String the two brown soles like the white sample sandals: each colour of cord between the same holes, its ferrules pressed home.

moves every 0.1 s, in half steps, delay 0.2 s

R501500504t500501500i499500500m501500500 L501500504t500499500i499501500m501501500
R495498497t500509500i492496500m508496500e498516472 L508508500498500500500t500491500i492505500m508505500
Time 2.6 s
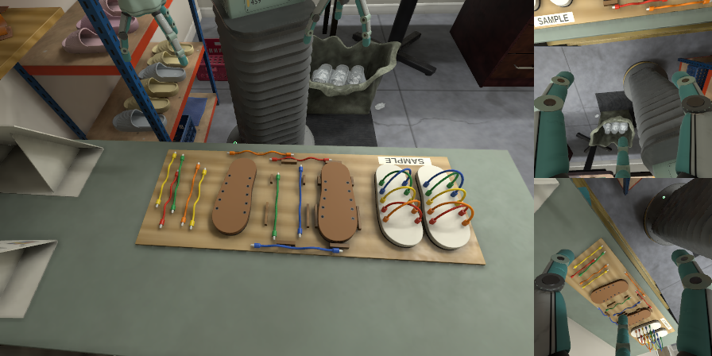C556 R433590405500600500595500533142t500418647i571541647m429541647e391515463 L541595422500600500405500467142t500582647i571459647m429459647e597541469

R484498483t500512500i490494500m510494500e488528464 L518522496494500499500t500488500i490506500m510506500
R470500468t500511500i491494500m509494500e485534458 L536550486489500496500t500489500i490505500m510505500
R462500457t500508499i491495499m509495499e491532457 L554576476482500494500t500492500i491505500m509505500
R465500463t500506500i491495500m509495500e498524462 L568598467478500493500t500494500i490505500m510505500
R478498476t500505500i491495500m509495500 L578610463474500491500t500495500i490506500m510506500
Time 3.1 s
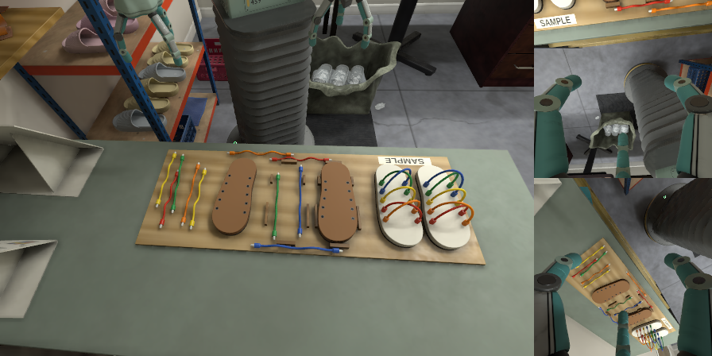C556 R431589403500600500594500533125t500430647i561535647m439535647e389517461 L543597421501600497405500467125t500571647i561465647m439465647e599543470

R492498492t500506500i490494500m510494500 L581612460474500491500t500495500i491506500m509506500
Rt500507500i490494500m510494500 L580612462474500491500t500493500i490506500m510506500
Rt500508500i490494500m510494500 L568598467476500493500t500492500i490506500m510506500
R501500504t500508500i490494500m510494500 L554578476480500494500t500492500i490506500m510506500
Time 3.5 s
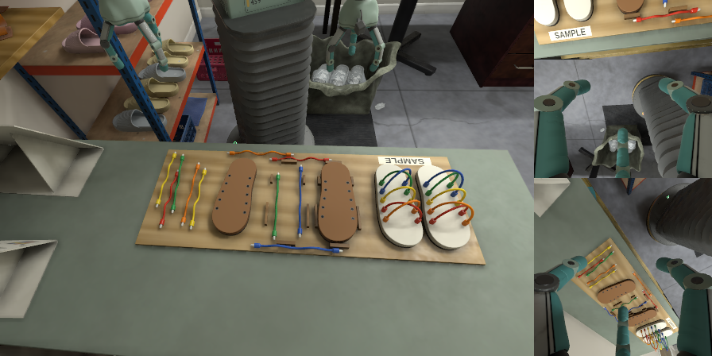C556 R426590397500600501594500533104t500437647i550529647m450529647e388519459 L554614415505599485405500467103t500563647i550471647m450471647e607553472

Rt500508500i490494500m510494500 L535550484t500492500i490506500m510506500
Rt500508500i490494500m510494500 L519526494493500497500t500492500i489506500m511506500
Rt500508500i489494500m511494500 Lt500491500i489506500m511506500
Rt500511500i491495500m509495500 Lt500489500i491505500m509505500
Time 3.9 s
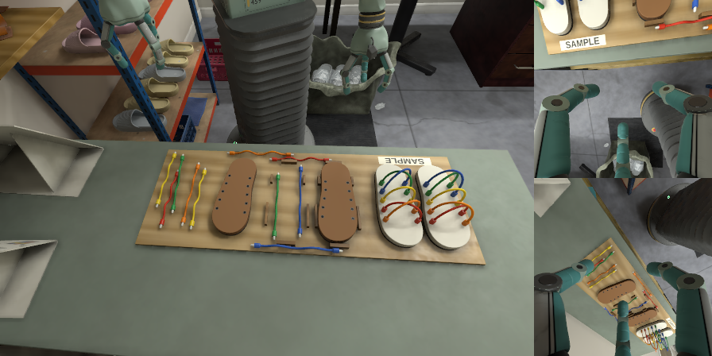C556 R426590397500600500594500533079t500447647i538522647m462522647e388520459 L564628409509596474405500467079t500554647i539478647m461478647e612562474

Rt500512500i495497500m505497500 Lt500488500i495503500m505503500
Rt500512500i497498500m503498500 Lt500488500i497502500m503502500
Rt500505500 Lt500497499i497501499m503501499
Rt500508497i487492495m513492495 Lt500491497i487508495m513508495
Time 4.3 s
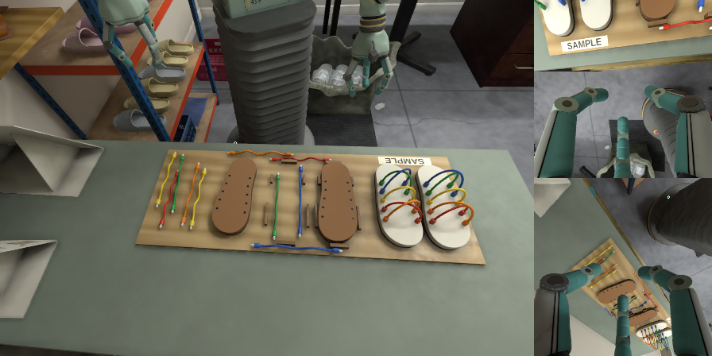C556 R426590397500600500594500533055t500459647i528516647m472516647e388520459 L565629409509596473406500467054t500541647i528484647m472484647e613563474

R503498505t500504500i499500500m501500500 Lt500495500i499500500m501500500
R504496507t500509498i490495497m510495497 L503498505t500490498i491505497m509505497
Rt500499501i506503502m494503502 Lt500499501i506496502m494496502
Rt500500501
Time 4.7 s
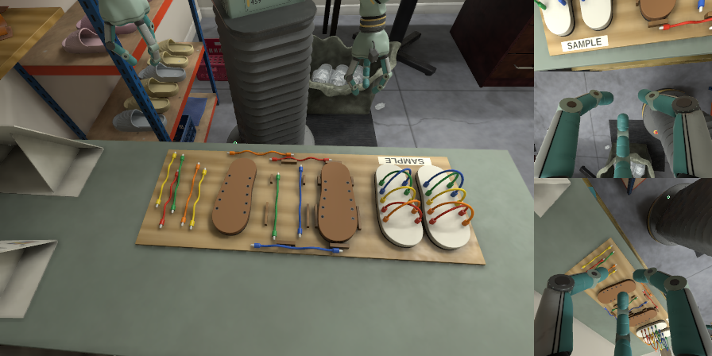C556 R426590397500600500594500533037t500469645i521512645m479512645e388519459 L565629409509596473406500467036t500531645i520489645m480489645e613563474

hold
L501500504
Ri501501500m499501500
hold
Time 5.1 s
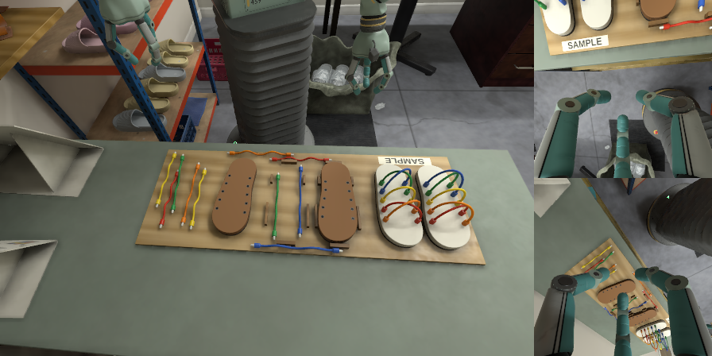C556 R426589398500600500594500533043t500470647i525514646m475514646e388519459 L565629409509596473406500467042t500530646i525485646m475485646e613563474

B503502497
B510506492
B519512484
B528518477
B536524471
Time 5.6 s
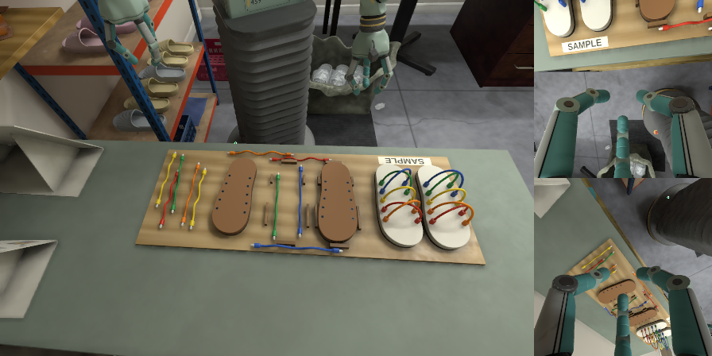C556 R425589398500600500595500532045t500470647i526515646m474515646e389519459 L565628408509596473405500468044t500530646i526485646m474485646e614563472

B543528465
B549531460
B553533456
B556535455
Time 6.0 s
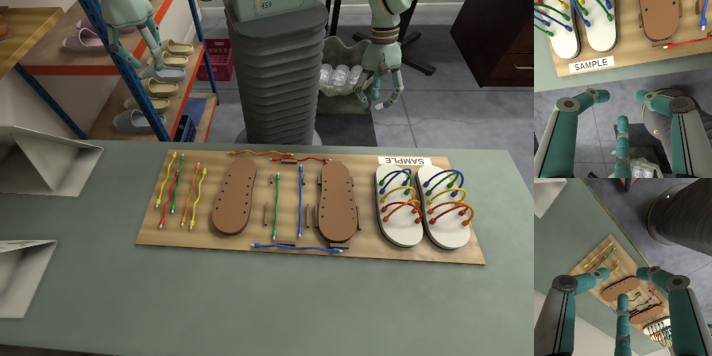C556 R429589393500600500597500525045t500470647i526515646m474515646e397519456 L569629392507596472403500475044t500530646i526485646m474485646e622563453

B558536453
B558535453
R497504495 B557534453
B554533456
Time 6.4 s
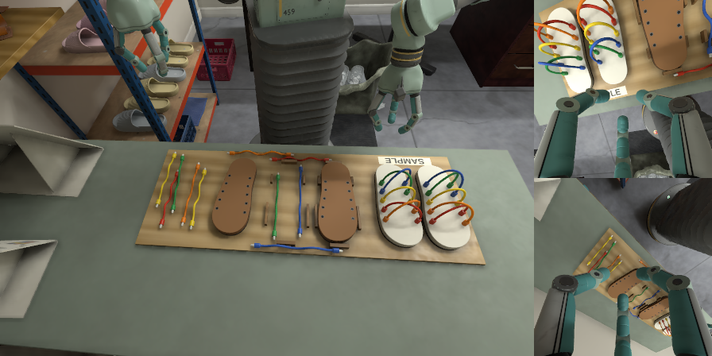C556 R434589386500600500599500513045t500470647i526515646m474515646e409520450 L572629368503596471401500487044t500530646i526485646m474485646e630563419

B549531460
B542527465
B535522471
B528518477
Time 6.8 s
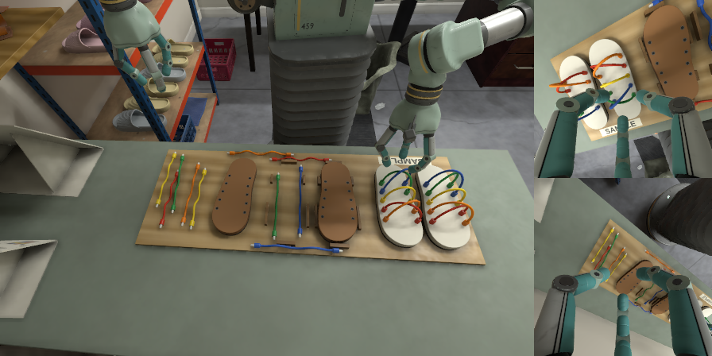C556 R436590376500600501600500500045t500470647i526515646m474515646e419520445 L571629341500596472400500500044t500530646i526485646m474485646e635563386

B520513484
B511507491
hold
hold
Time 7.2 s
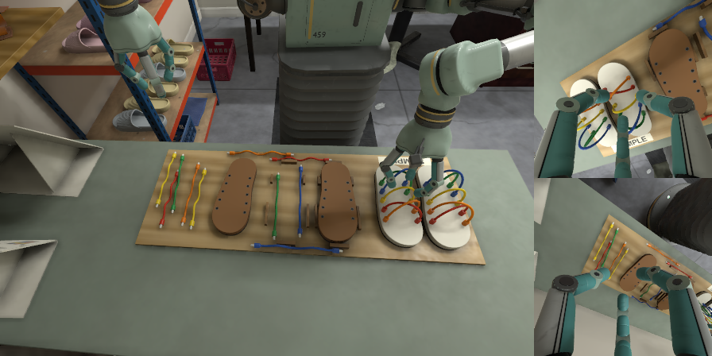C556 R437590371500600500600500493045t500470647i526515646m474515646e425520442 L570629327498596472400500507044t500530646i526485646m474485646e636563368

hold
hold
hold
hold
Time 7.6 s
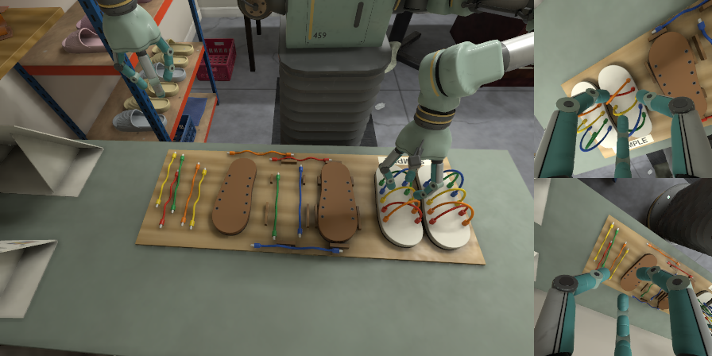C556 R437589372500600500600500493045t500470647i526515646m474515646e425520441 L569629327498596471400500507044t500530646i526485646m474485646e636563367

hold
hold
hold
hold
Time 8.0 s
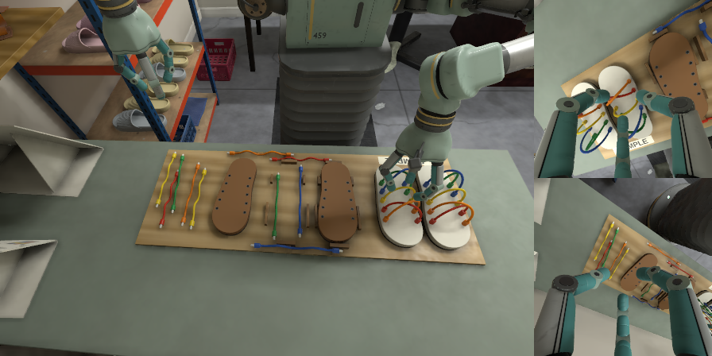C556 R437590371500600501600500493045t500470647i526515646m474515646e426520440 L569629326498596472400500507044t500530646i526485646m474485646e636563366

hold
hold
R502496502 L502496502
R503484503e501488494 L502486502e498490498
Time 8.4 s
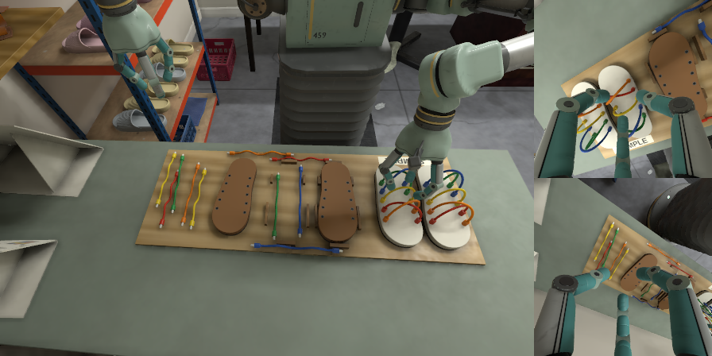C556 R437590372500600500600500493045t500470647i526515646m474515646e425520441 L569629327498596471400500507044t500530646i526485646m474485646e636563366

R503468503e501472494 L503468503e498474498
R503448503e503454493 L503448503e498456498
R503436503e505444493 L501438504e498444498
R503436503e505442493 L502436502e498444498
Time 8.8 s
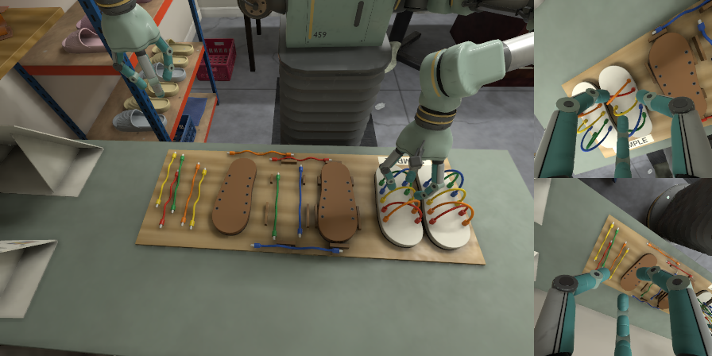C556 R437588371500600500600500493045t500470647i526515646m474515646e426519441 L569628327498596472400500507044t500530646i526485646m474485646e636561367

R502444502e500446492 L502446502e497448497
R502464502e498460490 L502464502e497464497
hold
hold
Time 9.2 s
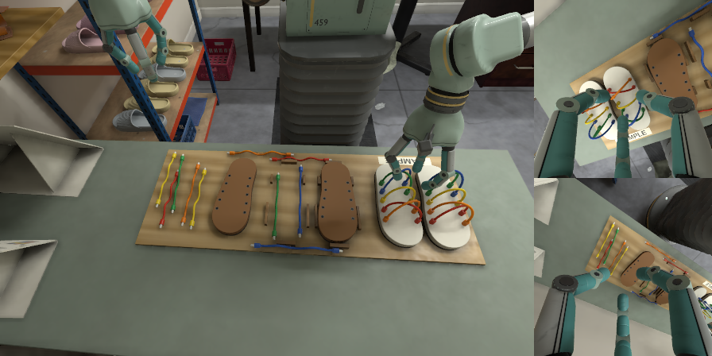C556 R437578372500600500600500493045t500470647i526515646m474515646e426510441 L569618327498596471400500507044t500530646i526485646m474485646e636552367

hold
hold
hold
hold
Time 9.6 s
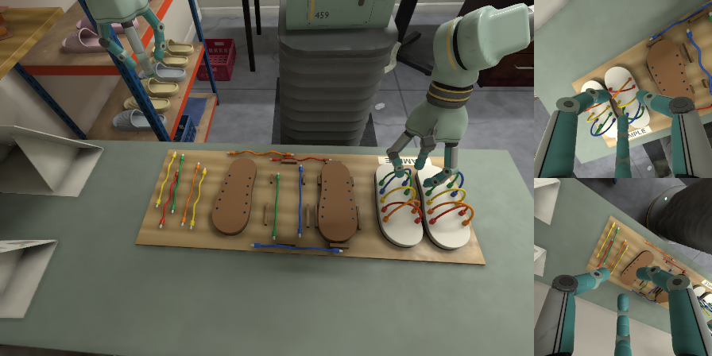C556 R437577371500600500600500493045t500470647i526515646m474515646e425507441 L569616327498596472400500507044t500530646i526485646m474485646e636550366

R501496504
R497496505
R490498508498498498500
R483498514495496497500
R474502520493494495500
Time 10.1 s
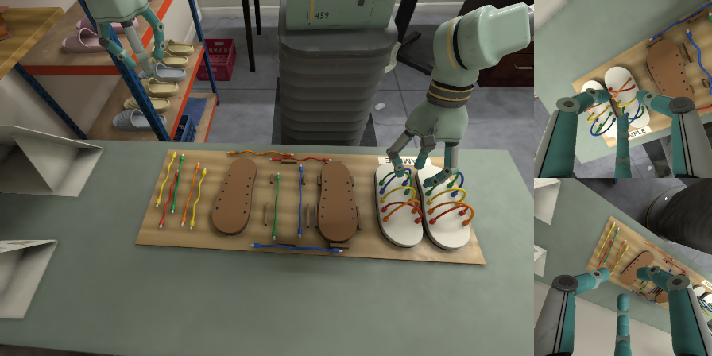C556 R437577372500600500600500493045t500470647i526515646m474515646e425507441 L569616327498596471400500507044t500530646i526485646m474485646e636550367

R467504528491492496500
R460510531490490494500
R458516534488486492500e455550547
R456524534488482490500e449564550
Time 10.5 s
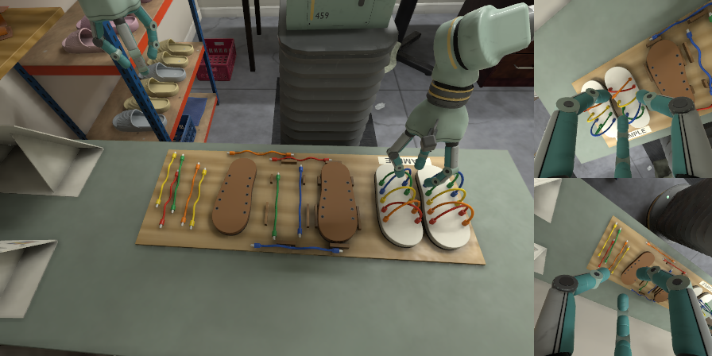C556 R432577374503600497600497496045t500470647i526515646m474515646e422510445 L569616327498596471400500507044t500530646i526485646m474485646e636550367

R460532533486478491500e446576553
R464540530483474489500e448586550
R471550527481470490500e449598546
R481558518481466488500e449608538
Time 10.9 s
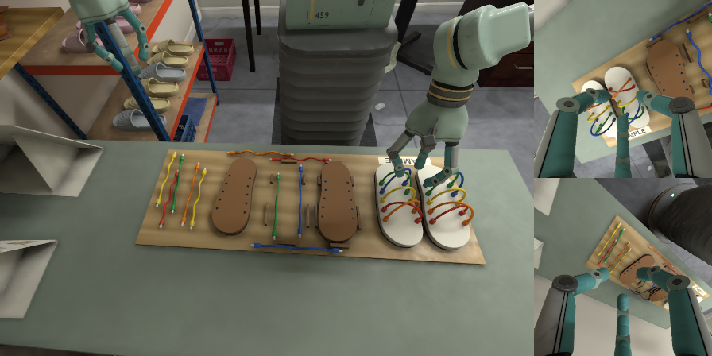C556 R425582379509599490599492507045t500470647i526515646m474515646e414519455 L569616327498596471400500507044t500530646i526485646m474485646e636550367

R492568510479462488500e451622527
R505576497479458486500e455628510
R521584485477454487500e460636496
R540586469477450487500e467638472
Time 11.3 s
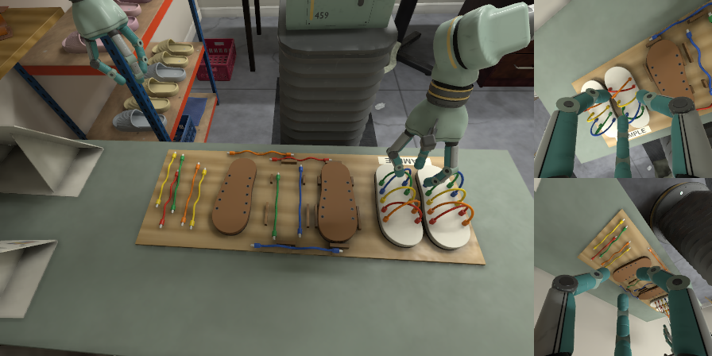C556 R422591381519596481596487526045t500470647i526515646m474515646e406536462 L569616327498596471400500507044t500530646i526485646m474485646e636550367

R560584456475444489500e474638455
R579578442474438491500
R598568432470432494500e493630413 Le498504498
R612560424469430499500e504620397
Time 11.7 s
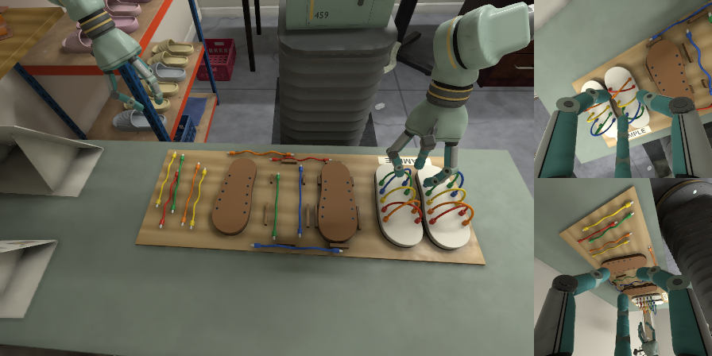C556 R428605376532592476583485554045t500470647i526515646m474515646e400557460 L569616327498596471400500507044t500530646i526485646m474485646e636550367

R624552420470426502500e515600380
R632546418471422508500e524582368
R632540422472422514500e535560359
R631534426474422522500e543538358
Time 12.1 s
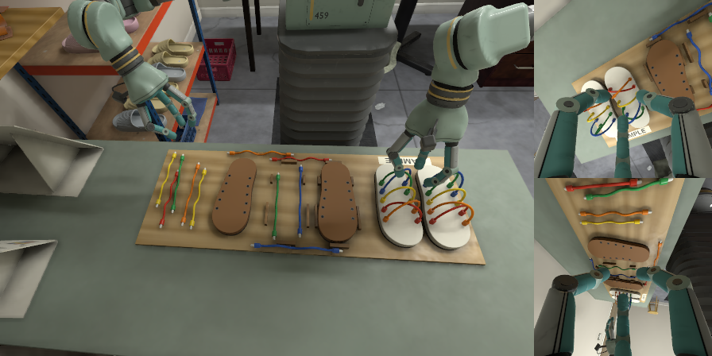C556 R446616364543587477555495583045t500470647i526515646m474515646e400577446 L569616327498596471400500507044t500530646i526485646m474485646e636550367

R628526431473422526500e550514356
R626516438474422530500e557496359
R618506441475422534500e562480364
R609498447473426537500e566466373
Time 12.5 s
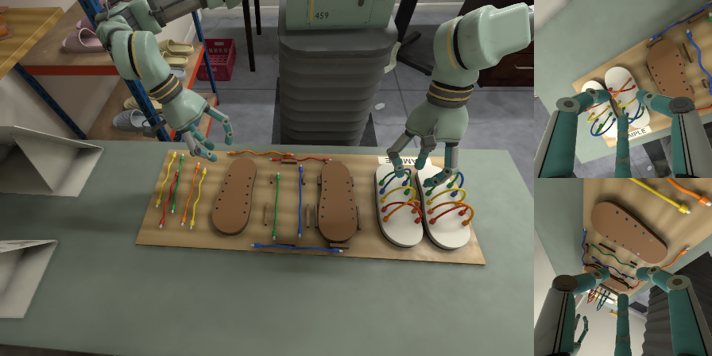C556 R467622352542589483514512598045t500470647i526515646m474515646e406585424 L569616327498596471400500507044t500530646i526485646m474485646e636550367

R600494452474430540500e569454383
R587490458474434540500e571448394
R576486463476438542500e571440405
R564482466478442542500e566436418
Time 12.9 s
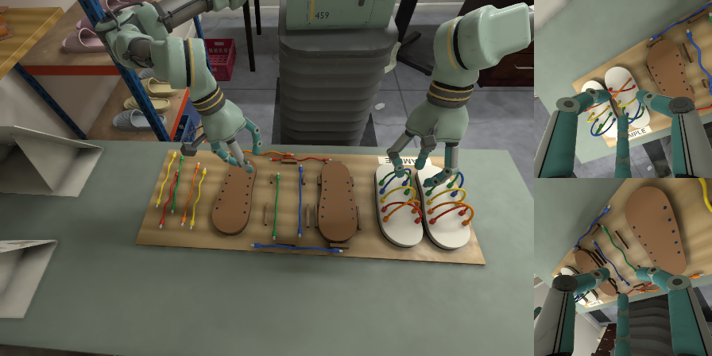C556 R484622343530594485470525592045t500470647i526515646m474515646e416580404 L569616327498596471400500507044t500530646i526485646m474485646e636550367

R553480470480448539500e565438431
R543478472481454537500e557440444
R534478476483460534500e555442453
R524480480486468532500e547448463
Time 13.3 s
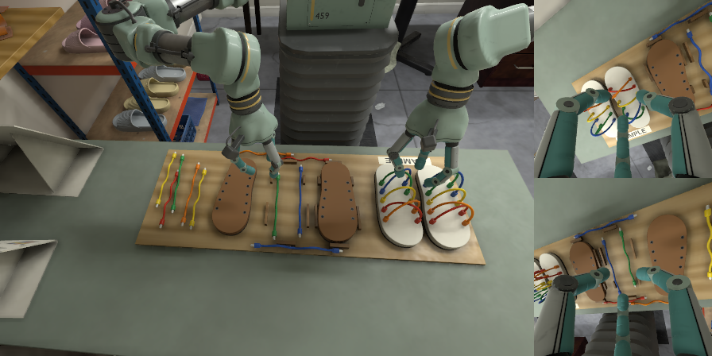C556 R493620337514597480437524574045t500470647i526515646m474515646e427570390 L569616327498596471400500507044t500530646i526485646m474485646e636550367

R519482484488474527500e541458471
R514482489490480521500e532466479
R508488492493486514500
R505492497496492509500
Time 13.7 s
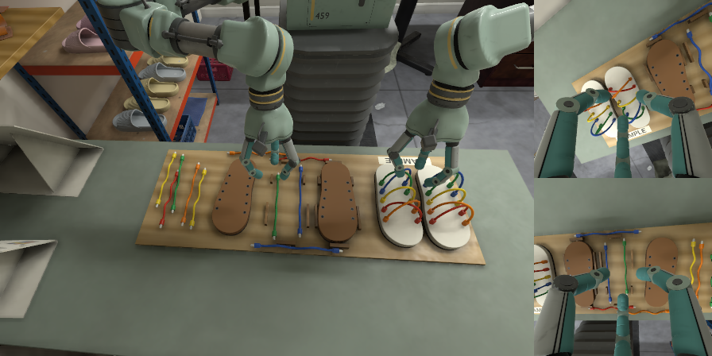C556 R497618333501596474421517559045t500470647i526515646m474515646e434561384 L569616327498596471400500507044t500530646i526485646m474485646e636550367

hold
hold
hold
hold
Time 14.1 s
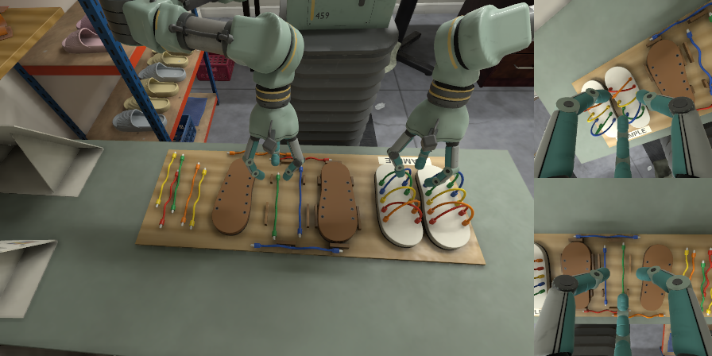C556 R498617332497596471418514555045t500470647i526515646m474515646e437558382 L569616327498596471400500507044t500530646i526485646m474485646e636550367

hold
R498496502
hold
R497496503
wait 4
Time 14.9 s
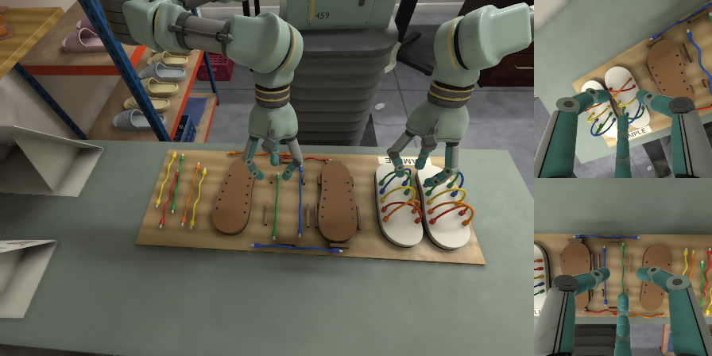C556 R497616332497596471418514555045t500470647i526515646m474515646e437558382 L569616327498596471400500507044t500530646i526485646m474485646e636550367

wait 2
R488502503502496500500
R472510502504494499500
R443522500506488501500
R418534499509484502500
R393544497511478502500
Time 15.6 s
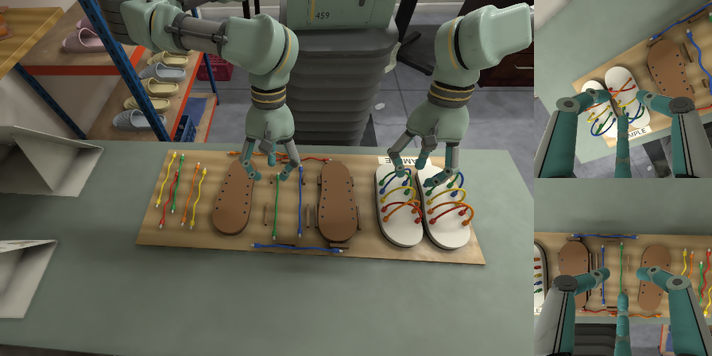C556 R495617332498596472417514553045t500470647i526515646m474515646e436558383 L569616327498596471400500507044t500530646i526485646m474485646e636550367

R374552497513474503500
R366556496513472503500
R364556497513472503500
R364556497513472503500
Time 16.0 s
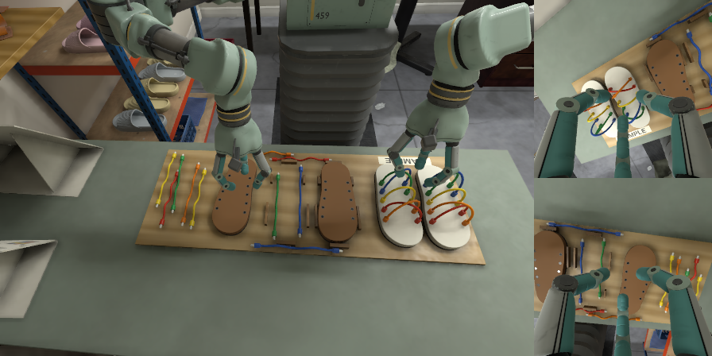C556 R478625331500598478411510544045t500470647i526515646m474515646e427562390 L569616327498596471400500507044t500530646i526485646m474485646e636550367

R364556497515472503500
R364558497515472503500
R364556497515472503500
R364556497513472503500
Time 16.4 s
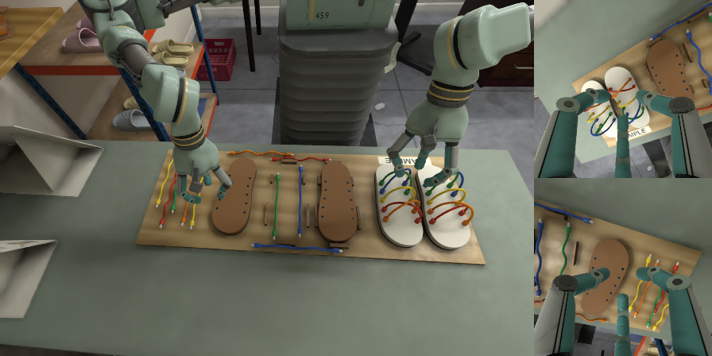C556 R459633330501599485405506532045t500470647i526515646m474515646e420566398 L569616327498596471400500507044t500530646i526485646m474485646e636550367

R366556496513472503500
R374552497513472503500
R389546498511476504500
R414534498509480504500
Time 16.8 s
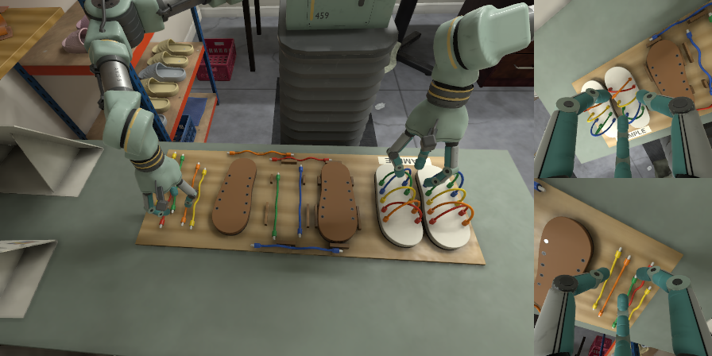C556 R434644329502600494401502515045t500470647i526515646m474515646e417569401 L569616327498596471400500507044t500530646i526485646m474485646e636550367

R438524499505486503500
R467512501
hold
R497498503
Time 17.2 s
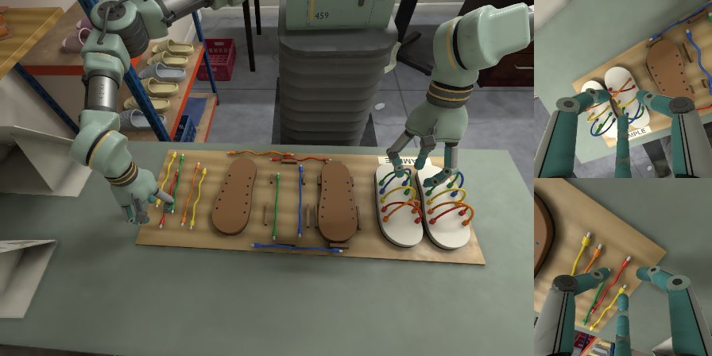C556 R420650329501600500400501505045t500470647i526515646m474515646e419573398 L569616327498596471400500507044t500530646i526485646m474485646e636550367

hold
hold
hold
hold
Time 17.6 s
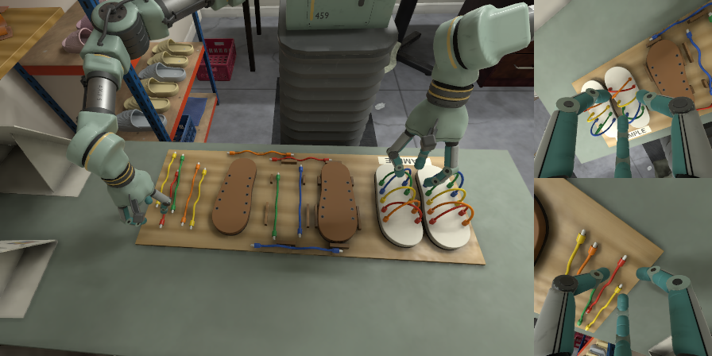C556 R419651329500600500400500504045t500470647i526515646m474515646e420573398 L569616327498596471400500507044t500530646i526485646m474485646e636550367

hold
R505496503
hold
R505494503
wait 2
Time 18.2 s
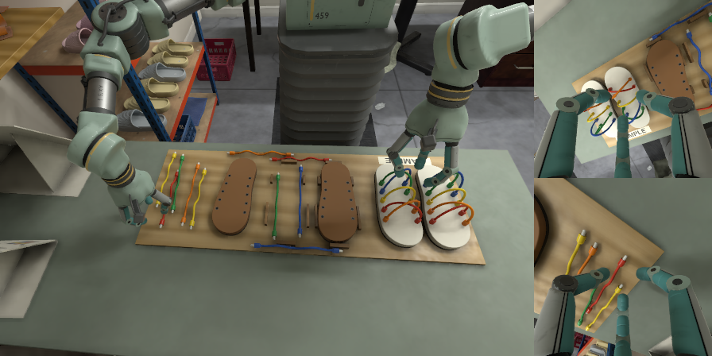C556 R419651329500600500400500504045t500470647i526515646m474515646e420573398 L569616327498596471400500507044t500530646i526485646m474485646e636550367

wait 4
R505514497502502500500t500505500i496498500m504498500
R508532490502506500500
R510554488502508502500t500505500i496498500m504498500
R510562488500508502500t500505500i496498500m504498500
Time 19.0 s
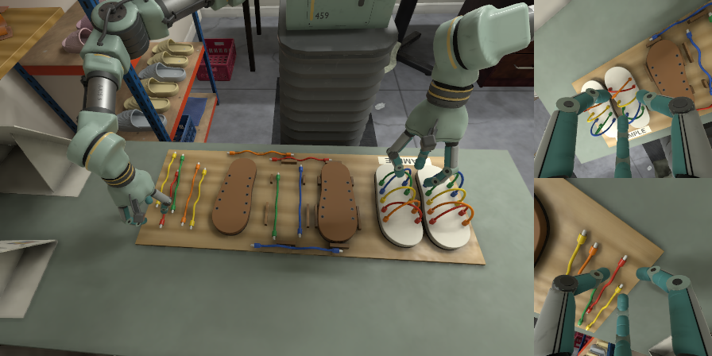C556 R419651329500600500400500504043t500471647i526515646m474515646e420573398 L569616327498596471400500507044t500530646i526485646m474485646e636550367

R507556492t500505500i496498500m504498500
R505540497t500505500i496498500m504498500
R502520502498502500500t500505500i496497500m504497500
R503508503t500505500i496497500m504497500
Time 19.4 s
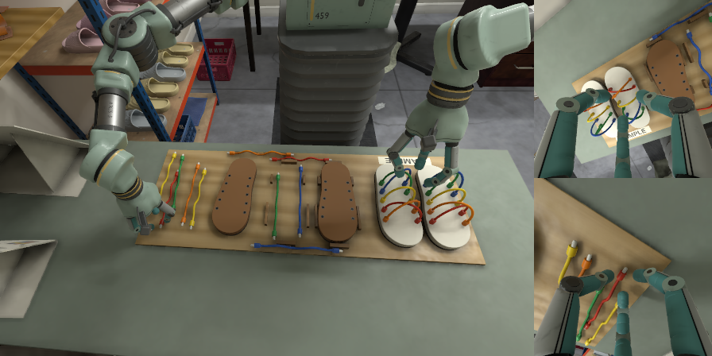C556 R420660326500600501400500508031t500478647i521512647m479512647e424579394 L569616327498596471400500507044t500530646i526485646m474485646e636550367

Rt500505500i496497500m504497500
Rt500506500i496497500m504498500
Rt500506500i496498500m504498500
R498500502t500506499i496498500m505498500
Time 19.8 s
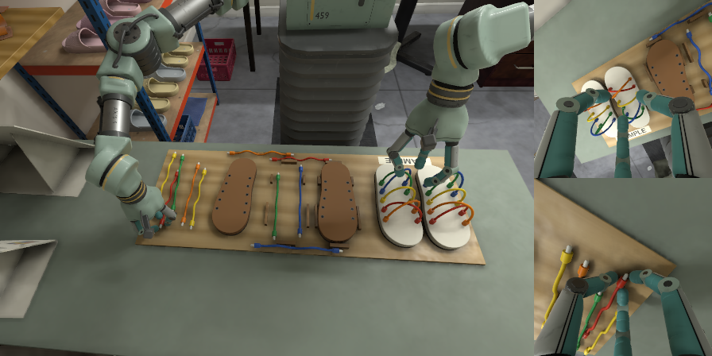C556 R420663326500600500400500509021t500483647i516509647m484509647e424581393 L569616327498596471400500507044t500530646i526485646m474485646e636550367

Rt500507499i495498500m505497500
Rt500502499i495497500m505497500
Ri495497499m501499499
Rt500504498i498498498m503498498
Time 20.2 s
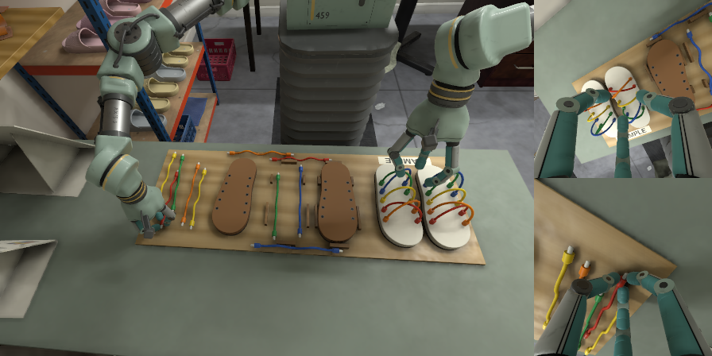C556 R421663326500600500400500509013t500487648i512508647m487508647e425581393 L569616327498596471400500507044t500530646i526485646m474485646e636550367

Rt500509497i493496496m509496496
Rt500513495i488493493m514493493
Rt500515493i485491491m517491491
hold
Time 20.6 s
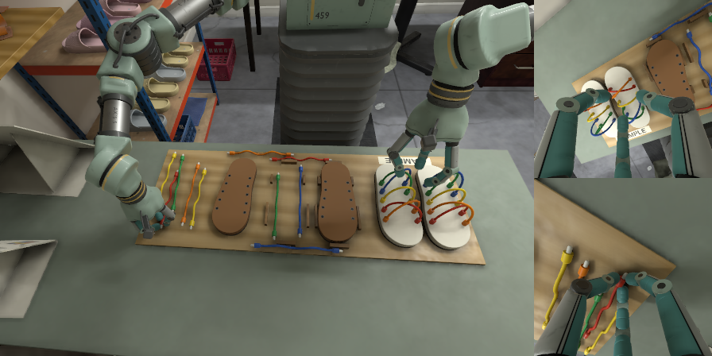C556 R420663326500600500400500509012t500486648i511507647m487507647e425581393 L569616327498596471400500507044t500530646i526485646m474485646e636550367

hold
R499490504
R499476506502500502500
R501444512506500501500
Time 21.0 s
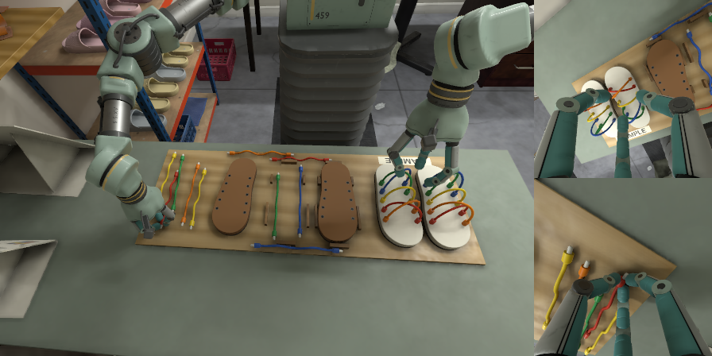C556 R421663326500600500400500509010t500488647i510507647m488507647e425581393 L569616327498596471400500507044t500530646i526485646m474485646e636550367

R504410518510500500500
R504380526516500499500
R505362532522500497500
R506354536524500497500
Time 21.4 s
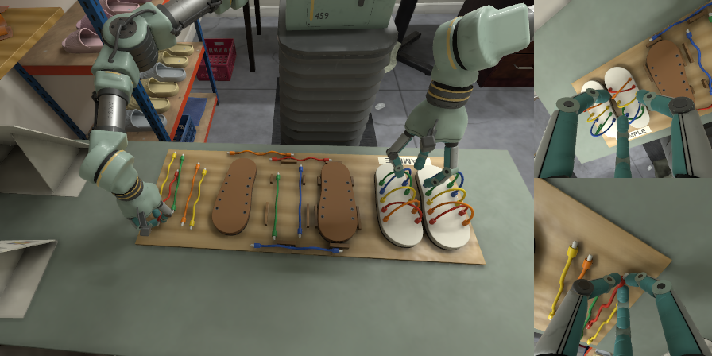C556 R420657327500600503400500509010t500488647i510507647m489507647e423577394 L569616327498596472400500507044t500530646i526485646m474485646e636550367

R508352535526500496500
R510354535524500499500
R517360531522500499500
R540382524510500500500
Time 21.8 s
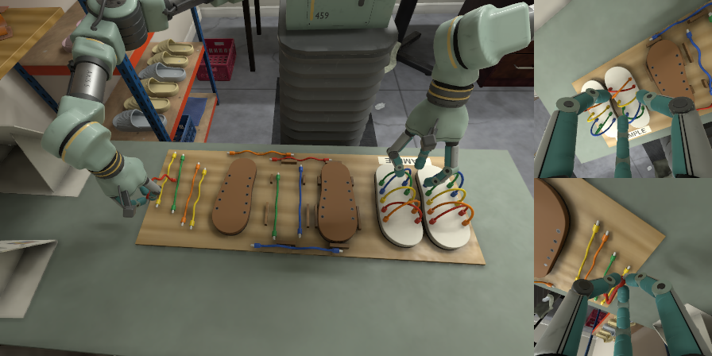C556 R420635332501599514400500509010t500488647i510507647m489507647e423564394 L569616327498596471400500507044t500530646i526485646m474485646e636550367

R569412514498500500500
R601448504482500502500
R626474495470500504500
R643488487462500504500
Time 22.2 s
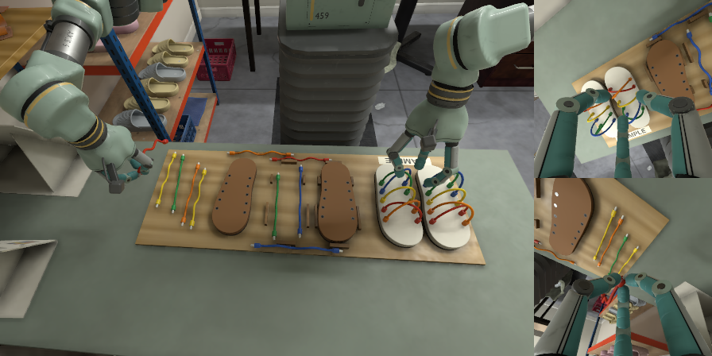C556 R425615336502598522400500509010t500488647i510507647m489507647e425552394 L569616327498596471400500507044t500530646i526485646m474485646e636550367

R650494484458500505500
R650496484458500505500
R642496485460500505500
R618496488466500503500
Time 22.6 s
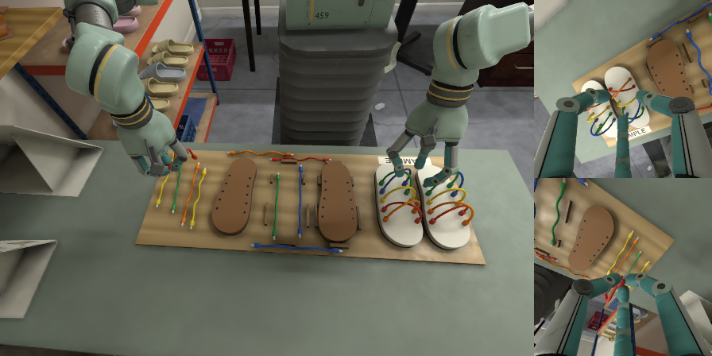C556 R446613334499600504400499509010t500488647i510507647m489507647e422551398 L569616327498596471400500507044t500530646i526485646m474485646e636550367

R588496491474500502500
R553498497
hold
R508498500498500498500
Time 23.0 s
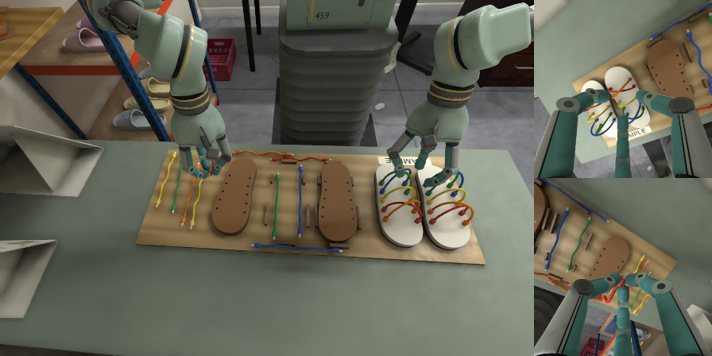C556 R466612331496599484400497509010t500488647i510507647m489507647e424553395 L569616327498596471400500507044t500530646i526485646m474485646e636550367

hold
hold
hold
R501496504
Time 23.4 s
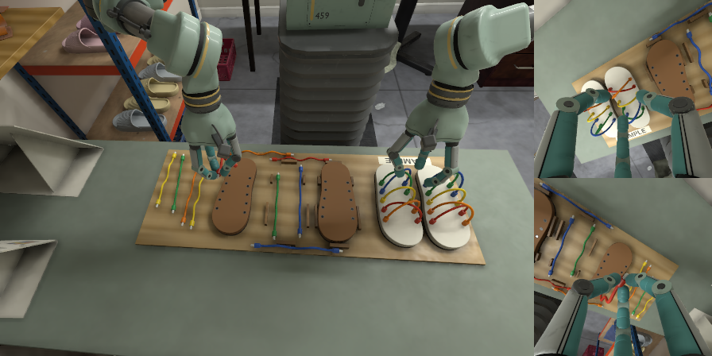C556 R469613330497598481400498509010t500488647i510507647m489507647e424553395 L569616327498596471400500507044t500530646i526485646m474485646e636550367

hold
B500500498
B500499490
B500498477
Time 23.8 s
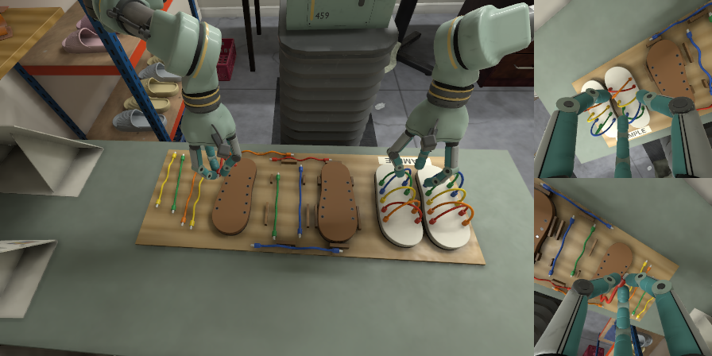C556 R469613330497598481400498509010t500488647i510507647m489507647e424553395 L569616327498596471400500507044t500530646i526485646m474485646e636550367

B501496463
B501495450
B501493439
B501492429
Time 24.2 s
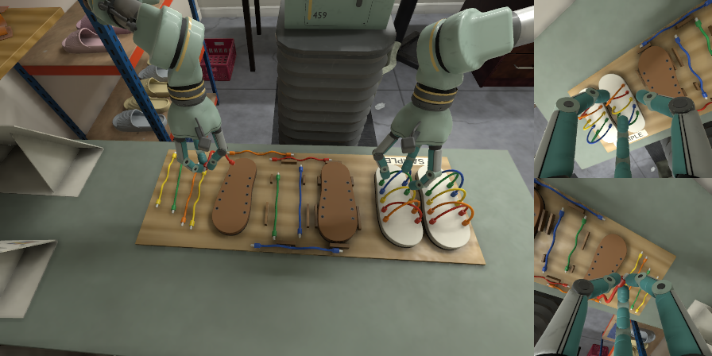C556 R459612336495598481401498516010t500488647i510507647m489507647e420553401 L559616325496596472401500514044t500530646i526485646m474485646e631550362

B501492423
B501492418
B500491417
B501491418
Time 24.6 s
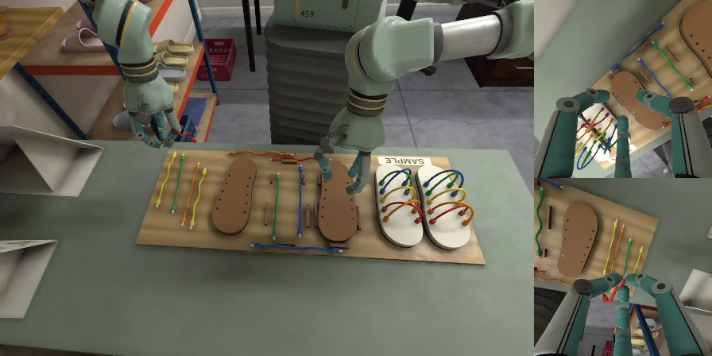C556 R432613355492598483406498535010t500488647i510507647m489507647e408553426 L528616325491596473406500533044t500530646i526485646m474485646e608550348

B501492422
B501493427
B500493436
B500494447
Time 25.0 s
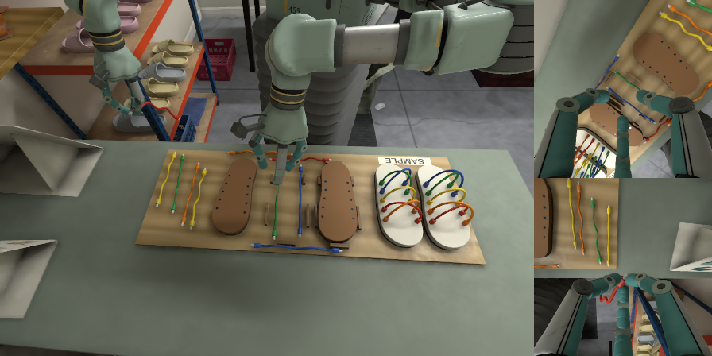C556 R408613383488598485416499555010t500488647i510507647m489507647e400553458 L495616333485596476415500553044t500530646i526485646m474485646e577550337

B501496460
B501497473
B500499487
hold
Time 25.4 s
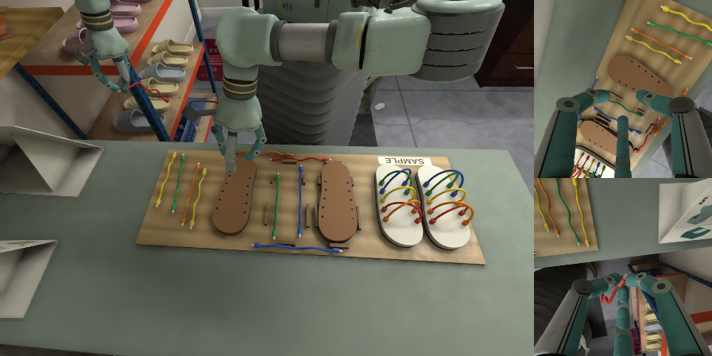C556 R397613403486598486425499566010t500488647i510507647m489507647e399553480 L476616341482596478424500565044t500530646i526485646m474485646e555550333

hold
hold
hold
hold
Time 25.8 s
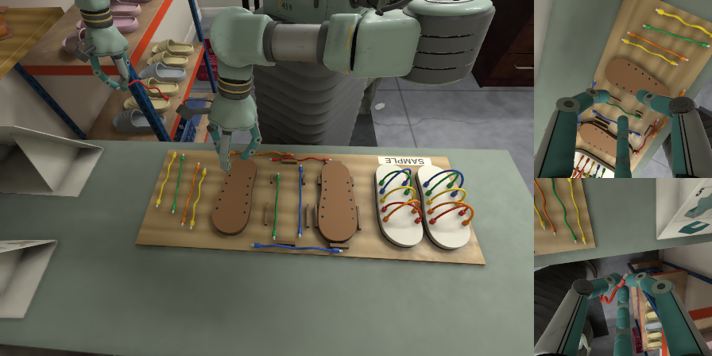C556 R396612405486598487426498567010t500488647i510507647m489507647e399553483 L475616342481596478424500565044t500530646i526485646m474485646e552550333

hold
R508506498500504498500 Lt500499500i499501500m501501500
R515514493500510498500 Lt500496499i495503498m505503498
R527532484499520494500 Lt500499500i499501500m501501500
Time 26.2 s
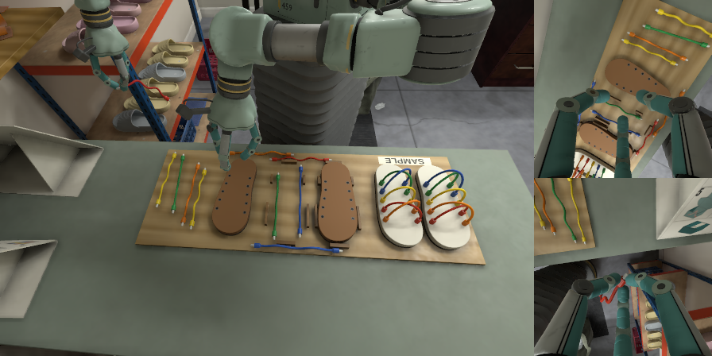C556 R396613405486598487426498567010t500488647i510507647m489507647e399553483 L474616342481596478424500566044t500530646i526485646m474485646e552550333

R538546475498530492500 Lt500495499i493504498m507504498
R554558466497546488500 Lt500501501i502499501m498499501
R570564456497560484500
R586560444494574481500
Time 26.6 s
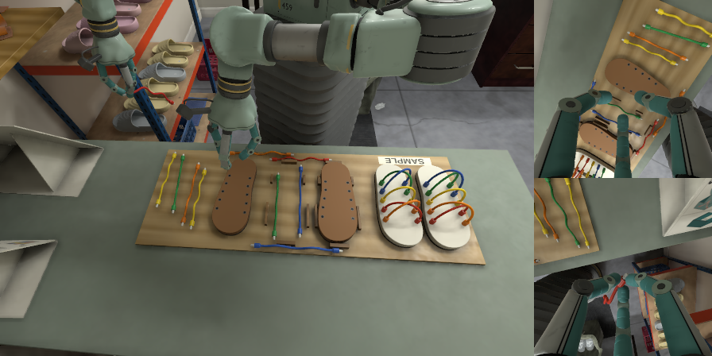C556 R400618402488598488434501575010t500488647i510507647m489507647e399556481 L474616342481596478424500566035t500526646i522487645m478487645e552550333

R599550435493586477500
R609534429492596475500
R616518423492602473500
R622508422492606471500 L504498499
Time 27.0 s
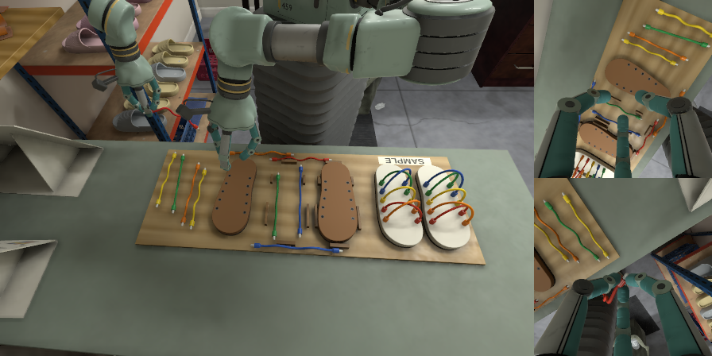C556 R413628393494599489469509595010t500488647i510507647m489507647e400564470 L474616342481596478424500566041t500528647i525486646m475486646e552550333

R624502420491610469500 L503502495502496500500
R624498420491612469500 L505510485505490497500
R624498420491610469500 L508520472509482496500
R620498423494608471500 L512536452515472493500
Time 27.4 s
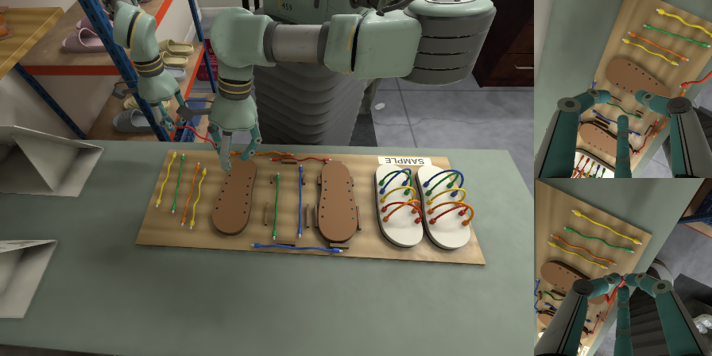C556 R433630381502599486528513595010t500488647i510507647m489507647e404572456 L475616341482596479424500565041t500528647i525486646m475486646e552550333

R615500426494602471500 L515548435519462492500
R600502435494590475500 L516562423524452489500
R583506447493576479500 L517570418526448488500
R561512462495556485500 L512570434524450487500
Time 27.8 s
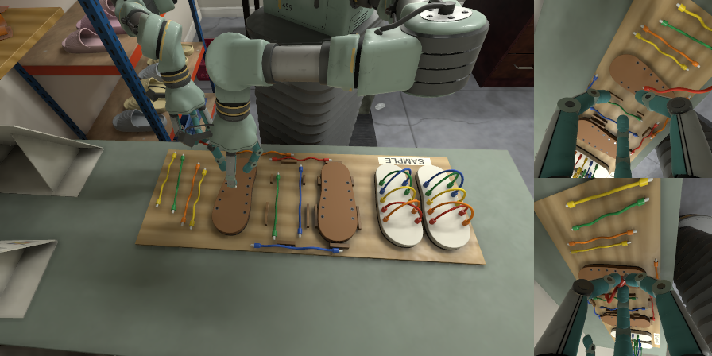C556 R452630368508598480578507563010t500488647i510507647m489507647e412580442 L476622333488598484415498552041t500528647i525486646m475486646e552554332

R542518477495540489500 L507566456520456489500
R524524489 L497556488514466491500
R512528497 L491546514511476494500
R504530501 L485532534505486497500
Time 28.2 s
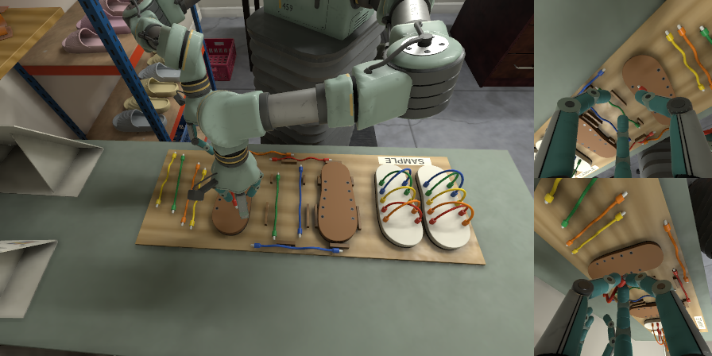C556 R462632361509596475594501535010t500488647i510507647m489507647e419587435 L478634323498600496404499527041t500528647i525486646m475486646e550562332

R501526504 L485522544
R501520504 L487514542
R501514504 L490508531
L496502517
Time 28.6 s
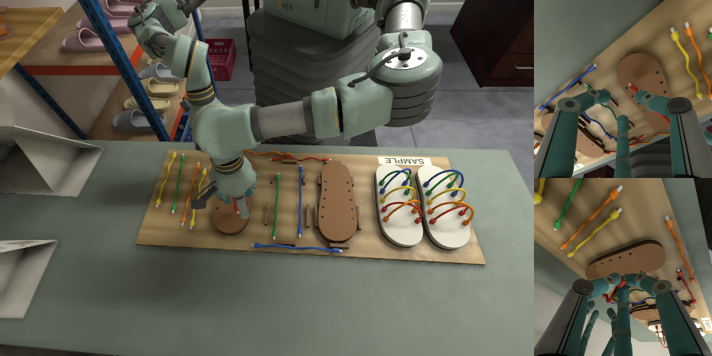C556 R463637361509596474594500533010t500488647i510507647m489507647e420591435 L476640327500600500402500519041t500528647i525486646m475486646e546566332

hold
hold
hold
hold
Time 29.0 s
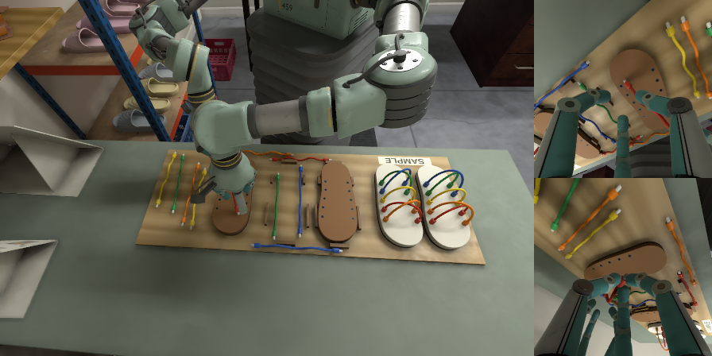C556 R463639361509596474594500533010t500488647i510507647m489507647e420592435 L475641330500600500402500519041t500528647i525486646m475486646e545567333

hold
R499498504500502500500 L499496504
R497498505 L497494507
hold
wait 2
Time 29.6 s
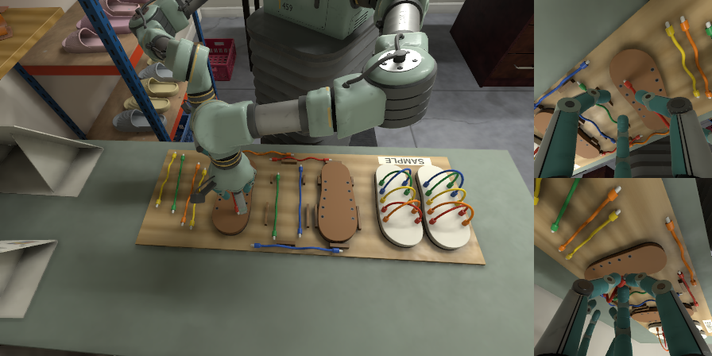C556 R463639361509596474595500532010t500488647i510507647m489507647e420592435 L475641330500600500402500519041t500528647i525486646m475486646e545567333

hold
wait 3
L496510509487498499500t500495500i496502500m504502500
L490526519472494496500
L482548529453492492500t500495500i496502500m504502500
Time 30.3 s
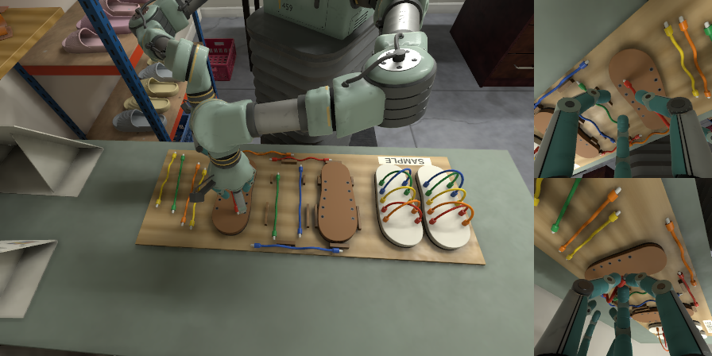C556 R462639361509596474595500532010t500488647i510507647m489507647e420592435 L475640331500600500402500519041t500528647i525486646m475486646e544567333

L477560534443490492500t500495500i496503500m504503500
L480560523452492494500t500495500i496503500m504503500
L488546511469494497500t500495500i496503500m504503500
Lt500495500i496502500m504502500
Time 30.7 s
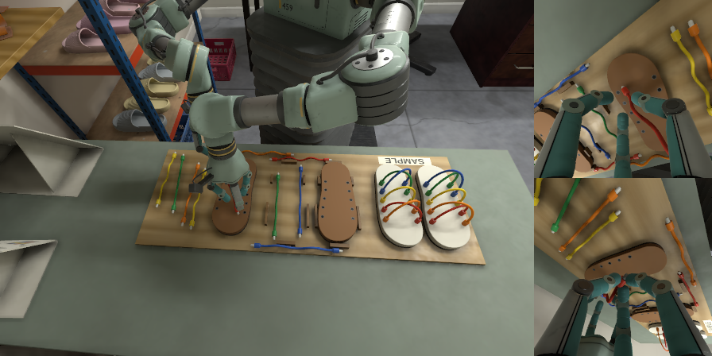C556 R462639361509596474595500532010t500488647i510507647m489507647e420592435 L472648333505597476401508513029t500522647i520488646m480488646e537568335

Lt500495500i496502500m504502500
Lt500495500i496502500m504502500
L502498502t500495500i496502500m504502500
Lt500495500i496502500m504502500
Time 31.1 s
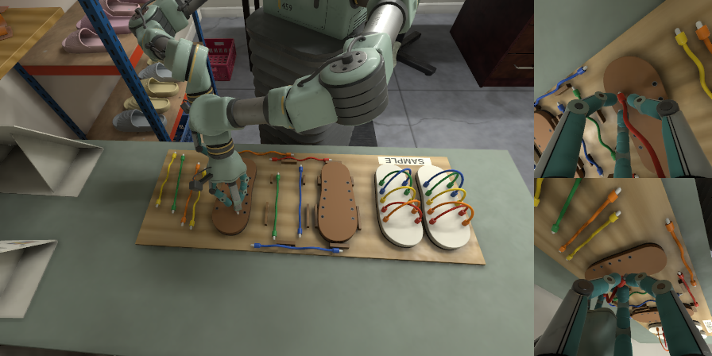C556 R462639361509596474595500532010t500488647i510507647m489507647e420592435 L471653334506594467401510511018t500515647i515491647m485491647e531570338

Lt500495500i496503500m504503500
Lt500495500i496503500m504503500
Lt500495500i495503500m505503500
Lt500494500i495502500m505503500
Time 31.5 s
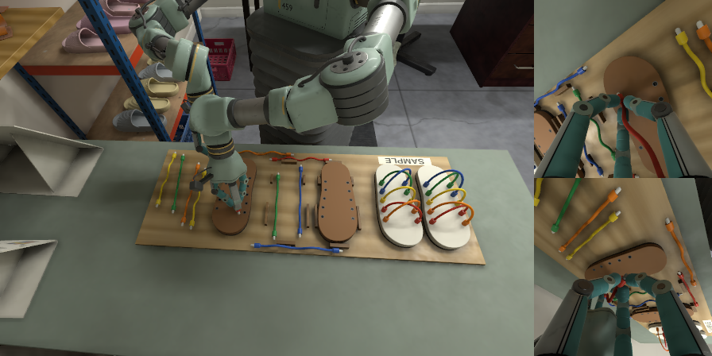C556 R462639361509596474595500532010t500488647i510507647m489507647e420592435 L471653334506594467401510511007t500509647i511494647m489494647e531570338

Lt500493499i495502500m506504499
Lt500492498i495503499m502502498
Lt500496498i494504499
Li494504499
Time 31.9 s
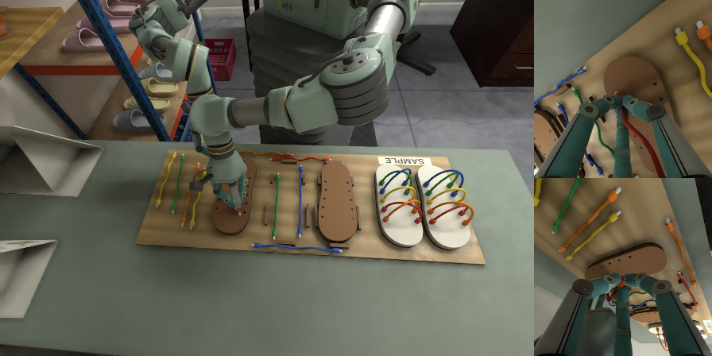C556 R462639361509596474595500532010t500488647i510507647m489507647e420592435 L471653334506594467401510511003t500507649i507496648m490493649e531570338

Lt500490495i492506495m511507495
Lt500483491i485510489m519511489
Lt500477486i478513481m526515482
Li477514481m526515482
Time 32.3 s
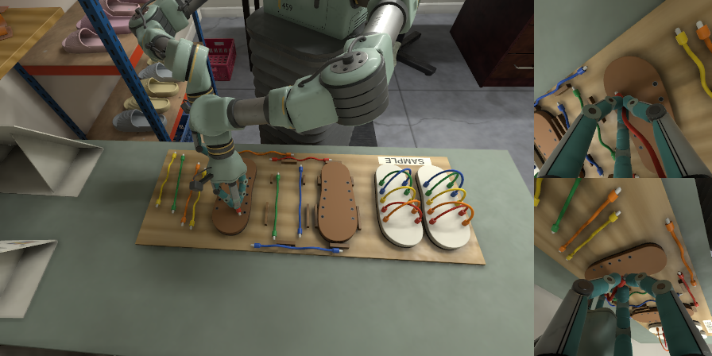C556 R462639361509596474595500532010t500488647i510507647m488507647e420592435 L471653334506594467401510511002t500507649i506496648m489494648e531570338

Lt500479487
R500498502502498498500 Lt500486490i482511485m520512486
R498498502501498496500 Lt500503496i499501494m504503494
R498498502504496489500 Lt500515498i515492498m489494498
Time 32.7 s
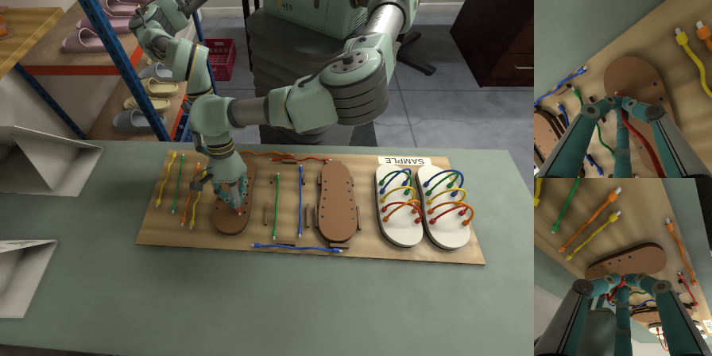C556 R462639361509596474595500532010t500488647i510507647m488507647e420592435 L471653334506594467401510511000t500505648i506496648m490493648e531570338

R497498503504496483500 Lt500520500i519489500m485491500
R496498501507492476500 Lt500523501i518489502m484490501
R496498501508492472500 Lt500513501i510494501m491495501
R496496501510490471500 L501494504t500505500m497498500
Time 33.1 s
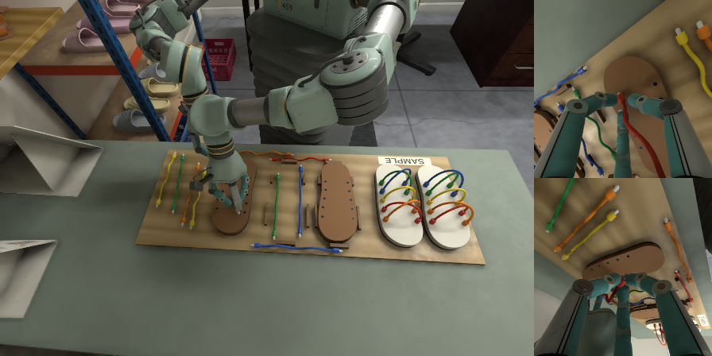C556 R462639361516596476594493534010t500488647i510507647m489507647e420593436 L471653334506594467401510511028t500521646i519489646m480488646e531570338

R498498500510490469500 L503492505t500499500i501500500
R498498500509492474500 L505488511
R500498500507494478500 L507484515m501501500
R500496502505496485500 L508480519
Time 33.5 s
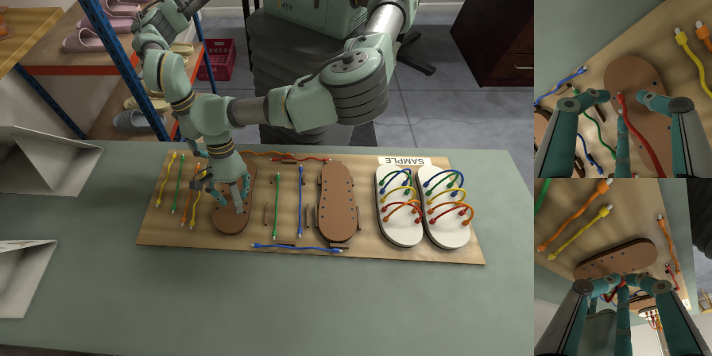C556 R462639361532593483589476538010t500488647i510507647m489507647e420595437 L471652334506594467401510511043t500529646i525486646m475485646e531570338

L508476519
R500498502501498496500 L508480519
L506482517
hold
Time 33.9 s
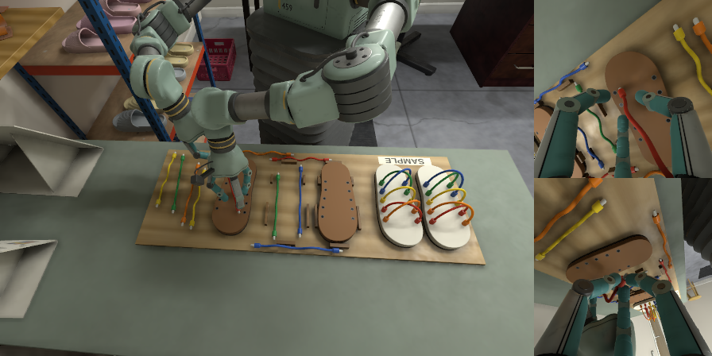C556 R462639361541590486586467540009t500488647i510507647m490508647e420596437 L473650336506594467401510510041t500529646i525486646m475486646e532568337

L500490510
hold
hold
hold
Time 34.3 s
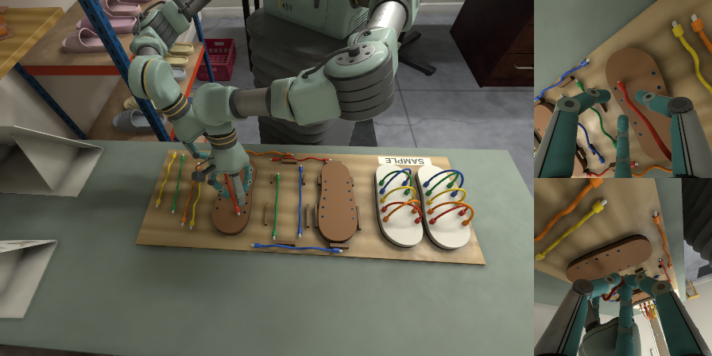C556 R462639361542590486585467540006t500488647i508508646m496508645e420596437 L473649337506595468401510510041t500529646i525486646m476486646e533567337

hold
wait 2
L493500495504504499500t500496500i496502500m504502500
L486508485510508500500
L486522474512508499500t500496500
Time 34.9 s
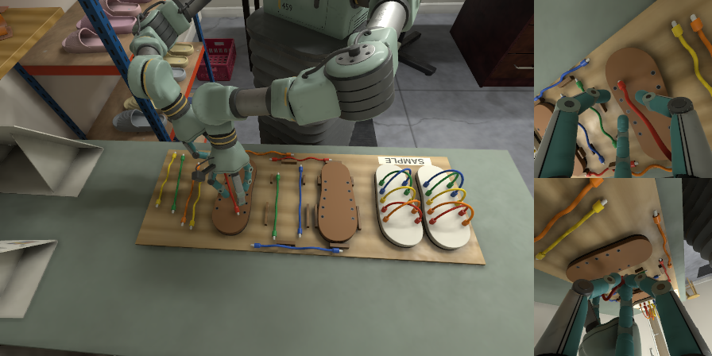C556 R462638361542590486585467540006t500488647i508508646m496508645e420596437 L473649337506595468401510511041t500529646i525486646m476486646e533567337

Rt500512494i490492493m506491494 L494534471510506500500t500496500i496502500m504502500
Rt500510495i492493495m504492496 L501536475t500496500i496502500
L505526485502502500500t500496500m504502500
L503514493t500496500i496502500m504502500
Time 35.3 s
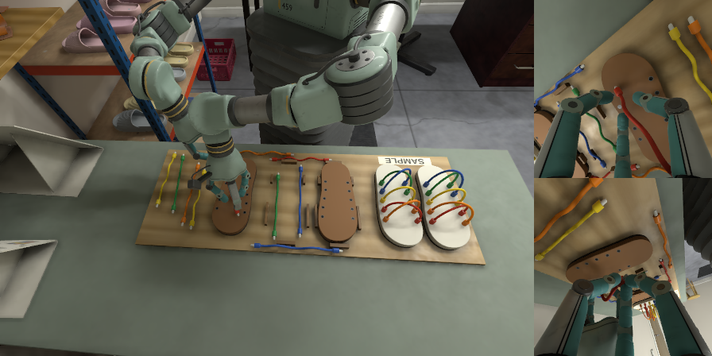C556 R462639361541590487585467540006t500488647i508507646m496508645e421596436 L471652334505596473402509515032t500524646i521488646m479488646e533570337

Lt500496500i496502500m504502500
Lt500496500i496502500m504502500
Lt500496500i496502500m504502500
Lt500496500i496502500m504503500
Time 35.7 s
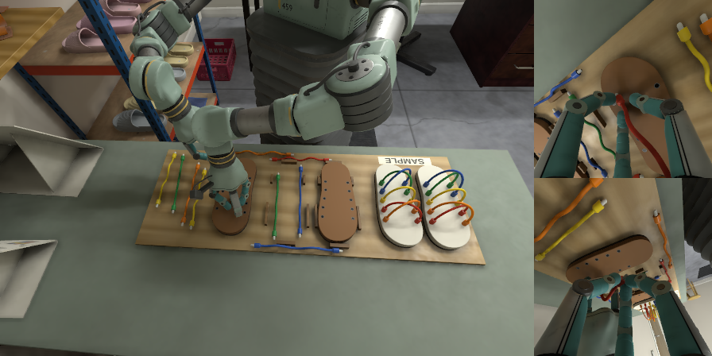C556 R462639361541590487586467540006t500488647i508508646m495508645e421596436 L471656332505597474402510516022t500519646i517490646m484490646e533573337

L502496502t500496500i496502500m504503500
Lt500496500i496502500m504503500
Lt500496500i496503500m504502500
Lt500496500i500501500m504502500
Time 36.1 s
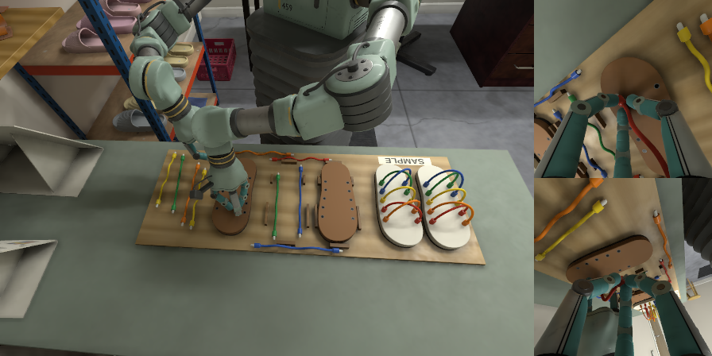C556 R462639361541590487586467540006t500488647i508508646m495508645e421596436 L471656332505597474402510516012t500514646i513492647m488493646e533573337

Lt500499500i498502499m502501499
Lt500494497i491505495m508505495
Li490506495m508505495
Lt500494497
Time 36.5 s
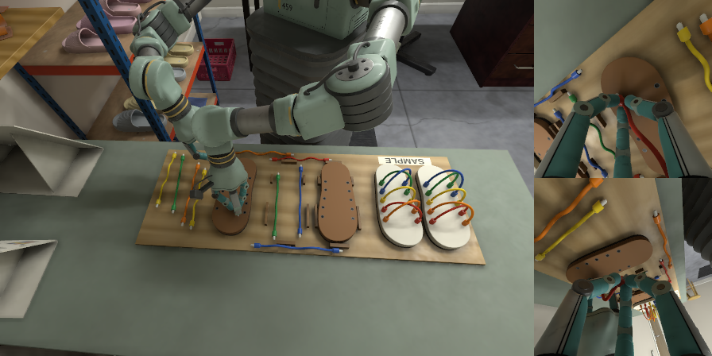C556 R462639361541590487586467540006t500488647i508508646m495508645e421596436 L471655332505596474402510516008t500511647i512493647m491494647e534573337

hold
Lt500497498i494504497m506504497
L501496504t500505500i502499499m497499499
L499494504t500514500i511494500m487493500
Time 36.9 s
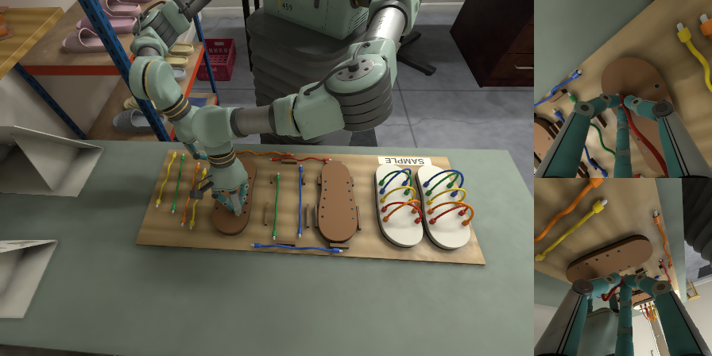C556 R462639361541590487586467540006t500488647i508508646m495508645e421596436 L471655332505596474402510516006t500511646i511494647m491495647e534573337

L499492504t500517500i514492500m484491500
Ri493492495m505493496
hold
L501486504
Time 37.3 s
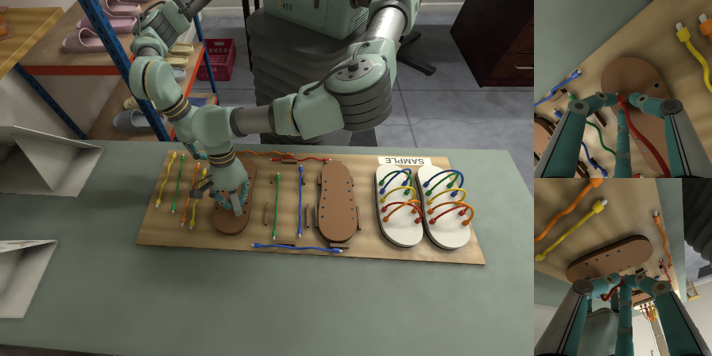C556 R462639361541590487586467540006t500488647i508508646m495508645e421596436 L471655332505596474402510516027t500523646i518490646m482490646e533572337

L502472502m499499500
L506450499509500502500
L515430495524502505500
L520424489537504508500
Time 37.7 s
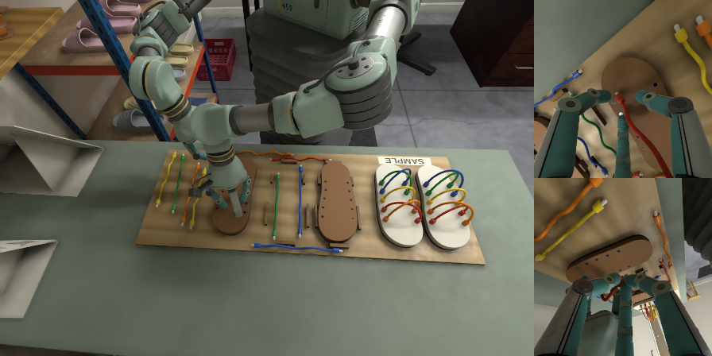C556 R462639361541590487586467540006t500488647i508507646m495508645e421596436 L471654332505596474402510516041t500529646i525486647m475486647e533571337

L526434488541504509500
L520454489535504509500
L513474495522502506500
hold
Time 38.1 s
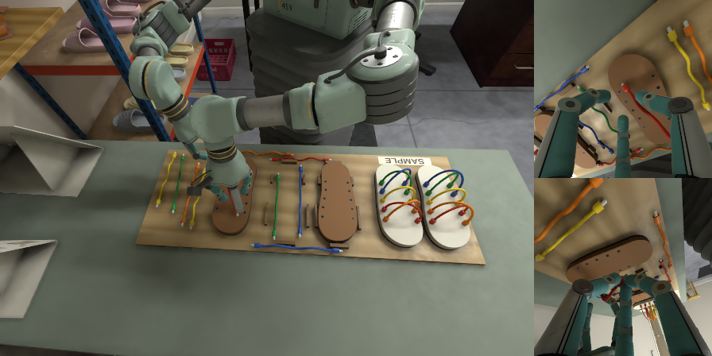C556 R462639361541590487586467540006t500488647i508507646m495508645e421596436 L474643331502599489402504518042t500529646i525486647m475486647e541567334

hold
hold
hold
hold
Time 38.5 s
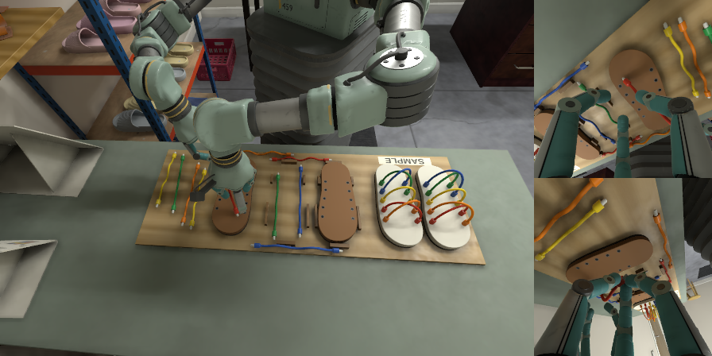C556 R462639361541590487586467540006t500488647i508507646m495508645e421596436 L475640331499600499402499519042t500529646i525486647m475486647e545566333

hold
hold
hold
R501492504
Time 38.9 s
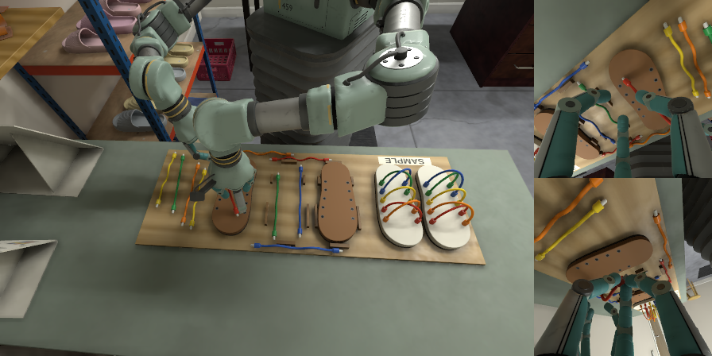C556 R462639361541590487586467540006t500488647i508507646m495508645e421596436 L475640331499600499402499519042t500529646i525486647m475486647e545566333

R501488504
R501480506e503496493
R501476506m505494496
R502474510
R503478512
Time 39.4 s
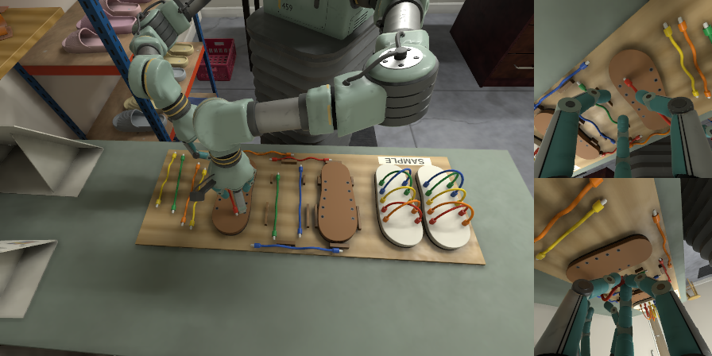C556 R462638361541590487586467540006t500488647i508507646m495508645e420595436 L475640331499600499402499519042t500529646i525486647m475486647e545566333

R501490514
R503502514
R503514512
R502520508
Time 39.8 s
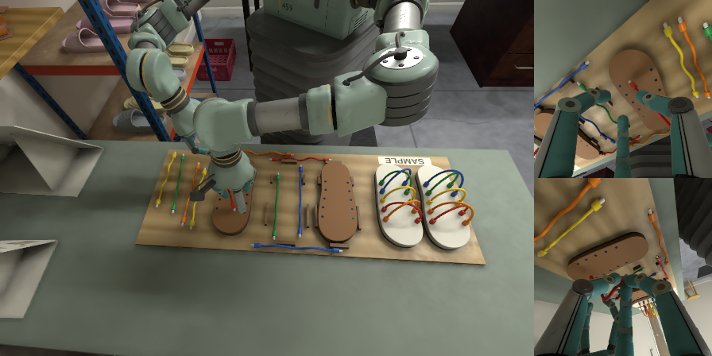C556 R462635362541590487586467540006t500488647i508507646m495508645e420595437 L475640331499600499402499519042t500529646i525486647m475486647e545566333

R501520506
R501516504
hold
hold
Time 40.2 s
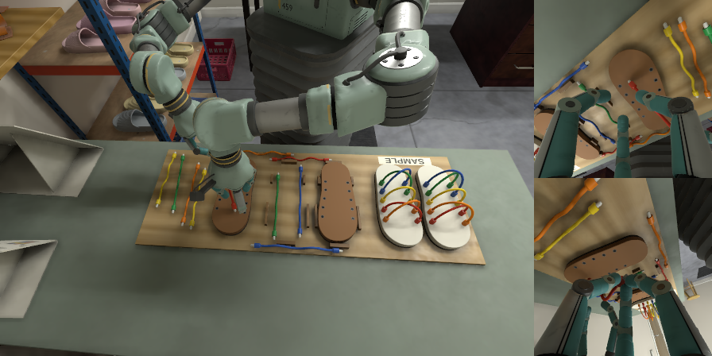C556 R462638363541590487586467540006t500488647i508507646m495508645e420597438 L475640331499600499402499519042t500529646i525486647m475486647e545566333

hold
hold
hold
hold
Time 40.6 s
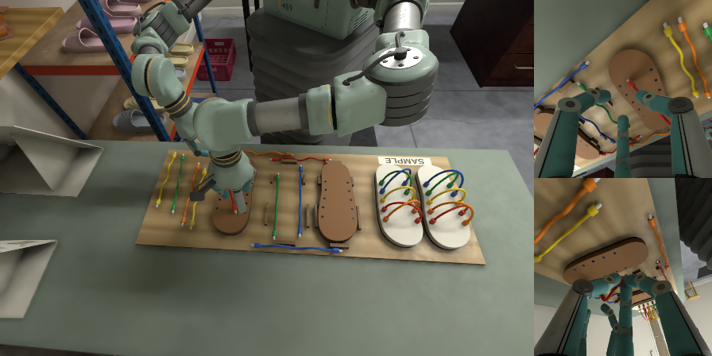C556 R462639363541590487586467540006t500488647i508507646m495508645e420597438 L475640331499600499402499519042t500529646i525486647m475486647e545566333

hold
L492510512492508492500t500496500i495502500m504502500
L482526520482518483500
L470550531471530471500t500496500i495503500m504502500
L464564532465534469500t500496500i496503500m504502500
L472566522470528474500t500496500i496503500m504502500
L485558507480518484500t500496500i495503500m504502500
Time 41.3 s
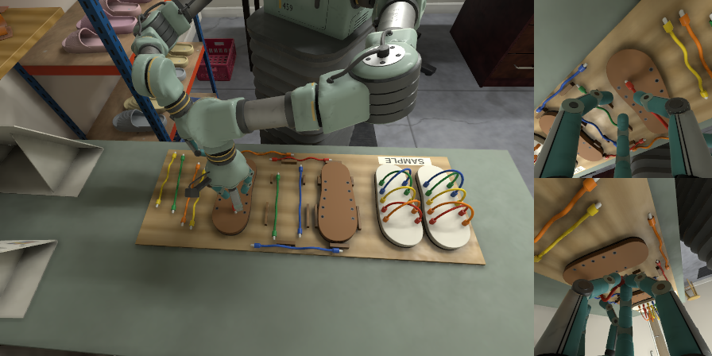C556 R462639363541590487586467540006t500488647i508507646m495508645e420597438 L473644332506599492404508526034t500525646i521488647m478487647e538566335

L499542494t500496500i495503500m504503500
L506526490t500496500i495503500m504503500
L507512494500502500500t500496500i495503500m504503500
Lt500496500i495503500m505502500
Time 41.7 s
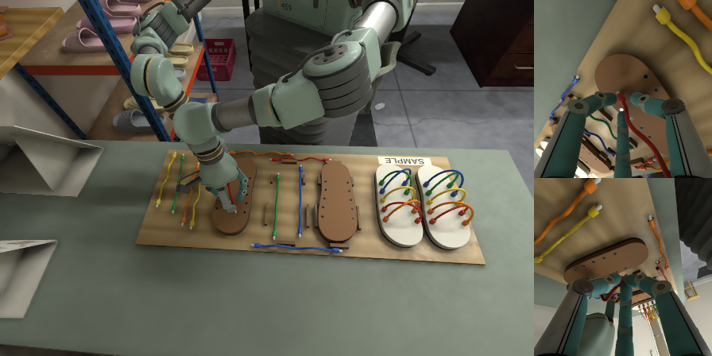C556 R462639363541590487586467540006t500488647i508507646m495508645e420597438 L469654334516596477410524536023t500520646i516491647m483490647e525570341

Lt500496500i495503500m505502500
L500498502t500496501i497502500m505502500
Lt500496500i500500499m505503499
Lt500497498i494503496m505503497
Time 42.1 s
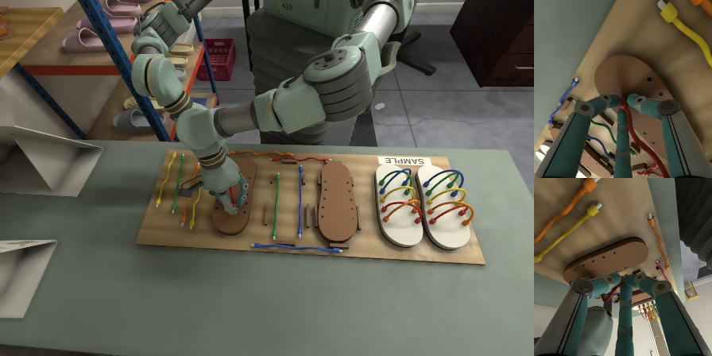C556 R462639363541590487586467540006t500488647i508507646m495508645e420597438 L470656333516596477410524537012t500515646i510494647m487493647e526571341

Rt499511495m506495496 Lt500492495i486508492m512507493
Lt500489493i483510490m515509490
hold
Li486508491m514509491
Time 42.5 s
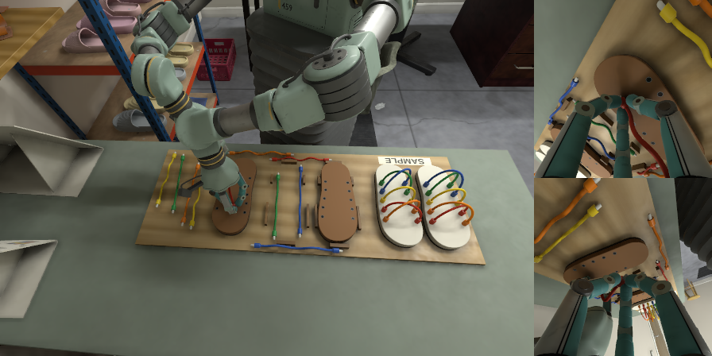C556 R462639363541590487586467540006t500488647i508507646m496508645e420597438 L470656333516596477410524537008t500514646i509495646m490493647e525571341

hold
Li486508492
R504502499496502501500 L503496503
R507508496487504505500 L506492501504498501500
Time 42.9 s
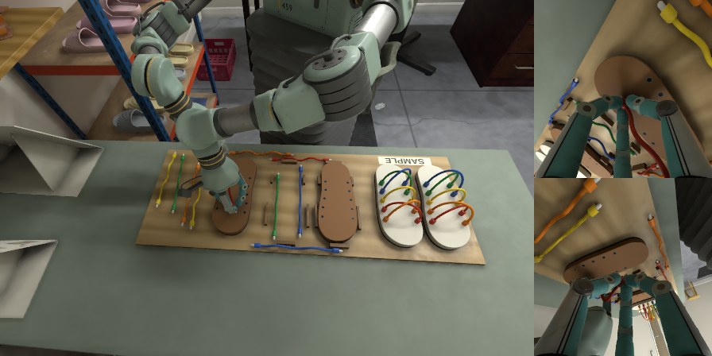C556 R462639363541590487586467540006t500488647i509508646m496509645e420597438 L470656333516596477410524537007t500514646i508496646m490494646e525571341

R514522491472510512500 L512488497514494507500
R523536483455516518500 L519484492530490514500
R530548477444520523500 L524484487545484521500
R531556475439522521500 L529486481561480528500
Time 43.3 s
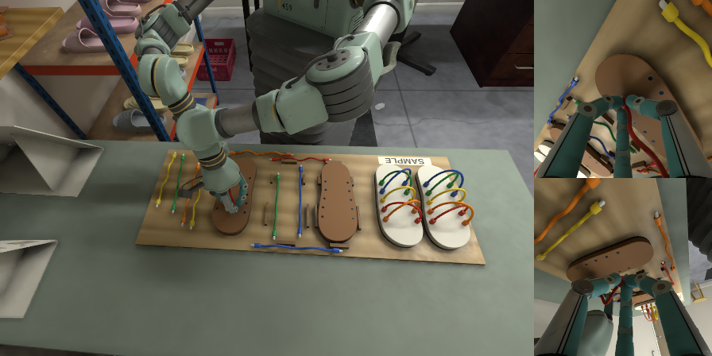C556 R463641362537590478588473540006t500488647i509507646m496509645e420600440 L471655333515597481409521536007t500514646i508496646m490494646e527571340

R528552479447518520500 L532488479570476532500
R522546487462512512500t499511495i491493495m506494496 L532490477573476533500
R513532493477506507500 L526492480564478531500
L521494485550482524500i487508491m513510491
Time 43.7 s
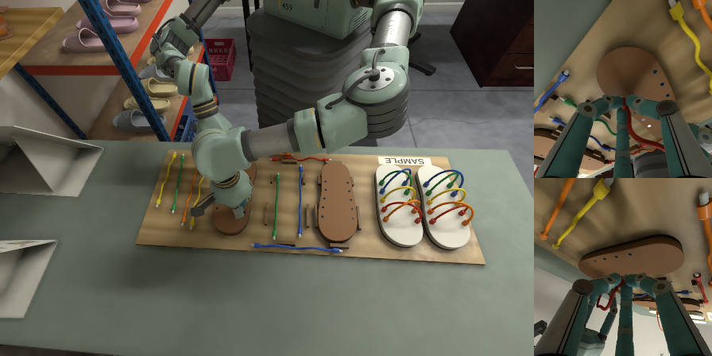C556 R467650357523582448594495534006t500488647i509507646m496509645e422614448 L475653331501599514404496529007t500514646i508496646m490494646e540575334

R500508502 L513494493534488517500
hold
L502496502
hold
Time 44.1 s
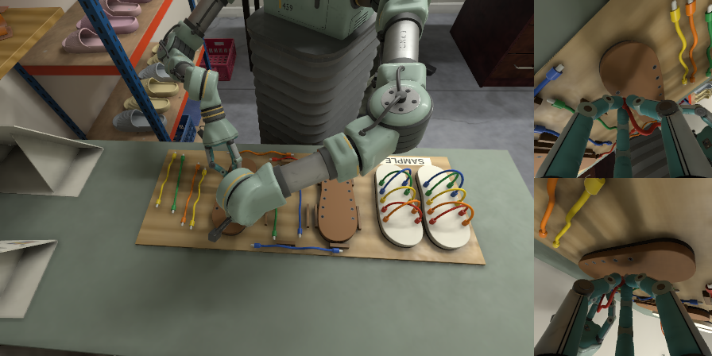C556 R468653356521579442594500533006t500488647i509508647m496509645e424620452 L477653329486591539404478517007t500514646i507496646m490494646e549582332

hold
R500498502
hold
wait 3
L501500504
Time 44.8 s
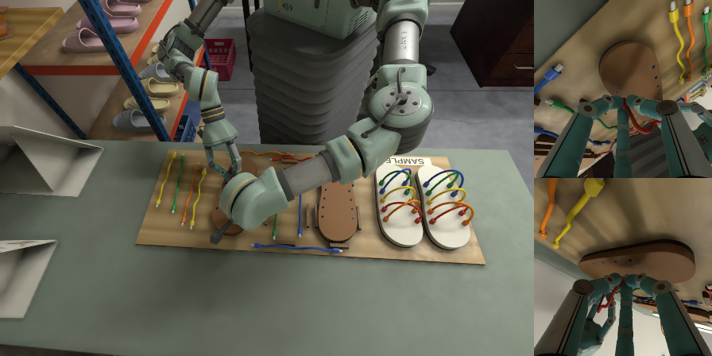C556 R468654356521579442594500533006t500488647i509508647m496509645e424620452 L477652329484590541404476515007t500514646i507496646m490494646e550583332

L502506502
L502512502t500488494i488507492
L502518502
L500520502
L500518502
L500512502
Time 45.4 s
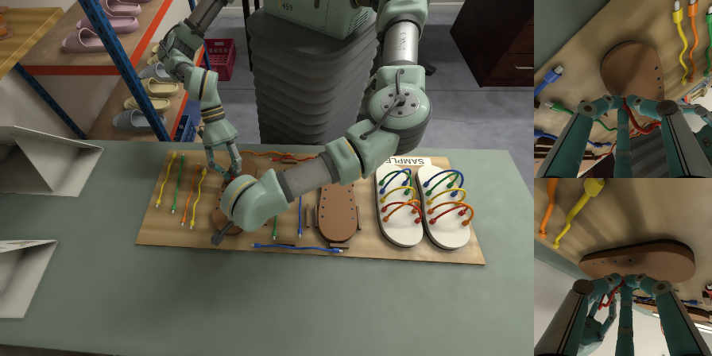C556 R468654356521579442594500533006t500488647i509508647m496509645e424620452 L478654329484590541404476515007t500514646i507496646m490494646e550584332

Lt500487493i488508492m514510491
Rt499510495m505494496 Lt500485492i486509491m516511489
Lt500484491i484510489m518512487
Lt500483491m519513487
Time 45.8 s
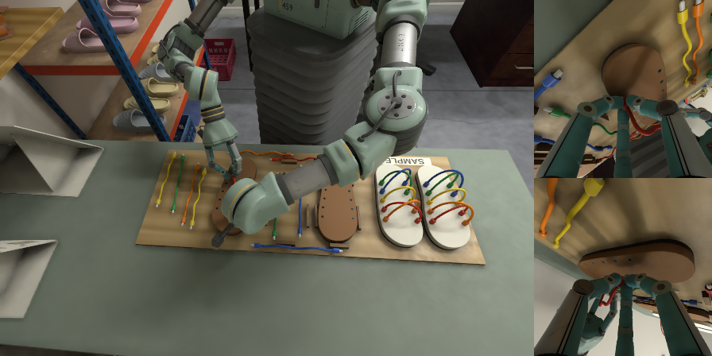C556 R468653356521579442594500533006t500488647i509508647m496509645e424620452 L477656328484590541404476515007t500514646i507496646m489495646e549585333

Li484510489
L501506506
L501512506
L504518507
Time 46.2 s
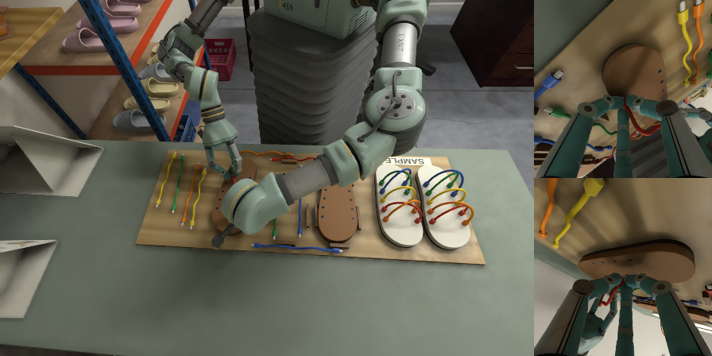C556 R468654356521579442594500533006t500488647i509508646m496509645e424620452 L477656328484590541404476515006t500514646i507497645m490495646e549585333

L504526507
L504530509
L504532509
L504530509t500484492i481510487m521510487
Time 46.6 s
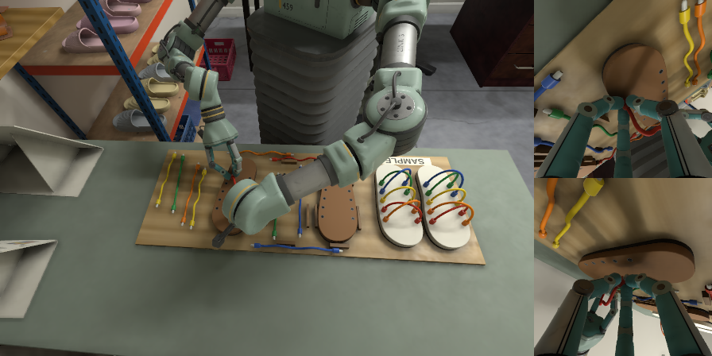C556 R468653356521579442594500533006t500488647i509508646m496509645e424620452 L477657329484590541404476515006t500514646i506497645m489495646e549586333

hold
hold
hold
hold
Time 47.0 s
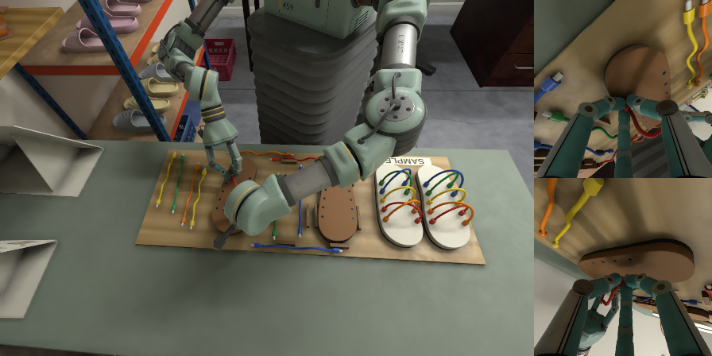C556 R468653356521579442594500533006t500488647i509508646m496509645e424620452 L478659328483590541404475515005t500514646i504498644m488496646e549587333

Rt500505497i495497497m503497498 L500518510t500492496i492504495m512505494
Rt500499500i499500500m501500500 L502512510t500501500i501500500m501500500
R499496504t500498500i501501500m499501500 L502506508t500502500i502499500m499499500
Rt500497500i503501500m497501500 L501500506t500502500i503498501m498498501
Rt500497500i504502500m496502500 L501496504t500503500i504497501m497498500
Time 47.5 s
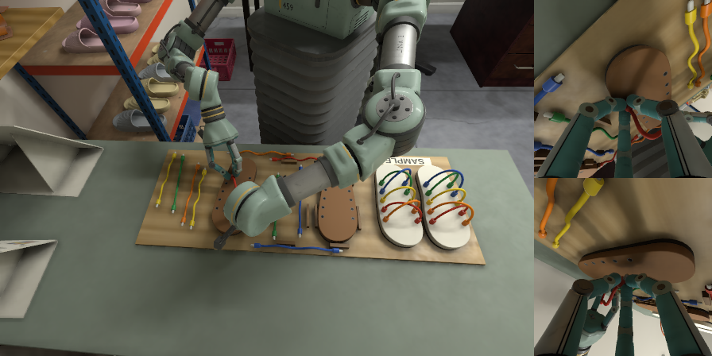C556 R468653356521579442594500533007t500488647i509508647m495509645e424621452 L478659328484590541404476515005t500515646i503499643m487496646e549587333

R499494506t500493500i507503500m492503501 L501492504t500508500i514492502m493495500
R498488511t500486499i514506500m484506501 L501482504t500513500i523486503m487490500
R494478518m485504501 L503468503t500509500i527484504m490492501
R486462530502502502500i509503500 L503446503i526485504m494495501
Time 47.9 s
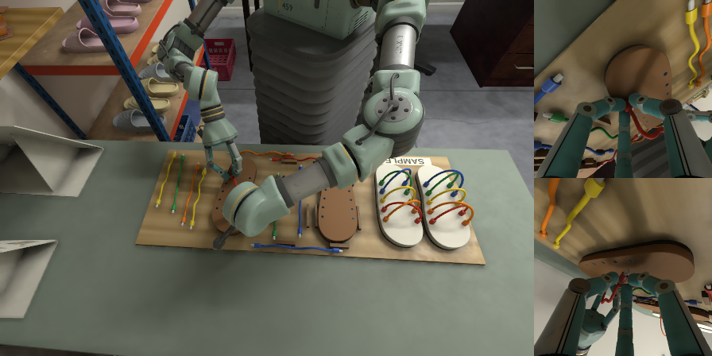C556 R468653357521579442594500533016t500483648i513510647m491511645e424620452 L478659328484590541404476515012t500520646i505497642m484494646e549587333

R474446542505502503500m494501501 L503428505500502502500i521488503
R454436551512502508500m497500500 L499412515500514508500i507496501m500499500
R433434558519504512500 L495408526500528516500i494503501
R408438557529506518500 L492422541496552529500i490506500
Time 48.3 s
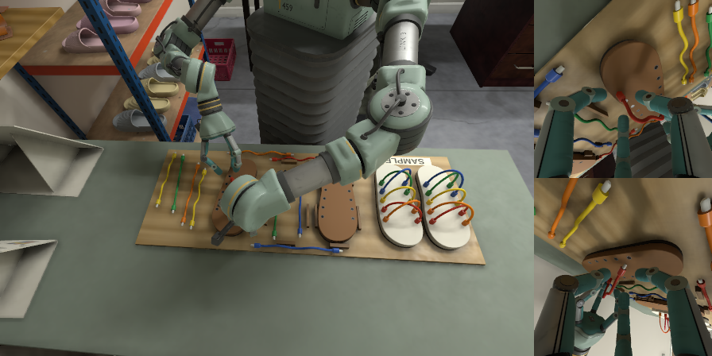C556 R466649360520579443595500532041t500471646i524515647m477515646e421618454 L478652328484590541404476515047t500529646i533481646m475486646e550583332

R390444557536506523500 L491444551497572542500i491505500
R379448553540508526500 L490474559495590552500
R374450552543508527500 L489500560496598558500
R380452551542508526500 L490524557495592554500
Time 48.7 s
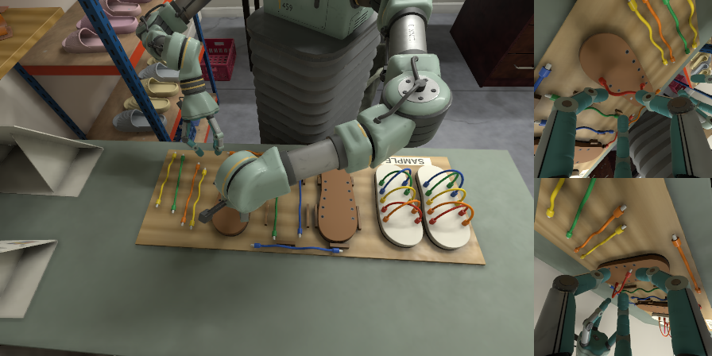C556 R453639369511587453595504530042t500471646i525515647m475515646e412604456 L477640333482588544414464536043t500529646i527484647m475486646e553577331

R391456546538508522500 L491534551498578546500
R414464537531506518500 L492534541497556533500
R439474528521504514500 L496526529498536521500
R467484515 L498516519
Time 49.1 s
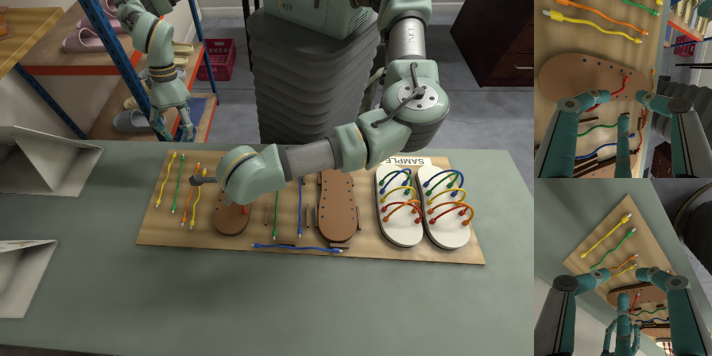C556 R435633376498596471595511528042t500471646i525515647m475515646e406586456 L475640341481584551451447569042t500529646i525486646m475486646e554581331

R486492509
hold
L502498502
hold
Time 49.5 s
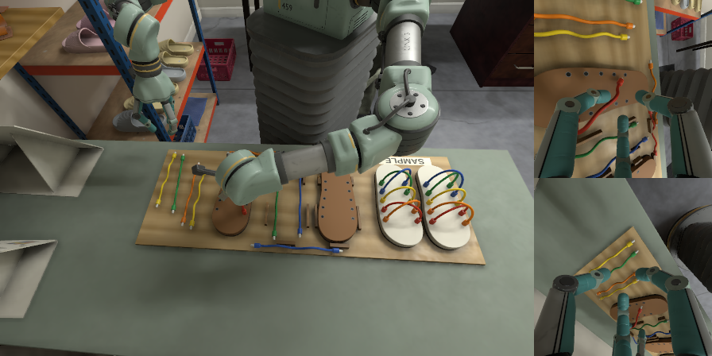C556 R424629381490598483595514527042t500471646i525515647m475515646e405579456 L474645346481582554473443578042t500529646i525486646m475486646e553584332

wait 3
R502498500
hold
hold
R502498502
hold
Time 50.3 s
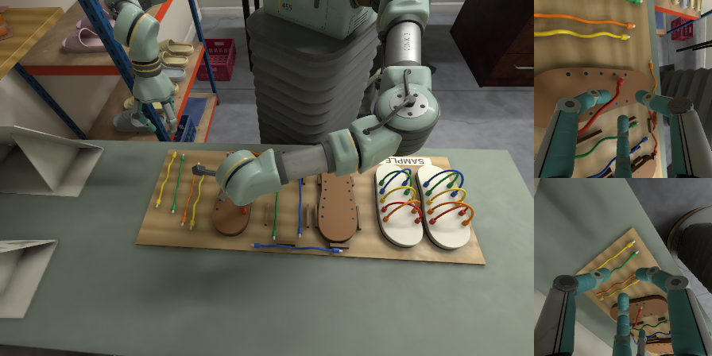C556 R424629381490598483595514527042t500471646i525515647m475515646e405579456 L474645346481582554473443578042t500529646i525486646m475486646e553584332

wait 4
L492512508t500496500i496502500m504502500
L483526514498498500500
L472544522498496500500t500496500i496502500m504502500
L471550529498494500500t500496500i496503500m504502500
L474548532t500496500i496502500m504502500
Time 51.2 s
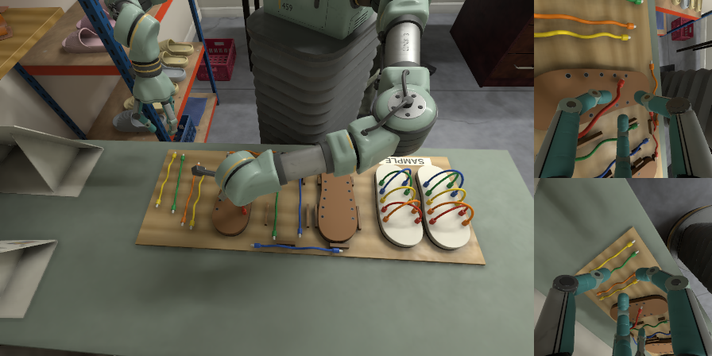C556 R425630381490598483595514527042t500471646i525515647m475515646e405579456 L473647346481582554473443578036t500526646i523487647m477487646e551585332

L484538530t500496500i496502500m504502500
L493522522t500496500i496502500m504503500
L497510513t500496500i496503500m504503500
Lt500496500i496503500m504503500
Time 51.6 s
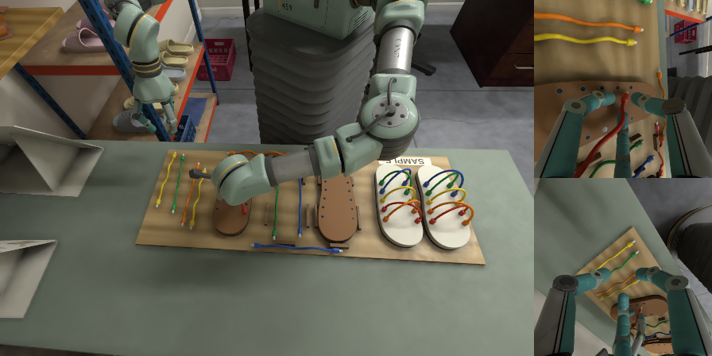C556 R424630381490598483595514527042t500471646i525515647m475515646e405579456 L468655350480583553471444577027t500521646i518489647m482489646e548590334

L501498504t500496500i496503500m504502500
Lt500496500i496502500m504502500
Lt500496500i495502500m504502500
Lt500496500i495502500m504503500
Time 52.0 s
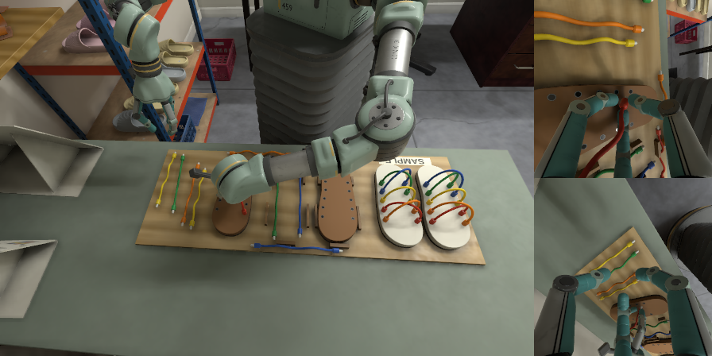C556 R425630381490598483595514527042t500471646i525515647m475515646e405579456 L468656352480583553471444577016t500516646i514492647m486492647e547591335

Lt500496500i495503500m505503500
Lt500497498i495503497m505503497
Lt500491494i487508491m513507491
Lt500485491i480512485m520511485
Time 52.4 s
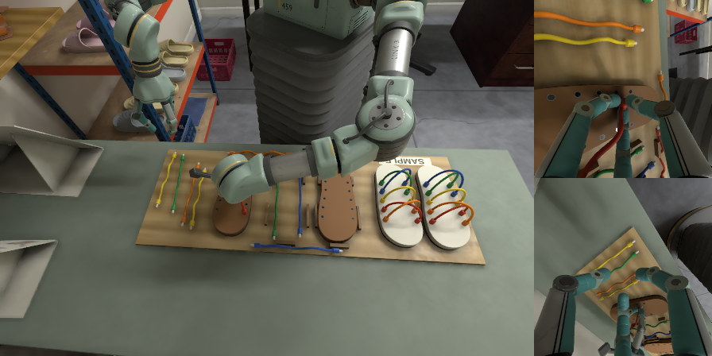C556 R424630381490598483595514527042t500471646i525515647m475515646e405579456 L468657352480583553471444577010t500513647i511494648m489494648e548591335

Lt500484491i479512485m521511485
Li480511486m520511487
hold
L500492502493498497500
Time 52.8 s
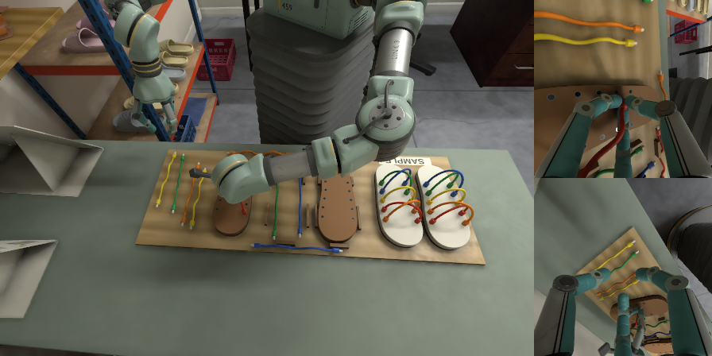C556 R424630381490598483595514527042t500471646i525515647m475515646e405579456 L468656352480583553471444577006t500512646i510495646m490495646e548591335

L498484500484496493500
L491474498468486486500
L485464495454476477500
L475460489444462467500
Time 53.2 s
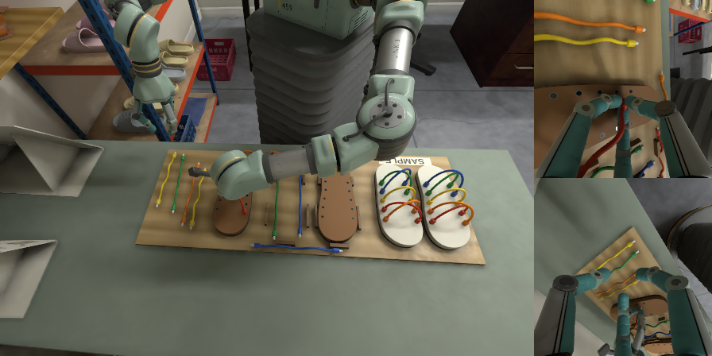C556 R424630381490598483595514527042t500471646i525515647m475515646e405579456 L468656352481585549469448579006t500512646i510495646m490495646e547590334

L467462481438448460500
L463470471439438456500
L462476465441430454500
L468486464447434456500
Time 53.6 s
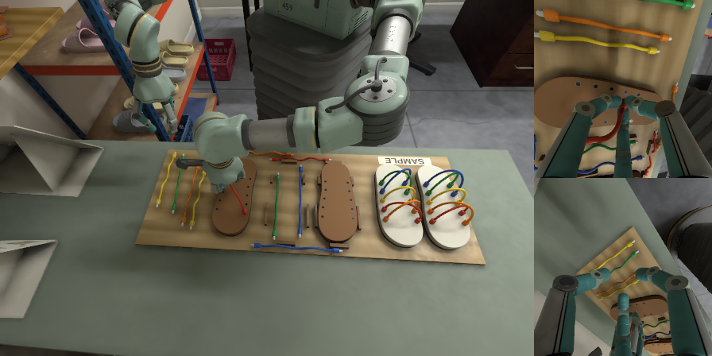C556 R425630381490598483595514527042t500471646i525515647m475515646e405579456 L464651348491598518445480581006t500512645i509495646m490495646e541579334

L476500466457444462500
L487512476469460472500
L495520485482476483500
L501518494
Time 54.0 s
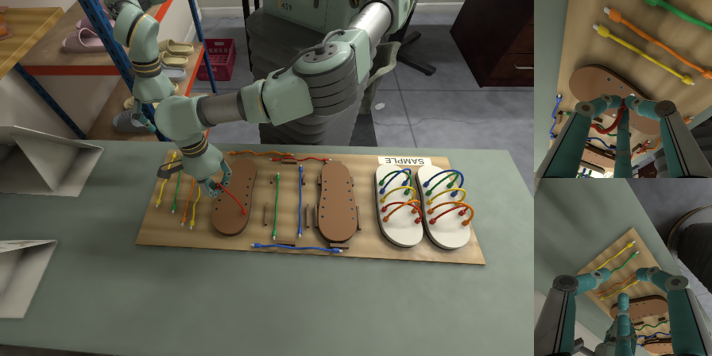C556 R424630381490598483595514527042t500471646i525515647m475515646e405579456 L459650342513599491420516558006t500512645i509495646m490495646e521570343

hold
hold
hold
hold
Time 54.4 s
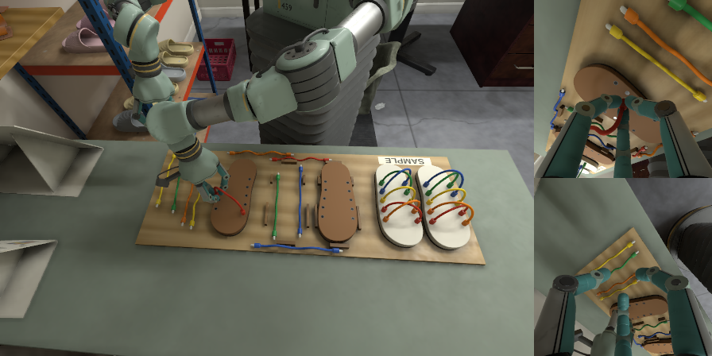C556 R424630381490598483595514527042t500471646i525515647m475515646e405579456 L459652340519597487417523551006t500512645i509495646m490495646e515572348

hold
hold
L504498501
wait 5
L502500502499500506500
L502506502498500511500
L502512502498500511500
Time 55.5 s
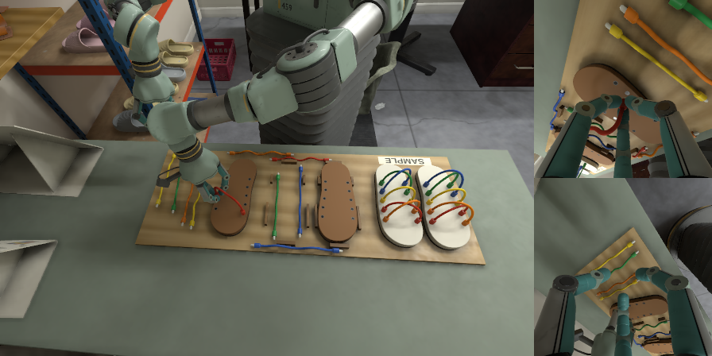C556 R424630381490598483595514527042t500471646i525515647m475515646e405579456 L459653340519597487417523551006t500512645i509495646m490495646e515572348

L502518502
L502520500
L502518502500500502500
L502512502i479511485
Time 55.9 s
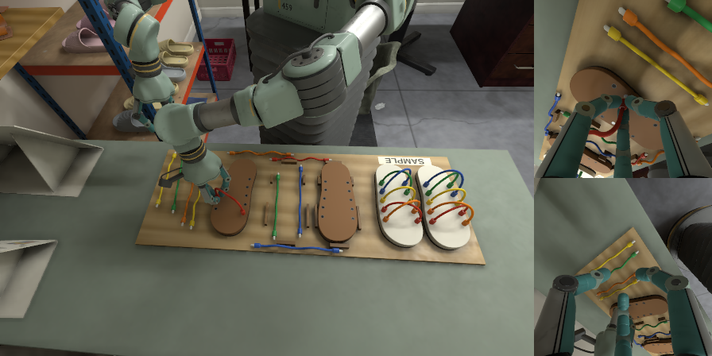C556 R424630381490598483595514527042t500471646i525515647m475515646e405579456 L459655340514598486416519551006t500512645i509495646m490495646e517573346

hold
hold
hold
L504508501
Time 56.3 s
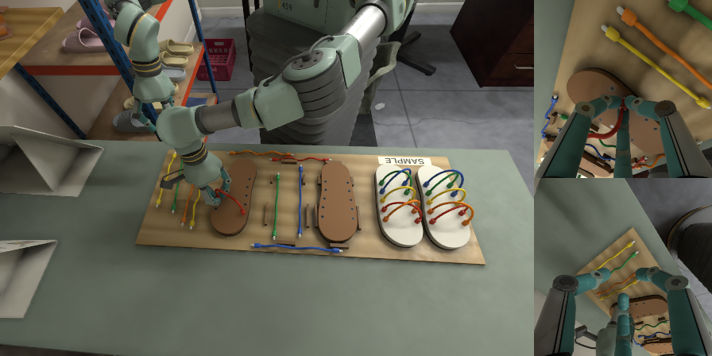C556 R424629381490598483595514527042t500471646i525515647m475515646e405579456 L459656340513598486416519551006t500511645i509495646m490495646e517575346

L507514503
L507520503e502528502
L509526502e502532502
L509530502500500500500e501528504
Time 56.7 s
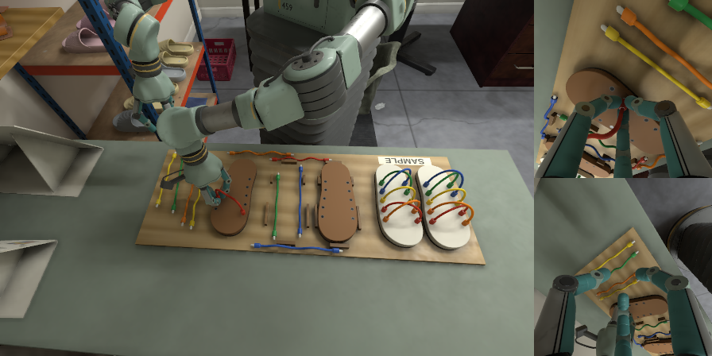C556 R424630381490598483595514527042t500471646i525515647m475515646e405579456 L459657340513598486416518551006t500511645i509495646m490495646e518575346

L509530502e499524504
hold
L510528500
L510526500
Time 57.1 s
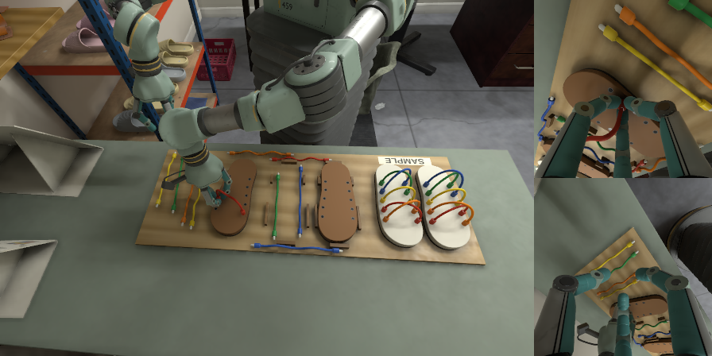C556 R424629381490598483595514527042t500471646i525515647m475515646e405579456 L459658340512598486416518550006t500510644i509494646m491493646e518577346

hold
hold
R516506500502488502500t500499500i501501500m498500500 L508520500t500490495i484510490m515510490
R537516502506472501500 L506512501t500497498i494504497m505504497
R569532505511444502500 L506504501t500501500i501500500m499500500
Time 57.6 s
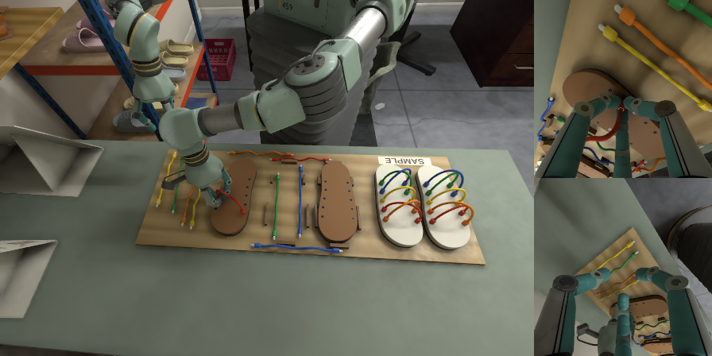C556 R424629381490598483595514527042t500471646i525515647m475515646e405580456 L459658340512598486415518550006t500510644i510493646m491493646e518577346

R596546508515420501500 L504498501t500502500i502499500m498499500
R617556511516402500500 L504494501t500504501i502499500m497499501
R630562515518392500500 L504492501t500505501i503498500m497498501
R634564516519390502500 L505480503t500517503i512494500m487493501
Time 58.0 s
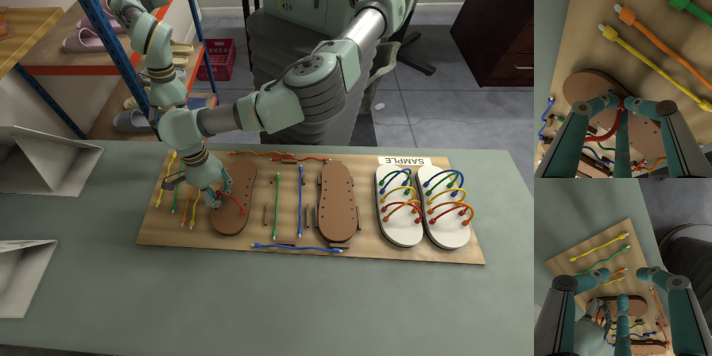C556 R435635382494599486582513556044t500470646i526515647m474515646e406580453 L459658340513598486416518551010t500511643i512492646m489492646e518577346

R634562516519392502500 L503464503t500521502i512494500m487494500
R619556513516402500500 L502436502t500517502
R599546511514418499500 L502412498500500502500t500505501m495498500
R565530508508446500500 L498398482500500510500t500498500
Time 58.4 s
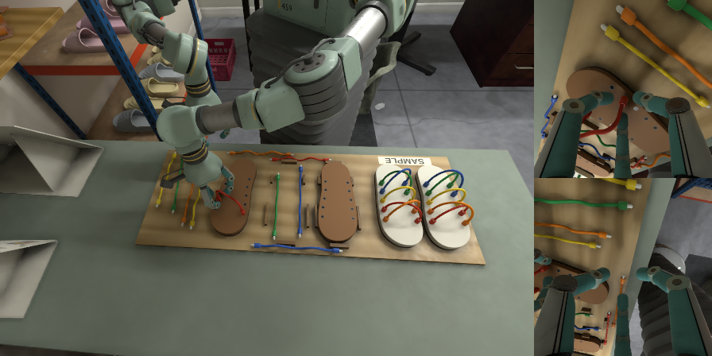C556 R456646384499600495536505593044t500470646i526515647m474515646e412583444 L459655340513598486416518551037t500529646i522487646m478487646e518575346

R538516506504470499500 L492394465500502518500
R517504504502488500500 L484402436501502531500t500498500
R507500503 L480416416500504539500
L479436414502504538500
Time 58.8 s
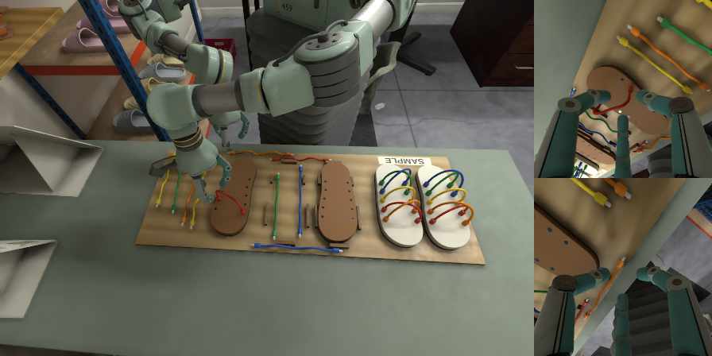C556 R466651386500600500505500600044t500470646i526515647m474515646e418584436 L458640337507599486415513551042t500529646i524485646m475486646e521566343

R500498500 L485456432501504533500
L491474459
hold
hold
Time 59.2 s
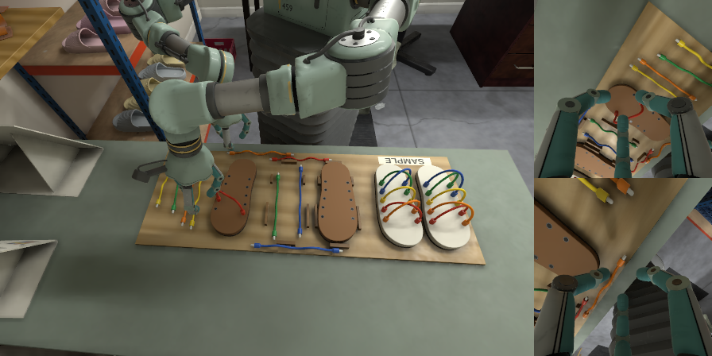C556 R467651386500600500504500600044t500470646i526515647m474515646e418584435 L454630324487598487415496553041t500529647i524485646m475486646e531563338

hold
hold
L502498502
hold
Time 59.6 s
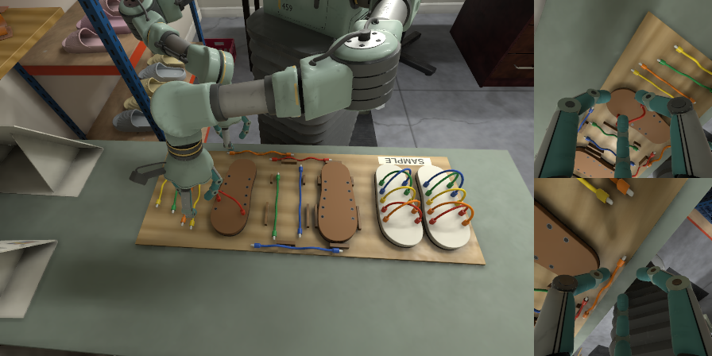C556 R467651386500600500504500600044t500470646i526515647m474515646e418584435 L453629323485598487415494553041t500529647i524485646m475486646e532563338

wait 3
R496514499498502500500t500505500i496497500m504498500
R491532496498506500500
R487554495t500505500i496497500m504498500e506544507
R487562495500508500500t500505500i495497500m504498500e510552506
R491556496t500505500i495497500m504498500
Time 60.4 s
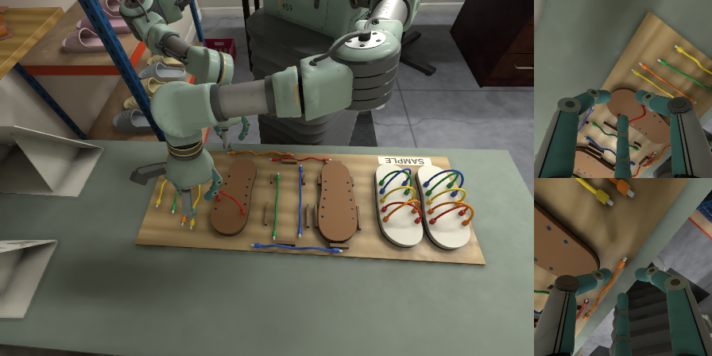C556 R466653385500600500505500600038t500474646i524514647m476513646e418585436 L454629323485598487415494553041t500529647i524485646m475486646e532563338

R496540499t500505500i495497500m504498500
R500522502t500505500i495497500m504498500
Rt500505500i495497500m504498500
Rt500505500i495497500m504498500
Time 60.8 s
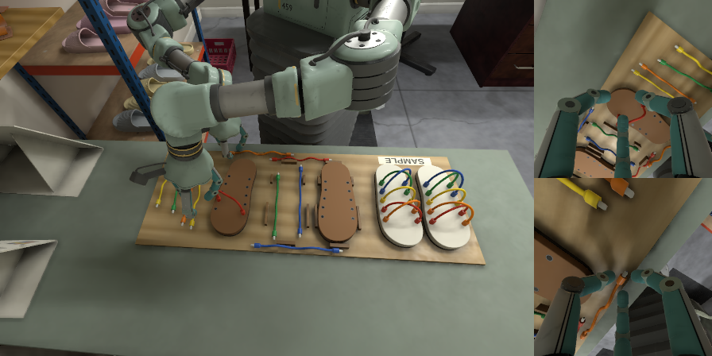C556 R464662384500600500509500600027t500480646i518510647m480511646e419592437 L453629323485598487415494553041t500529647i524485646m475486646e532563338

Rt500505500i495497500m504498500
Rt500505500i494497499m504498500
Rt500505500i494497499m504498500
Rt500499500i493497499m500499500
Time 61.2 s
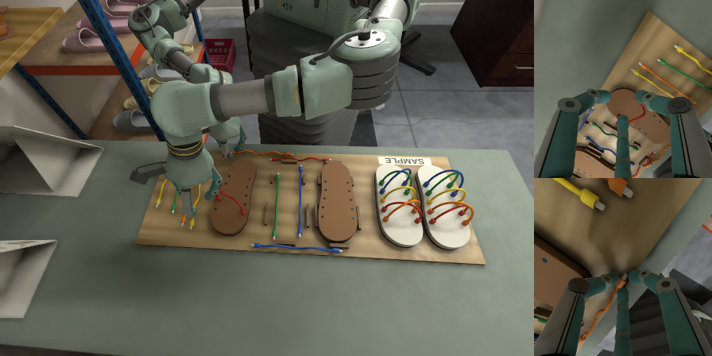C556 R464663384500600500509500600018t500486646i516509647m484509646e419593437 L454629323485598487415494553041t500529647i524485646m475486646e532563338

R504502501t500503498i494497497m504498498
Rt500508496i489494494m509494495
Rt500512494i485491491m514492492
Rt500512494i486491492m514491492
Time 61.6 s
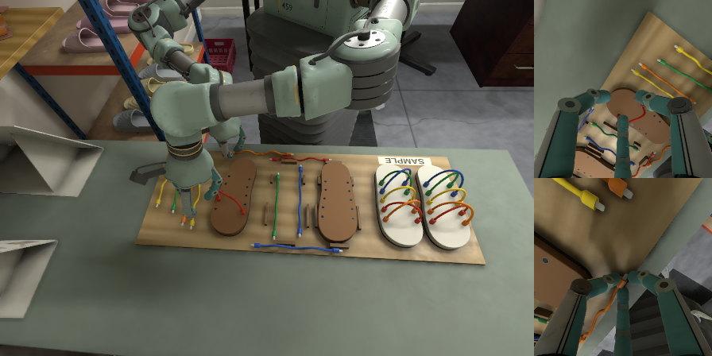C556 R464663384499600500509500600015t500487647i514508648m486508647e419593437 L453629323485598487415494553041t500529647i524485646m475486646e532563338

hold
Rt500511495
hold
hold
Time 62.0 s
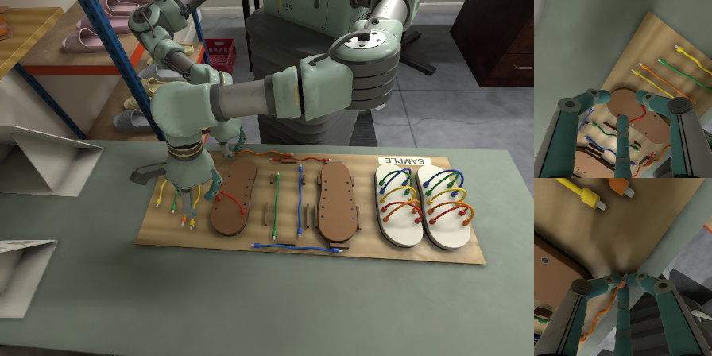C556 R464663384500600500509500600010t500488646i510507646m488508646e419593437 L454629323485598487415494553041t500529647i524485646m475486646e532563338

R502494502 L506500501502492502500
R504486501 L512502497504482499500
R509472502499500496500 L521504495506466499500
R515454501498500492500 L531506491508452498500
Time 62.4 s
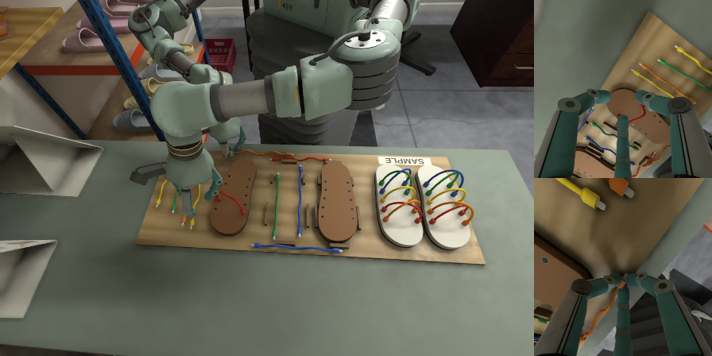C556 R464663384500600500509500600010t500488646i510507646m488508646e419593437 L454629323485598487415494553041t500529647i524485646m475486646e532563338

R521434502499500486500 L542510487512434497500
R529416500498500480500 L551514483515418495500
R536396498498500474500 L559516479517404494500
R544384496498500470500 L562518476517398494500
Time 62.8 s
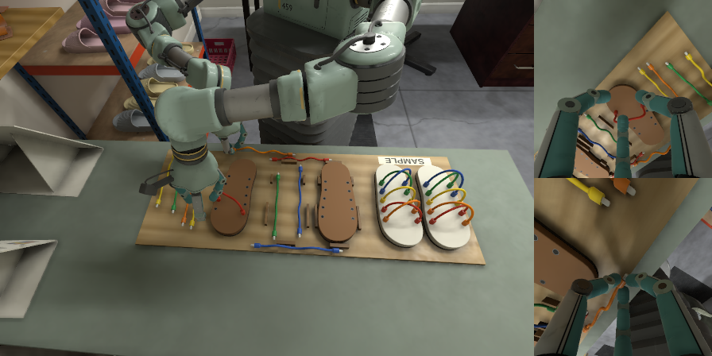C556 R466658384503600499509500600010t500488646i510507646m488508646e418591437 L458631321489599488405493531041t500529647i524485646m475486646e534564337

R541378491497502468500 L559516479515404495500
R534382486495506468500 L551514483513416495500
R516394478496512470500 L540510487511434495500
R495406468496520474500 L531506491509450496500
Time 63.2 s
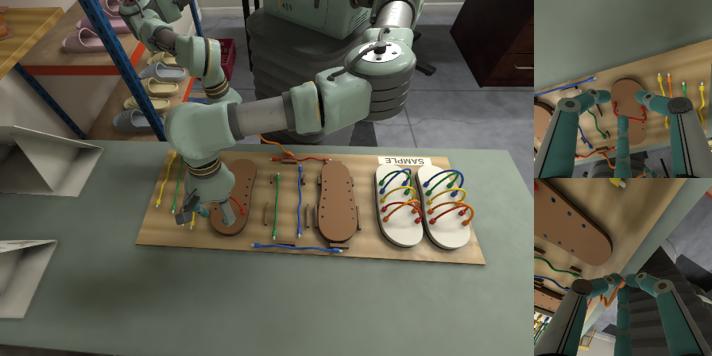C556 R473641383518598498509500600010t500488646i510507646m488508646e416585438 L467634317497600494403495478041t500529647i524485646m475486646e538566335

R472420455498526480500 L520504496506468499500
R451432445497534486500
R431440435498540492500 L504498501500492500500
R413446429497544497500
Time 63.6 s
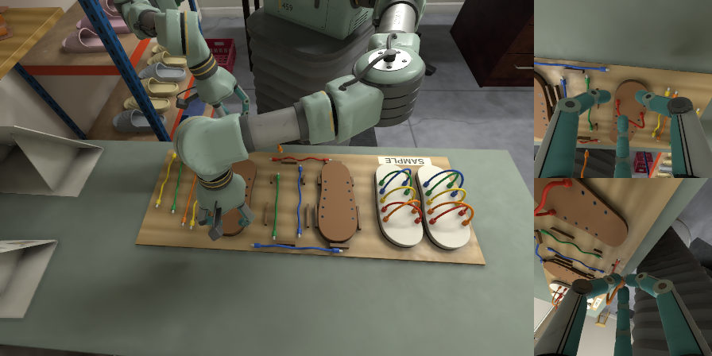C556 R474625378532594494518500598010t500488646i510507646m488508646e415581439 L473636315500600499415500448041t500529647i524485646m475486646e541568334

R404450425500546498500
R399452422498548498500
R404460425498546500500e515472476
R411470431498544500500e517480476
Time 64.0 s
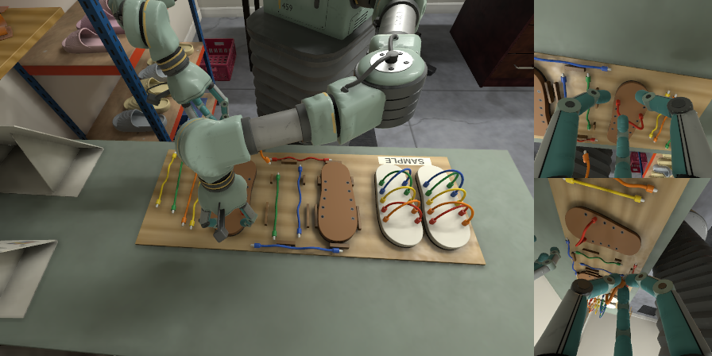C556 R461616366533593486540500592010t500488646i510507646m488508646e414576438 L473636315500600499417500445041t500529647i524485646m475486646e542568334

R424494443500538502500e521496473 Le492512502
R434516453500532500500e519510475 L501498504
R451540464500524500500e518520478 L496502509
R463556473498518500500e513532485 L491502514
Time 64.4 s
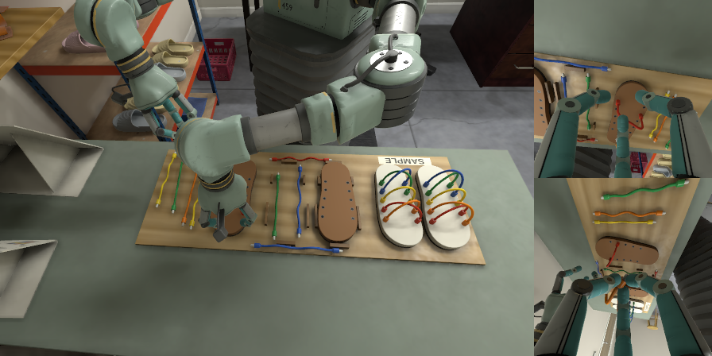C556 R446611354529593478561500579010t500488646i510507646m488508646e417572435 L473636315500600499416500445041t500529647i524485646m475486646e542568334

R478566484e510540492 L481506525
R489572494498506502500e509550496 L474510530
R496568501e509550496 L469514537
R500560502e508542500 L465514538
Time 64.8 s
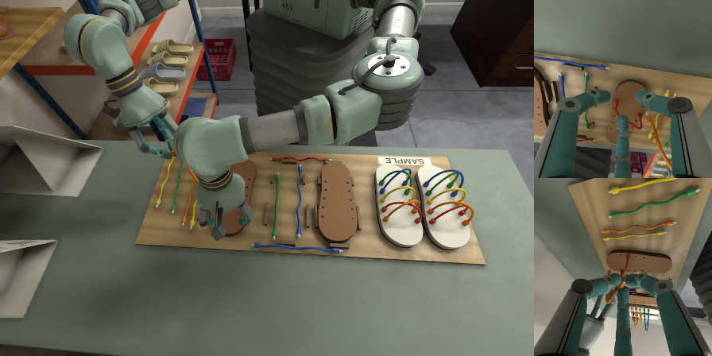C556 R439619348527593474570500572010t500488646i510507646m488508646e418576433 L472636316500600499416500445041t500529647i524485646m475486646e541569334

R503546503 L466514540
R503534503 L469512535
R501522504 L476508530
R501514504 L484504520
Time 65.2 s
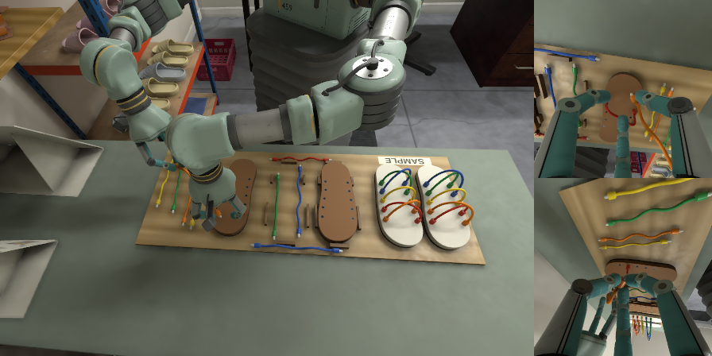C556 R439629348526593474571500571010t500488646i510507646m488508646e419583434 L466639322500600499416500445041t500529647i524485646m475486646e536571336

L490502512
hold
hold
hold
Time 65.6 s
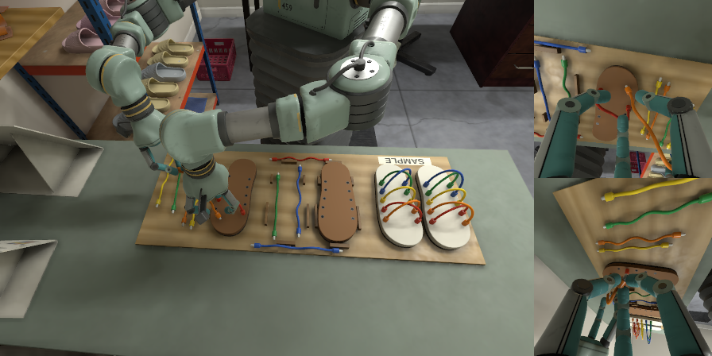C556 R439633348526593474571500571010t500488646i510507646m488508646e419585434 L463641325500600499416500445041t500529647i524485646m475486646e533572337

hold
hold
hold
hold
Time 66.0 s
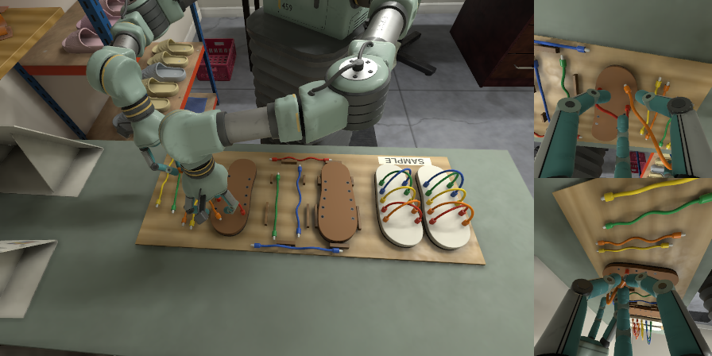C556 R439633348526593474571501571010t500488646i510507646m488508646e419585434 L463641326500600499416500445041t500529647i524485646m475486646e532573337

hold
hold
hold
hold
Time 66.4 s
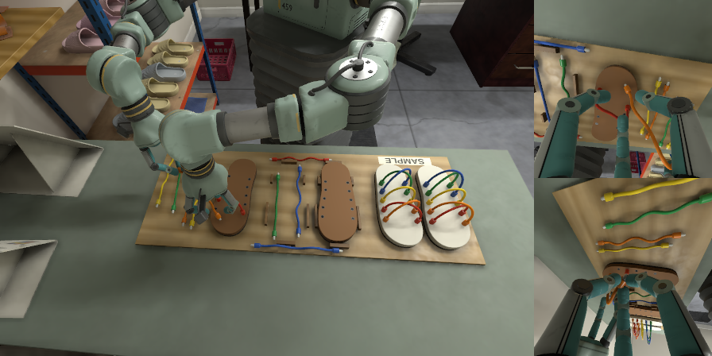C556 R439633348526593474571500571010t500488646i510507646m488508646e419585434 L463641326500600499416500445041t500529647i524485646m475486646e532573337

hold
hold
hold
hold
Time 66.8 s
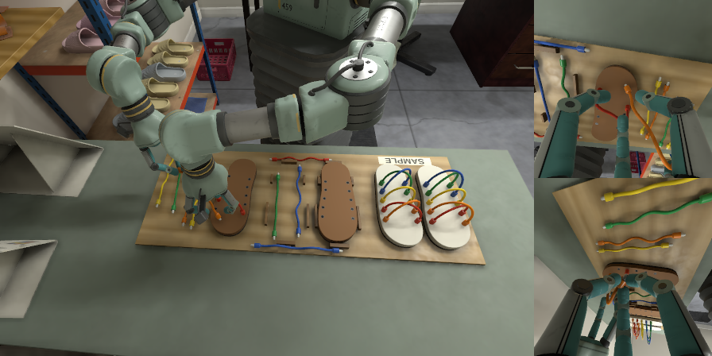C556 R439633348526593474571500571010t500488646i510507646m488508646e419585434 L463641326500600499416500445041t500529647i524485646m475486646e532573337

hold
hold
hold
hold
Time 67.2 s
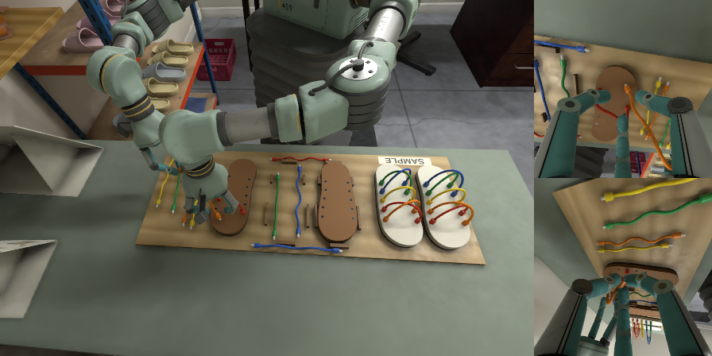C556 R439633348526593474571500571010t500488646i510507646m488508646e419585434 L463641325500600499416500445041t500529647i524485646m475486646e532573337

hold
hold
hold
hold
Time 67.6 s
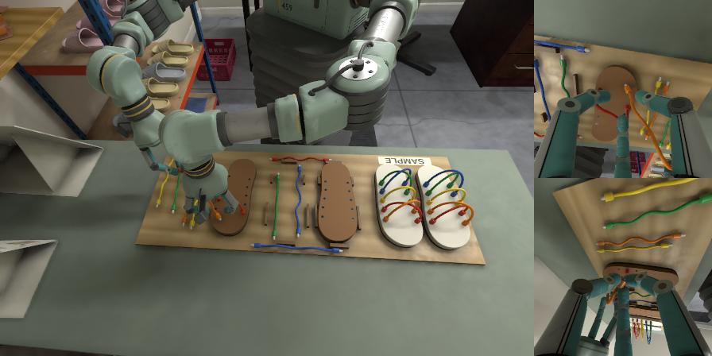C556 R439633348526593474571500571010t500488646i510507646m488508646e419585434 L463641325500600499416500445041t500529647i524485646m475486646e532573337

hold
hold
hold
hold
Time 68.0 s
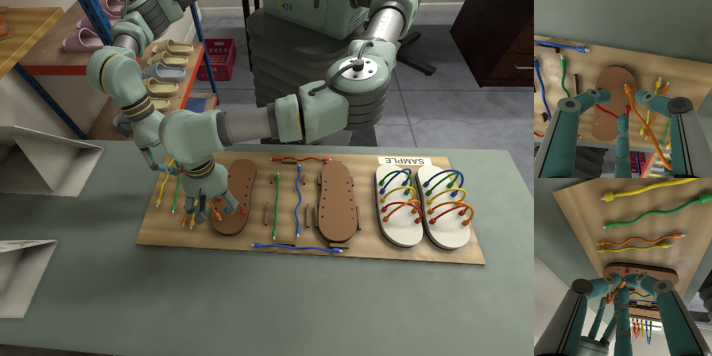C556 R439633348526593474571500571010t500488646i510507646m488508646e419585434 L463641325500600499416500445041t500529647i524485646m475486646e532573337

L494512510492490500500t500495500i496503500m504502500
L487530517483478498500
L480552521475468497500t500495500m504502500
L481562518475466497500t500495500i496502500m504503500
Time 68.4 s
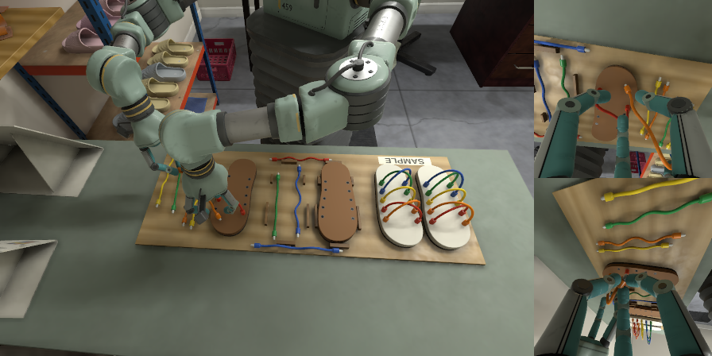C556 R439633348526593474571500571010t500488646i510507646m488508646e419585434 L462641325500600499417499444040t500528647i524486646m476486646e532573337

L488562511481474498500t500495500i496502500m504503500
L498552502t500495500i496502500m504503500
L503534497t500495500i496502500m504502500
L505518497498500500500t500495500i496502500m504502500
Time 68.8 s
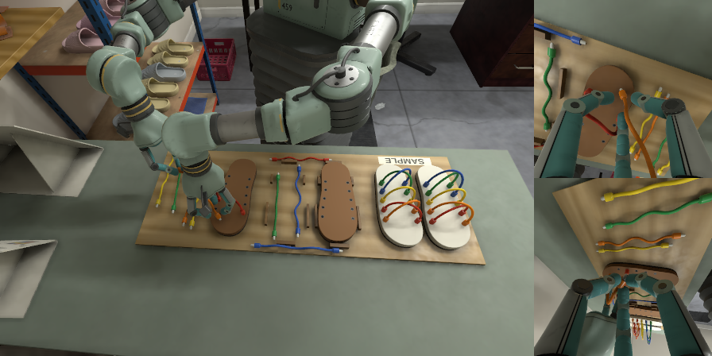C556 R439633348526593474571500571010t500488646i510507646m488508646e419585434 L459650328503599487427493432028t500521647i519489647m481489647e527578340

Lt500495500i496503500m504502500
Lt500495500i496503500m504502500
Lt500495500i496503500m504502500
Lt500495500i495502500m504503500
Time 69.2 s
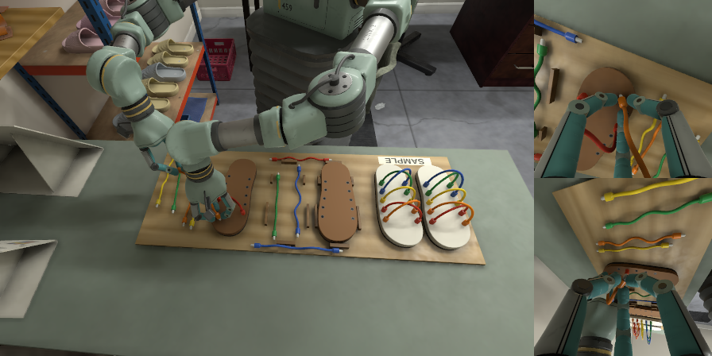C556 R439633348526593474571500571010t500488646i510507646m488508646e419585434 L460655327503599485429492430017t500515647i515491647m485491647e527581341

Lt500497500i495503500m504503500
Lt500496498i494503497m505503497
Lt500490494i487508491m514508491
Lt500484490i480512485m521511485
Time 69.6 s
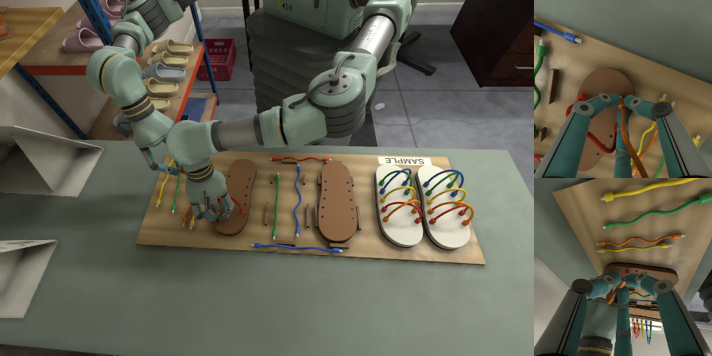C556 R439633348526593474571500571010t500488646i510507646m488508646e419585434 L460655327503599485429492430010t500511647i512493648m488493648e527581341

Lt500484490i479512485m521512486
Li480511486
hold
hold
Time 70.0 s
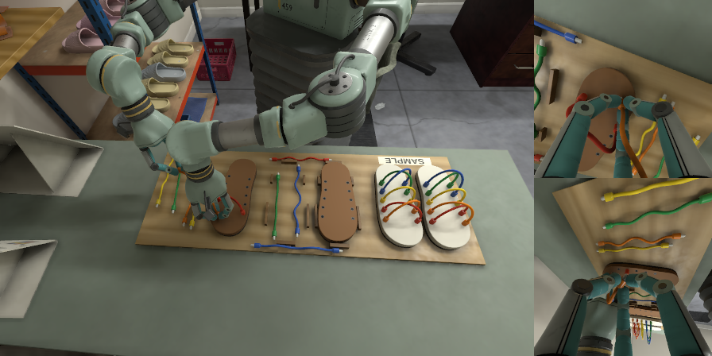C556 R439633348526593474571500571010t500488646i510507646m488508646e419585434 L460655327503599485429492430006t500509646i510495646m489494646e527581341

hold
hold
hold
hold
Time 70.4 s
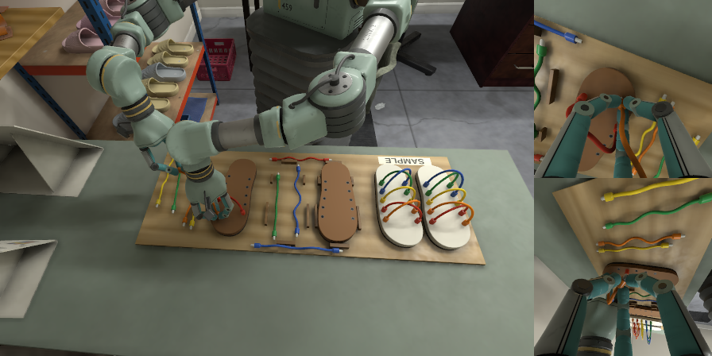C556 R439633348526593474571500571010t500488646i510507646m488508646e419585434 L460655327503599485429492430006t500509646i510494646m489494646e527581341

hold
hold
hold
R499508506497500497500 L501494506
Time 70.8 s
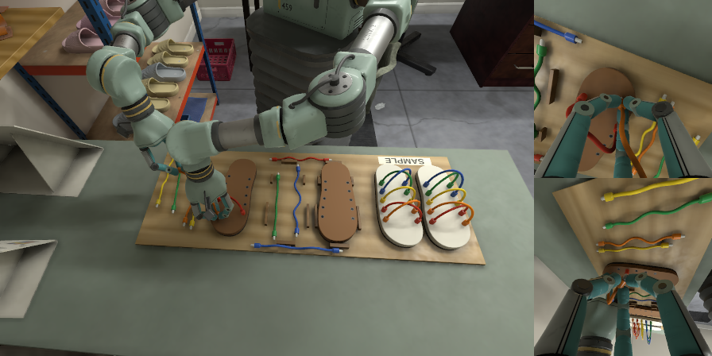C556 R439633348526593474571500571010t500488646i510507646m488508646e419585434 L460655327503599485429492430006t500509646i510494646m489494646e527581341

R498522511494500493500 L500490508503500503500
R494546520487500487500 L497486515512498510500
R492566528482500481500 L494484520522498516500
R489588535477500478500 L493484524531496522500
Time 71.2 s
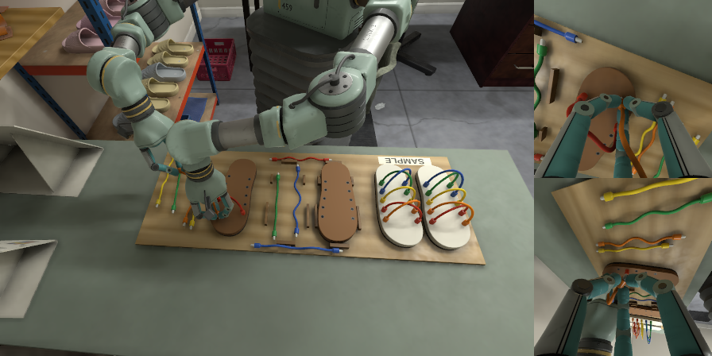C556 R439634348527592473571500571010t500488646i510507646m488508646e419586435 L460655327503599485429492430006t500509646i510494646m489494646e527580341

R488598537474500477500 L493486526534496525500
R491594533477500478500 L494488522532496524500
R491580526482500483500 L497492515525496519500
R495556515490500490500
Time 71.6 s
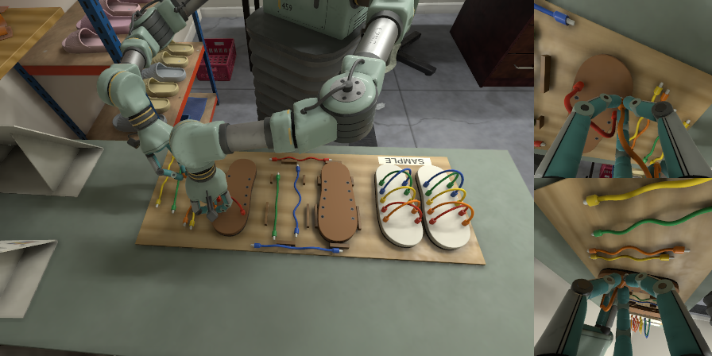C556 R437647352537586463570500571010t500488646i510507646m488508646e416600445 L458653331493600499431494428006t500509646i510494646m489494646e532582339

R500536508495500495500 L501496504
R501518504
hold
hold
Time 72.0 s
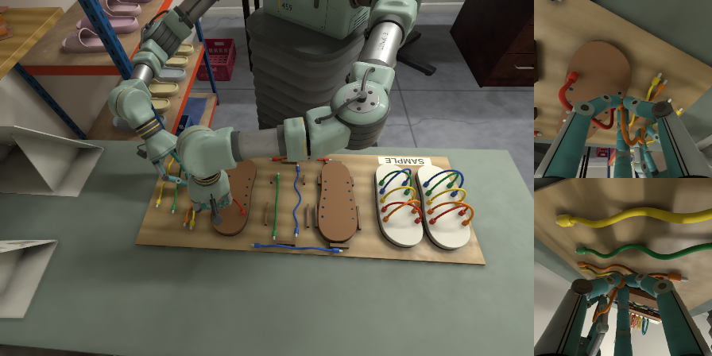C556 R436658355543579457570500571010t500488646i510507646m488508646e417609451 L457652333485598509432496426006t500509646i510494646m489494646e536585337

hold
hold
hold
hold
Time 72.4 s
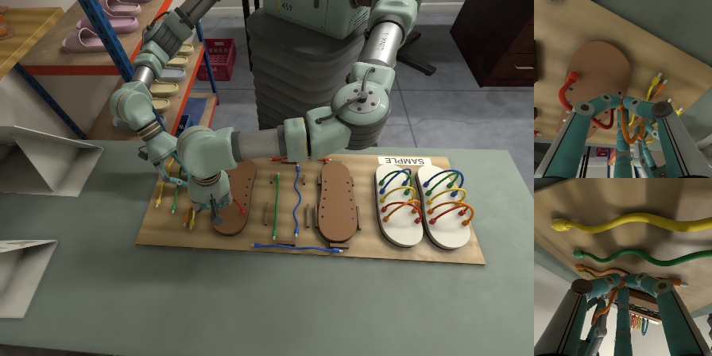C556 R436659355543579457570500571010t500488646i510507646m488508646e417610452 L457652333485598509432496426006t500509646i510494646m489494646e536585337

hold
hold
hold
hold
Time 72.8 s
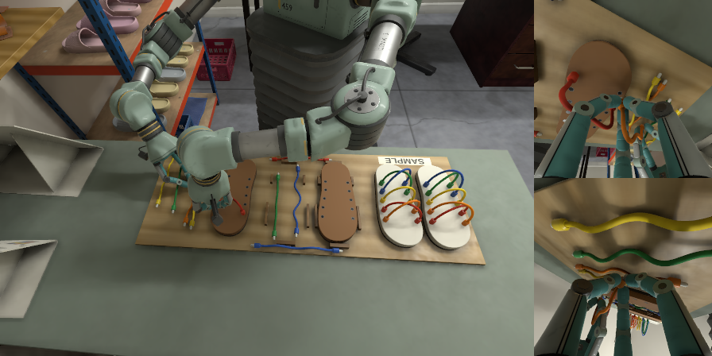C556 R436659355543579457570500571010t500488646i510507646m488508646e417610451 L457652333485598509432496426006t500509646i510494646m489494646e536585337

hold
hold
hold
hold
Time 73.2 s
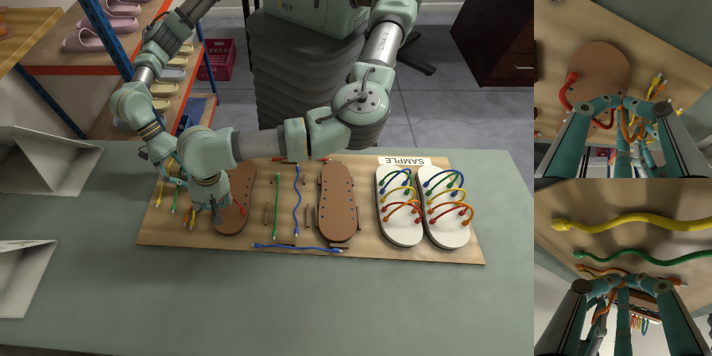C556 R436659355543579457570500571010t500488646i510507646m488508646e417610451 L457652333485598509432496426006t500509646i510494646m489494646e536585337

hold
hold
hold
Lt500486492i479511485m520511486
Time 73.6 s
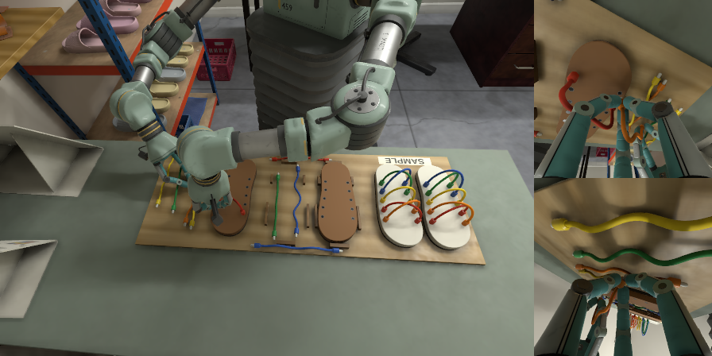C556 R436659355543579457570500571010t500488646i510507646m488508646e417610451 L457652333485598509432496426006t500509646i510494646m489494646e536585337

L502498502
L502502502
L502508502
L502516502
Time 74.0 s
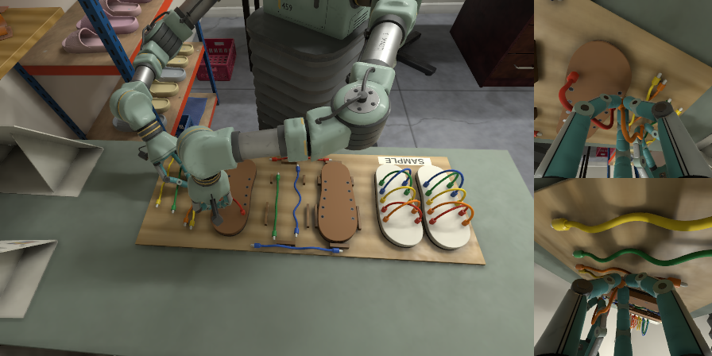C556 R436659355543579457570500571010t500488646i510507646m488508646e417610451 L457652333485598509432496426006t500509646i510495646m489494646e536585337

L503520503
L502520502
L502516502
L502510502
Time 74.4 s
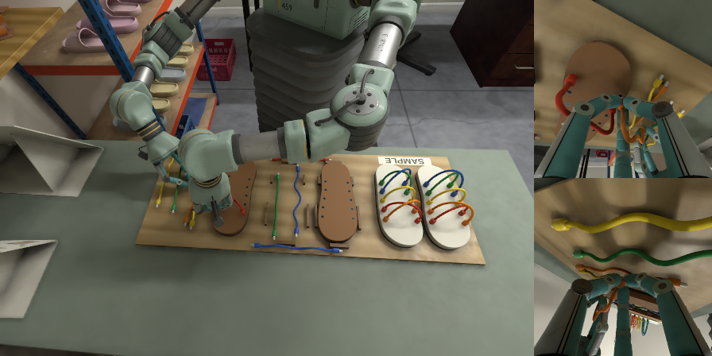C556 R436659355543579457570500571010t500488646i510507646m488508646e417610451 L457654333485598509432497426006t500509646i510495646m489494646e536587338

hold
hold
hold
hold
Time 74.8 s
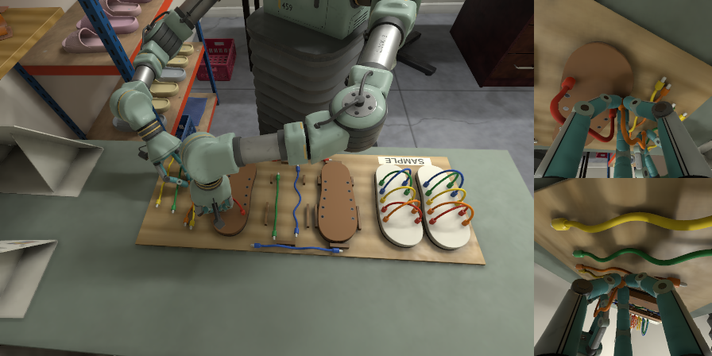C556 R436659356543579457570500571010t500488646i510507646m488508646e417610451 L457656333485598509432496426006t500509646i510495646m489494646e536588338

hold
hold
hold
L503508503
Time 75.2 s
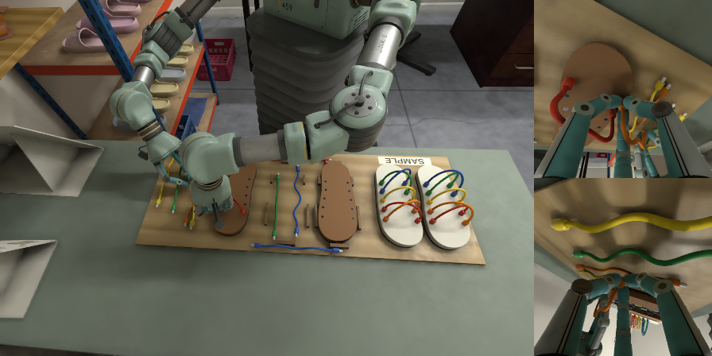C556 R436659355543579457570500571010t500488646i510507646m488508646e417610451 L457656333485598509432496426006t500509646i510495646m489494646e536588338

L503514503
L505522505
L505528505
L505530505
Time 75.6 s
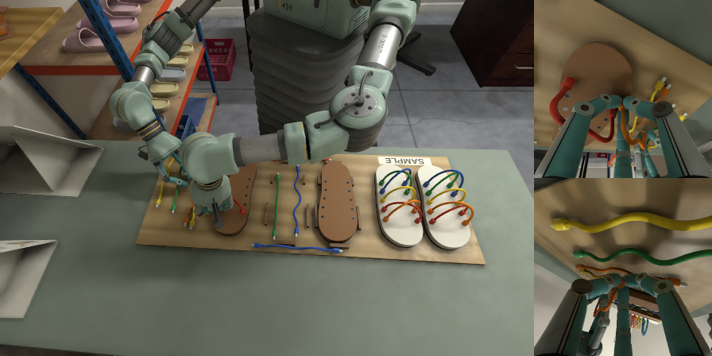C556 R436659355543579457570500571010t500488646i510507646m488508646e417610451 L457656333484598509432496426006t500509646i510495646m489494645e535588338

L505532505i481510487m521509488
L505528505t500485491i481511487m520510487
hold
hold
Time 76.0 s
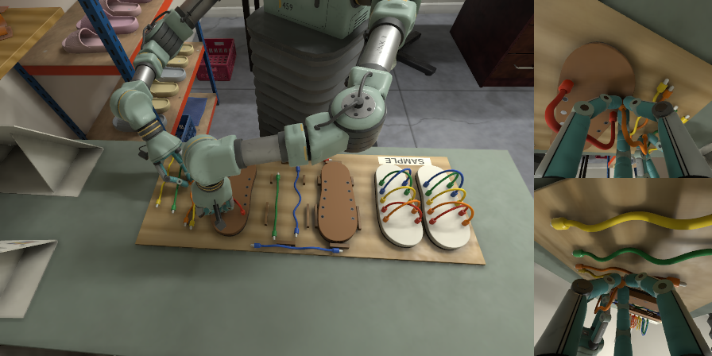C556 R436659356543579457570500571010t500488646i510507646m488508646e417610451 L457658333484598509432496426006t500509646i509495645m489495645e535589338

Rt500509495i491493494m511493494 L505518505t500492496i490506495m511506495
Rt500499498i500499498m502498498 L505514503t500500501i500500501m501500500
Rt500487500i511505500m491504500 L503508503t500501500i501499500m499499500
Rt500484500i515507501m487507501 L503502503t500503500i503498500m498498500
R502496502t500485501i514507502m487507501 L503500503t500504500i504498500m498498499
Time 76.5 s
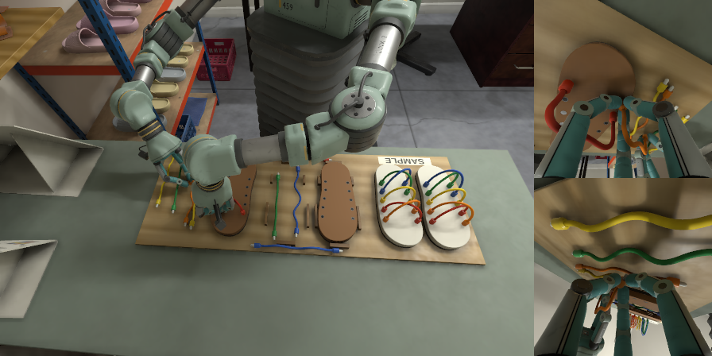C556 R436659356543579457570500571011t500487646i510507646m488508646e417610451 L457658333484598509432495426007t500510646i509495644m488495646e535589338

R501494504t500493500i508504501m493504501 L503494503t500511501i509495502m494496500
R497486507t500498500 L503484503t500520502i517490503m488492501
R493478514 L503472503t500522501i520489503m491494501
R483462524500502502500 L503450503t500511500i519489502
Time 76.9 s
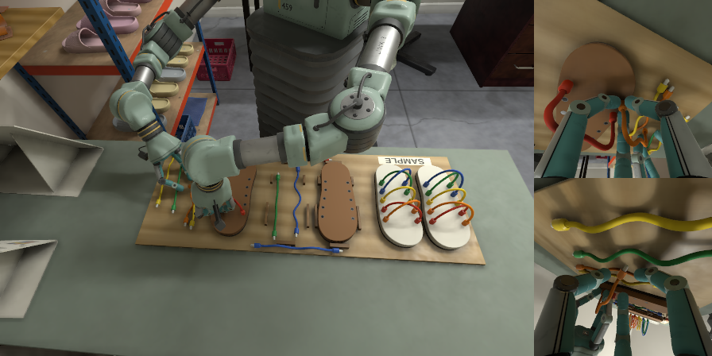C556 R436659355543579457570500571041t500471647i524514647m475514646e417610451 L457658333485598509432496426013t500513645i512493644m485492645e535589338

R473448537503502505500 L501432504500504502500t500501500i509495501
R461434556507504513500 L496416511499514506500i502498500m499499500
R450426572513504524500 L490412521496528511500t500497500i495503500
R444424590520506535500 L482422531494550518500i494503500
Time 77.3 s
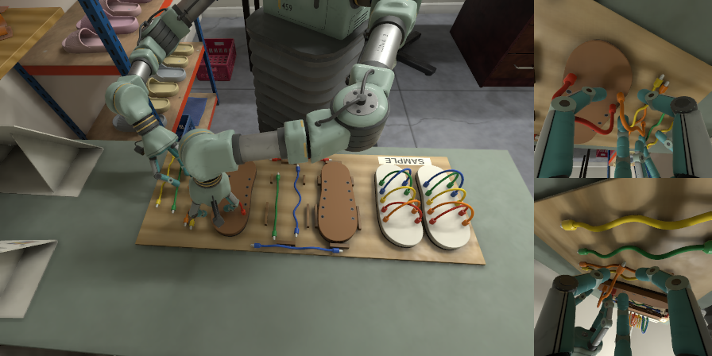C556 R433654358542580457571501570042t500471646i525514646m475514647e414608454 L457652333485598509432496427048t500532646i532482647m476486646e536585337

R440426599526508543500 L479440537491572524500t500499500i494503500
R438428608531512550500 L479464535488592531500
R438430608532512552500 L481482533486606538500
R442434601531512550500 L484494528485614542500
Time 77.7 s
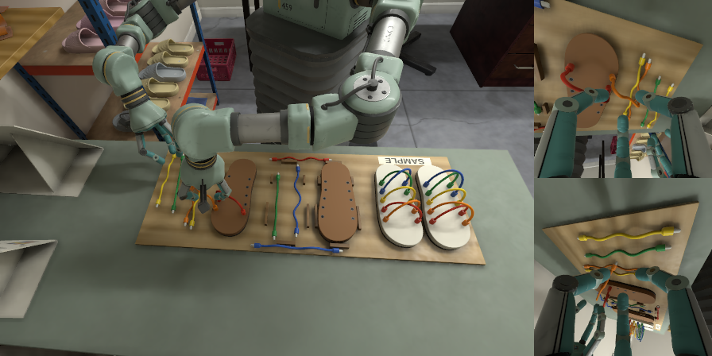C556 R424643371527589463573506569042t500471646i525514646m475514647e406597463 L454640337479597510418488444043t500529646i527485647m475486646e538579336

R450442589528510545500 L485500526485618542500
R462454570522508536500 L483514526486614540500
R472468551516504525500 L482526529486606538500
R484480530509502514500 L479544533489592533500
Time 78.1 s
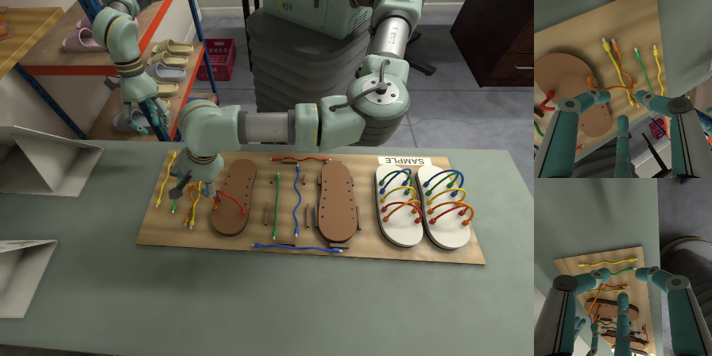C556 R414633387499597478574516565042t500471646i525514646m475514647e401581470 L451638342468593519406467501041t500529646i525485647m475486646e541581335

L479552533489574527500
L482552529494554520500
L486544521495534513500
L493528514497518507500
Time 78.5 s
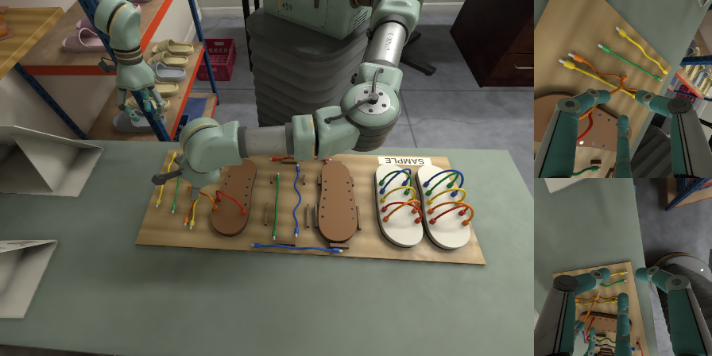C556 R409629394487598484573520565042t500471646i525514646m475514647e400575472 L447644347464588532427453550041t500528646i525485647m475486646e538586336

hold
hold
hold
hold
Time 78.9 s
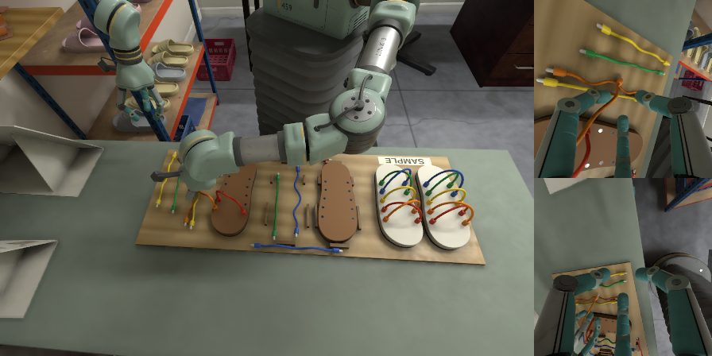C556 R409629394487598485573520565042t500471646i525514646m475514647e400574472 L445650349465587535439450561041t500528646i525485647m475486646e536590338

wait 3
L494512499503500503500t500496500i496503500m504502500
L485528497508500508500
L473546500510500510500t500496500i496503500m504502500
L468554505510500510500t500496500i496503500m504502500
L470550513t500496500i496502500m504502500
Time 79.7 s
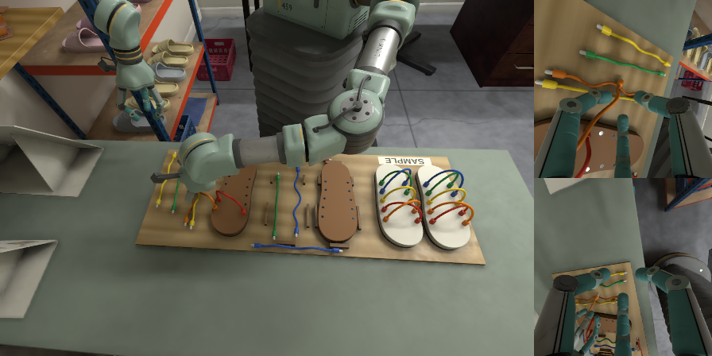C556 R409629394487598485573520565042t500471646i525514646m475514647e400574471 L444651349464586537439448561036t500526646i522487647m477487646e535591339

L477540515t500496500i496502500m504502500
L487524513t500496500i495502500m504502500
L496512509t500496500i496502500m504502500
Lt500496500i496503500m503502500
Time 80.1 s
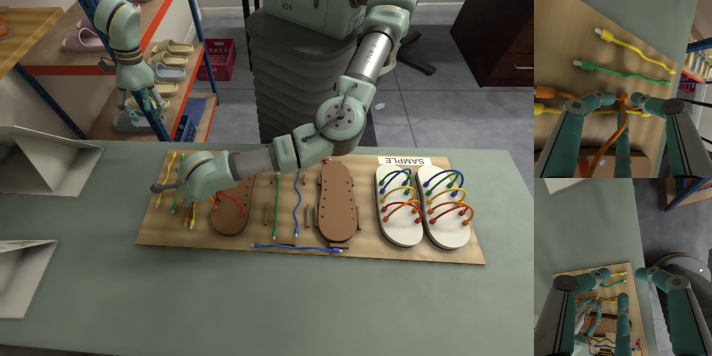C556 R409629394487598485573520565042t500471646i525514646m475514647e400575471 L439660350460582541442443558026t500521646i518490647m482489646e530598343

Lt500496500i496503500m503502500
Lt500496500i495503500m503502500
L499500504t500496501i495502500m503502501
Lt500496500i495503499m504502500
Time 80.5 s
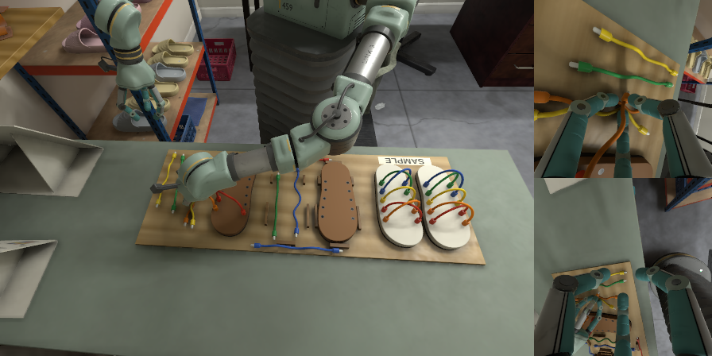C556 R409629394487598485573520565042t500471646i525514646m475514647e400574471 L438661351460582540442443558017t500516646i514493647m485491646e529599344

Lt500495500i495503499m500499500
L501500504t500499500i495503500
Li495503500
Li495503500
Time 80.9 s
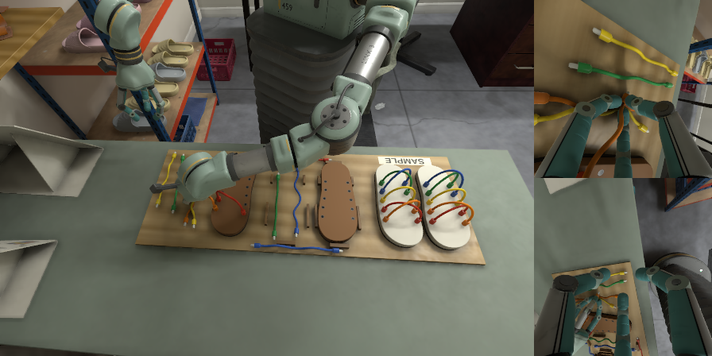C556 R409629394487598485573520565042t500471646i525514646m475514647e400575471 L438661351460582540442443558009t500512647i509495647m487493646e529599344

Li494504499
Lt500498499i497502498m501499500
Lt500493497i491505494m507503497
Lt500492496i491505493m508504496
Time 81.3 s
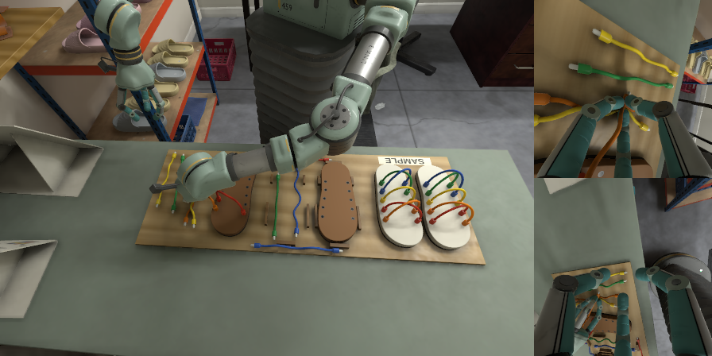C556 R409629394487598485573520565042t500471646i525514646m475514647e400575471 L437661351460582540442443558007t500512647i505497648m485493646e529599344

Lt500494498i492505495m506503498
Lt500500499i498501497m502500499
Lt500510501i510494500m495496501
Lt500518500i519489499m489493501
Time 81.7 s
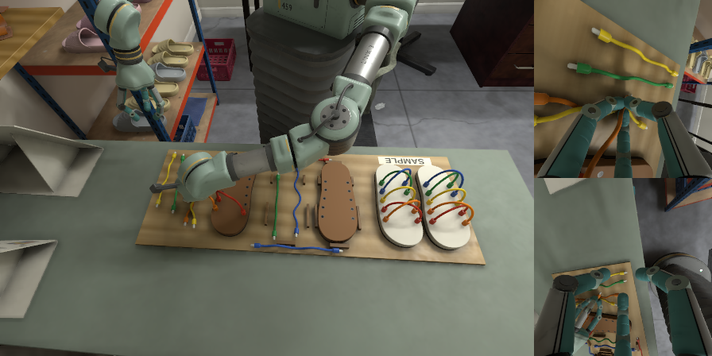C556 R409629394487598485573520565042t500471646i525514646m475514647e400574471 L438661351460582540442443558004t500509646i505498647m487493645e529599344

Lt500518501i520488500m488492502
Lt500511500i516490501
Li514491502m496497500
Li513491502
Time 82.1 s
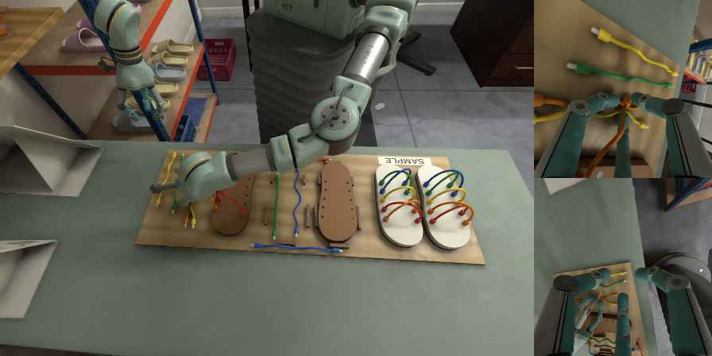C556 R409629394487598485573520565042t500471646i525514646m475514647e400574471 L437661351460582541442443558028t500525647i515492644m479488646e529599344

Li512491503
Li512491503
Li512491504
Li513490504
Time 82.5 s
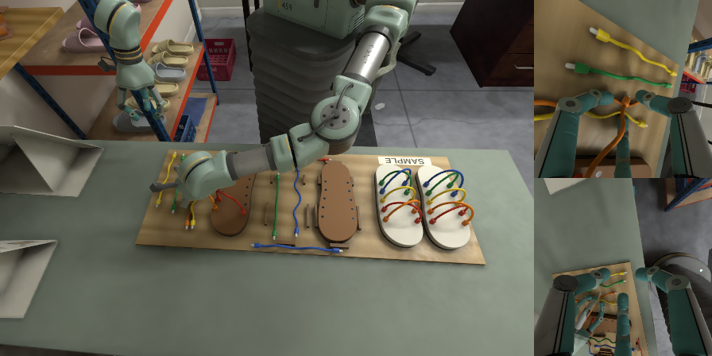C556 R409629394487598485573520565042t500471646i525514646m475514647e400575471 L438661352460582541442443558039t500529647i522489644m475485646e529599344

L503498497i513490505
L507488492i514489505
L513476487500498500500i514489505
L520448479
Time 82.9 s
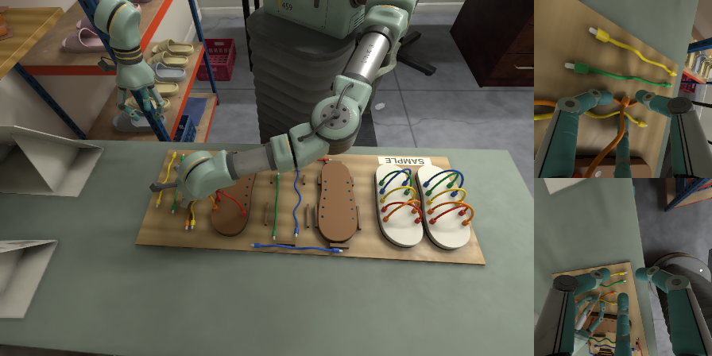C556 R409629394487598485573520565042t500471646i525514646m475514647e400575471 L438661352460582541442443558040t500529647i522488644m475485646e529599344

L526420478
L529398481i499500500
L530400489i492506498
L529442494i490507498
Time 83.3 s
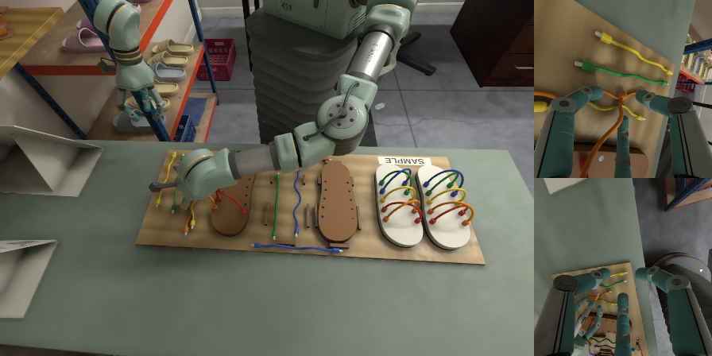C556 R409629394488598485573519565042t500471646i525514646m475514647e400575471 L440655349460582540441443558050t500529647i535478649m475485646e532595342

L529492494i493506498
L523534495i496503499
L518548496
L510538500
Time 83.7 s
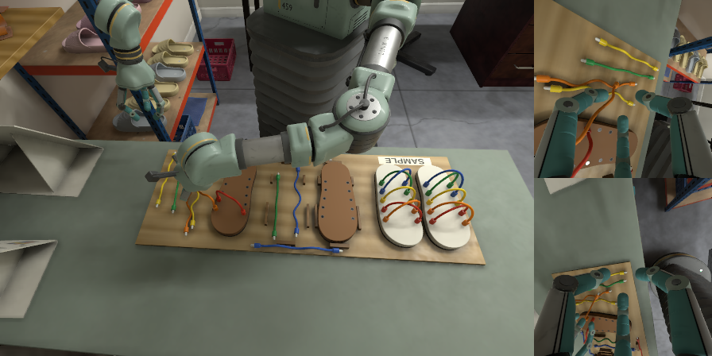C556 R409629394487598485573520565042t500471646i525514646m475514647e400574471 L444644347460582540441443558044t500529647i527484647m475485646e537589338

L506520501
hold
hold
hold
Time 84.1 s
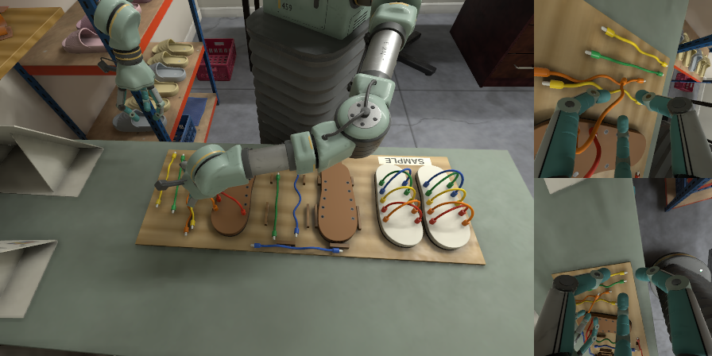C556 R409629394487598485573520565042t500471646i525514646m475514647e400575471 L446651346460582541441443558042t500529647i525485647m475485646e538593338

hold
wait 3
L489510506493514508500t500495500i495503500m503502500
L478524511485526514500
L463542520480536519500t500495500m503502500
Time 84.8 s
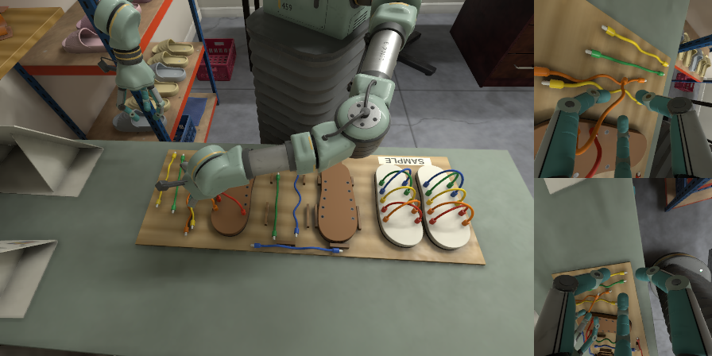C556 R409629394487598485573520565042t500471646i525514646m475514647e400574471 L446651346460582540441443558042t500529647i525485647m475485646e538593338

L460548523479536517500t500495500i495503500m504502500
L462546525485526514500t500495500i495503500m503502500
L473538524t500495500i495503500m503502500
L483524518t500495500i495503500m504502500
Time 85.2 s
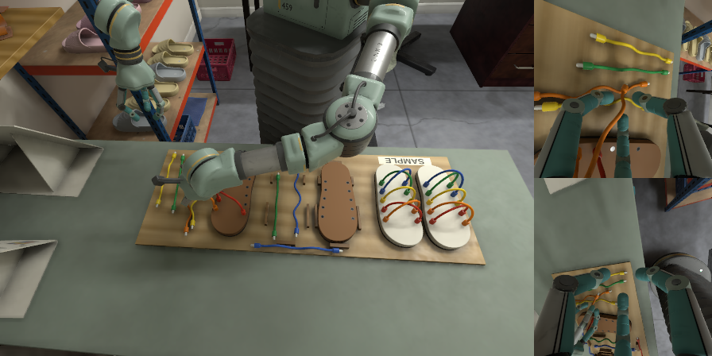C556 R409629394487598485573520565042t500471646i525514646m475514647e400574471 L441656348460582540456445571032t500523647i520488647m478487646e533596341

Lt500495500i495503500
L497506507500500500500t500495500i495503500m499499501
Lt500495500i495503500
L499502504t500495500i495503500
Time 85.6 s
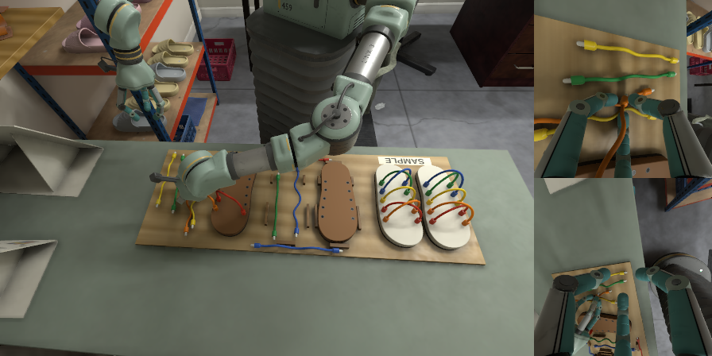C556 R409629394487598485573520565042t500471646i525514646m475514647e400574471 L437661351460583539462446575020t500517647i514492647m482490645e529598344

Lt500495500i495503500
Lt500497498i495503497m502500500
Lt500490494i487508491m511505496
Lt500484491i479513485m519510491
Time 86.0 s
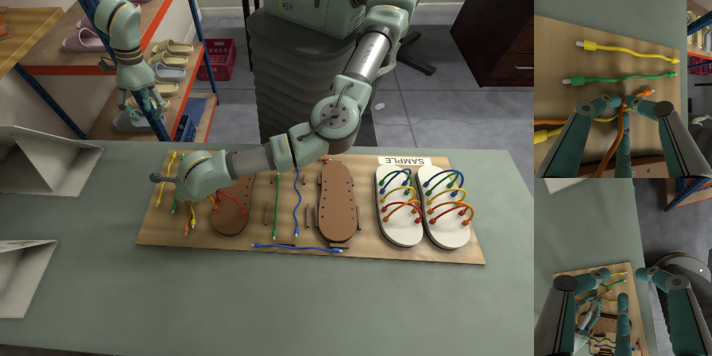C556 R409629394487598485573520565042t500471646i525514646m475514647e400575471 L437661351460583539462446575014t500512647i510494648m481490645e528598344

Lt500485492i481512487m519510491
Lt500491496i487508492m512506495
Lt500495498i493505496m506503498
L503500505t500498499i496503497m503501499
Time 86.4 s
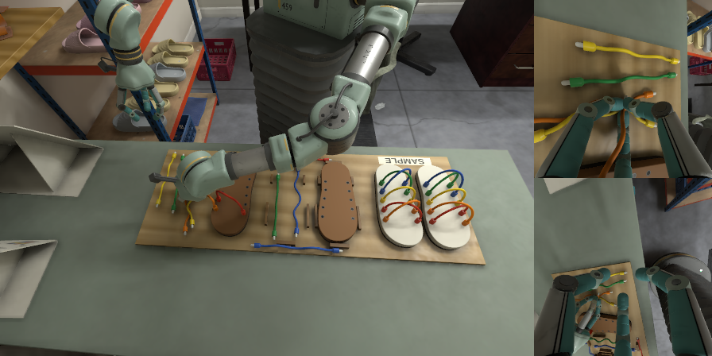C556 R409629394487598485573520565042t500471646i525514646m475514647e400575471 L437662351460583539462446575004t500507645i505496645m485492644e528598345

hold
hold
hold
Li495503497
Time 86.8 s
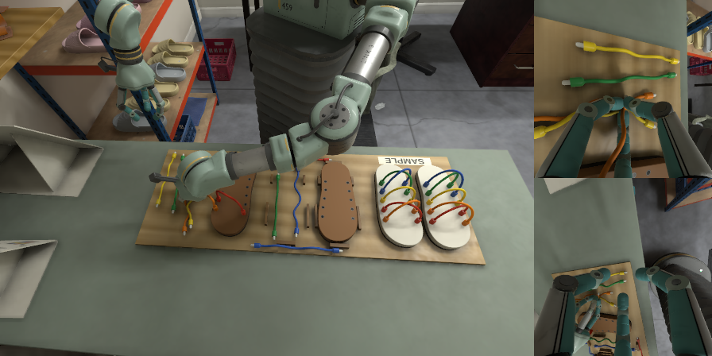C556 R409629394487598485573520565042t500471646i525514646m475514647e400575471 L437661351459583539462446575006t500509645i506497645m485492645e528598344

L503498503t500501500i500500499m501500500
L502496502t500511501i510494501m495497501
Lt500519501i517490501m491495502
L502494502t500518501i518490502m491494502
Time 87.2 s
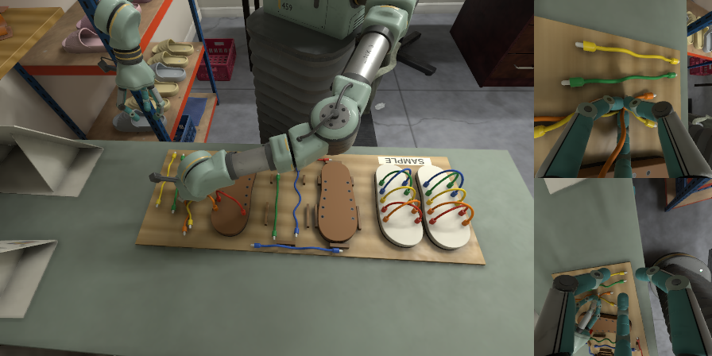C556 R409629394487598485573520565042t500471646i525514646m475514647e400574471 L437662351459583539462446575007t500509645i506496645m485491645e528599344

L504492501i512493501m492495502
L509486496t500504500m493495502
L514478491m493495502
L521468485
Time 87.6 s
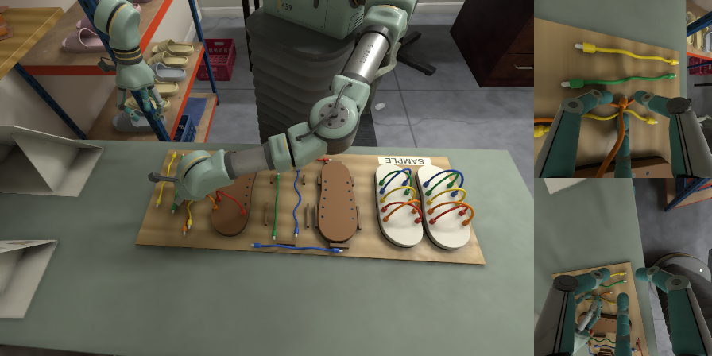C556 R409629394487598485573520565042t500471646i525514646m475514647e400574471 L436661351460583539462446575037t500528647i523487647m479488645e528598345

L525460484m498498500
L529460483m501501500
L530466487m502502499
L528474490
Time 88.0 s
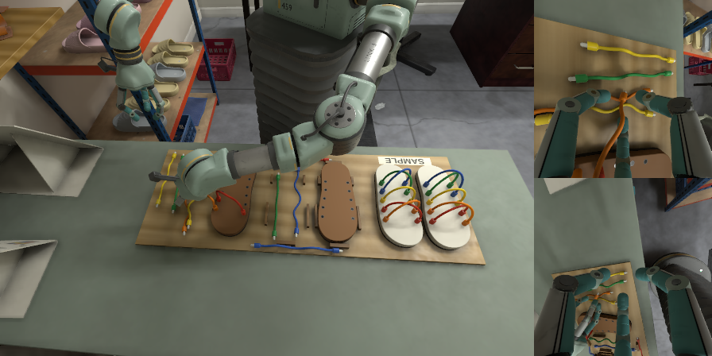C556 R409629394487598485573520565042t500471646i525514646m475514647e400574471 L439658349460583539462446575044t500529647i525486647m473484647e531596342

L523480493
L519486494
L514490497
hold
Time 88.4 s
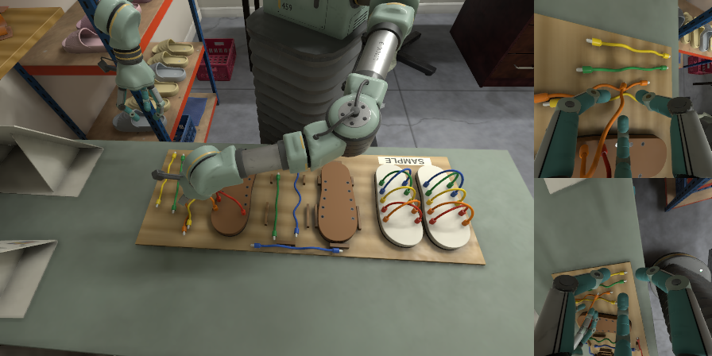C556 R409629394487598485573520565042t500471646i525514646m475514647e400574471 L443653347460583539462446575042t500529647i525486647m474485646e536594339

hold
hold
hold
hold
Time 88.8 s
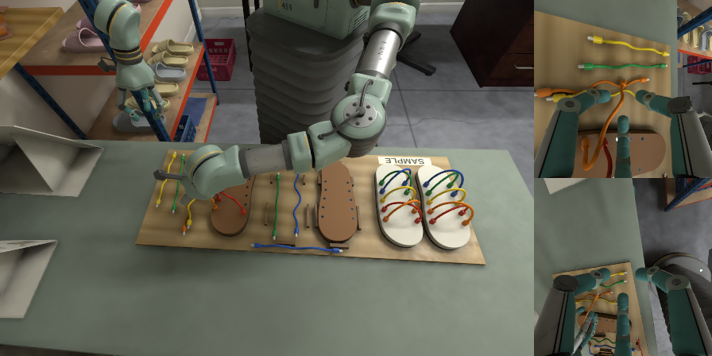C556 R409629394487598485573520565042t500471646i525514646m475514647e400574471 L444652347460583539462446575042t500529647i525486647m474486646e537593339

hold
hold
hold
L495502503500486490500t500498500i498501500m502501500
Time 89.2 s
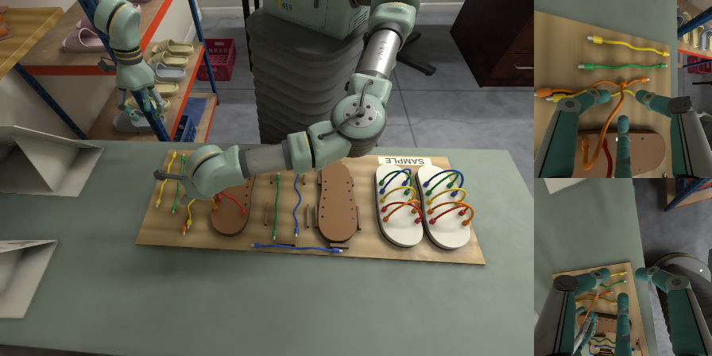C556 R409629394487598485573520565042t500471646i525514646m475514647e400574471 L444652347460583539462446575042t500529647i525486647m474486646e537593339

L487510505501472477500t500495500i495503500m504502500
L478522511501462469500
L472532514501460469500t500495500i495503500m504502500
L478530513499470478500t500495500i495503500m504502500
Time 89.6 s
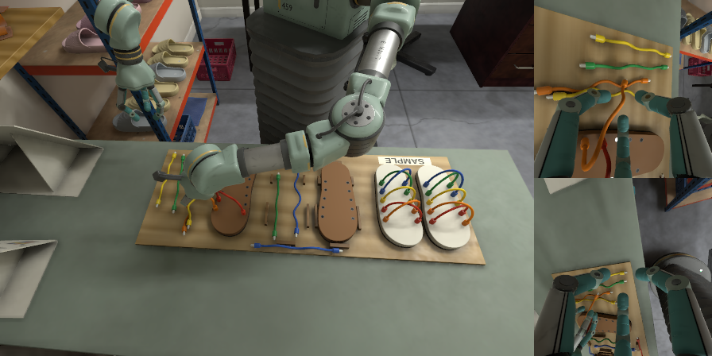C556 R409629394487598485573520565042t500471646i525514646m475514647e400574471 L444653346461584537456448573039t500527647i524486647m476486646e535593339

L486522511t500495500i495503500m504502500
Lt500495500i495503500m504502500
Lt500495500i495503500m504502500
L504500501500500500500t500495500i495503500m504502500
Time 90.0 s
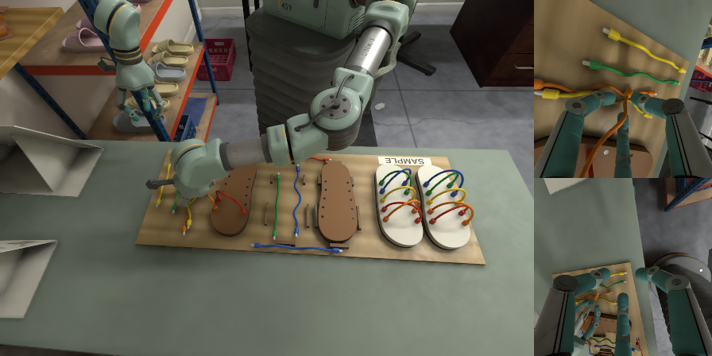C556 R409629394487598485573520565042t500471646i525514646m475514647e400574471 L440658348467589531436455563026t500521647i518490647m480489646e528592343

L504498501t500495500i495503500m504502500
Lt500495500i495503500m504502500
Lt500495500i495503499m504502500
Lt500495500i495503499m504503500
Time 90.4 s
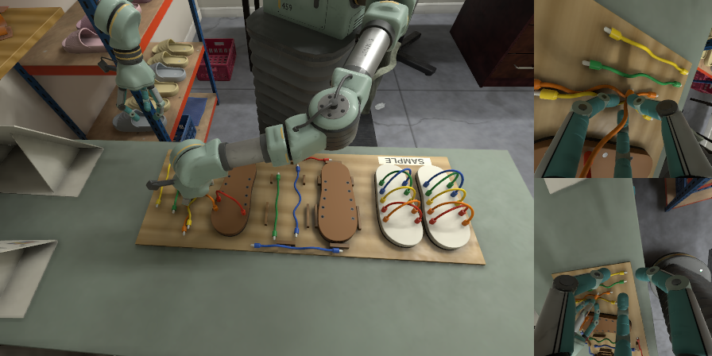C556 R409629394487598485573520565042t500471646i525514646m475514647e400574471 L439659348468589531436455562015t500515647i512493647m485491646e527593343

Lt500495500i495503500m504503500
Lt500495500i496502500m504503500
Lt500494500i495503500m504502500
Lt500493499i494504499m506503499
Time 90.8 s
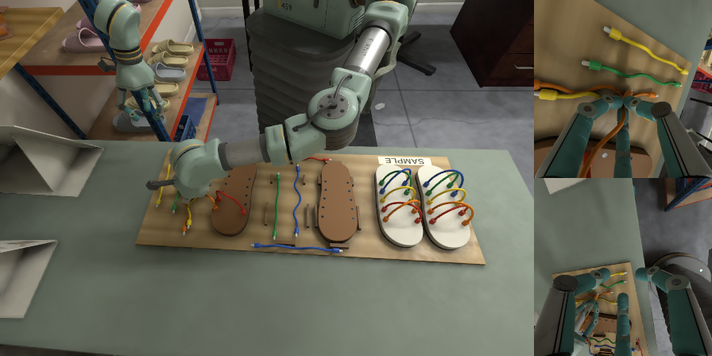C556 R409629394487598485573520565042t500471646i525514646m475514647e400574471 L439659348468589531436455562005t500510647i507495647m489494647e527593343

Lt500497498i498502498m506504499
Li498502498m507504499
Lt500491496i492505496m507504496
Lt500486495i486508493m511506493
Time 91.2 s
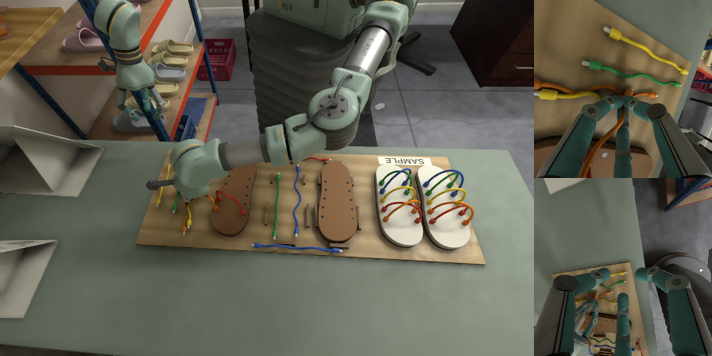C556 R409629394487598485573520565042t500471646i525514646m475514647e400574471 L439659348468589531436455562003t500509649i507496649m490494649e527593343

Lt500482492i481510489m516509489
Lt500483491i481512488m518510488
L502492502
L502484502
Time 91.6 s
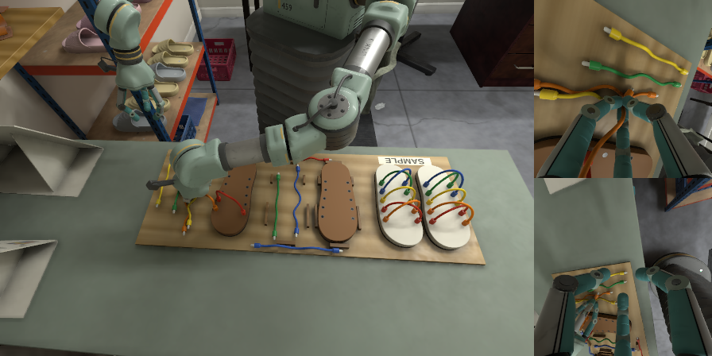C556 R409629394487598485573520565042t500471646i525514646m475514647e400574471 L439659348468589531436455562002t500507649i506495649m490494649e527593343

L502468502
L502456502500498500500e495486497
L501448496500490500500
L497452488500480500500
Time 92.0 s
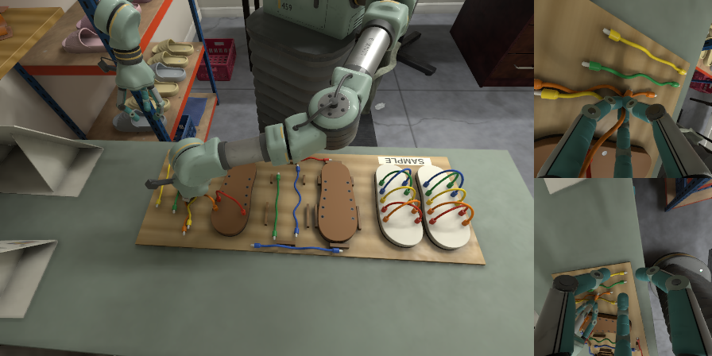C556 R409629394487598485573520565042t500471646i525514646m475514647e400574471 L439657348468589531436455562001t500506648i506496648m489495649e527592343

L492460473500462500500
L485474460500444500500
L483486450500430500500
L484494446500420500500
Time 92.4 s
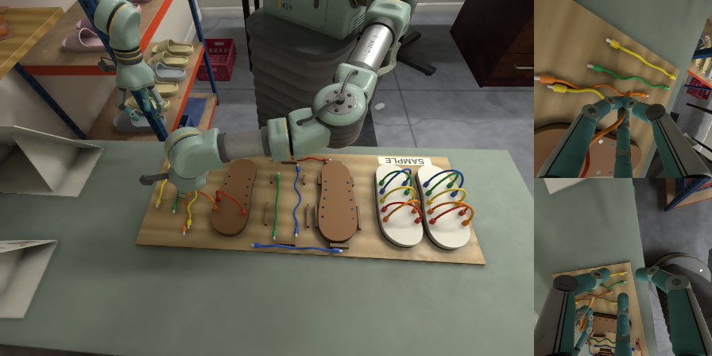C556 R409629394487598485573520565042t500471646i525514646m475514647e400575471 L439650347465590528431455557001t500506648i506496648m489495649e529589341

L492496442500416502500
L497496439500414502500
L507496437500412502500
L511496440500412500500
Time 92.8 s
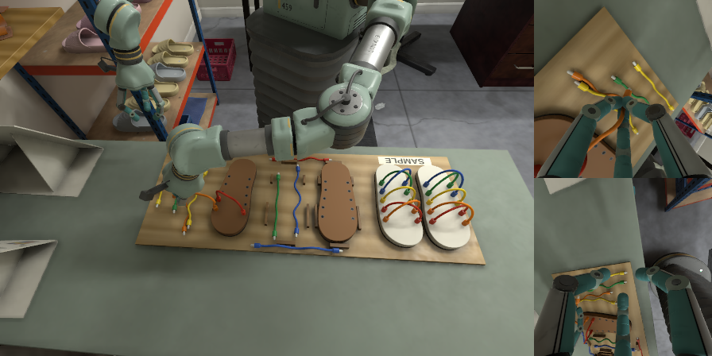C556 R409629394487598485573520565042t500471646i525514646m475514647e400575471 L435649338457590512414456524001t500506648i506496648m489495649e531588340

L520496442500412500500
L525496445500412500500
L534498448498410500500
L538498451498410500500
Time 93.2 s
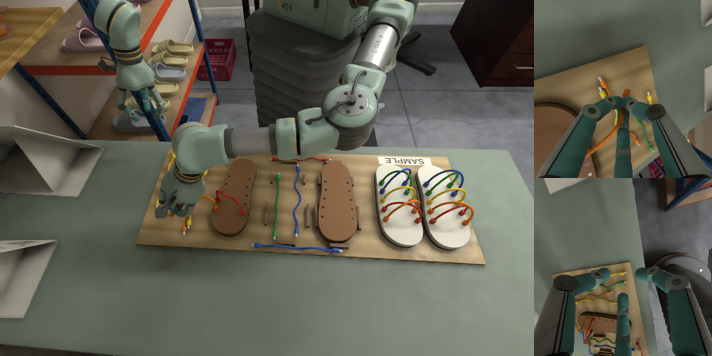C556 R409629394487598485573520565042t500471646i525514646m475514647e400575471 L436648327456590491412455481001t500506648i506496648m489495649e532588339

L544500456498412500500
L545504462500418500500
L539514473500434500500
L529528481500450500500e484508512
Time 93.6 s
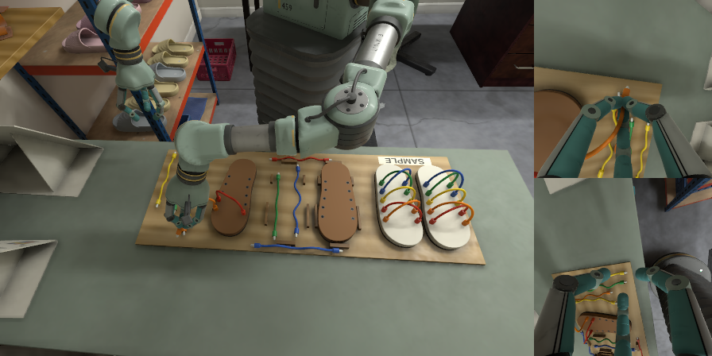C556 R409629394487598485573520565042t500471646i525514646m475514647e400575471 L442649318466589471432455442001t500506648i506496648m489495649e533587339

L518540490500470500500e480516513
L511550495
L506544499
L504536501
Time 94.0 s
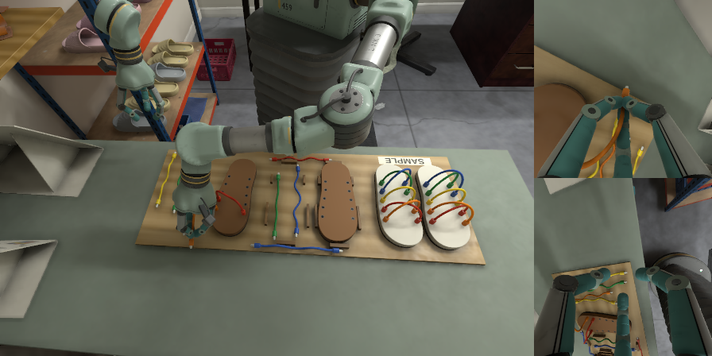C556 R409629394487598485573520565042t500471646i525514646m475514647e400574471 L447653314477590462453455424001t500506648i506496648m489495649e531588340

L502520502
hold
hold
hold
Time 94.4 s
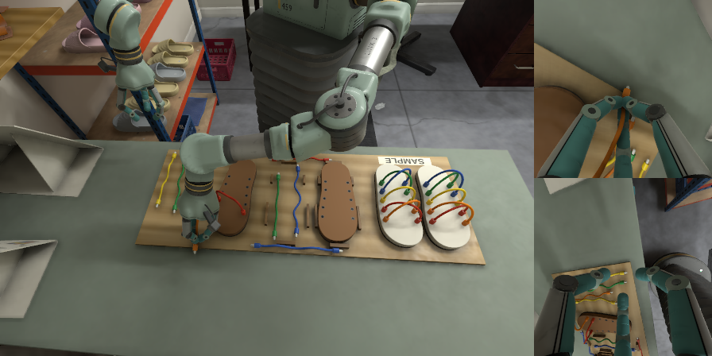C556 R409629394487598485573520565042t500471646i525514646m475514647e400575471 L448659313478590461455456423001t500506648i506496648m489495649e530591341

hold
Li482511488m518510489
Lt500494495i491506492m511505492
Lt500510498i507497497m497497496
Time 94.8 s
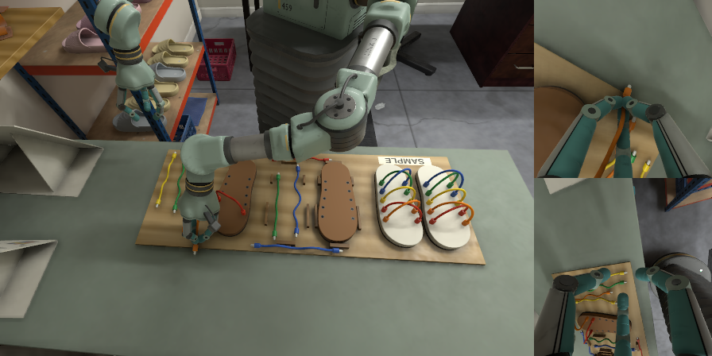C556 R409629394487598485573520565042t500471646i525514646m475514647e400575471 L448660313478590461455455423001t500506648i506496648m489495649e530592341

Lt500520499i518490499m487492498
Lt500520500i520489500m485490500
Lt500516500i515491501
Lt500507500i507496500m494497500
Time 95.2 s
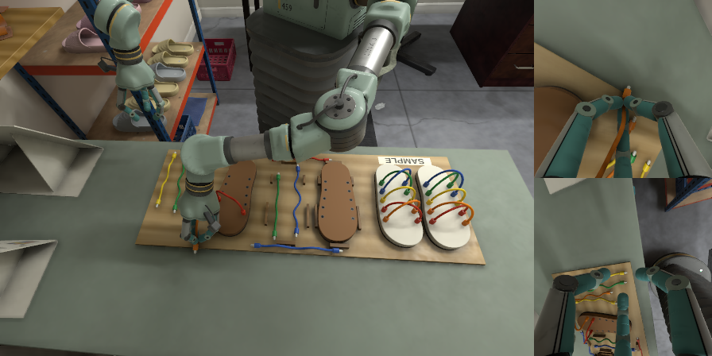C556 R409629394487598485573520565042t500471646i525514646m475514647e400575471 L448660313478590461455456423012t500514646i511494646m487492646e530592341

Li502499500
hold
hold
Lt500499500
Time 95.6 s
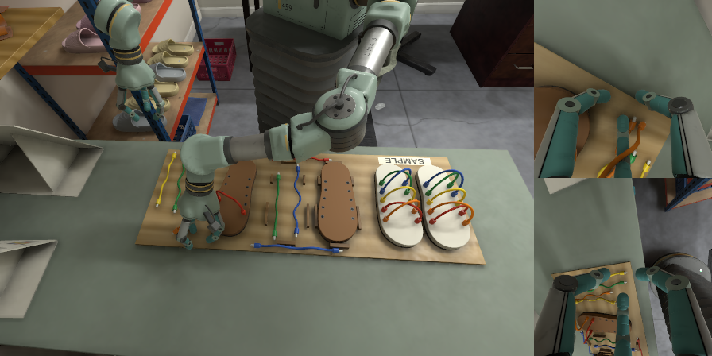C556 R409629394487598485573520565042t500471646i525514646m475514647e400575471 L448660313478590461455456423042t500529647i525486647m475486646e530592341

L502494502
L502492502
L505482505
L508466510498504498500
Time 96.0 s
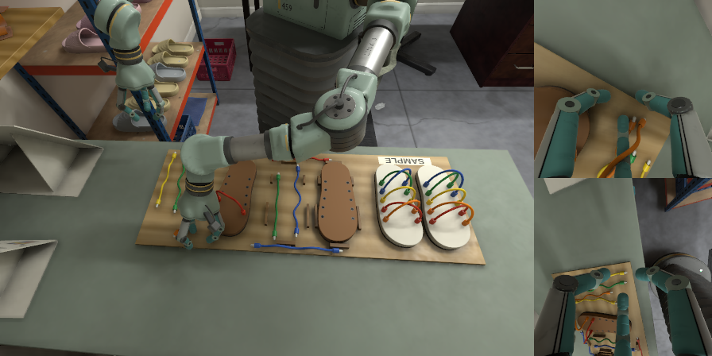C556 R409629394487598485573520565042t500471646i525514646m475514647e400575471 L448660313478590461455456423042t500529647i525486647m475486646e530592341

L513436513497510497500
L513408513494522491500
L512394508490538484500
L509396504486558474500
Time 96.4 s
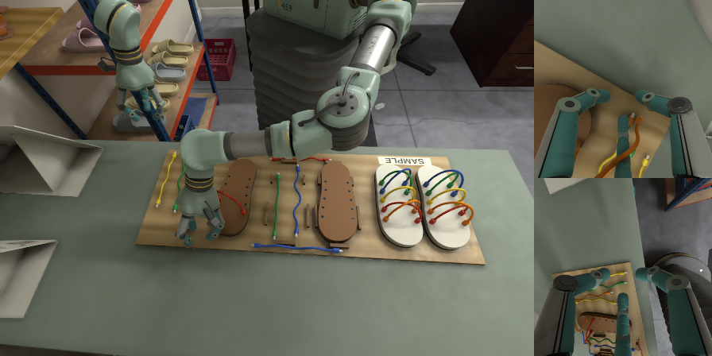C556 R409629394487598485573520565042t500471646i525514646m475514647e400575471 L448656315478589461453455424042t500528647i525486647m475486646e531589340

L506424501482578465500
L506452499478594456500
L504478501473608453500
L504490499472614449500
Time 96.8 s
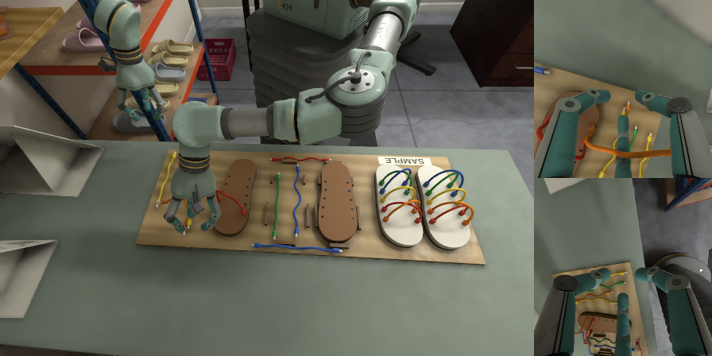C556 R409629394487598485573520565042t500471646i525514646m475514647e400575471 L450640315478589461430458443042t500528647i525486647m475486646e533576337

L504494501470618449500
L504496499470618447500
L504502499470616449500
L506512499473612451500
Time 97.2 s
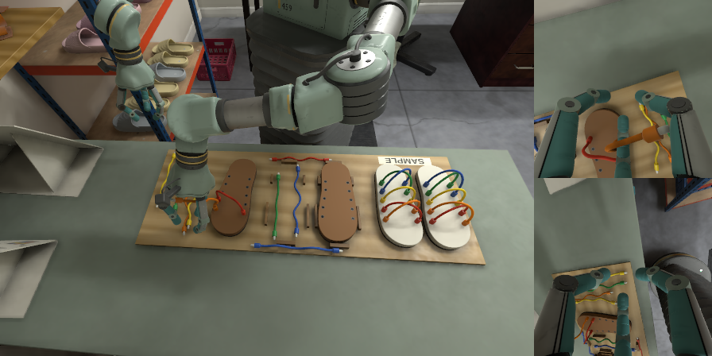C556 R409629394487598485573520565042t500471646i525514646m475514647e400575471 L450638315479590461403477500042t500528647i525486647m475486646e532569338

L506536499476600456500
L508558498479586462500
L506568499485564470500
L506564499489542480500
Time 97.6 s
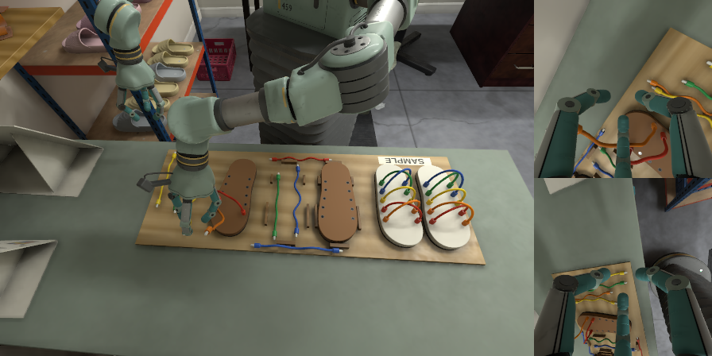C556 R409629394487598485573520565042t500471646i525514646m475514647e400575471 L450640315479589461420507559042t500528647i525486647m475486646e530565338

L504542501494522491500
L504520501497510497500
hold
hold
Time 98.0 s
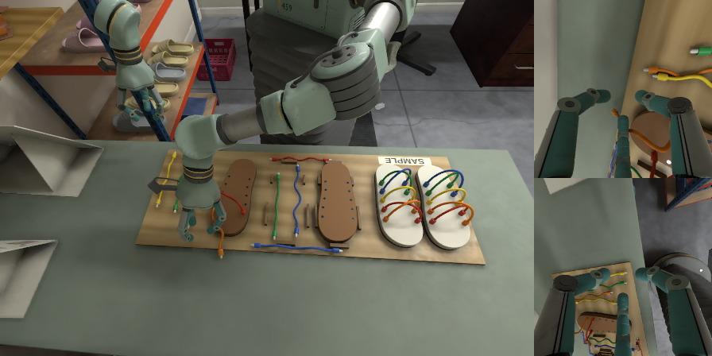C556 R409629394487598485573520565042t500471646i525514646m475514647e400575471 L451650314480590460443522579042t500528647i525486647m475486646e528569339

hold
hold
hold
hold
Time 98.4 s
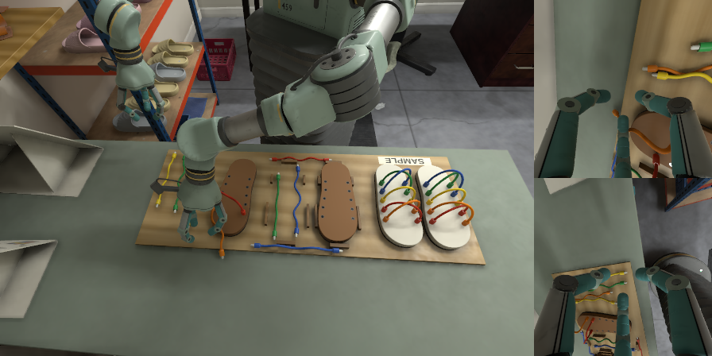C556 R409629394487598485573520565042t500471646i525514646m475514647e400575471 L451651314479590460444522580042t500528647i525486647m475486646e528570339

hold
hold
hold
hold
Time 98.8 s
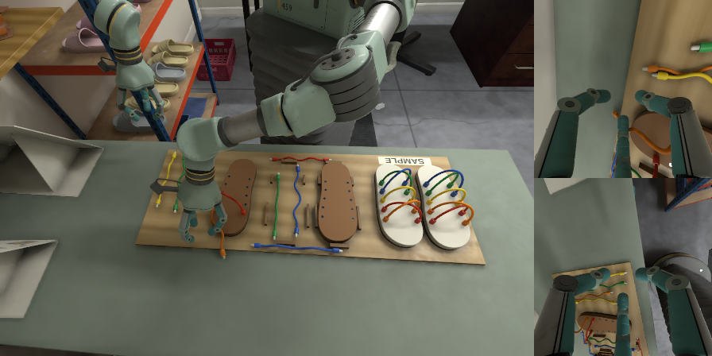C556 R409629394487598485573520565042t500471646i525514646m475514647e400575471 L451651314479590460444522580042t500528647i525486647m475486646e528570339

hold
hold
hold
hold
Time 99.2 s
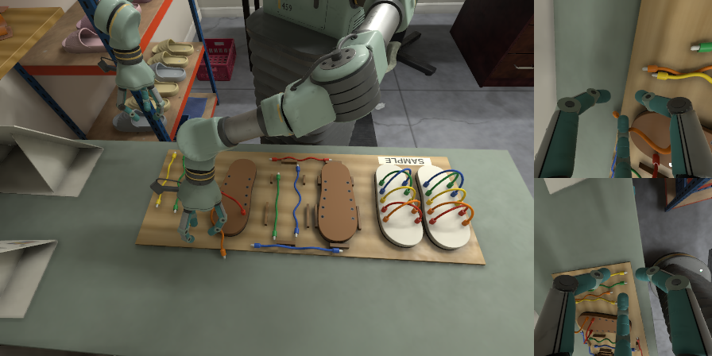C556 R409629394487598485573520565042t500471646i525514646m475514647e400575471 L451651314479590460444522580042t500528647i525486647m475486646e528570339

hold
hold
L507482503498494500500
L513466503496484501500
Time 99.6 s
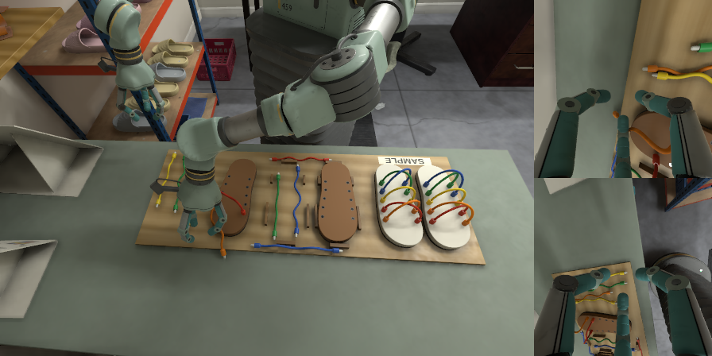C556 R409629394487598485573520565042t500471646i525514646m475514647e400575471 L451651314479590460444522580042t500528647i525486647m475486646e528570339

L522442506494468501500
L532430507490450502500
L543446509488434503500
L549478510486424501500
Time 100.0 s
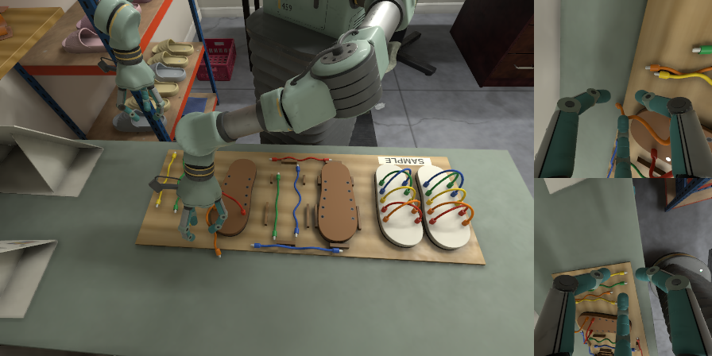C556 R409629394487598485573520565042t500471646i525514646m475514647e400575471 L452647315482589458438523575042t500528647i525486647m475486646e528567339

L547526508486426501500
L540560506486434501500
L531572503490450500500
L523560501492466502500
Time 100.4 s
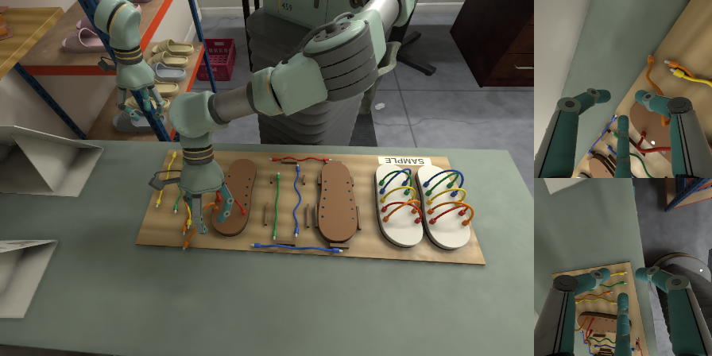C556 R409629394487598485573520565042t500471646i525514646m475514647e400575471 L459642316499586448415527545042t500528647i525486647m475486646e524562342

L515536503496482501500
hold
hold
hold
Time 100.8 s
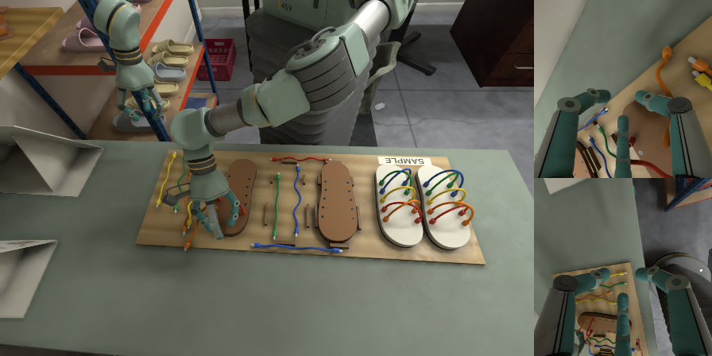C556 R409629394487598485573520565042t500471646i525514646m475514647e400575471 L463652316511583446407528523042t500528647i525486647m475485646e519569345

Lm500500501
hold
hold
Lm501501500
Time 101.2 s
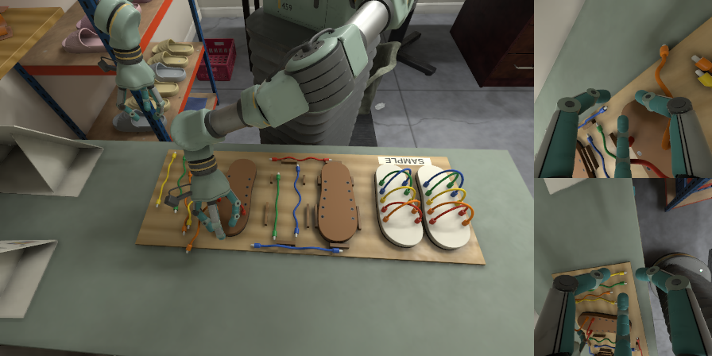C556 R409629394487598485573520565042t500471646i525514646m475514647e400575471 L464653316512583446406528522042t500528647i525486647m475485646e519570345

hold
hold
Lm501502499
L504496499
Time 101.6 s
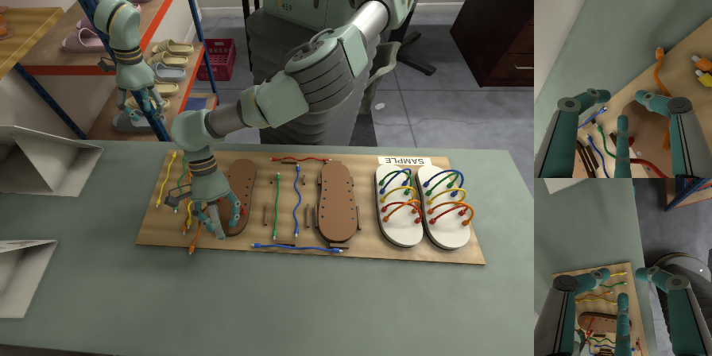C556 R409629394487598485573520565042t500471646i525514646m475514647e400575471 L464653316512583446407528522042t500528647i525486647m475485647e519570345

L502488500
L502474500m500501500
L500456500498504500500
L496444501500514502500m499500500
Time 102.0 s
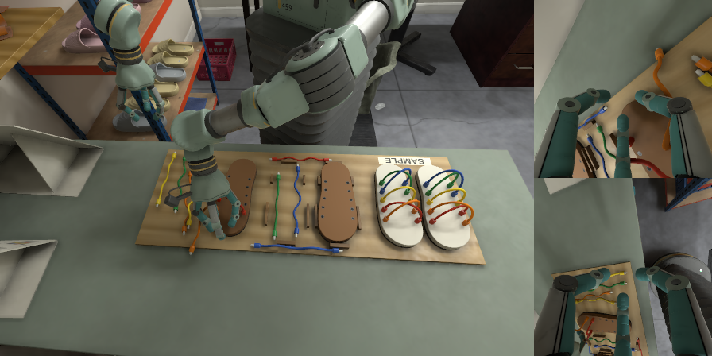C556 R409629394487598485573520565042t500471646i525514646m475514647e400575471 L464653316512583446407528522041t500528647i525486647m476486646e519570345

L486442501500530502500m499499500
L478450501500548502500
L467466501500566500500
L465478499500572500500
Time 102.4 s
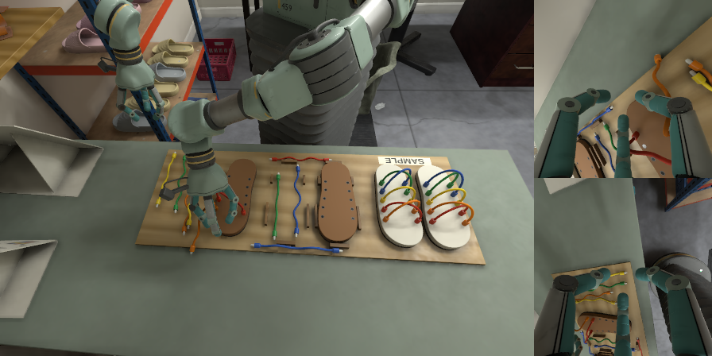C556 R409629394487598485573520565042t500471646i525514646m475514647e400575471 L463646316508583445408528528041t500528647i525486647m475486646e521564344

L469490499500562500500
L477494499500546502500
hold
hold
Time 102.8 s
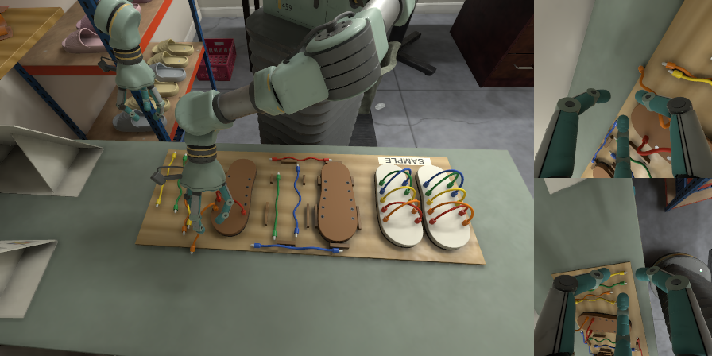C556 R409629394487598485573520565042t500471646i525514646m475514647e400575471 L457641316489583445424528558042t500528647i525486647m475486646e527561341

hold
hold
hold
hold
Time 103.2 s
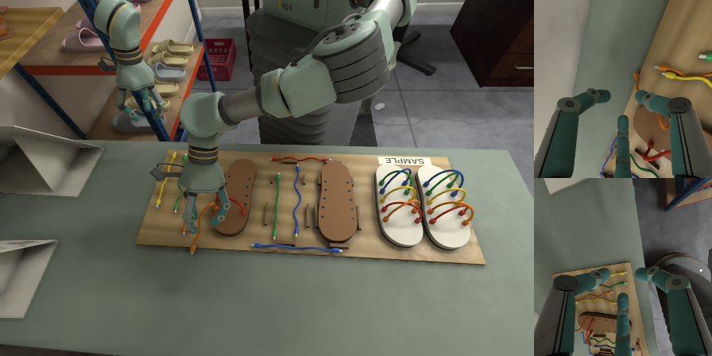C556 R409629394487598485573520565042t500471646i525514646m475514647e400575471 L455641316482583447430527566042t500528647i525486647m475486646e529561340

hold
L492500500508500498500
L480506500517500494500
L467522499527502492500
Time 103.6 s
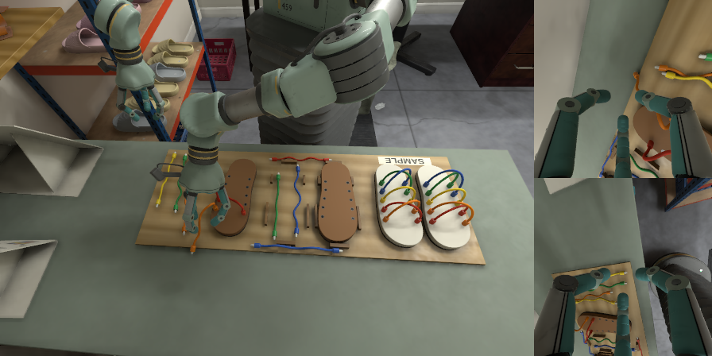C556 R409629394487598485573520565042t500471646i525514646m475514647e400575471 L455641316482583447430527566042t500528647i525486647m475486646e529561340

L463538500529502492500
L471546500523502495500
L486542501
L496526501
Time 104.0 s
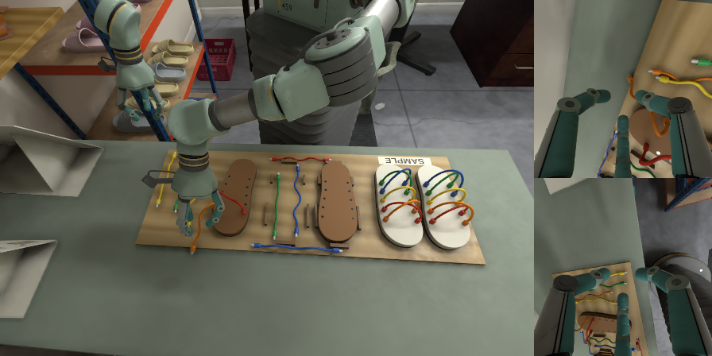C556 R409629394487598485573520565042t500471646i525514646m475514647e400575471 L450644316485589457431522569042t500528647i525486647m475486646e525565341

L502512502
hold
hold
hold
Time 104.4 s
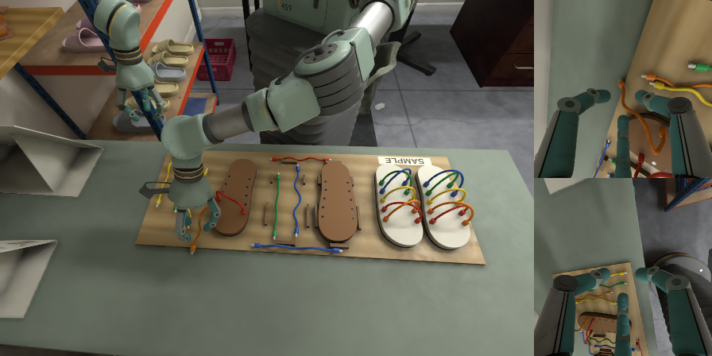C556 R409629394487598485573520565042t500471646i525514646m475514647e400575471 L448650316486592463432518571042t500528647i525486647m475486646e522570343

L501514494t500496500i496502500m504502500
L499528488t500495500
L496546482t500495500i496502500m504502500
L496548480t500495500i496502500m504502500
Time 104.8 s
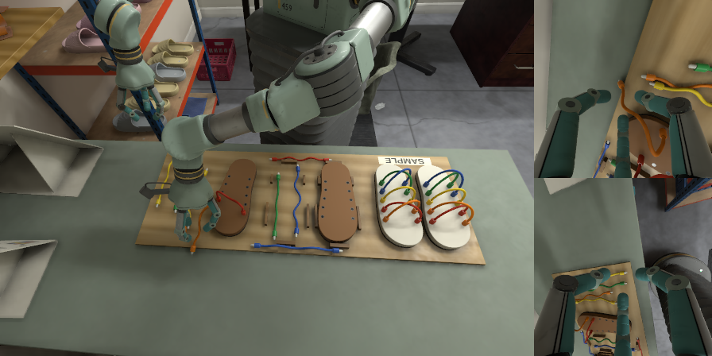C556 R409629394487598485573520565042t500471646i525514646m475514647e400575471 L448651315486592463432518571038t500527647i524486647m476487647e522570343

L497538486t500495500i496502500m504502500
L500522490t500495500i496503500m504502500
Lt500495500i496503500m504502500
L502500500t500495500i496503500m504502500
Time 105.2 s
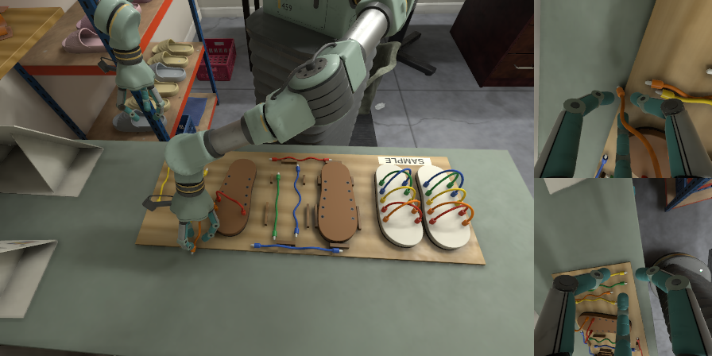C556 R409629394487598485573520565042t500471646i525514646m475514647e400575471 L447659312486592463432518571027t500520647i519489647m481489647e520577344

Lt500495500i495502500m504503500
Lt500495500i495502500m504503500
Lt500495500i495502500m504503500
Lt500495500i495503500m505502500
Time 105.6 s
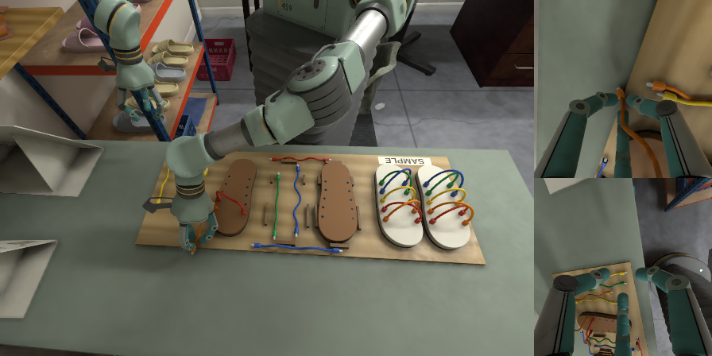C556 R409629394487598485573520565042t500471646i525514646m475514647e400575471 L447660312486592463432518571016t500514647i514492647m485492647e520578345

Lt500495500i495503500m505502500
Lt500495500i495503500m505502500
Lt500494500i495503500m505503500
L504496501t500493499i495504499m506504499
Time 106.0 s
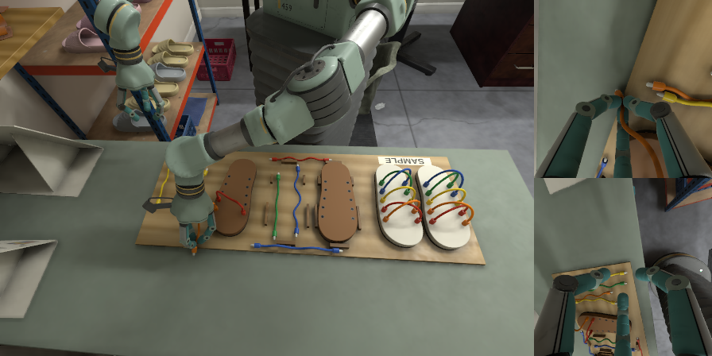C556 R409629394487598485573520565042t500471646i525514646m475514647e400575471 L447660312486592462432518571005t500509647i509495647m490494647e520578345

Lt500492499i493504499m505503499
Lt500496498i492505498m503502498
Lt500492496i493505496m508505496
Lt500487493i487508491m514508492
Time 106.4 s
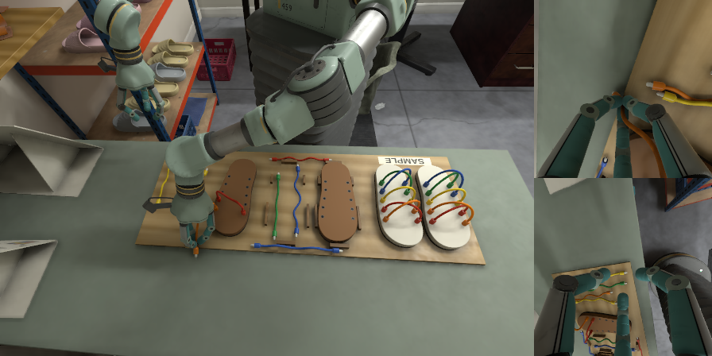C556 R409629394487598485573520565042t500471646i525514646m475514647e400575471 L447660312486592462432518571003t500507650i508495649m490494649e520578345

Lt500482491i482511488m519511489
Li481511487m520512488
hold
L504494501500498500500
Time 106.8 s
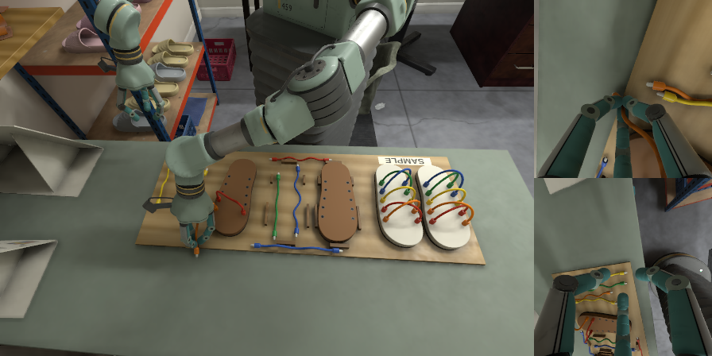C556 R409629394487598485573520565042t500471646i525514646m475514647e400575471 L447660312486592462432518571002t500507649i507495649m490494649e520578345

L508488498500494500500
L515482495496482501500
L525480491495468503500
L538484486491454504500
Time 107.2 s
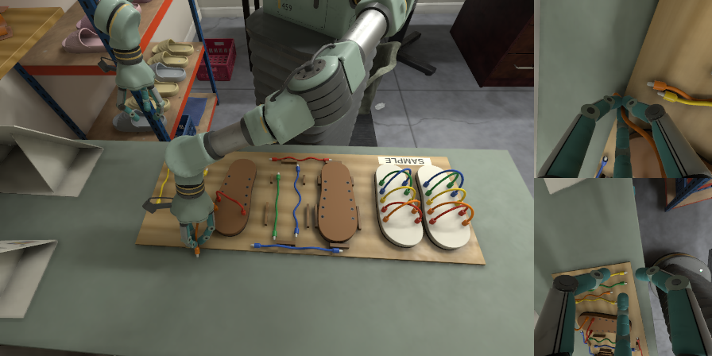C556 R409629394487598485573520565042t500471646i525514646m475514647e400575471 L447659312486592462431518570002t500507649i507495649m490494649e520577345

L545492482489444505500
L548502483490444502500
L541510489490452502500
L529514494494466501500
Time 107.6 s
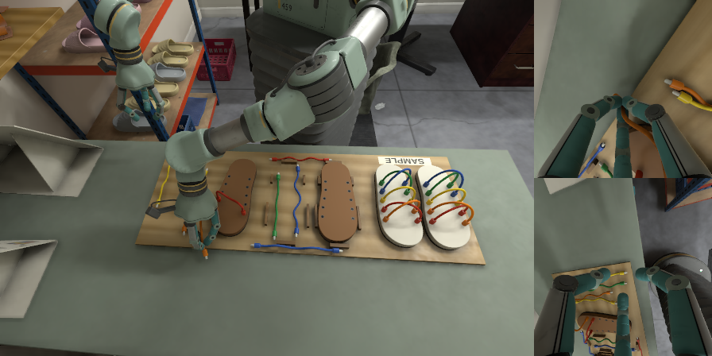C556 R409629394487598485573520565042t500471646i525514646m475514647e400575471 L452657309495589456416520550002t500507649i507495649m490494649e520575344

L518514498
L510510500
hold
hold
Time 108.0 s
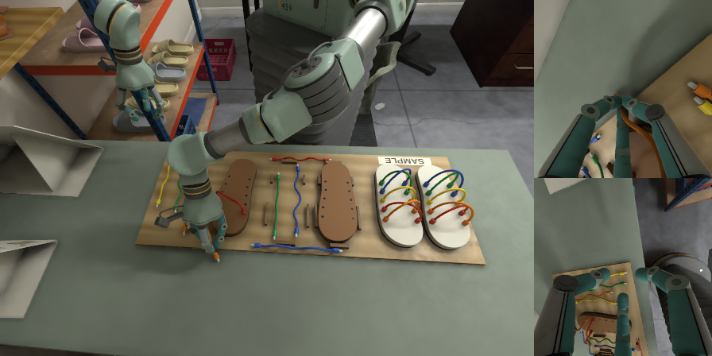C556 R409629394487598485573520565042t500471646i525514646m475514647e400575471 L457660308503588453408521533002t500507649i507495649m490494649e519577345

hold
hold
Lt500488493i486509490m515509491
Lt500504497i501501496m501501496
Lt500519498i514493497m488494498
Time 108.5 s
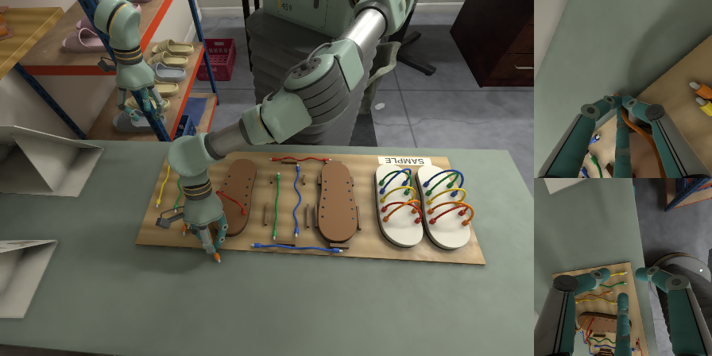C556 R409629394487598485573520565042t500471646i525514646m475514647e400575471 L457660308503588453408521532002t500507649i507495649m490494649e519577345

Lt500521498i518490498m485491498
Lt500518499i517490500m485491500
Lt500508500i509494501
Lt500502500i503498501m494497501
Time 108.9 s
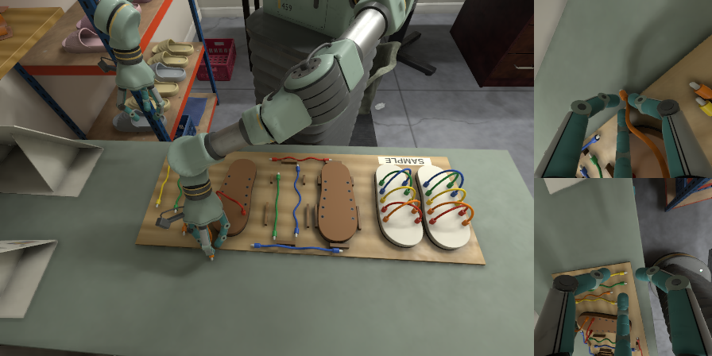C556 R409629394487598485573520565042t500471646i525514646m475514647e400575471 L457660308503588453408521532024t500521647i516491646m483490646e519577345

Lm496498501
Lm496499501
hold
L502496502
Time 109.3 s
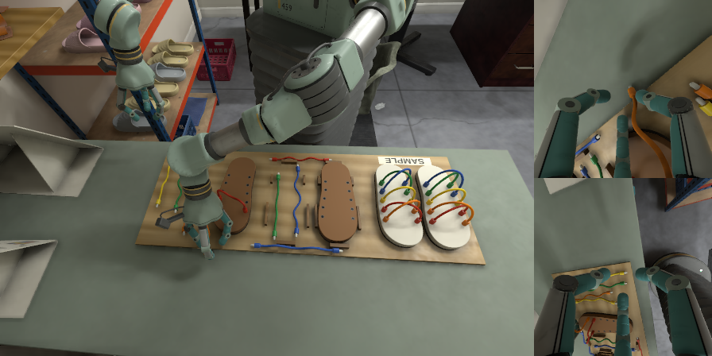C556 R409629394487598485573520565042t500471646i525514646m475514647e400575471 L457660308503588453408521532042t500529647i525485647m476485646e519577345

Lm498501501
L506492507
L511486514
L516482519m500501500
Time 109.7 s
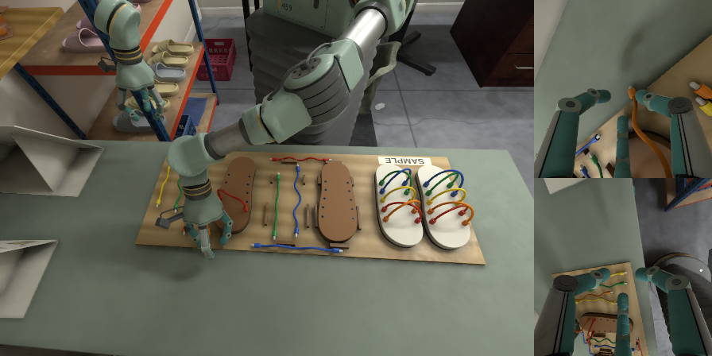C556 R409629394487598485573520565042t500471646i525514646m475514647e400575471 L457660308503588453408521533043t500529647i525486647m474484647e519577345

L517480523
L514484519m501501500
Lm502500499
hold
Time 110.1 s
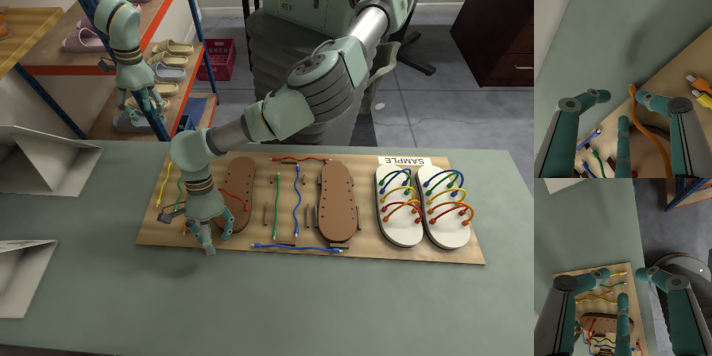C556 R409629394487598485573520565042t500471646i525514646m475514647e400575471 L458658310503588452408521533043t500529647i525486647m473485647e520575344

hold
hold
hold
hold
R516500499502492502500t500505500i496498500m504498500 L502492500502508498500
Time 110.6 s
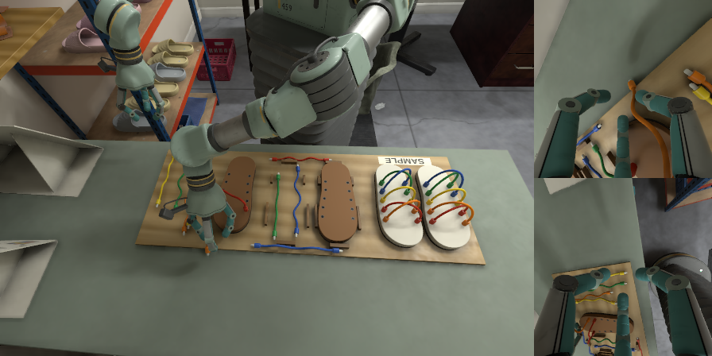C556 R409629394487598485573520565042t500471646i525514646m475514647e400575471 L459657311503588453408521532042t500529647i525486647m475486646e521573344

R530506498502480502500 L500488498503522495500
R558514492504460501500i496498500m505497500 L498478492507542492500
R581522488506442501500t500505500i496498500m505497500 L497472488510558492500
R605528483511424502500i496498500m504497500 L497470486512564491500
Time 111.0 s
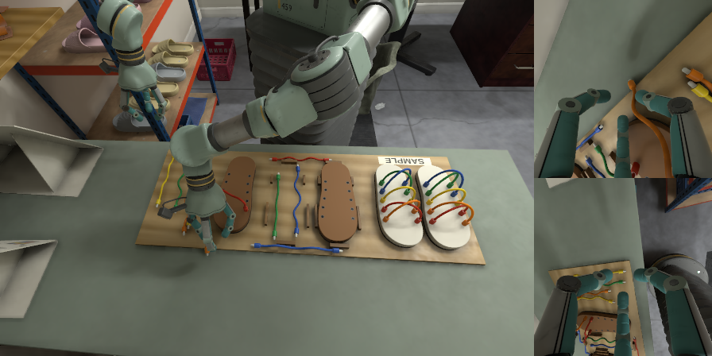C556 R411630394488598485569519569035t500475646i522513646m478513647e400575471 L459656311502588453410522538042t500529647i525486647m475485646e521573343

R619532482513414501500t500505500i496498500m505497500 L497472486512558491500
R627534481513408503500t500505500i496497500m505497500e525514427 L498480490509542494500
R629534480513406501500t500505500i496497500m505497500 L499486494505526497500e507506496
R629536480511406502500t500505500i496497500m505497500 Le502508498
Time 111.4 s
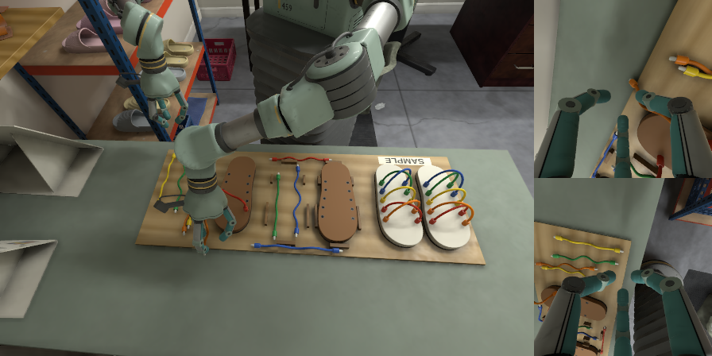C556 R425634392492599486542516589026t500479646i519511647m482510647e402575464 L458653309493591459426523564042t500529647i525486647m475485646e527570340

R629536480511406502500t500505500i496498500m505497500
R629536482513406501500t500505500i495498500m505497500
R629534482513406501500t500505500i495498500m505497500
R625536481513408501500t500505500i495497500m505497500
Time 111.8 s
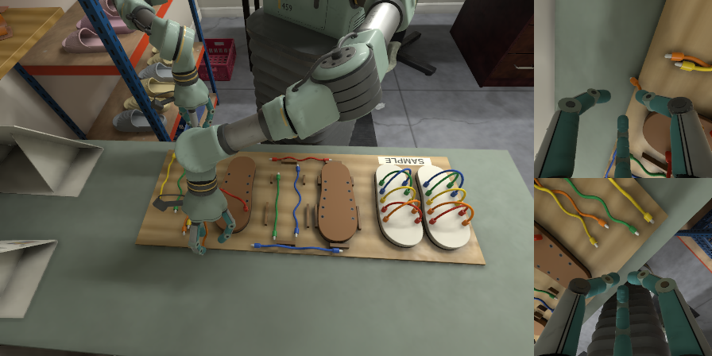C556 R448641388498600491484509598012t500487646i514508647m489506647e407577452 L457651308490592462434522572042t500529647i525486647m475485646e528569339

R619538482511412502500t500505500i495497500m505497500
R601544486508426500500t500505500i495497500m504498499
R579550489506442501500t500505500i495497500
R550556495504464499500t500503498i496498498m506497497
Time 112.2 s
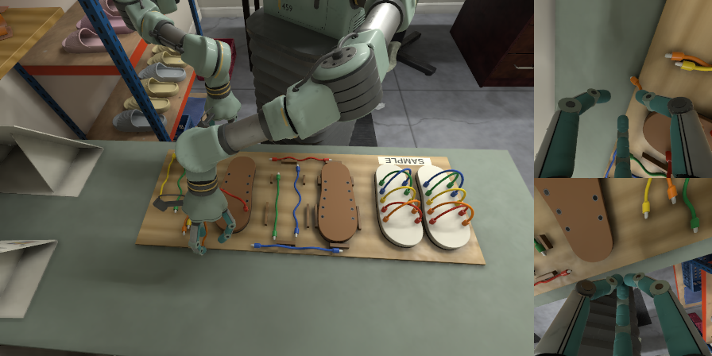C556 R468647385500600497438502579001t500492647i508505647m493504648e416578436 L457651308490592462434522572042t500529647i525486647m475485646e529569339

R526560498t500505497i494496496m508495496
R508554500500494500500t500505497i494496496
R502544498
R498528492
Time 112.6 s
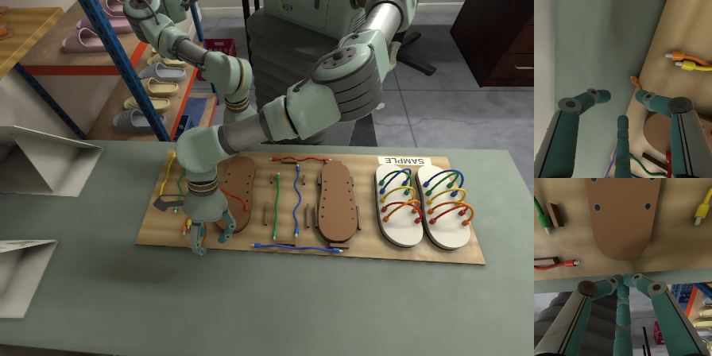C556 R476656384500600500423500564000t500493647i507504647m494504648e423582429 L457651308490592462434522572042t500529647i525486647m475485646e528569339

R499514486
R498506480
R497500478m506496496
R495498477
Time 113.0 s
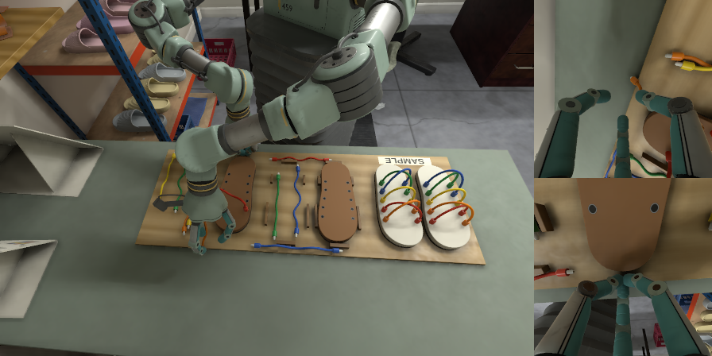C556 R476662382500600500423500564000t500493647i507504647m494504648e425586428 L457651308490592462434522572042t500529647i525486647m475485646e528569339

R495496477
R495496477t500504498
R498496480m506497497
R497494488
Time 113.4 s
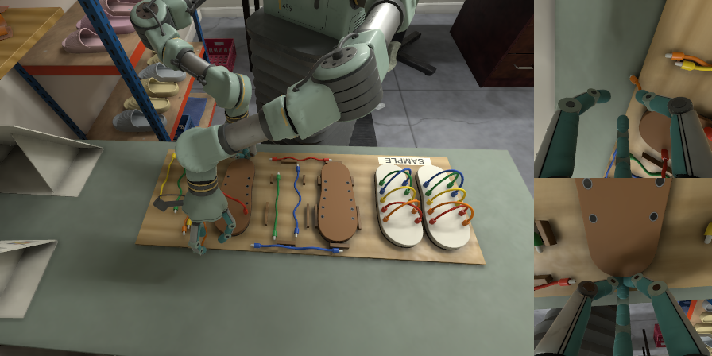C556 R475662378500600500423500564000t500493647i507504647m494504648e426586426 L457651308490592462434522572042t500529647i525486647m475485646e528569339

R498490500
R492476512
R485458524
R470430531
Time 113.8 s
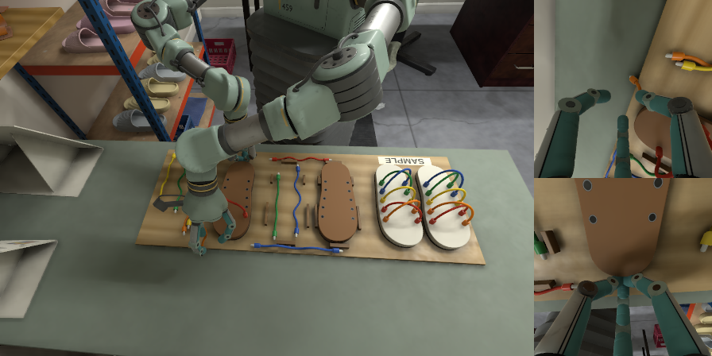C556 R475661376500600500423500564000t500493647i507504647m494504648e427585425 L457651308490592462434522572042t500529647i525486647m475485646e528569339

R454410535
R444398533
R441400531
R450416525
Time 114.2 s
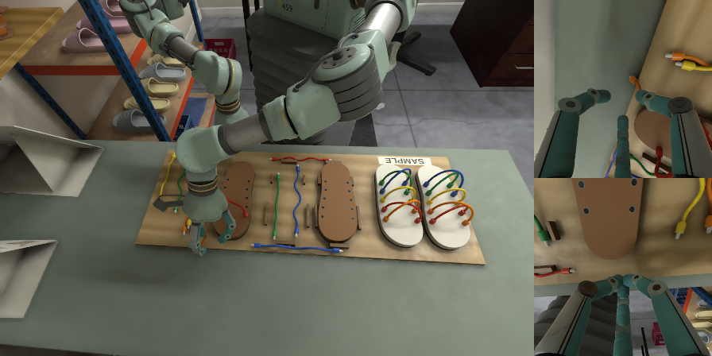C556 R470651380500600499423500564000t500493647i507504647m494504648e423579429 L457651308490592462434522572042t500529647i525486647m475485646e529569339

R463438518
R480464511i495497497
R491480506t500503498
hold
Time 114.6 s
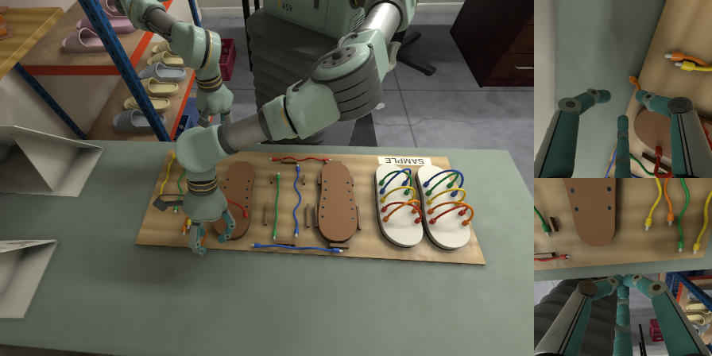C556 R462638384500600499423501564000t500493647i507504647m494504648e416569436 L457651308490592462434522572042t500529647i525486647m475485646e529569339

hold
hold
Ri495497497
hold
hold
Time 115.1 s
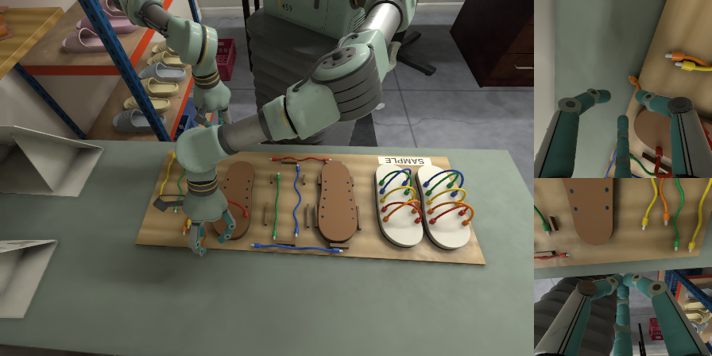C556 R461637384500600500423500564000t500492647i507504647m494504648e415567437 L457651308490592462434522572042t500529647i525486647m475485646e529569339

Rm506498497 L501496504
hold
hold
hold
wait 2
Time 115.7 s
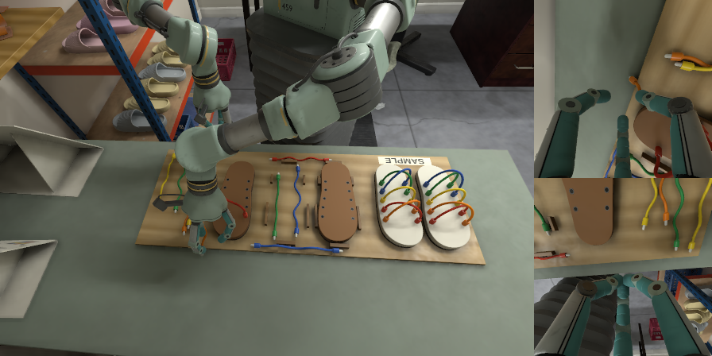C556 R461637384500600500423500564000t500492647i507504647m494504648e415567437 L457651309490592462434522572042t500529647i525486647m475485646e528569339

L490508512498512492500t500495500i495503500m504502500
L478520519497522486500
L468536523496530482500t500495500i495503499m504502500
L465544520494530483500t500495500i495503499m504502500
L474540514495522489500t500495500i495503500m504502500
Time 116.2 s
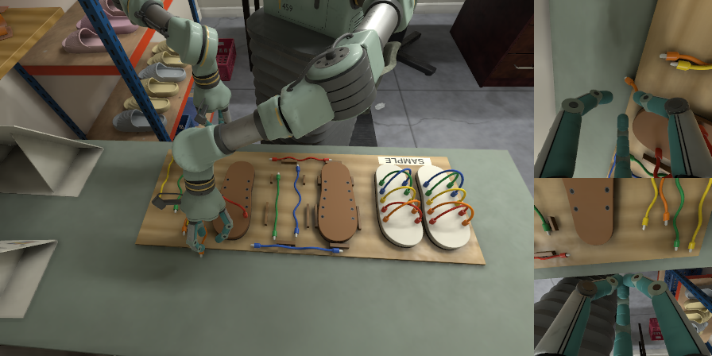C556 R461637384500600500423500564000t500492647i507504647m494504648e415567437 L455653310491592462440525576034t500524646i521488647m478487646e526570340

L487528505497514495500t500495500m504502500
R502498502 L498514500t500495500i496502500m504503500
Re502510498 Lt500495500i495503500m504503500
Rm505497497 L502498502500500500500t500495500m504503500
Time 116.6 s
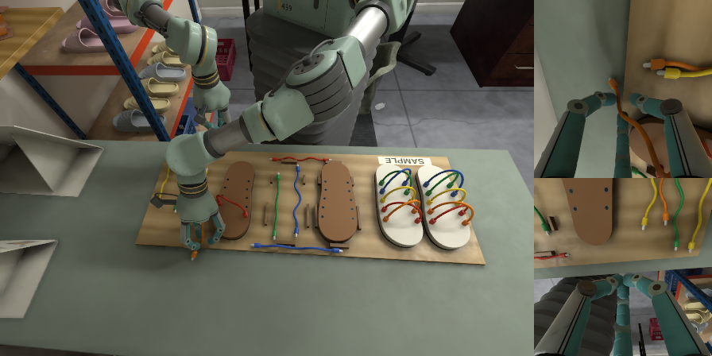C556 R461637384500600500423500564000t500492647i507504647m494504648e415567437 L451660312492592461452530582023t500519646i516490647m482489646e519575345

Lt500495500i496503500m504502500
Lt500495500i495503500m504502500
Rm505498497 Lt500495500i495503500m504502500
Lt500495500i495503500m504503500
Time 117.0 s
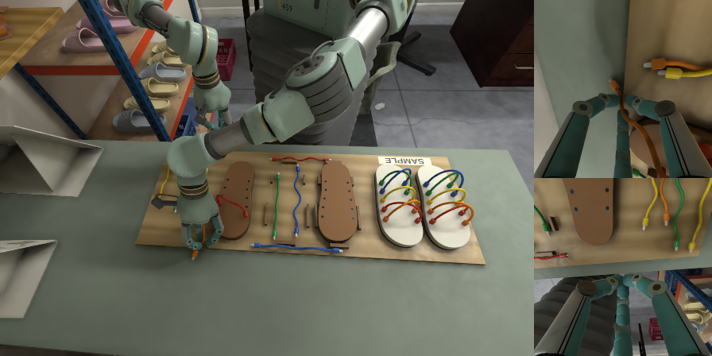C556 R461637384500600499423500564000t500492647i507504647m494504648e415568437 L451660311492592462452530582012t500512646i512493647m487492647e519576345

Lt500495500i494503499m504503500
Lt500494500i494504499m505503500
Rt500503498 Lt500493499i493505498
Lt500497498i496503498m506504499
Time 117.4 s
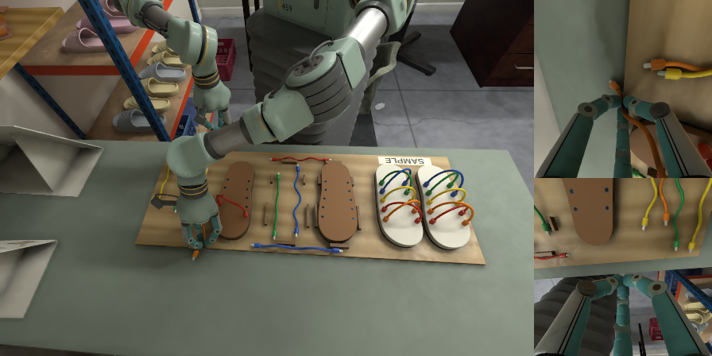C556 R461637384500600500423500564000t500493647i507504647m494504647e415568437 L451660311492592462452530582005t500509648i509494648m490494647e519576345

Lt500494497i494504497m504503498
Lt500490495i488507493m509506495
Lt500485493i483510490m514508491
Lt500483491i480512487m517510489
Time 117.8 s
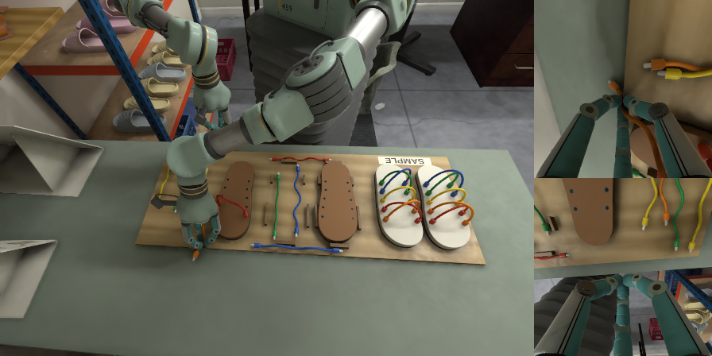C556 R461637384500600500423500564000t500492646i507504647m494504647e415568437 L451660311492592462452530582004t500509649i509495649m491495648e519576345

L504496499
L505494495500496500500
L508494490500492500500
L509492484500490500500
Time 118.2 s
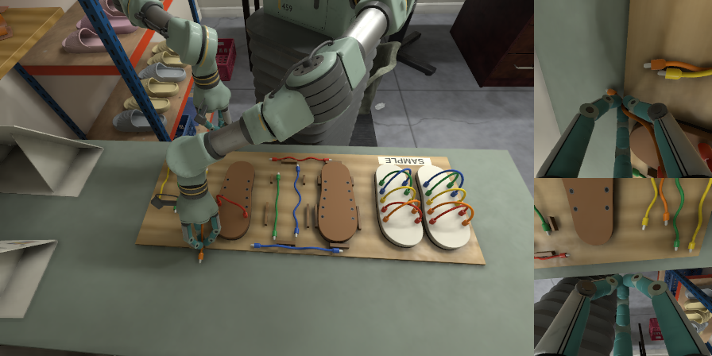C556 R461637384500600500423500564000t500492646i507504647m494504647e415568437 L451660311492592462452530582003t500508648i509494649m492495648e519576345

Ri496497497 L510494481500488500500
L512498479500488500500
L511500483500488500500
L510502488
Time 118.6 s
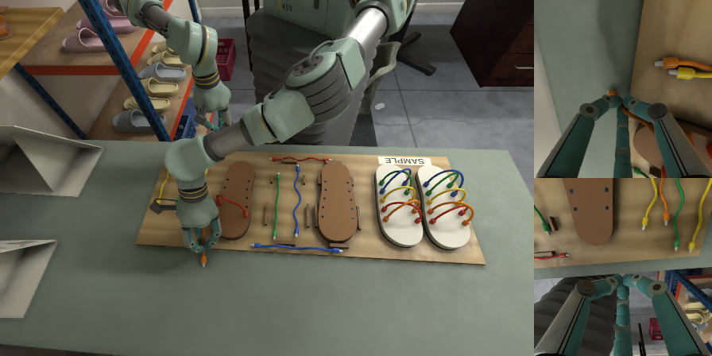C556 R461637384500600500423500564000t500492646i507504647m494504647e415568437 L452659308494592461448530580003t500508648i509494649m492495648e519576345

hold
hold
L504498499498498500500
hold
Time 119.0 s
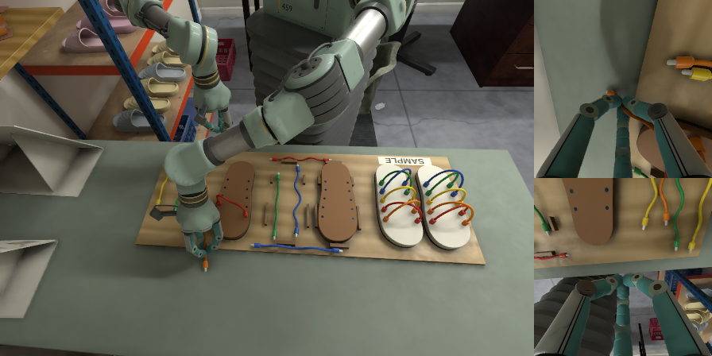C556 R461637384500600500423500564000t500492646i507504647m494504647e415568437 L453660306496592461444530577003t500508648i509494649m492495648e519577345

hold
L503496503500500500500
hold
Lt500486493i483511489m513508491
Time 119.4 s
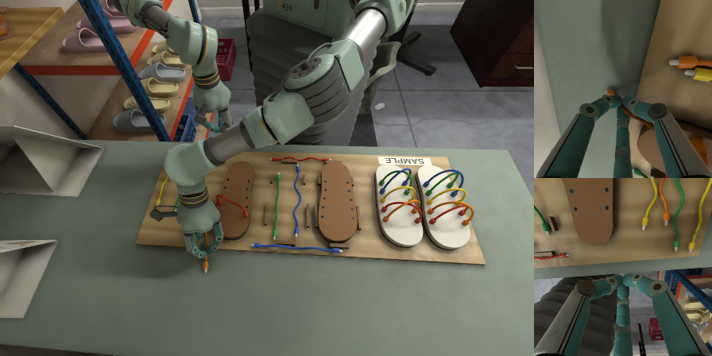C556 R461637384500600500423500564000t500492646i507504647m494504647e415568437 L453660306496592461444531577003t500508648i509494649m492495648e519577345

Lt500498496i494504494m503502495
Lt500511498i507497497m492496498
Lt500515499i512494498m488493500
Lt500516500i514493499m486492501
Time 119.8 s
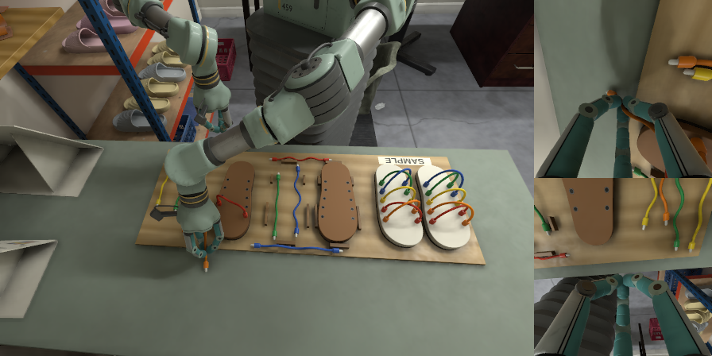C556 R461637384500600500423500564000t500492646i507504647m494504647e415568437 L453660306496592461444531577003t500509647i509494648m492495646e519577345

Lt500508500i509495501m492495501
Lt500502500i503498500
hold
hold
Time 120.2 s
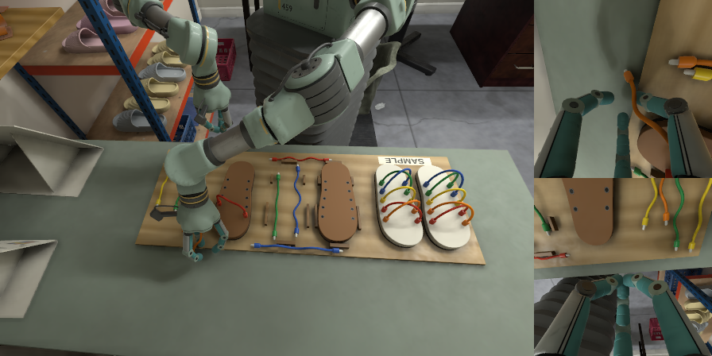C556 R461637384500600500423500564000t500492646i507504647m494504647e415568437 L453660306496592461444531577032t500525647i521488646m479488646e519577345

hold
hold
hold
Ri495497497 L501494504
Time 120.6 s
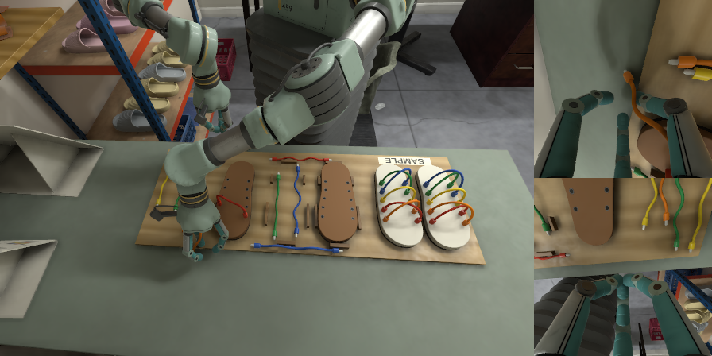C556 R461637384500600500423500564000t500492646i507504647m494504647e415568437 L453660306496592461444531577032t500524647i521488646m479488647e519577345

L501490506
L502486508
Ri495497498 L504486507
hold
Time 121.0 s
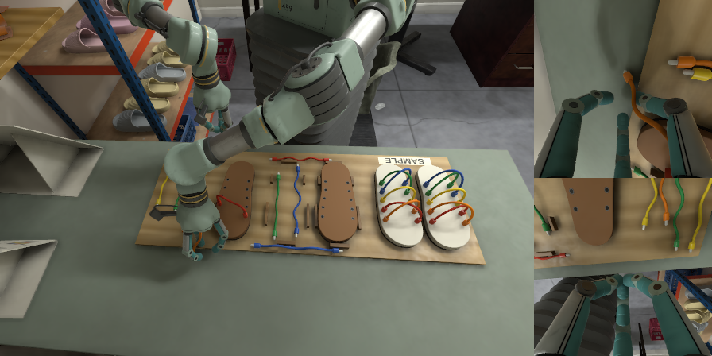C556 R461637384500600500423500564000t500492646i507504646m494504647e415568437 L453660306496592461444530577032t500524647i521488646m479488647e519577345

L503492505
hold
Ri495497497
hold
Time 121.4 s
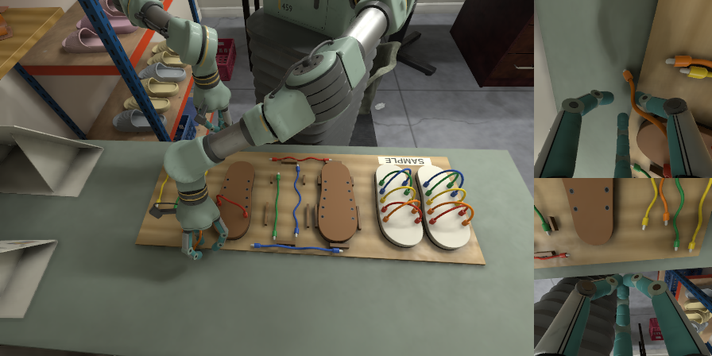C556 R461637384500600500423500564000t500492646i507503647m494504647e415568437 L453658307496592461444531577032t500524647i521488646m479488647e519575345

hold
hold
hold
L502498502
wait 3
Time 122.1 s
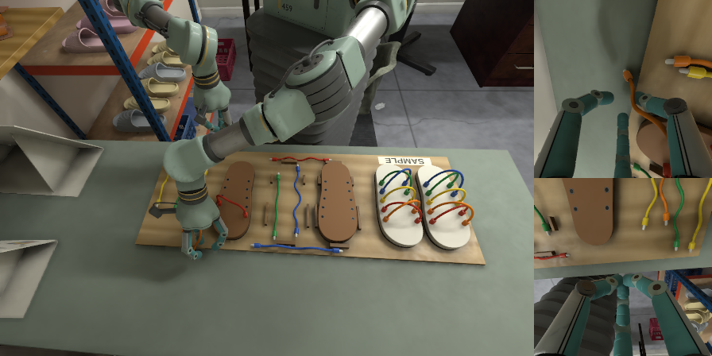C556 R461637384500600500423500564000t500492646i507503647m494504647e415568437 L453658307496592461444531577032t500524647i521488646m479488647e519575345

L497496505502500508500
L493498506502498518500
L485500507503496532500
L480502511503494540500
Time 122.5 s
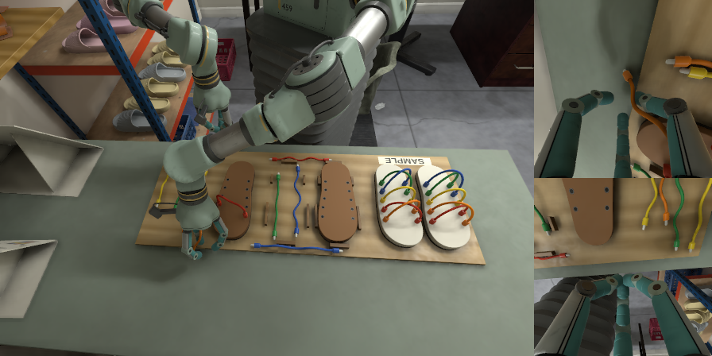C556 R461637384500600500423500564000t500492646i507503647m494504647e415568437 L453658307496592461444530577032t500524647i521488646m479488647e519575345

L480500511503494540500
L484500510503496534500
L489498506503498522500
hold
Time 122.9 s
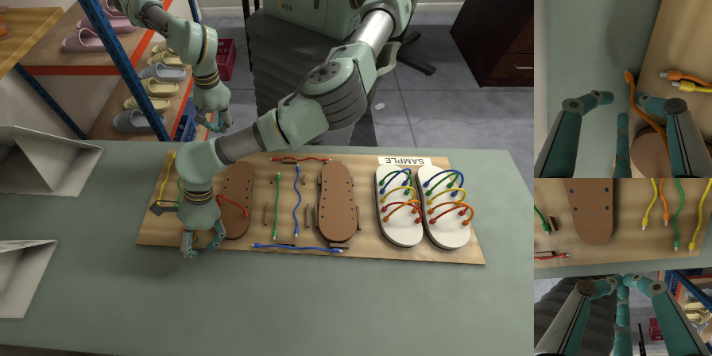C556 R461637384500600500423500564000t500492646i507503647m494504647e415568437 L450659308480590462437518576032t500524647i521488646m479488647e526577341

hold
hold
hold
hold
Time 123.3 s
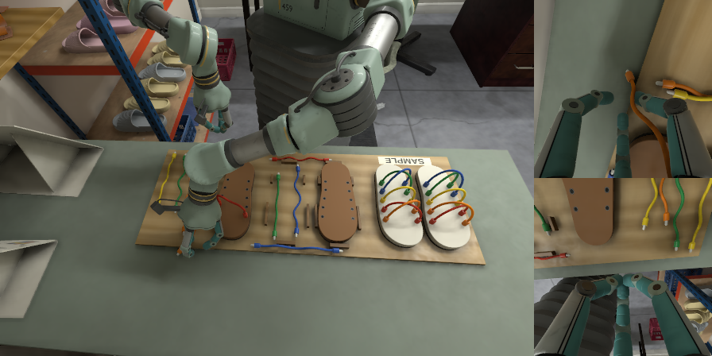C556 R461637384500600500423500564000t500492646i507503647m494504647e415568437 L448659308472588463435511575032t500524647i521488646m479488647e529578339

hold
hold
hold
L504496501498494502500t500495500i497502500m504503500
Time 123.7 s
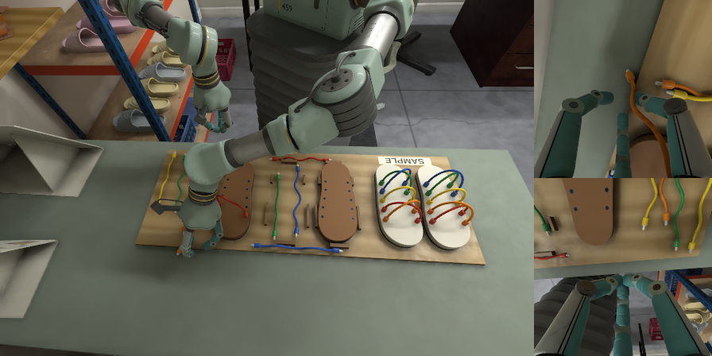C556 R461637384500600500423500564000t500492646i507503647m494504647e415568437 L448659308472588463435511575032t500524647i521488646m479488647e529578339

L508498498498486502500
Rm504498497 L515500495497472505500i497502500m504503500
L522502489497460505500t500498499m502501499
L526502488495452505500t500494498i494504498m506503497
L526502488495452505500t500498499i499501499m502501499
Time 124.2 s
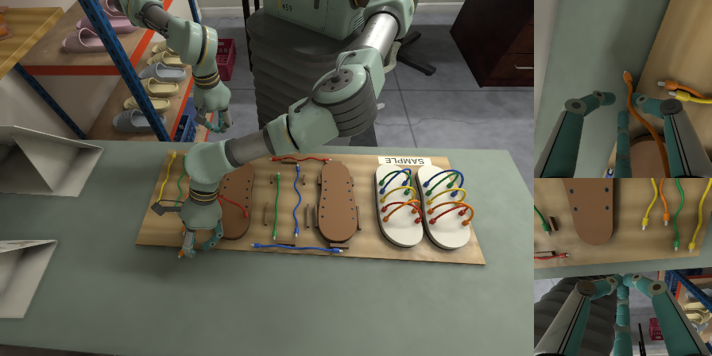C556 R461637384500600500423500564000t500492646i507503647m494504647e415568437 L449659308473588461430510571024t500519647i518490646m483490647e529578339

L523500491495460505500t500496499i495503498m506503498
L517500494497470505500t500503502i501499502m498499502
L512498497498482502500i501499502
Lt500503501
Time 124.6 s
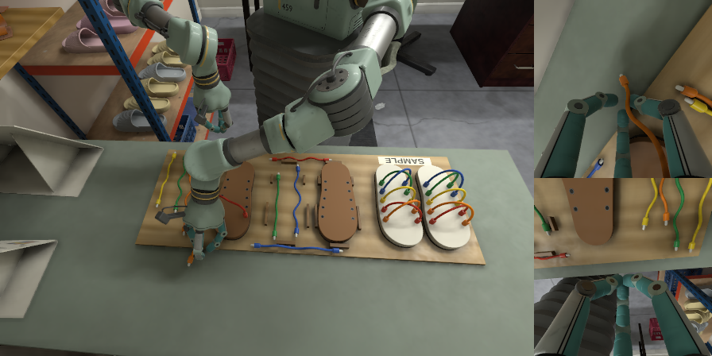C556 R461637384500600500423500564000t500492646i507503647m494504647e415568437 L453660305481586453414509551016t500516645i515492645m486492645e528579340

hold
hold
hold
hold
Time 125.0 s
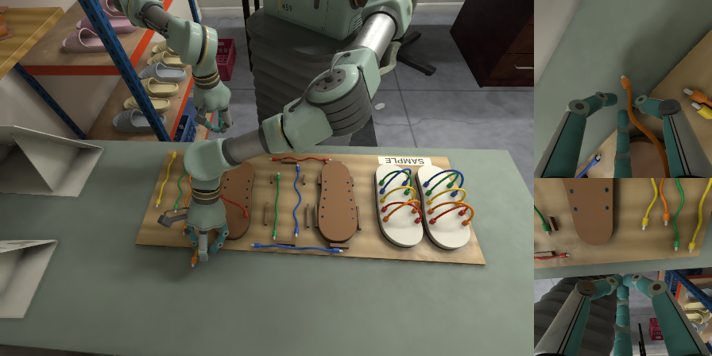C556 R461637384500600500423500564000t500492646i507503647m494504647e415568437 L454660305484586451411509544020t500518647i516491647m484491647e527579340

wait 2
L502500502
Rm505498497 L502504502502500500500
L502510500505500497500
L500514500509500496500
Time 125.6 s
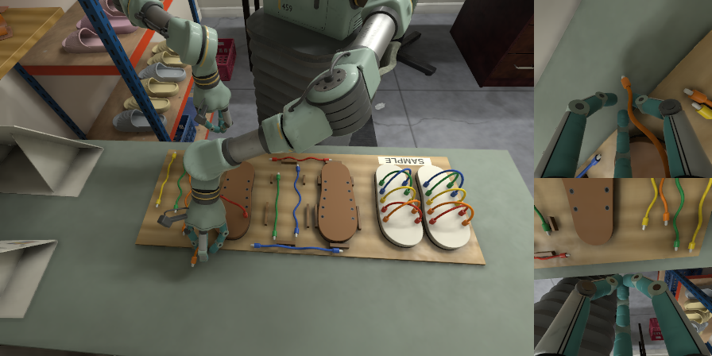C556 R461637384500600500423500564000t500492646i507503647m494504647e415568437 L454660305484586451411509544020t500518647i516491647m484491647e527579340

Rm505498498 L500516500511500495500
L500518500513500495500
L500516500511500495500
L502514502
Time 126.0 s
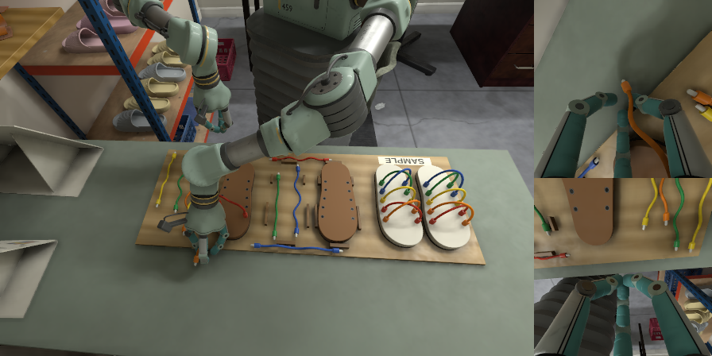C556 R461637384500600500423500564000t500492646i507503647m494504647e415568437 L454662304486588454411509544020t500518647i516491647m484491647e526581341

L502510502504500499500
Lm495500502
Lm493500502
Lm492500503
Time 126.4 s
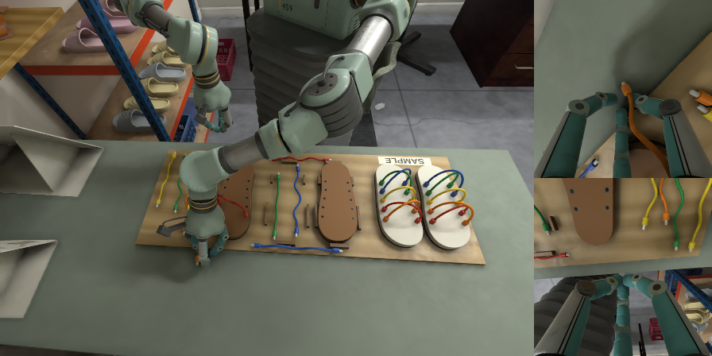C556 R461637384500600499423500564000t500492646i507503647m494504647e415568437 L454664304488590459411508545018t500518647i516491647m489491645e525582342

Lm491500503
Lm490500503
Lm489500503
Lm488500503
hold
Lm487500504
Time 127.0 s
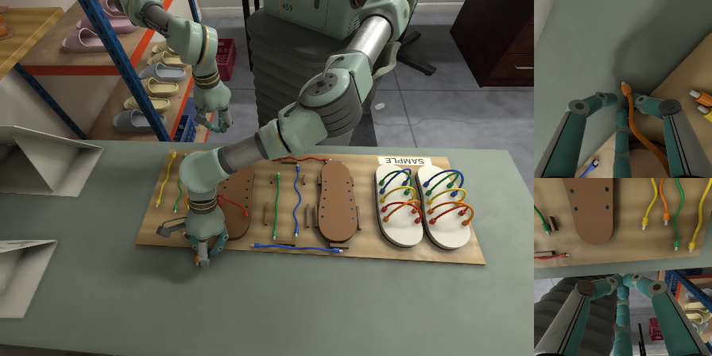C556 R461637384500600500423500564000t500492646i507503647m494504647e415568437 L454664304488591459411508545018t500518647i516491647m488491645e524583342

hold
Lm486500504
hold
Lm486500504
Lt500504500i504498500m482498504
L501508506498502500500t500508500i507496500m477496503
L499508504496506499500t500507500m475495503
L495508505493510495500m475494503
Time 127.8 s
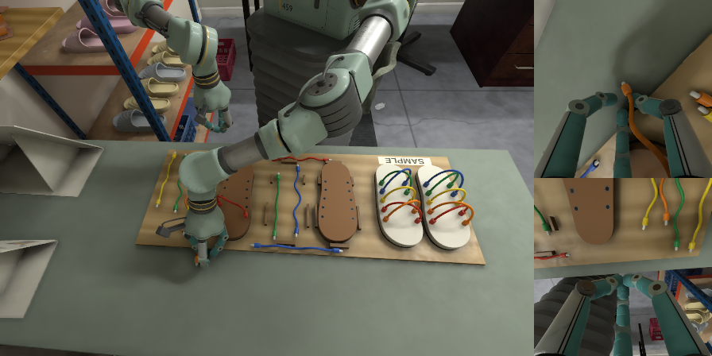C556 R461637384500600500423500564000t500492646i507503647m494504647e415568437 L454664304488590459411508545020t500519647i516491647m487491646e524582342

L493508506490514494500m475494503
L489508506486518493500m475495503
Rm506498497 L487508505484522491500
L486510503484522491500m478497503
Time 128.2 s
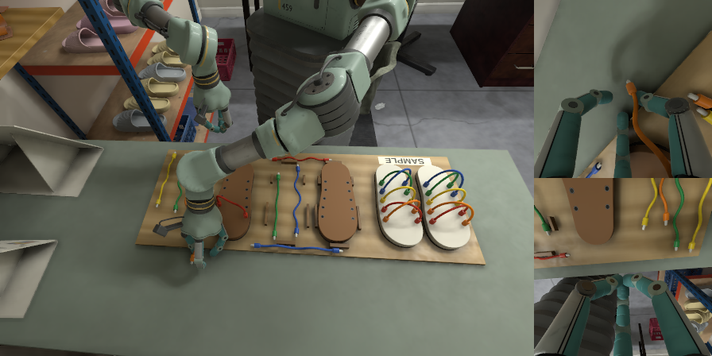C556 R461637384500600500423500564000t500492646i507503647m494504647e415568437 L452663303488589457413512549034t500526647i522487647m480488646e523582343

L488510503486522491500
L492512500489516494500m484499503
L494512499491512498500m487500503
L498512498494508499500m490501503
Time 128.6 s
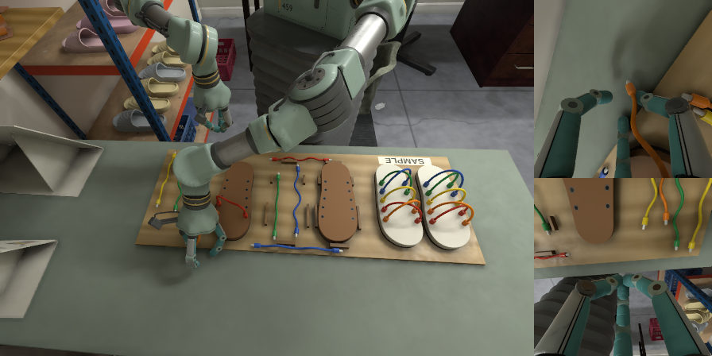C556 R461637384500600499423500564000t500492646i507503647m494504647e415568437 L449663303487586451421520557040t500526647i522487647m472484646e520582345

Rt500504498 Lm492502503
Lm495503503
L502514498m496504503
Lm498504503
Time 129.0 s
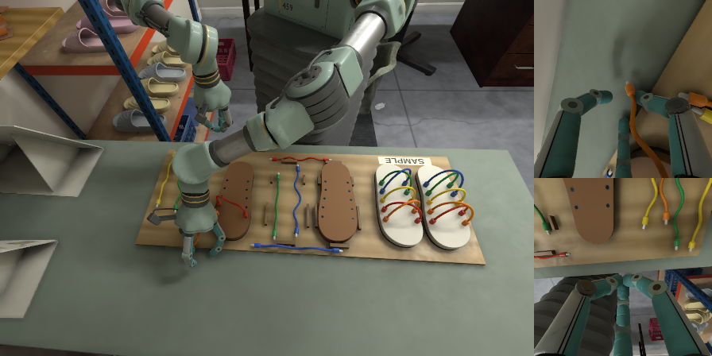C556 R461637385500600499423500564000t500492646i507503647m494504647e415568437 L449663303487585449424525561042t500526647i522487647m469484647e519582346

Lm499504502
Lm498504502
Lm497504502
Lm496504502
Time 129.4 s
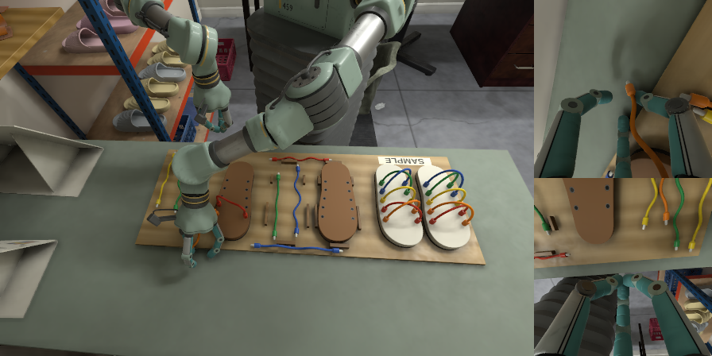C556 R461637384500600499423500564000t500492646i507503647m494504647e415568437 L448663303487585449425525561038t500526647i522487647m474485648e519582346

hold
Lm495503501
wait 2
L497508497m495504501
L496508493
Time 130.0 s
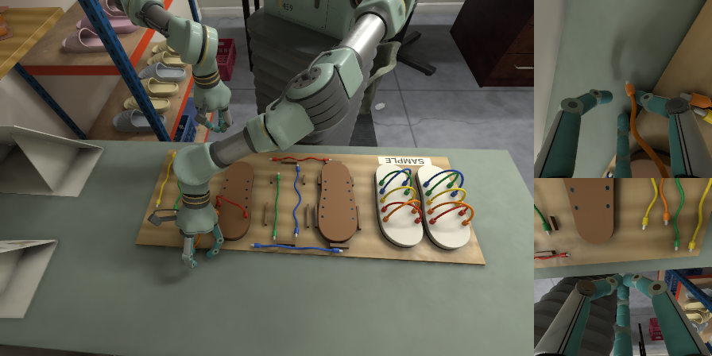C556 R461637384500600499423500564000t500492646i507503647m494504647e415568437 L449663303486585449425525561036t500526647i522487647m477487647e519582346

L491506486m496504501
L490506482
L489506480m495502501
L490506484
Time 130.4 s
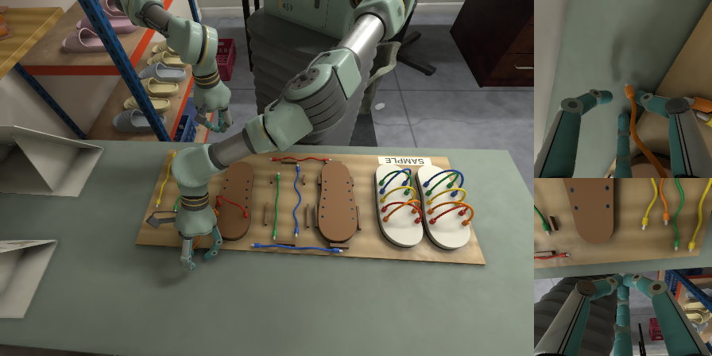C556 R461637384500600499423500564000t500492646i507503647m494504647e415568437 L448663302486585449425525561036t500526647i522487647m477488647e518583346

Ri496497497
Lm496499502
hold
Lm496498503
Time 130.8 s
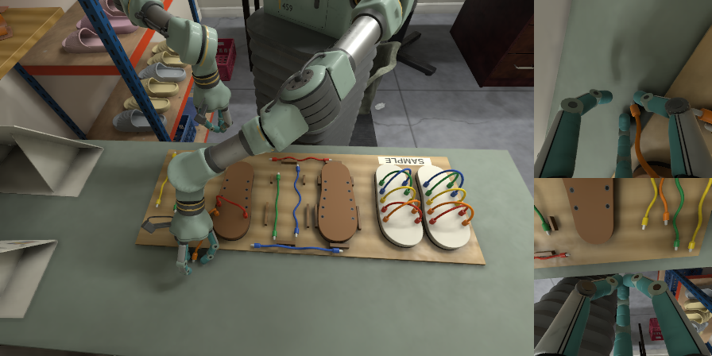C556 R461637384500600499423500564000t500493646i507504647m494504647e415568437 L446663299486585449425524561035t500526647i522487647m477490646e516585348

hold
hold
Lm495498502
Lm495497502
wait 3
L507502503500502502500t500496500i495503500m502502501
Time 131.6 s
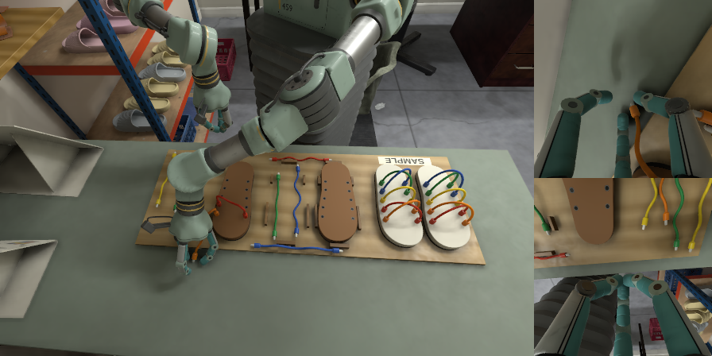C556 R461637384500600499423500564000t500493646i507504646m494504647e415568437 L446664299486585449425524561035t500525646i522487647m479487646e516585348

L508500508503506503500m503503500
Ri495497498 L512498516503510505500t500498500i498501500m501502500
L513492524506514509500t500496499i494503498m505505498
L515488532508518510500t500492497i489506495m510507495
L515484533508518510500t500489496i486508493m513508494
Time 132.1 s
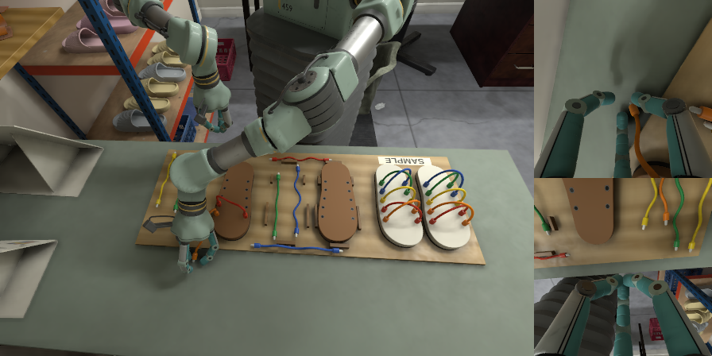C556 R461637384500600500423500564000t500493646i507504646m494504647e415568437 L446664300484585450426523563028t500522646i519489647m482488646e518584347

L513484530508516508500t500502501i503498501m497498502
L511488522506512507500
L507492515
Lm493498502
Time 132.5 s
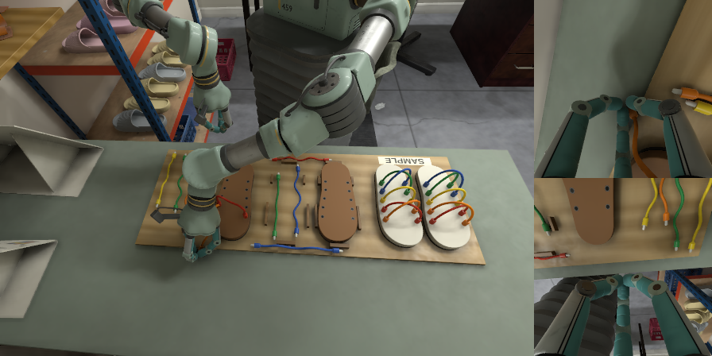C556 R461637384500600500423500564000t500493646i507504647m494504647e415568437 L448662305474586455431516571007t500514644i509495642m491495642e526581341

Lm494500502
Lm494501501
L501496504m494502501
Lm495503501
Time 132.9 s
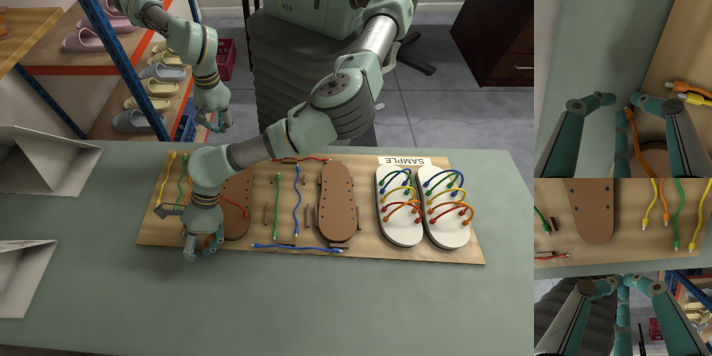C556 R461637384500600500423500564000t500493646i507504647m494504647e415568437 L448662306472586458433514573025t500521646i517490646m484487646e529580340

Lm500501500
Lm503500499
Lm503500499
hold
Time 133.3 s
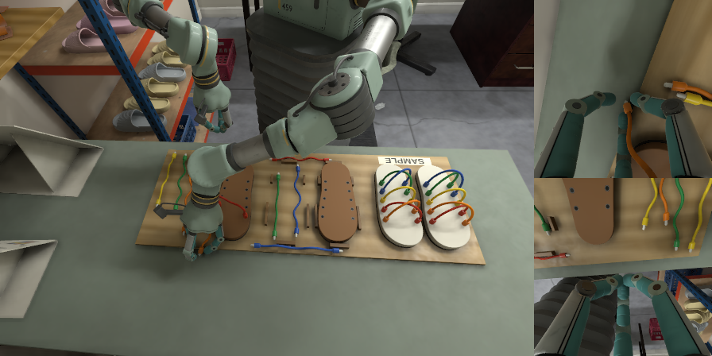C556 R461637384500600500423500564000t500493646i507504647m494504647e415568437 L448662306472586458433514573027t500521646i517490646m479490647e529580340

hold
hold
hold
hold
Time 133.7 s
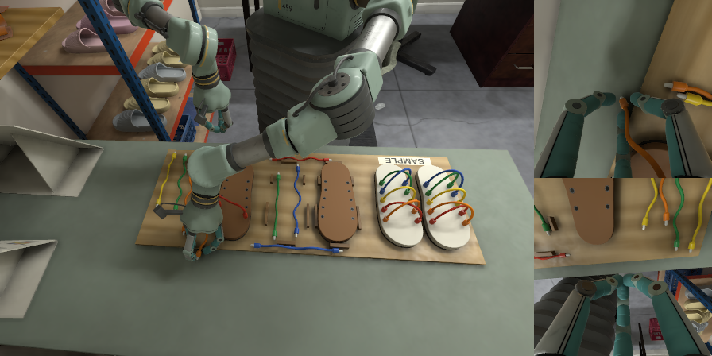C556 R461637384500600500423500564000t500493646i507504647m494504647e415568437 L448662306472586458433514573026t500521646i517490646m482490646e529580340

hold
hold
hold
L505498503504496499500t500496500i497502500m504502500
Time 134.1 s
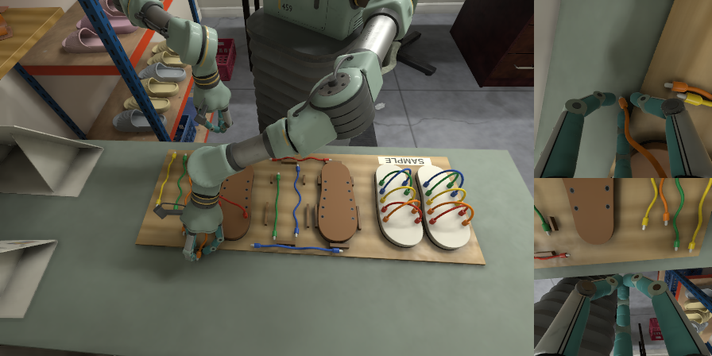C556 R461637384500600500423500564000t500493646i507504647m494504647e415568437 L448662306472586458433514573026t500521646i517490646m482490646e529580340

L505500503507492496500
L505502503511488495500t500496500i497502500m504502500
L504504501513486495500t500496500i496502500m504502500
L504506499509488496500t500496500i496502500m504502500
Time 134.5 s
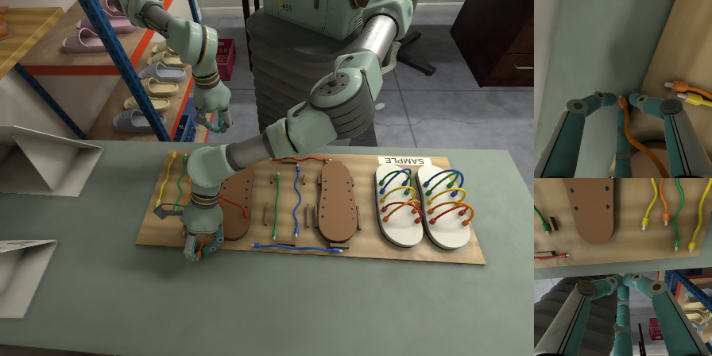C556 R461637384500600500423500564000t500493646i507504647m494504647e415568437 L448662306472587458432513572023t500519646i516490646m483490647e529580340

L502508498505492497500t500496500i496502500m504502500
Lt500496500i496502500m504503500
L500502500t500496500i496502500m504503500
Lt500499500i500501500m501500500
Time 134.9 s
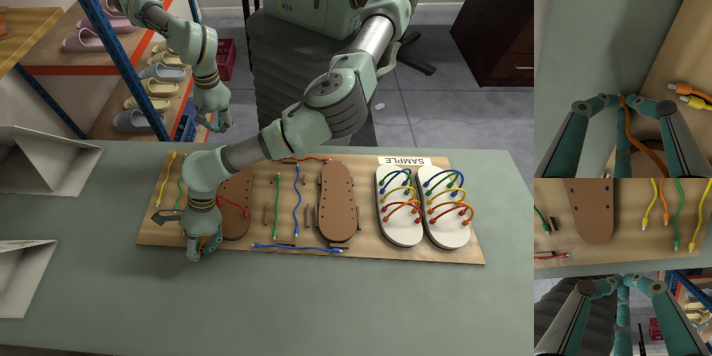C556 R461637384500600500423500564000t500493646i507504647m494504647e415568437 L449663306478590462427511568011t500513646i512493646m488493647e526582341

Lt500495497i494504496m508504495
L502498502
Lt500493497i492505496m508505496
Lt500494498
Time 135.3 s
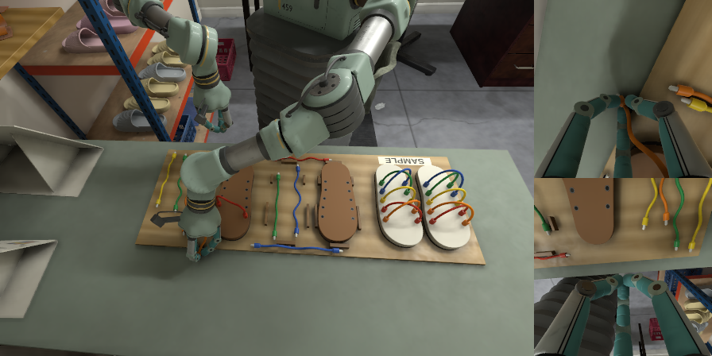C556 R461637384500600500423500564000t500493646i507504647m494504647e415568437 L449664305478590462427511568008t500512647i510494647m490494647e525582342

hold
hold
hold
L506488501506494499500
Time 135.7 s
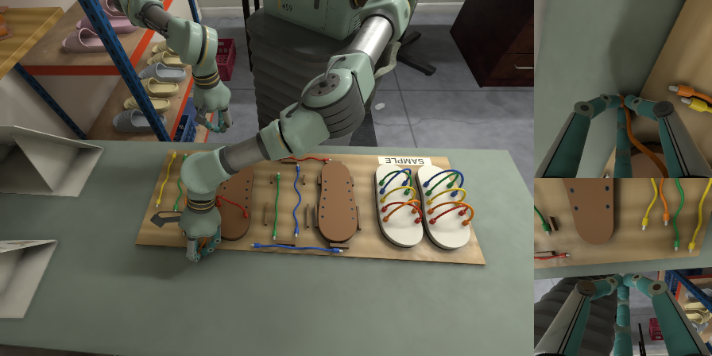C556 R461637384500600500423500564000t500493646i507504647m494504647e415568437 L449664305478590462427511568007t500511647i510494646m490495647e525582342

L510476500509488496500
L516454497519476494500
L521434495527464490500
L530420496532450489500
L538416496537440490500
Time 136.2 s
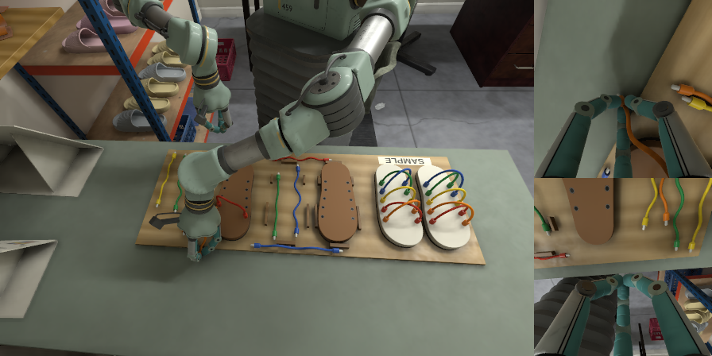C556 R461637384500600500423500564000t500493646i507504647m494504647e415568437 L450661305482592465424509564007t500512647i510494646m490495647e525580342

L549426498540426493500
L561440499540412497500
L571456505539398502500
L578470512536388504500
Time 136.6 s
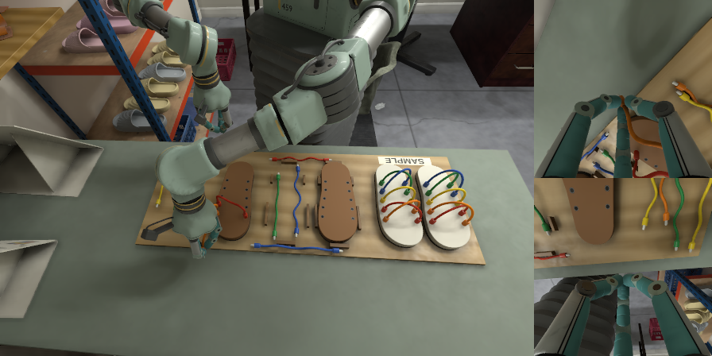C556 R461637384500600500423500564000t500493646i507504647m494504647e415568437 L455649304495598480408504539007t500512647i510494646m490495647e522574343

L581482523531380510500
L579490534528378514500
L573494545524378517500
L567494553521382520500
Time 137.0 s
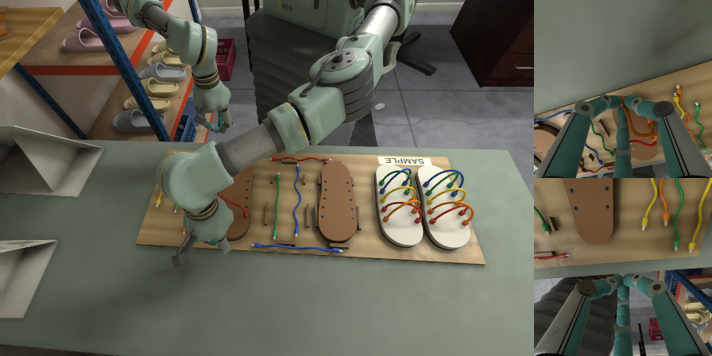C556 R461637384500600500423500564000t500493646i507504647m494504647e415568437 L467644305499600499402499481007t500512647i510494646m490495647e529571339

L556496561517384523500e638534468
L549496567511386524500e630542478
L536498570508390525500e612544488
L526500570504394526500
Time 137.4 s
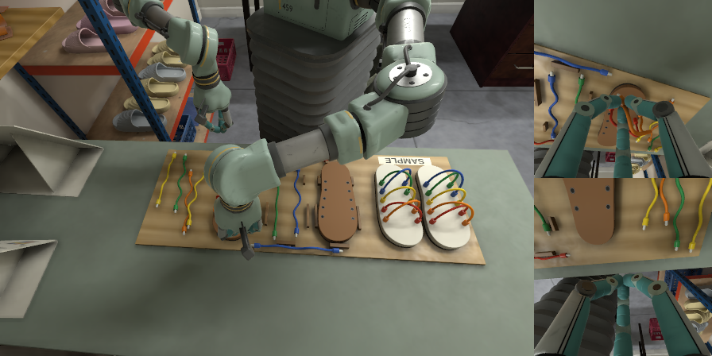C556 R461637384500600500423500564000t500493646i507504647m494504647e415568437 L477644313486599506434495425007t500512647i510494646m490495647e552572331

L511506571501398524500
L497516572497400525500
L486526569495404524500
L480534560494418520500
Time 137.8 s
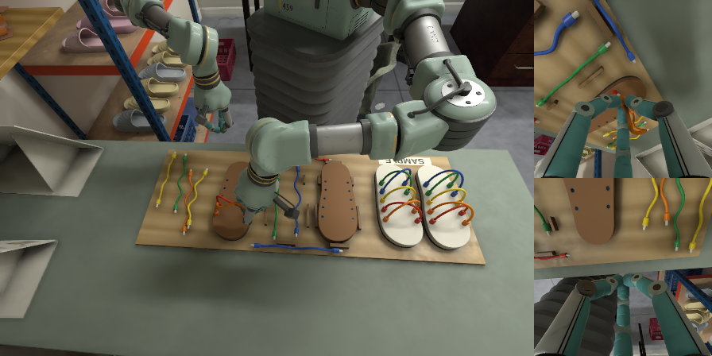C556 R461637384500600500423500564000t500493646i507504647m494504647e415568437 L482644323471596495488492401007t500512647i510494646m490495647e569579329

L481536545495438515500
L486532528498462509500
L493526514
hold
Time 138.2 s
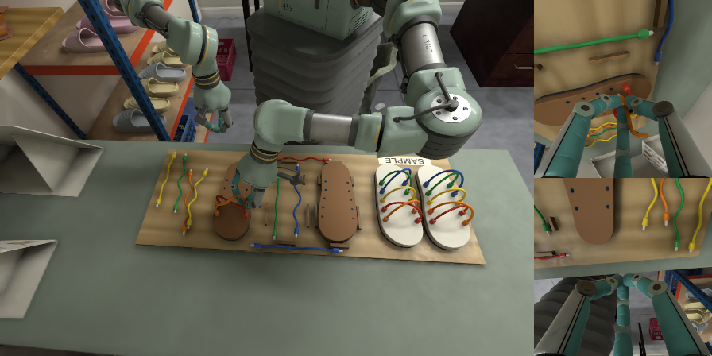C556 R461637384500600500423500564000t500493646i507504647m494504647e415568437 L479649332467592478536490407007t500512647i510494646m490495647e567586330

hold
hold
hold
hold
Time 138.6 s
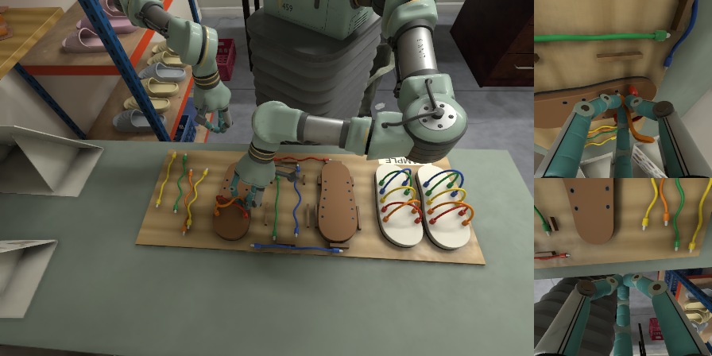C556 R461637384500600500423500564000t500493646i507504647m494504647e415568437 L478653334467591475543491410007t500512647i510494646m490495647e565589331

hold
hold
L498496502
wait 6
L500498508489500494500
L501500512477500491500
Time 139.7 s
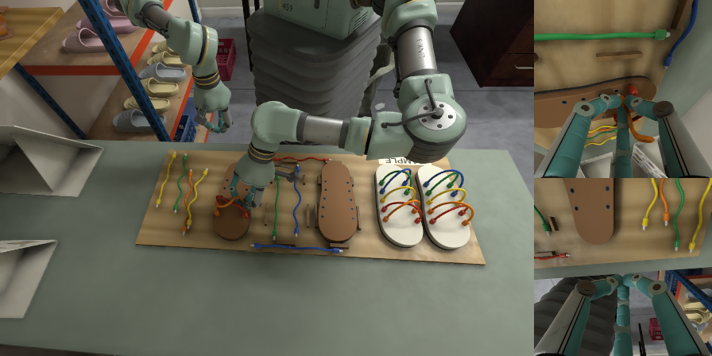C556 R461637384500600500423500564000t500493646i507504647m494504647e415568437 L478652333467591475543491410007t500512647i510494646m490495647e565589331

L499506513475500489500
L500512510482500492500
L499516506
L501516504
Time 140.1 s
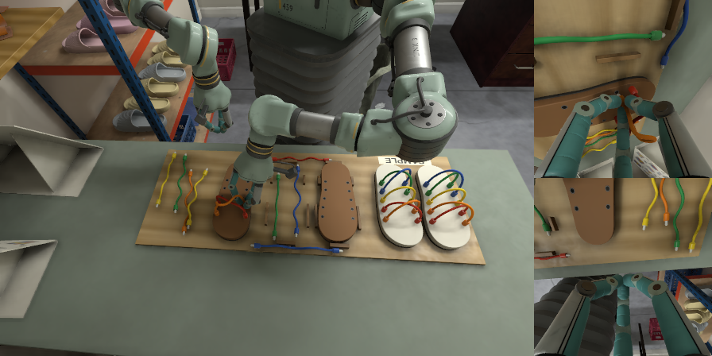C556 R461637384500600500423500564000t500493646i507504647m494504647e415568437 L478653334471590466543480412007t500512647i510494646m490495647e561588331

L500512502
hold
L500508502
hold
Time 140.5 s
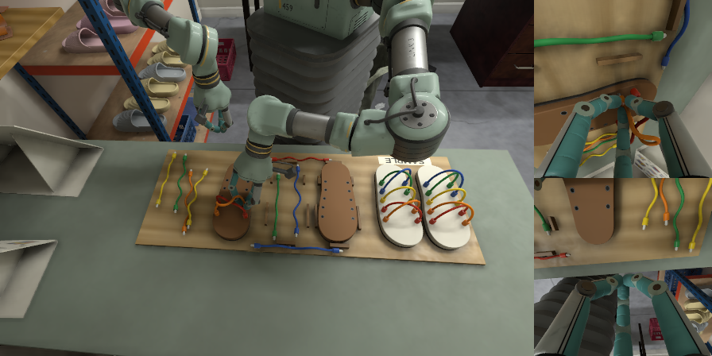C556 R461637384500600499423500564000t500493646i507504647m494504647e415568437 L478655335472589464542477412007t500512647i509494646m490495647e559589332

hold
L502512502500500500500
L503516503
L503524503
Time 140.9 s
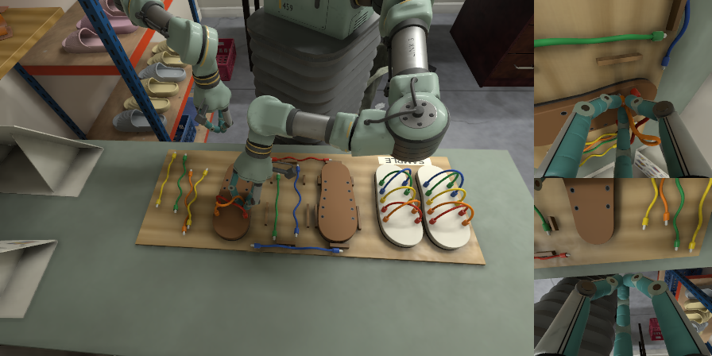C556 R461637384500600500423500564000t500493646i507504647m494504647e415568437 L478655335472589464542477412007t500512647i509495646m490495647e559589332

L503530503500500500500
L502532502
L504534501
hold
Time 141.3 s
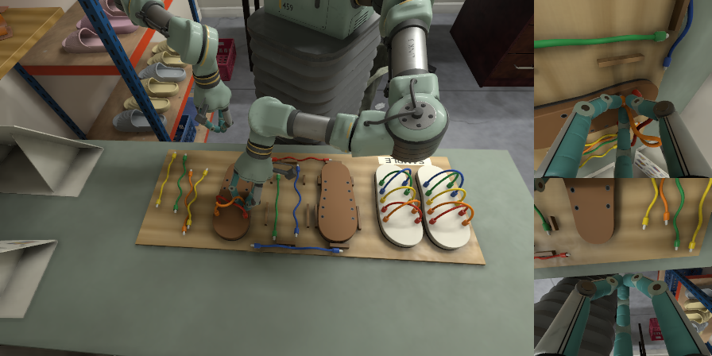C556 R461637384500600499423500564000t500493646i507504647m494504647e415568437 L478656335471588463542477412007t500513647i509495646m489496647e559590332

Lt500491496i493504496m510503495
Lt500490495i492504496m512504494
Lt500488495i493504497m513505493
Lt500487494i492504496m515506492
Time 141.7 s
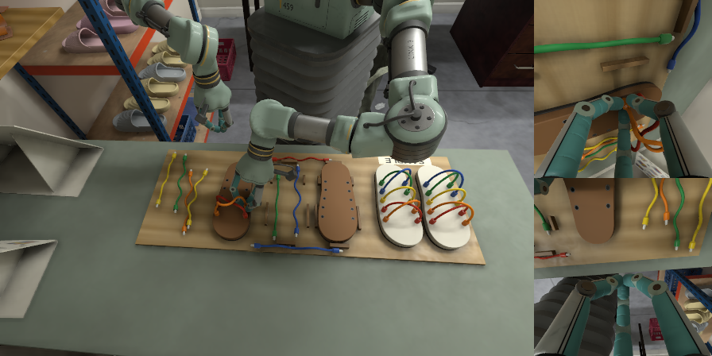C556 R461637384500600499423500564000t500493646i507504647m494504647e415568437 L479658335471588463542477412007t500514648i507496643m488496647e559591332

Li491505496
R500492500 L500514498t500493497i496503498m508503496
R500484500 L500510498t500501500i500500501m500500501
R500472500 L500506500t500502500i501499500m499499500
R500466502 L500500500t500503500i503498501m498499500e496494499
R500466502 L502496502t500503499i505497501m497498499
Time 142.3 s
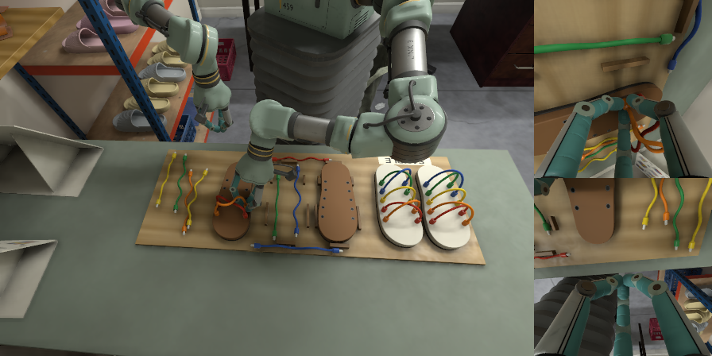C556 R461636384500600499423500564000t500493646i507504647m494504647e415568437 L479658335472589463542477412007t500515648i506497643m488495647e559591332

R500474502 L503494503t500507499i511493502m493495499
R501482504 L503486505t500513499i522487504m488491499
L503478505t500510499i525485504m490492500
L503460505i525485505
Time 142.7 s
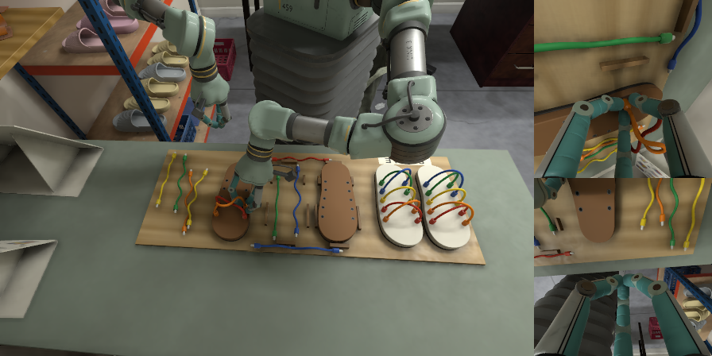C556 R461631384500600500423500564000t500493646i507504647m494504647e415564437 L478658335472589463542477412014t500519647i508496642m484494647e559590332

L503442503t500501500i522487504
L503416497503500497500i516491502m500499500
L508396490509500494500i499500501
L518390480520500487500i490506500
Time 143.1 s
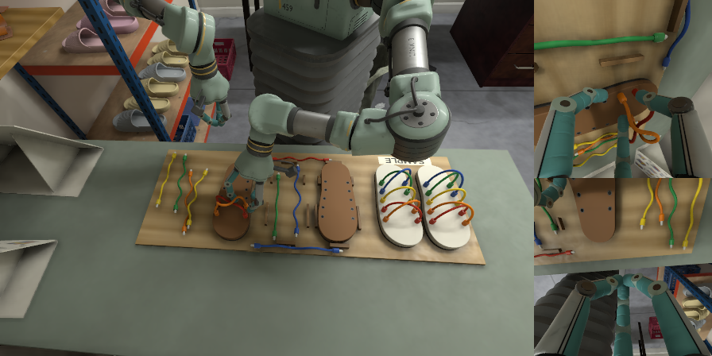C556 R461630384500600500423500564000t500493646i507504647m494504647e415564437 L479654336472589463542477412048t500529646i532481646m475486647e559587331

L528396469529500481500i488507500
L532412466532500479500
L528434469530500479500i496503499
L520458479523502485500
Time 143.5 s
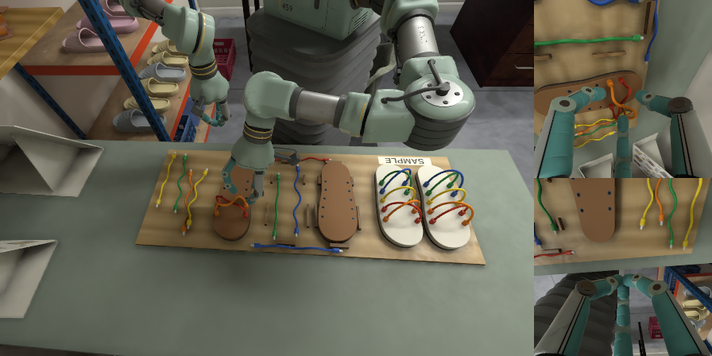C556 R461630384500600500423500564000t500493646i507504647m494504647e415564437 L481638333477593471541482411045t500529647i529483647m475485647e562577330

L510476490i499501500
hold
hold
hold
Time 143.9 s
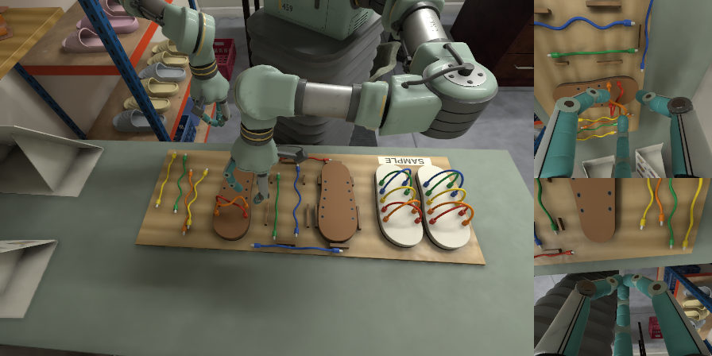C556 R461630384500600500423500564000t500493646i507504647m494504647e415564437 L485630329486598485539492408042t500529647i526486646m475485647e563570329

hold
hold
L500498502
L502500502
R499498504
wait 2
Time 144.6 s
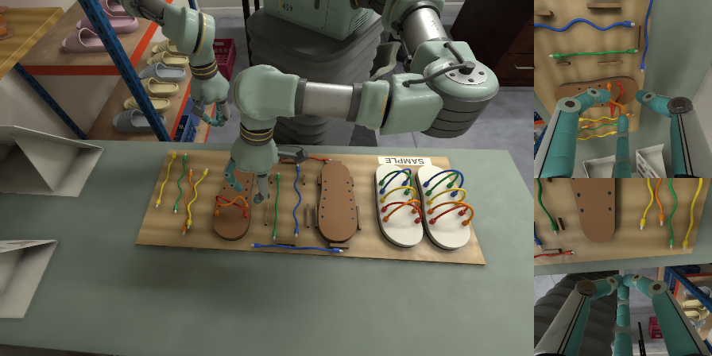C556 R461630384500600500423500564000t500493646i507504647m494504647e415564437 L485629329486598485539492408042t500529647i525486647m475485647e563570329

hold
B500500501
B499503511
B496508528
L502498502 B493514547
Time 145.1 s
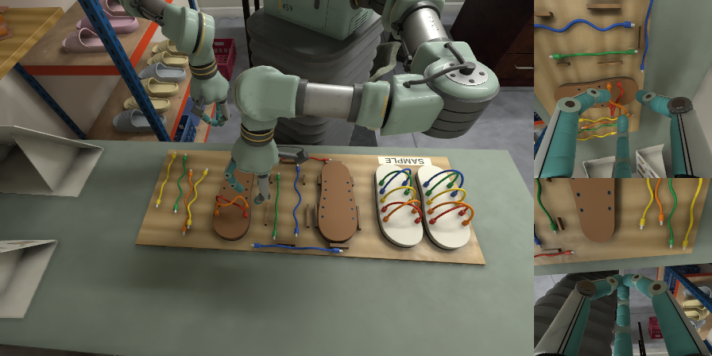C556 R461630384500600500423500564000t500493646i507504647m494504647e415564437 L485630328486598485539492408042t500529647i525486647m475485647e564570329

B491517559
B491518560
B492515551
B495510533
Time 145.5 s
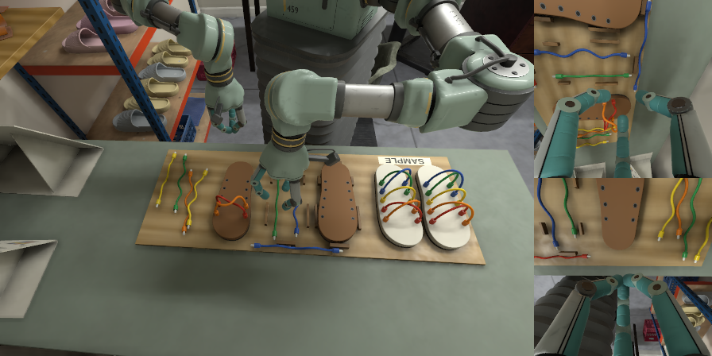C556 R474631376500600499417501555000t500493646i507504647m494504647e424564423 L504630323488598484549491413042t500529647i525486647m475485647e583570332

hold
hold
hold
hold
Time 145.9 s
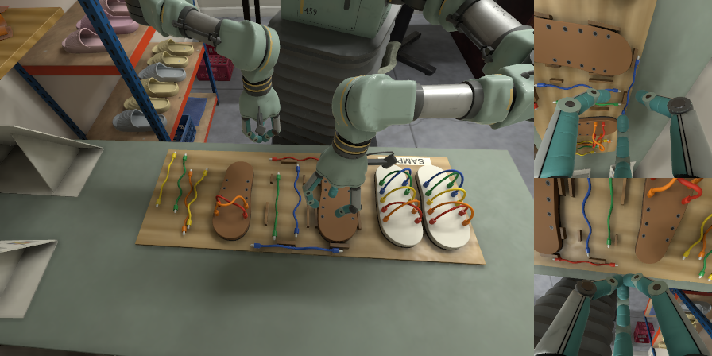C556 R490630368499600500411500546000t500493646i507504647m494504647e433564411 L526630319489598483558492419042t500529647i525486647m475485647e601570336

R510496500 L510498500500498500500
hold
hold
hold
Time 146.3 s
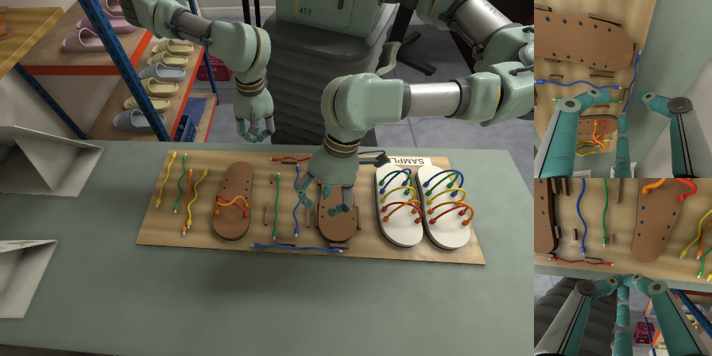C556 R488631369500600500412501547000t500493646i507504647m494504647e433564411 L523630319490598483557492419042t500529647i525486647m475485647e600570336

hold
R502508508500514500500
R511518512500532500500t500499500i499499499m501500499
R523536522500562500500t500488501i510505500m490507501
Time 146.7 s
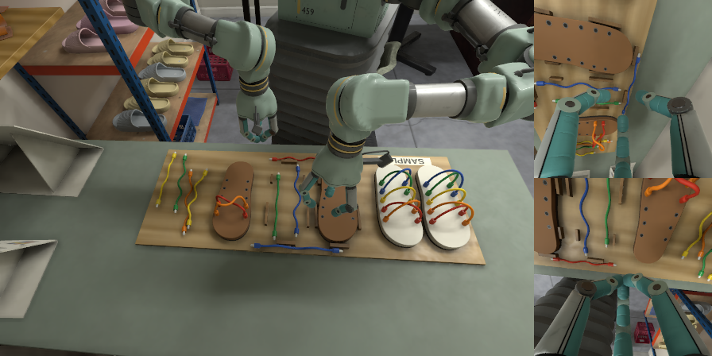C556 R489630368500600500411500547000t500493646i507504647m494504647e433564411 L524630319490598483558492419042t500529647i525486647m475485647e600570336

R533552528500588500500t500479500i518510500m480512500
R538568535500612500500t500479500i518511500m480512500
R541576538500622500500i513508500m486507500
R539572537500618500500t500495500
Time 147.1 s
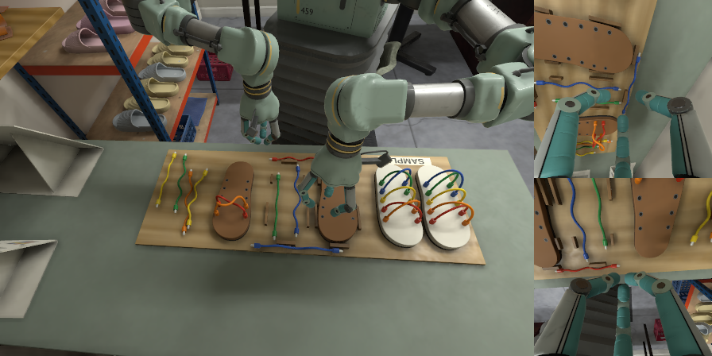C556 R491635371500600500427500568017t500482647i514507647m487509647e434569410 L524630319490598483558492419042t500529647i525486647m475485647e600570336

R535564531500606498500
R526546523498578498500
R516528517500552500500e509550504
R508512510i499500500m501499500
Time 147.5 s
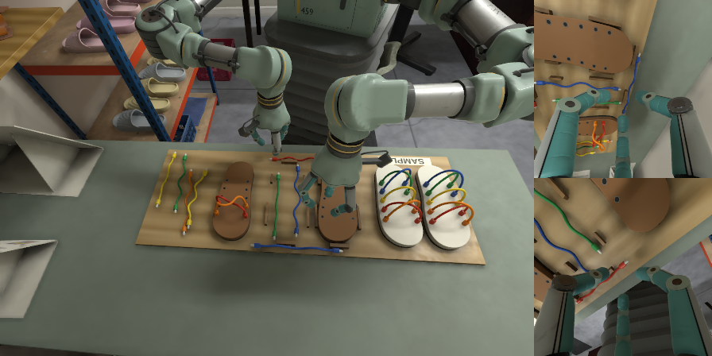C556 R498647376500600500482500598046t500469647i527515647m473516647e436583409 L524630319490598483558492419042t500529647i525486647m475485647e600570336

R503504505500512500500
hold
hold
hold
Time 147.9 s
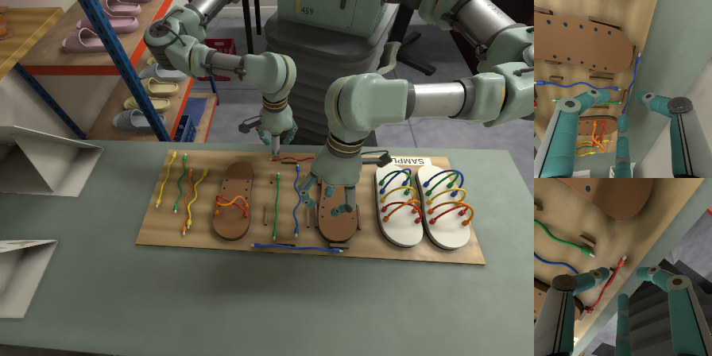C556 R500651378500600500505500600045t500469647i526515647m474516647e437589410 L524630319490598483558492419042t500529647i525486647m475485647e600570336

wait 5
R494514501500502500500t500505500i496498500m505497500
R489532498500504500500
R485552497t500505500i496498500m505497500
R485560497500506500500t500505500i496497500m505497500
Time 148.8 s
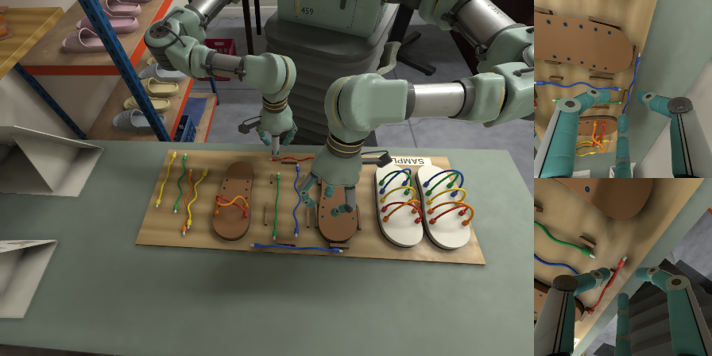C556 R499652377500600500506500600041t500472647i524514647m476514647e437590410 L524630319490598483558492419042t500529647i525486647m475485647e600570336

R489554498t500505500i496497500m505497500
R494540501t500505500i496497500m505497500
Rt500505500i495498500m505497499
Rt500505500i495498500m505497499
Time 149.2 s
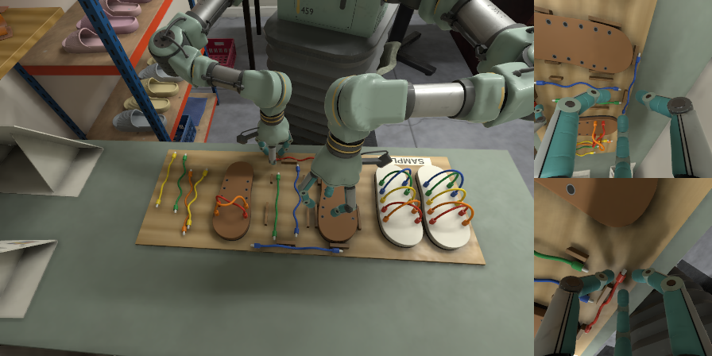C556 R497661377500600500509500600028t500478647i520511647m482511647e437595412 L524630319490598483558492419042t500529647i525486647m475485647e600570336

Rt500505500i495498500m505497500
Rt500505500i495497500m504497500
Rt500505500i495497500m504497500
Rt500500499i495497500m500499500
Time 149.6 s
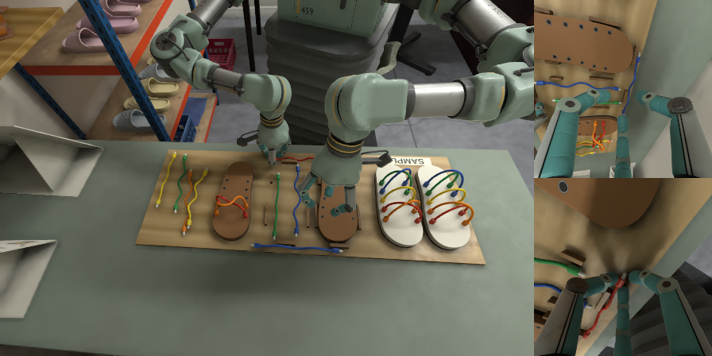C556 R497663377500600500509500600017t500484647i515509647m487508647e437597412 L524630319490598483558492419042t500529647i525486647m475485647e600570336

Rt500499500i495497500
Ri494497499
Rt500505498i495497497m505496497
Rt500509496i491494494m511494494
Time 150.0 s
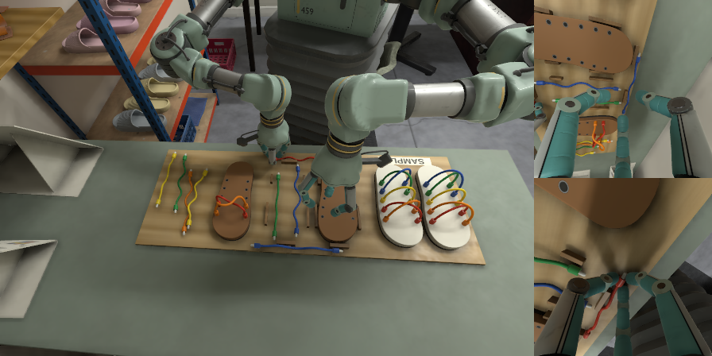C556 R497663377500600500509500600014t500484647i511507648m487507647e437597412 L524630319490598483558492419042t500529647i525486647m475485647e600570336

Rt500513494i487492491m516491491
hold
R500498502
Rm513491492
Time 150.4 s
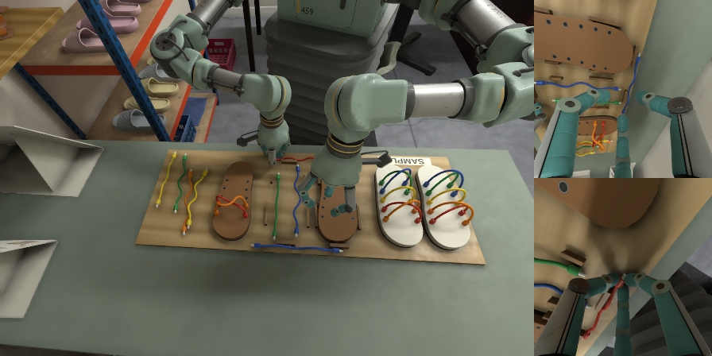C556 R497663377500600500509500600009t500486646i509506646m489507646e437597412 L524630319490598483558492419042t500529647i525486647m475485647e600570336

Rm506491495
Rt500508496i493494495m501493498
Ri493493495
Rt500510496i492492494m503492497
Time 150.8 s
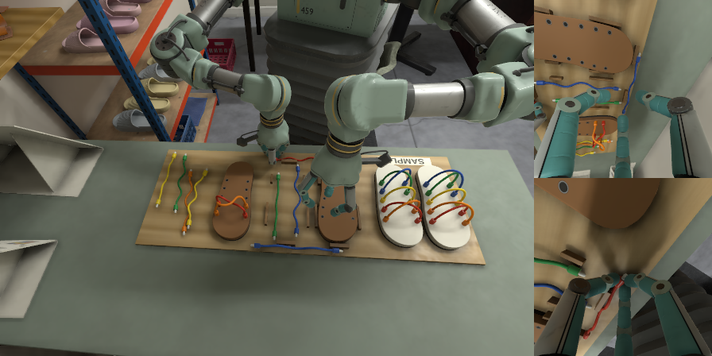C556 R497663377500600500509500600007t500486646i508506646m494507645e437597412 L524630319490598483558492419042t500529647i525486647m475485647e600570336

R500494502t500511495i490491493m505491496
R502488502500500498500t500512494i489491492m506490495
R504474501498500492500
R510454500499500484500t501510495i494494495m501493498
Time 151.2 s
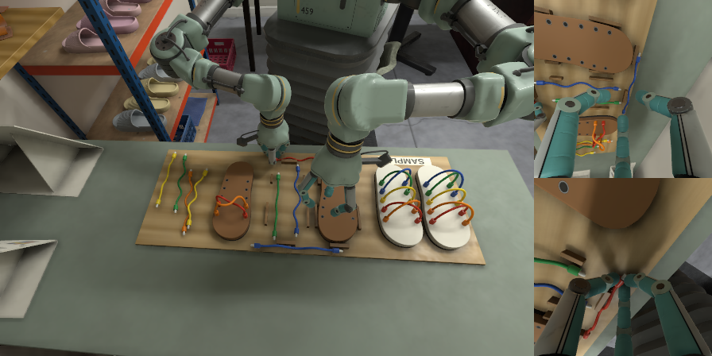C556 R497663377500600500509500600007t500486647i508506646m493506645e437597412 L524630319490598483558492419042t500529647i525486647m475485647e600570336

R520430500496500470500i494494496 L501496504
R530406498495500456500t501511495i494494496m502491497 L503496503500502500500
R537396492494502446500t500504498i494497497m508497495 L511498506500512498500
R538394479493504442500t500505498i493497496m510497495 L522500507501526496500
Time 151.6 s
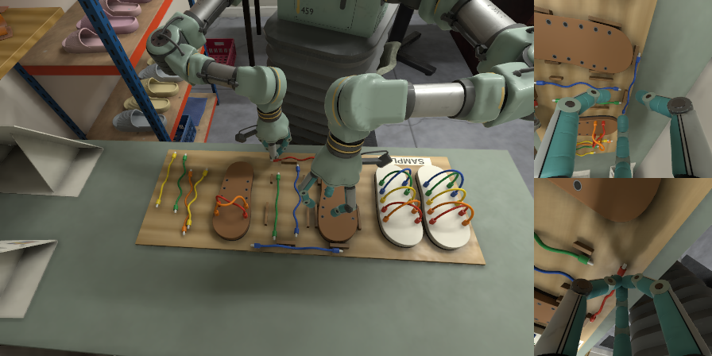C556 R500656376510600499509500600000t500491644i506502643m492502645e435596414 L524630319490598483558492419042t500529647i525486647m475485647e600570336

R538406459493508448500t500500502i501501503m502502502 L539504512503548493500
R533426434495512458500 L559508516504570489500
R527448408496518470500t500501502i500500503m502500502 L578512520503592487500
R520470385496522482500t500504501i497498501m504498500 L593514523505608485500
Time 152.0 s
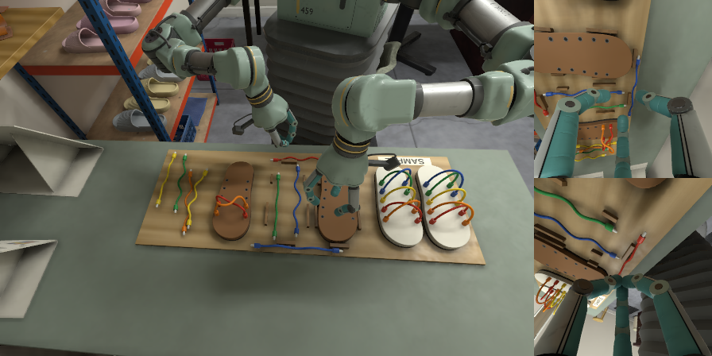C556 R506639372538592495512501599001t500491646i506503645m493503646e431597419 L528630320490598485544491411042t500529647i525486647m475485647e603570336

R514486384498524492500t500505500 L597514524505614485500
R506494417t500503499i496498498m505498498 L572508519505586487500
Rt500505497i493496496m508496496
Rt500505497i493496496 L510498506
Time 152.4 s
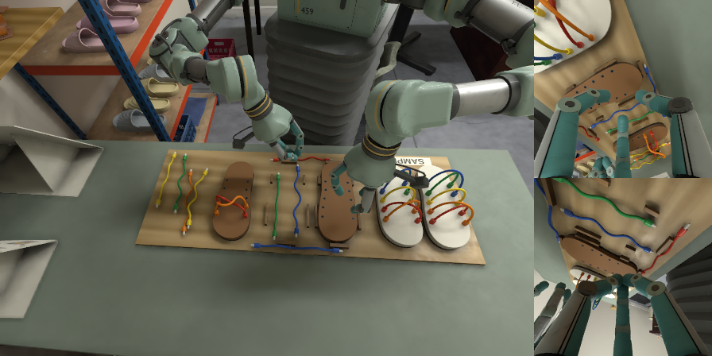C556 R510635354547588489523500597000t500492648i507504648m493504648e436598414 L542633323491599493488492401042t500529647i525486647m475485647e615568339

R497498503
hold
hold
hold
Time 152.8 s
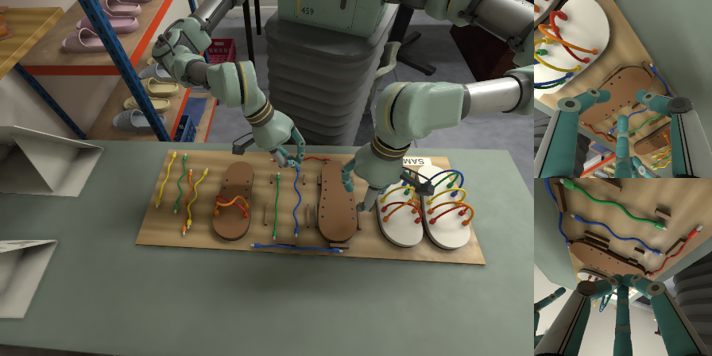C556 R510635351547588488525500597000t500492647i506503647m494503648e439597411 L545633324493600495474494404042t500529647i525486647m475485647e618567340

R498500509497486503500t500504498i494497497m506497497 L500490502
R491504516493470506500t500495500i503502499m497502499 L499484504
R484512528486440511500t500483500i514508500m486508500 L499480504
R478518538481416516500t500482499i519511499m481511499 L499482504
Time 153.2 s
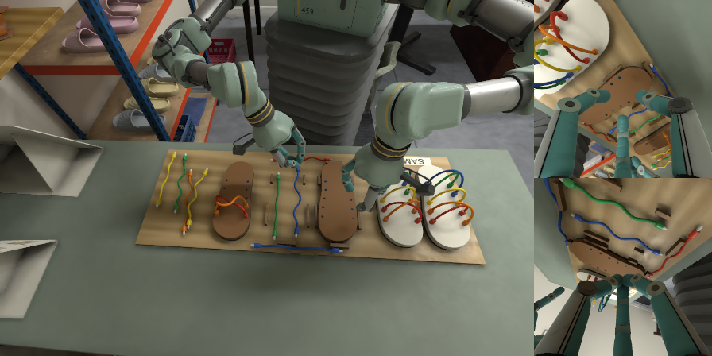C556 R510635351546588489522501597000t500492647i506504647m494503648e439597411 L546633324493600495474494404042t500529647i525486647m475485647e618567340

R475524546478394519500t500483500i517510500
R474526551476384522500
R475528553476380522500
R475528553474378522500
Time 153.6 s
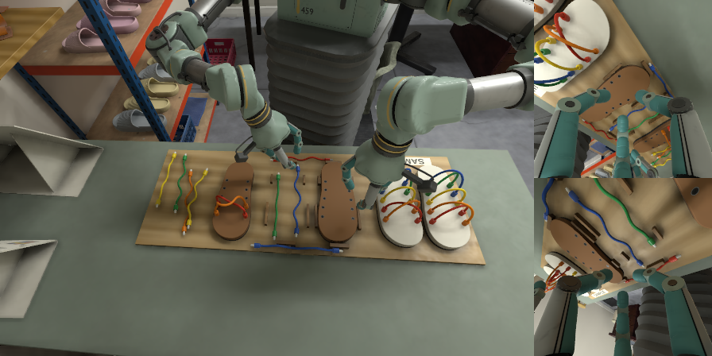C556 R507638357541591500477511597038t500472647i523513647m477513647e437592411 L545631324493600495474494404042t500529647i525486647m475485647e618566340

R475526553474378522500m499501500
R473526555474378522500
R473526555474378522500e499460494
R473528555474378522500e496468499
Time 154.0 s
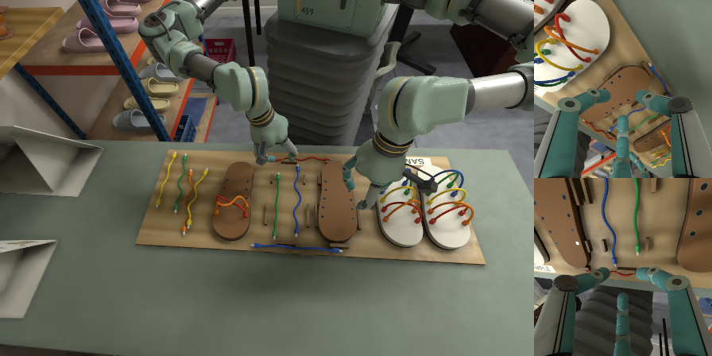C556 R502643365526596509421516559044t500470647i526515647m474515647e437584409 L546631324493600495474494404042t500529647i525486647m475485647e619566340

R475528555474382522500e494470501
R477526552476390522500
R481520543481410516500 L498496502
R486514532487434513500
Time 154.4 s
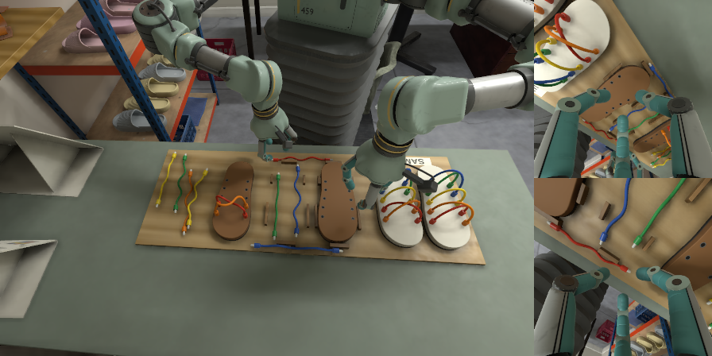C556 R498648373508599506401509495045t500470647i526515647m474515647e436578409 L545631324493600495474494404042t500529647i525486647m475485647e618566340

R492506520493462506500
hold
hold
hold
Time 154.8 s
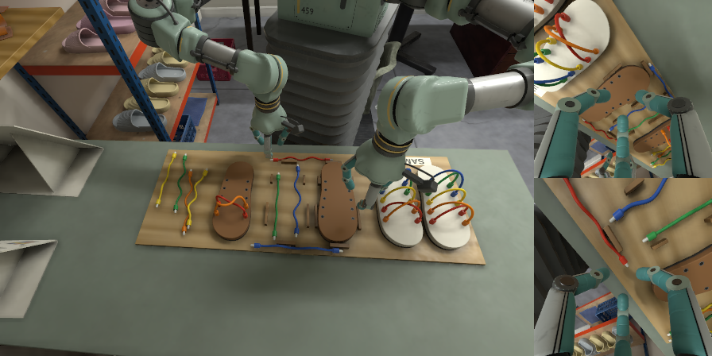C556 R495651378500600500409500459045t500470647i526515647m474515647e435574409 L545631324493600495474494404042t500529647i525486647m475485647e618566340

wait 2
L499496504
hold
L499494504
R498498502
L499496504
hold
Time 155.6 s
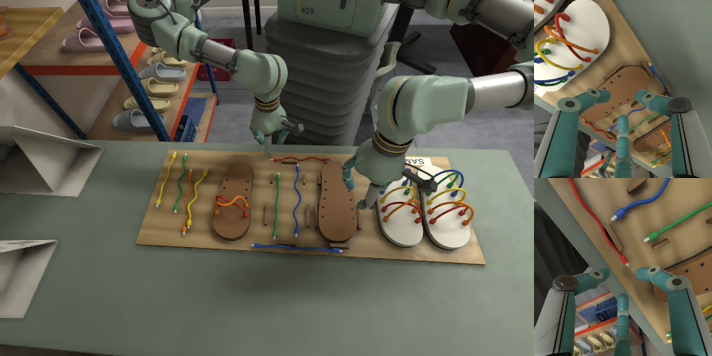C556 R495651378500600500409500458045t500470647i526515647m474515647e435574409 L545630324493600495474494404042t500529647i525486647m475485647e618565340

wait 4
R508514498498496500500t500506500i495497500m505497500
R513530493498492502500
R518552490498490502500t500506500
R518562488498490502500t500506500i495497500m505497500
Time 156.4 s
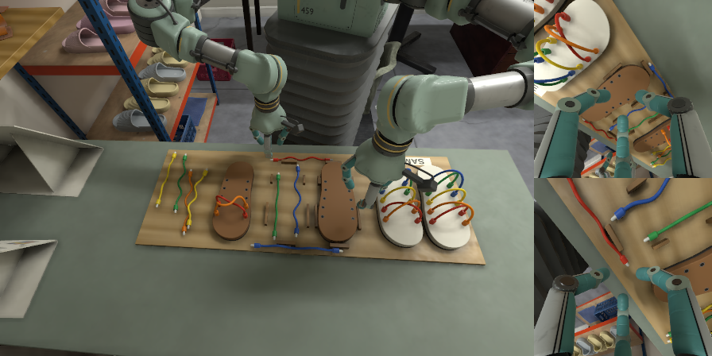C556 R495651378500600500409500458043t500471647i525515647m474515647e435574409 L545630324493600495474494404042t500529647i525486647m475485647e618565340

R513556493500494500500t500506500i495497500m505497500
R507544496t500506500i495497500m505497500
Rt500506500i495497500m505497500
R499510504t500506500i495497500m505497500
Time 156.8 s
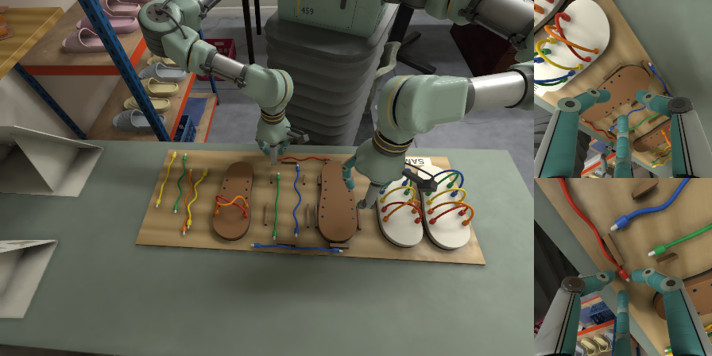C556 R498660376499600500412499453028t500479647i519511647m481511647e439580406 L545630324493600495474494404042t500529647i525486647m475485647e618565340

Rt500506500i495497500m505497500
R497502503t500507499i495497499m505497499
Rt500507499i495497500m505497500
Rt500508498i499500499m501500499
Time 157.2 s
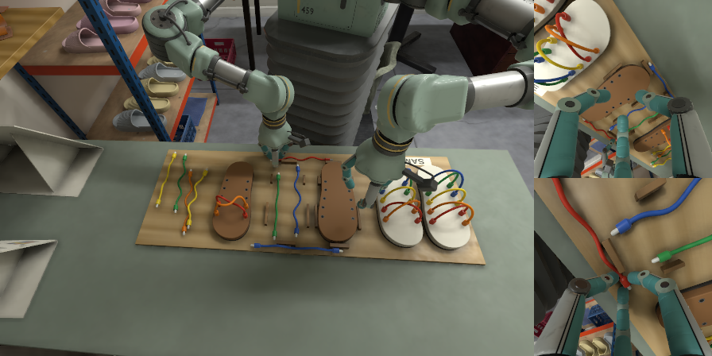C556 R499663376500600500412500453016t500485648i514508647m486508647e439582406 L545630324493600495474493404042t500529647i525486647m475485647e618565340

Rt500508499
Rt500505497i494497497m506497497
Rt500509495i489493495m512493495
Rt500512493i484490492m516491492
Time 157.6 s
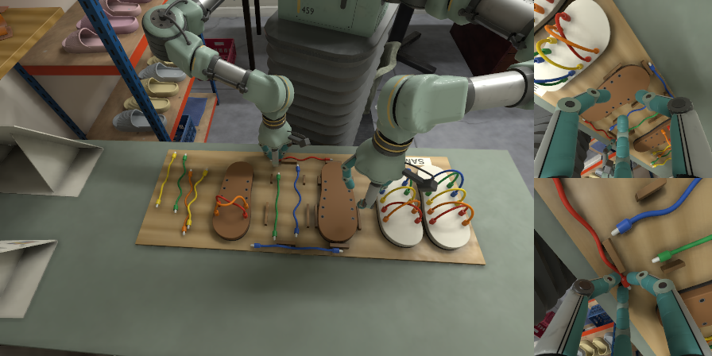C556 R499663376500600500412500453013t500488648i513508647m486508647e439582406 L545630324493600495474494404042t500529647i525486647m475485647e618565340

Rt500513493i484490491m516491491
hold
hold
R498500502
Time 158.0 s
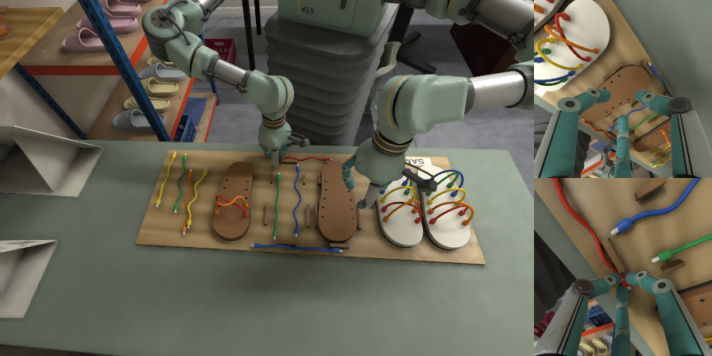C556 R499663376500600500412500453009t500489647i512506647m488505647e439582406 L545630324493600495474494404042t500529647i525486647m475485647e618565340

R497492503
R498480502502500498500
R502454502504498491500
R510426500508498482500t500509496i488493494m508501497
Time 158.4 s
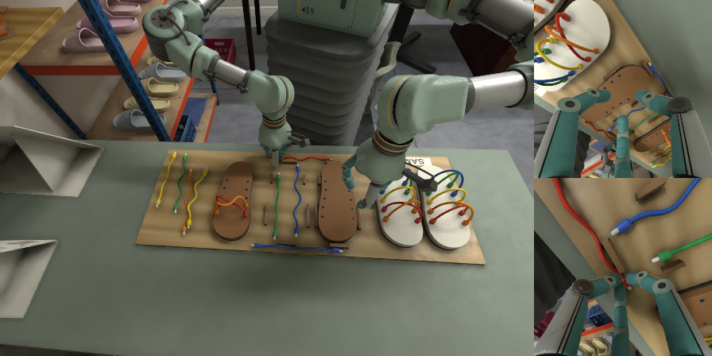C556 R499663376500600500412500453006t500489647i512507647m492500644e439582406 L545630324493600495474494404042t500529647i525486647m475485647e618565340

R520396500512496471500
R527376500516496462500
R531362499521494455500
R533358499522494450500
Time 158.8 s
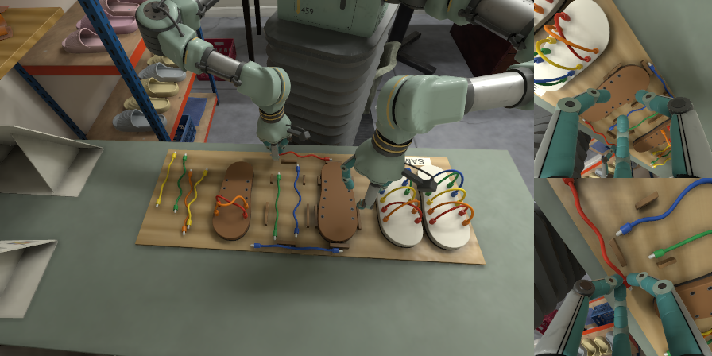C556 R500654376507600504413508452005t500491646i511509647m492500645e437577408 L545630324493600495474494404042t500529647i525486647m475485647e618565340

R533362499522494452500t500509495i487490492m510498495
R531374499521494455500t500510495i485489491m511498494
R525400501517496464500m512497494
R517428502512496473500
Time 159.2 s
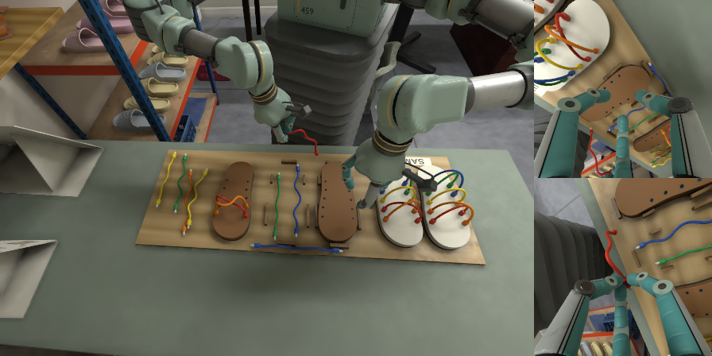C556 R506632375532594516420535452005t500491646i511509647m492501645e433571411 L545630324493600495474494404042t500529647i525486647m475485647e618565340

R509458502
Rt500507496i489491493m508500496
hold
hold
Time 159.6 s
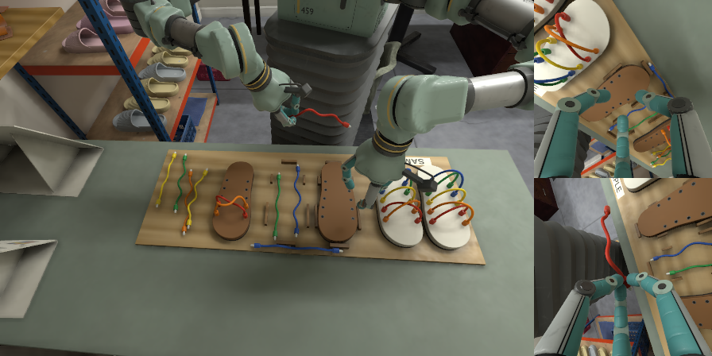C556 R510618375546585524428552454005t500492646i511509647m492500645e432570411 L545630324493600495474494404042t500529647i525486647m475485647e618565340

hold
hold
B497505495
B490516485
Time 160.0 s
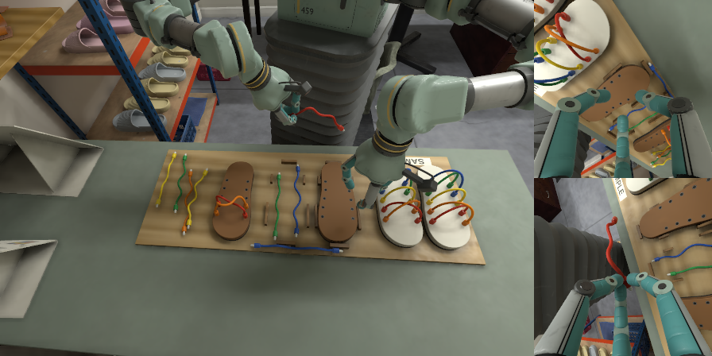C556 R510617375547585524429553454005t500491646i511509647m491501645e432569411 L545630324493600495474494404042t500529647i525486647m475485647e618565340

B481531472
B474543462
B469550456
B468552454
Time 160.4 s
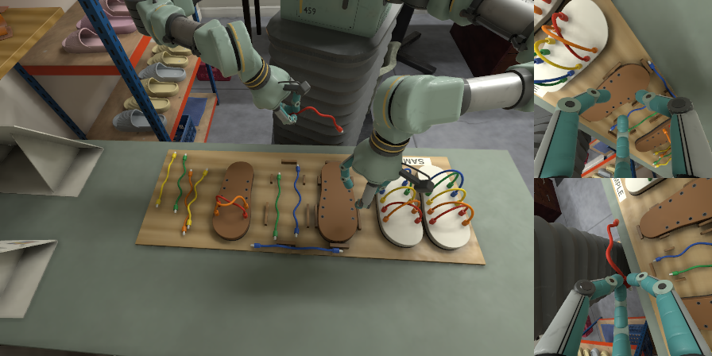C556 R511618377549584522427553457005t500491646i511509647m491501645e437569416 L545630325494600495471494405042t500529647i525486647m475485647e621565338

B470549456
B476541463
B483529474
B491515487
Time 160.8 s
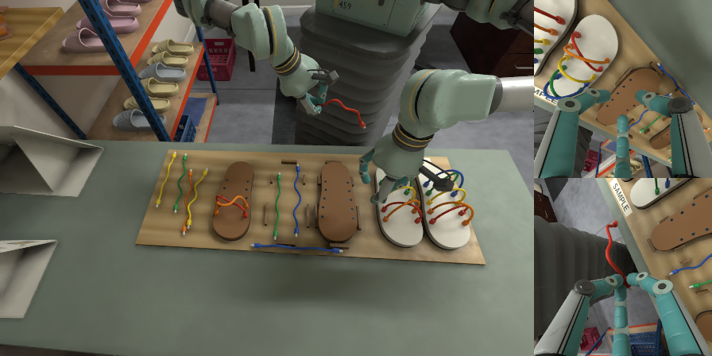C556 R528617383550585516422552466005t500491646i511509647m491501645e456569430 L555630327492600496459493409042t500529647i525486647m475485647e628565330

hold
hold
hold
hold
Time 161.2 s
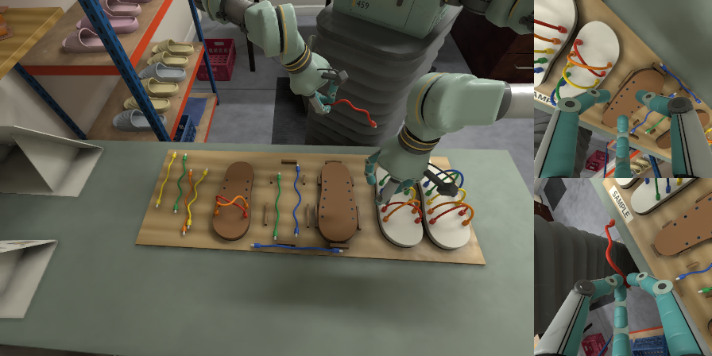C556 R532618383551585514421553470005t500491646i511509647m491501645e463570435 L556631326492600497455494411042t500529647i525486647m475485647e630565327

hold
hold
hold
hold
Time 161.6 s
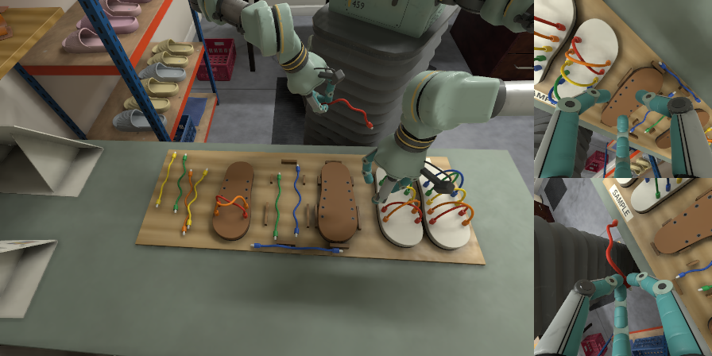C556 R531618384551585514421553470005t500491646i511509647m491501645e463569434 L555630326492600497455494411042t500529647i525486647m475485647e631565327

R497498505
hold
hold
hold
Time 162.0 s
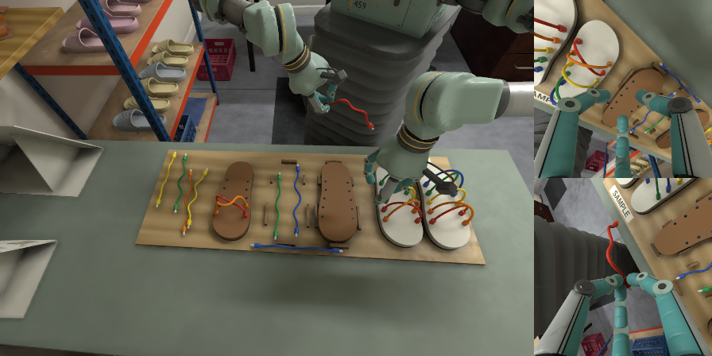C556 R531618383551585514421553470005t500491646i511509647m491501645e463569434 L556630326492600497455494411042t500529647i525486647m475485647e631565327

hold
R500508500500504500500 L498498500500510500500
R497520497500510500500 L497500497500522498500
R497530488500522500500 L494504491499542496500
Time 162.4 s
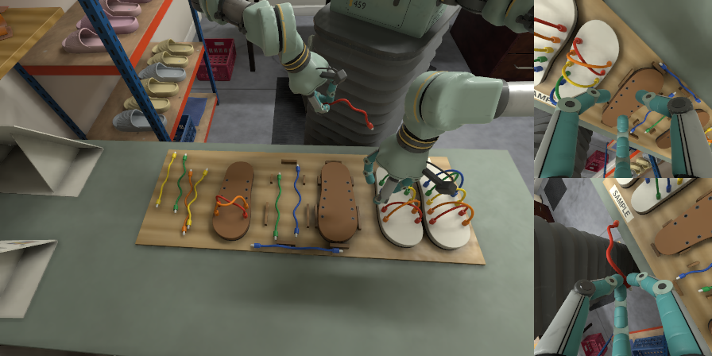C556 R532617383551585514421553470005t500491646i511509647m491501645e463569434 L556630326492600497455494411042t500529647i525486647m475485647e631565327

R497534478500536500500 L495506485499560494500
R498536464500554500500 L493510479499584494500
R496538452498570500500 L492512475498602492500
R495538442498584498500 L490514472498614492500
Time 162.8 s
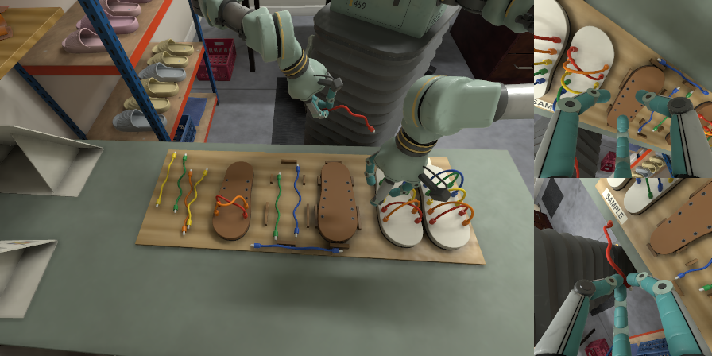C556 R531622381552585509418553477005t500491646i511509647m491501645e463573435 L555631325493600498440494421042t500529647i525486647m475485647e629565327

R496536435498590498500 L490514472498614492500
R497538439500586498500 L489512478499602494500
R499538447500574498500 L491512486499586494500
R500542463500556500500t500508496i487490493m510499496 L488512503499562496500
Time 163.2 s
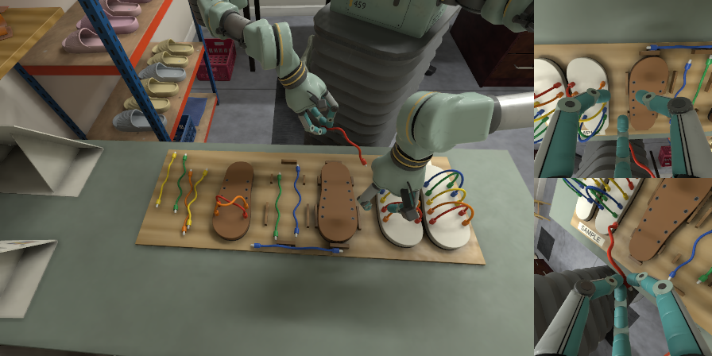C556 R531628372551585487416553512005t500491646i511509647m491501645e462580438 L554634320497600500406497467042t500529647i525486647m475485647e625563327

R501544475498540500500t500507497i488491494m509499497 L487512517498542498500
R501542487498524500500 L481514537
R499540496t500505497i491492494m506501497 L479516552498510500500
R500534502t500506497i490492494m508500497 L475518557
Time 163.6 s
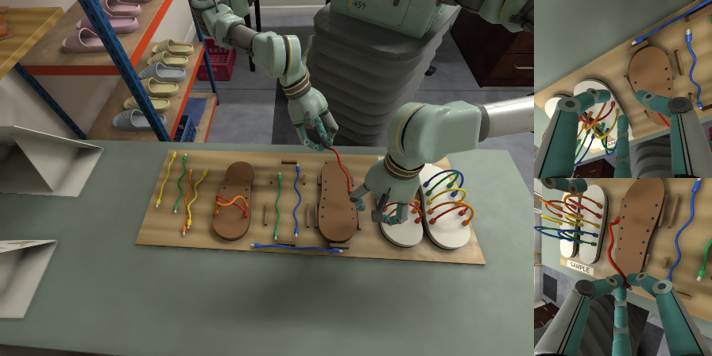C556 R530634364545585471425553539005t500492646i511509647m491501645e463586438 L553636318500600501400500504042t500529647i525486647m475485647e621562326

R498530502t500507496i489491493m509499496 L477516556
R499522504 L481512545
R500514502 L486508532
R501508504 L494504518
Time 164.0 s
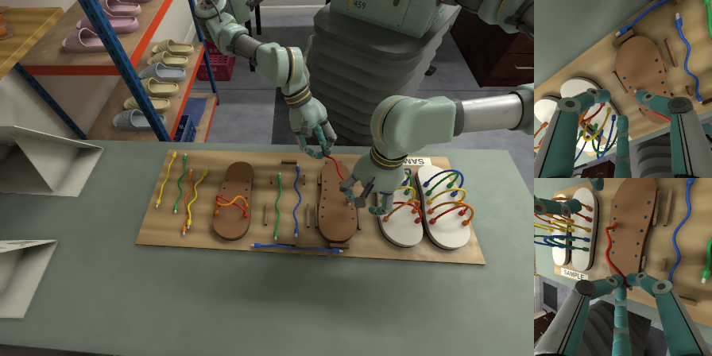C556 R530641362542585467428553544005t500491646i511508648m491501645e463590438 L549639326500600500401500511042t500529647i525486647m475485647e618564326

L498500511
hold
hold
hold
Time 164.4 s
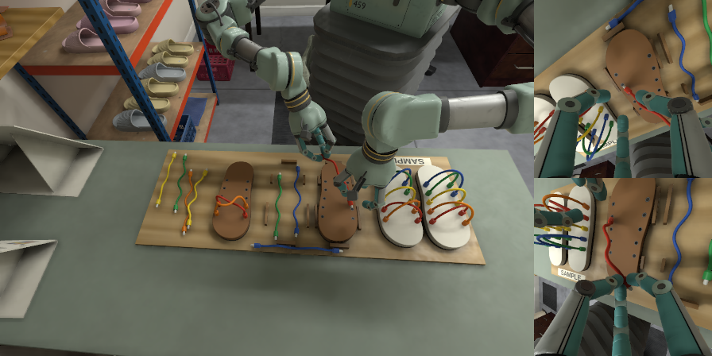C556 R530644362542585467428553544005t500492646i511508648m491501645e464592438 L547641330500600500401500511042t500529647i525486647m475485647e616565326

R500496502
hold
hold
R500492502
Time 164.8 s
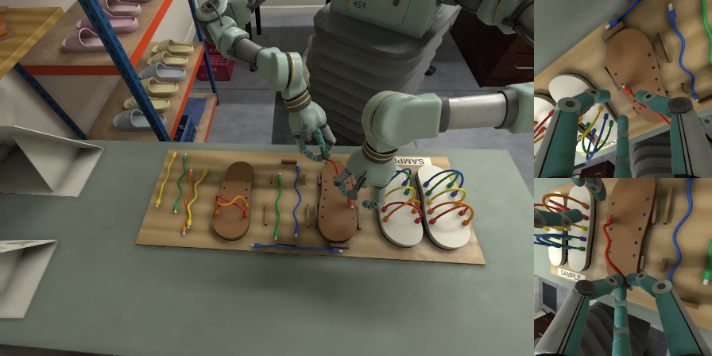C556 R530644362542585467428553544005t500492646i511508648m491501645e464592438 L547641330500600500401500511042t500529647i525486647m475485647e616565326

R501488504
R499482504
R497476505
R495476503
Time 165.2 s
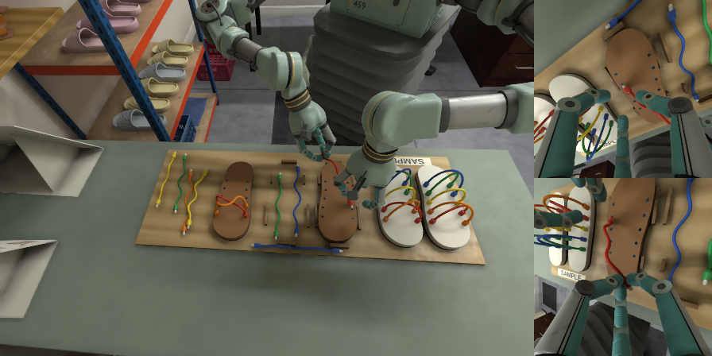C556 R530643362542585467428553544005t500492646i511508648m491501645e464591438 L547641330500600500401500511042t500529647i525486647m475485647e616565326

R492478502
R490490502
R490502502
R492514502
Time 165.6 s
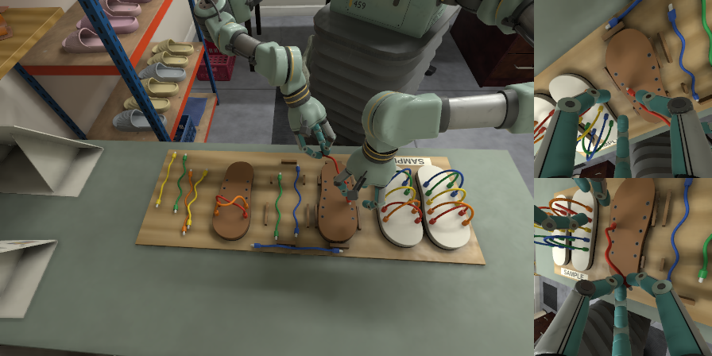C556 R530640362542585467428553544005t500492646i511508648m491501645e463589438 L547641330500600500401500511042t500529647i525486647m475485647e616565326

R497520503
R498518502
R500514502
hold
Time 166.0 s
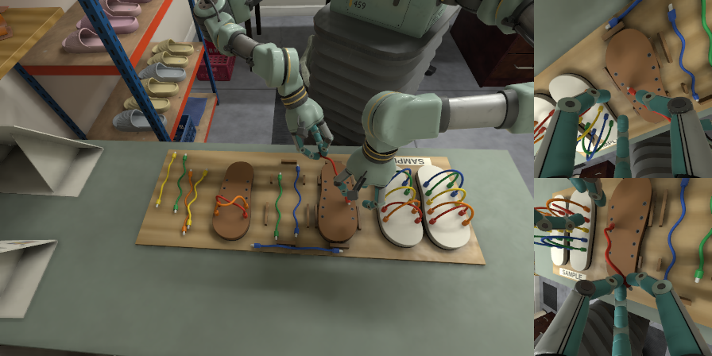C556 R528642362542585467428553544005t500492646i511508648m491501645e463590439 L547641330500600500401500511042t500529647i525486647m475485647e616565326

R501502504
hold
hold
hold
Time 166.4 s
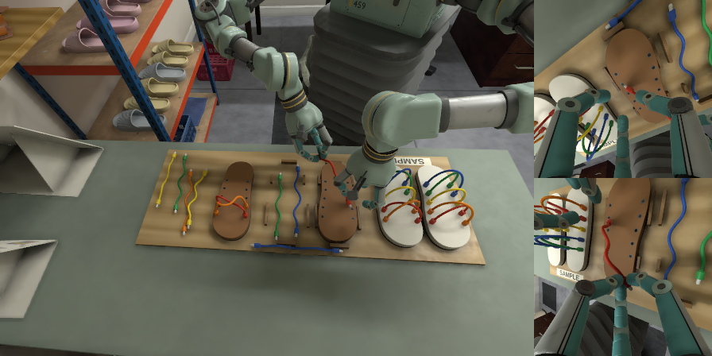C556 R528644362542585467428553544005t500492646i511508648m491501645e463591439 L547641330500600500401500511042t500529647i525486647m475485647e616565326

hold
hold
hold
hold
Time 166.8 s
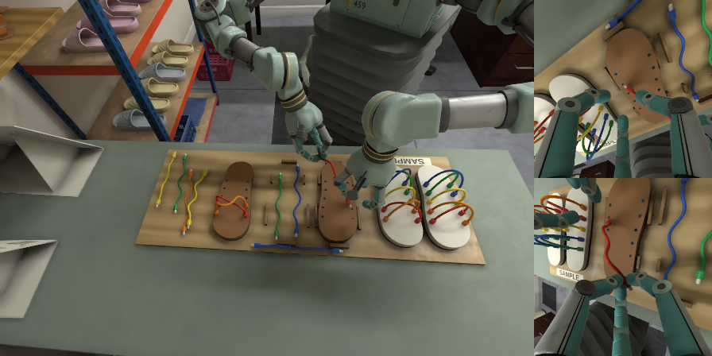C556 R528644362542585467428553544005t500492646i511508648m491501645e463591439 L547641330500600500401500511042t500529647i525486647m475485647e616565326

hold
hold
hold
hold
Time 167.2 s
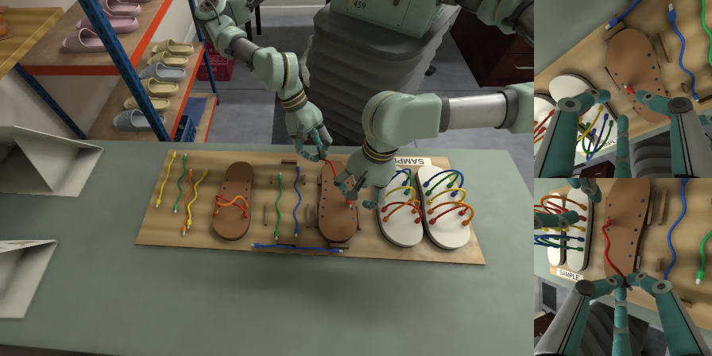C556 R528644362542585467428553544005t500492646i511508648m491501645e463591439 L547641330500600500401500511042t500529647i525486647m475485647e616565326

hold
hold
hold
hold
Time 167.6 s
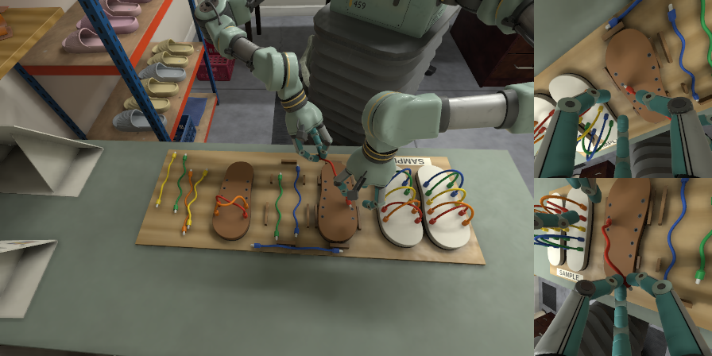C556 R528644362542585467428553544005t500492646i511508648m491501645e463591439 L547641330500600500401500511042t500529647i525486647m475485647e616565326

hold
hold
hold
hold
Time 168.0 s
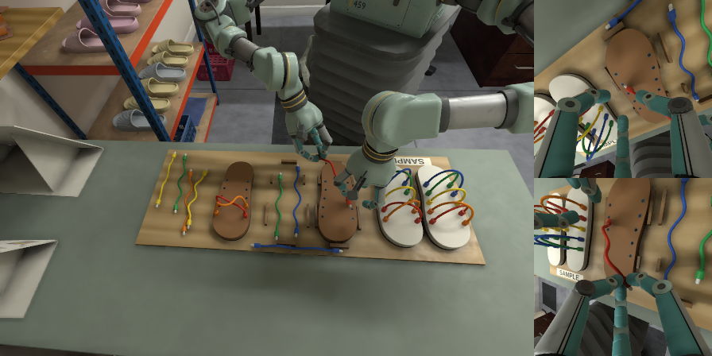C556 R528644362542585467428553544005t500492646i511508648m491501645e463591439 L547641330500600500401500511042t500529647i525486647m475485647e616565326

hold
L495510513489496494500t500495500i495503500m504503500
L487524525475490489500
L476544542455484481500t500495500i495503500m504503500
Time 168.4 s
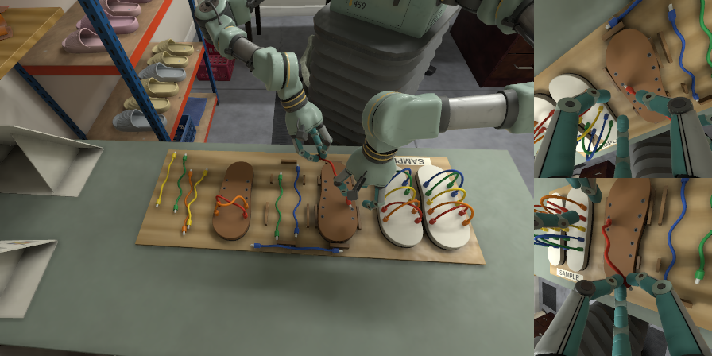C556 R528644362542585467428553544005t500492646i511508648m491501645e463591439 L547641330500600500401500511042t500529647i525486647m475485647e616565326

L472556549442480478500t500495500i495503500m504502500
L476562540446482479500t500495500i495503500m504502500
L488558521460486486500t500495500i495503500m504502500
L500546502t500495500i495503500m504503500
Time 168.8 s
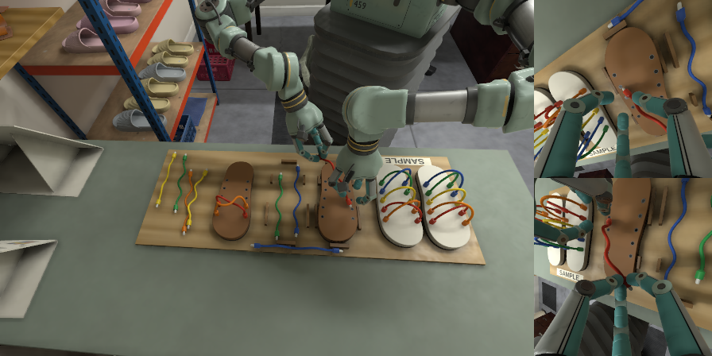C556 R528644362542585467428553544005t500492646i511508648m491501645e463591439 L545647334509598482401510503030t500523647i520489647m480488647e603565328

L508534490t500495500i495503500m504503500
L510518490t500495500i495503500m504503500
Lt500495500i495503500m505502500
R500498502 Lt500495500i495503500m505502500
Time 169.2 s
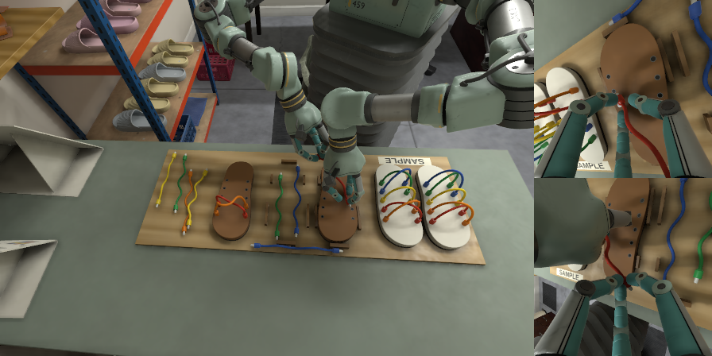C556 R528644362542585467428553544005t500492646i511508648m491501645e463591439 L543655336517593466401516495018t500517647i514492647m484491647e591569330

Lt500495500i499500500m505502500
Lt500496498i494503496m505503497
Lt500490494i485508490m513508491
Lt500486491i479512485m519512486
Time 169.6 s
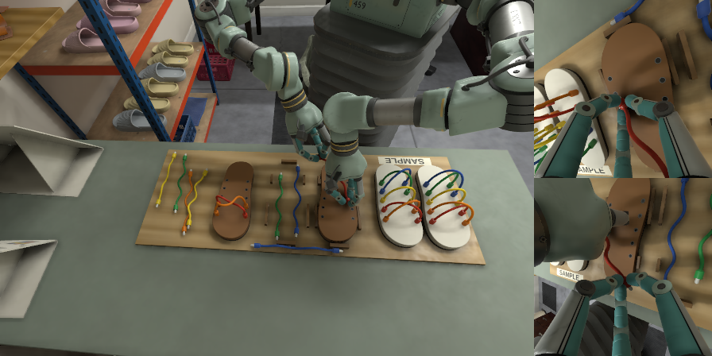C556 R528644362542585467428553544005t500492646i511508648m491501645e463591439 L544656335516593466401516495010t500512647i511494648m487493648e592570330

Lt500489494i484509490m515509491
hold
hold
hold
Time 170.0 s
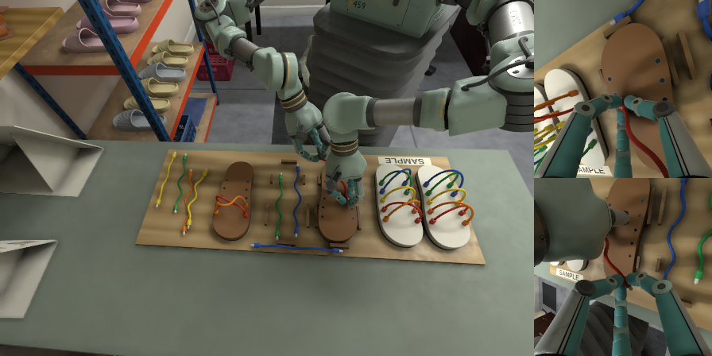C556 R528644362542585467428553544005t500492646i511508648m491501645e463591439 L544656335516593466401516495007t500511646i509495646m489493646e592570330

hold
hold
hold
hold
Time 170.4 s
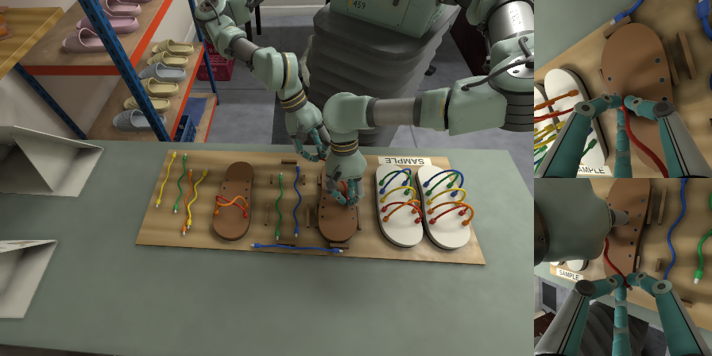C556 R528644362542585467428553544005t500492646i511508648m491501645e463591439 L544656335516593466401516495007t500511646i509495646m489493646e592570330

R511504495493504506500 L500492502
R524514487486510509500 L502488500504500501500
R542528475473518518500 L505480493516504509500
R550540469464522522500 L509478486532506516500
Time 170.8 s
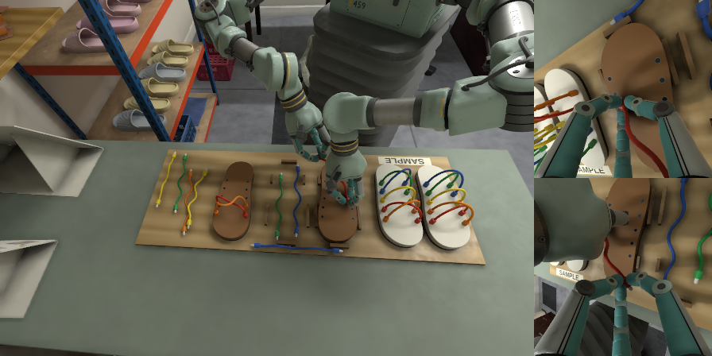C556 R528644362542585467428553544005t500492646i511508648m491501645e463591439 L544656335516593466401516495007t500511646i509495646m489493646e592570330

R548540469465520520500 L514480479550510524500
R538538477474514514500 L517484474564514531500
R520524487485508507500 L518488471571516536500
R507516496 L516490470570514538500
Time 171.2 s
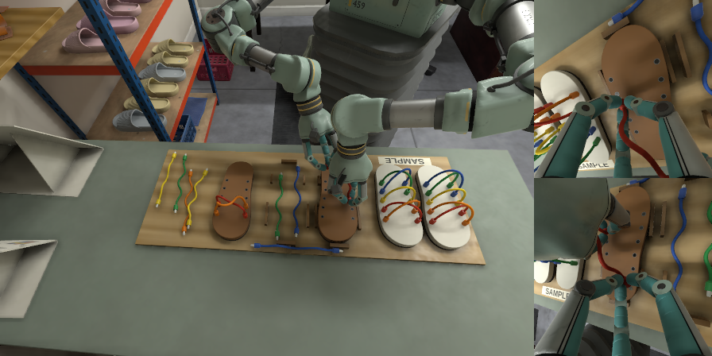C556 R534650357529582450427553543005t500492646i511508648m491501645e468597436 L545654333510597479400510499007t500511646i509495646m489493646e602570328

L511492477558512532500
L507492484542508526500
L503494493526506515500
hold
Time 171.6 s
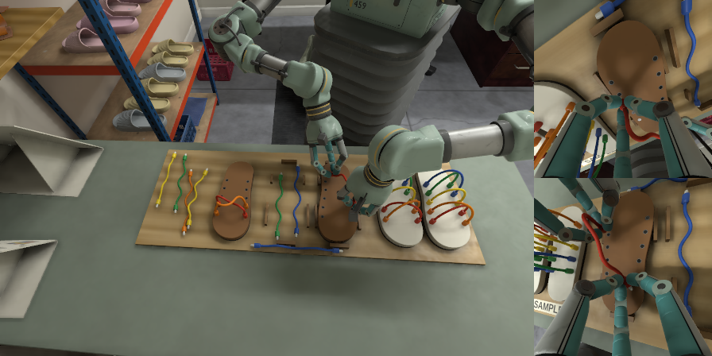C556 R537653355525579444427553543005t500492646i511508648m491501645e470602435 L547653329490598516401489507007t500511646i509495646m489493646e620576326

L500496502i485508491m514510491
hold
hold
hold
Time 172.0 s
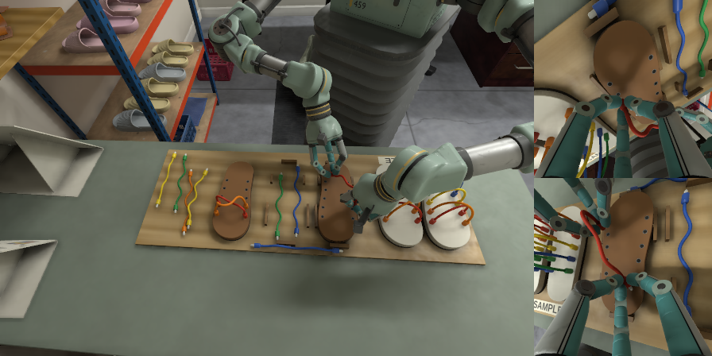C556 R537653355525579444427553542005t500492646i511508648m491501645e470602435 L547652329485595528402482508007t500511646i509495646m489493646e623578327

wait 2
L501502504
L501508506
L501516506
L501520506
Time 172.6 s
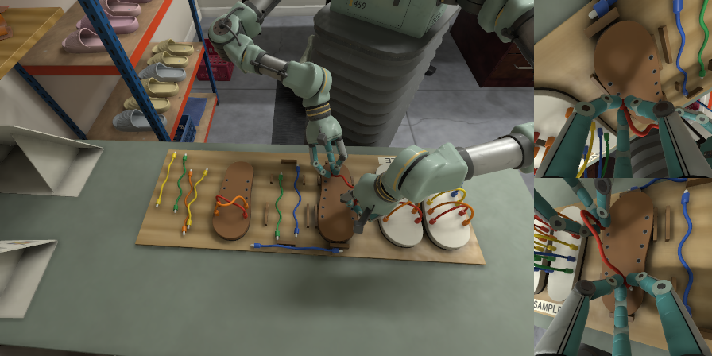C556 R537653355525579444427553542005t500492646i511508648m491501645e470602435 L547652328485595528402482508007t500511646i509495646m488494646e623578327

L501522504i486508492m515509491
L501518504
L500512502
Lt500488493i485508491m516509490
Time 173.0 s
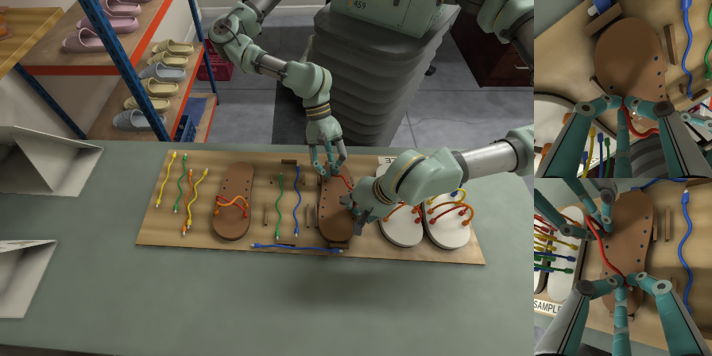C556 R537653355525579444427553542005t500492646i511508648m491501645e470602435 L547656329485595528402482508007t500511646i509495646m488494646e623580327

R500498502 Lt500487492i484509489m518510488
Lt500485491i482510488m520511487
Lt500484491i481511487m521511486
hold
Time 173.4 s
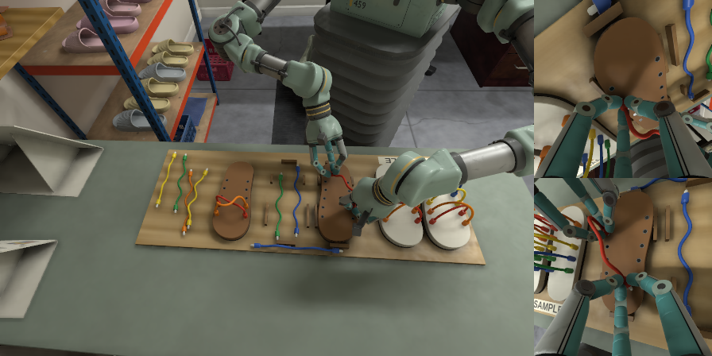C556 R537653355525579444427553542005t500492646i511508648m491501645e470602435 L547656329484595528402482508007t500511646i508495646m488494646e623580327

L501506504i482510488
L501510506
L503516505
L504524507
L504528507
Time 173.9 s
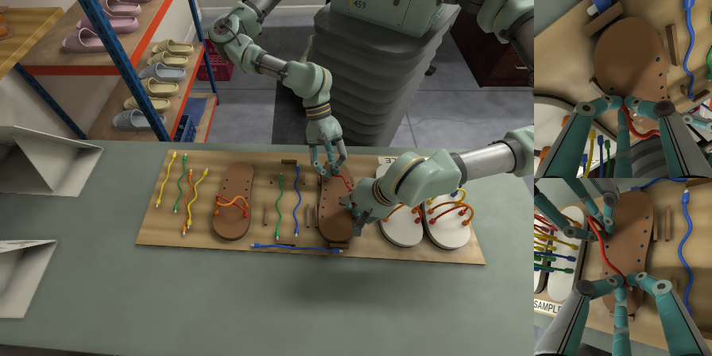C556 R537653355525579444427553542005t500492646i511508648m491501645e470602435 L547657329484595528402481508006t500511646i508495646m488494645e623581327

L504530507
L504528507i480511486m520511487
hold
L504524509
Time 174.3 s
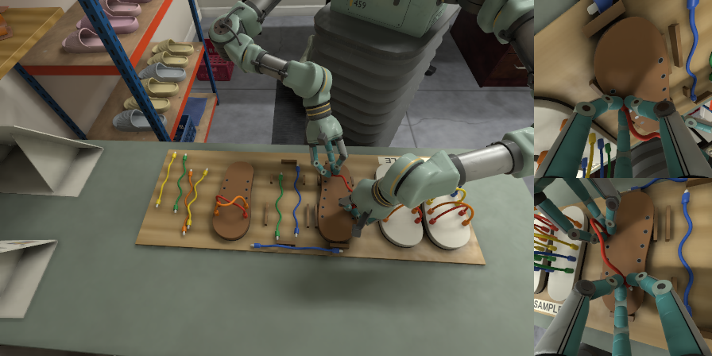C556 R537653355525579444427553542005t500492646i511508648m491501645e470602435 L547658329484595527402481508006t500511646i507496644m488495645e623582327

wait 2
Rt500505497i490493494m507500496 L504516507t500492496i491505495m512505494
Rt500495499i500498497m498505499 L504512507t500499500i500500501m501500500
Rt500484501i510504499m488511501 L501506506t500501500i501499500m499499500
Rt500480501i514506500m484513502 L501500504t500503500i503498501m498499500
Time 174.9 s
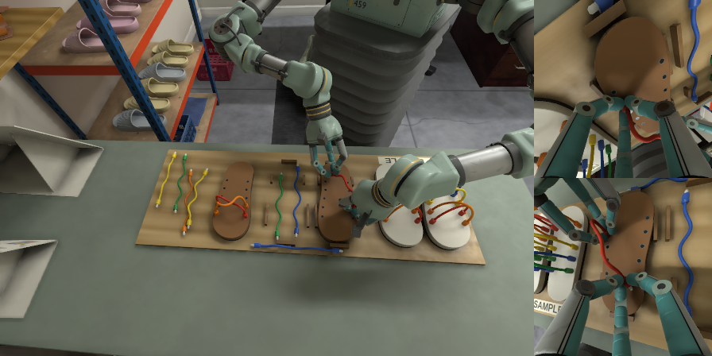C556 R537653355525579444427553542005t500492646i511508647m491501645e470602435 L547659329484595527402481508006t500511646i506497643m486496645e623582327

R500496502i514507501m485511502 L501496504t500504500i504497501m498498500
R501494504i508504500m492505501 L501492504t500509500i511494502m494495500
R498486509i503502500 L499482504t500516500i520488503m488490500
R494478518 L501470504t500512501i523487504m491492501
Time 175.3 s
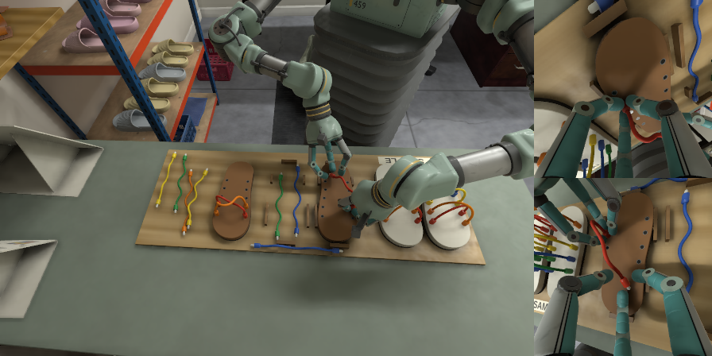C556 R537653355525579444427553543036t500473647i522513647m478512647e470602435 L547659329484595528402482508010t500514646i506496642m484494646e623582327

R484462530502502502500 L500448502i522487504m496496501
R474448542505502503500 L499430504500502500500i516490503
R454436553512504510500 L497412513499512506500i502499501m501500500
R436432561519504514500 L495410524501526514500i494503500
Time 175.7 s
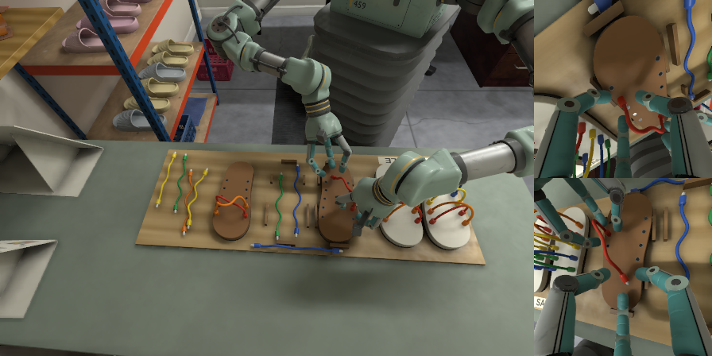C556 R536651357525579444427553543042t500471647i525514647m475514647e469600436 L547655329485595528402482508044t500528647i527484646m474486647e623580327

R414432566531506522500 L494422536502550526500i492505500
R400436567539506526500 L491442543504572536500
R391440565544508531500 L490470549504590546500
R390444561546508531500 L489494552505598552500
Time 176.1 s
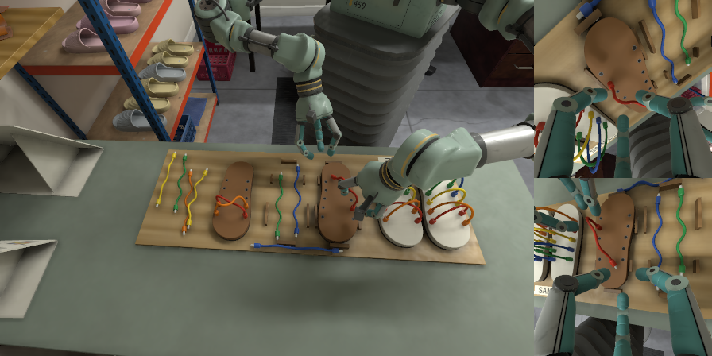C556 R527641365518585451424544549042t500471647i525515647m475514647e462587439 L547642331482594530405476519044t500529647i528484647m475486647e626574326

R403452554541508528500 L489516552505596552500
R422460544534506523500 L488530548506586546500
R448472532522504516500 L491536541504566536500
R469482519512502510500 L493534532501546524500
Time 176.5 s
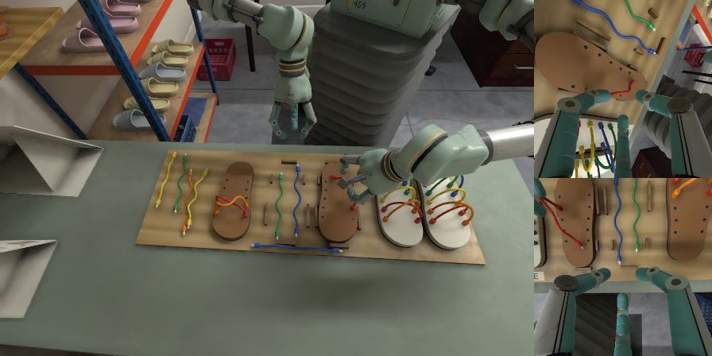C556 R509632375501596472421518559042t500471647i525515647m475514647e459568441 L545639339477587543435453560042t500529647i525485647m475486647e627576327

L496522521501526514500
L499510513
hold
hold
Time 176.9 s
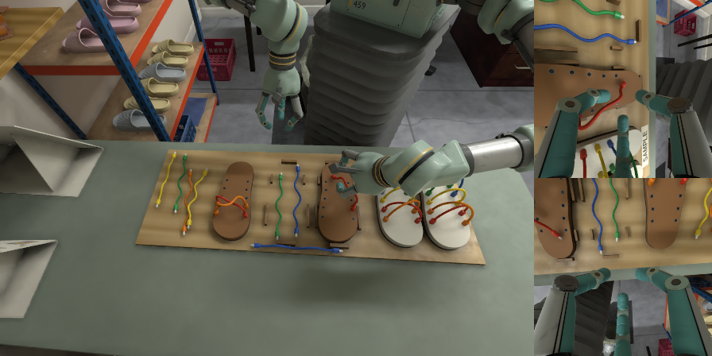C556 R502629379494598481422507562042t500471647i525515647m475514647e459561442 L543645345477583551465444575042t500529647i525485647m475486647e625582327

L501498504
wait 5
L492512508500502500500t500494500i495503500m504502500
L485528514498506500500
L477546526498508500500t500494500i495503500m504502500
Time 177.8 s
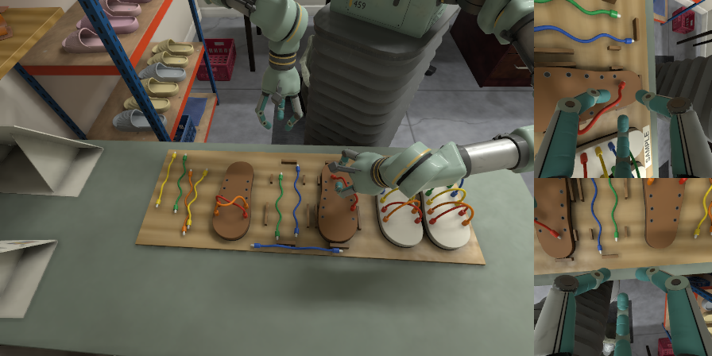C556 R502629379493598482422506562042t500471647i525515647m475514647e459561442 L543645345477582552467443575042t500529647i525485647m475486647e625582327

L476552530t500494500i495503500m504502500e458526503
L479546533500504500500t500494500i495503500m504502500
L486536530500502500500t500494500i495503500m504502500
L493520522t500494500i494503500m504503500
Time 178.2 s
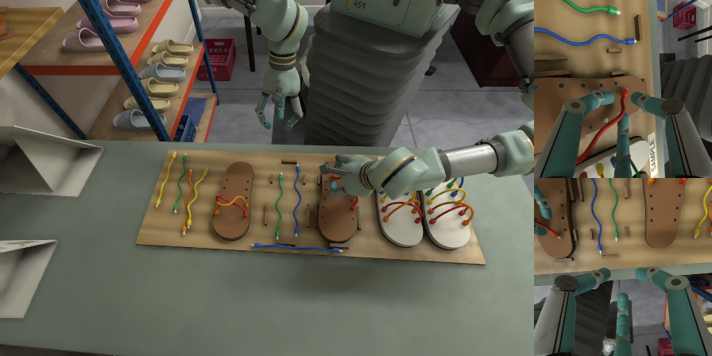C556 R502629379493598482422506562042t500471647i525515647m475514647e459561442 L540653348479583552470444577028t500521647i519489647m480488647e621585327

Lt500494500i494503500m504503500
Lt500494499i494503499m504503500
Lt500494499i494503499m505502500
Lt500494500i495503500m505502500
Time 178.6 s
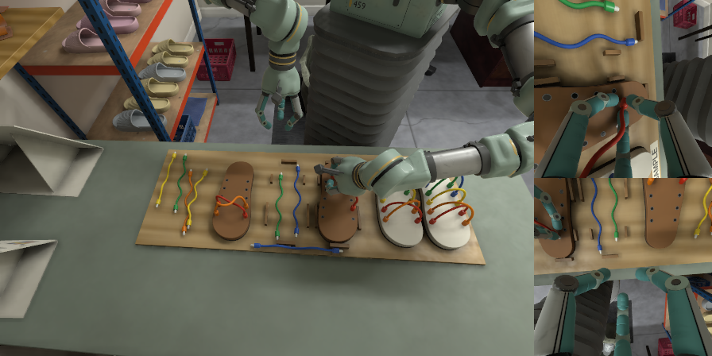C556 R502629379493598482422506562042t500471647i525515647m475514647e459561442 L538656351479583553470443577015t500513647i513492647m485491647e618588328

Lt500499499i499501499m502501499
Lt500494496i491506494m509506494
Lt500488492i483510488m517510489
Lt500483490i479512485m521512486
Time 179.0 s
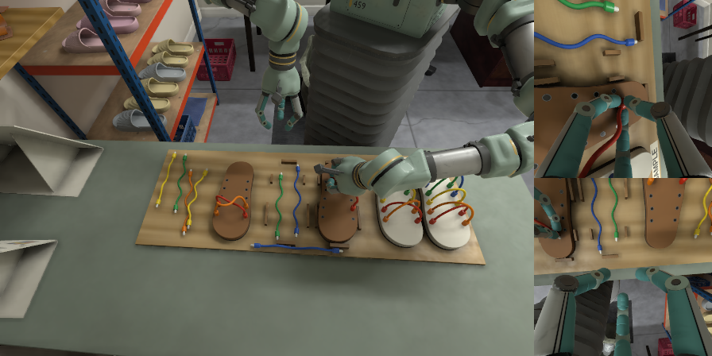C556 R502629379493598482422506562042t500471647i525515647m475514647e459561442 L538656351479582553470443577009t500510647i510494647m487492647e618588328

hold
Lt500485491i480510486
Lt500485491i480511486
hold
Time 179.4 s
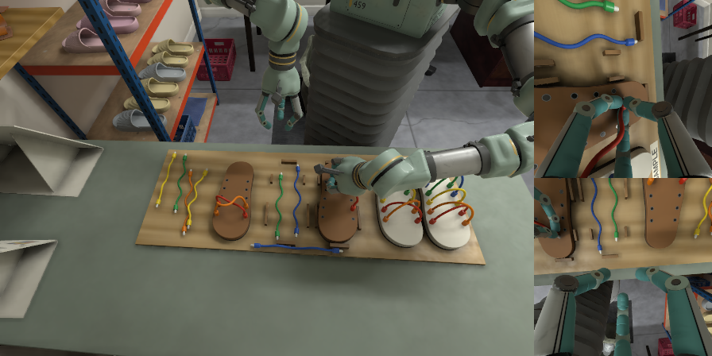C556 R502629379493598482422506562042t500471647i525515647m475514647e459561442 L538656352479582553470443577006t500509646i509496646m488493646e618588328

hold
L496492501493494495500
L492484500484488491500
L481472496468474483500
L469462490456460475500
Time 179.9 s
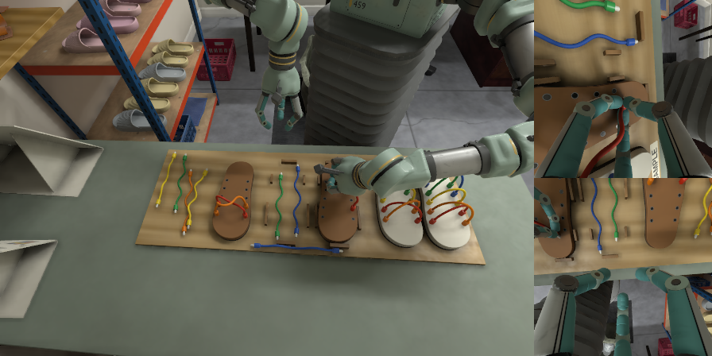C556 R502629379493598482422506562042t500471647i525515647m475514647e459561442 L538656351480583551469445577006t500509645i509496646m488493646e618587328

L457456481452442468500
L448458470451428462500
L447464456456414458500
L449474446462404455500
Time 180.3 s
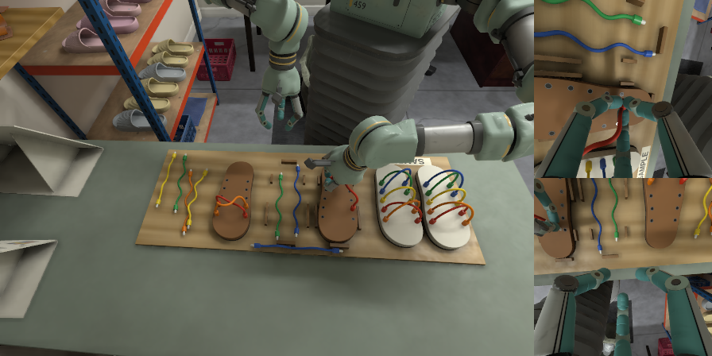C556 R502629379493598482422506562042t500471647i525515647m475514647e459561442 L534651348484595527445468577006t500509645i509496646m488493646e613580327

L457482434469396453500
L468490427477394452500
L481496424485396452500
L494500428490402455500
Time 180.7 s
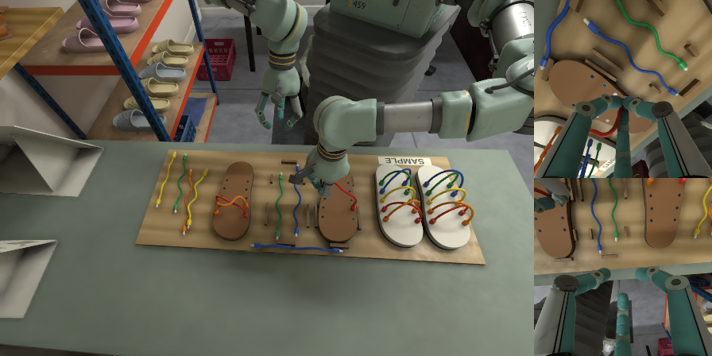C556 R502629379493598482422506562042t500471647i525515647m475514647e459561442 L526648338501600503409500541006t500509645i509496646m488493646e596571329

L503510440496418462500
L509518455498438470500
L509522474500462482500
L506518489
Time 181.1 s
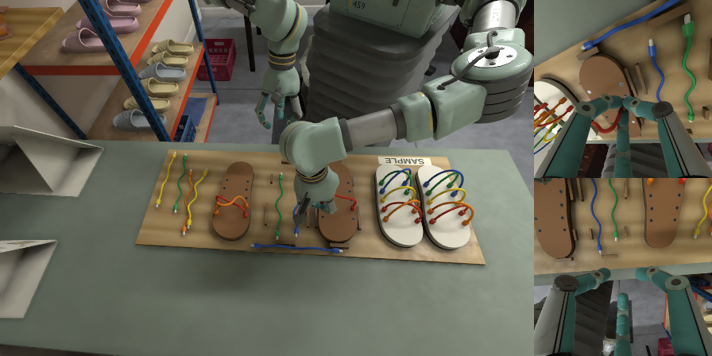C556 R502629379493598482422506562042t500471647i525515647m475514647e459561442 L526649327524597505404525490006t500509645i509496646m488493646e579570335

L503512497
hold
L502500502498500500500
hold
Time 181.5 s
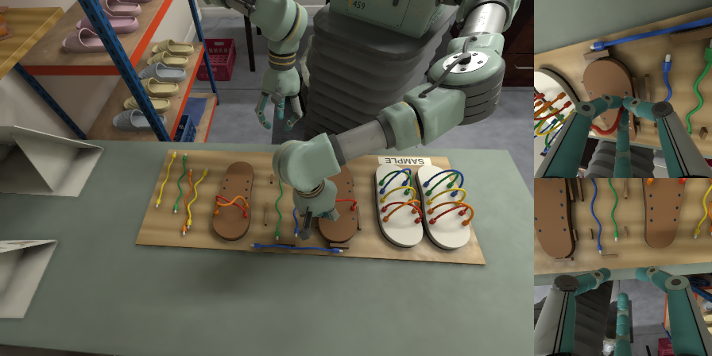C556 R502629379493598482422506562042t500471647i525515647m475514647e459561442 L526652324529595509407530478006t500509645i509496646m488493646e574573338

hold
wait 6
L504498501
hold
hold
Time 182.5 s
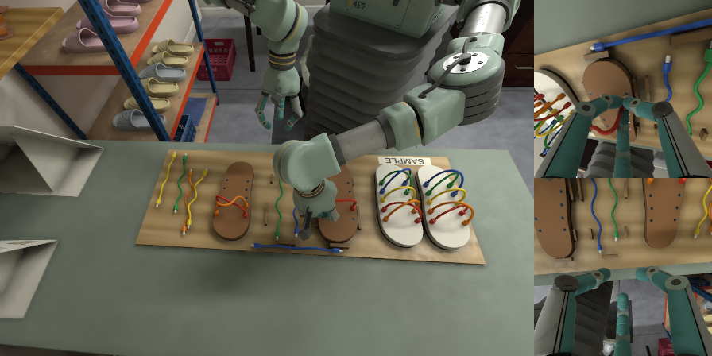C556 R502629380493598482422506562042t500471647i525515647m475514647e459561442 L526652324529595508407530478006t500509645i509496646m488493646e574573338

L505502505
L505506505
L505512505
L505518505
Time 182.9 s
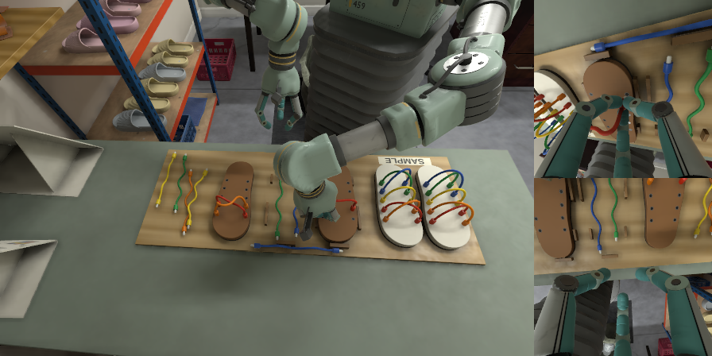C556 R502629379493598482422506562042t500471647i525515647m475514647e459561442 L527653324529595508407530478006t500509645i509496646m488493646e574573338

L503520503
L503518503
L502512502
hold
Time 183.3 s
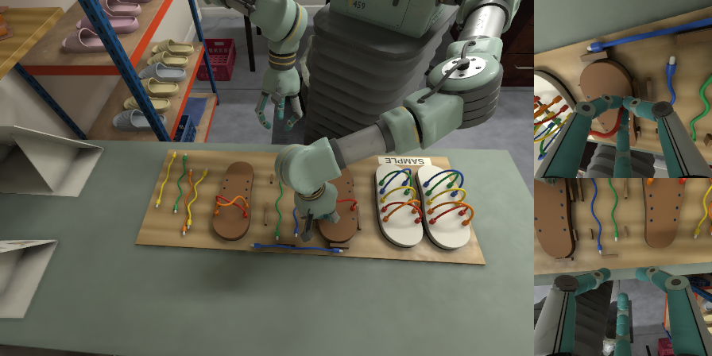C556 R502629380493598482422506562042t500471647i525515647m475514647e459561442 L527655324529595508407530478006t500509645i509495646m488493646e575575338

hold
hold
L507508503
L507512505
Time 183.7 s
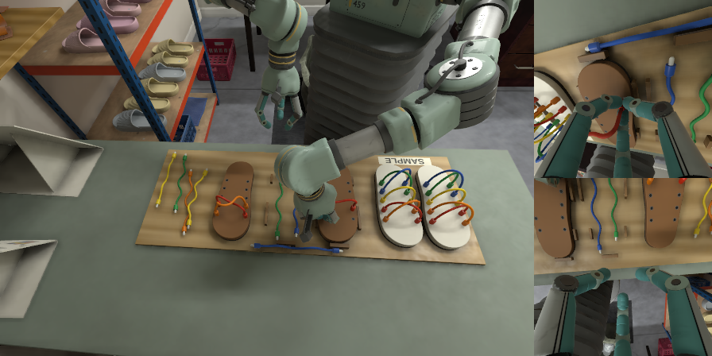C556 R502629380493598481422506562042t500471647i525515647m475514647e459561442 L527656324529595508407530478006t500508645i509495646m488493646e574576338

L509520504
L511528504
L511532504
L511532506
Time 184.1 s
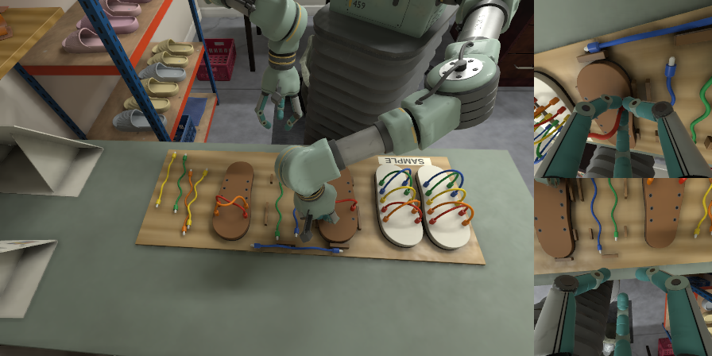C556 R502629380493598481422506562042t500471647i525515647m475514647e459561442 L527657324529595508407530478005t500508645i508495645m488492646e574576338

hold
L511524506
hold
L511524506
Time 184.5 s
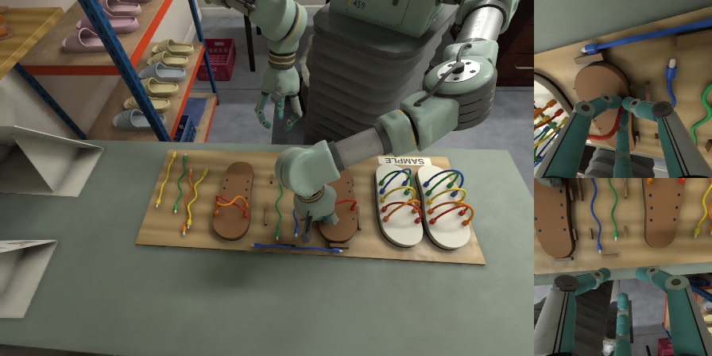C556 R502629380493598481422506562042t500471647i525515647m475514647e459561442 L527658324528596507407529478005t500508644i509495645m488492646e574577338

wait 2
L511518504t500493496i489506494m511507494
L509512504t500501500i499500500m501500500
L507504503t500502500i501499500m499500500
L505496503t500503501i502499500m498499500
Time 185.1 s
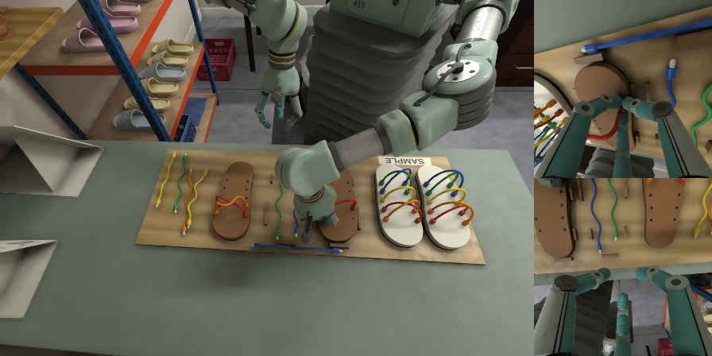C556 R502629380493598481422506562042t500471647i525515647m475514647e459561442 L527658324528596508407529478006t500507644i509495645m488492646e574578338

L504492501t500505501i503499499m498499499
L504488501t500512502i508496500m493497500
L504480501t500522502i513492500m487493500
L503464503t500524503i511493501m490495501
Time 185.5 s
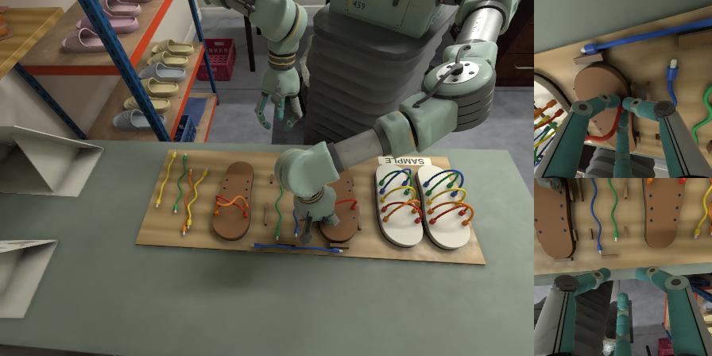C556 R502629379493598482422506562042t500471647i525515647m475514647e459561442 L527658324529595508407530478011t500509644i511493646m485490646e574577338

L501438504t500515502i508495501m495498501
L501412504t500502501
L503390503t500496500
L503380503
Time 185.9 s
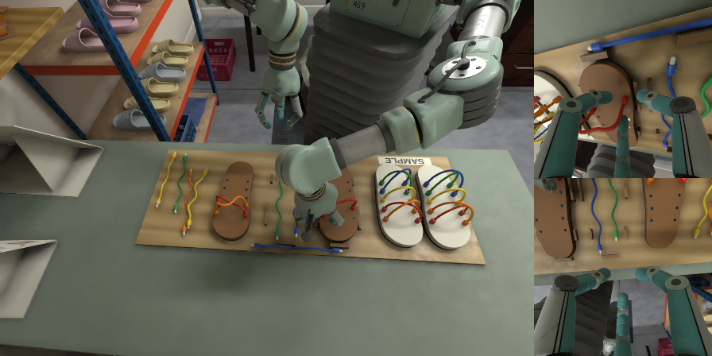C556 R502629379493598482422506562042t500471647i525515647m475514647e459561442 L527654324529595508407530478043t500533646i523486646m475485646e575574338

L502392502
L502416502
L502450502
hold
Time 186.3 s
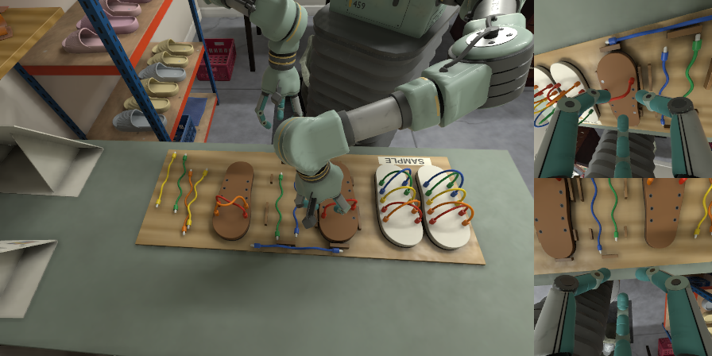C556 R502629380493598482422506562042t500471647i525515647m475514647e459561442 L527637324529595508407530478041t500529646i525486646m475486647e577562337

hold
hold
hold
B502497500
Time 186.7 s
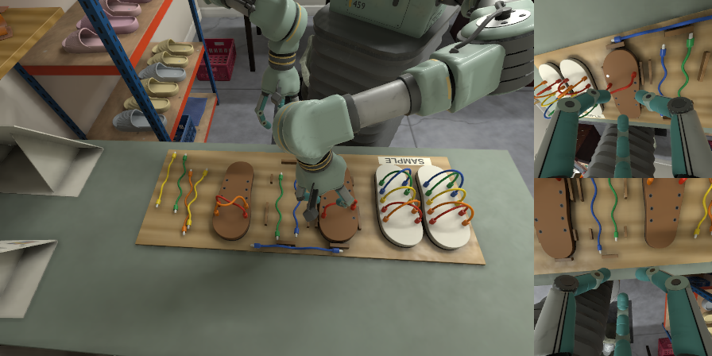C556 R502629379493598482422506562042t500471647i525515647m475514647e459561442 L527631324529595508407530478041t500529646i525486646m475486647e577558337

B508489500
L501498504 B518478500
B527466500
B535457499
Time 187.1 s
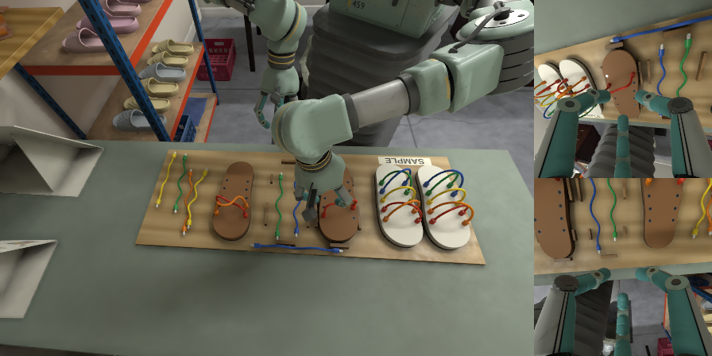C556 R500629380493598482422506562042t500471647i525515647m475514647e457561442 L526630324528596508407530478041t500529646i525486646m475486647e575558337

B539451499
B541449499
B539450500
B536455500
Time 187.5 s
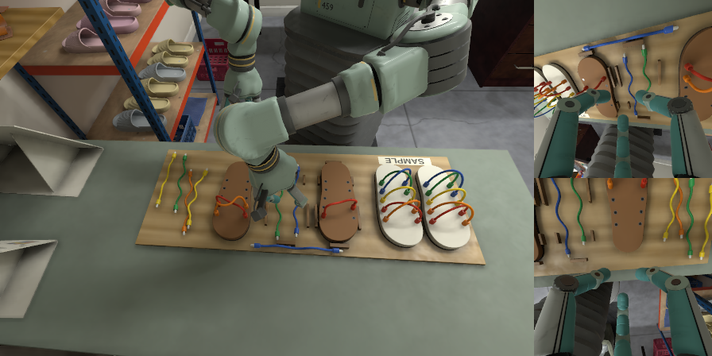C556 R476630381494598482422507562042t500471647i525515647m475514647e437562443 L501631325530595508407531479041t500529646i525486646m475486647e554559339

B530463500
B521474499
B511486500
hold
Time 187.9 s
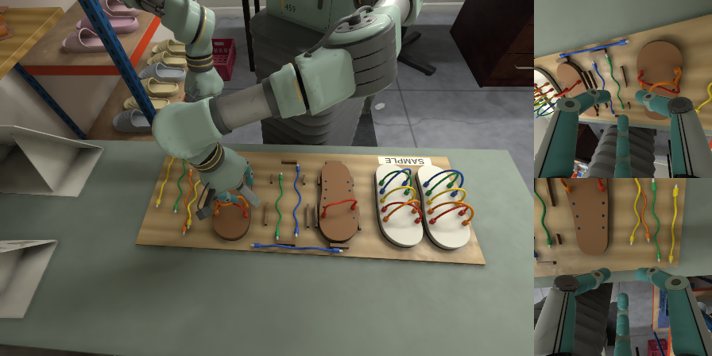C556 R454629382494598481422507562042t500471647i525515647m475514647e414561444 L479631326530595508407531478041t500529646i525486646m475486647e532558339

hold
hold
hold
hold
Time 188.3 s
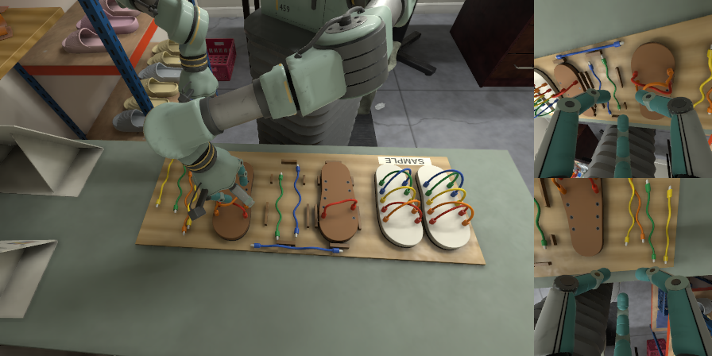C556 R453629382493598481422506562042t500471647i525515647m475514647e410561443 L478630326529595508407530478041t500529646i525486646m475486647e528558339

hold
hold
hold
hold
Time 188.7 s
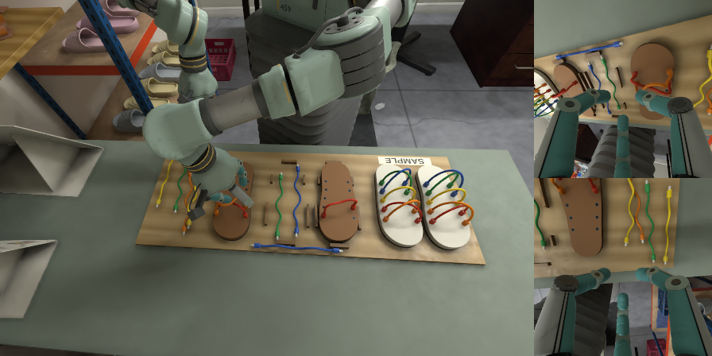C556 R452629382494598482422506562042t500471647i525515647m475514647e410561444 L477631326529595508407530479041t500529646i525486646m475486647e527559339

hold
hold
hold
R500500500500504500500t500499500
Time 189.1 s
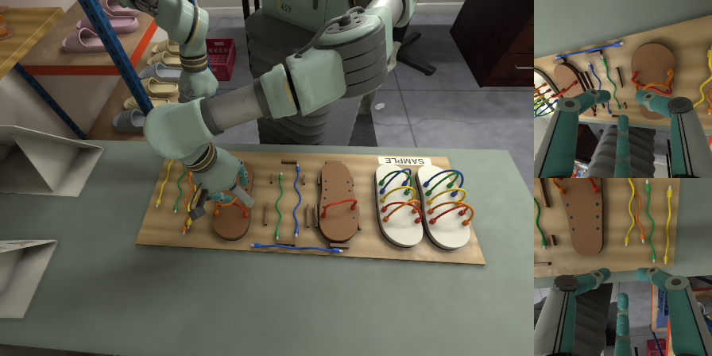C556 R452629382493598482422506562042t500471647i525515647m475514647e409561444 L478631326529595508407530478041t500529646i525486646m475486647e528558339

R499506496500518498500i501501500m499501500
R497514488501540496500t500499500
R495528477502572491500
R493540467503598487500
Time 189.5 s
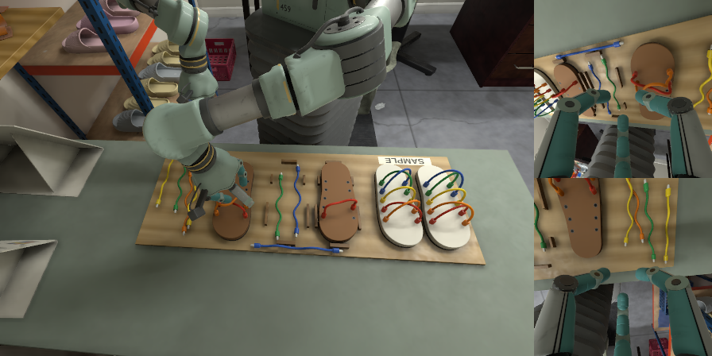C556 R452630381493598482425507565043t500470647i525515647m475515647e410561444 L477631326529595508407530478041t500529646i525486646m475486647e527558339

R491550461505618485500
R489552459505626485500
R489552457505630485500
R489552457505630487500
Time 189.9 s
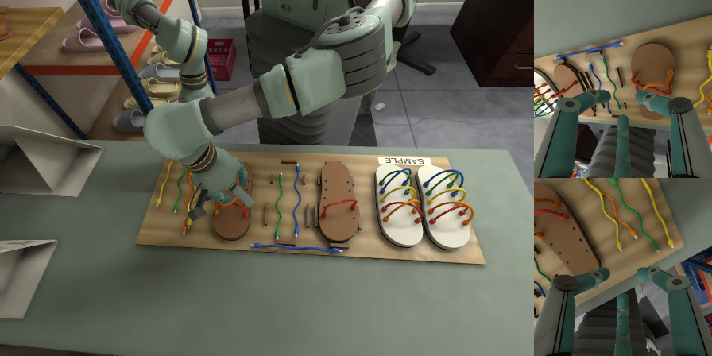C556 R451636376492599488468509595044t500470647i526515647m474515647e412568439 L477631326529595508407530478041t500529646i525486646m475486647e528558339

R489552457505630485500 L503496503
R489552459505624487500
R489544468503606487500
R491534475504582491500
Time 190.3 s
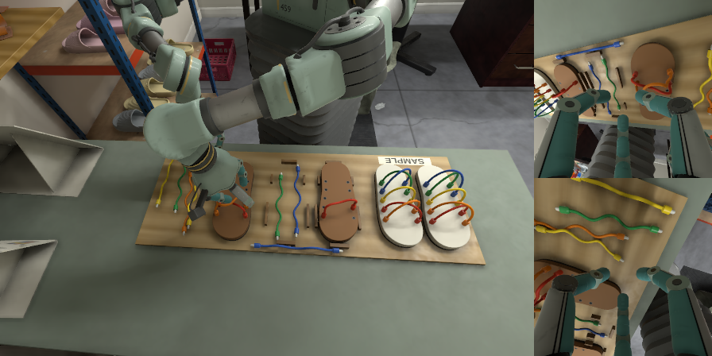C556 R449645369495600497539505592044t500470647i526515647m474515647e417578433 L477631326529595508407530478041t500529646i525486646m475486647e528558339

R495518487501552494500
hold
hold
hold
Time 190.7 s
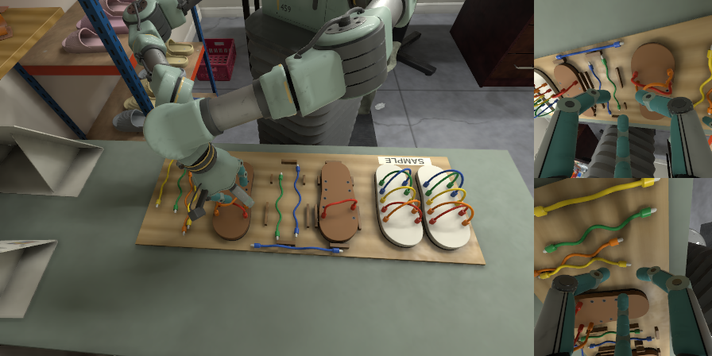C556 R447651365500600500576500566044t500470647i526515647m474515647e421586430 L477631326529595508407530478041t500529646i525486646m475486647e528558339

hold
R500498502
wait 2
R497514505t500505500i495497500m505497500
R492532508500502502500
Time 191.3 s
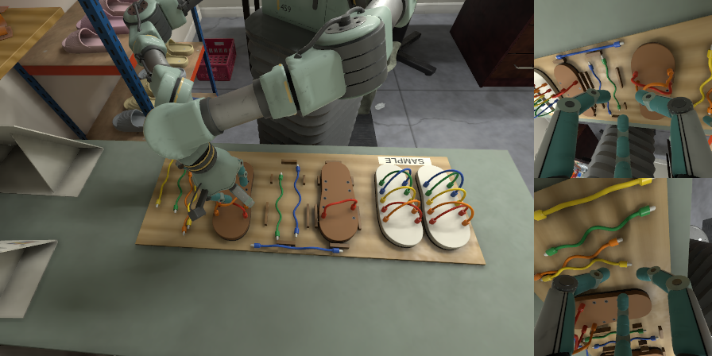C556 R447651365500600500577500564044t500470647i526515647m474515647e421587430 L478631326529595508407530478041t500529646i525486646m475486647e528558339

R486554511500504502500t500505500m505497500
R486562511t500505500i495497500m505497500e508548508
R490556508t500505500i495497500m505497500
R495540505t500505500i495497500m505497500
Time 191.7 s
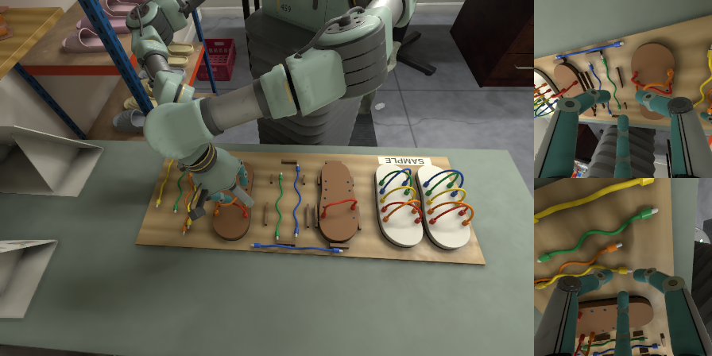C556 R446657365499600500577500563034t500475647i521513647m479512647e421589431 L478631326529595508407530478041t500529646i525486646m475486647e528558339

R498520502t500505500i495497500m505497500
Rt500505500i495497500m505497500
Rt500505500i495497500m505497500
Rt500505500i495497499m505497499
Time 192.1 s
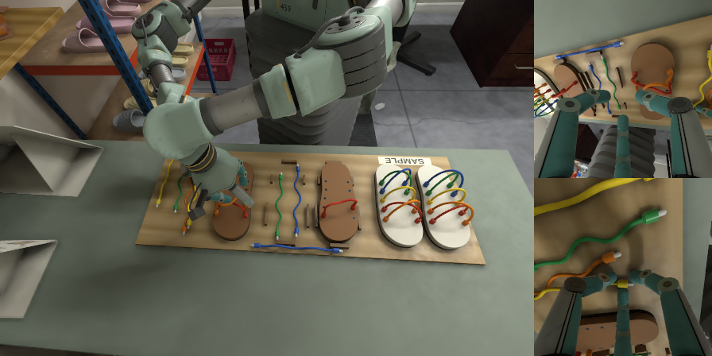C556 R445663366500600500578500563021t500482647i516510647m484509647e422595432 L477631326529595508407530478041t500529646i525486646m475486647e528558339

Rt500505500i495497499m506496499
Rt500505500i495497500m503498499
Rt500503499i496498499m505497498
Rt500507497i490494495m511493495
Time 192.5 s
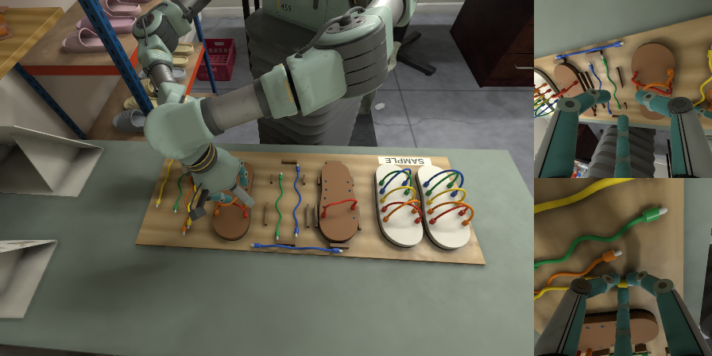C556 R445663365500600500578500563013t500487647i512507647m487508648e422595432 L478631326529595508407530478041t500529646i525486646m475486647e528558339

Rt500512494i485491491m516490491
Ri485490490m517490490
Rt500512494
hold
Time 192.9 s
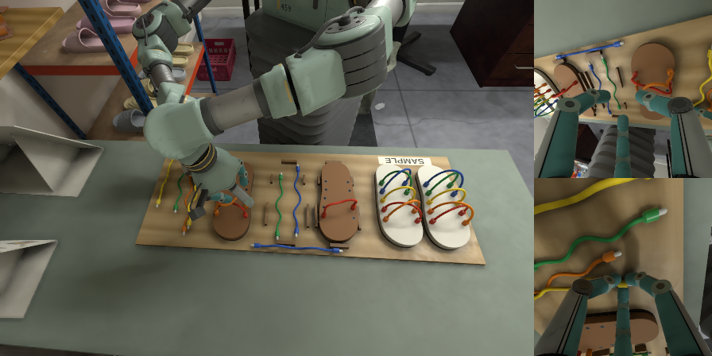C556 R445663366500600500578500563010t500488647i510506647m488508647e422595432 L478631326529595508407530478041t500529646i525486646m475486647e527558339

Ri485492491m516490491
hold
hold
R501494504
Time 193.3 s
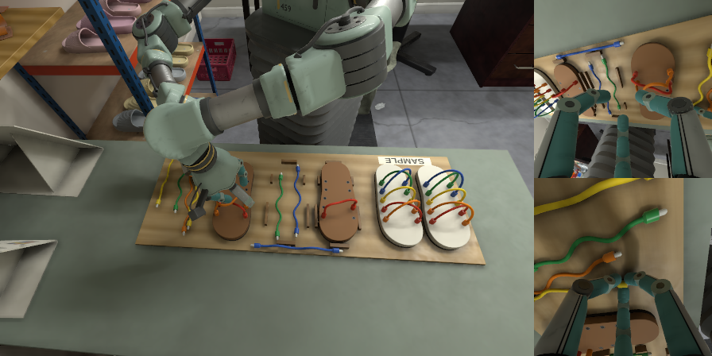C556 R445663366500600500578500563009t500489647i511505647m488508647e422595432 L478631326529595508407530478041t500529646i525486646m475486647e527558339

R498486502498500500500
R497466497495500503500 L501498504500498500500
R495444489487500505500t500506497i490497495m512492494 L501498504498492500500
R491416477477500509500i490499495m512492493 L501498506496478501500
R489396470470500511500m514491492 L500500508492462502500
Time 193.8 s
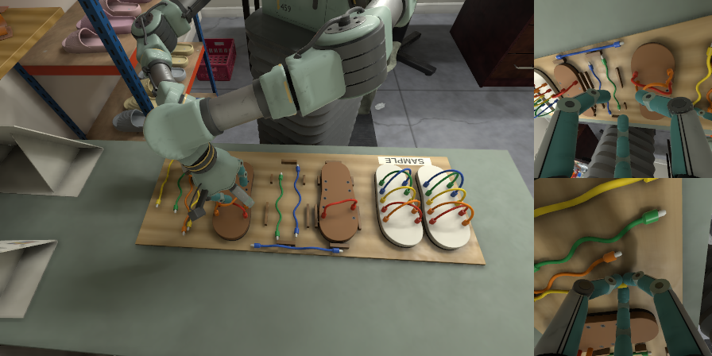C556 R445662365499600499578501563007t500490646i510503646m488508647e422594432 L477631326529595508407530478041t500529646i525486646m475486647e528558339

R486382466464498514500 L498502511488438503500
R487376468460492515500 L497504515486416503500
R490380484462480512500 L496506517482396504500
R497386503467466509500 L496508517480384504500
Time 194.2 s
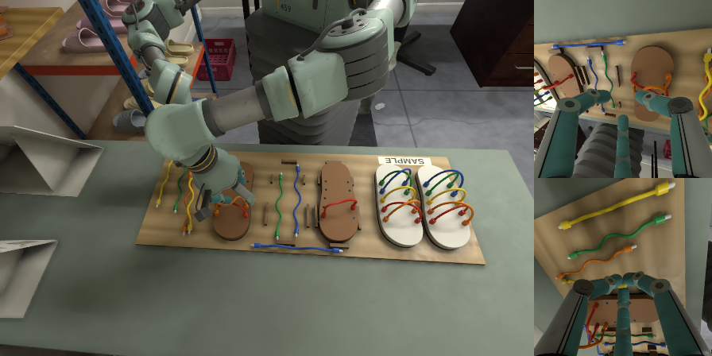C556 R443647361494599485577514562007t500490646i510503646m487508648e418587434 L477631327527596510412529462041t500529646i525486646m475486647e529559338

R507400533477446505500i489500496 L494508520479376505500
R515412560484430503500 L494508520479372505500
R522432583492414502500 L494508522479372505500
R524450593496408499500i488499495m515490491 L494508522479372505500
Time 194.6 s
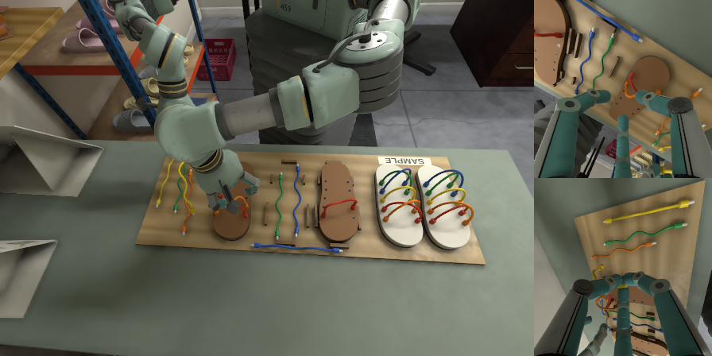C556 R442629359492593465566531568007t500490646i509503646m487508648e412579440 L476633329518597513449521416041t500529646i525486646m475486647e534563336

R526484591500412498500t500507497i487499494m517489490 L493508522479372505500
R523514579500424498500t500508496i486498493m518488489 L491508524479376505500
R519542559500444500500i485498492m518489489 L486512530481388506500
R513560540500462500500e493526526 L482514539485404505500e493540504
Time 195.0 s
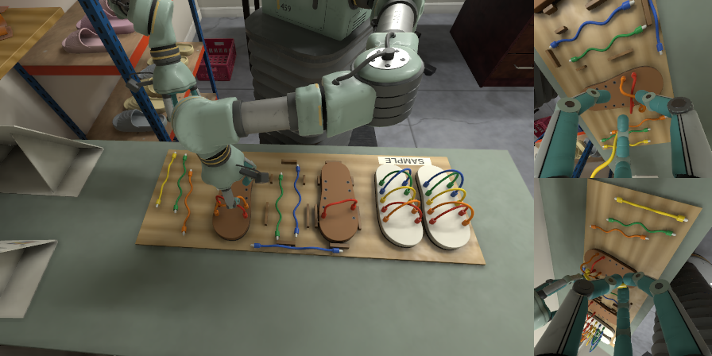C556 R445620372510592462527534590007t500490646i509503646m487508648e404575454 L474634332507599510516509402041t500529646i525486646m475486647e541567333

R507568523e500552518 L476518548489428505500
R504568509i485499493 L470520558492448502500
R503558503 L468520558496470501500
R500544502 L469518556
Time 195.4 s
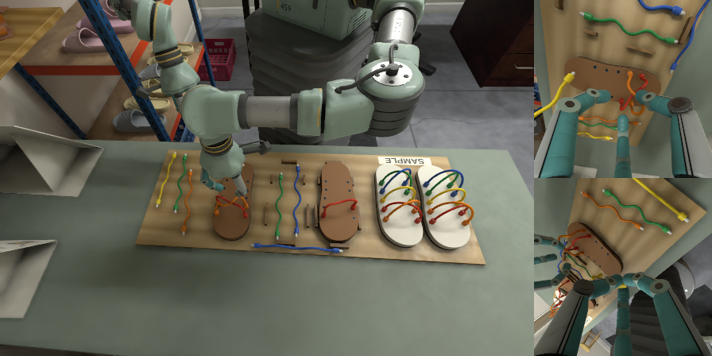C556 R448628380519592466503534594007t500491646i509503646m487508648e402579461 L471637337500600502566501425041t500529646i525486646m475486647e541573333

R500528502 L479514544
R502518502 L486508532
R502510502 L494504518
L498500509
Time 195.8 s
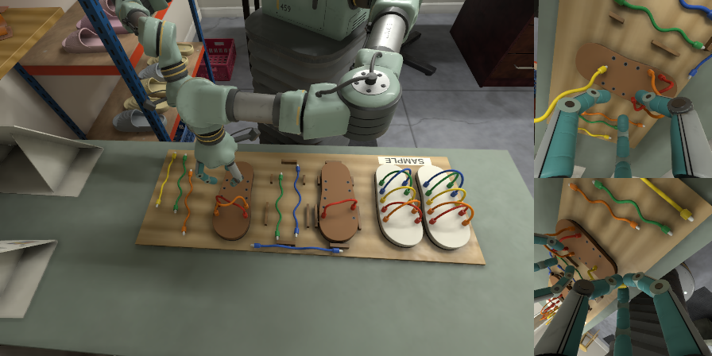C556 R448637380520592466502534594007t500491646i509504646m487508648e403587461 L466640346500600500575500434041t500529646i525486646m475486647e536576335

Rt499506497i486499493m519489488
hold
hold
R502496502
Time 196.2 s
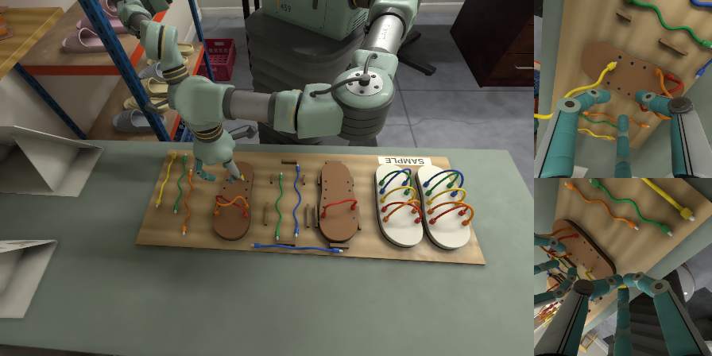C556 R448638380520592466502534594007t500491646i509504646m487508648e403588462 L465641348500600500575500434041t500529646i525486646m475486647e534577335

hold
R504494501
L502498500
hold
Rt499506497i486500493m520488487
hold
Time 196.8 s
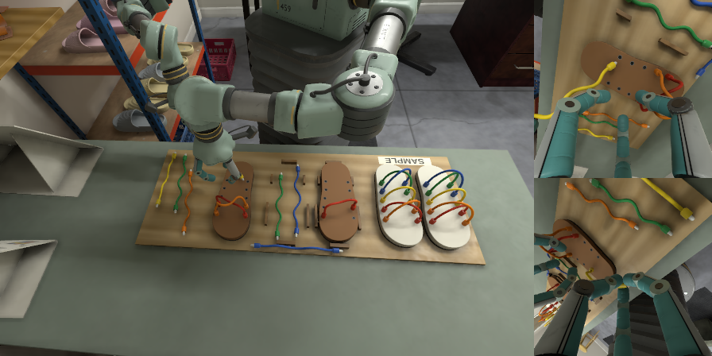C556 R448638380520592466502534594007t500491646i509504646m487508648e403587462 L465641348500600500575500434041t500529646i525486646m475486647e534577335

hold
hold
Rt499505497
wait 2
L509492494
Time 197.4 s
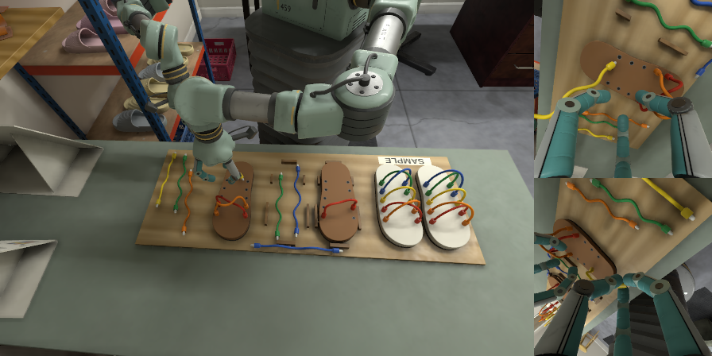C556 R448638380520592466502534594007t500491646i509504646m487508648e403587461 L465641348500600500575500434041t500529646i525486646m475486647e534577335

Rt499505498i487501494m520489487 L513488485
L524482468498500500500
L527478457
R502492500 L534476450
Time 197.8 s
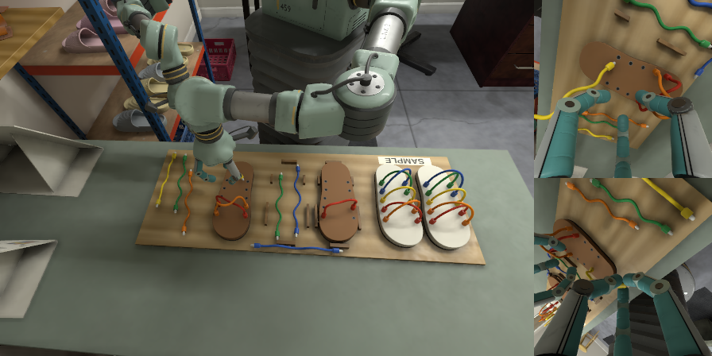C556 R448638380520592466502534594007t500490646i509504646m487508647e403587461 L465640347500600500575500434041t500529646i525486646m475486647e535577335

R502486502 L534476450
R502474502 L529480457
R502464502 L523486466
R502450502 L514490481
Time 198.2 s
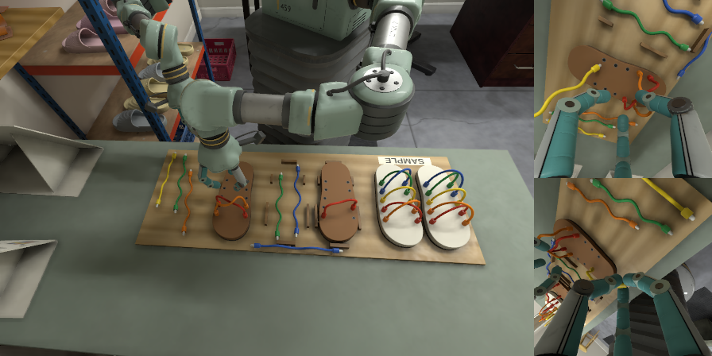C556 R448637380520592466502534594007t500490646i509504646m487508647e403587461 L470637339500600500575500434041t500529646i525486646m475486647e540574333

R502440502
R502430502t499506497 L504496499
R502426502
R502428502
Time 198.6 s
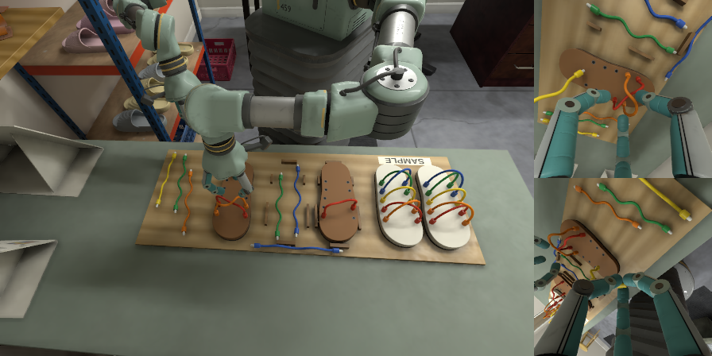C556 R448631380520592466502534594007t500490646i509504646m487508647e402583461 L473636335500600500575500434041t500529646i525486646m475486647e543573332

R502432502t499505497i487500494
R502442502t499505497
R500452502t499505497
R500474502t499505498
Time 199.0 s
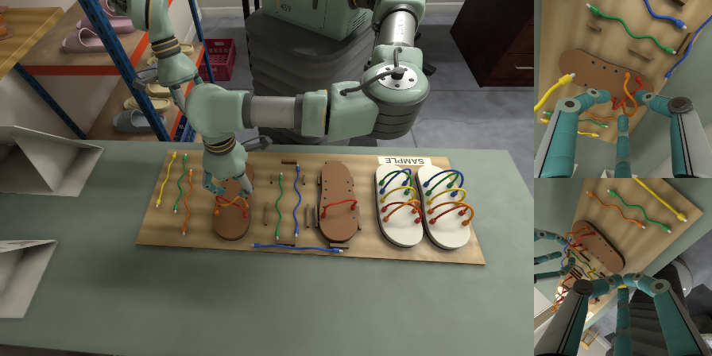C556 R448620380520592466502534594007t500491646i509504646m487508647e402576460 L473636335500600500575500434041t500529646i525486646m475486647e544573332

R500494502
R502522502
R502542502
R503560503t499506497 L499498504
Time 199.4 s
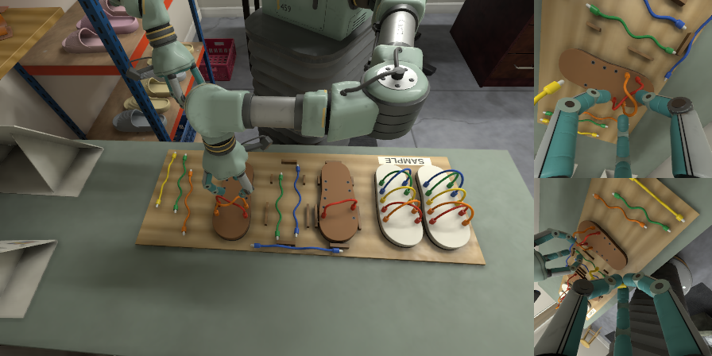C556 R448614380520592466502534594007t500490646i509504646m487508647e402573459 L473636335500600500575500434041t500529646i525486646m475486647e544573332

R500568502t499506497 L498500509
R501570504t499506497 L492504518
R500566502t499505497 L486508530
R502556502t499505497 L478512542
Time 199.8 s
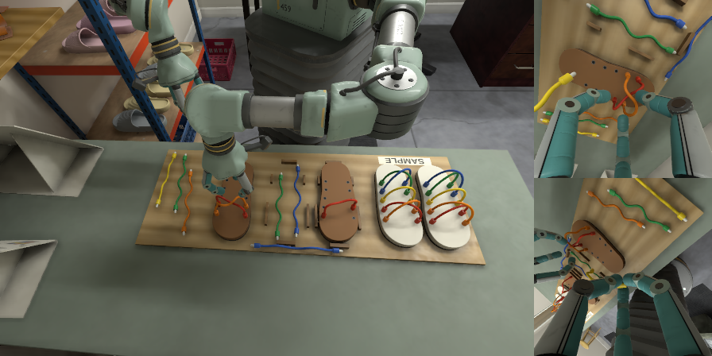C556 R448623380520592466502534594007t500490646i509504646m487508647e402578460 L473636335500600500575500434041t500529646i525486646m475486647e543573332

R502548502t499505498 L474514549
R502536502 L472516551
R502530502 L474516549
R502522502t499506497 L480512539
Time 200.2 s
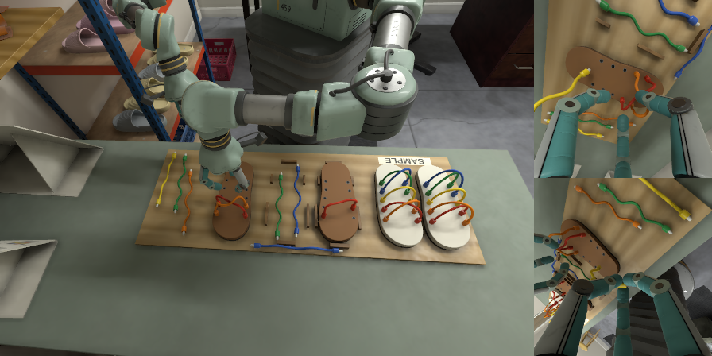C556 R448633380520592466502534594007t500490645i509504646m487508647e402584461 L470638340500600500575500434041t500529646i525486646m475486647e540574333

R502516502t499506497 L488508527
L493502516
Rt499505497
R502498502t499505497 L501498504
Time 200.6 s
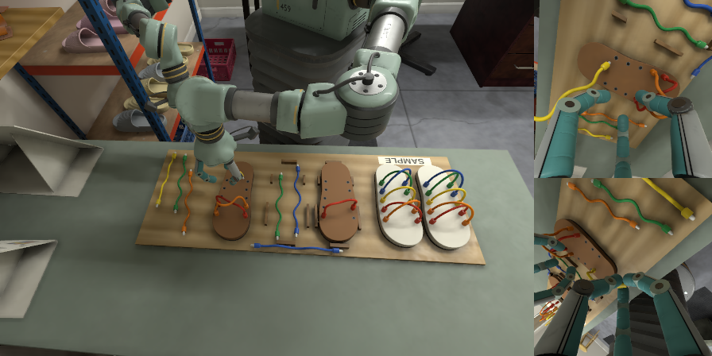C556 R448638380520592466502534594007t500490646i509504646m487508647e403587461 L465640347500600500575500434041t500529646i525486646m475486647e535577335

Rt499505497
Rt499505498
hold
hold
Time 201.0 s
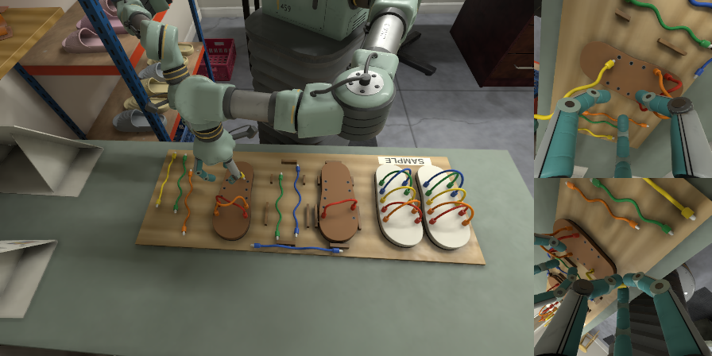C556 R448638380520592466502534594007t500490645i509504646m487508647e403587461 L465641348500600500575500434041t500529646i525486646m475486647e534577335

hold
Rt499506497
Rt499506497
Rt499506497
Rt499505497
Rt499505497
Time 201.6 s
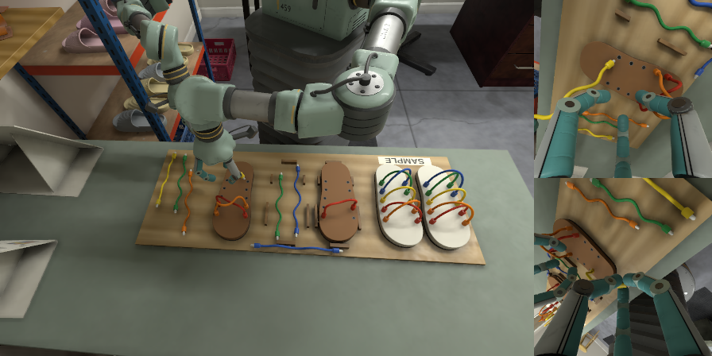C556 R448638380520592466502534594007t500490646i509504646m487508647e403587461 L465641348500600500575500434041t500529646i525486646m475486647e535577335

Rt499505498
L503498503500498498500
L503498514494498491500
Rt499506497 L502500528486496483500
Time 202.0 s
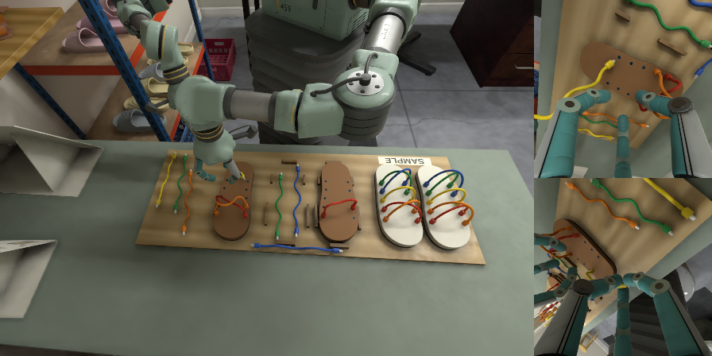C556 R448638380520592466502534594007t500490646i509504646m487508647e403587461 L465641348500600500575500434041t500529646i525486646m475486647e535577335

Rt499506497 L501504551476496466500
L498506568468494456500
Rt499505497 L498506568467492454500
Rt499505497 L500502555471494463500
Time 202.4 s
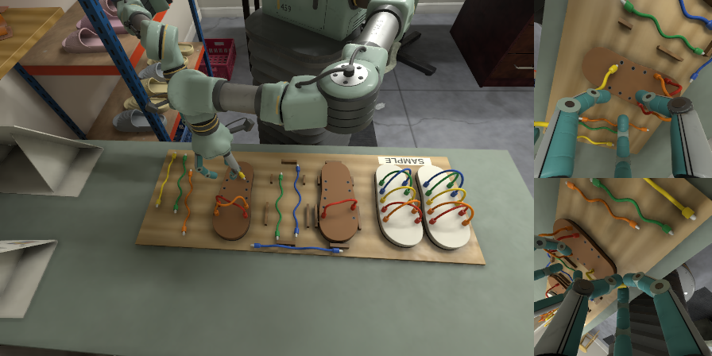C556 R449638380520592466502534594007t500491646i509504646m487508647e403587461 L466642352511599492576487436041t500529646i525486646m475486647e529575338

Rt499505497 L503500534483496477500
Rt499505498
hold
hold
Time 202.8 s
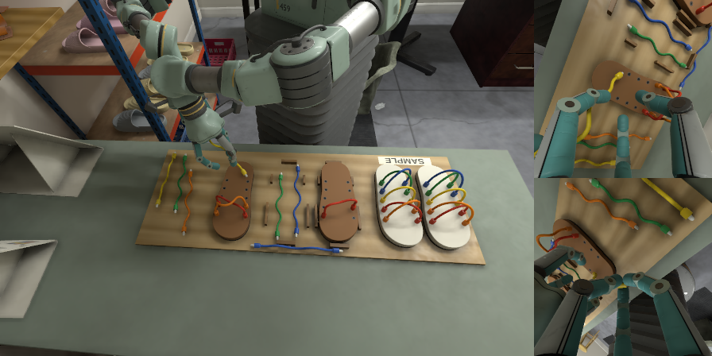C556 R448638380520592466502534594007t500490645i509504646m487508647e403587461 L465642360531593479573463442041t500529646i525486646m475486647e512570348

hold
Rt499506497
Rt499506497
Rt499506497
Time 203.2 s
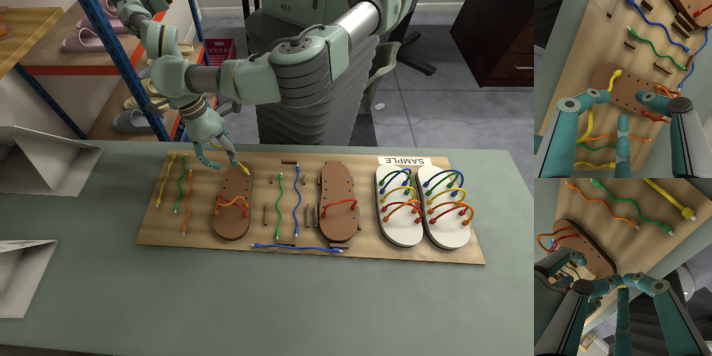C556 R448638380520592466502534594007t500490646i509504646m487508647e403587461 L466642360532592479572462442041t500529646i525486646m475486647e511570349

Rt499505497 L502498502
Rt499505497
Rt499505498
hold
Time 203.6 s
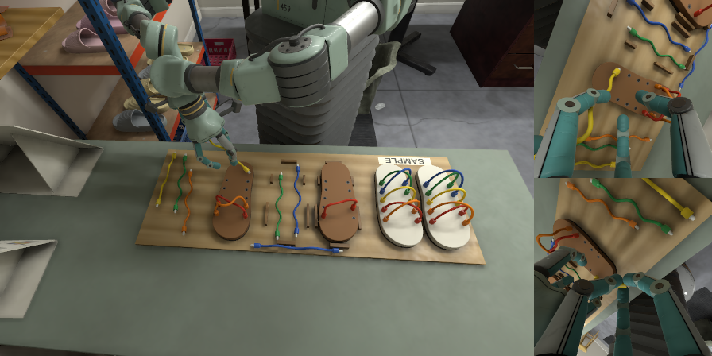C556 R448638380520592466502534594007t500490646i509504646m487508647e403587461 L466642360532593479572462442041t500529646i525486646m475486647e511570349

hold
R502494502
R502490500t499506497
R502482500t499506497
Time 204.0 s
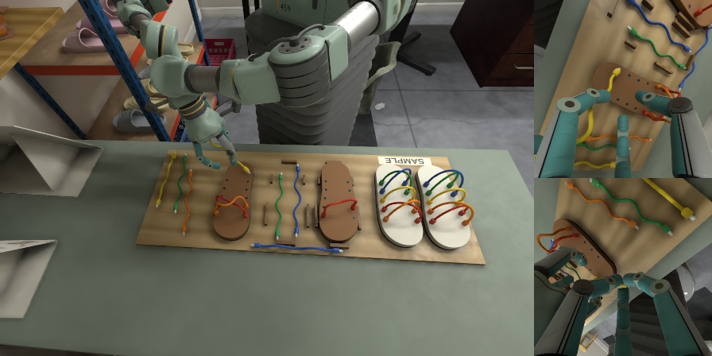C556 R448638380520592466502534594007t500490646i509504646m487508647e403587461 L466642360531593479572462442041t500529646i525486646m475486647e511570349

R502478498t499506497
R499476494t499505497
R496478491t499505497
R494484489t499505497
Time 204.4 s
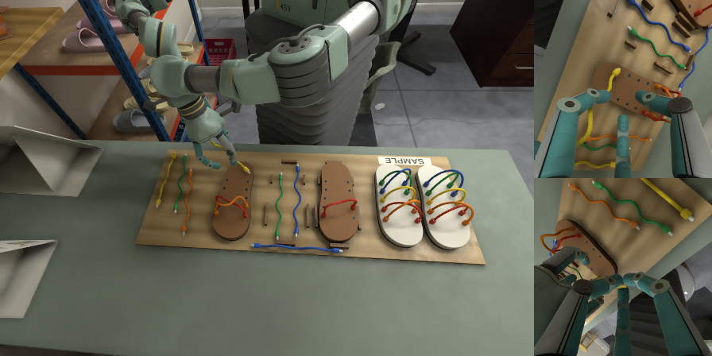C556 R448636380520592466502534594007t500491646i509504646m487508647e403586461 L466642360531593479572462442041t500529646i525486646m475486647e511570349

R493490487t499505498
R494502489
R494510489
R496516493t499506497
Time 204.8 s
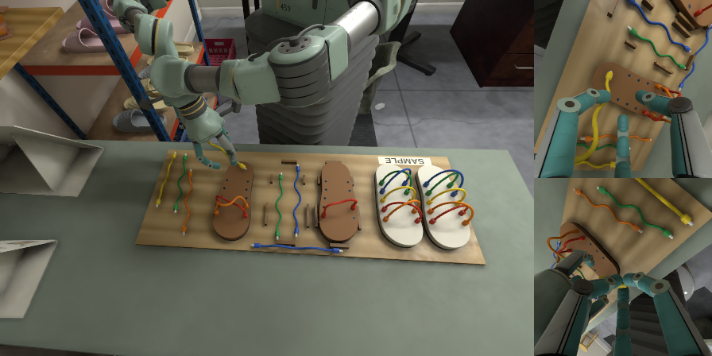C556 R447634378520592466502534594007t500490646i509504646m487508647e403585460 L466642360531593479572462442041t500529646i525486646m475486647e511570349

R499518496t499506497
R502516498t499506497
R502512500t499505497
Rt499505497
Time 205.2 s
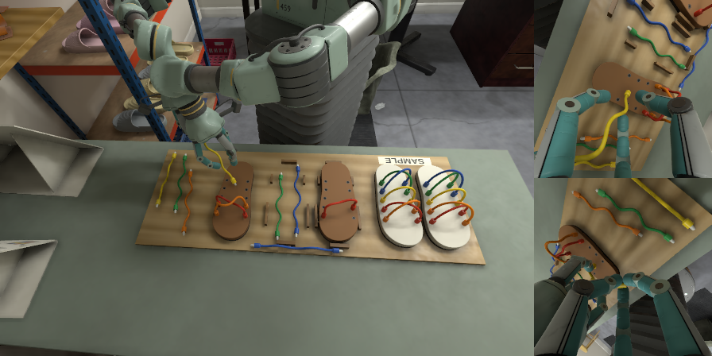C556 R446636377520592466502534594007t500490646i509504646m487508647e403586459 L466642360531593479572462442041t500529646i525486646m475486647e511570349

R502502502t499505497
Rt499505498
hold
hold
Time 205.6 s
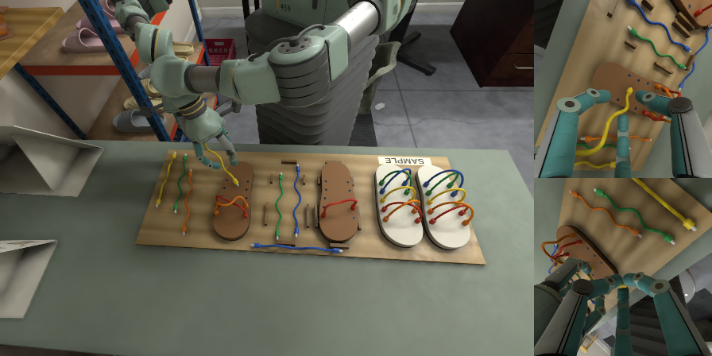C556 R446638377520592466502534594007t500490645i509504646m487508647e403587459 L466642360531593479572462442041t500529646i525486646m475486647e511570349

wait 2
Rt499506497
Rt499506497
Rt499506497
Rt499505497
Rt499505497
Rt499505498
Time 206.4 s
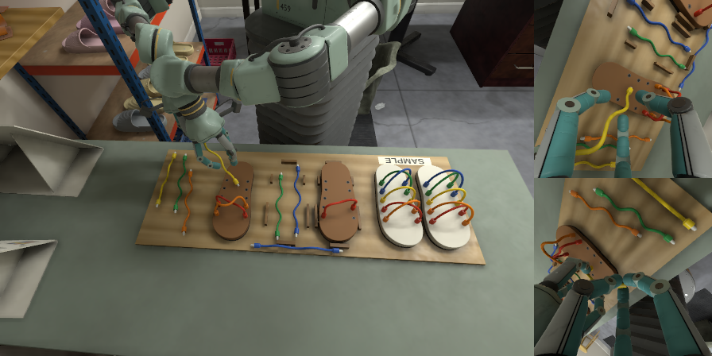C556 R446638377520592466502534594007t500490646i509504646m487508647e403587460 L466642360531593479572462442041t500529646i525486646m475486647e511570349

hold
L505506495498498502500t500495500i496502500m505503500
L509520486500498508500
Rt499506497m520490487 L515540476499498513500i496502500m505503499
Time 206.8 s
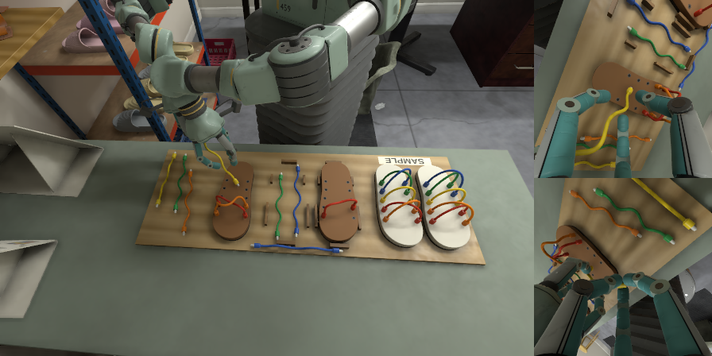C556 R446638377520592466502534594007t500490646i509504646m487508647e403587460 L466642360531593479572462442041t500529646i525486646m475486647e511570349

Rt499506497 L519556467500498516500t500495500i496503500m505503499
Rt499506497 L521560467499498515500i496503500m505503500
Rt499505497 L521554473500498510500t500496500i496503500
Rt499505497 L517540482t500495500i496502500m504502500
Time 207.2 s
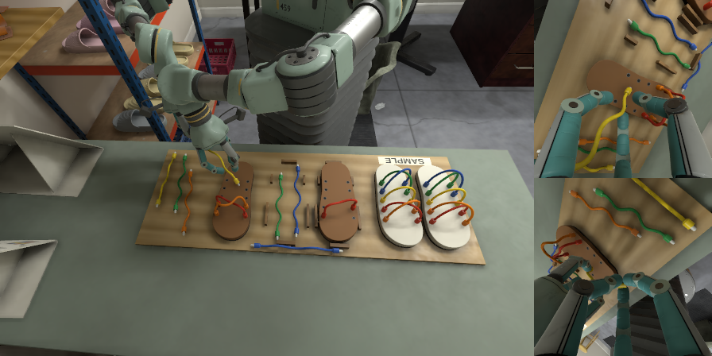C556 R446638377520592466502534594007t500491646i509504646m488508647e403587460 L467648357527594479575466443030t500523646i521488646m481489646e515574346

Rt499505498 L512524491i496502500m505503500
L507510496t500495500i496502500
Lt500495500i496502500m504502500
Lt500495500i496502500m505503500
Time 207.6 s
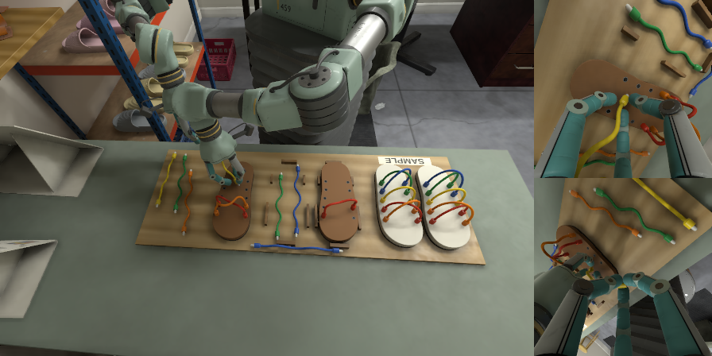C556 R446638376520592466502534594007t500491645i509504646m488508647e403587460 L469655353523595479577469444019t500517646i516491647m486492647e520580343

Lt500495500i496503500m505503500
Lt500499500i499501500m501501500
Lt500494497i491505495m508505495
Lt500488493i483509489m516509488
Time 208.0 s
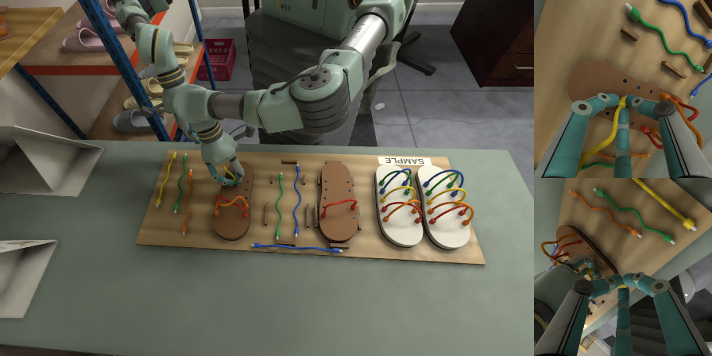C556 R446638377520592466502534594007t500491646i509504646m488508647e403587460 L470656353523595479577469444010t500513647i513493647m490494648e520580343

Lt500483490i478512485m522512484
Li480512486m520511485
Lm520510486
Rt499505497
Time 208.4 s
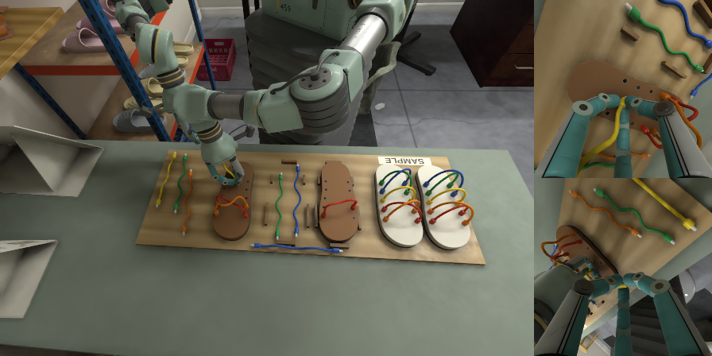C556 R446638377520592466502534594007t500491646i509504646m488508647e403587460 L470656353523595479577469444007t500511646i511494646m491496646e520580343

Rt499505497m520489487
R502498500t499505497
R503508495495500497500t499505497 L500494498
R501520487490500494500t499505498 L495490495503500503500
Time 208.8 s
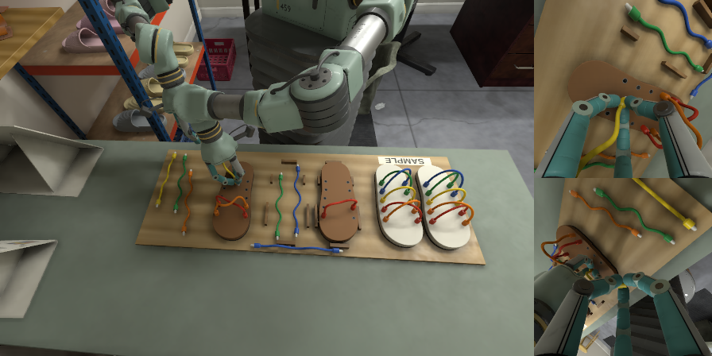C556 R446638377520592466502534594007t500491646i509504646m488508647e403587460 L470656353523595479577469444007t500511646i511494646m491496646e520580343

R501544475481500488500 L488486484512500510500
R498564464474500485500 L482484475525500519500
R497578460470500484500 L478486464539500530500
R498580462470500484500 L476486456550500542500
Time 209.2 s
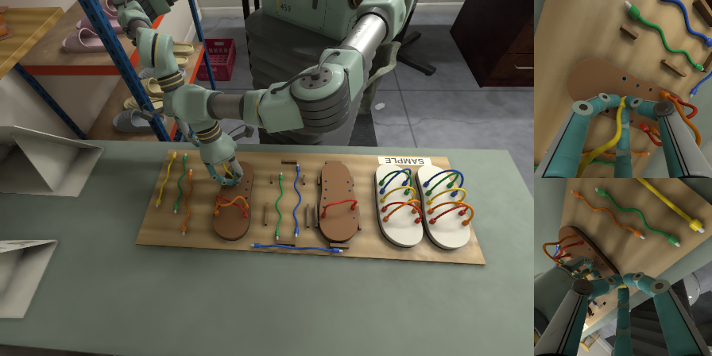C556 R446641375522590462503538592007t500490646i509504646m488508647e404591461 L469655353522596480577471443007t500511646i511494646m491496646e521580343

R500566471477500489500 L477488452555502547500
R500548484486500493500 L480490453555500547500
R502526491 L483492461546502541500
L488494472534500532500
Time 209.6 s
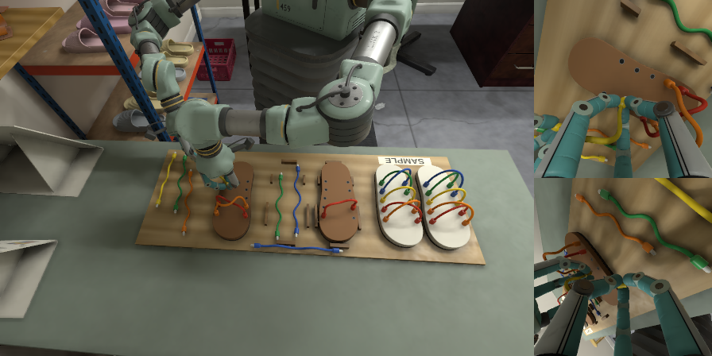C556 R445653368530581449507551586007t500491646i509504646m488508647e407605465 L464653347503600504580500440007t500511646i511494646m491496646e532585337

L493496485520500518500m520509487
Li479511486m520511486
hold
hold
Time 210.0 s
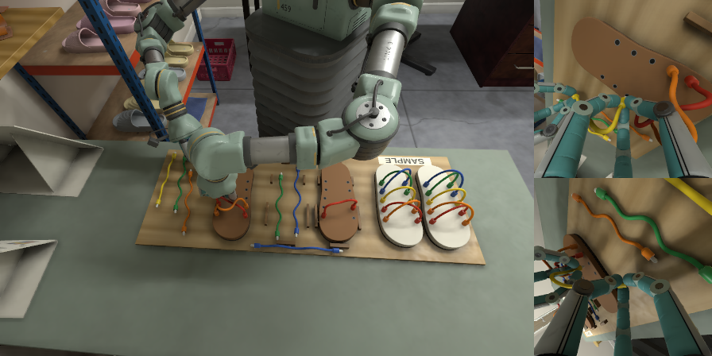C556 R445657367531579447508553584007t500490646i509504646m488508647e408608466 L461653342484595526577529442007t500511646i511494646m491496646e541591335

hold
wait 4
L500502502
L500506502
L500514502
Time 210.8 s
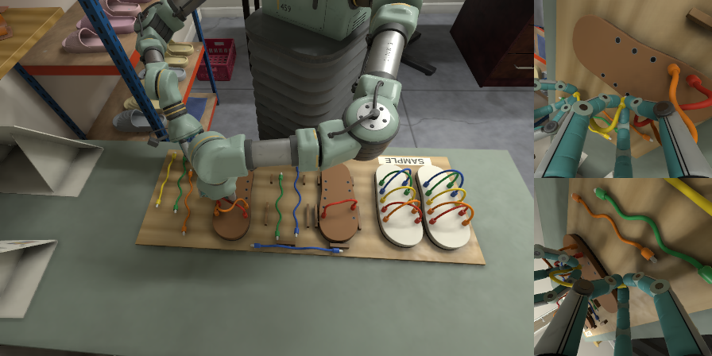C556 R445657367531579447508553584007t500490646i509504646m488508647e408608466 L461653342483595527576530443006t500511646i511494646m491496646e541592336

L500520502
L500522502
L502520502
hold
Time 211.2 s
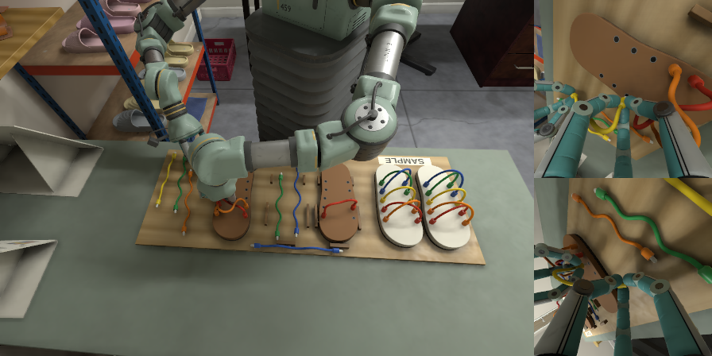C556 R445657367531579447508553584007t500490646i509504646m488508647e408608466 L460654342483595527576530443006t500511646i511494646m491496646e540593336

hold
Rt499506497
Rt499506497 L502508502
Rt499505497
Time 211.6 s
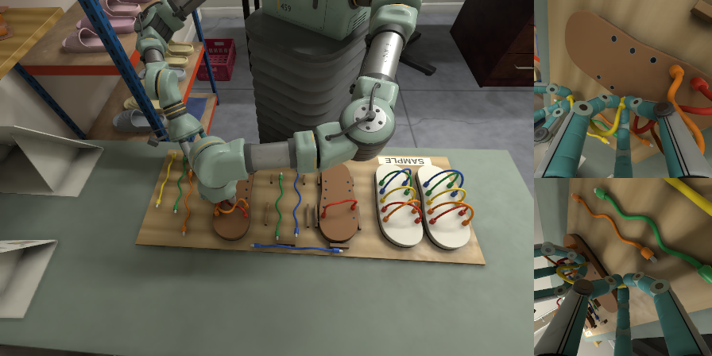C556 R445657367531579447508553584007t500490646i509504646m488508647e408608466 L460656342483595527576530443006t500511646i511493646m491496646e540594336

Rt499505497
Rt499505498 L503510503
L503514503
L505520505
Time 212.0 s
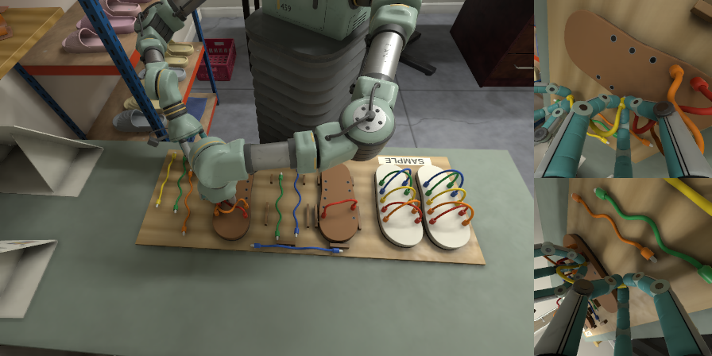C556 R445657367531579447508553584007t500491645i509504646m488508647e408608466 L460656342483595527576530443006t500510645i511493646m491496646e540594336

L505526505
L506532507
L506534507500500500500
L506534507
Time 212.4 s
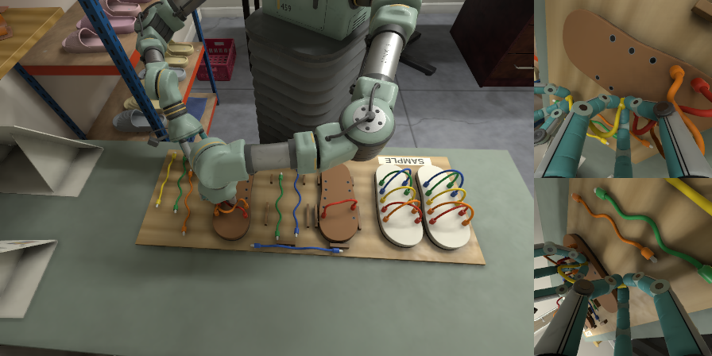C556 R445657367531579447508553584007t500491646i509504646m488508647e408608466 L460657342483595527576530443006t500510645i511493645m491496646e540594336

hold
hold
Rt499506497
Rt499506497
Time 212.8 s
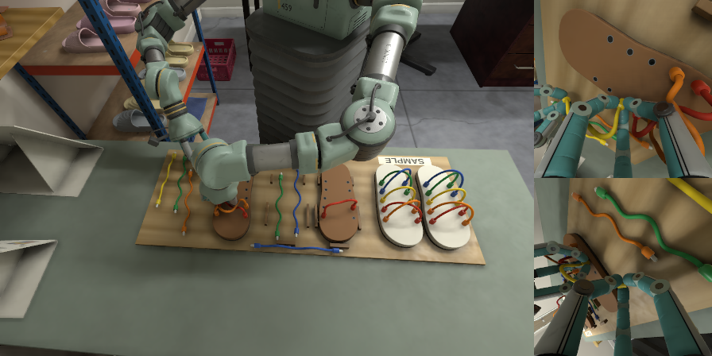C556 R446657367531579447507553584007t500491646i509504646m488508647e408608466 L460658342482595526576530443006t500508644i511491645m491495646e540595337

Rt499505497
Rt499505497
Rt499505497 L504530507
Rt499505498 L506530509
L504530509
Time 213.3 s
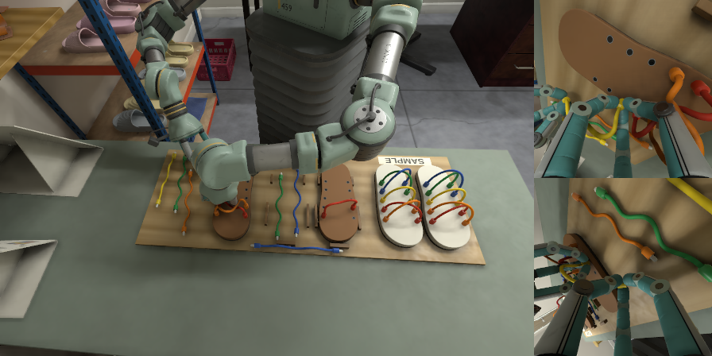C556 R446657367531579447507553584007t500491645i509504646m488508647e408608466 L460658342482595526576530443006t500508644i511491645m491494646e540595337

L504530507
hold
hold
hold
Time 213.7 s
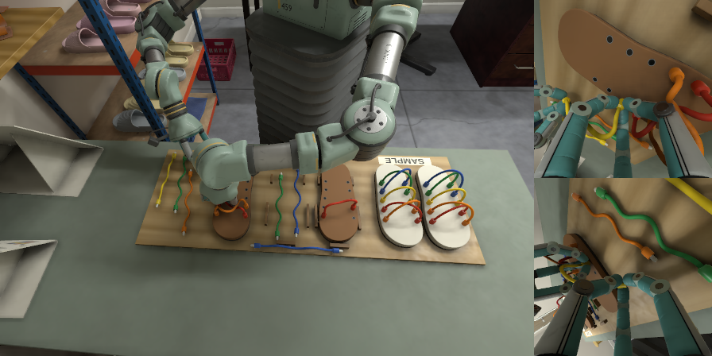C556 R446657367531579447508553584007t500490646i509504646m488508647e408608466 L461658342482595526576530443006t500508643i511491645m491494646e540595337

R500498500t499503499i493500498m511494495 L504524507t500491495i483512489m518511488
Rt500500499i499500500m501500500 L503516505t500503499i495506495m505503495
R502496500t500498500i501501500m499501500 L503508503t500516502i509498500m490495500
R502494502t500497500i502501499m498501499 L502500502t500520503i514494501m484492501
Rt500496500i503502499m498501499 L502494502t500523505i515493502m483490502
R505492503t500491500i508505500m494503499 L506492499t500523507i509495502m488493502
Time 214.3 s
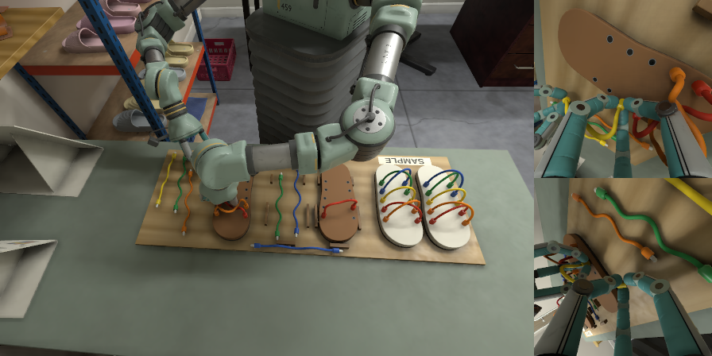C556 R445657367531579447508553584010t500490646i510504647m486509648e408608466 L460658342483595526576530443009t500510642i512492644m490494644e540595337

R502486508t500484501i514509501m488506500 L508486500t500522506i503498501m496498501
R497476513m491505500 L508478498t500520505
R489462525m495503500 L508470498t500518504m501501500
R483452532 L504462499t500513503
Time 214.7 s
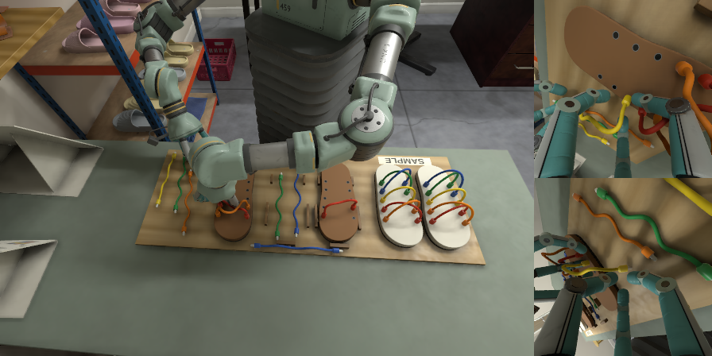C556 R445656367531579447508553584025t500480646i517508646m480512647e408607466 L460657342483595527576530442040t500524644i526485647m474485647e540594336

R483450534 L502464502
R486458530 L503472503t500497500
R492472520i500501500 Lt500489499
Lt500488498
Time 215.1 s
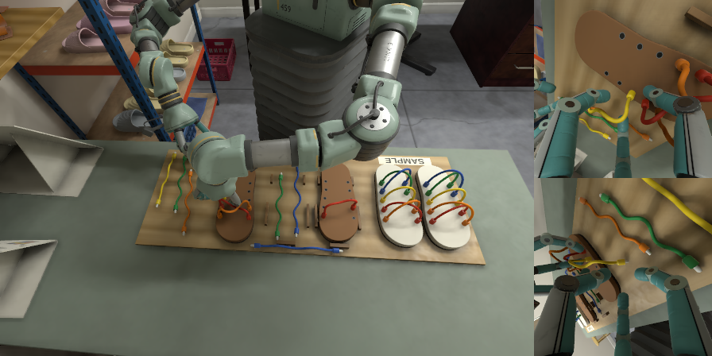C556 R443650371531579447508553584041t500472647i525513647m475515647e405603470 L460652342483595527576530443051t500542649i525485647m475486647e541591335

L502496500
Lt500496499
hold
hold
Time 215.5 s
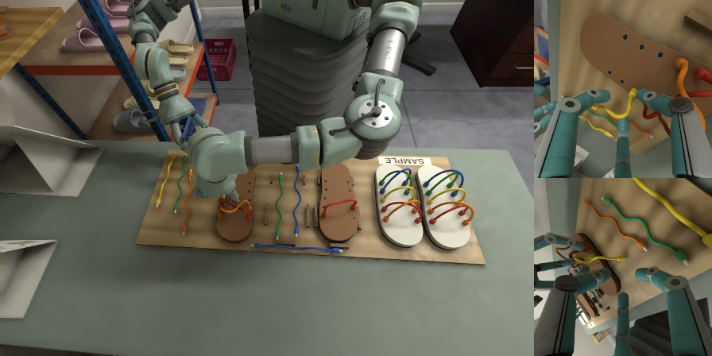C556 R442646374531579447508553584041t500472647i525514647m475515647e404602472 L461650342483595527576530443043t500530647i525485647m475486647e541590335

hold
hold
R502500502
hold
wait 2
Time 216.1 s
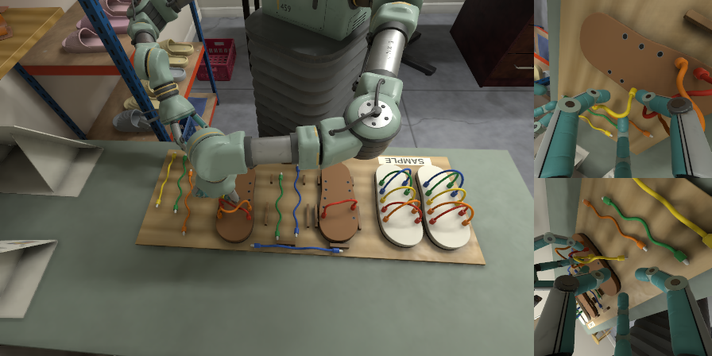C556 R442647374531579447508553584041t500472647i525514647m475515647e404602473 L461650342483595527576530443042t500529647i525485647m475486647e541590335

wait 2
L502500502488500492500t500494500i495503500m505503500
L504504501476500485500
L507512503460500476500t500494500i495503500m505503500
L509520502453500471500t500494500i495503500m505503500
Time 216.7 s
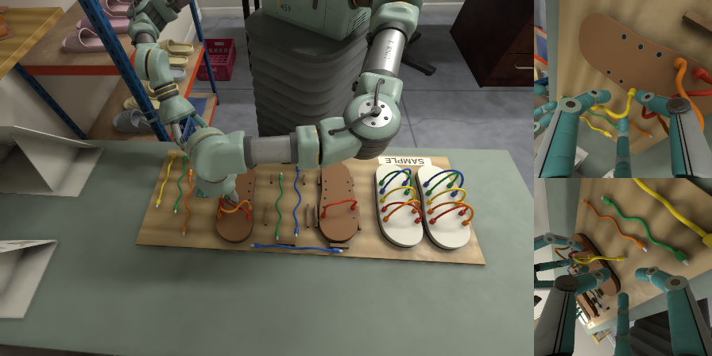C556 R442647374531579447508553584041t500472647i525514647m475515647e404602473 L461651341484596525577528442038t500526647i523486647m477487647e541590335

L507526503460500476500t500494500i495503500m505503500
L505528503474500485500t500494500i495503500m505503500
L504520501t500494500i495503500m505503500
Lt500494500i495503500m505503500
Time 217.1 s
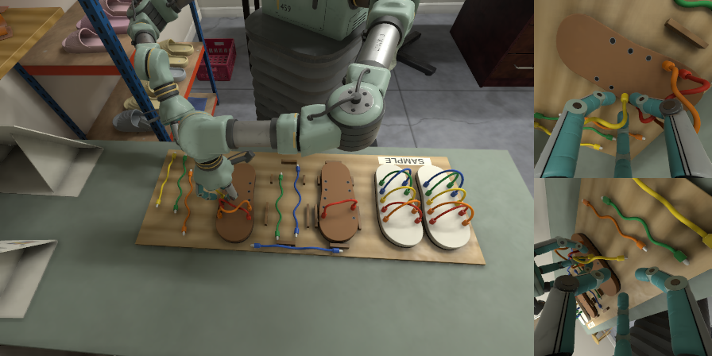C556 R442647374531579447508553584041t500472647i525514647m475515647e404602472 L462654341498600503579503439023t500519647i517490647m482490647e534586337

Lt500494500i495503500m505503500
Lt500494500i495503500m505503500
L502498502t500500499i495503499m505503499
Lm501500499
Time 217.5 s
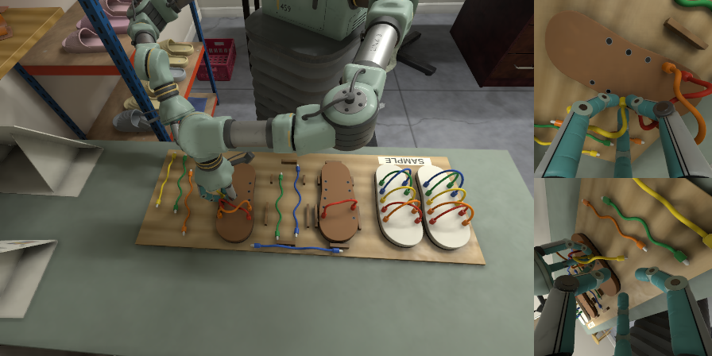C556 R442647374531579447508553584041t500472647i525514647m475515647e404602472 L462656341500600500579500439011t500512647i512493647m488493647e532586338

Lt500490495i489506493m511506493
Lt500481491i481511487m520511487
Lt500479489i478513484m524513484
Lt500484491i482511487m520512487
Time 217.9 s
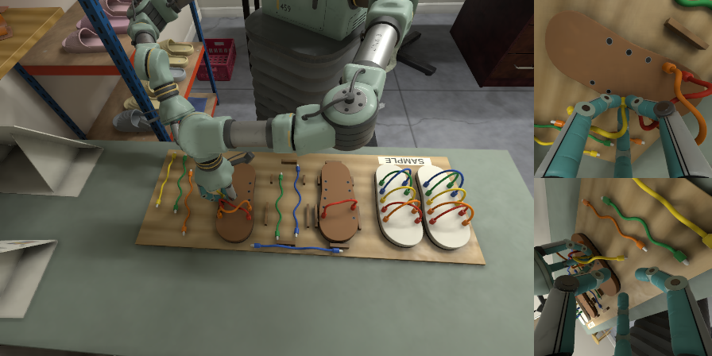C556 R442647374531579447508553584041t500472647i525514647m475515647e404602472 L462657341500600500579500439007t500511646i510494647m489494647e532586338

Lt500485492
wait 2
L502500502
L504506501
L505514503
L507520505t500484491i481512487m521513486
L507526505t500482490i479513485m523514484
L507526505t500480488i477515482m525515481
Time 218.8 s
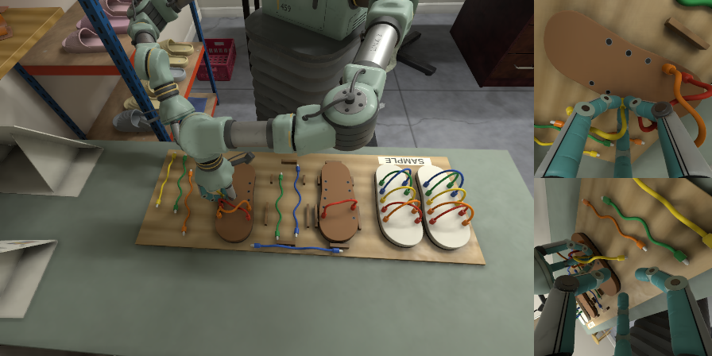C556 R442647374531579447508553584041t500472647i525514647m475515647e404602473 L462657341499600500579500439006t500510646i509494646m489494646e532587338

L507526503t500479487i475515481m526515480
Lm526515481
hold
hold
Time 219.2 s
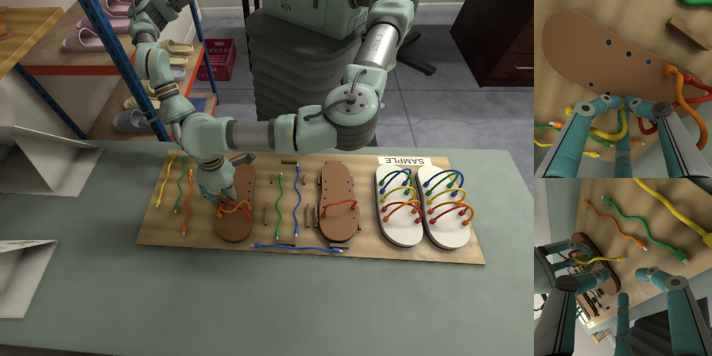C556 R442647374531579447507553584041t500472647i525514647m475515647e404602472 L462658341499600499579501439005t500509646i509494646m490494646e533587338

hold
R490486502506502507500 L505518503t500484491i481512487m520512487
R479474507516504515500 L505512503t500494497i493504496m507504496
R459450511529508530500 L503504503t500501500i501500500m499500500
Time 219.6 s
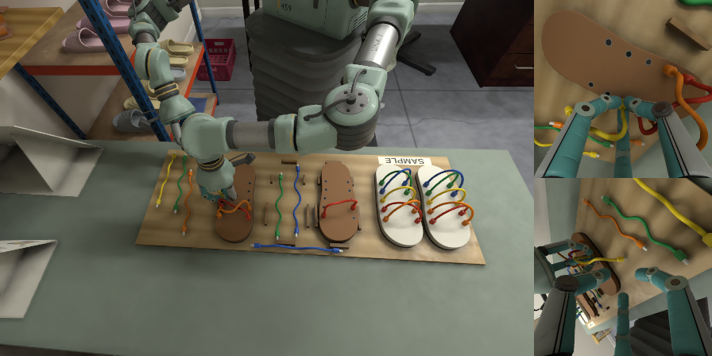C556 R442647374531579447508553584041t500472647i525514647m475515647e404602472 L462658341499600499579501439005t500509646i509494646m490494646e533587338

R442434517542510542500 L502498502t500502500i502499500m499499500
R433420521550512551500 L502496502t500503500i503498500m498499500
R431418523552514552500 L502490502t500504500i503498500m497498500
R444430523542512544500 L503480503t500514500i511494500m489493500
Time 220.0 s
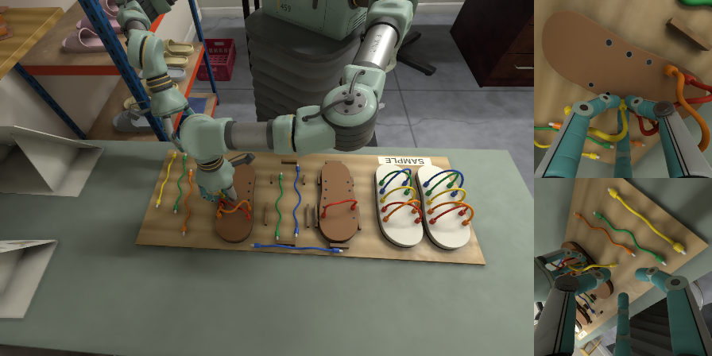C556 R435640376516590460503540591041t500472647i525514647m476515647e402592467 L462658341500600500579500439010t500512646i511493646m488493646e532587338

R461448517532510532500 L503464503t500515500i513493500m488493500
R478470511 L502438502i511494501
R491484506508502508500 L501416504502498500500m495497501
L493400508509488502500
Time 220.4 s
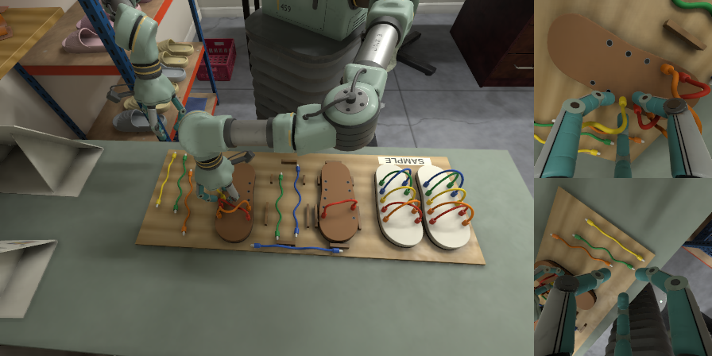C556 R425630379492598481503520598041t500472647i525514647m476515647e403572457 L462655341500600500579500439034t500526646i521488646m478487646e532586337

L487400515519474504500
L476418522532452507500
L471444527545434511500
L470480529554424513500
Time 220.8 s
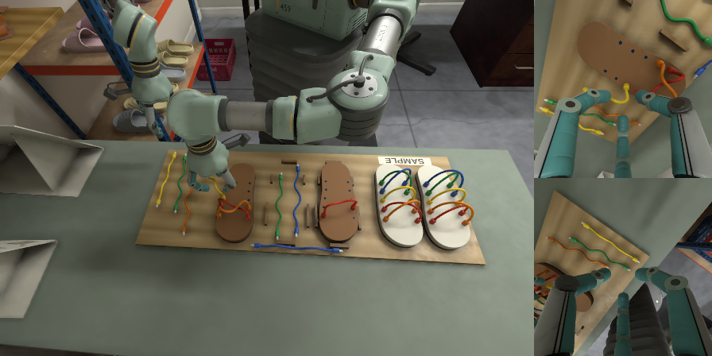C556 R424629380490598483503518598041t500472647i525514647m476515647e403569455 L461640342498600505584504445042t500528646i525486647m475485647e533578336

L471512529556422512500
L475546526550430512500
L476572524541440509500
L482578520530456508500
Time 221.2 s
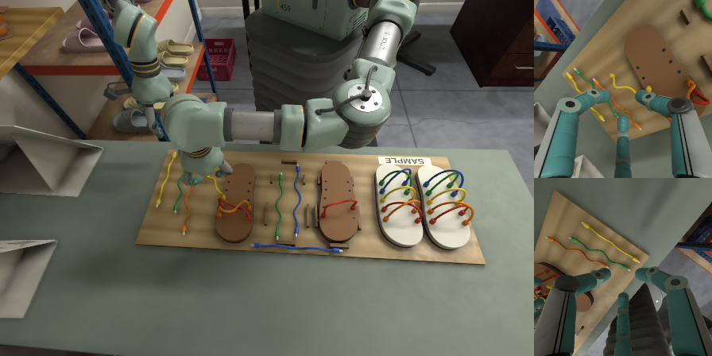C556 R424629380490598483502518598041t500472647i525514647m476515647e403569455 L455637347485594530597520486042t500528646i525485647m475485647e534583336

L487568517520470506500
L494542511511484504500
hold
hold
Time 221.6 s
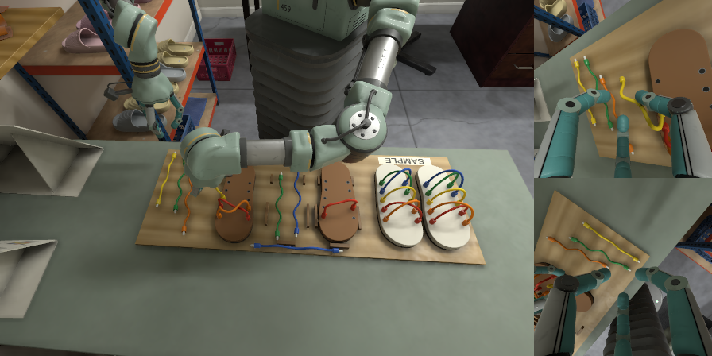C556 R424629380490598483502518598041t500472647i525514647m476515647e403569455 L452648351472587540596524514042t500528646i525485647m475485647e538598338

hold
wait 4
L499510515500506500500t500496500i495503500m505503500
L496524528500510500500
L492540541500514500500t500496501m505503500
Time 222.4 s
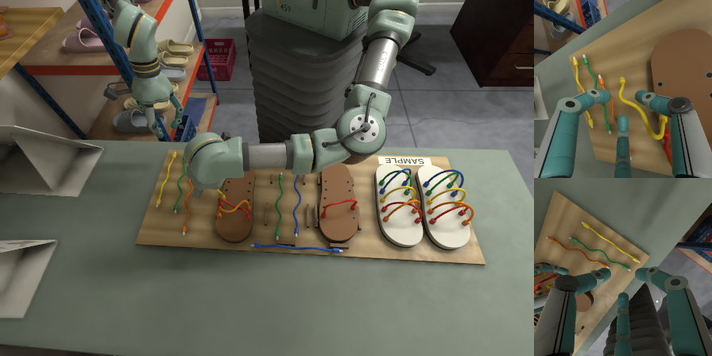C556 R424629380490598483502518598041t500472647i525514647m476515647e403569455 L451650351471587540596524516041t500528646i525486647m475485647e538600339

L489548543500514500500t500496501i495503500m505503500
L488548539t500495500i495503500m505503500
L490540531500506500500t500494500i495503500m505503500
L494524520t500494500i495503500m505503500
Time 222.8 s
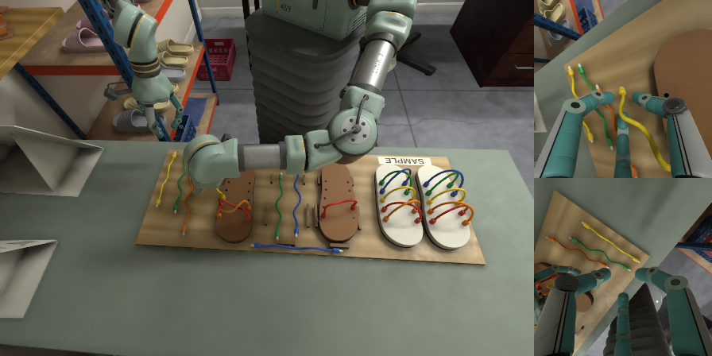C556 R424629380490598483502518598041t500472647i525514647m476515647e403569455 L450656356474587543597524509029t500523647i519489647m481489647e536603341

Lt500494500i495503500m505503500
Lt500494500i495503500m505503500
Lt500494499i495503499m506503499
Lt500494499i495503499m506503499
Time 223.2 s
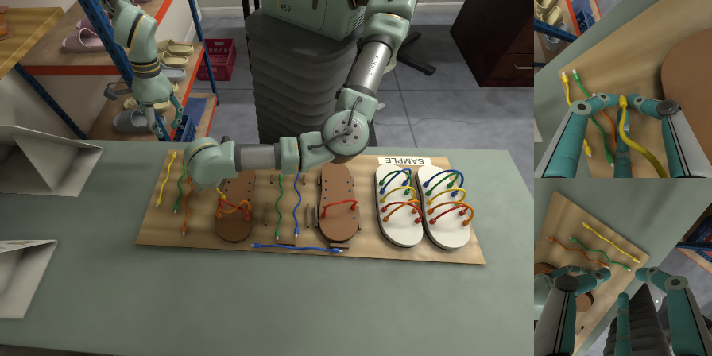C556 R424629380490598483502518598041t500472647i525514647m476515647e403569455 L449661359475587543597524508015t500515647i513492647m487492647e534606344

Lt500499499i499501499m503502499
Lt500494497i491505495m508505495
Lt500487493i483510489m516510489
Lt500485492i481511487m518511487
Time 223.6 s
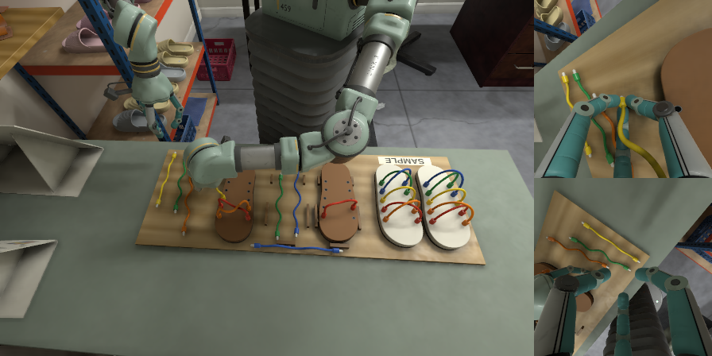C556 R424629380490598483502518598041t500472647i525514647m476515647e403569455 L449661359475587543597524508009t500513647i511493647m490494647e534606344

Lt500488494i485509491m515508491
Li485509491m514508491
hold
hold
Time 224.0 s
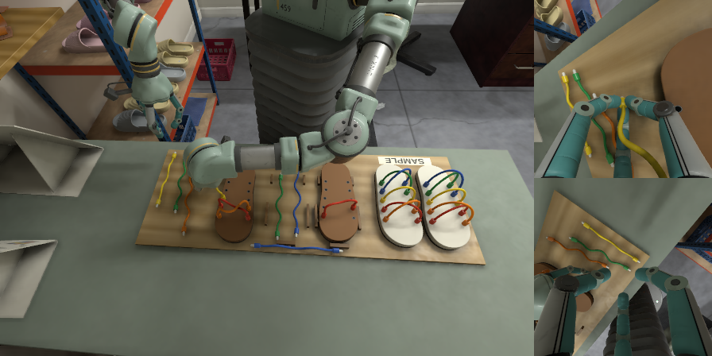C556 R424629380490598483502518598041t500472647i525514647m476515647e403569455 L449661359475587543597524508007t500512646i510494646m491495646e534606344

L505490503498506498500
L511480506493516497500
L519466510485532495500
L530454514478548493500
L541444518472568492500
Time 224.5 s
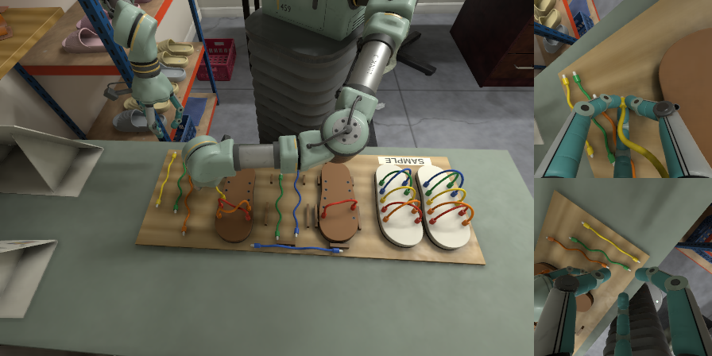C556 R424629380490598483502518598041t500472647i525514647m476515647e403569455 L449659360478588543597523503007t500512646i510494646m491495646e533605343

L551442519468584493500
L563450517469600497500
L570462511469610501500
L576474502474616504500
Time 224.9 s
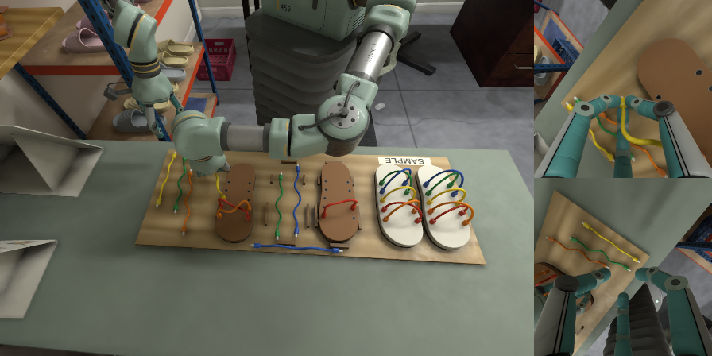C556 R424629380490598483502518598041t500472647i525514647m476515647e403569455 L456652362495594533592517464007t500512646i510494646m491495646e530595341

L578482491477620507500
L577490479480622511500
L573494468482626512500
L568496454487626515500
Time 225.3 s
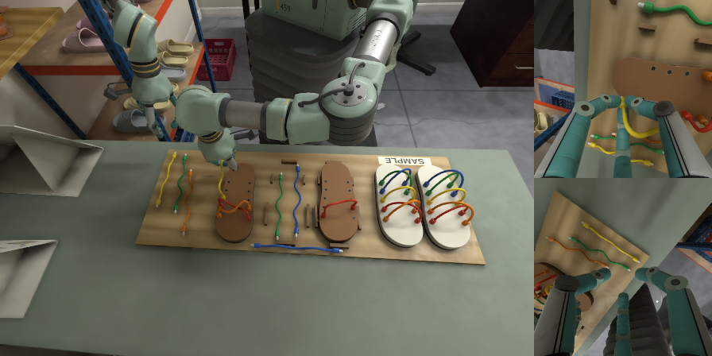C556 R424629380490598483502518598041t500472647i525514647m476515647e403569455 L468648362509598517551510415007t500512646i510494646m491495646e531583338

L560494446489626517500
L548496436494626520500t500486493i483511489m516509490
L533498434496626521500t500485491i481512487m518510488
L516502433498620521500t500483490i479513485m520511486
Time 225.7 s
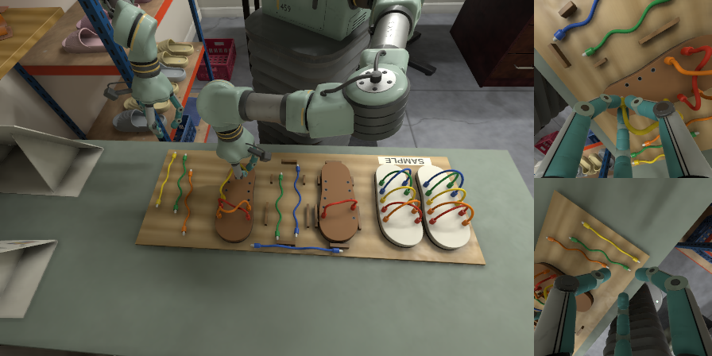C556 R424629380490598483502518598041t500472647i525514647m476515647e403569455 L478648354507600503484504401007t500512646i510494646m491495646e539575333

L503508438500608518500
L493514448501588514500
L490518461501564512500
L491518477502540508500
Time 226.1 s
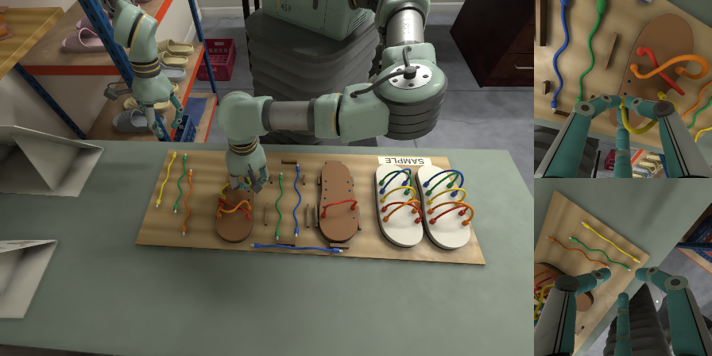C556 R424629380490598483502518598041t500472647i525514647m476515647e403569455 L481648343497600501427498431006t500511646i510494646m491495646e549572330

L495516489
hold
L500504502
hold
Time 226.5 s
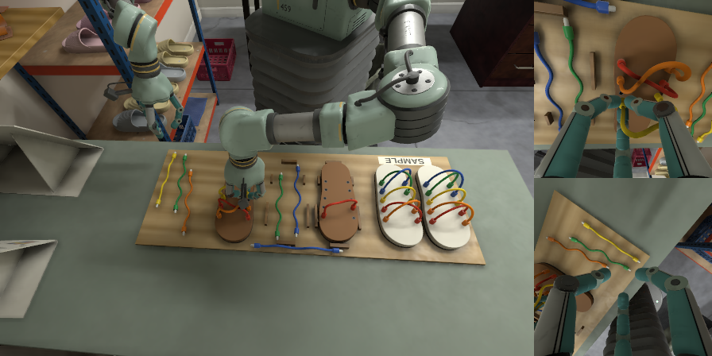C556 R424629380490598483502518598041t500472647i525514647m476515647e403569455 L479651339493600503414495449006t500511646i510494646m491495646e551573330

hold
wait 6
L502502502
L504506501
L504514501
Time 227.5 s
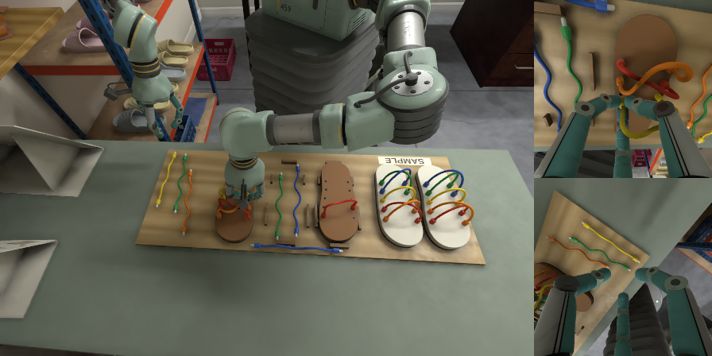C556 R424629380490598483502518598041t500472647i525514647m476515647e403569455 L479652339493600503414495450006t500511646i510494646m491495646e551574330

L504518501
L502520502
L502518502
hold
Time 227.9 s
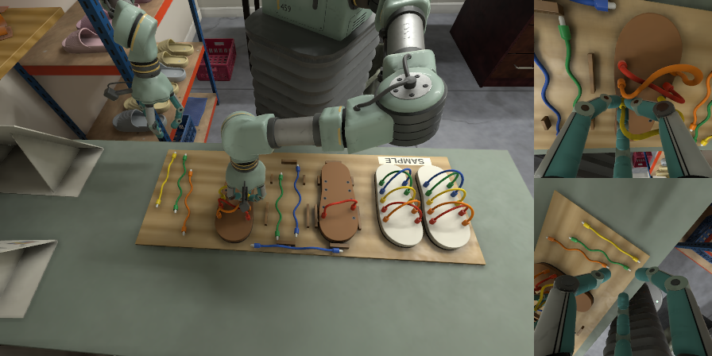C556 R424629380490598483502518598041t500472647i525514647m476515647e403569455 L479655339493600503414495450006t500511646i510494646m491495646e551575330

L502508502
hold
hold
L502510502
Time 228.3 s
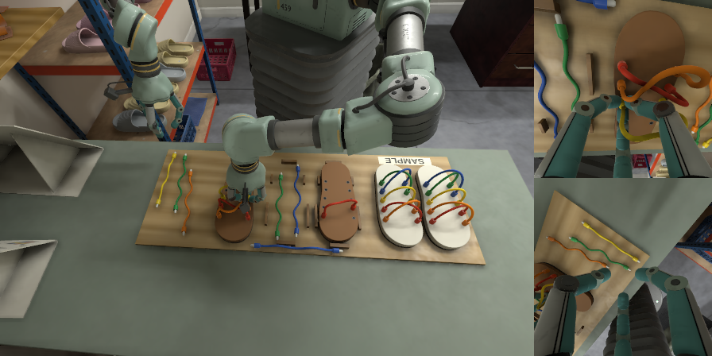C556 R424629380490598483502518598041t500472647i525514647m476515647e403569455 L479656339492600503414495450006t500511646i510494646m491495646e551576330

L505514503m519512487
L505522503
L507526505
L507530505
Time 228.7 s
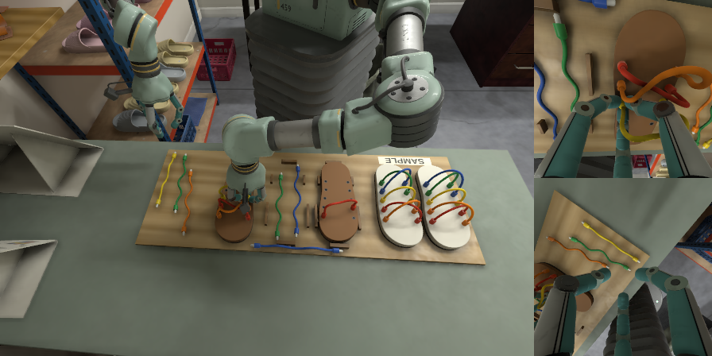C556 R424629380490598483502518598041t500472647i525514647m476515647e403569455 L479656339492600503414495450006t500511646i510494646m491495646e551577330

L507532503
Li479512486m520511486
L507524503500502498500
hold
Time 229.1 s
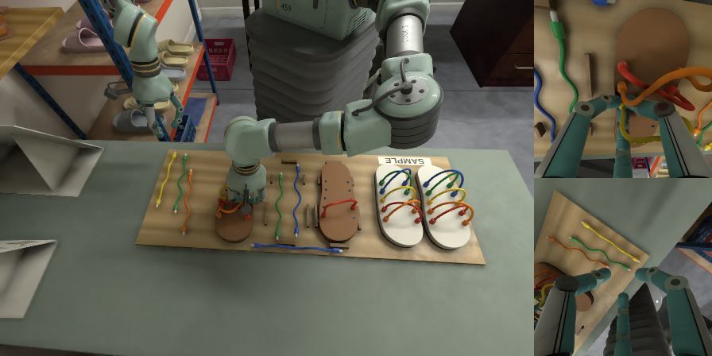C556 R424629380490598483502518598041t500472647i525514647m476515647e403569455 L479658339492600503414494450006t500511646i510495645m491495646e551578330

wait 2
L505520503t500492496i489506494m511506494
L505514503t500501500i500501500m501500500
L505508503t500502500i501499500m499499500
L502502502t500502500i502499501m498499500
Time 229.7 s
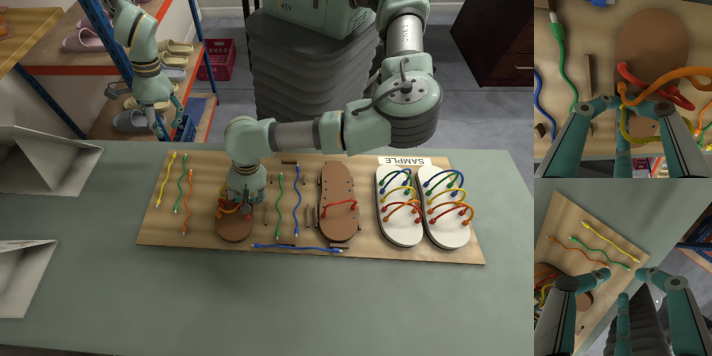C556 R424629380490598483502518598041t500472647i525514647m476515647e403569455 L479658339492600502413494450006t500511646i509494645m490495645e551578330

L502496502t500503500i504498501m497498500
L502492502t500508500i509495501m493495500
L502482502t500511501i512493502m490493501
L502470502t500508501i512493502m492495501
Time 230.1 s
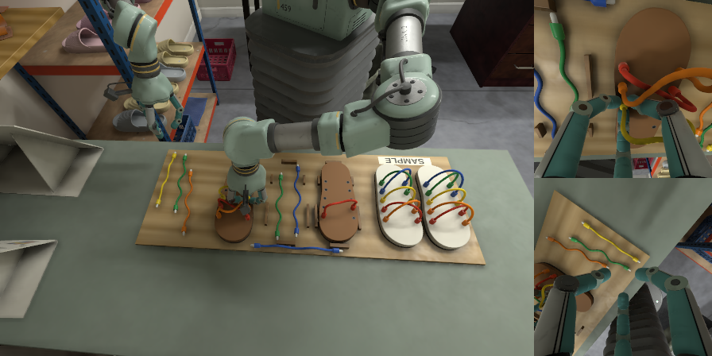C556 R424629380490598483502518598041t500472647i525514647m476515647e403569455 L479658339493600503413495450012t500515646i511494645m488494645e551578330

L500448502t500503500i506496501m496497501
L502430502500502500500i501499500
L509416494500514500500i498501500
L517414484500530500500
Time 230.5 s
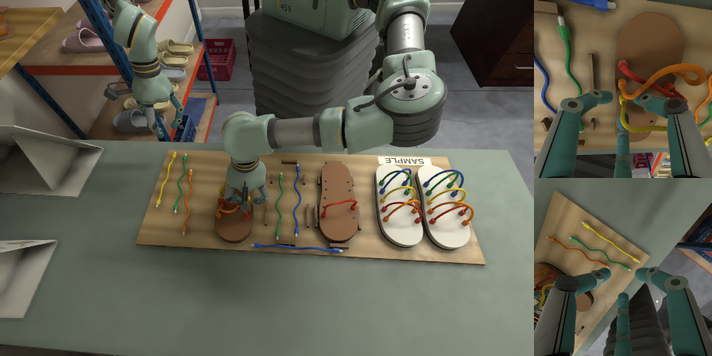C556 R424629380490598483502518598041t500472647i525514647m476515647e403569455 L480655339493600503413495450033t500524647i522487647m480488646e551575330

L530428467498556498500
L540446457496580499500
L546468449493602497500
L548484447493618497500
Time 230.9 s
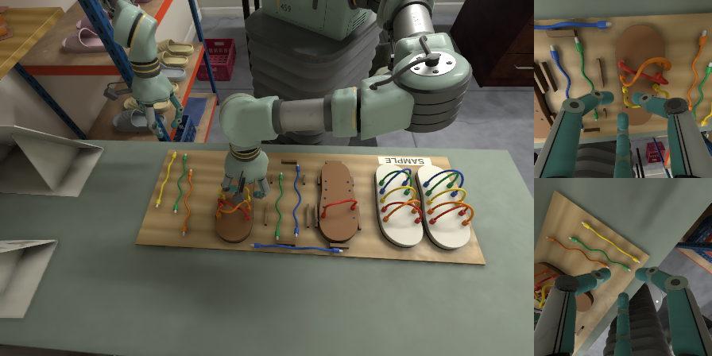C556 R424629380490598483502518598041t500472647i525514647m476515647e403569455 L482641336493600503406495467031t500523646i520488646m480488646e554567329

L550494446493628497500
L548500447493630497500
L548512449493626497500
L545526451493616497500
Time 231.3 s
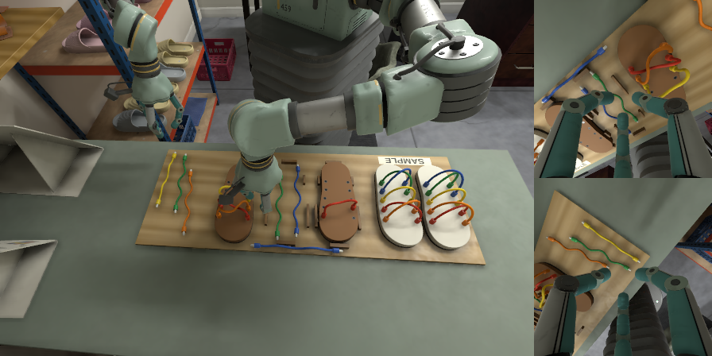C556 R424629380490598483502518598041t500472647i525514647m476515647e403569455 L490638327496600503405496530031t500523646i520488646m480488646e560562329

L543544454495600497500
L538556459495580497500
R500498502 L530556469498558498500
L522548479498538498500
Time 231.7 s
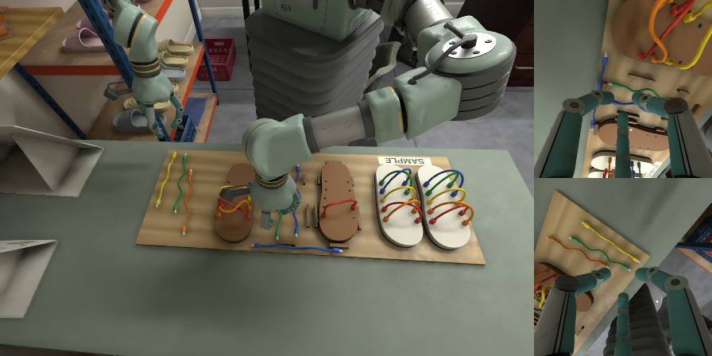C556 R424629380490598483502518598041t500472647i525514647m476515647e403569455 L497643319499600501440499580031t500523646i520488646m480488646e564561329

L512528489498520500500
hold
hold
hold
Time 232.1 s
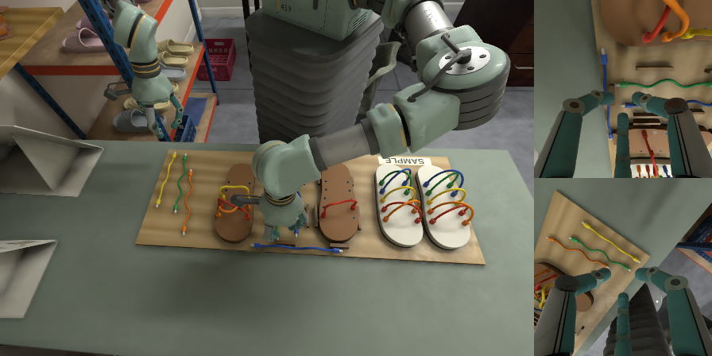C556 R424629380490598483502518598041t500472647i525514647m476515647e403569455 L500651315500600500459500591031t500523646i520488646m480488646e565565328

hold
hold
hold
L499496504
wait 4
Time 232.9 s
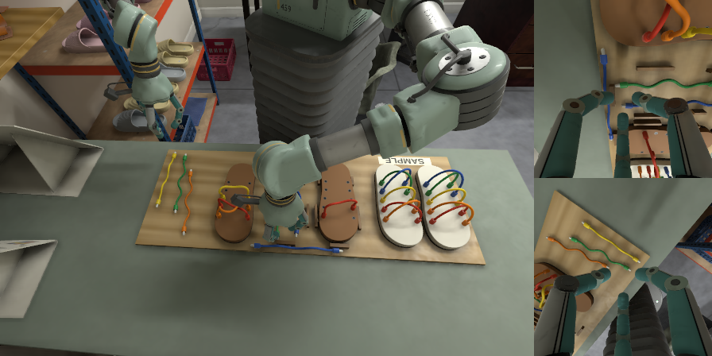C556 R424629380490598483502518598041t500472647i525514647m476515647e403569455 L500651315500600500459500591031t500523646i520488646m480488646e565565328

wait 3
L497506503500496500500t500496500i496502500m503502500
L493518504500490500500
L486536503500484500500m504502500
L484548503500482500500t500497499i495503498m505503498
L484550503500484500500t500499500i500501500m501501500
L489548505500488500500t500495498i493504497m506504497
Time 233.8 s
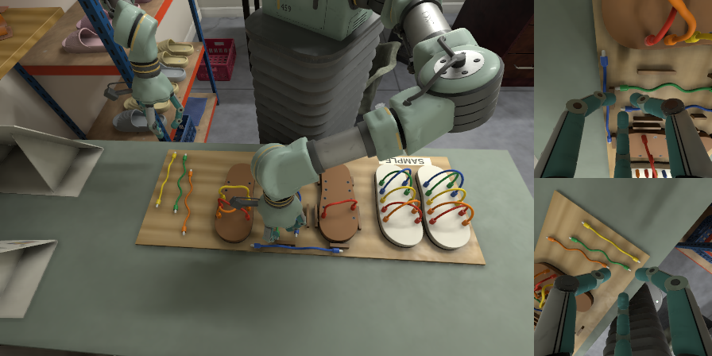C556 R424629380490598483502518598041t500472647i525514647m476515647e403569455 L499653315500600500456500590024t500520646i517490647m482490646e564567328

L495536503t500500501i501499501m499500501
L499524504t500497499i494503498m505503498
L500512502t500503502i504498502m497498502
Lt500502501
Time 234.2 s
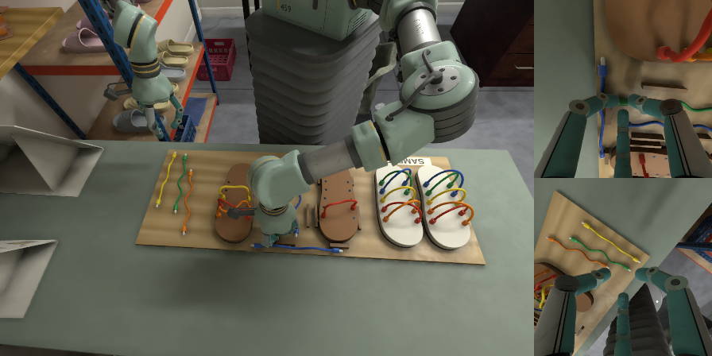C556 R424629380490598483502518598041t500472647i525514647m476515647e403569455 L497662315500600501449500586015t500516645i513493645m486492645e560572329

hold
Li503498501
Lt500502501i503498501m498499501
hold
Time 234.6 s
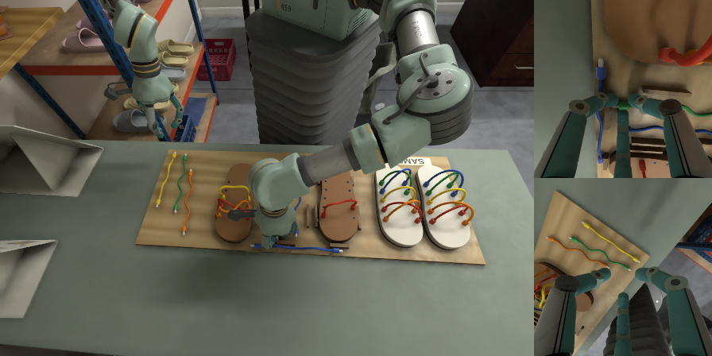C556 R424629380490598483502518598041t500472647i525514647m476515647e403569455 L497663315500600500449500586018t500517646i514492646m485491646e560573329

Lt500501501i501499501m499499501
Lt500496501i497502501m503502501
hold
L502500502t500495500i496503500m504502500
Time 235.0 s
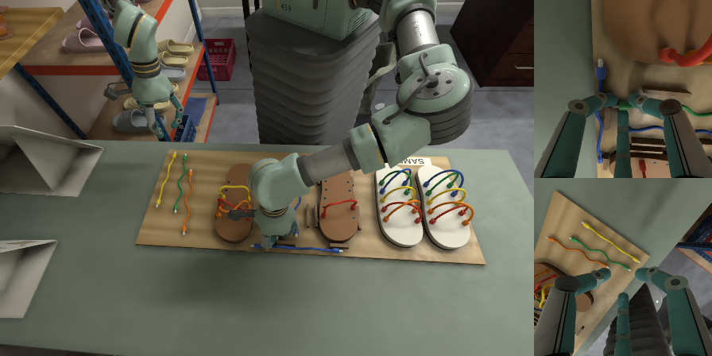C556 R424629380490598483502518598041t500472647i525514647m476515647e403569455 L497663315500600500449500586019t500518646i515491646m485491646e560573329

Lt500494499i495503499m506503499
Lt500498499i495503499
Lt500498499i498501499m503502499
Lt500493497i492504496m509505496
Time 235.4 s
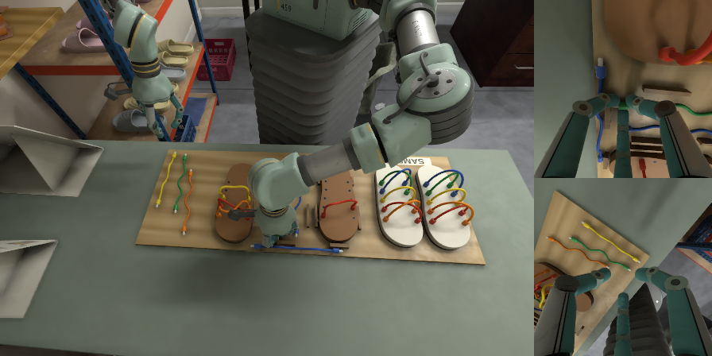C556 R424629380490598483502518598041t500472647i525514647m476515647e403569455 L497663315500600500448500586013t500513647i512493647m486492647e560573329

Lt500489495i487507492m514508492
Lt500488494i485508491m516509491
hold
hold
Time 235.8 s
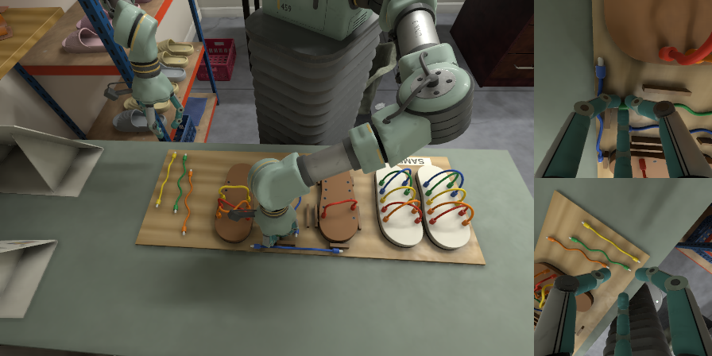C556 R424629380490598483502518598041t500472647i525514647m476515647e403569455 L497663315500600500448500586010t500512647i510494646m487493647e560573329

hold
L501492504
L501482506
L500458510504500501500
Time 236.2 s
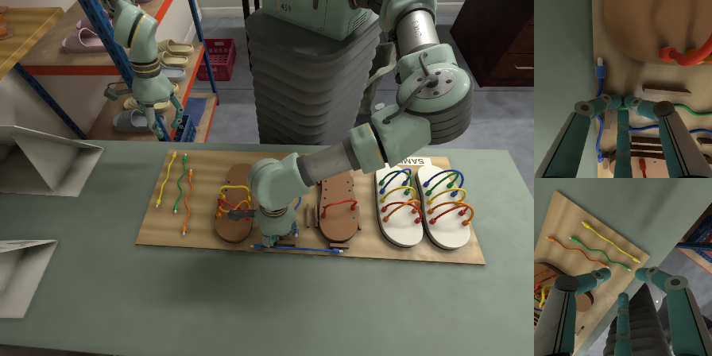C556 R424629380490598483502518598041t500472647i525514647m476515647e403569455 L497663315500600500448500586009t500511646i510494646m487493647e560573329

L501430516508500500500
L501400524516500500500
L501378534522500499500
L500364539527500500500
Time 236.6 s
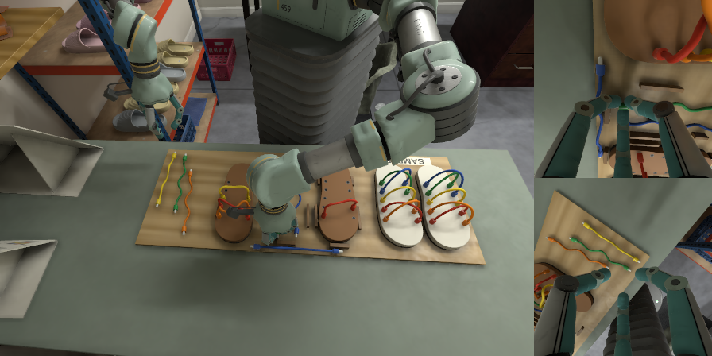C556 R424629380490598483502518598041t500472647i525514647m476515647e403569455 L497658316500600502448498586009t500511646i510494646m487493647e561571328

L499356543529500500500
L499354543531500499500
L502356545531500499500
L501366541529500500500
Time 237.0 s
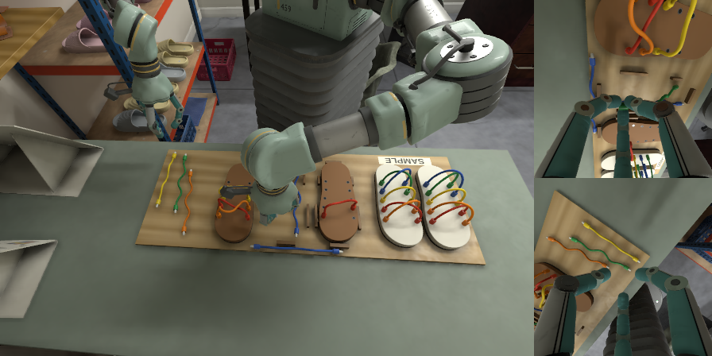C556 R424629380490598483502518598041t500472647i525514647m476515647e403569455 L497639322500599515448487585009t500511646i510495646m487493647e564561329

L500380539525500501500i490504494m511505494
L501406531520500500500t500494497i491505494
L501432522515500501500
L501460514508500500500t500500503i500500503m500500503
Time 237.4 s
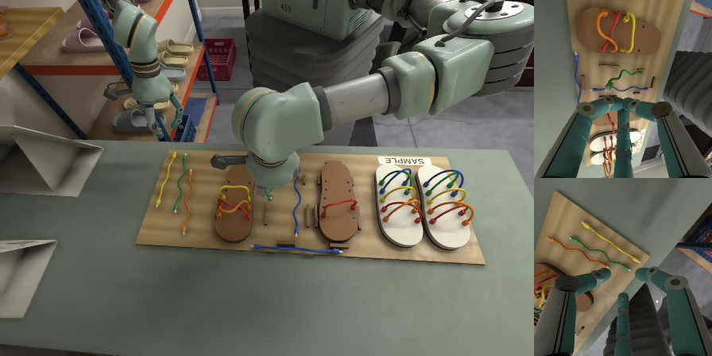C556 R424629380490598483502518598041t500472647i525514647m476515647e403569455 L497619328499596528448475582000t500507644i506496644m493497644e565551330

hold
Lt500499502i499501502m502500502
L501496504m504501500
Lt500495498i494504497m506503497
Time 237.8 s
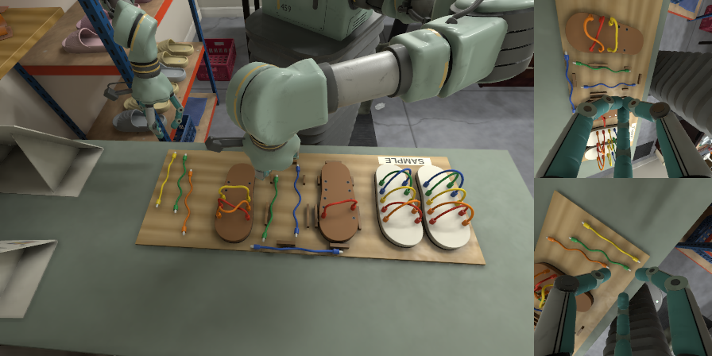C556 R424629380490598483502518598041t500472647i525514647m476515647e403569455 L497608331499593536449469580001t500507647i507496647m492496647e565548331

Lm507504496
Lt500495497i494504496
hold
Lt500495498
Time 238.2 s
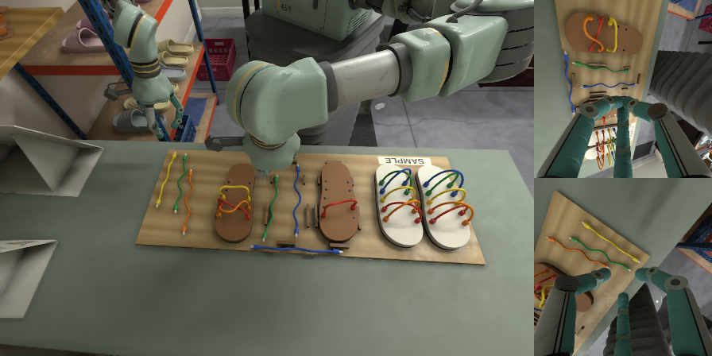C556 R424629380490598483502518598041t500472647i525514647m476515647e403569455 L497608331499593536449469580000t500507647i507496647m493496647e565548331

Lt500495498
hold
hold
hold
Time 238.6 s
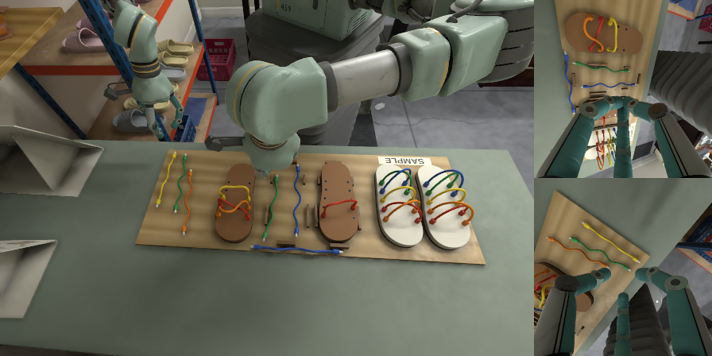C556 R424629380490598483502518598041t500472647i525514647m476515647e403569455 L497608331499593536449469580000t500507647i507496647m493496647e565548331

Lt500496498i494503497m505503497
Lm505502497
hold
Li495503497
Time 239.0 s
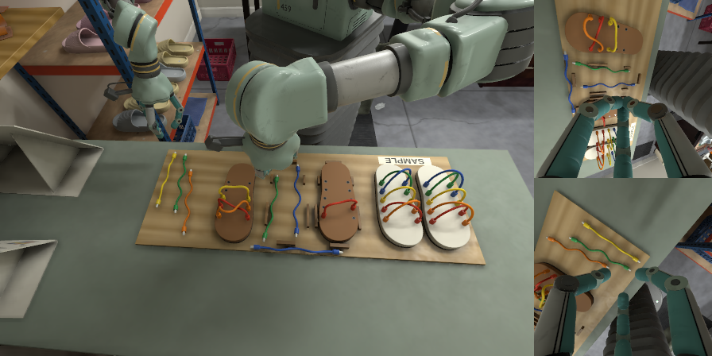C556 R424629380490598483502518598041t500472647i525514647m476515647e403569455 L497608331499593536449469580000t500507647i507496647m493496647e565548331

hold
hold
hold
hold
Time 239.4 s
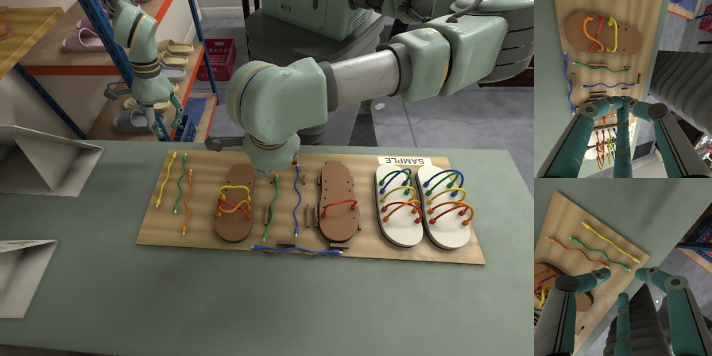C556 R424629380490598483502518598041t500472647i525514647m476515647e403569455 L497608331499593536449469580000t500507647i507496647m493496647e565548331

hold
Li495503497
hold
hold
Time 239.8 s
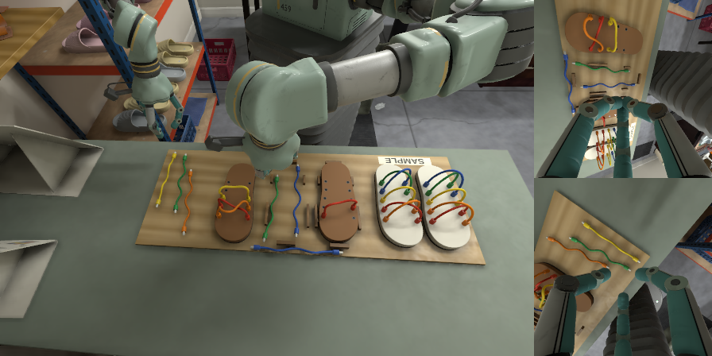C556 R424629380490598483502518598041t500472647i525514647m476515647e403569455 L497608331499593536449469580000t500507647i507496647m493496647e565548331

hold
hold
Lt500497498
hold
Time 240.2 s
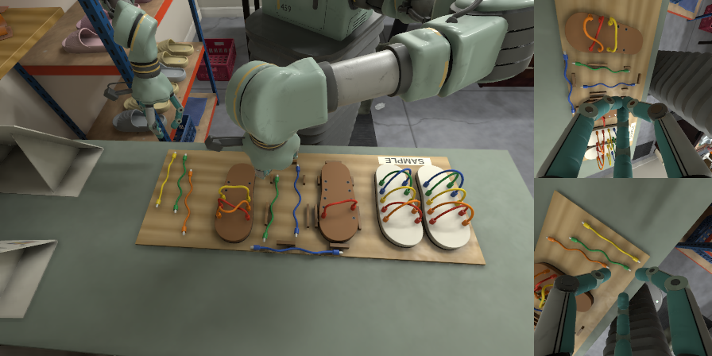C556 R424629380490598483502518598041t500472647i525514647m476515647e403569455 L497608331499593536449469580000t500506647i507496647m493496647e565548331

hold
Li495502497
hold
hold
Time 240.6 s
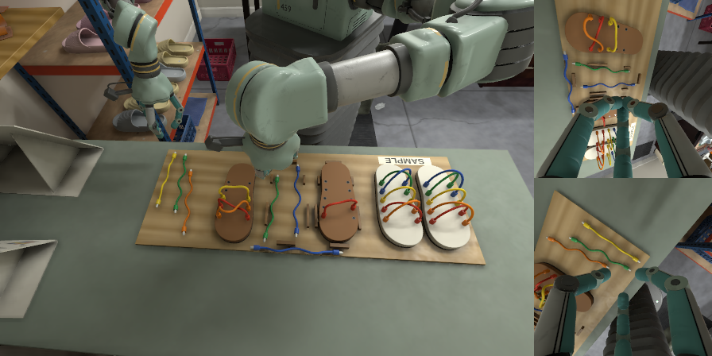C556 R424629380490598483502518598041t500472647i525514647m476515647e403569455 L497608331499593536449469580000t500507647i507496647m493496647e565548331

hold
hold
hold
hold
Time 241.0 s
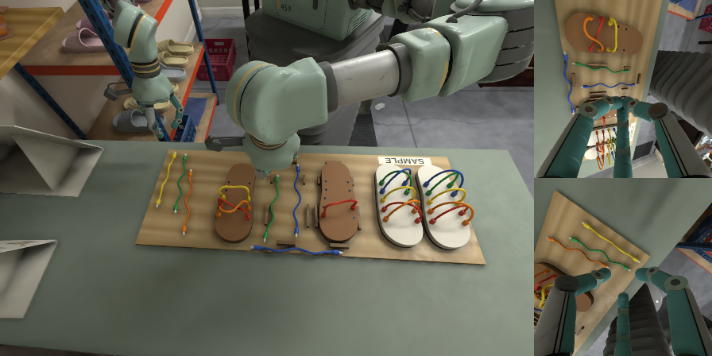C556 R424629380490598483502518598041t500472647i525514647m476515647e403569455 L497608331499593536449469580000t500507647i507495647m493496647e565548331

hold
Lt500497498
hold
hold
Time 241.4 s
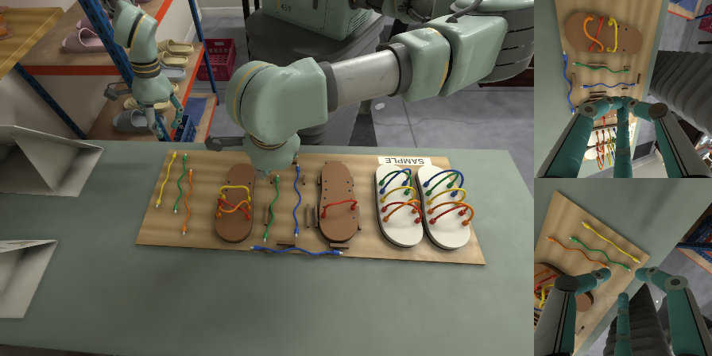C556 R424629380490598483502518598041t500472647i525514647m476515647e403569455 L497608331499593536449469580000t500507647i507495647m493496647e565548331

hold
hold
hold
hold
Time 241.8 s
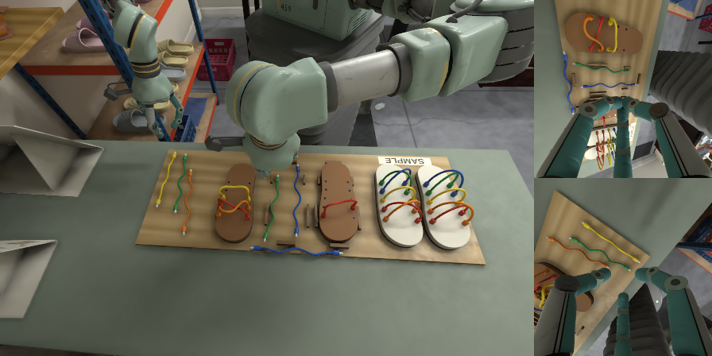C556 R424629380490598483502518598041t500472647i525514647m476515647e403569455 L497608331499593536449469580000t500507646i506496647m493496647e565548331

hold
hold
hold
hold
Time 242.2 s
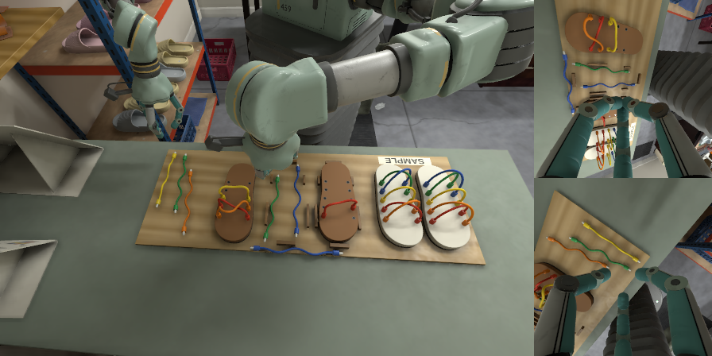C556 R424629380490598483502518598041t500472647i525514647m476515647e403569455 L497608331499593536449469580000t500507646i506496647m493496647e565548331

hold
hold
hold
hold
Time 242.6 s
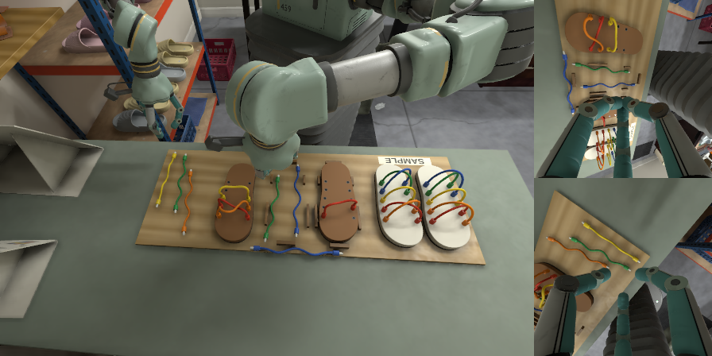C556 R424629380490598483502518598041t500472647i525514647m476515647e403569455 L497608331499593536449469580000t500507646i506496647m493496647e565548331

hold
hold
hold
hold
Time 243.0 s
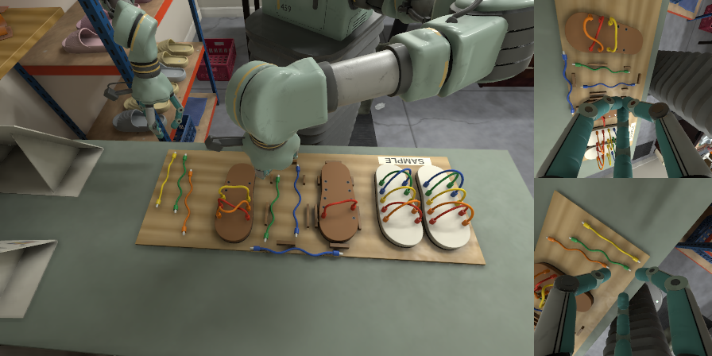C556 R424629380490598483502518598041t500472647i525514647m476515647e403569455 L497608331499593536449469580000t500507646i506496647m493496647e565548331

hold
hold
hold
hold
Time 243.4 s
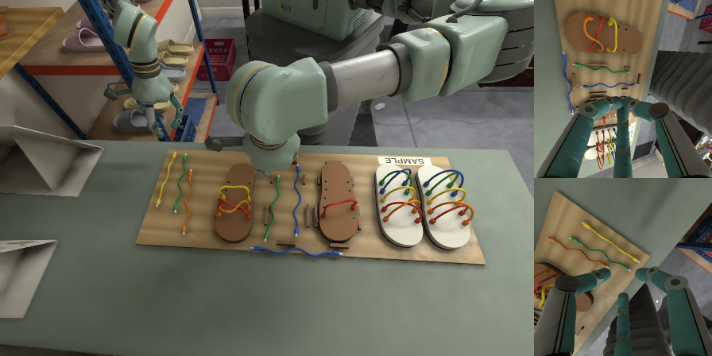C556 R424629380490598483502518598041t500472647i525514647m476515647e403569455 L497608331499593536449469580000t500507646i506496647m493496647e565548331

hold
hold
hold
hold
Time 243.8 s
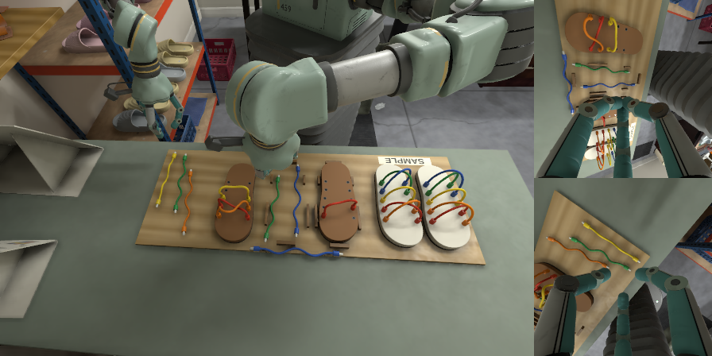C556 R424629380490598483502518598041t500472647i525514647m476515647e403569455 L497608331499593536449469580000t500507646i506496647m493496647e565548331

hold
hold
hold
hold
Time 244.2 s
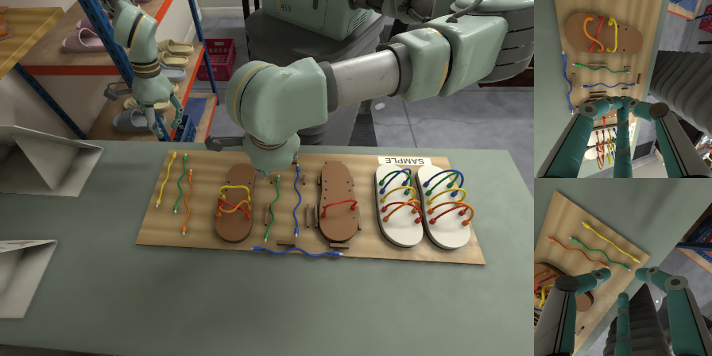C556 R424629380490598483502518598041t500472647i525514647m476515647e403569455 L497608331499593536449469580000t500507646i506496647m493496647e565548331

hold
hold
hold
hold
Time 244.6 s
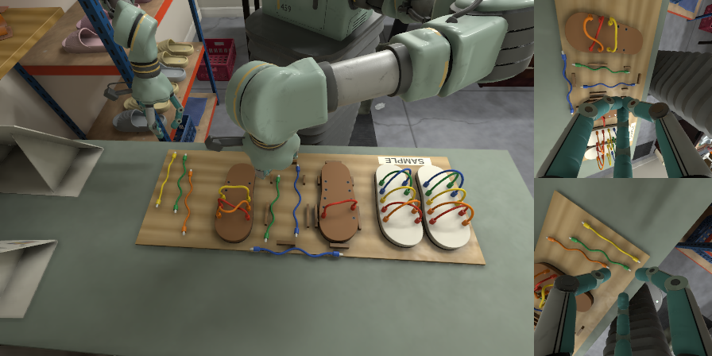C556 R424629380490598483502518598041t500472647i525514647m476515647e403569455 L497608331499593536449469580000t500507646i506496647m493496647e565548331

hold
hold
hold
L499516496495490497500t500498499i496502498m504501498
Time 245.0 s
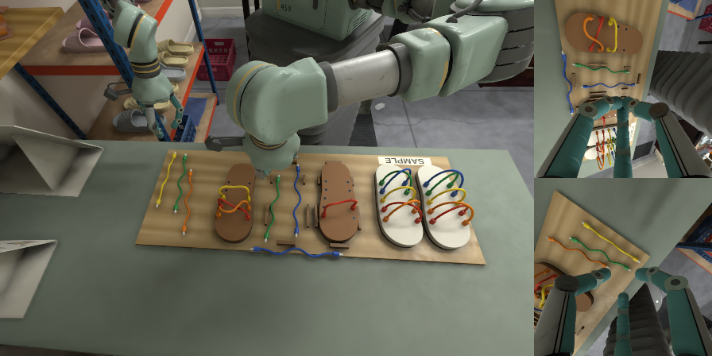C556 R424629380490598483502518598041t500472647i525514647m476515647e403569455 L497608331499593536449469580000t500507646i506496647m493496647e565548331

L497540488492476493500t500505500i502499499m497498499
L494576475485456489500t500514500i511494500m489493500
L492604463481440486500t500517500i514492500m486491500
L490624455476430483500
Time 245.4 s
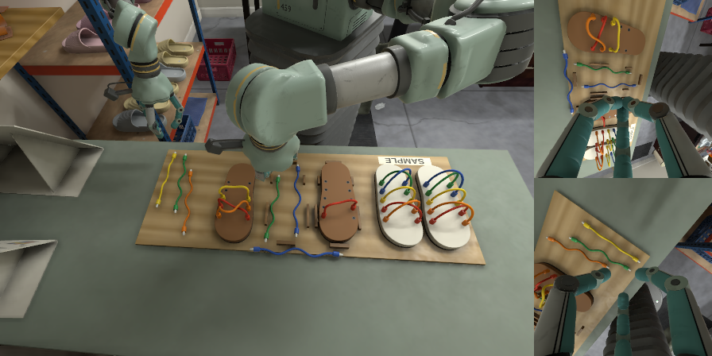C556 R424629380490598483502518598041t500472647i525514647m476515647e403569455 L497610331499594534445471578001t500508646i507495647m493495647e565549331

L490632453473426481500m494496500
L490634453473424481500m498499500
L490628455473428481500i501500500
L492606463478440484500
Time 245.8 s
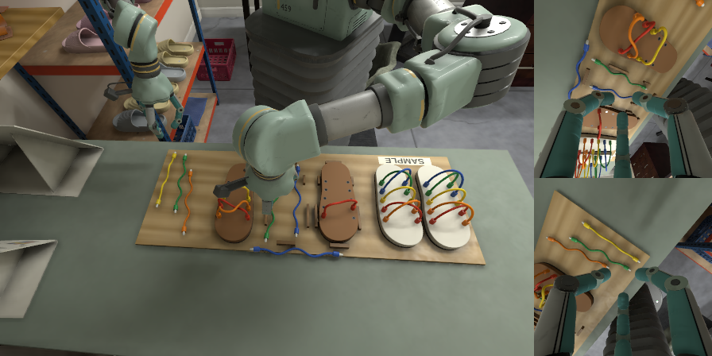C556 R424629380490598483502518598041t500472647i525514647m476515647e403569455 L495629323498597523419485557032t500524646i520488646m480487647e563557329

L494578473483454489500t500499500m500501500
L497544486490472494500
hold
hold
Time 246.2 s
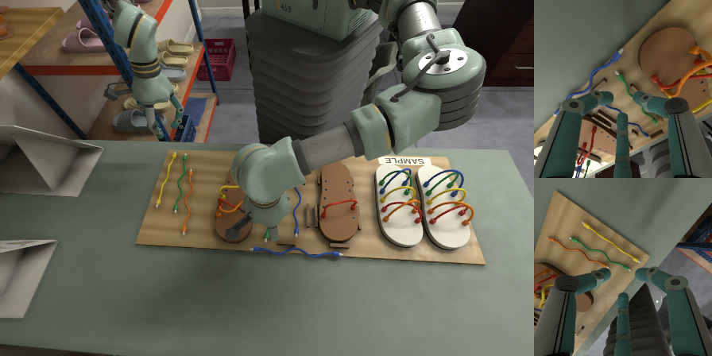C556 R424629380490598483502518598041t500472647i525514647m476515647e403569455 L493647316501599511403498526033t500525646i521488647m480487647e558566329

hold
hold
L500496502
hold
hold
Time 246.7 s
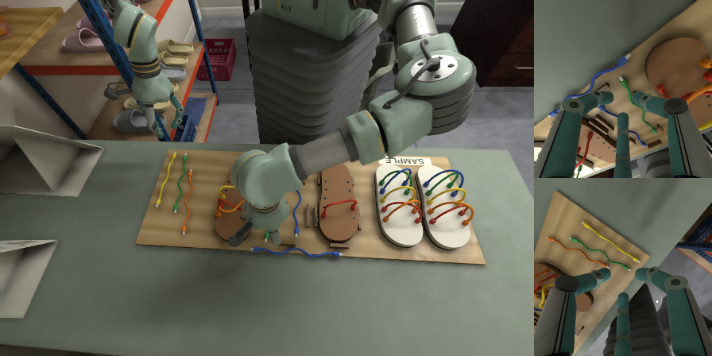C556 R424629380490598483502518598041t500472647i525514647m476515647e403569455 L493650315502600509402500520032t500524646i521488647m480488647e557568329

L498506500496500501500t500496500i496503500m504502500
L496518501492500502500
L494536499488498503500t500499500i499501500m501501500
L491548498486498503500t500496499i494503498m506504498
L493554497488498503500t500499500i499500500m501501500
L496550499490500502500t500497499i495503498m505503498
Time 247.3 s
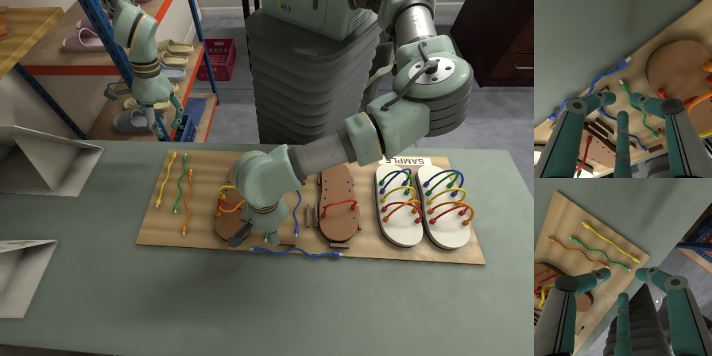C556 R424629380490598483502518598041t500472647i525514647m476515647e403569455 L493653315501600506402500520025t500520646i518490647m483490647e556569329

L498538500t500493497i491505496m508505496
L498526502t500500501i501499501m499499501
L500512502498500500500
Lt500504502m494496503
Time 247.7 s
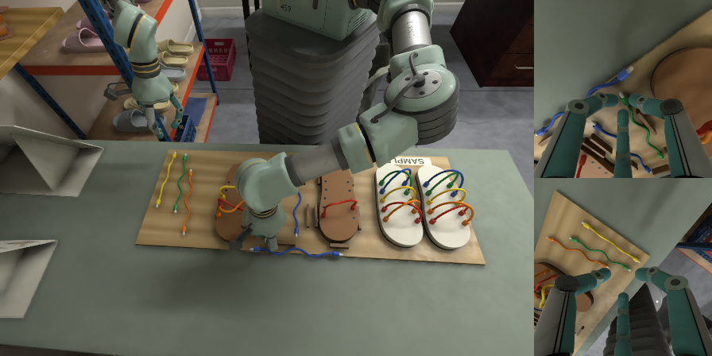C556 R424629380490598483502518598041t500472647i525514647m476515647e403569455 L491661314500600500402500519015t500517645i513493645m487493645e555574329

hold
Lm498499500
hold
hold
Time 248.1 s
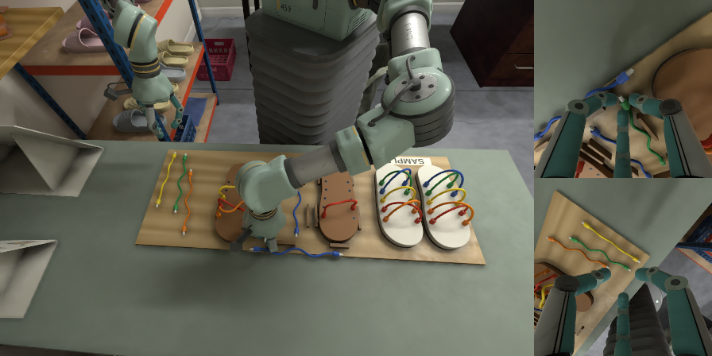C556 R424629380490598483502518598041t500472647i525514647m476515647e403569455 L491663314500600499402500519021t500518646i516491647m485491646e555575329

Lt500495500i496503500m503502500
hold
Lt500495500i495503500m504502500
Lt500495500i495503500m504502500
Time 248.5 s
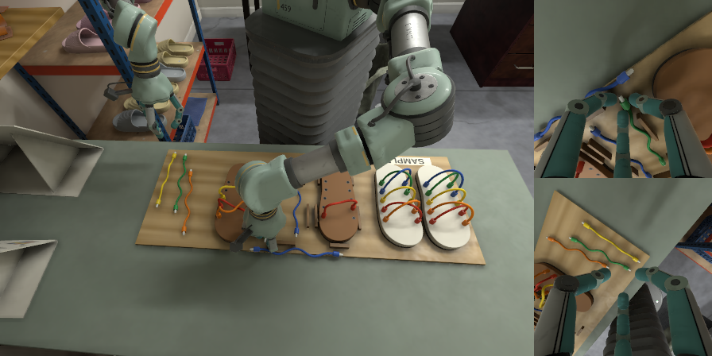C556 R424629380490598483502518598041t500472647i525514647m476515647e403569455 L491663314500600499402500519021t500518647i516491647m484490646e555575329

Lt500501500i495503500m500501500
Lt500497499i495503498m503502499
Lt500492496i490506494m509506495
Lt500487494i486508491m514508492
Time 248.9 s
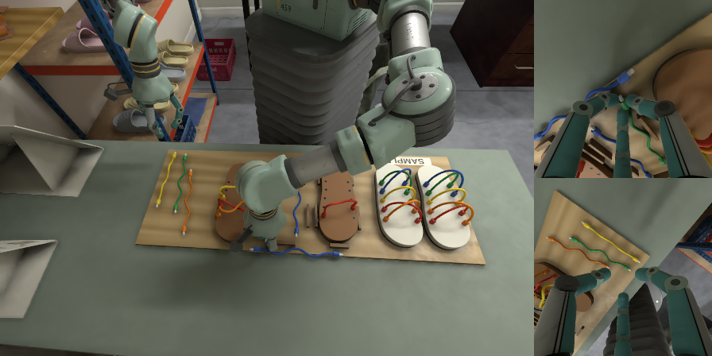C556 R424629380490598483502518598041t500472647i525514647m476515647e403569455 L491663314500600499402500519014t500514647i513493648m486492647e555575329

Lt500487494i486509491m515509492
hold
hold
L501490504
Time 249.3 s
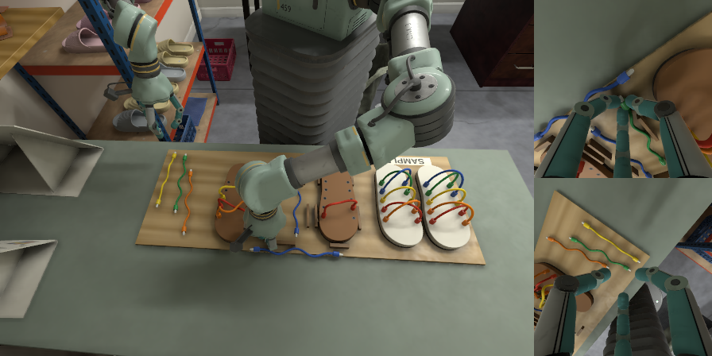C556 R424629380490598483502518598041t500472647i525514647m476515647e403569455 L491663314500600499402500519010t500513646i510493646m488492646e555575329

L501480504502500500500
L502456510506500499500
L503430516510500498500
L505400523516500497500
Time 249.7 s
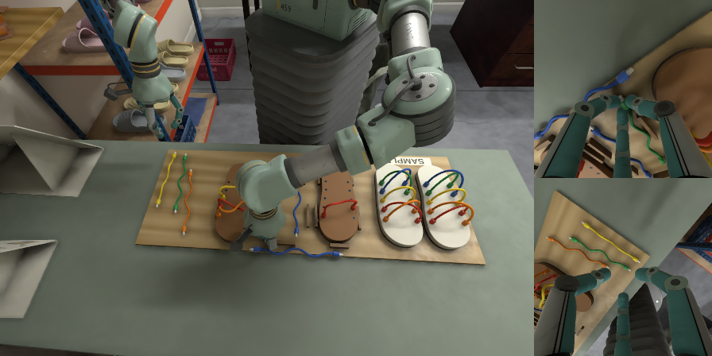C556 R424629380490598483502518598041t500472647i525514647m476515647e403569455 L491662314500600500402500519010t500513647i510494646m488493647e555575329

L507378531520500496500
L508364537525500494500
L509356543527500494500
L508354545530500496500
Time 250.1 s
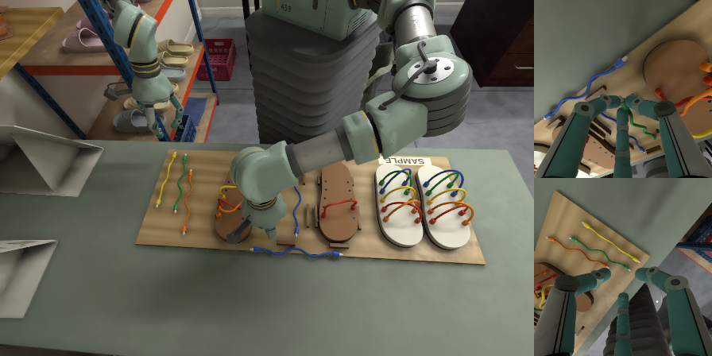C556 R424629380490598483502518598041t500472647i525514647m476515647e403569455 L492649317502600507402500519010t500513647i510494646m488493647e556567329

L507356543530500496500
L507366541527500494500
L508380537525500494500
L506406529520500496500
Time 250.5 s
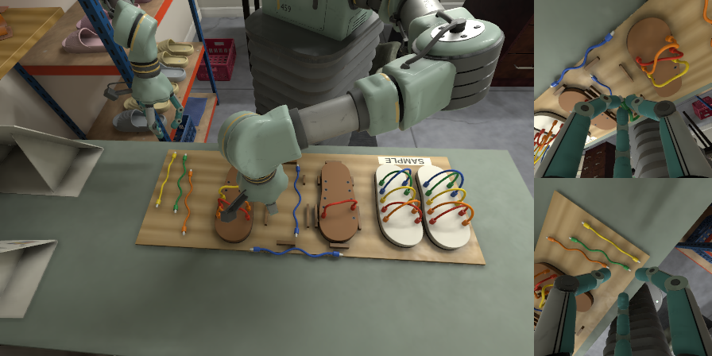C556 R424629380490598483502518598041t500472647i525514647m476515647e403569455 L493627324504598522402500519010t500513647i510494646m488493647e558556330

L505432521516500497500
L503460514
hold
hold
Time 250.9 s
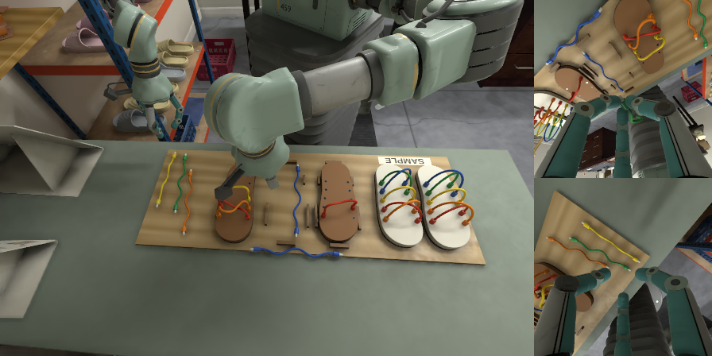C556 R424629380490598483502518598041t500472647i525514647m476515647e403569455 L494610329506594533402500519010t500513647i510494646m488493647e558548332

hold
hold
hold
B497505508
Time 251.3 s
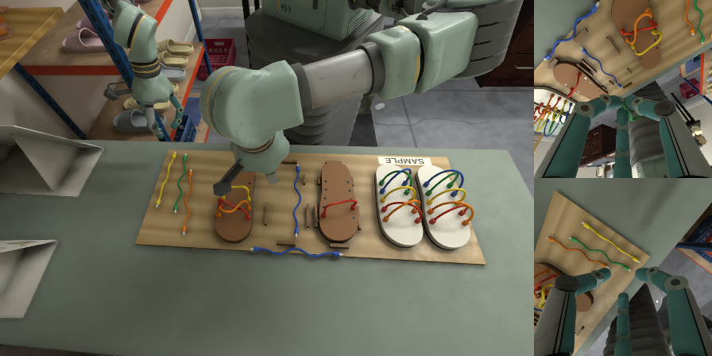C556 R424629380490598483502518598041t500472647i525514647m476515647e403569455 L494608330507593535402500519010t500513647i510494646m488493647e557547332

B491513524
B483523544
B477530557
B476533561
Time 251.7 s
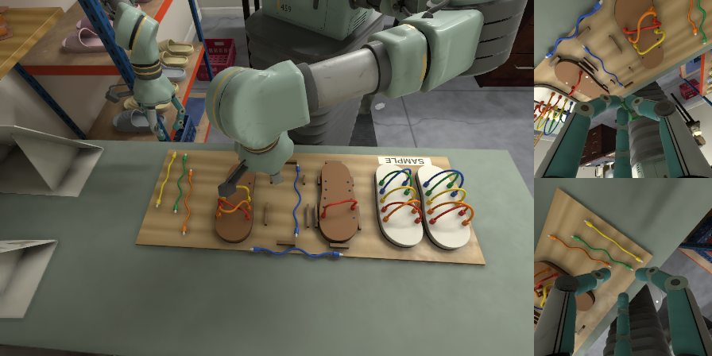C556 R426630377491598482500518598041t500472647i525514647m476515647e406569452 L498608329507593535401501517010t500513647i510494646m488493647e563547332

B479530554
B485522539
B492510519
hold
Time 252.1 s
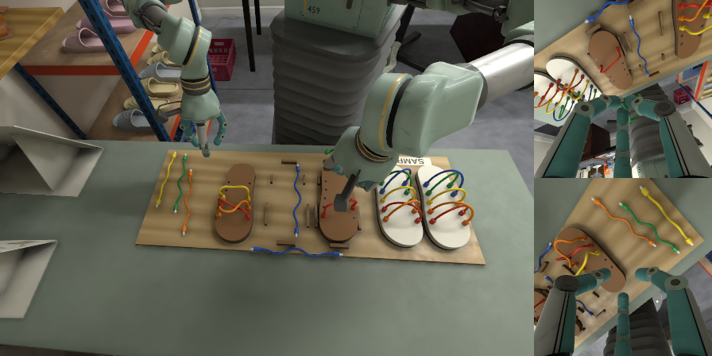C556 R460628360492598481484517597041t500472647i525514647m476515647e424569431 L538608323500593536400499501009t500513647i510494646m488493647e599547337

hold
hold
hold
hold
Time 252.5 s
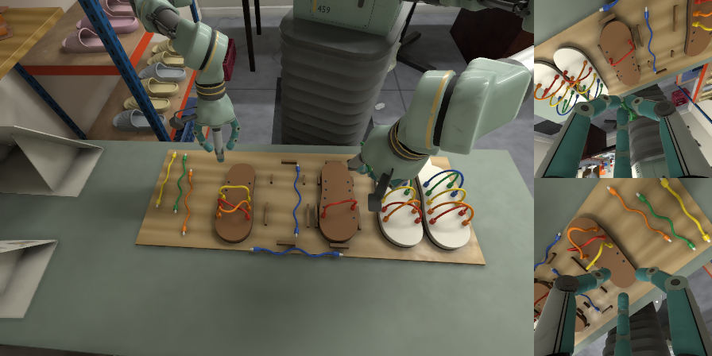C556 R463630358494598481482518597041t500472647i525514647m476515647e428569428 L542608324500593536400500498009t500513647i510494646m488492647e603547339

hold
hold
hold
hold
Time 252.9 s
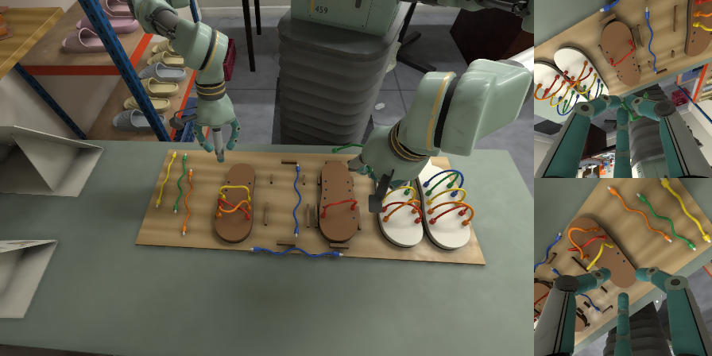C556 R465629357493598481481518597041t500472647i525514647m476515647e428569427 L544608323499593536400500497009t500513647i510494646m488492647e605547339

hold
hold
hold
hold
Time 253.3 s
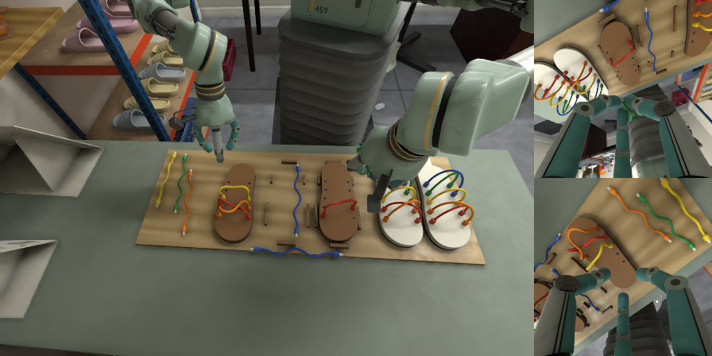C556 R464629358494598481482518597041t500472647i525514647m476515647e428569427 L543608324499593536400500498009t500513647i510494646m488492647e605547339

R500498502500508500500 L497506507500496500500
R498500500502518498500 L492518508500492500500
R496504501503536495500 L485534516500484500500
R496506499503552493500 L478548519500476500500
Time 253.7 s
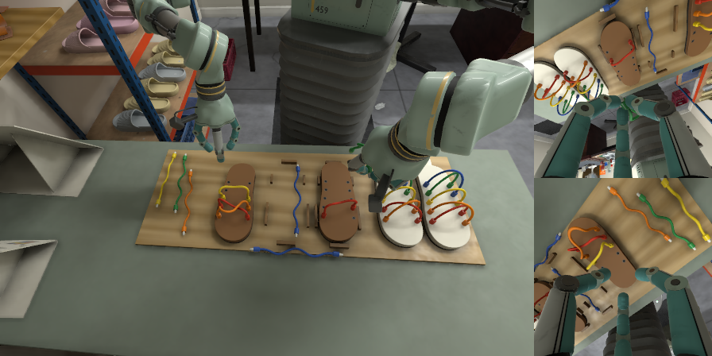C556 R464629358493598481481518597041t500472647i525514647m476515647e428569427 L544608324499593536400500498009t500513647i510494646m488492647e605547339

R496508499504574491500 L468556530500460500500
R495510497504590489500 L454558541500446500500
R493512497505608487500 L440554552500428500500
R491514498507616484500 L428546563500416502500
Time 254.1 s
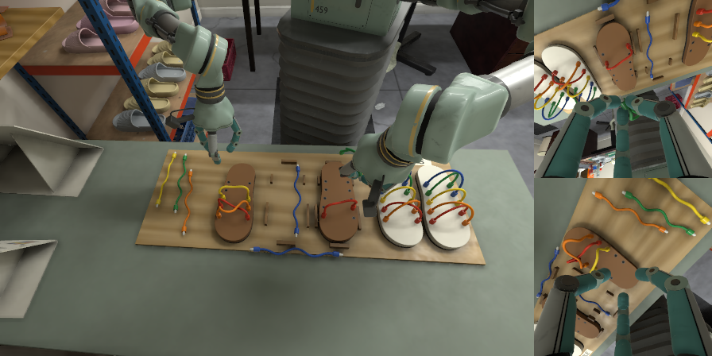C556 R464630357492598484507516598041t500472647i525514647m476515647e429571425 L540615326495593535401500486009t500513647i510494646m488492647e606552338

R491514498507618484500 L419524569500406502500
R491512498507612486500 L415504572500402502500
R491512498506602489500 L413490572500402502500
R493510497506592489500 L415486572500402502500
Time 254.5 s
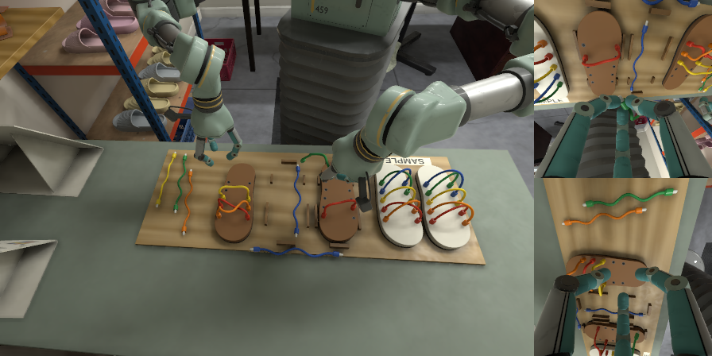C556 R462633356493600493563510577041t500472647i525514647m476515647e432575423 L529623334481593530415500447009t500513647i510494646m488492647e608560337

R498510498504578491500 L422492566500412502500
R503508497504562491500 L433502558502422502500
R518510498503542495500 L448516544502440502500
R532512495502524498500 L464530532502456502500
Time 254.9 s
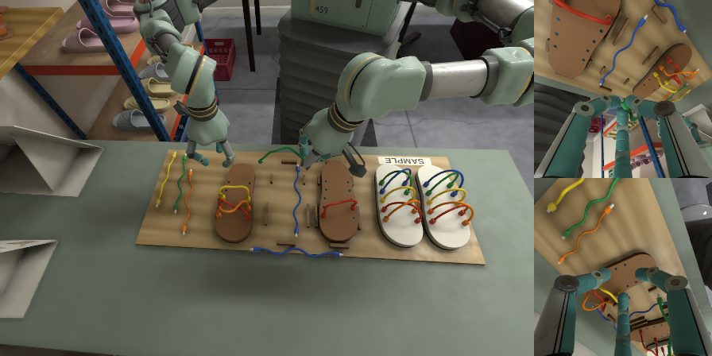C556 R461635356498600499594503533041t500472647i525514647m476515647e433579421 L515622345468593516454499411009t500513647i510494646m488492647e604561337

R546514494 L480542521500472500500
R554516492500504500500 L490548512
R554516492 L499544506
R552514493 L500536502
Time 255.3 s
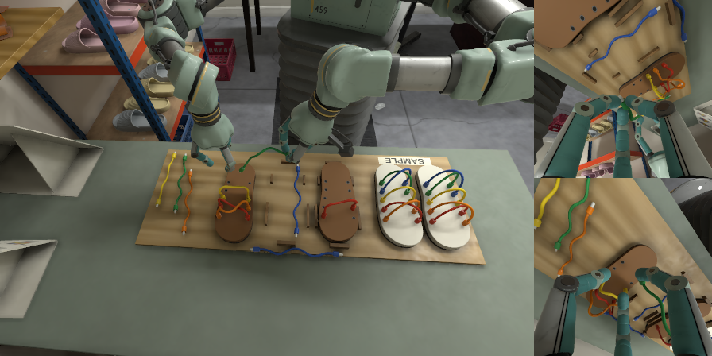C556 R465637355500600500599500515041t500472647i525514647m476515647e436582419 L508626350464593507481500402009t500513647i510494646m488492647e598563336

R542510495 L500524502
R532508497 L500516502
R518504500 L501508504
hold
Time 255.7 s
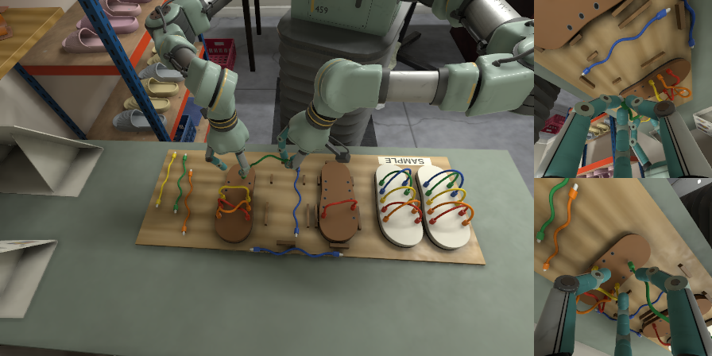C556 R473640353500600501599500514041t500472647i525514647m476515647e440584415 L507633350464593506483500401009t500513647i510494646m488492647e597568336

hold
hold
L500498502
hold
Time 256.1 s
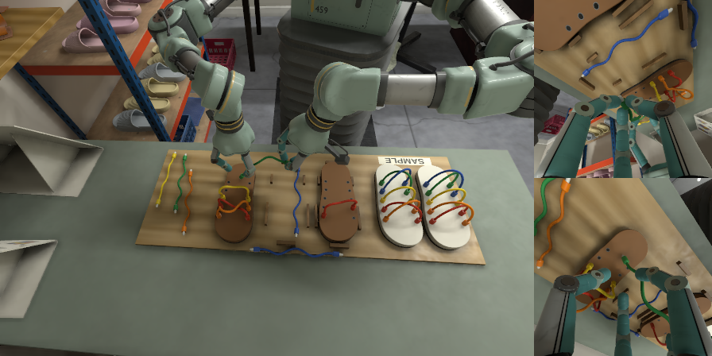C556 R475641353500600501599500514041t500472647i525514647m476515647e441585414 L507634351464593506483500401009t500513647i510494646m488492647e597568336

hold
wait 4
R506514507505496511500t500506500i495497500m505496500
R510532510511490522500
R513554513517486533500i495497500m505497500
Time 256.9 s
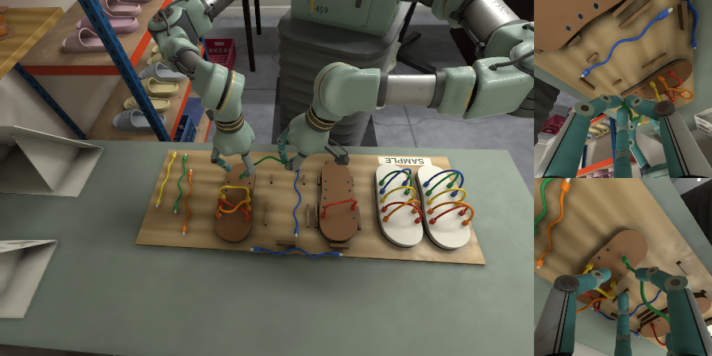C556 R475641353500600501599500514041t500472647i525514647m476515647e441585414 L507634350464593506483500401009t500513647i510494646m488492647e597569336

R509564514518486535500t500506500i495497500m506497500
R501562514512490528500t500505500i495497500m506497500
R492552512t500505500i495497500m506497500
R492532508t500506500i495497500m506497500
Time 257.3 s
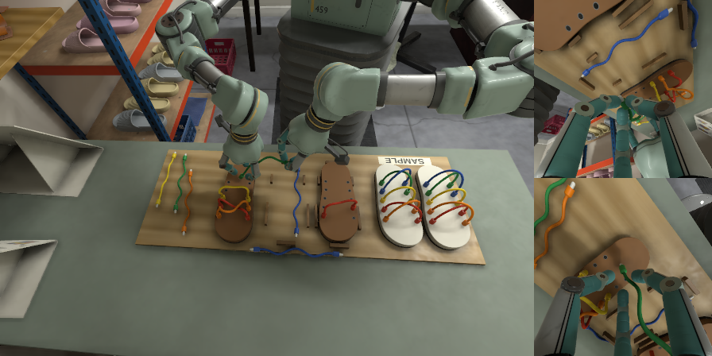C556 R477649355483598508596515522026t500479647i518511647m482511647e446585409 L507634350464593506483500401009t500513647i510494646m488492647e597568336

R491518506t500505500i495497500m506497500
Rt500505500i495497500m506496500
Rt500506500i495497500m506496499
Rt500501500m502499499
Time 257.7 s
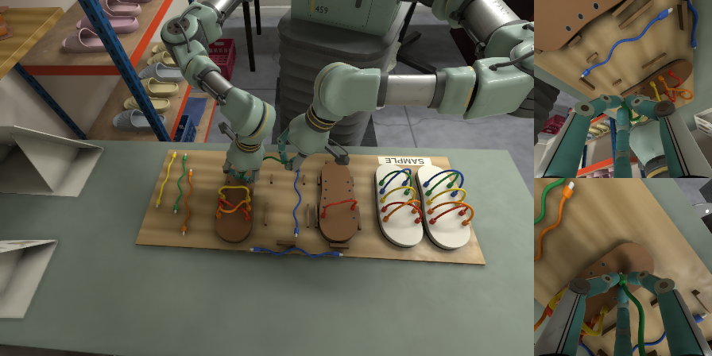C556 R475655356478597510595519523012t500486647i513507647m489507648e449587408 L507634350464593506483500401009t500513647i510494646m488492647e597568336

Rt500506497i491495495m510494494
Rt500512492i483490488m518489488
Rt500515491i481489486m520488486
Rt500512493i485492490m516491489
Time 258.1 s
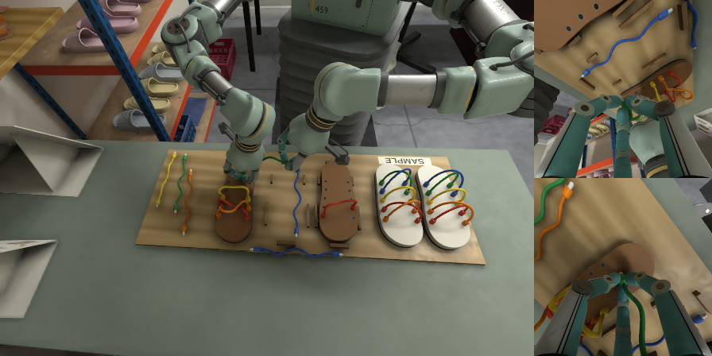C556 R475655356478597510595519523008t500488647i511506647m490506647e448588408 L507634350464593506483500401009t500513647i510494646m488492647e597568336

Ri486492491m516491490
hold
hold
R502494500500500498500 L502508498501500504500
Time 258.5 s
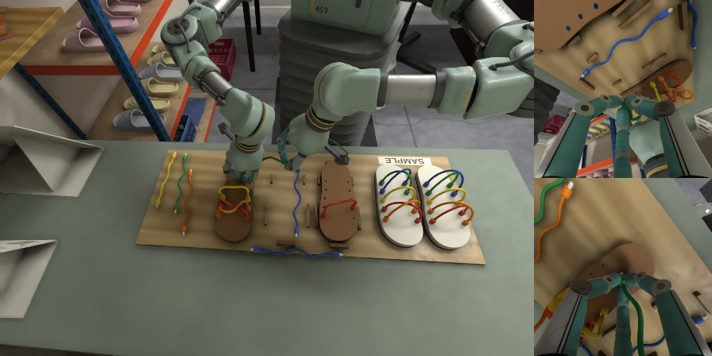C556 R475655356479597510595519523007t500488646i510506646m491505647e448588408 L507634350464593506483500401009t500513647i510494646m488492647e597568336

R503490495499500494500 L503520493502500508500e516518499
R505486487495500485500e495496503 L504544483504500518500
R507486478490502473500e488506511 L507562474504500526500
R507484468485502458500e480522523 L509582467505500534500
R510486463482504447500 L509592465506500536500
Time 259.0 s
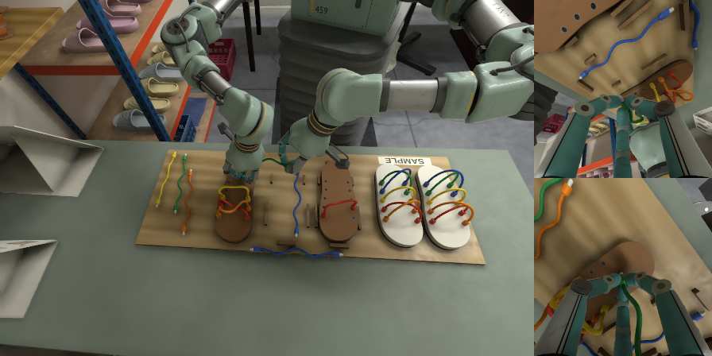C556 R476655355481598509596516523007t500488646i510506646m491505647e448588408 L507637349461592507483500401009t500513647i510494646m488492647e599571336

R508488463479504443500 L510592469505500532500
R506490470481504449500 L507578476503500524500
R502494479486502462500 L503554485501500516500
R501494487491502475500 L501534494
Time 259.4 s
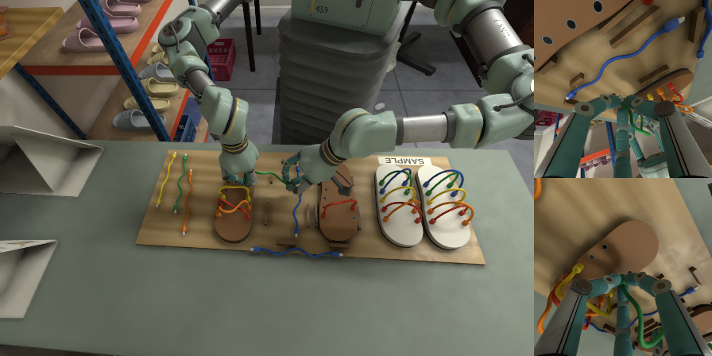C556 R478653349507600501597493521007t500488646i510506646m491505647e444592413 L508651344445583510483500401009t500513647i510494646m488493647e609585338

L500516500
R500496500497500495500
R500496502498500498500
hold
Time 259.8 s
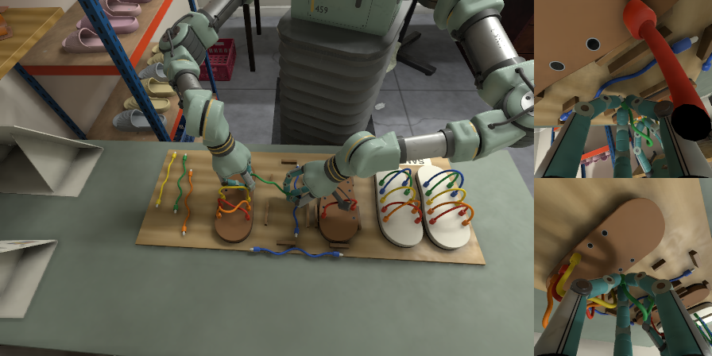C556 R479652346524597494595478521007t500488646i510506646m491505647e443596416 L508659342439579511483500402009t500513647i510494646m488493647e612592340

hold
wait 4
R502504502505500503500
R502508502507500505500
R502516502507500505500
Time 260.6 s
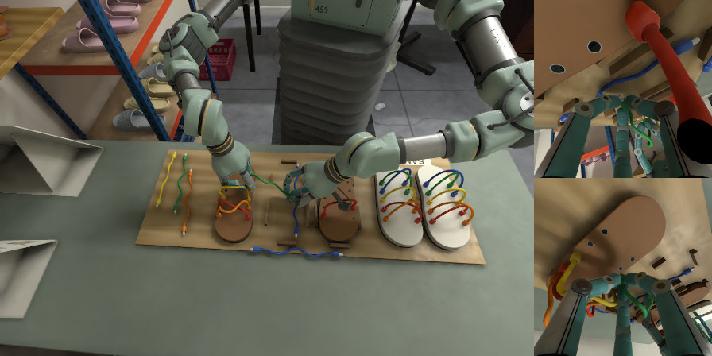C556 R479652346525597494595477521007t500488646i510506646m491505647e442597417 L508659342439579511483500401009t500513647i510494646m488493647e612593340

R500520502
R502522502
R500520502
hold
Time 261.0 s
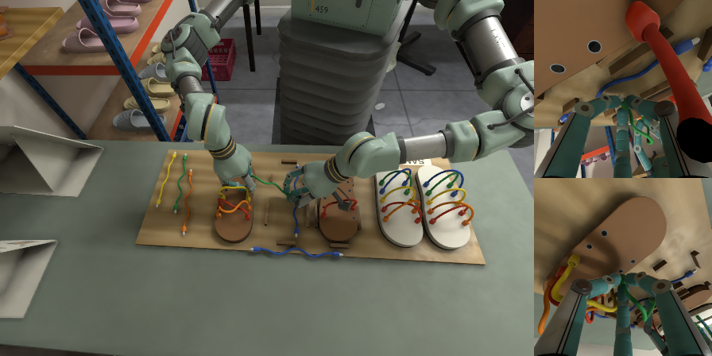C556 R479654345523597497596478520007t500488646i510506646m491505647e444596415 L508659342439579511483500401009t500513647i510494646m488493647e612592340

R501510504t500513493i483490489m518489488
Rt500515492i481489487m520488486
R501508504t500516491i479488486m522487484
hold
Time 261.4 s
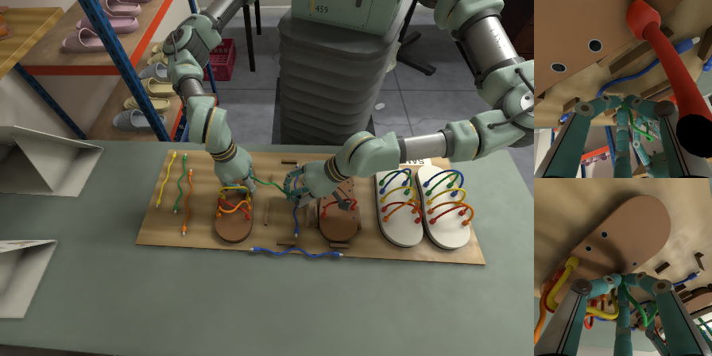C556 R479656345523597497596479520007t500489646i510506646m491506647e445597415 L508659342439579510483500401009t500513647i510494646m488493647e612592340

Ri480488486
R501508506
R501512506
R501520506
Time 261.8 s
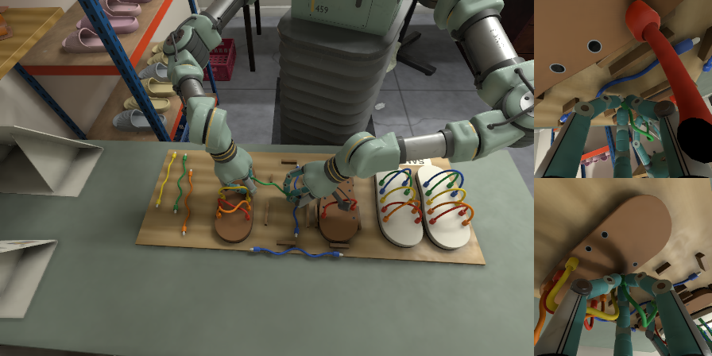C556 R479656345522597497596479520006t500489646i510506646m491506647e445597415 L508659342439579511483500401009t500513647i510494646m488493647e612593340

R501528506
R502532508
R502534508
R504530507
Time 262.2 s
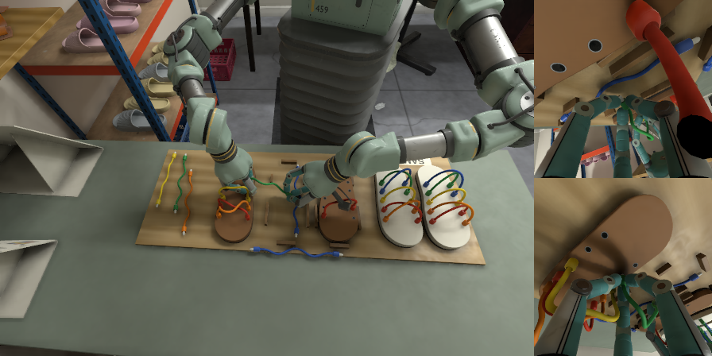C556 R479657345522597496596479520006t500489645i509506646m491506647e445598415 L508659342439579510483500401009t500513647i510494646m488493647e612593340

hold
hold
R501520506t500514493i480487487m521486485 L500498500i487508492m513508492
R501512506t500506496i488491492m512491491 L502498502t500495497i494505495m507505495
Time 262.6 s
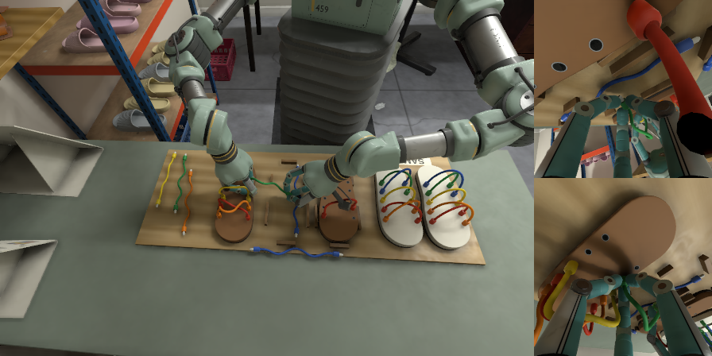C556 R479658345522597496596479521006t500490645i510507645m492507646e445599415 L508659342439579510483500401009t500513647i510494646m488493647e612593340

R501504504t500492500i503500498m496500497 L503496503t500507499i506498499m496498499
R501498504t500483502i514506501m485507500 Lt500515500i514493500m488494500
R498496502t500481503i516508502m483509501 L501494504t500515500i515492501m486493501
R499490504t500480504i514508502m485508502 L503492503
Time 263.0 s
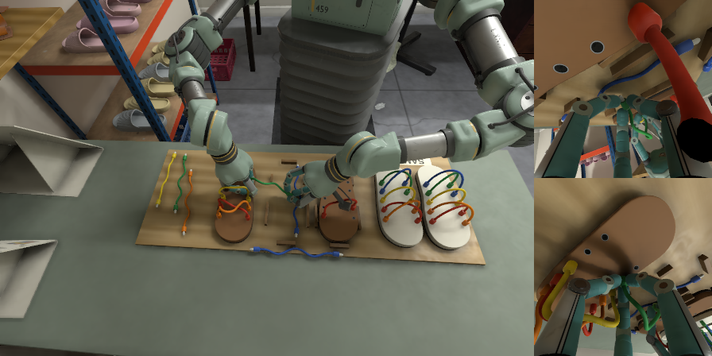C556 R479658345522597497596479520009t500488643i511507644m490507645e445599415 L509659342439579511483500401014t500516646i512493645m487492645e612593340

R498482511t500482504i506504501m493503501 L511482504t500504500i505497500m495497500
R500468518t500485503i501501500m498501500 L523468501m499499500
R502442528t500489502 L540446497497498497500
R509416533500502500500t500500501m501500500 L558424493496498491500
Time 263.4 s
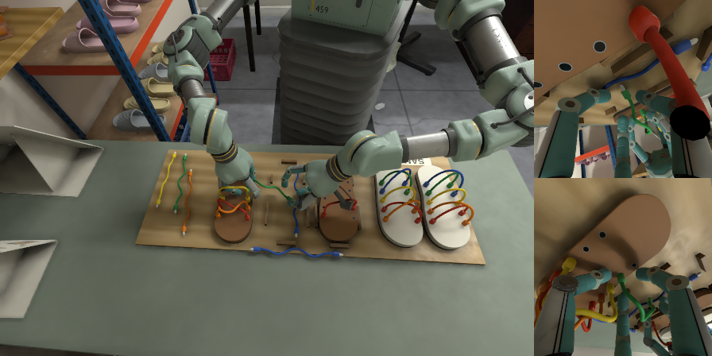C556 R479656346522597497596479520044t500469646i526515647m474515646e445598415 L510657342439579510483500401042t500529646i525486646m475486647e613592340

R519396522505514497500t500506499 L576408492489494478500
R530396508510532492500t500508499 L590402491482492463500
R539416490521562483500 L602406490474488446500
R543444480530588477500 L610414488471488435500e492372493
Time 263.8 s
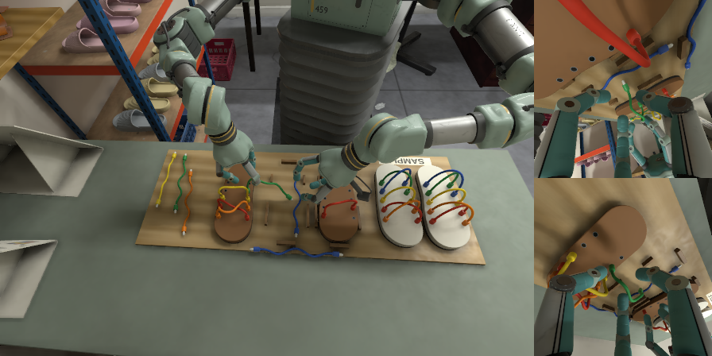C556 R480644349523597497596478517045t500467647i525515647m475514646e440593417 L519646340444583507485498401042t500529646i525486646m475485647e620584340

R538472477539606473500 L608426489471486435500e475378497
R533488481541614471500 L596436489473488440500
R529500483541614471500 L568454493480490455500
R530514485539610471500e529566500 L540472497488494472500
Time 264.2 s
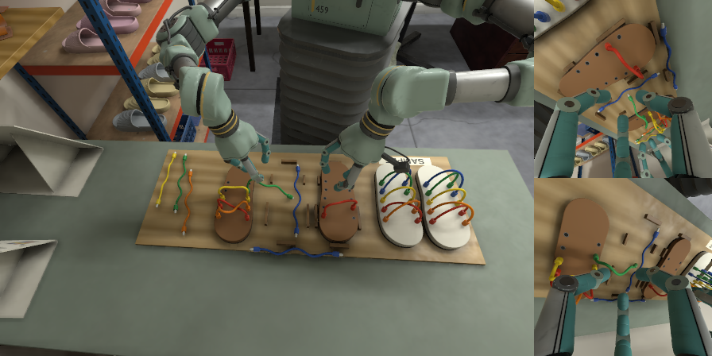C556 R487635346533594500589468468042t500471647i525515647m475514646e444590413 L537634338474596491489487401042t500529646i525486646m475485647e622566339

R533542483534596476500
R535570480528580479500 L507496503
R533582483519558486500
R528574486514540491500
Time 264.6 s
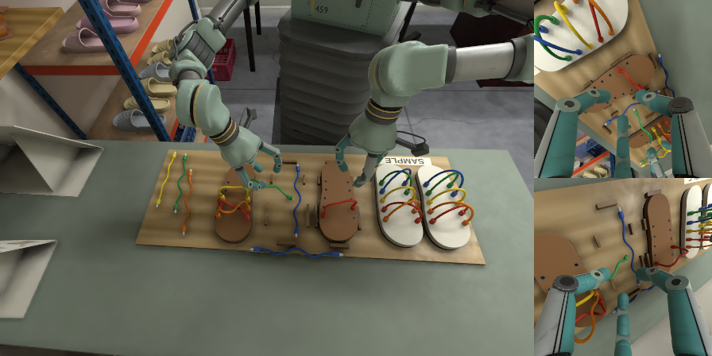C556 R492638343546589496550470419042t500471647i525515647m475514646e448599413 L544629337490598483490482402042t500529646i525486646m475485647e619556339

R517548494507522494500
R508522498
hold
hold
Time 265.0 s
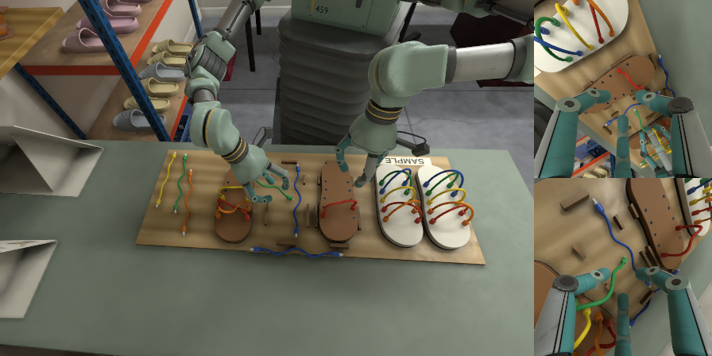C556 R497649340549587492529475407042t500471647i525515647m475514646e454610413 L545629337490598483490482402042t500529646i525486646m475485647e619556339

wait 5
R511510504500496500500t500505500i496497500m504498500
R524526505500494500500
R536544506502492500500t500505500i496497500m504498500
R542552505502492500500t500505500i496498500m504497500
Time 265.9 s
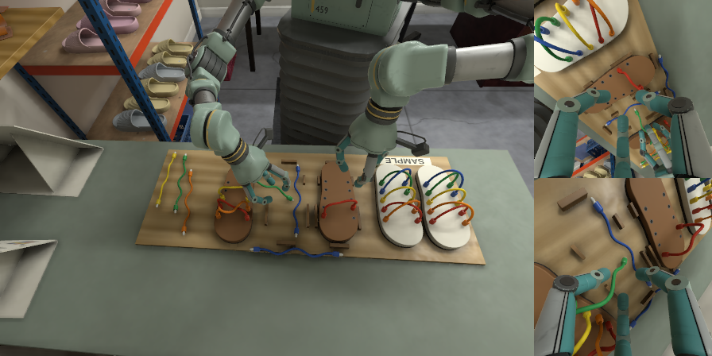C556 R497650340550586492528475407041t500472647i524514647m476514646e454610414 L545629337490598483490482402042t500529646i525486646m475485647e619556339

R538550504t500505500i496498500m504497500
R531540501t500505500i495498500m504497500
R519524502t500505500i495498500m504498500
Rt500505500i495497500m504498500
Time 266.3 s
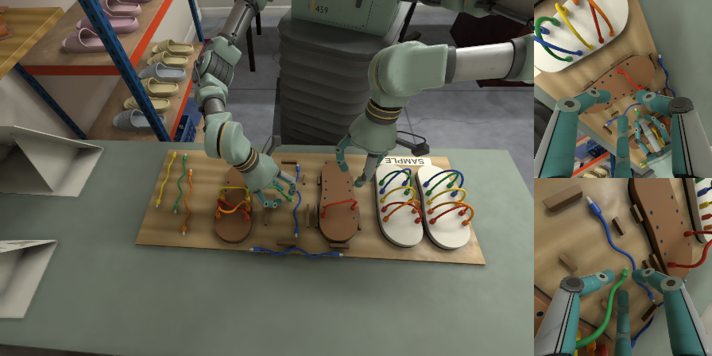C556 R503658341550586495532476408028t500479647i519511647m481511646e459614413 L545629337490598483490482402042t500529646i525486646m475485647e619556339

Rt500505500i496497500m504498500
Rt500505500i496497500m504498500
Rt500505500i495497500m504498500
Rt500505500i495497500m504497500
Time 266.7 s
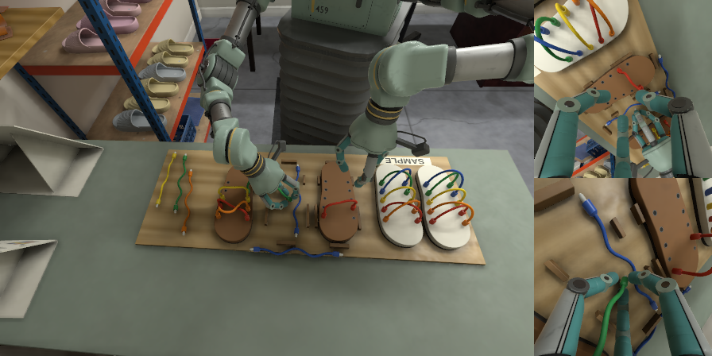C556 R506661341550586495533476409017t500485647i514508647m485509647e461616412 L545629337490598483490482402042t500529646i525486646m475485647e619556339

Rt500505500i495497500m504497500
Rt500504498i495497497m505497497
Rt500510494i487492491m513493492
Rt500516490i479488485m520489486
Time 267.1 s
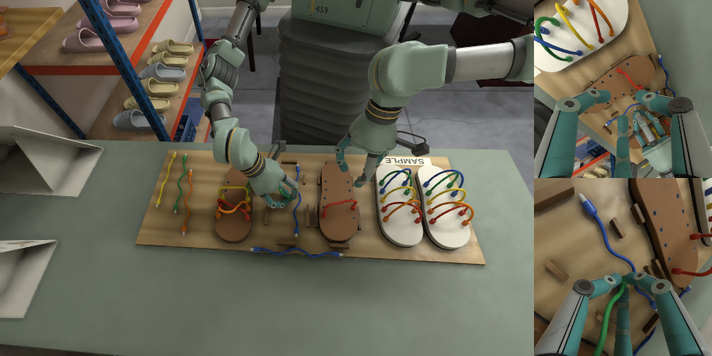C556 R506661341550586495533476409009t500489647i511506648m488507648e461616412 L545629337490598483490482402042t500529646i525486646m475485647e619556339

Rt500516490i479488485m521488486
Rt500513492i482490488m517490488
Rt500510494i485492490m514491491
hold
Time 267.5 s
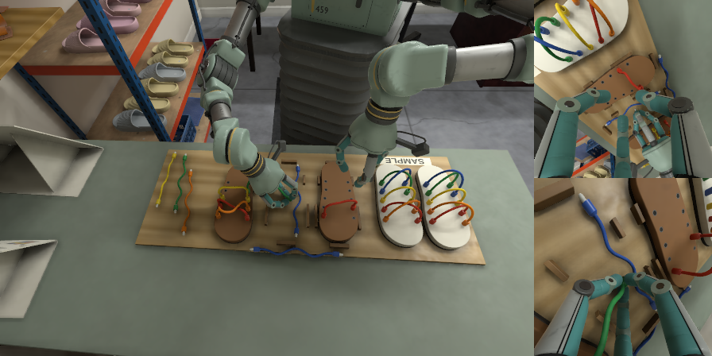C556 R506661341550586495533476409006t500491646i510505646m489507646e461616412 L545629337490598483490482402042t500529646i525486646m475485647e619556339

R499492506498498502500i485492491
R501486512499492506500m514492491
R501472524499482513500
R500458539500470520500
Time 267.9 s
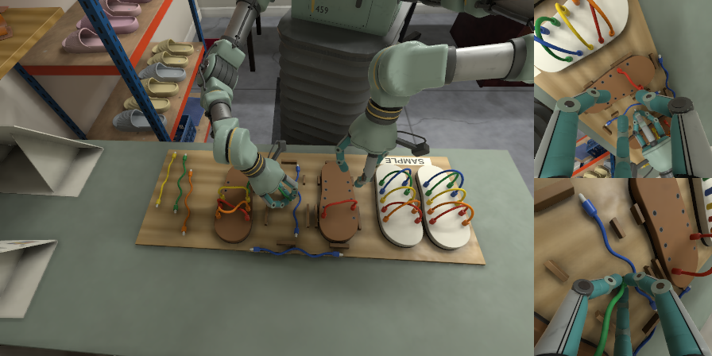C556 R506661341550586495533476409007t500490646i510505646m489506646e461616412 L545629337490598483490482402042t500529646i525486646m475485647e619556339

R497448554498458529500
R492442565497448533500
R484448575495438532500
R475456581496430528500
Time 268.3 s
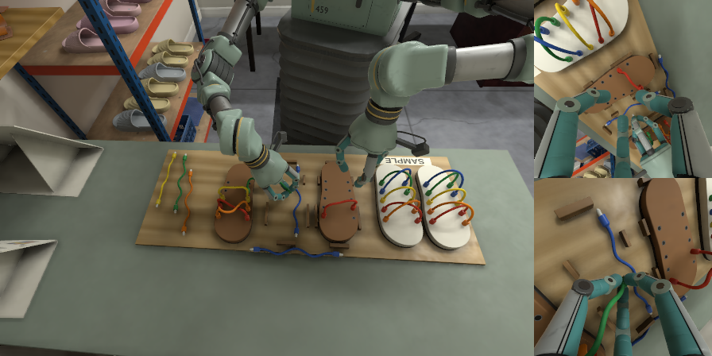C556 R506656345542591501547479414007t500490646i510505646m489506646e458611411 L545629337490598483490482402042t500529646i525486646m475485647e619556339

R460468580493424524500i485493491
R447478577492420520500t500513493i483492489m516491490
R435486569490418519500t500511495i485493491m514492492
R427490561489416517500
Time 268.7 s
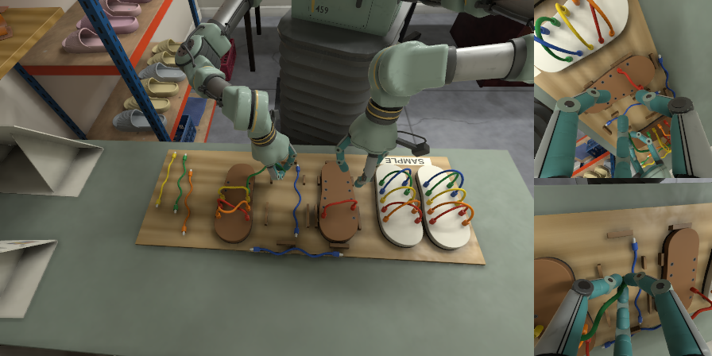C556 R502649357524597509577487438007t500490646i510505646m489506646e450601411 L545629337490598483490482402042t500529646i525486646m475485647e619556339

R418494547487414515500e448456534
R413494533486412511500t500511494m515492491
R408496518484410510500
R406496502481408508500i484492490m516491490
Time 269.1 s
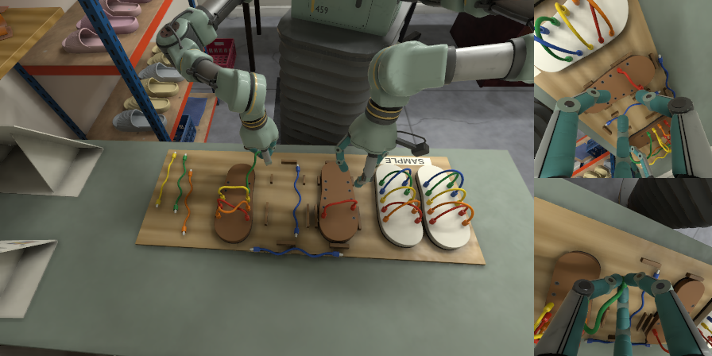C556 R490648367509599510598493479007t500490646i510505646m489506646e441592416 L545629337490598483490482402042t500529646i525486646m475485647e619556339

R409498487481406506500
R416498469480406504500t500513493i482491489m518490489
R429498454480406500500t500515492i480490487m520489487
R444502441479408498500t500515491i479489486m521488486
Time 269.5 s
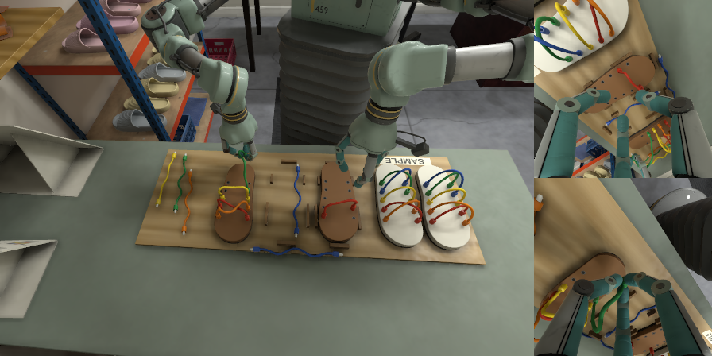C556 R475648368501600503595498530007t500490646i510505646m489506646e433586423 L545629337490598483490482402042t500529646i525486646m475485647e619556339

R462508439481418498500
R478514445483434498500
R490520461489456498500
R498520480493476497500t500512493i482491488m518489488
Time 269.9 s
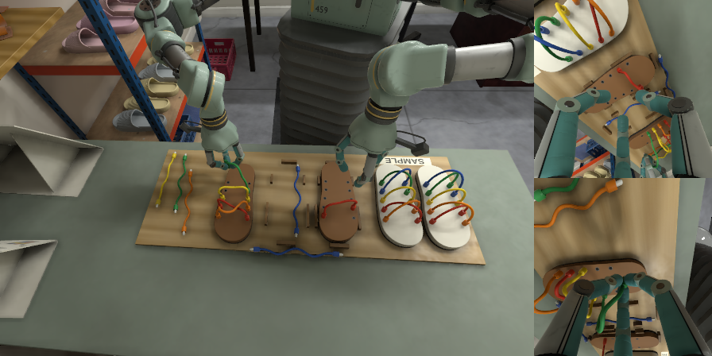C556 R465648359503600493569503572006t500491646i509505646m489507646e431583425 L545629337490598483490482402042t500529646i525486646m475485647e619556339

R500516492t500510495i485492491m515491491
hold
R500502502498500500500
hold
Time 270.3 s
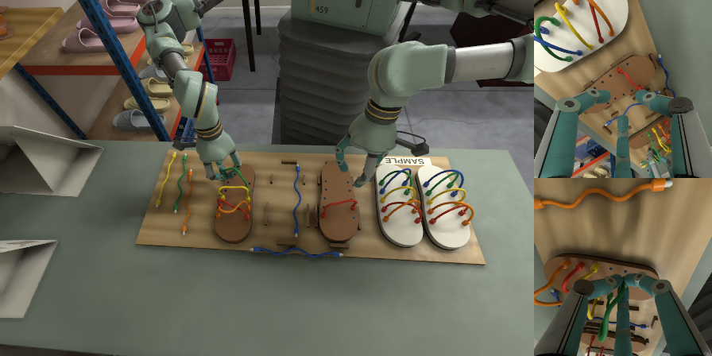C556 R464651354505599490554506584006t500491646i510505646m489507646e432585424 L545629337490598483490482402042t500529646i525486646m475485647e619556339

hold
hold
hold
hold
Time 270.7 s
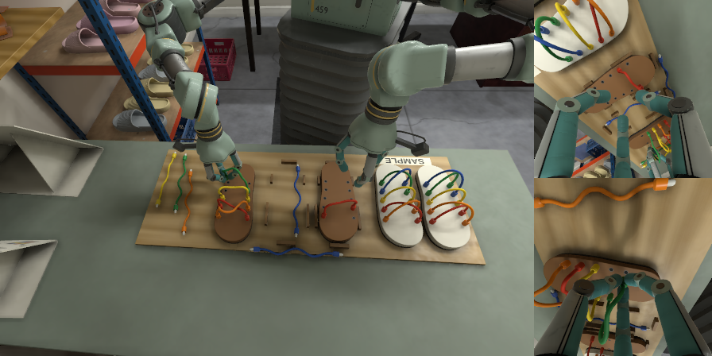C556 R464652354506599489554507584007t500490646i510505646m489507646e432586424 L545629337490598483490482402042t500529646i525486646m475485647e619556339

hold
R501502504
R499506504
R499514504
R499518504
R501520504
R501518504
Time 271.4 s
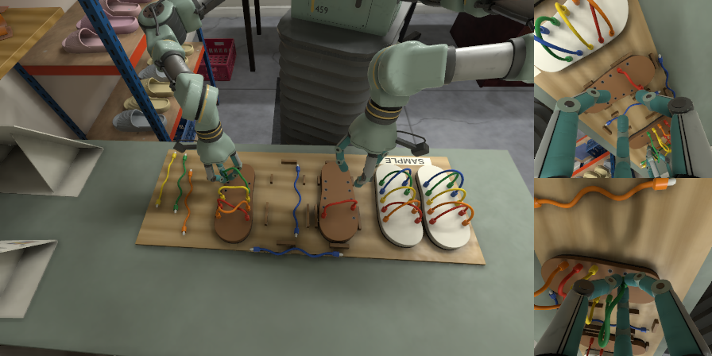C556 R464654354506599489554507584007t500490646i510505646m489507646e432586425 L545629337490598483490482402042t500529646i525486646m475485647e619556339

R500512502
Rt500511494i484492490m516491490
Rt500513493i482491489m518490489
Rt500514492i480490487m520489487
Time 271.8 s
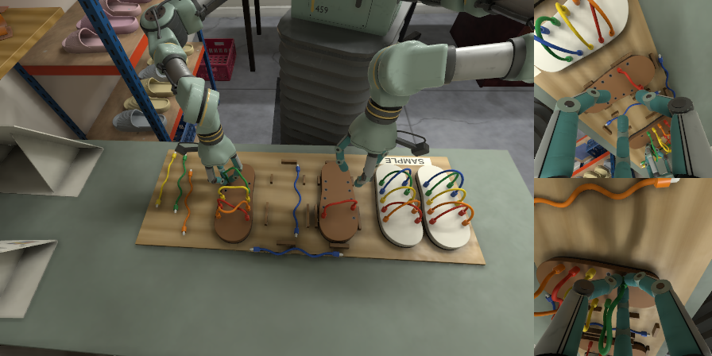C556 R464656354506599488554507584007t500490646i510505646m489506646e432588425 L545629337490598483490482402042t500529646i525486646m475485647e619556339

R501506504t500515491i479490486m520488486
hold
R501508504
R501512504
R501518506
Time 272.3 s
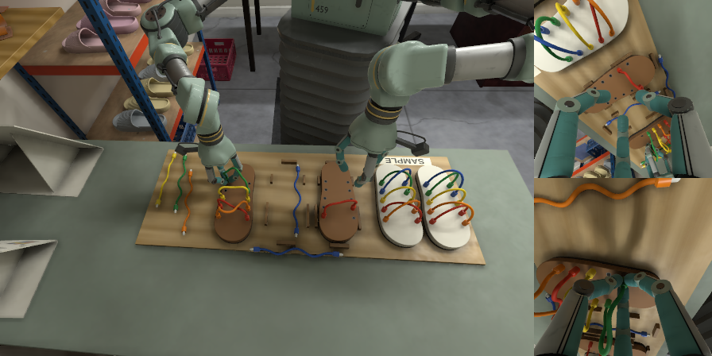C556 R464656354506599488554507584006t500491646i509506646m489506646e432588425 L545629337490598483490482402042t500529646i525486646m475485647e619556339

R501526506
R501530506
R501534506
R501528506i480488486
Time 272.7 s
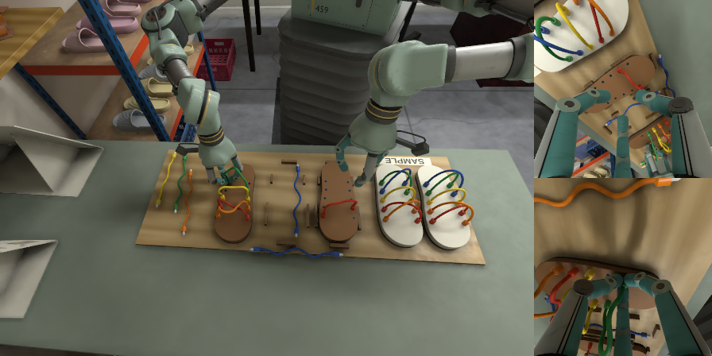C556 R464657354506599488554507584006t500491646i509505646m489506645e432589425 L545629337490598483490482402042t500529646i525486646m475485647e619556339

hold
hold
hold
R501520504t500508496i490494494m511494494
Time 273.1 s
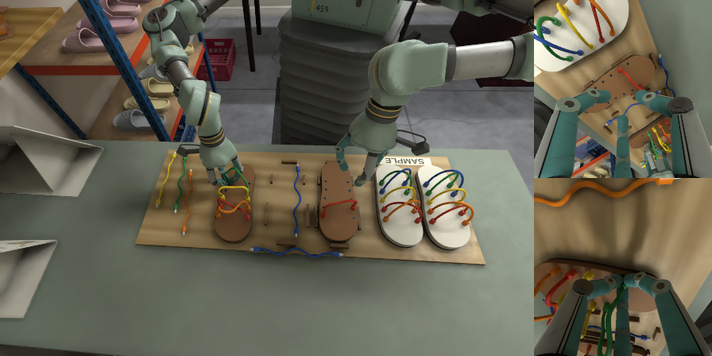C556 R464658354505599487554508584006t500490646i509505645m489505645e432590425 L545629337490598483490482402042t500529646i525486646m475485647e618556339

R501514504t500500501i499500500m501500500
R501506504t500498500i501501500m499501500
R501500504t500497500i502501501m498501500
R501496504t500496500i504502501m497501500
R501494504t500490500i509505501m493504500
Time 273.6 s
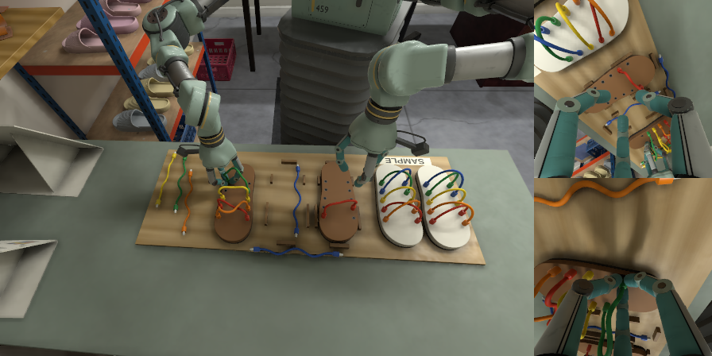C556 R464658354506599488554507584008t500489646i509505644m487506646e432589425 L545629337490598483490482402042t500529646i525486646m475485647e618556339

Rt500482501i517510502m487508501
R501494504t500486501i519511502m491507501
R501494504i517510502
R501492504i514508502
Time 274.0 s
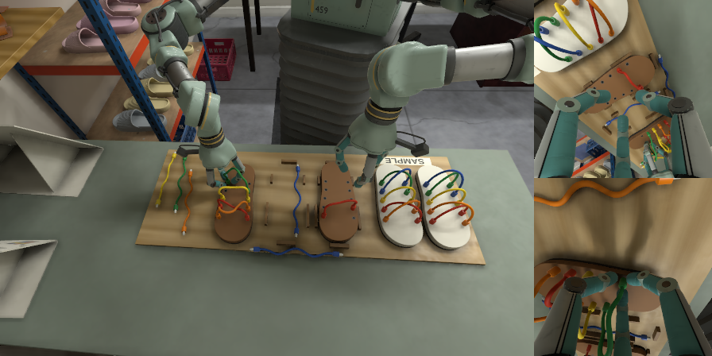C556 R464658354506599489554507584024t500479646i515508644m481510646e432589425 L544629337490598483490482402042t500529646i525486646m475485647e619556339

R500480502i502501501
R500460502i495498500
R500432502i493496500
R500406502
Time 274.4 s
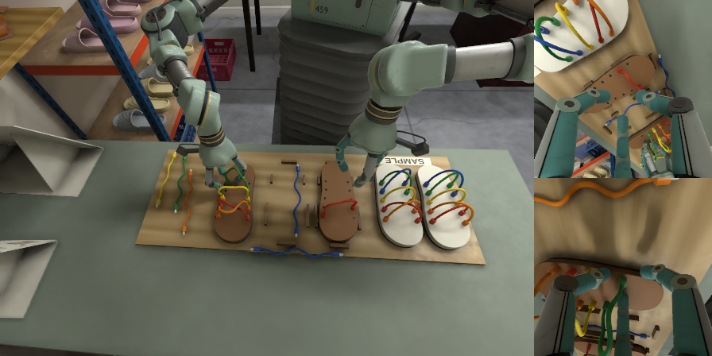C556 R464657354506599489554507584047t500471647i532518647m476514646e432588425 L545629337490598483490482402042t500529646i525486646m475485647e619556339

R500388502
R502384502
R501400504
R501424504
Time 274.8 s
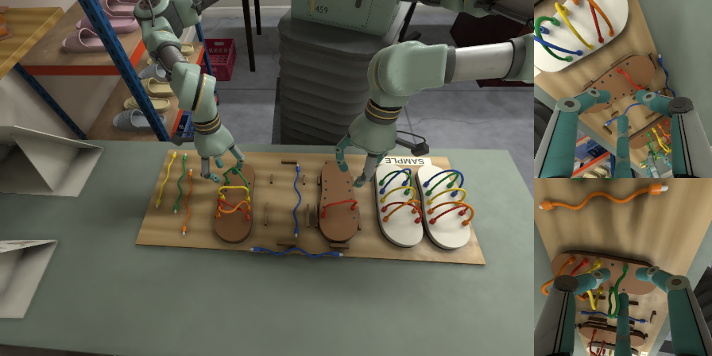C556 R464645354505599488554507584042t500471647i525514647m476514646e431581425 L545629337490598483490482402042t500529646i525486646m475485647e619556339

R501456504
R500478502
hold
hold
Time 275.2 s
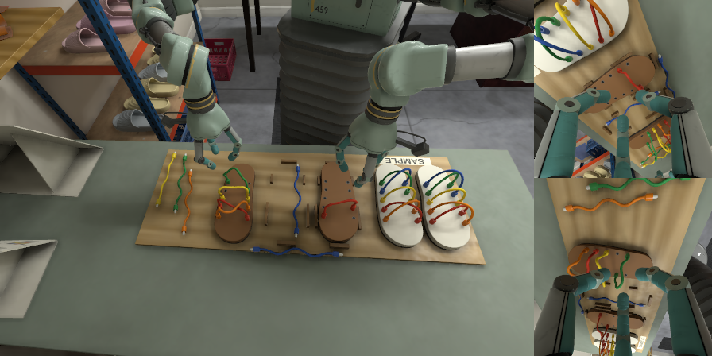C556 R464631354505599488554507584042t500471647i525514647m476514646e430572425 L545629337490598483490482402042t500529646i525486646m475485647e619556339

hold
B500500501
B500500509
B500500523
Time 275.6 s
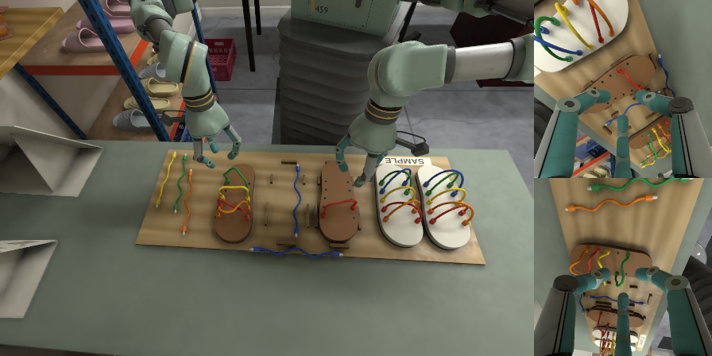C556 R464630354506599489554507584042t500471647i525514647m476514646e430572425 L545629337490598483490482402042t500529646i525486646m475485647e619556339

B500501541
B500501556
B500501568
B501501574
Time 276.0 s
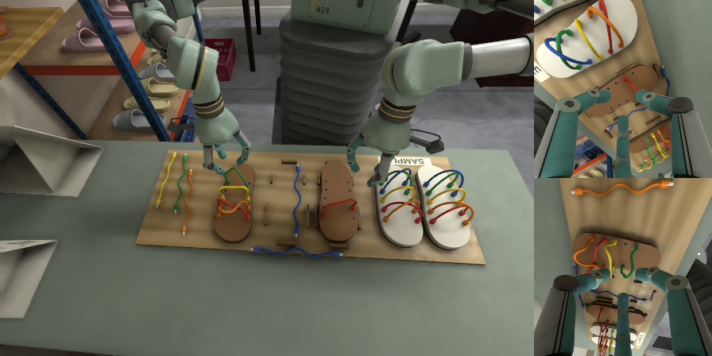C556 R472631348507599489547507588042t500471647i525514647m476514646e432572418 L554629337492598482497482402042t500529646i525486646m475485647e625556343

B501501576
B500501572
B500501564
B500501551
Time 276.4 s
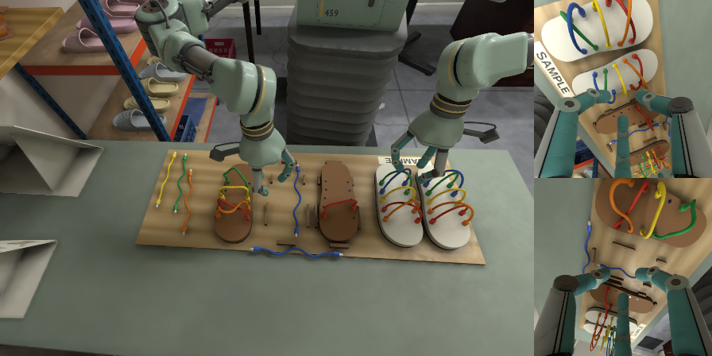C556 R498630332508599491528507596042t500471647i525514647m476514646e444572394 L580629338495598481517482403042t500529646i525486646m475485647e648556359

B500500536
B500500518
hold
hold
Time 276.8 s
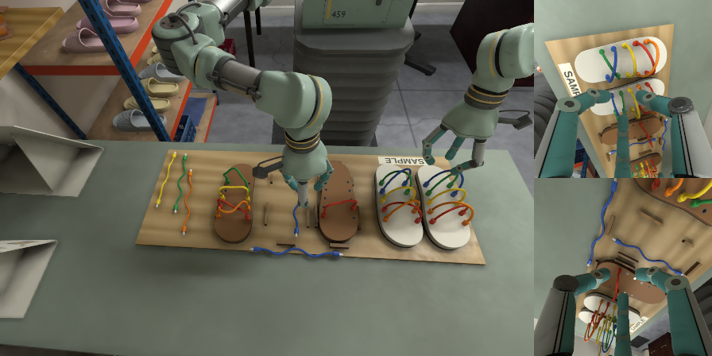C556 R516630326509599492516507599042t500471647i525514647m476514646e456572378 L596629342497598480530482406042t500529646i525486646m475485647e662556374

hold
hold
hold
R498502502500488502500t500503500i498499500m502499500
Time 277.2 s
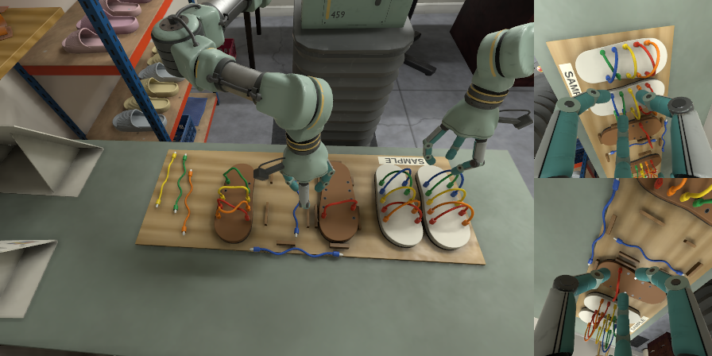C556 R515631326510599492516507599042t500471647i525514647m476514646e456572377 L596629342498598480530482406042t500529646i525486646m475485647e663556374

R496510499500472502500t500505500i496498500m504497500
R490524494499442504500t500501500i499500500m500499500
R487536488499416506500t500505498i493496497m506496497
R485546487498394509500t500502500i498499500m502499500
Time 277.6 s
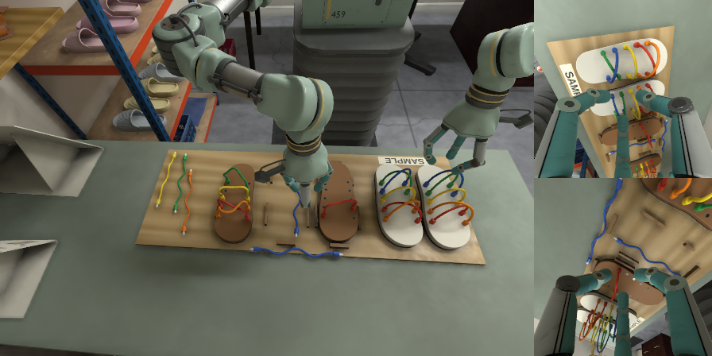C556 R515632326509599493507506600036t500474647i523513647m478513646e456572377 L596629342498598480530482406042t500529646i525486646m475485647e663556374

R482552485498380511500t500507498i492495497m508496497
R482554485499374513500t500511496i487492494m513493494
R482554485499370513500t500499501i501501501m498501501
R482552485498376511500
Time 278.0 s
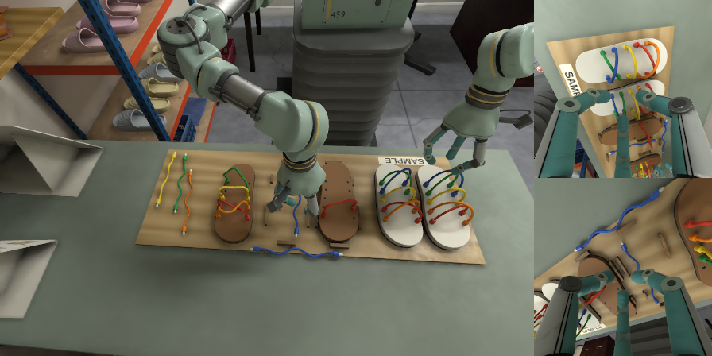C556 R513638324508600497460506592029t500477646i519511646m481511645e459572376 L596629342498598480530482406042t500529646i525486646m475485647e663556374

R483548487498384509500m492505504
R486538491499408506500
R489526494499432506500
R493514497499462504500
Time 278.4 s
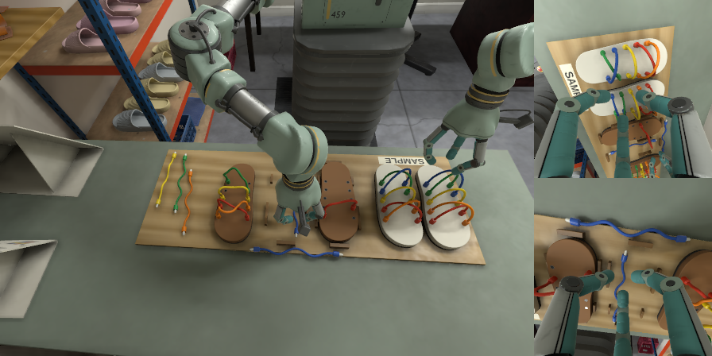C556 R510648321502600500408502538030t500477647i519511646m480511646e463573374 L596629342498598480530482406042t500529646i525486646m475485647e663556374

hold
R498500502498494500500
hold
hold
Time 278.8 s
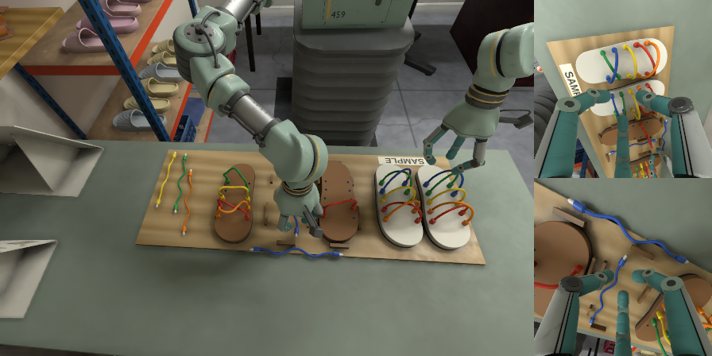C556 R509651320500600500401500516031t500477647i520512646m480512646e465573373 L596629342498598480530482406042t500529646i525486646m475485647e663556374

R500496502500500500500
hold
hold
hold
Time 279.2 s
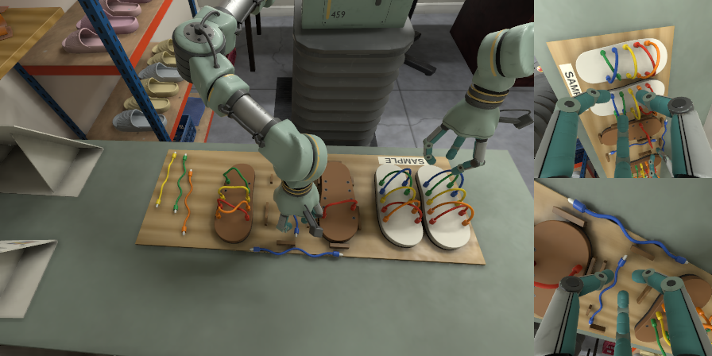C556 R509651320500600500401500516031t500477647i520512646m480512646e465574373 L596629342498598480530482406042t500529646i525486646m475485647e663556374

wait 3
R498498502500502500500
R497498503500504500500
R497498503500506500500
hold
R497498503500504500500
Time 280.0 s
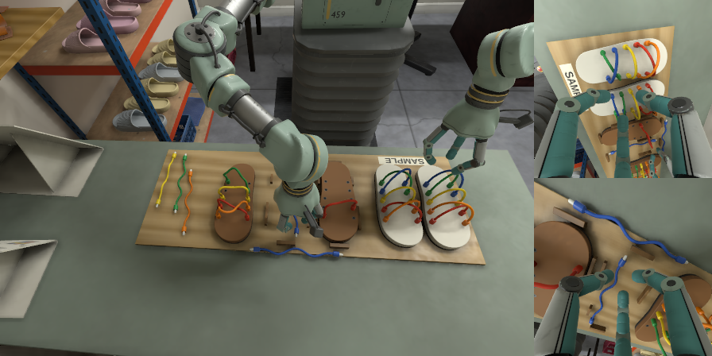C556 R509651320500600500401500517031t500477647i520512646m480512646e465573373 L596629342498598480530482406042t500529646i525486646m475485647e663556374

R499498504
hold
hold
hold
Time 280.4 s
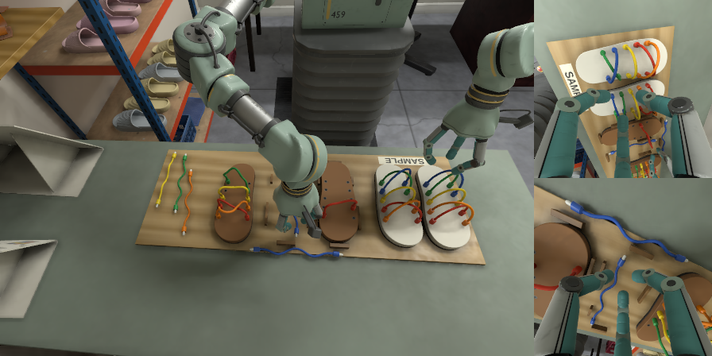C556 R508651320500600500402500519031t500477647i520512646m480512646e465574373 L596629342498598480530482406042t500529646i525486646m475485647e663556374

R498498502
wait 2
R502506498t500504500i497498501m503498501
R503518495i497498501
R504534491t500501500i499499500m500499500
R506546489t500506498i493496497m507496497
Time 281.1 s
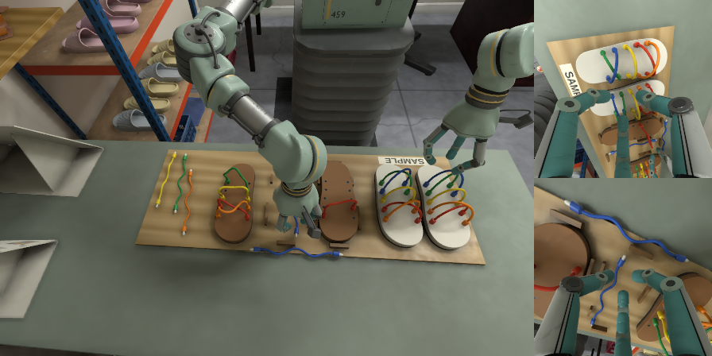C556 R509651319500600500402500519028t500478647i519511647m481511647e465574373 L596629342498598480530482406042t500529646i525486646m475485647e663556374

R504550489t500501500i499499500m501499500
R505548493
R502538498i502501501
R500526500
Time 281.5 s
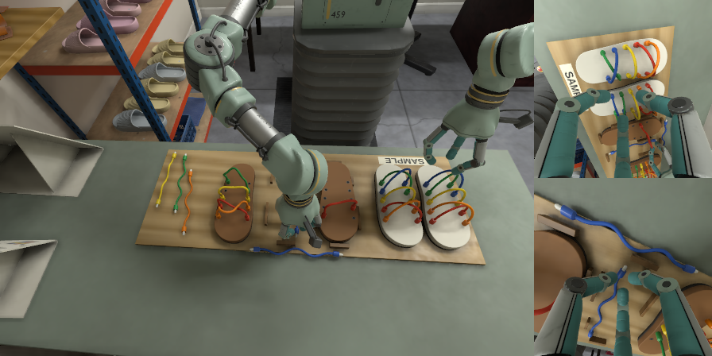C556 R510659317500600501402500519020t500482646i515509646m484509646e468578372 L596629342498598480530482406042t500529646i525486646m475485647e663556374

hold
hold
hold
hold
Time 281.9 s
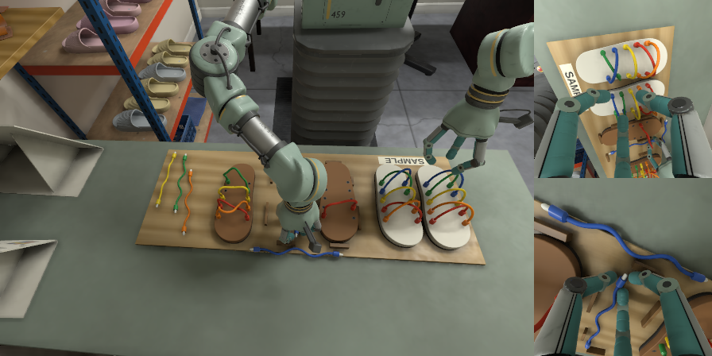C556 R510663317500600500402500519021t500481647i515509646m483509647e470582371 L596629342498598480530482406042t500529646i525486646m475485647e663556374

Rt500505500i498498501m504498500
Ri497498501m505497500
Rt500506500i496497500
Rt500506500i495497500m506497500
Rt500501499i497498499m506497499
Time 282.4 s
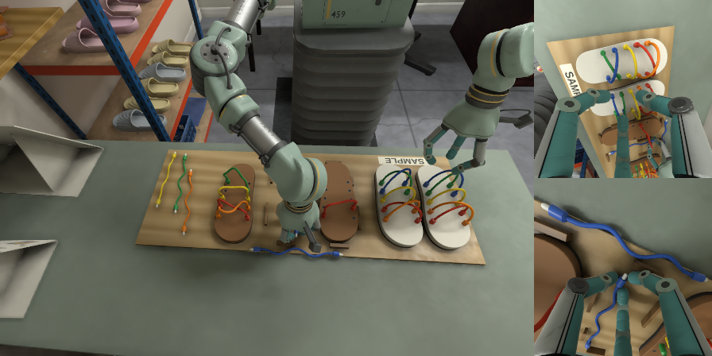C556 R510663317500600500402500519018t500484647i514508647m484509647e470582371 L596629342498598480530482406042t500529646i525486646m475485647e663556374

Rt500500499i499499499m506496499
Rt500504499i496497498m505497498
Rt500509497i491494496m510494495
Rt500513494i486491492m515492491
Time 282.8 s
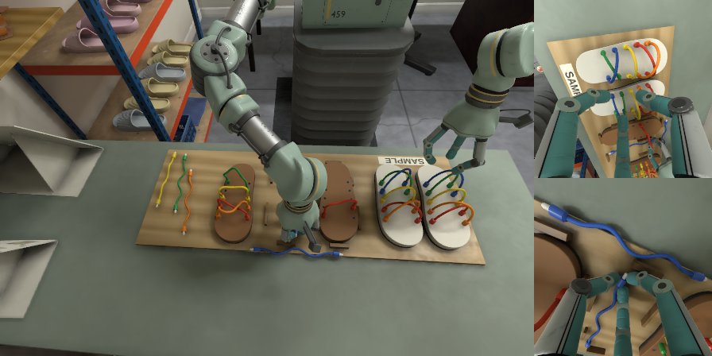C556 R510663317500600500402500519014t500485647i512507647m486508648e470582371 L596629342498598480530482406042t500529646i525486646m475485647e663556374

Rt500514493i485490491m516491490
hold
hold
R499490504
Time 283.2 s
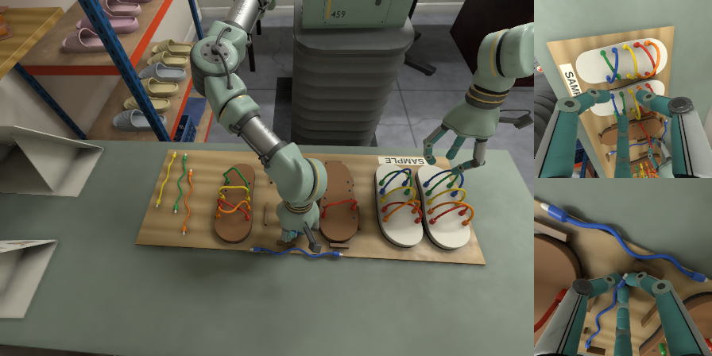C556 R510663317500600500402500519010t500488647i510507647m488507647e470582371 L596629342498598480530482406042t500529646i525486646m475485647e663556374

R499476506
R501444514506498499500
R503410524514500497500
R506382536521500495500
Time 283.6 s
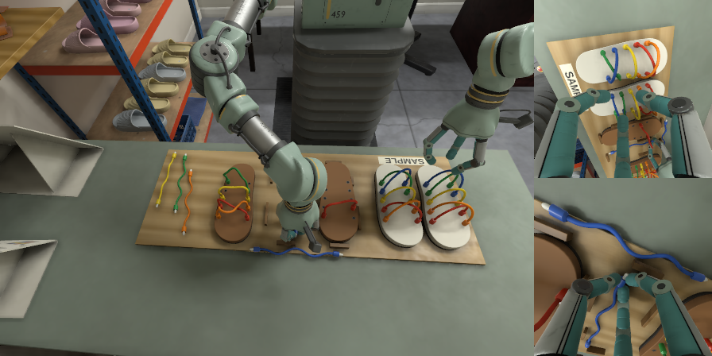C556 R510662317500600500402500519010t500488647i510507647m488507647e470581371 L596629342498598480530482406042t500529646i525486646m475485647e663556374

R508366545525500494500
R509360549529500494500
R509358551531500493500
R509358549531500493500
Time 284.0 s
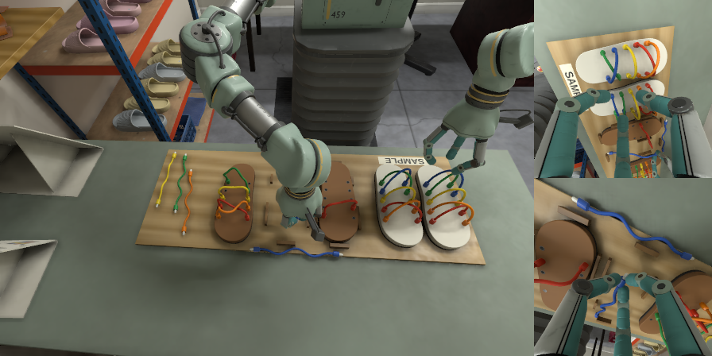C556 R510647321502600509402500519010t500488647i510507647m488507647e468571371 L596629342498598480530482406042t500529646i525486646m475485647e663555374

R509358549531500493500
R509358549529500494500
R509364549529500494500
R507386543526500496500
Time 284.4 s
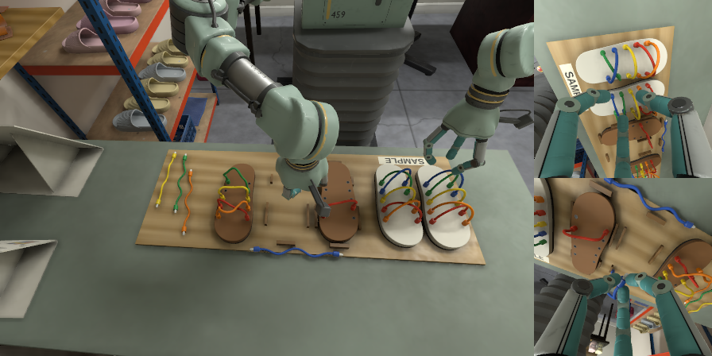C556 R512624329505597525402500519010t500488647i510507647m488507647e468557372 L596629342498598480530482406042t500529646i525486646m475485647e663556374

R507414533520500498500
R505450521
R501476512506500499500
R499492506
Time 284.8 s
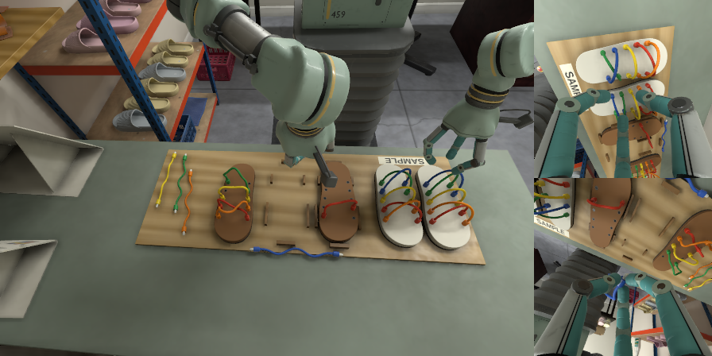C556 R513605336508592539402500519010t500488647i510507647m488507647e471546374 L596629342498598480530482406042t500529646i525486646m475485647e663556374

hold
hold
hold
hold
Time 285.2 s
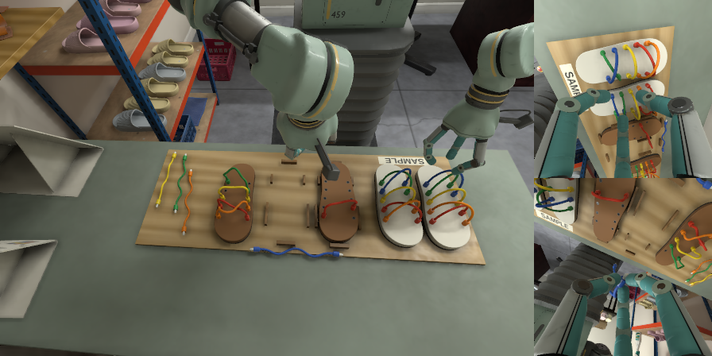C556 R514602337508591541402500519010t500488647i510507647m488507647e472544374 L596629342498598480530482406042t500529646i525486646m475485647e663556374

hold
hold
R499500504
hold
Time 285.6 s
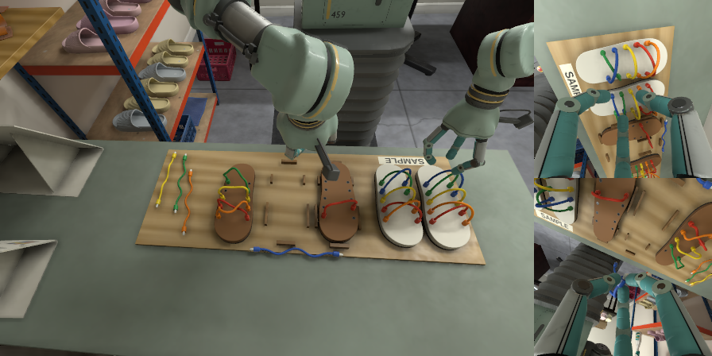C556 R514602337508591541402500519010t500488647i510507647m488507647e472544374 L596629342498598480530482406042t500529646i525486646m475485647e663556374

hold
hold
hold
B500500499
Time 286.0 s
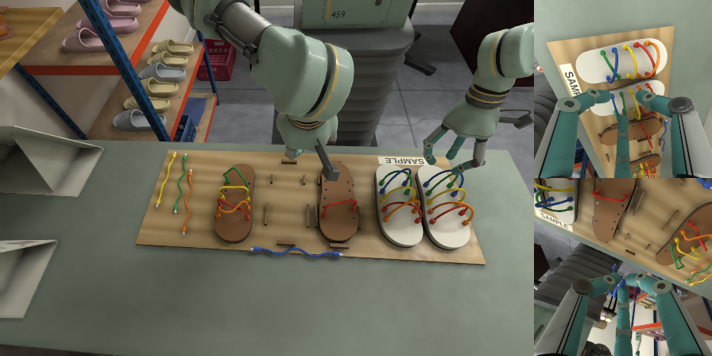C556 R514602338508591541402500519010t500488647i510507647m488507647e472545374 L596629342498598480530482406042t500529646i525486646m475485647e663556374

B501498491
B502495478
B503492463
B503489450
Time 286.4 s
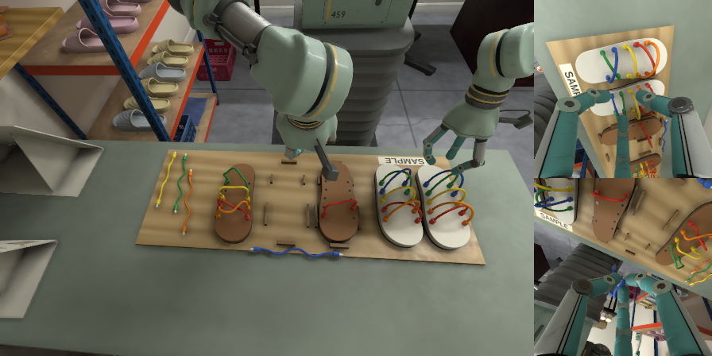C556 R513602338508591541402500519010t500488647i510507647m488507647e471545374 L596629342497598480529482406042t500529646i525486646m475485647e662556374

B504486439
B504483429
B505482423
B505481419
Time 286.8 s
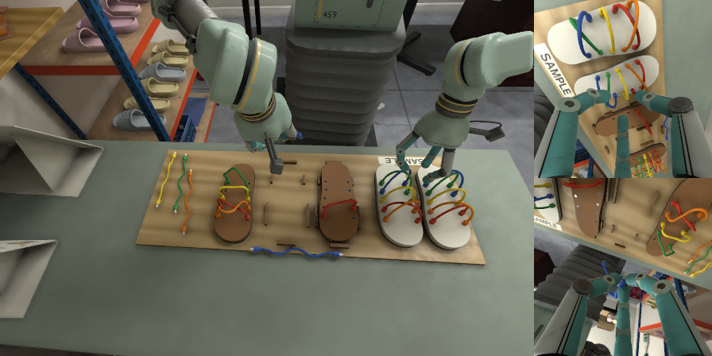C556 R493602343513591540405500532010t500488647i510507647m488507647e456545385 L576630337495598481517482403042t500529646i525486646m475485647e646555360

R501496506 B505481418
B504481419
B504483423
B504485430
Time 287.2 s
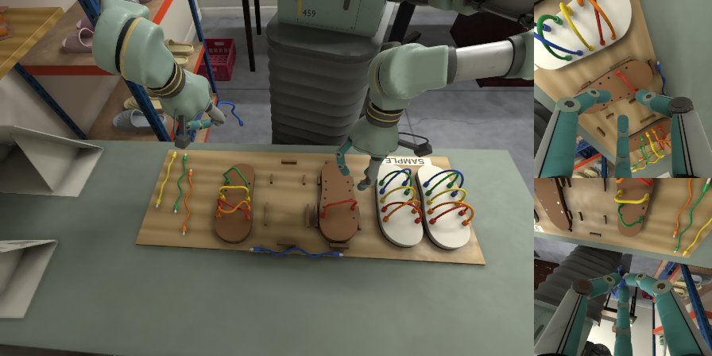C556 R461602359522591536414500552010t500488647i510507647m488508647e435545408 L541629335491598483496482402042t500529646i525486646m475485647e614555342

B504487440
B503489452
B502492466
B502495480
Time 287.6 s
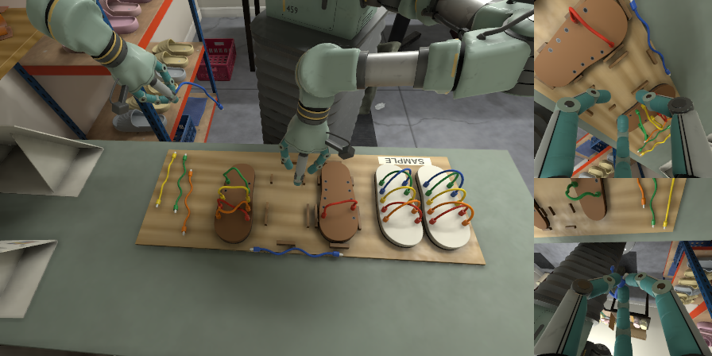C556 R436602379529591531426500567010t500488647i510507647m488508647e420545432 L509629340488598484476482405042t500529646i525486646m475485647e583555332

hold
hold
hold
hold
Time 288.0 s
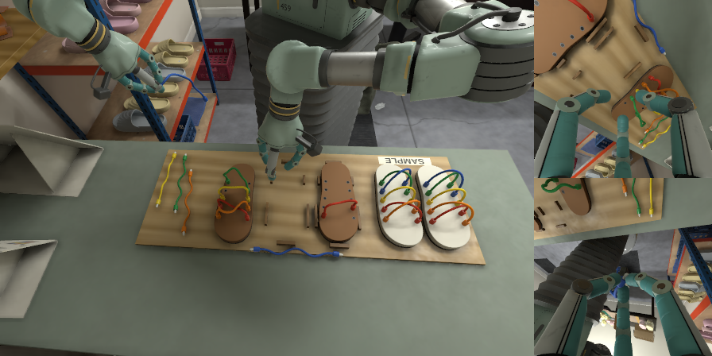C556 R428602387531591529431500572010t500488647i510507647m488508647e416545441 L499629343487598485470482406042t500529646i525486646m475485647e572555330

hold
hold
hold
R503508503500504500500
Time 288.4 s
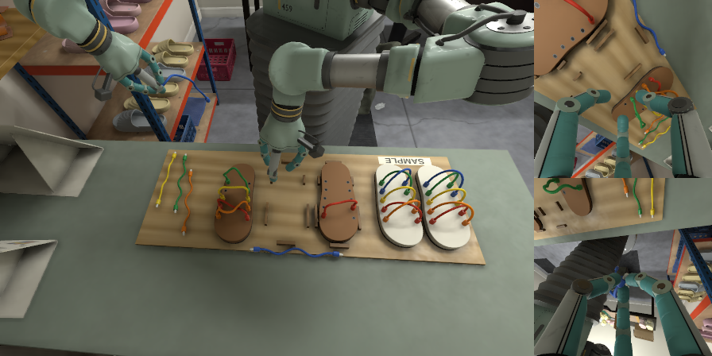C556 R429602386530591529431500572010t500488647i510507647m488508647e416545440 L500629342487598486470482406042t500529646i525486646m475485647e572556330

R507520503500510500500
R513540503500520500500
R517554502500532500500
R523564503500548500500
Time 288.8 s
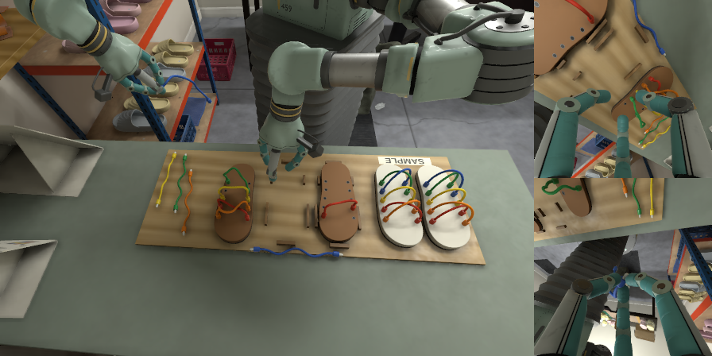C556 R429603386531591529432500573010t500488647i510507647m488508647e415545440 L499629343487598485470482406042t500529646i525486646m475485647e572556330

R531564503498564500500
R540552504498582500500
R546532504498594500500 L499498504500498500500
R552502503500604498500 L495500507502488500500
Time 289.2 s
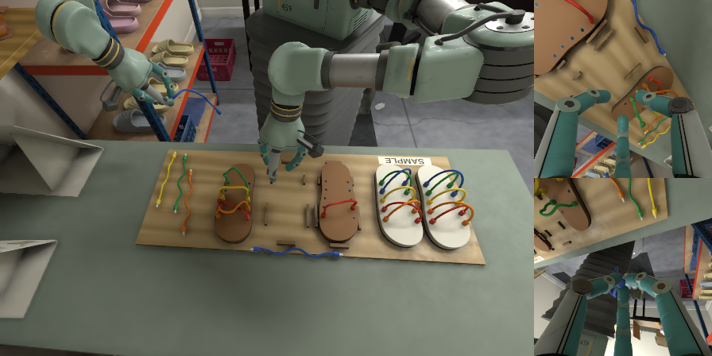C556 R433613386536591521450500586010t500488647i510507647m488508647e410554444 L499629342487598486470482406042t500529646i525486646m475485647e572556330

R554476503500610498500 L488502511504478499500
R554464503500608498500 L477508517510458498500
R552464503500602498500 L467512526513442495500
R546482502500588498500 L454520535517422494500
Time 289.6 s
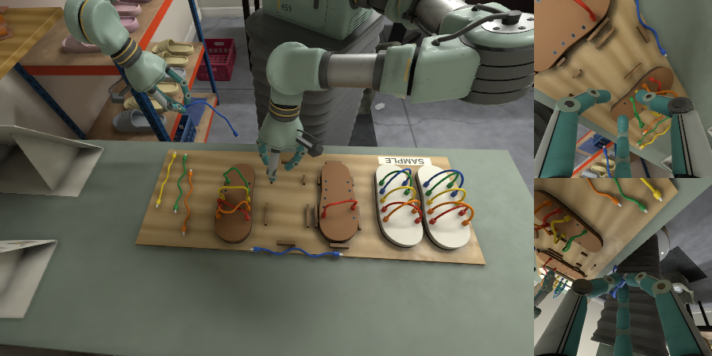C556 R440616385542591499501500600010t500488647i510507647m488508647e404563456 L499630343488598486475483405042t500529646i525486646m475485647e571556330

R539502502500572498500 L443522541519410494500
R527530500500552498500 L436528547519408494500
R519550502500534498500 L431528552519418494500
R511562502502520498500 L432528554513436495500
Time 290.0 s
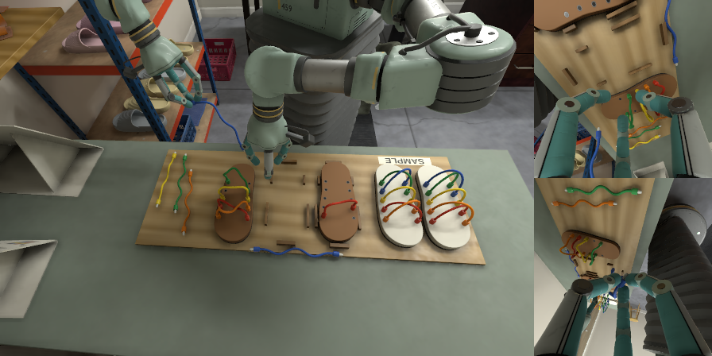C556 R448613385536591478550501587010t500488647i510507647m488508647e401565463 L492633348495599491511491401042t500529646i525486646m475485647e560560330

R507564503 L434526555510454498500
R502554502 L443524549506472499500
R502542502 L452520543
R502528502 L466514532
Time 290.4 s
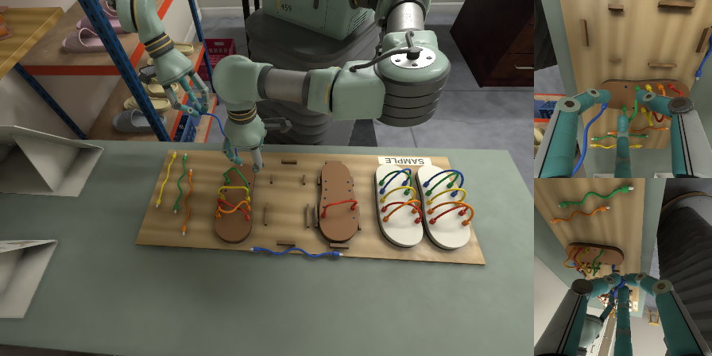C556 R450622385533591473563500578010t500488647i510507647m488508647e400571464 L481637356500600499549499413042t500529646i525486646m475485647e546567332

R502518502498500502500 L476508522
hold
L495500505
R502498502500500500500
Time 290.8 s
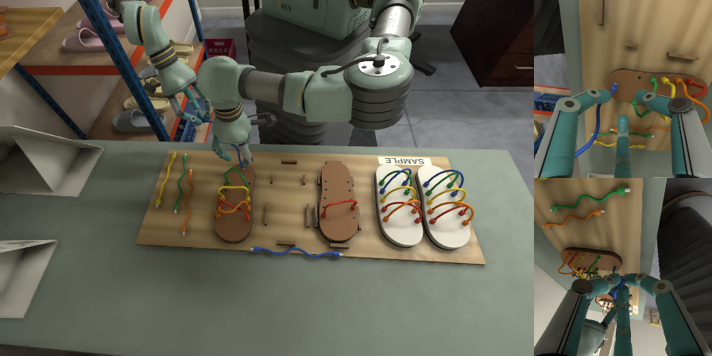C556 R450628385533591473563500578010t500488647i510507647m488508647e400575464 L474640362501600500554500416042t500529646i525486646m475485647e538570335

hold
hold
hold
hold
L504498501
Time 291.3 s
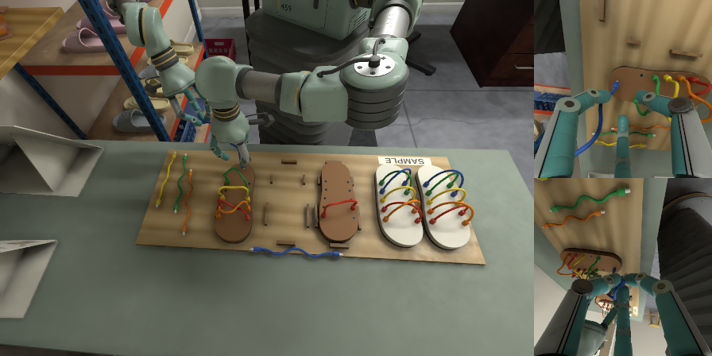C556 R450628385533591473563500578010t500488647i510507647m488508647e400575464 L473641362500600500554500416042t500529646i525486646m475485647e537570335

R504496499
hold
hold
hold
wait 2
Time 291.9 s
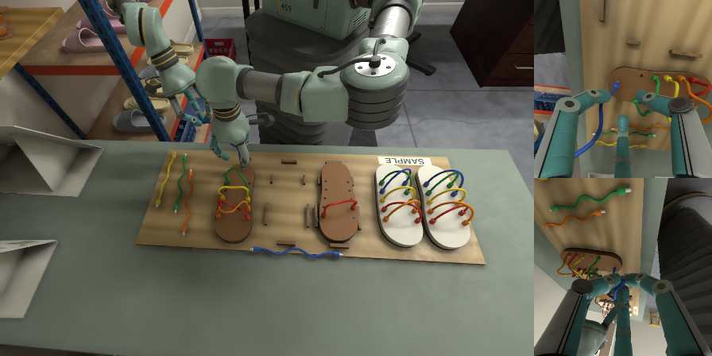C556 R450628385533591473563500578010t500488647i510507647m488508647e400575464 L474641362500600500554500416042t500529646i525486646m475485647e537570335

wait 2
L504514507504500501500t500496500i497502500m504503500
L505532515511502502500
L507554521515502503500t500496500i497502500m504503500
L507562521515502503500t500496500i497502500m505502500e508552500
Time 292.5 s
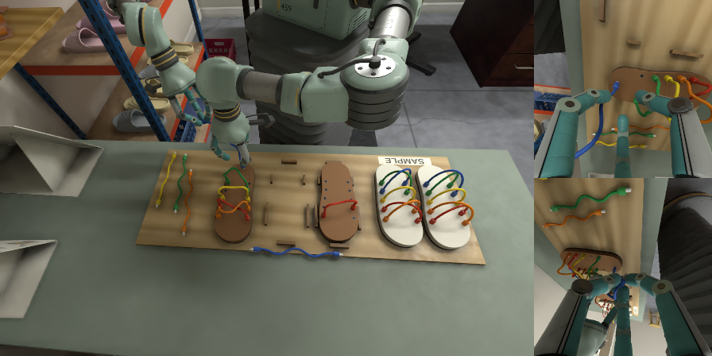C556 R450628384533591473563500578010t500488647i510507647m488508647e400575464 L474642362500600501554501416038t500527646i524486646m477487647e537571335

L507560515511502502500t500496500i497502500m505502500
L506550509t500496500i497502500m505502500
L505532503t500496500i496502500m504503500
Lt500496500m504503500
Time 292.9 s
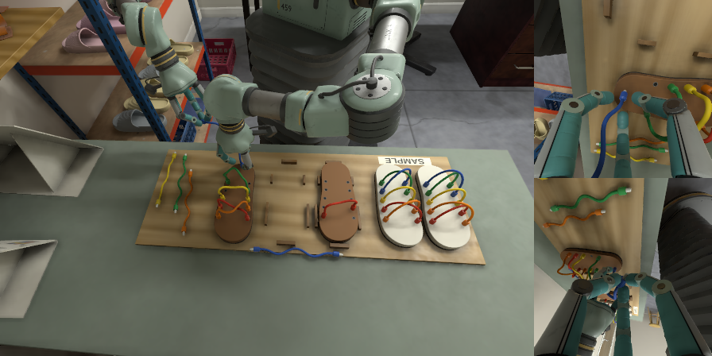C556 R450628384533591473563500578010t500488647i510507647m488508647e400575464 L474651365499600509553508415028t500522646i520489646m482489647e539578335

L502504502t500496500i496502500m504503500
Lt500496500i496502500m505503499
Lt500496500m505503499
Lt500496500i496502500m505502500
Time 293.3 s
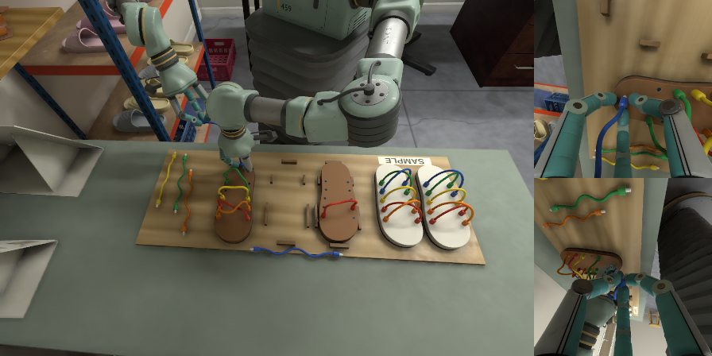C556 R450628384533591473563500578010t500488647i510507647m488508647e400575464 L474655366499600509553508415019t500517646i516491646m487492647e539581335

Lt500496500i496502500m504502500
Lt500495500m502501500
Lt500499500i499500500
Lt500494496i492505495m509506494
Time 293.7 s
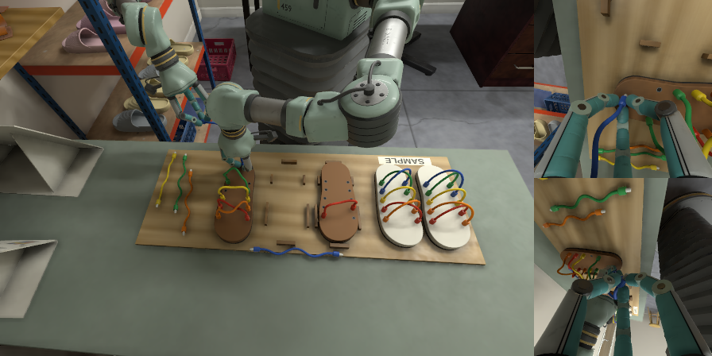C556 R450628384533591473563500578010t500488647i510507647m488508647e400575464 L475655366499600509553508415010t500513647i513493647m491494647e539581335

Lt500488493i484510490m517510489
Lt500483490i479512485m521513484
Lt500484491i480511487m520511486
hold
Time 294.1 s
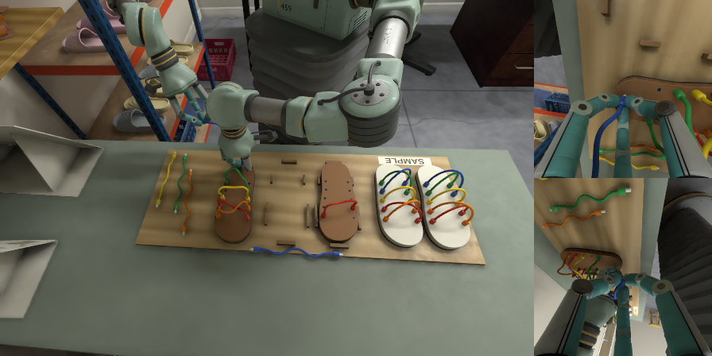C556 R450628384533591473563500578010t500488647i510507647m488508647e400575464 L475655366499600509553508415007t500512646i512494646m492496646e539581335

hold
R503506497498500498500 L503496497
R505520493497500497500 L505492493
R506548482492500492500 L508488480505502503500
R511576473489500486500 L511486467508504507500
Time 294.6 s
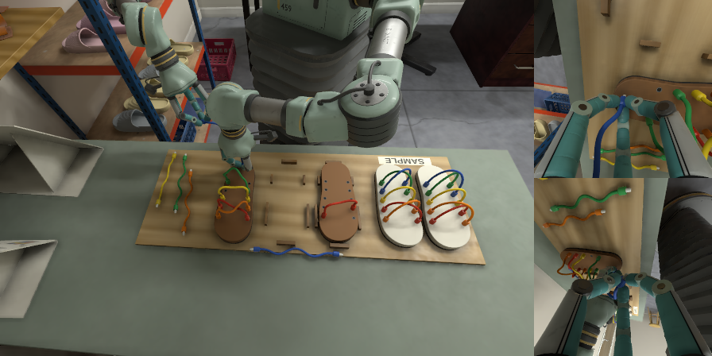C556 R450628384533591473563500578010t500488647i510507647m488508647e400575464 L475655366499600509553508415006t500512646i511493645m493496645e539581335

R513598466484500481500 L516488453513508512500
R514608462483500479500 L521490446516510515500
R513606464484500481500 L521492446518510517500
R512598471486500485500 L520494451516510517500
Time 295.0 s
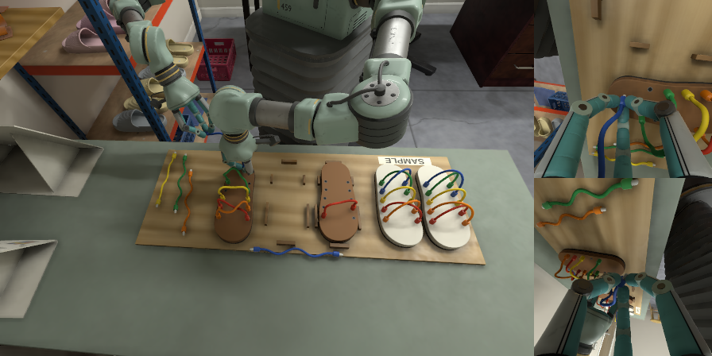C556 R451638380539587469563500578010t500488647i510507647m488508647e402584464 L476653361497599512551512415006t500512646i511493645m493496645e544581333

R508578480490500490500 L514494462513508513500
R506554490 L509496476
R502530498
hold
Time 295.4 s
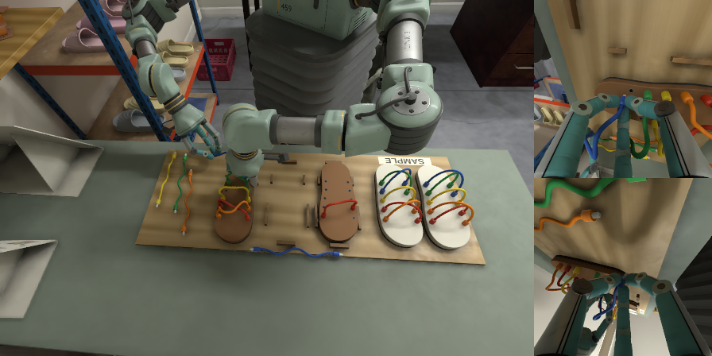C556 R453653375546580463563500578010t500488647i510507647m488508647e405599464 L478653354490597521545523414006t500512646i511493645m493496645e554583331

L502496502
hold
hold
hold
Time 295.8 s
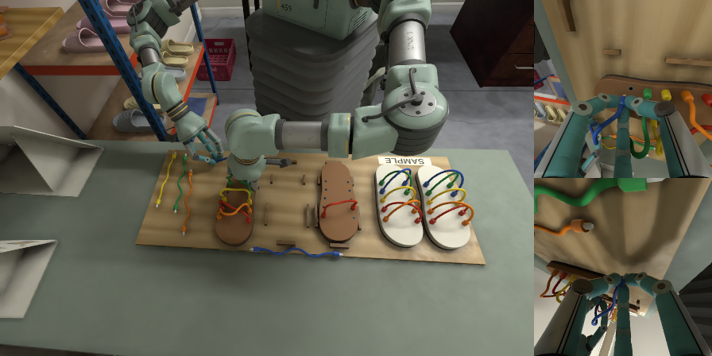C556 R453659374548579461563500578010t500488647i510507647m488508647e406602464 L479652352488596523543526414006t500512646i511493645m493496645e555583331

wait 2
L504498499498500500500
L505500497496500499500
L508504492491500498500
L510508492489500498500
L509514494491500498500
L507520496
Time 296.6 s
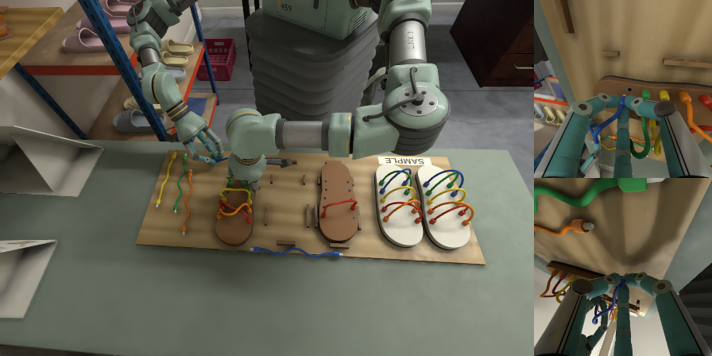C556 R453659374548579461563500578010t500488647i510507647m488508647e406602464 L479653351488597522543525413006t500511646i511493645m493496645e555583331

L504520499
L502516500
L502510502
hold
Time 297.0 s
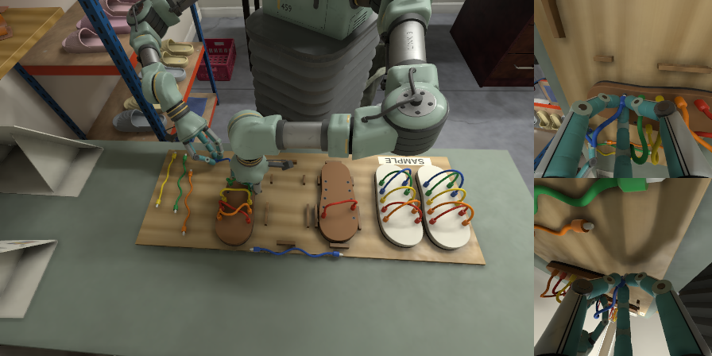C556 R453659374547579461563500578010t500488647i510507647m488508647e406601464 L480655350489598518543521412006t500511646i511493645m493496645e555583331

hold
L502510502
L503514503
L505522503
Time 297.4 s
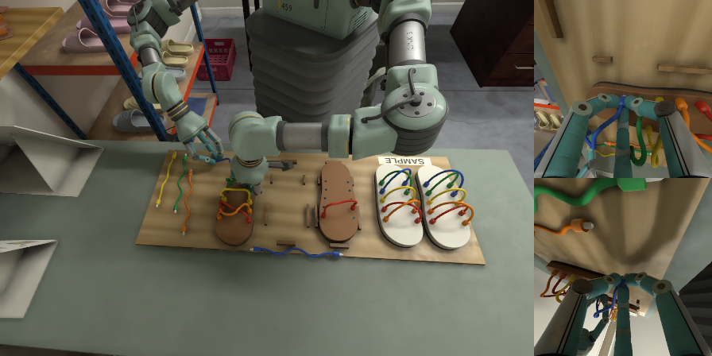C556 R453659374547579461563500578010t500488647i510507647m488507647e406602464 L480656350489598518543521412006t500511645i511493645m493496645e555584331

L505528505
L505532505
L507532505
R502498500 L505526505
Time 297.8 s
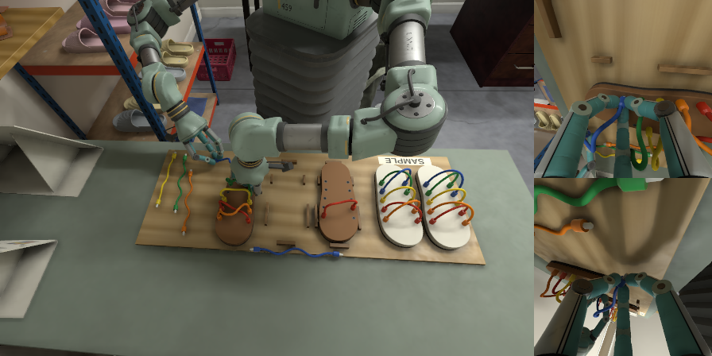C556 R453659374547579461563500578010t500488647i510507647m488508647e406602464 L480657350489598518543521412006t500510645i511492645m493495645e555584331

hold
hold
Rt500510495i488492493m512492493 L503520505t500490495i484511490m516510489
Rt500499498i499498497m502498497 L503512503t500501499i495504496m503503496
Rt500488499i511505499m491504499 L503504503t500514502i509497501m488494501
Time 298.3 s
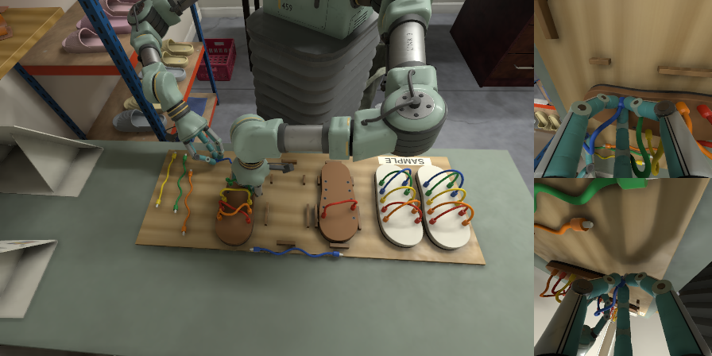C556 R454659374547579461563500578010t500488647i510507647m488508647e406602464 L481658350488598517543521412006t500510644i511492645m493495645e556585331

Rt500484500i515507500m487507500 L502498502t500519503i513494502m483491502
Rt500485501i515508501m486508501 L502494502t500521504i515493502m481490502
R501494504t500493501i508505501m492505501 L502490502t500521505i509495501m485492501
R497484507t500498500i503502500m497502500 L503484505t500519504i503498500m489494500
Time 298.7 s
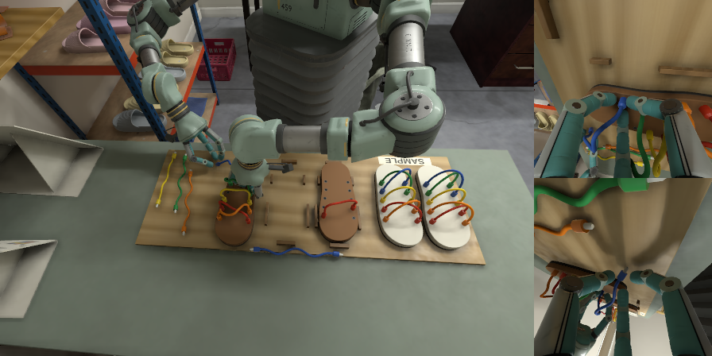C556 R453659374548579461563500578032t500475646i520512646m480511646e406602464 L480658350489598518543521412024t500516643i519489646m482489646e555585331

R488474513 L504474509t500517504
R472454522500502502500 L506450519t500513503m497499500
R456440532504502507500 L506424529500502502500t500505501m500501500
R433426539508504519500 L500402537497510505500t500493499m503502500
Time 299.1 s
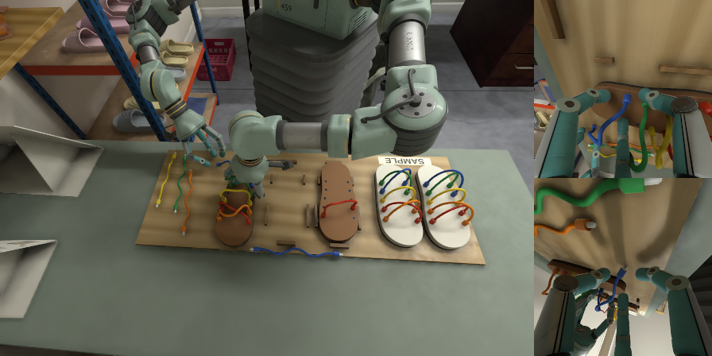C556 R453657375547579461563500578042t500471647i525515646m475515647e406601465 L481656351489598518544521412049t500534647i525485647m470482646e555584331

R416422545515506532500 L490398539493524508500t500490499m505503500
R399424545520508543500 L478412538487550515500t500491499m505502500
R389428545526510552500 L468432534482576522500m504502500
R383430544527512558500 L471460527476600530500
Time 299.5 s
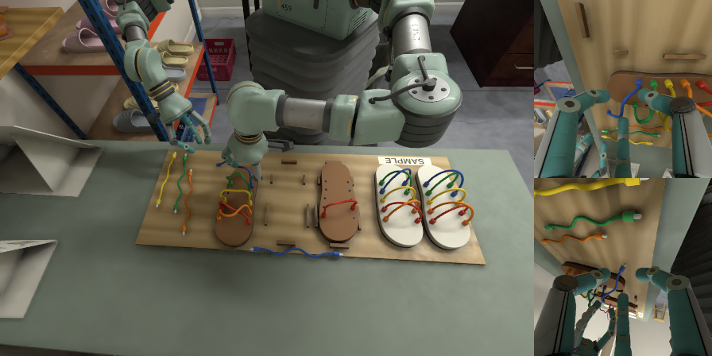C556 R441646381538585464565504576042t500471647i525515646m475515647e401591470 L480641356488598517537520409046t500532647i525485647m472484646e556577330

R382430542527512558500 L478480519472612533500e496474499
R392436540526512554500 L487492513471618535500
R407442535522510546500 L490496510471620535500
R436460524516506535500 L492498510471620537500
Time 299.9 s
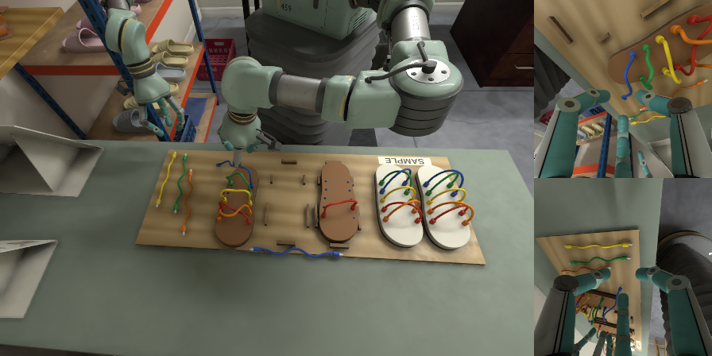C556 R421636388508597475567513573042t500471647i525515646m475515647e399574471 L475635360480597512483509402042t500529647i525485647m475486646e553570330

R460474515511504522500 L492500510469620537500
L492498510469620537500
L492498510469622537500
R500496502500500502500 L490498508469622537500
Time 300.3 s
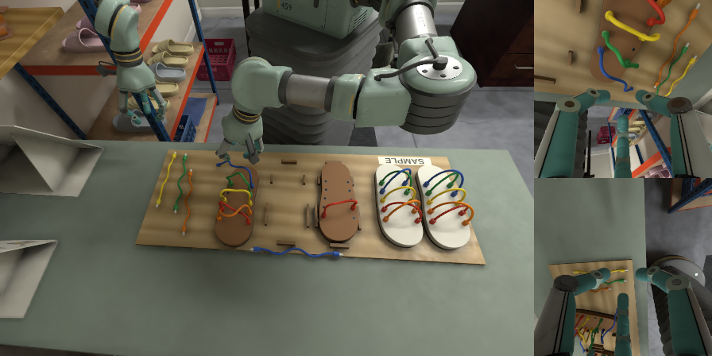C556 R410629392489598484566519572042t500471647i525515646m475515647e399563470 L473635361469594513426485434042t500529647i525485647m475486646e556569330

L490500508469620537500
L486510511471616535500
L485524514472608533500
L477552517477592527500
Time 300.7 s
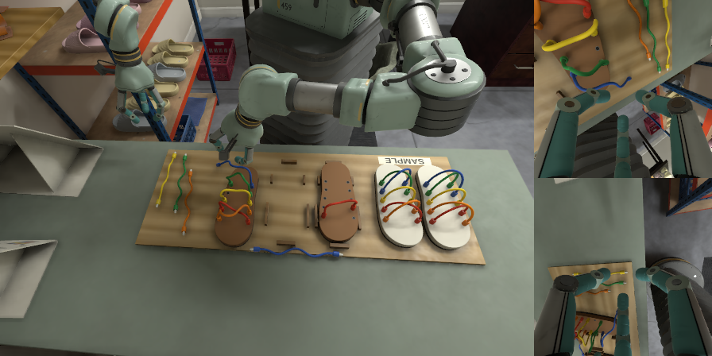C556 R409629392487598485566520572042t500471647i525515646m475515647e399562469 L471635363462590521408461497042t500529647i525485647m475486646e560570329

L472572521482574522500
L474576520487552517500e461544509
L479564517490534512500e467540509
L488538513493518508500e479526507
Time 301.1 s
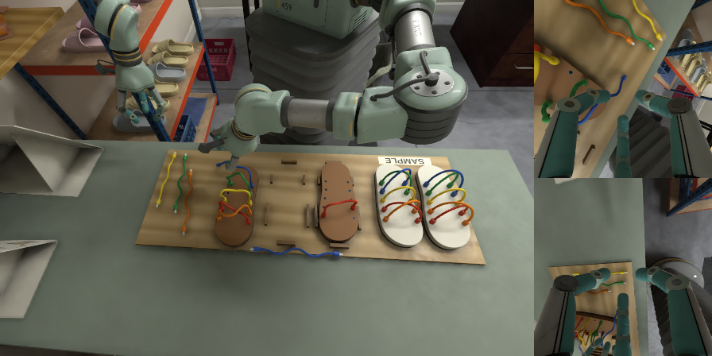C556 R409629392487598485566520572042t500471647i525515646m475515647e399562469 L467643365461587530425451545042t500529647i525485647m475486646e557574330

L495516507497508503500e488512503
Re501500496
L502500502
hold
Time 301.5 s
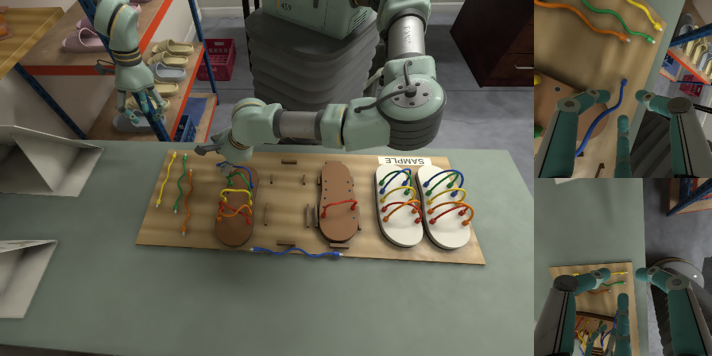C556 R409629392487598485566520572042t500471647i525515646m475515647e399562469 L465650367461587531433450555042t500529647i525485647m475486646e553579331

hold
hold
hold
hold
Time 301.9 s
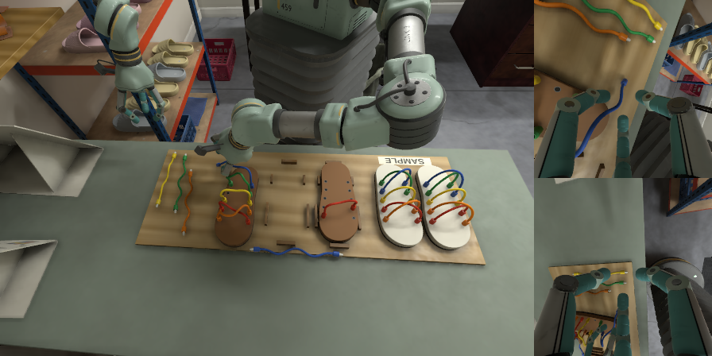C556 R409629392487598485566520572042t500471647i525515646m475515647e399562469 L465650367461587531433450555042t500529647i525485647m475486646e553578331

L490510502502504502500t500494500i496503500m504502500
L479526505503508503500
L465544510505510503500t500494500i496503500m504502500
L462552514505510503500t500494500i496502500m504502500
L467550517t500494500i496502500m504502500
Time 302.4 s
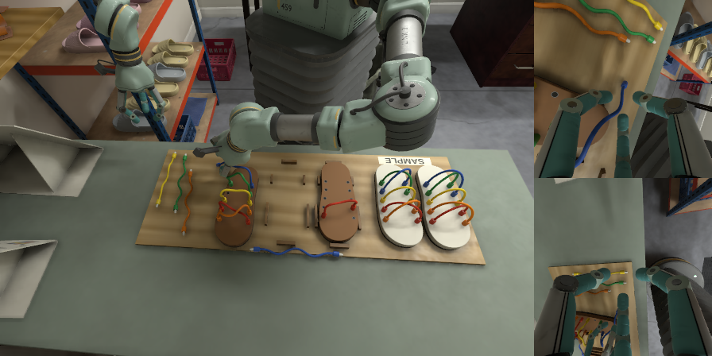C556 R409629392487598485566520572042t500471647i525515646m475515647e399562469 L463652367462586533435449556034t500524647i522487647m478487646e552580331

L475540518t500494500i496502500m504502500
L487524515t500494500i496502500m504502500
Lt500494500i496502500m504502500
Lt500494500i496502500m504502500
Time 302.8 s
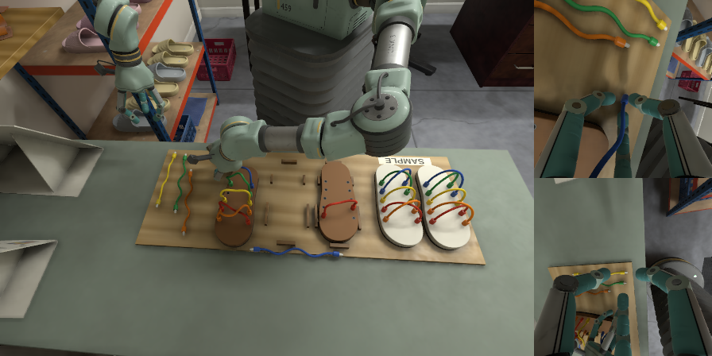C556 R409629392488598485566520572042t500471647i525515646m475515647e399562469 L457660370462585536437447557023t500517647i518490647m482490646e546587334

Lt500494500i496503500m504503500
Lt500494500i496503500m504503500
Lt500498500i495503500m504503500
R502498502 Lt500500499i495502500m500501500
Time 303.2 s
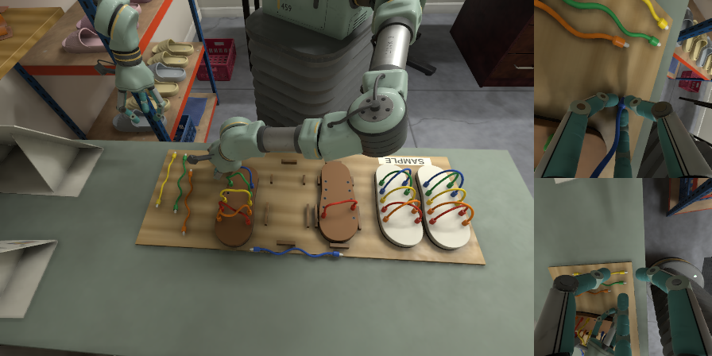C556 R409629392487598485566520572042t500471647i525515646m475515647e399562469 L457661370462585536437448557012t500510647i514492647m487492647e544588334

Lt500501499i497501499m500500499
L500498502t500491496i492504495m509505495
Lt500486494i486508491m516509491
Lt500487494m516509491
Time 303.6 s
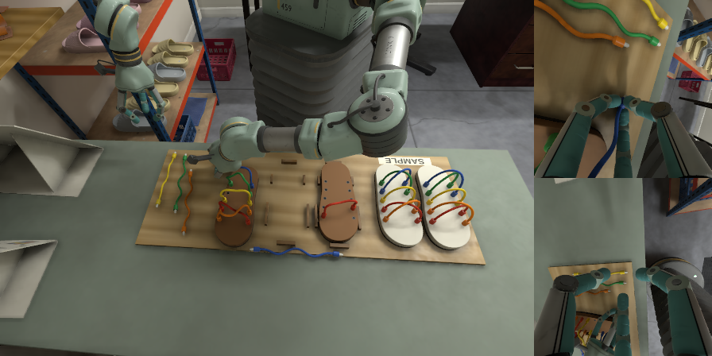C556 R409629392487598485566520572042t500471647i525515646m475515647e399562469 L457661370462585536437448557009t500510647i510494647m486493647e544588334

Lt500493497i493504496m510506495
Lt500495497i495503497m508505496
hold
Lt500497498i497502498m506504497
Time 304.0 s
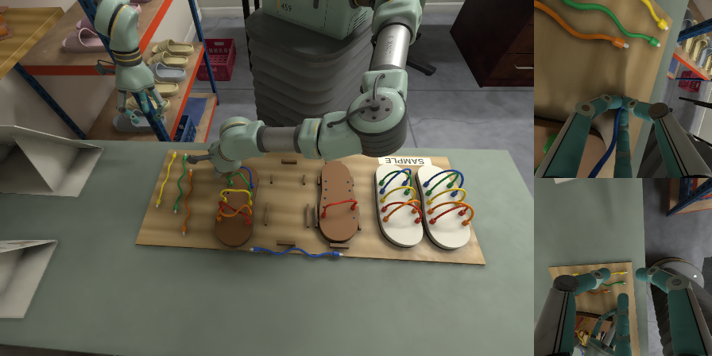C556 R409629392487598485566520572042t500471647i525515646m475515647e399562469 L457661370462585536437447557005t500506646i509495646m488493647e544588334

Lt500507500i504497500m499499499
Lt500518501i512492501m491495500
Lt500519500i515491501m488493500
Lt500516500m488493500
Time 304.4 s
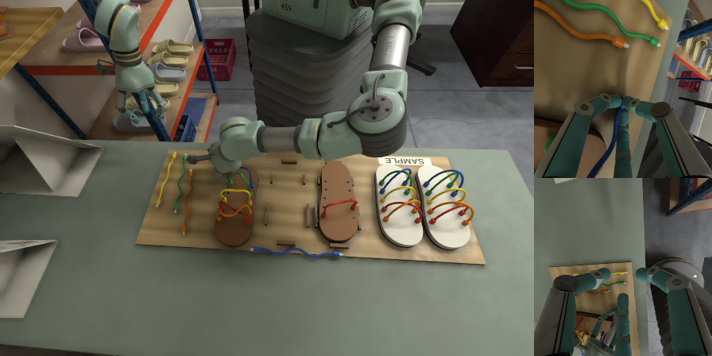C556 R409629392487598485566520572042t500471647i525515646m475515647e399562469 L457661370462585536437448557009t500510646i511494646m487492646e544588334

Lm493496500
Lt500503500
hold
Li501499500
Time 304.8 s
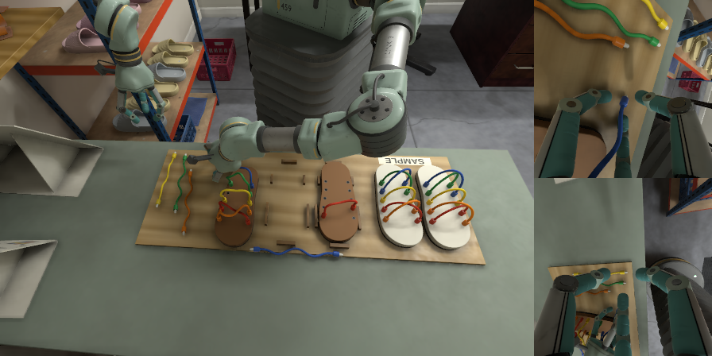C556 R409629392487598485566520572042t500471647i525515646m475515647e399562469 L456661370462585536437448557041t500529646i524487647m475486646e544588334

Li501498500
L502496502
Li501499500
L506488499
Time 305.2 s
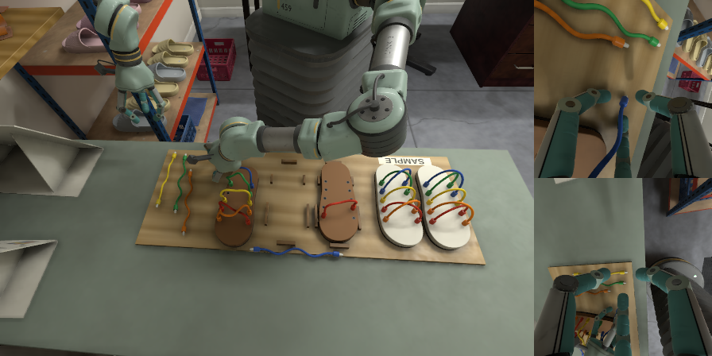C556 R409629392487598485566520572042t500471647i525515646m475515647e399562469 L456661370462585536437448557042t500529646i525486646m475485646e544588334

L511478494
L516466488
L519462486i499500500
L518466488
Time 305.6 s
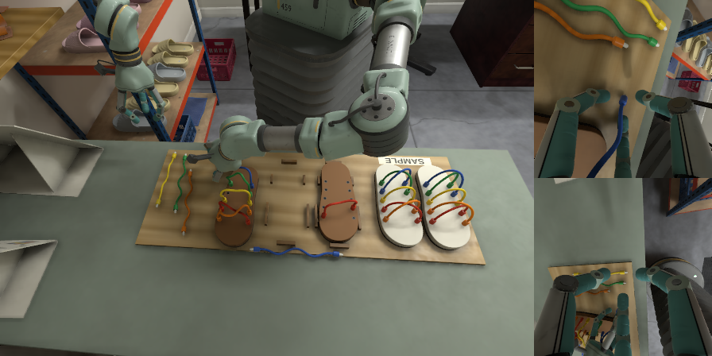C556 R409629392487598485566520572042t500471647i525515646m475515647e399562469 L457659370462585536437448557042t500529646i525485646m475485646e545587334

hold
L507488496
hold
hold
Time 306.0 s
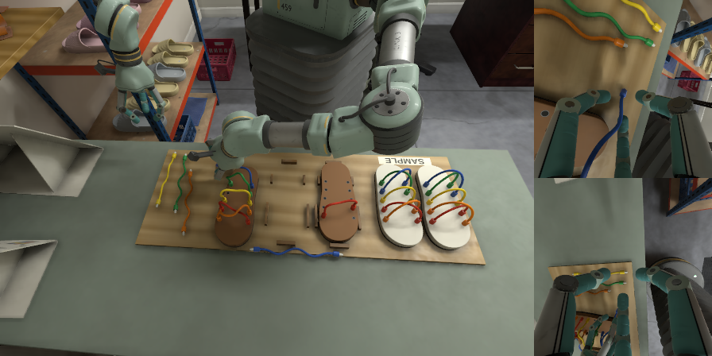C556 R409629392487598485566520572042t500471647i525515646m475515647e399562469 L459655368462585536437447557042t500529646i525485646m475485646e548584333

hold
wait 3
L497508505503502503500t500495500i496503500m504502500
L493518506506504507500
L487532513508504508500i496503500m504502500
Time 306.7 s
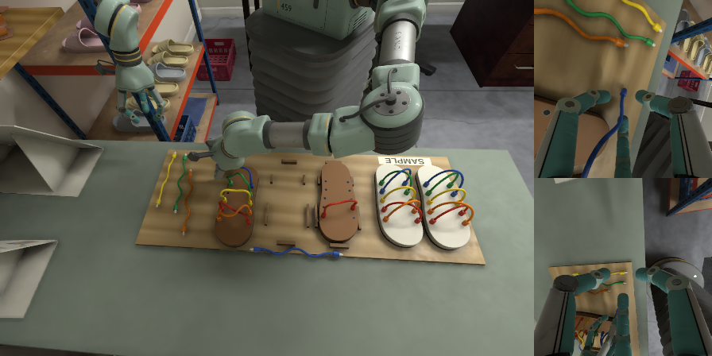C556 R409629392487598485566520572042t500471647i525515646m475515647e399562469 L460655367462585536437448557042t500529646i524485646m475485646e548584333

L483536516t500495500i496503500m504502500
L485530518i496502500m504502500
L490520512t500495500i496502500m504502500
Lt500495500i496502500m504503500
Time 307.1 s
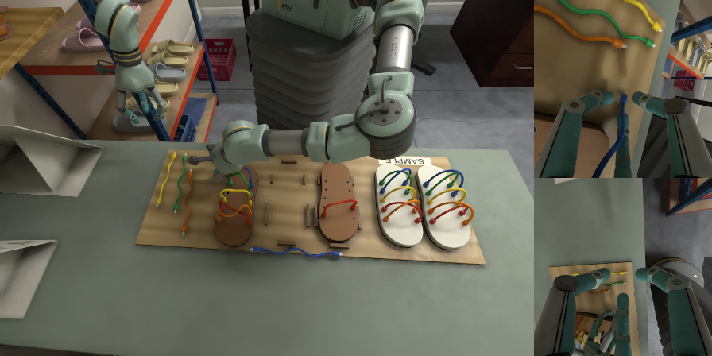C556 R409629392487598485566520572042t500471647i525515646m475515647e399562469 L457660369460582540440443556030t500522646i520489647m480488646e548588334

Lt500495500i496502500m504503500
Lt500495500i496503500m504503500
Lt500495500i496503500m504502500
Lt500495500i496503500m504502500
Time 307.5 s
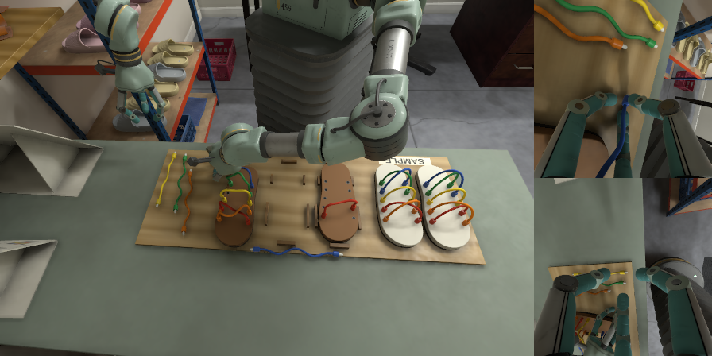C556 R409629392487598485566520572042t500471647i525515646m475515647e399562469 L456662370459582540440443556019t500516646i515491647m484491646e546591335

Lt500495500i495502500m504502500
Lt500495500i495502500m504502500
Lt500501500i495502500m504503500
Lt500499499i499501499m501501499
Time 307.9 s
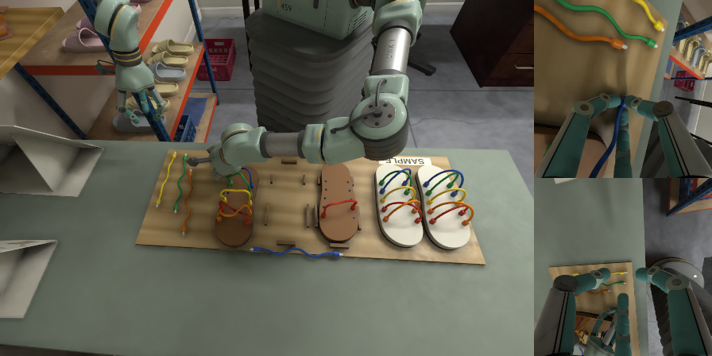C556 R409629392487598485566520572042t500471647i525515646m475515647e399562469 L456662370459582540440443556009t500511647i510494647m488493647e546591335

Lt500493496i492505495m508505495
hold
Lt500493497
hold
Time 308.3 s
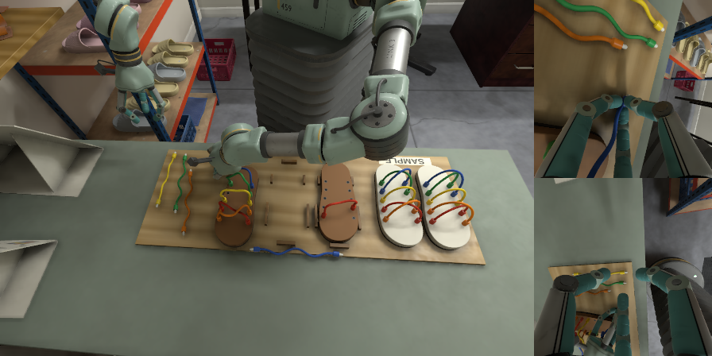C556 R409629392487598485566520572042t500471647i525515646m475515647e399562469 L456662370459582540440443556005t500510646i509495647m490494646e546591335

hold
L500482500494496493500
L498464498489490486500
L491436496478480474500
L488420490470470466500
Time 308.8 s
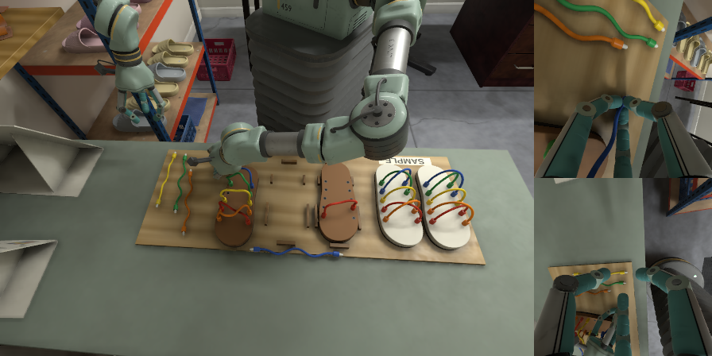C556 R409629392487598485566520572042t500471647i525515646m475515647e399562469 L456661370460583539439445556005t500509646i509495647m490494646e546590335

L486416483468456456500
L490426472469442450500
L491444459474426446500
L492458446478414445500
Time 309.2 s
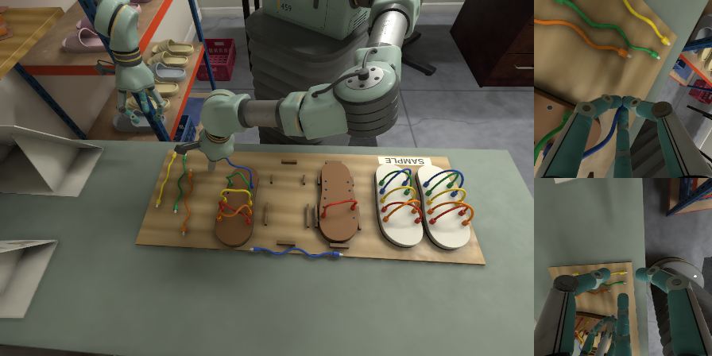C556 R409629392487598485566520572042t500471647i525515646m475515647e399562469 L454650368472594520421466551005t500509646i509495647m490494646e537575335

L497470439484406444500
L502478436490402445500
L509486437498400445500
L515492439505400448500
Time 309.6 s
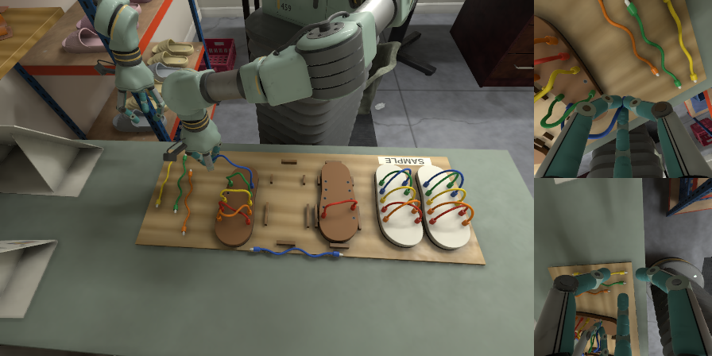C556 R409629392487598485566520572042t500471647i525515646m475515647e399562469 L454644358498600502401498510005t500509646i509495647m490494646e522562343

L529502445512404450500
L541514452513410456500
L549530463515426466500
L549542473513442475500
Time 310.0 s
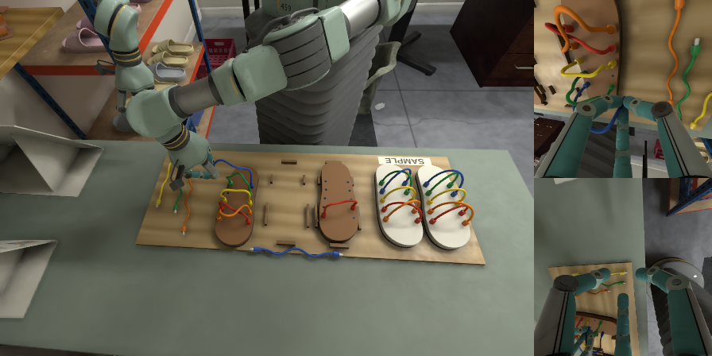C556 R409629392487598485566520572042t500471647i525515646m475515647e399562469 L457643349525596512414527458005t500509646i509495647m490494646e510564351

L540542485509464486500
L525536494
hold
L507510503
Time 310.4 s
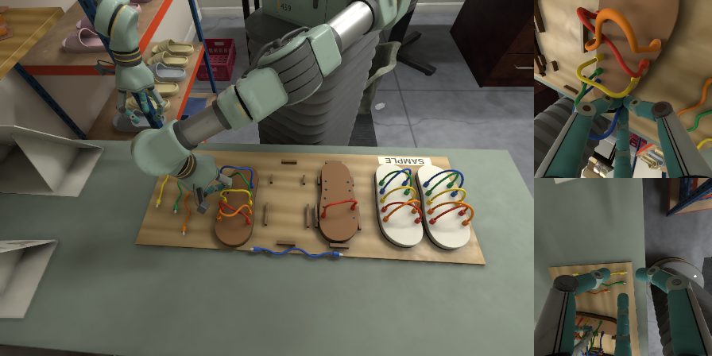C556 R409629392487598485566520572042t500471647i525515646m475515647e399562469 L463649345532591528435542436005t500509646i509495647m490494646e508573354

hold
hold
hold
hold
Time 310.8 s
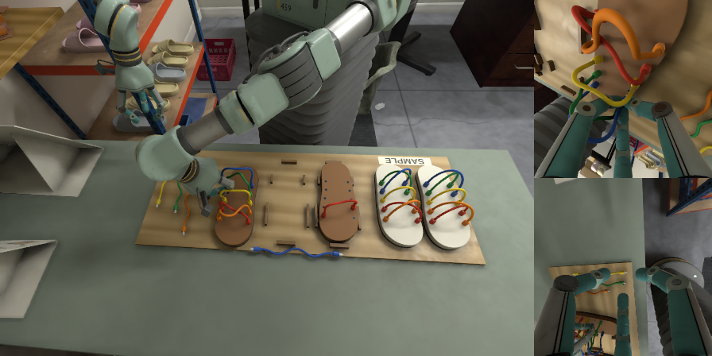C556 R409629392487598485566520572042t500471647i525515646m475515647e399562469 L464652345532591528436542435005t500509646i509495647m490494646e508576354

hold
L509498502
L511496504
hold
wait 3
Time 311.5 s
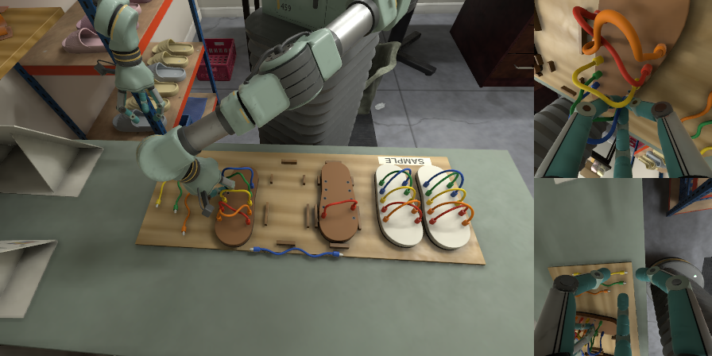C556 R409629392488598485566520572042t500471647i525515646m475515647e399562469 L464652345532591528436542435005t500509646i509495647m490494646e508575353

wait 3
L504500501
L504504499
L504512499
L506518501
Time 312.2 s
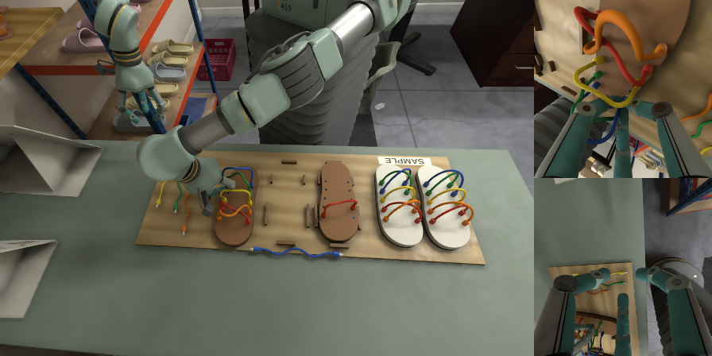C556 R409629392487598485566520572042t500471647i525515646m475515647e399562469 L464652345532591528436542435005t500509646i509495647m490494646e509575353

L507522503
L507520503
hold
hold
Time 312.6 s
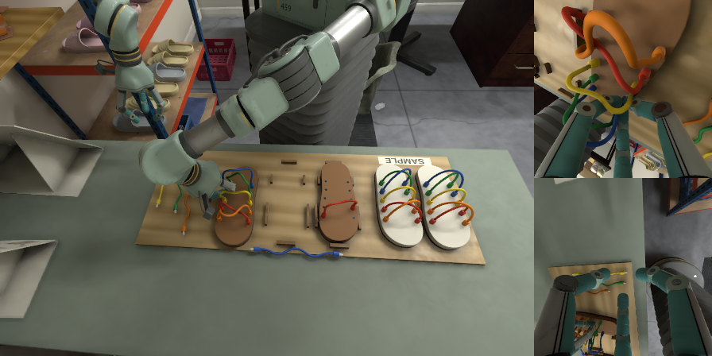C556 R409629392487598485566520572042t500471647i525515646m475515647e399562469 L464655344532591528436542435005t500509646i509495646m490494646e508578354

hold
L507510503
L509514504
L510522506500500500500
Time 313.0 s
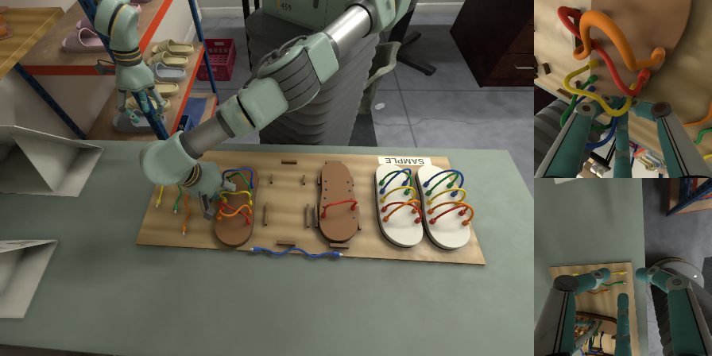C556 R409629393487598485566520572042t500471647i525515646m475515647e399562469 L464655344532591528436542435005t500508646i509494646m490493646e507579355

L512528508
L512530508
L511530506
L510530506
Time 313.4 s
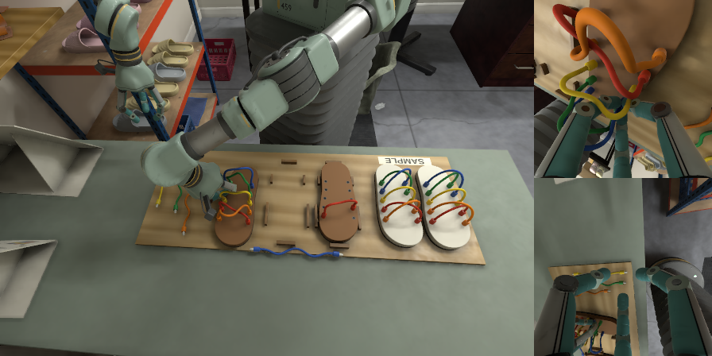C556 R409629393487598485566520572042t500471647i525515646m475515647e399562469 L464656345532591528437542435005t500507645i509493646m490491646e507579355

hold
hold
hold
L509526504
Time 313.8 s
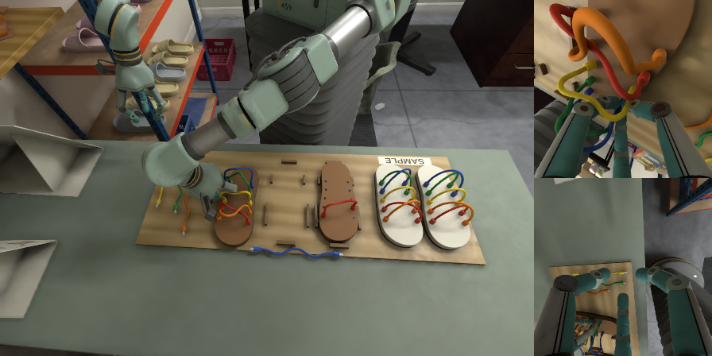C556 R409629393487598485566520572042t500471647i525515646m475515647e399562469 L464657344531591528437542435006t500506644i509492646m490490646e507580355

L504524501
hold
L502526500
L504528501
L506530501
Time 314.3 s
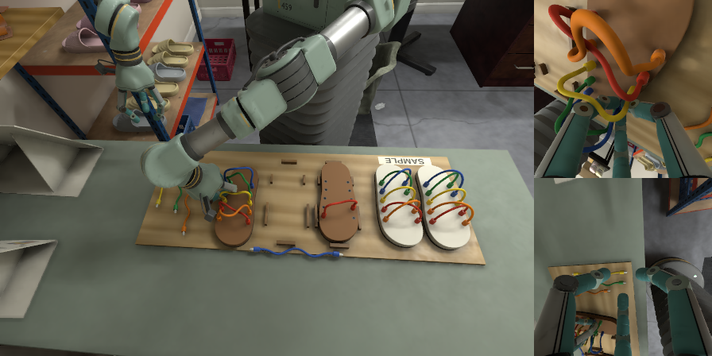C556 R409629393487598485566520572042t500471647i525515646m475515647e399562469 L464657344532590528437542435006t500505644i509491646m490489646e506581357

hold
hold
Lt500497499i488507494m508510496
Li487507494m511510495
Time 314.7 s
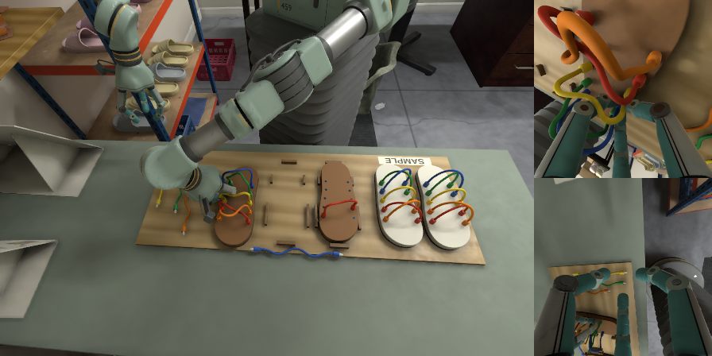C556 R409629393488598485566520572042t500471647i525515646m475515647e399562469 L463658344532590528437543435006t500505644i512493647m490489645e504583358

Lt500497499i486508493m513510493
Lt500496498i485509492m514510492
L507514505t500499499i488508493m512509493
L507510503t500509502i498502497m502503497
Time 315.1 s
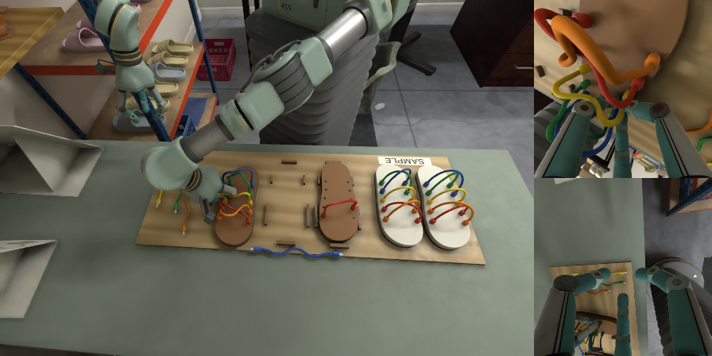C556 R409629393487598485566520572042t500471647i525515646m475515647e399562469 L463659344532591528437542435005t500503643i511493647m488491647e505583358

L507506503t500521503i510495499m491497499
L506500501t500523504i514493500m487495500
L504496501t500527505i515491501m486494501
L504494501t500529507i512493501m491496501
L506492501t500529506i508495500m497498500
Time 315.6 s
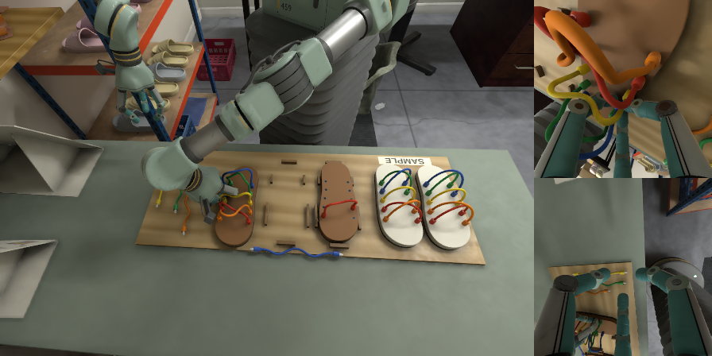C556 R409629392487598485566520572042t500471647i525515646m475515647e399562469 L464659344532590528437543435017t500509640i517490646m483489646e505583358

L507484503t500528507
L506466501t500526507m501500500
L506442501t500523506i501500500
L506418501t500515504i498502500
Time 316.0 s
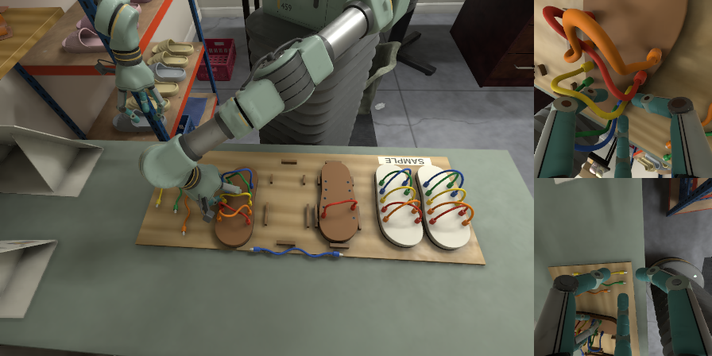C556 R409629393487598485566520572042t500471647i525515646m475515647e399562469 L463657344532591528437542435042t500525643i529483646m475485646e505581357

L507396503t500491499i496503500
L507398505t500484498
L510416506t500485498i497502500
L507444505
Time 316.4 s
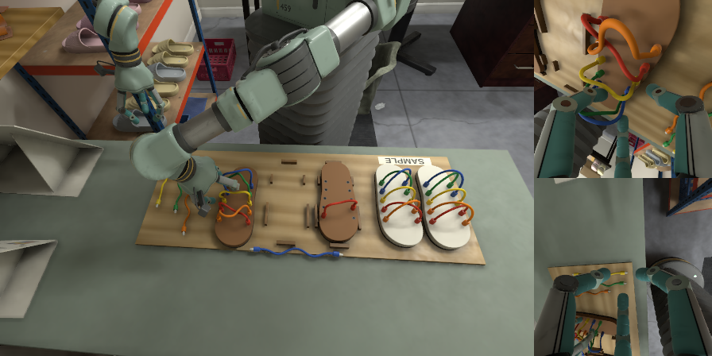C556 R409629392488598485566520572042t500471647i525515646m475515647e399562469 L463646343532591528436542435054t500544649i528484646m475485646e508572354

L507470503
hold
hold
hold
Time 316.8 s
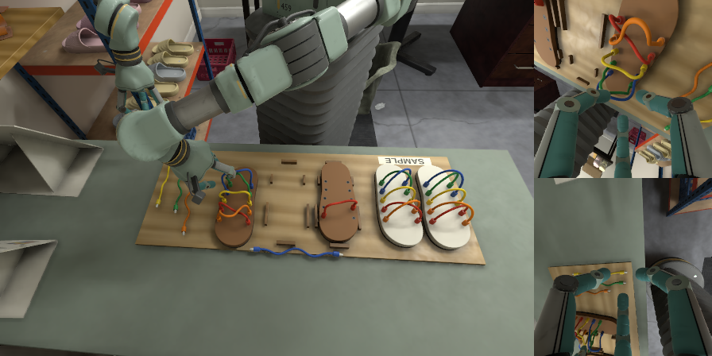C556 R409629393487598485566520572042t500471647i525515646m475515647e399562469 L463635344532591528436542435042t500529647i525486646m475485646e509564352

hold
hold
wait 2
L507490503
L507482503
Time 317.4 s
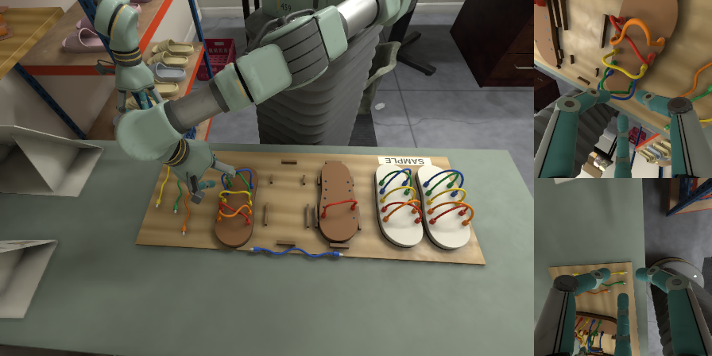C556 R409629392487598485566520572042t500471647i525515646m475515647e399562469 L463635344532591528437542435042t500529647i525486646m475485646e509564352

L507472503
L505472503
L505478503
hold
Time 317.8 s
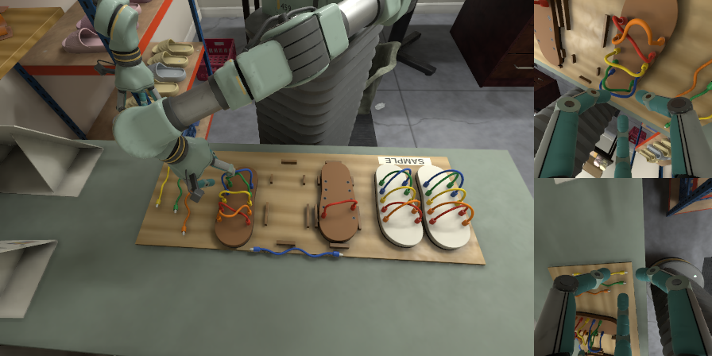C556 R409629392488598485566520572042t500471647i525515646m475515647e399562469 L463632344532591528437542435042t500529647i525486646m475485646e509563352

hold
hold
hold
B500499506
B501497517
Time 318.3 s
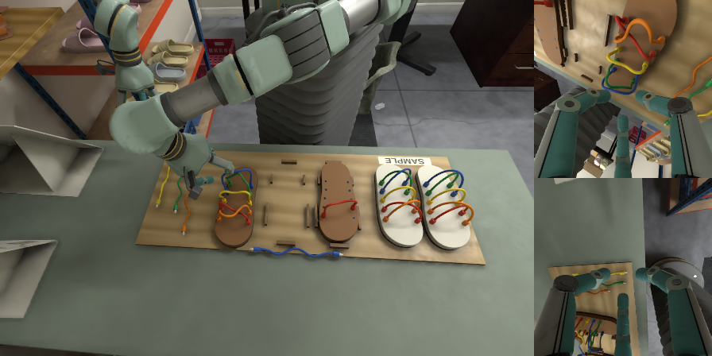C556 R409629392488598485566520572042t500471647i525515646m475515647e399562469 L463631344532591528437542435042t500529647i525486646m475485646e509561352

B502494531
B502491543
B503489555
B503488564
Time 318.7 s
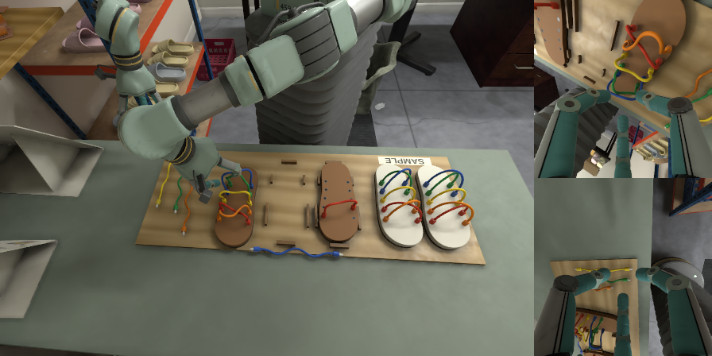C556 R412629386488598484562520576042t500471647i525515646m475515647e398562464 L469631340530591530440542432042t500529647i525486646m475485646e513561352

B504486573
B504485578
B505484583
B505484584
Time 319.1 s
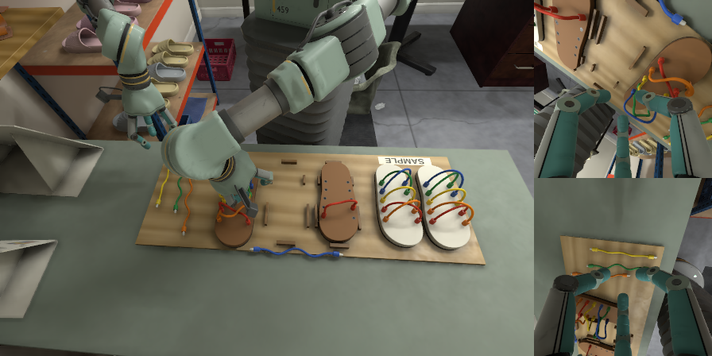C556 R423629367492598482547520586042t500471647i525515646m475515647e395562443 L487631332525591535454542422042t500529647i525486646m475485646e527561352

B505484585
B505485582
B504486577
B504487570
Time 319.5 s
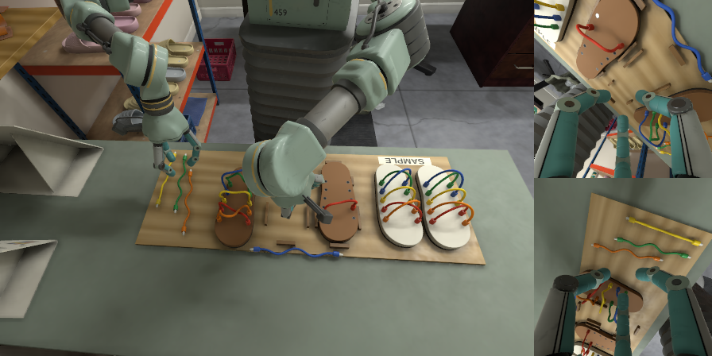C556 R442629346496598481526520594042t500471647i525515646m475515647e398562414 L512631327516591539473542414042t500529647i525486646m475485646e547561355

B503488562
L504496507 B503490552
B502492540
B502495527
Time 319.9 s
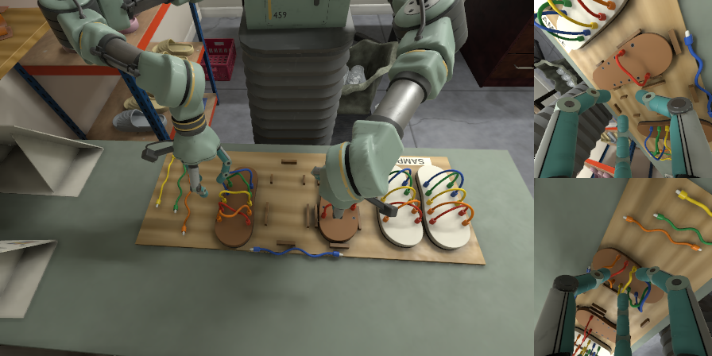C556 R461629333499598480508520598042t500471647i525515646m475515647e405562389 L534631327508591542489542410042t500529647i525486646m475485646e563561362

B501497514
hold
hold
hold
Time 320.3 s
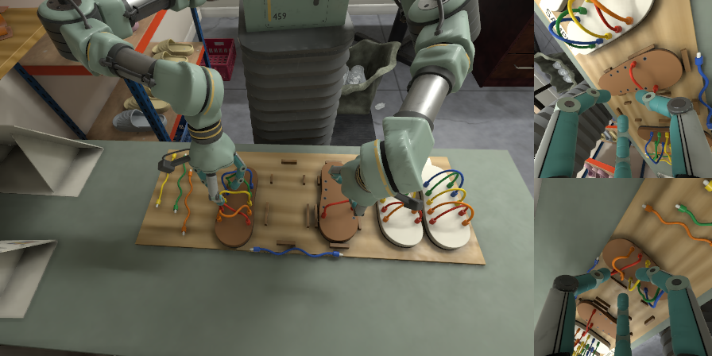C556 R468629328501598480501520598042t500471647i525515646m475515647e410562379 L541631328505591542496542410042t500529647i525486646m475485646e570561365

hold
hold
R487502499502492502500t500499500i501500500m499500500
R471508496505482503500
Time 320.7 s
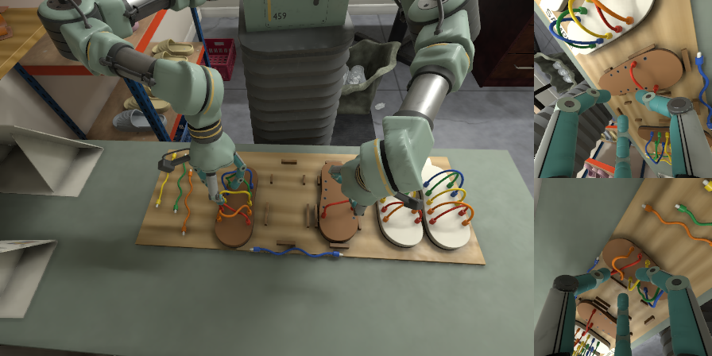C556 R468629329501598480501520598042t500471647i525515646m475515647e409562379 L541630328505591542495542409042t500529647i525486646m475485646e570561365

R439520491511466504500
R415530486515452505500
R396546482520442506500
R389560481520438508500
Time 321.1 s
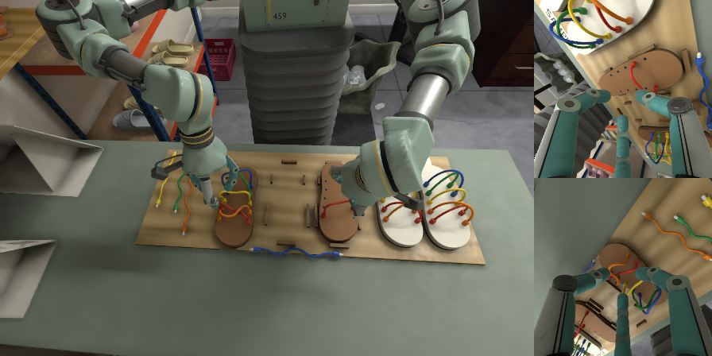C556 R462631328501599484490516598044t500470647i526515646m474515647e408562381 L541631328505591542495542410042t500529647i525486646m475485646e570561365

R400574483520444506500
R417580485515452505500
R443572492511466504500
R464556496507476503500
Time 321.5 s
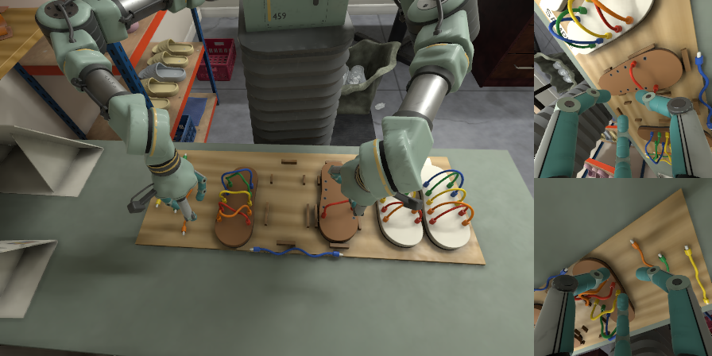C556 R445641324502600496459505591044t500470647i526515646m474515647e404565383 L541631328505591542495542410042t500529647i525486646m475485646e570561365

R482532500
R492514502500494502500
hold
hold
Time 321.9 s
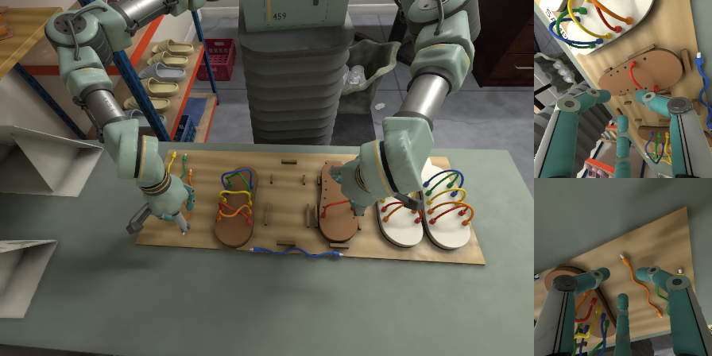C556 R439651323501600500448500585044t500470647i526515646m474515647e405570382 L541631328505591542495542410042t500529647i525486646m475485646e570561365

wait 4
R504494501
hold
hold
R503496503
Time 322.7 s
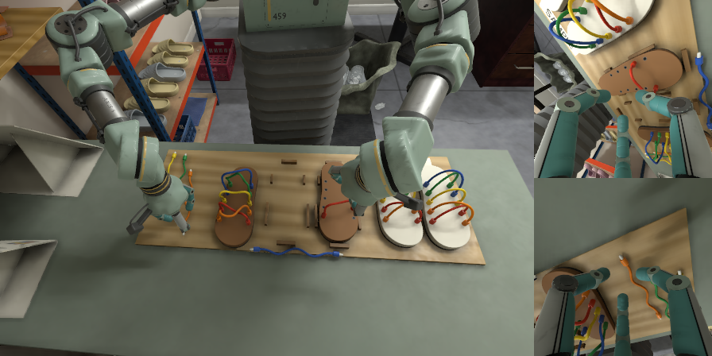C556 R439651323500600500447500585044t500470647i526515646m474515647e405571382 L541631328505591542496542410042t500529647i525486646m475485646e570561365

hold
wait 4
R497514497500494500500t500505500i496498500m504498500
R492532492500488500500
R489554488500484500500t500505500i496498500m504498500
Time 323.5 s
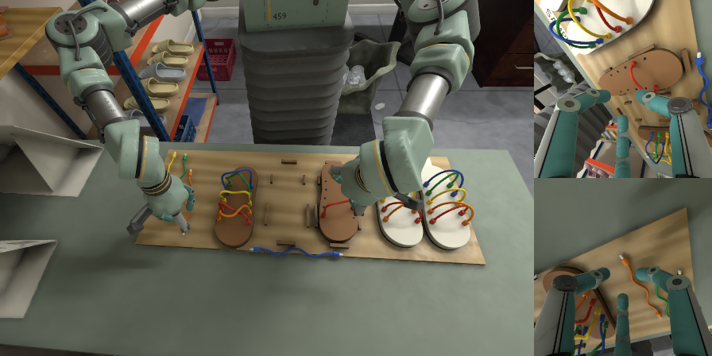C556 R439651323500600500447500585044t500470647i526515646m474515647e405570382 L541631328505591542495542410042t500529647i525486646m475485646e570561365

R491562488500484500500t500505500i496498500m504498500
R494556493t500505500i496498500m504498500
R499540496t500505500i496498500m504498500
R500520502t500505500i496498500m504498500
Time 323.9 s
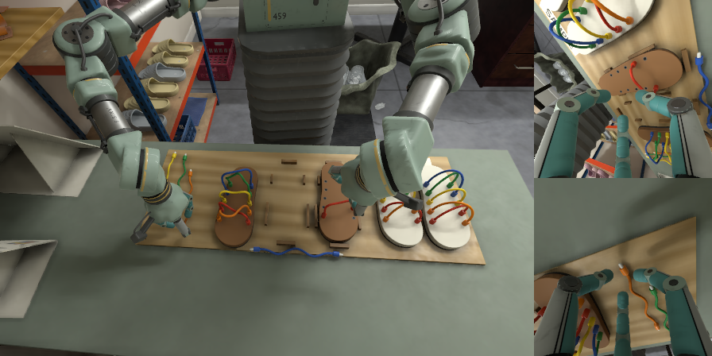C556 R437658321500600500442500581034t500476647i522512646m478512647e407575381 L541631328505591542496542410042t500529647i525486646m475485646e570561365

R502508502t500505500i496498500m504497500
Rt500505500i496497500m504497500
Rt500505500i496497500m505497500
Rt500505500i496497500m505497500
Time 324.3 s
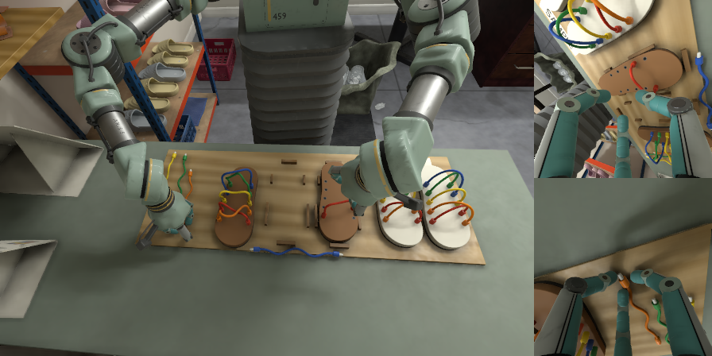C556 R437663321500600500440500580023t500482647i518510647m482510647e408578380 L541631328505591542495542410042t500529647i525486646m475485646e570561365

Rt500505500i496498500m505497500
Rt500505500i495498500m506496499
Rt500500499i500500499m506496499
R500502502t500499499m507495499
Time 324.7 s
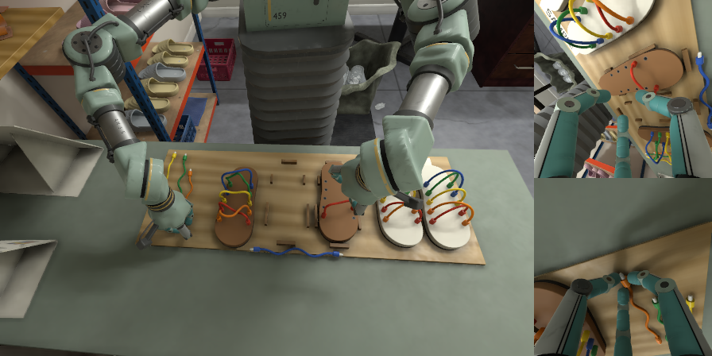C556 R437663321501600501440500580016t500488647i514508647m484510648e408578380 L541630328505591542495542409042t500529647i525486646m475485646e569561365

Rt500504498i496496498m504497498
Rt500509497i490493496m509494495
Rt500513495i485491493m513492492
R500500502t500513494i484491491m514491491
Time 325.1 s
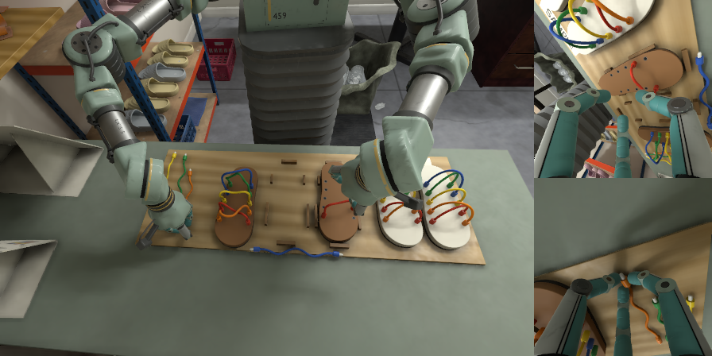C556 R437663321501600501440500580013t500488647i514508647m487508648e408578380 L541631328505591542495542410042t500529647i525486646m475485646e569561365

hold
hold
R501500504m512495493
R501496506
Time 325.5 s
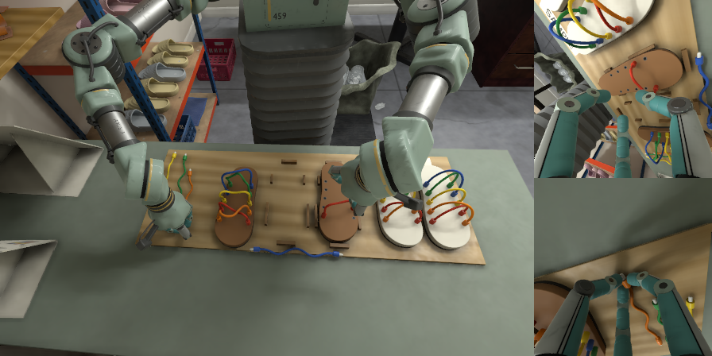C556 R437663320500600500440500580008t500491646i512508647m489504645e408578380 L541631328505591542495542410042t500529647i525486646m475485646e570561365

R501492506
R500478510502500502500
R499460515507500503500t500508496i488490493m508499497
R499436523513500503500t500507497i490491494m506500498
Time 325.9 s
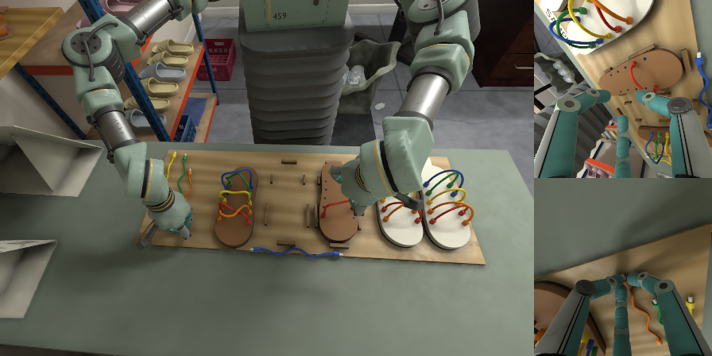C556 R437663320500600500440500580006t500492646i512509647m491502644e408578380 L541631328505591542495542410042t500529647i525486646m475485646e570561365

R499416531519500502500
R498398539525500503500
R498382548531500503500
R501374553536502504500t500508496i488490493m508499497
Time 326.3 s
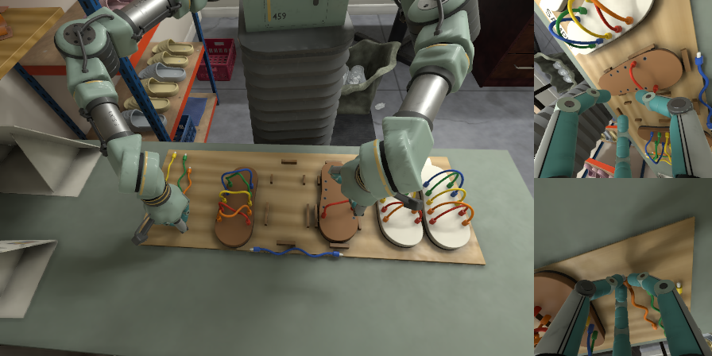C556 R436655323499600506440495580006t500492646i512510647m491502644e407573380 L541631328505591542495542410042t500529647i525486646m475485646e570561365

R511370551536506504500t500509495i487489492m509498495
R526374543533516503500t500510494i485488491m510497494
R542380534527526500500
R565394525520538500500
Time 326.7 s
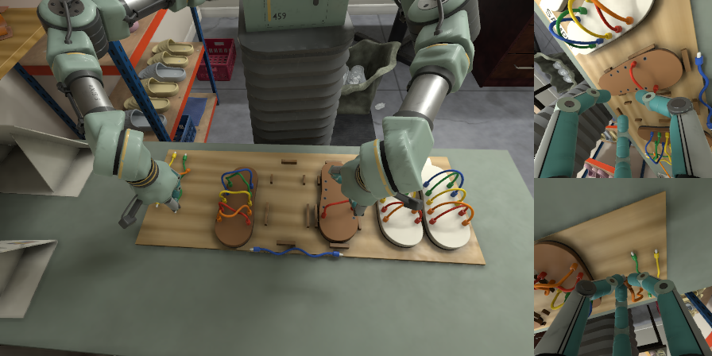C556 R436637331497597523441480578006t500492646i512510647m491502644e409561380 L541631328505591542496542410042t500529647i525486646m475485646e570561365

R587408514514548499500t500509495m510498495
R609428503508560500500t500506497i489491494m506500498
R624446495504568499500
R635466491502574500500i489490493m506500497
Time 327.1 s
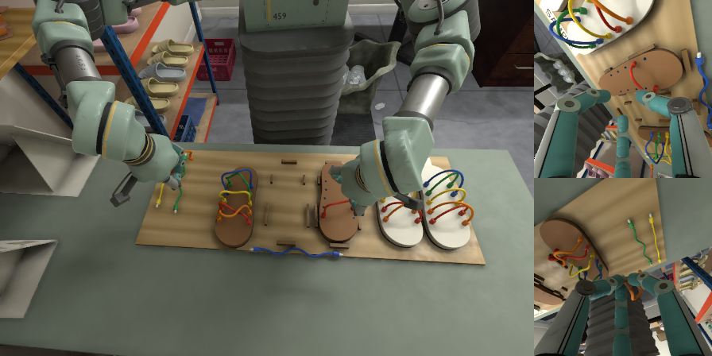C556 R444619336502594535455470584005t500492646i512510647m492502644e413552379 L541631328505591542495542410042t500529647i525486646m475485646e570561365

R641484492502578500500
R643498491500580500500 L504498509498502500500
R645510491500582500500 L508500517494506501500
R639518490500580500500 L515502530487514505500
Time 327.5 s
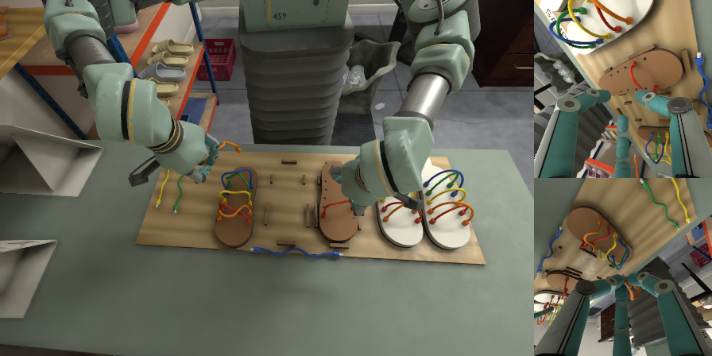C556 R465612334516593533490468594006t500492646i512510647m492502644e419552375 L541631328505591542495542410042t500529647i525486646m475485646e570561365

R629522492500574498500t500508496i487489492m508499496 L522506544479522509500
R615526493500566498500i486488491m509498496 L527508558472530512500
R600530497500556498500t500509495i485488490m510498495 L528514570466536514500
R583536496500546500500 L523516577460540515500
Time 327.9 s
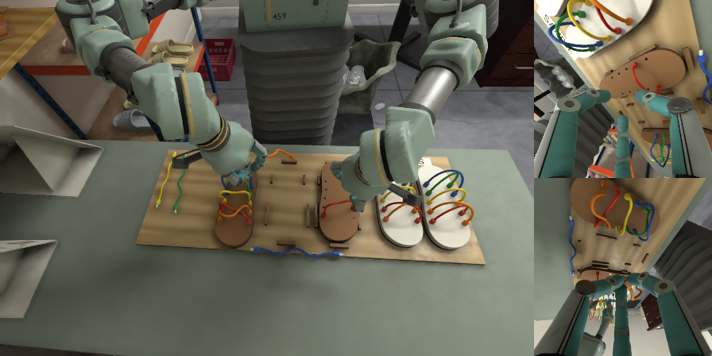C556 R488615332528593524531468590006t500492646i512510647m491502644e424559371 L542631331506593537489537408042t500529647i525486646m475485646e578558366

R563542498500536500500 L512520575460542515500
R545548498500526500500 L498524568463540516500
R525552501500516498500 L480524549470534513500
R510552500 L466524532478526511500
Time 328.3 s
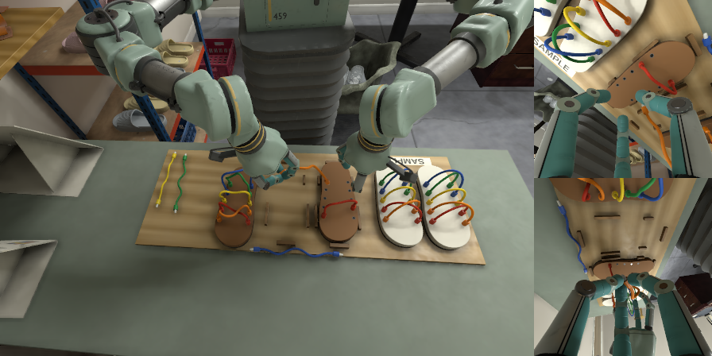C556 R502621331533593515554468578005t500492646i512509647m492502644e429565369 L546635341505599516468517407042t500529647i525486646m475485646e598554371

R502544502 L455522512
R498534500 L455518500
R498524502 L462514494498502500500
R498516502 L472508496
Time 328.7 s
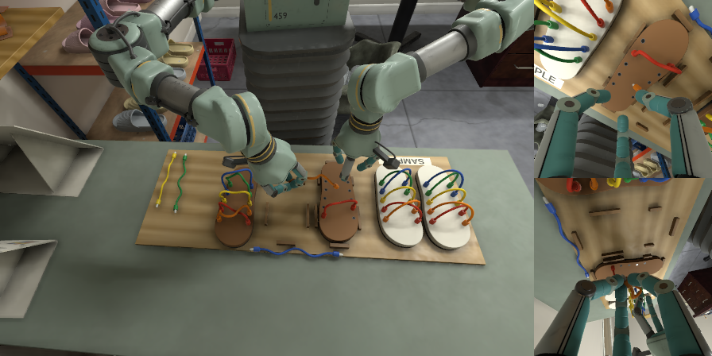C556 R506629330535593513559468574005t500492646i512509647m492502644e431571368 L542639347500600501452501412042t500529647i525486646m475485646e603556372

L485502497
hold
hold
hold
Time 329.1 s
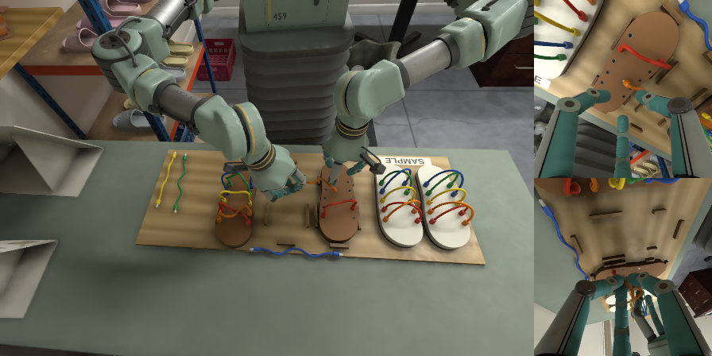C556 R506633330535593512559468574005t500492646i512509647m492502644e431573368 L537641345500600500452500412042t500529647i525486646m475485646e599557371

hold
hold
L500498502
R499498504 L498498500
hold
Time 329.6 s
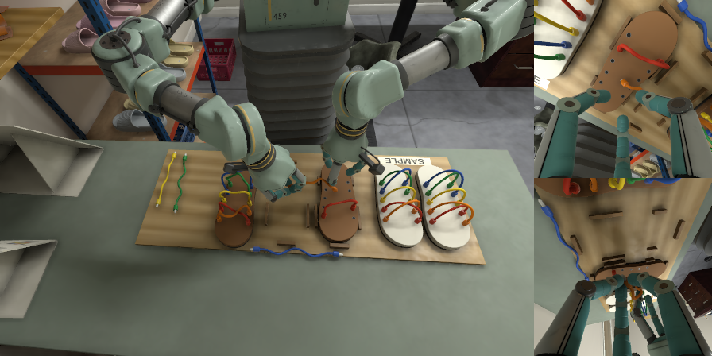C556 R506633330535593512559468574005t500492646i512509647m492502644e431573368 L537641345500600500452500412042t500529647i525486646m475485646e598557370

L498498500
hold
Rm510499495
hold
hold
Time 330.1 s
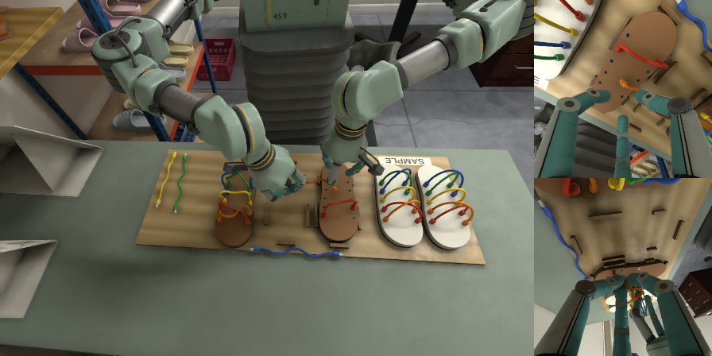C556 R505633330535593512559468574005t500492646i512509647m492502644e430573368 L536641345500600500452500412042t500529647i525486646m475485646e598557370

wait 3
L497508497500484492500t500495500i496502500m504502500
L492522492500468482500
L489542486500448471500t500495500m504503500
L486556485501440465500t500495500i496502500m504503500
L494560491500450471500t500495500i496502500m504503500
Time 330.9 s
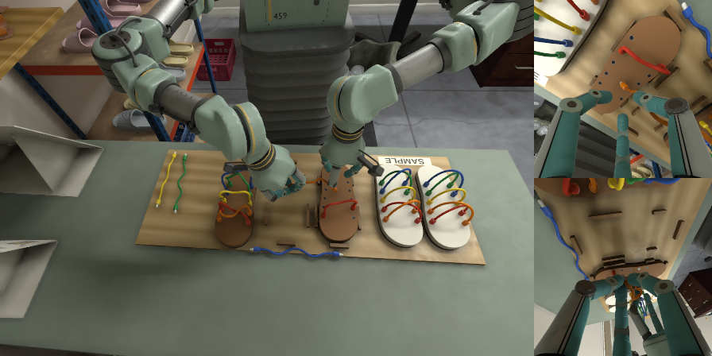C556 R506633331535593512559468574005t500492646i512509647m492502644e430573368 L536643344505600500460502408035t500525647i522487646m478487646e595558369

L503556497498468482500t500495500m504502500
L509542504t500495500i496502500m504502500
Ri484488490m510500495 L511526504t500495500i496502500m504502500
L507512505500500500500t500495500m504502500
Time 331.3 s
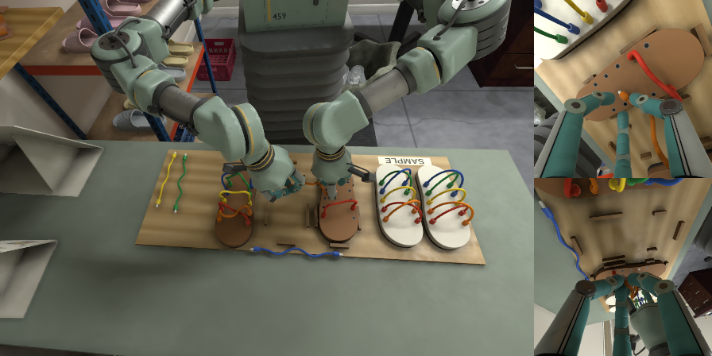C556 R505633330535593512559468574005t500492646i512509647m492502644e430573368 L535652342519598504486507401024t500519647i518489646m482490647e583563366

Lt500495500i496502500m504502500
Lt500495500i496502500m504503500
Lt500495500i496502500m504503500
L500496502t500495500i496502500m505503500
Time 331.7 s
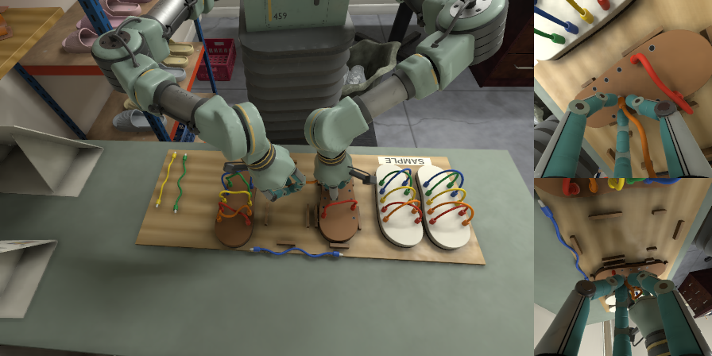C556 R505633331535593512559468574005t500492646i512509647m492502644e430573368 L537655342519598504487506401014t500513647i514492646m487492647e583566366

Lt500499499i499501499m502501499
Lt500493496i492505495m509505494
Lt500487492i484510489m517510488
Lt500483490i479512486m521512485
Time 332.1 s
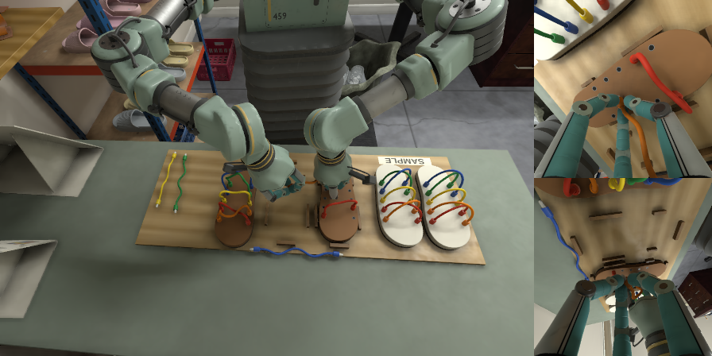C556 R505633330535593512559468574005t500492646i512509647m492502644e430573368 L536655342520598504487507401010t500510647i513493647m489493647e583566366

hold
hold
R498508498502500498500 L498494500
R494522493503500493500 L495492497498504502500
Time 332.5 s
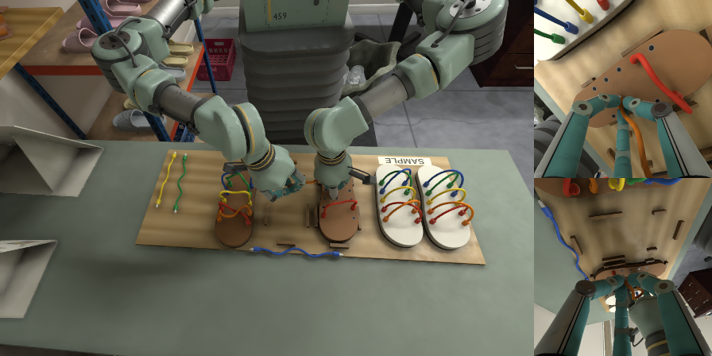C556 R505633330535593512559468574005t500492646i512509647m492502644e430573368 L536655342520598504487507401006t500508646i512494646m490494646e583566366

R488546482505500485500 L491486488500512510500
R484566473507500476500m511501495 L485484479500524520500
R478588466510502469500 L483484469502540536500
R478596464511502467500 L479486462500554549500
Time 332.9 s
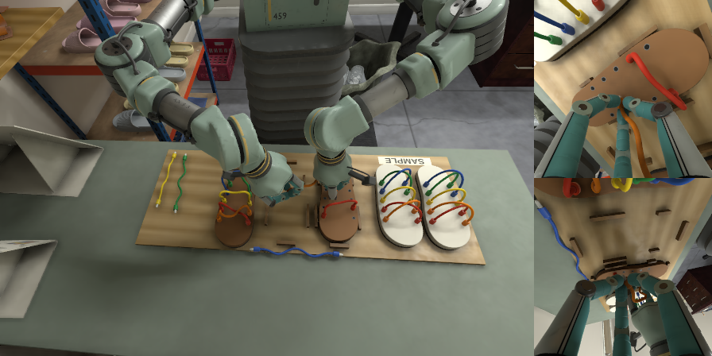C556 R504637329539591514558464573005t500492646i512509647m492502644e430576369 L535654341517598503483506402006t500508646i512494646m490494646e583565366

R481594467510500471500 L481488459500562555500
R486580474507500478500 L483490461500560555500
R493558485503500485500 L487492470500550547500
R497538495 L491494479499536535500
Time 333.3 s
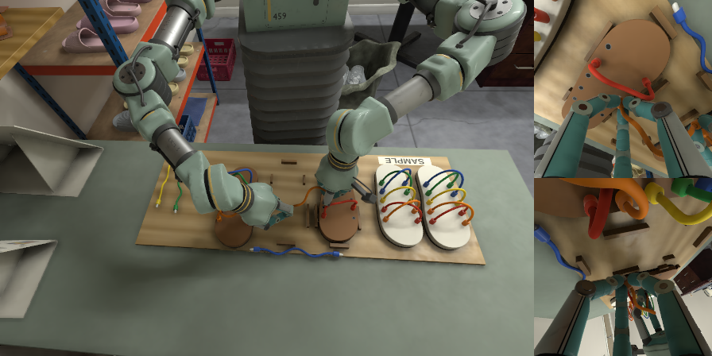C556 R501652323554582520550450570005t500492646i512509647m492502644e431589370 L531652335493600503456499410006t500508646i512494646m490494646e591568368

L494496489500522520500
L495496497
hold
hold
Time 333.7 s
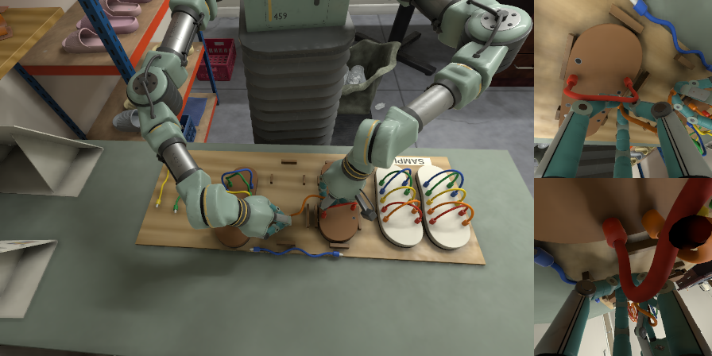C556 R501659321558579520548447570005t500492646i512509647m492502644e435595371 L529652331475597506440489421006t500508646i512494646m490494646e597574369

hold
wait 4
Rt500508496i483488489 L501502504
L501506504
L501514504
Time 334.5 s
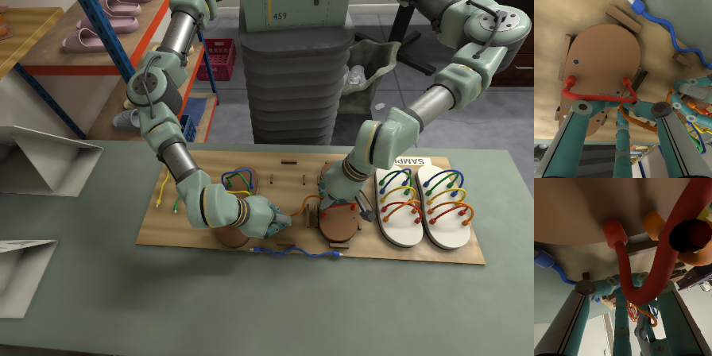C556 R501659321558579520548447570005t500492646i512509647m492502644e435595371 L529652331474596506439489421006t500508646i512494646m490494646e597574369

L501520504
L500522502
L500520502
L500514502
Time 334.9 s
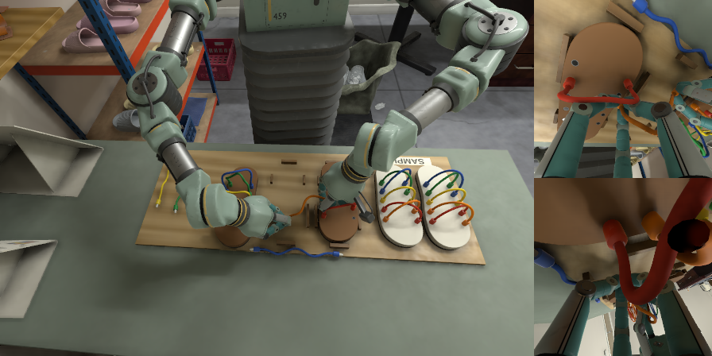C556 R501659321558579520548447570005t500492646i512509647m492502644e435595371 L529654331474596507439489422006t500508646i512494646m490494646e597575369

hold
hold
hold
L501508504
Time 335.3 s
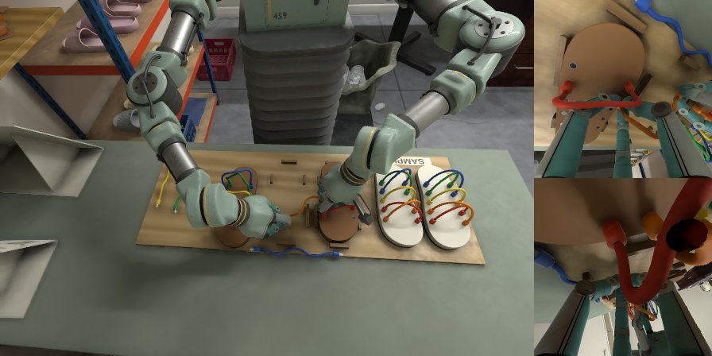C556 R501659321558579520548447570005t500492646i512509647m492502644e435595371 L529656331474596506439489422006t500508646i511494645m490494645e597577369

L501514506
L501522506
L502528508
L502530508
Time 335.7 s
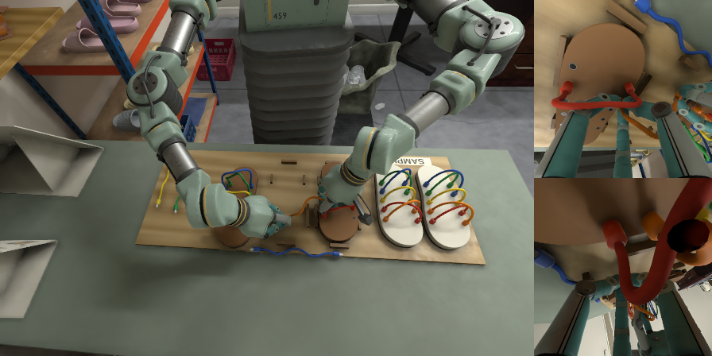C556 R501659321558579520548447570005t500492646i512509647m492502644e435595371 L529656331474596506439489422006t500508646i511494645m490494645e597577369

L502532508
hold
Rm511502496 L502522508
hold
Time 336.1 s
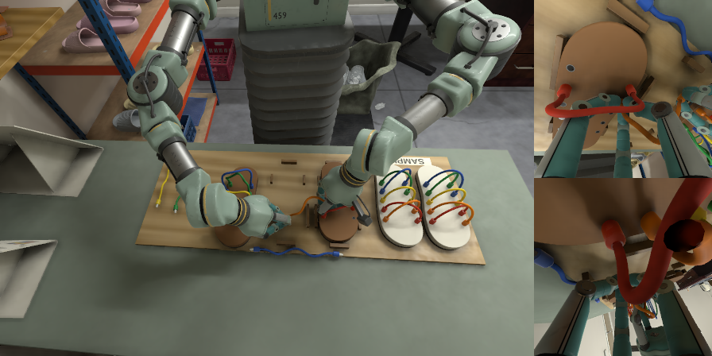C556 R501659321558579520548447570005t500492646i512509647m492502644e435595371 L529658331474596505439488422006t500508646i511494645m490495645e597578369

hold
Rt500506497i487491492m507500497 L501516506i481510488m520510487
Rt500502499i495497498m503500499 L501508506t500493495i489506493m512506492
Rt500499500i501500500m499500500 L501502504t500508500i503498500m498498499
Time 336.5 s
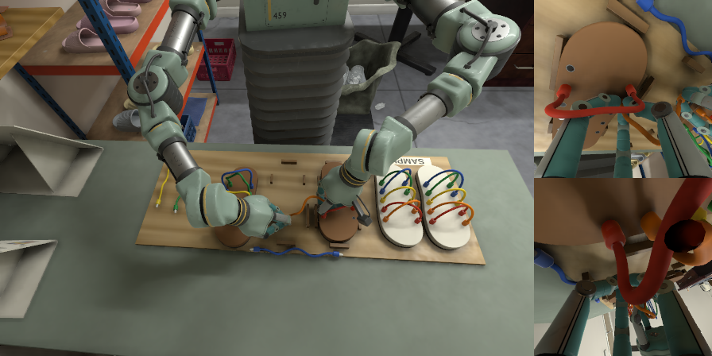C556 R501659321558579520548447570005t500493646i512510647m492502644e435595370 L529658331474596505439488422006t500508646i511494645m490495645e597578369

Rt500498500i502501500m498501500 L500498502t500519501i513492502m487492501
Rt500497500i503501500m497502500 L500494502500500500500t500520502i515491503m485490502
R498492502t500496500i504502500m496503500 L498490502t500518501i517489503m487491502
R490482502t500486500i510504499m489508501 L498480511t500507500i516490503m494496501
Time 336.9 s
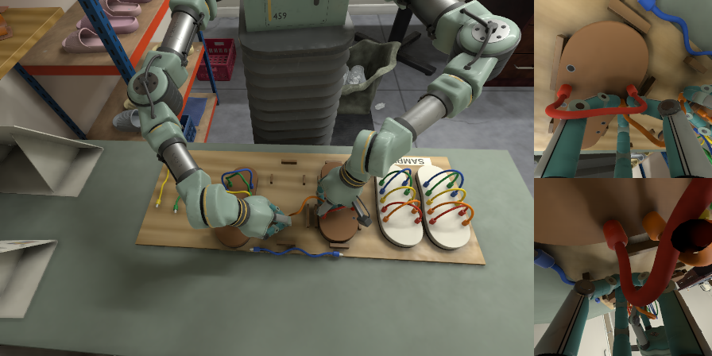C556 R501659321558579520548447570009t500491646i513511647m490502644e435595371 L529658331474596506439489422020t500520646i513493643m483491645e596578369

R479466498t500483500i511504499m487510502 L498464517t500501500i514491503m499499500
R462444494498500502500i508503500 L493438526t500497500i511493503
R450422495495500507500i504501500 L488414531498502500500
R438404505488504521500 L476398524491512504500i499501500
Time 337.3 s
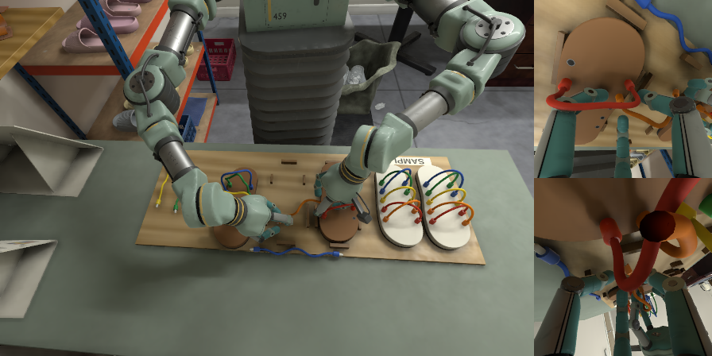C556 R499656320558579520548447570033t500476646i522514646m480510646e434594371 L528655332475597506439489422047t500531647i529482647m475485647e597577369

R432394519481506533500t500499500m499501500 L465396510480524511500i494504499
R425400533470510550500m499501500 L445422490463544518500i493505499
R417416541464512559500 L431458474450558523500
R414434545459514566500 L428516469446562524500i497502500
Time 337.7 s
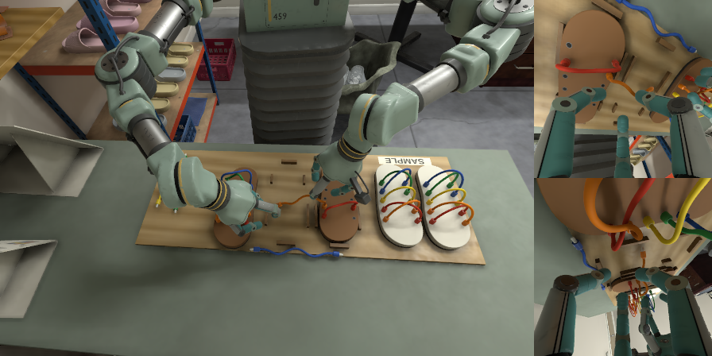C556 R489642320549586513555458572041t500472646i524514647m476513646e424584372 L524640335472596502434482427045t500529646i529483647m475485646e600568370

R414446545459514566500 L434560469452554523500
R428460538465512557500 L450580478463542518500
R449470528474508542500 L466574485474528514500
R471482517485504526500 L484548493483516508500
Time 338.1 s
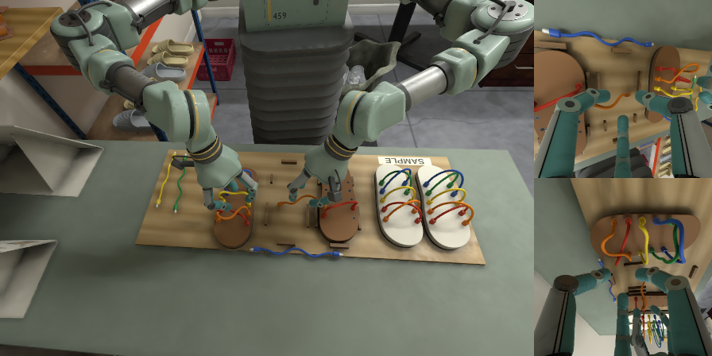C556 R474632326516598490569497572041t500472646i525514647m475514646e412568377 L513642329459590487419457459042t500529646i525485647m475486646e598571370

L494524499
hold
hold
hold
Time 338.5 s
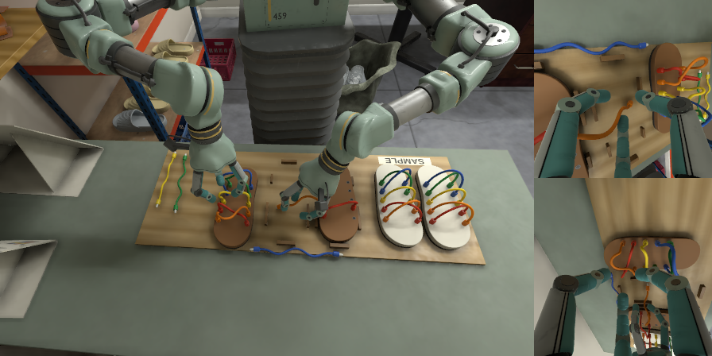C556 R468629329501598480570513570041t500472646i525514647m475514646e410560379 L509650328453587483418450472042t500529646i525486647m475486646e597580370

hold
hold
R503498503
R505498503
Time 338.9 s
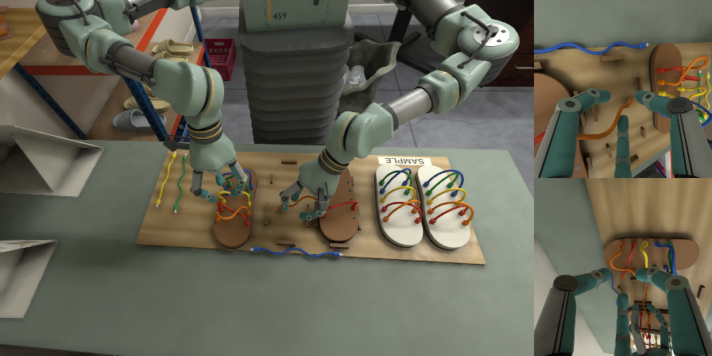C556 R468629329501598480570513570041t500472646i525514647m475514646e410560379 L509650328453587483418450472042t500529646i525486647m475486646e597580370

hold
hold
hold
hold
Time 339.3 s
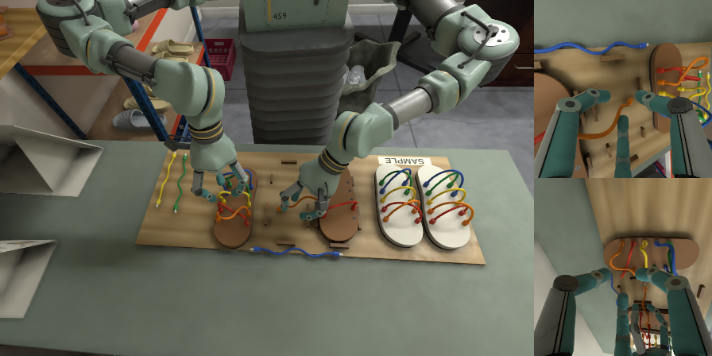C556 R468629329501598481570513570041t500472646i525514647m475514646e410560379 L509650328453587483418450472042t500529646i525486647m475486646e597580370

hold
hold
hold
L496506509500518502500t500495500i495503500m504502500
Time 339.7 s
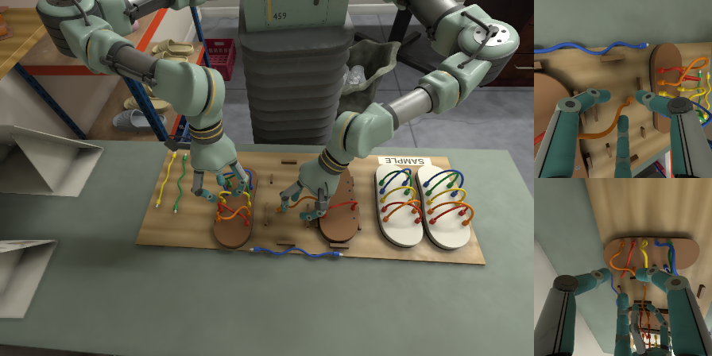C556 R468629329501598481570513570041t500472646i525514647m475514646e410560379 L509650328453587483418450472042t500529646i525486647m475486646e597580370

L487516515502536502500
L476532522502558502500t500495500i495503500m504502500
L469542525502566502500t500495500i495503499m504502500
R500498502 L464548524502554500500t500495500i495503500m504502500
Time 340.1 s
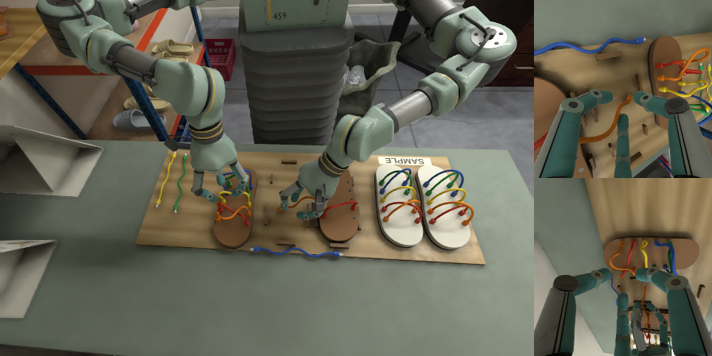C556 R468629329501598481570513570041t500472646i525514647m475514646e410560379 L508652329451587489416450480034t500524646i521488647m478487646e597581370

L467544517500534500500t500495500i495503500m504503500
L476532511t500495500i496502500m504503500
L485520507t500495500i495503500m504503500
Lt500495500i495503500m504502500
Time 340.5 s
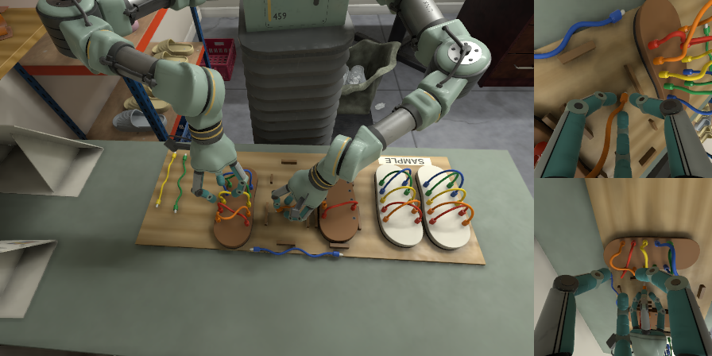C556 R468629329501598481570513570041t500472646i525514647m475514646e410560379 L503659332450587504414450504023t500519646i516491647m482490647e589587369

L498502502t500495500i495503500m504502500
Lt500495500i495503500m504502500
Lt500501500i499501499m504502500
Lm505503500
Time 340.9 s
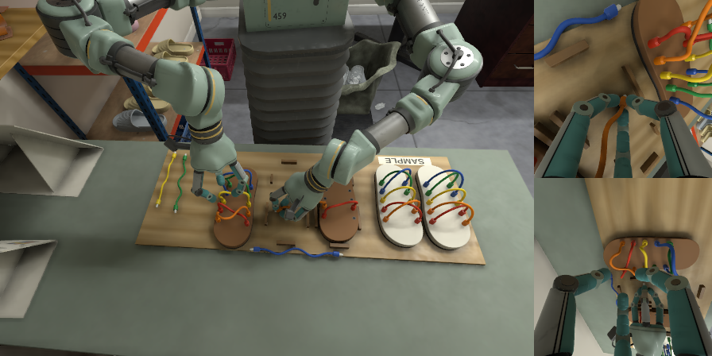C556 R468629329501598480570513570041t500472646i525514647m475514646e410560379 L501661332450587504414450505012t500513647i512493647m486492647e586589369

Lm505503500
Lm503501500
Lt500492497i491505496m507504496
Lt500486493i483509490m514508490
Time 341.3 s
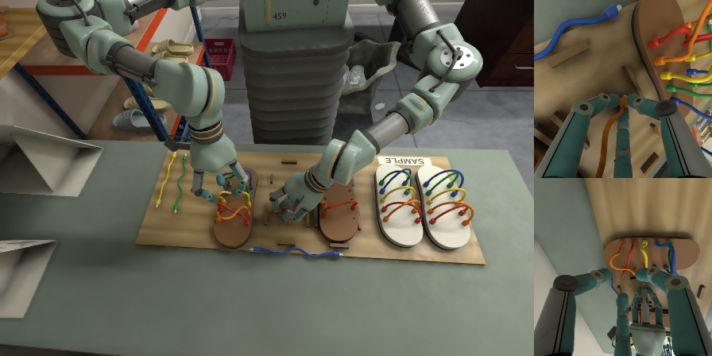C556 R468629329501598481570513570041t500472646i525514647m475514646e410560379 L501661332450587504414450505010t500515647i512494647m490495647e586589369

Lt500481490i477512485m520512485
hold
Lt500483491i480512486
L502490500500498498500t500484491
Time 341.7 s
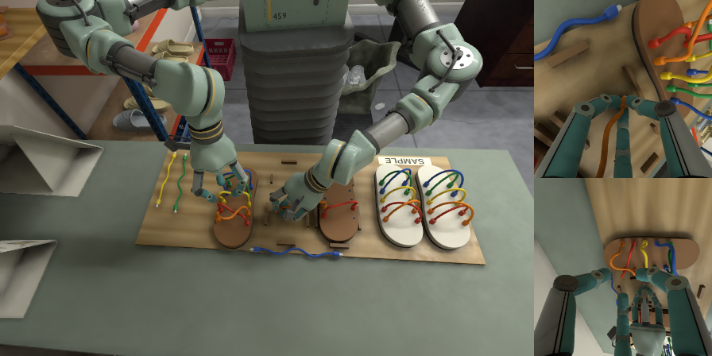C556 R468629329501598481570513570041t500472646i525514647m475514646e410560379 L501661332450587504414450505006t500512646i509494646m492495646e586589369

L505478493501492494500
L504458481501484485500
L505438468501474477500
L507426458502464471500
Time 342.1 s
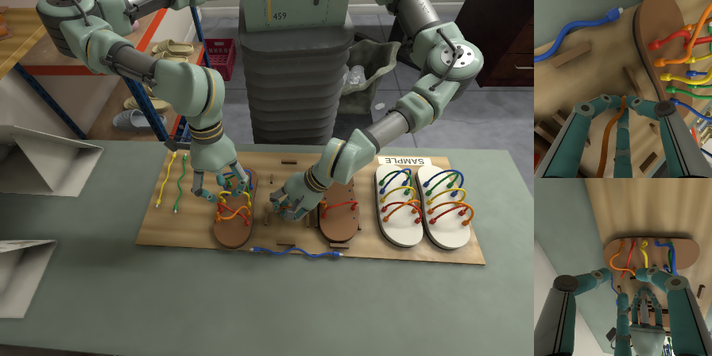C556 R468629329501598481570513570041t500472646i525514647m475514646e410560379 L501660332452587503413452503006t500512646i509494646m492495646e586588368

L512424450503456467500
L522432442505446468500
L533446434508438470500
L546462431509430474500
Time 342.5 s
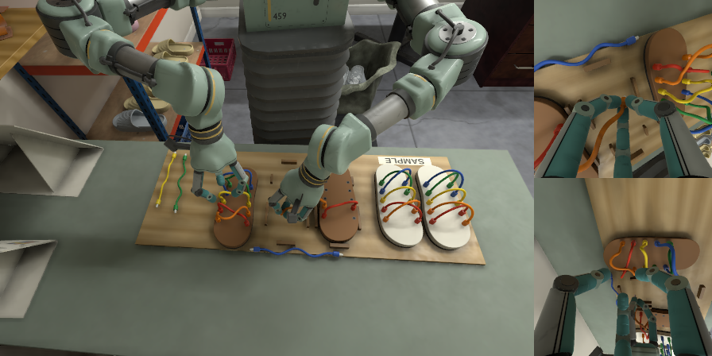C556 R468629329501598481570513570041t500472646i525514647m475514646e410560379 L503650324466594496407466485006t500512646i509494646m492495646e581577366

L557474434509426477500
L569482442510424479500
L580488452512422481500
L588492464515420484500
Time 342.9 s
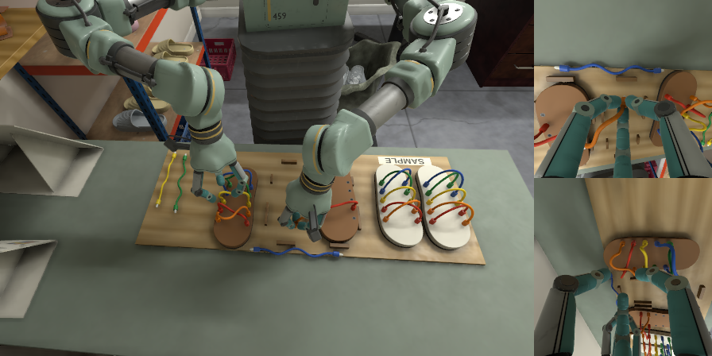C556 R468629329501598481570513570041t500472646i525514647m475514646e410560379 L510644313482598492416481449006t500512646i509494646m492495646e572569365

L593494478517418486500
L596494491518418488500
L597494505518416490500i481513486
L595496520521416491500
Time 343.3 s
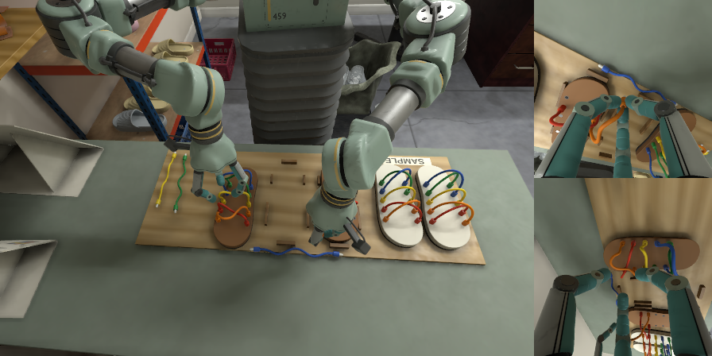C556 R468629329501598481570513570041t500472646i525514647m475514646e410560379 L524643307494600495446493416006t500512646i509494646m492495646e569567365

L592498537521414493500
L579504552524414497500
L564514566522414499500
L544526570521422502500t500489495i487510492m513509491
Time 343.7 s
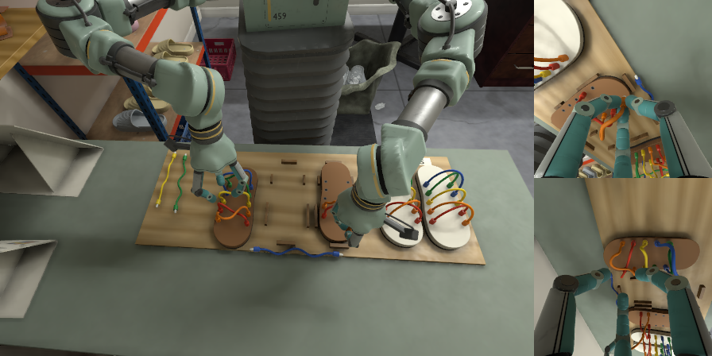C556 R468629329501598481570513570041t500472646i525514647m475514646e410560379 L539643310499600505490505401006t500512646i509494646m492495646e575567365

L529538567517434502500
L515540552513452503500t500488494
L507538533509472502500m513508491
L503526516
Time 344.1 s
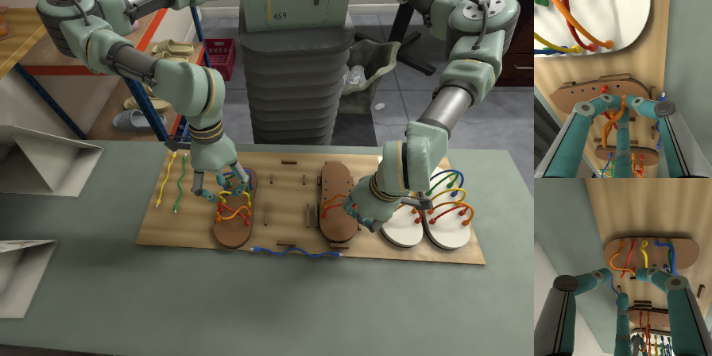C556 R468629329501598480570513570041t500472646i525514647m475514646e410560379 L546647320494599515531516406007t500513647i510495646m491496646e588567367

hold
L501504504
hold
L501498504
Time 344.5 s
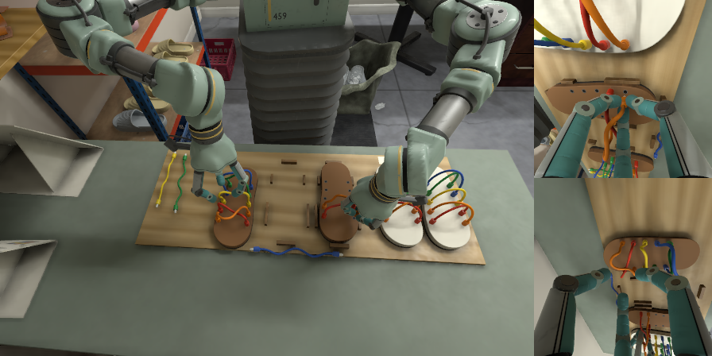C556 R468629329501598481570513570041t500472646i525514647m475514646e410560379 L547652323492598517539519410007t500513647i510495646m491496646e591571368

hold
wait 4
L501500506490500494500
L500504508483500489500
L500510510483500489500
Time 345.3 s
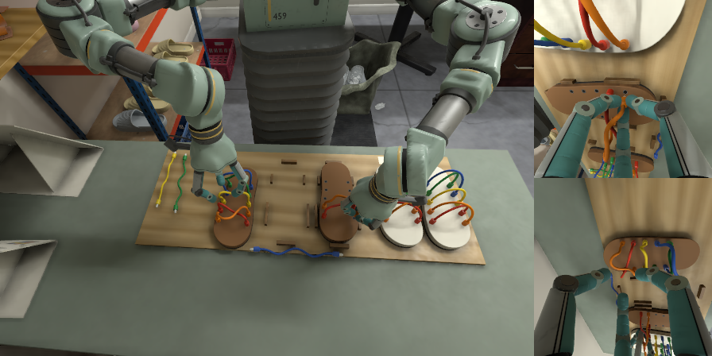C556 R468629329501598481570513570041t500472646i525514647m475514646e410560379 L547652323492598517539519410007t500513647i510495646m491496646e591571368

L502516508488500492500
L503520505i485508491m514508491
L503520503
L500512502
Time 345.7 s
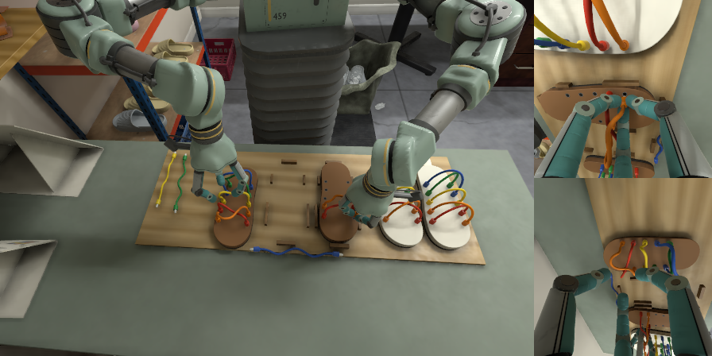C556 R468629329501598481570513570041t500472646i525514647m475514646e410560379 L547654323497600509539510409007t500513647i510495646m491496646e593570368

Lt500487493i484509490m515508490
Lt500485492i482511488m517510488
Lt500484491i480512486m519511486
Lt500483491m520511486
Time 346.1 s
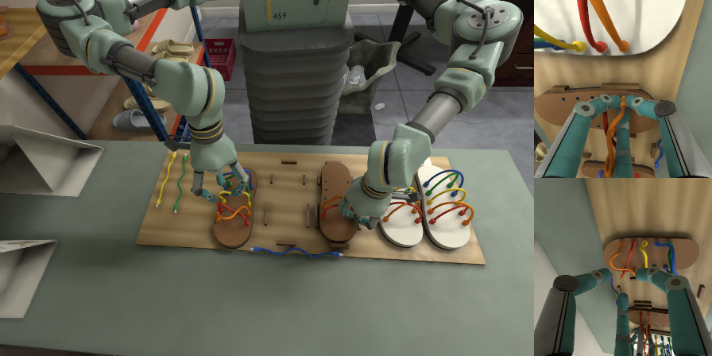C556 R468629329501598480570513570041t500472646i525514647m475514646e410560379 L547656323497600508540509409006t500513646i509494646m491495646e592571368

hold
L501506504
L501510506
L502516508498500500500
L502524508
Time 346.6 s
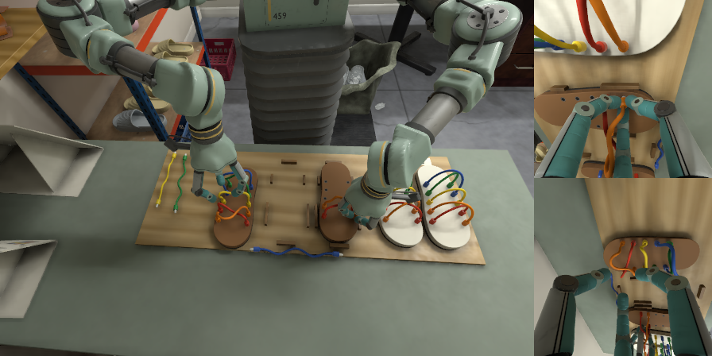C556 R468629329501598481570513570041t500472646i525514647m475514646e410560379 L547656323497600508540509409006t500512646i509494646m492495646e592571368

L504528509
L504532509
L504532509
hold
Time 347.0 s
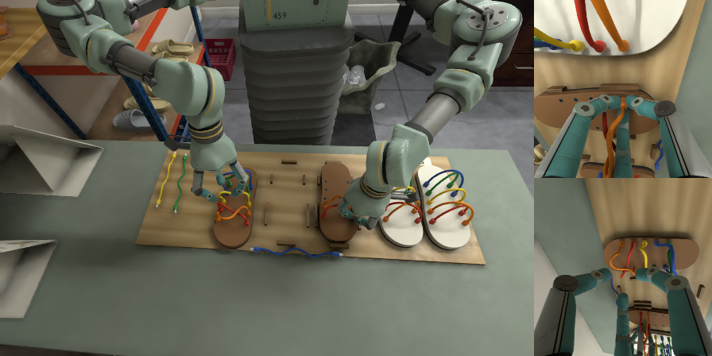C556 R468629329501598480570513570041t500472646i525514647m475514646e410560379 L546657323497600507540507409006t500512646i509494645m492495646e593572368

hold
hold
L502516508t500486493i483511489m517510489
L501510506t500498497i496504496m504502496
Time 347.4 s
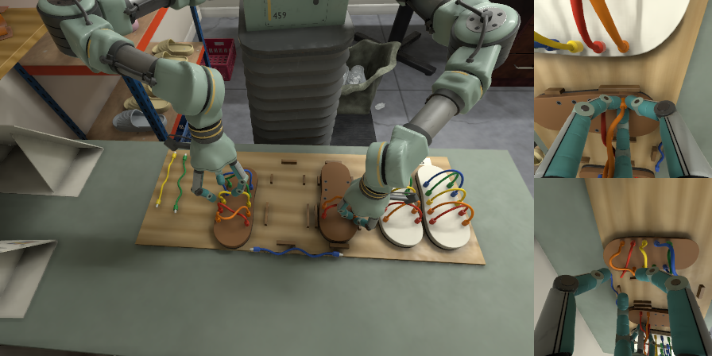C556 R468629329501598480570513570041t500472646i525514647m475514646e410560379 L547658323497600506540507408006t500512646i509494645m492495645e593573368

L501502504t500512500i511495500m489494500
L501498504t500516501i516492501m484491501
L500494502t500518502i517491502m482490502
L501492504t500517503i514491502m485491502
Lt500512502i509494501m490494501
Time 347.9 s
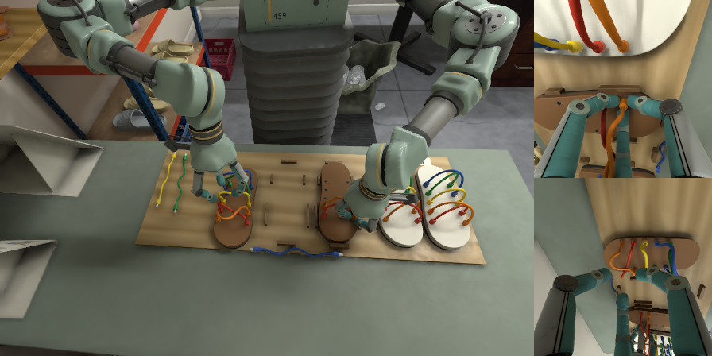C556 R468630328501598481570513570041t500472646i525514647m475514646e410561379 L547658323497600507540508409019t500518644i516491645m485491645e593573368

Lt500503500i501499500m494496500
L501494504t500497500i497502500
L500490502t500495500m499499500
L500472502m501500500
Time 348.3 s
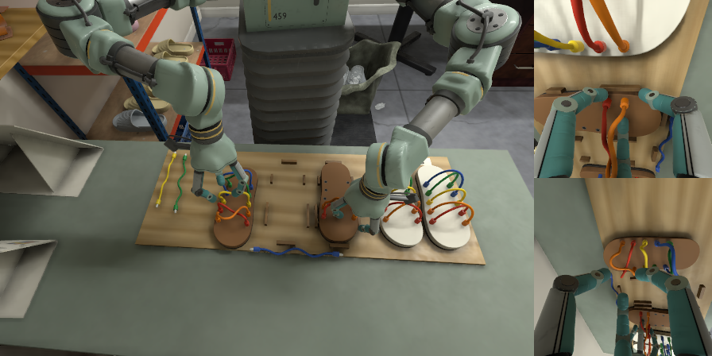C556 R468629329501598481570513570041t500472646i525514647m475514646e410560379 L547658324497600508540508409052t500534647i529483647m470483647e593573368

L500452502m503501500
L501422504m504502500
L501402504m504502500
L501404504m504502500
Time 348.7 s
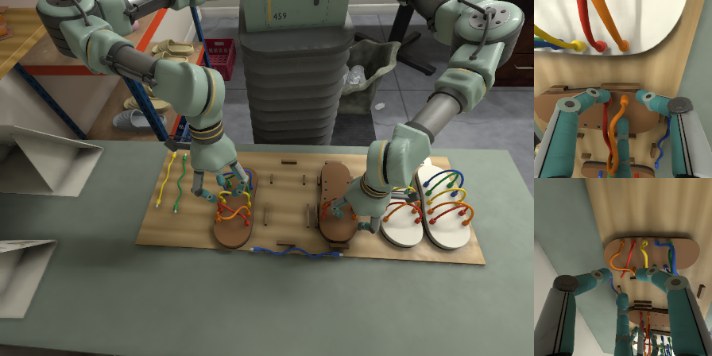C556 R468629329501598481570513570041t500472646i525514647m475514646e410560379 L547655323497600508540508409046t500529647i525486647m470483647e593571368

L501420504
L503450503
hold
hold
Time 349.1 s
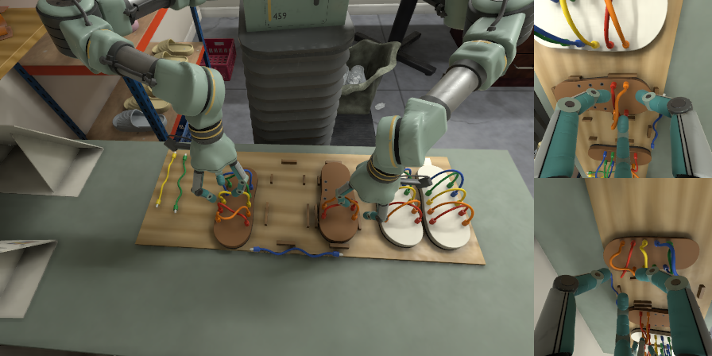C556 R468629329501598480570513570041t500472646i525514647m475514646e410560379 L546641324497600507540508409042t500529647i525486647m474485647e595561369

hold
hold
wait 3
L501484504
L500470502
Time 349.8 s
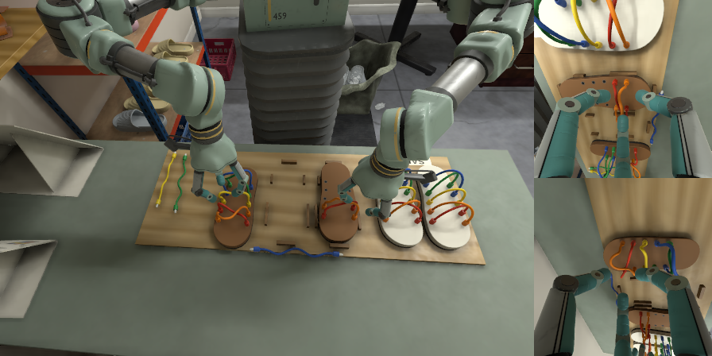C556 R468629329501598481570513570041t500472646i525514647m475514646e410560379 L547638324497600508540508409042t500529647i525486647m475486646e595559369

L500456502
L501454504
L501466504
hold
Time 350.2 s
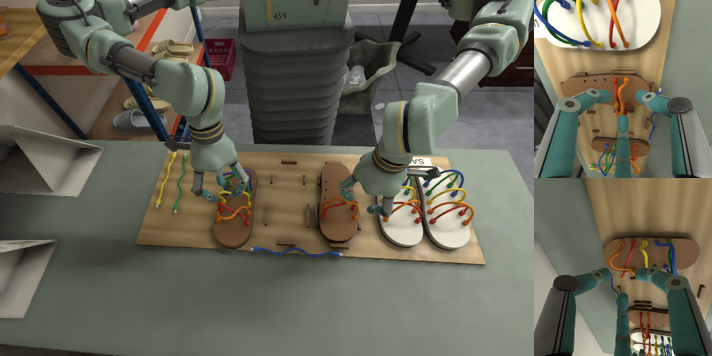C556 R468629329501598481570513570041t500472646i525514647m475514646e410560379 L547634323497600508540508409042t500529647i525486647m475486646e595557369

hold
hold
hold
B500502496
B499507485
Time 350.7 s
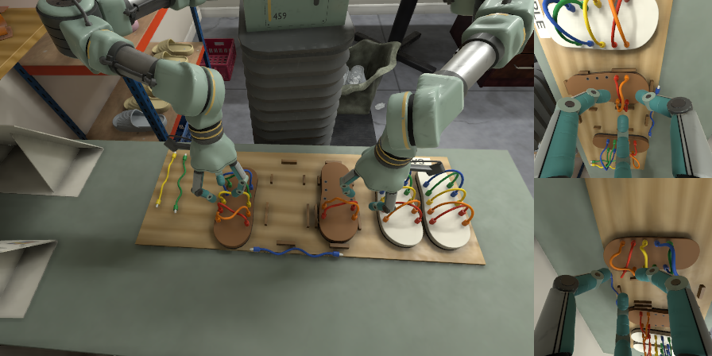C556 R468629329501598481570513570041t500472646i525514647m475514646e410560379 L547631323497600508540508409042t500529647i525486647m475486646e595555370

B499516468
B498524452
B498531438
B498536430
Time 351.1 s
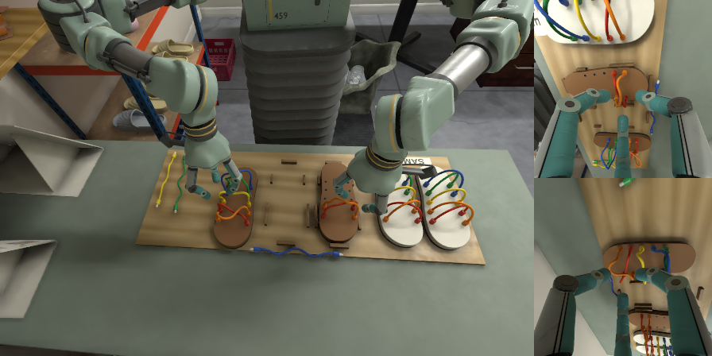C556 R464630332500598481574513566041t500472646i525514647m475514646e409560384 L542631322498600508534508406042t500529647i525486647m475486646e594555367

B498538424
B498538425
B498535429
B499530439
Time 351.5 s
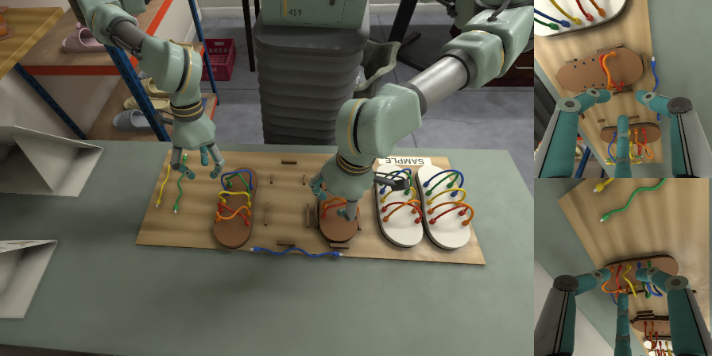C556 R454629345496598481585514551041t500472646i525514647m475514646e410560405 L529630320499600508516508402042t500529647i525486647m475486646e588555355

B499523452
B499516469
B499507485
hold
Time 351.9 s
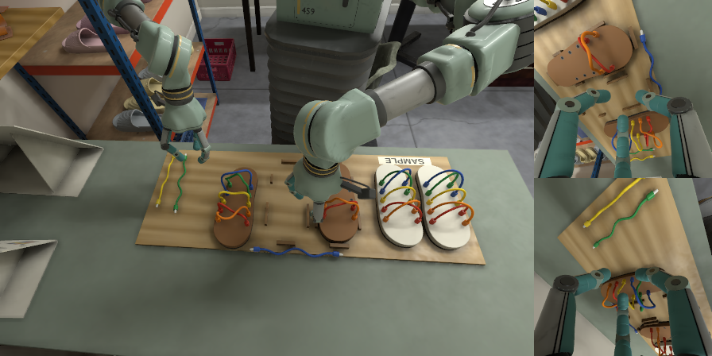C556 R447629356493598482592513536041t500472646i525514647m475514646e413560425 L517631321501600508500508400042t500529647i525486647m475486646e580555345

hold
hold
hold
hold
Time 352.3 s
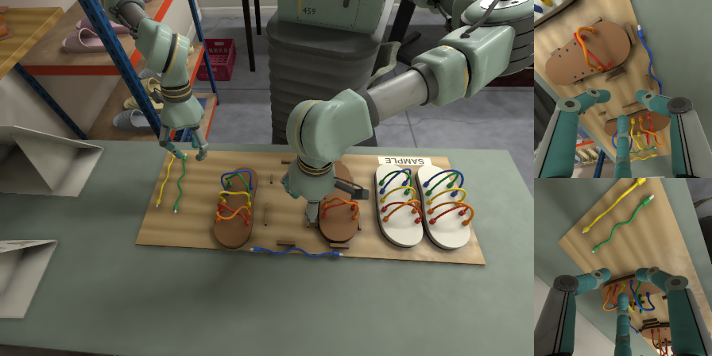C556 R446630358493598482593513535041t500472646i525514647m475514646e414560428 L515631321501600508498508400042t500529647i525486647m475486646e579555343

hold
R494504510502504500500t500498500i502501500m499501500
R480516521503510497500
R458534540507522494500m499501500
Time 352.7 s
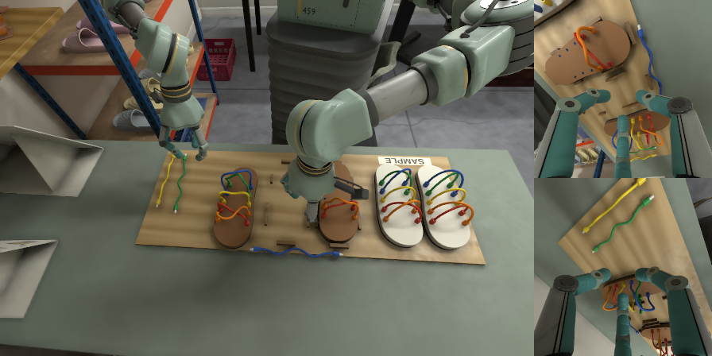C556 R446629358493598482593513535041t500471646i525514647m475514646e414560428 L515631321501600508498508400042t500529647i525486647m475486646e579555343

R439550556510532492500
R423564570514540491500
R415570578516544488500
R415572580516546488500
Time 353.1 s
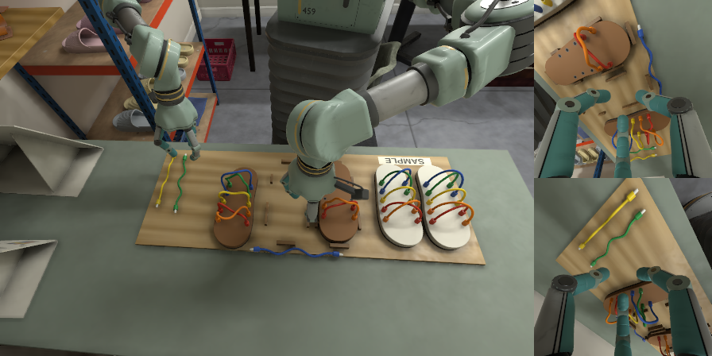C556 R439635364494599487597509524045t500470646i526515647m474515646e411563432 L515631321501600508498508400042t500529647i525486647m475486646e579555343

R420566575516542490500
R436552561513534493500
R454536543509524496500
R475520526505514497500
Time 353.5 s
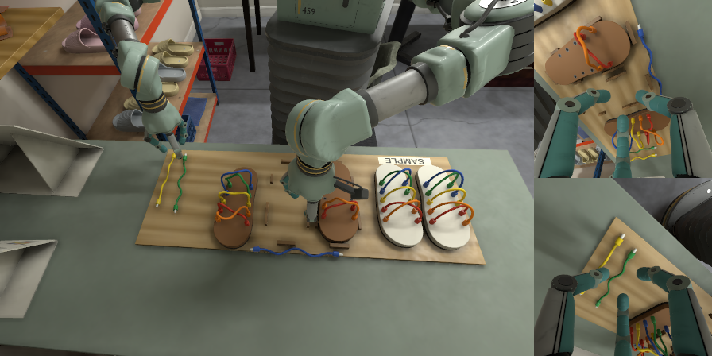C556 R426647376498600497600502501045t500470646i526515647m474515646e406570443 L515631321501600508498508400042t500529647i525486647m475486646e579555343

hold
hold
hold
hold
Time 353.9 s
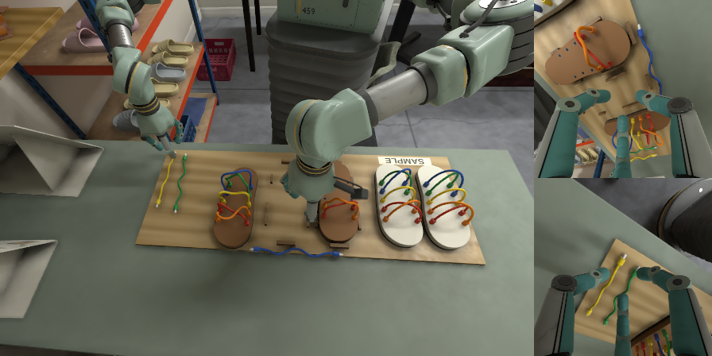C556 R421651380500600500600500492045t500470646i526515647m474515646e405573447 L515631321501600508498508400042t500529647i525486647m475486646e579555343

hold
hold
R502496502
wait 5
R499512506500502500500t500505500i496497500m504498500
R497530513498504500500
R494552518i496497500m504498500
R494562518498504500500t500505500i495498500m504497500
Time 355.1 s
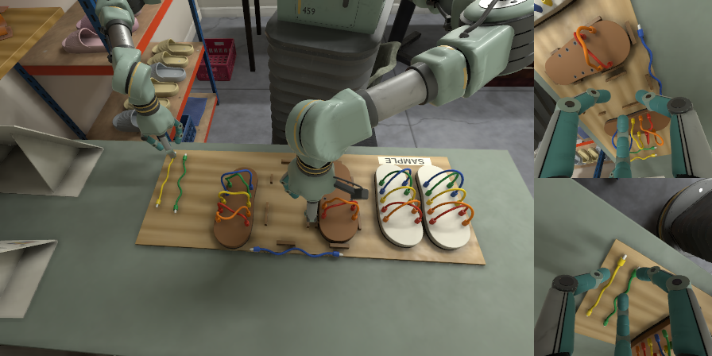C556 R421652381500600500600500492041t500472646i525514647m476514646e405573447 L515631321501600508498508400042t500529647i525486647m475486646e579555343

R497556513i495498500m504497500
R500542508t500504500i495498500m504498500
Rt500505500i496497500m504498500
R504508501i496497500m504498500
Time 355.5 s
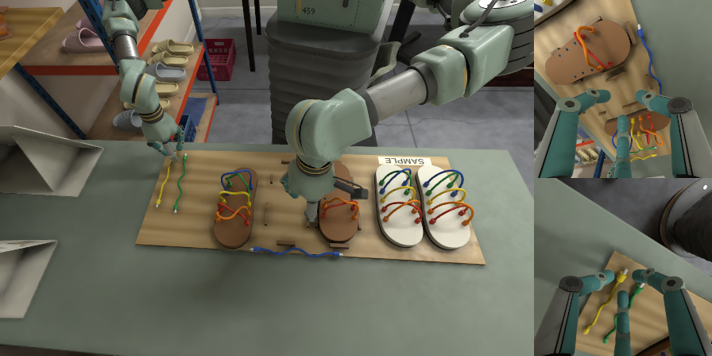C556 R419661383500600500599500490030t500478646i519512647m480511647e404578449 L515631321501600508498508400042t500529647i525486647m475486646e579555343

Rt500505500i496497500m504498500
R502500500t500505500i495497500m504497500
Rt500505500i495497500m504497500
Rt500505500i494497499m504497500
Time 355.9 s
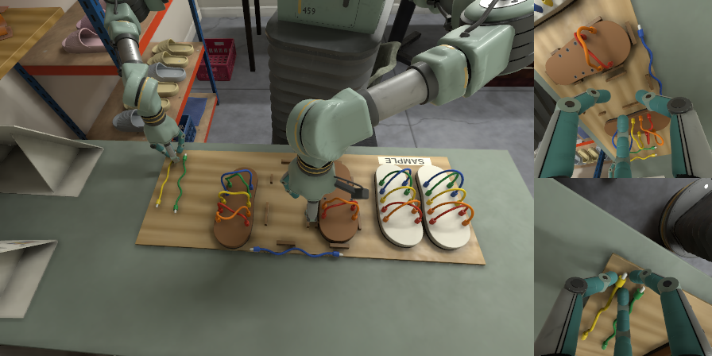C556 R420663384500600500599500490020t500483646i517509647m485509647e405579449 L515630321501600508498508400042t500529647i525486647m475486646e579555343

Rt500505500i494497499m505497500
Rt500499500i496498499m500500499
Rt500505498i492496497m507496497
Rt500510495i487493493m512493493
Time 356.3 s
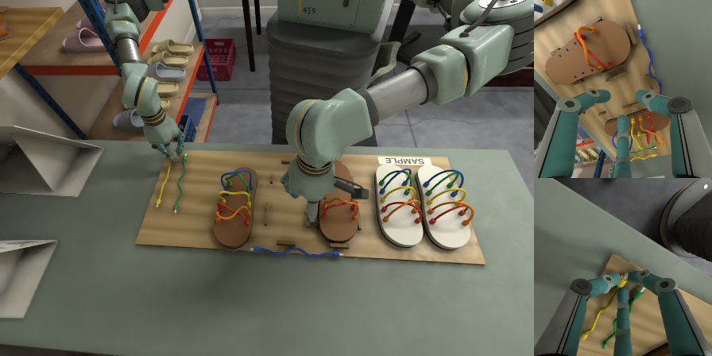C556 R419663383500600500599500490014t500487647i515508648m488508648e405579448 L515631321501600508498508400042t500529647i525486647m475486646e578555343

Rt500513494i484491491m516490491
hold
hold
R502492502m514491492
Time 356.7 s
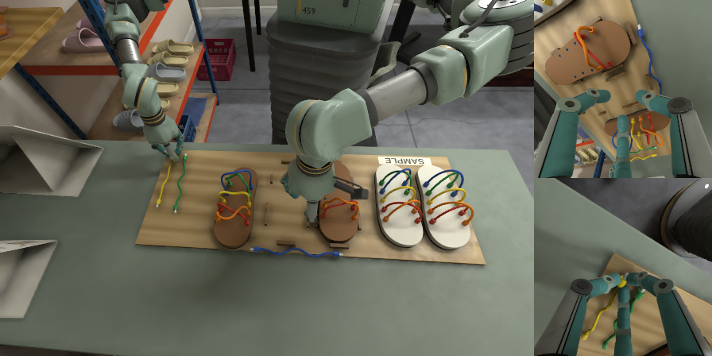C556 R419663383500600500599500490010t500488647i511507646m490507646e405579448 L515631321501600508498508400042t500529647i525486647m475486646e578555343

R502482500498500500500
R501464494492500502500
R501442485486500503500t500509496i491494495m510493494
R501418475476500503500e492466520
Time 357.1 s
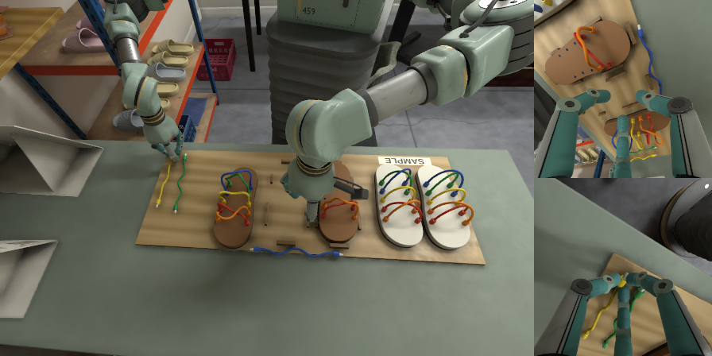C556 R419662383500600499599500490010t500488647i511507646m490507647e405579449 L515631321501600508498508400042t500529647i525486647m475486646e578555343

R499396467470500502500
R501380457462500504500t500509496
R506372454458498503500
R519372455460492503500
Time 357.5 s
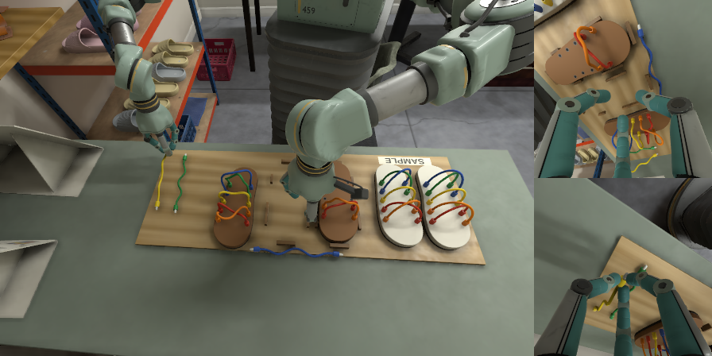C556 R419649378499599486599500490010t500487647i511507646m489507647e403575452 L515630321501600508498508400042t500529647i525486647m475486646e579555343

R534372460466486503500
R556380467476476501500
R578392475484468501500
R600412480492460500500e509464465
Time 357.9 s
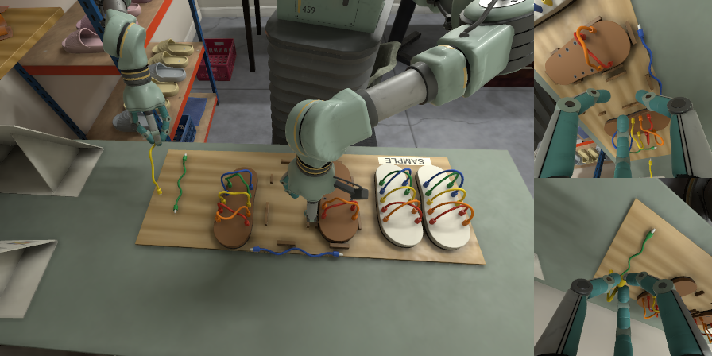C556 R421629371498594466600500494010t500487647i511507646m489507647e402569458 L515631321501600508498508400042t500529647i525486647m475486646e578555343

R617430485496452499500e513464454
R630450486500448500500
R638466486500444500500
R644480485500442500500
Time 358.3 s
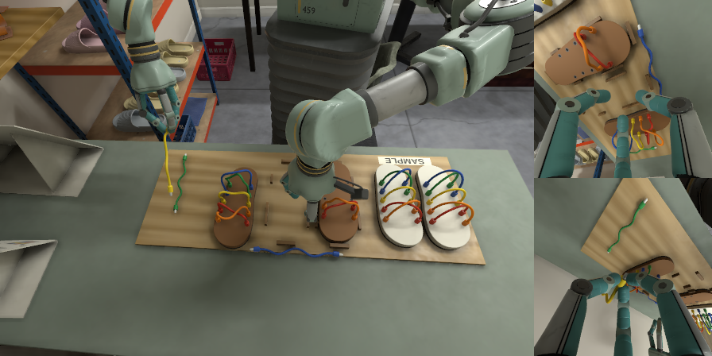C556 R437616367506592461599500516010t500487647i511507646m489507647e403563455 L515631321501600508498508400042t500529647i525486647m475486646e578555343

R646492484500440500500
R646504484500440500500 L507498505500496500500
R644516485500442500500 L514500507500490500500
R640530486500444498500 L532502514498476500500
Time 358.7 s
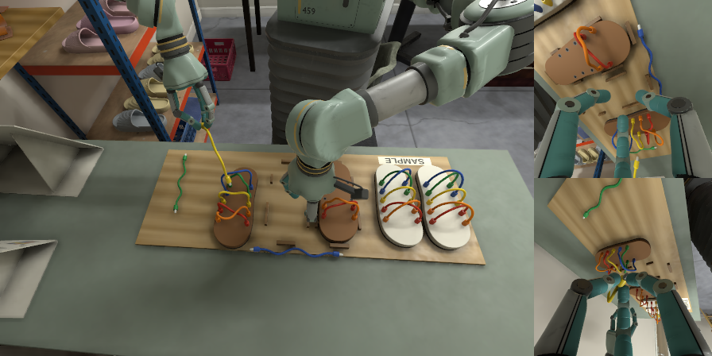C556 R460613365518592465588500547010t500487647i511507646m489507647e406560443 L515631321501600508498508400042t500529647i525486647m475486646e578555343

R636540487500446498500e553518405 L550504522496458499500
R630546486500448498500e556524408 L577508532496434499500
R626546487500450500500 L597510542493414497500
R616544487500454500500 L615514551493398497500
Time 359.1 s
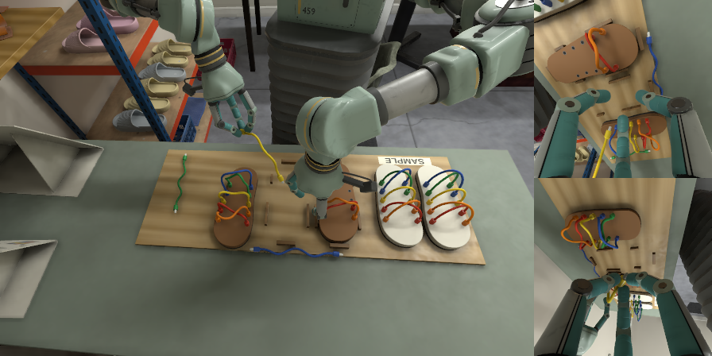C556 R482618362528592473570500572010t500487647i511507646m489507647e413562428 L520631323500600507513507401042t500529647i525486647m475486646e583555343

R602542490498460500500 L619516556493390497500
R578542493498470500500 L603520557493396497500
R554544496500478500500 L576520557495408497500
R529546500 L536522553495430497500
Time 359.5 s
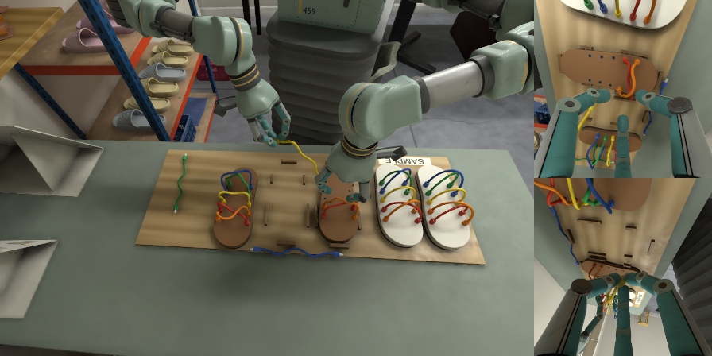C556 R501625360534592481549500587010t500487647i511507646m489507647e423566415 L537634330499600503562503422042t500529647i525486647m475486646e602555343

R513548501500494498500 L500522549497450497500
R500542502 L473522543500472498500
R498536502 L459520536
R498526502 L460514525500496500500
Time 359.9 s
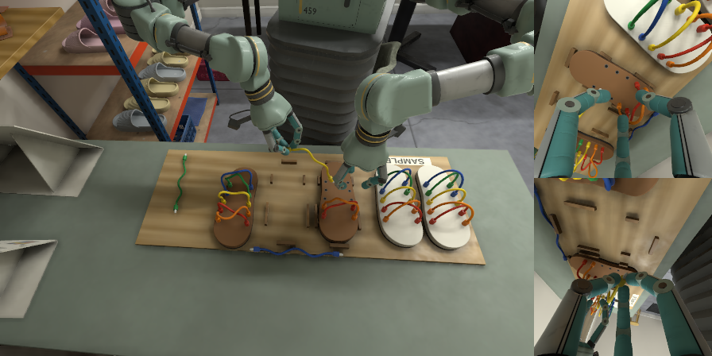C556 R506633360535592484543500590010t500487647i511507646m489507647e428571410 L544638338499600500587500451042t500529647i525486647m475486646e612558344

R501518504 L471510517
R501508504 L484504510
hold
hold
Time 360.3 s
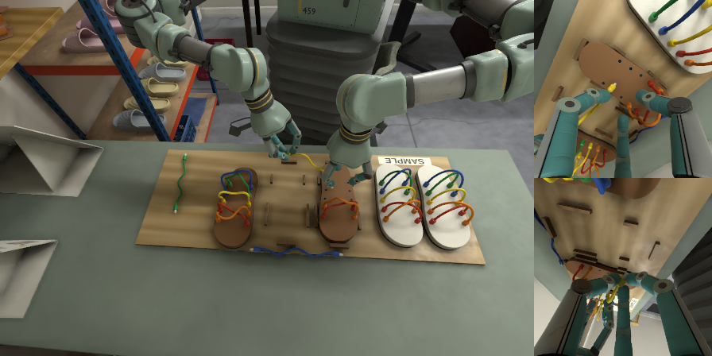C556 R506638360536592483543500590010t500487647i511507646m489507647e428575410 L538641342500600500589500454042t500529647i525486647m475486646e606561343

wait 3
R498498502
R497498503 L499496504
hold
hold
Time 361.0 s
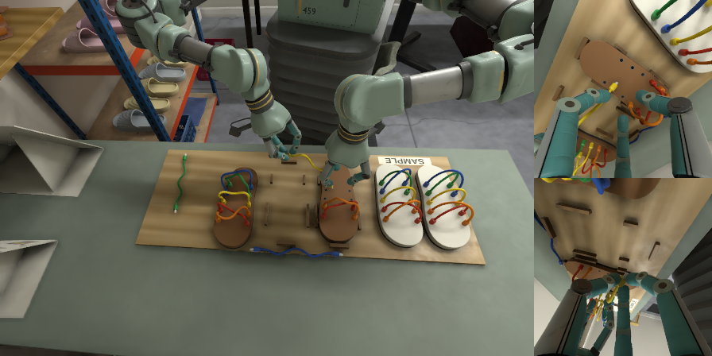C556 R506638360536592483543500590010t500487647i511507646m489507647e428575410 L537641342500600500589500454042t500529647i525486647m475486646e605561343

hold
hold
L500498502
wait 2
L490512510497502488500t500494500i496502500m504502500
L478526521494506475500
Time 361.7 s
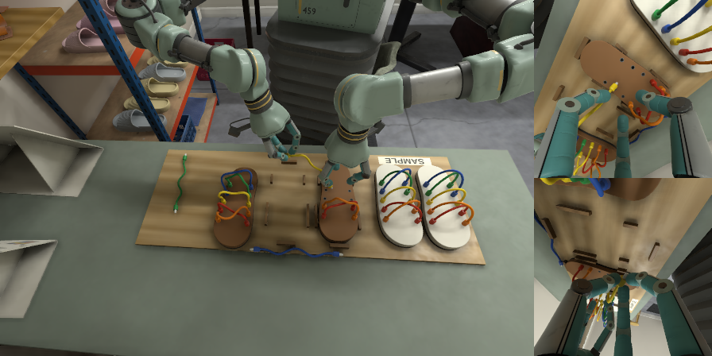C556 R505638360536592483543500590010t500487647i511507646m489507647e427575410 L537641342500600500589500454042t500529647i525486647m475486646e605561343

R500498502 L466548532493510459500t500494500i496502500m504502500
L461560535492510453500t500494500i496502500m504503500
L473562526493508460500t500494500i496502500m504503500
L491556514t500494500i496503500m504503500
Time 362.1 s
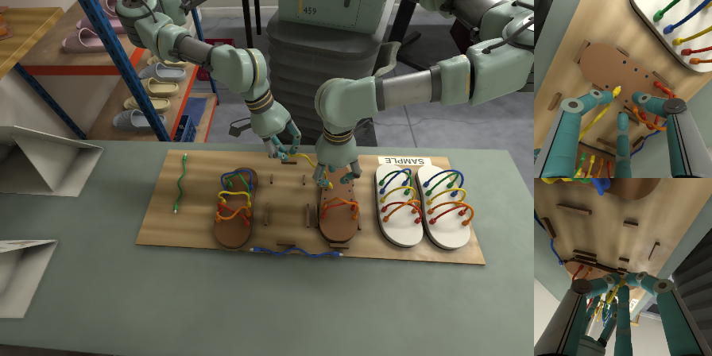C556 R506638360536592483543500590010t500487647i511507646m489507647e427575410 L534646345514599497587487452032t500523647i521488647m479488646e595561342

L507540505t500494500i496503500m504502500
L515526501t500494500i496503500m504502500
Lt500494500i495502500m504502500
Lt500494500i495502500m504502500
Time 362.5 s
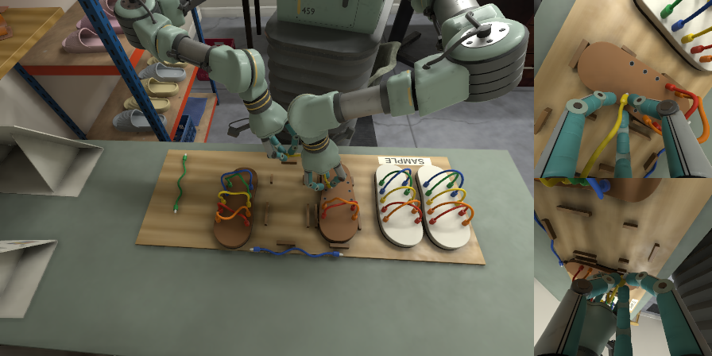C556 R505638360536592483543500590010t500487647i511507646m489507647e427575410 L532655347527596495582474450020t500515647i517491647m484491647e579565342

Lt500500499i495502500m504503500
Lt500502500i495503500m504503500
Lt500500499i499501499m501500499
Lt500491497i491505495m508504495
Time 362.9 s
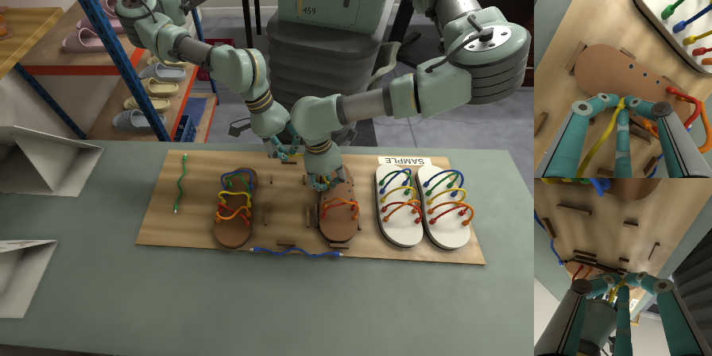C556 R505638360536592483543500590010t500487647i511507646m489507647e427575410 L533656347527596495582474450011t500511647i512493647m487493647e579566342

Lt500485493i484509489m516508490
Lt500482490i478512485m521511486
Lm521511486
Lt500485491
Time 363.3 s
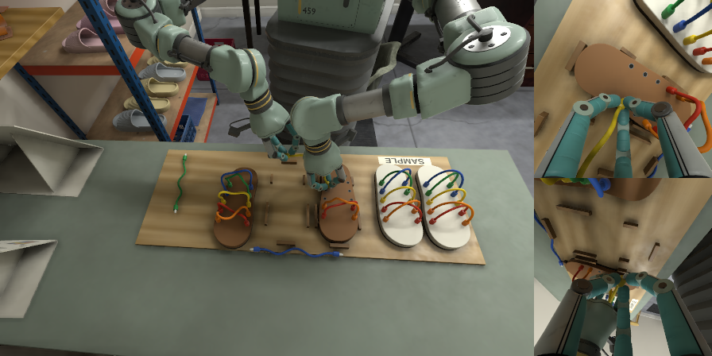C556 R505638360536592483543500590010t500487647i511507646m489507647e427575410 L533656347527596495583474450007t500509646i511494646m488494646e579566342

hold
Li479511486
R502504498496502499500 L500494500
R500518492487506497500 L499490496500500502500
R498542480473512489500 L497486486508498510500
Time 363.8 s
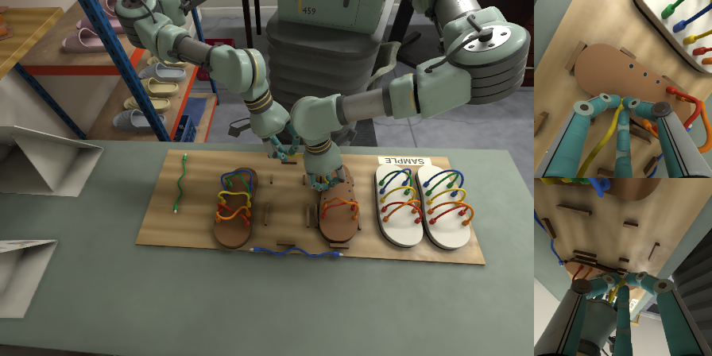C556 R505638360536592483543500590010t500487647i511507646m489507647e427575410 L533656347527596495582474450006t500508645i511494646m489494646e579566342

R497568468458518485500 L496484474519496522500
R498582464453520482500 L496484464533492538500
R499584467455518483500i490494494 L498486455544490550500
R502568479466512487500t500511495i488493493m512492493 L500490455544490552500
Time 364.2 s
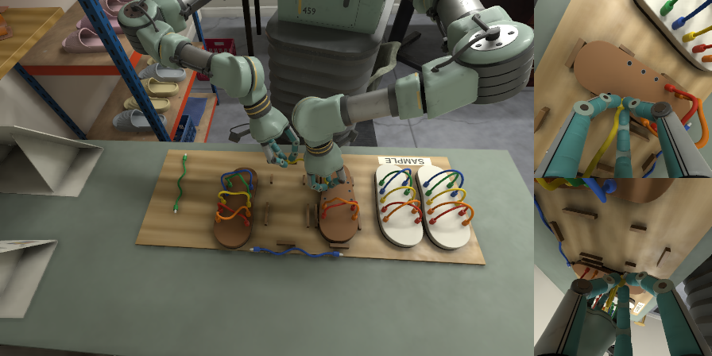C556 R505643357538588471548508588010t500487647i511507646m489507647e425582413 L533654346523597498584480449006t500508645i511494646m489494646e583566342

R502548489480508492500t500512494i487492492m513491492 L502492461536492545500i479510486m521509486
R501526496i486492492m514491492 L502494473524494534500
hold
hold
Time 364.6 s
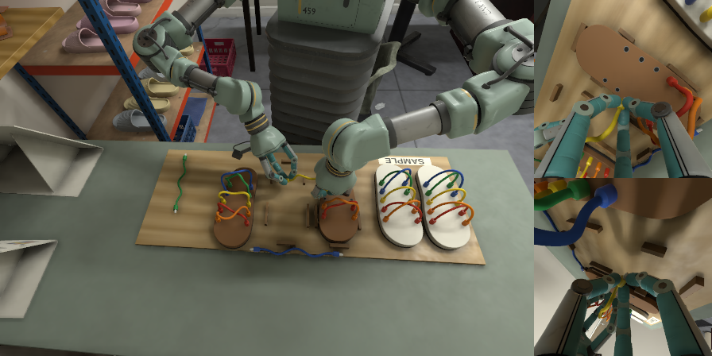C556 R505655352542576451556521580010t500488647i511507646m489507647e424599421 L531653339496598521587513453006t500508645i511494646m489494646e599573342

hold
L498498502500500500500
hold
hold
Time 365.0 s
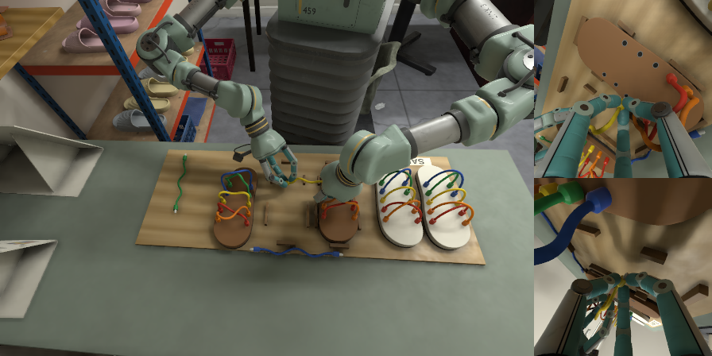C556 R505657351542575450557522580010t500488647i511507646m489507647e424601422 L531652337488596526586523455006t500508645i511494646m489494645e603575342

Li478509486m521509487
hold
hold
L501502504
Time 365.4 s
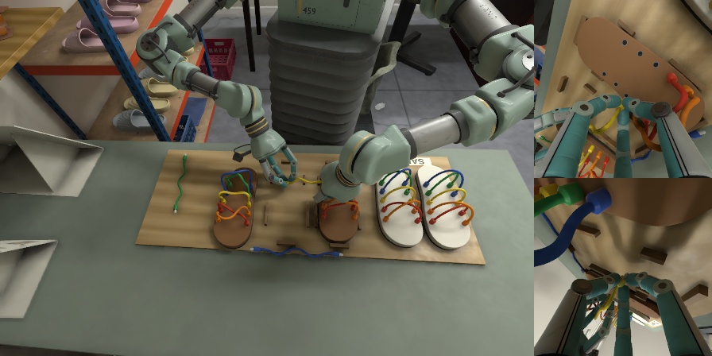C556 R505657351542576450557522580010t500488647i511507646m489507647e424601422 L531652337488596527586523456006t500508645i510494646m489494646e603576342

L501508504
L501514504
L501520504t500485491i480512486m520511487
L501520504
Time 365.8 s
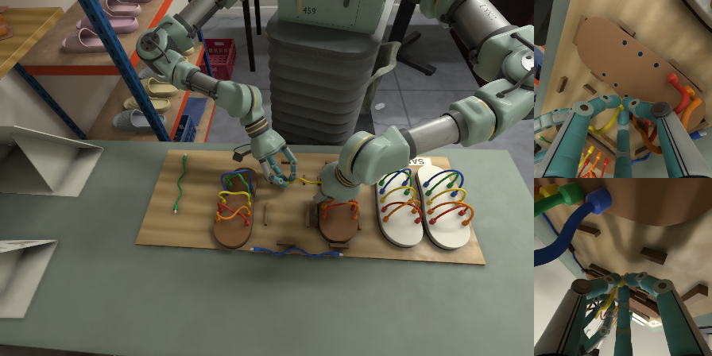C556 R505657351542576450557522580010t500488647i511507646m489507647e424601422 L531653337488596527586523455006t500507645i510494646m489494646e603576342

L501520504
hold
hold
hold
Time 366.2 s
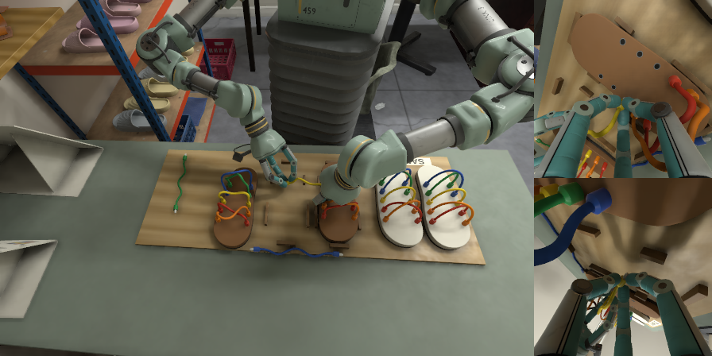C556 R505657351542576450557522580010t500488647i511507646m489507647e424601422 L531656337488596526586523455005t500507645i511494646m489494646e602578342

hold
L503510505
L504516507
L504524507
L504530509e490514500
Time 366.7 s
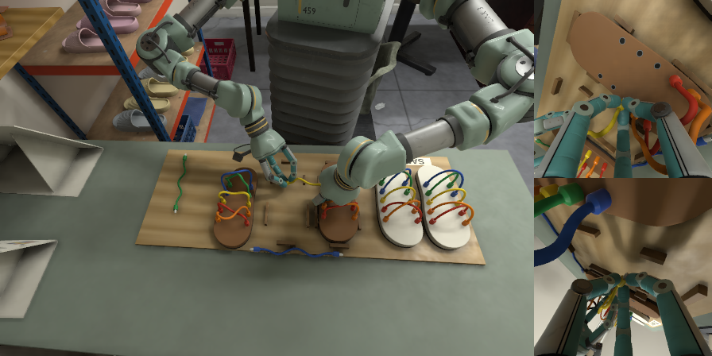C556 R505657351542576450557522580010t500488647i511507646m489507647e424601422 L531656337488596526586523455005t500507645i511494646m489494646e602578342

L504534509
L504534509
L500528510
L501524512t500495498i485504492m514509492
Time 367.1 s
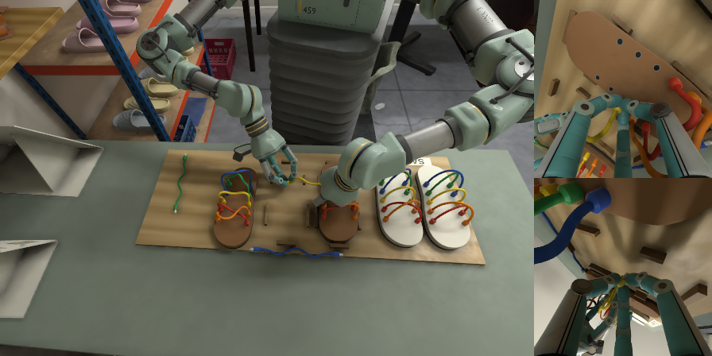C556 R505657351542576450557522580010t500488647i511507646m490507647e424601422 L531658337487596526586523456000t500502642i509499644m490495645e602578342

Lt500494498i483504491m514509492
hold
Lt500497500i488501495m509507496
Lt500502502i493498498m504504499
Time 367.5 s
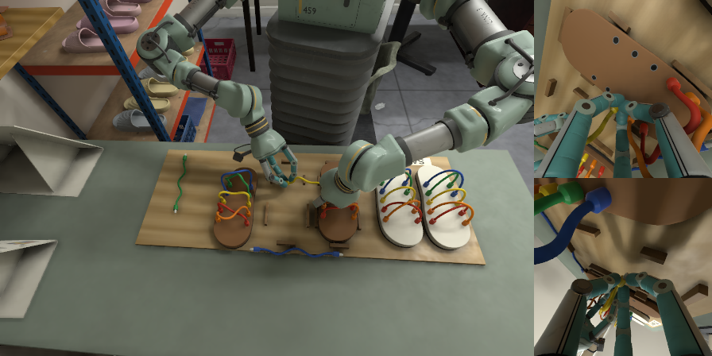C556 R505657351542576450557522580010t500488647i511507646m490507647e424601422 L531659337487596525586524455000t500501642i510500644m493494643e602579342

L501518512t500504502i496499498m502503499
L500512510t500513503i503494500m494499501
L502506508t500523504i512490502m486494503
L501498504t500523505i514488503m483492504
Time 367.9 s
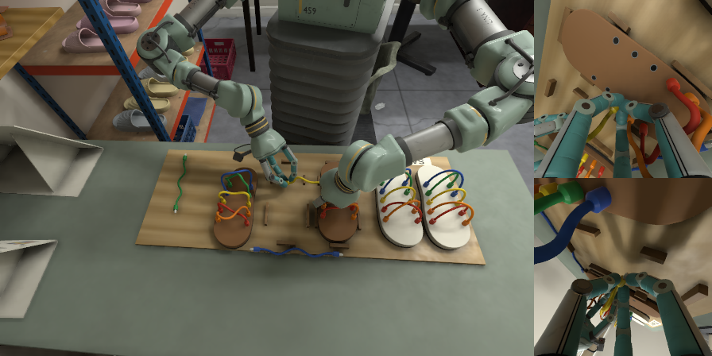C556 R505657351542576450557522580010t500488647i511507646m490507647e424601422 L531659337487596525586524455000t500502642i511500644m492494644e602579342

L502494500t500526505i514488502m482490504
Lt500525505i506492501m484491503
L506492499t500524505i501496500
L506482499t500522505m499499500
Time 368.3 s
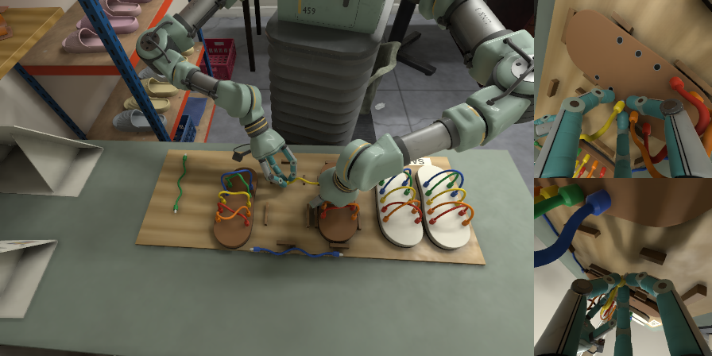C556 R505657351542575450557522580010t500488647i511507646m490507647e424601422 L531658338488596526586523455028t500516643i524489647m480488646e602578342

L506470501t500520505m503502500
L504460501
L504462501t500509502m503502500
L502470502t500501501
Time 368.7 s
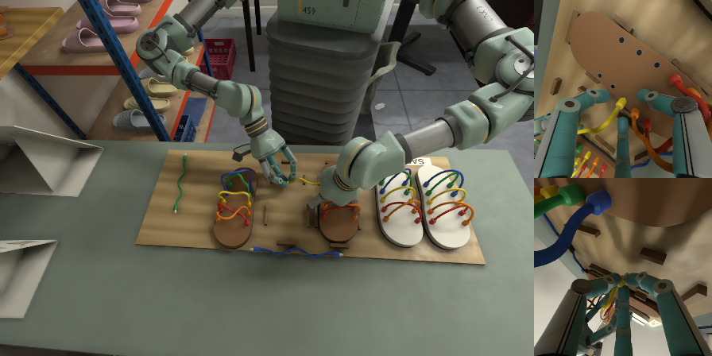C556 R505657351542575450557522580010t500488647i511507646m490507647e424601422 L531656337488596526586523455048t500535647i525485647m472484647e602577342

Lt500496500
Lt500490499
Lt500488498
hold
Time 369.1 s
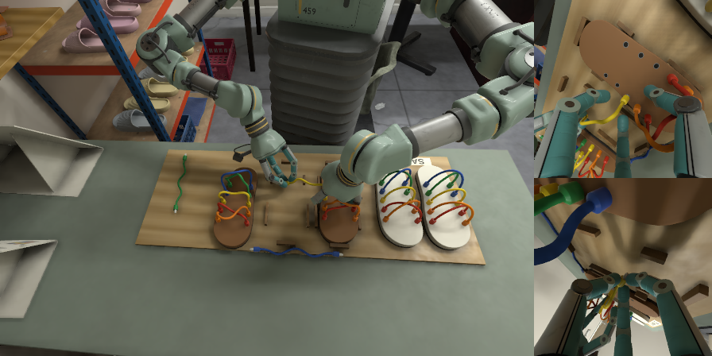C556 R505657351542576450557522580010t500488647i511507646m489507647e424601422 L531652337488596526586523456050t500542649i525485647m475486647e603574342

Lt500495499
hold
hold
Lt500499500
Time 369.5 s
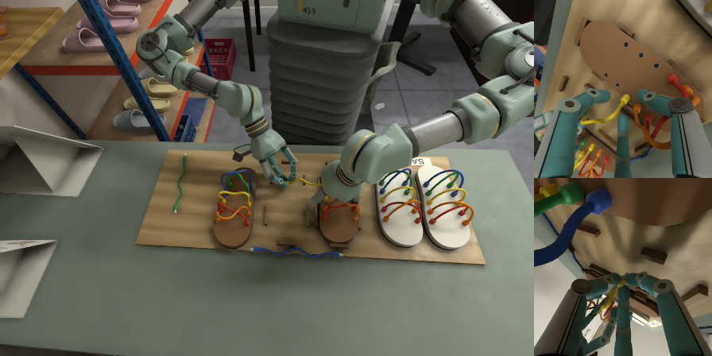C556 R505657351542576450557522580010t500488647i511507646m489507647e424601422 L531651337488596527586523455042t500530647i525485647m475486647e603574342

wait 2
L497498505488502492500t500494500i496503500m505503500
L493498508476502483500
L486498511461504470500t500494500i496503500
L485500514451504464500t500494500i496502500m505503500
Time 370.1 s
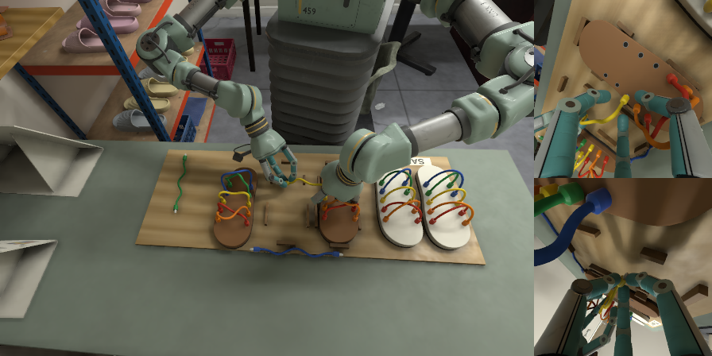C556 R505657351542576450557522580010t500488647i511507646m489507647e424601422 L531652337490596524587521455037t500526647i523486647m477487647e603574342

L486510511456504467500t500494500i496502500m505503500
L493518508466502477500t500494500i496502500m505503500
L499520504t500494500i496503500m505503500
L504514501t500494500i496503500m505503500
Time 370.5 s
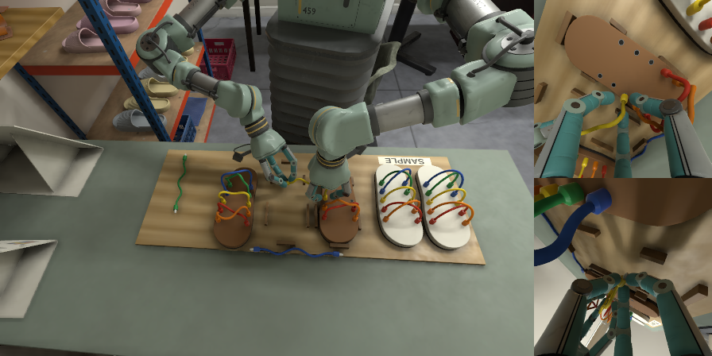C556 R505657351542575450557522580010t500488647i511507646m489507647e424601422 L530653338508600501587494451024t500519647i519489647m483490647e592567341

Lt500494500i496503500m505503500
L502502502t500494500i495502500m505503500
Lt500500499i495502500m505503500
Lt500501499i495502500m501501499
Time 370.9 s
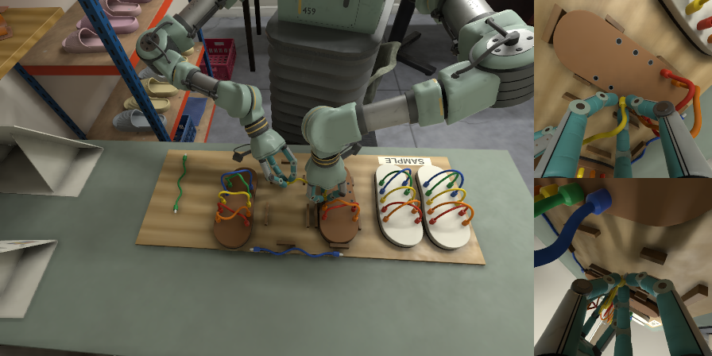C556 R505657351542576450557522580010t500488647i511507646m489507647e424601422 L530655338511599496587488452012t500512647i514492647m488493647e588568341

Li495503500
Lt500496498i497502498m506503497
Lt500489495i490506493m514507493
Lt500486493i486508490m519510489
Lm517510490
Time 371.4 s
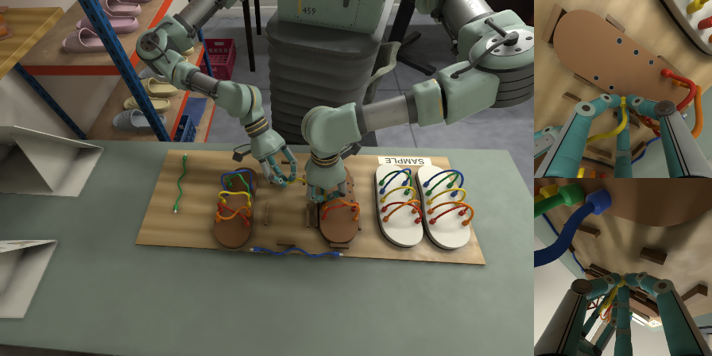C556 R505657351542575450557522580010t500488647i511507646m489507647e424601422 L530655338511599496587488451009t500513647i510494647m489494647e588568341

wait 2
L506504501507500513500
L510512500511500524500
L512520499514500526500
L513526501t500486493i484509490m518511488
L509532504t500485492i482511488m520512486
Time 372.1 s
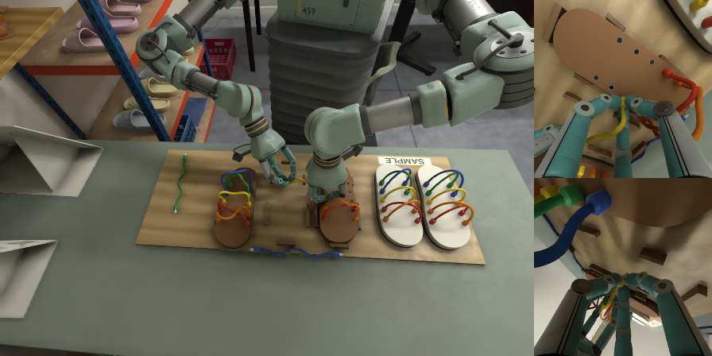C556 R505657351542575450557522580010t500488647i511507646m489507647e424601422 L530656338506600498587494451006t500511646i510495646m490495647e591569341

L507536505t500484491i480512486m522514484
L505532505m523513484
L506528507t500483491m522513485
hold
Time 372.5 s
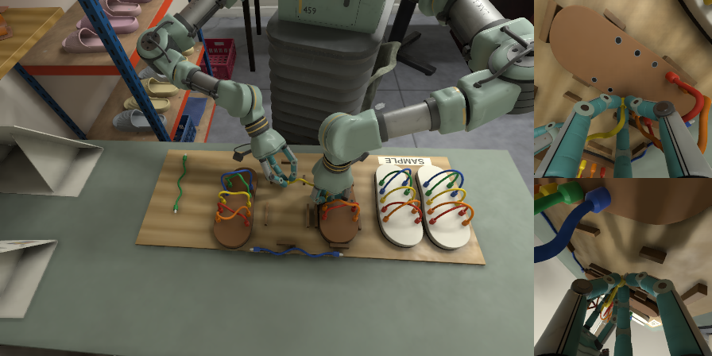C556 R505657351542576450557522580010t500488647i511507646m489507647e424601422 L531657337498600502587502451006t500511646i510495645m491495646e597572341

hold
Ri487492492 L503520505t500487494i485509491m517510490
R500496500t500505496i493495495m507495494 L503512505t500496498i495503497m506504497
R500496502t500493499i505502499m495502498e497490497 L501504504t500501500i501500500m499500500
R498494502t500485500i513507500m487506500e497488497 L501498504t500502500i501499500m498499500
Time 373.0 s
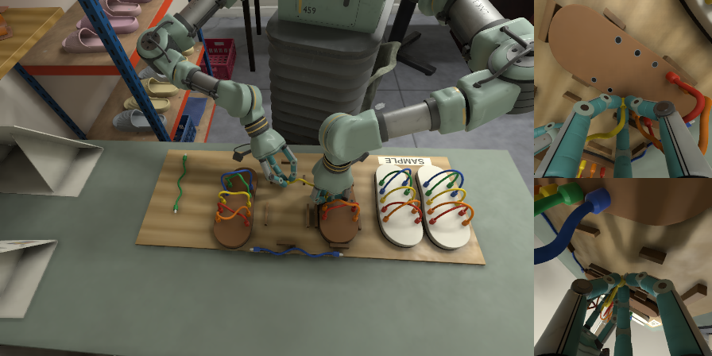C556 R505657351542575450557522580010t500488647i511507646m489507647e424601422 L530657337498600501587502451006t500511646i510495645m491495646e597573341

R499494504t500484501i514508501m485508501e498492498 L498496502t500503500i502498500m498499500
R499492506m489506501 L500490502t500504500i503498500m497498500
R497482513t500496500i505503501 L501478504t500513500i512493501m488493500
R488472521 L501460504t500513500i512493501m487493500
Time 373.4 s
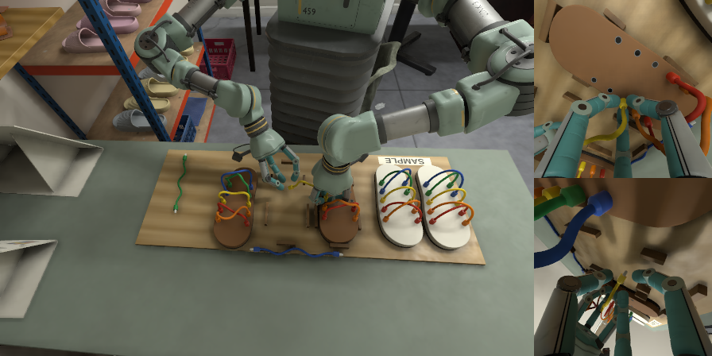C556 R505657351542576450557521580037t500473647i522513646m478513646e424600421 L530658337499600502587502451012t500514646i512493645m489493646e596573341

R472454533500500502500 L500434502i510494501
R454440543503500505500 L498408502
R429432550511502514500e453418531 L498388502e505426503
R408434555520506524500e455398528 L500380502
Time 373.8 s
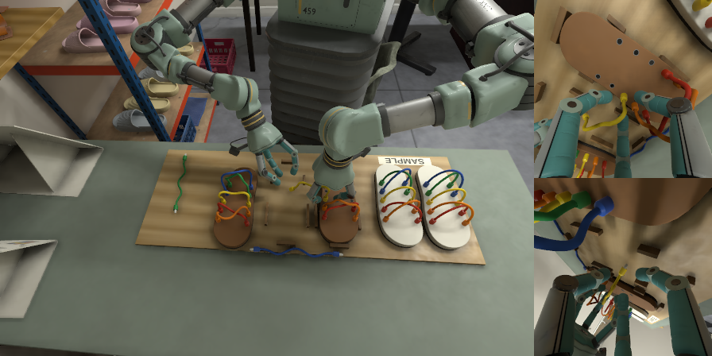C556 R502652354542576450557522580042t500471647i525515647m475515646e422598423 L530651337499600502587502451038t500527646i523487646m477487646e597570341

R392438556526508533500e460384525 L502398502
R383442556529510537500 L502426502500500500500
R379444555531510540500 L501458504
R377446554533510540500
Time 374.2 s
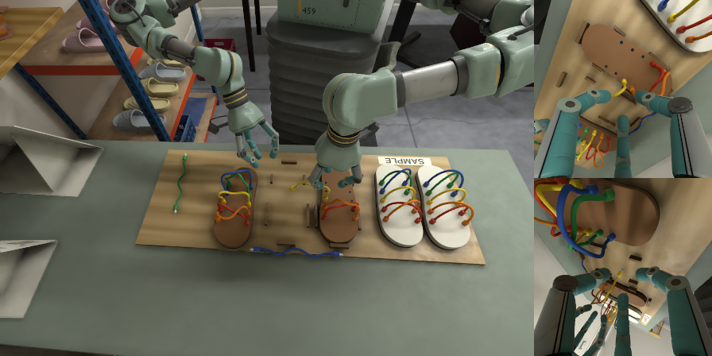C556 R487642363530585456556521580042t500471647i525515647m475515646e414584429 L530634337499600502587502451040t500528646i525486647m475486646e599558342

R376446552533510540500 L500492502
R382448550531508538500
R401456542526508533500e496426519
R425466533520506526500
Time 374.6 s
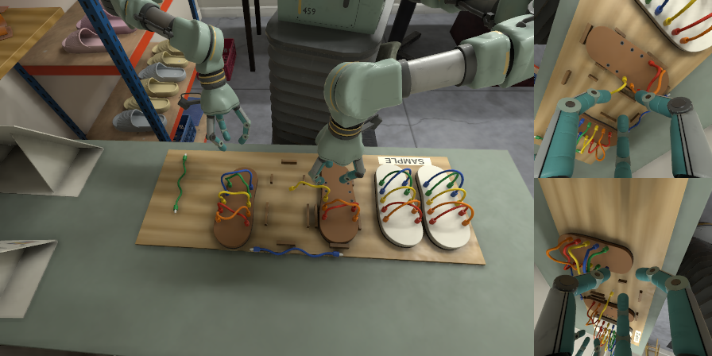C556 R466634371508595471556520580042t500471647i525515647m475515646e410567434 L530631337499600502587502451040t500528646i525486647m475486646e599555343

R457478520
R480488511508502508500
R495494505503500503500
hold
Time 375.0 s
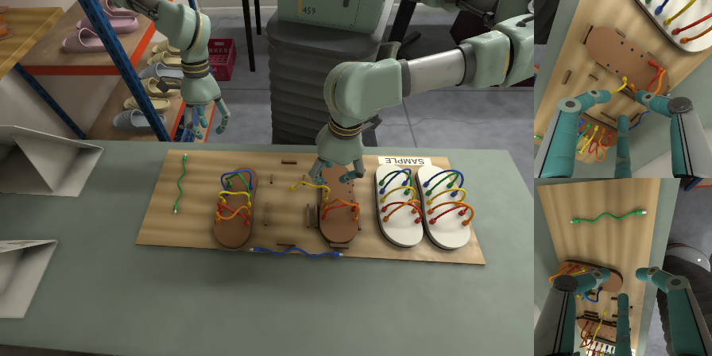C556 R454629376494598480556519581042t500471647i525515647m475515646e409557437 L530631337499600502587502451040t500528646i525486647m475486646e599554343

R502498502
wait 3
R504498501
hold
hold
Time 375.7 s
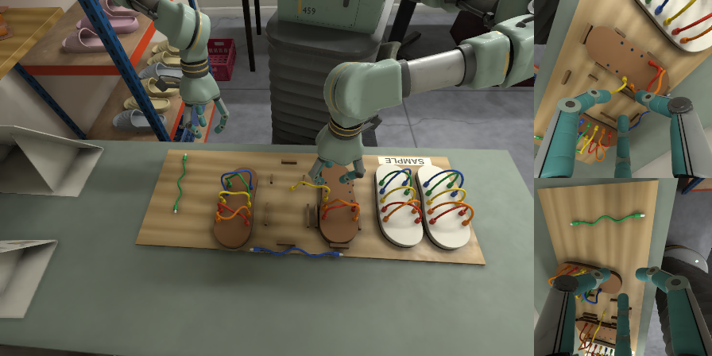C556 R454629377493598481556519581042t500471647i525515647m475515646e410556437 L530631337499600502587502451040t500528646i525486647m475486646e599555343

R502498502
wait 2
B500500505
B500500519
B501501538
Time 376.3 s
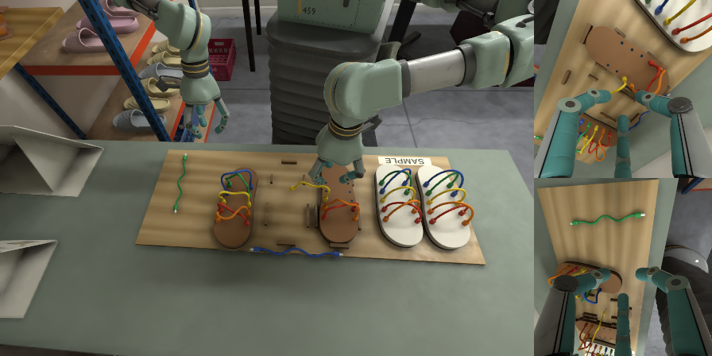C556 R454629376494598481556519581042t500471647i525515647m475515646e410557437 L530631337499600502587502451040t500528646i525486647m475486646e599555343

B501502554
B501503561
B500502557
B500502544
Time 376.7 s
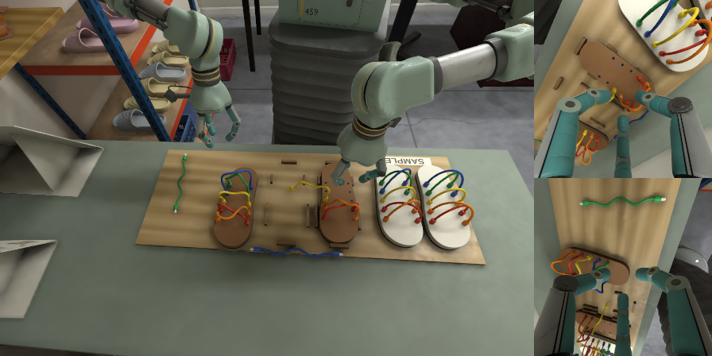C556 R464629367496598481547519586042t500471647i525515647m475515646e413557425 L544631336499600502592502461040t500528646i525486647m475486646e610554348

B500501525
hold
hold
hold
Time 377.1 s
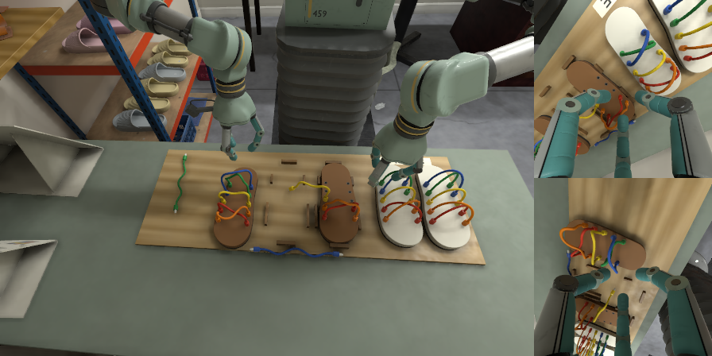C556 R476629358497598480537519591042t500471647i525515647m475515646e419557408 L559631336498600502596502471041t500528646i525486647m475486646e625555356

hold
hold
hold
hold
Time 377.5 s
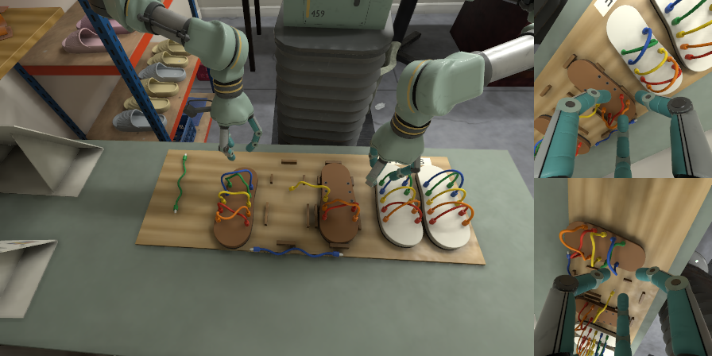C556 R475629358498598480537519591042t500471647i525515647m475515646e419557408 L558631336499600502596502471041t500528646i525486647m475486646e624555356

hold
R500498502
hold
hold
L485500505505490503500
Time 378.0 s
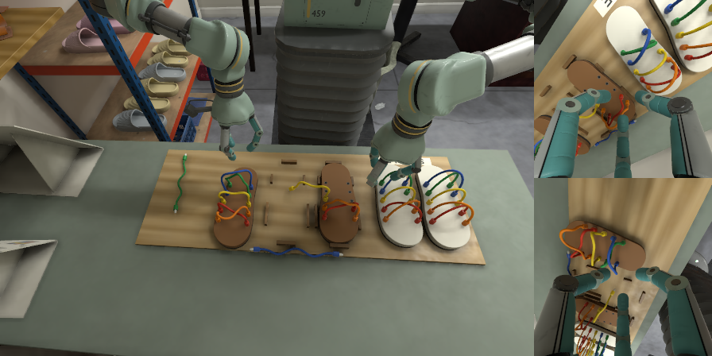C556 R475629358498598480537519591042t500471647i525515647m475515646e419557408 L558631336499600502596502471041t500528646i525486647m475486646e625555356

L465502508510478508500
L429506511519460514500
L401508514527442521500
L377512519532430526500
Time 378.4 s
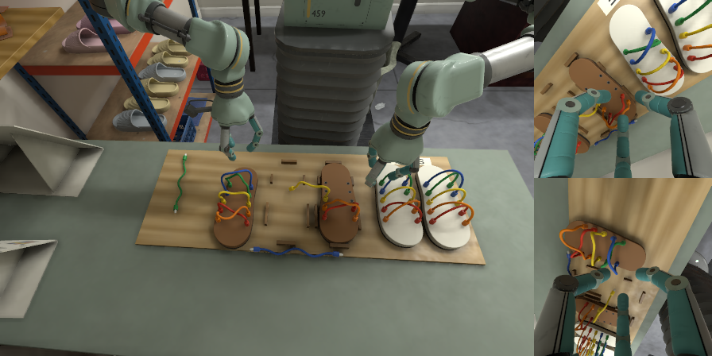C556 R476629358498598480537519591042t500471647i525515647m475515646e419557408 L556631337497600504597504475041t500528646i525486647m475486646e623555356

L365514521535422529500
L366522523537420529500
L374530521535424529500
L401540517527440523500
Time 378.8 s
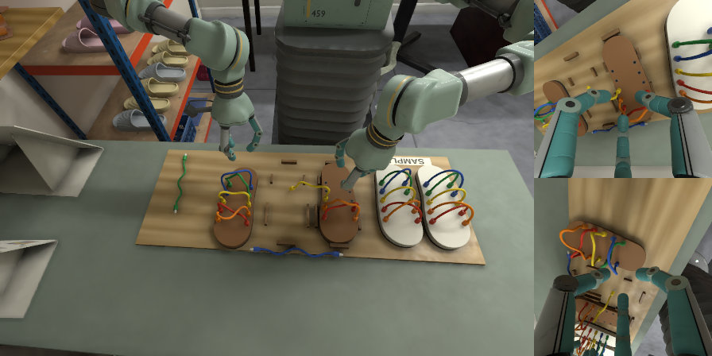C556 R475629358498598480537519591042t500471647i525515647m475515646e419557408 L538633339482597516598517511041t500528646i525486647m475486646e615565353

L429546513520456518500
L449552511513470513500e477584507
L461552509510476510500e479612517
L471552508508482507500e481622525
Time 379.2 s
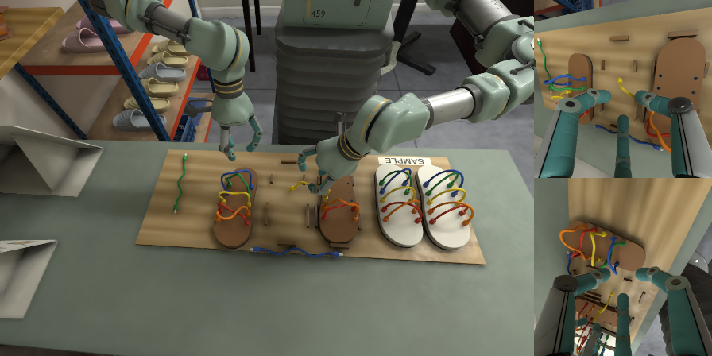C556 R475629358498598480537519591042t500471647i525515647m475515646e419557408 L520638342462590522585524548041t500528646i525486647m475486646e609578352

L481542506505486505500e483604524
hold
L497510503500496502500
L500500502
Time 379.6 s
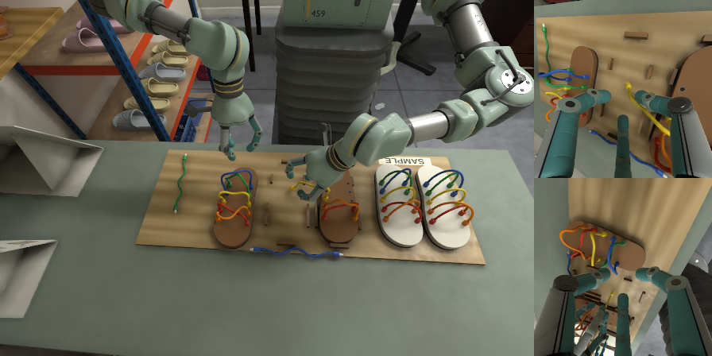C556 R475629358498598480537519591042t500471647i525515647m475515646e419557408 L514647343456587522577525559041t500528646i525486647m475486646e606595355

hold
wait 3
L504496501
hold
hold
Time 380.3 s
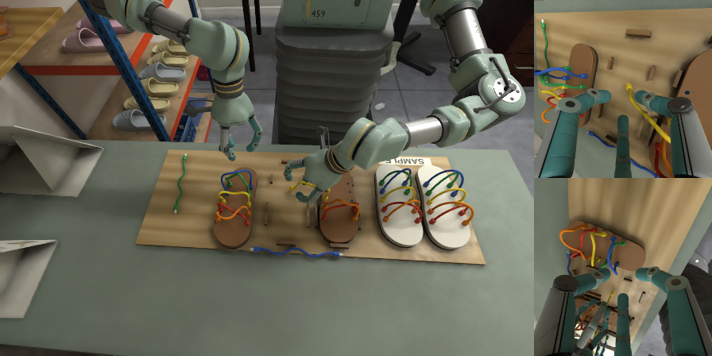C556 R475629358498598480537519591042t500471647i525515647m475515646e419557408 L513648343455587521576525560041t500528646i525486647m475486646e606598356

hold
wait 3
L504512507491518504500t500496500i496502500m504502500
L501530512481534508500
L496550519476548511500i496503500
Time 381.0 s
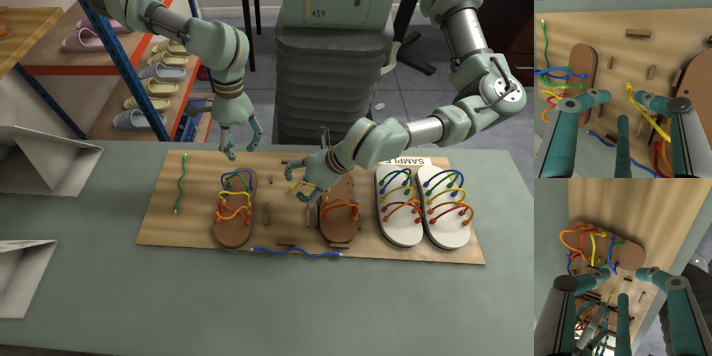C556 R475629358498598480537519591042t500471647i525515647m475515646e419557408 L513648343455587521576525560040t500528646i524486647m475486646e606598356

L490558521474550512500t500496500i496503500m504502500
L486556519481538508500i496503500m504502500
L483546516t500496500i496502500
L486528511t500496501i495502500m504502500
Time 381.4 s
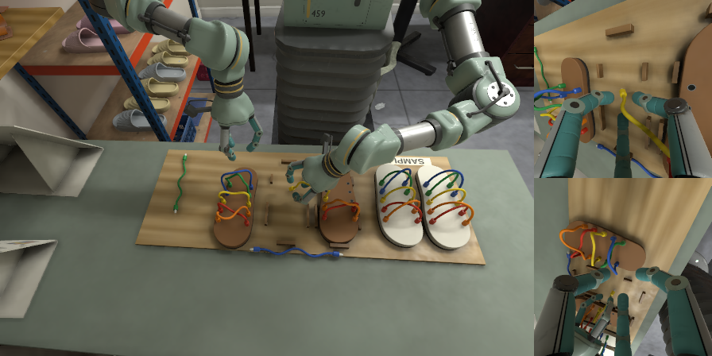C556 R475629358498598480537519591042t500471647i525515647m475515646e419557408 L512656345455587521586536536030t500523646i520489647m480488646e605601357

L492514508i495502500m504502500
Lt500496500i496503500m504502500
Lt500495500i496503500m504502500
L502498502t500495500i495503500m504503500
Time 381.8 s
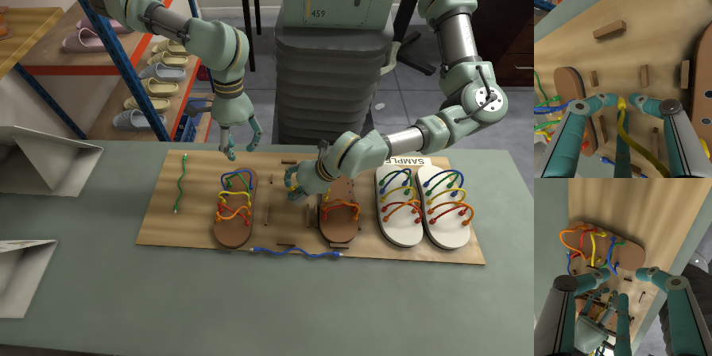C556 R475629358498598480537519591042t500471647i525515647m475515646e419557408 L510661347455587521588538530020t500518647i514491647m484491646e603604358

Lt500495500m504503500
Lt500495500i495503500m504503500
Lt500499499i498501499m501500499
Lt500493496i490506494m509505495
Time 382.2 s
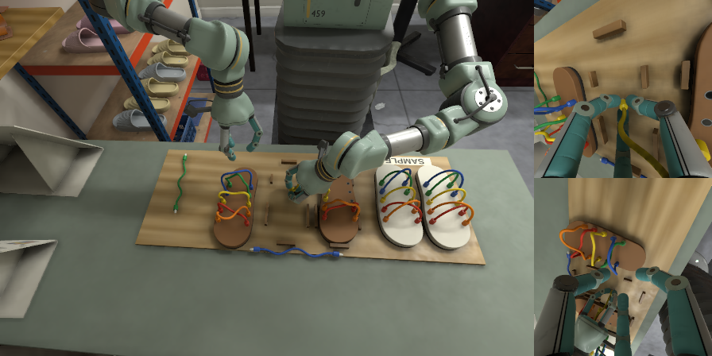C556 R475629358498598480537519591042t500471647i525515647m475515646e419557408 L510661347455587521588538530010t500513647i511494647m488493647e603604358

Lt500487492i483510488m516509489
Lt500483490i479512484m521512485
Lt500484491i480512485m520512486
hold
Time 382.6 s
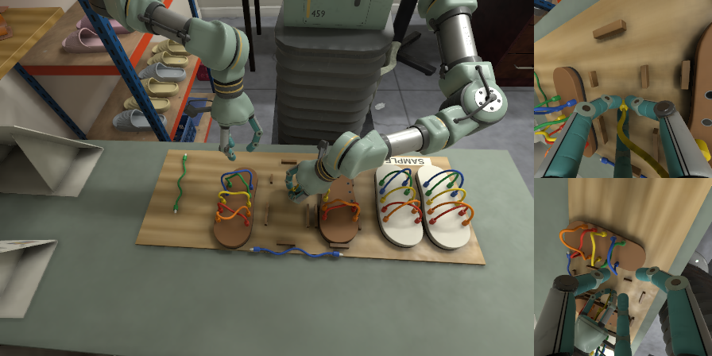C556 R475629358498598480537519591042t500471647i525515647m475515646e419557408 L510661347455587521588538530007t500512646i509495646m489494646e603604358

hold
L506488507497510497500
L511476514494522493500
L520456526489544486500
L531444538483562479500
L541438546481582478500
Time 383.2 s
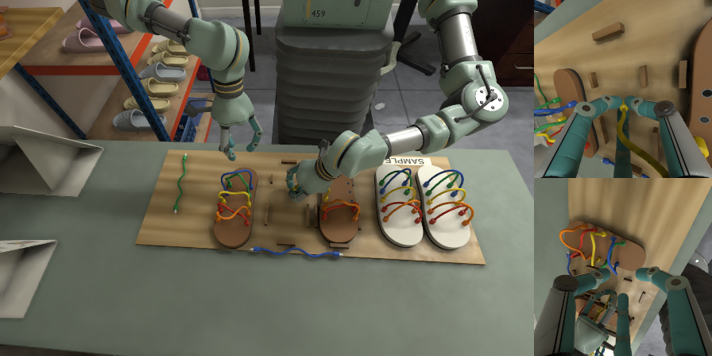C556 R475629358498598480537519591042t500471647i525515647m475515646e419557408 L510660347457588522589537526006t500511646i508495646m490494646e602603357

L552444552479596478500
L562458550480608484500
L573470543479616488500
L582482529480620492500
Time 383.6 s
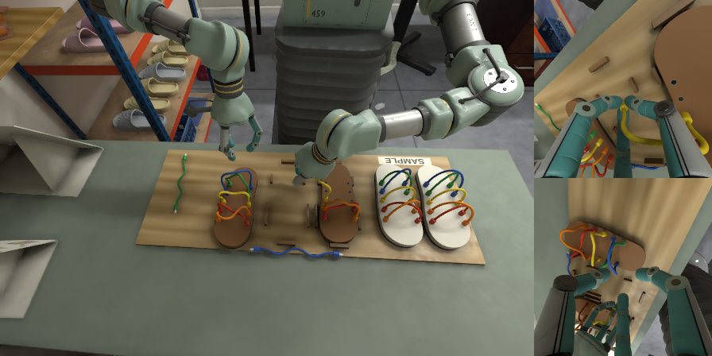C556 R475629358498598480537519591042t500471647i525515647m475515646e419557408 L516652354477594526595527486006t500511646i508495646m490494646e599590353

L589488515481624496500
L592494500482624500500
L591496486484626501500
L588496471485626505500
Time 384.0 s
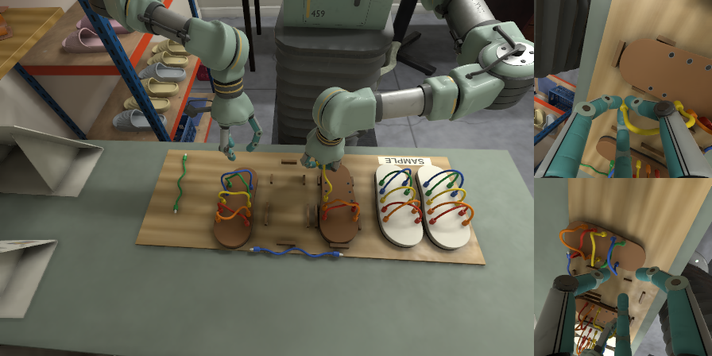C556 R475629358498598480537519591042t500471647i525515647m475515646e419557408 L529648359499598522568517428006t500511646i508495646m490494646e599577351

L580496456485628507500
L571496441486628511500
L557498432489628515500
L537498424491628516500
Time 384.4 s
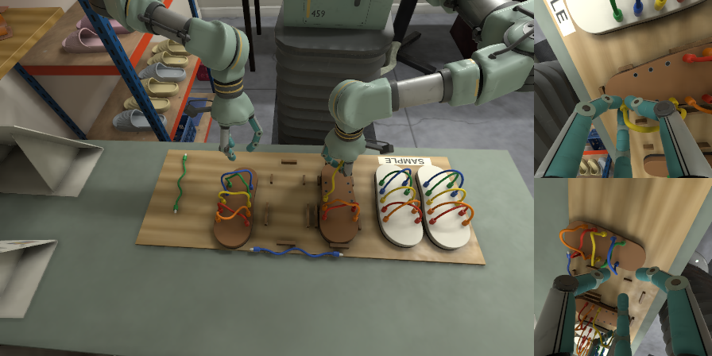C556 R475629358498598480537519591042t500471647i525515647m475515646e419557408 L543648355508599510505510401006t500511646i508495646m490494646e605568351

L518502422493624516500
L499510431495608515500
L492518442497586513500
L490522465498554509500
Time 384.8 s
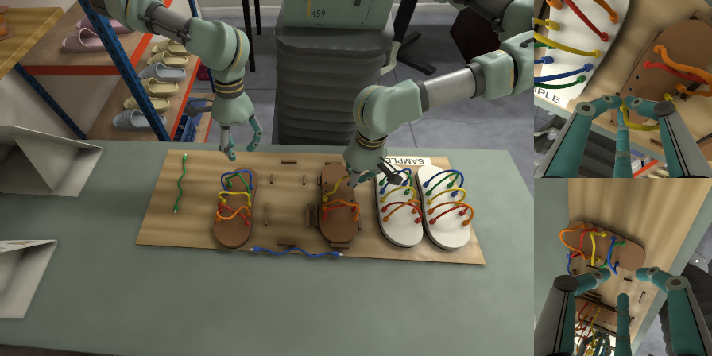C556 R475629358498598480537519591042t500471647i525515647m475515646e419557408 L550648343503600500439502421006t500511646i508495646m490494646e613563353

L494522483499528504500
hold
L500506500
hold
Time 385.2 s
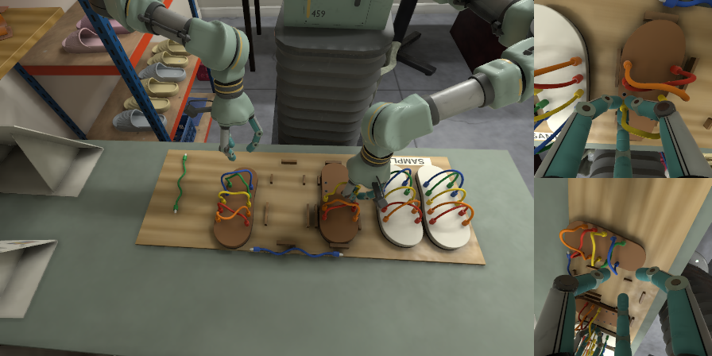C556 R475629358498598480537519591042t500471647i525515647m475515646e419557408 L549652335497600499414497450006t500511646i508495646m490494646e613565353

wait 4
Li481511487
hold
hold
L501502504
L501506504
L501514504
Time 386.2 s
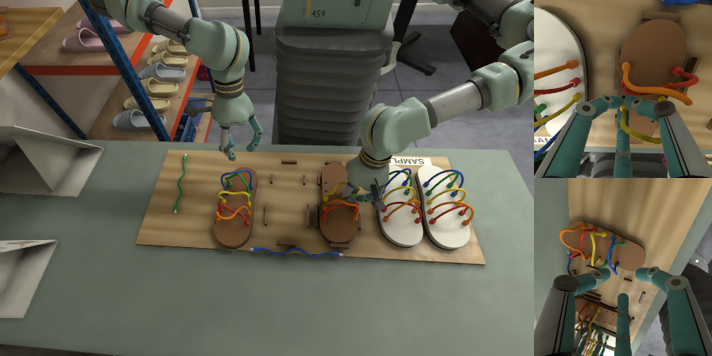C556 R475629358498598480537519591042t500471647i525515647m475515646e419557408 L548653335497600499413497450006t500511646i508495646m490494646e613566352

L501520504
L501522504
L500520502
hold
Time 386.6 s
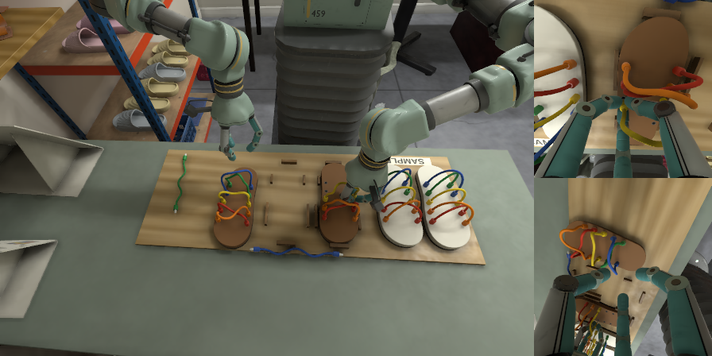C556 R475629358498598480537519591042t500471647i525515647m475515646e419557408 L548655335497600499413497450006t500511646i508495646m490494646e613567352

L502508502
hold
hold
L503510503
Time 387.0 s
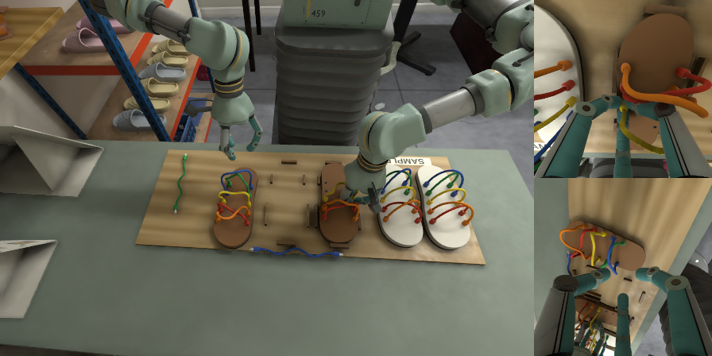C556 R475629358498598480537519591042t500471647i525515647m475515646e419557408 L548657335497600499413497450006t500511646i508495646m490494645e612569352

L503514505
L504522507
L506528507
L506532507
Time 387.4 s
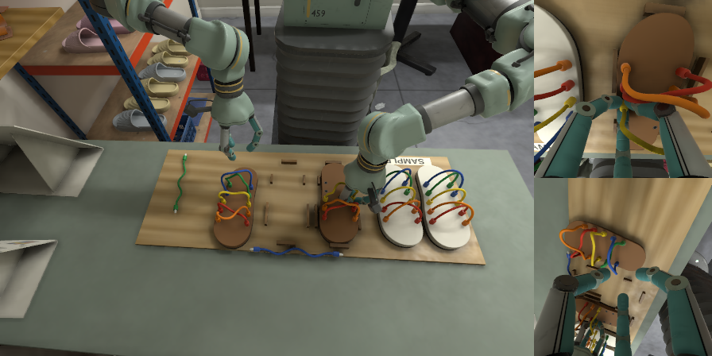C556 R475629358498598480537519591042t500471647i525515647m475515646e419557408 L548657336497600499413497450006t500511646i508495646m490494645e612569352

L506532507i480511486
L506530507
hold
L505524505
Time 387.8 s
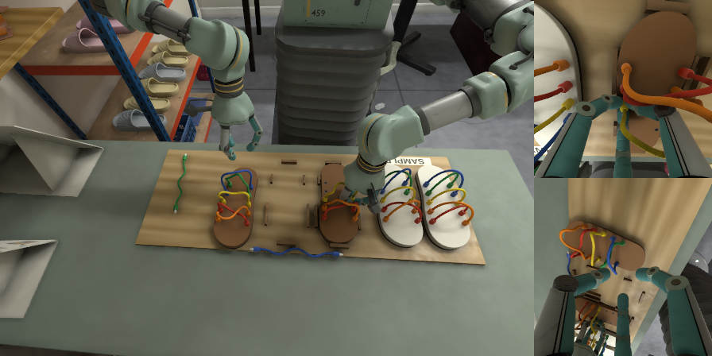C556 R475629358498598480537519591042t500471647i525515647m475515646e419557407 L548659336497600498413496450006t500511646i508496645m490494645e612570352

hold
hold
R489500506502502500500t500499500i501500500m499500501 L505518505t500488494i485509491m515509491
R474502514504502499500 L505514505t500496498i495503497m505503497
R446508526506504499500m499500500 L503508503t500501500i501500500m499500500
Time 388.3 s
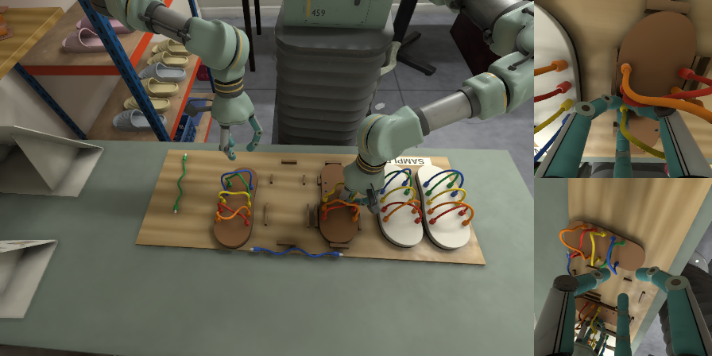C556 R475629358498598480537519591042t500471647i525515647m475515646e419557407 L548659336497600498413496450006t500511645i508495645m490494645e612571352

R423510539510506498500 L503502503t500502500i502499500m498499500
R399514551512508497500 L501498504t500504500i503498500m497499500
R382516561516510499500 L501494504t500505500i504498500m497498500
R375520564516512499500 L501486504t500515501i514492501m488493501
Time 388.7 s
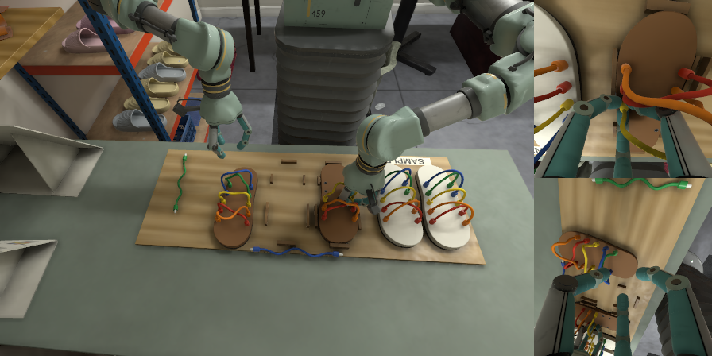C556 R469631361498599483539516591044t500470647i526515647m474515647e415558413 L548659336497600499413497450008t500512645i509495645m488493645e612570352

R373524565516512499500 L503472503t500518502i518490502m484490502
R383538562514510497500 L503448503i514492502m487492502
R393552556514508497500e476520569 L502428502t500504500i506497501m495497501
R416568545512506499500e484528547 L502410502t500499500i500500501m500501500
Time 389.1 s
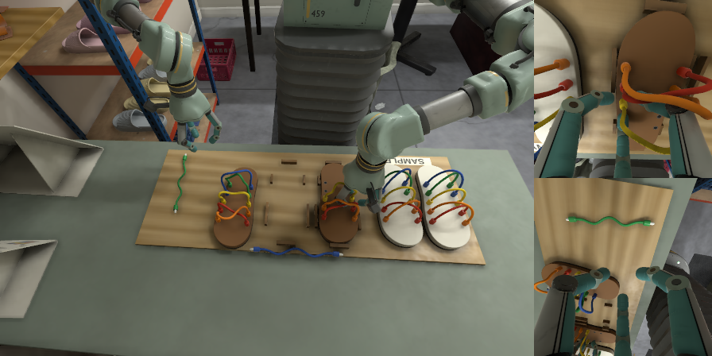C556 R449634371499600492545508589044t500470647i526515647m474515646e406561430 L548658336497600499413497450032t500525646i520489645m479488645e612569352

R436574534508506500500e491526526 L502406502m502501500
R458566523506504501500 L502416502
R475552516 L502436502t500499500
R488530509 L502460502
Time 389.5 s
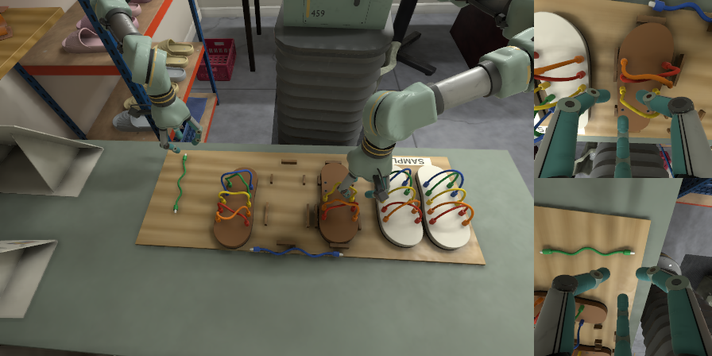C556 R433645379500600499549501587044t500470647i526515647m474515646e403565440 L548644336497600499413497450043t500529646i525486647m475485646e614561353

hold
hold
hold
hold
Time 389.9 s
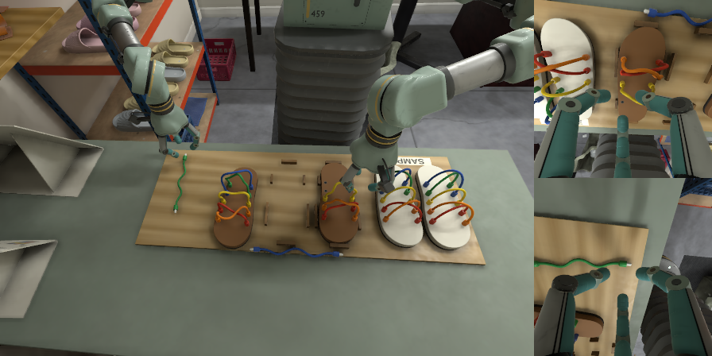C556 R430651381500600500549500587044t500470647i526515647m474515646e402567441 L548637336497600499413497450042t500529646i525486647m475485646e615556354

hold
hold
R504494501
hold
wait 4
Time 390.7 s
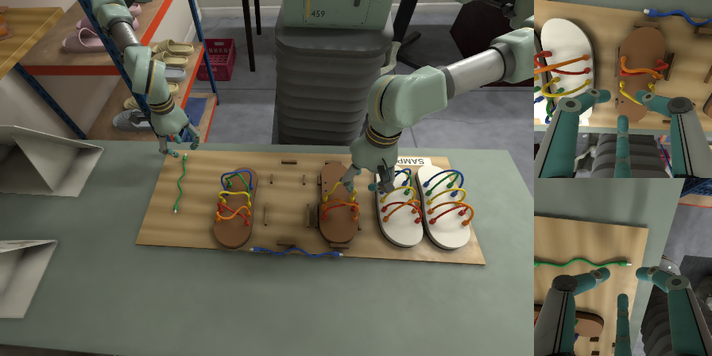C556 R430651380500600500549500587044t500470647i526515647m474515646e402567441 L548637336497600499413497450042t500529646i525486647m475485646e615556354

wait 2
R495514503500506500500t500505500i495497500m504498500
R489532505500512500500
R484554503500518500500t500505500i495497500
R484562503500518500500t500505500i495497500m504498500
R490556502t500505500i495497500m504498500
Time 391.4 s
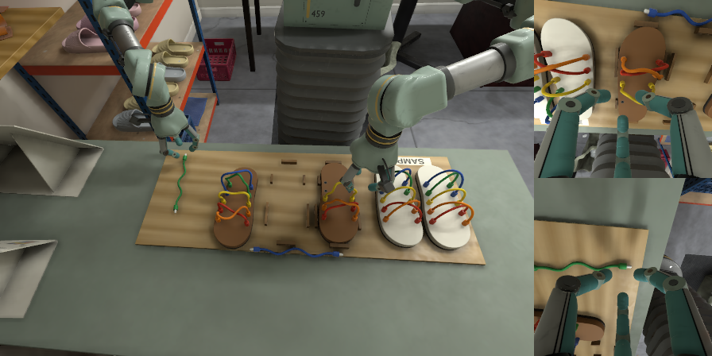C556 R429654381500600500552500585036t500474647i522513647m477513646e402568441 L548637336497600499413497450042t500529646i525486647m475485646e615556354

R495542503t500505500i495497500m504498500
Rt500505500i495497499m504498500
Rt500505500i495497499m504498500
Rt500505500i495497500m504498500
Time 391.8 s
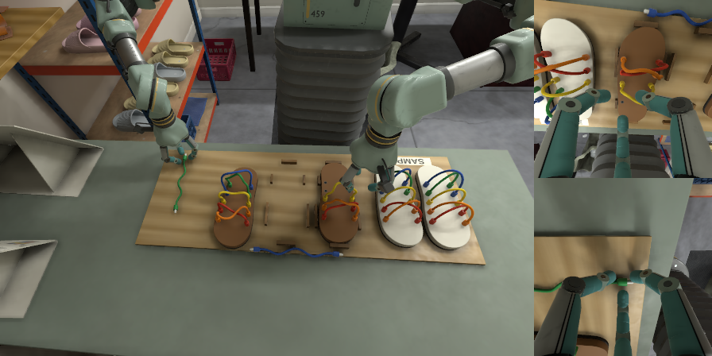C556 R427663381500600500558500582025t500480647i517510647m481511646e403572440 L548637336497600499413497450042t500529646i525486647m475485646e615556354

Rt500505500m504498500
R503500503500500500500t500506500i496498500m504498500
Rt500506500i495497500m504498500
Rt500507499i495497500m504497500
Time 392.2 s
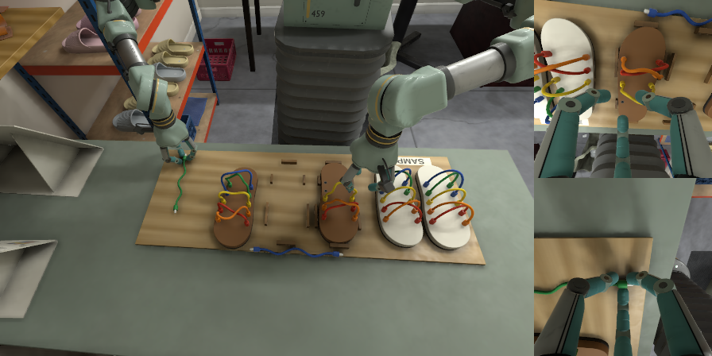C556 R427663380500600500558500582016t500484647i512507647m485509646e403573439 L548637336497600499413497450042t500529646i525486647m475485646e615556354

R505502505t500507499i499500500m500500499
Rt500504497i495498497m505497497
Rt500508495i490496494m510494494
Rt500511494i485492491m515491492
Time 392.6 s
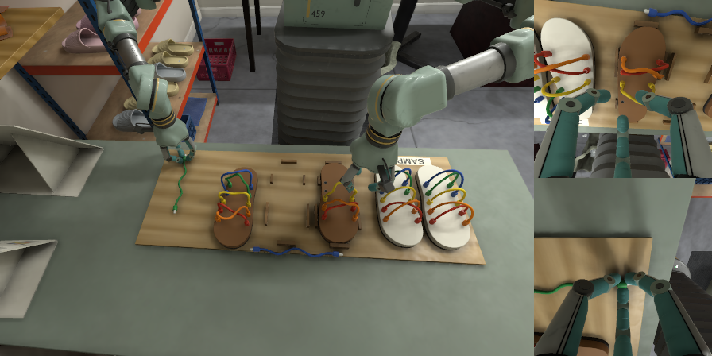C556 R427663380500600499558501582012t500488648i511506648m486509647e403573440 L548637336497600499413497450042t500529646i525486647m475485646e615556354

Ri485493491
Rt500511495m515491492
Rm514492492
Rt500510495i486495492
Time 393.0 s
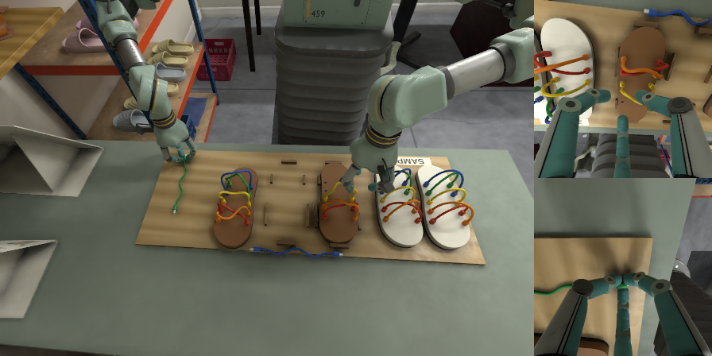C556 R427663381500600500558500582009t500489646i509504646m487508646e403573439 L548637336497600499413497450042t500529646i525486647m475485646e615556354

hold
hold
Ri486497493
L502500502t500496500i495502499m503502500
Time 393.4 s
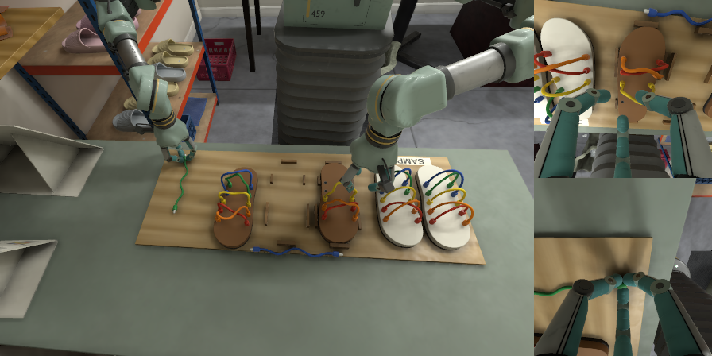C556 R427663381500600500558500582008t500490646i509504646m487508646e403573439 L548637336497600499413497450042t500529646i525486647m475485646e615556354

L502516502t500495500i495503499
L502536502502500498500i495503499m504502500
L500566502t500495500i496502500m504502500
Ri485498493m515491492 L500586502501500496500t500495500i496502500m504502500
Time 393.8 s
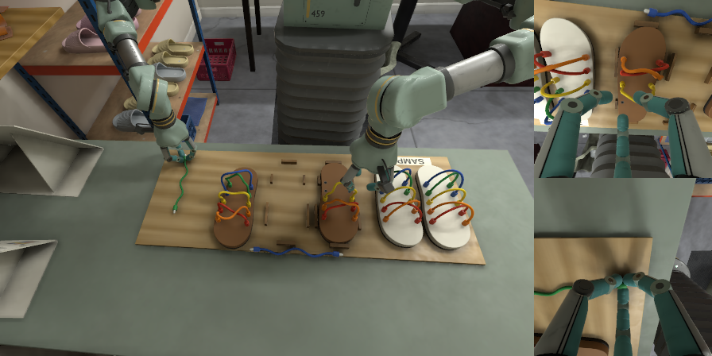C556 R427663381500600500558500582008t500490646i509504646m487508646e403573439 L548638336497600499413497450034t500525646i521488646m477487646e615556354

L501590504m504502500
L502576502t500495500i496502500m504503500
L500548502500500498500t500495500i496502500m504503500
L502526502i496502500m504503500
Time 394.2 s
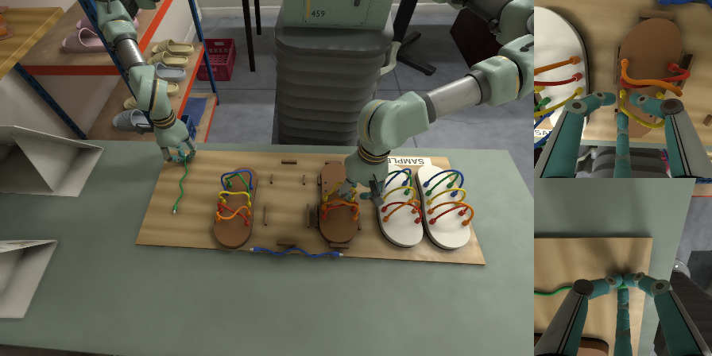C556 R427663381500600500558500581008t500490646i509504646m487508646e403573439 L548652336499600500413499450025t500520646i517490646m482489646e612564352

Lt500495500i496503500m504502500
L502502502t500495500i496503500m504502500
Rt500508496i485498493 Li496503500m504502500
Lt500501500i496502500m504502500
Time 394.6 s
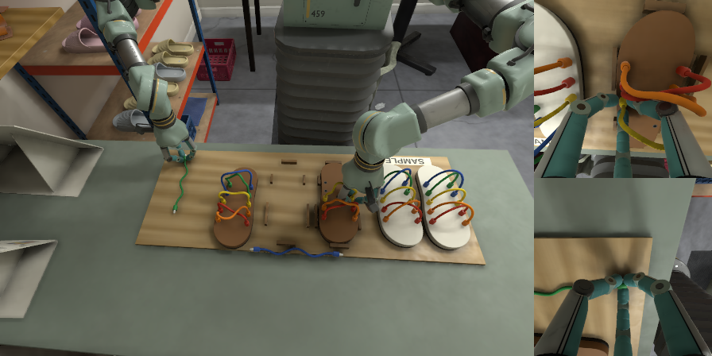C556 R427663381500600500558500582008t500490646i509504646m487508646e403573439 L548657336500600500413500451014t500514647i513492647m486492646e610568352

Li499500500m504503500
Lt500494498i494503497m505503497
Lt500486493i484509490m515509490
Lt500480489i477513483m522513483
Lt500485492i481511487m518510488
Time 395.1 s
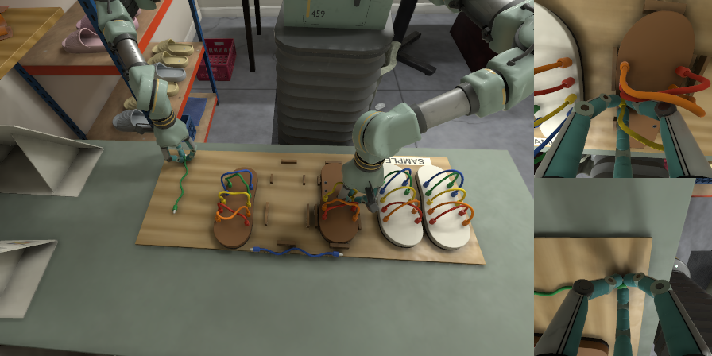C556 R427663381500600500558500582008t500490646i508504646m486508646e403573439 L548657336500600500413500450009t500513647i511494647m489494647e610568352

Li482510488
Rt499507497i485499493m516491491
hold
L503498503
L503504503
L503510505
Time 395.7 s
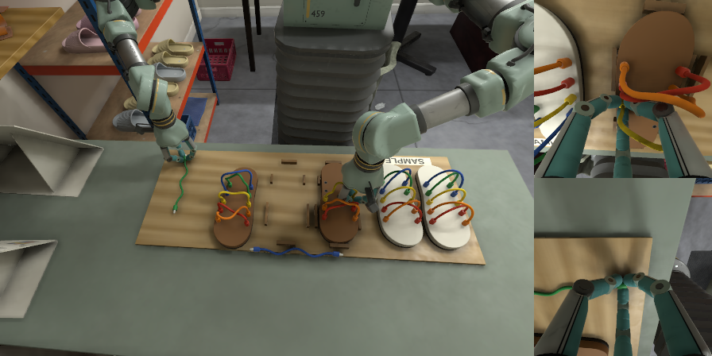C556 R427663381500600500558500582008t500490646i508505646m486508646e403573439 L548657336500600500413500450006t500510646i510494646m490494646e610568352

L503518505
L506524507t500484491i479511485m519511486
L506526507t500482489i477512483m522512484
L506528509t500481488i475514481m523514482
Li475514482m523514483
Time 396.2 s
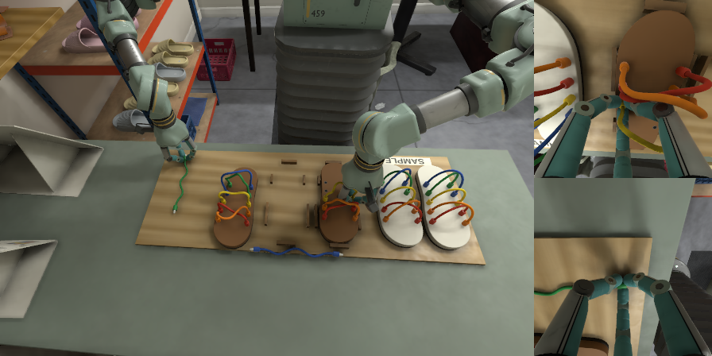C556 R427663381500600500558500582008t500490646i508505646m486508646e403573439 L548657336500600499413499450006t500510646i510494646m490494645e610569352

Lt500481489
hold
hold
R504494501500500500500 L506522507t500490495i487508493m512507493
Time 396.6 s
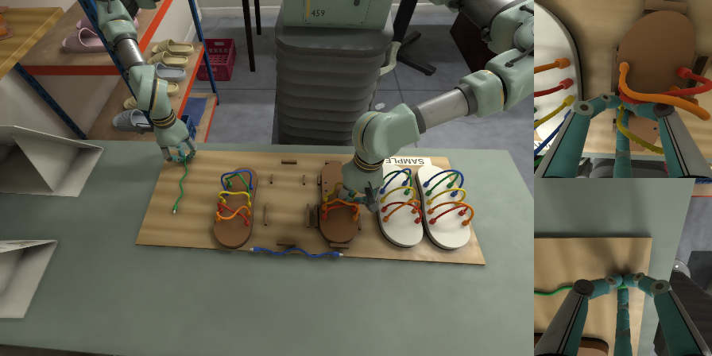C556 R427663381500600500558500582008t500490646i508505646m486508646e403573439 L548658336500600498413499450005t500509645i510494645m491494645e610569352

R504486499t499507496m517492490 L506518507t500500499i499500500m501500500
R503470495496500501500 L504514507t500502500i501499500m499499500
R501452487490500502500 L503508505t500503500i502499500m498499500
R500430480484500501500t499505498 L503500503t500503500i503498500m497498500
R500412473478500503500t499505498m518491490 L502492502t500509501i507496501m492496501
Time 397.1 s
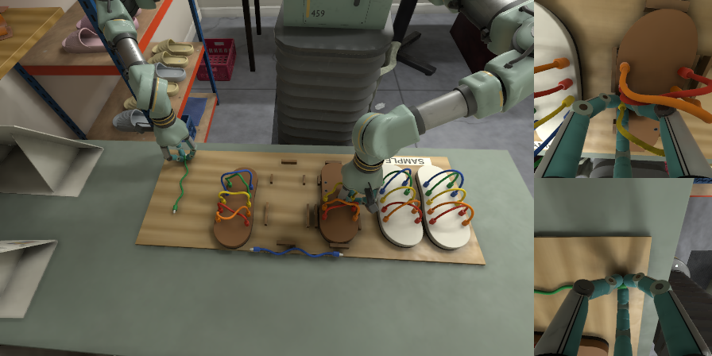C556 R427662380500600499558500581007t500491646i508505646m486508647e403572440 L548658336500600499413500450008t500511645i511494645m490493645e610570352

R498392464472500502500t499504498 L500482502t500518501i515491501m485492501
R499380457468498503500t499505498e495470532 L500472502t500520501i515491501m487493501
R506372454466494503500t499504498i486499494e496468528 L500458502t500510501i508495501m493496501
R515370456468490503500t499504498e500466516 L502446502t500502501i502499501
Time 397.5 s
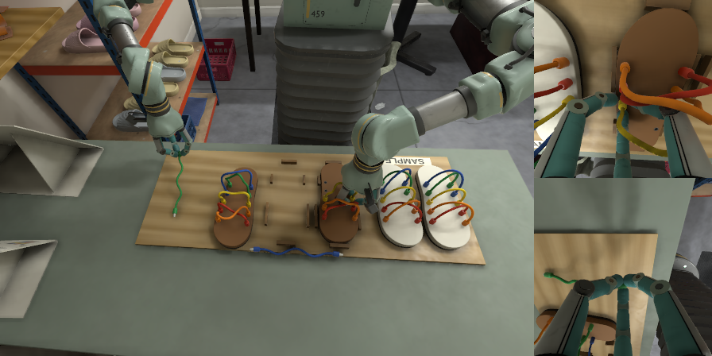C556 R427650376499599489558510581007t500491646i508505646m486508647e401569445 L548658336500600500413500450025t500520646i518490646m482490646e610569352

R530372461472484502500t499504497m518491489 L502436502t500498501e505456503
R544376468478476501500t499504498m519491489 L502432502t500498500e501452504
R566388475484466500500t499504498 L502428502
R584404480490456500500t499504498 L502432502
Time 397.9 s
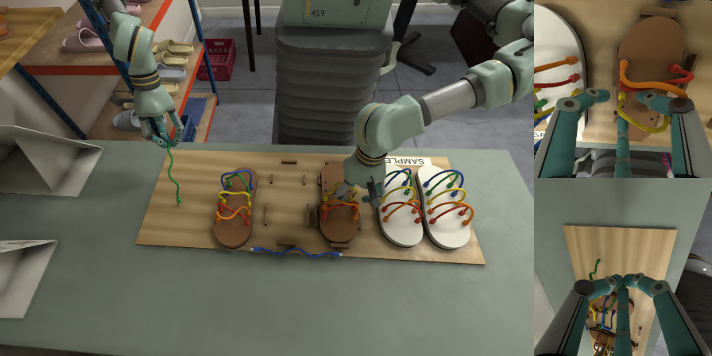C556 R428630368499596471554525580007t500491646i508504646m486508647e401564449 L548651336500600500413500450043t500530647i526485647m475486646e611564352

R603426486494446499500t499504498 L502444502
R618444487498438498500t499504498i486499493m519492489 L502458502
R631464490500430500500t499504498 L502474502
R639482490500426500500t499504498
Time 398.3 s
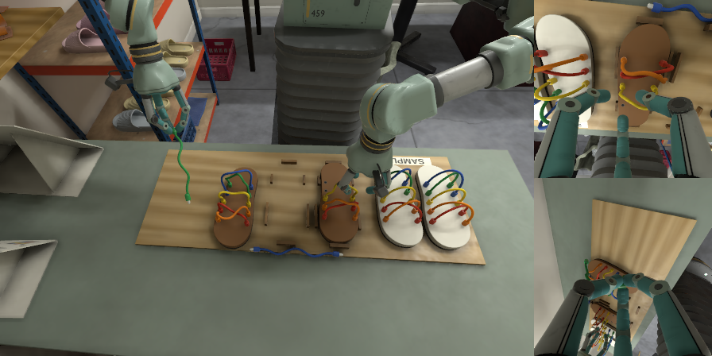C556 R440613364506593464536531588006t500491645i508504646m486508646e402559446 L548640336500600500413500450042t500529647i525486647m475486647e612556353

R643498489500424500500t499504498
R645512489500424498500t499504498e538486402
R645522489500424498500t499504498e546490394
R643528489500426498500t499504498
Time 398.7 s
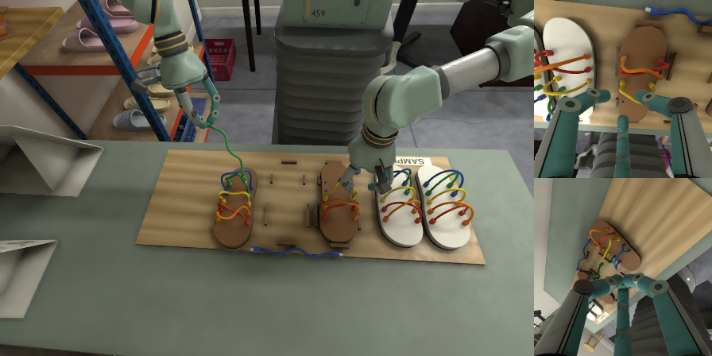C556 R461610362519593469499531595006t500491645i508504646m487508646e405555435 L548637336500600500413500450042t500529647i525486647m475486647e612555353

R635534489500430500500t499504498
R627538491500434500500t499504498
R611544492500442500500t499504498
R593548494500450498500t499504499
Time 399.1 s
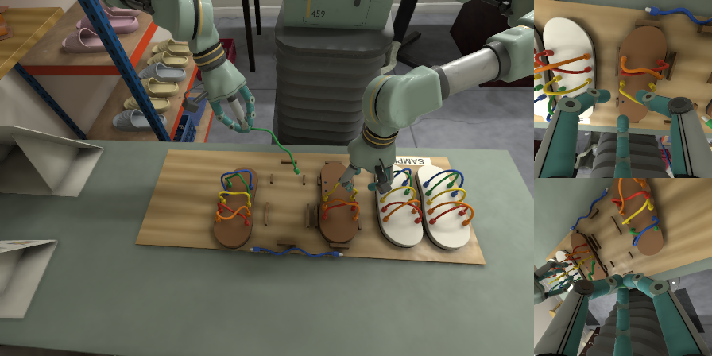C556 R484614360530593480461531587006t500491645i508504646m487508646e413553418 L548637336500600500413500450042t500529647i525486647m475486647e612554353

R571550497500462498500t499504499
R553552499500474498500t499504498
R533552499500484500500t499504498m519491489
R516552500t499504498
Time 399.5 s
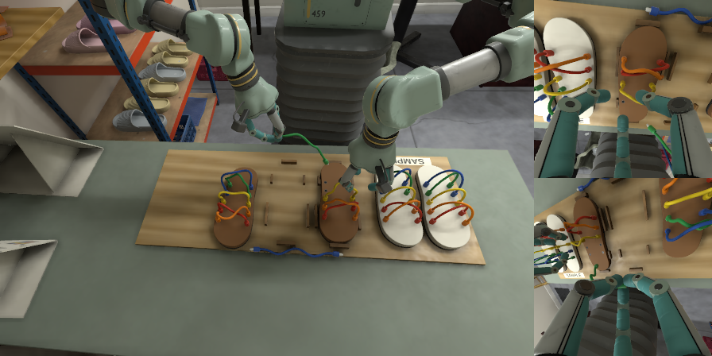C556 R500622359535593490437531571006t500492646i508504646m487508646e422557404 L548637336500600500413500450042t500529647i525486647m475486647e612554353

R506544501t499503498m518491489 L501498504
R501536504t499504498 L501498506
R500524502t499504498 L506496517500494500500
R500516502t499504498 L508496529500488500500
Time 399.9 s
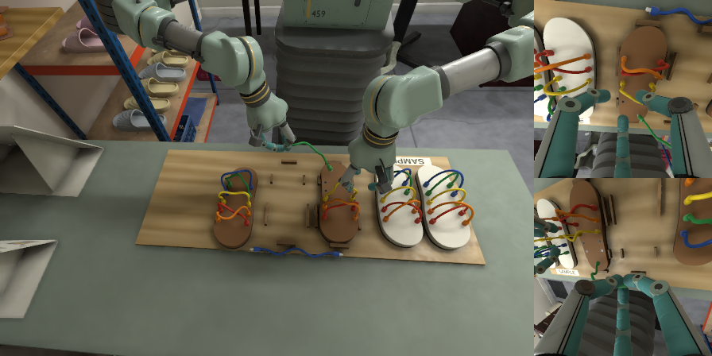C556 R504630359535593493432531567006t500492646i508504646m487508646e425562400 L548637336500600500413500450042t500529647i525486647m475486647e612554353

R500508502t499504498 L509496543500480500500
Rt499504498 L508496556500474502500
Rt499504498 L498500564500472502500
Rt499504498 L486504569500470500500
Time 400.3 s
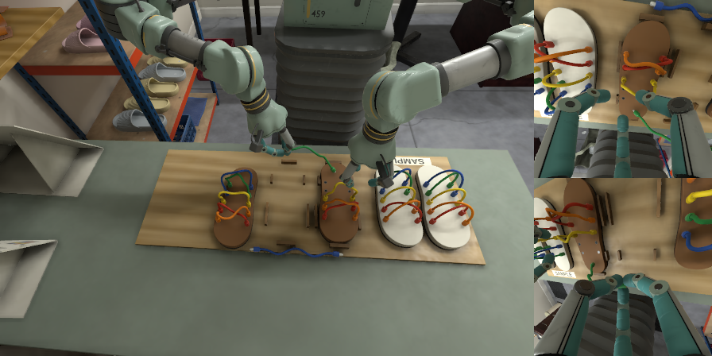C556 R504634359535593492432531567006t500492646i508504646m487508646e425564400 L548637340500600500416500446042t500529647i525486647m475486647e613554354

Rt499504498 L473508565500474500500
Rt499504498 L463510557500478500500
R500498502t499504498 L458514542
Rt499504498 L457514530
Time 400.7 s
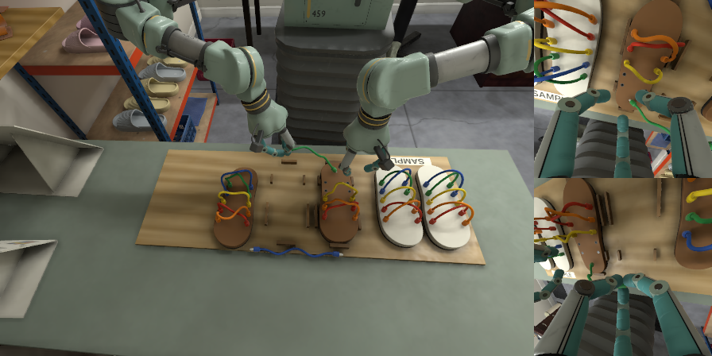C556 R504634359535593492432531567006t500492646i508504646m487508646e425564400 L547638350500600500425500433042t500529647i525486647m475486647e613555354

Rt499504498 L463512516500498500500
Rt499504498 L472508510
Rt499504498
Rt499504498 L493500506
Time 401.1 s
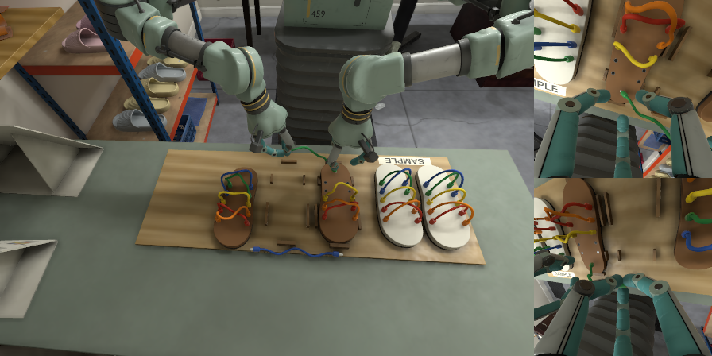C556 R504634359535593492432531567006t500492646i508504646m487508646e425564400 L541640355500600500429500429042t500529647i525486647m475486647e607558352

Rt499504498
Rt499504498
Rt499504498
Rt499504498i486499492
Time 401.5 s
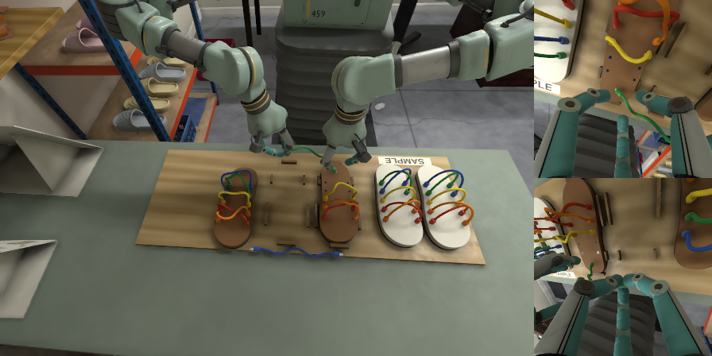C556 R504634359535593492432531567006t500492646i508504646m487508646e425564400 L538641356500600500429500429042t500529647i525486647m475486647e604558352

Rt499504498
Rt499504498
Rt499504498i486499493
R501498504t499504498 L502498502
Rt499504498
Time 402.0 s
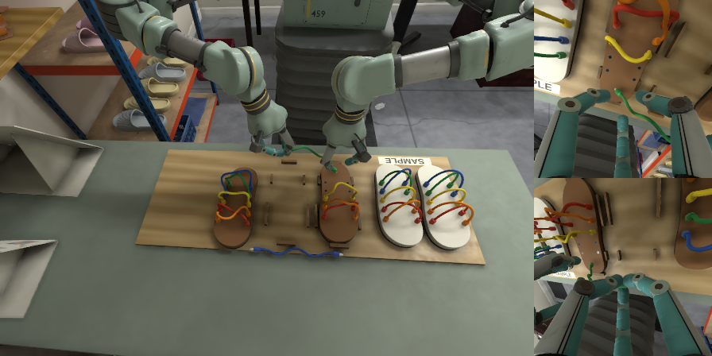C556 R504634359535593492432531567006t500492646i507504646m487508646e425564400 L538641356500600500429500429042t500529647i525486647m475486647e604558352

Rt499504498
Rt499504498
R502498502t499504498
Rt499504498
Rt499504498
Rt499504498
Rt499504498
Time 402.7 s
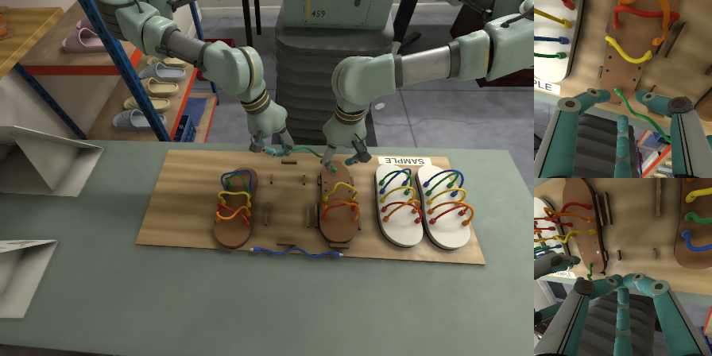C556 R504634359535593492432531567006t500492646i507504646m487508646e425564400 L538641356500600500429500429042t500529647i525486647m475486647e604558352

Rt499504498
Rt499504498
Rt499504498
Rt499504498
Rt499504498
Rt499504498 L500500502500498498500t500496500i496502500m503502500
Rt499504498 L497510507499494488500t500495500i495503500m504502500
Rt499504498 L492524512498488474500t500495500i495503500m504503500
Rt499504498 L488544519495480458500t500495500i495503500m504503500
Rt499504498 L486558521493476450500t500495500i495503500m504503500
Rt499504498i487499494 L494562520495480458500t500495500i495503500m504502500
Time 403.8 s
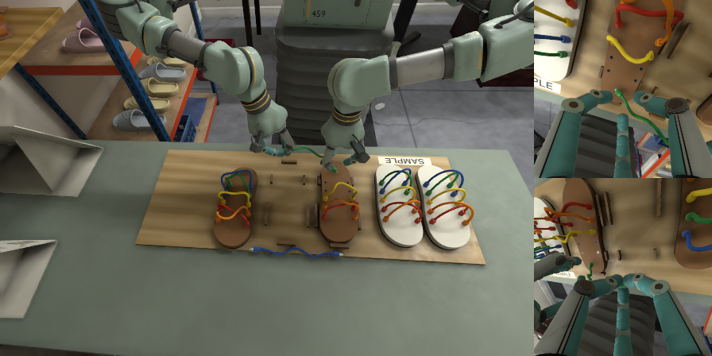C556 R504634359535593492432531567006t500492646i507504646m487508646e425564400 L538642356505600500431503427033t500524647i521488647m478487647e600558352

Rt499504498 L505556513496488474500t500495500i495503500m504502500
Rt499504498 L514540507t500495500i495503499m504502500
Rt499504498 L515526503t500495500i495503499m504502500
Rt499504498 Lt500495500i495503500m504502500
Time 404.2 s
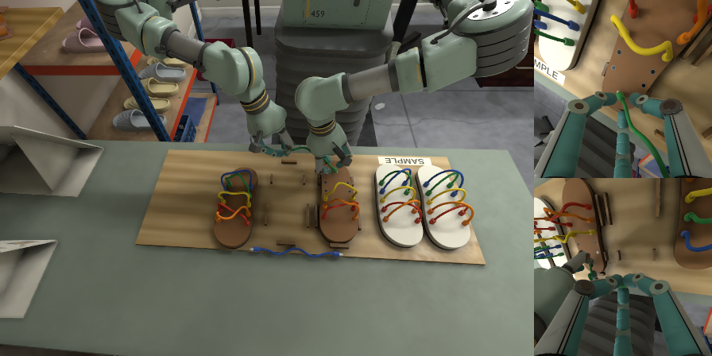C556 R504634359536593492432531567006t500492646i508504646m487508646e425564400 L536652359528596500442517420022t500518647i516491647m483490647e582562353

Rt499504498 L506504501500500500500t500495500i496502500m505502500
Rt499504498 Lt500495500i496502500m505503500
Rt499504498 Lt500499500i499501500m501501500
Rt499504498 Lt500494497i491505495m508505495
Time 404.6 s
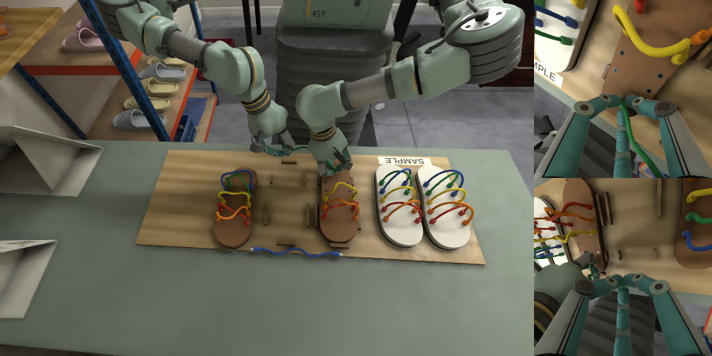C556 R504634359535593492432531567006t500492646i508504646m487508646e425564400 L538655359529596499443517420011t500513647i511494647m487492647e582565353

Rt499504498 Lt500488493i483510489m516510489
Rt499504498 Lt500483490i478513484m521512485
Rt499504498 Lt500489493i485508490m514508491
Rt499504498 Lt500489494
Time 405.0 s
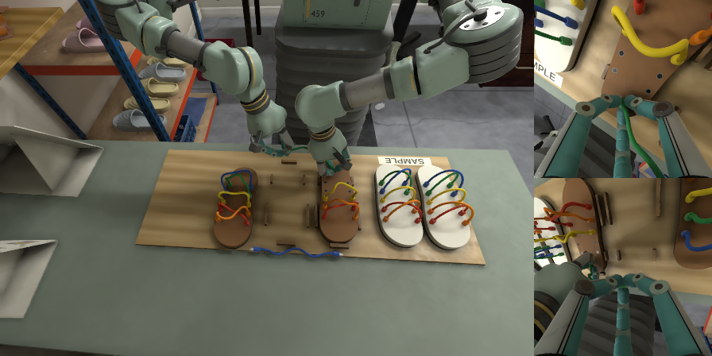C556 R504634359535593492432531567006t500492646i508504646m487508646e425564400 L538655359530595499443517420007t500511647i509495647m489493646e582565353

Rt499504498i486499493
Rt499504498
Rt499504498
R502504500497500497500t499504498 L500496500
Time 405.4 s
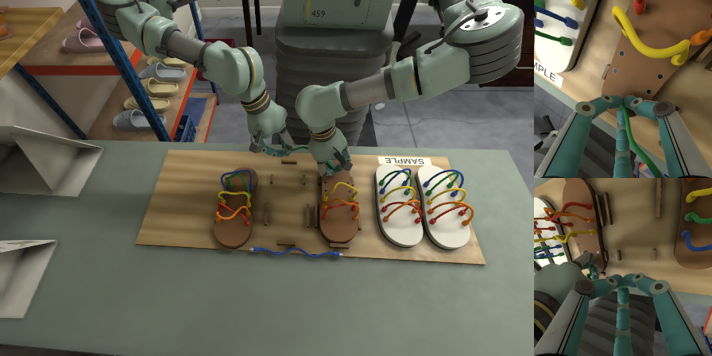C556 R504634359535593492432531567006t500492646i508504646m487508646e425564400 L538655359530596499443517420007t500511646i509495646m489493646e582565353

R501516496492502493500t499504498 L499492496
R499540486487504487500t499504498e481540516 L495488487499502506500
R497566476479508478500t499504498 L491484477501504516500
R498588470475510471500t499504498 L488484466503508532500
R497600466472512467500t499504498 L488486455504512548500
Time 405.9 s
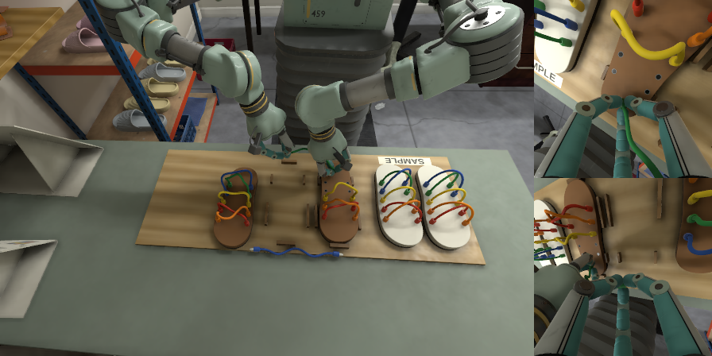C556 R504637358538592489434535566006t500492646i508504646m487508646e424567401 L538655358529596499443517420007t500511646i509495646m489493646e582564353

R498594470475510471500t499504498 L491488449505514560500
R498578480481508480500t499504498 L492490446506514566500
R500554490487506488500t499504498 L494490452505514560500
R501530496t499504498 L496492462502510549500
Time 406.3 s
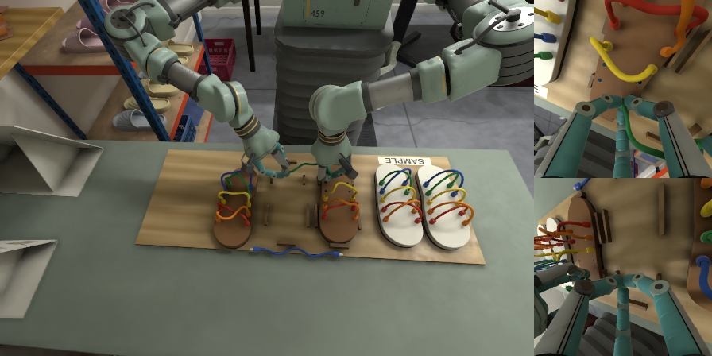C556 R503651352552582475445554564006t500492646i508504646m487508646e419582407 L535653352508600500436505423007t500511646i509495646m489493646e595566351

R502512500t499504498 L497494476501508533500i486507491m513509492
Rt499504498 L497496488
Ri493496496m509494496
Rt500503498i494497497m507495497
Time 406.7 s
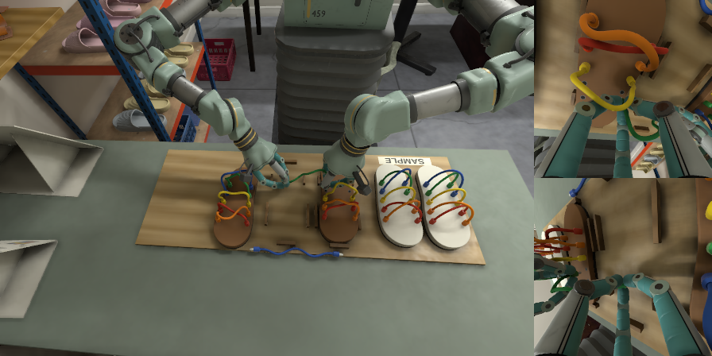C556 R503658350555578470450560562006t500492646i508504646m487508646e419589410 L533652345479598503432487428007t500511646i509495646m489493646e612573352

Li485508491m514508491
Rm508495496
hold
hold
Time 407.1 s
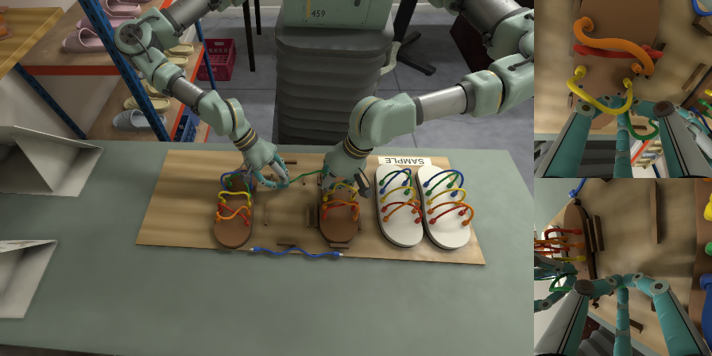C556 R503659350555578469450560562007t500491646i508503646m486508647e419589410 L532652344476597503432485428007t500511646i509495646m489494646e613574352

hold
L501498504
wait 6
L502502502
L502506502
L502514502
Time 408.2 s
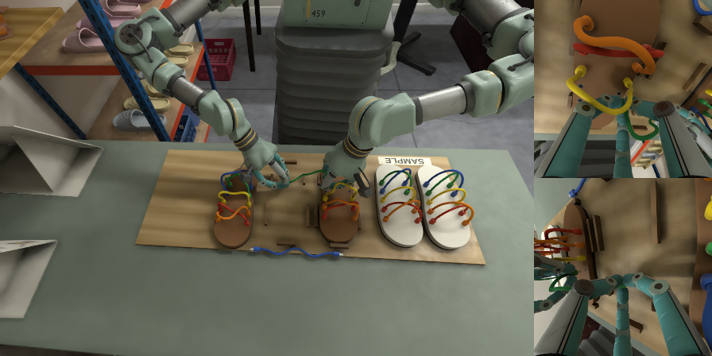C556 R503659350555578470450560562007t500491645i508503646m486508647e419589410 L532652344476597503432486428007t500511646i509495646m489493646e613574352

L502518502
L500520502
L500518502
L500512502
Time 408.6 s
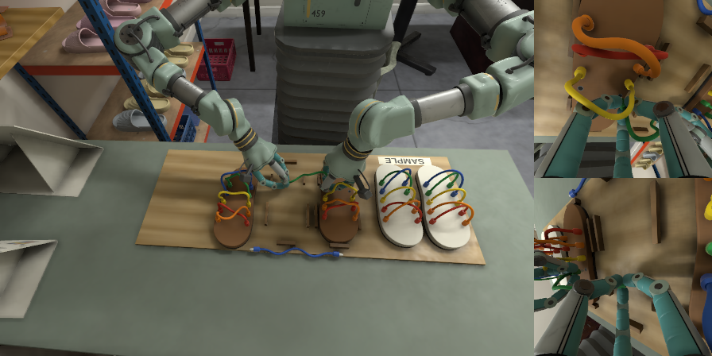C556 R503659350555578470450560562007t500491645i508503646m486508647e419589410 L533654344476597503432486428007t500511646i509495646m489493646e613575353

Lt500487493i483509489m516509490
Lt500485492i481510488m518510489
Lt500484491i480511486m520511487
hold
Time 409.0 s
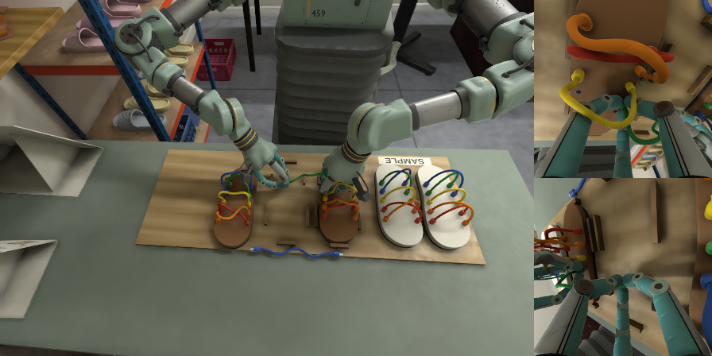C556 R503659351555578470450560562007t500491645i508503646m486508647e419589410 L532656344476597503432485428006t500511646i509495646m489494645e613576353

hold
L503510503
L503514505
L503522505
L503528505
L504532507
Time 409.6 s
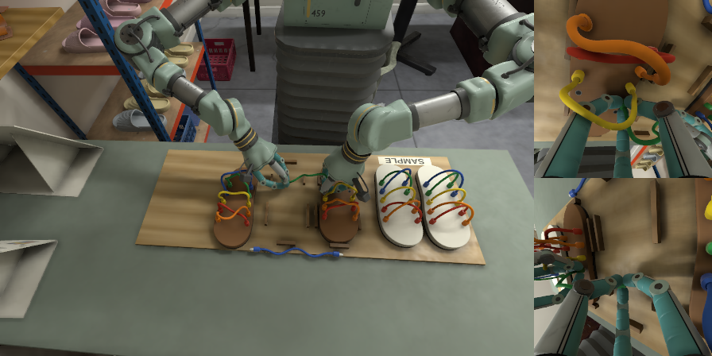C556 R503659350555578470450560562007t500491645i508503646m486508647e419589410 L532656344476597503432485428006t500511646i509496645m489494645e613577353

L504534507
hold
hold
hold
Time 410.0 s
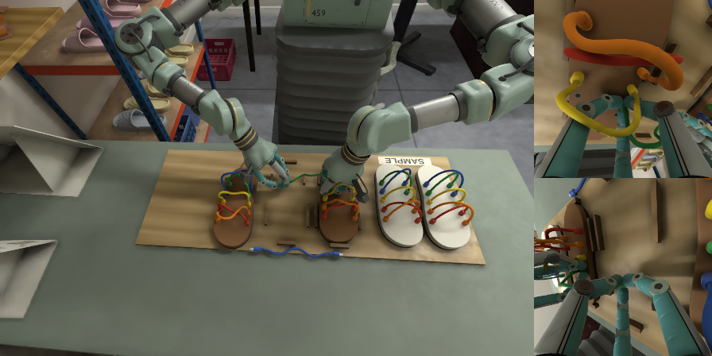C556 R503658351555578470450560562007t500491645i508503646m486508647e419589410 L532658344475597502432484428006t500511646i508496645m489494645e613578353

Ri494498497 L503516503
Rt500498500i500501499m504498498 L503508503t500492495i489505493m512506493
Rt500488501i510507500m496503499 L502502502t500506499i504496499m498498499
Rt500481501i516510501m490506500 L502498502t500516501i515490502m488492502
Rt500482501i516510501m488507500 L502496502t500517501i517488502m486491502
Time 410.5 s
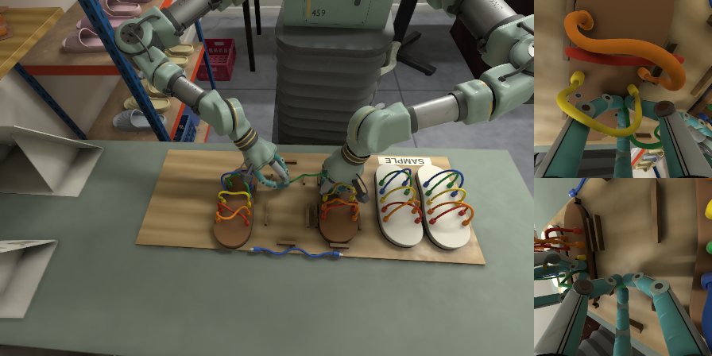C556 R503659350555578470450560562008t500490646i508504646m486508647e419590410 L533658344475597503432485428007t500512646i509497644m489494645e613578353

R501494504t500490500m492505501 L501490504t500517501i519487504m487492502
R493482508 L498480509i518488504m494496501
R483468514 L492466512t500502500i516490504
R465444520 L485438518t500497500i513492503
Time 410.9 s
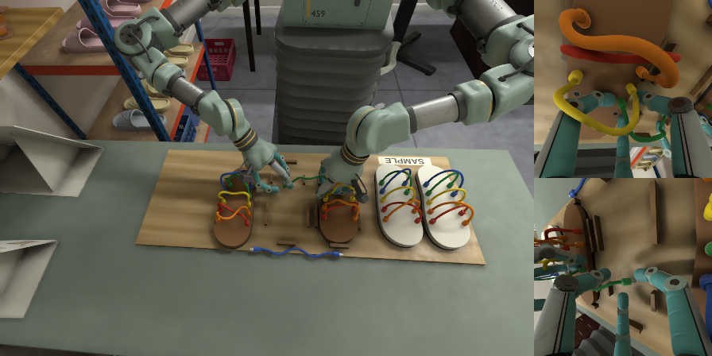C556 R503659350555578470450560562041t500471646i524514646m476514647e419589410 L532658344476597503432485428039t500530646i520488644m475486646e612578353

R453422527501500504500e465442536 L476414524498500502500i503499501
R440400527503502514500e466422534 L473396524495510505500i495504500
R434390527507504523500e473406526 L470394521492526508500i492505499
R419400524510508537500i500500501e481402518 L465414516483554518500
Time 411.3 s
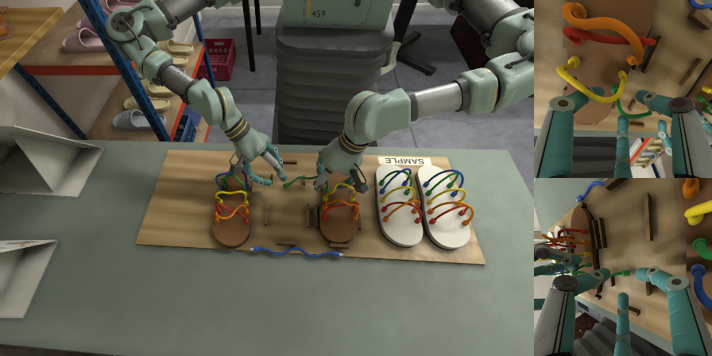C556 R497650353555578470449560562042t500471646i525514646m476514647e415585414 L530648346476597503432485428048t500529646i533481647m474485647e612573352

R403420523515510548500 L460444513477580526500
R385442525517512560500 L459476511470598533500
R375456527518512566500 L463502510469604535500
R377464527518514566500i500500499 L465538510470594533500
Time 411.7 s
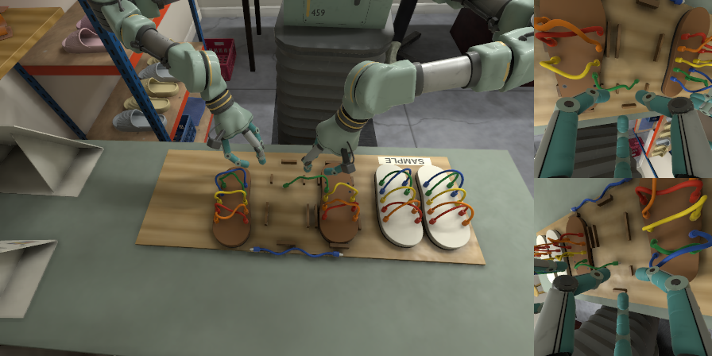C556 R483635357537589472441546567042t500471646i525515647m476514647e411570419 L523635349467594502416472453043t500529646i526485647m474485647e611565352

R389470524515512560500 L465568510475580528500
R420478517511510543500 L472584510482558520500
R451486511506506527500 L477576509487540513500
L487550505492522508500
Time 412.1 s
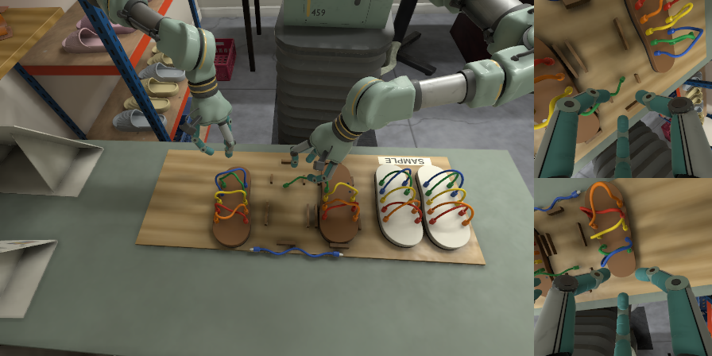C556 R463630361503598479435518574042t500471646i525514646m476514647e411557420 L517641350454588509412454504043t500529646i526485647m474485647e612572352

R495496503501500506500
hold
hold
hold
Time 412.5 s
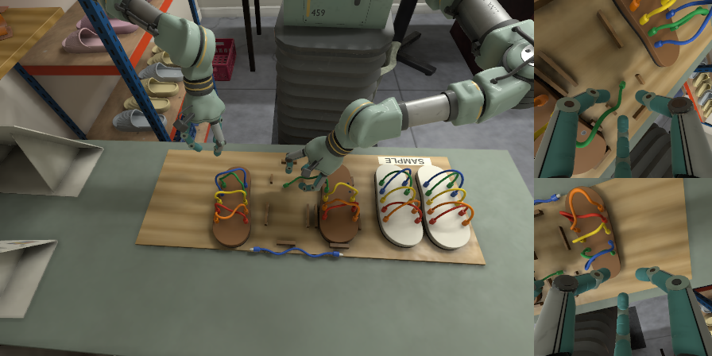C556 R458629362495598481436511576042t500471646i525514646m476514647e412554420 L514650351451587511415450518043t500529646i526485647m474485647e610580353

R502498502
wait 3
L504496501
hold
hold
L502498502
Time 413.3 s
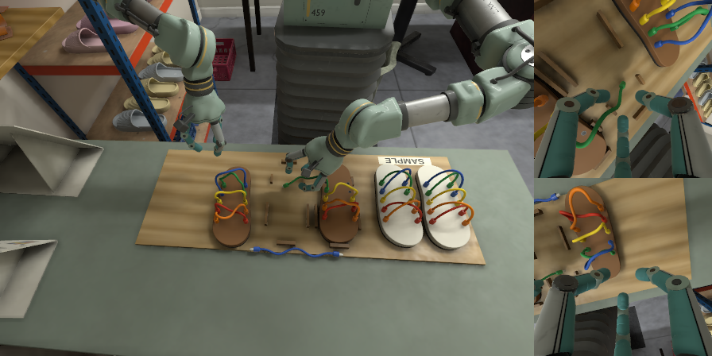C556 R458629362495598481435511575042t500471646i525514646m476514647e412554420 L514650351451587511415450518043t500529646i526485647m474485647e610580353

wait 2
L492512500506494499500t500496501i496502500m505503500
L481528498510488498500
L471544498514484497500t500496500i496502500m505503500
L467552499514484497500t500494500i496503500m505503500
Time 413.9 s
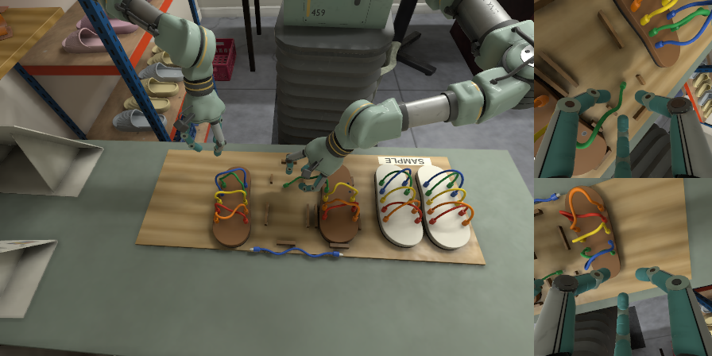C556 R458629362495598481435511575042t500471646i525514646m476514647e412554420 L514651351451587511415450517039t500527647i524486647m476486647e610580353

L468548503t500494500i496503500m505503500
L475540506t500495500i496503500m505503500
L485524505t500494500i496502500m505503500
Lt500494500i496502500m505503500
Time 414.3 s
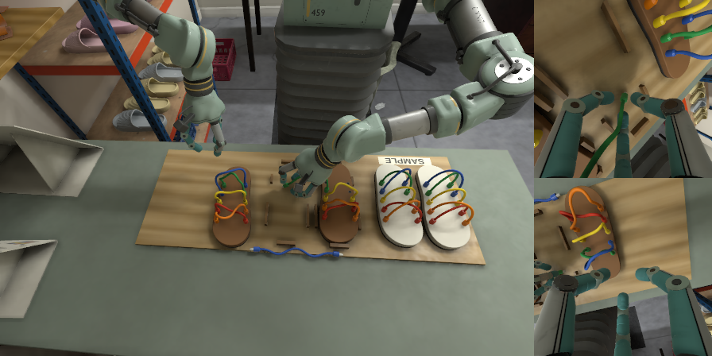C556 R458629362495598481435511576042t500471646i525514646m476514647e412554420 L508659350452587514413451506026t500520647i519489647m482490647e604586353

Lt500495500i496502500m505503500
Lt500494500i495502500m505503500
Lt500494500i495502500m505503500
Lt500499500i495503500m501501500
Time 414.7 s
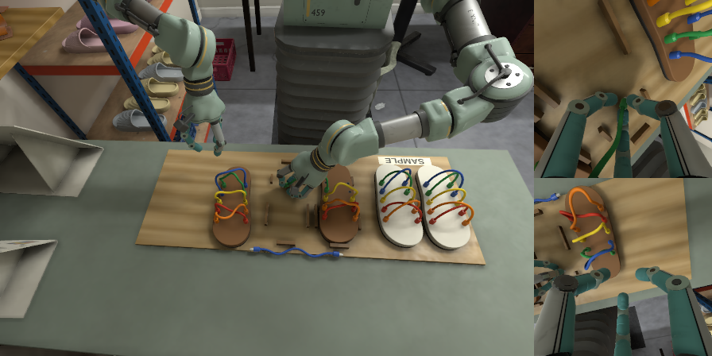C556 R458629362495598481435511575042t500471646i525514646m476514647e412554420 L507661350452587514413451506015t500514647i515491647m488493647e602589353

Li495503500m501501499
Lt500495498i496503498m507505497
Lt500487494i490506493m515509491
Lt500484492i486508490m519511488
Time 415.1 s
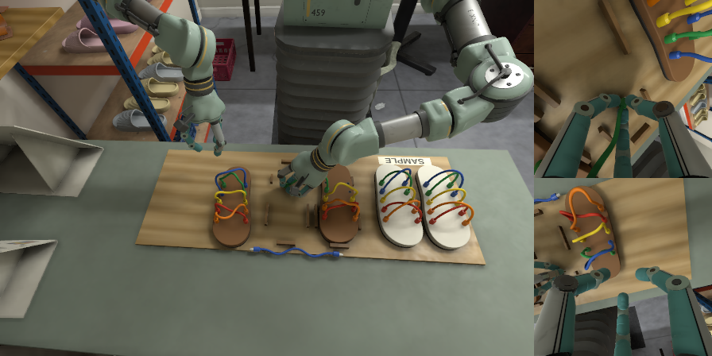C556 R458629362495598481435511575042t500471646i525514646m476514647e412554420 L507661350452587514413451506010t500513647i511494647m488493648e602589353

Lm517510489
hold
Lm517511489
hold
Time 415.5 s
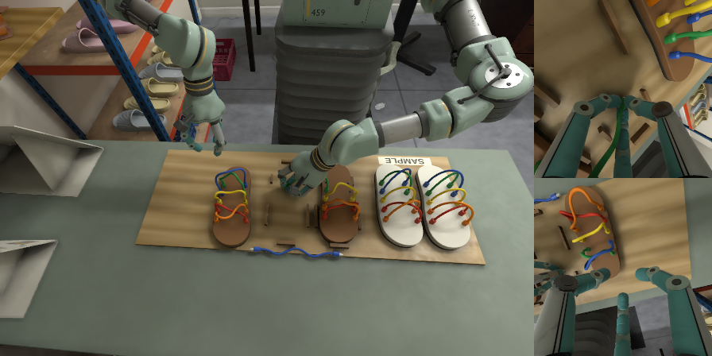C556 R458629362495598481435511576042t500471646i525514646m476514647e412554420 L506661350452587514413451506007t500510647i510494646m490494647e602589353

L503492505500502498500
L506484511497508495500
L511470522493520487500
L515454533487534478500
L522444546483550471500
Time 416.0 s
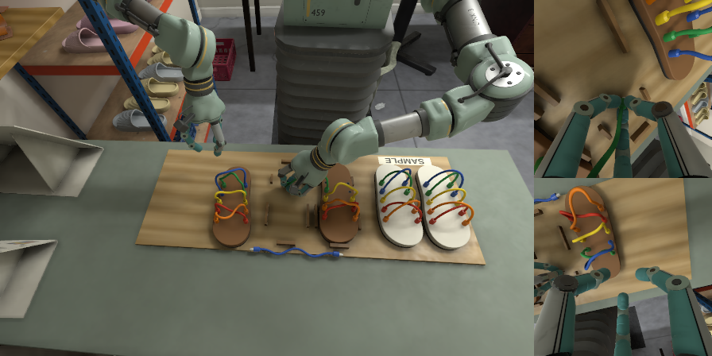C556 R458629362495598481435511576042t500471646i525514646m476514647e412554420 L507660351453587514413452508007t500510647i510494646m490494647e601588353

L532440554479564470500
L548448559477578470500
L560458559478588474500
L573470554477594478500i485508491m517512489
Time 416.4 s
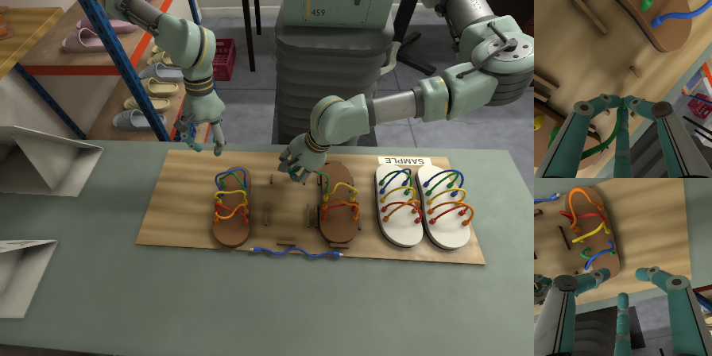C556 R458629362495598481435511575042t500471646i525514646m476514647e412554420 L511652358471594516413467536007t500510647i510494646m490494647e596576351

L582480546478598484500
L589488532477602489500i486507492m516512489
L594492518478604493500e522442506
L597494501477606497500e534444507
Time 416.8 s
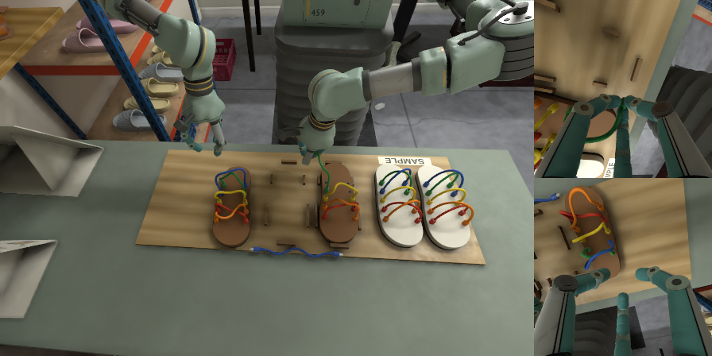C556 R458629362495598481435511575042t500471646i525514646m476514647e412554420 L522648366490599513441483579007t500510647i510494646m490494647e593563351

L595496487475608499500e547446508
Re505494495 L590496470474610504500e559452510
L583498457475612508500t500485492i484509490m518513488e570460511
L568500444478610511500t500483491i482510489m520514486
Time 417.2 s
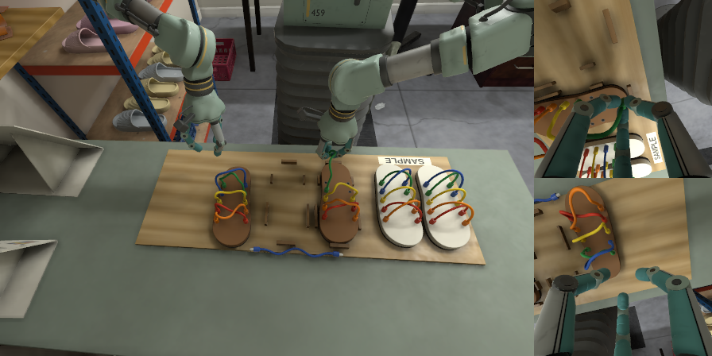C556 R458629362495598481435511575042t500471646i525514646m476514647e412554420 L537648366497600503495497600007t500510647i510494646m490494647e598554352

L551502434480608513500t500482490i480511487m522515484e576492510
L531508434485596514500e567518506
L516516441488576511500
L507522458492552508500
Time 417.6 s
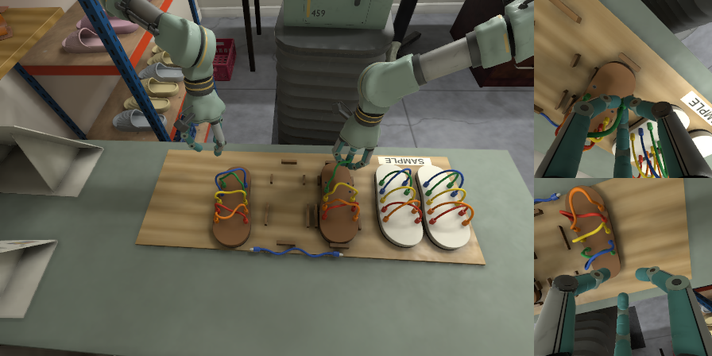C556 R458629362495598481435511575042t500471646i525514646m476514647e412553420 L548648357490599495552510585006t500510647i510494646m490494647e609548354

L503522477495530505500t500484492i484509490m519514487
L500516492t500487493i487507492m516512489
hold
hold
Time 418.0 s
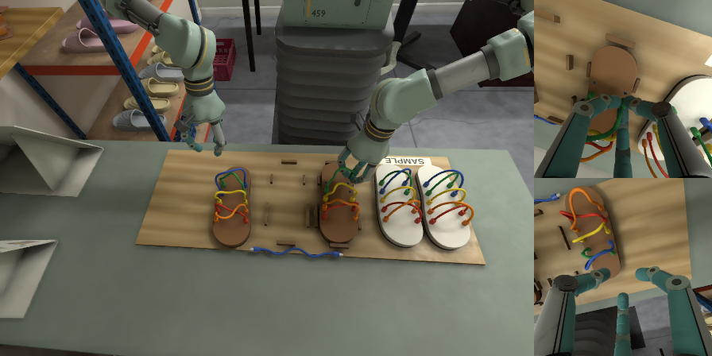C556 R458629361495598481435511576042t500471646i525514646m476514647e412553420 L549651350483598494574516565006t500510647i510494646m490494647e616552355

hold
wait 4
L503502503
L503508503
L503516503
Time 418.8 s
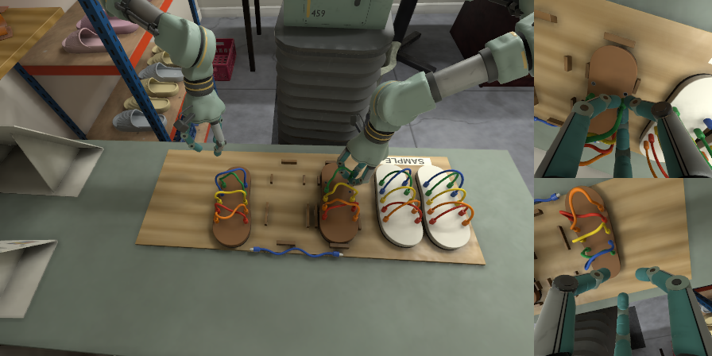C556 R458629362495598481435511576042t500471646i525514646m476514647e412553420 L548652350483598494574516565007t500510647i510494646m490494647e616553354

L502520502
L502522502
L500520502
hold
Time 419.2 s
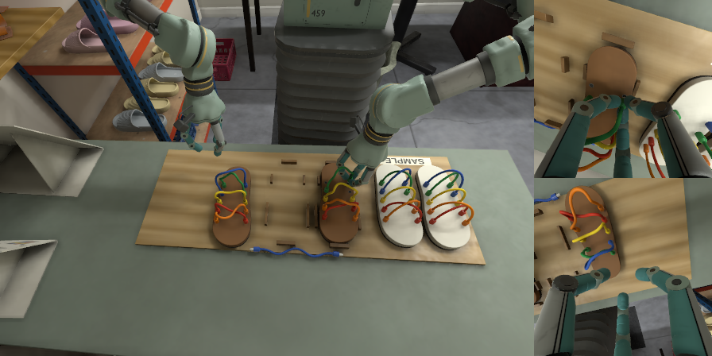C556 R458629362495598481435511576042t500471646i525514646m476514647e412553420 L549654350483598494575516565007t500510647i510494646m490494647e615555354

Lt499485492i484509490m518514488
L502506502t499483491i482510489m519515486
L502506502t499482490i480511487m521516484
L502506502500500500500t499482490
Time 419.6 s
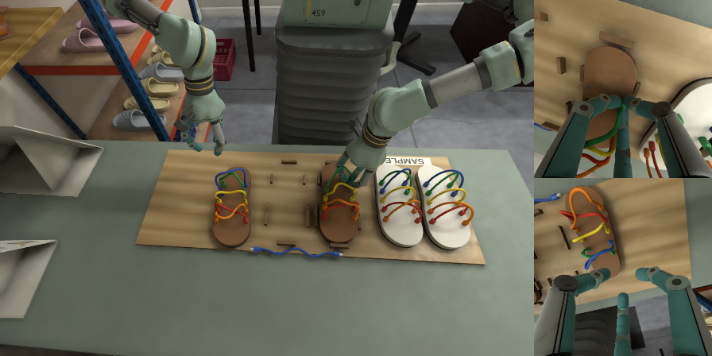C556 R458629362495598481435511575042t500471646i525514646m476514647e412553420 L549656350483598494574517565006t500510647i510494646m490494647e615556354

Lt499482490i481511487
Lt499482490
L503508503
L503512503
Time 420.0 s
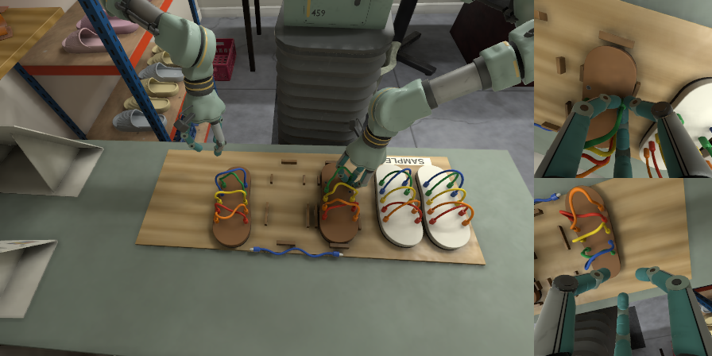C556 R458629362495598481435511575042t500471646i525514646m476514647e412553420 L549656350483598494575517565006t500510647i510494646m490494647e615556354

L503518505
L503526505500500500500
L506530507
L505532505
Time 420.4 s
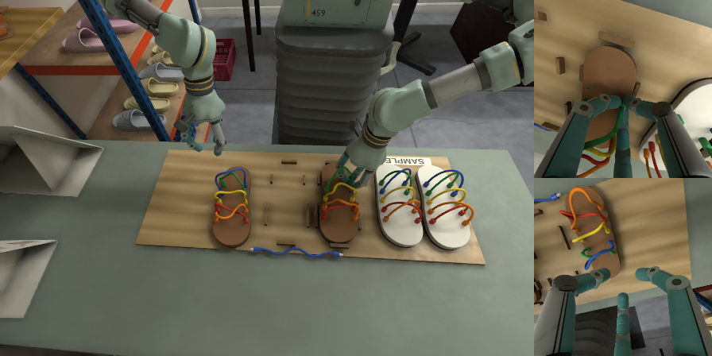C556 R458629362495598481435511575042t500471646i525514646m476514647e412553420 L549657350483598494574517565006t500510647i510494645m490494647e615557354

L505530505i481512487m523514484
hold
hold
hold
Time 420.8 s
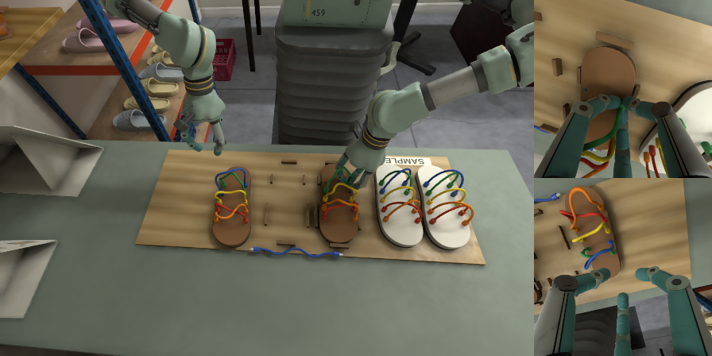C556 R458629362495598481435511575042t500471646i525514646m476514647e412553420 L549658350483598493575518564006t500508646i510492646m491493647e615558353

R511498483 L503518503t500488494i485511491m517512489
R521498465 L503512503t500496498i494504497m506504497
R541498434500500498500 L503506503t500501500i501500500m499500500
R554498408 L502500502t500502500i502499500m499499500
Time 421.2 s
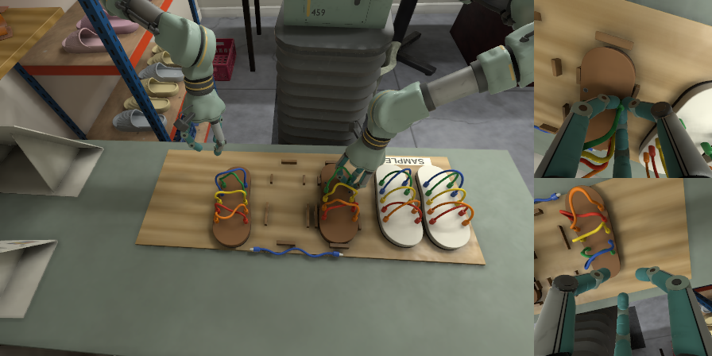C556 R458629362495598481435511576042t500471646i525514646m476514647e412553419 L549659350482598493574518564006t500508645i510492646m491492647e615558353

R562498398499500496500 L502496502t500504500i502499500m497499500
R561496403 L502494502t500505500i503499499m496499500
R546496429 L503482503t500517501i511495500m488495500
R529494457498498498500 L501466504t500523502i513494501m483493500
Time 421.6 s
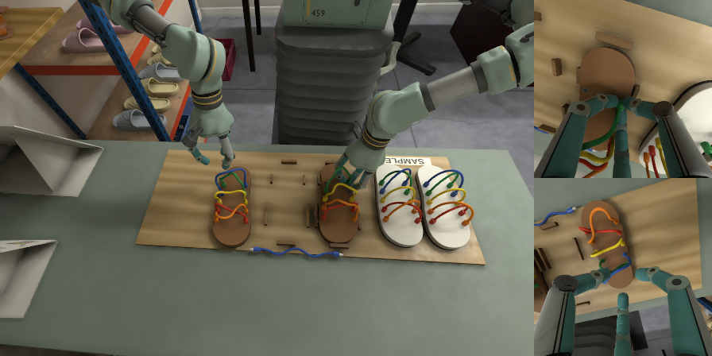C556 R465630349496598481436512576042t500471646i525514646m476514647e420553408 L549658350483598494575517564010t500509645i513490646m489490647e615558353

R515496482 L501438506t500522502i509496501m487495500
L499410504t500507501m494498500
L499388504t500499500
L500378502t500496500m501501500
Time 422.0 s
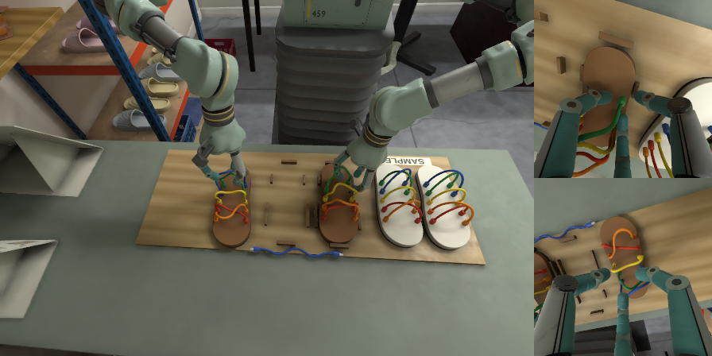C556 R471629339497598481435513575042t500471646i525514646m476514647e426554401 L549655350483598494574517565042t500530646i524486647m475485646e616555354

L500392502
L502416502
L501450504
hold
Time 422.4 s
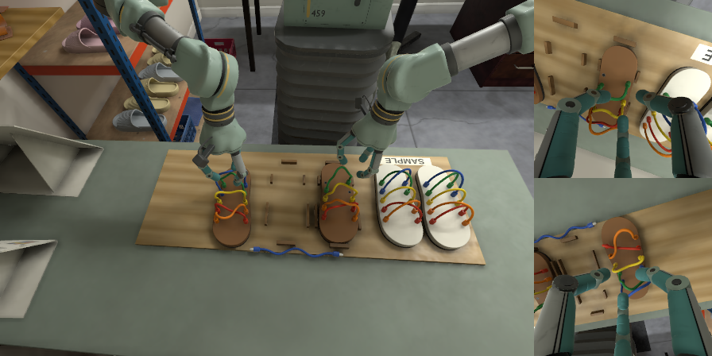C556 R471629339497598480435513575042t500471646i525514646m476514647e426554400 L549637350483598494574517565042t500529646i524485647m475485646e619542358

hold
hold
hold
hold
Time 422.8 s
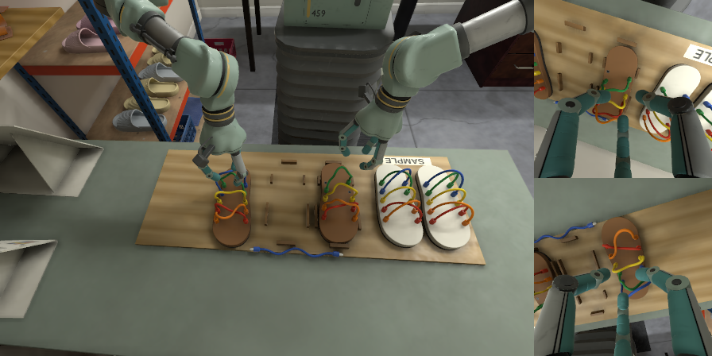C556 R471629339497598480435513575042t500471646i525514646m476514647e426554400 L549631350483598494575517565042t500529647i524485647m475486646e620538360

B500500499
B501497491
B502492477
B504487459
B505482444
B506478433
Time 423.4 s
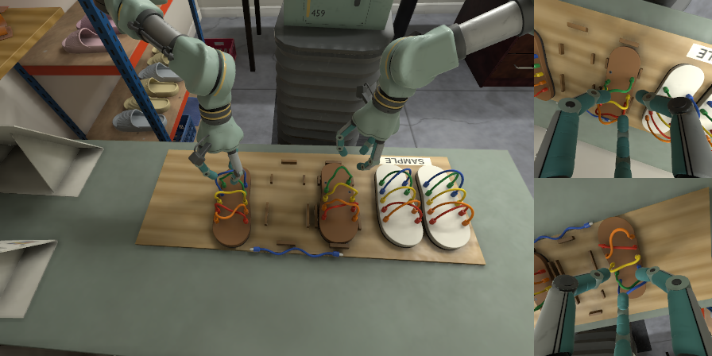C556 R468629341496598480437513577042t500471646i525514646m476514647e423554403 L546631350482598494576517563042t500529647i524485647m475486646e616538358

B506475426
L499496504 B506475424
B505476426
B505478433
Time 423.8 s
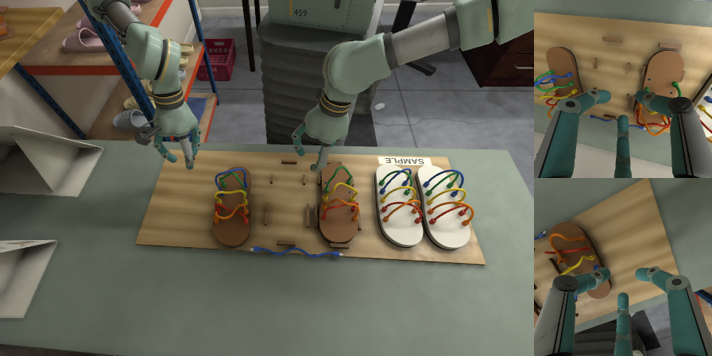C556 R439630356493598482451513586042t500471646i525514646m476514647e407554425 L517631351482598498586517549042t500529647i524485647m475486646e589538347

B504482444
B503487460
B502493477
hold
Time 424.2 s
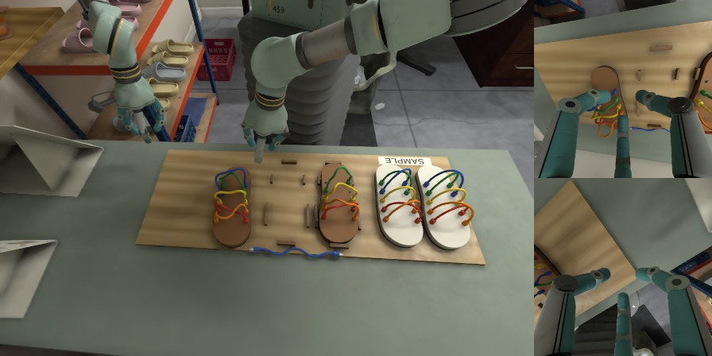C556 R411629378490598483468513594042t500471646i525514646m476514647e393554452 L487631359482598501593517532042t500529647i524485647m475486646e557538341

hold
hold
hold
hold
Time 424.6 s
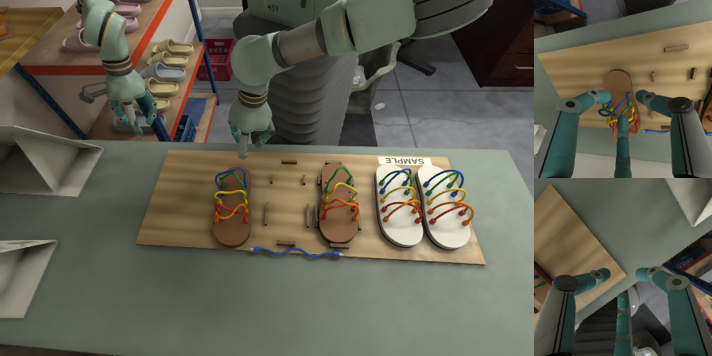C556 R407629383489598483472513595042t500471646i525514646m476514647e391554457 L482631361482598501595517528042t500529647i524485647m475486646e551538340

hold
hold
hold
hold
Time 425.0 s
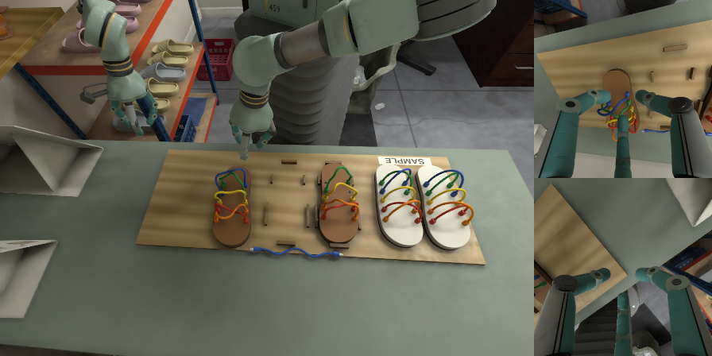C556 R407629383489598483472513595042t500471646i525514646m476514647e391554458 L482631361482598501595517528042t500529647i524485647m475486646e551538340

L505500485500490500500t500496500i497503500m503502500
L506504464502478498500t500495500i496503500m504502500
L507508429503456493500t500495500m504502500
L511512399506438490500t500496499i494503498m505503498
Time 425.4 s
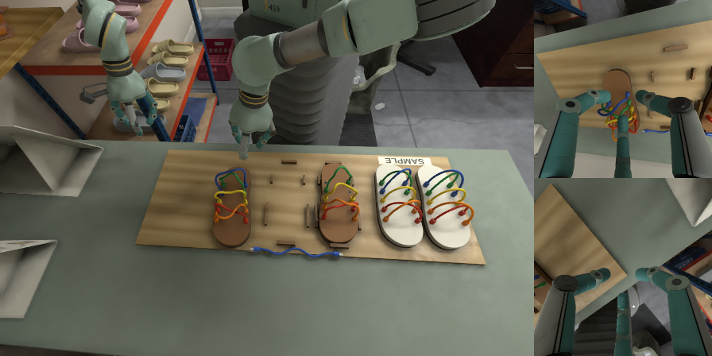C556 R407629383489598483472513595042t500471646i525514646m476514647e391554458 L482631361482598501594517528040t500528647i524486647m475486646e551538340

L512516377506422490500t500499500i499500500m501501500
L515518362506414489500
L516520357506410489500
L514520356506410489500
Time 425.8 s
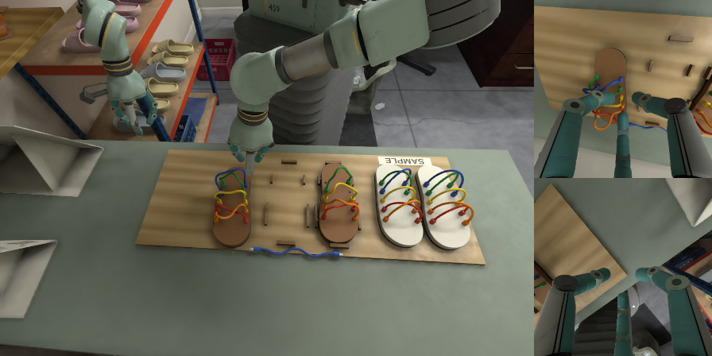C556 R407629383489598483472513595042t500471646i525514646m476514647e391554458 L483633347486599499583512555029t500523646i519489646m480489645e553541339

L514524360506412489500e479560488
L512532366506416489500e465568491
L513550382504428491500e458574493
L512568403505440493500e448578497
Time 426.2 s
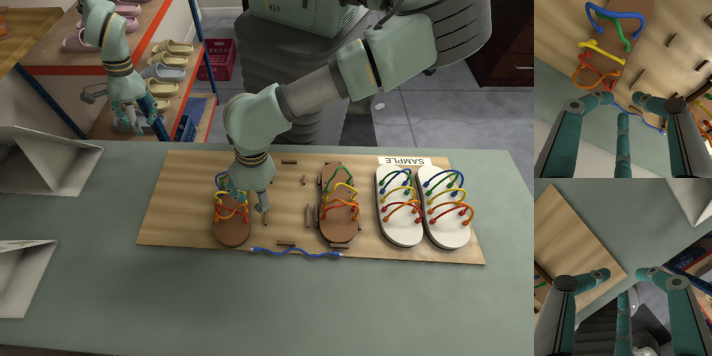C556 R407629383489598483472513595042t500471646i525514646m476514647e391554458 L485636324494600498547505588031t500524646i520488647m479488646e552547337

L508570433501458496500e455570500
L505558456501472496500e462564502
L504536479500486498500e474538504
Le480522502
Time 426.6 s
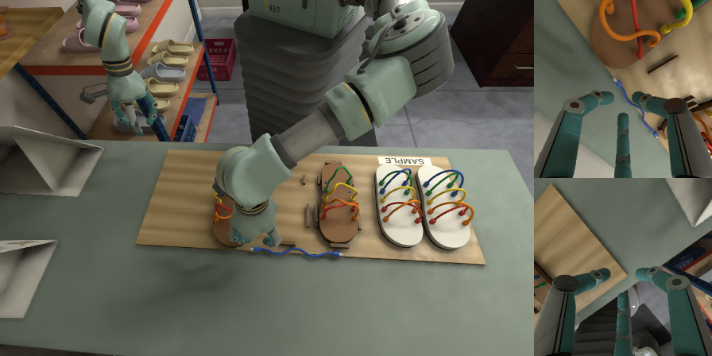C556 R407629383489598483472513595042t500471646i525514646m476514647e391554458 L487646306499600500512500599031t500524646i520488647m479488646e546559336

L504502499498498500500
hold
hold
hold
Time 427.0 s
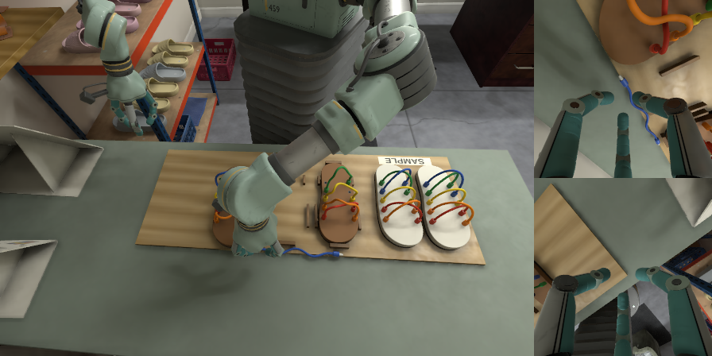C556 R407629383489598483472513595042t500471646i525514646m476514647e391554458 L487651303500600500506500600031t500524646i520488647m479488646e544563336

L500498502
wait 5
L501496504
L501496506
hold
hold
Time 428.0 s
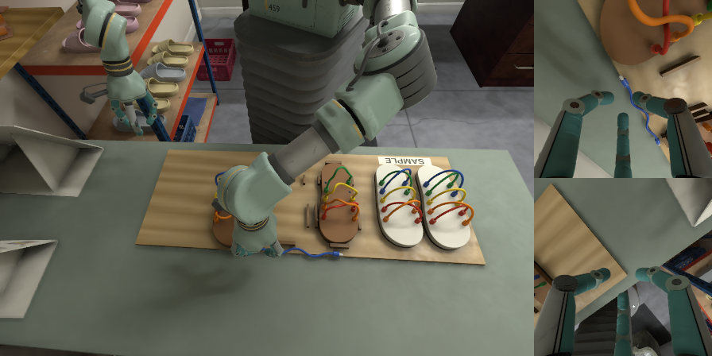C556 R407629383489598483472513595042t500471646i525514646m476514647e391554458 L487651303500600500506500600031t500524646i520488647m479488646e544562336

hold
L499508504500498500500t500498500i499501500m502501500
L493518508500496500500t500496499i495503498m505503498
L488536513500492500500t500498500i499501500m502501500
L487546515500490500500t500495498i493504497m506503497
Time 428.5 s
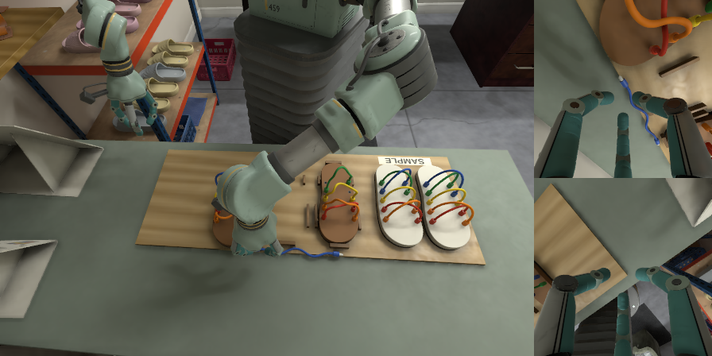C556 R407629383489598483472513595042t500471646i525514646m476514647e391554458 L487651304500600500506500600031t500523646i520488647m479488646e544562336

L488550513t500501501i501500501m499499501
L492548510500494500500
L497536507i503498502
L501524506t500501500
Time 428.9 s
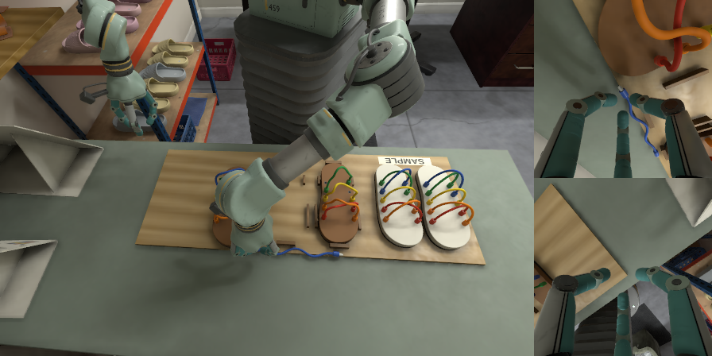C556 R407629383489598483472513595042t500471646i525514646m476514647e391554458 L485658305500600500501500600021t500519645i515491645m484491645e541567337

L503512503
hold
hold
hold
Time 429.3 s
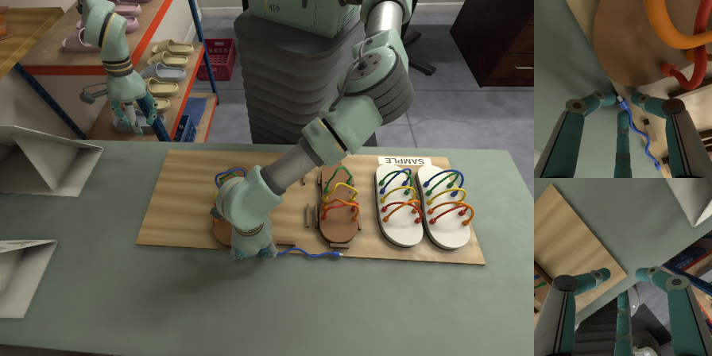C556 R407629383489598483472513595042t500471646i525514646m476514647e391554458 L484663306500600500500500600027t500522647i518489647m482489646e539571337

hold
Lt500496500i495503499m504502500
Li495503499
Lt500496500i495503500m504502500
Lt500495500i496502500m504503500
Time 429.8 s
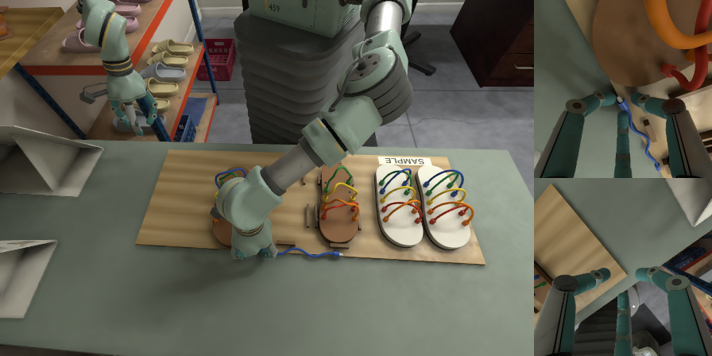C556 R407629383489598483472513595042t500471646i525514646m476514647e391554458 L484663306500600500500500600026t500521646i517490647m482489646e539571337

Lt500495500i497502500m504503500
Lt500495500i496503500m505503500
Lt500494499i496503500m505504499
Lt500496500i500501500m506504499
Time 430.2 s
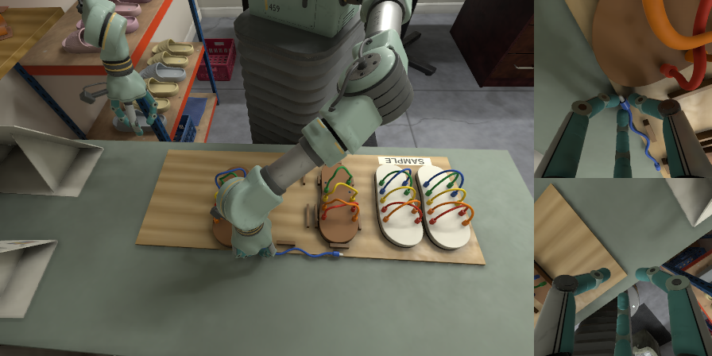C556 R407629383489598483472513595042t500471646i525514646m476514647e391554458 L484663306500600500500500600016t500517647i512493646m486491647e539571337

Lt500498499i499501499m502503498
Lt500495497i493504496m507505495
Lt500490495i487507493m513509492
Lt500487494i484509491m516511490
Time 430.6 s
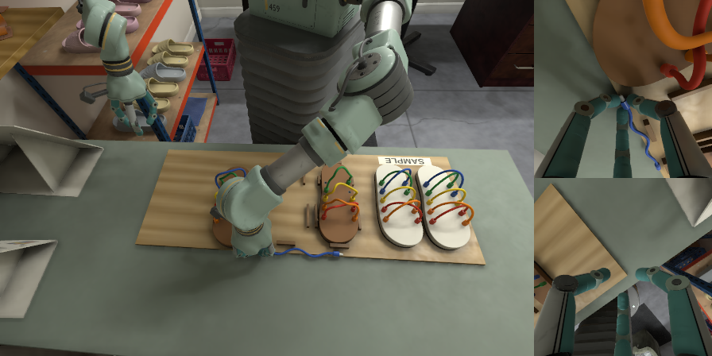C556 R407629383489598483472513595042t500471646i525514646m476514647e391554458 L484663306500600500500500600013t500515648i511494647m488491648e539571337

hold
L502500502m511509493
hold
hold
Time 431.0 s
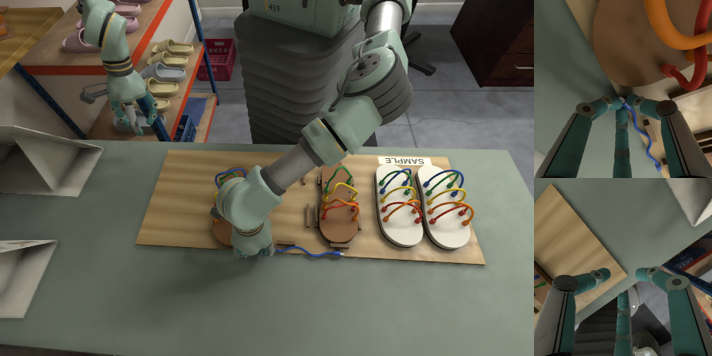C556 R407629383489598483472513595042t500471646i525514646m476514647e391554458 L484663306500600500500500600006t500515647i507494645m493494645e539571337

L502490502
L506478501500500498500
L513450501499500494500
L523420501499500488500
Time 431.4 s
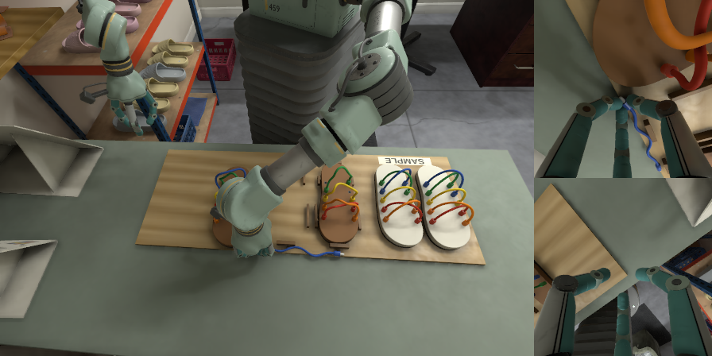C556 R407629383489598483472513595042t500471646i525514646m476514647e391554458 L484663306500600500500500600006t500515647i507494645m493494645e539571337

L534390505500500482500e504436501
L542370503501500475500e499428506
L546362504500500471500e502428510
L548358504499500469500e493426514
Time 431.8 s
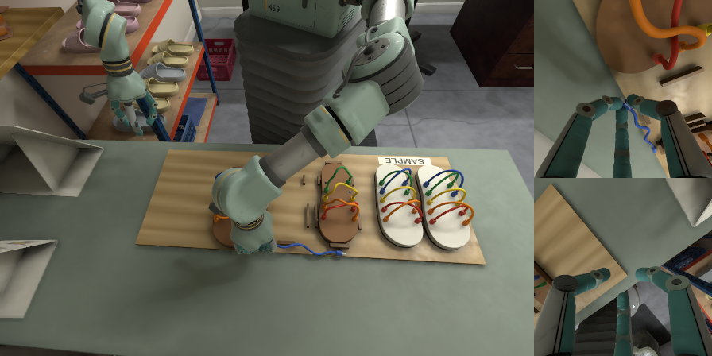C556 R407629383489598483472513595042t500471646i525514646m476514647e391554458 L487653306505600500500500600006t500515647i507494645m494494645e540563337

L550358503499500467500e487428517
L550356503499500467500e486430519
L550360503499500469500
L542364507500500473500e483436524
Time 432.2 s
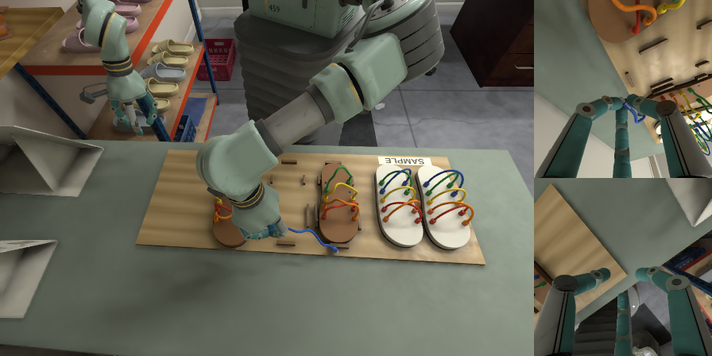C556 R407629383489598483472513595042t500471646i525514646m476514647e391554458 L495631306521598500500500600006t500515647i506494645m494494645e542551338

L523384522499498484500e493446522
L496406540498500498500e503456516
L462440561494500518500
L432466580491502535500
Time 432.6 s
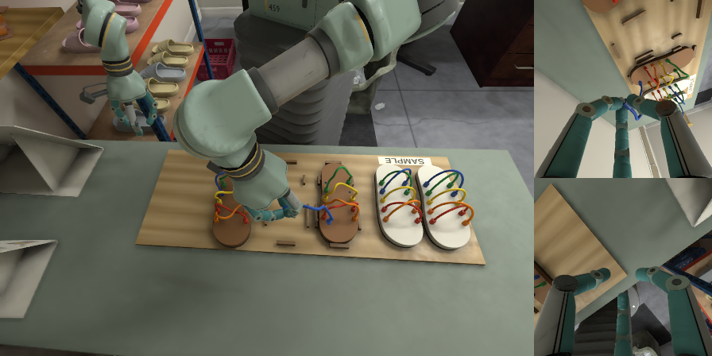C556 R407629383489598483472513595042t500471646i525514646m476514647e391554458 L502610307535594499500501600005t500515647i506494645m494494645e542539342

L412486595487502546500
L401492601487502552500
L401496599487502554500
L406496594491502551500
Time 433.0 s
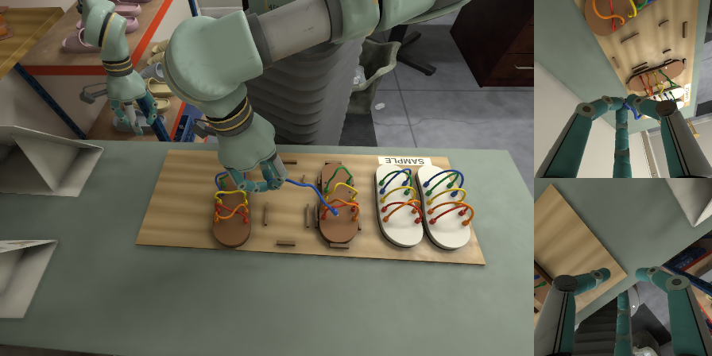C556 R407629383489598483472513595042t500471646i525514646m476514647e391554458 L493602317522597495501505600005t500515647i506494645m494494645e547535342

L423498578493502542500
L445498557495502532500
L468498534t500486494i489509493m509508494
L487498517498500511500
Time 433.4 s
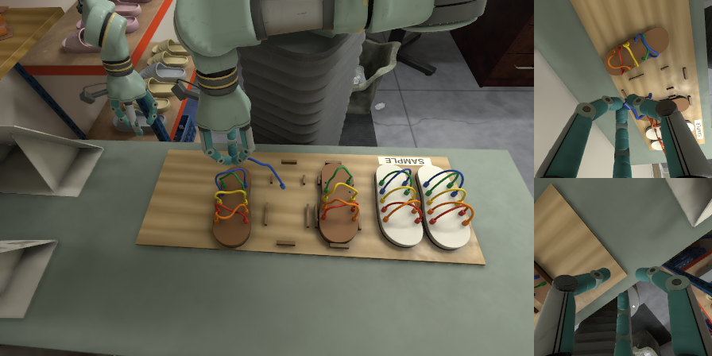C556 R407629383489598483472513595042t500471646i525514646m476514647e391554458 L476602332495599488499512599005t500515647i506494645m494494645e550538340

hold
L502498502500500502500
hold
L502498502
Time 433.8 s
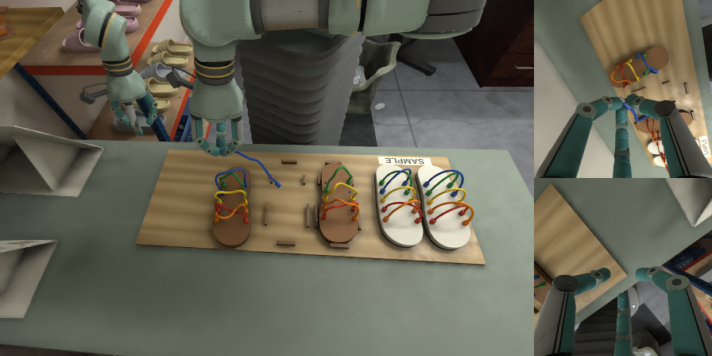C556 R407629383489598483472513595042t500471646i525514646m476514647e391554458 L472602336486598486498514599005t500515647i506494646m494494645e550539340

hold
B500499503
B500498509
B500496519
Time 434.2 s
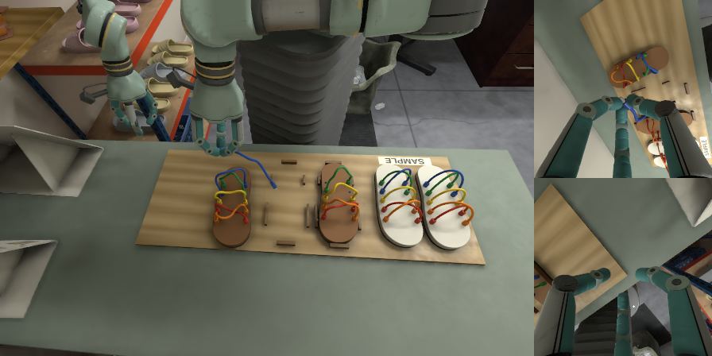C556 R407629383489598483472513595042t500471646i525514646m476514647e391554458 L472602336486598486499514599005t500515647i506494646m494494645e551539340

B500495529
B500493538
B499491547
B499490555
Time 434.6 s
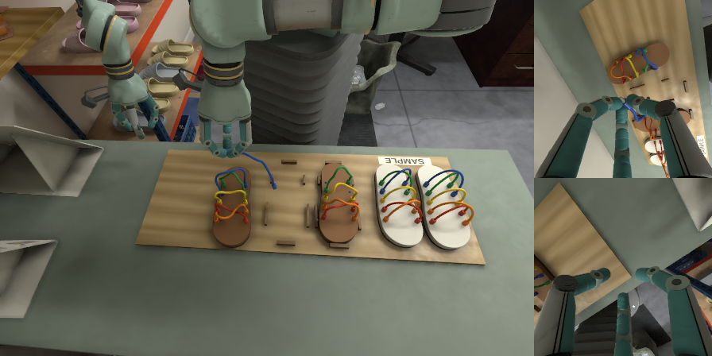C556 R410629378490598483468513594042t500471646i525514646m476514647e390554452 L476602334487598486494514599005t500515647i506494646m494494645e555539342

B500488563
B500487569
B500486575
B500485580
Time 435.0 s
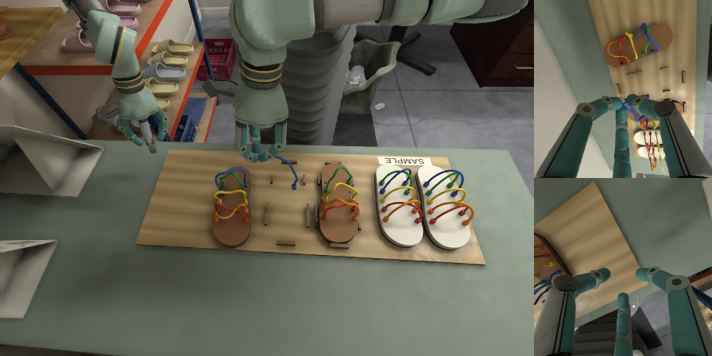C556 R420629365493598482454513588042t500471646i525514646m476514647e390554435 L493602331489598484480514597005t500514647i506494646m494494645e570539350

B501484584
B500484587
B500484589
B500483590
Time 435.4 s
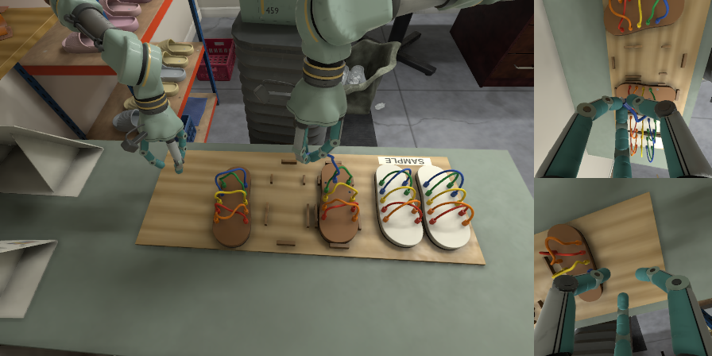C556 R439629347497598481436513576042t500471646i525514646m476514647e395554410 L517602330492598482460514590005t500514647i506494646m494494645e588539365

B500483590
B500483589
B500484587
B500484584
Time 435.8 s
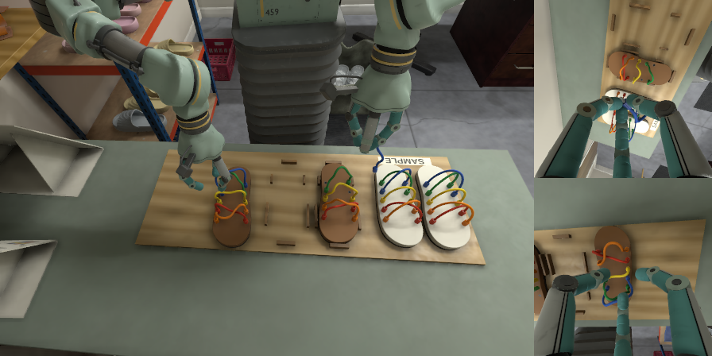C556 R465629333502598480420513558042t500471646i525514646m476514647e407554383 L545602336497598481439513578005t500514647i506494646m494494645e605539387

B500485580
B500486574
B500487568
B500489561
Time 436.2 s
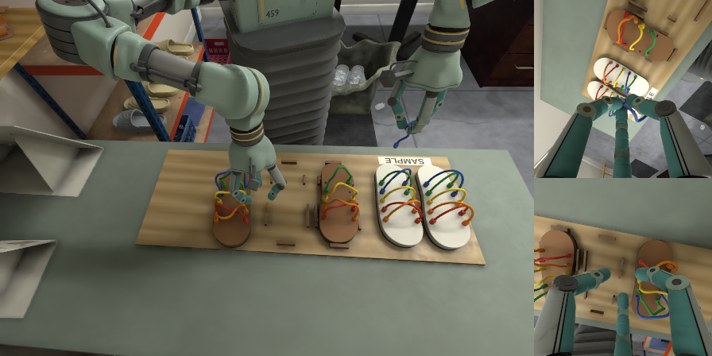C556 R492629326506598481408513538042t500471646i525514646m476514647e424554361 L569602347502598481422513561005t500514647i506494646m494494645e616539411

B500490554
B500492545
B500493536
B500495527
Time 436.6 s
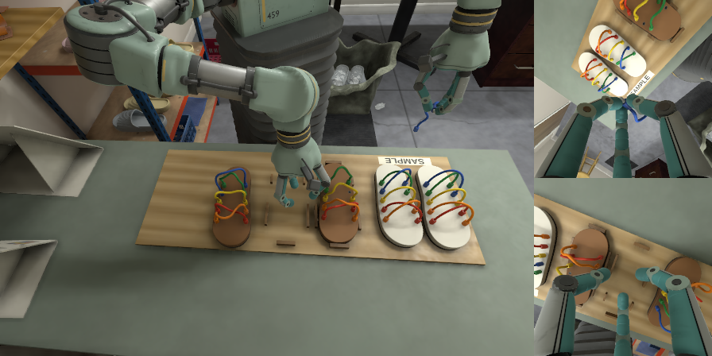C556 R513629325509598483403513521042t500471646i525514646m476514647e440554347 L585602359505598481413514547005t500514647i506494646m494494645e620539430

B500496518
hold
Lt500486492i490510492m508508494
hold
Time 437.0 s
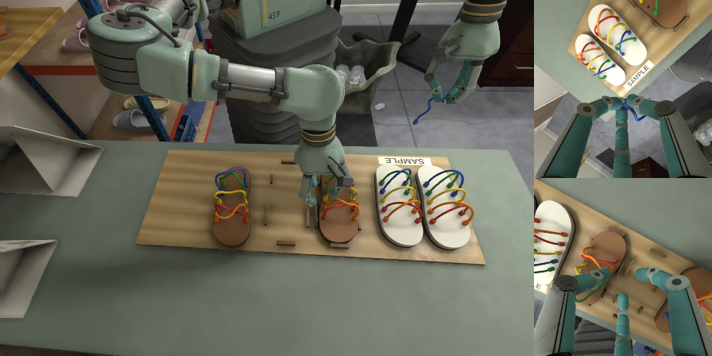C556 R522629325511598483402513514042t500471646i525514646m476514647e448554342 L592602365506598482409514540005t500514647i506494646m494494645e621539439

hold
hold
hold
L497508505500492502500
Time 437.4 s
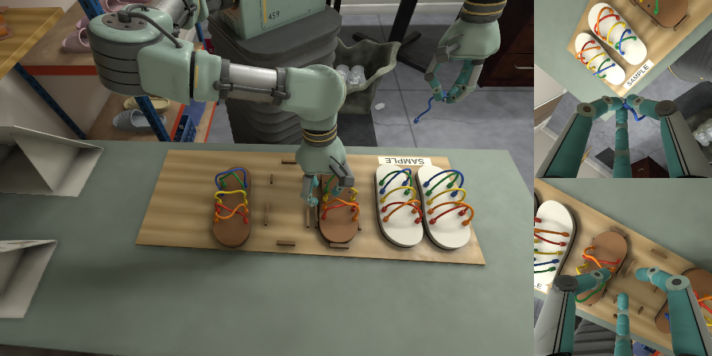C556 R523629326511598483402513513042t500471646i525514646m476514647e448554341 L592602366507598482409514539005t500514647i506494646m494494645e621539439

L493520506503484503500
L489540506506468509500
L483554508507454513500
R499498504500504500500 L478564511510434518500
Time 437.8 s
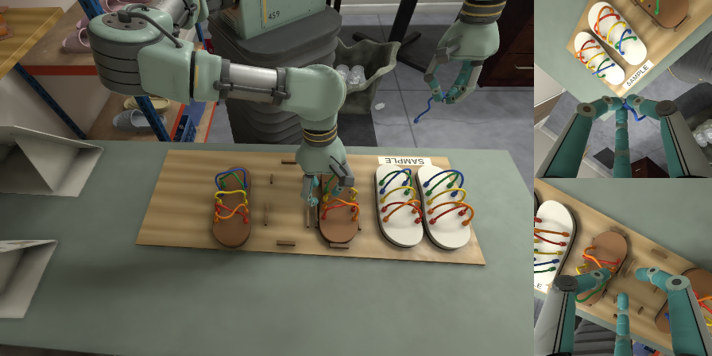C556 R523629326511598483402513513042t500471646i525514646m476514647e448554341 L592603366507598482408513536005t500514647i506494646m494494645e621540439

R499498506500510500500 L472566514513416524500
R501500514502524500500 L467556517516402527500
R505502521503542497500 L465544520517392531500
R507504531507564496500 L462526521517384531500
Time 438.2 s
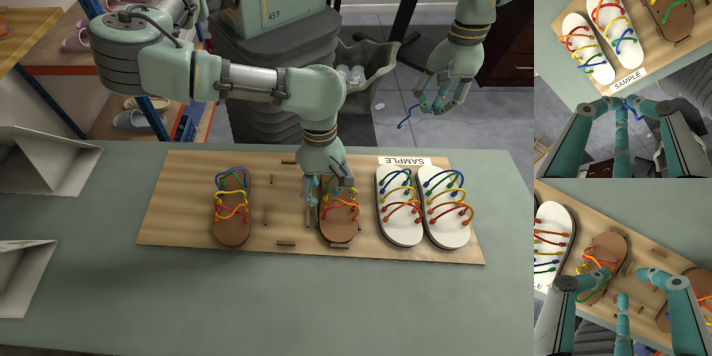C556 R523629326511598483402513515042t500471646i525514646m476514647e448554341 L589613367502599489400503506005t500514647i506494646m494494645e621547436

R509506539509584494500 L462512523517380533500
R508506547511604494500 L462496523519378533500
R508510554511618494500 L462486523520378535500
R510510555511626494500 L460476523520378535500
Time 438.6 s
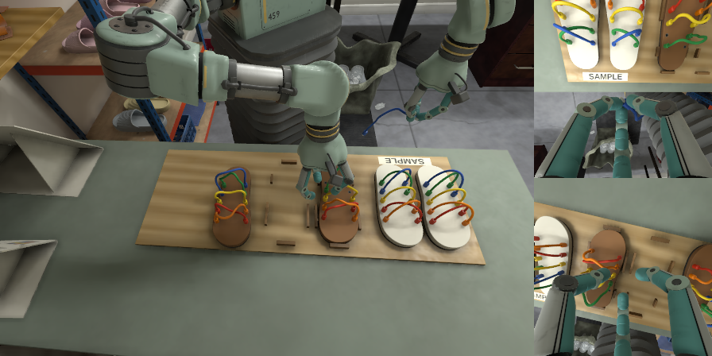C556 R524630329507598484411514543042t500471646i525514646m476514647e451555341 L582619370490599496416489447005t500514647i506494646m494494645e622555434

R508512556513630493500 L460468523520378535500
R510510555513630493500 L460466523519382533500
R510510555513630493500 L462470523519388533500
R510510555513628493500 L467488519517400529500
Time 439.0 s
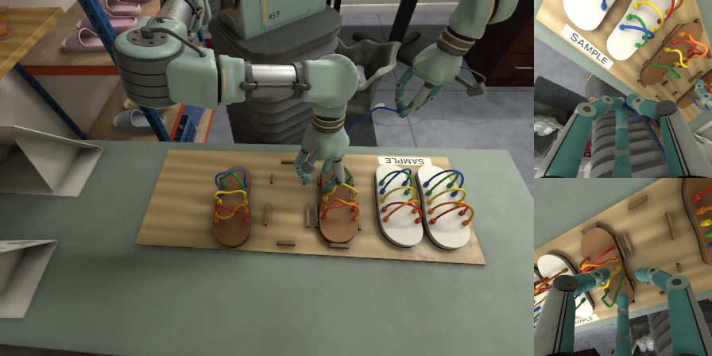C556 R525632338501599487457512589042t500471646i525514646m476514647e455560340 L576616373474596494470486406005t500514647i506494646m494494645e626561438

R514512554511622494500 L473508516513416524500
R522516555511608494500 L478530513510436518500
R532518554509590494500 L484546510507456513500
R544520550507568494500 L491558506504474507500
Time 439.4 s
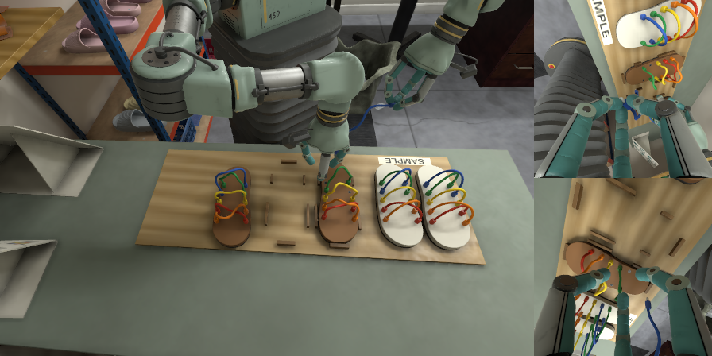C556 R526634346498600495526506596042t500471646i525514646m476514647e458566340 L570614376464592484528495404005t500514647i506494646m494494645e629567444

R549520547505548497500 L495560503
R552520540502528500500 L498552502
R548516532 L498540502
R538512524500504500500 L498526502
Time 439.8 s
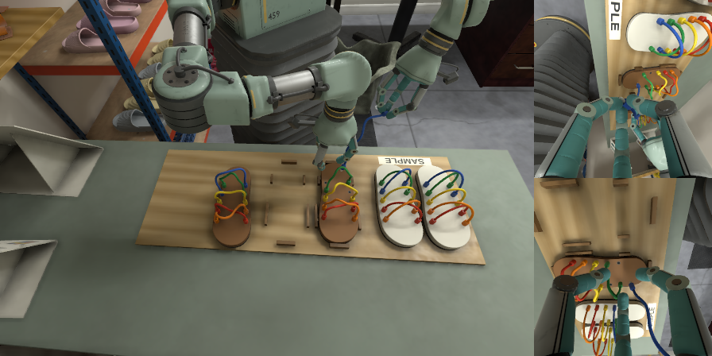C556 R533638354500600500565500576042t500471646i525514646m476514647e464574340 L568622377463591480547500412005t500514647i506494646m494494645e630575446

R526508517 L498516502
L498508502
hold
hold
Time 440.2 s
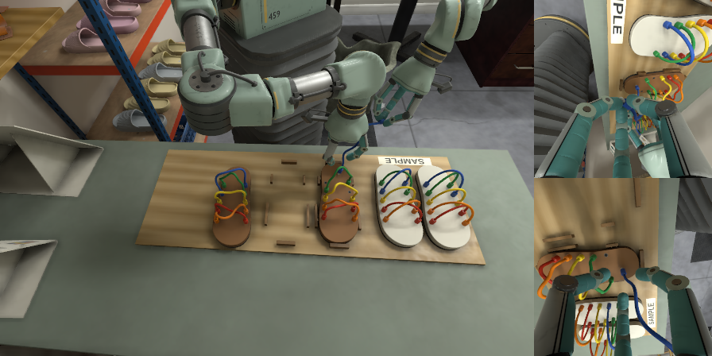C556 R540640359499600500569500572042t500471646i525514646m476514647e472577341 L568628377463591480547500412005t500514647i506494646m494494645e630578446

hold
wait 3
R496498501
hold
hold
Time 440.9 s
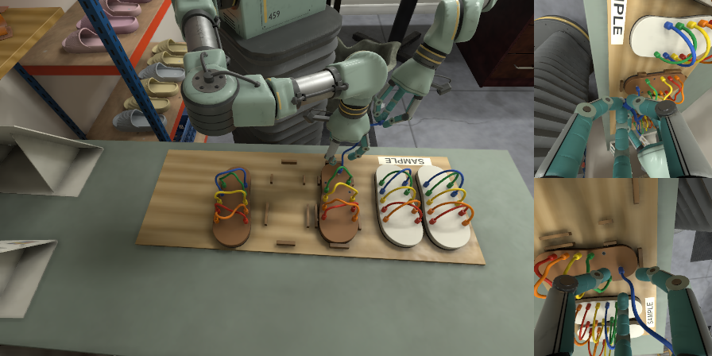C556 R540641359500600500569500572042t500471646i525514646m476514647e473577342 L568628377463591480547500412005t500514647i506494646m494494645e630579446

hold
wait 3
R504512499501518494500t500504500i496498500m505497499
R510530498499536488500
R513552495499550484500t500504500m505497500
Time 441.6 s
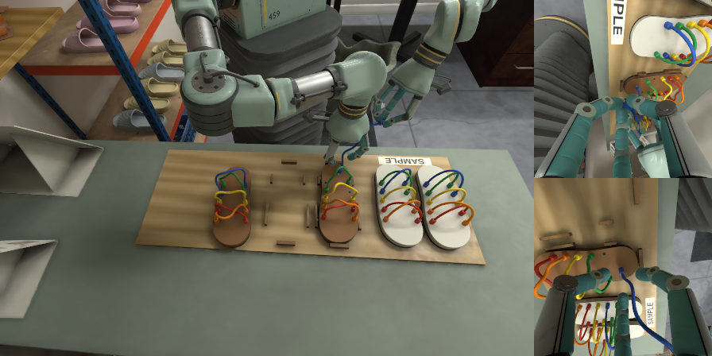C556 R540641359500600500569500572042t500471646i525514646m476514647e472577342 L568628377463591480547500412005t500514647i506494646m494494645e630579446

R513562495499552484500t500504500i496498500m504498500e485564507
R507560496500538490500t500504500i496498500m503498500
R503550497t500504500i496498500m504497500
R500534498t500504500i496498500m504498500
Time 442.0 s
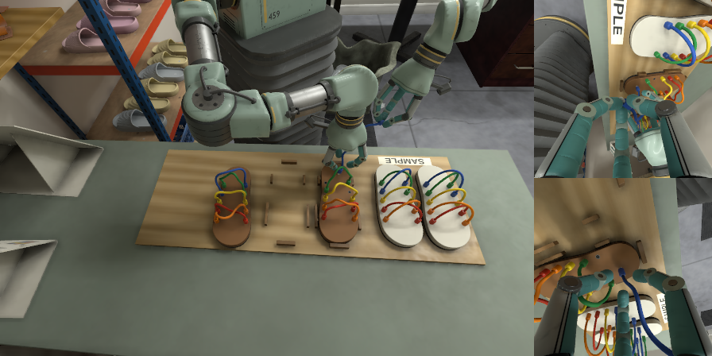C556 R543649358507600499585494553030t500477646i521512646m481511646e470585342 L568628377463591480547500412005t500514647i506494646m494494645e630579446

Rt500504500i496498500m504498500
R498506500500500498500t500504500i496498500m504498500
Rt500504500i496497500m504497500
Rt500504500i496497500m504497500
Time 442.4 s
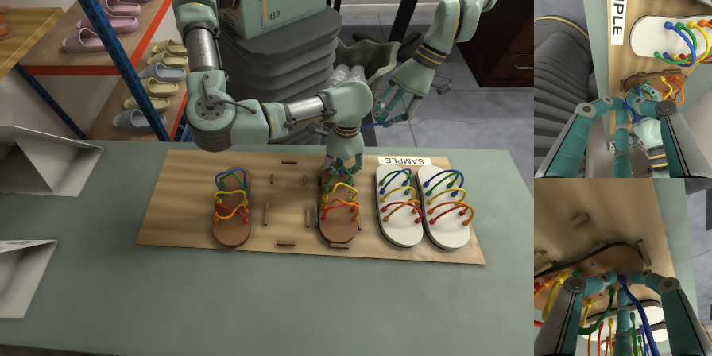C556 R543655358509600499588493548020t500482646i516510646m485509646e470590343 L568628377463591480547500412005t500514647i506494646m494494645e630579446

Rt500504500i496497500m504497500
R498496502t500504500i496498500m504498500
Rt500504500i498499500m503499500
Rt500503498i495497497m505498497 Li490510493m507509495
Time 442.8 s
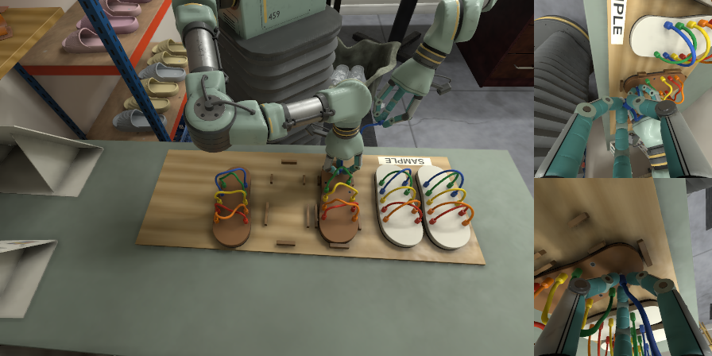C556 R543655358509600499588492548011t500486646i512507647m489506647e469590343 L568628377463591480547500412005t500514647i506494646m494494645e630579446

Rt500508495i487492492m513493492
Rt500514491i480488486m520488485
Rt500516491i479488485m521488485
Rt500515492i480489486
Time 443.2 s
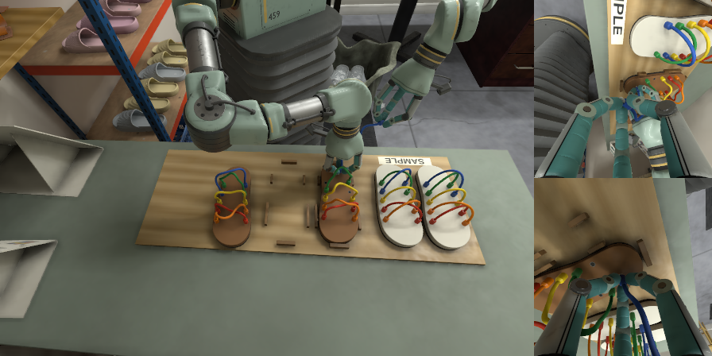C556 R543655358509600499588493548008t500488646i511506646m491505646e469590343 L568628377463591480547500412005t500515647i506494646m493494645e630579446

Rm520490486
R496496501i480489487 L496506501500500502500
R493492497500498500500 L493518495499500504500
R484488491503490497500 L489544488496500509500
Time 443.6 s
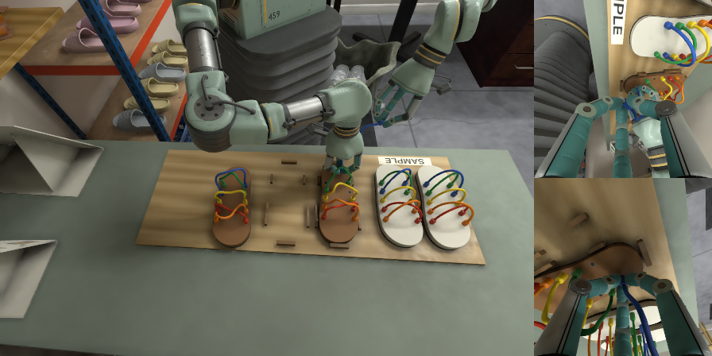C556 R543655358509600499588493548006t500488645i510506646m491504646e469590343 L568628377463591480547500412005t500515647i506494646m493494645e630579446

R473484481507478494500 L483570477491500514500
R461486474512464491500 L479594472488498519500
R456488467518450488500 L474606467487498523500
R454492467519446486500 L477606468489498523500
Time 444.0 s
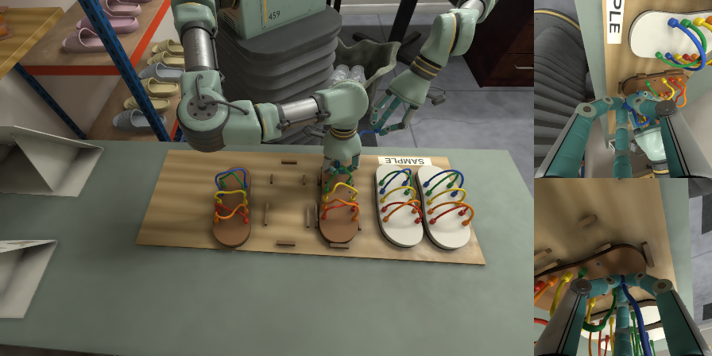C556 R541653356511599501584490553006t500488645i510506646m491504646e466589343 L567636374458588478547500412005t500515647i506495646m493494645e630584446

R461494472517450486500 L478600472490500519500
R471494480512464489500 L484582481491500514500
R483494489507478494500 L490560490
R491496496 L495534497
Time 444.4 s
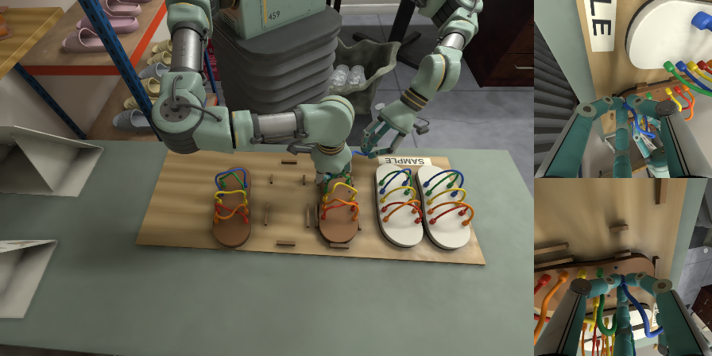C556 R534652351515598515565478573006t500489645i510506646m491504646e456588342 L563652369448581472547500412005t500515647i506495646m493494645e626599448

hold
hold
hold
hold
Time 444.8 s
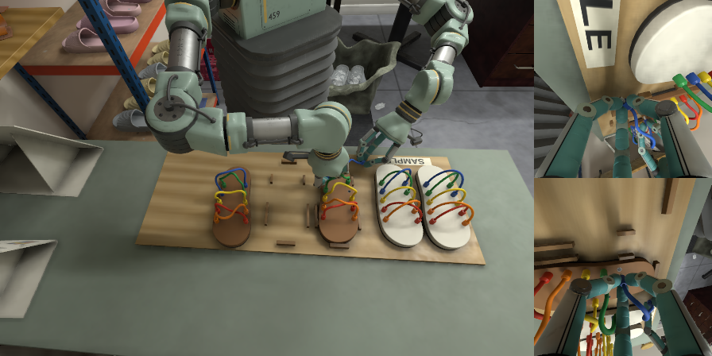C556 R533652350516597518560476576006t500489645i510506646m491504646e453588342 L562659368446579471547500412005t500515647i506495646m493494645e624605448

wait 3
R498502502501500504500
R497506503501500506500
R497514503
R497518503501500504500
R497520503
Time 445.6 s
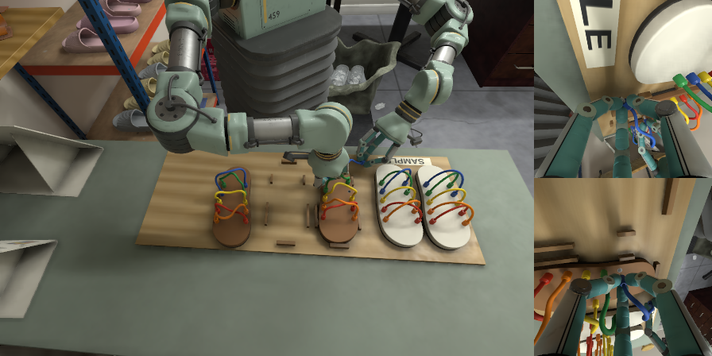C556 R533653350514597518560477576006t500489645i510506646m491504646e454588342 L562659368446579471548500412005t500515647i506495646m493494645e624605448

R498520502
hold
hold
hold
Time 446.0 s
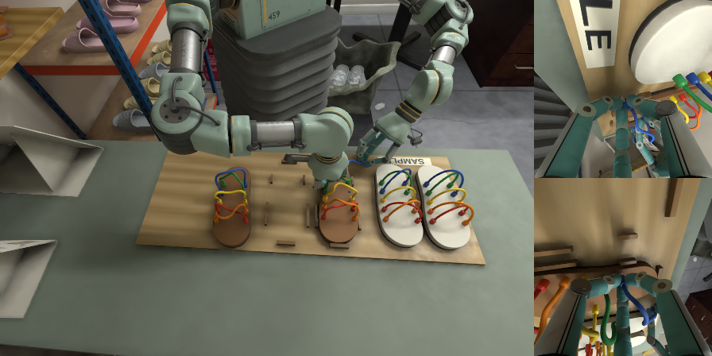C556 R532656350513597519560477576006t500489645i510506646m491504646e455589342 L562659367446579471548500412005t500515647i506495646m493494645e624605448

R497510503
R497514505 Lm508508495
R495522505500500500500
R495528507
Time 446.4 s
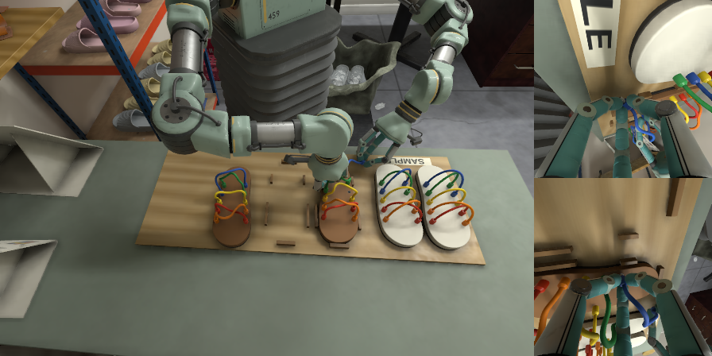C556 R533656350513597519560477576006t500489645i510506646m491504646e455590342 L562659368446579471548500412005t500515647i506495646m493494645e624605448

R493532508
R493532508
R495526507
hold
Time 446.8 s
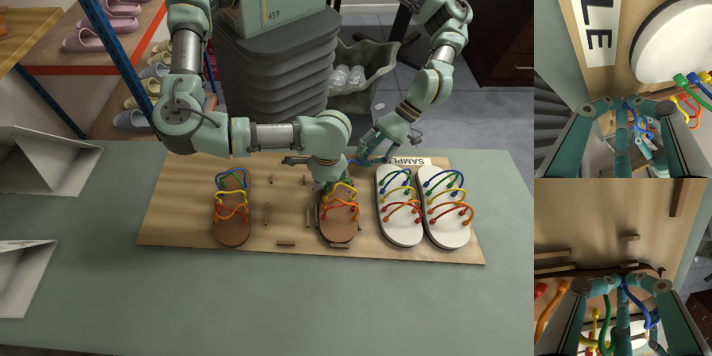C556 R532658350513597518560478577006t500490644i510507646m491505645e455591342 L562659368446579471548500412005t500515647i507495646m494494645e624605448

L500500500
hold
hold
hold
R497516505t500510495i483489489m517490489 Lt500493497i495505497m504504498
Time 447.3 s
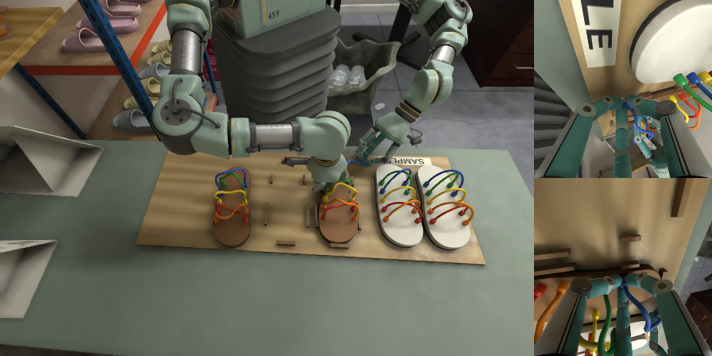C556 R532658350514597518560477577006t500490644i510507646m491505645e455591342 L562659368446579471548500412005t500515647i507495646m494494645e624605448

R497510505t500499499i495496496m504497496 Lt500501500i499500500m501500500
R497504503t500486502i510504500m489506501 Lt500501500i501499500m499499500
R498498502t500482502i515507501m484509501 L500496500t500502500i502499500m497499500
R498494502t500480504i516508502m483510502 Lt500503499i503498499m496498499
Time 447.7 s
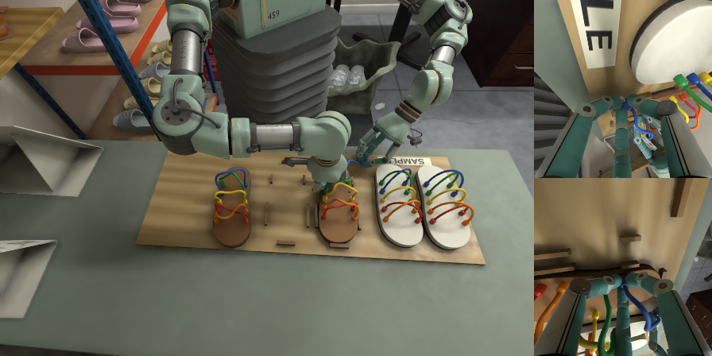C556 R532658350513597518560477577008t500489644i511507645m490506645e455591342 L562659368446579471548500412008t500516647i507494647m493493646e624605448

R498490502t500480504i510505501m486508501 L498492502t500507499i509495500m490496500
R495484507t500482504i503502501m491505501 L506484507t500513500i515492501m485493501
R495472513t500485503 L515472511t500509500i514493501m486494501
R495448524t500489503i499500500 L534454517501500496500i510496500m491496501
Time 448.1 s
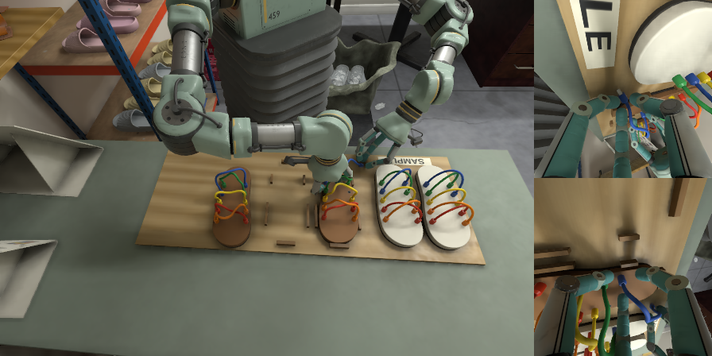C556 R533657351513597518560478577042t500474645i526514646m473516646e455591342 L562659368446579471548500412019t500521647i512491646m487491645e624605448

R499422531500498498500t500496501m499500500 L552436523502498491500
R508400535497490497500t500506500m502499500 L575426527506496478500
R517394533492476493500t500509499m504497500 L594422527509494465500i501500500m499500500
R531408530485448487500t500508499m505497500 L609426523512492452500
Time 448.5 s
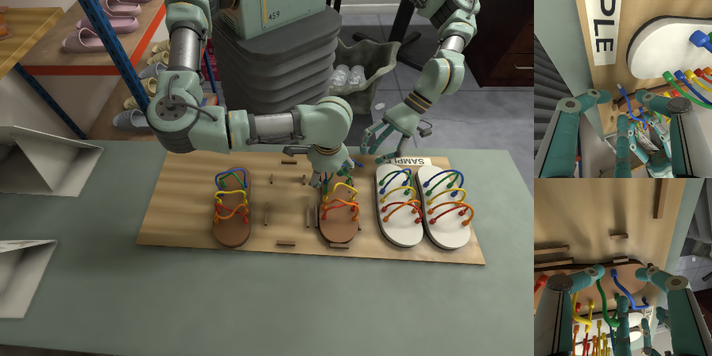C556 R532650354513597518560477577052t500462648i525514647m470517647e454587342 L568652370448580471548499412041t500529647i524486646m476486646e627601451

R539432526477422480500 L621428519514488444500
R535462521470400474500 L625430518515488439500
R526482515467388470500 L624432516515488439500
R517492511465382469500 L614436516514488444500
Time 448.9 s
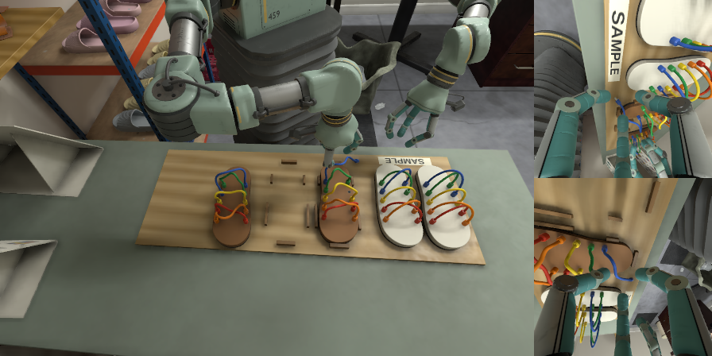C556 R537636358516598514534481592042t500471647i525514647m474514647e457578340 L586641374471592474551492414041t500529647i525486646m476486646e632586453

R510496508465380469500 L599444513512490450500
R510496508462380467500 L570458511508492463500
R512498508462380467500e475492499 L542474507505496476500
R512500508462380467500e480492500
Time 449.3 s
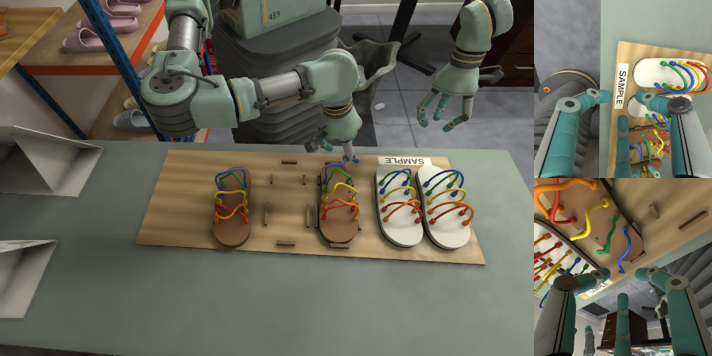C556 R541634359525596509469499595042t500471647i525514647m475514647e457575340 L605631376502598481553483417041t500529647i525486646m475486646e633570452

R514498507463380469500
R512498508465380469500 L500498502502500498500
R512500508465380469500
R514508507465384469500
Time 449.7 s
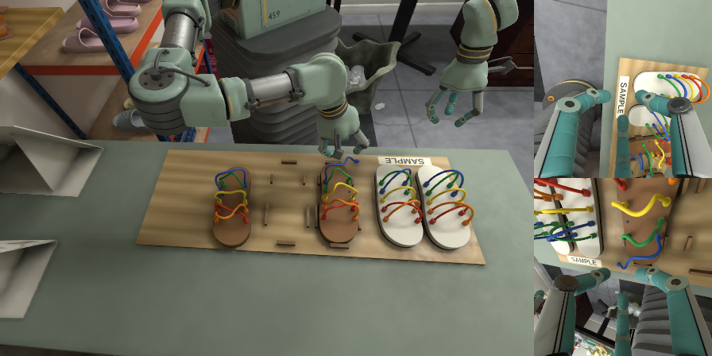C556 R543635361536593510420526554042t500471647i525514647m475514647e454573340 L610629377509598482552480417041t500529647i525486646m475486646e633566451

R518522508467390470500
R527550511472408475500
R534574515477424480500
R532580516482446485500
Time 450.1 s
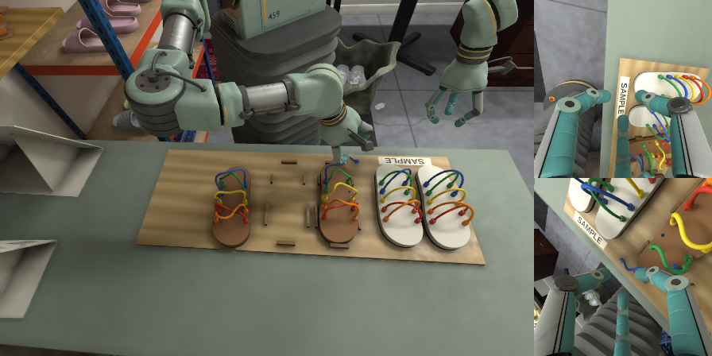C556 R546636362543589518411545491042t500471647i525514647m475514647e452574340 L610629377510598483552480417041t500529647i525486646m475486646e633565451

R525566513488464490500
R514540509
R507518505497492497500
R501504504
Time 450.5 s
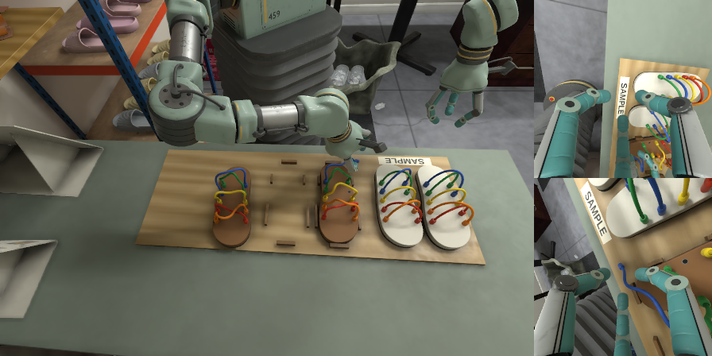C556 R551648364543587524422549461042t500471647i525514647m475514647e457581341 L610629377510598483552481417041t500529647i525486646m475486646e633565451

R498500502
hold
hold
hold
hold
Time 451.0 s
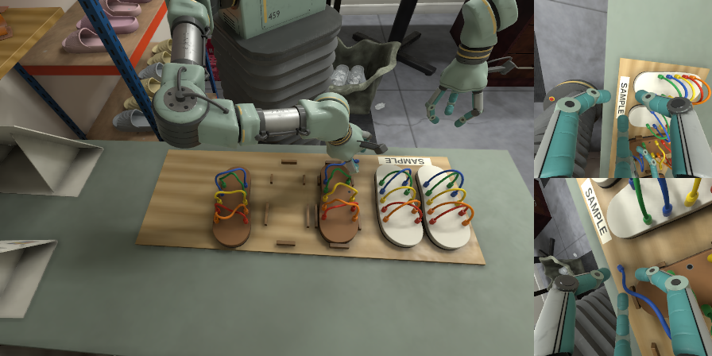C556 R552650364544587524424550459042t500471647i525514647m475514647e458583341 L610629377510598483552480417041t500529647i525486646m475486646e633565451

hold
R505512505508494500500t500505500i496497500m505498500
R512530508515490501500
R521548514519486502500t500505500i496498500m505497500
R527556519518488500500t500505500i495498500m505497500
R526550523t500505500i496498500m505497500
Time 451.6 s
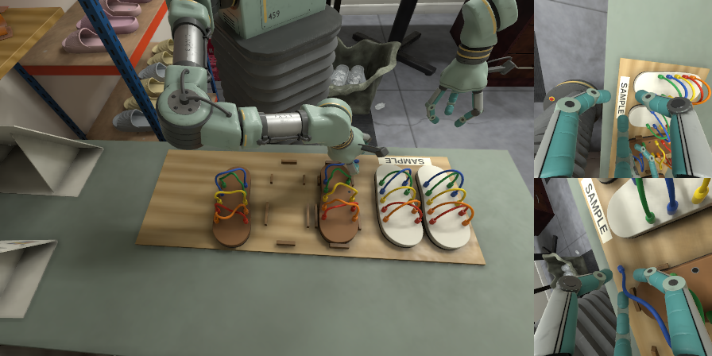C556 R553653365542586529425551459034t500475647i522512647m479513647e459585341 L610629377510598483552480417041t500529647i525486646m475486646e633565451

R519540520506496501500t500505500i496497500m505497500
R511522514t500505500i496497500m505497500
Rt500505500i496497500m505497500
R501500504t500505500i495498500m505497500
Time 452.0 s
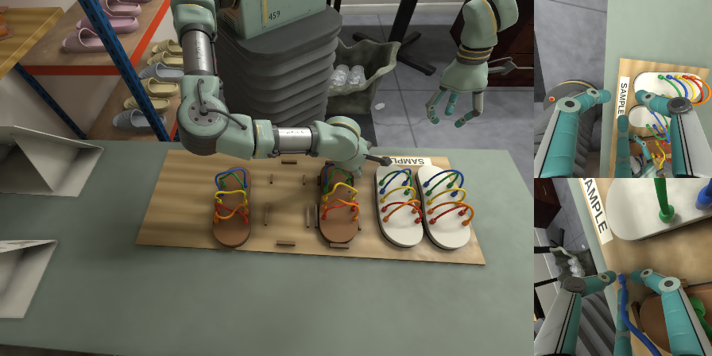C556 R557661368540584537426554459023t500481647i517510647m484509647e464592343 L610630377510598483552481417041t500529647i525486646m475486646e633565451

Rt500505500i495498500m505497500
Rt500505500i495498500m505497500
Rt500505500i495497500m505497500
Rt500500499i495497500m501499499
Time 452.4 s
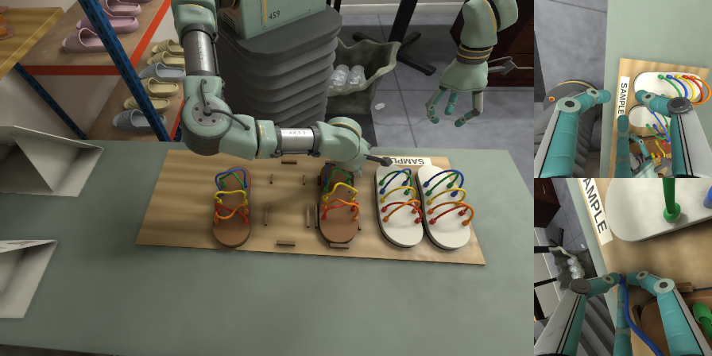C556 R557662368540584537426553459011t500487647i512507647m489506647e466593343 L610629377510598483552480417041t500529647i525486646m475486646e633565451

Rt500499499i495497499
Ri494496499
Rt500506498i495497497m508496496
Rt500508497i493496495m511494495
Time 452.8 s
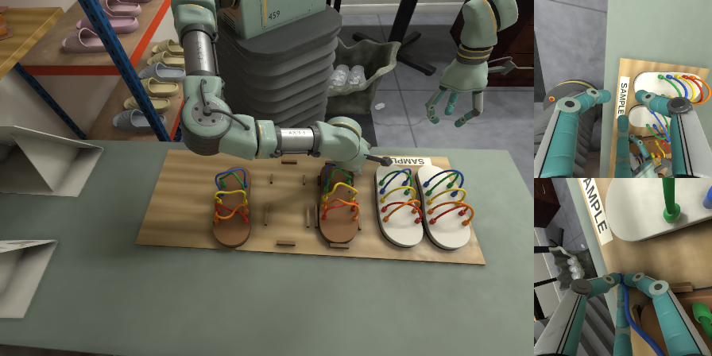C556 R557661368540584537426553459008t500487647i508505647m489506648e466593343 L610629377510598483552480417041t500529647i525486646m475486646e633565451

hold
hold
R500484500495504505500
R503466497491510514500
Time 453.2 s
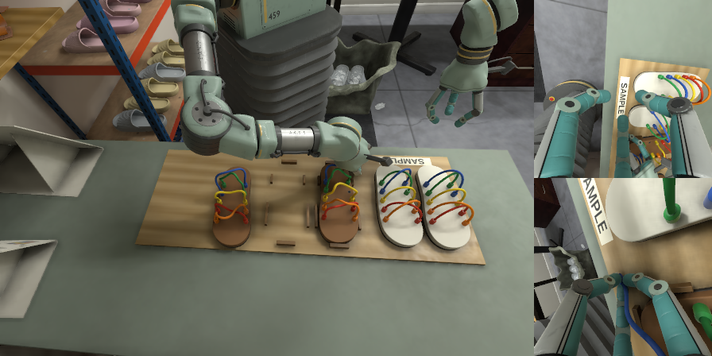C556 R557661368540584537426554459005t500488646i508504647m490505647e466593343 L610629377510598483552481417041t500529647i525486646m475486646e633565451

R508440492483520526500
R512420487477528536500
R514416479475542544500
R512422469476556550500
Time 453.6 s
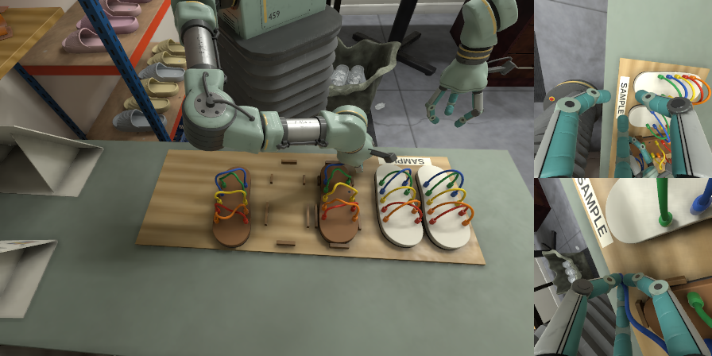C556 R558656367535589530420545461005t500489646i508504647m491505647e468588343 L610629377510598483552481417041t500529647i525486646m475486646e633565451

R511440455481574555500
R508456441486586556500
R502468434492596557500
R495478429498600556500
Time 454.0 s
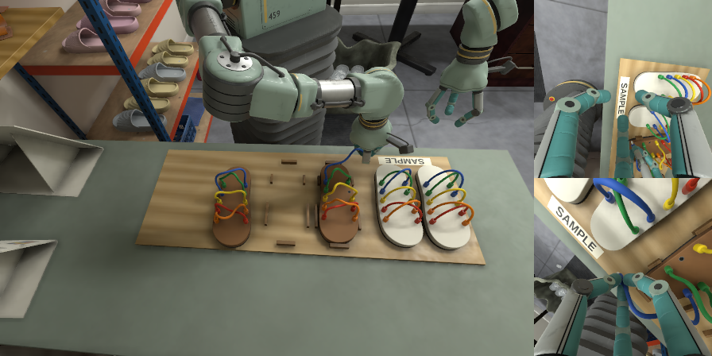C556 R560645361515598511402516486005t500489646i508504647m491505647e481571343 L610629377510598483552480417041t500529647i525486646m475486646e633565451

R487484429506604554500
R477492433512604553500 L496496501
R465502442518600547500
R453516455519590541500
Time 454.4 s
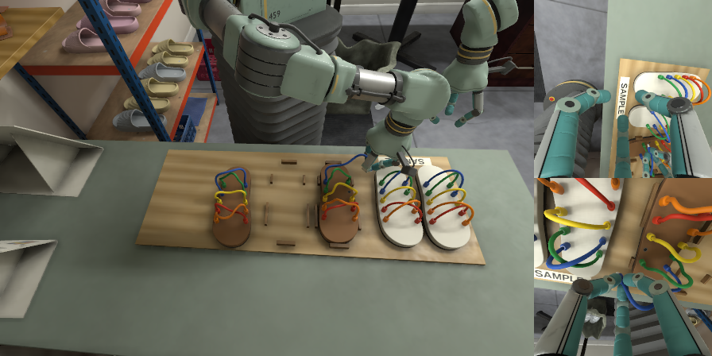C556 R559642350488599509409486540005t500489646i508504647m491505647e496564349 L610629377510598483552480417041t500529647i525486646m475486646e633565451

R446530469519574531500
R445542483515556521500
R460542494511534512500
R473534500506518507500
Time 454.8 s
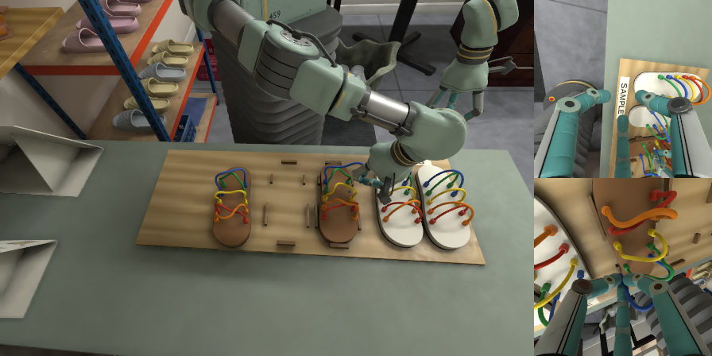C556 R552645343476593529444462574005t500489646i508504647m491505647e503569353 L610629377510598483552481417041t500529647i525486646m475486646e633565451

R488522503
hold
hold
hold
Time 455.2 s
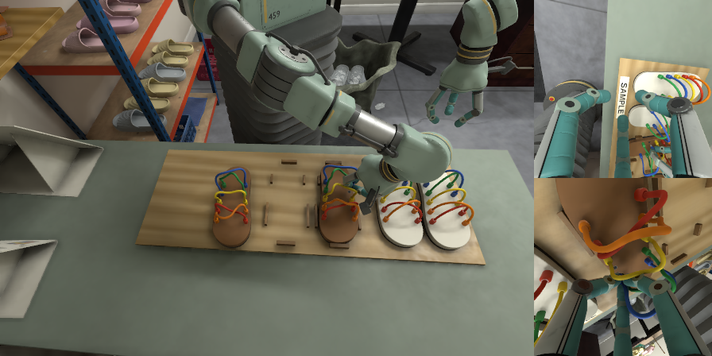C556 R548651342475590535455457578005t500489646i508504647m491505647e502575353 L610629377510598483552480417041t500529647i525486646m475486646e633565451

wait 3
R495496503
R493496504
hold
hold
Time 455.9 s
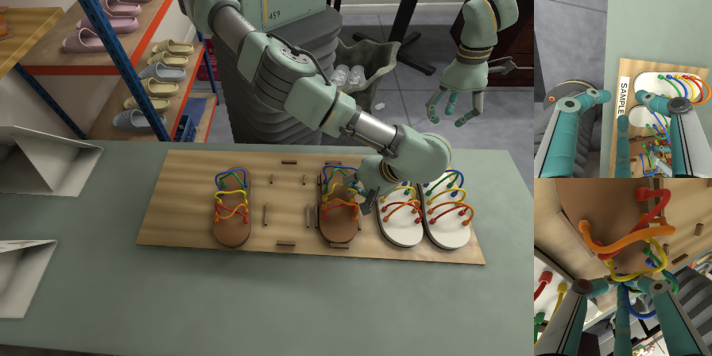C556 R548651342475590535455457578005t500489646i508504647m491505647e503576353 L610629377510598483552481417041t500529647i525486646m475486646e633565451

hold
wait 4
R495502503497500497500
R495506503495500495500
R495512503495500495500
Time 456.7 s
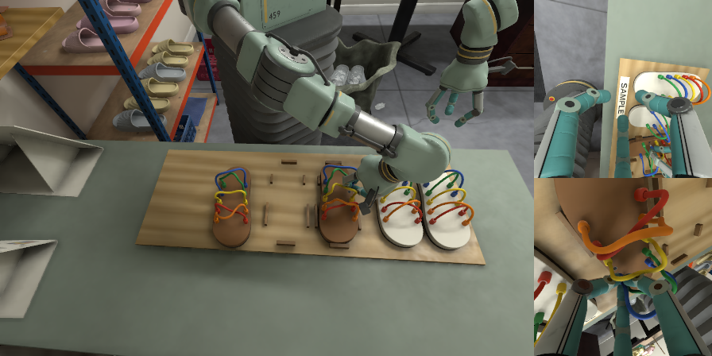C556 R548651342475590535455457578005t500489646i508504647m491505647e502575353 L610629377510598483552480417041t500529647i525486646m475486646e633565451

R495518503495500495500
R495520503
R494520501
hold
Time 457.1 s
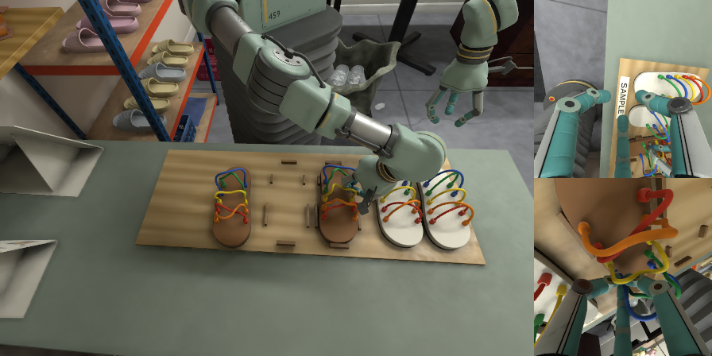C556 R548653342477592533454460579005t500489646i508504647m491505647e500576351 L610629377510598483552480417041t500529647i525486646m475486646e633565451

hold
hold
R495510503
R493516506
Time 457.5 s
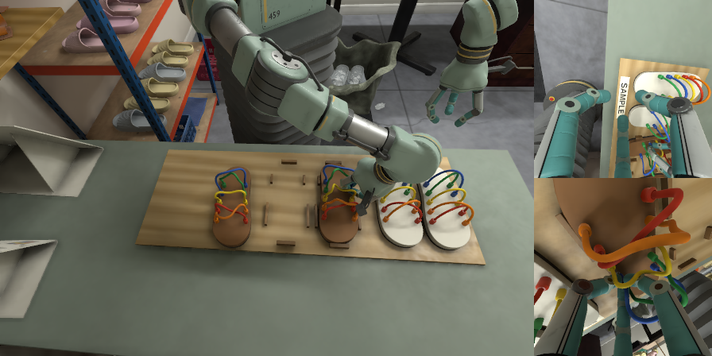C556 R548654342478592532453461580005t500489646i508505647m491506647e499577351 L610629377510598483552480417041t500529647i525486646m475486646e633565451

R492522508
R490528508
R489532506
R489534506500500500500
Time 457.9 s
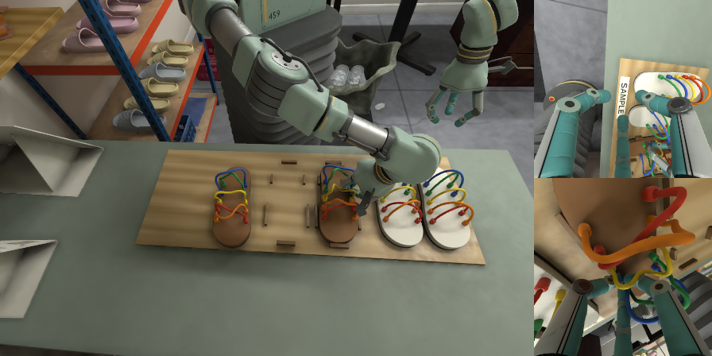C556 R548655342478592532453462580005t500490646i509505647m491507647e499577351 L610629377510598483552480417041t500529647i525486646m475486646e633565451

R489534506
hold
hold
R491532504
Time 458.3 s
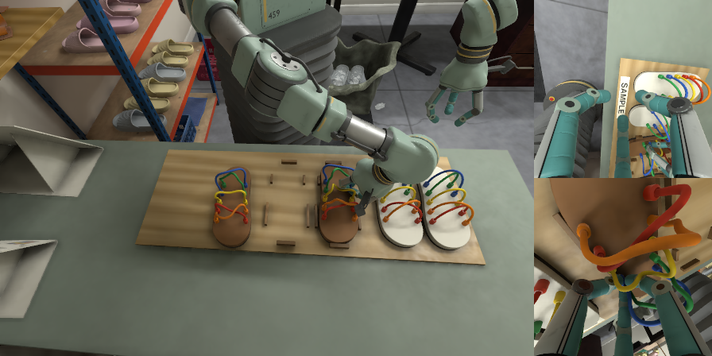C556 R548656342479593531453462580005t500492645i508507646m491508647e499578351 L610629377510598483552480417041t500529647i525486646m475486646e633565451

R490530502
R490530500
R490530500
R490530502
R489530505
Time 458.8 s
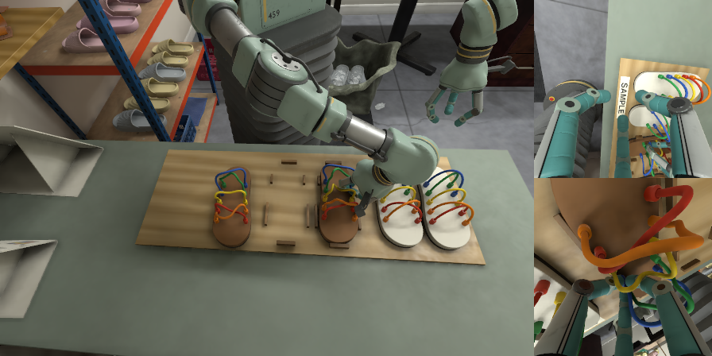C556 R548656342479592532453462580006t500493644i508508646m491510647e500578352 L610629377510598483552480417041t500529647i525486646m475486646e633566451

hold
hold
hold
R491522504t500501500i493492497m509491495
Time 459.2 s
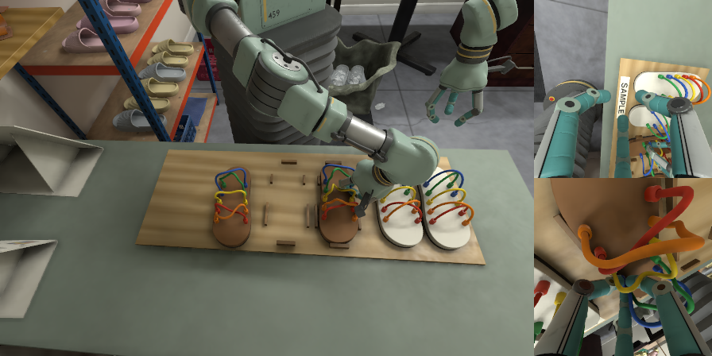C556 R548656342479592532454462580006t500493644i508509646m491510647e500579352 L610629377510598483552480417041t500529647i525486646m475486646e633566451

R493514504t500496501i499495498m503494497
R495506503t500486502i509501500m493500499
R495498503t500480503i516506501m486505500
R497494503t500481502i517507501m484505500
R497486503t500484502i515507501m486506500
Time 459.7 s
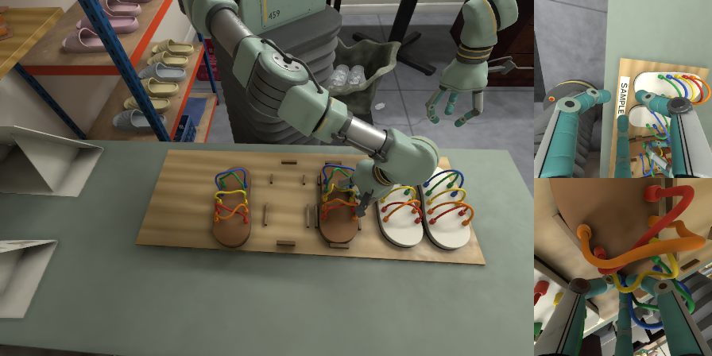C556 R548657342478592532453461580014t500485645i511508645m488510646e500578352 L610629377510598483552480417041t500529647i525486646m475486646e633566451

R495480503t500488501i511505500m494503500
R495468503t500491501i508504500m499501500
R494458501t500495501
R496456501t500503500
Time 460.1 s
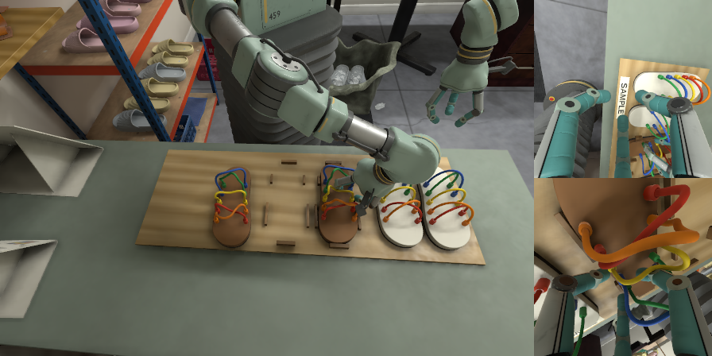C556 R548655342478592532453462580046t500469646i527515646m474515646e499577351 L610629377510598483552480417041t500529647i525486646m475486646e633565451

R496466501t500505500i501500501
Ri500499501
Ri497498501
Rt500501500i495497500
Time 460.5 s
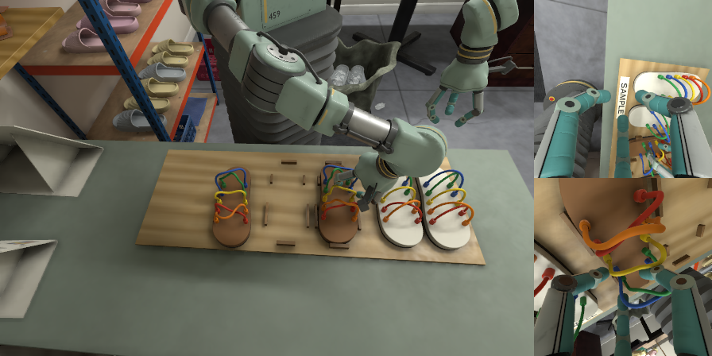C556 R548649342478592532453462580047t500470647i530517646m475515646e498573350 L610629377510598483552480417041t500529647i525486646m475486646e633565451

hold
hold
hold
hold
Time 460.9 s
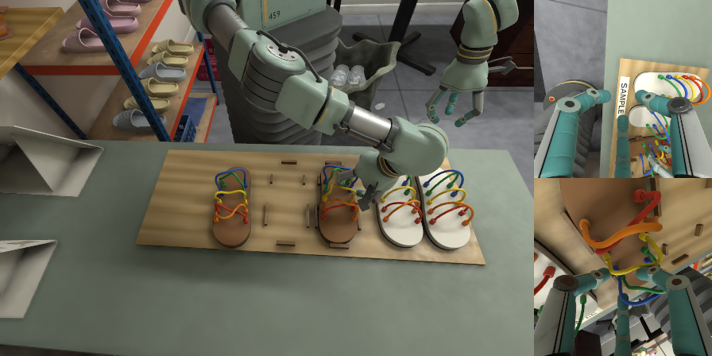C556 R548649342478592532453462580042t500471647i526514647m475515646e498573350 L610629377510598483552481417041t500529647i525486646m475486646e633565451

hold
R495502505487498495500t500505500i495498500m503498500
R493504508473498489500
R494508511453496482500t500505500i495497500m504498500
R495512513442494476500t500505500i495497500m504498500
R495518515441494474500t500505500i495497500m504498500
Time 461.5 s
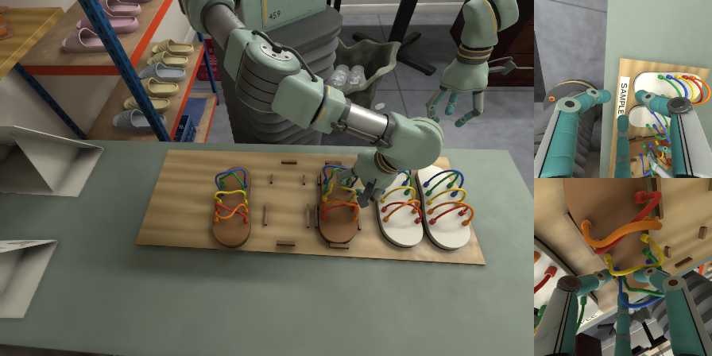C556 R547650342481595524452469582035t500475647i522513647m477513646e495572349 L610629377510598483552481417041t500529647i525486646m475486646e633565451

R497524513450496476500t500505500i495497500m504498500
R498526509468498483500t500505500i495497500m504498500
R499522504t500505500i495497500m503498501
R498516500t500505500i495497500m504498500
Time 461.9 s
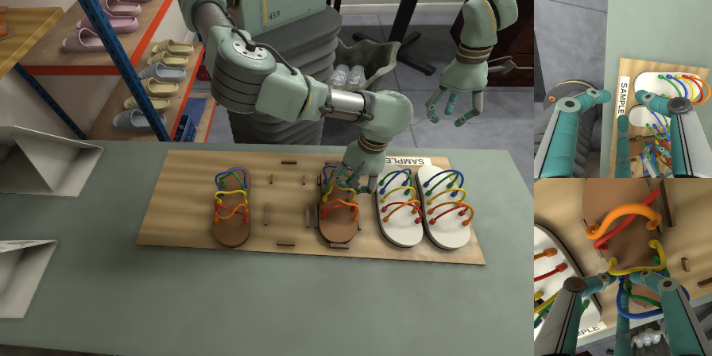C556 R547653343493600493447502585023t500481647i516509647m482511646e486568345 L610629377510598483552480417041t500529647i525486646m475486646e633565451

Rt500505500i495497500m504497500
Rt500505500i495497500m505497500
R497498503t500505500i495497499
Rt500500499i499499499m504497500
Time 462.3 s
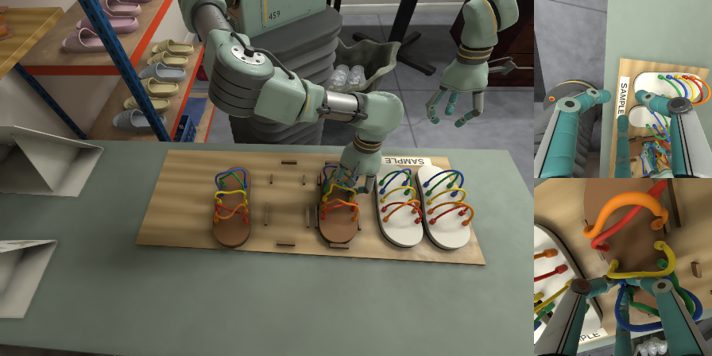C556 R548656343496599489447508585012t500487647i511506647m486508647e485569345 L610629377510598483552481417041t500529647i525486646m475486646e633565451

Rt500503499i496497498m503498499
Rt500510495i487493493m511494494
Rt500515493i482490489m515492490
hold
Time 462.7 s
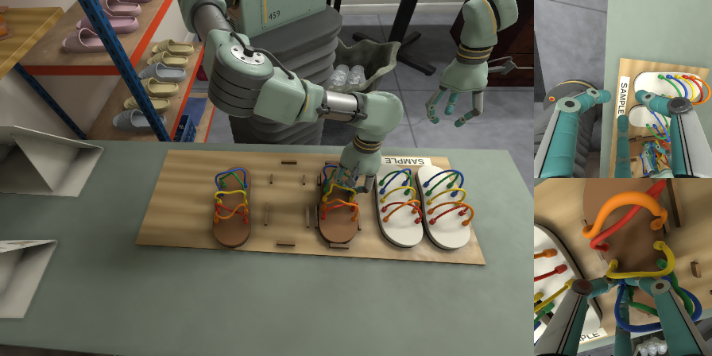C556 R547656343496599489447508585009t500488647i510505647m488507647e485569345 L610629377510598483552480417041t500529647i525486646m475486646e633565451

Rm515491491
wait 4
R498496500
hold
R500496500
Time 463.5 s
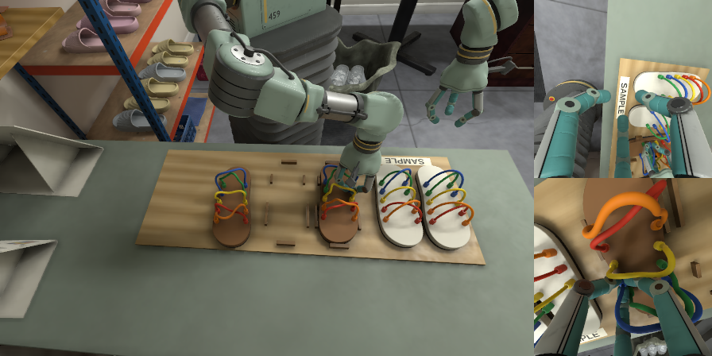C556 R547656343496599489447508585007t500490647i509505647m489507647e485569345 L610629377510598483552480417041t500529647i525486646m475486646e633565451

hold
hold
hold
R494502501503500493500
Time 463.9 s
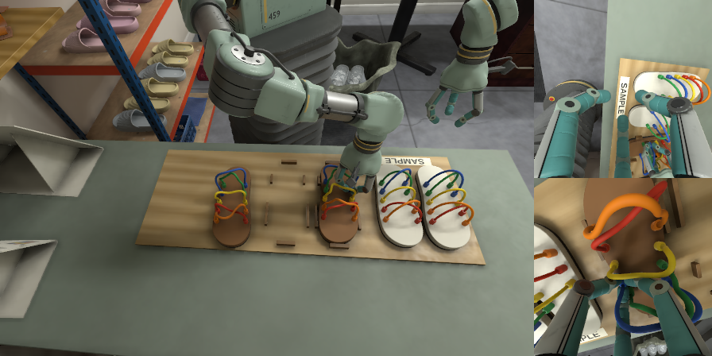C556 R548656343496599489447507585007t500490647i509505647m489507647e485569345 L610629377510598483552480417041t500529647i525486646m475486646e633565451

R492508502507500486500
R490516500509500486500
R488524501508500488500t500513493i483490489m516491490
R490528502t500515492i480489487m518489488
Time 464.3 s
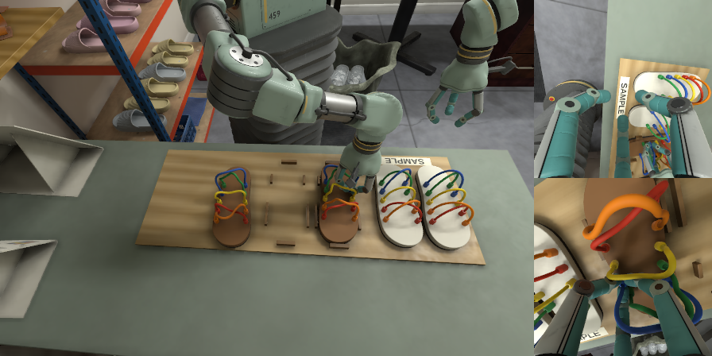C556 R548656343499599490447508585007t500490647i509505647m489507647e483570344 L610629377510598483552480417041t500529647i525486646m475486646e633565451

R491532504t500517490i479487485m520488486
R493532504i478487484m521488486
Rt500518490
Ri478488485
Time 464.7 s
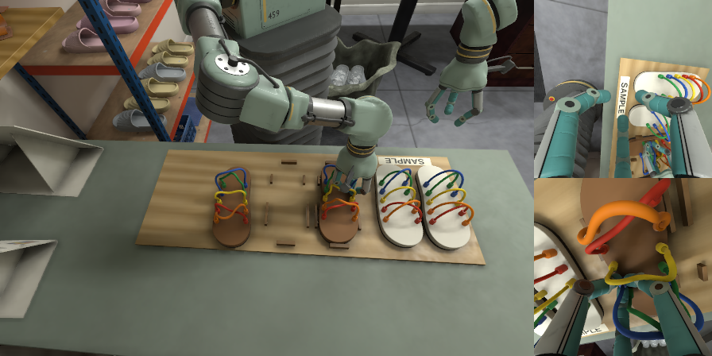C556 R547657343504600492448509585006t500489647i508505646m489505646e479573343 L609629377510598483552480417041t500529647i525486646m475486646e633565451

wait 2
R493518506t500515491i482490487m518491489
R495512505t500502496i495497495m506498496
R497506505t500488499i511507500m491507500
R498500502t500483501i516510502m486510502
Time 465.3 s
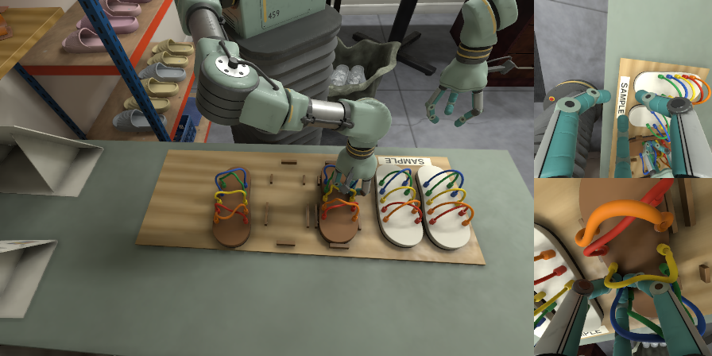C556 R547658343505600492448509585006t500489647i508504646m489505645e479573343 L610629377510598483552480417041t500529647i525486646m475486646e633566451

R498494502t500483501i518512502m484512502
R496488501t500491501i518511503m485511503
R497480503t500498500i514508501m489508502
R496468501m495504501
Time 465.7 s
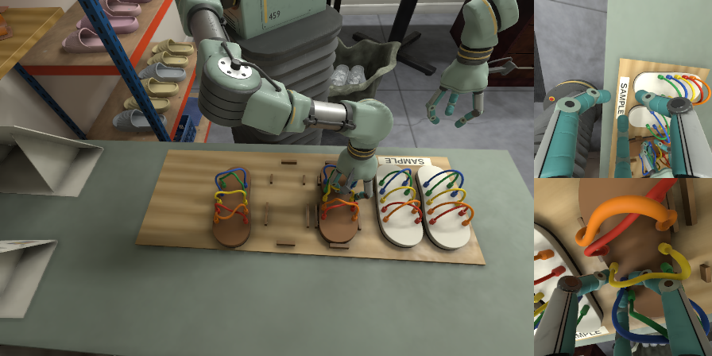C556 R548658343504600493448508585032t500473646i519511645m480511645e480573343 L610630376510598483552481417041t500529647i525486646m475486646e633565451

R498446500i499499500m502499500
R498426500i495497500m505497500
R498408502i494497500m504496500
R498400502i496498500
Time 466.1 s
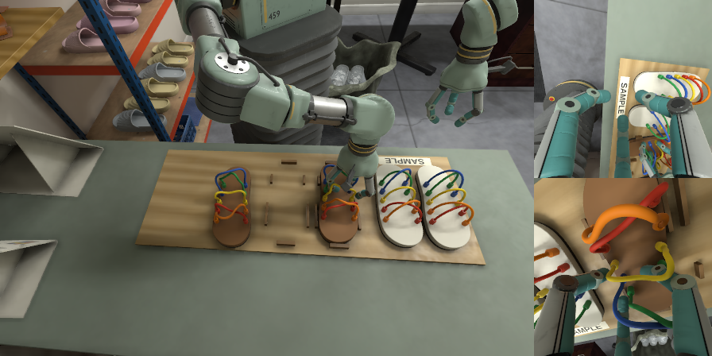C556 R547654343504600493448508585051t500471647i531518647m471518647e479570343 L610629377510598483552480417041t500529647i525486646m475486646e633565451

R497412503m501499500
R498432500
R498458502
hold
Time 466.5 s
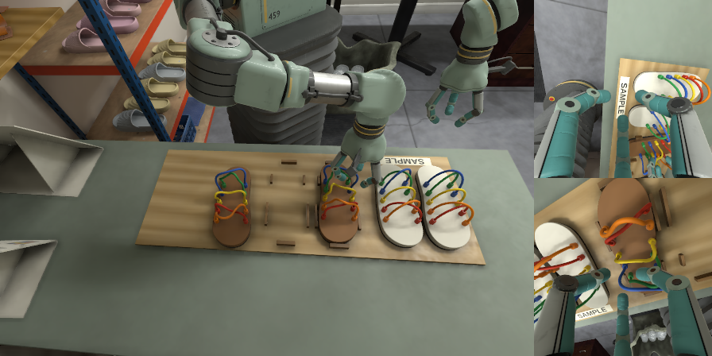C556 R547640343504600493448508585043t500471646i525515647m474514647e477561343 L610629377510598483552480417041t500529647i525486646m475486646e633565451

hold
hold
hold
R496498501
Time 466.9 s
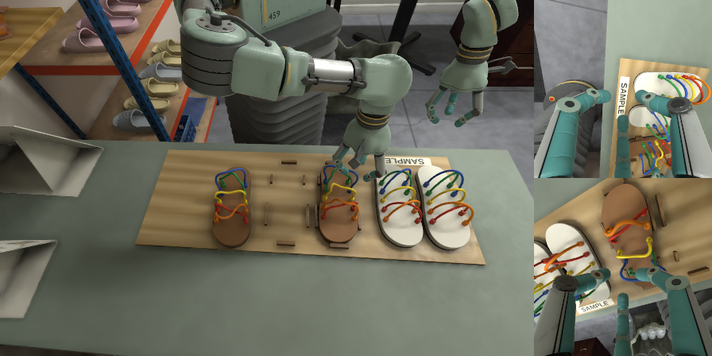C556 R547635343504600493448508585042t500471646i525515647m475515647e477558343 L610629377510598483552481417041t500529647i525486646m475486646e633565451

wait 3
R499502486503502505500t500503500i497498500m503498500
R499506469505502511500t500504499i494497498m506496498
R500514443509504521500t500503500i498498500m502499500
R500522426510506527500t500505498i493496497m507496497
R500534433509506525500t500499501i501500501m500500501
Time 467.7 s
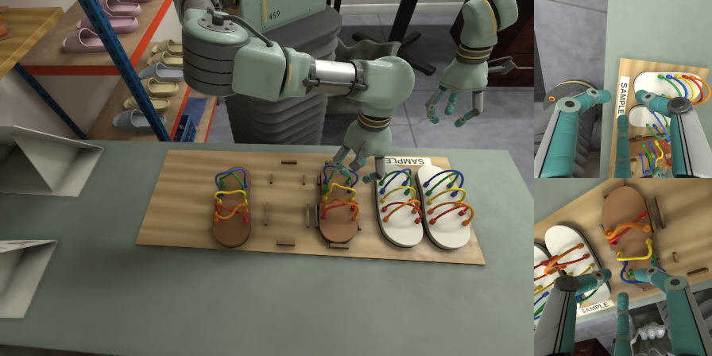C556 R547635341501600494448506585037t500473646i523513646m477513647e478558343 L610629377510598483552480417041t500529647i525486646m475486646e633565451

R500544451508504519500t500499501m499501501
R497544476
R496538491
R495522497
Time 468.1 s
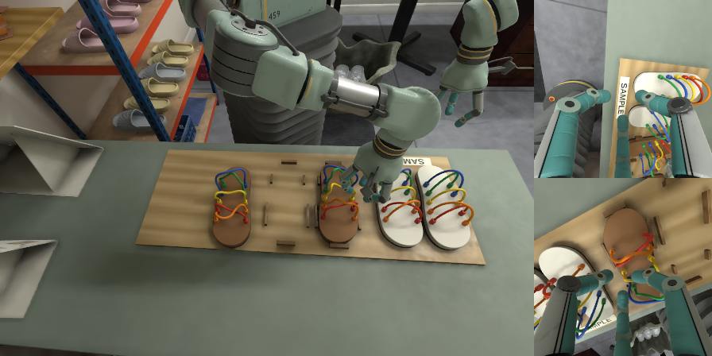C556 R547640330488599500451494587033t500475646i521512646m480512646e488561346 L610629377510598483552481417041t500529647i525486646m475486646e633565451

hold
hold
R498498502
hold
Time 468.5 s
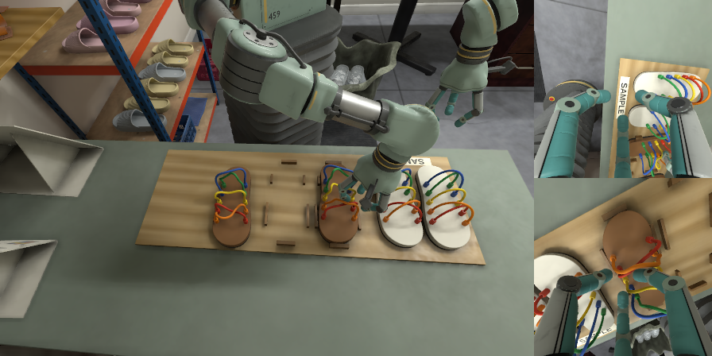C556 R547646329486599501451492587035t500474647i522512647m478513647e490565347 L610629377510598483552480417041t500529647i525486646m475486646e633565451

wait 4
R496514501t500506500i496498500m505497500
R496534501
R497554503t500506500i496498500m505497500
R498562502t500506500i496497500m505497500
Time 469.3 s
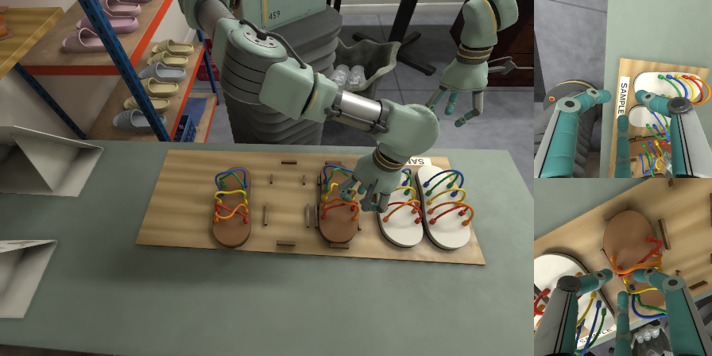C556 R547646329486599501451493587034t500475647i521512647m479512647e490565347 L610629377510598483552480417041t500529647i525486646m475486646e633565451

R498550502t500505500i496497500m505497500
R497532503t500506500i496497500m505497500
R496512501t500506500i495498500m505497500
Rt500506500i495498500m505497500
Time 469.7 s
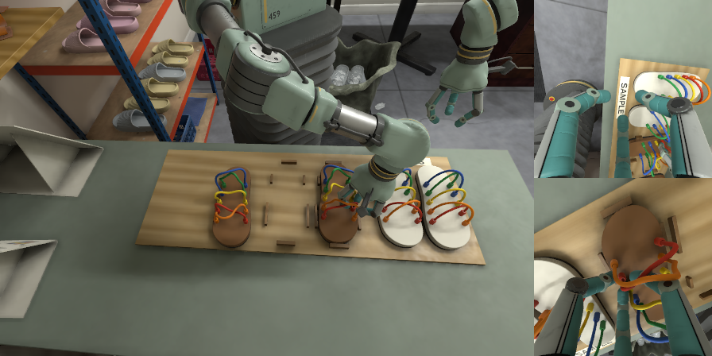C556 R547655329486599501451492587020t500483647i517509647m485509647e492571347 L610629377510598483552481417041t500529647i525486646m475486646e633565451

Rt500506500i495498500m505497500
Rt500500499i495497500m501499499
Rt500503498i498498499m504497498
Rt500511494i489493493m513492492
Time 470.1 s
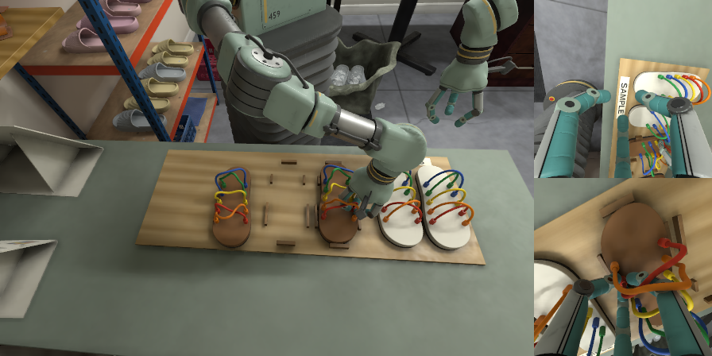C556 R547657329486599501451493587010t500489648i512507647m489507648e492573347 L610629377510598483552480417041t500529647i525486646m475486646e633565451

Rt500517492i482489488m520488488
Rt500517492m520488487
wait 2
R495506503
R495512503
R493520506
R491526506t500517490i480488486m522487485
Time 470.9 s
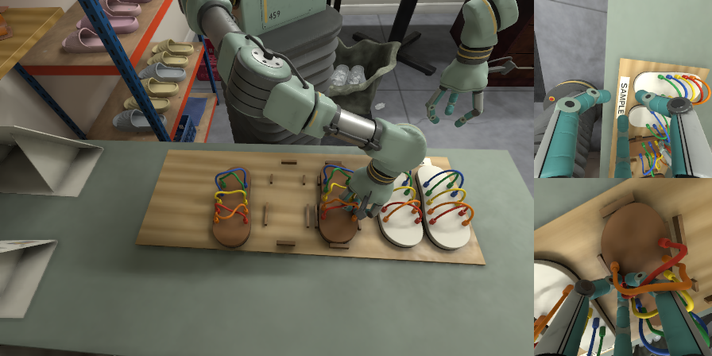C556 R547657329486599501451493587006t500490647i510506647m490506647e492573347 L610629377510598483552480417041t500529647i525486646m475486646e633565451

R491526506t500519489i478487485m524486483
Rt500521488i476486483m526485482
Rm525485481
hold
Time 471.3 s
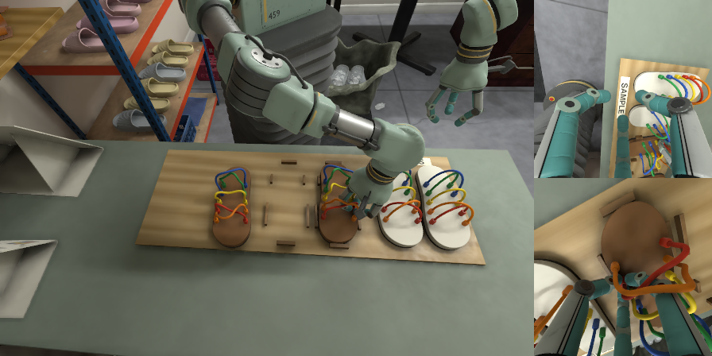C556 R548658329487599500451494587006t500491647i510506646m491506647e492573347 L610629377510598483552480417041t500529647i525486646m475486646e633565451

hold
R493516504t500518489i479488485m522486484
R495510503t500506495i490495493m510493493
R495502503t500492499i504502499m495502499
R496496501t500487500i509505500m489505500
Rt500486502i510506502m488506501
R498490500t500488502i508505502m489506502
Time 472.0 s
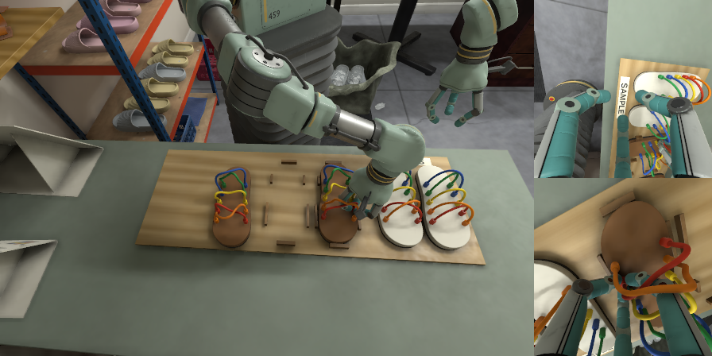C556 R548658329487599500451493587008t500489645i511506645m490506646e492574347 L610629377510598483552480417041t500529647i525486646m475486646e633566451

Ri503502501m492504501
Rt500498500m498501500
R498494502t500502500m502499500
R498490502t500503500
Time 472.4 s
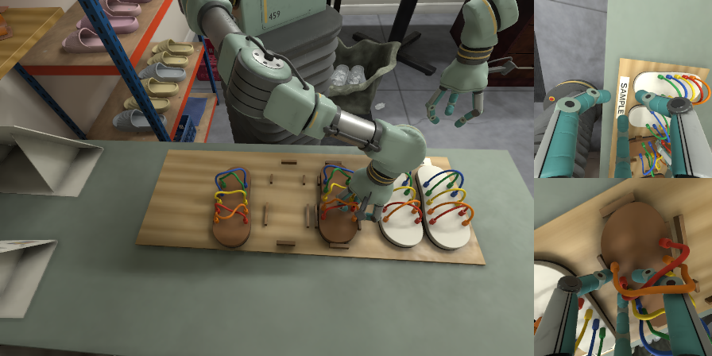C556 R547657329486599501451492587034t500474647i520512647m478512647e492573347 L610629377510598483552481417041t500529647i525486646m475486646e633565451

R498474500
R497452503
R496422501
R497402503
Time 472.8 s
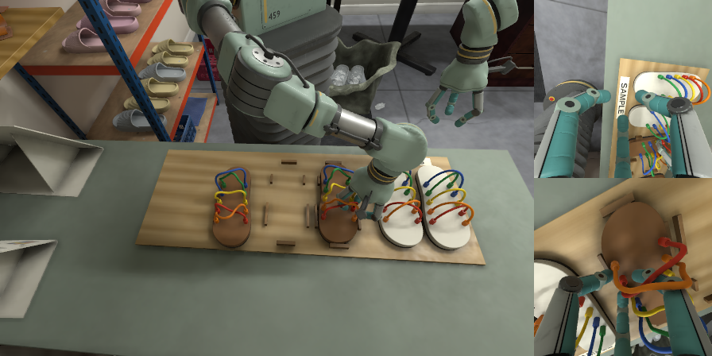C556 R548656329486599501451492587031t500477647i520512647m480511647e492572347 L610629377510598483552480417041t500529647i525486646m475486646e633565451

R497402503
R497420503
R497450503
hold
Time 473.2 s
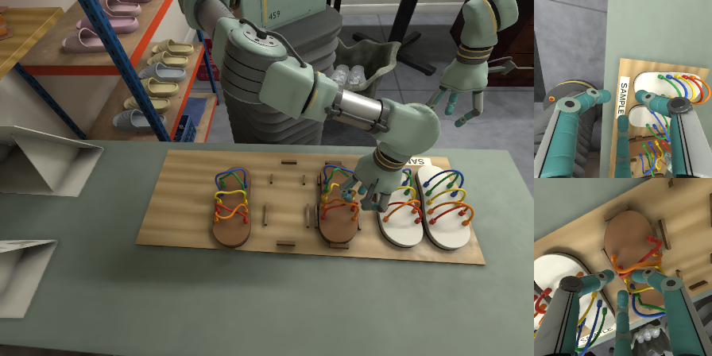C556 R548643329486599501451493587031t500477647i520512647m480511647e490563347 L610629377510598483552480417041t500529647i525486646m475486646e633565451

hold
R498496500
hold
hold
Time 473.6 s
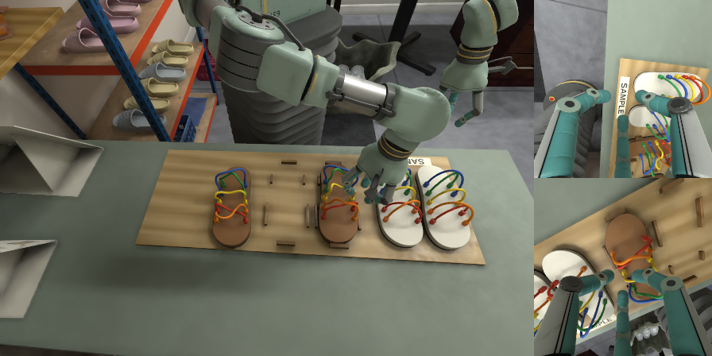C556 R548637329486599501451493587031t500477647i520512647m480511647e489559347 L610629377510598483552481417041t500529647i525486646m475486646e633565451

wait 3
R485490516t500492500i507504500m493504500
R472478531t500486500i512507500m488508500
R449460556t500487500
R431446577
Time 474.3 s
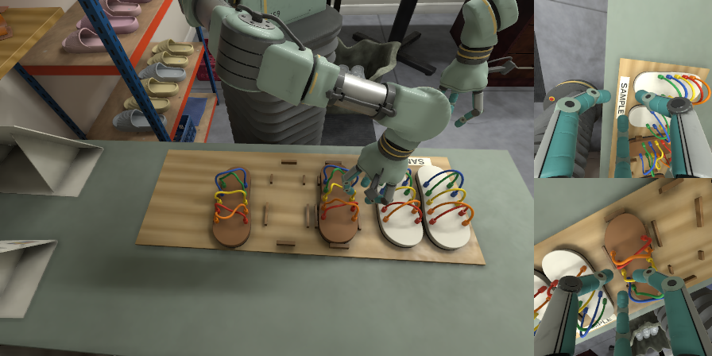C556 R547637330486599501451492587037t500473647i523513647m477513647e489559347 L610629377510598483552481417041t500529647i525486646m475486646e633565451

R418438594
R414432601
R414432603i501500500m499500500
R415434598
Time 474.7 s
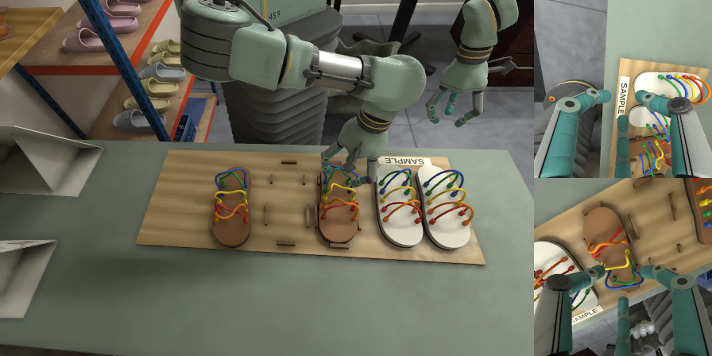C556 R537629341487599500451493587058t500463647i532519647m468519647e478552344 L610629377510598483552480417041t500529647i525486646m475486646e633565451

R430444583
R444458563
R467474538
hold
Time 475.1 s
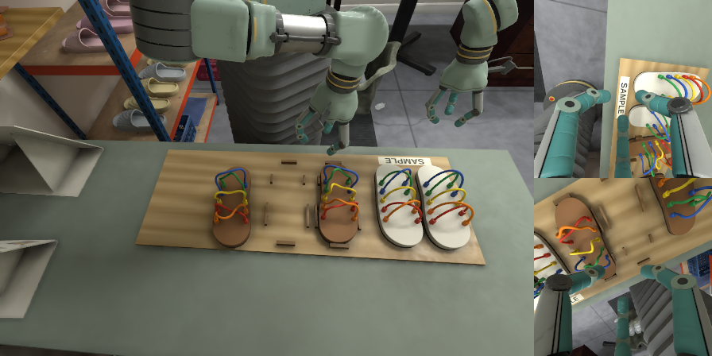C556 R524619356487599500451493587059t500462647i532518647m468519647e465544344 L610629377510598483552480417041t500529647i525486646m475486646e633565451

hold
hold
R498498502
hold
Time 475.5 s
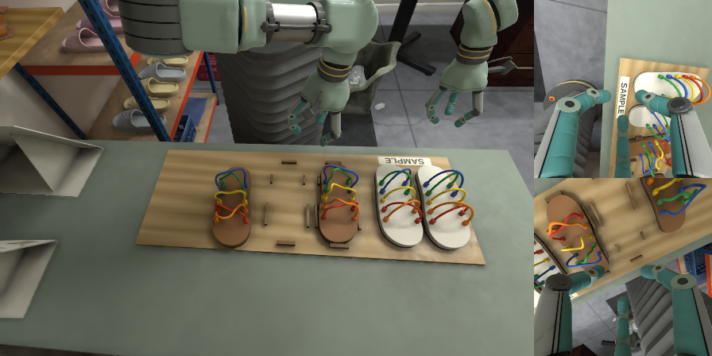C556 R521617359486599501451493587059t500462647i532518647m468519647e462542344 L610629377510598483552481417041t500529647i525486646m475486646e633565451

R497498503
hold
hold
hold
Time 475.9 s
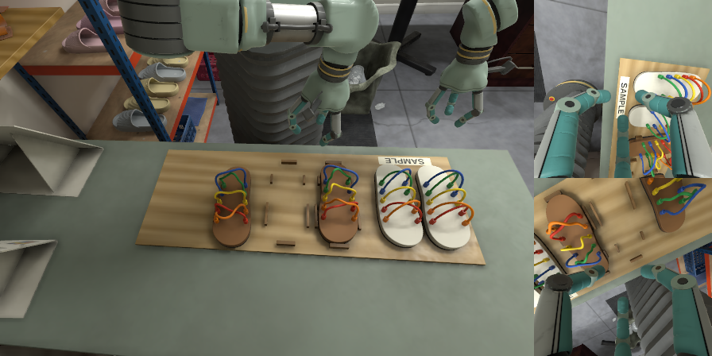C556 R521617359486599501451493587059t500462647i532518647m468519647e462542344 L610629377510598483552481417041t500529647i525486646m475486646e633565451

hold
hold
hold
hold
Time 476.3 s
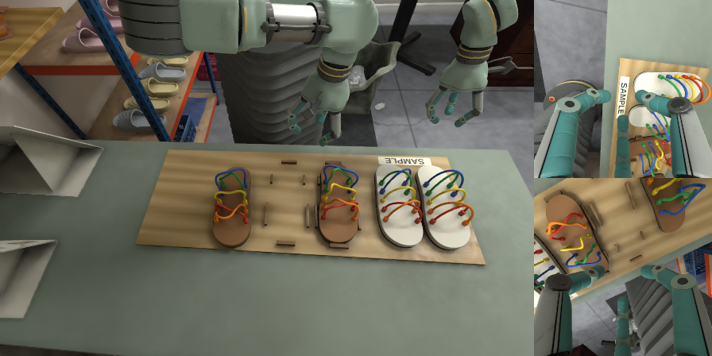C556 R521617359486599501451493587059t500462647i532518647m468519647e462543344 L610629377510598483552480417041t500529647i525486646m475486646e633565451

done
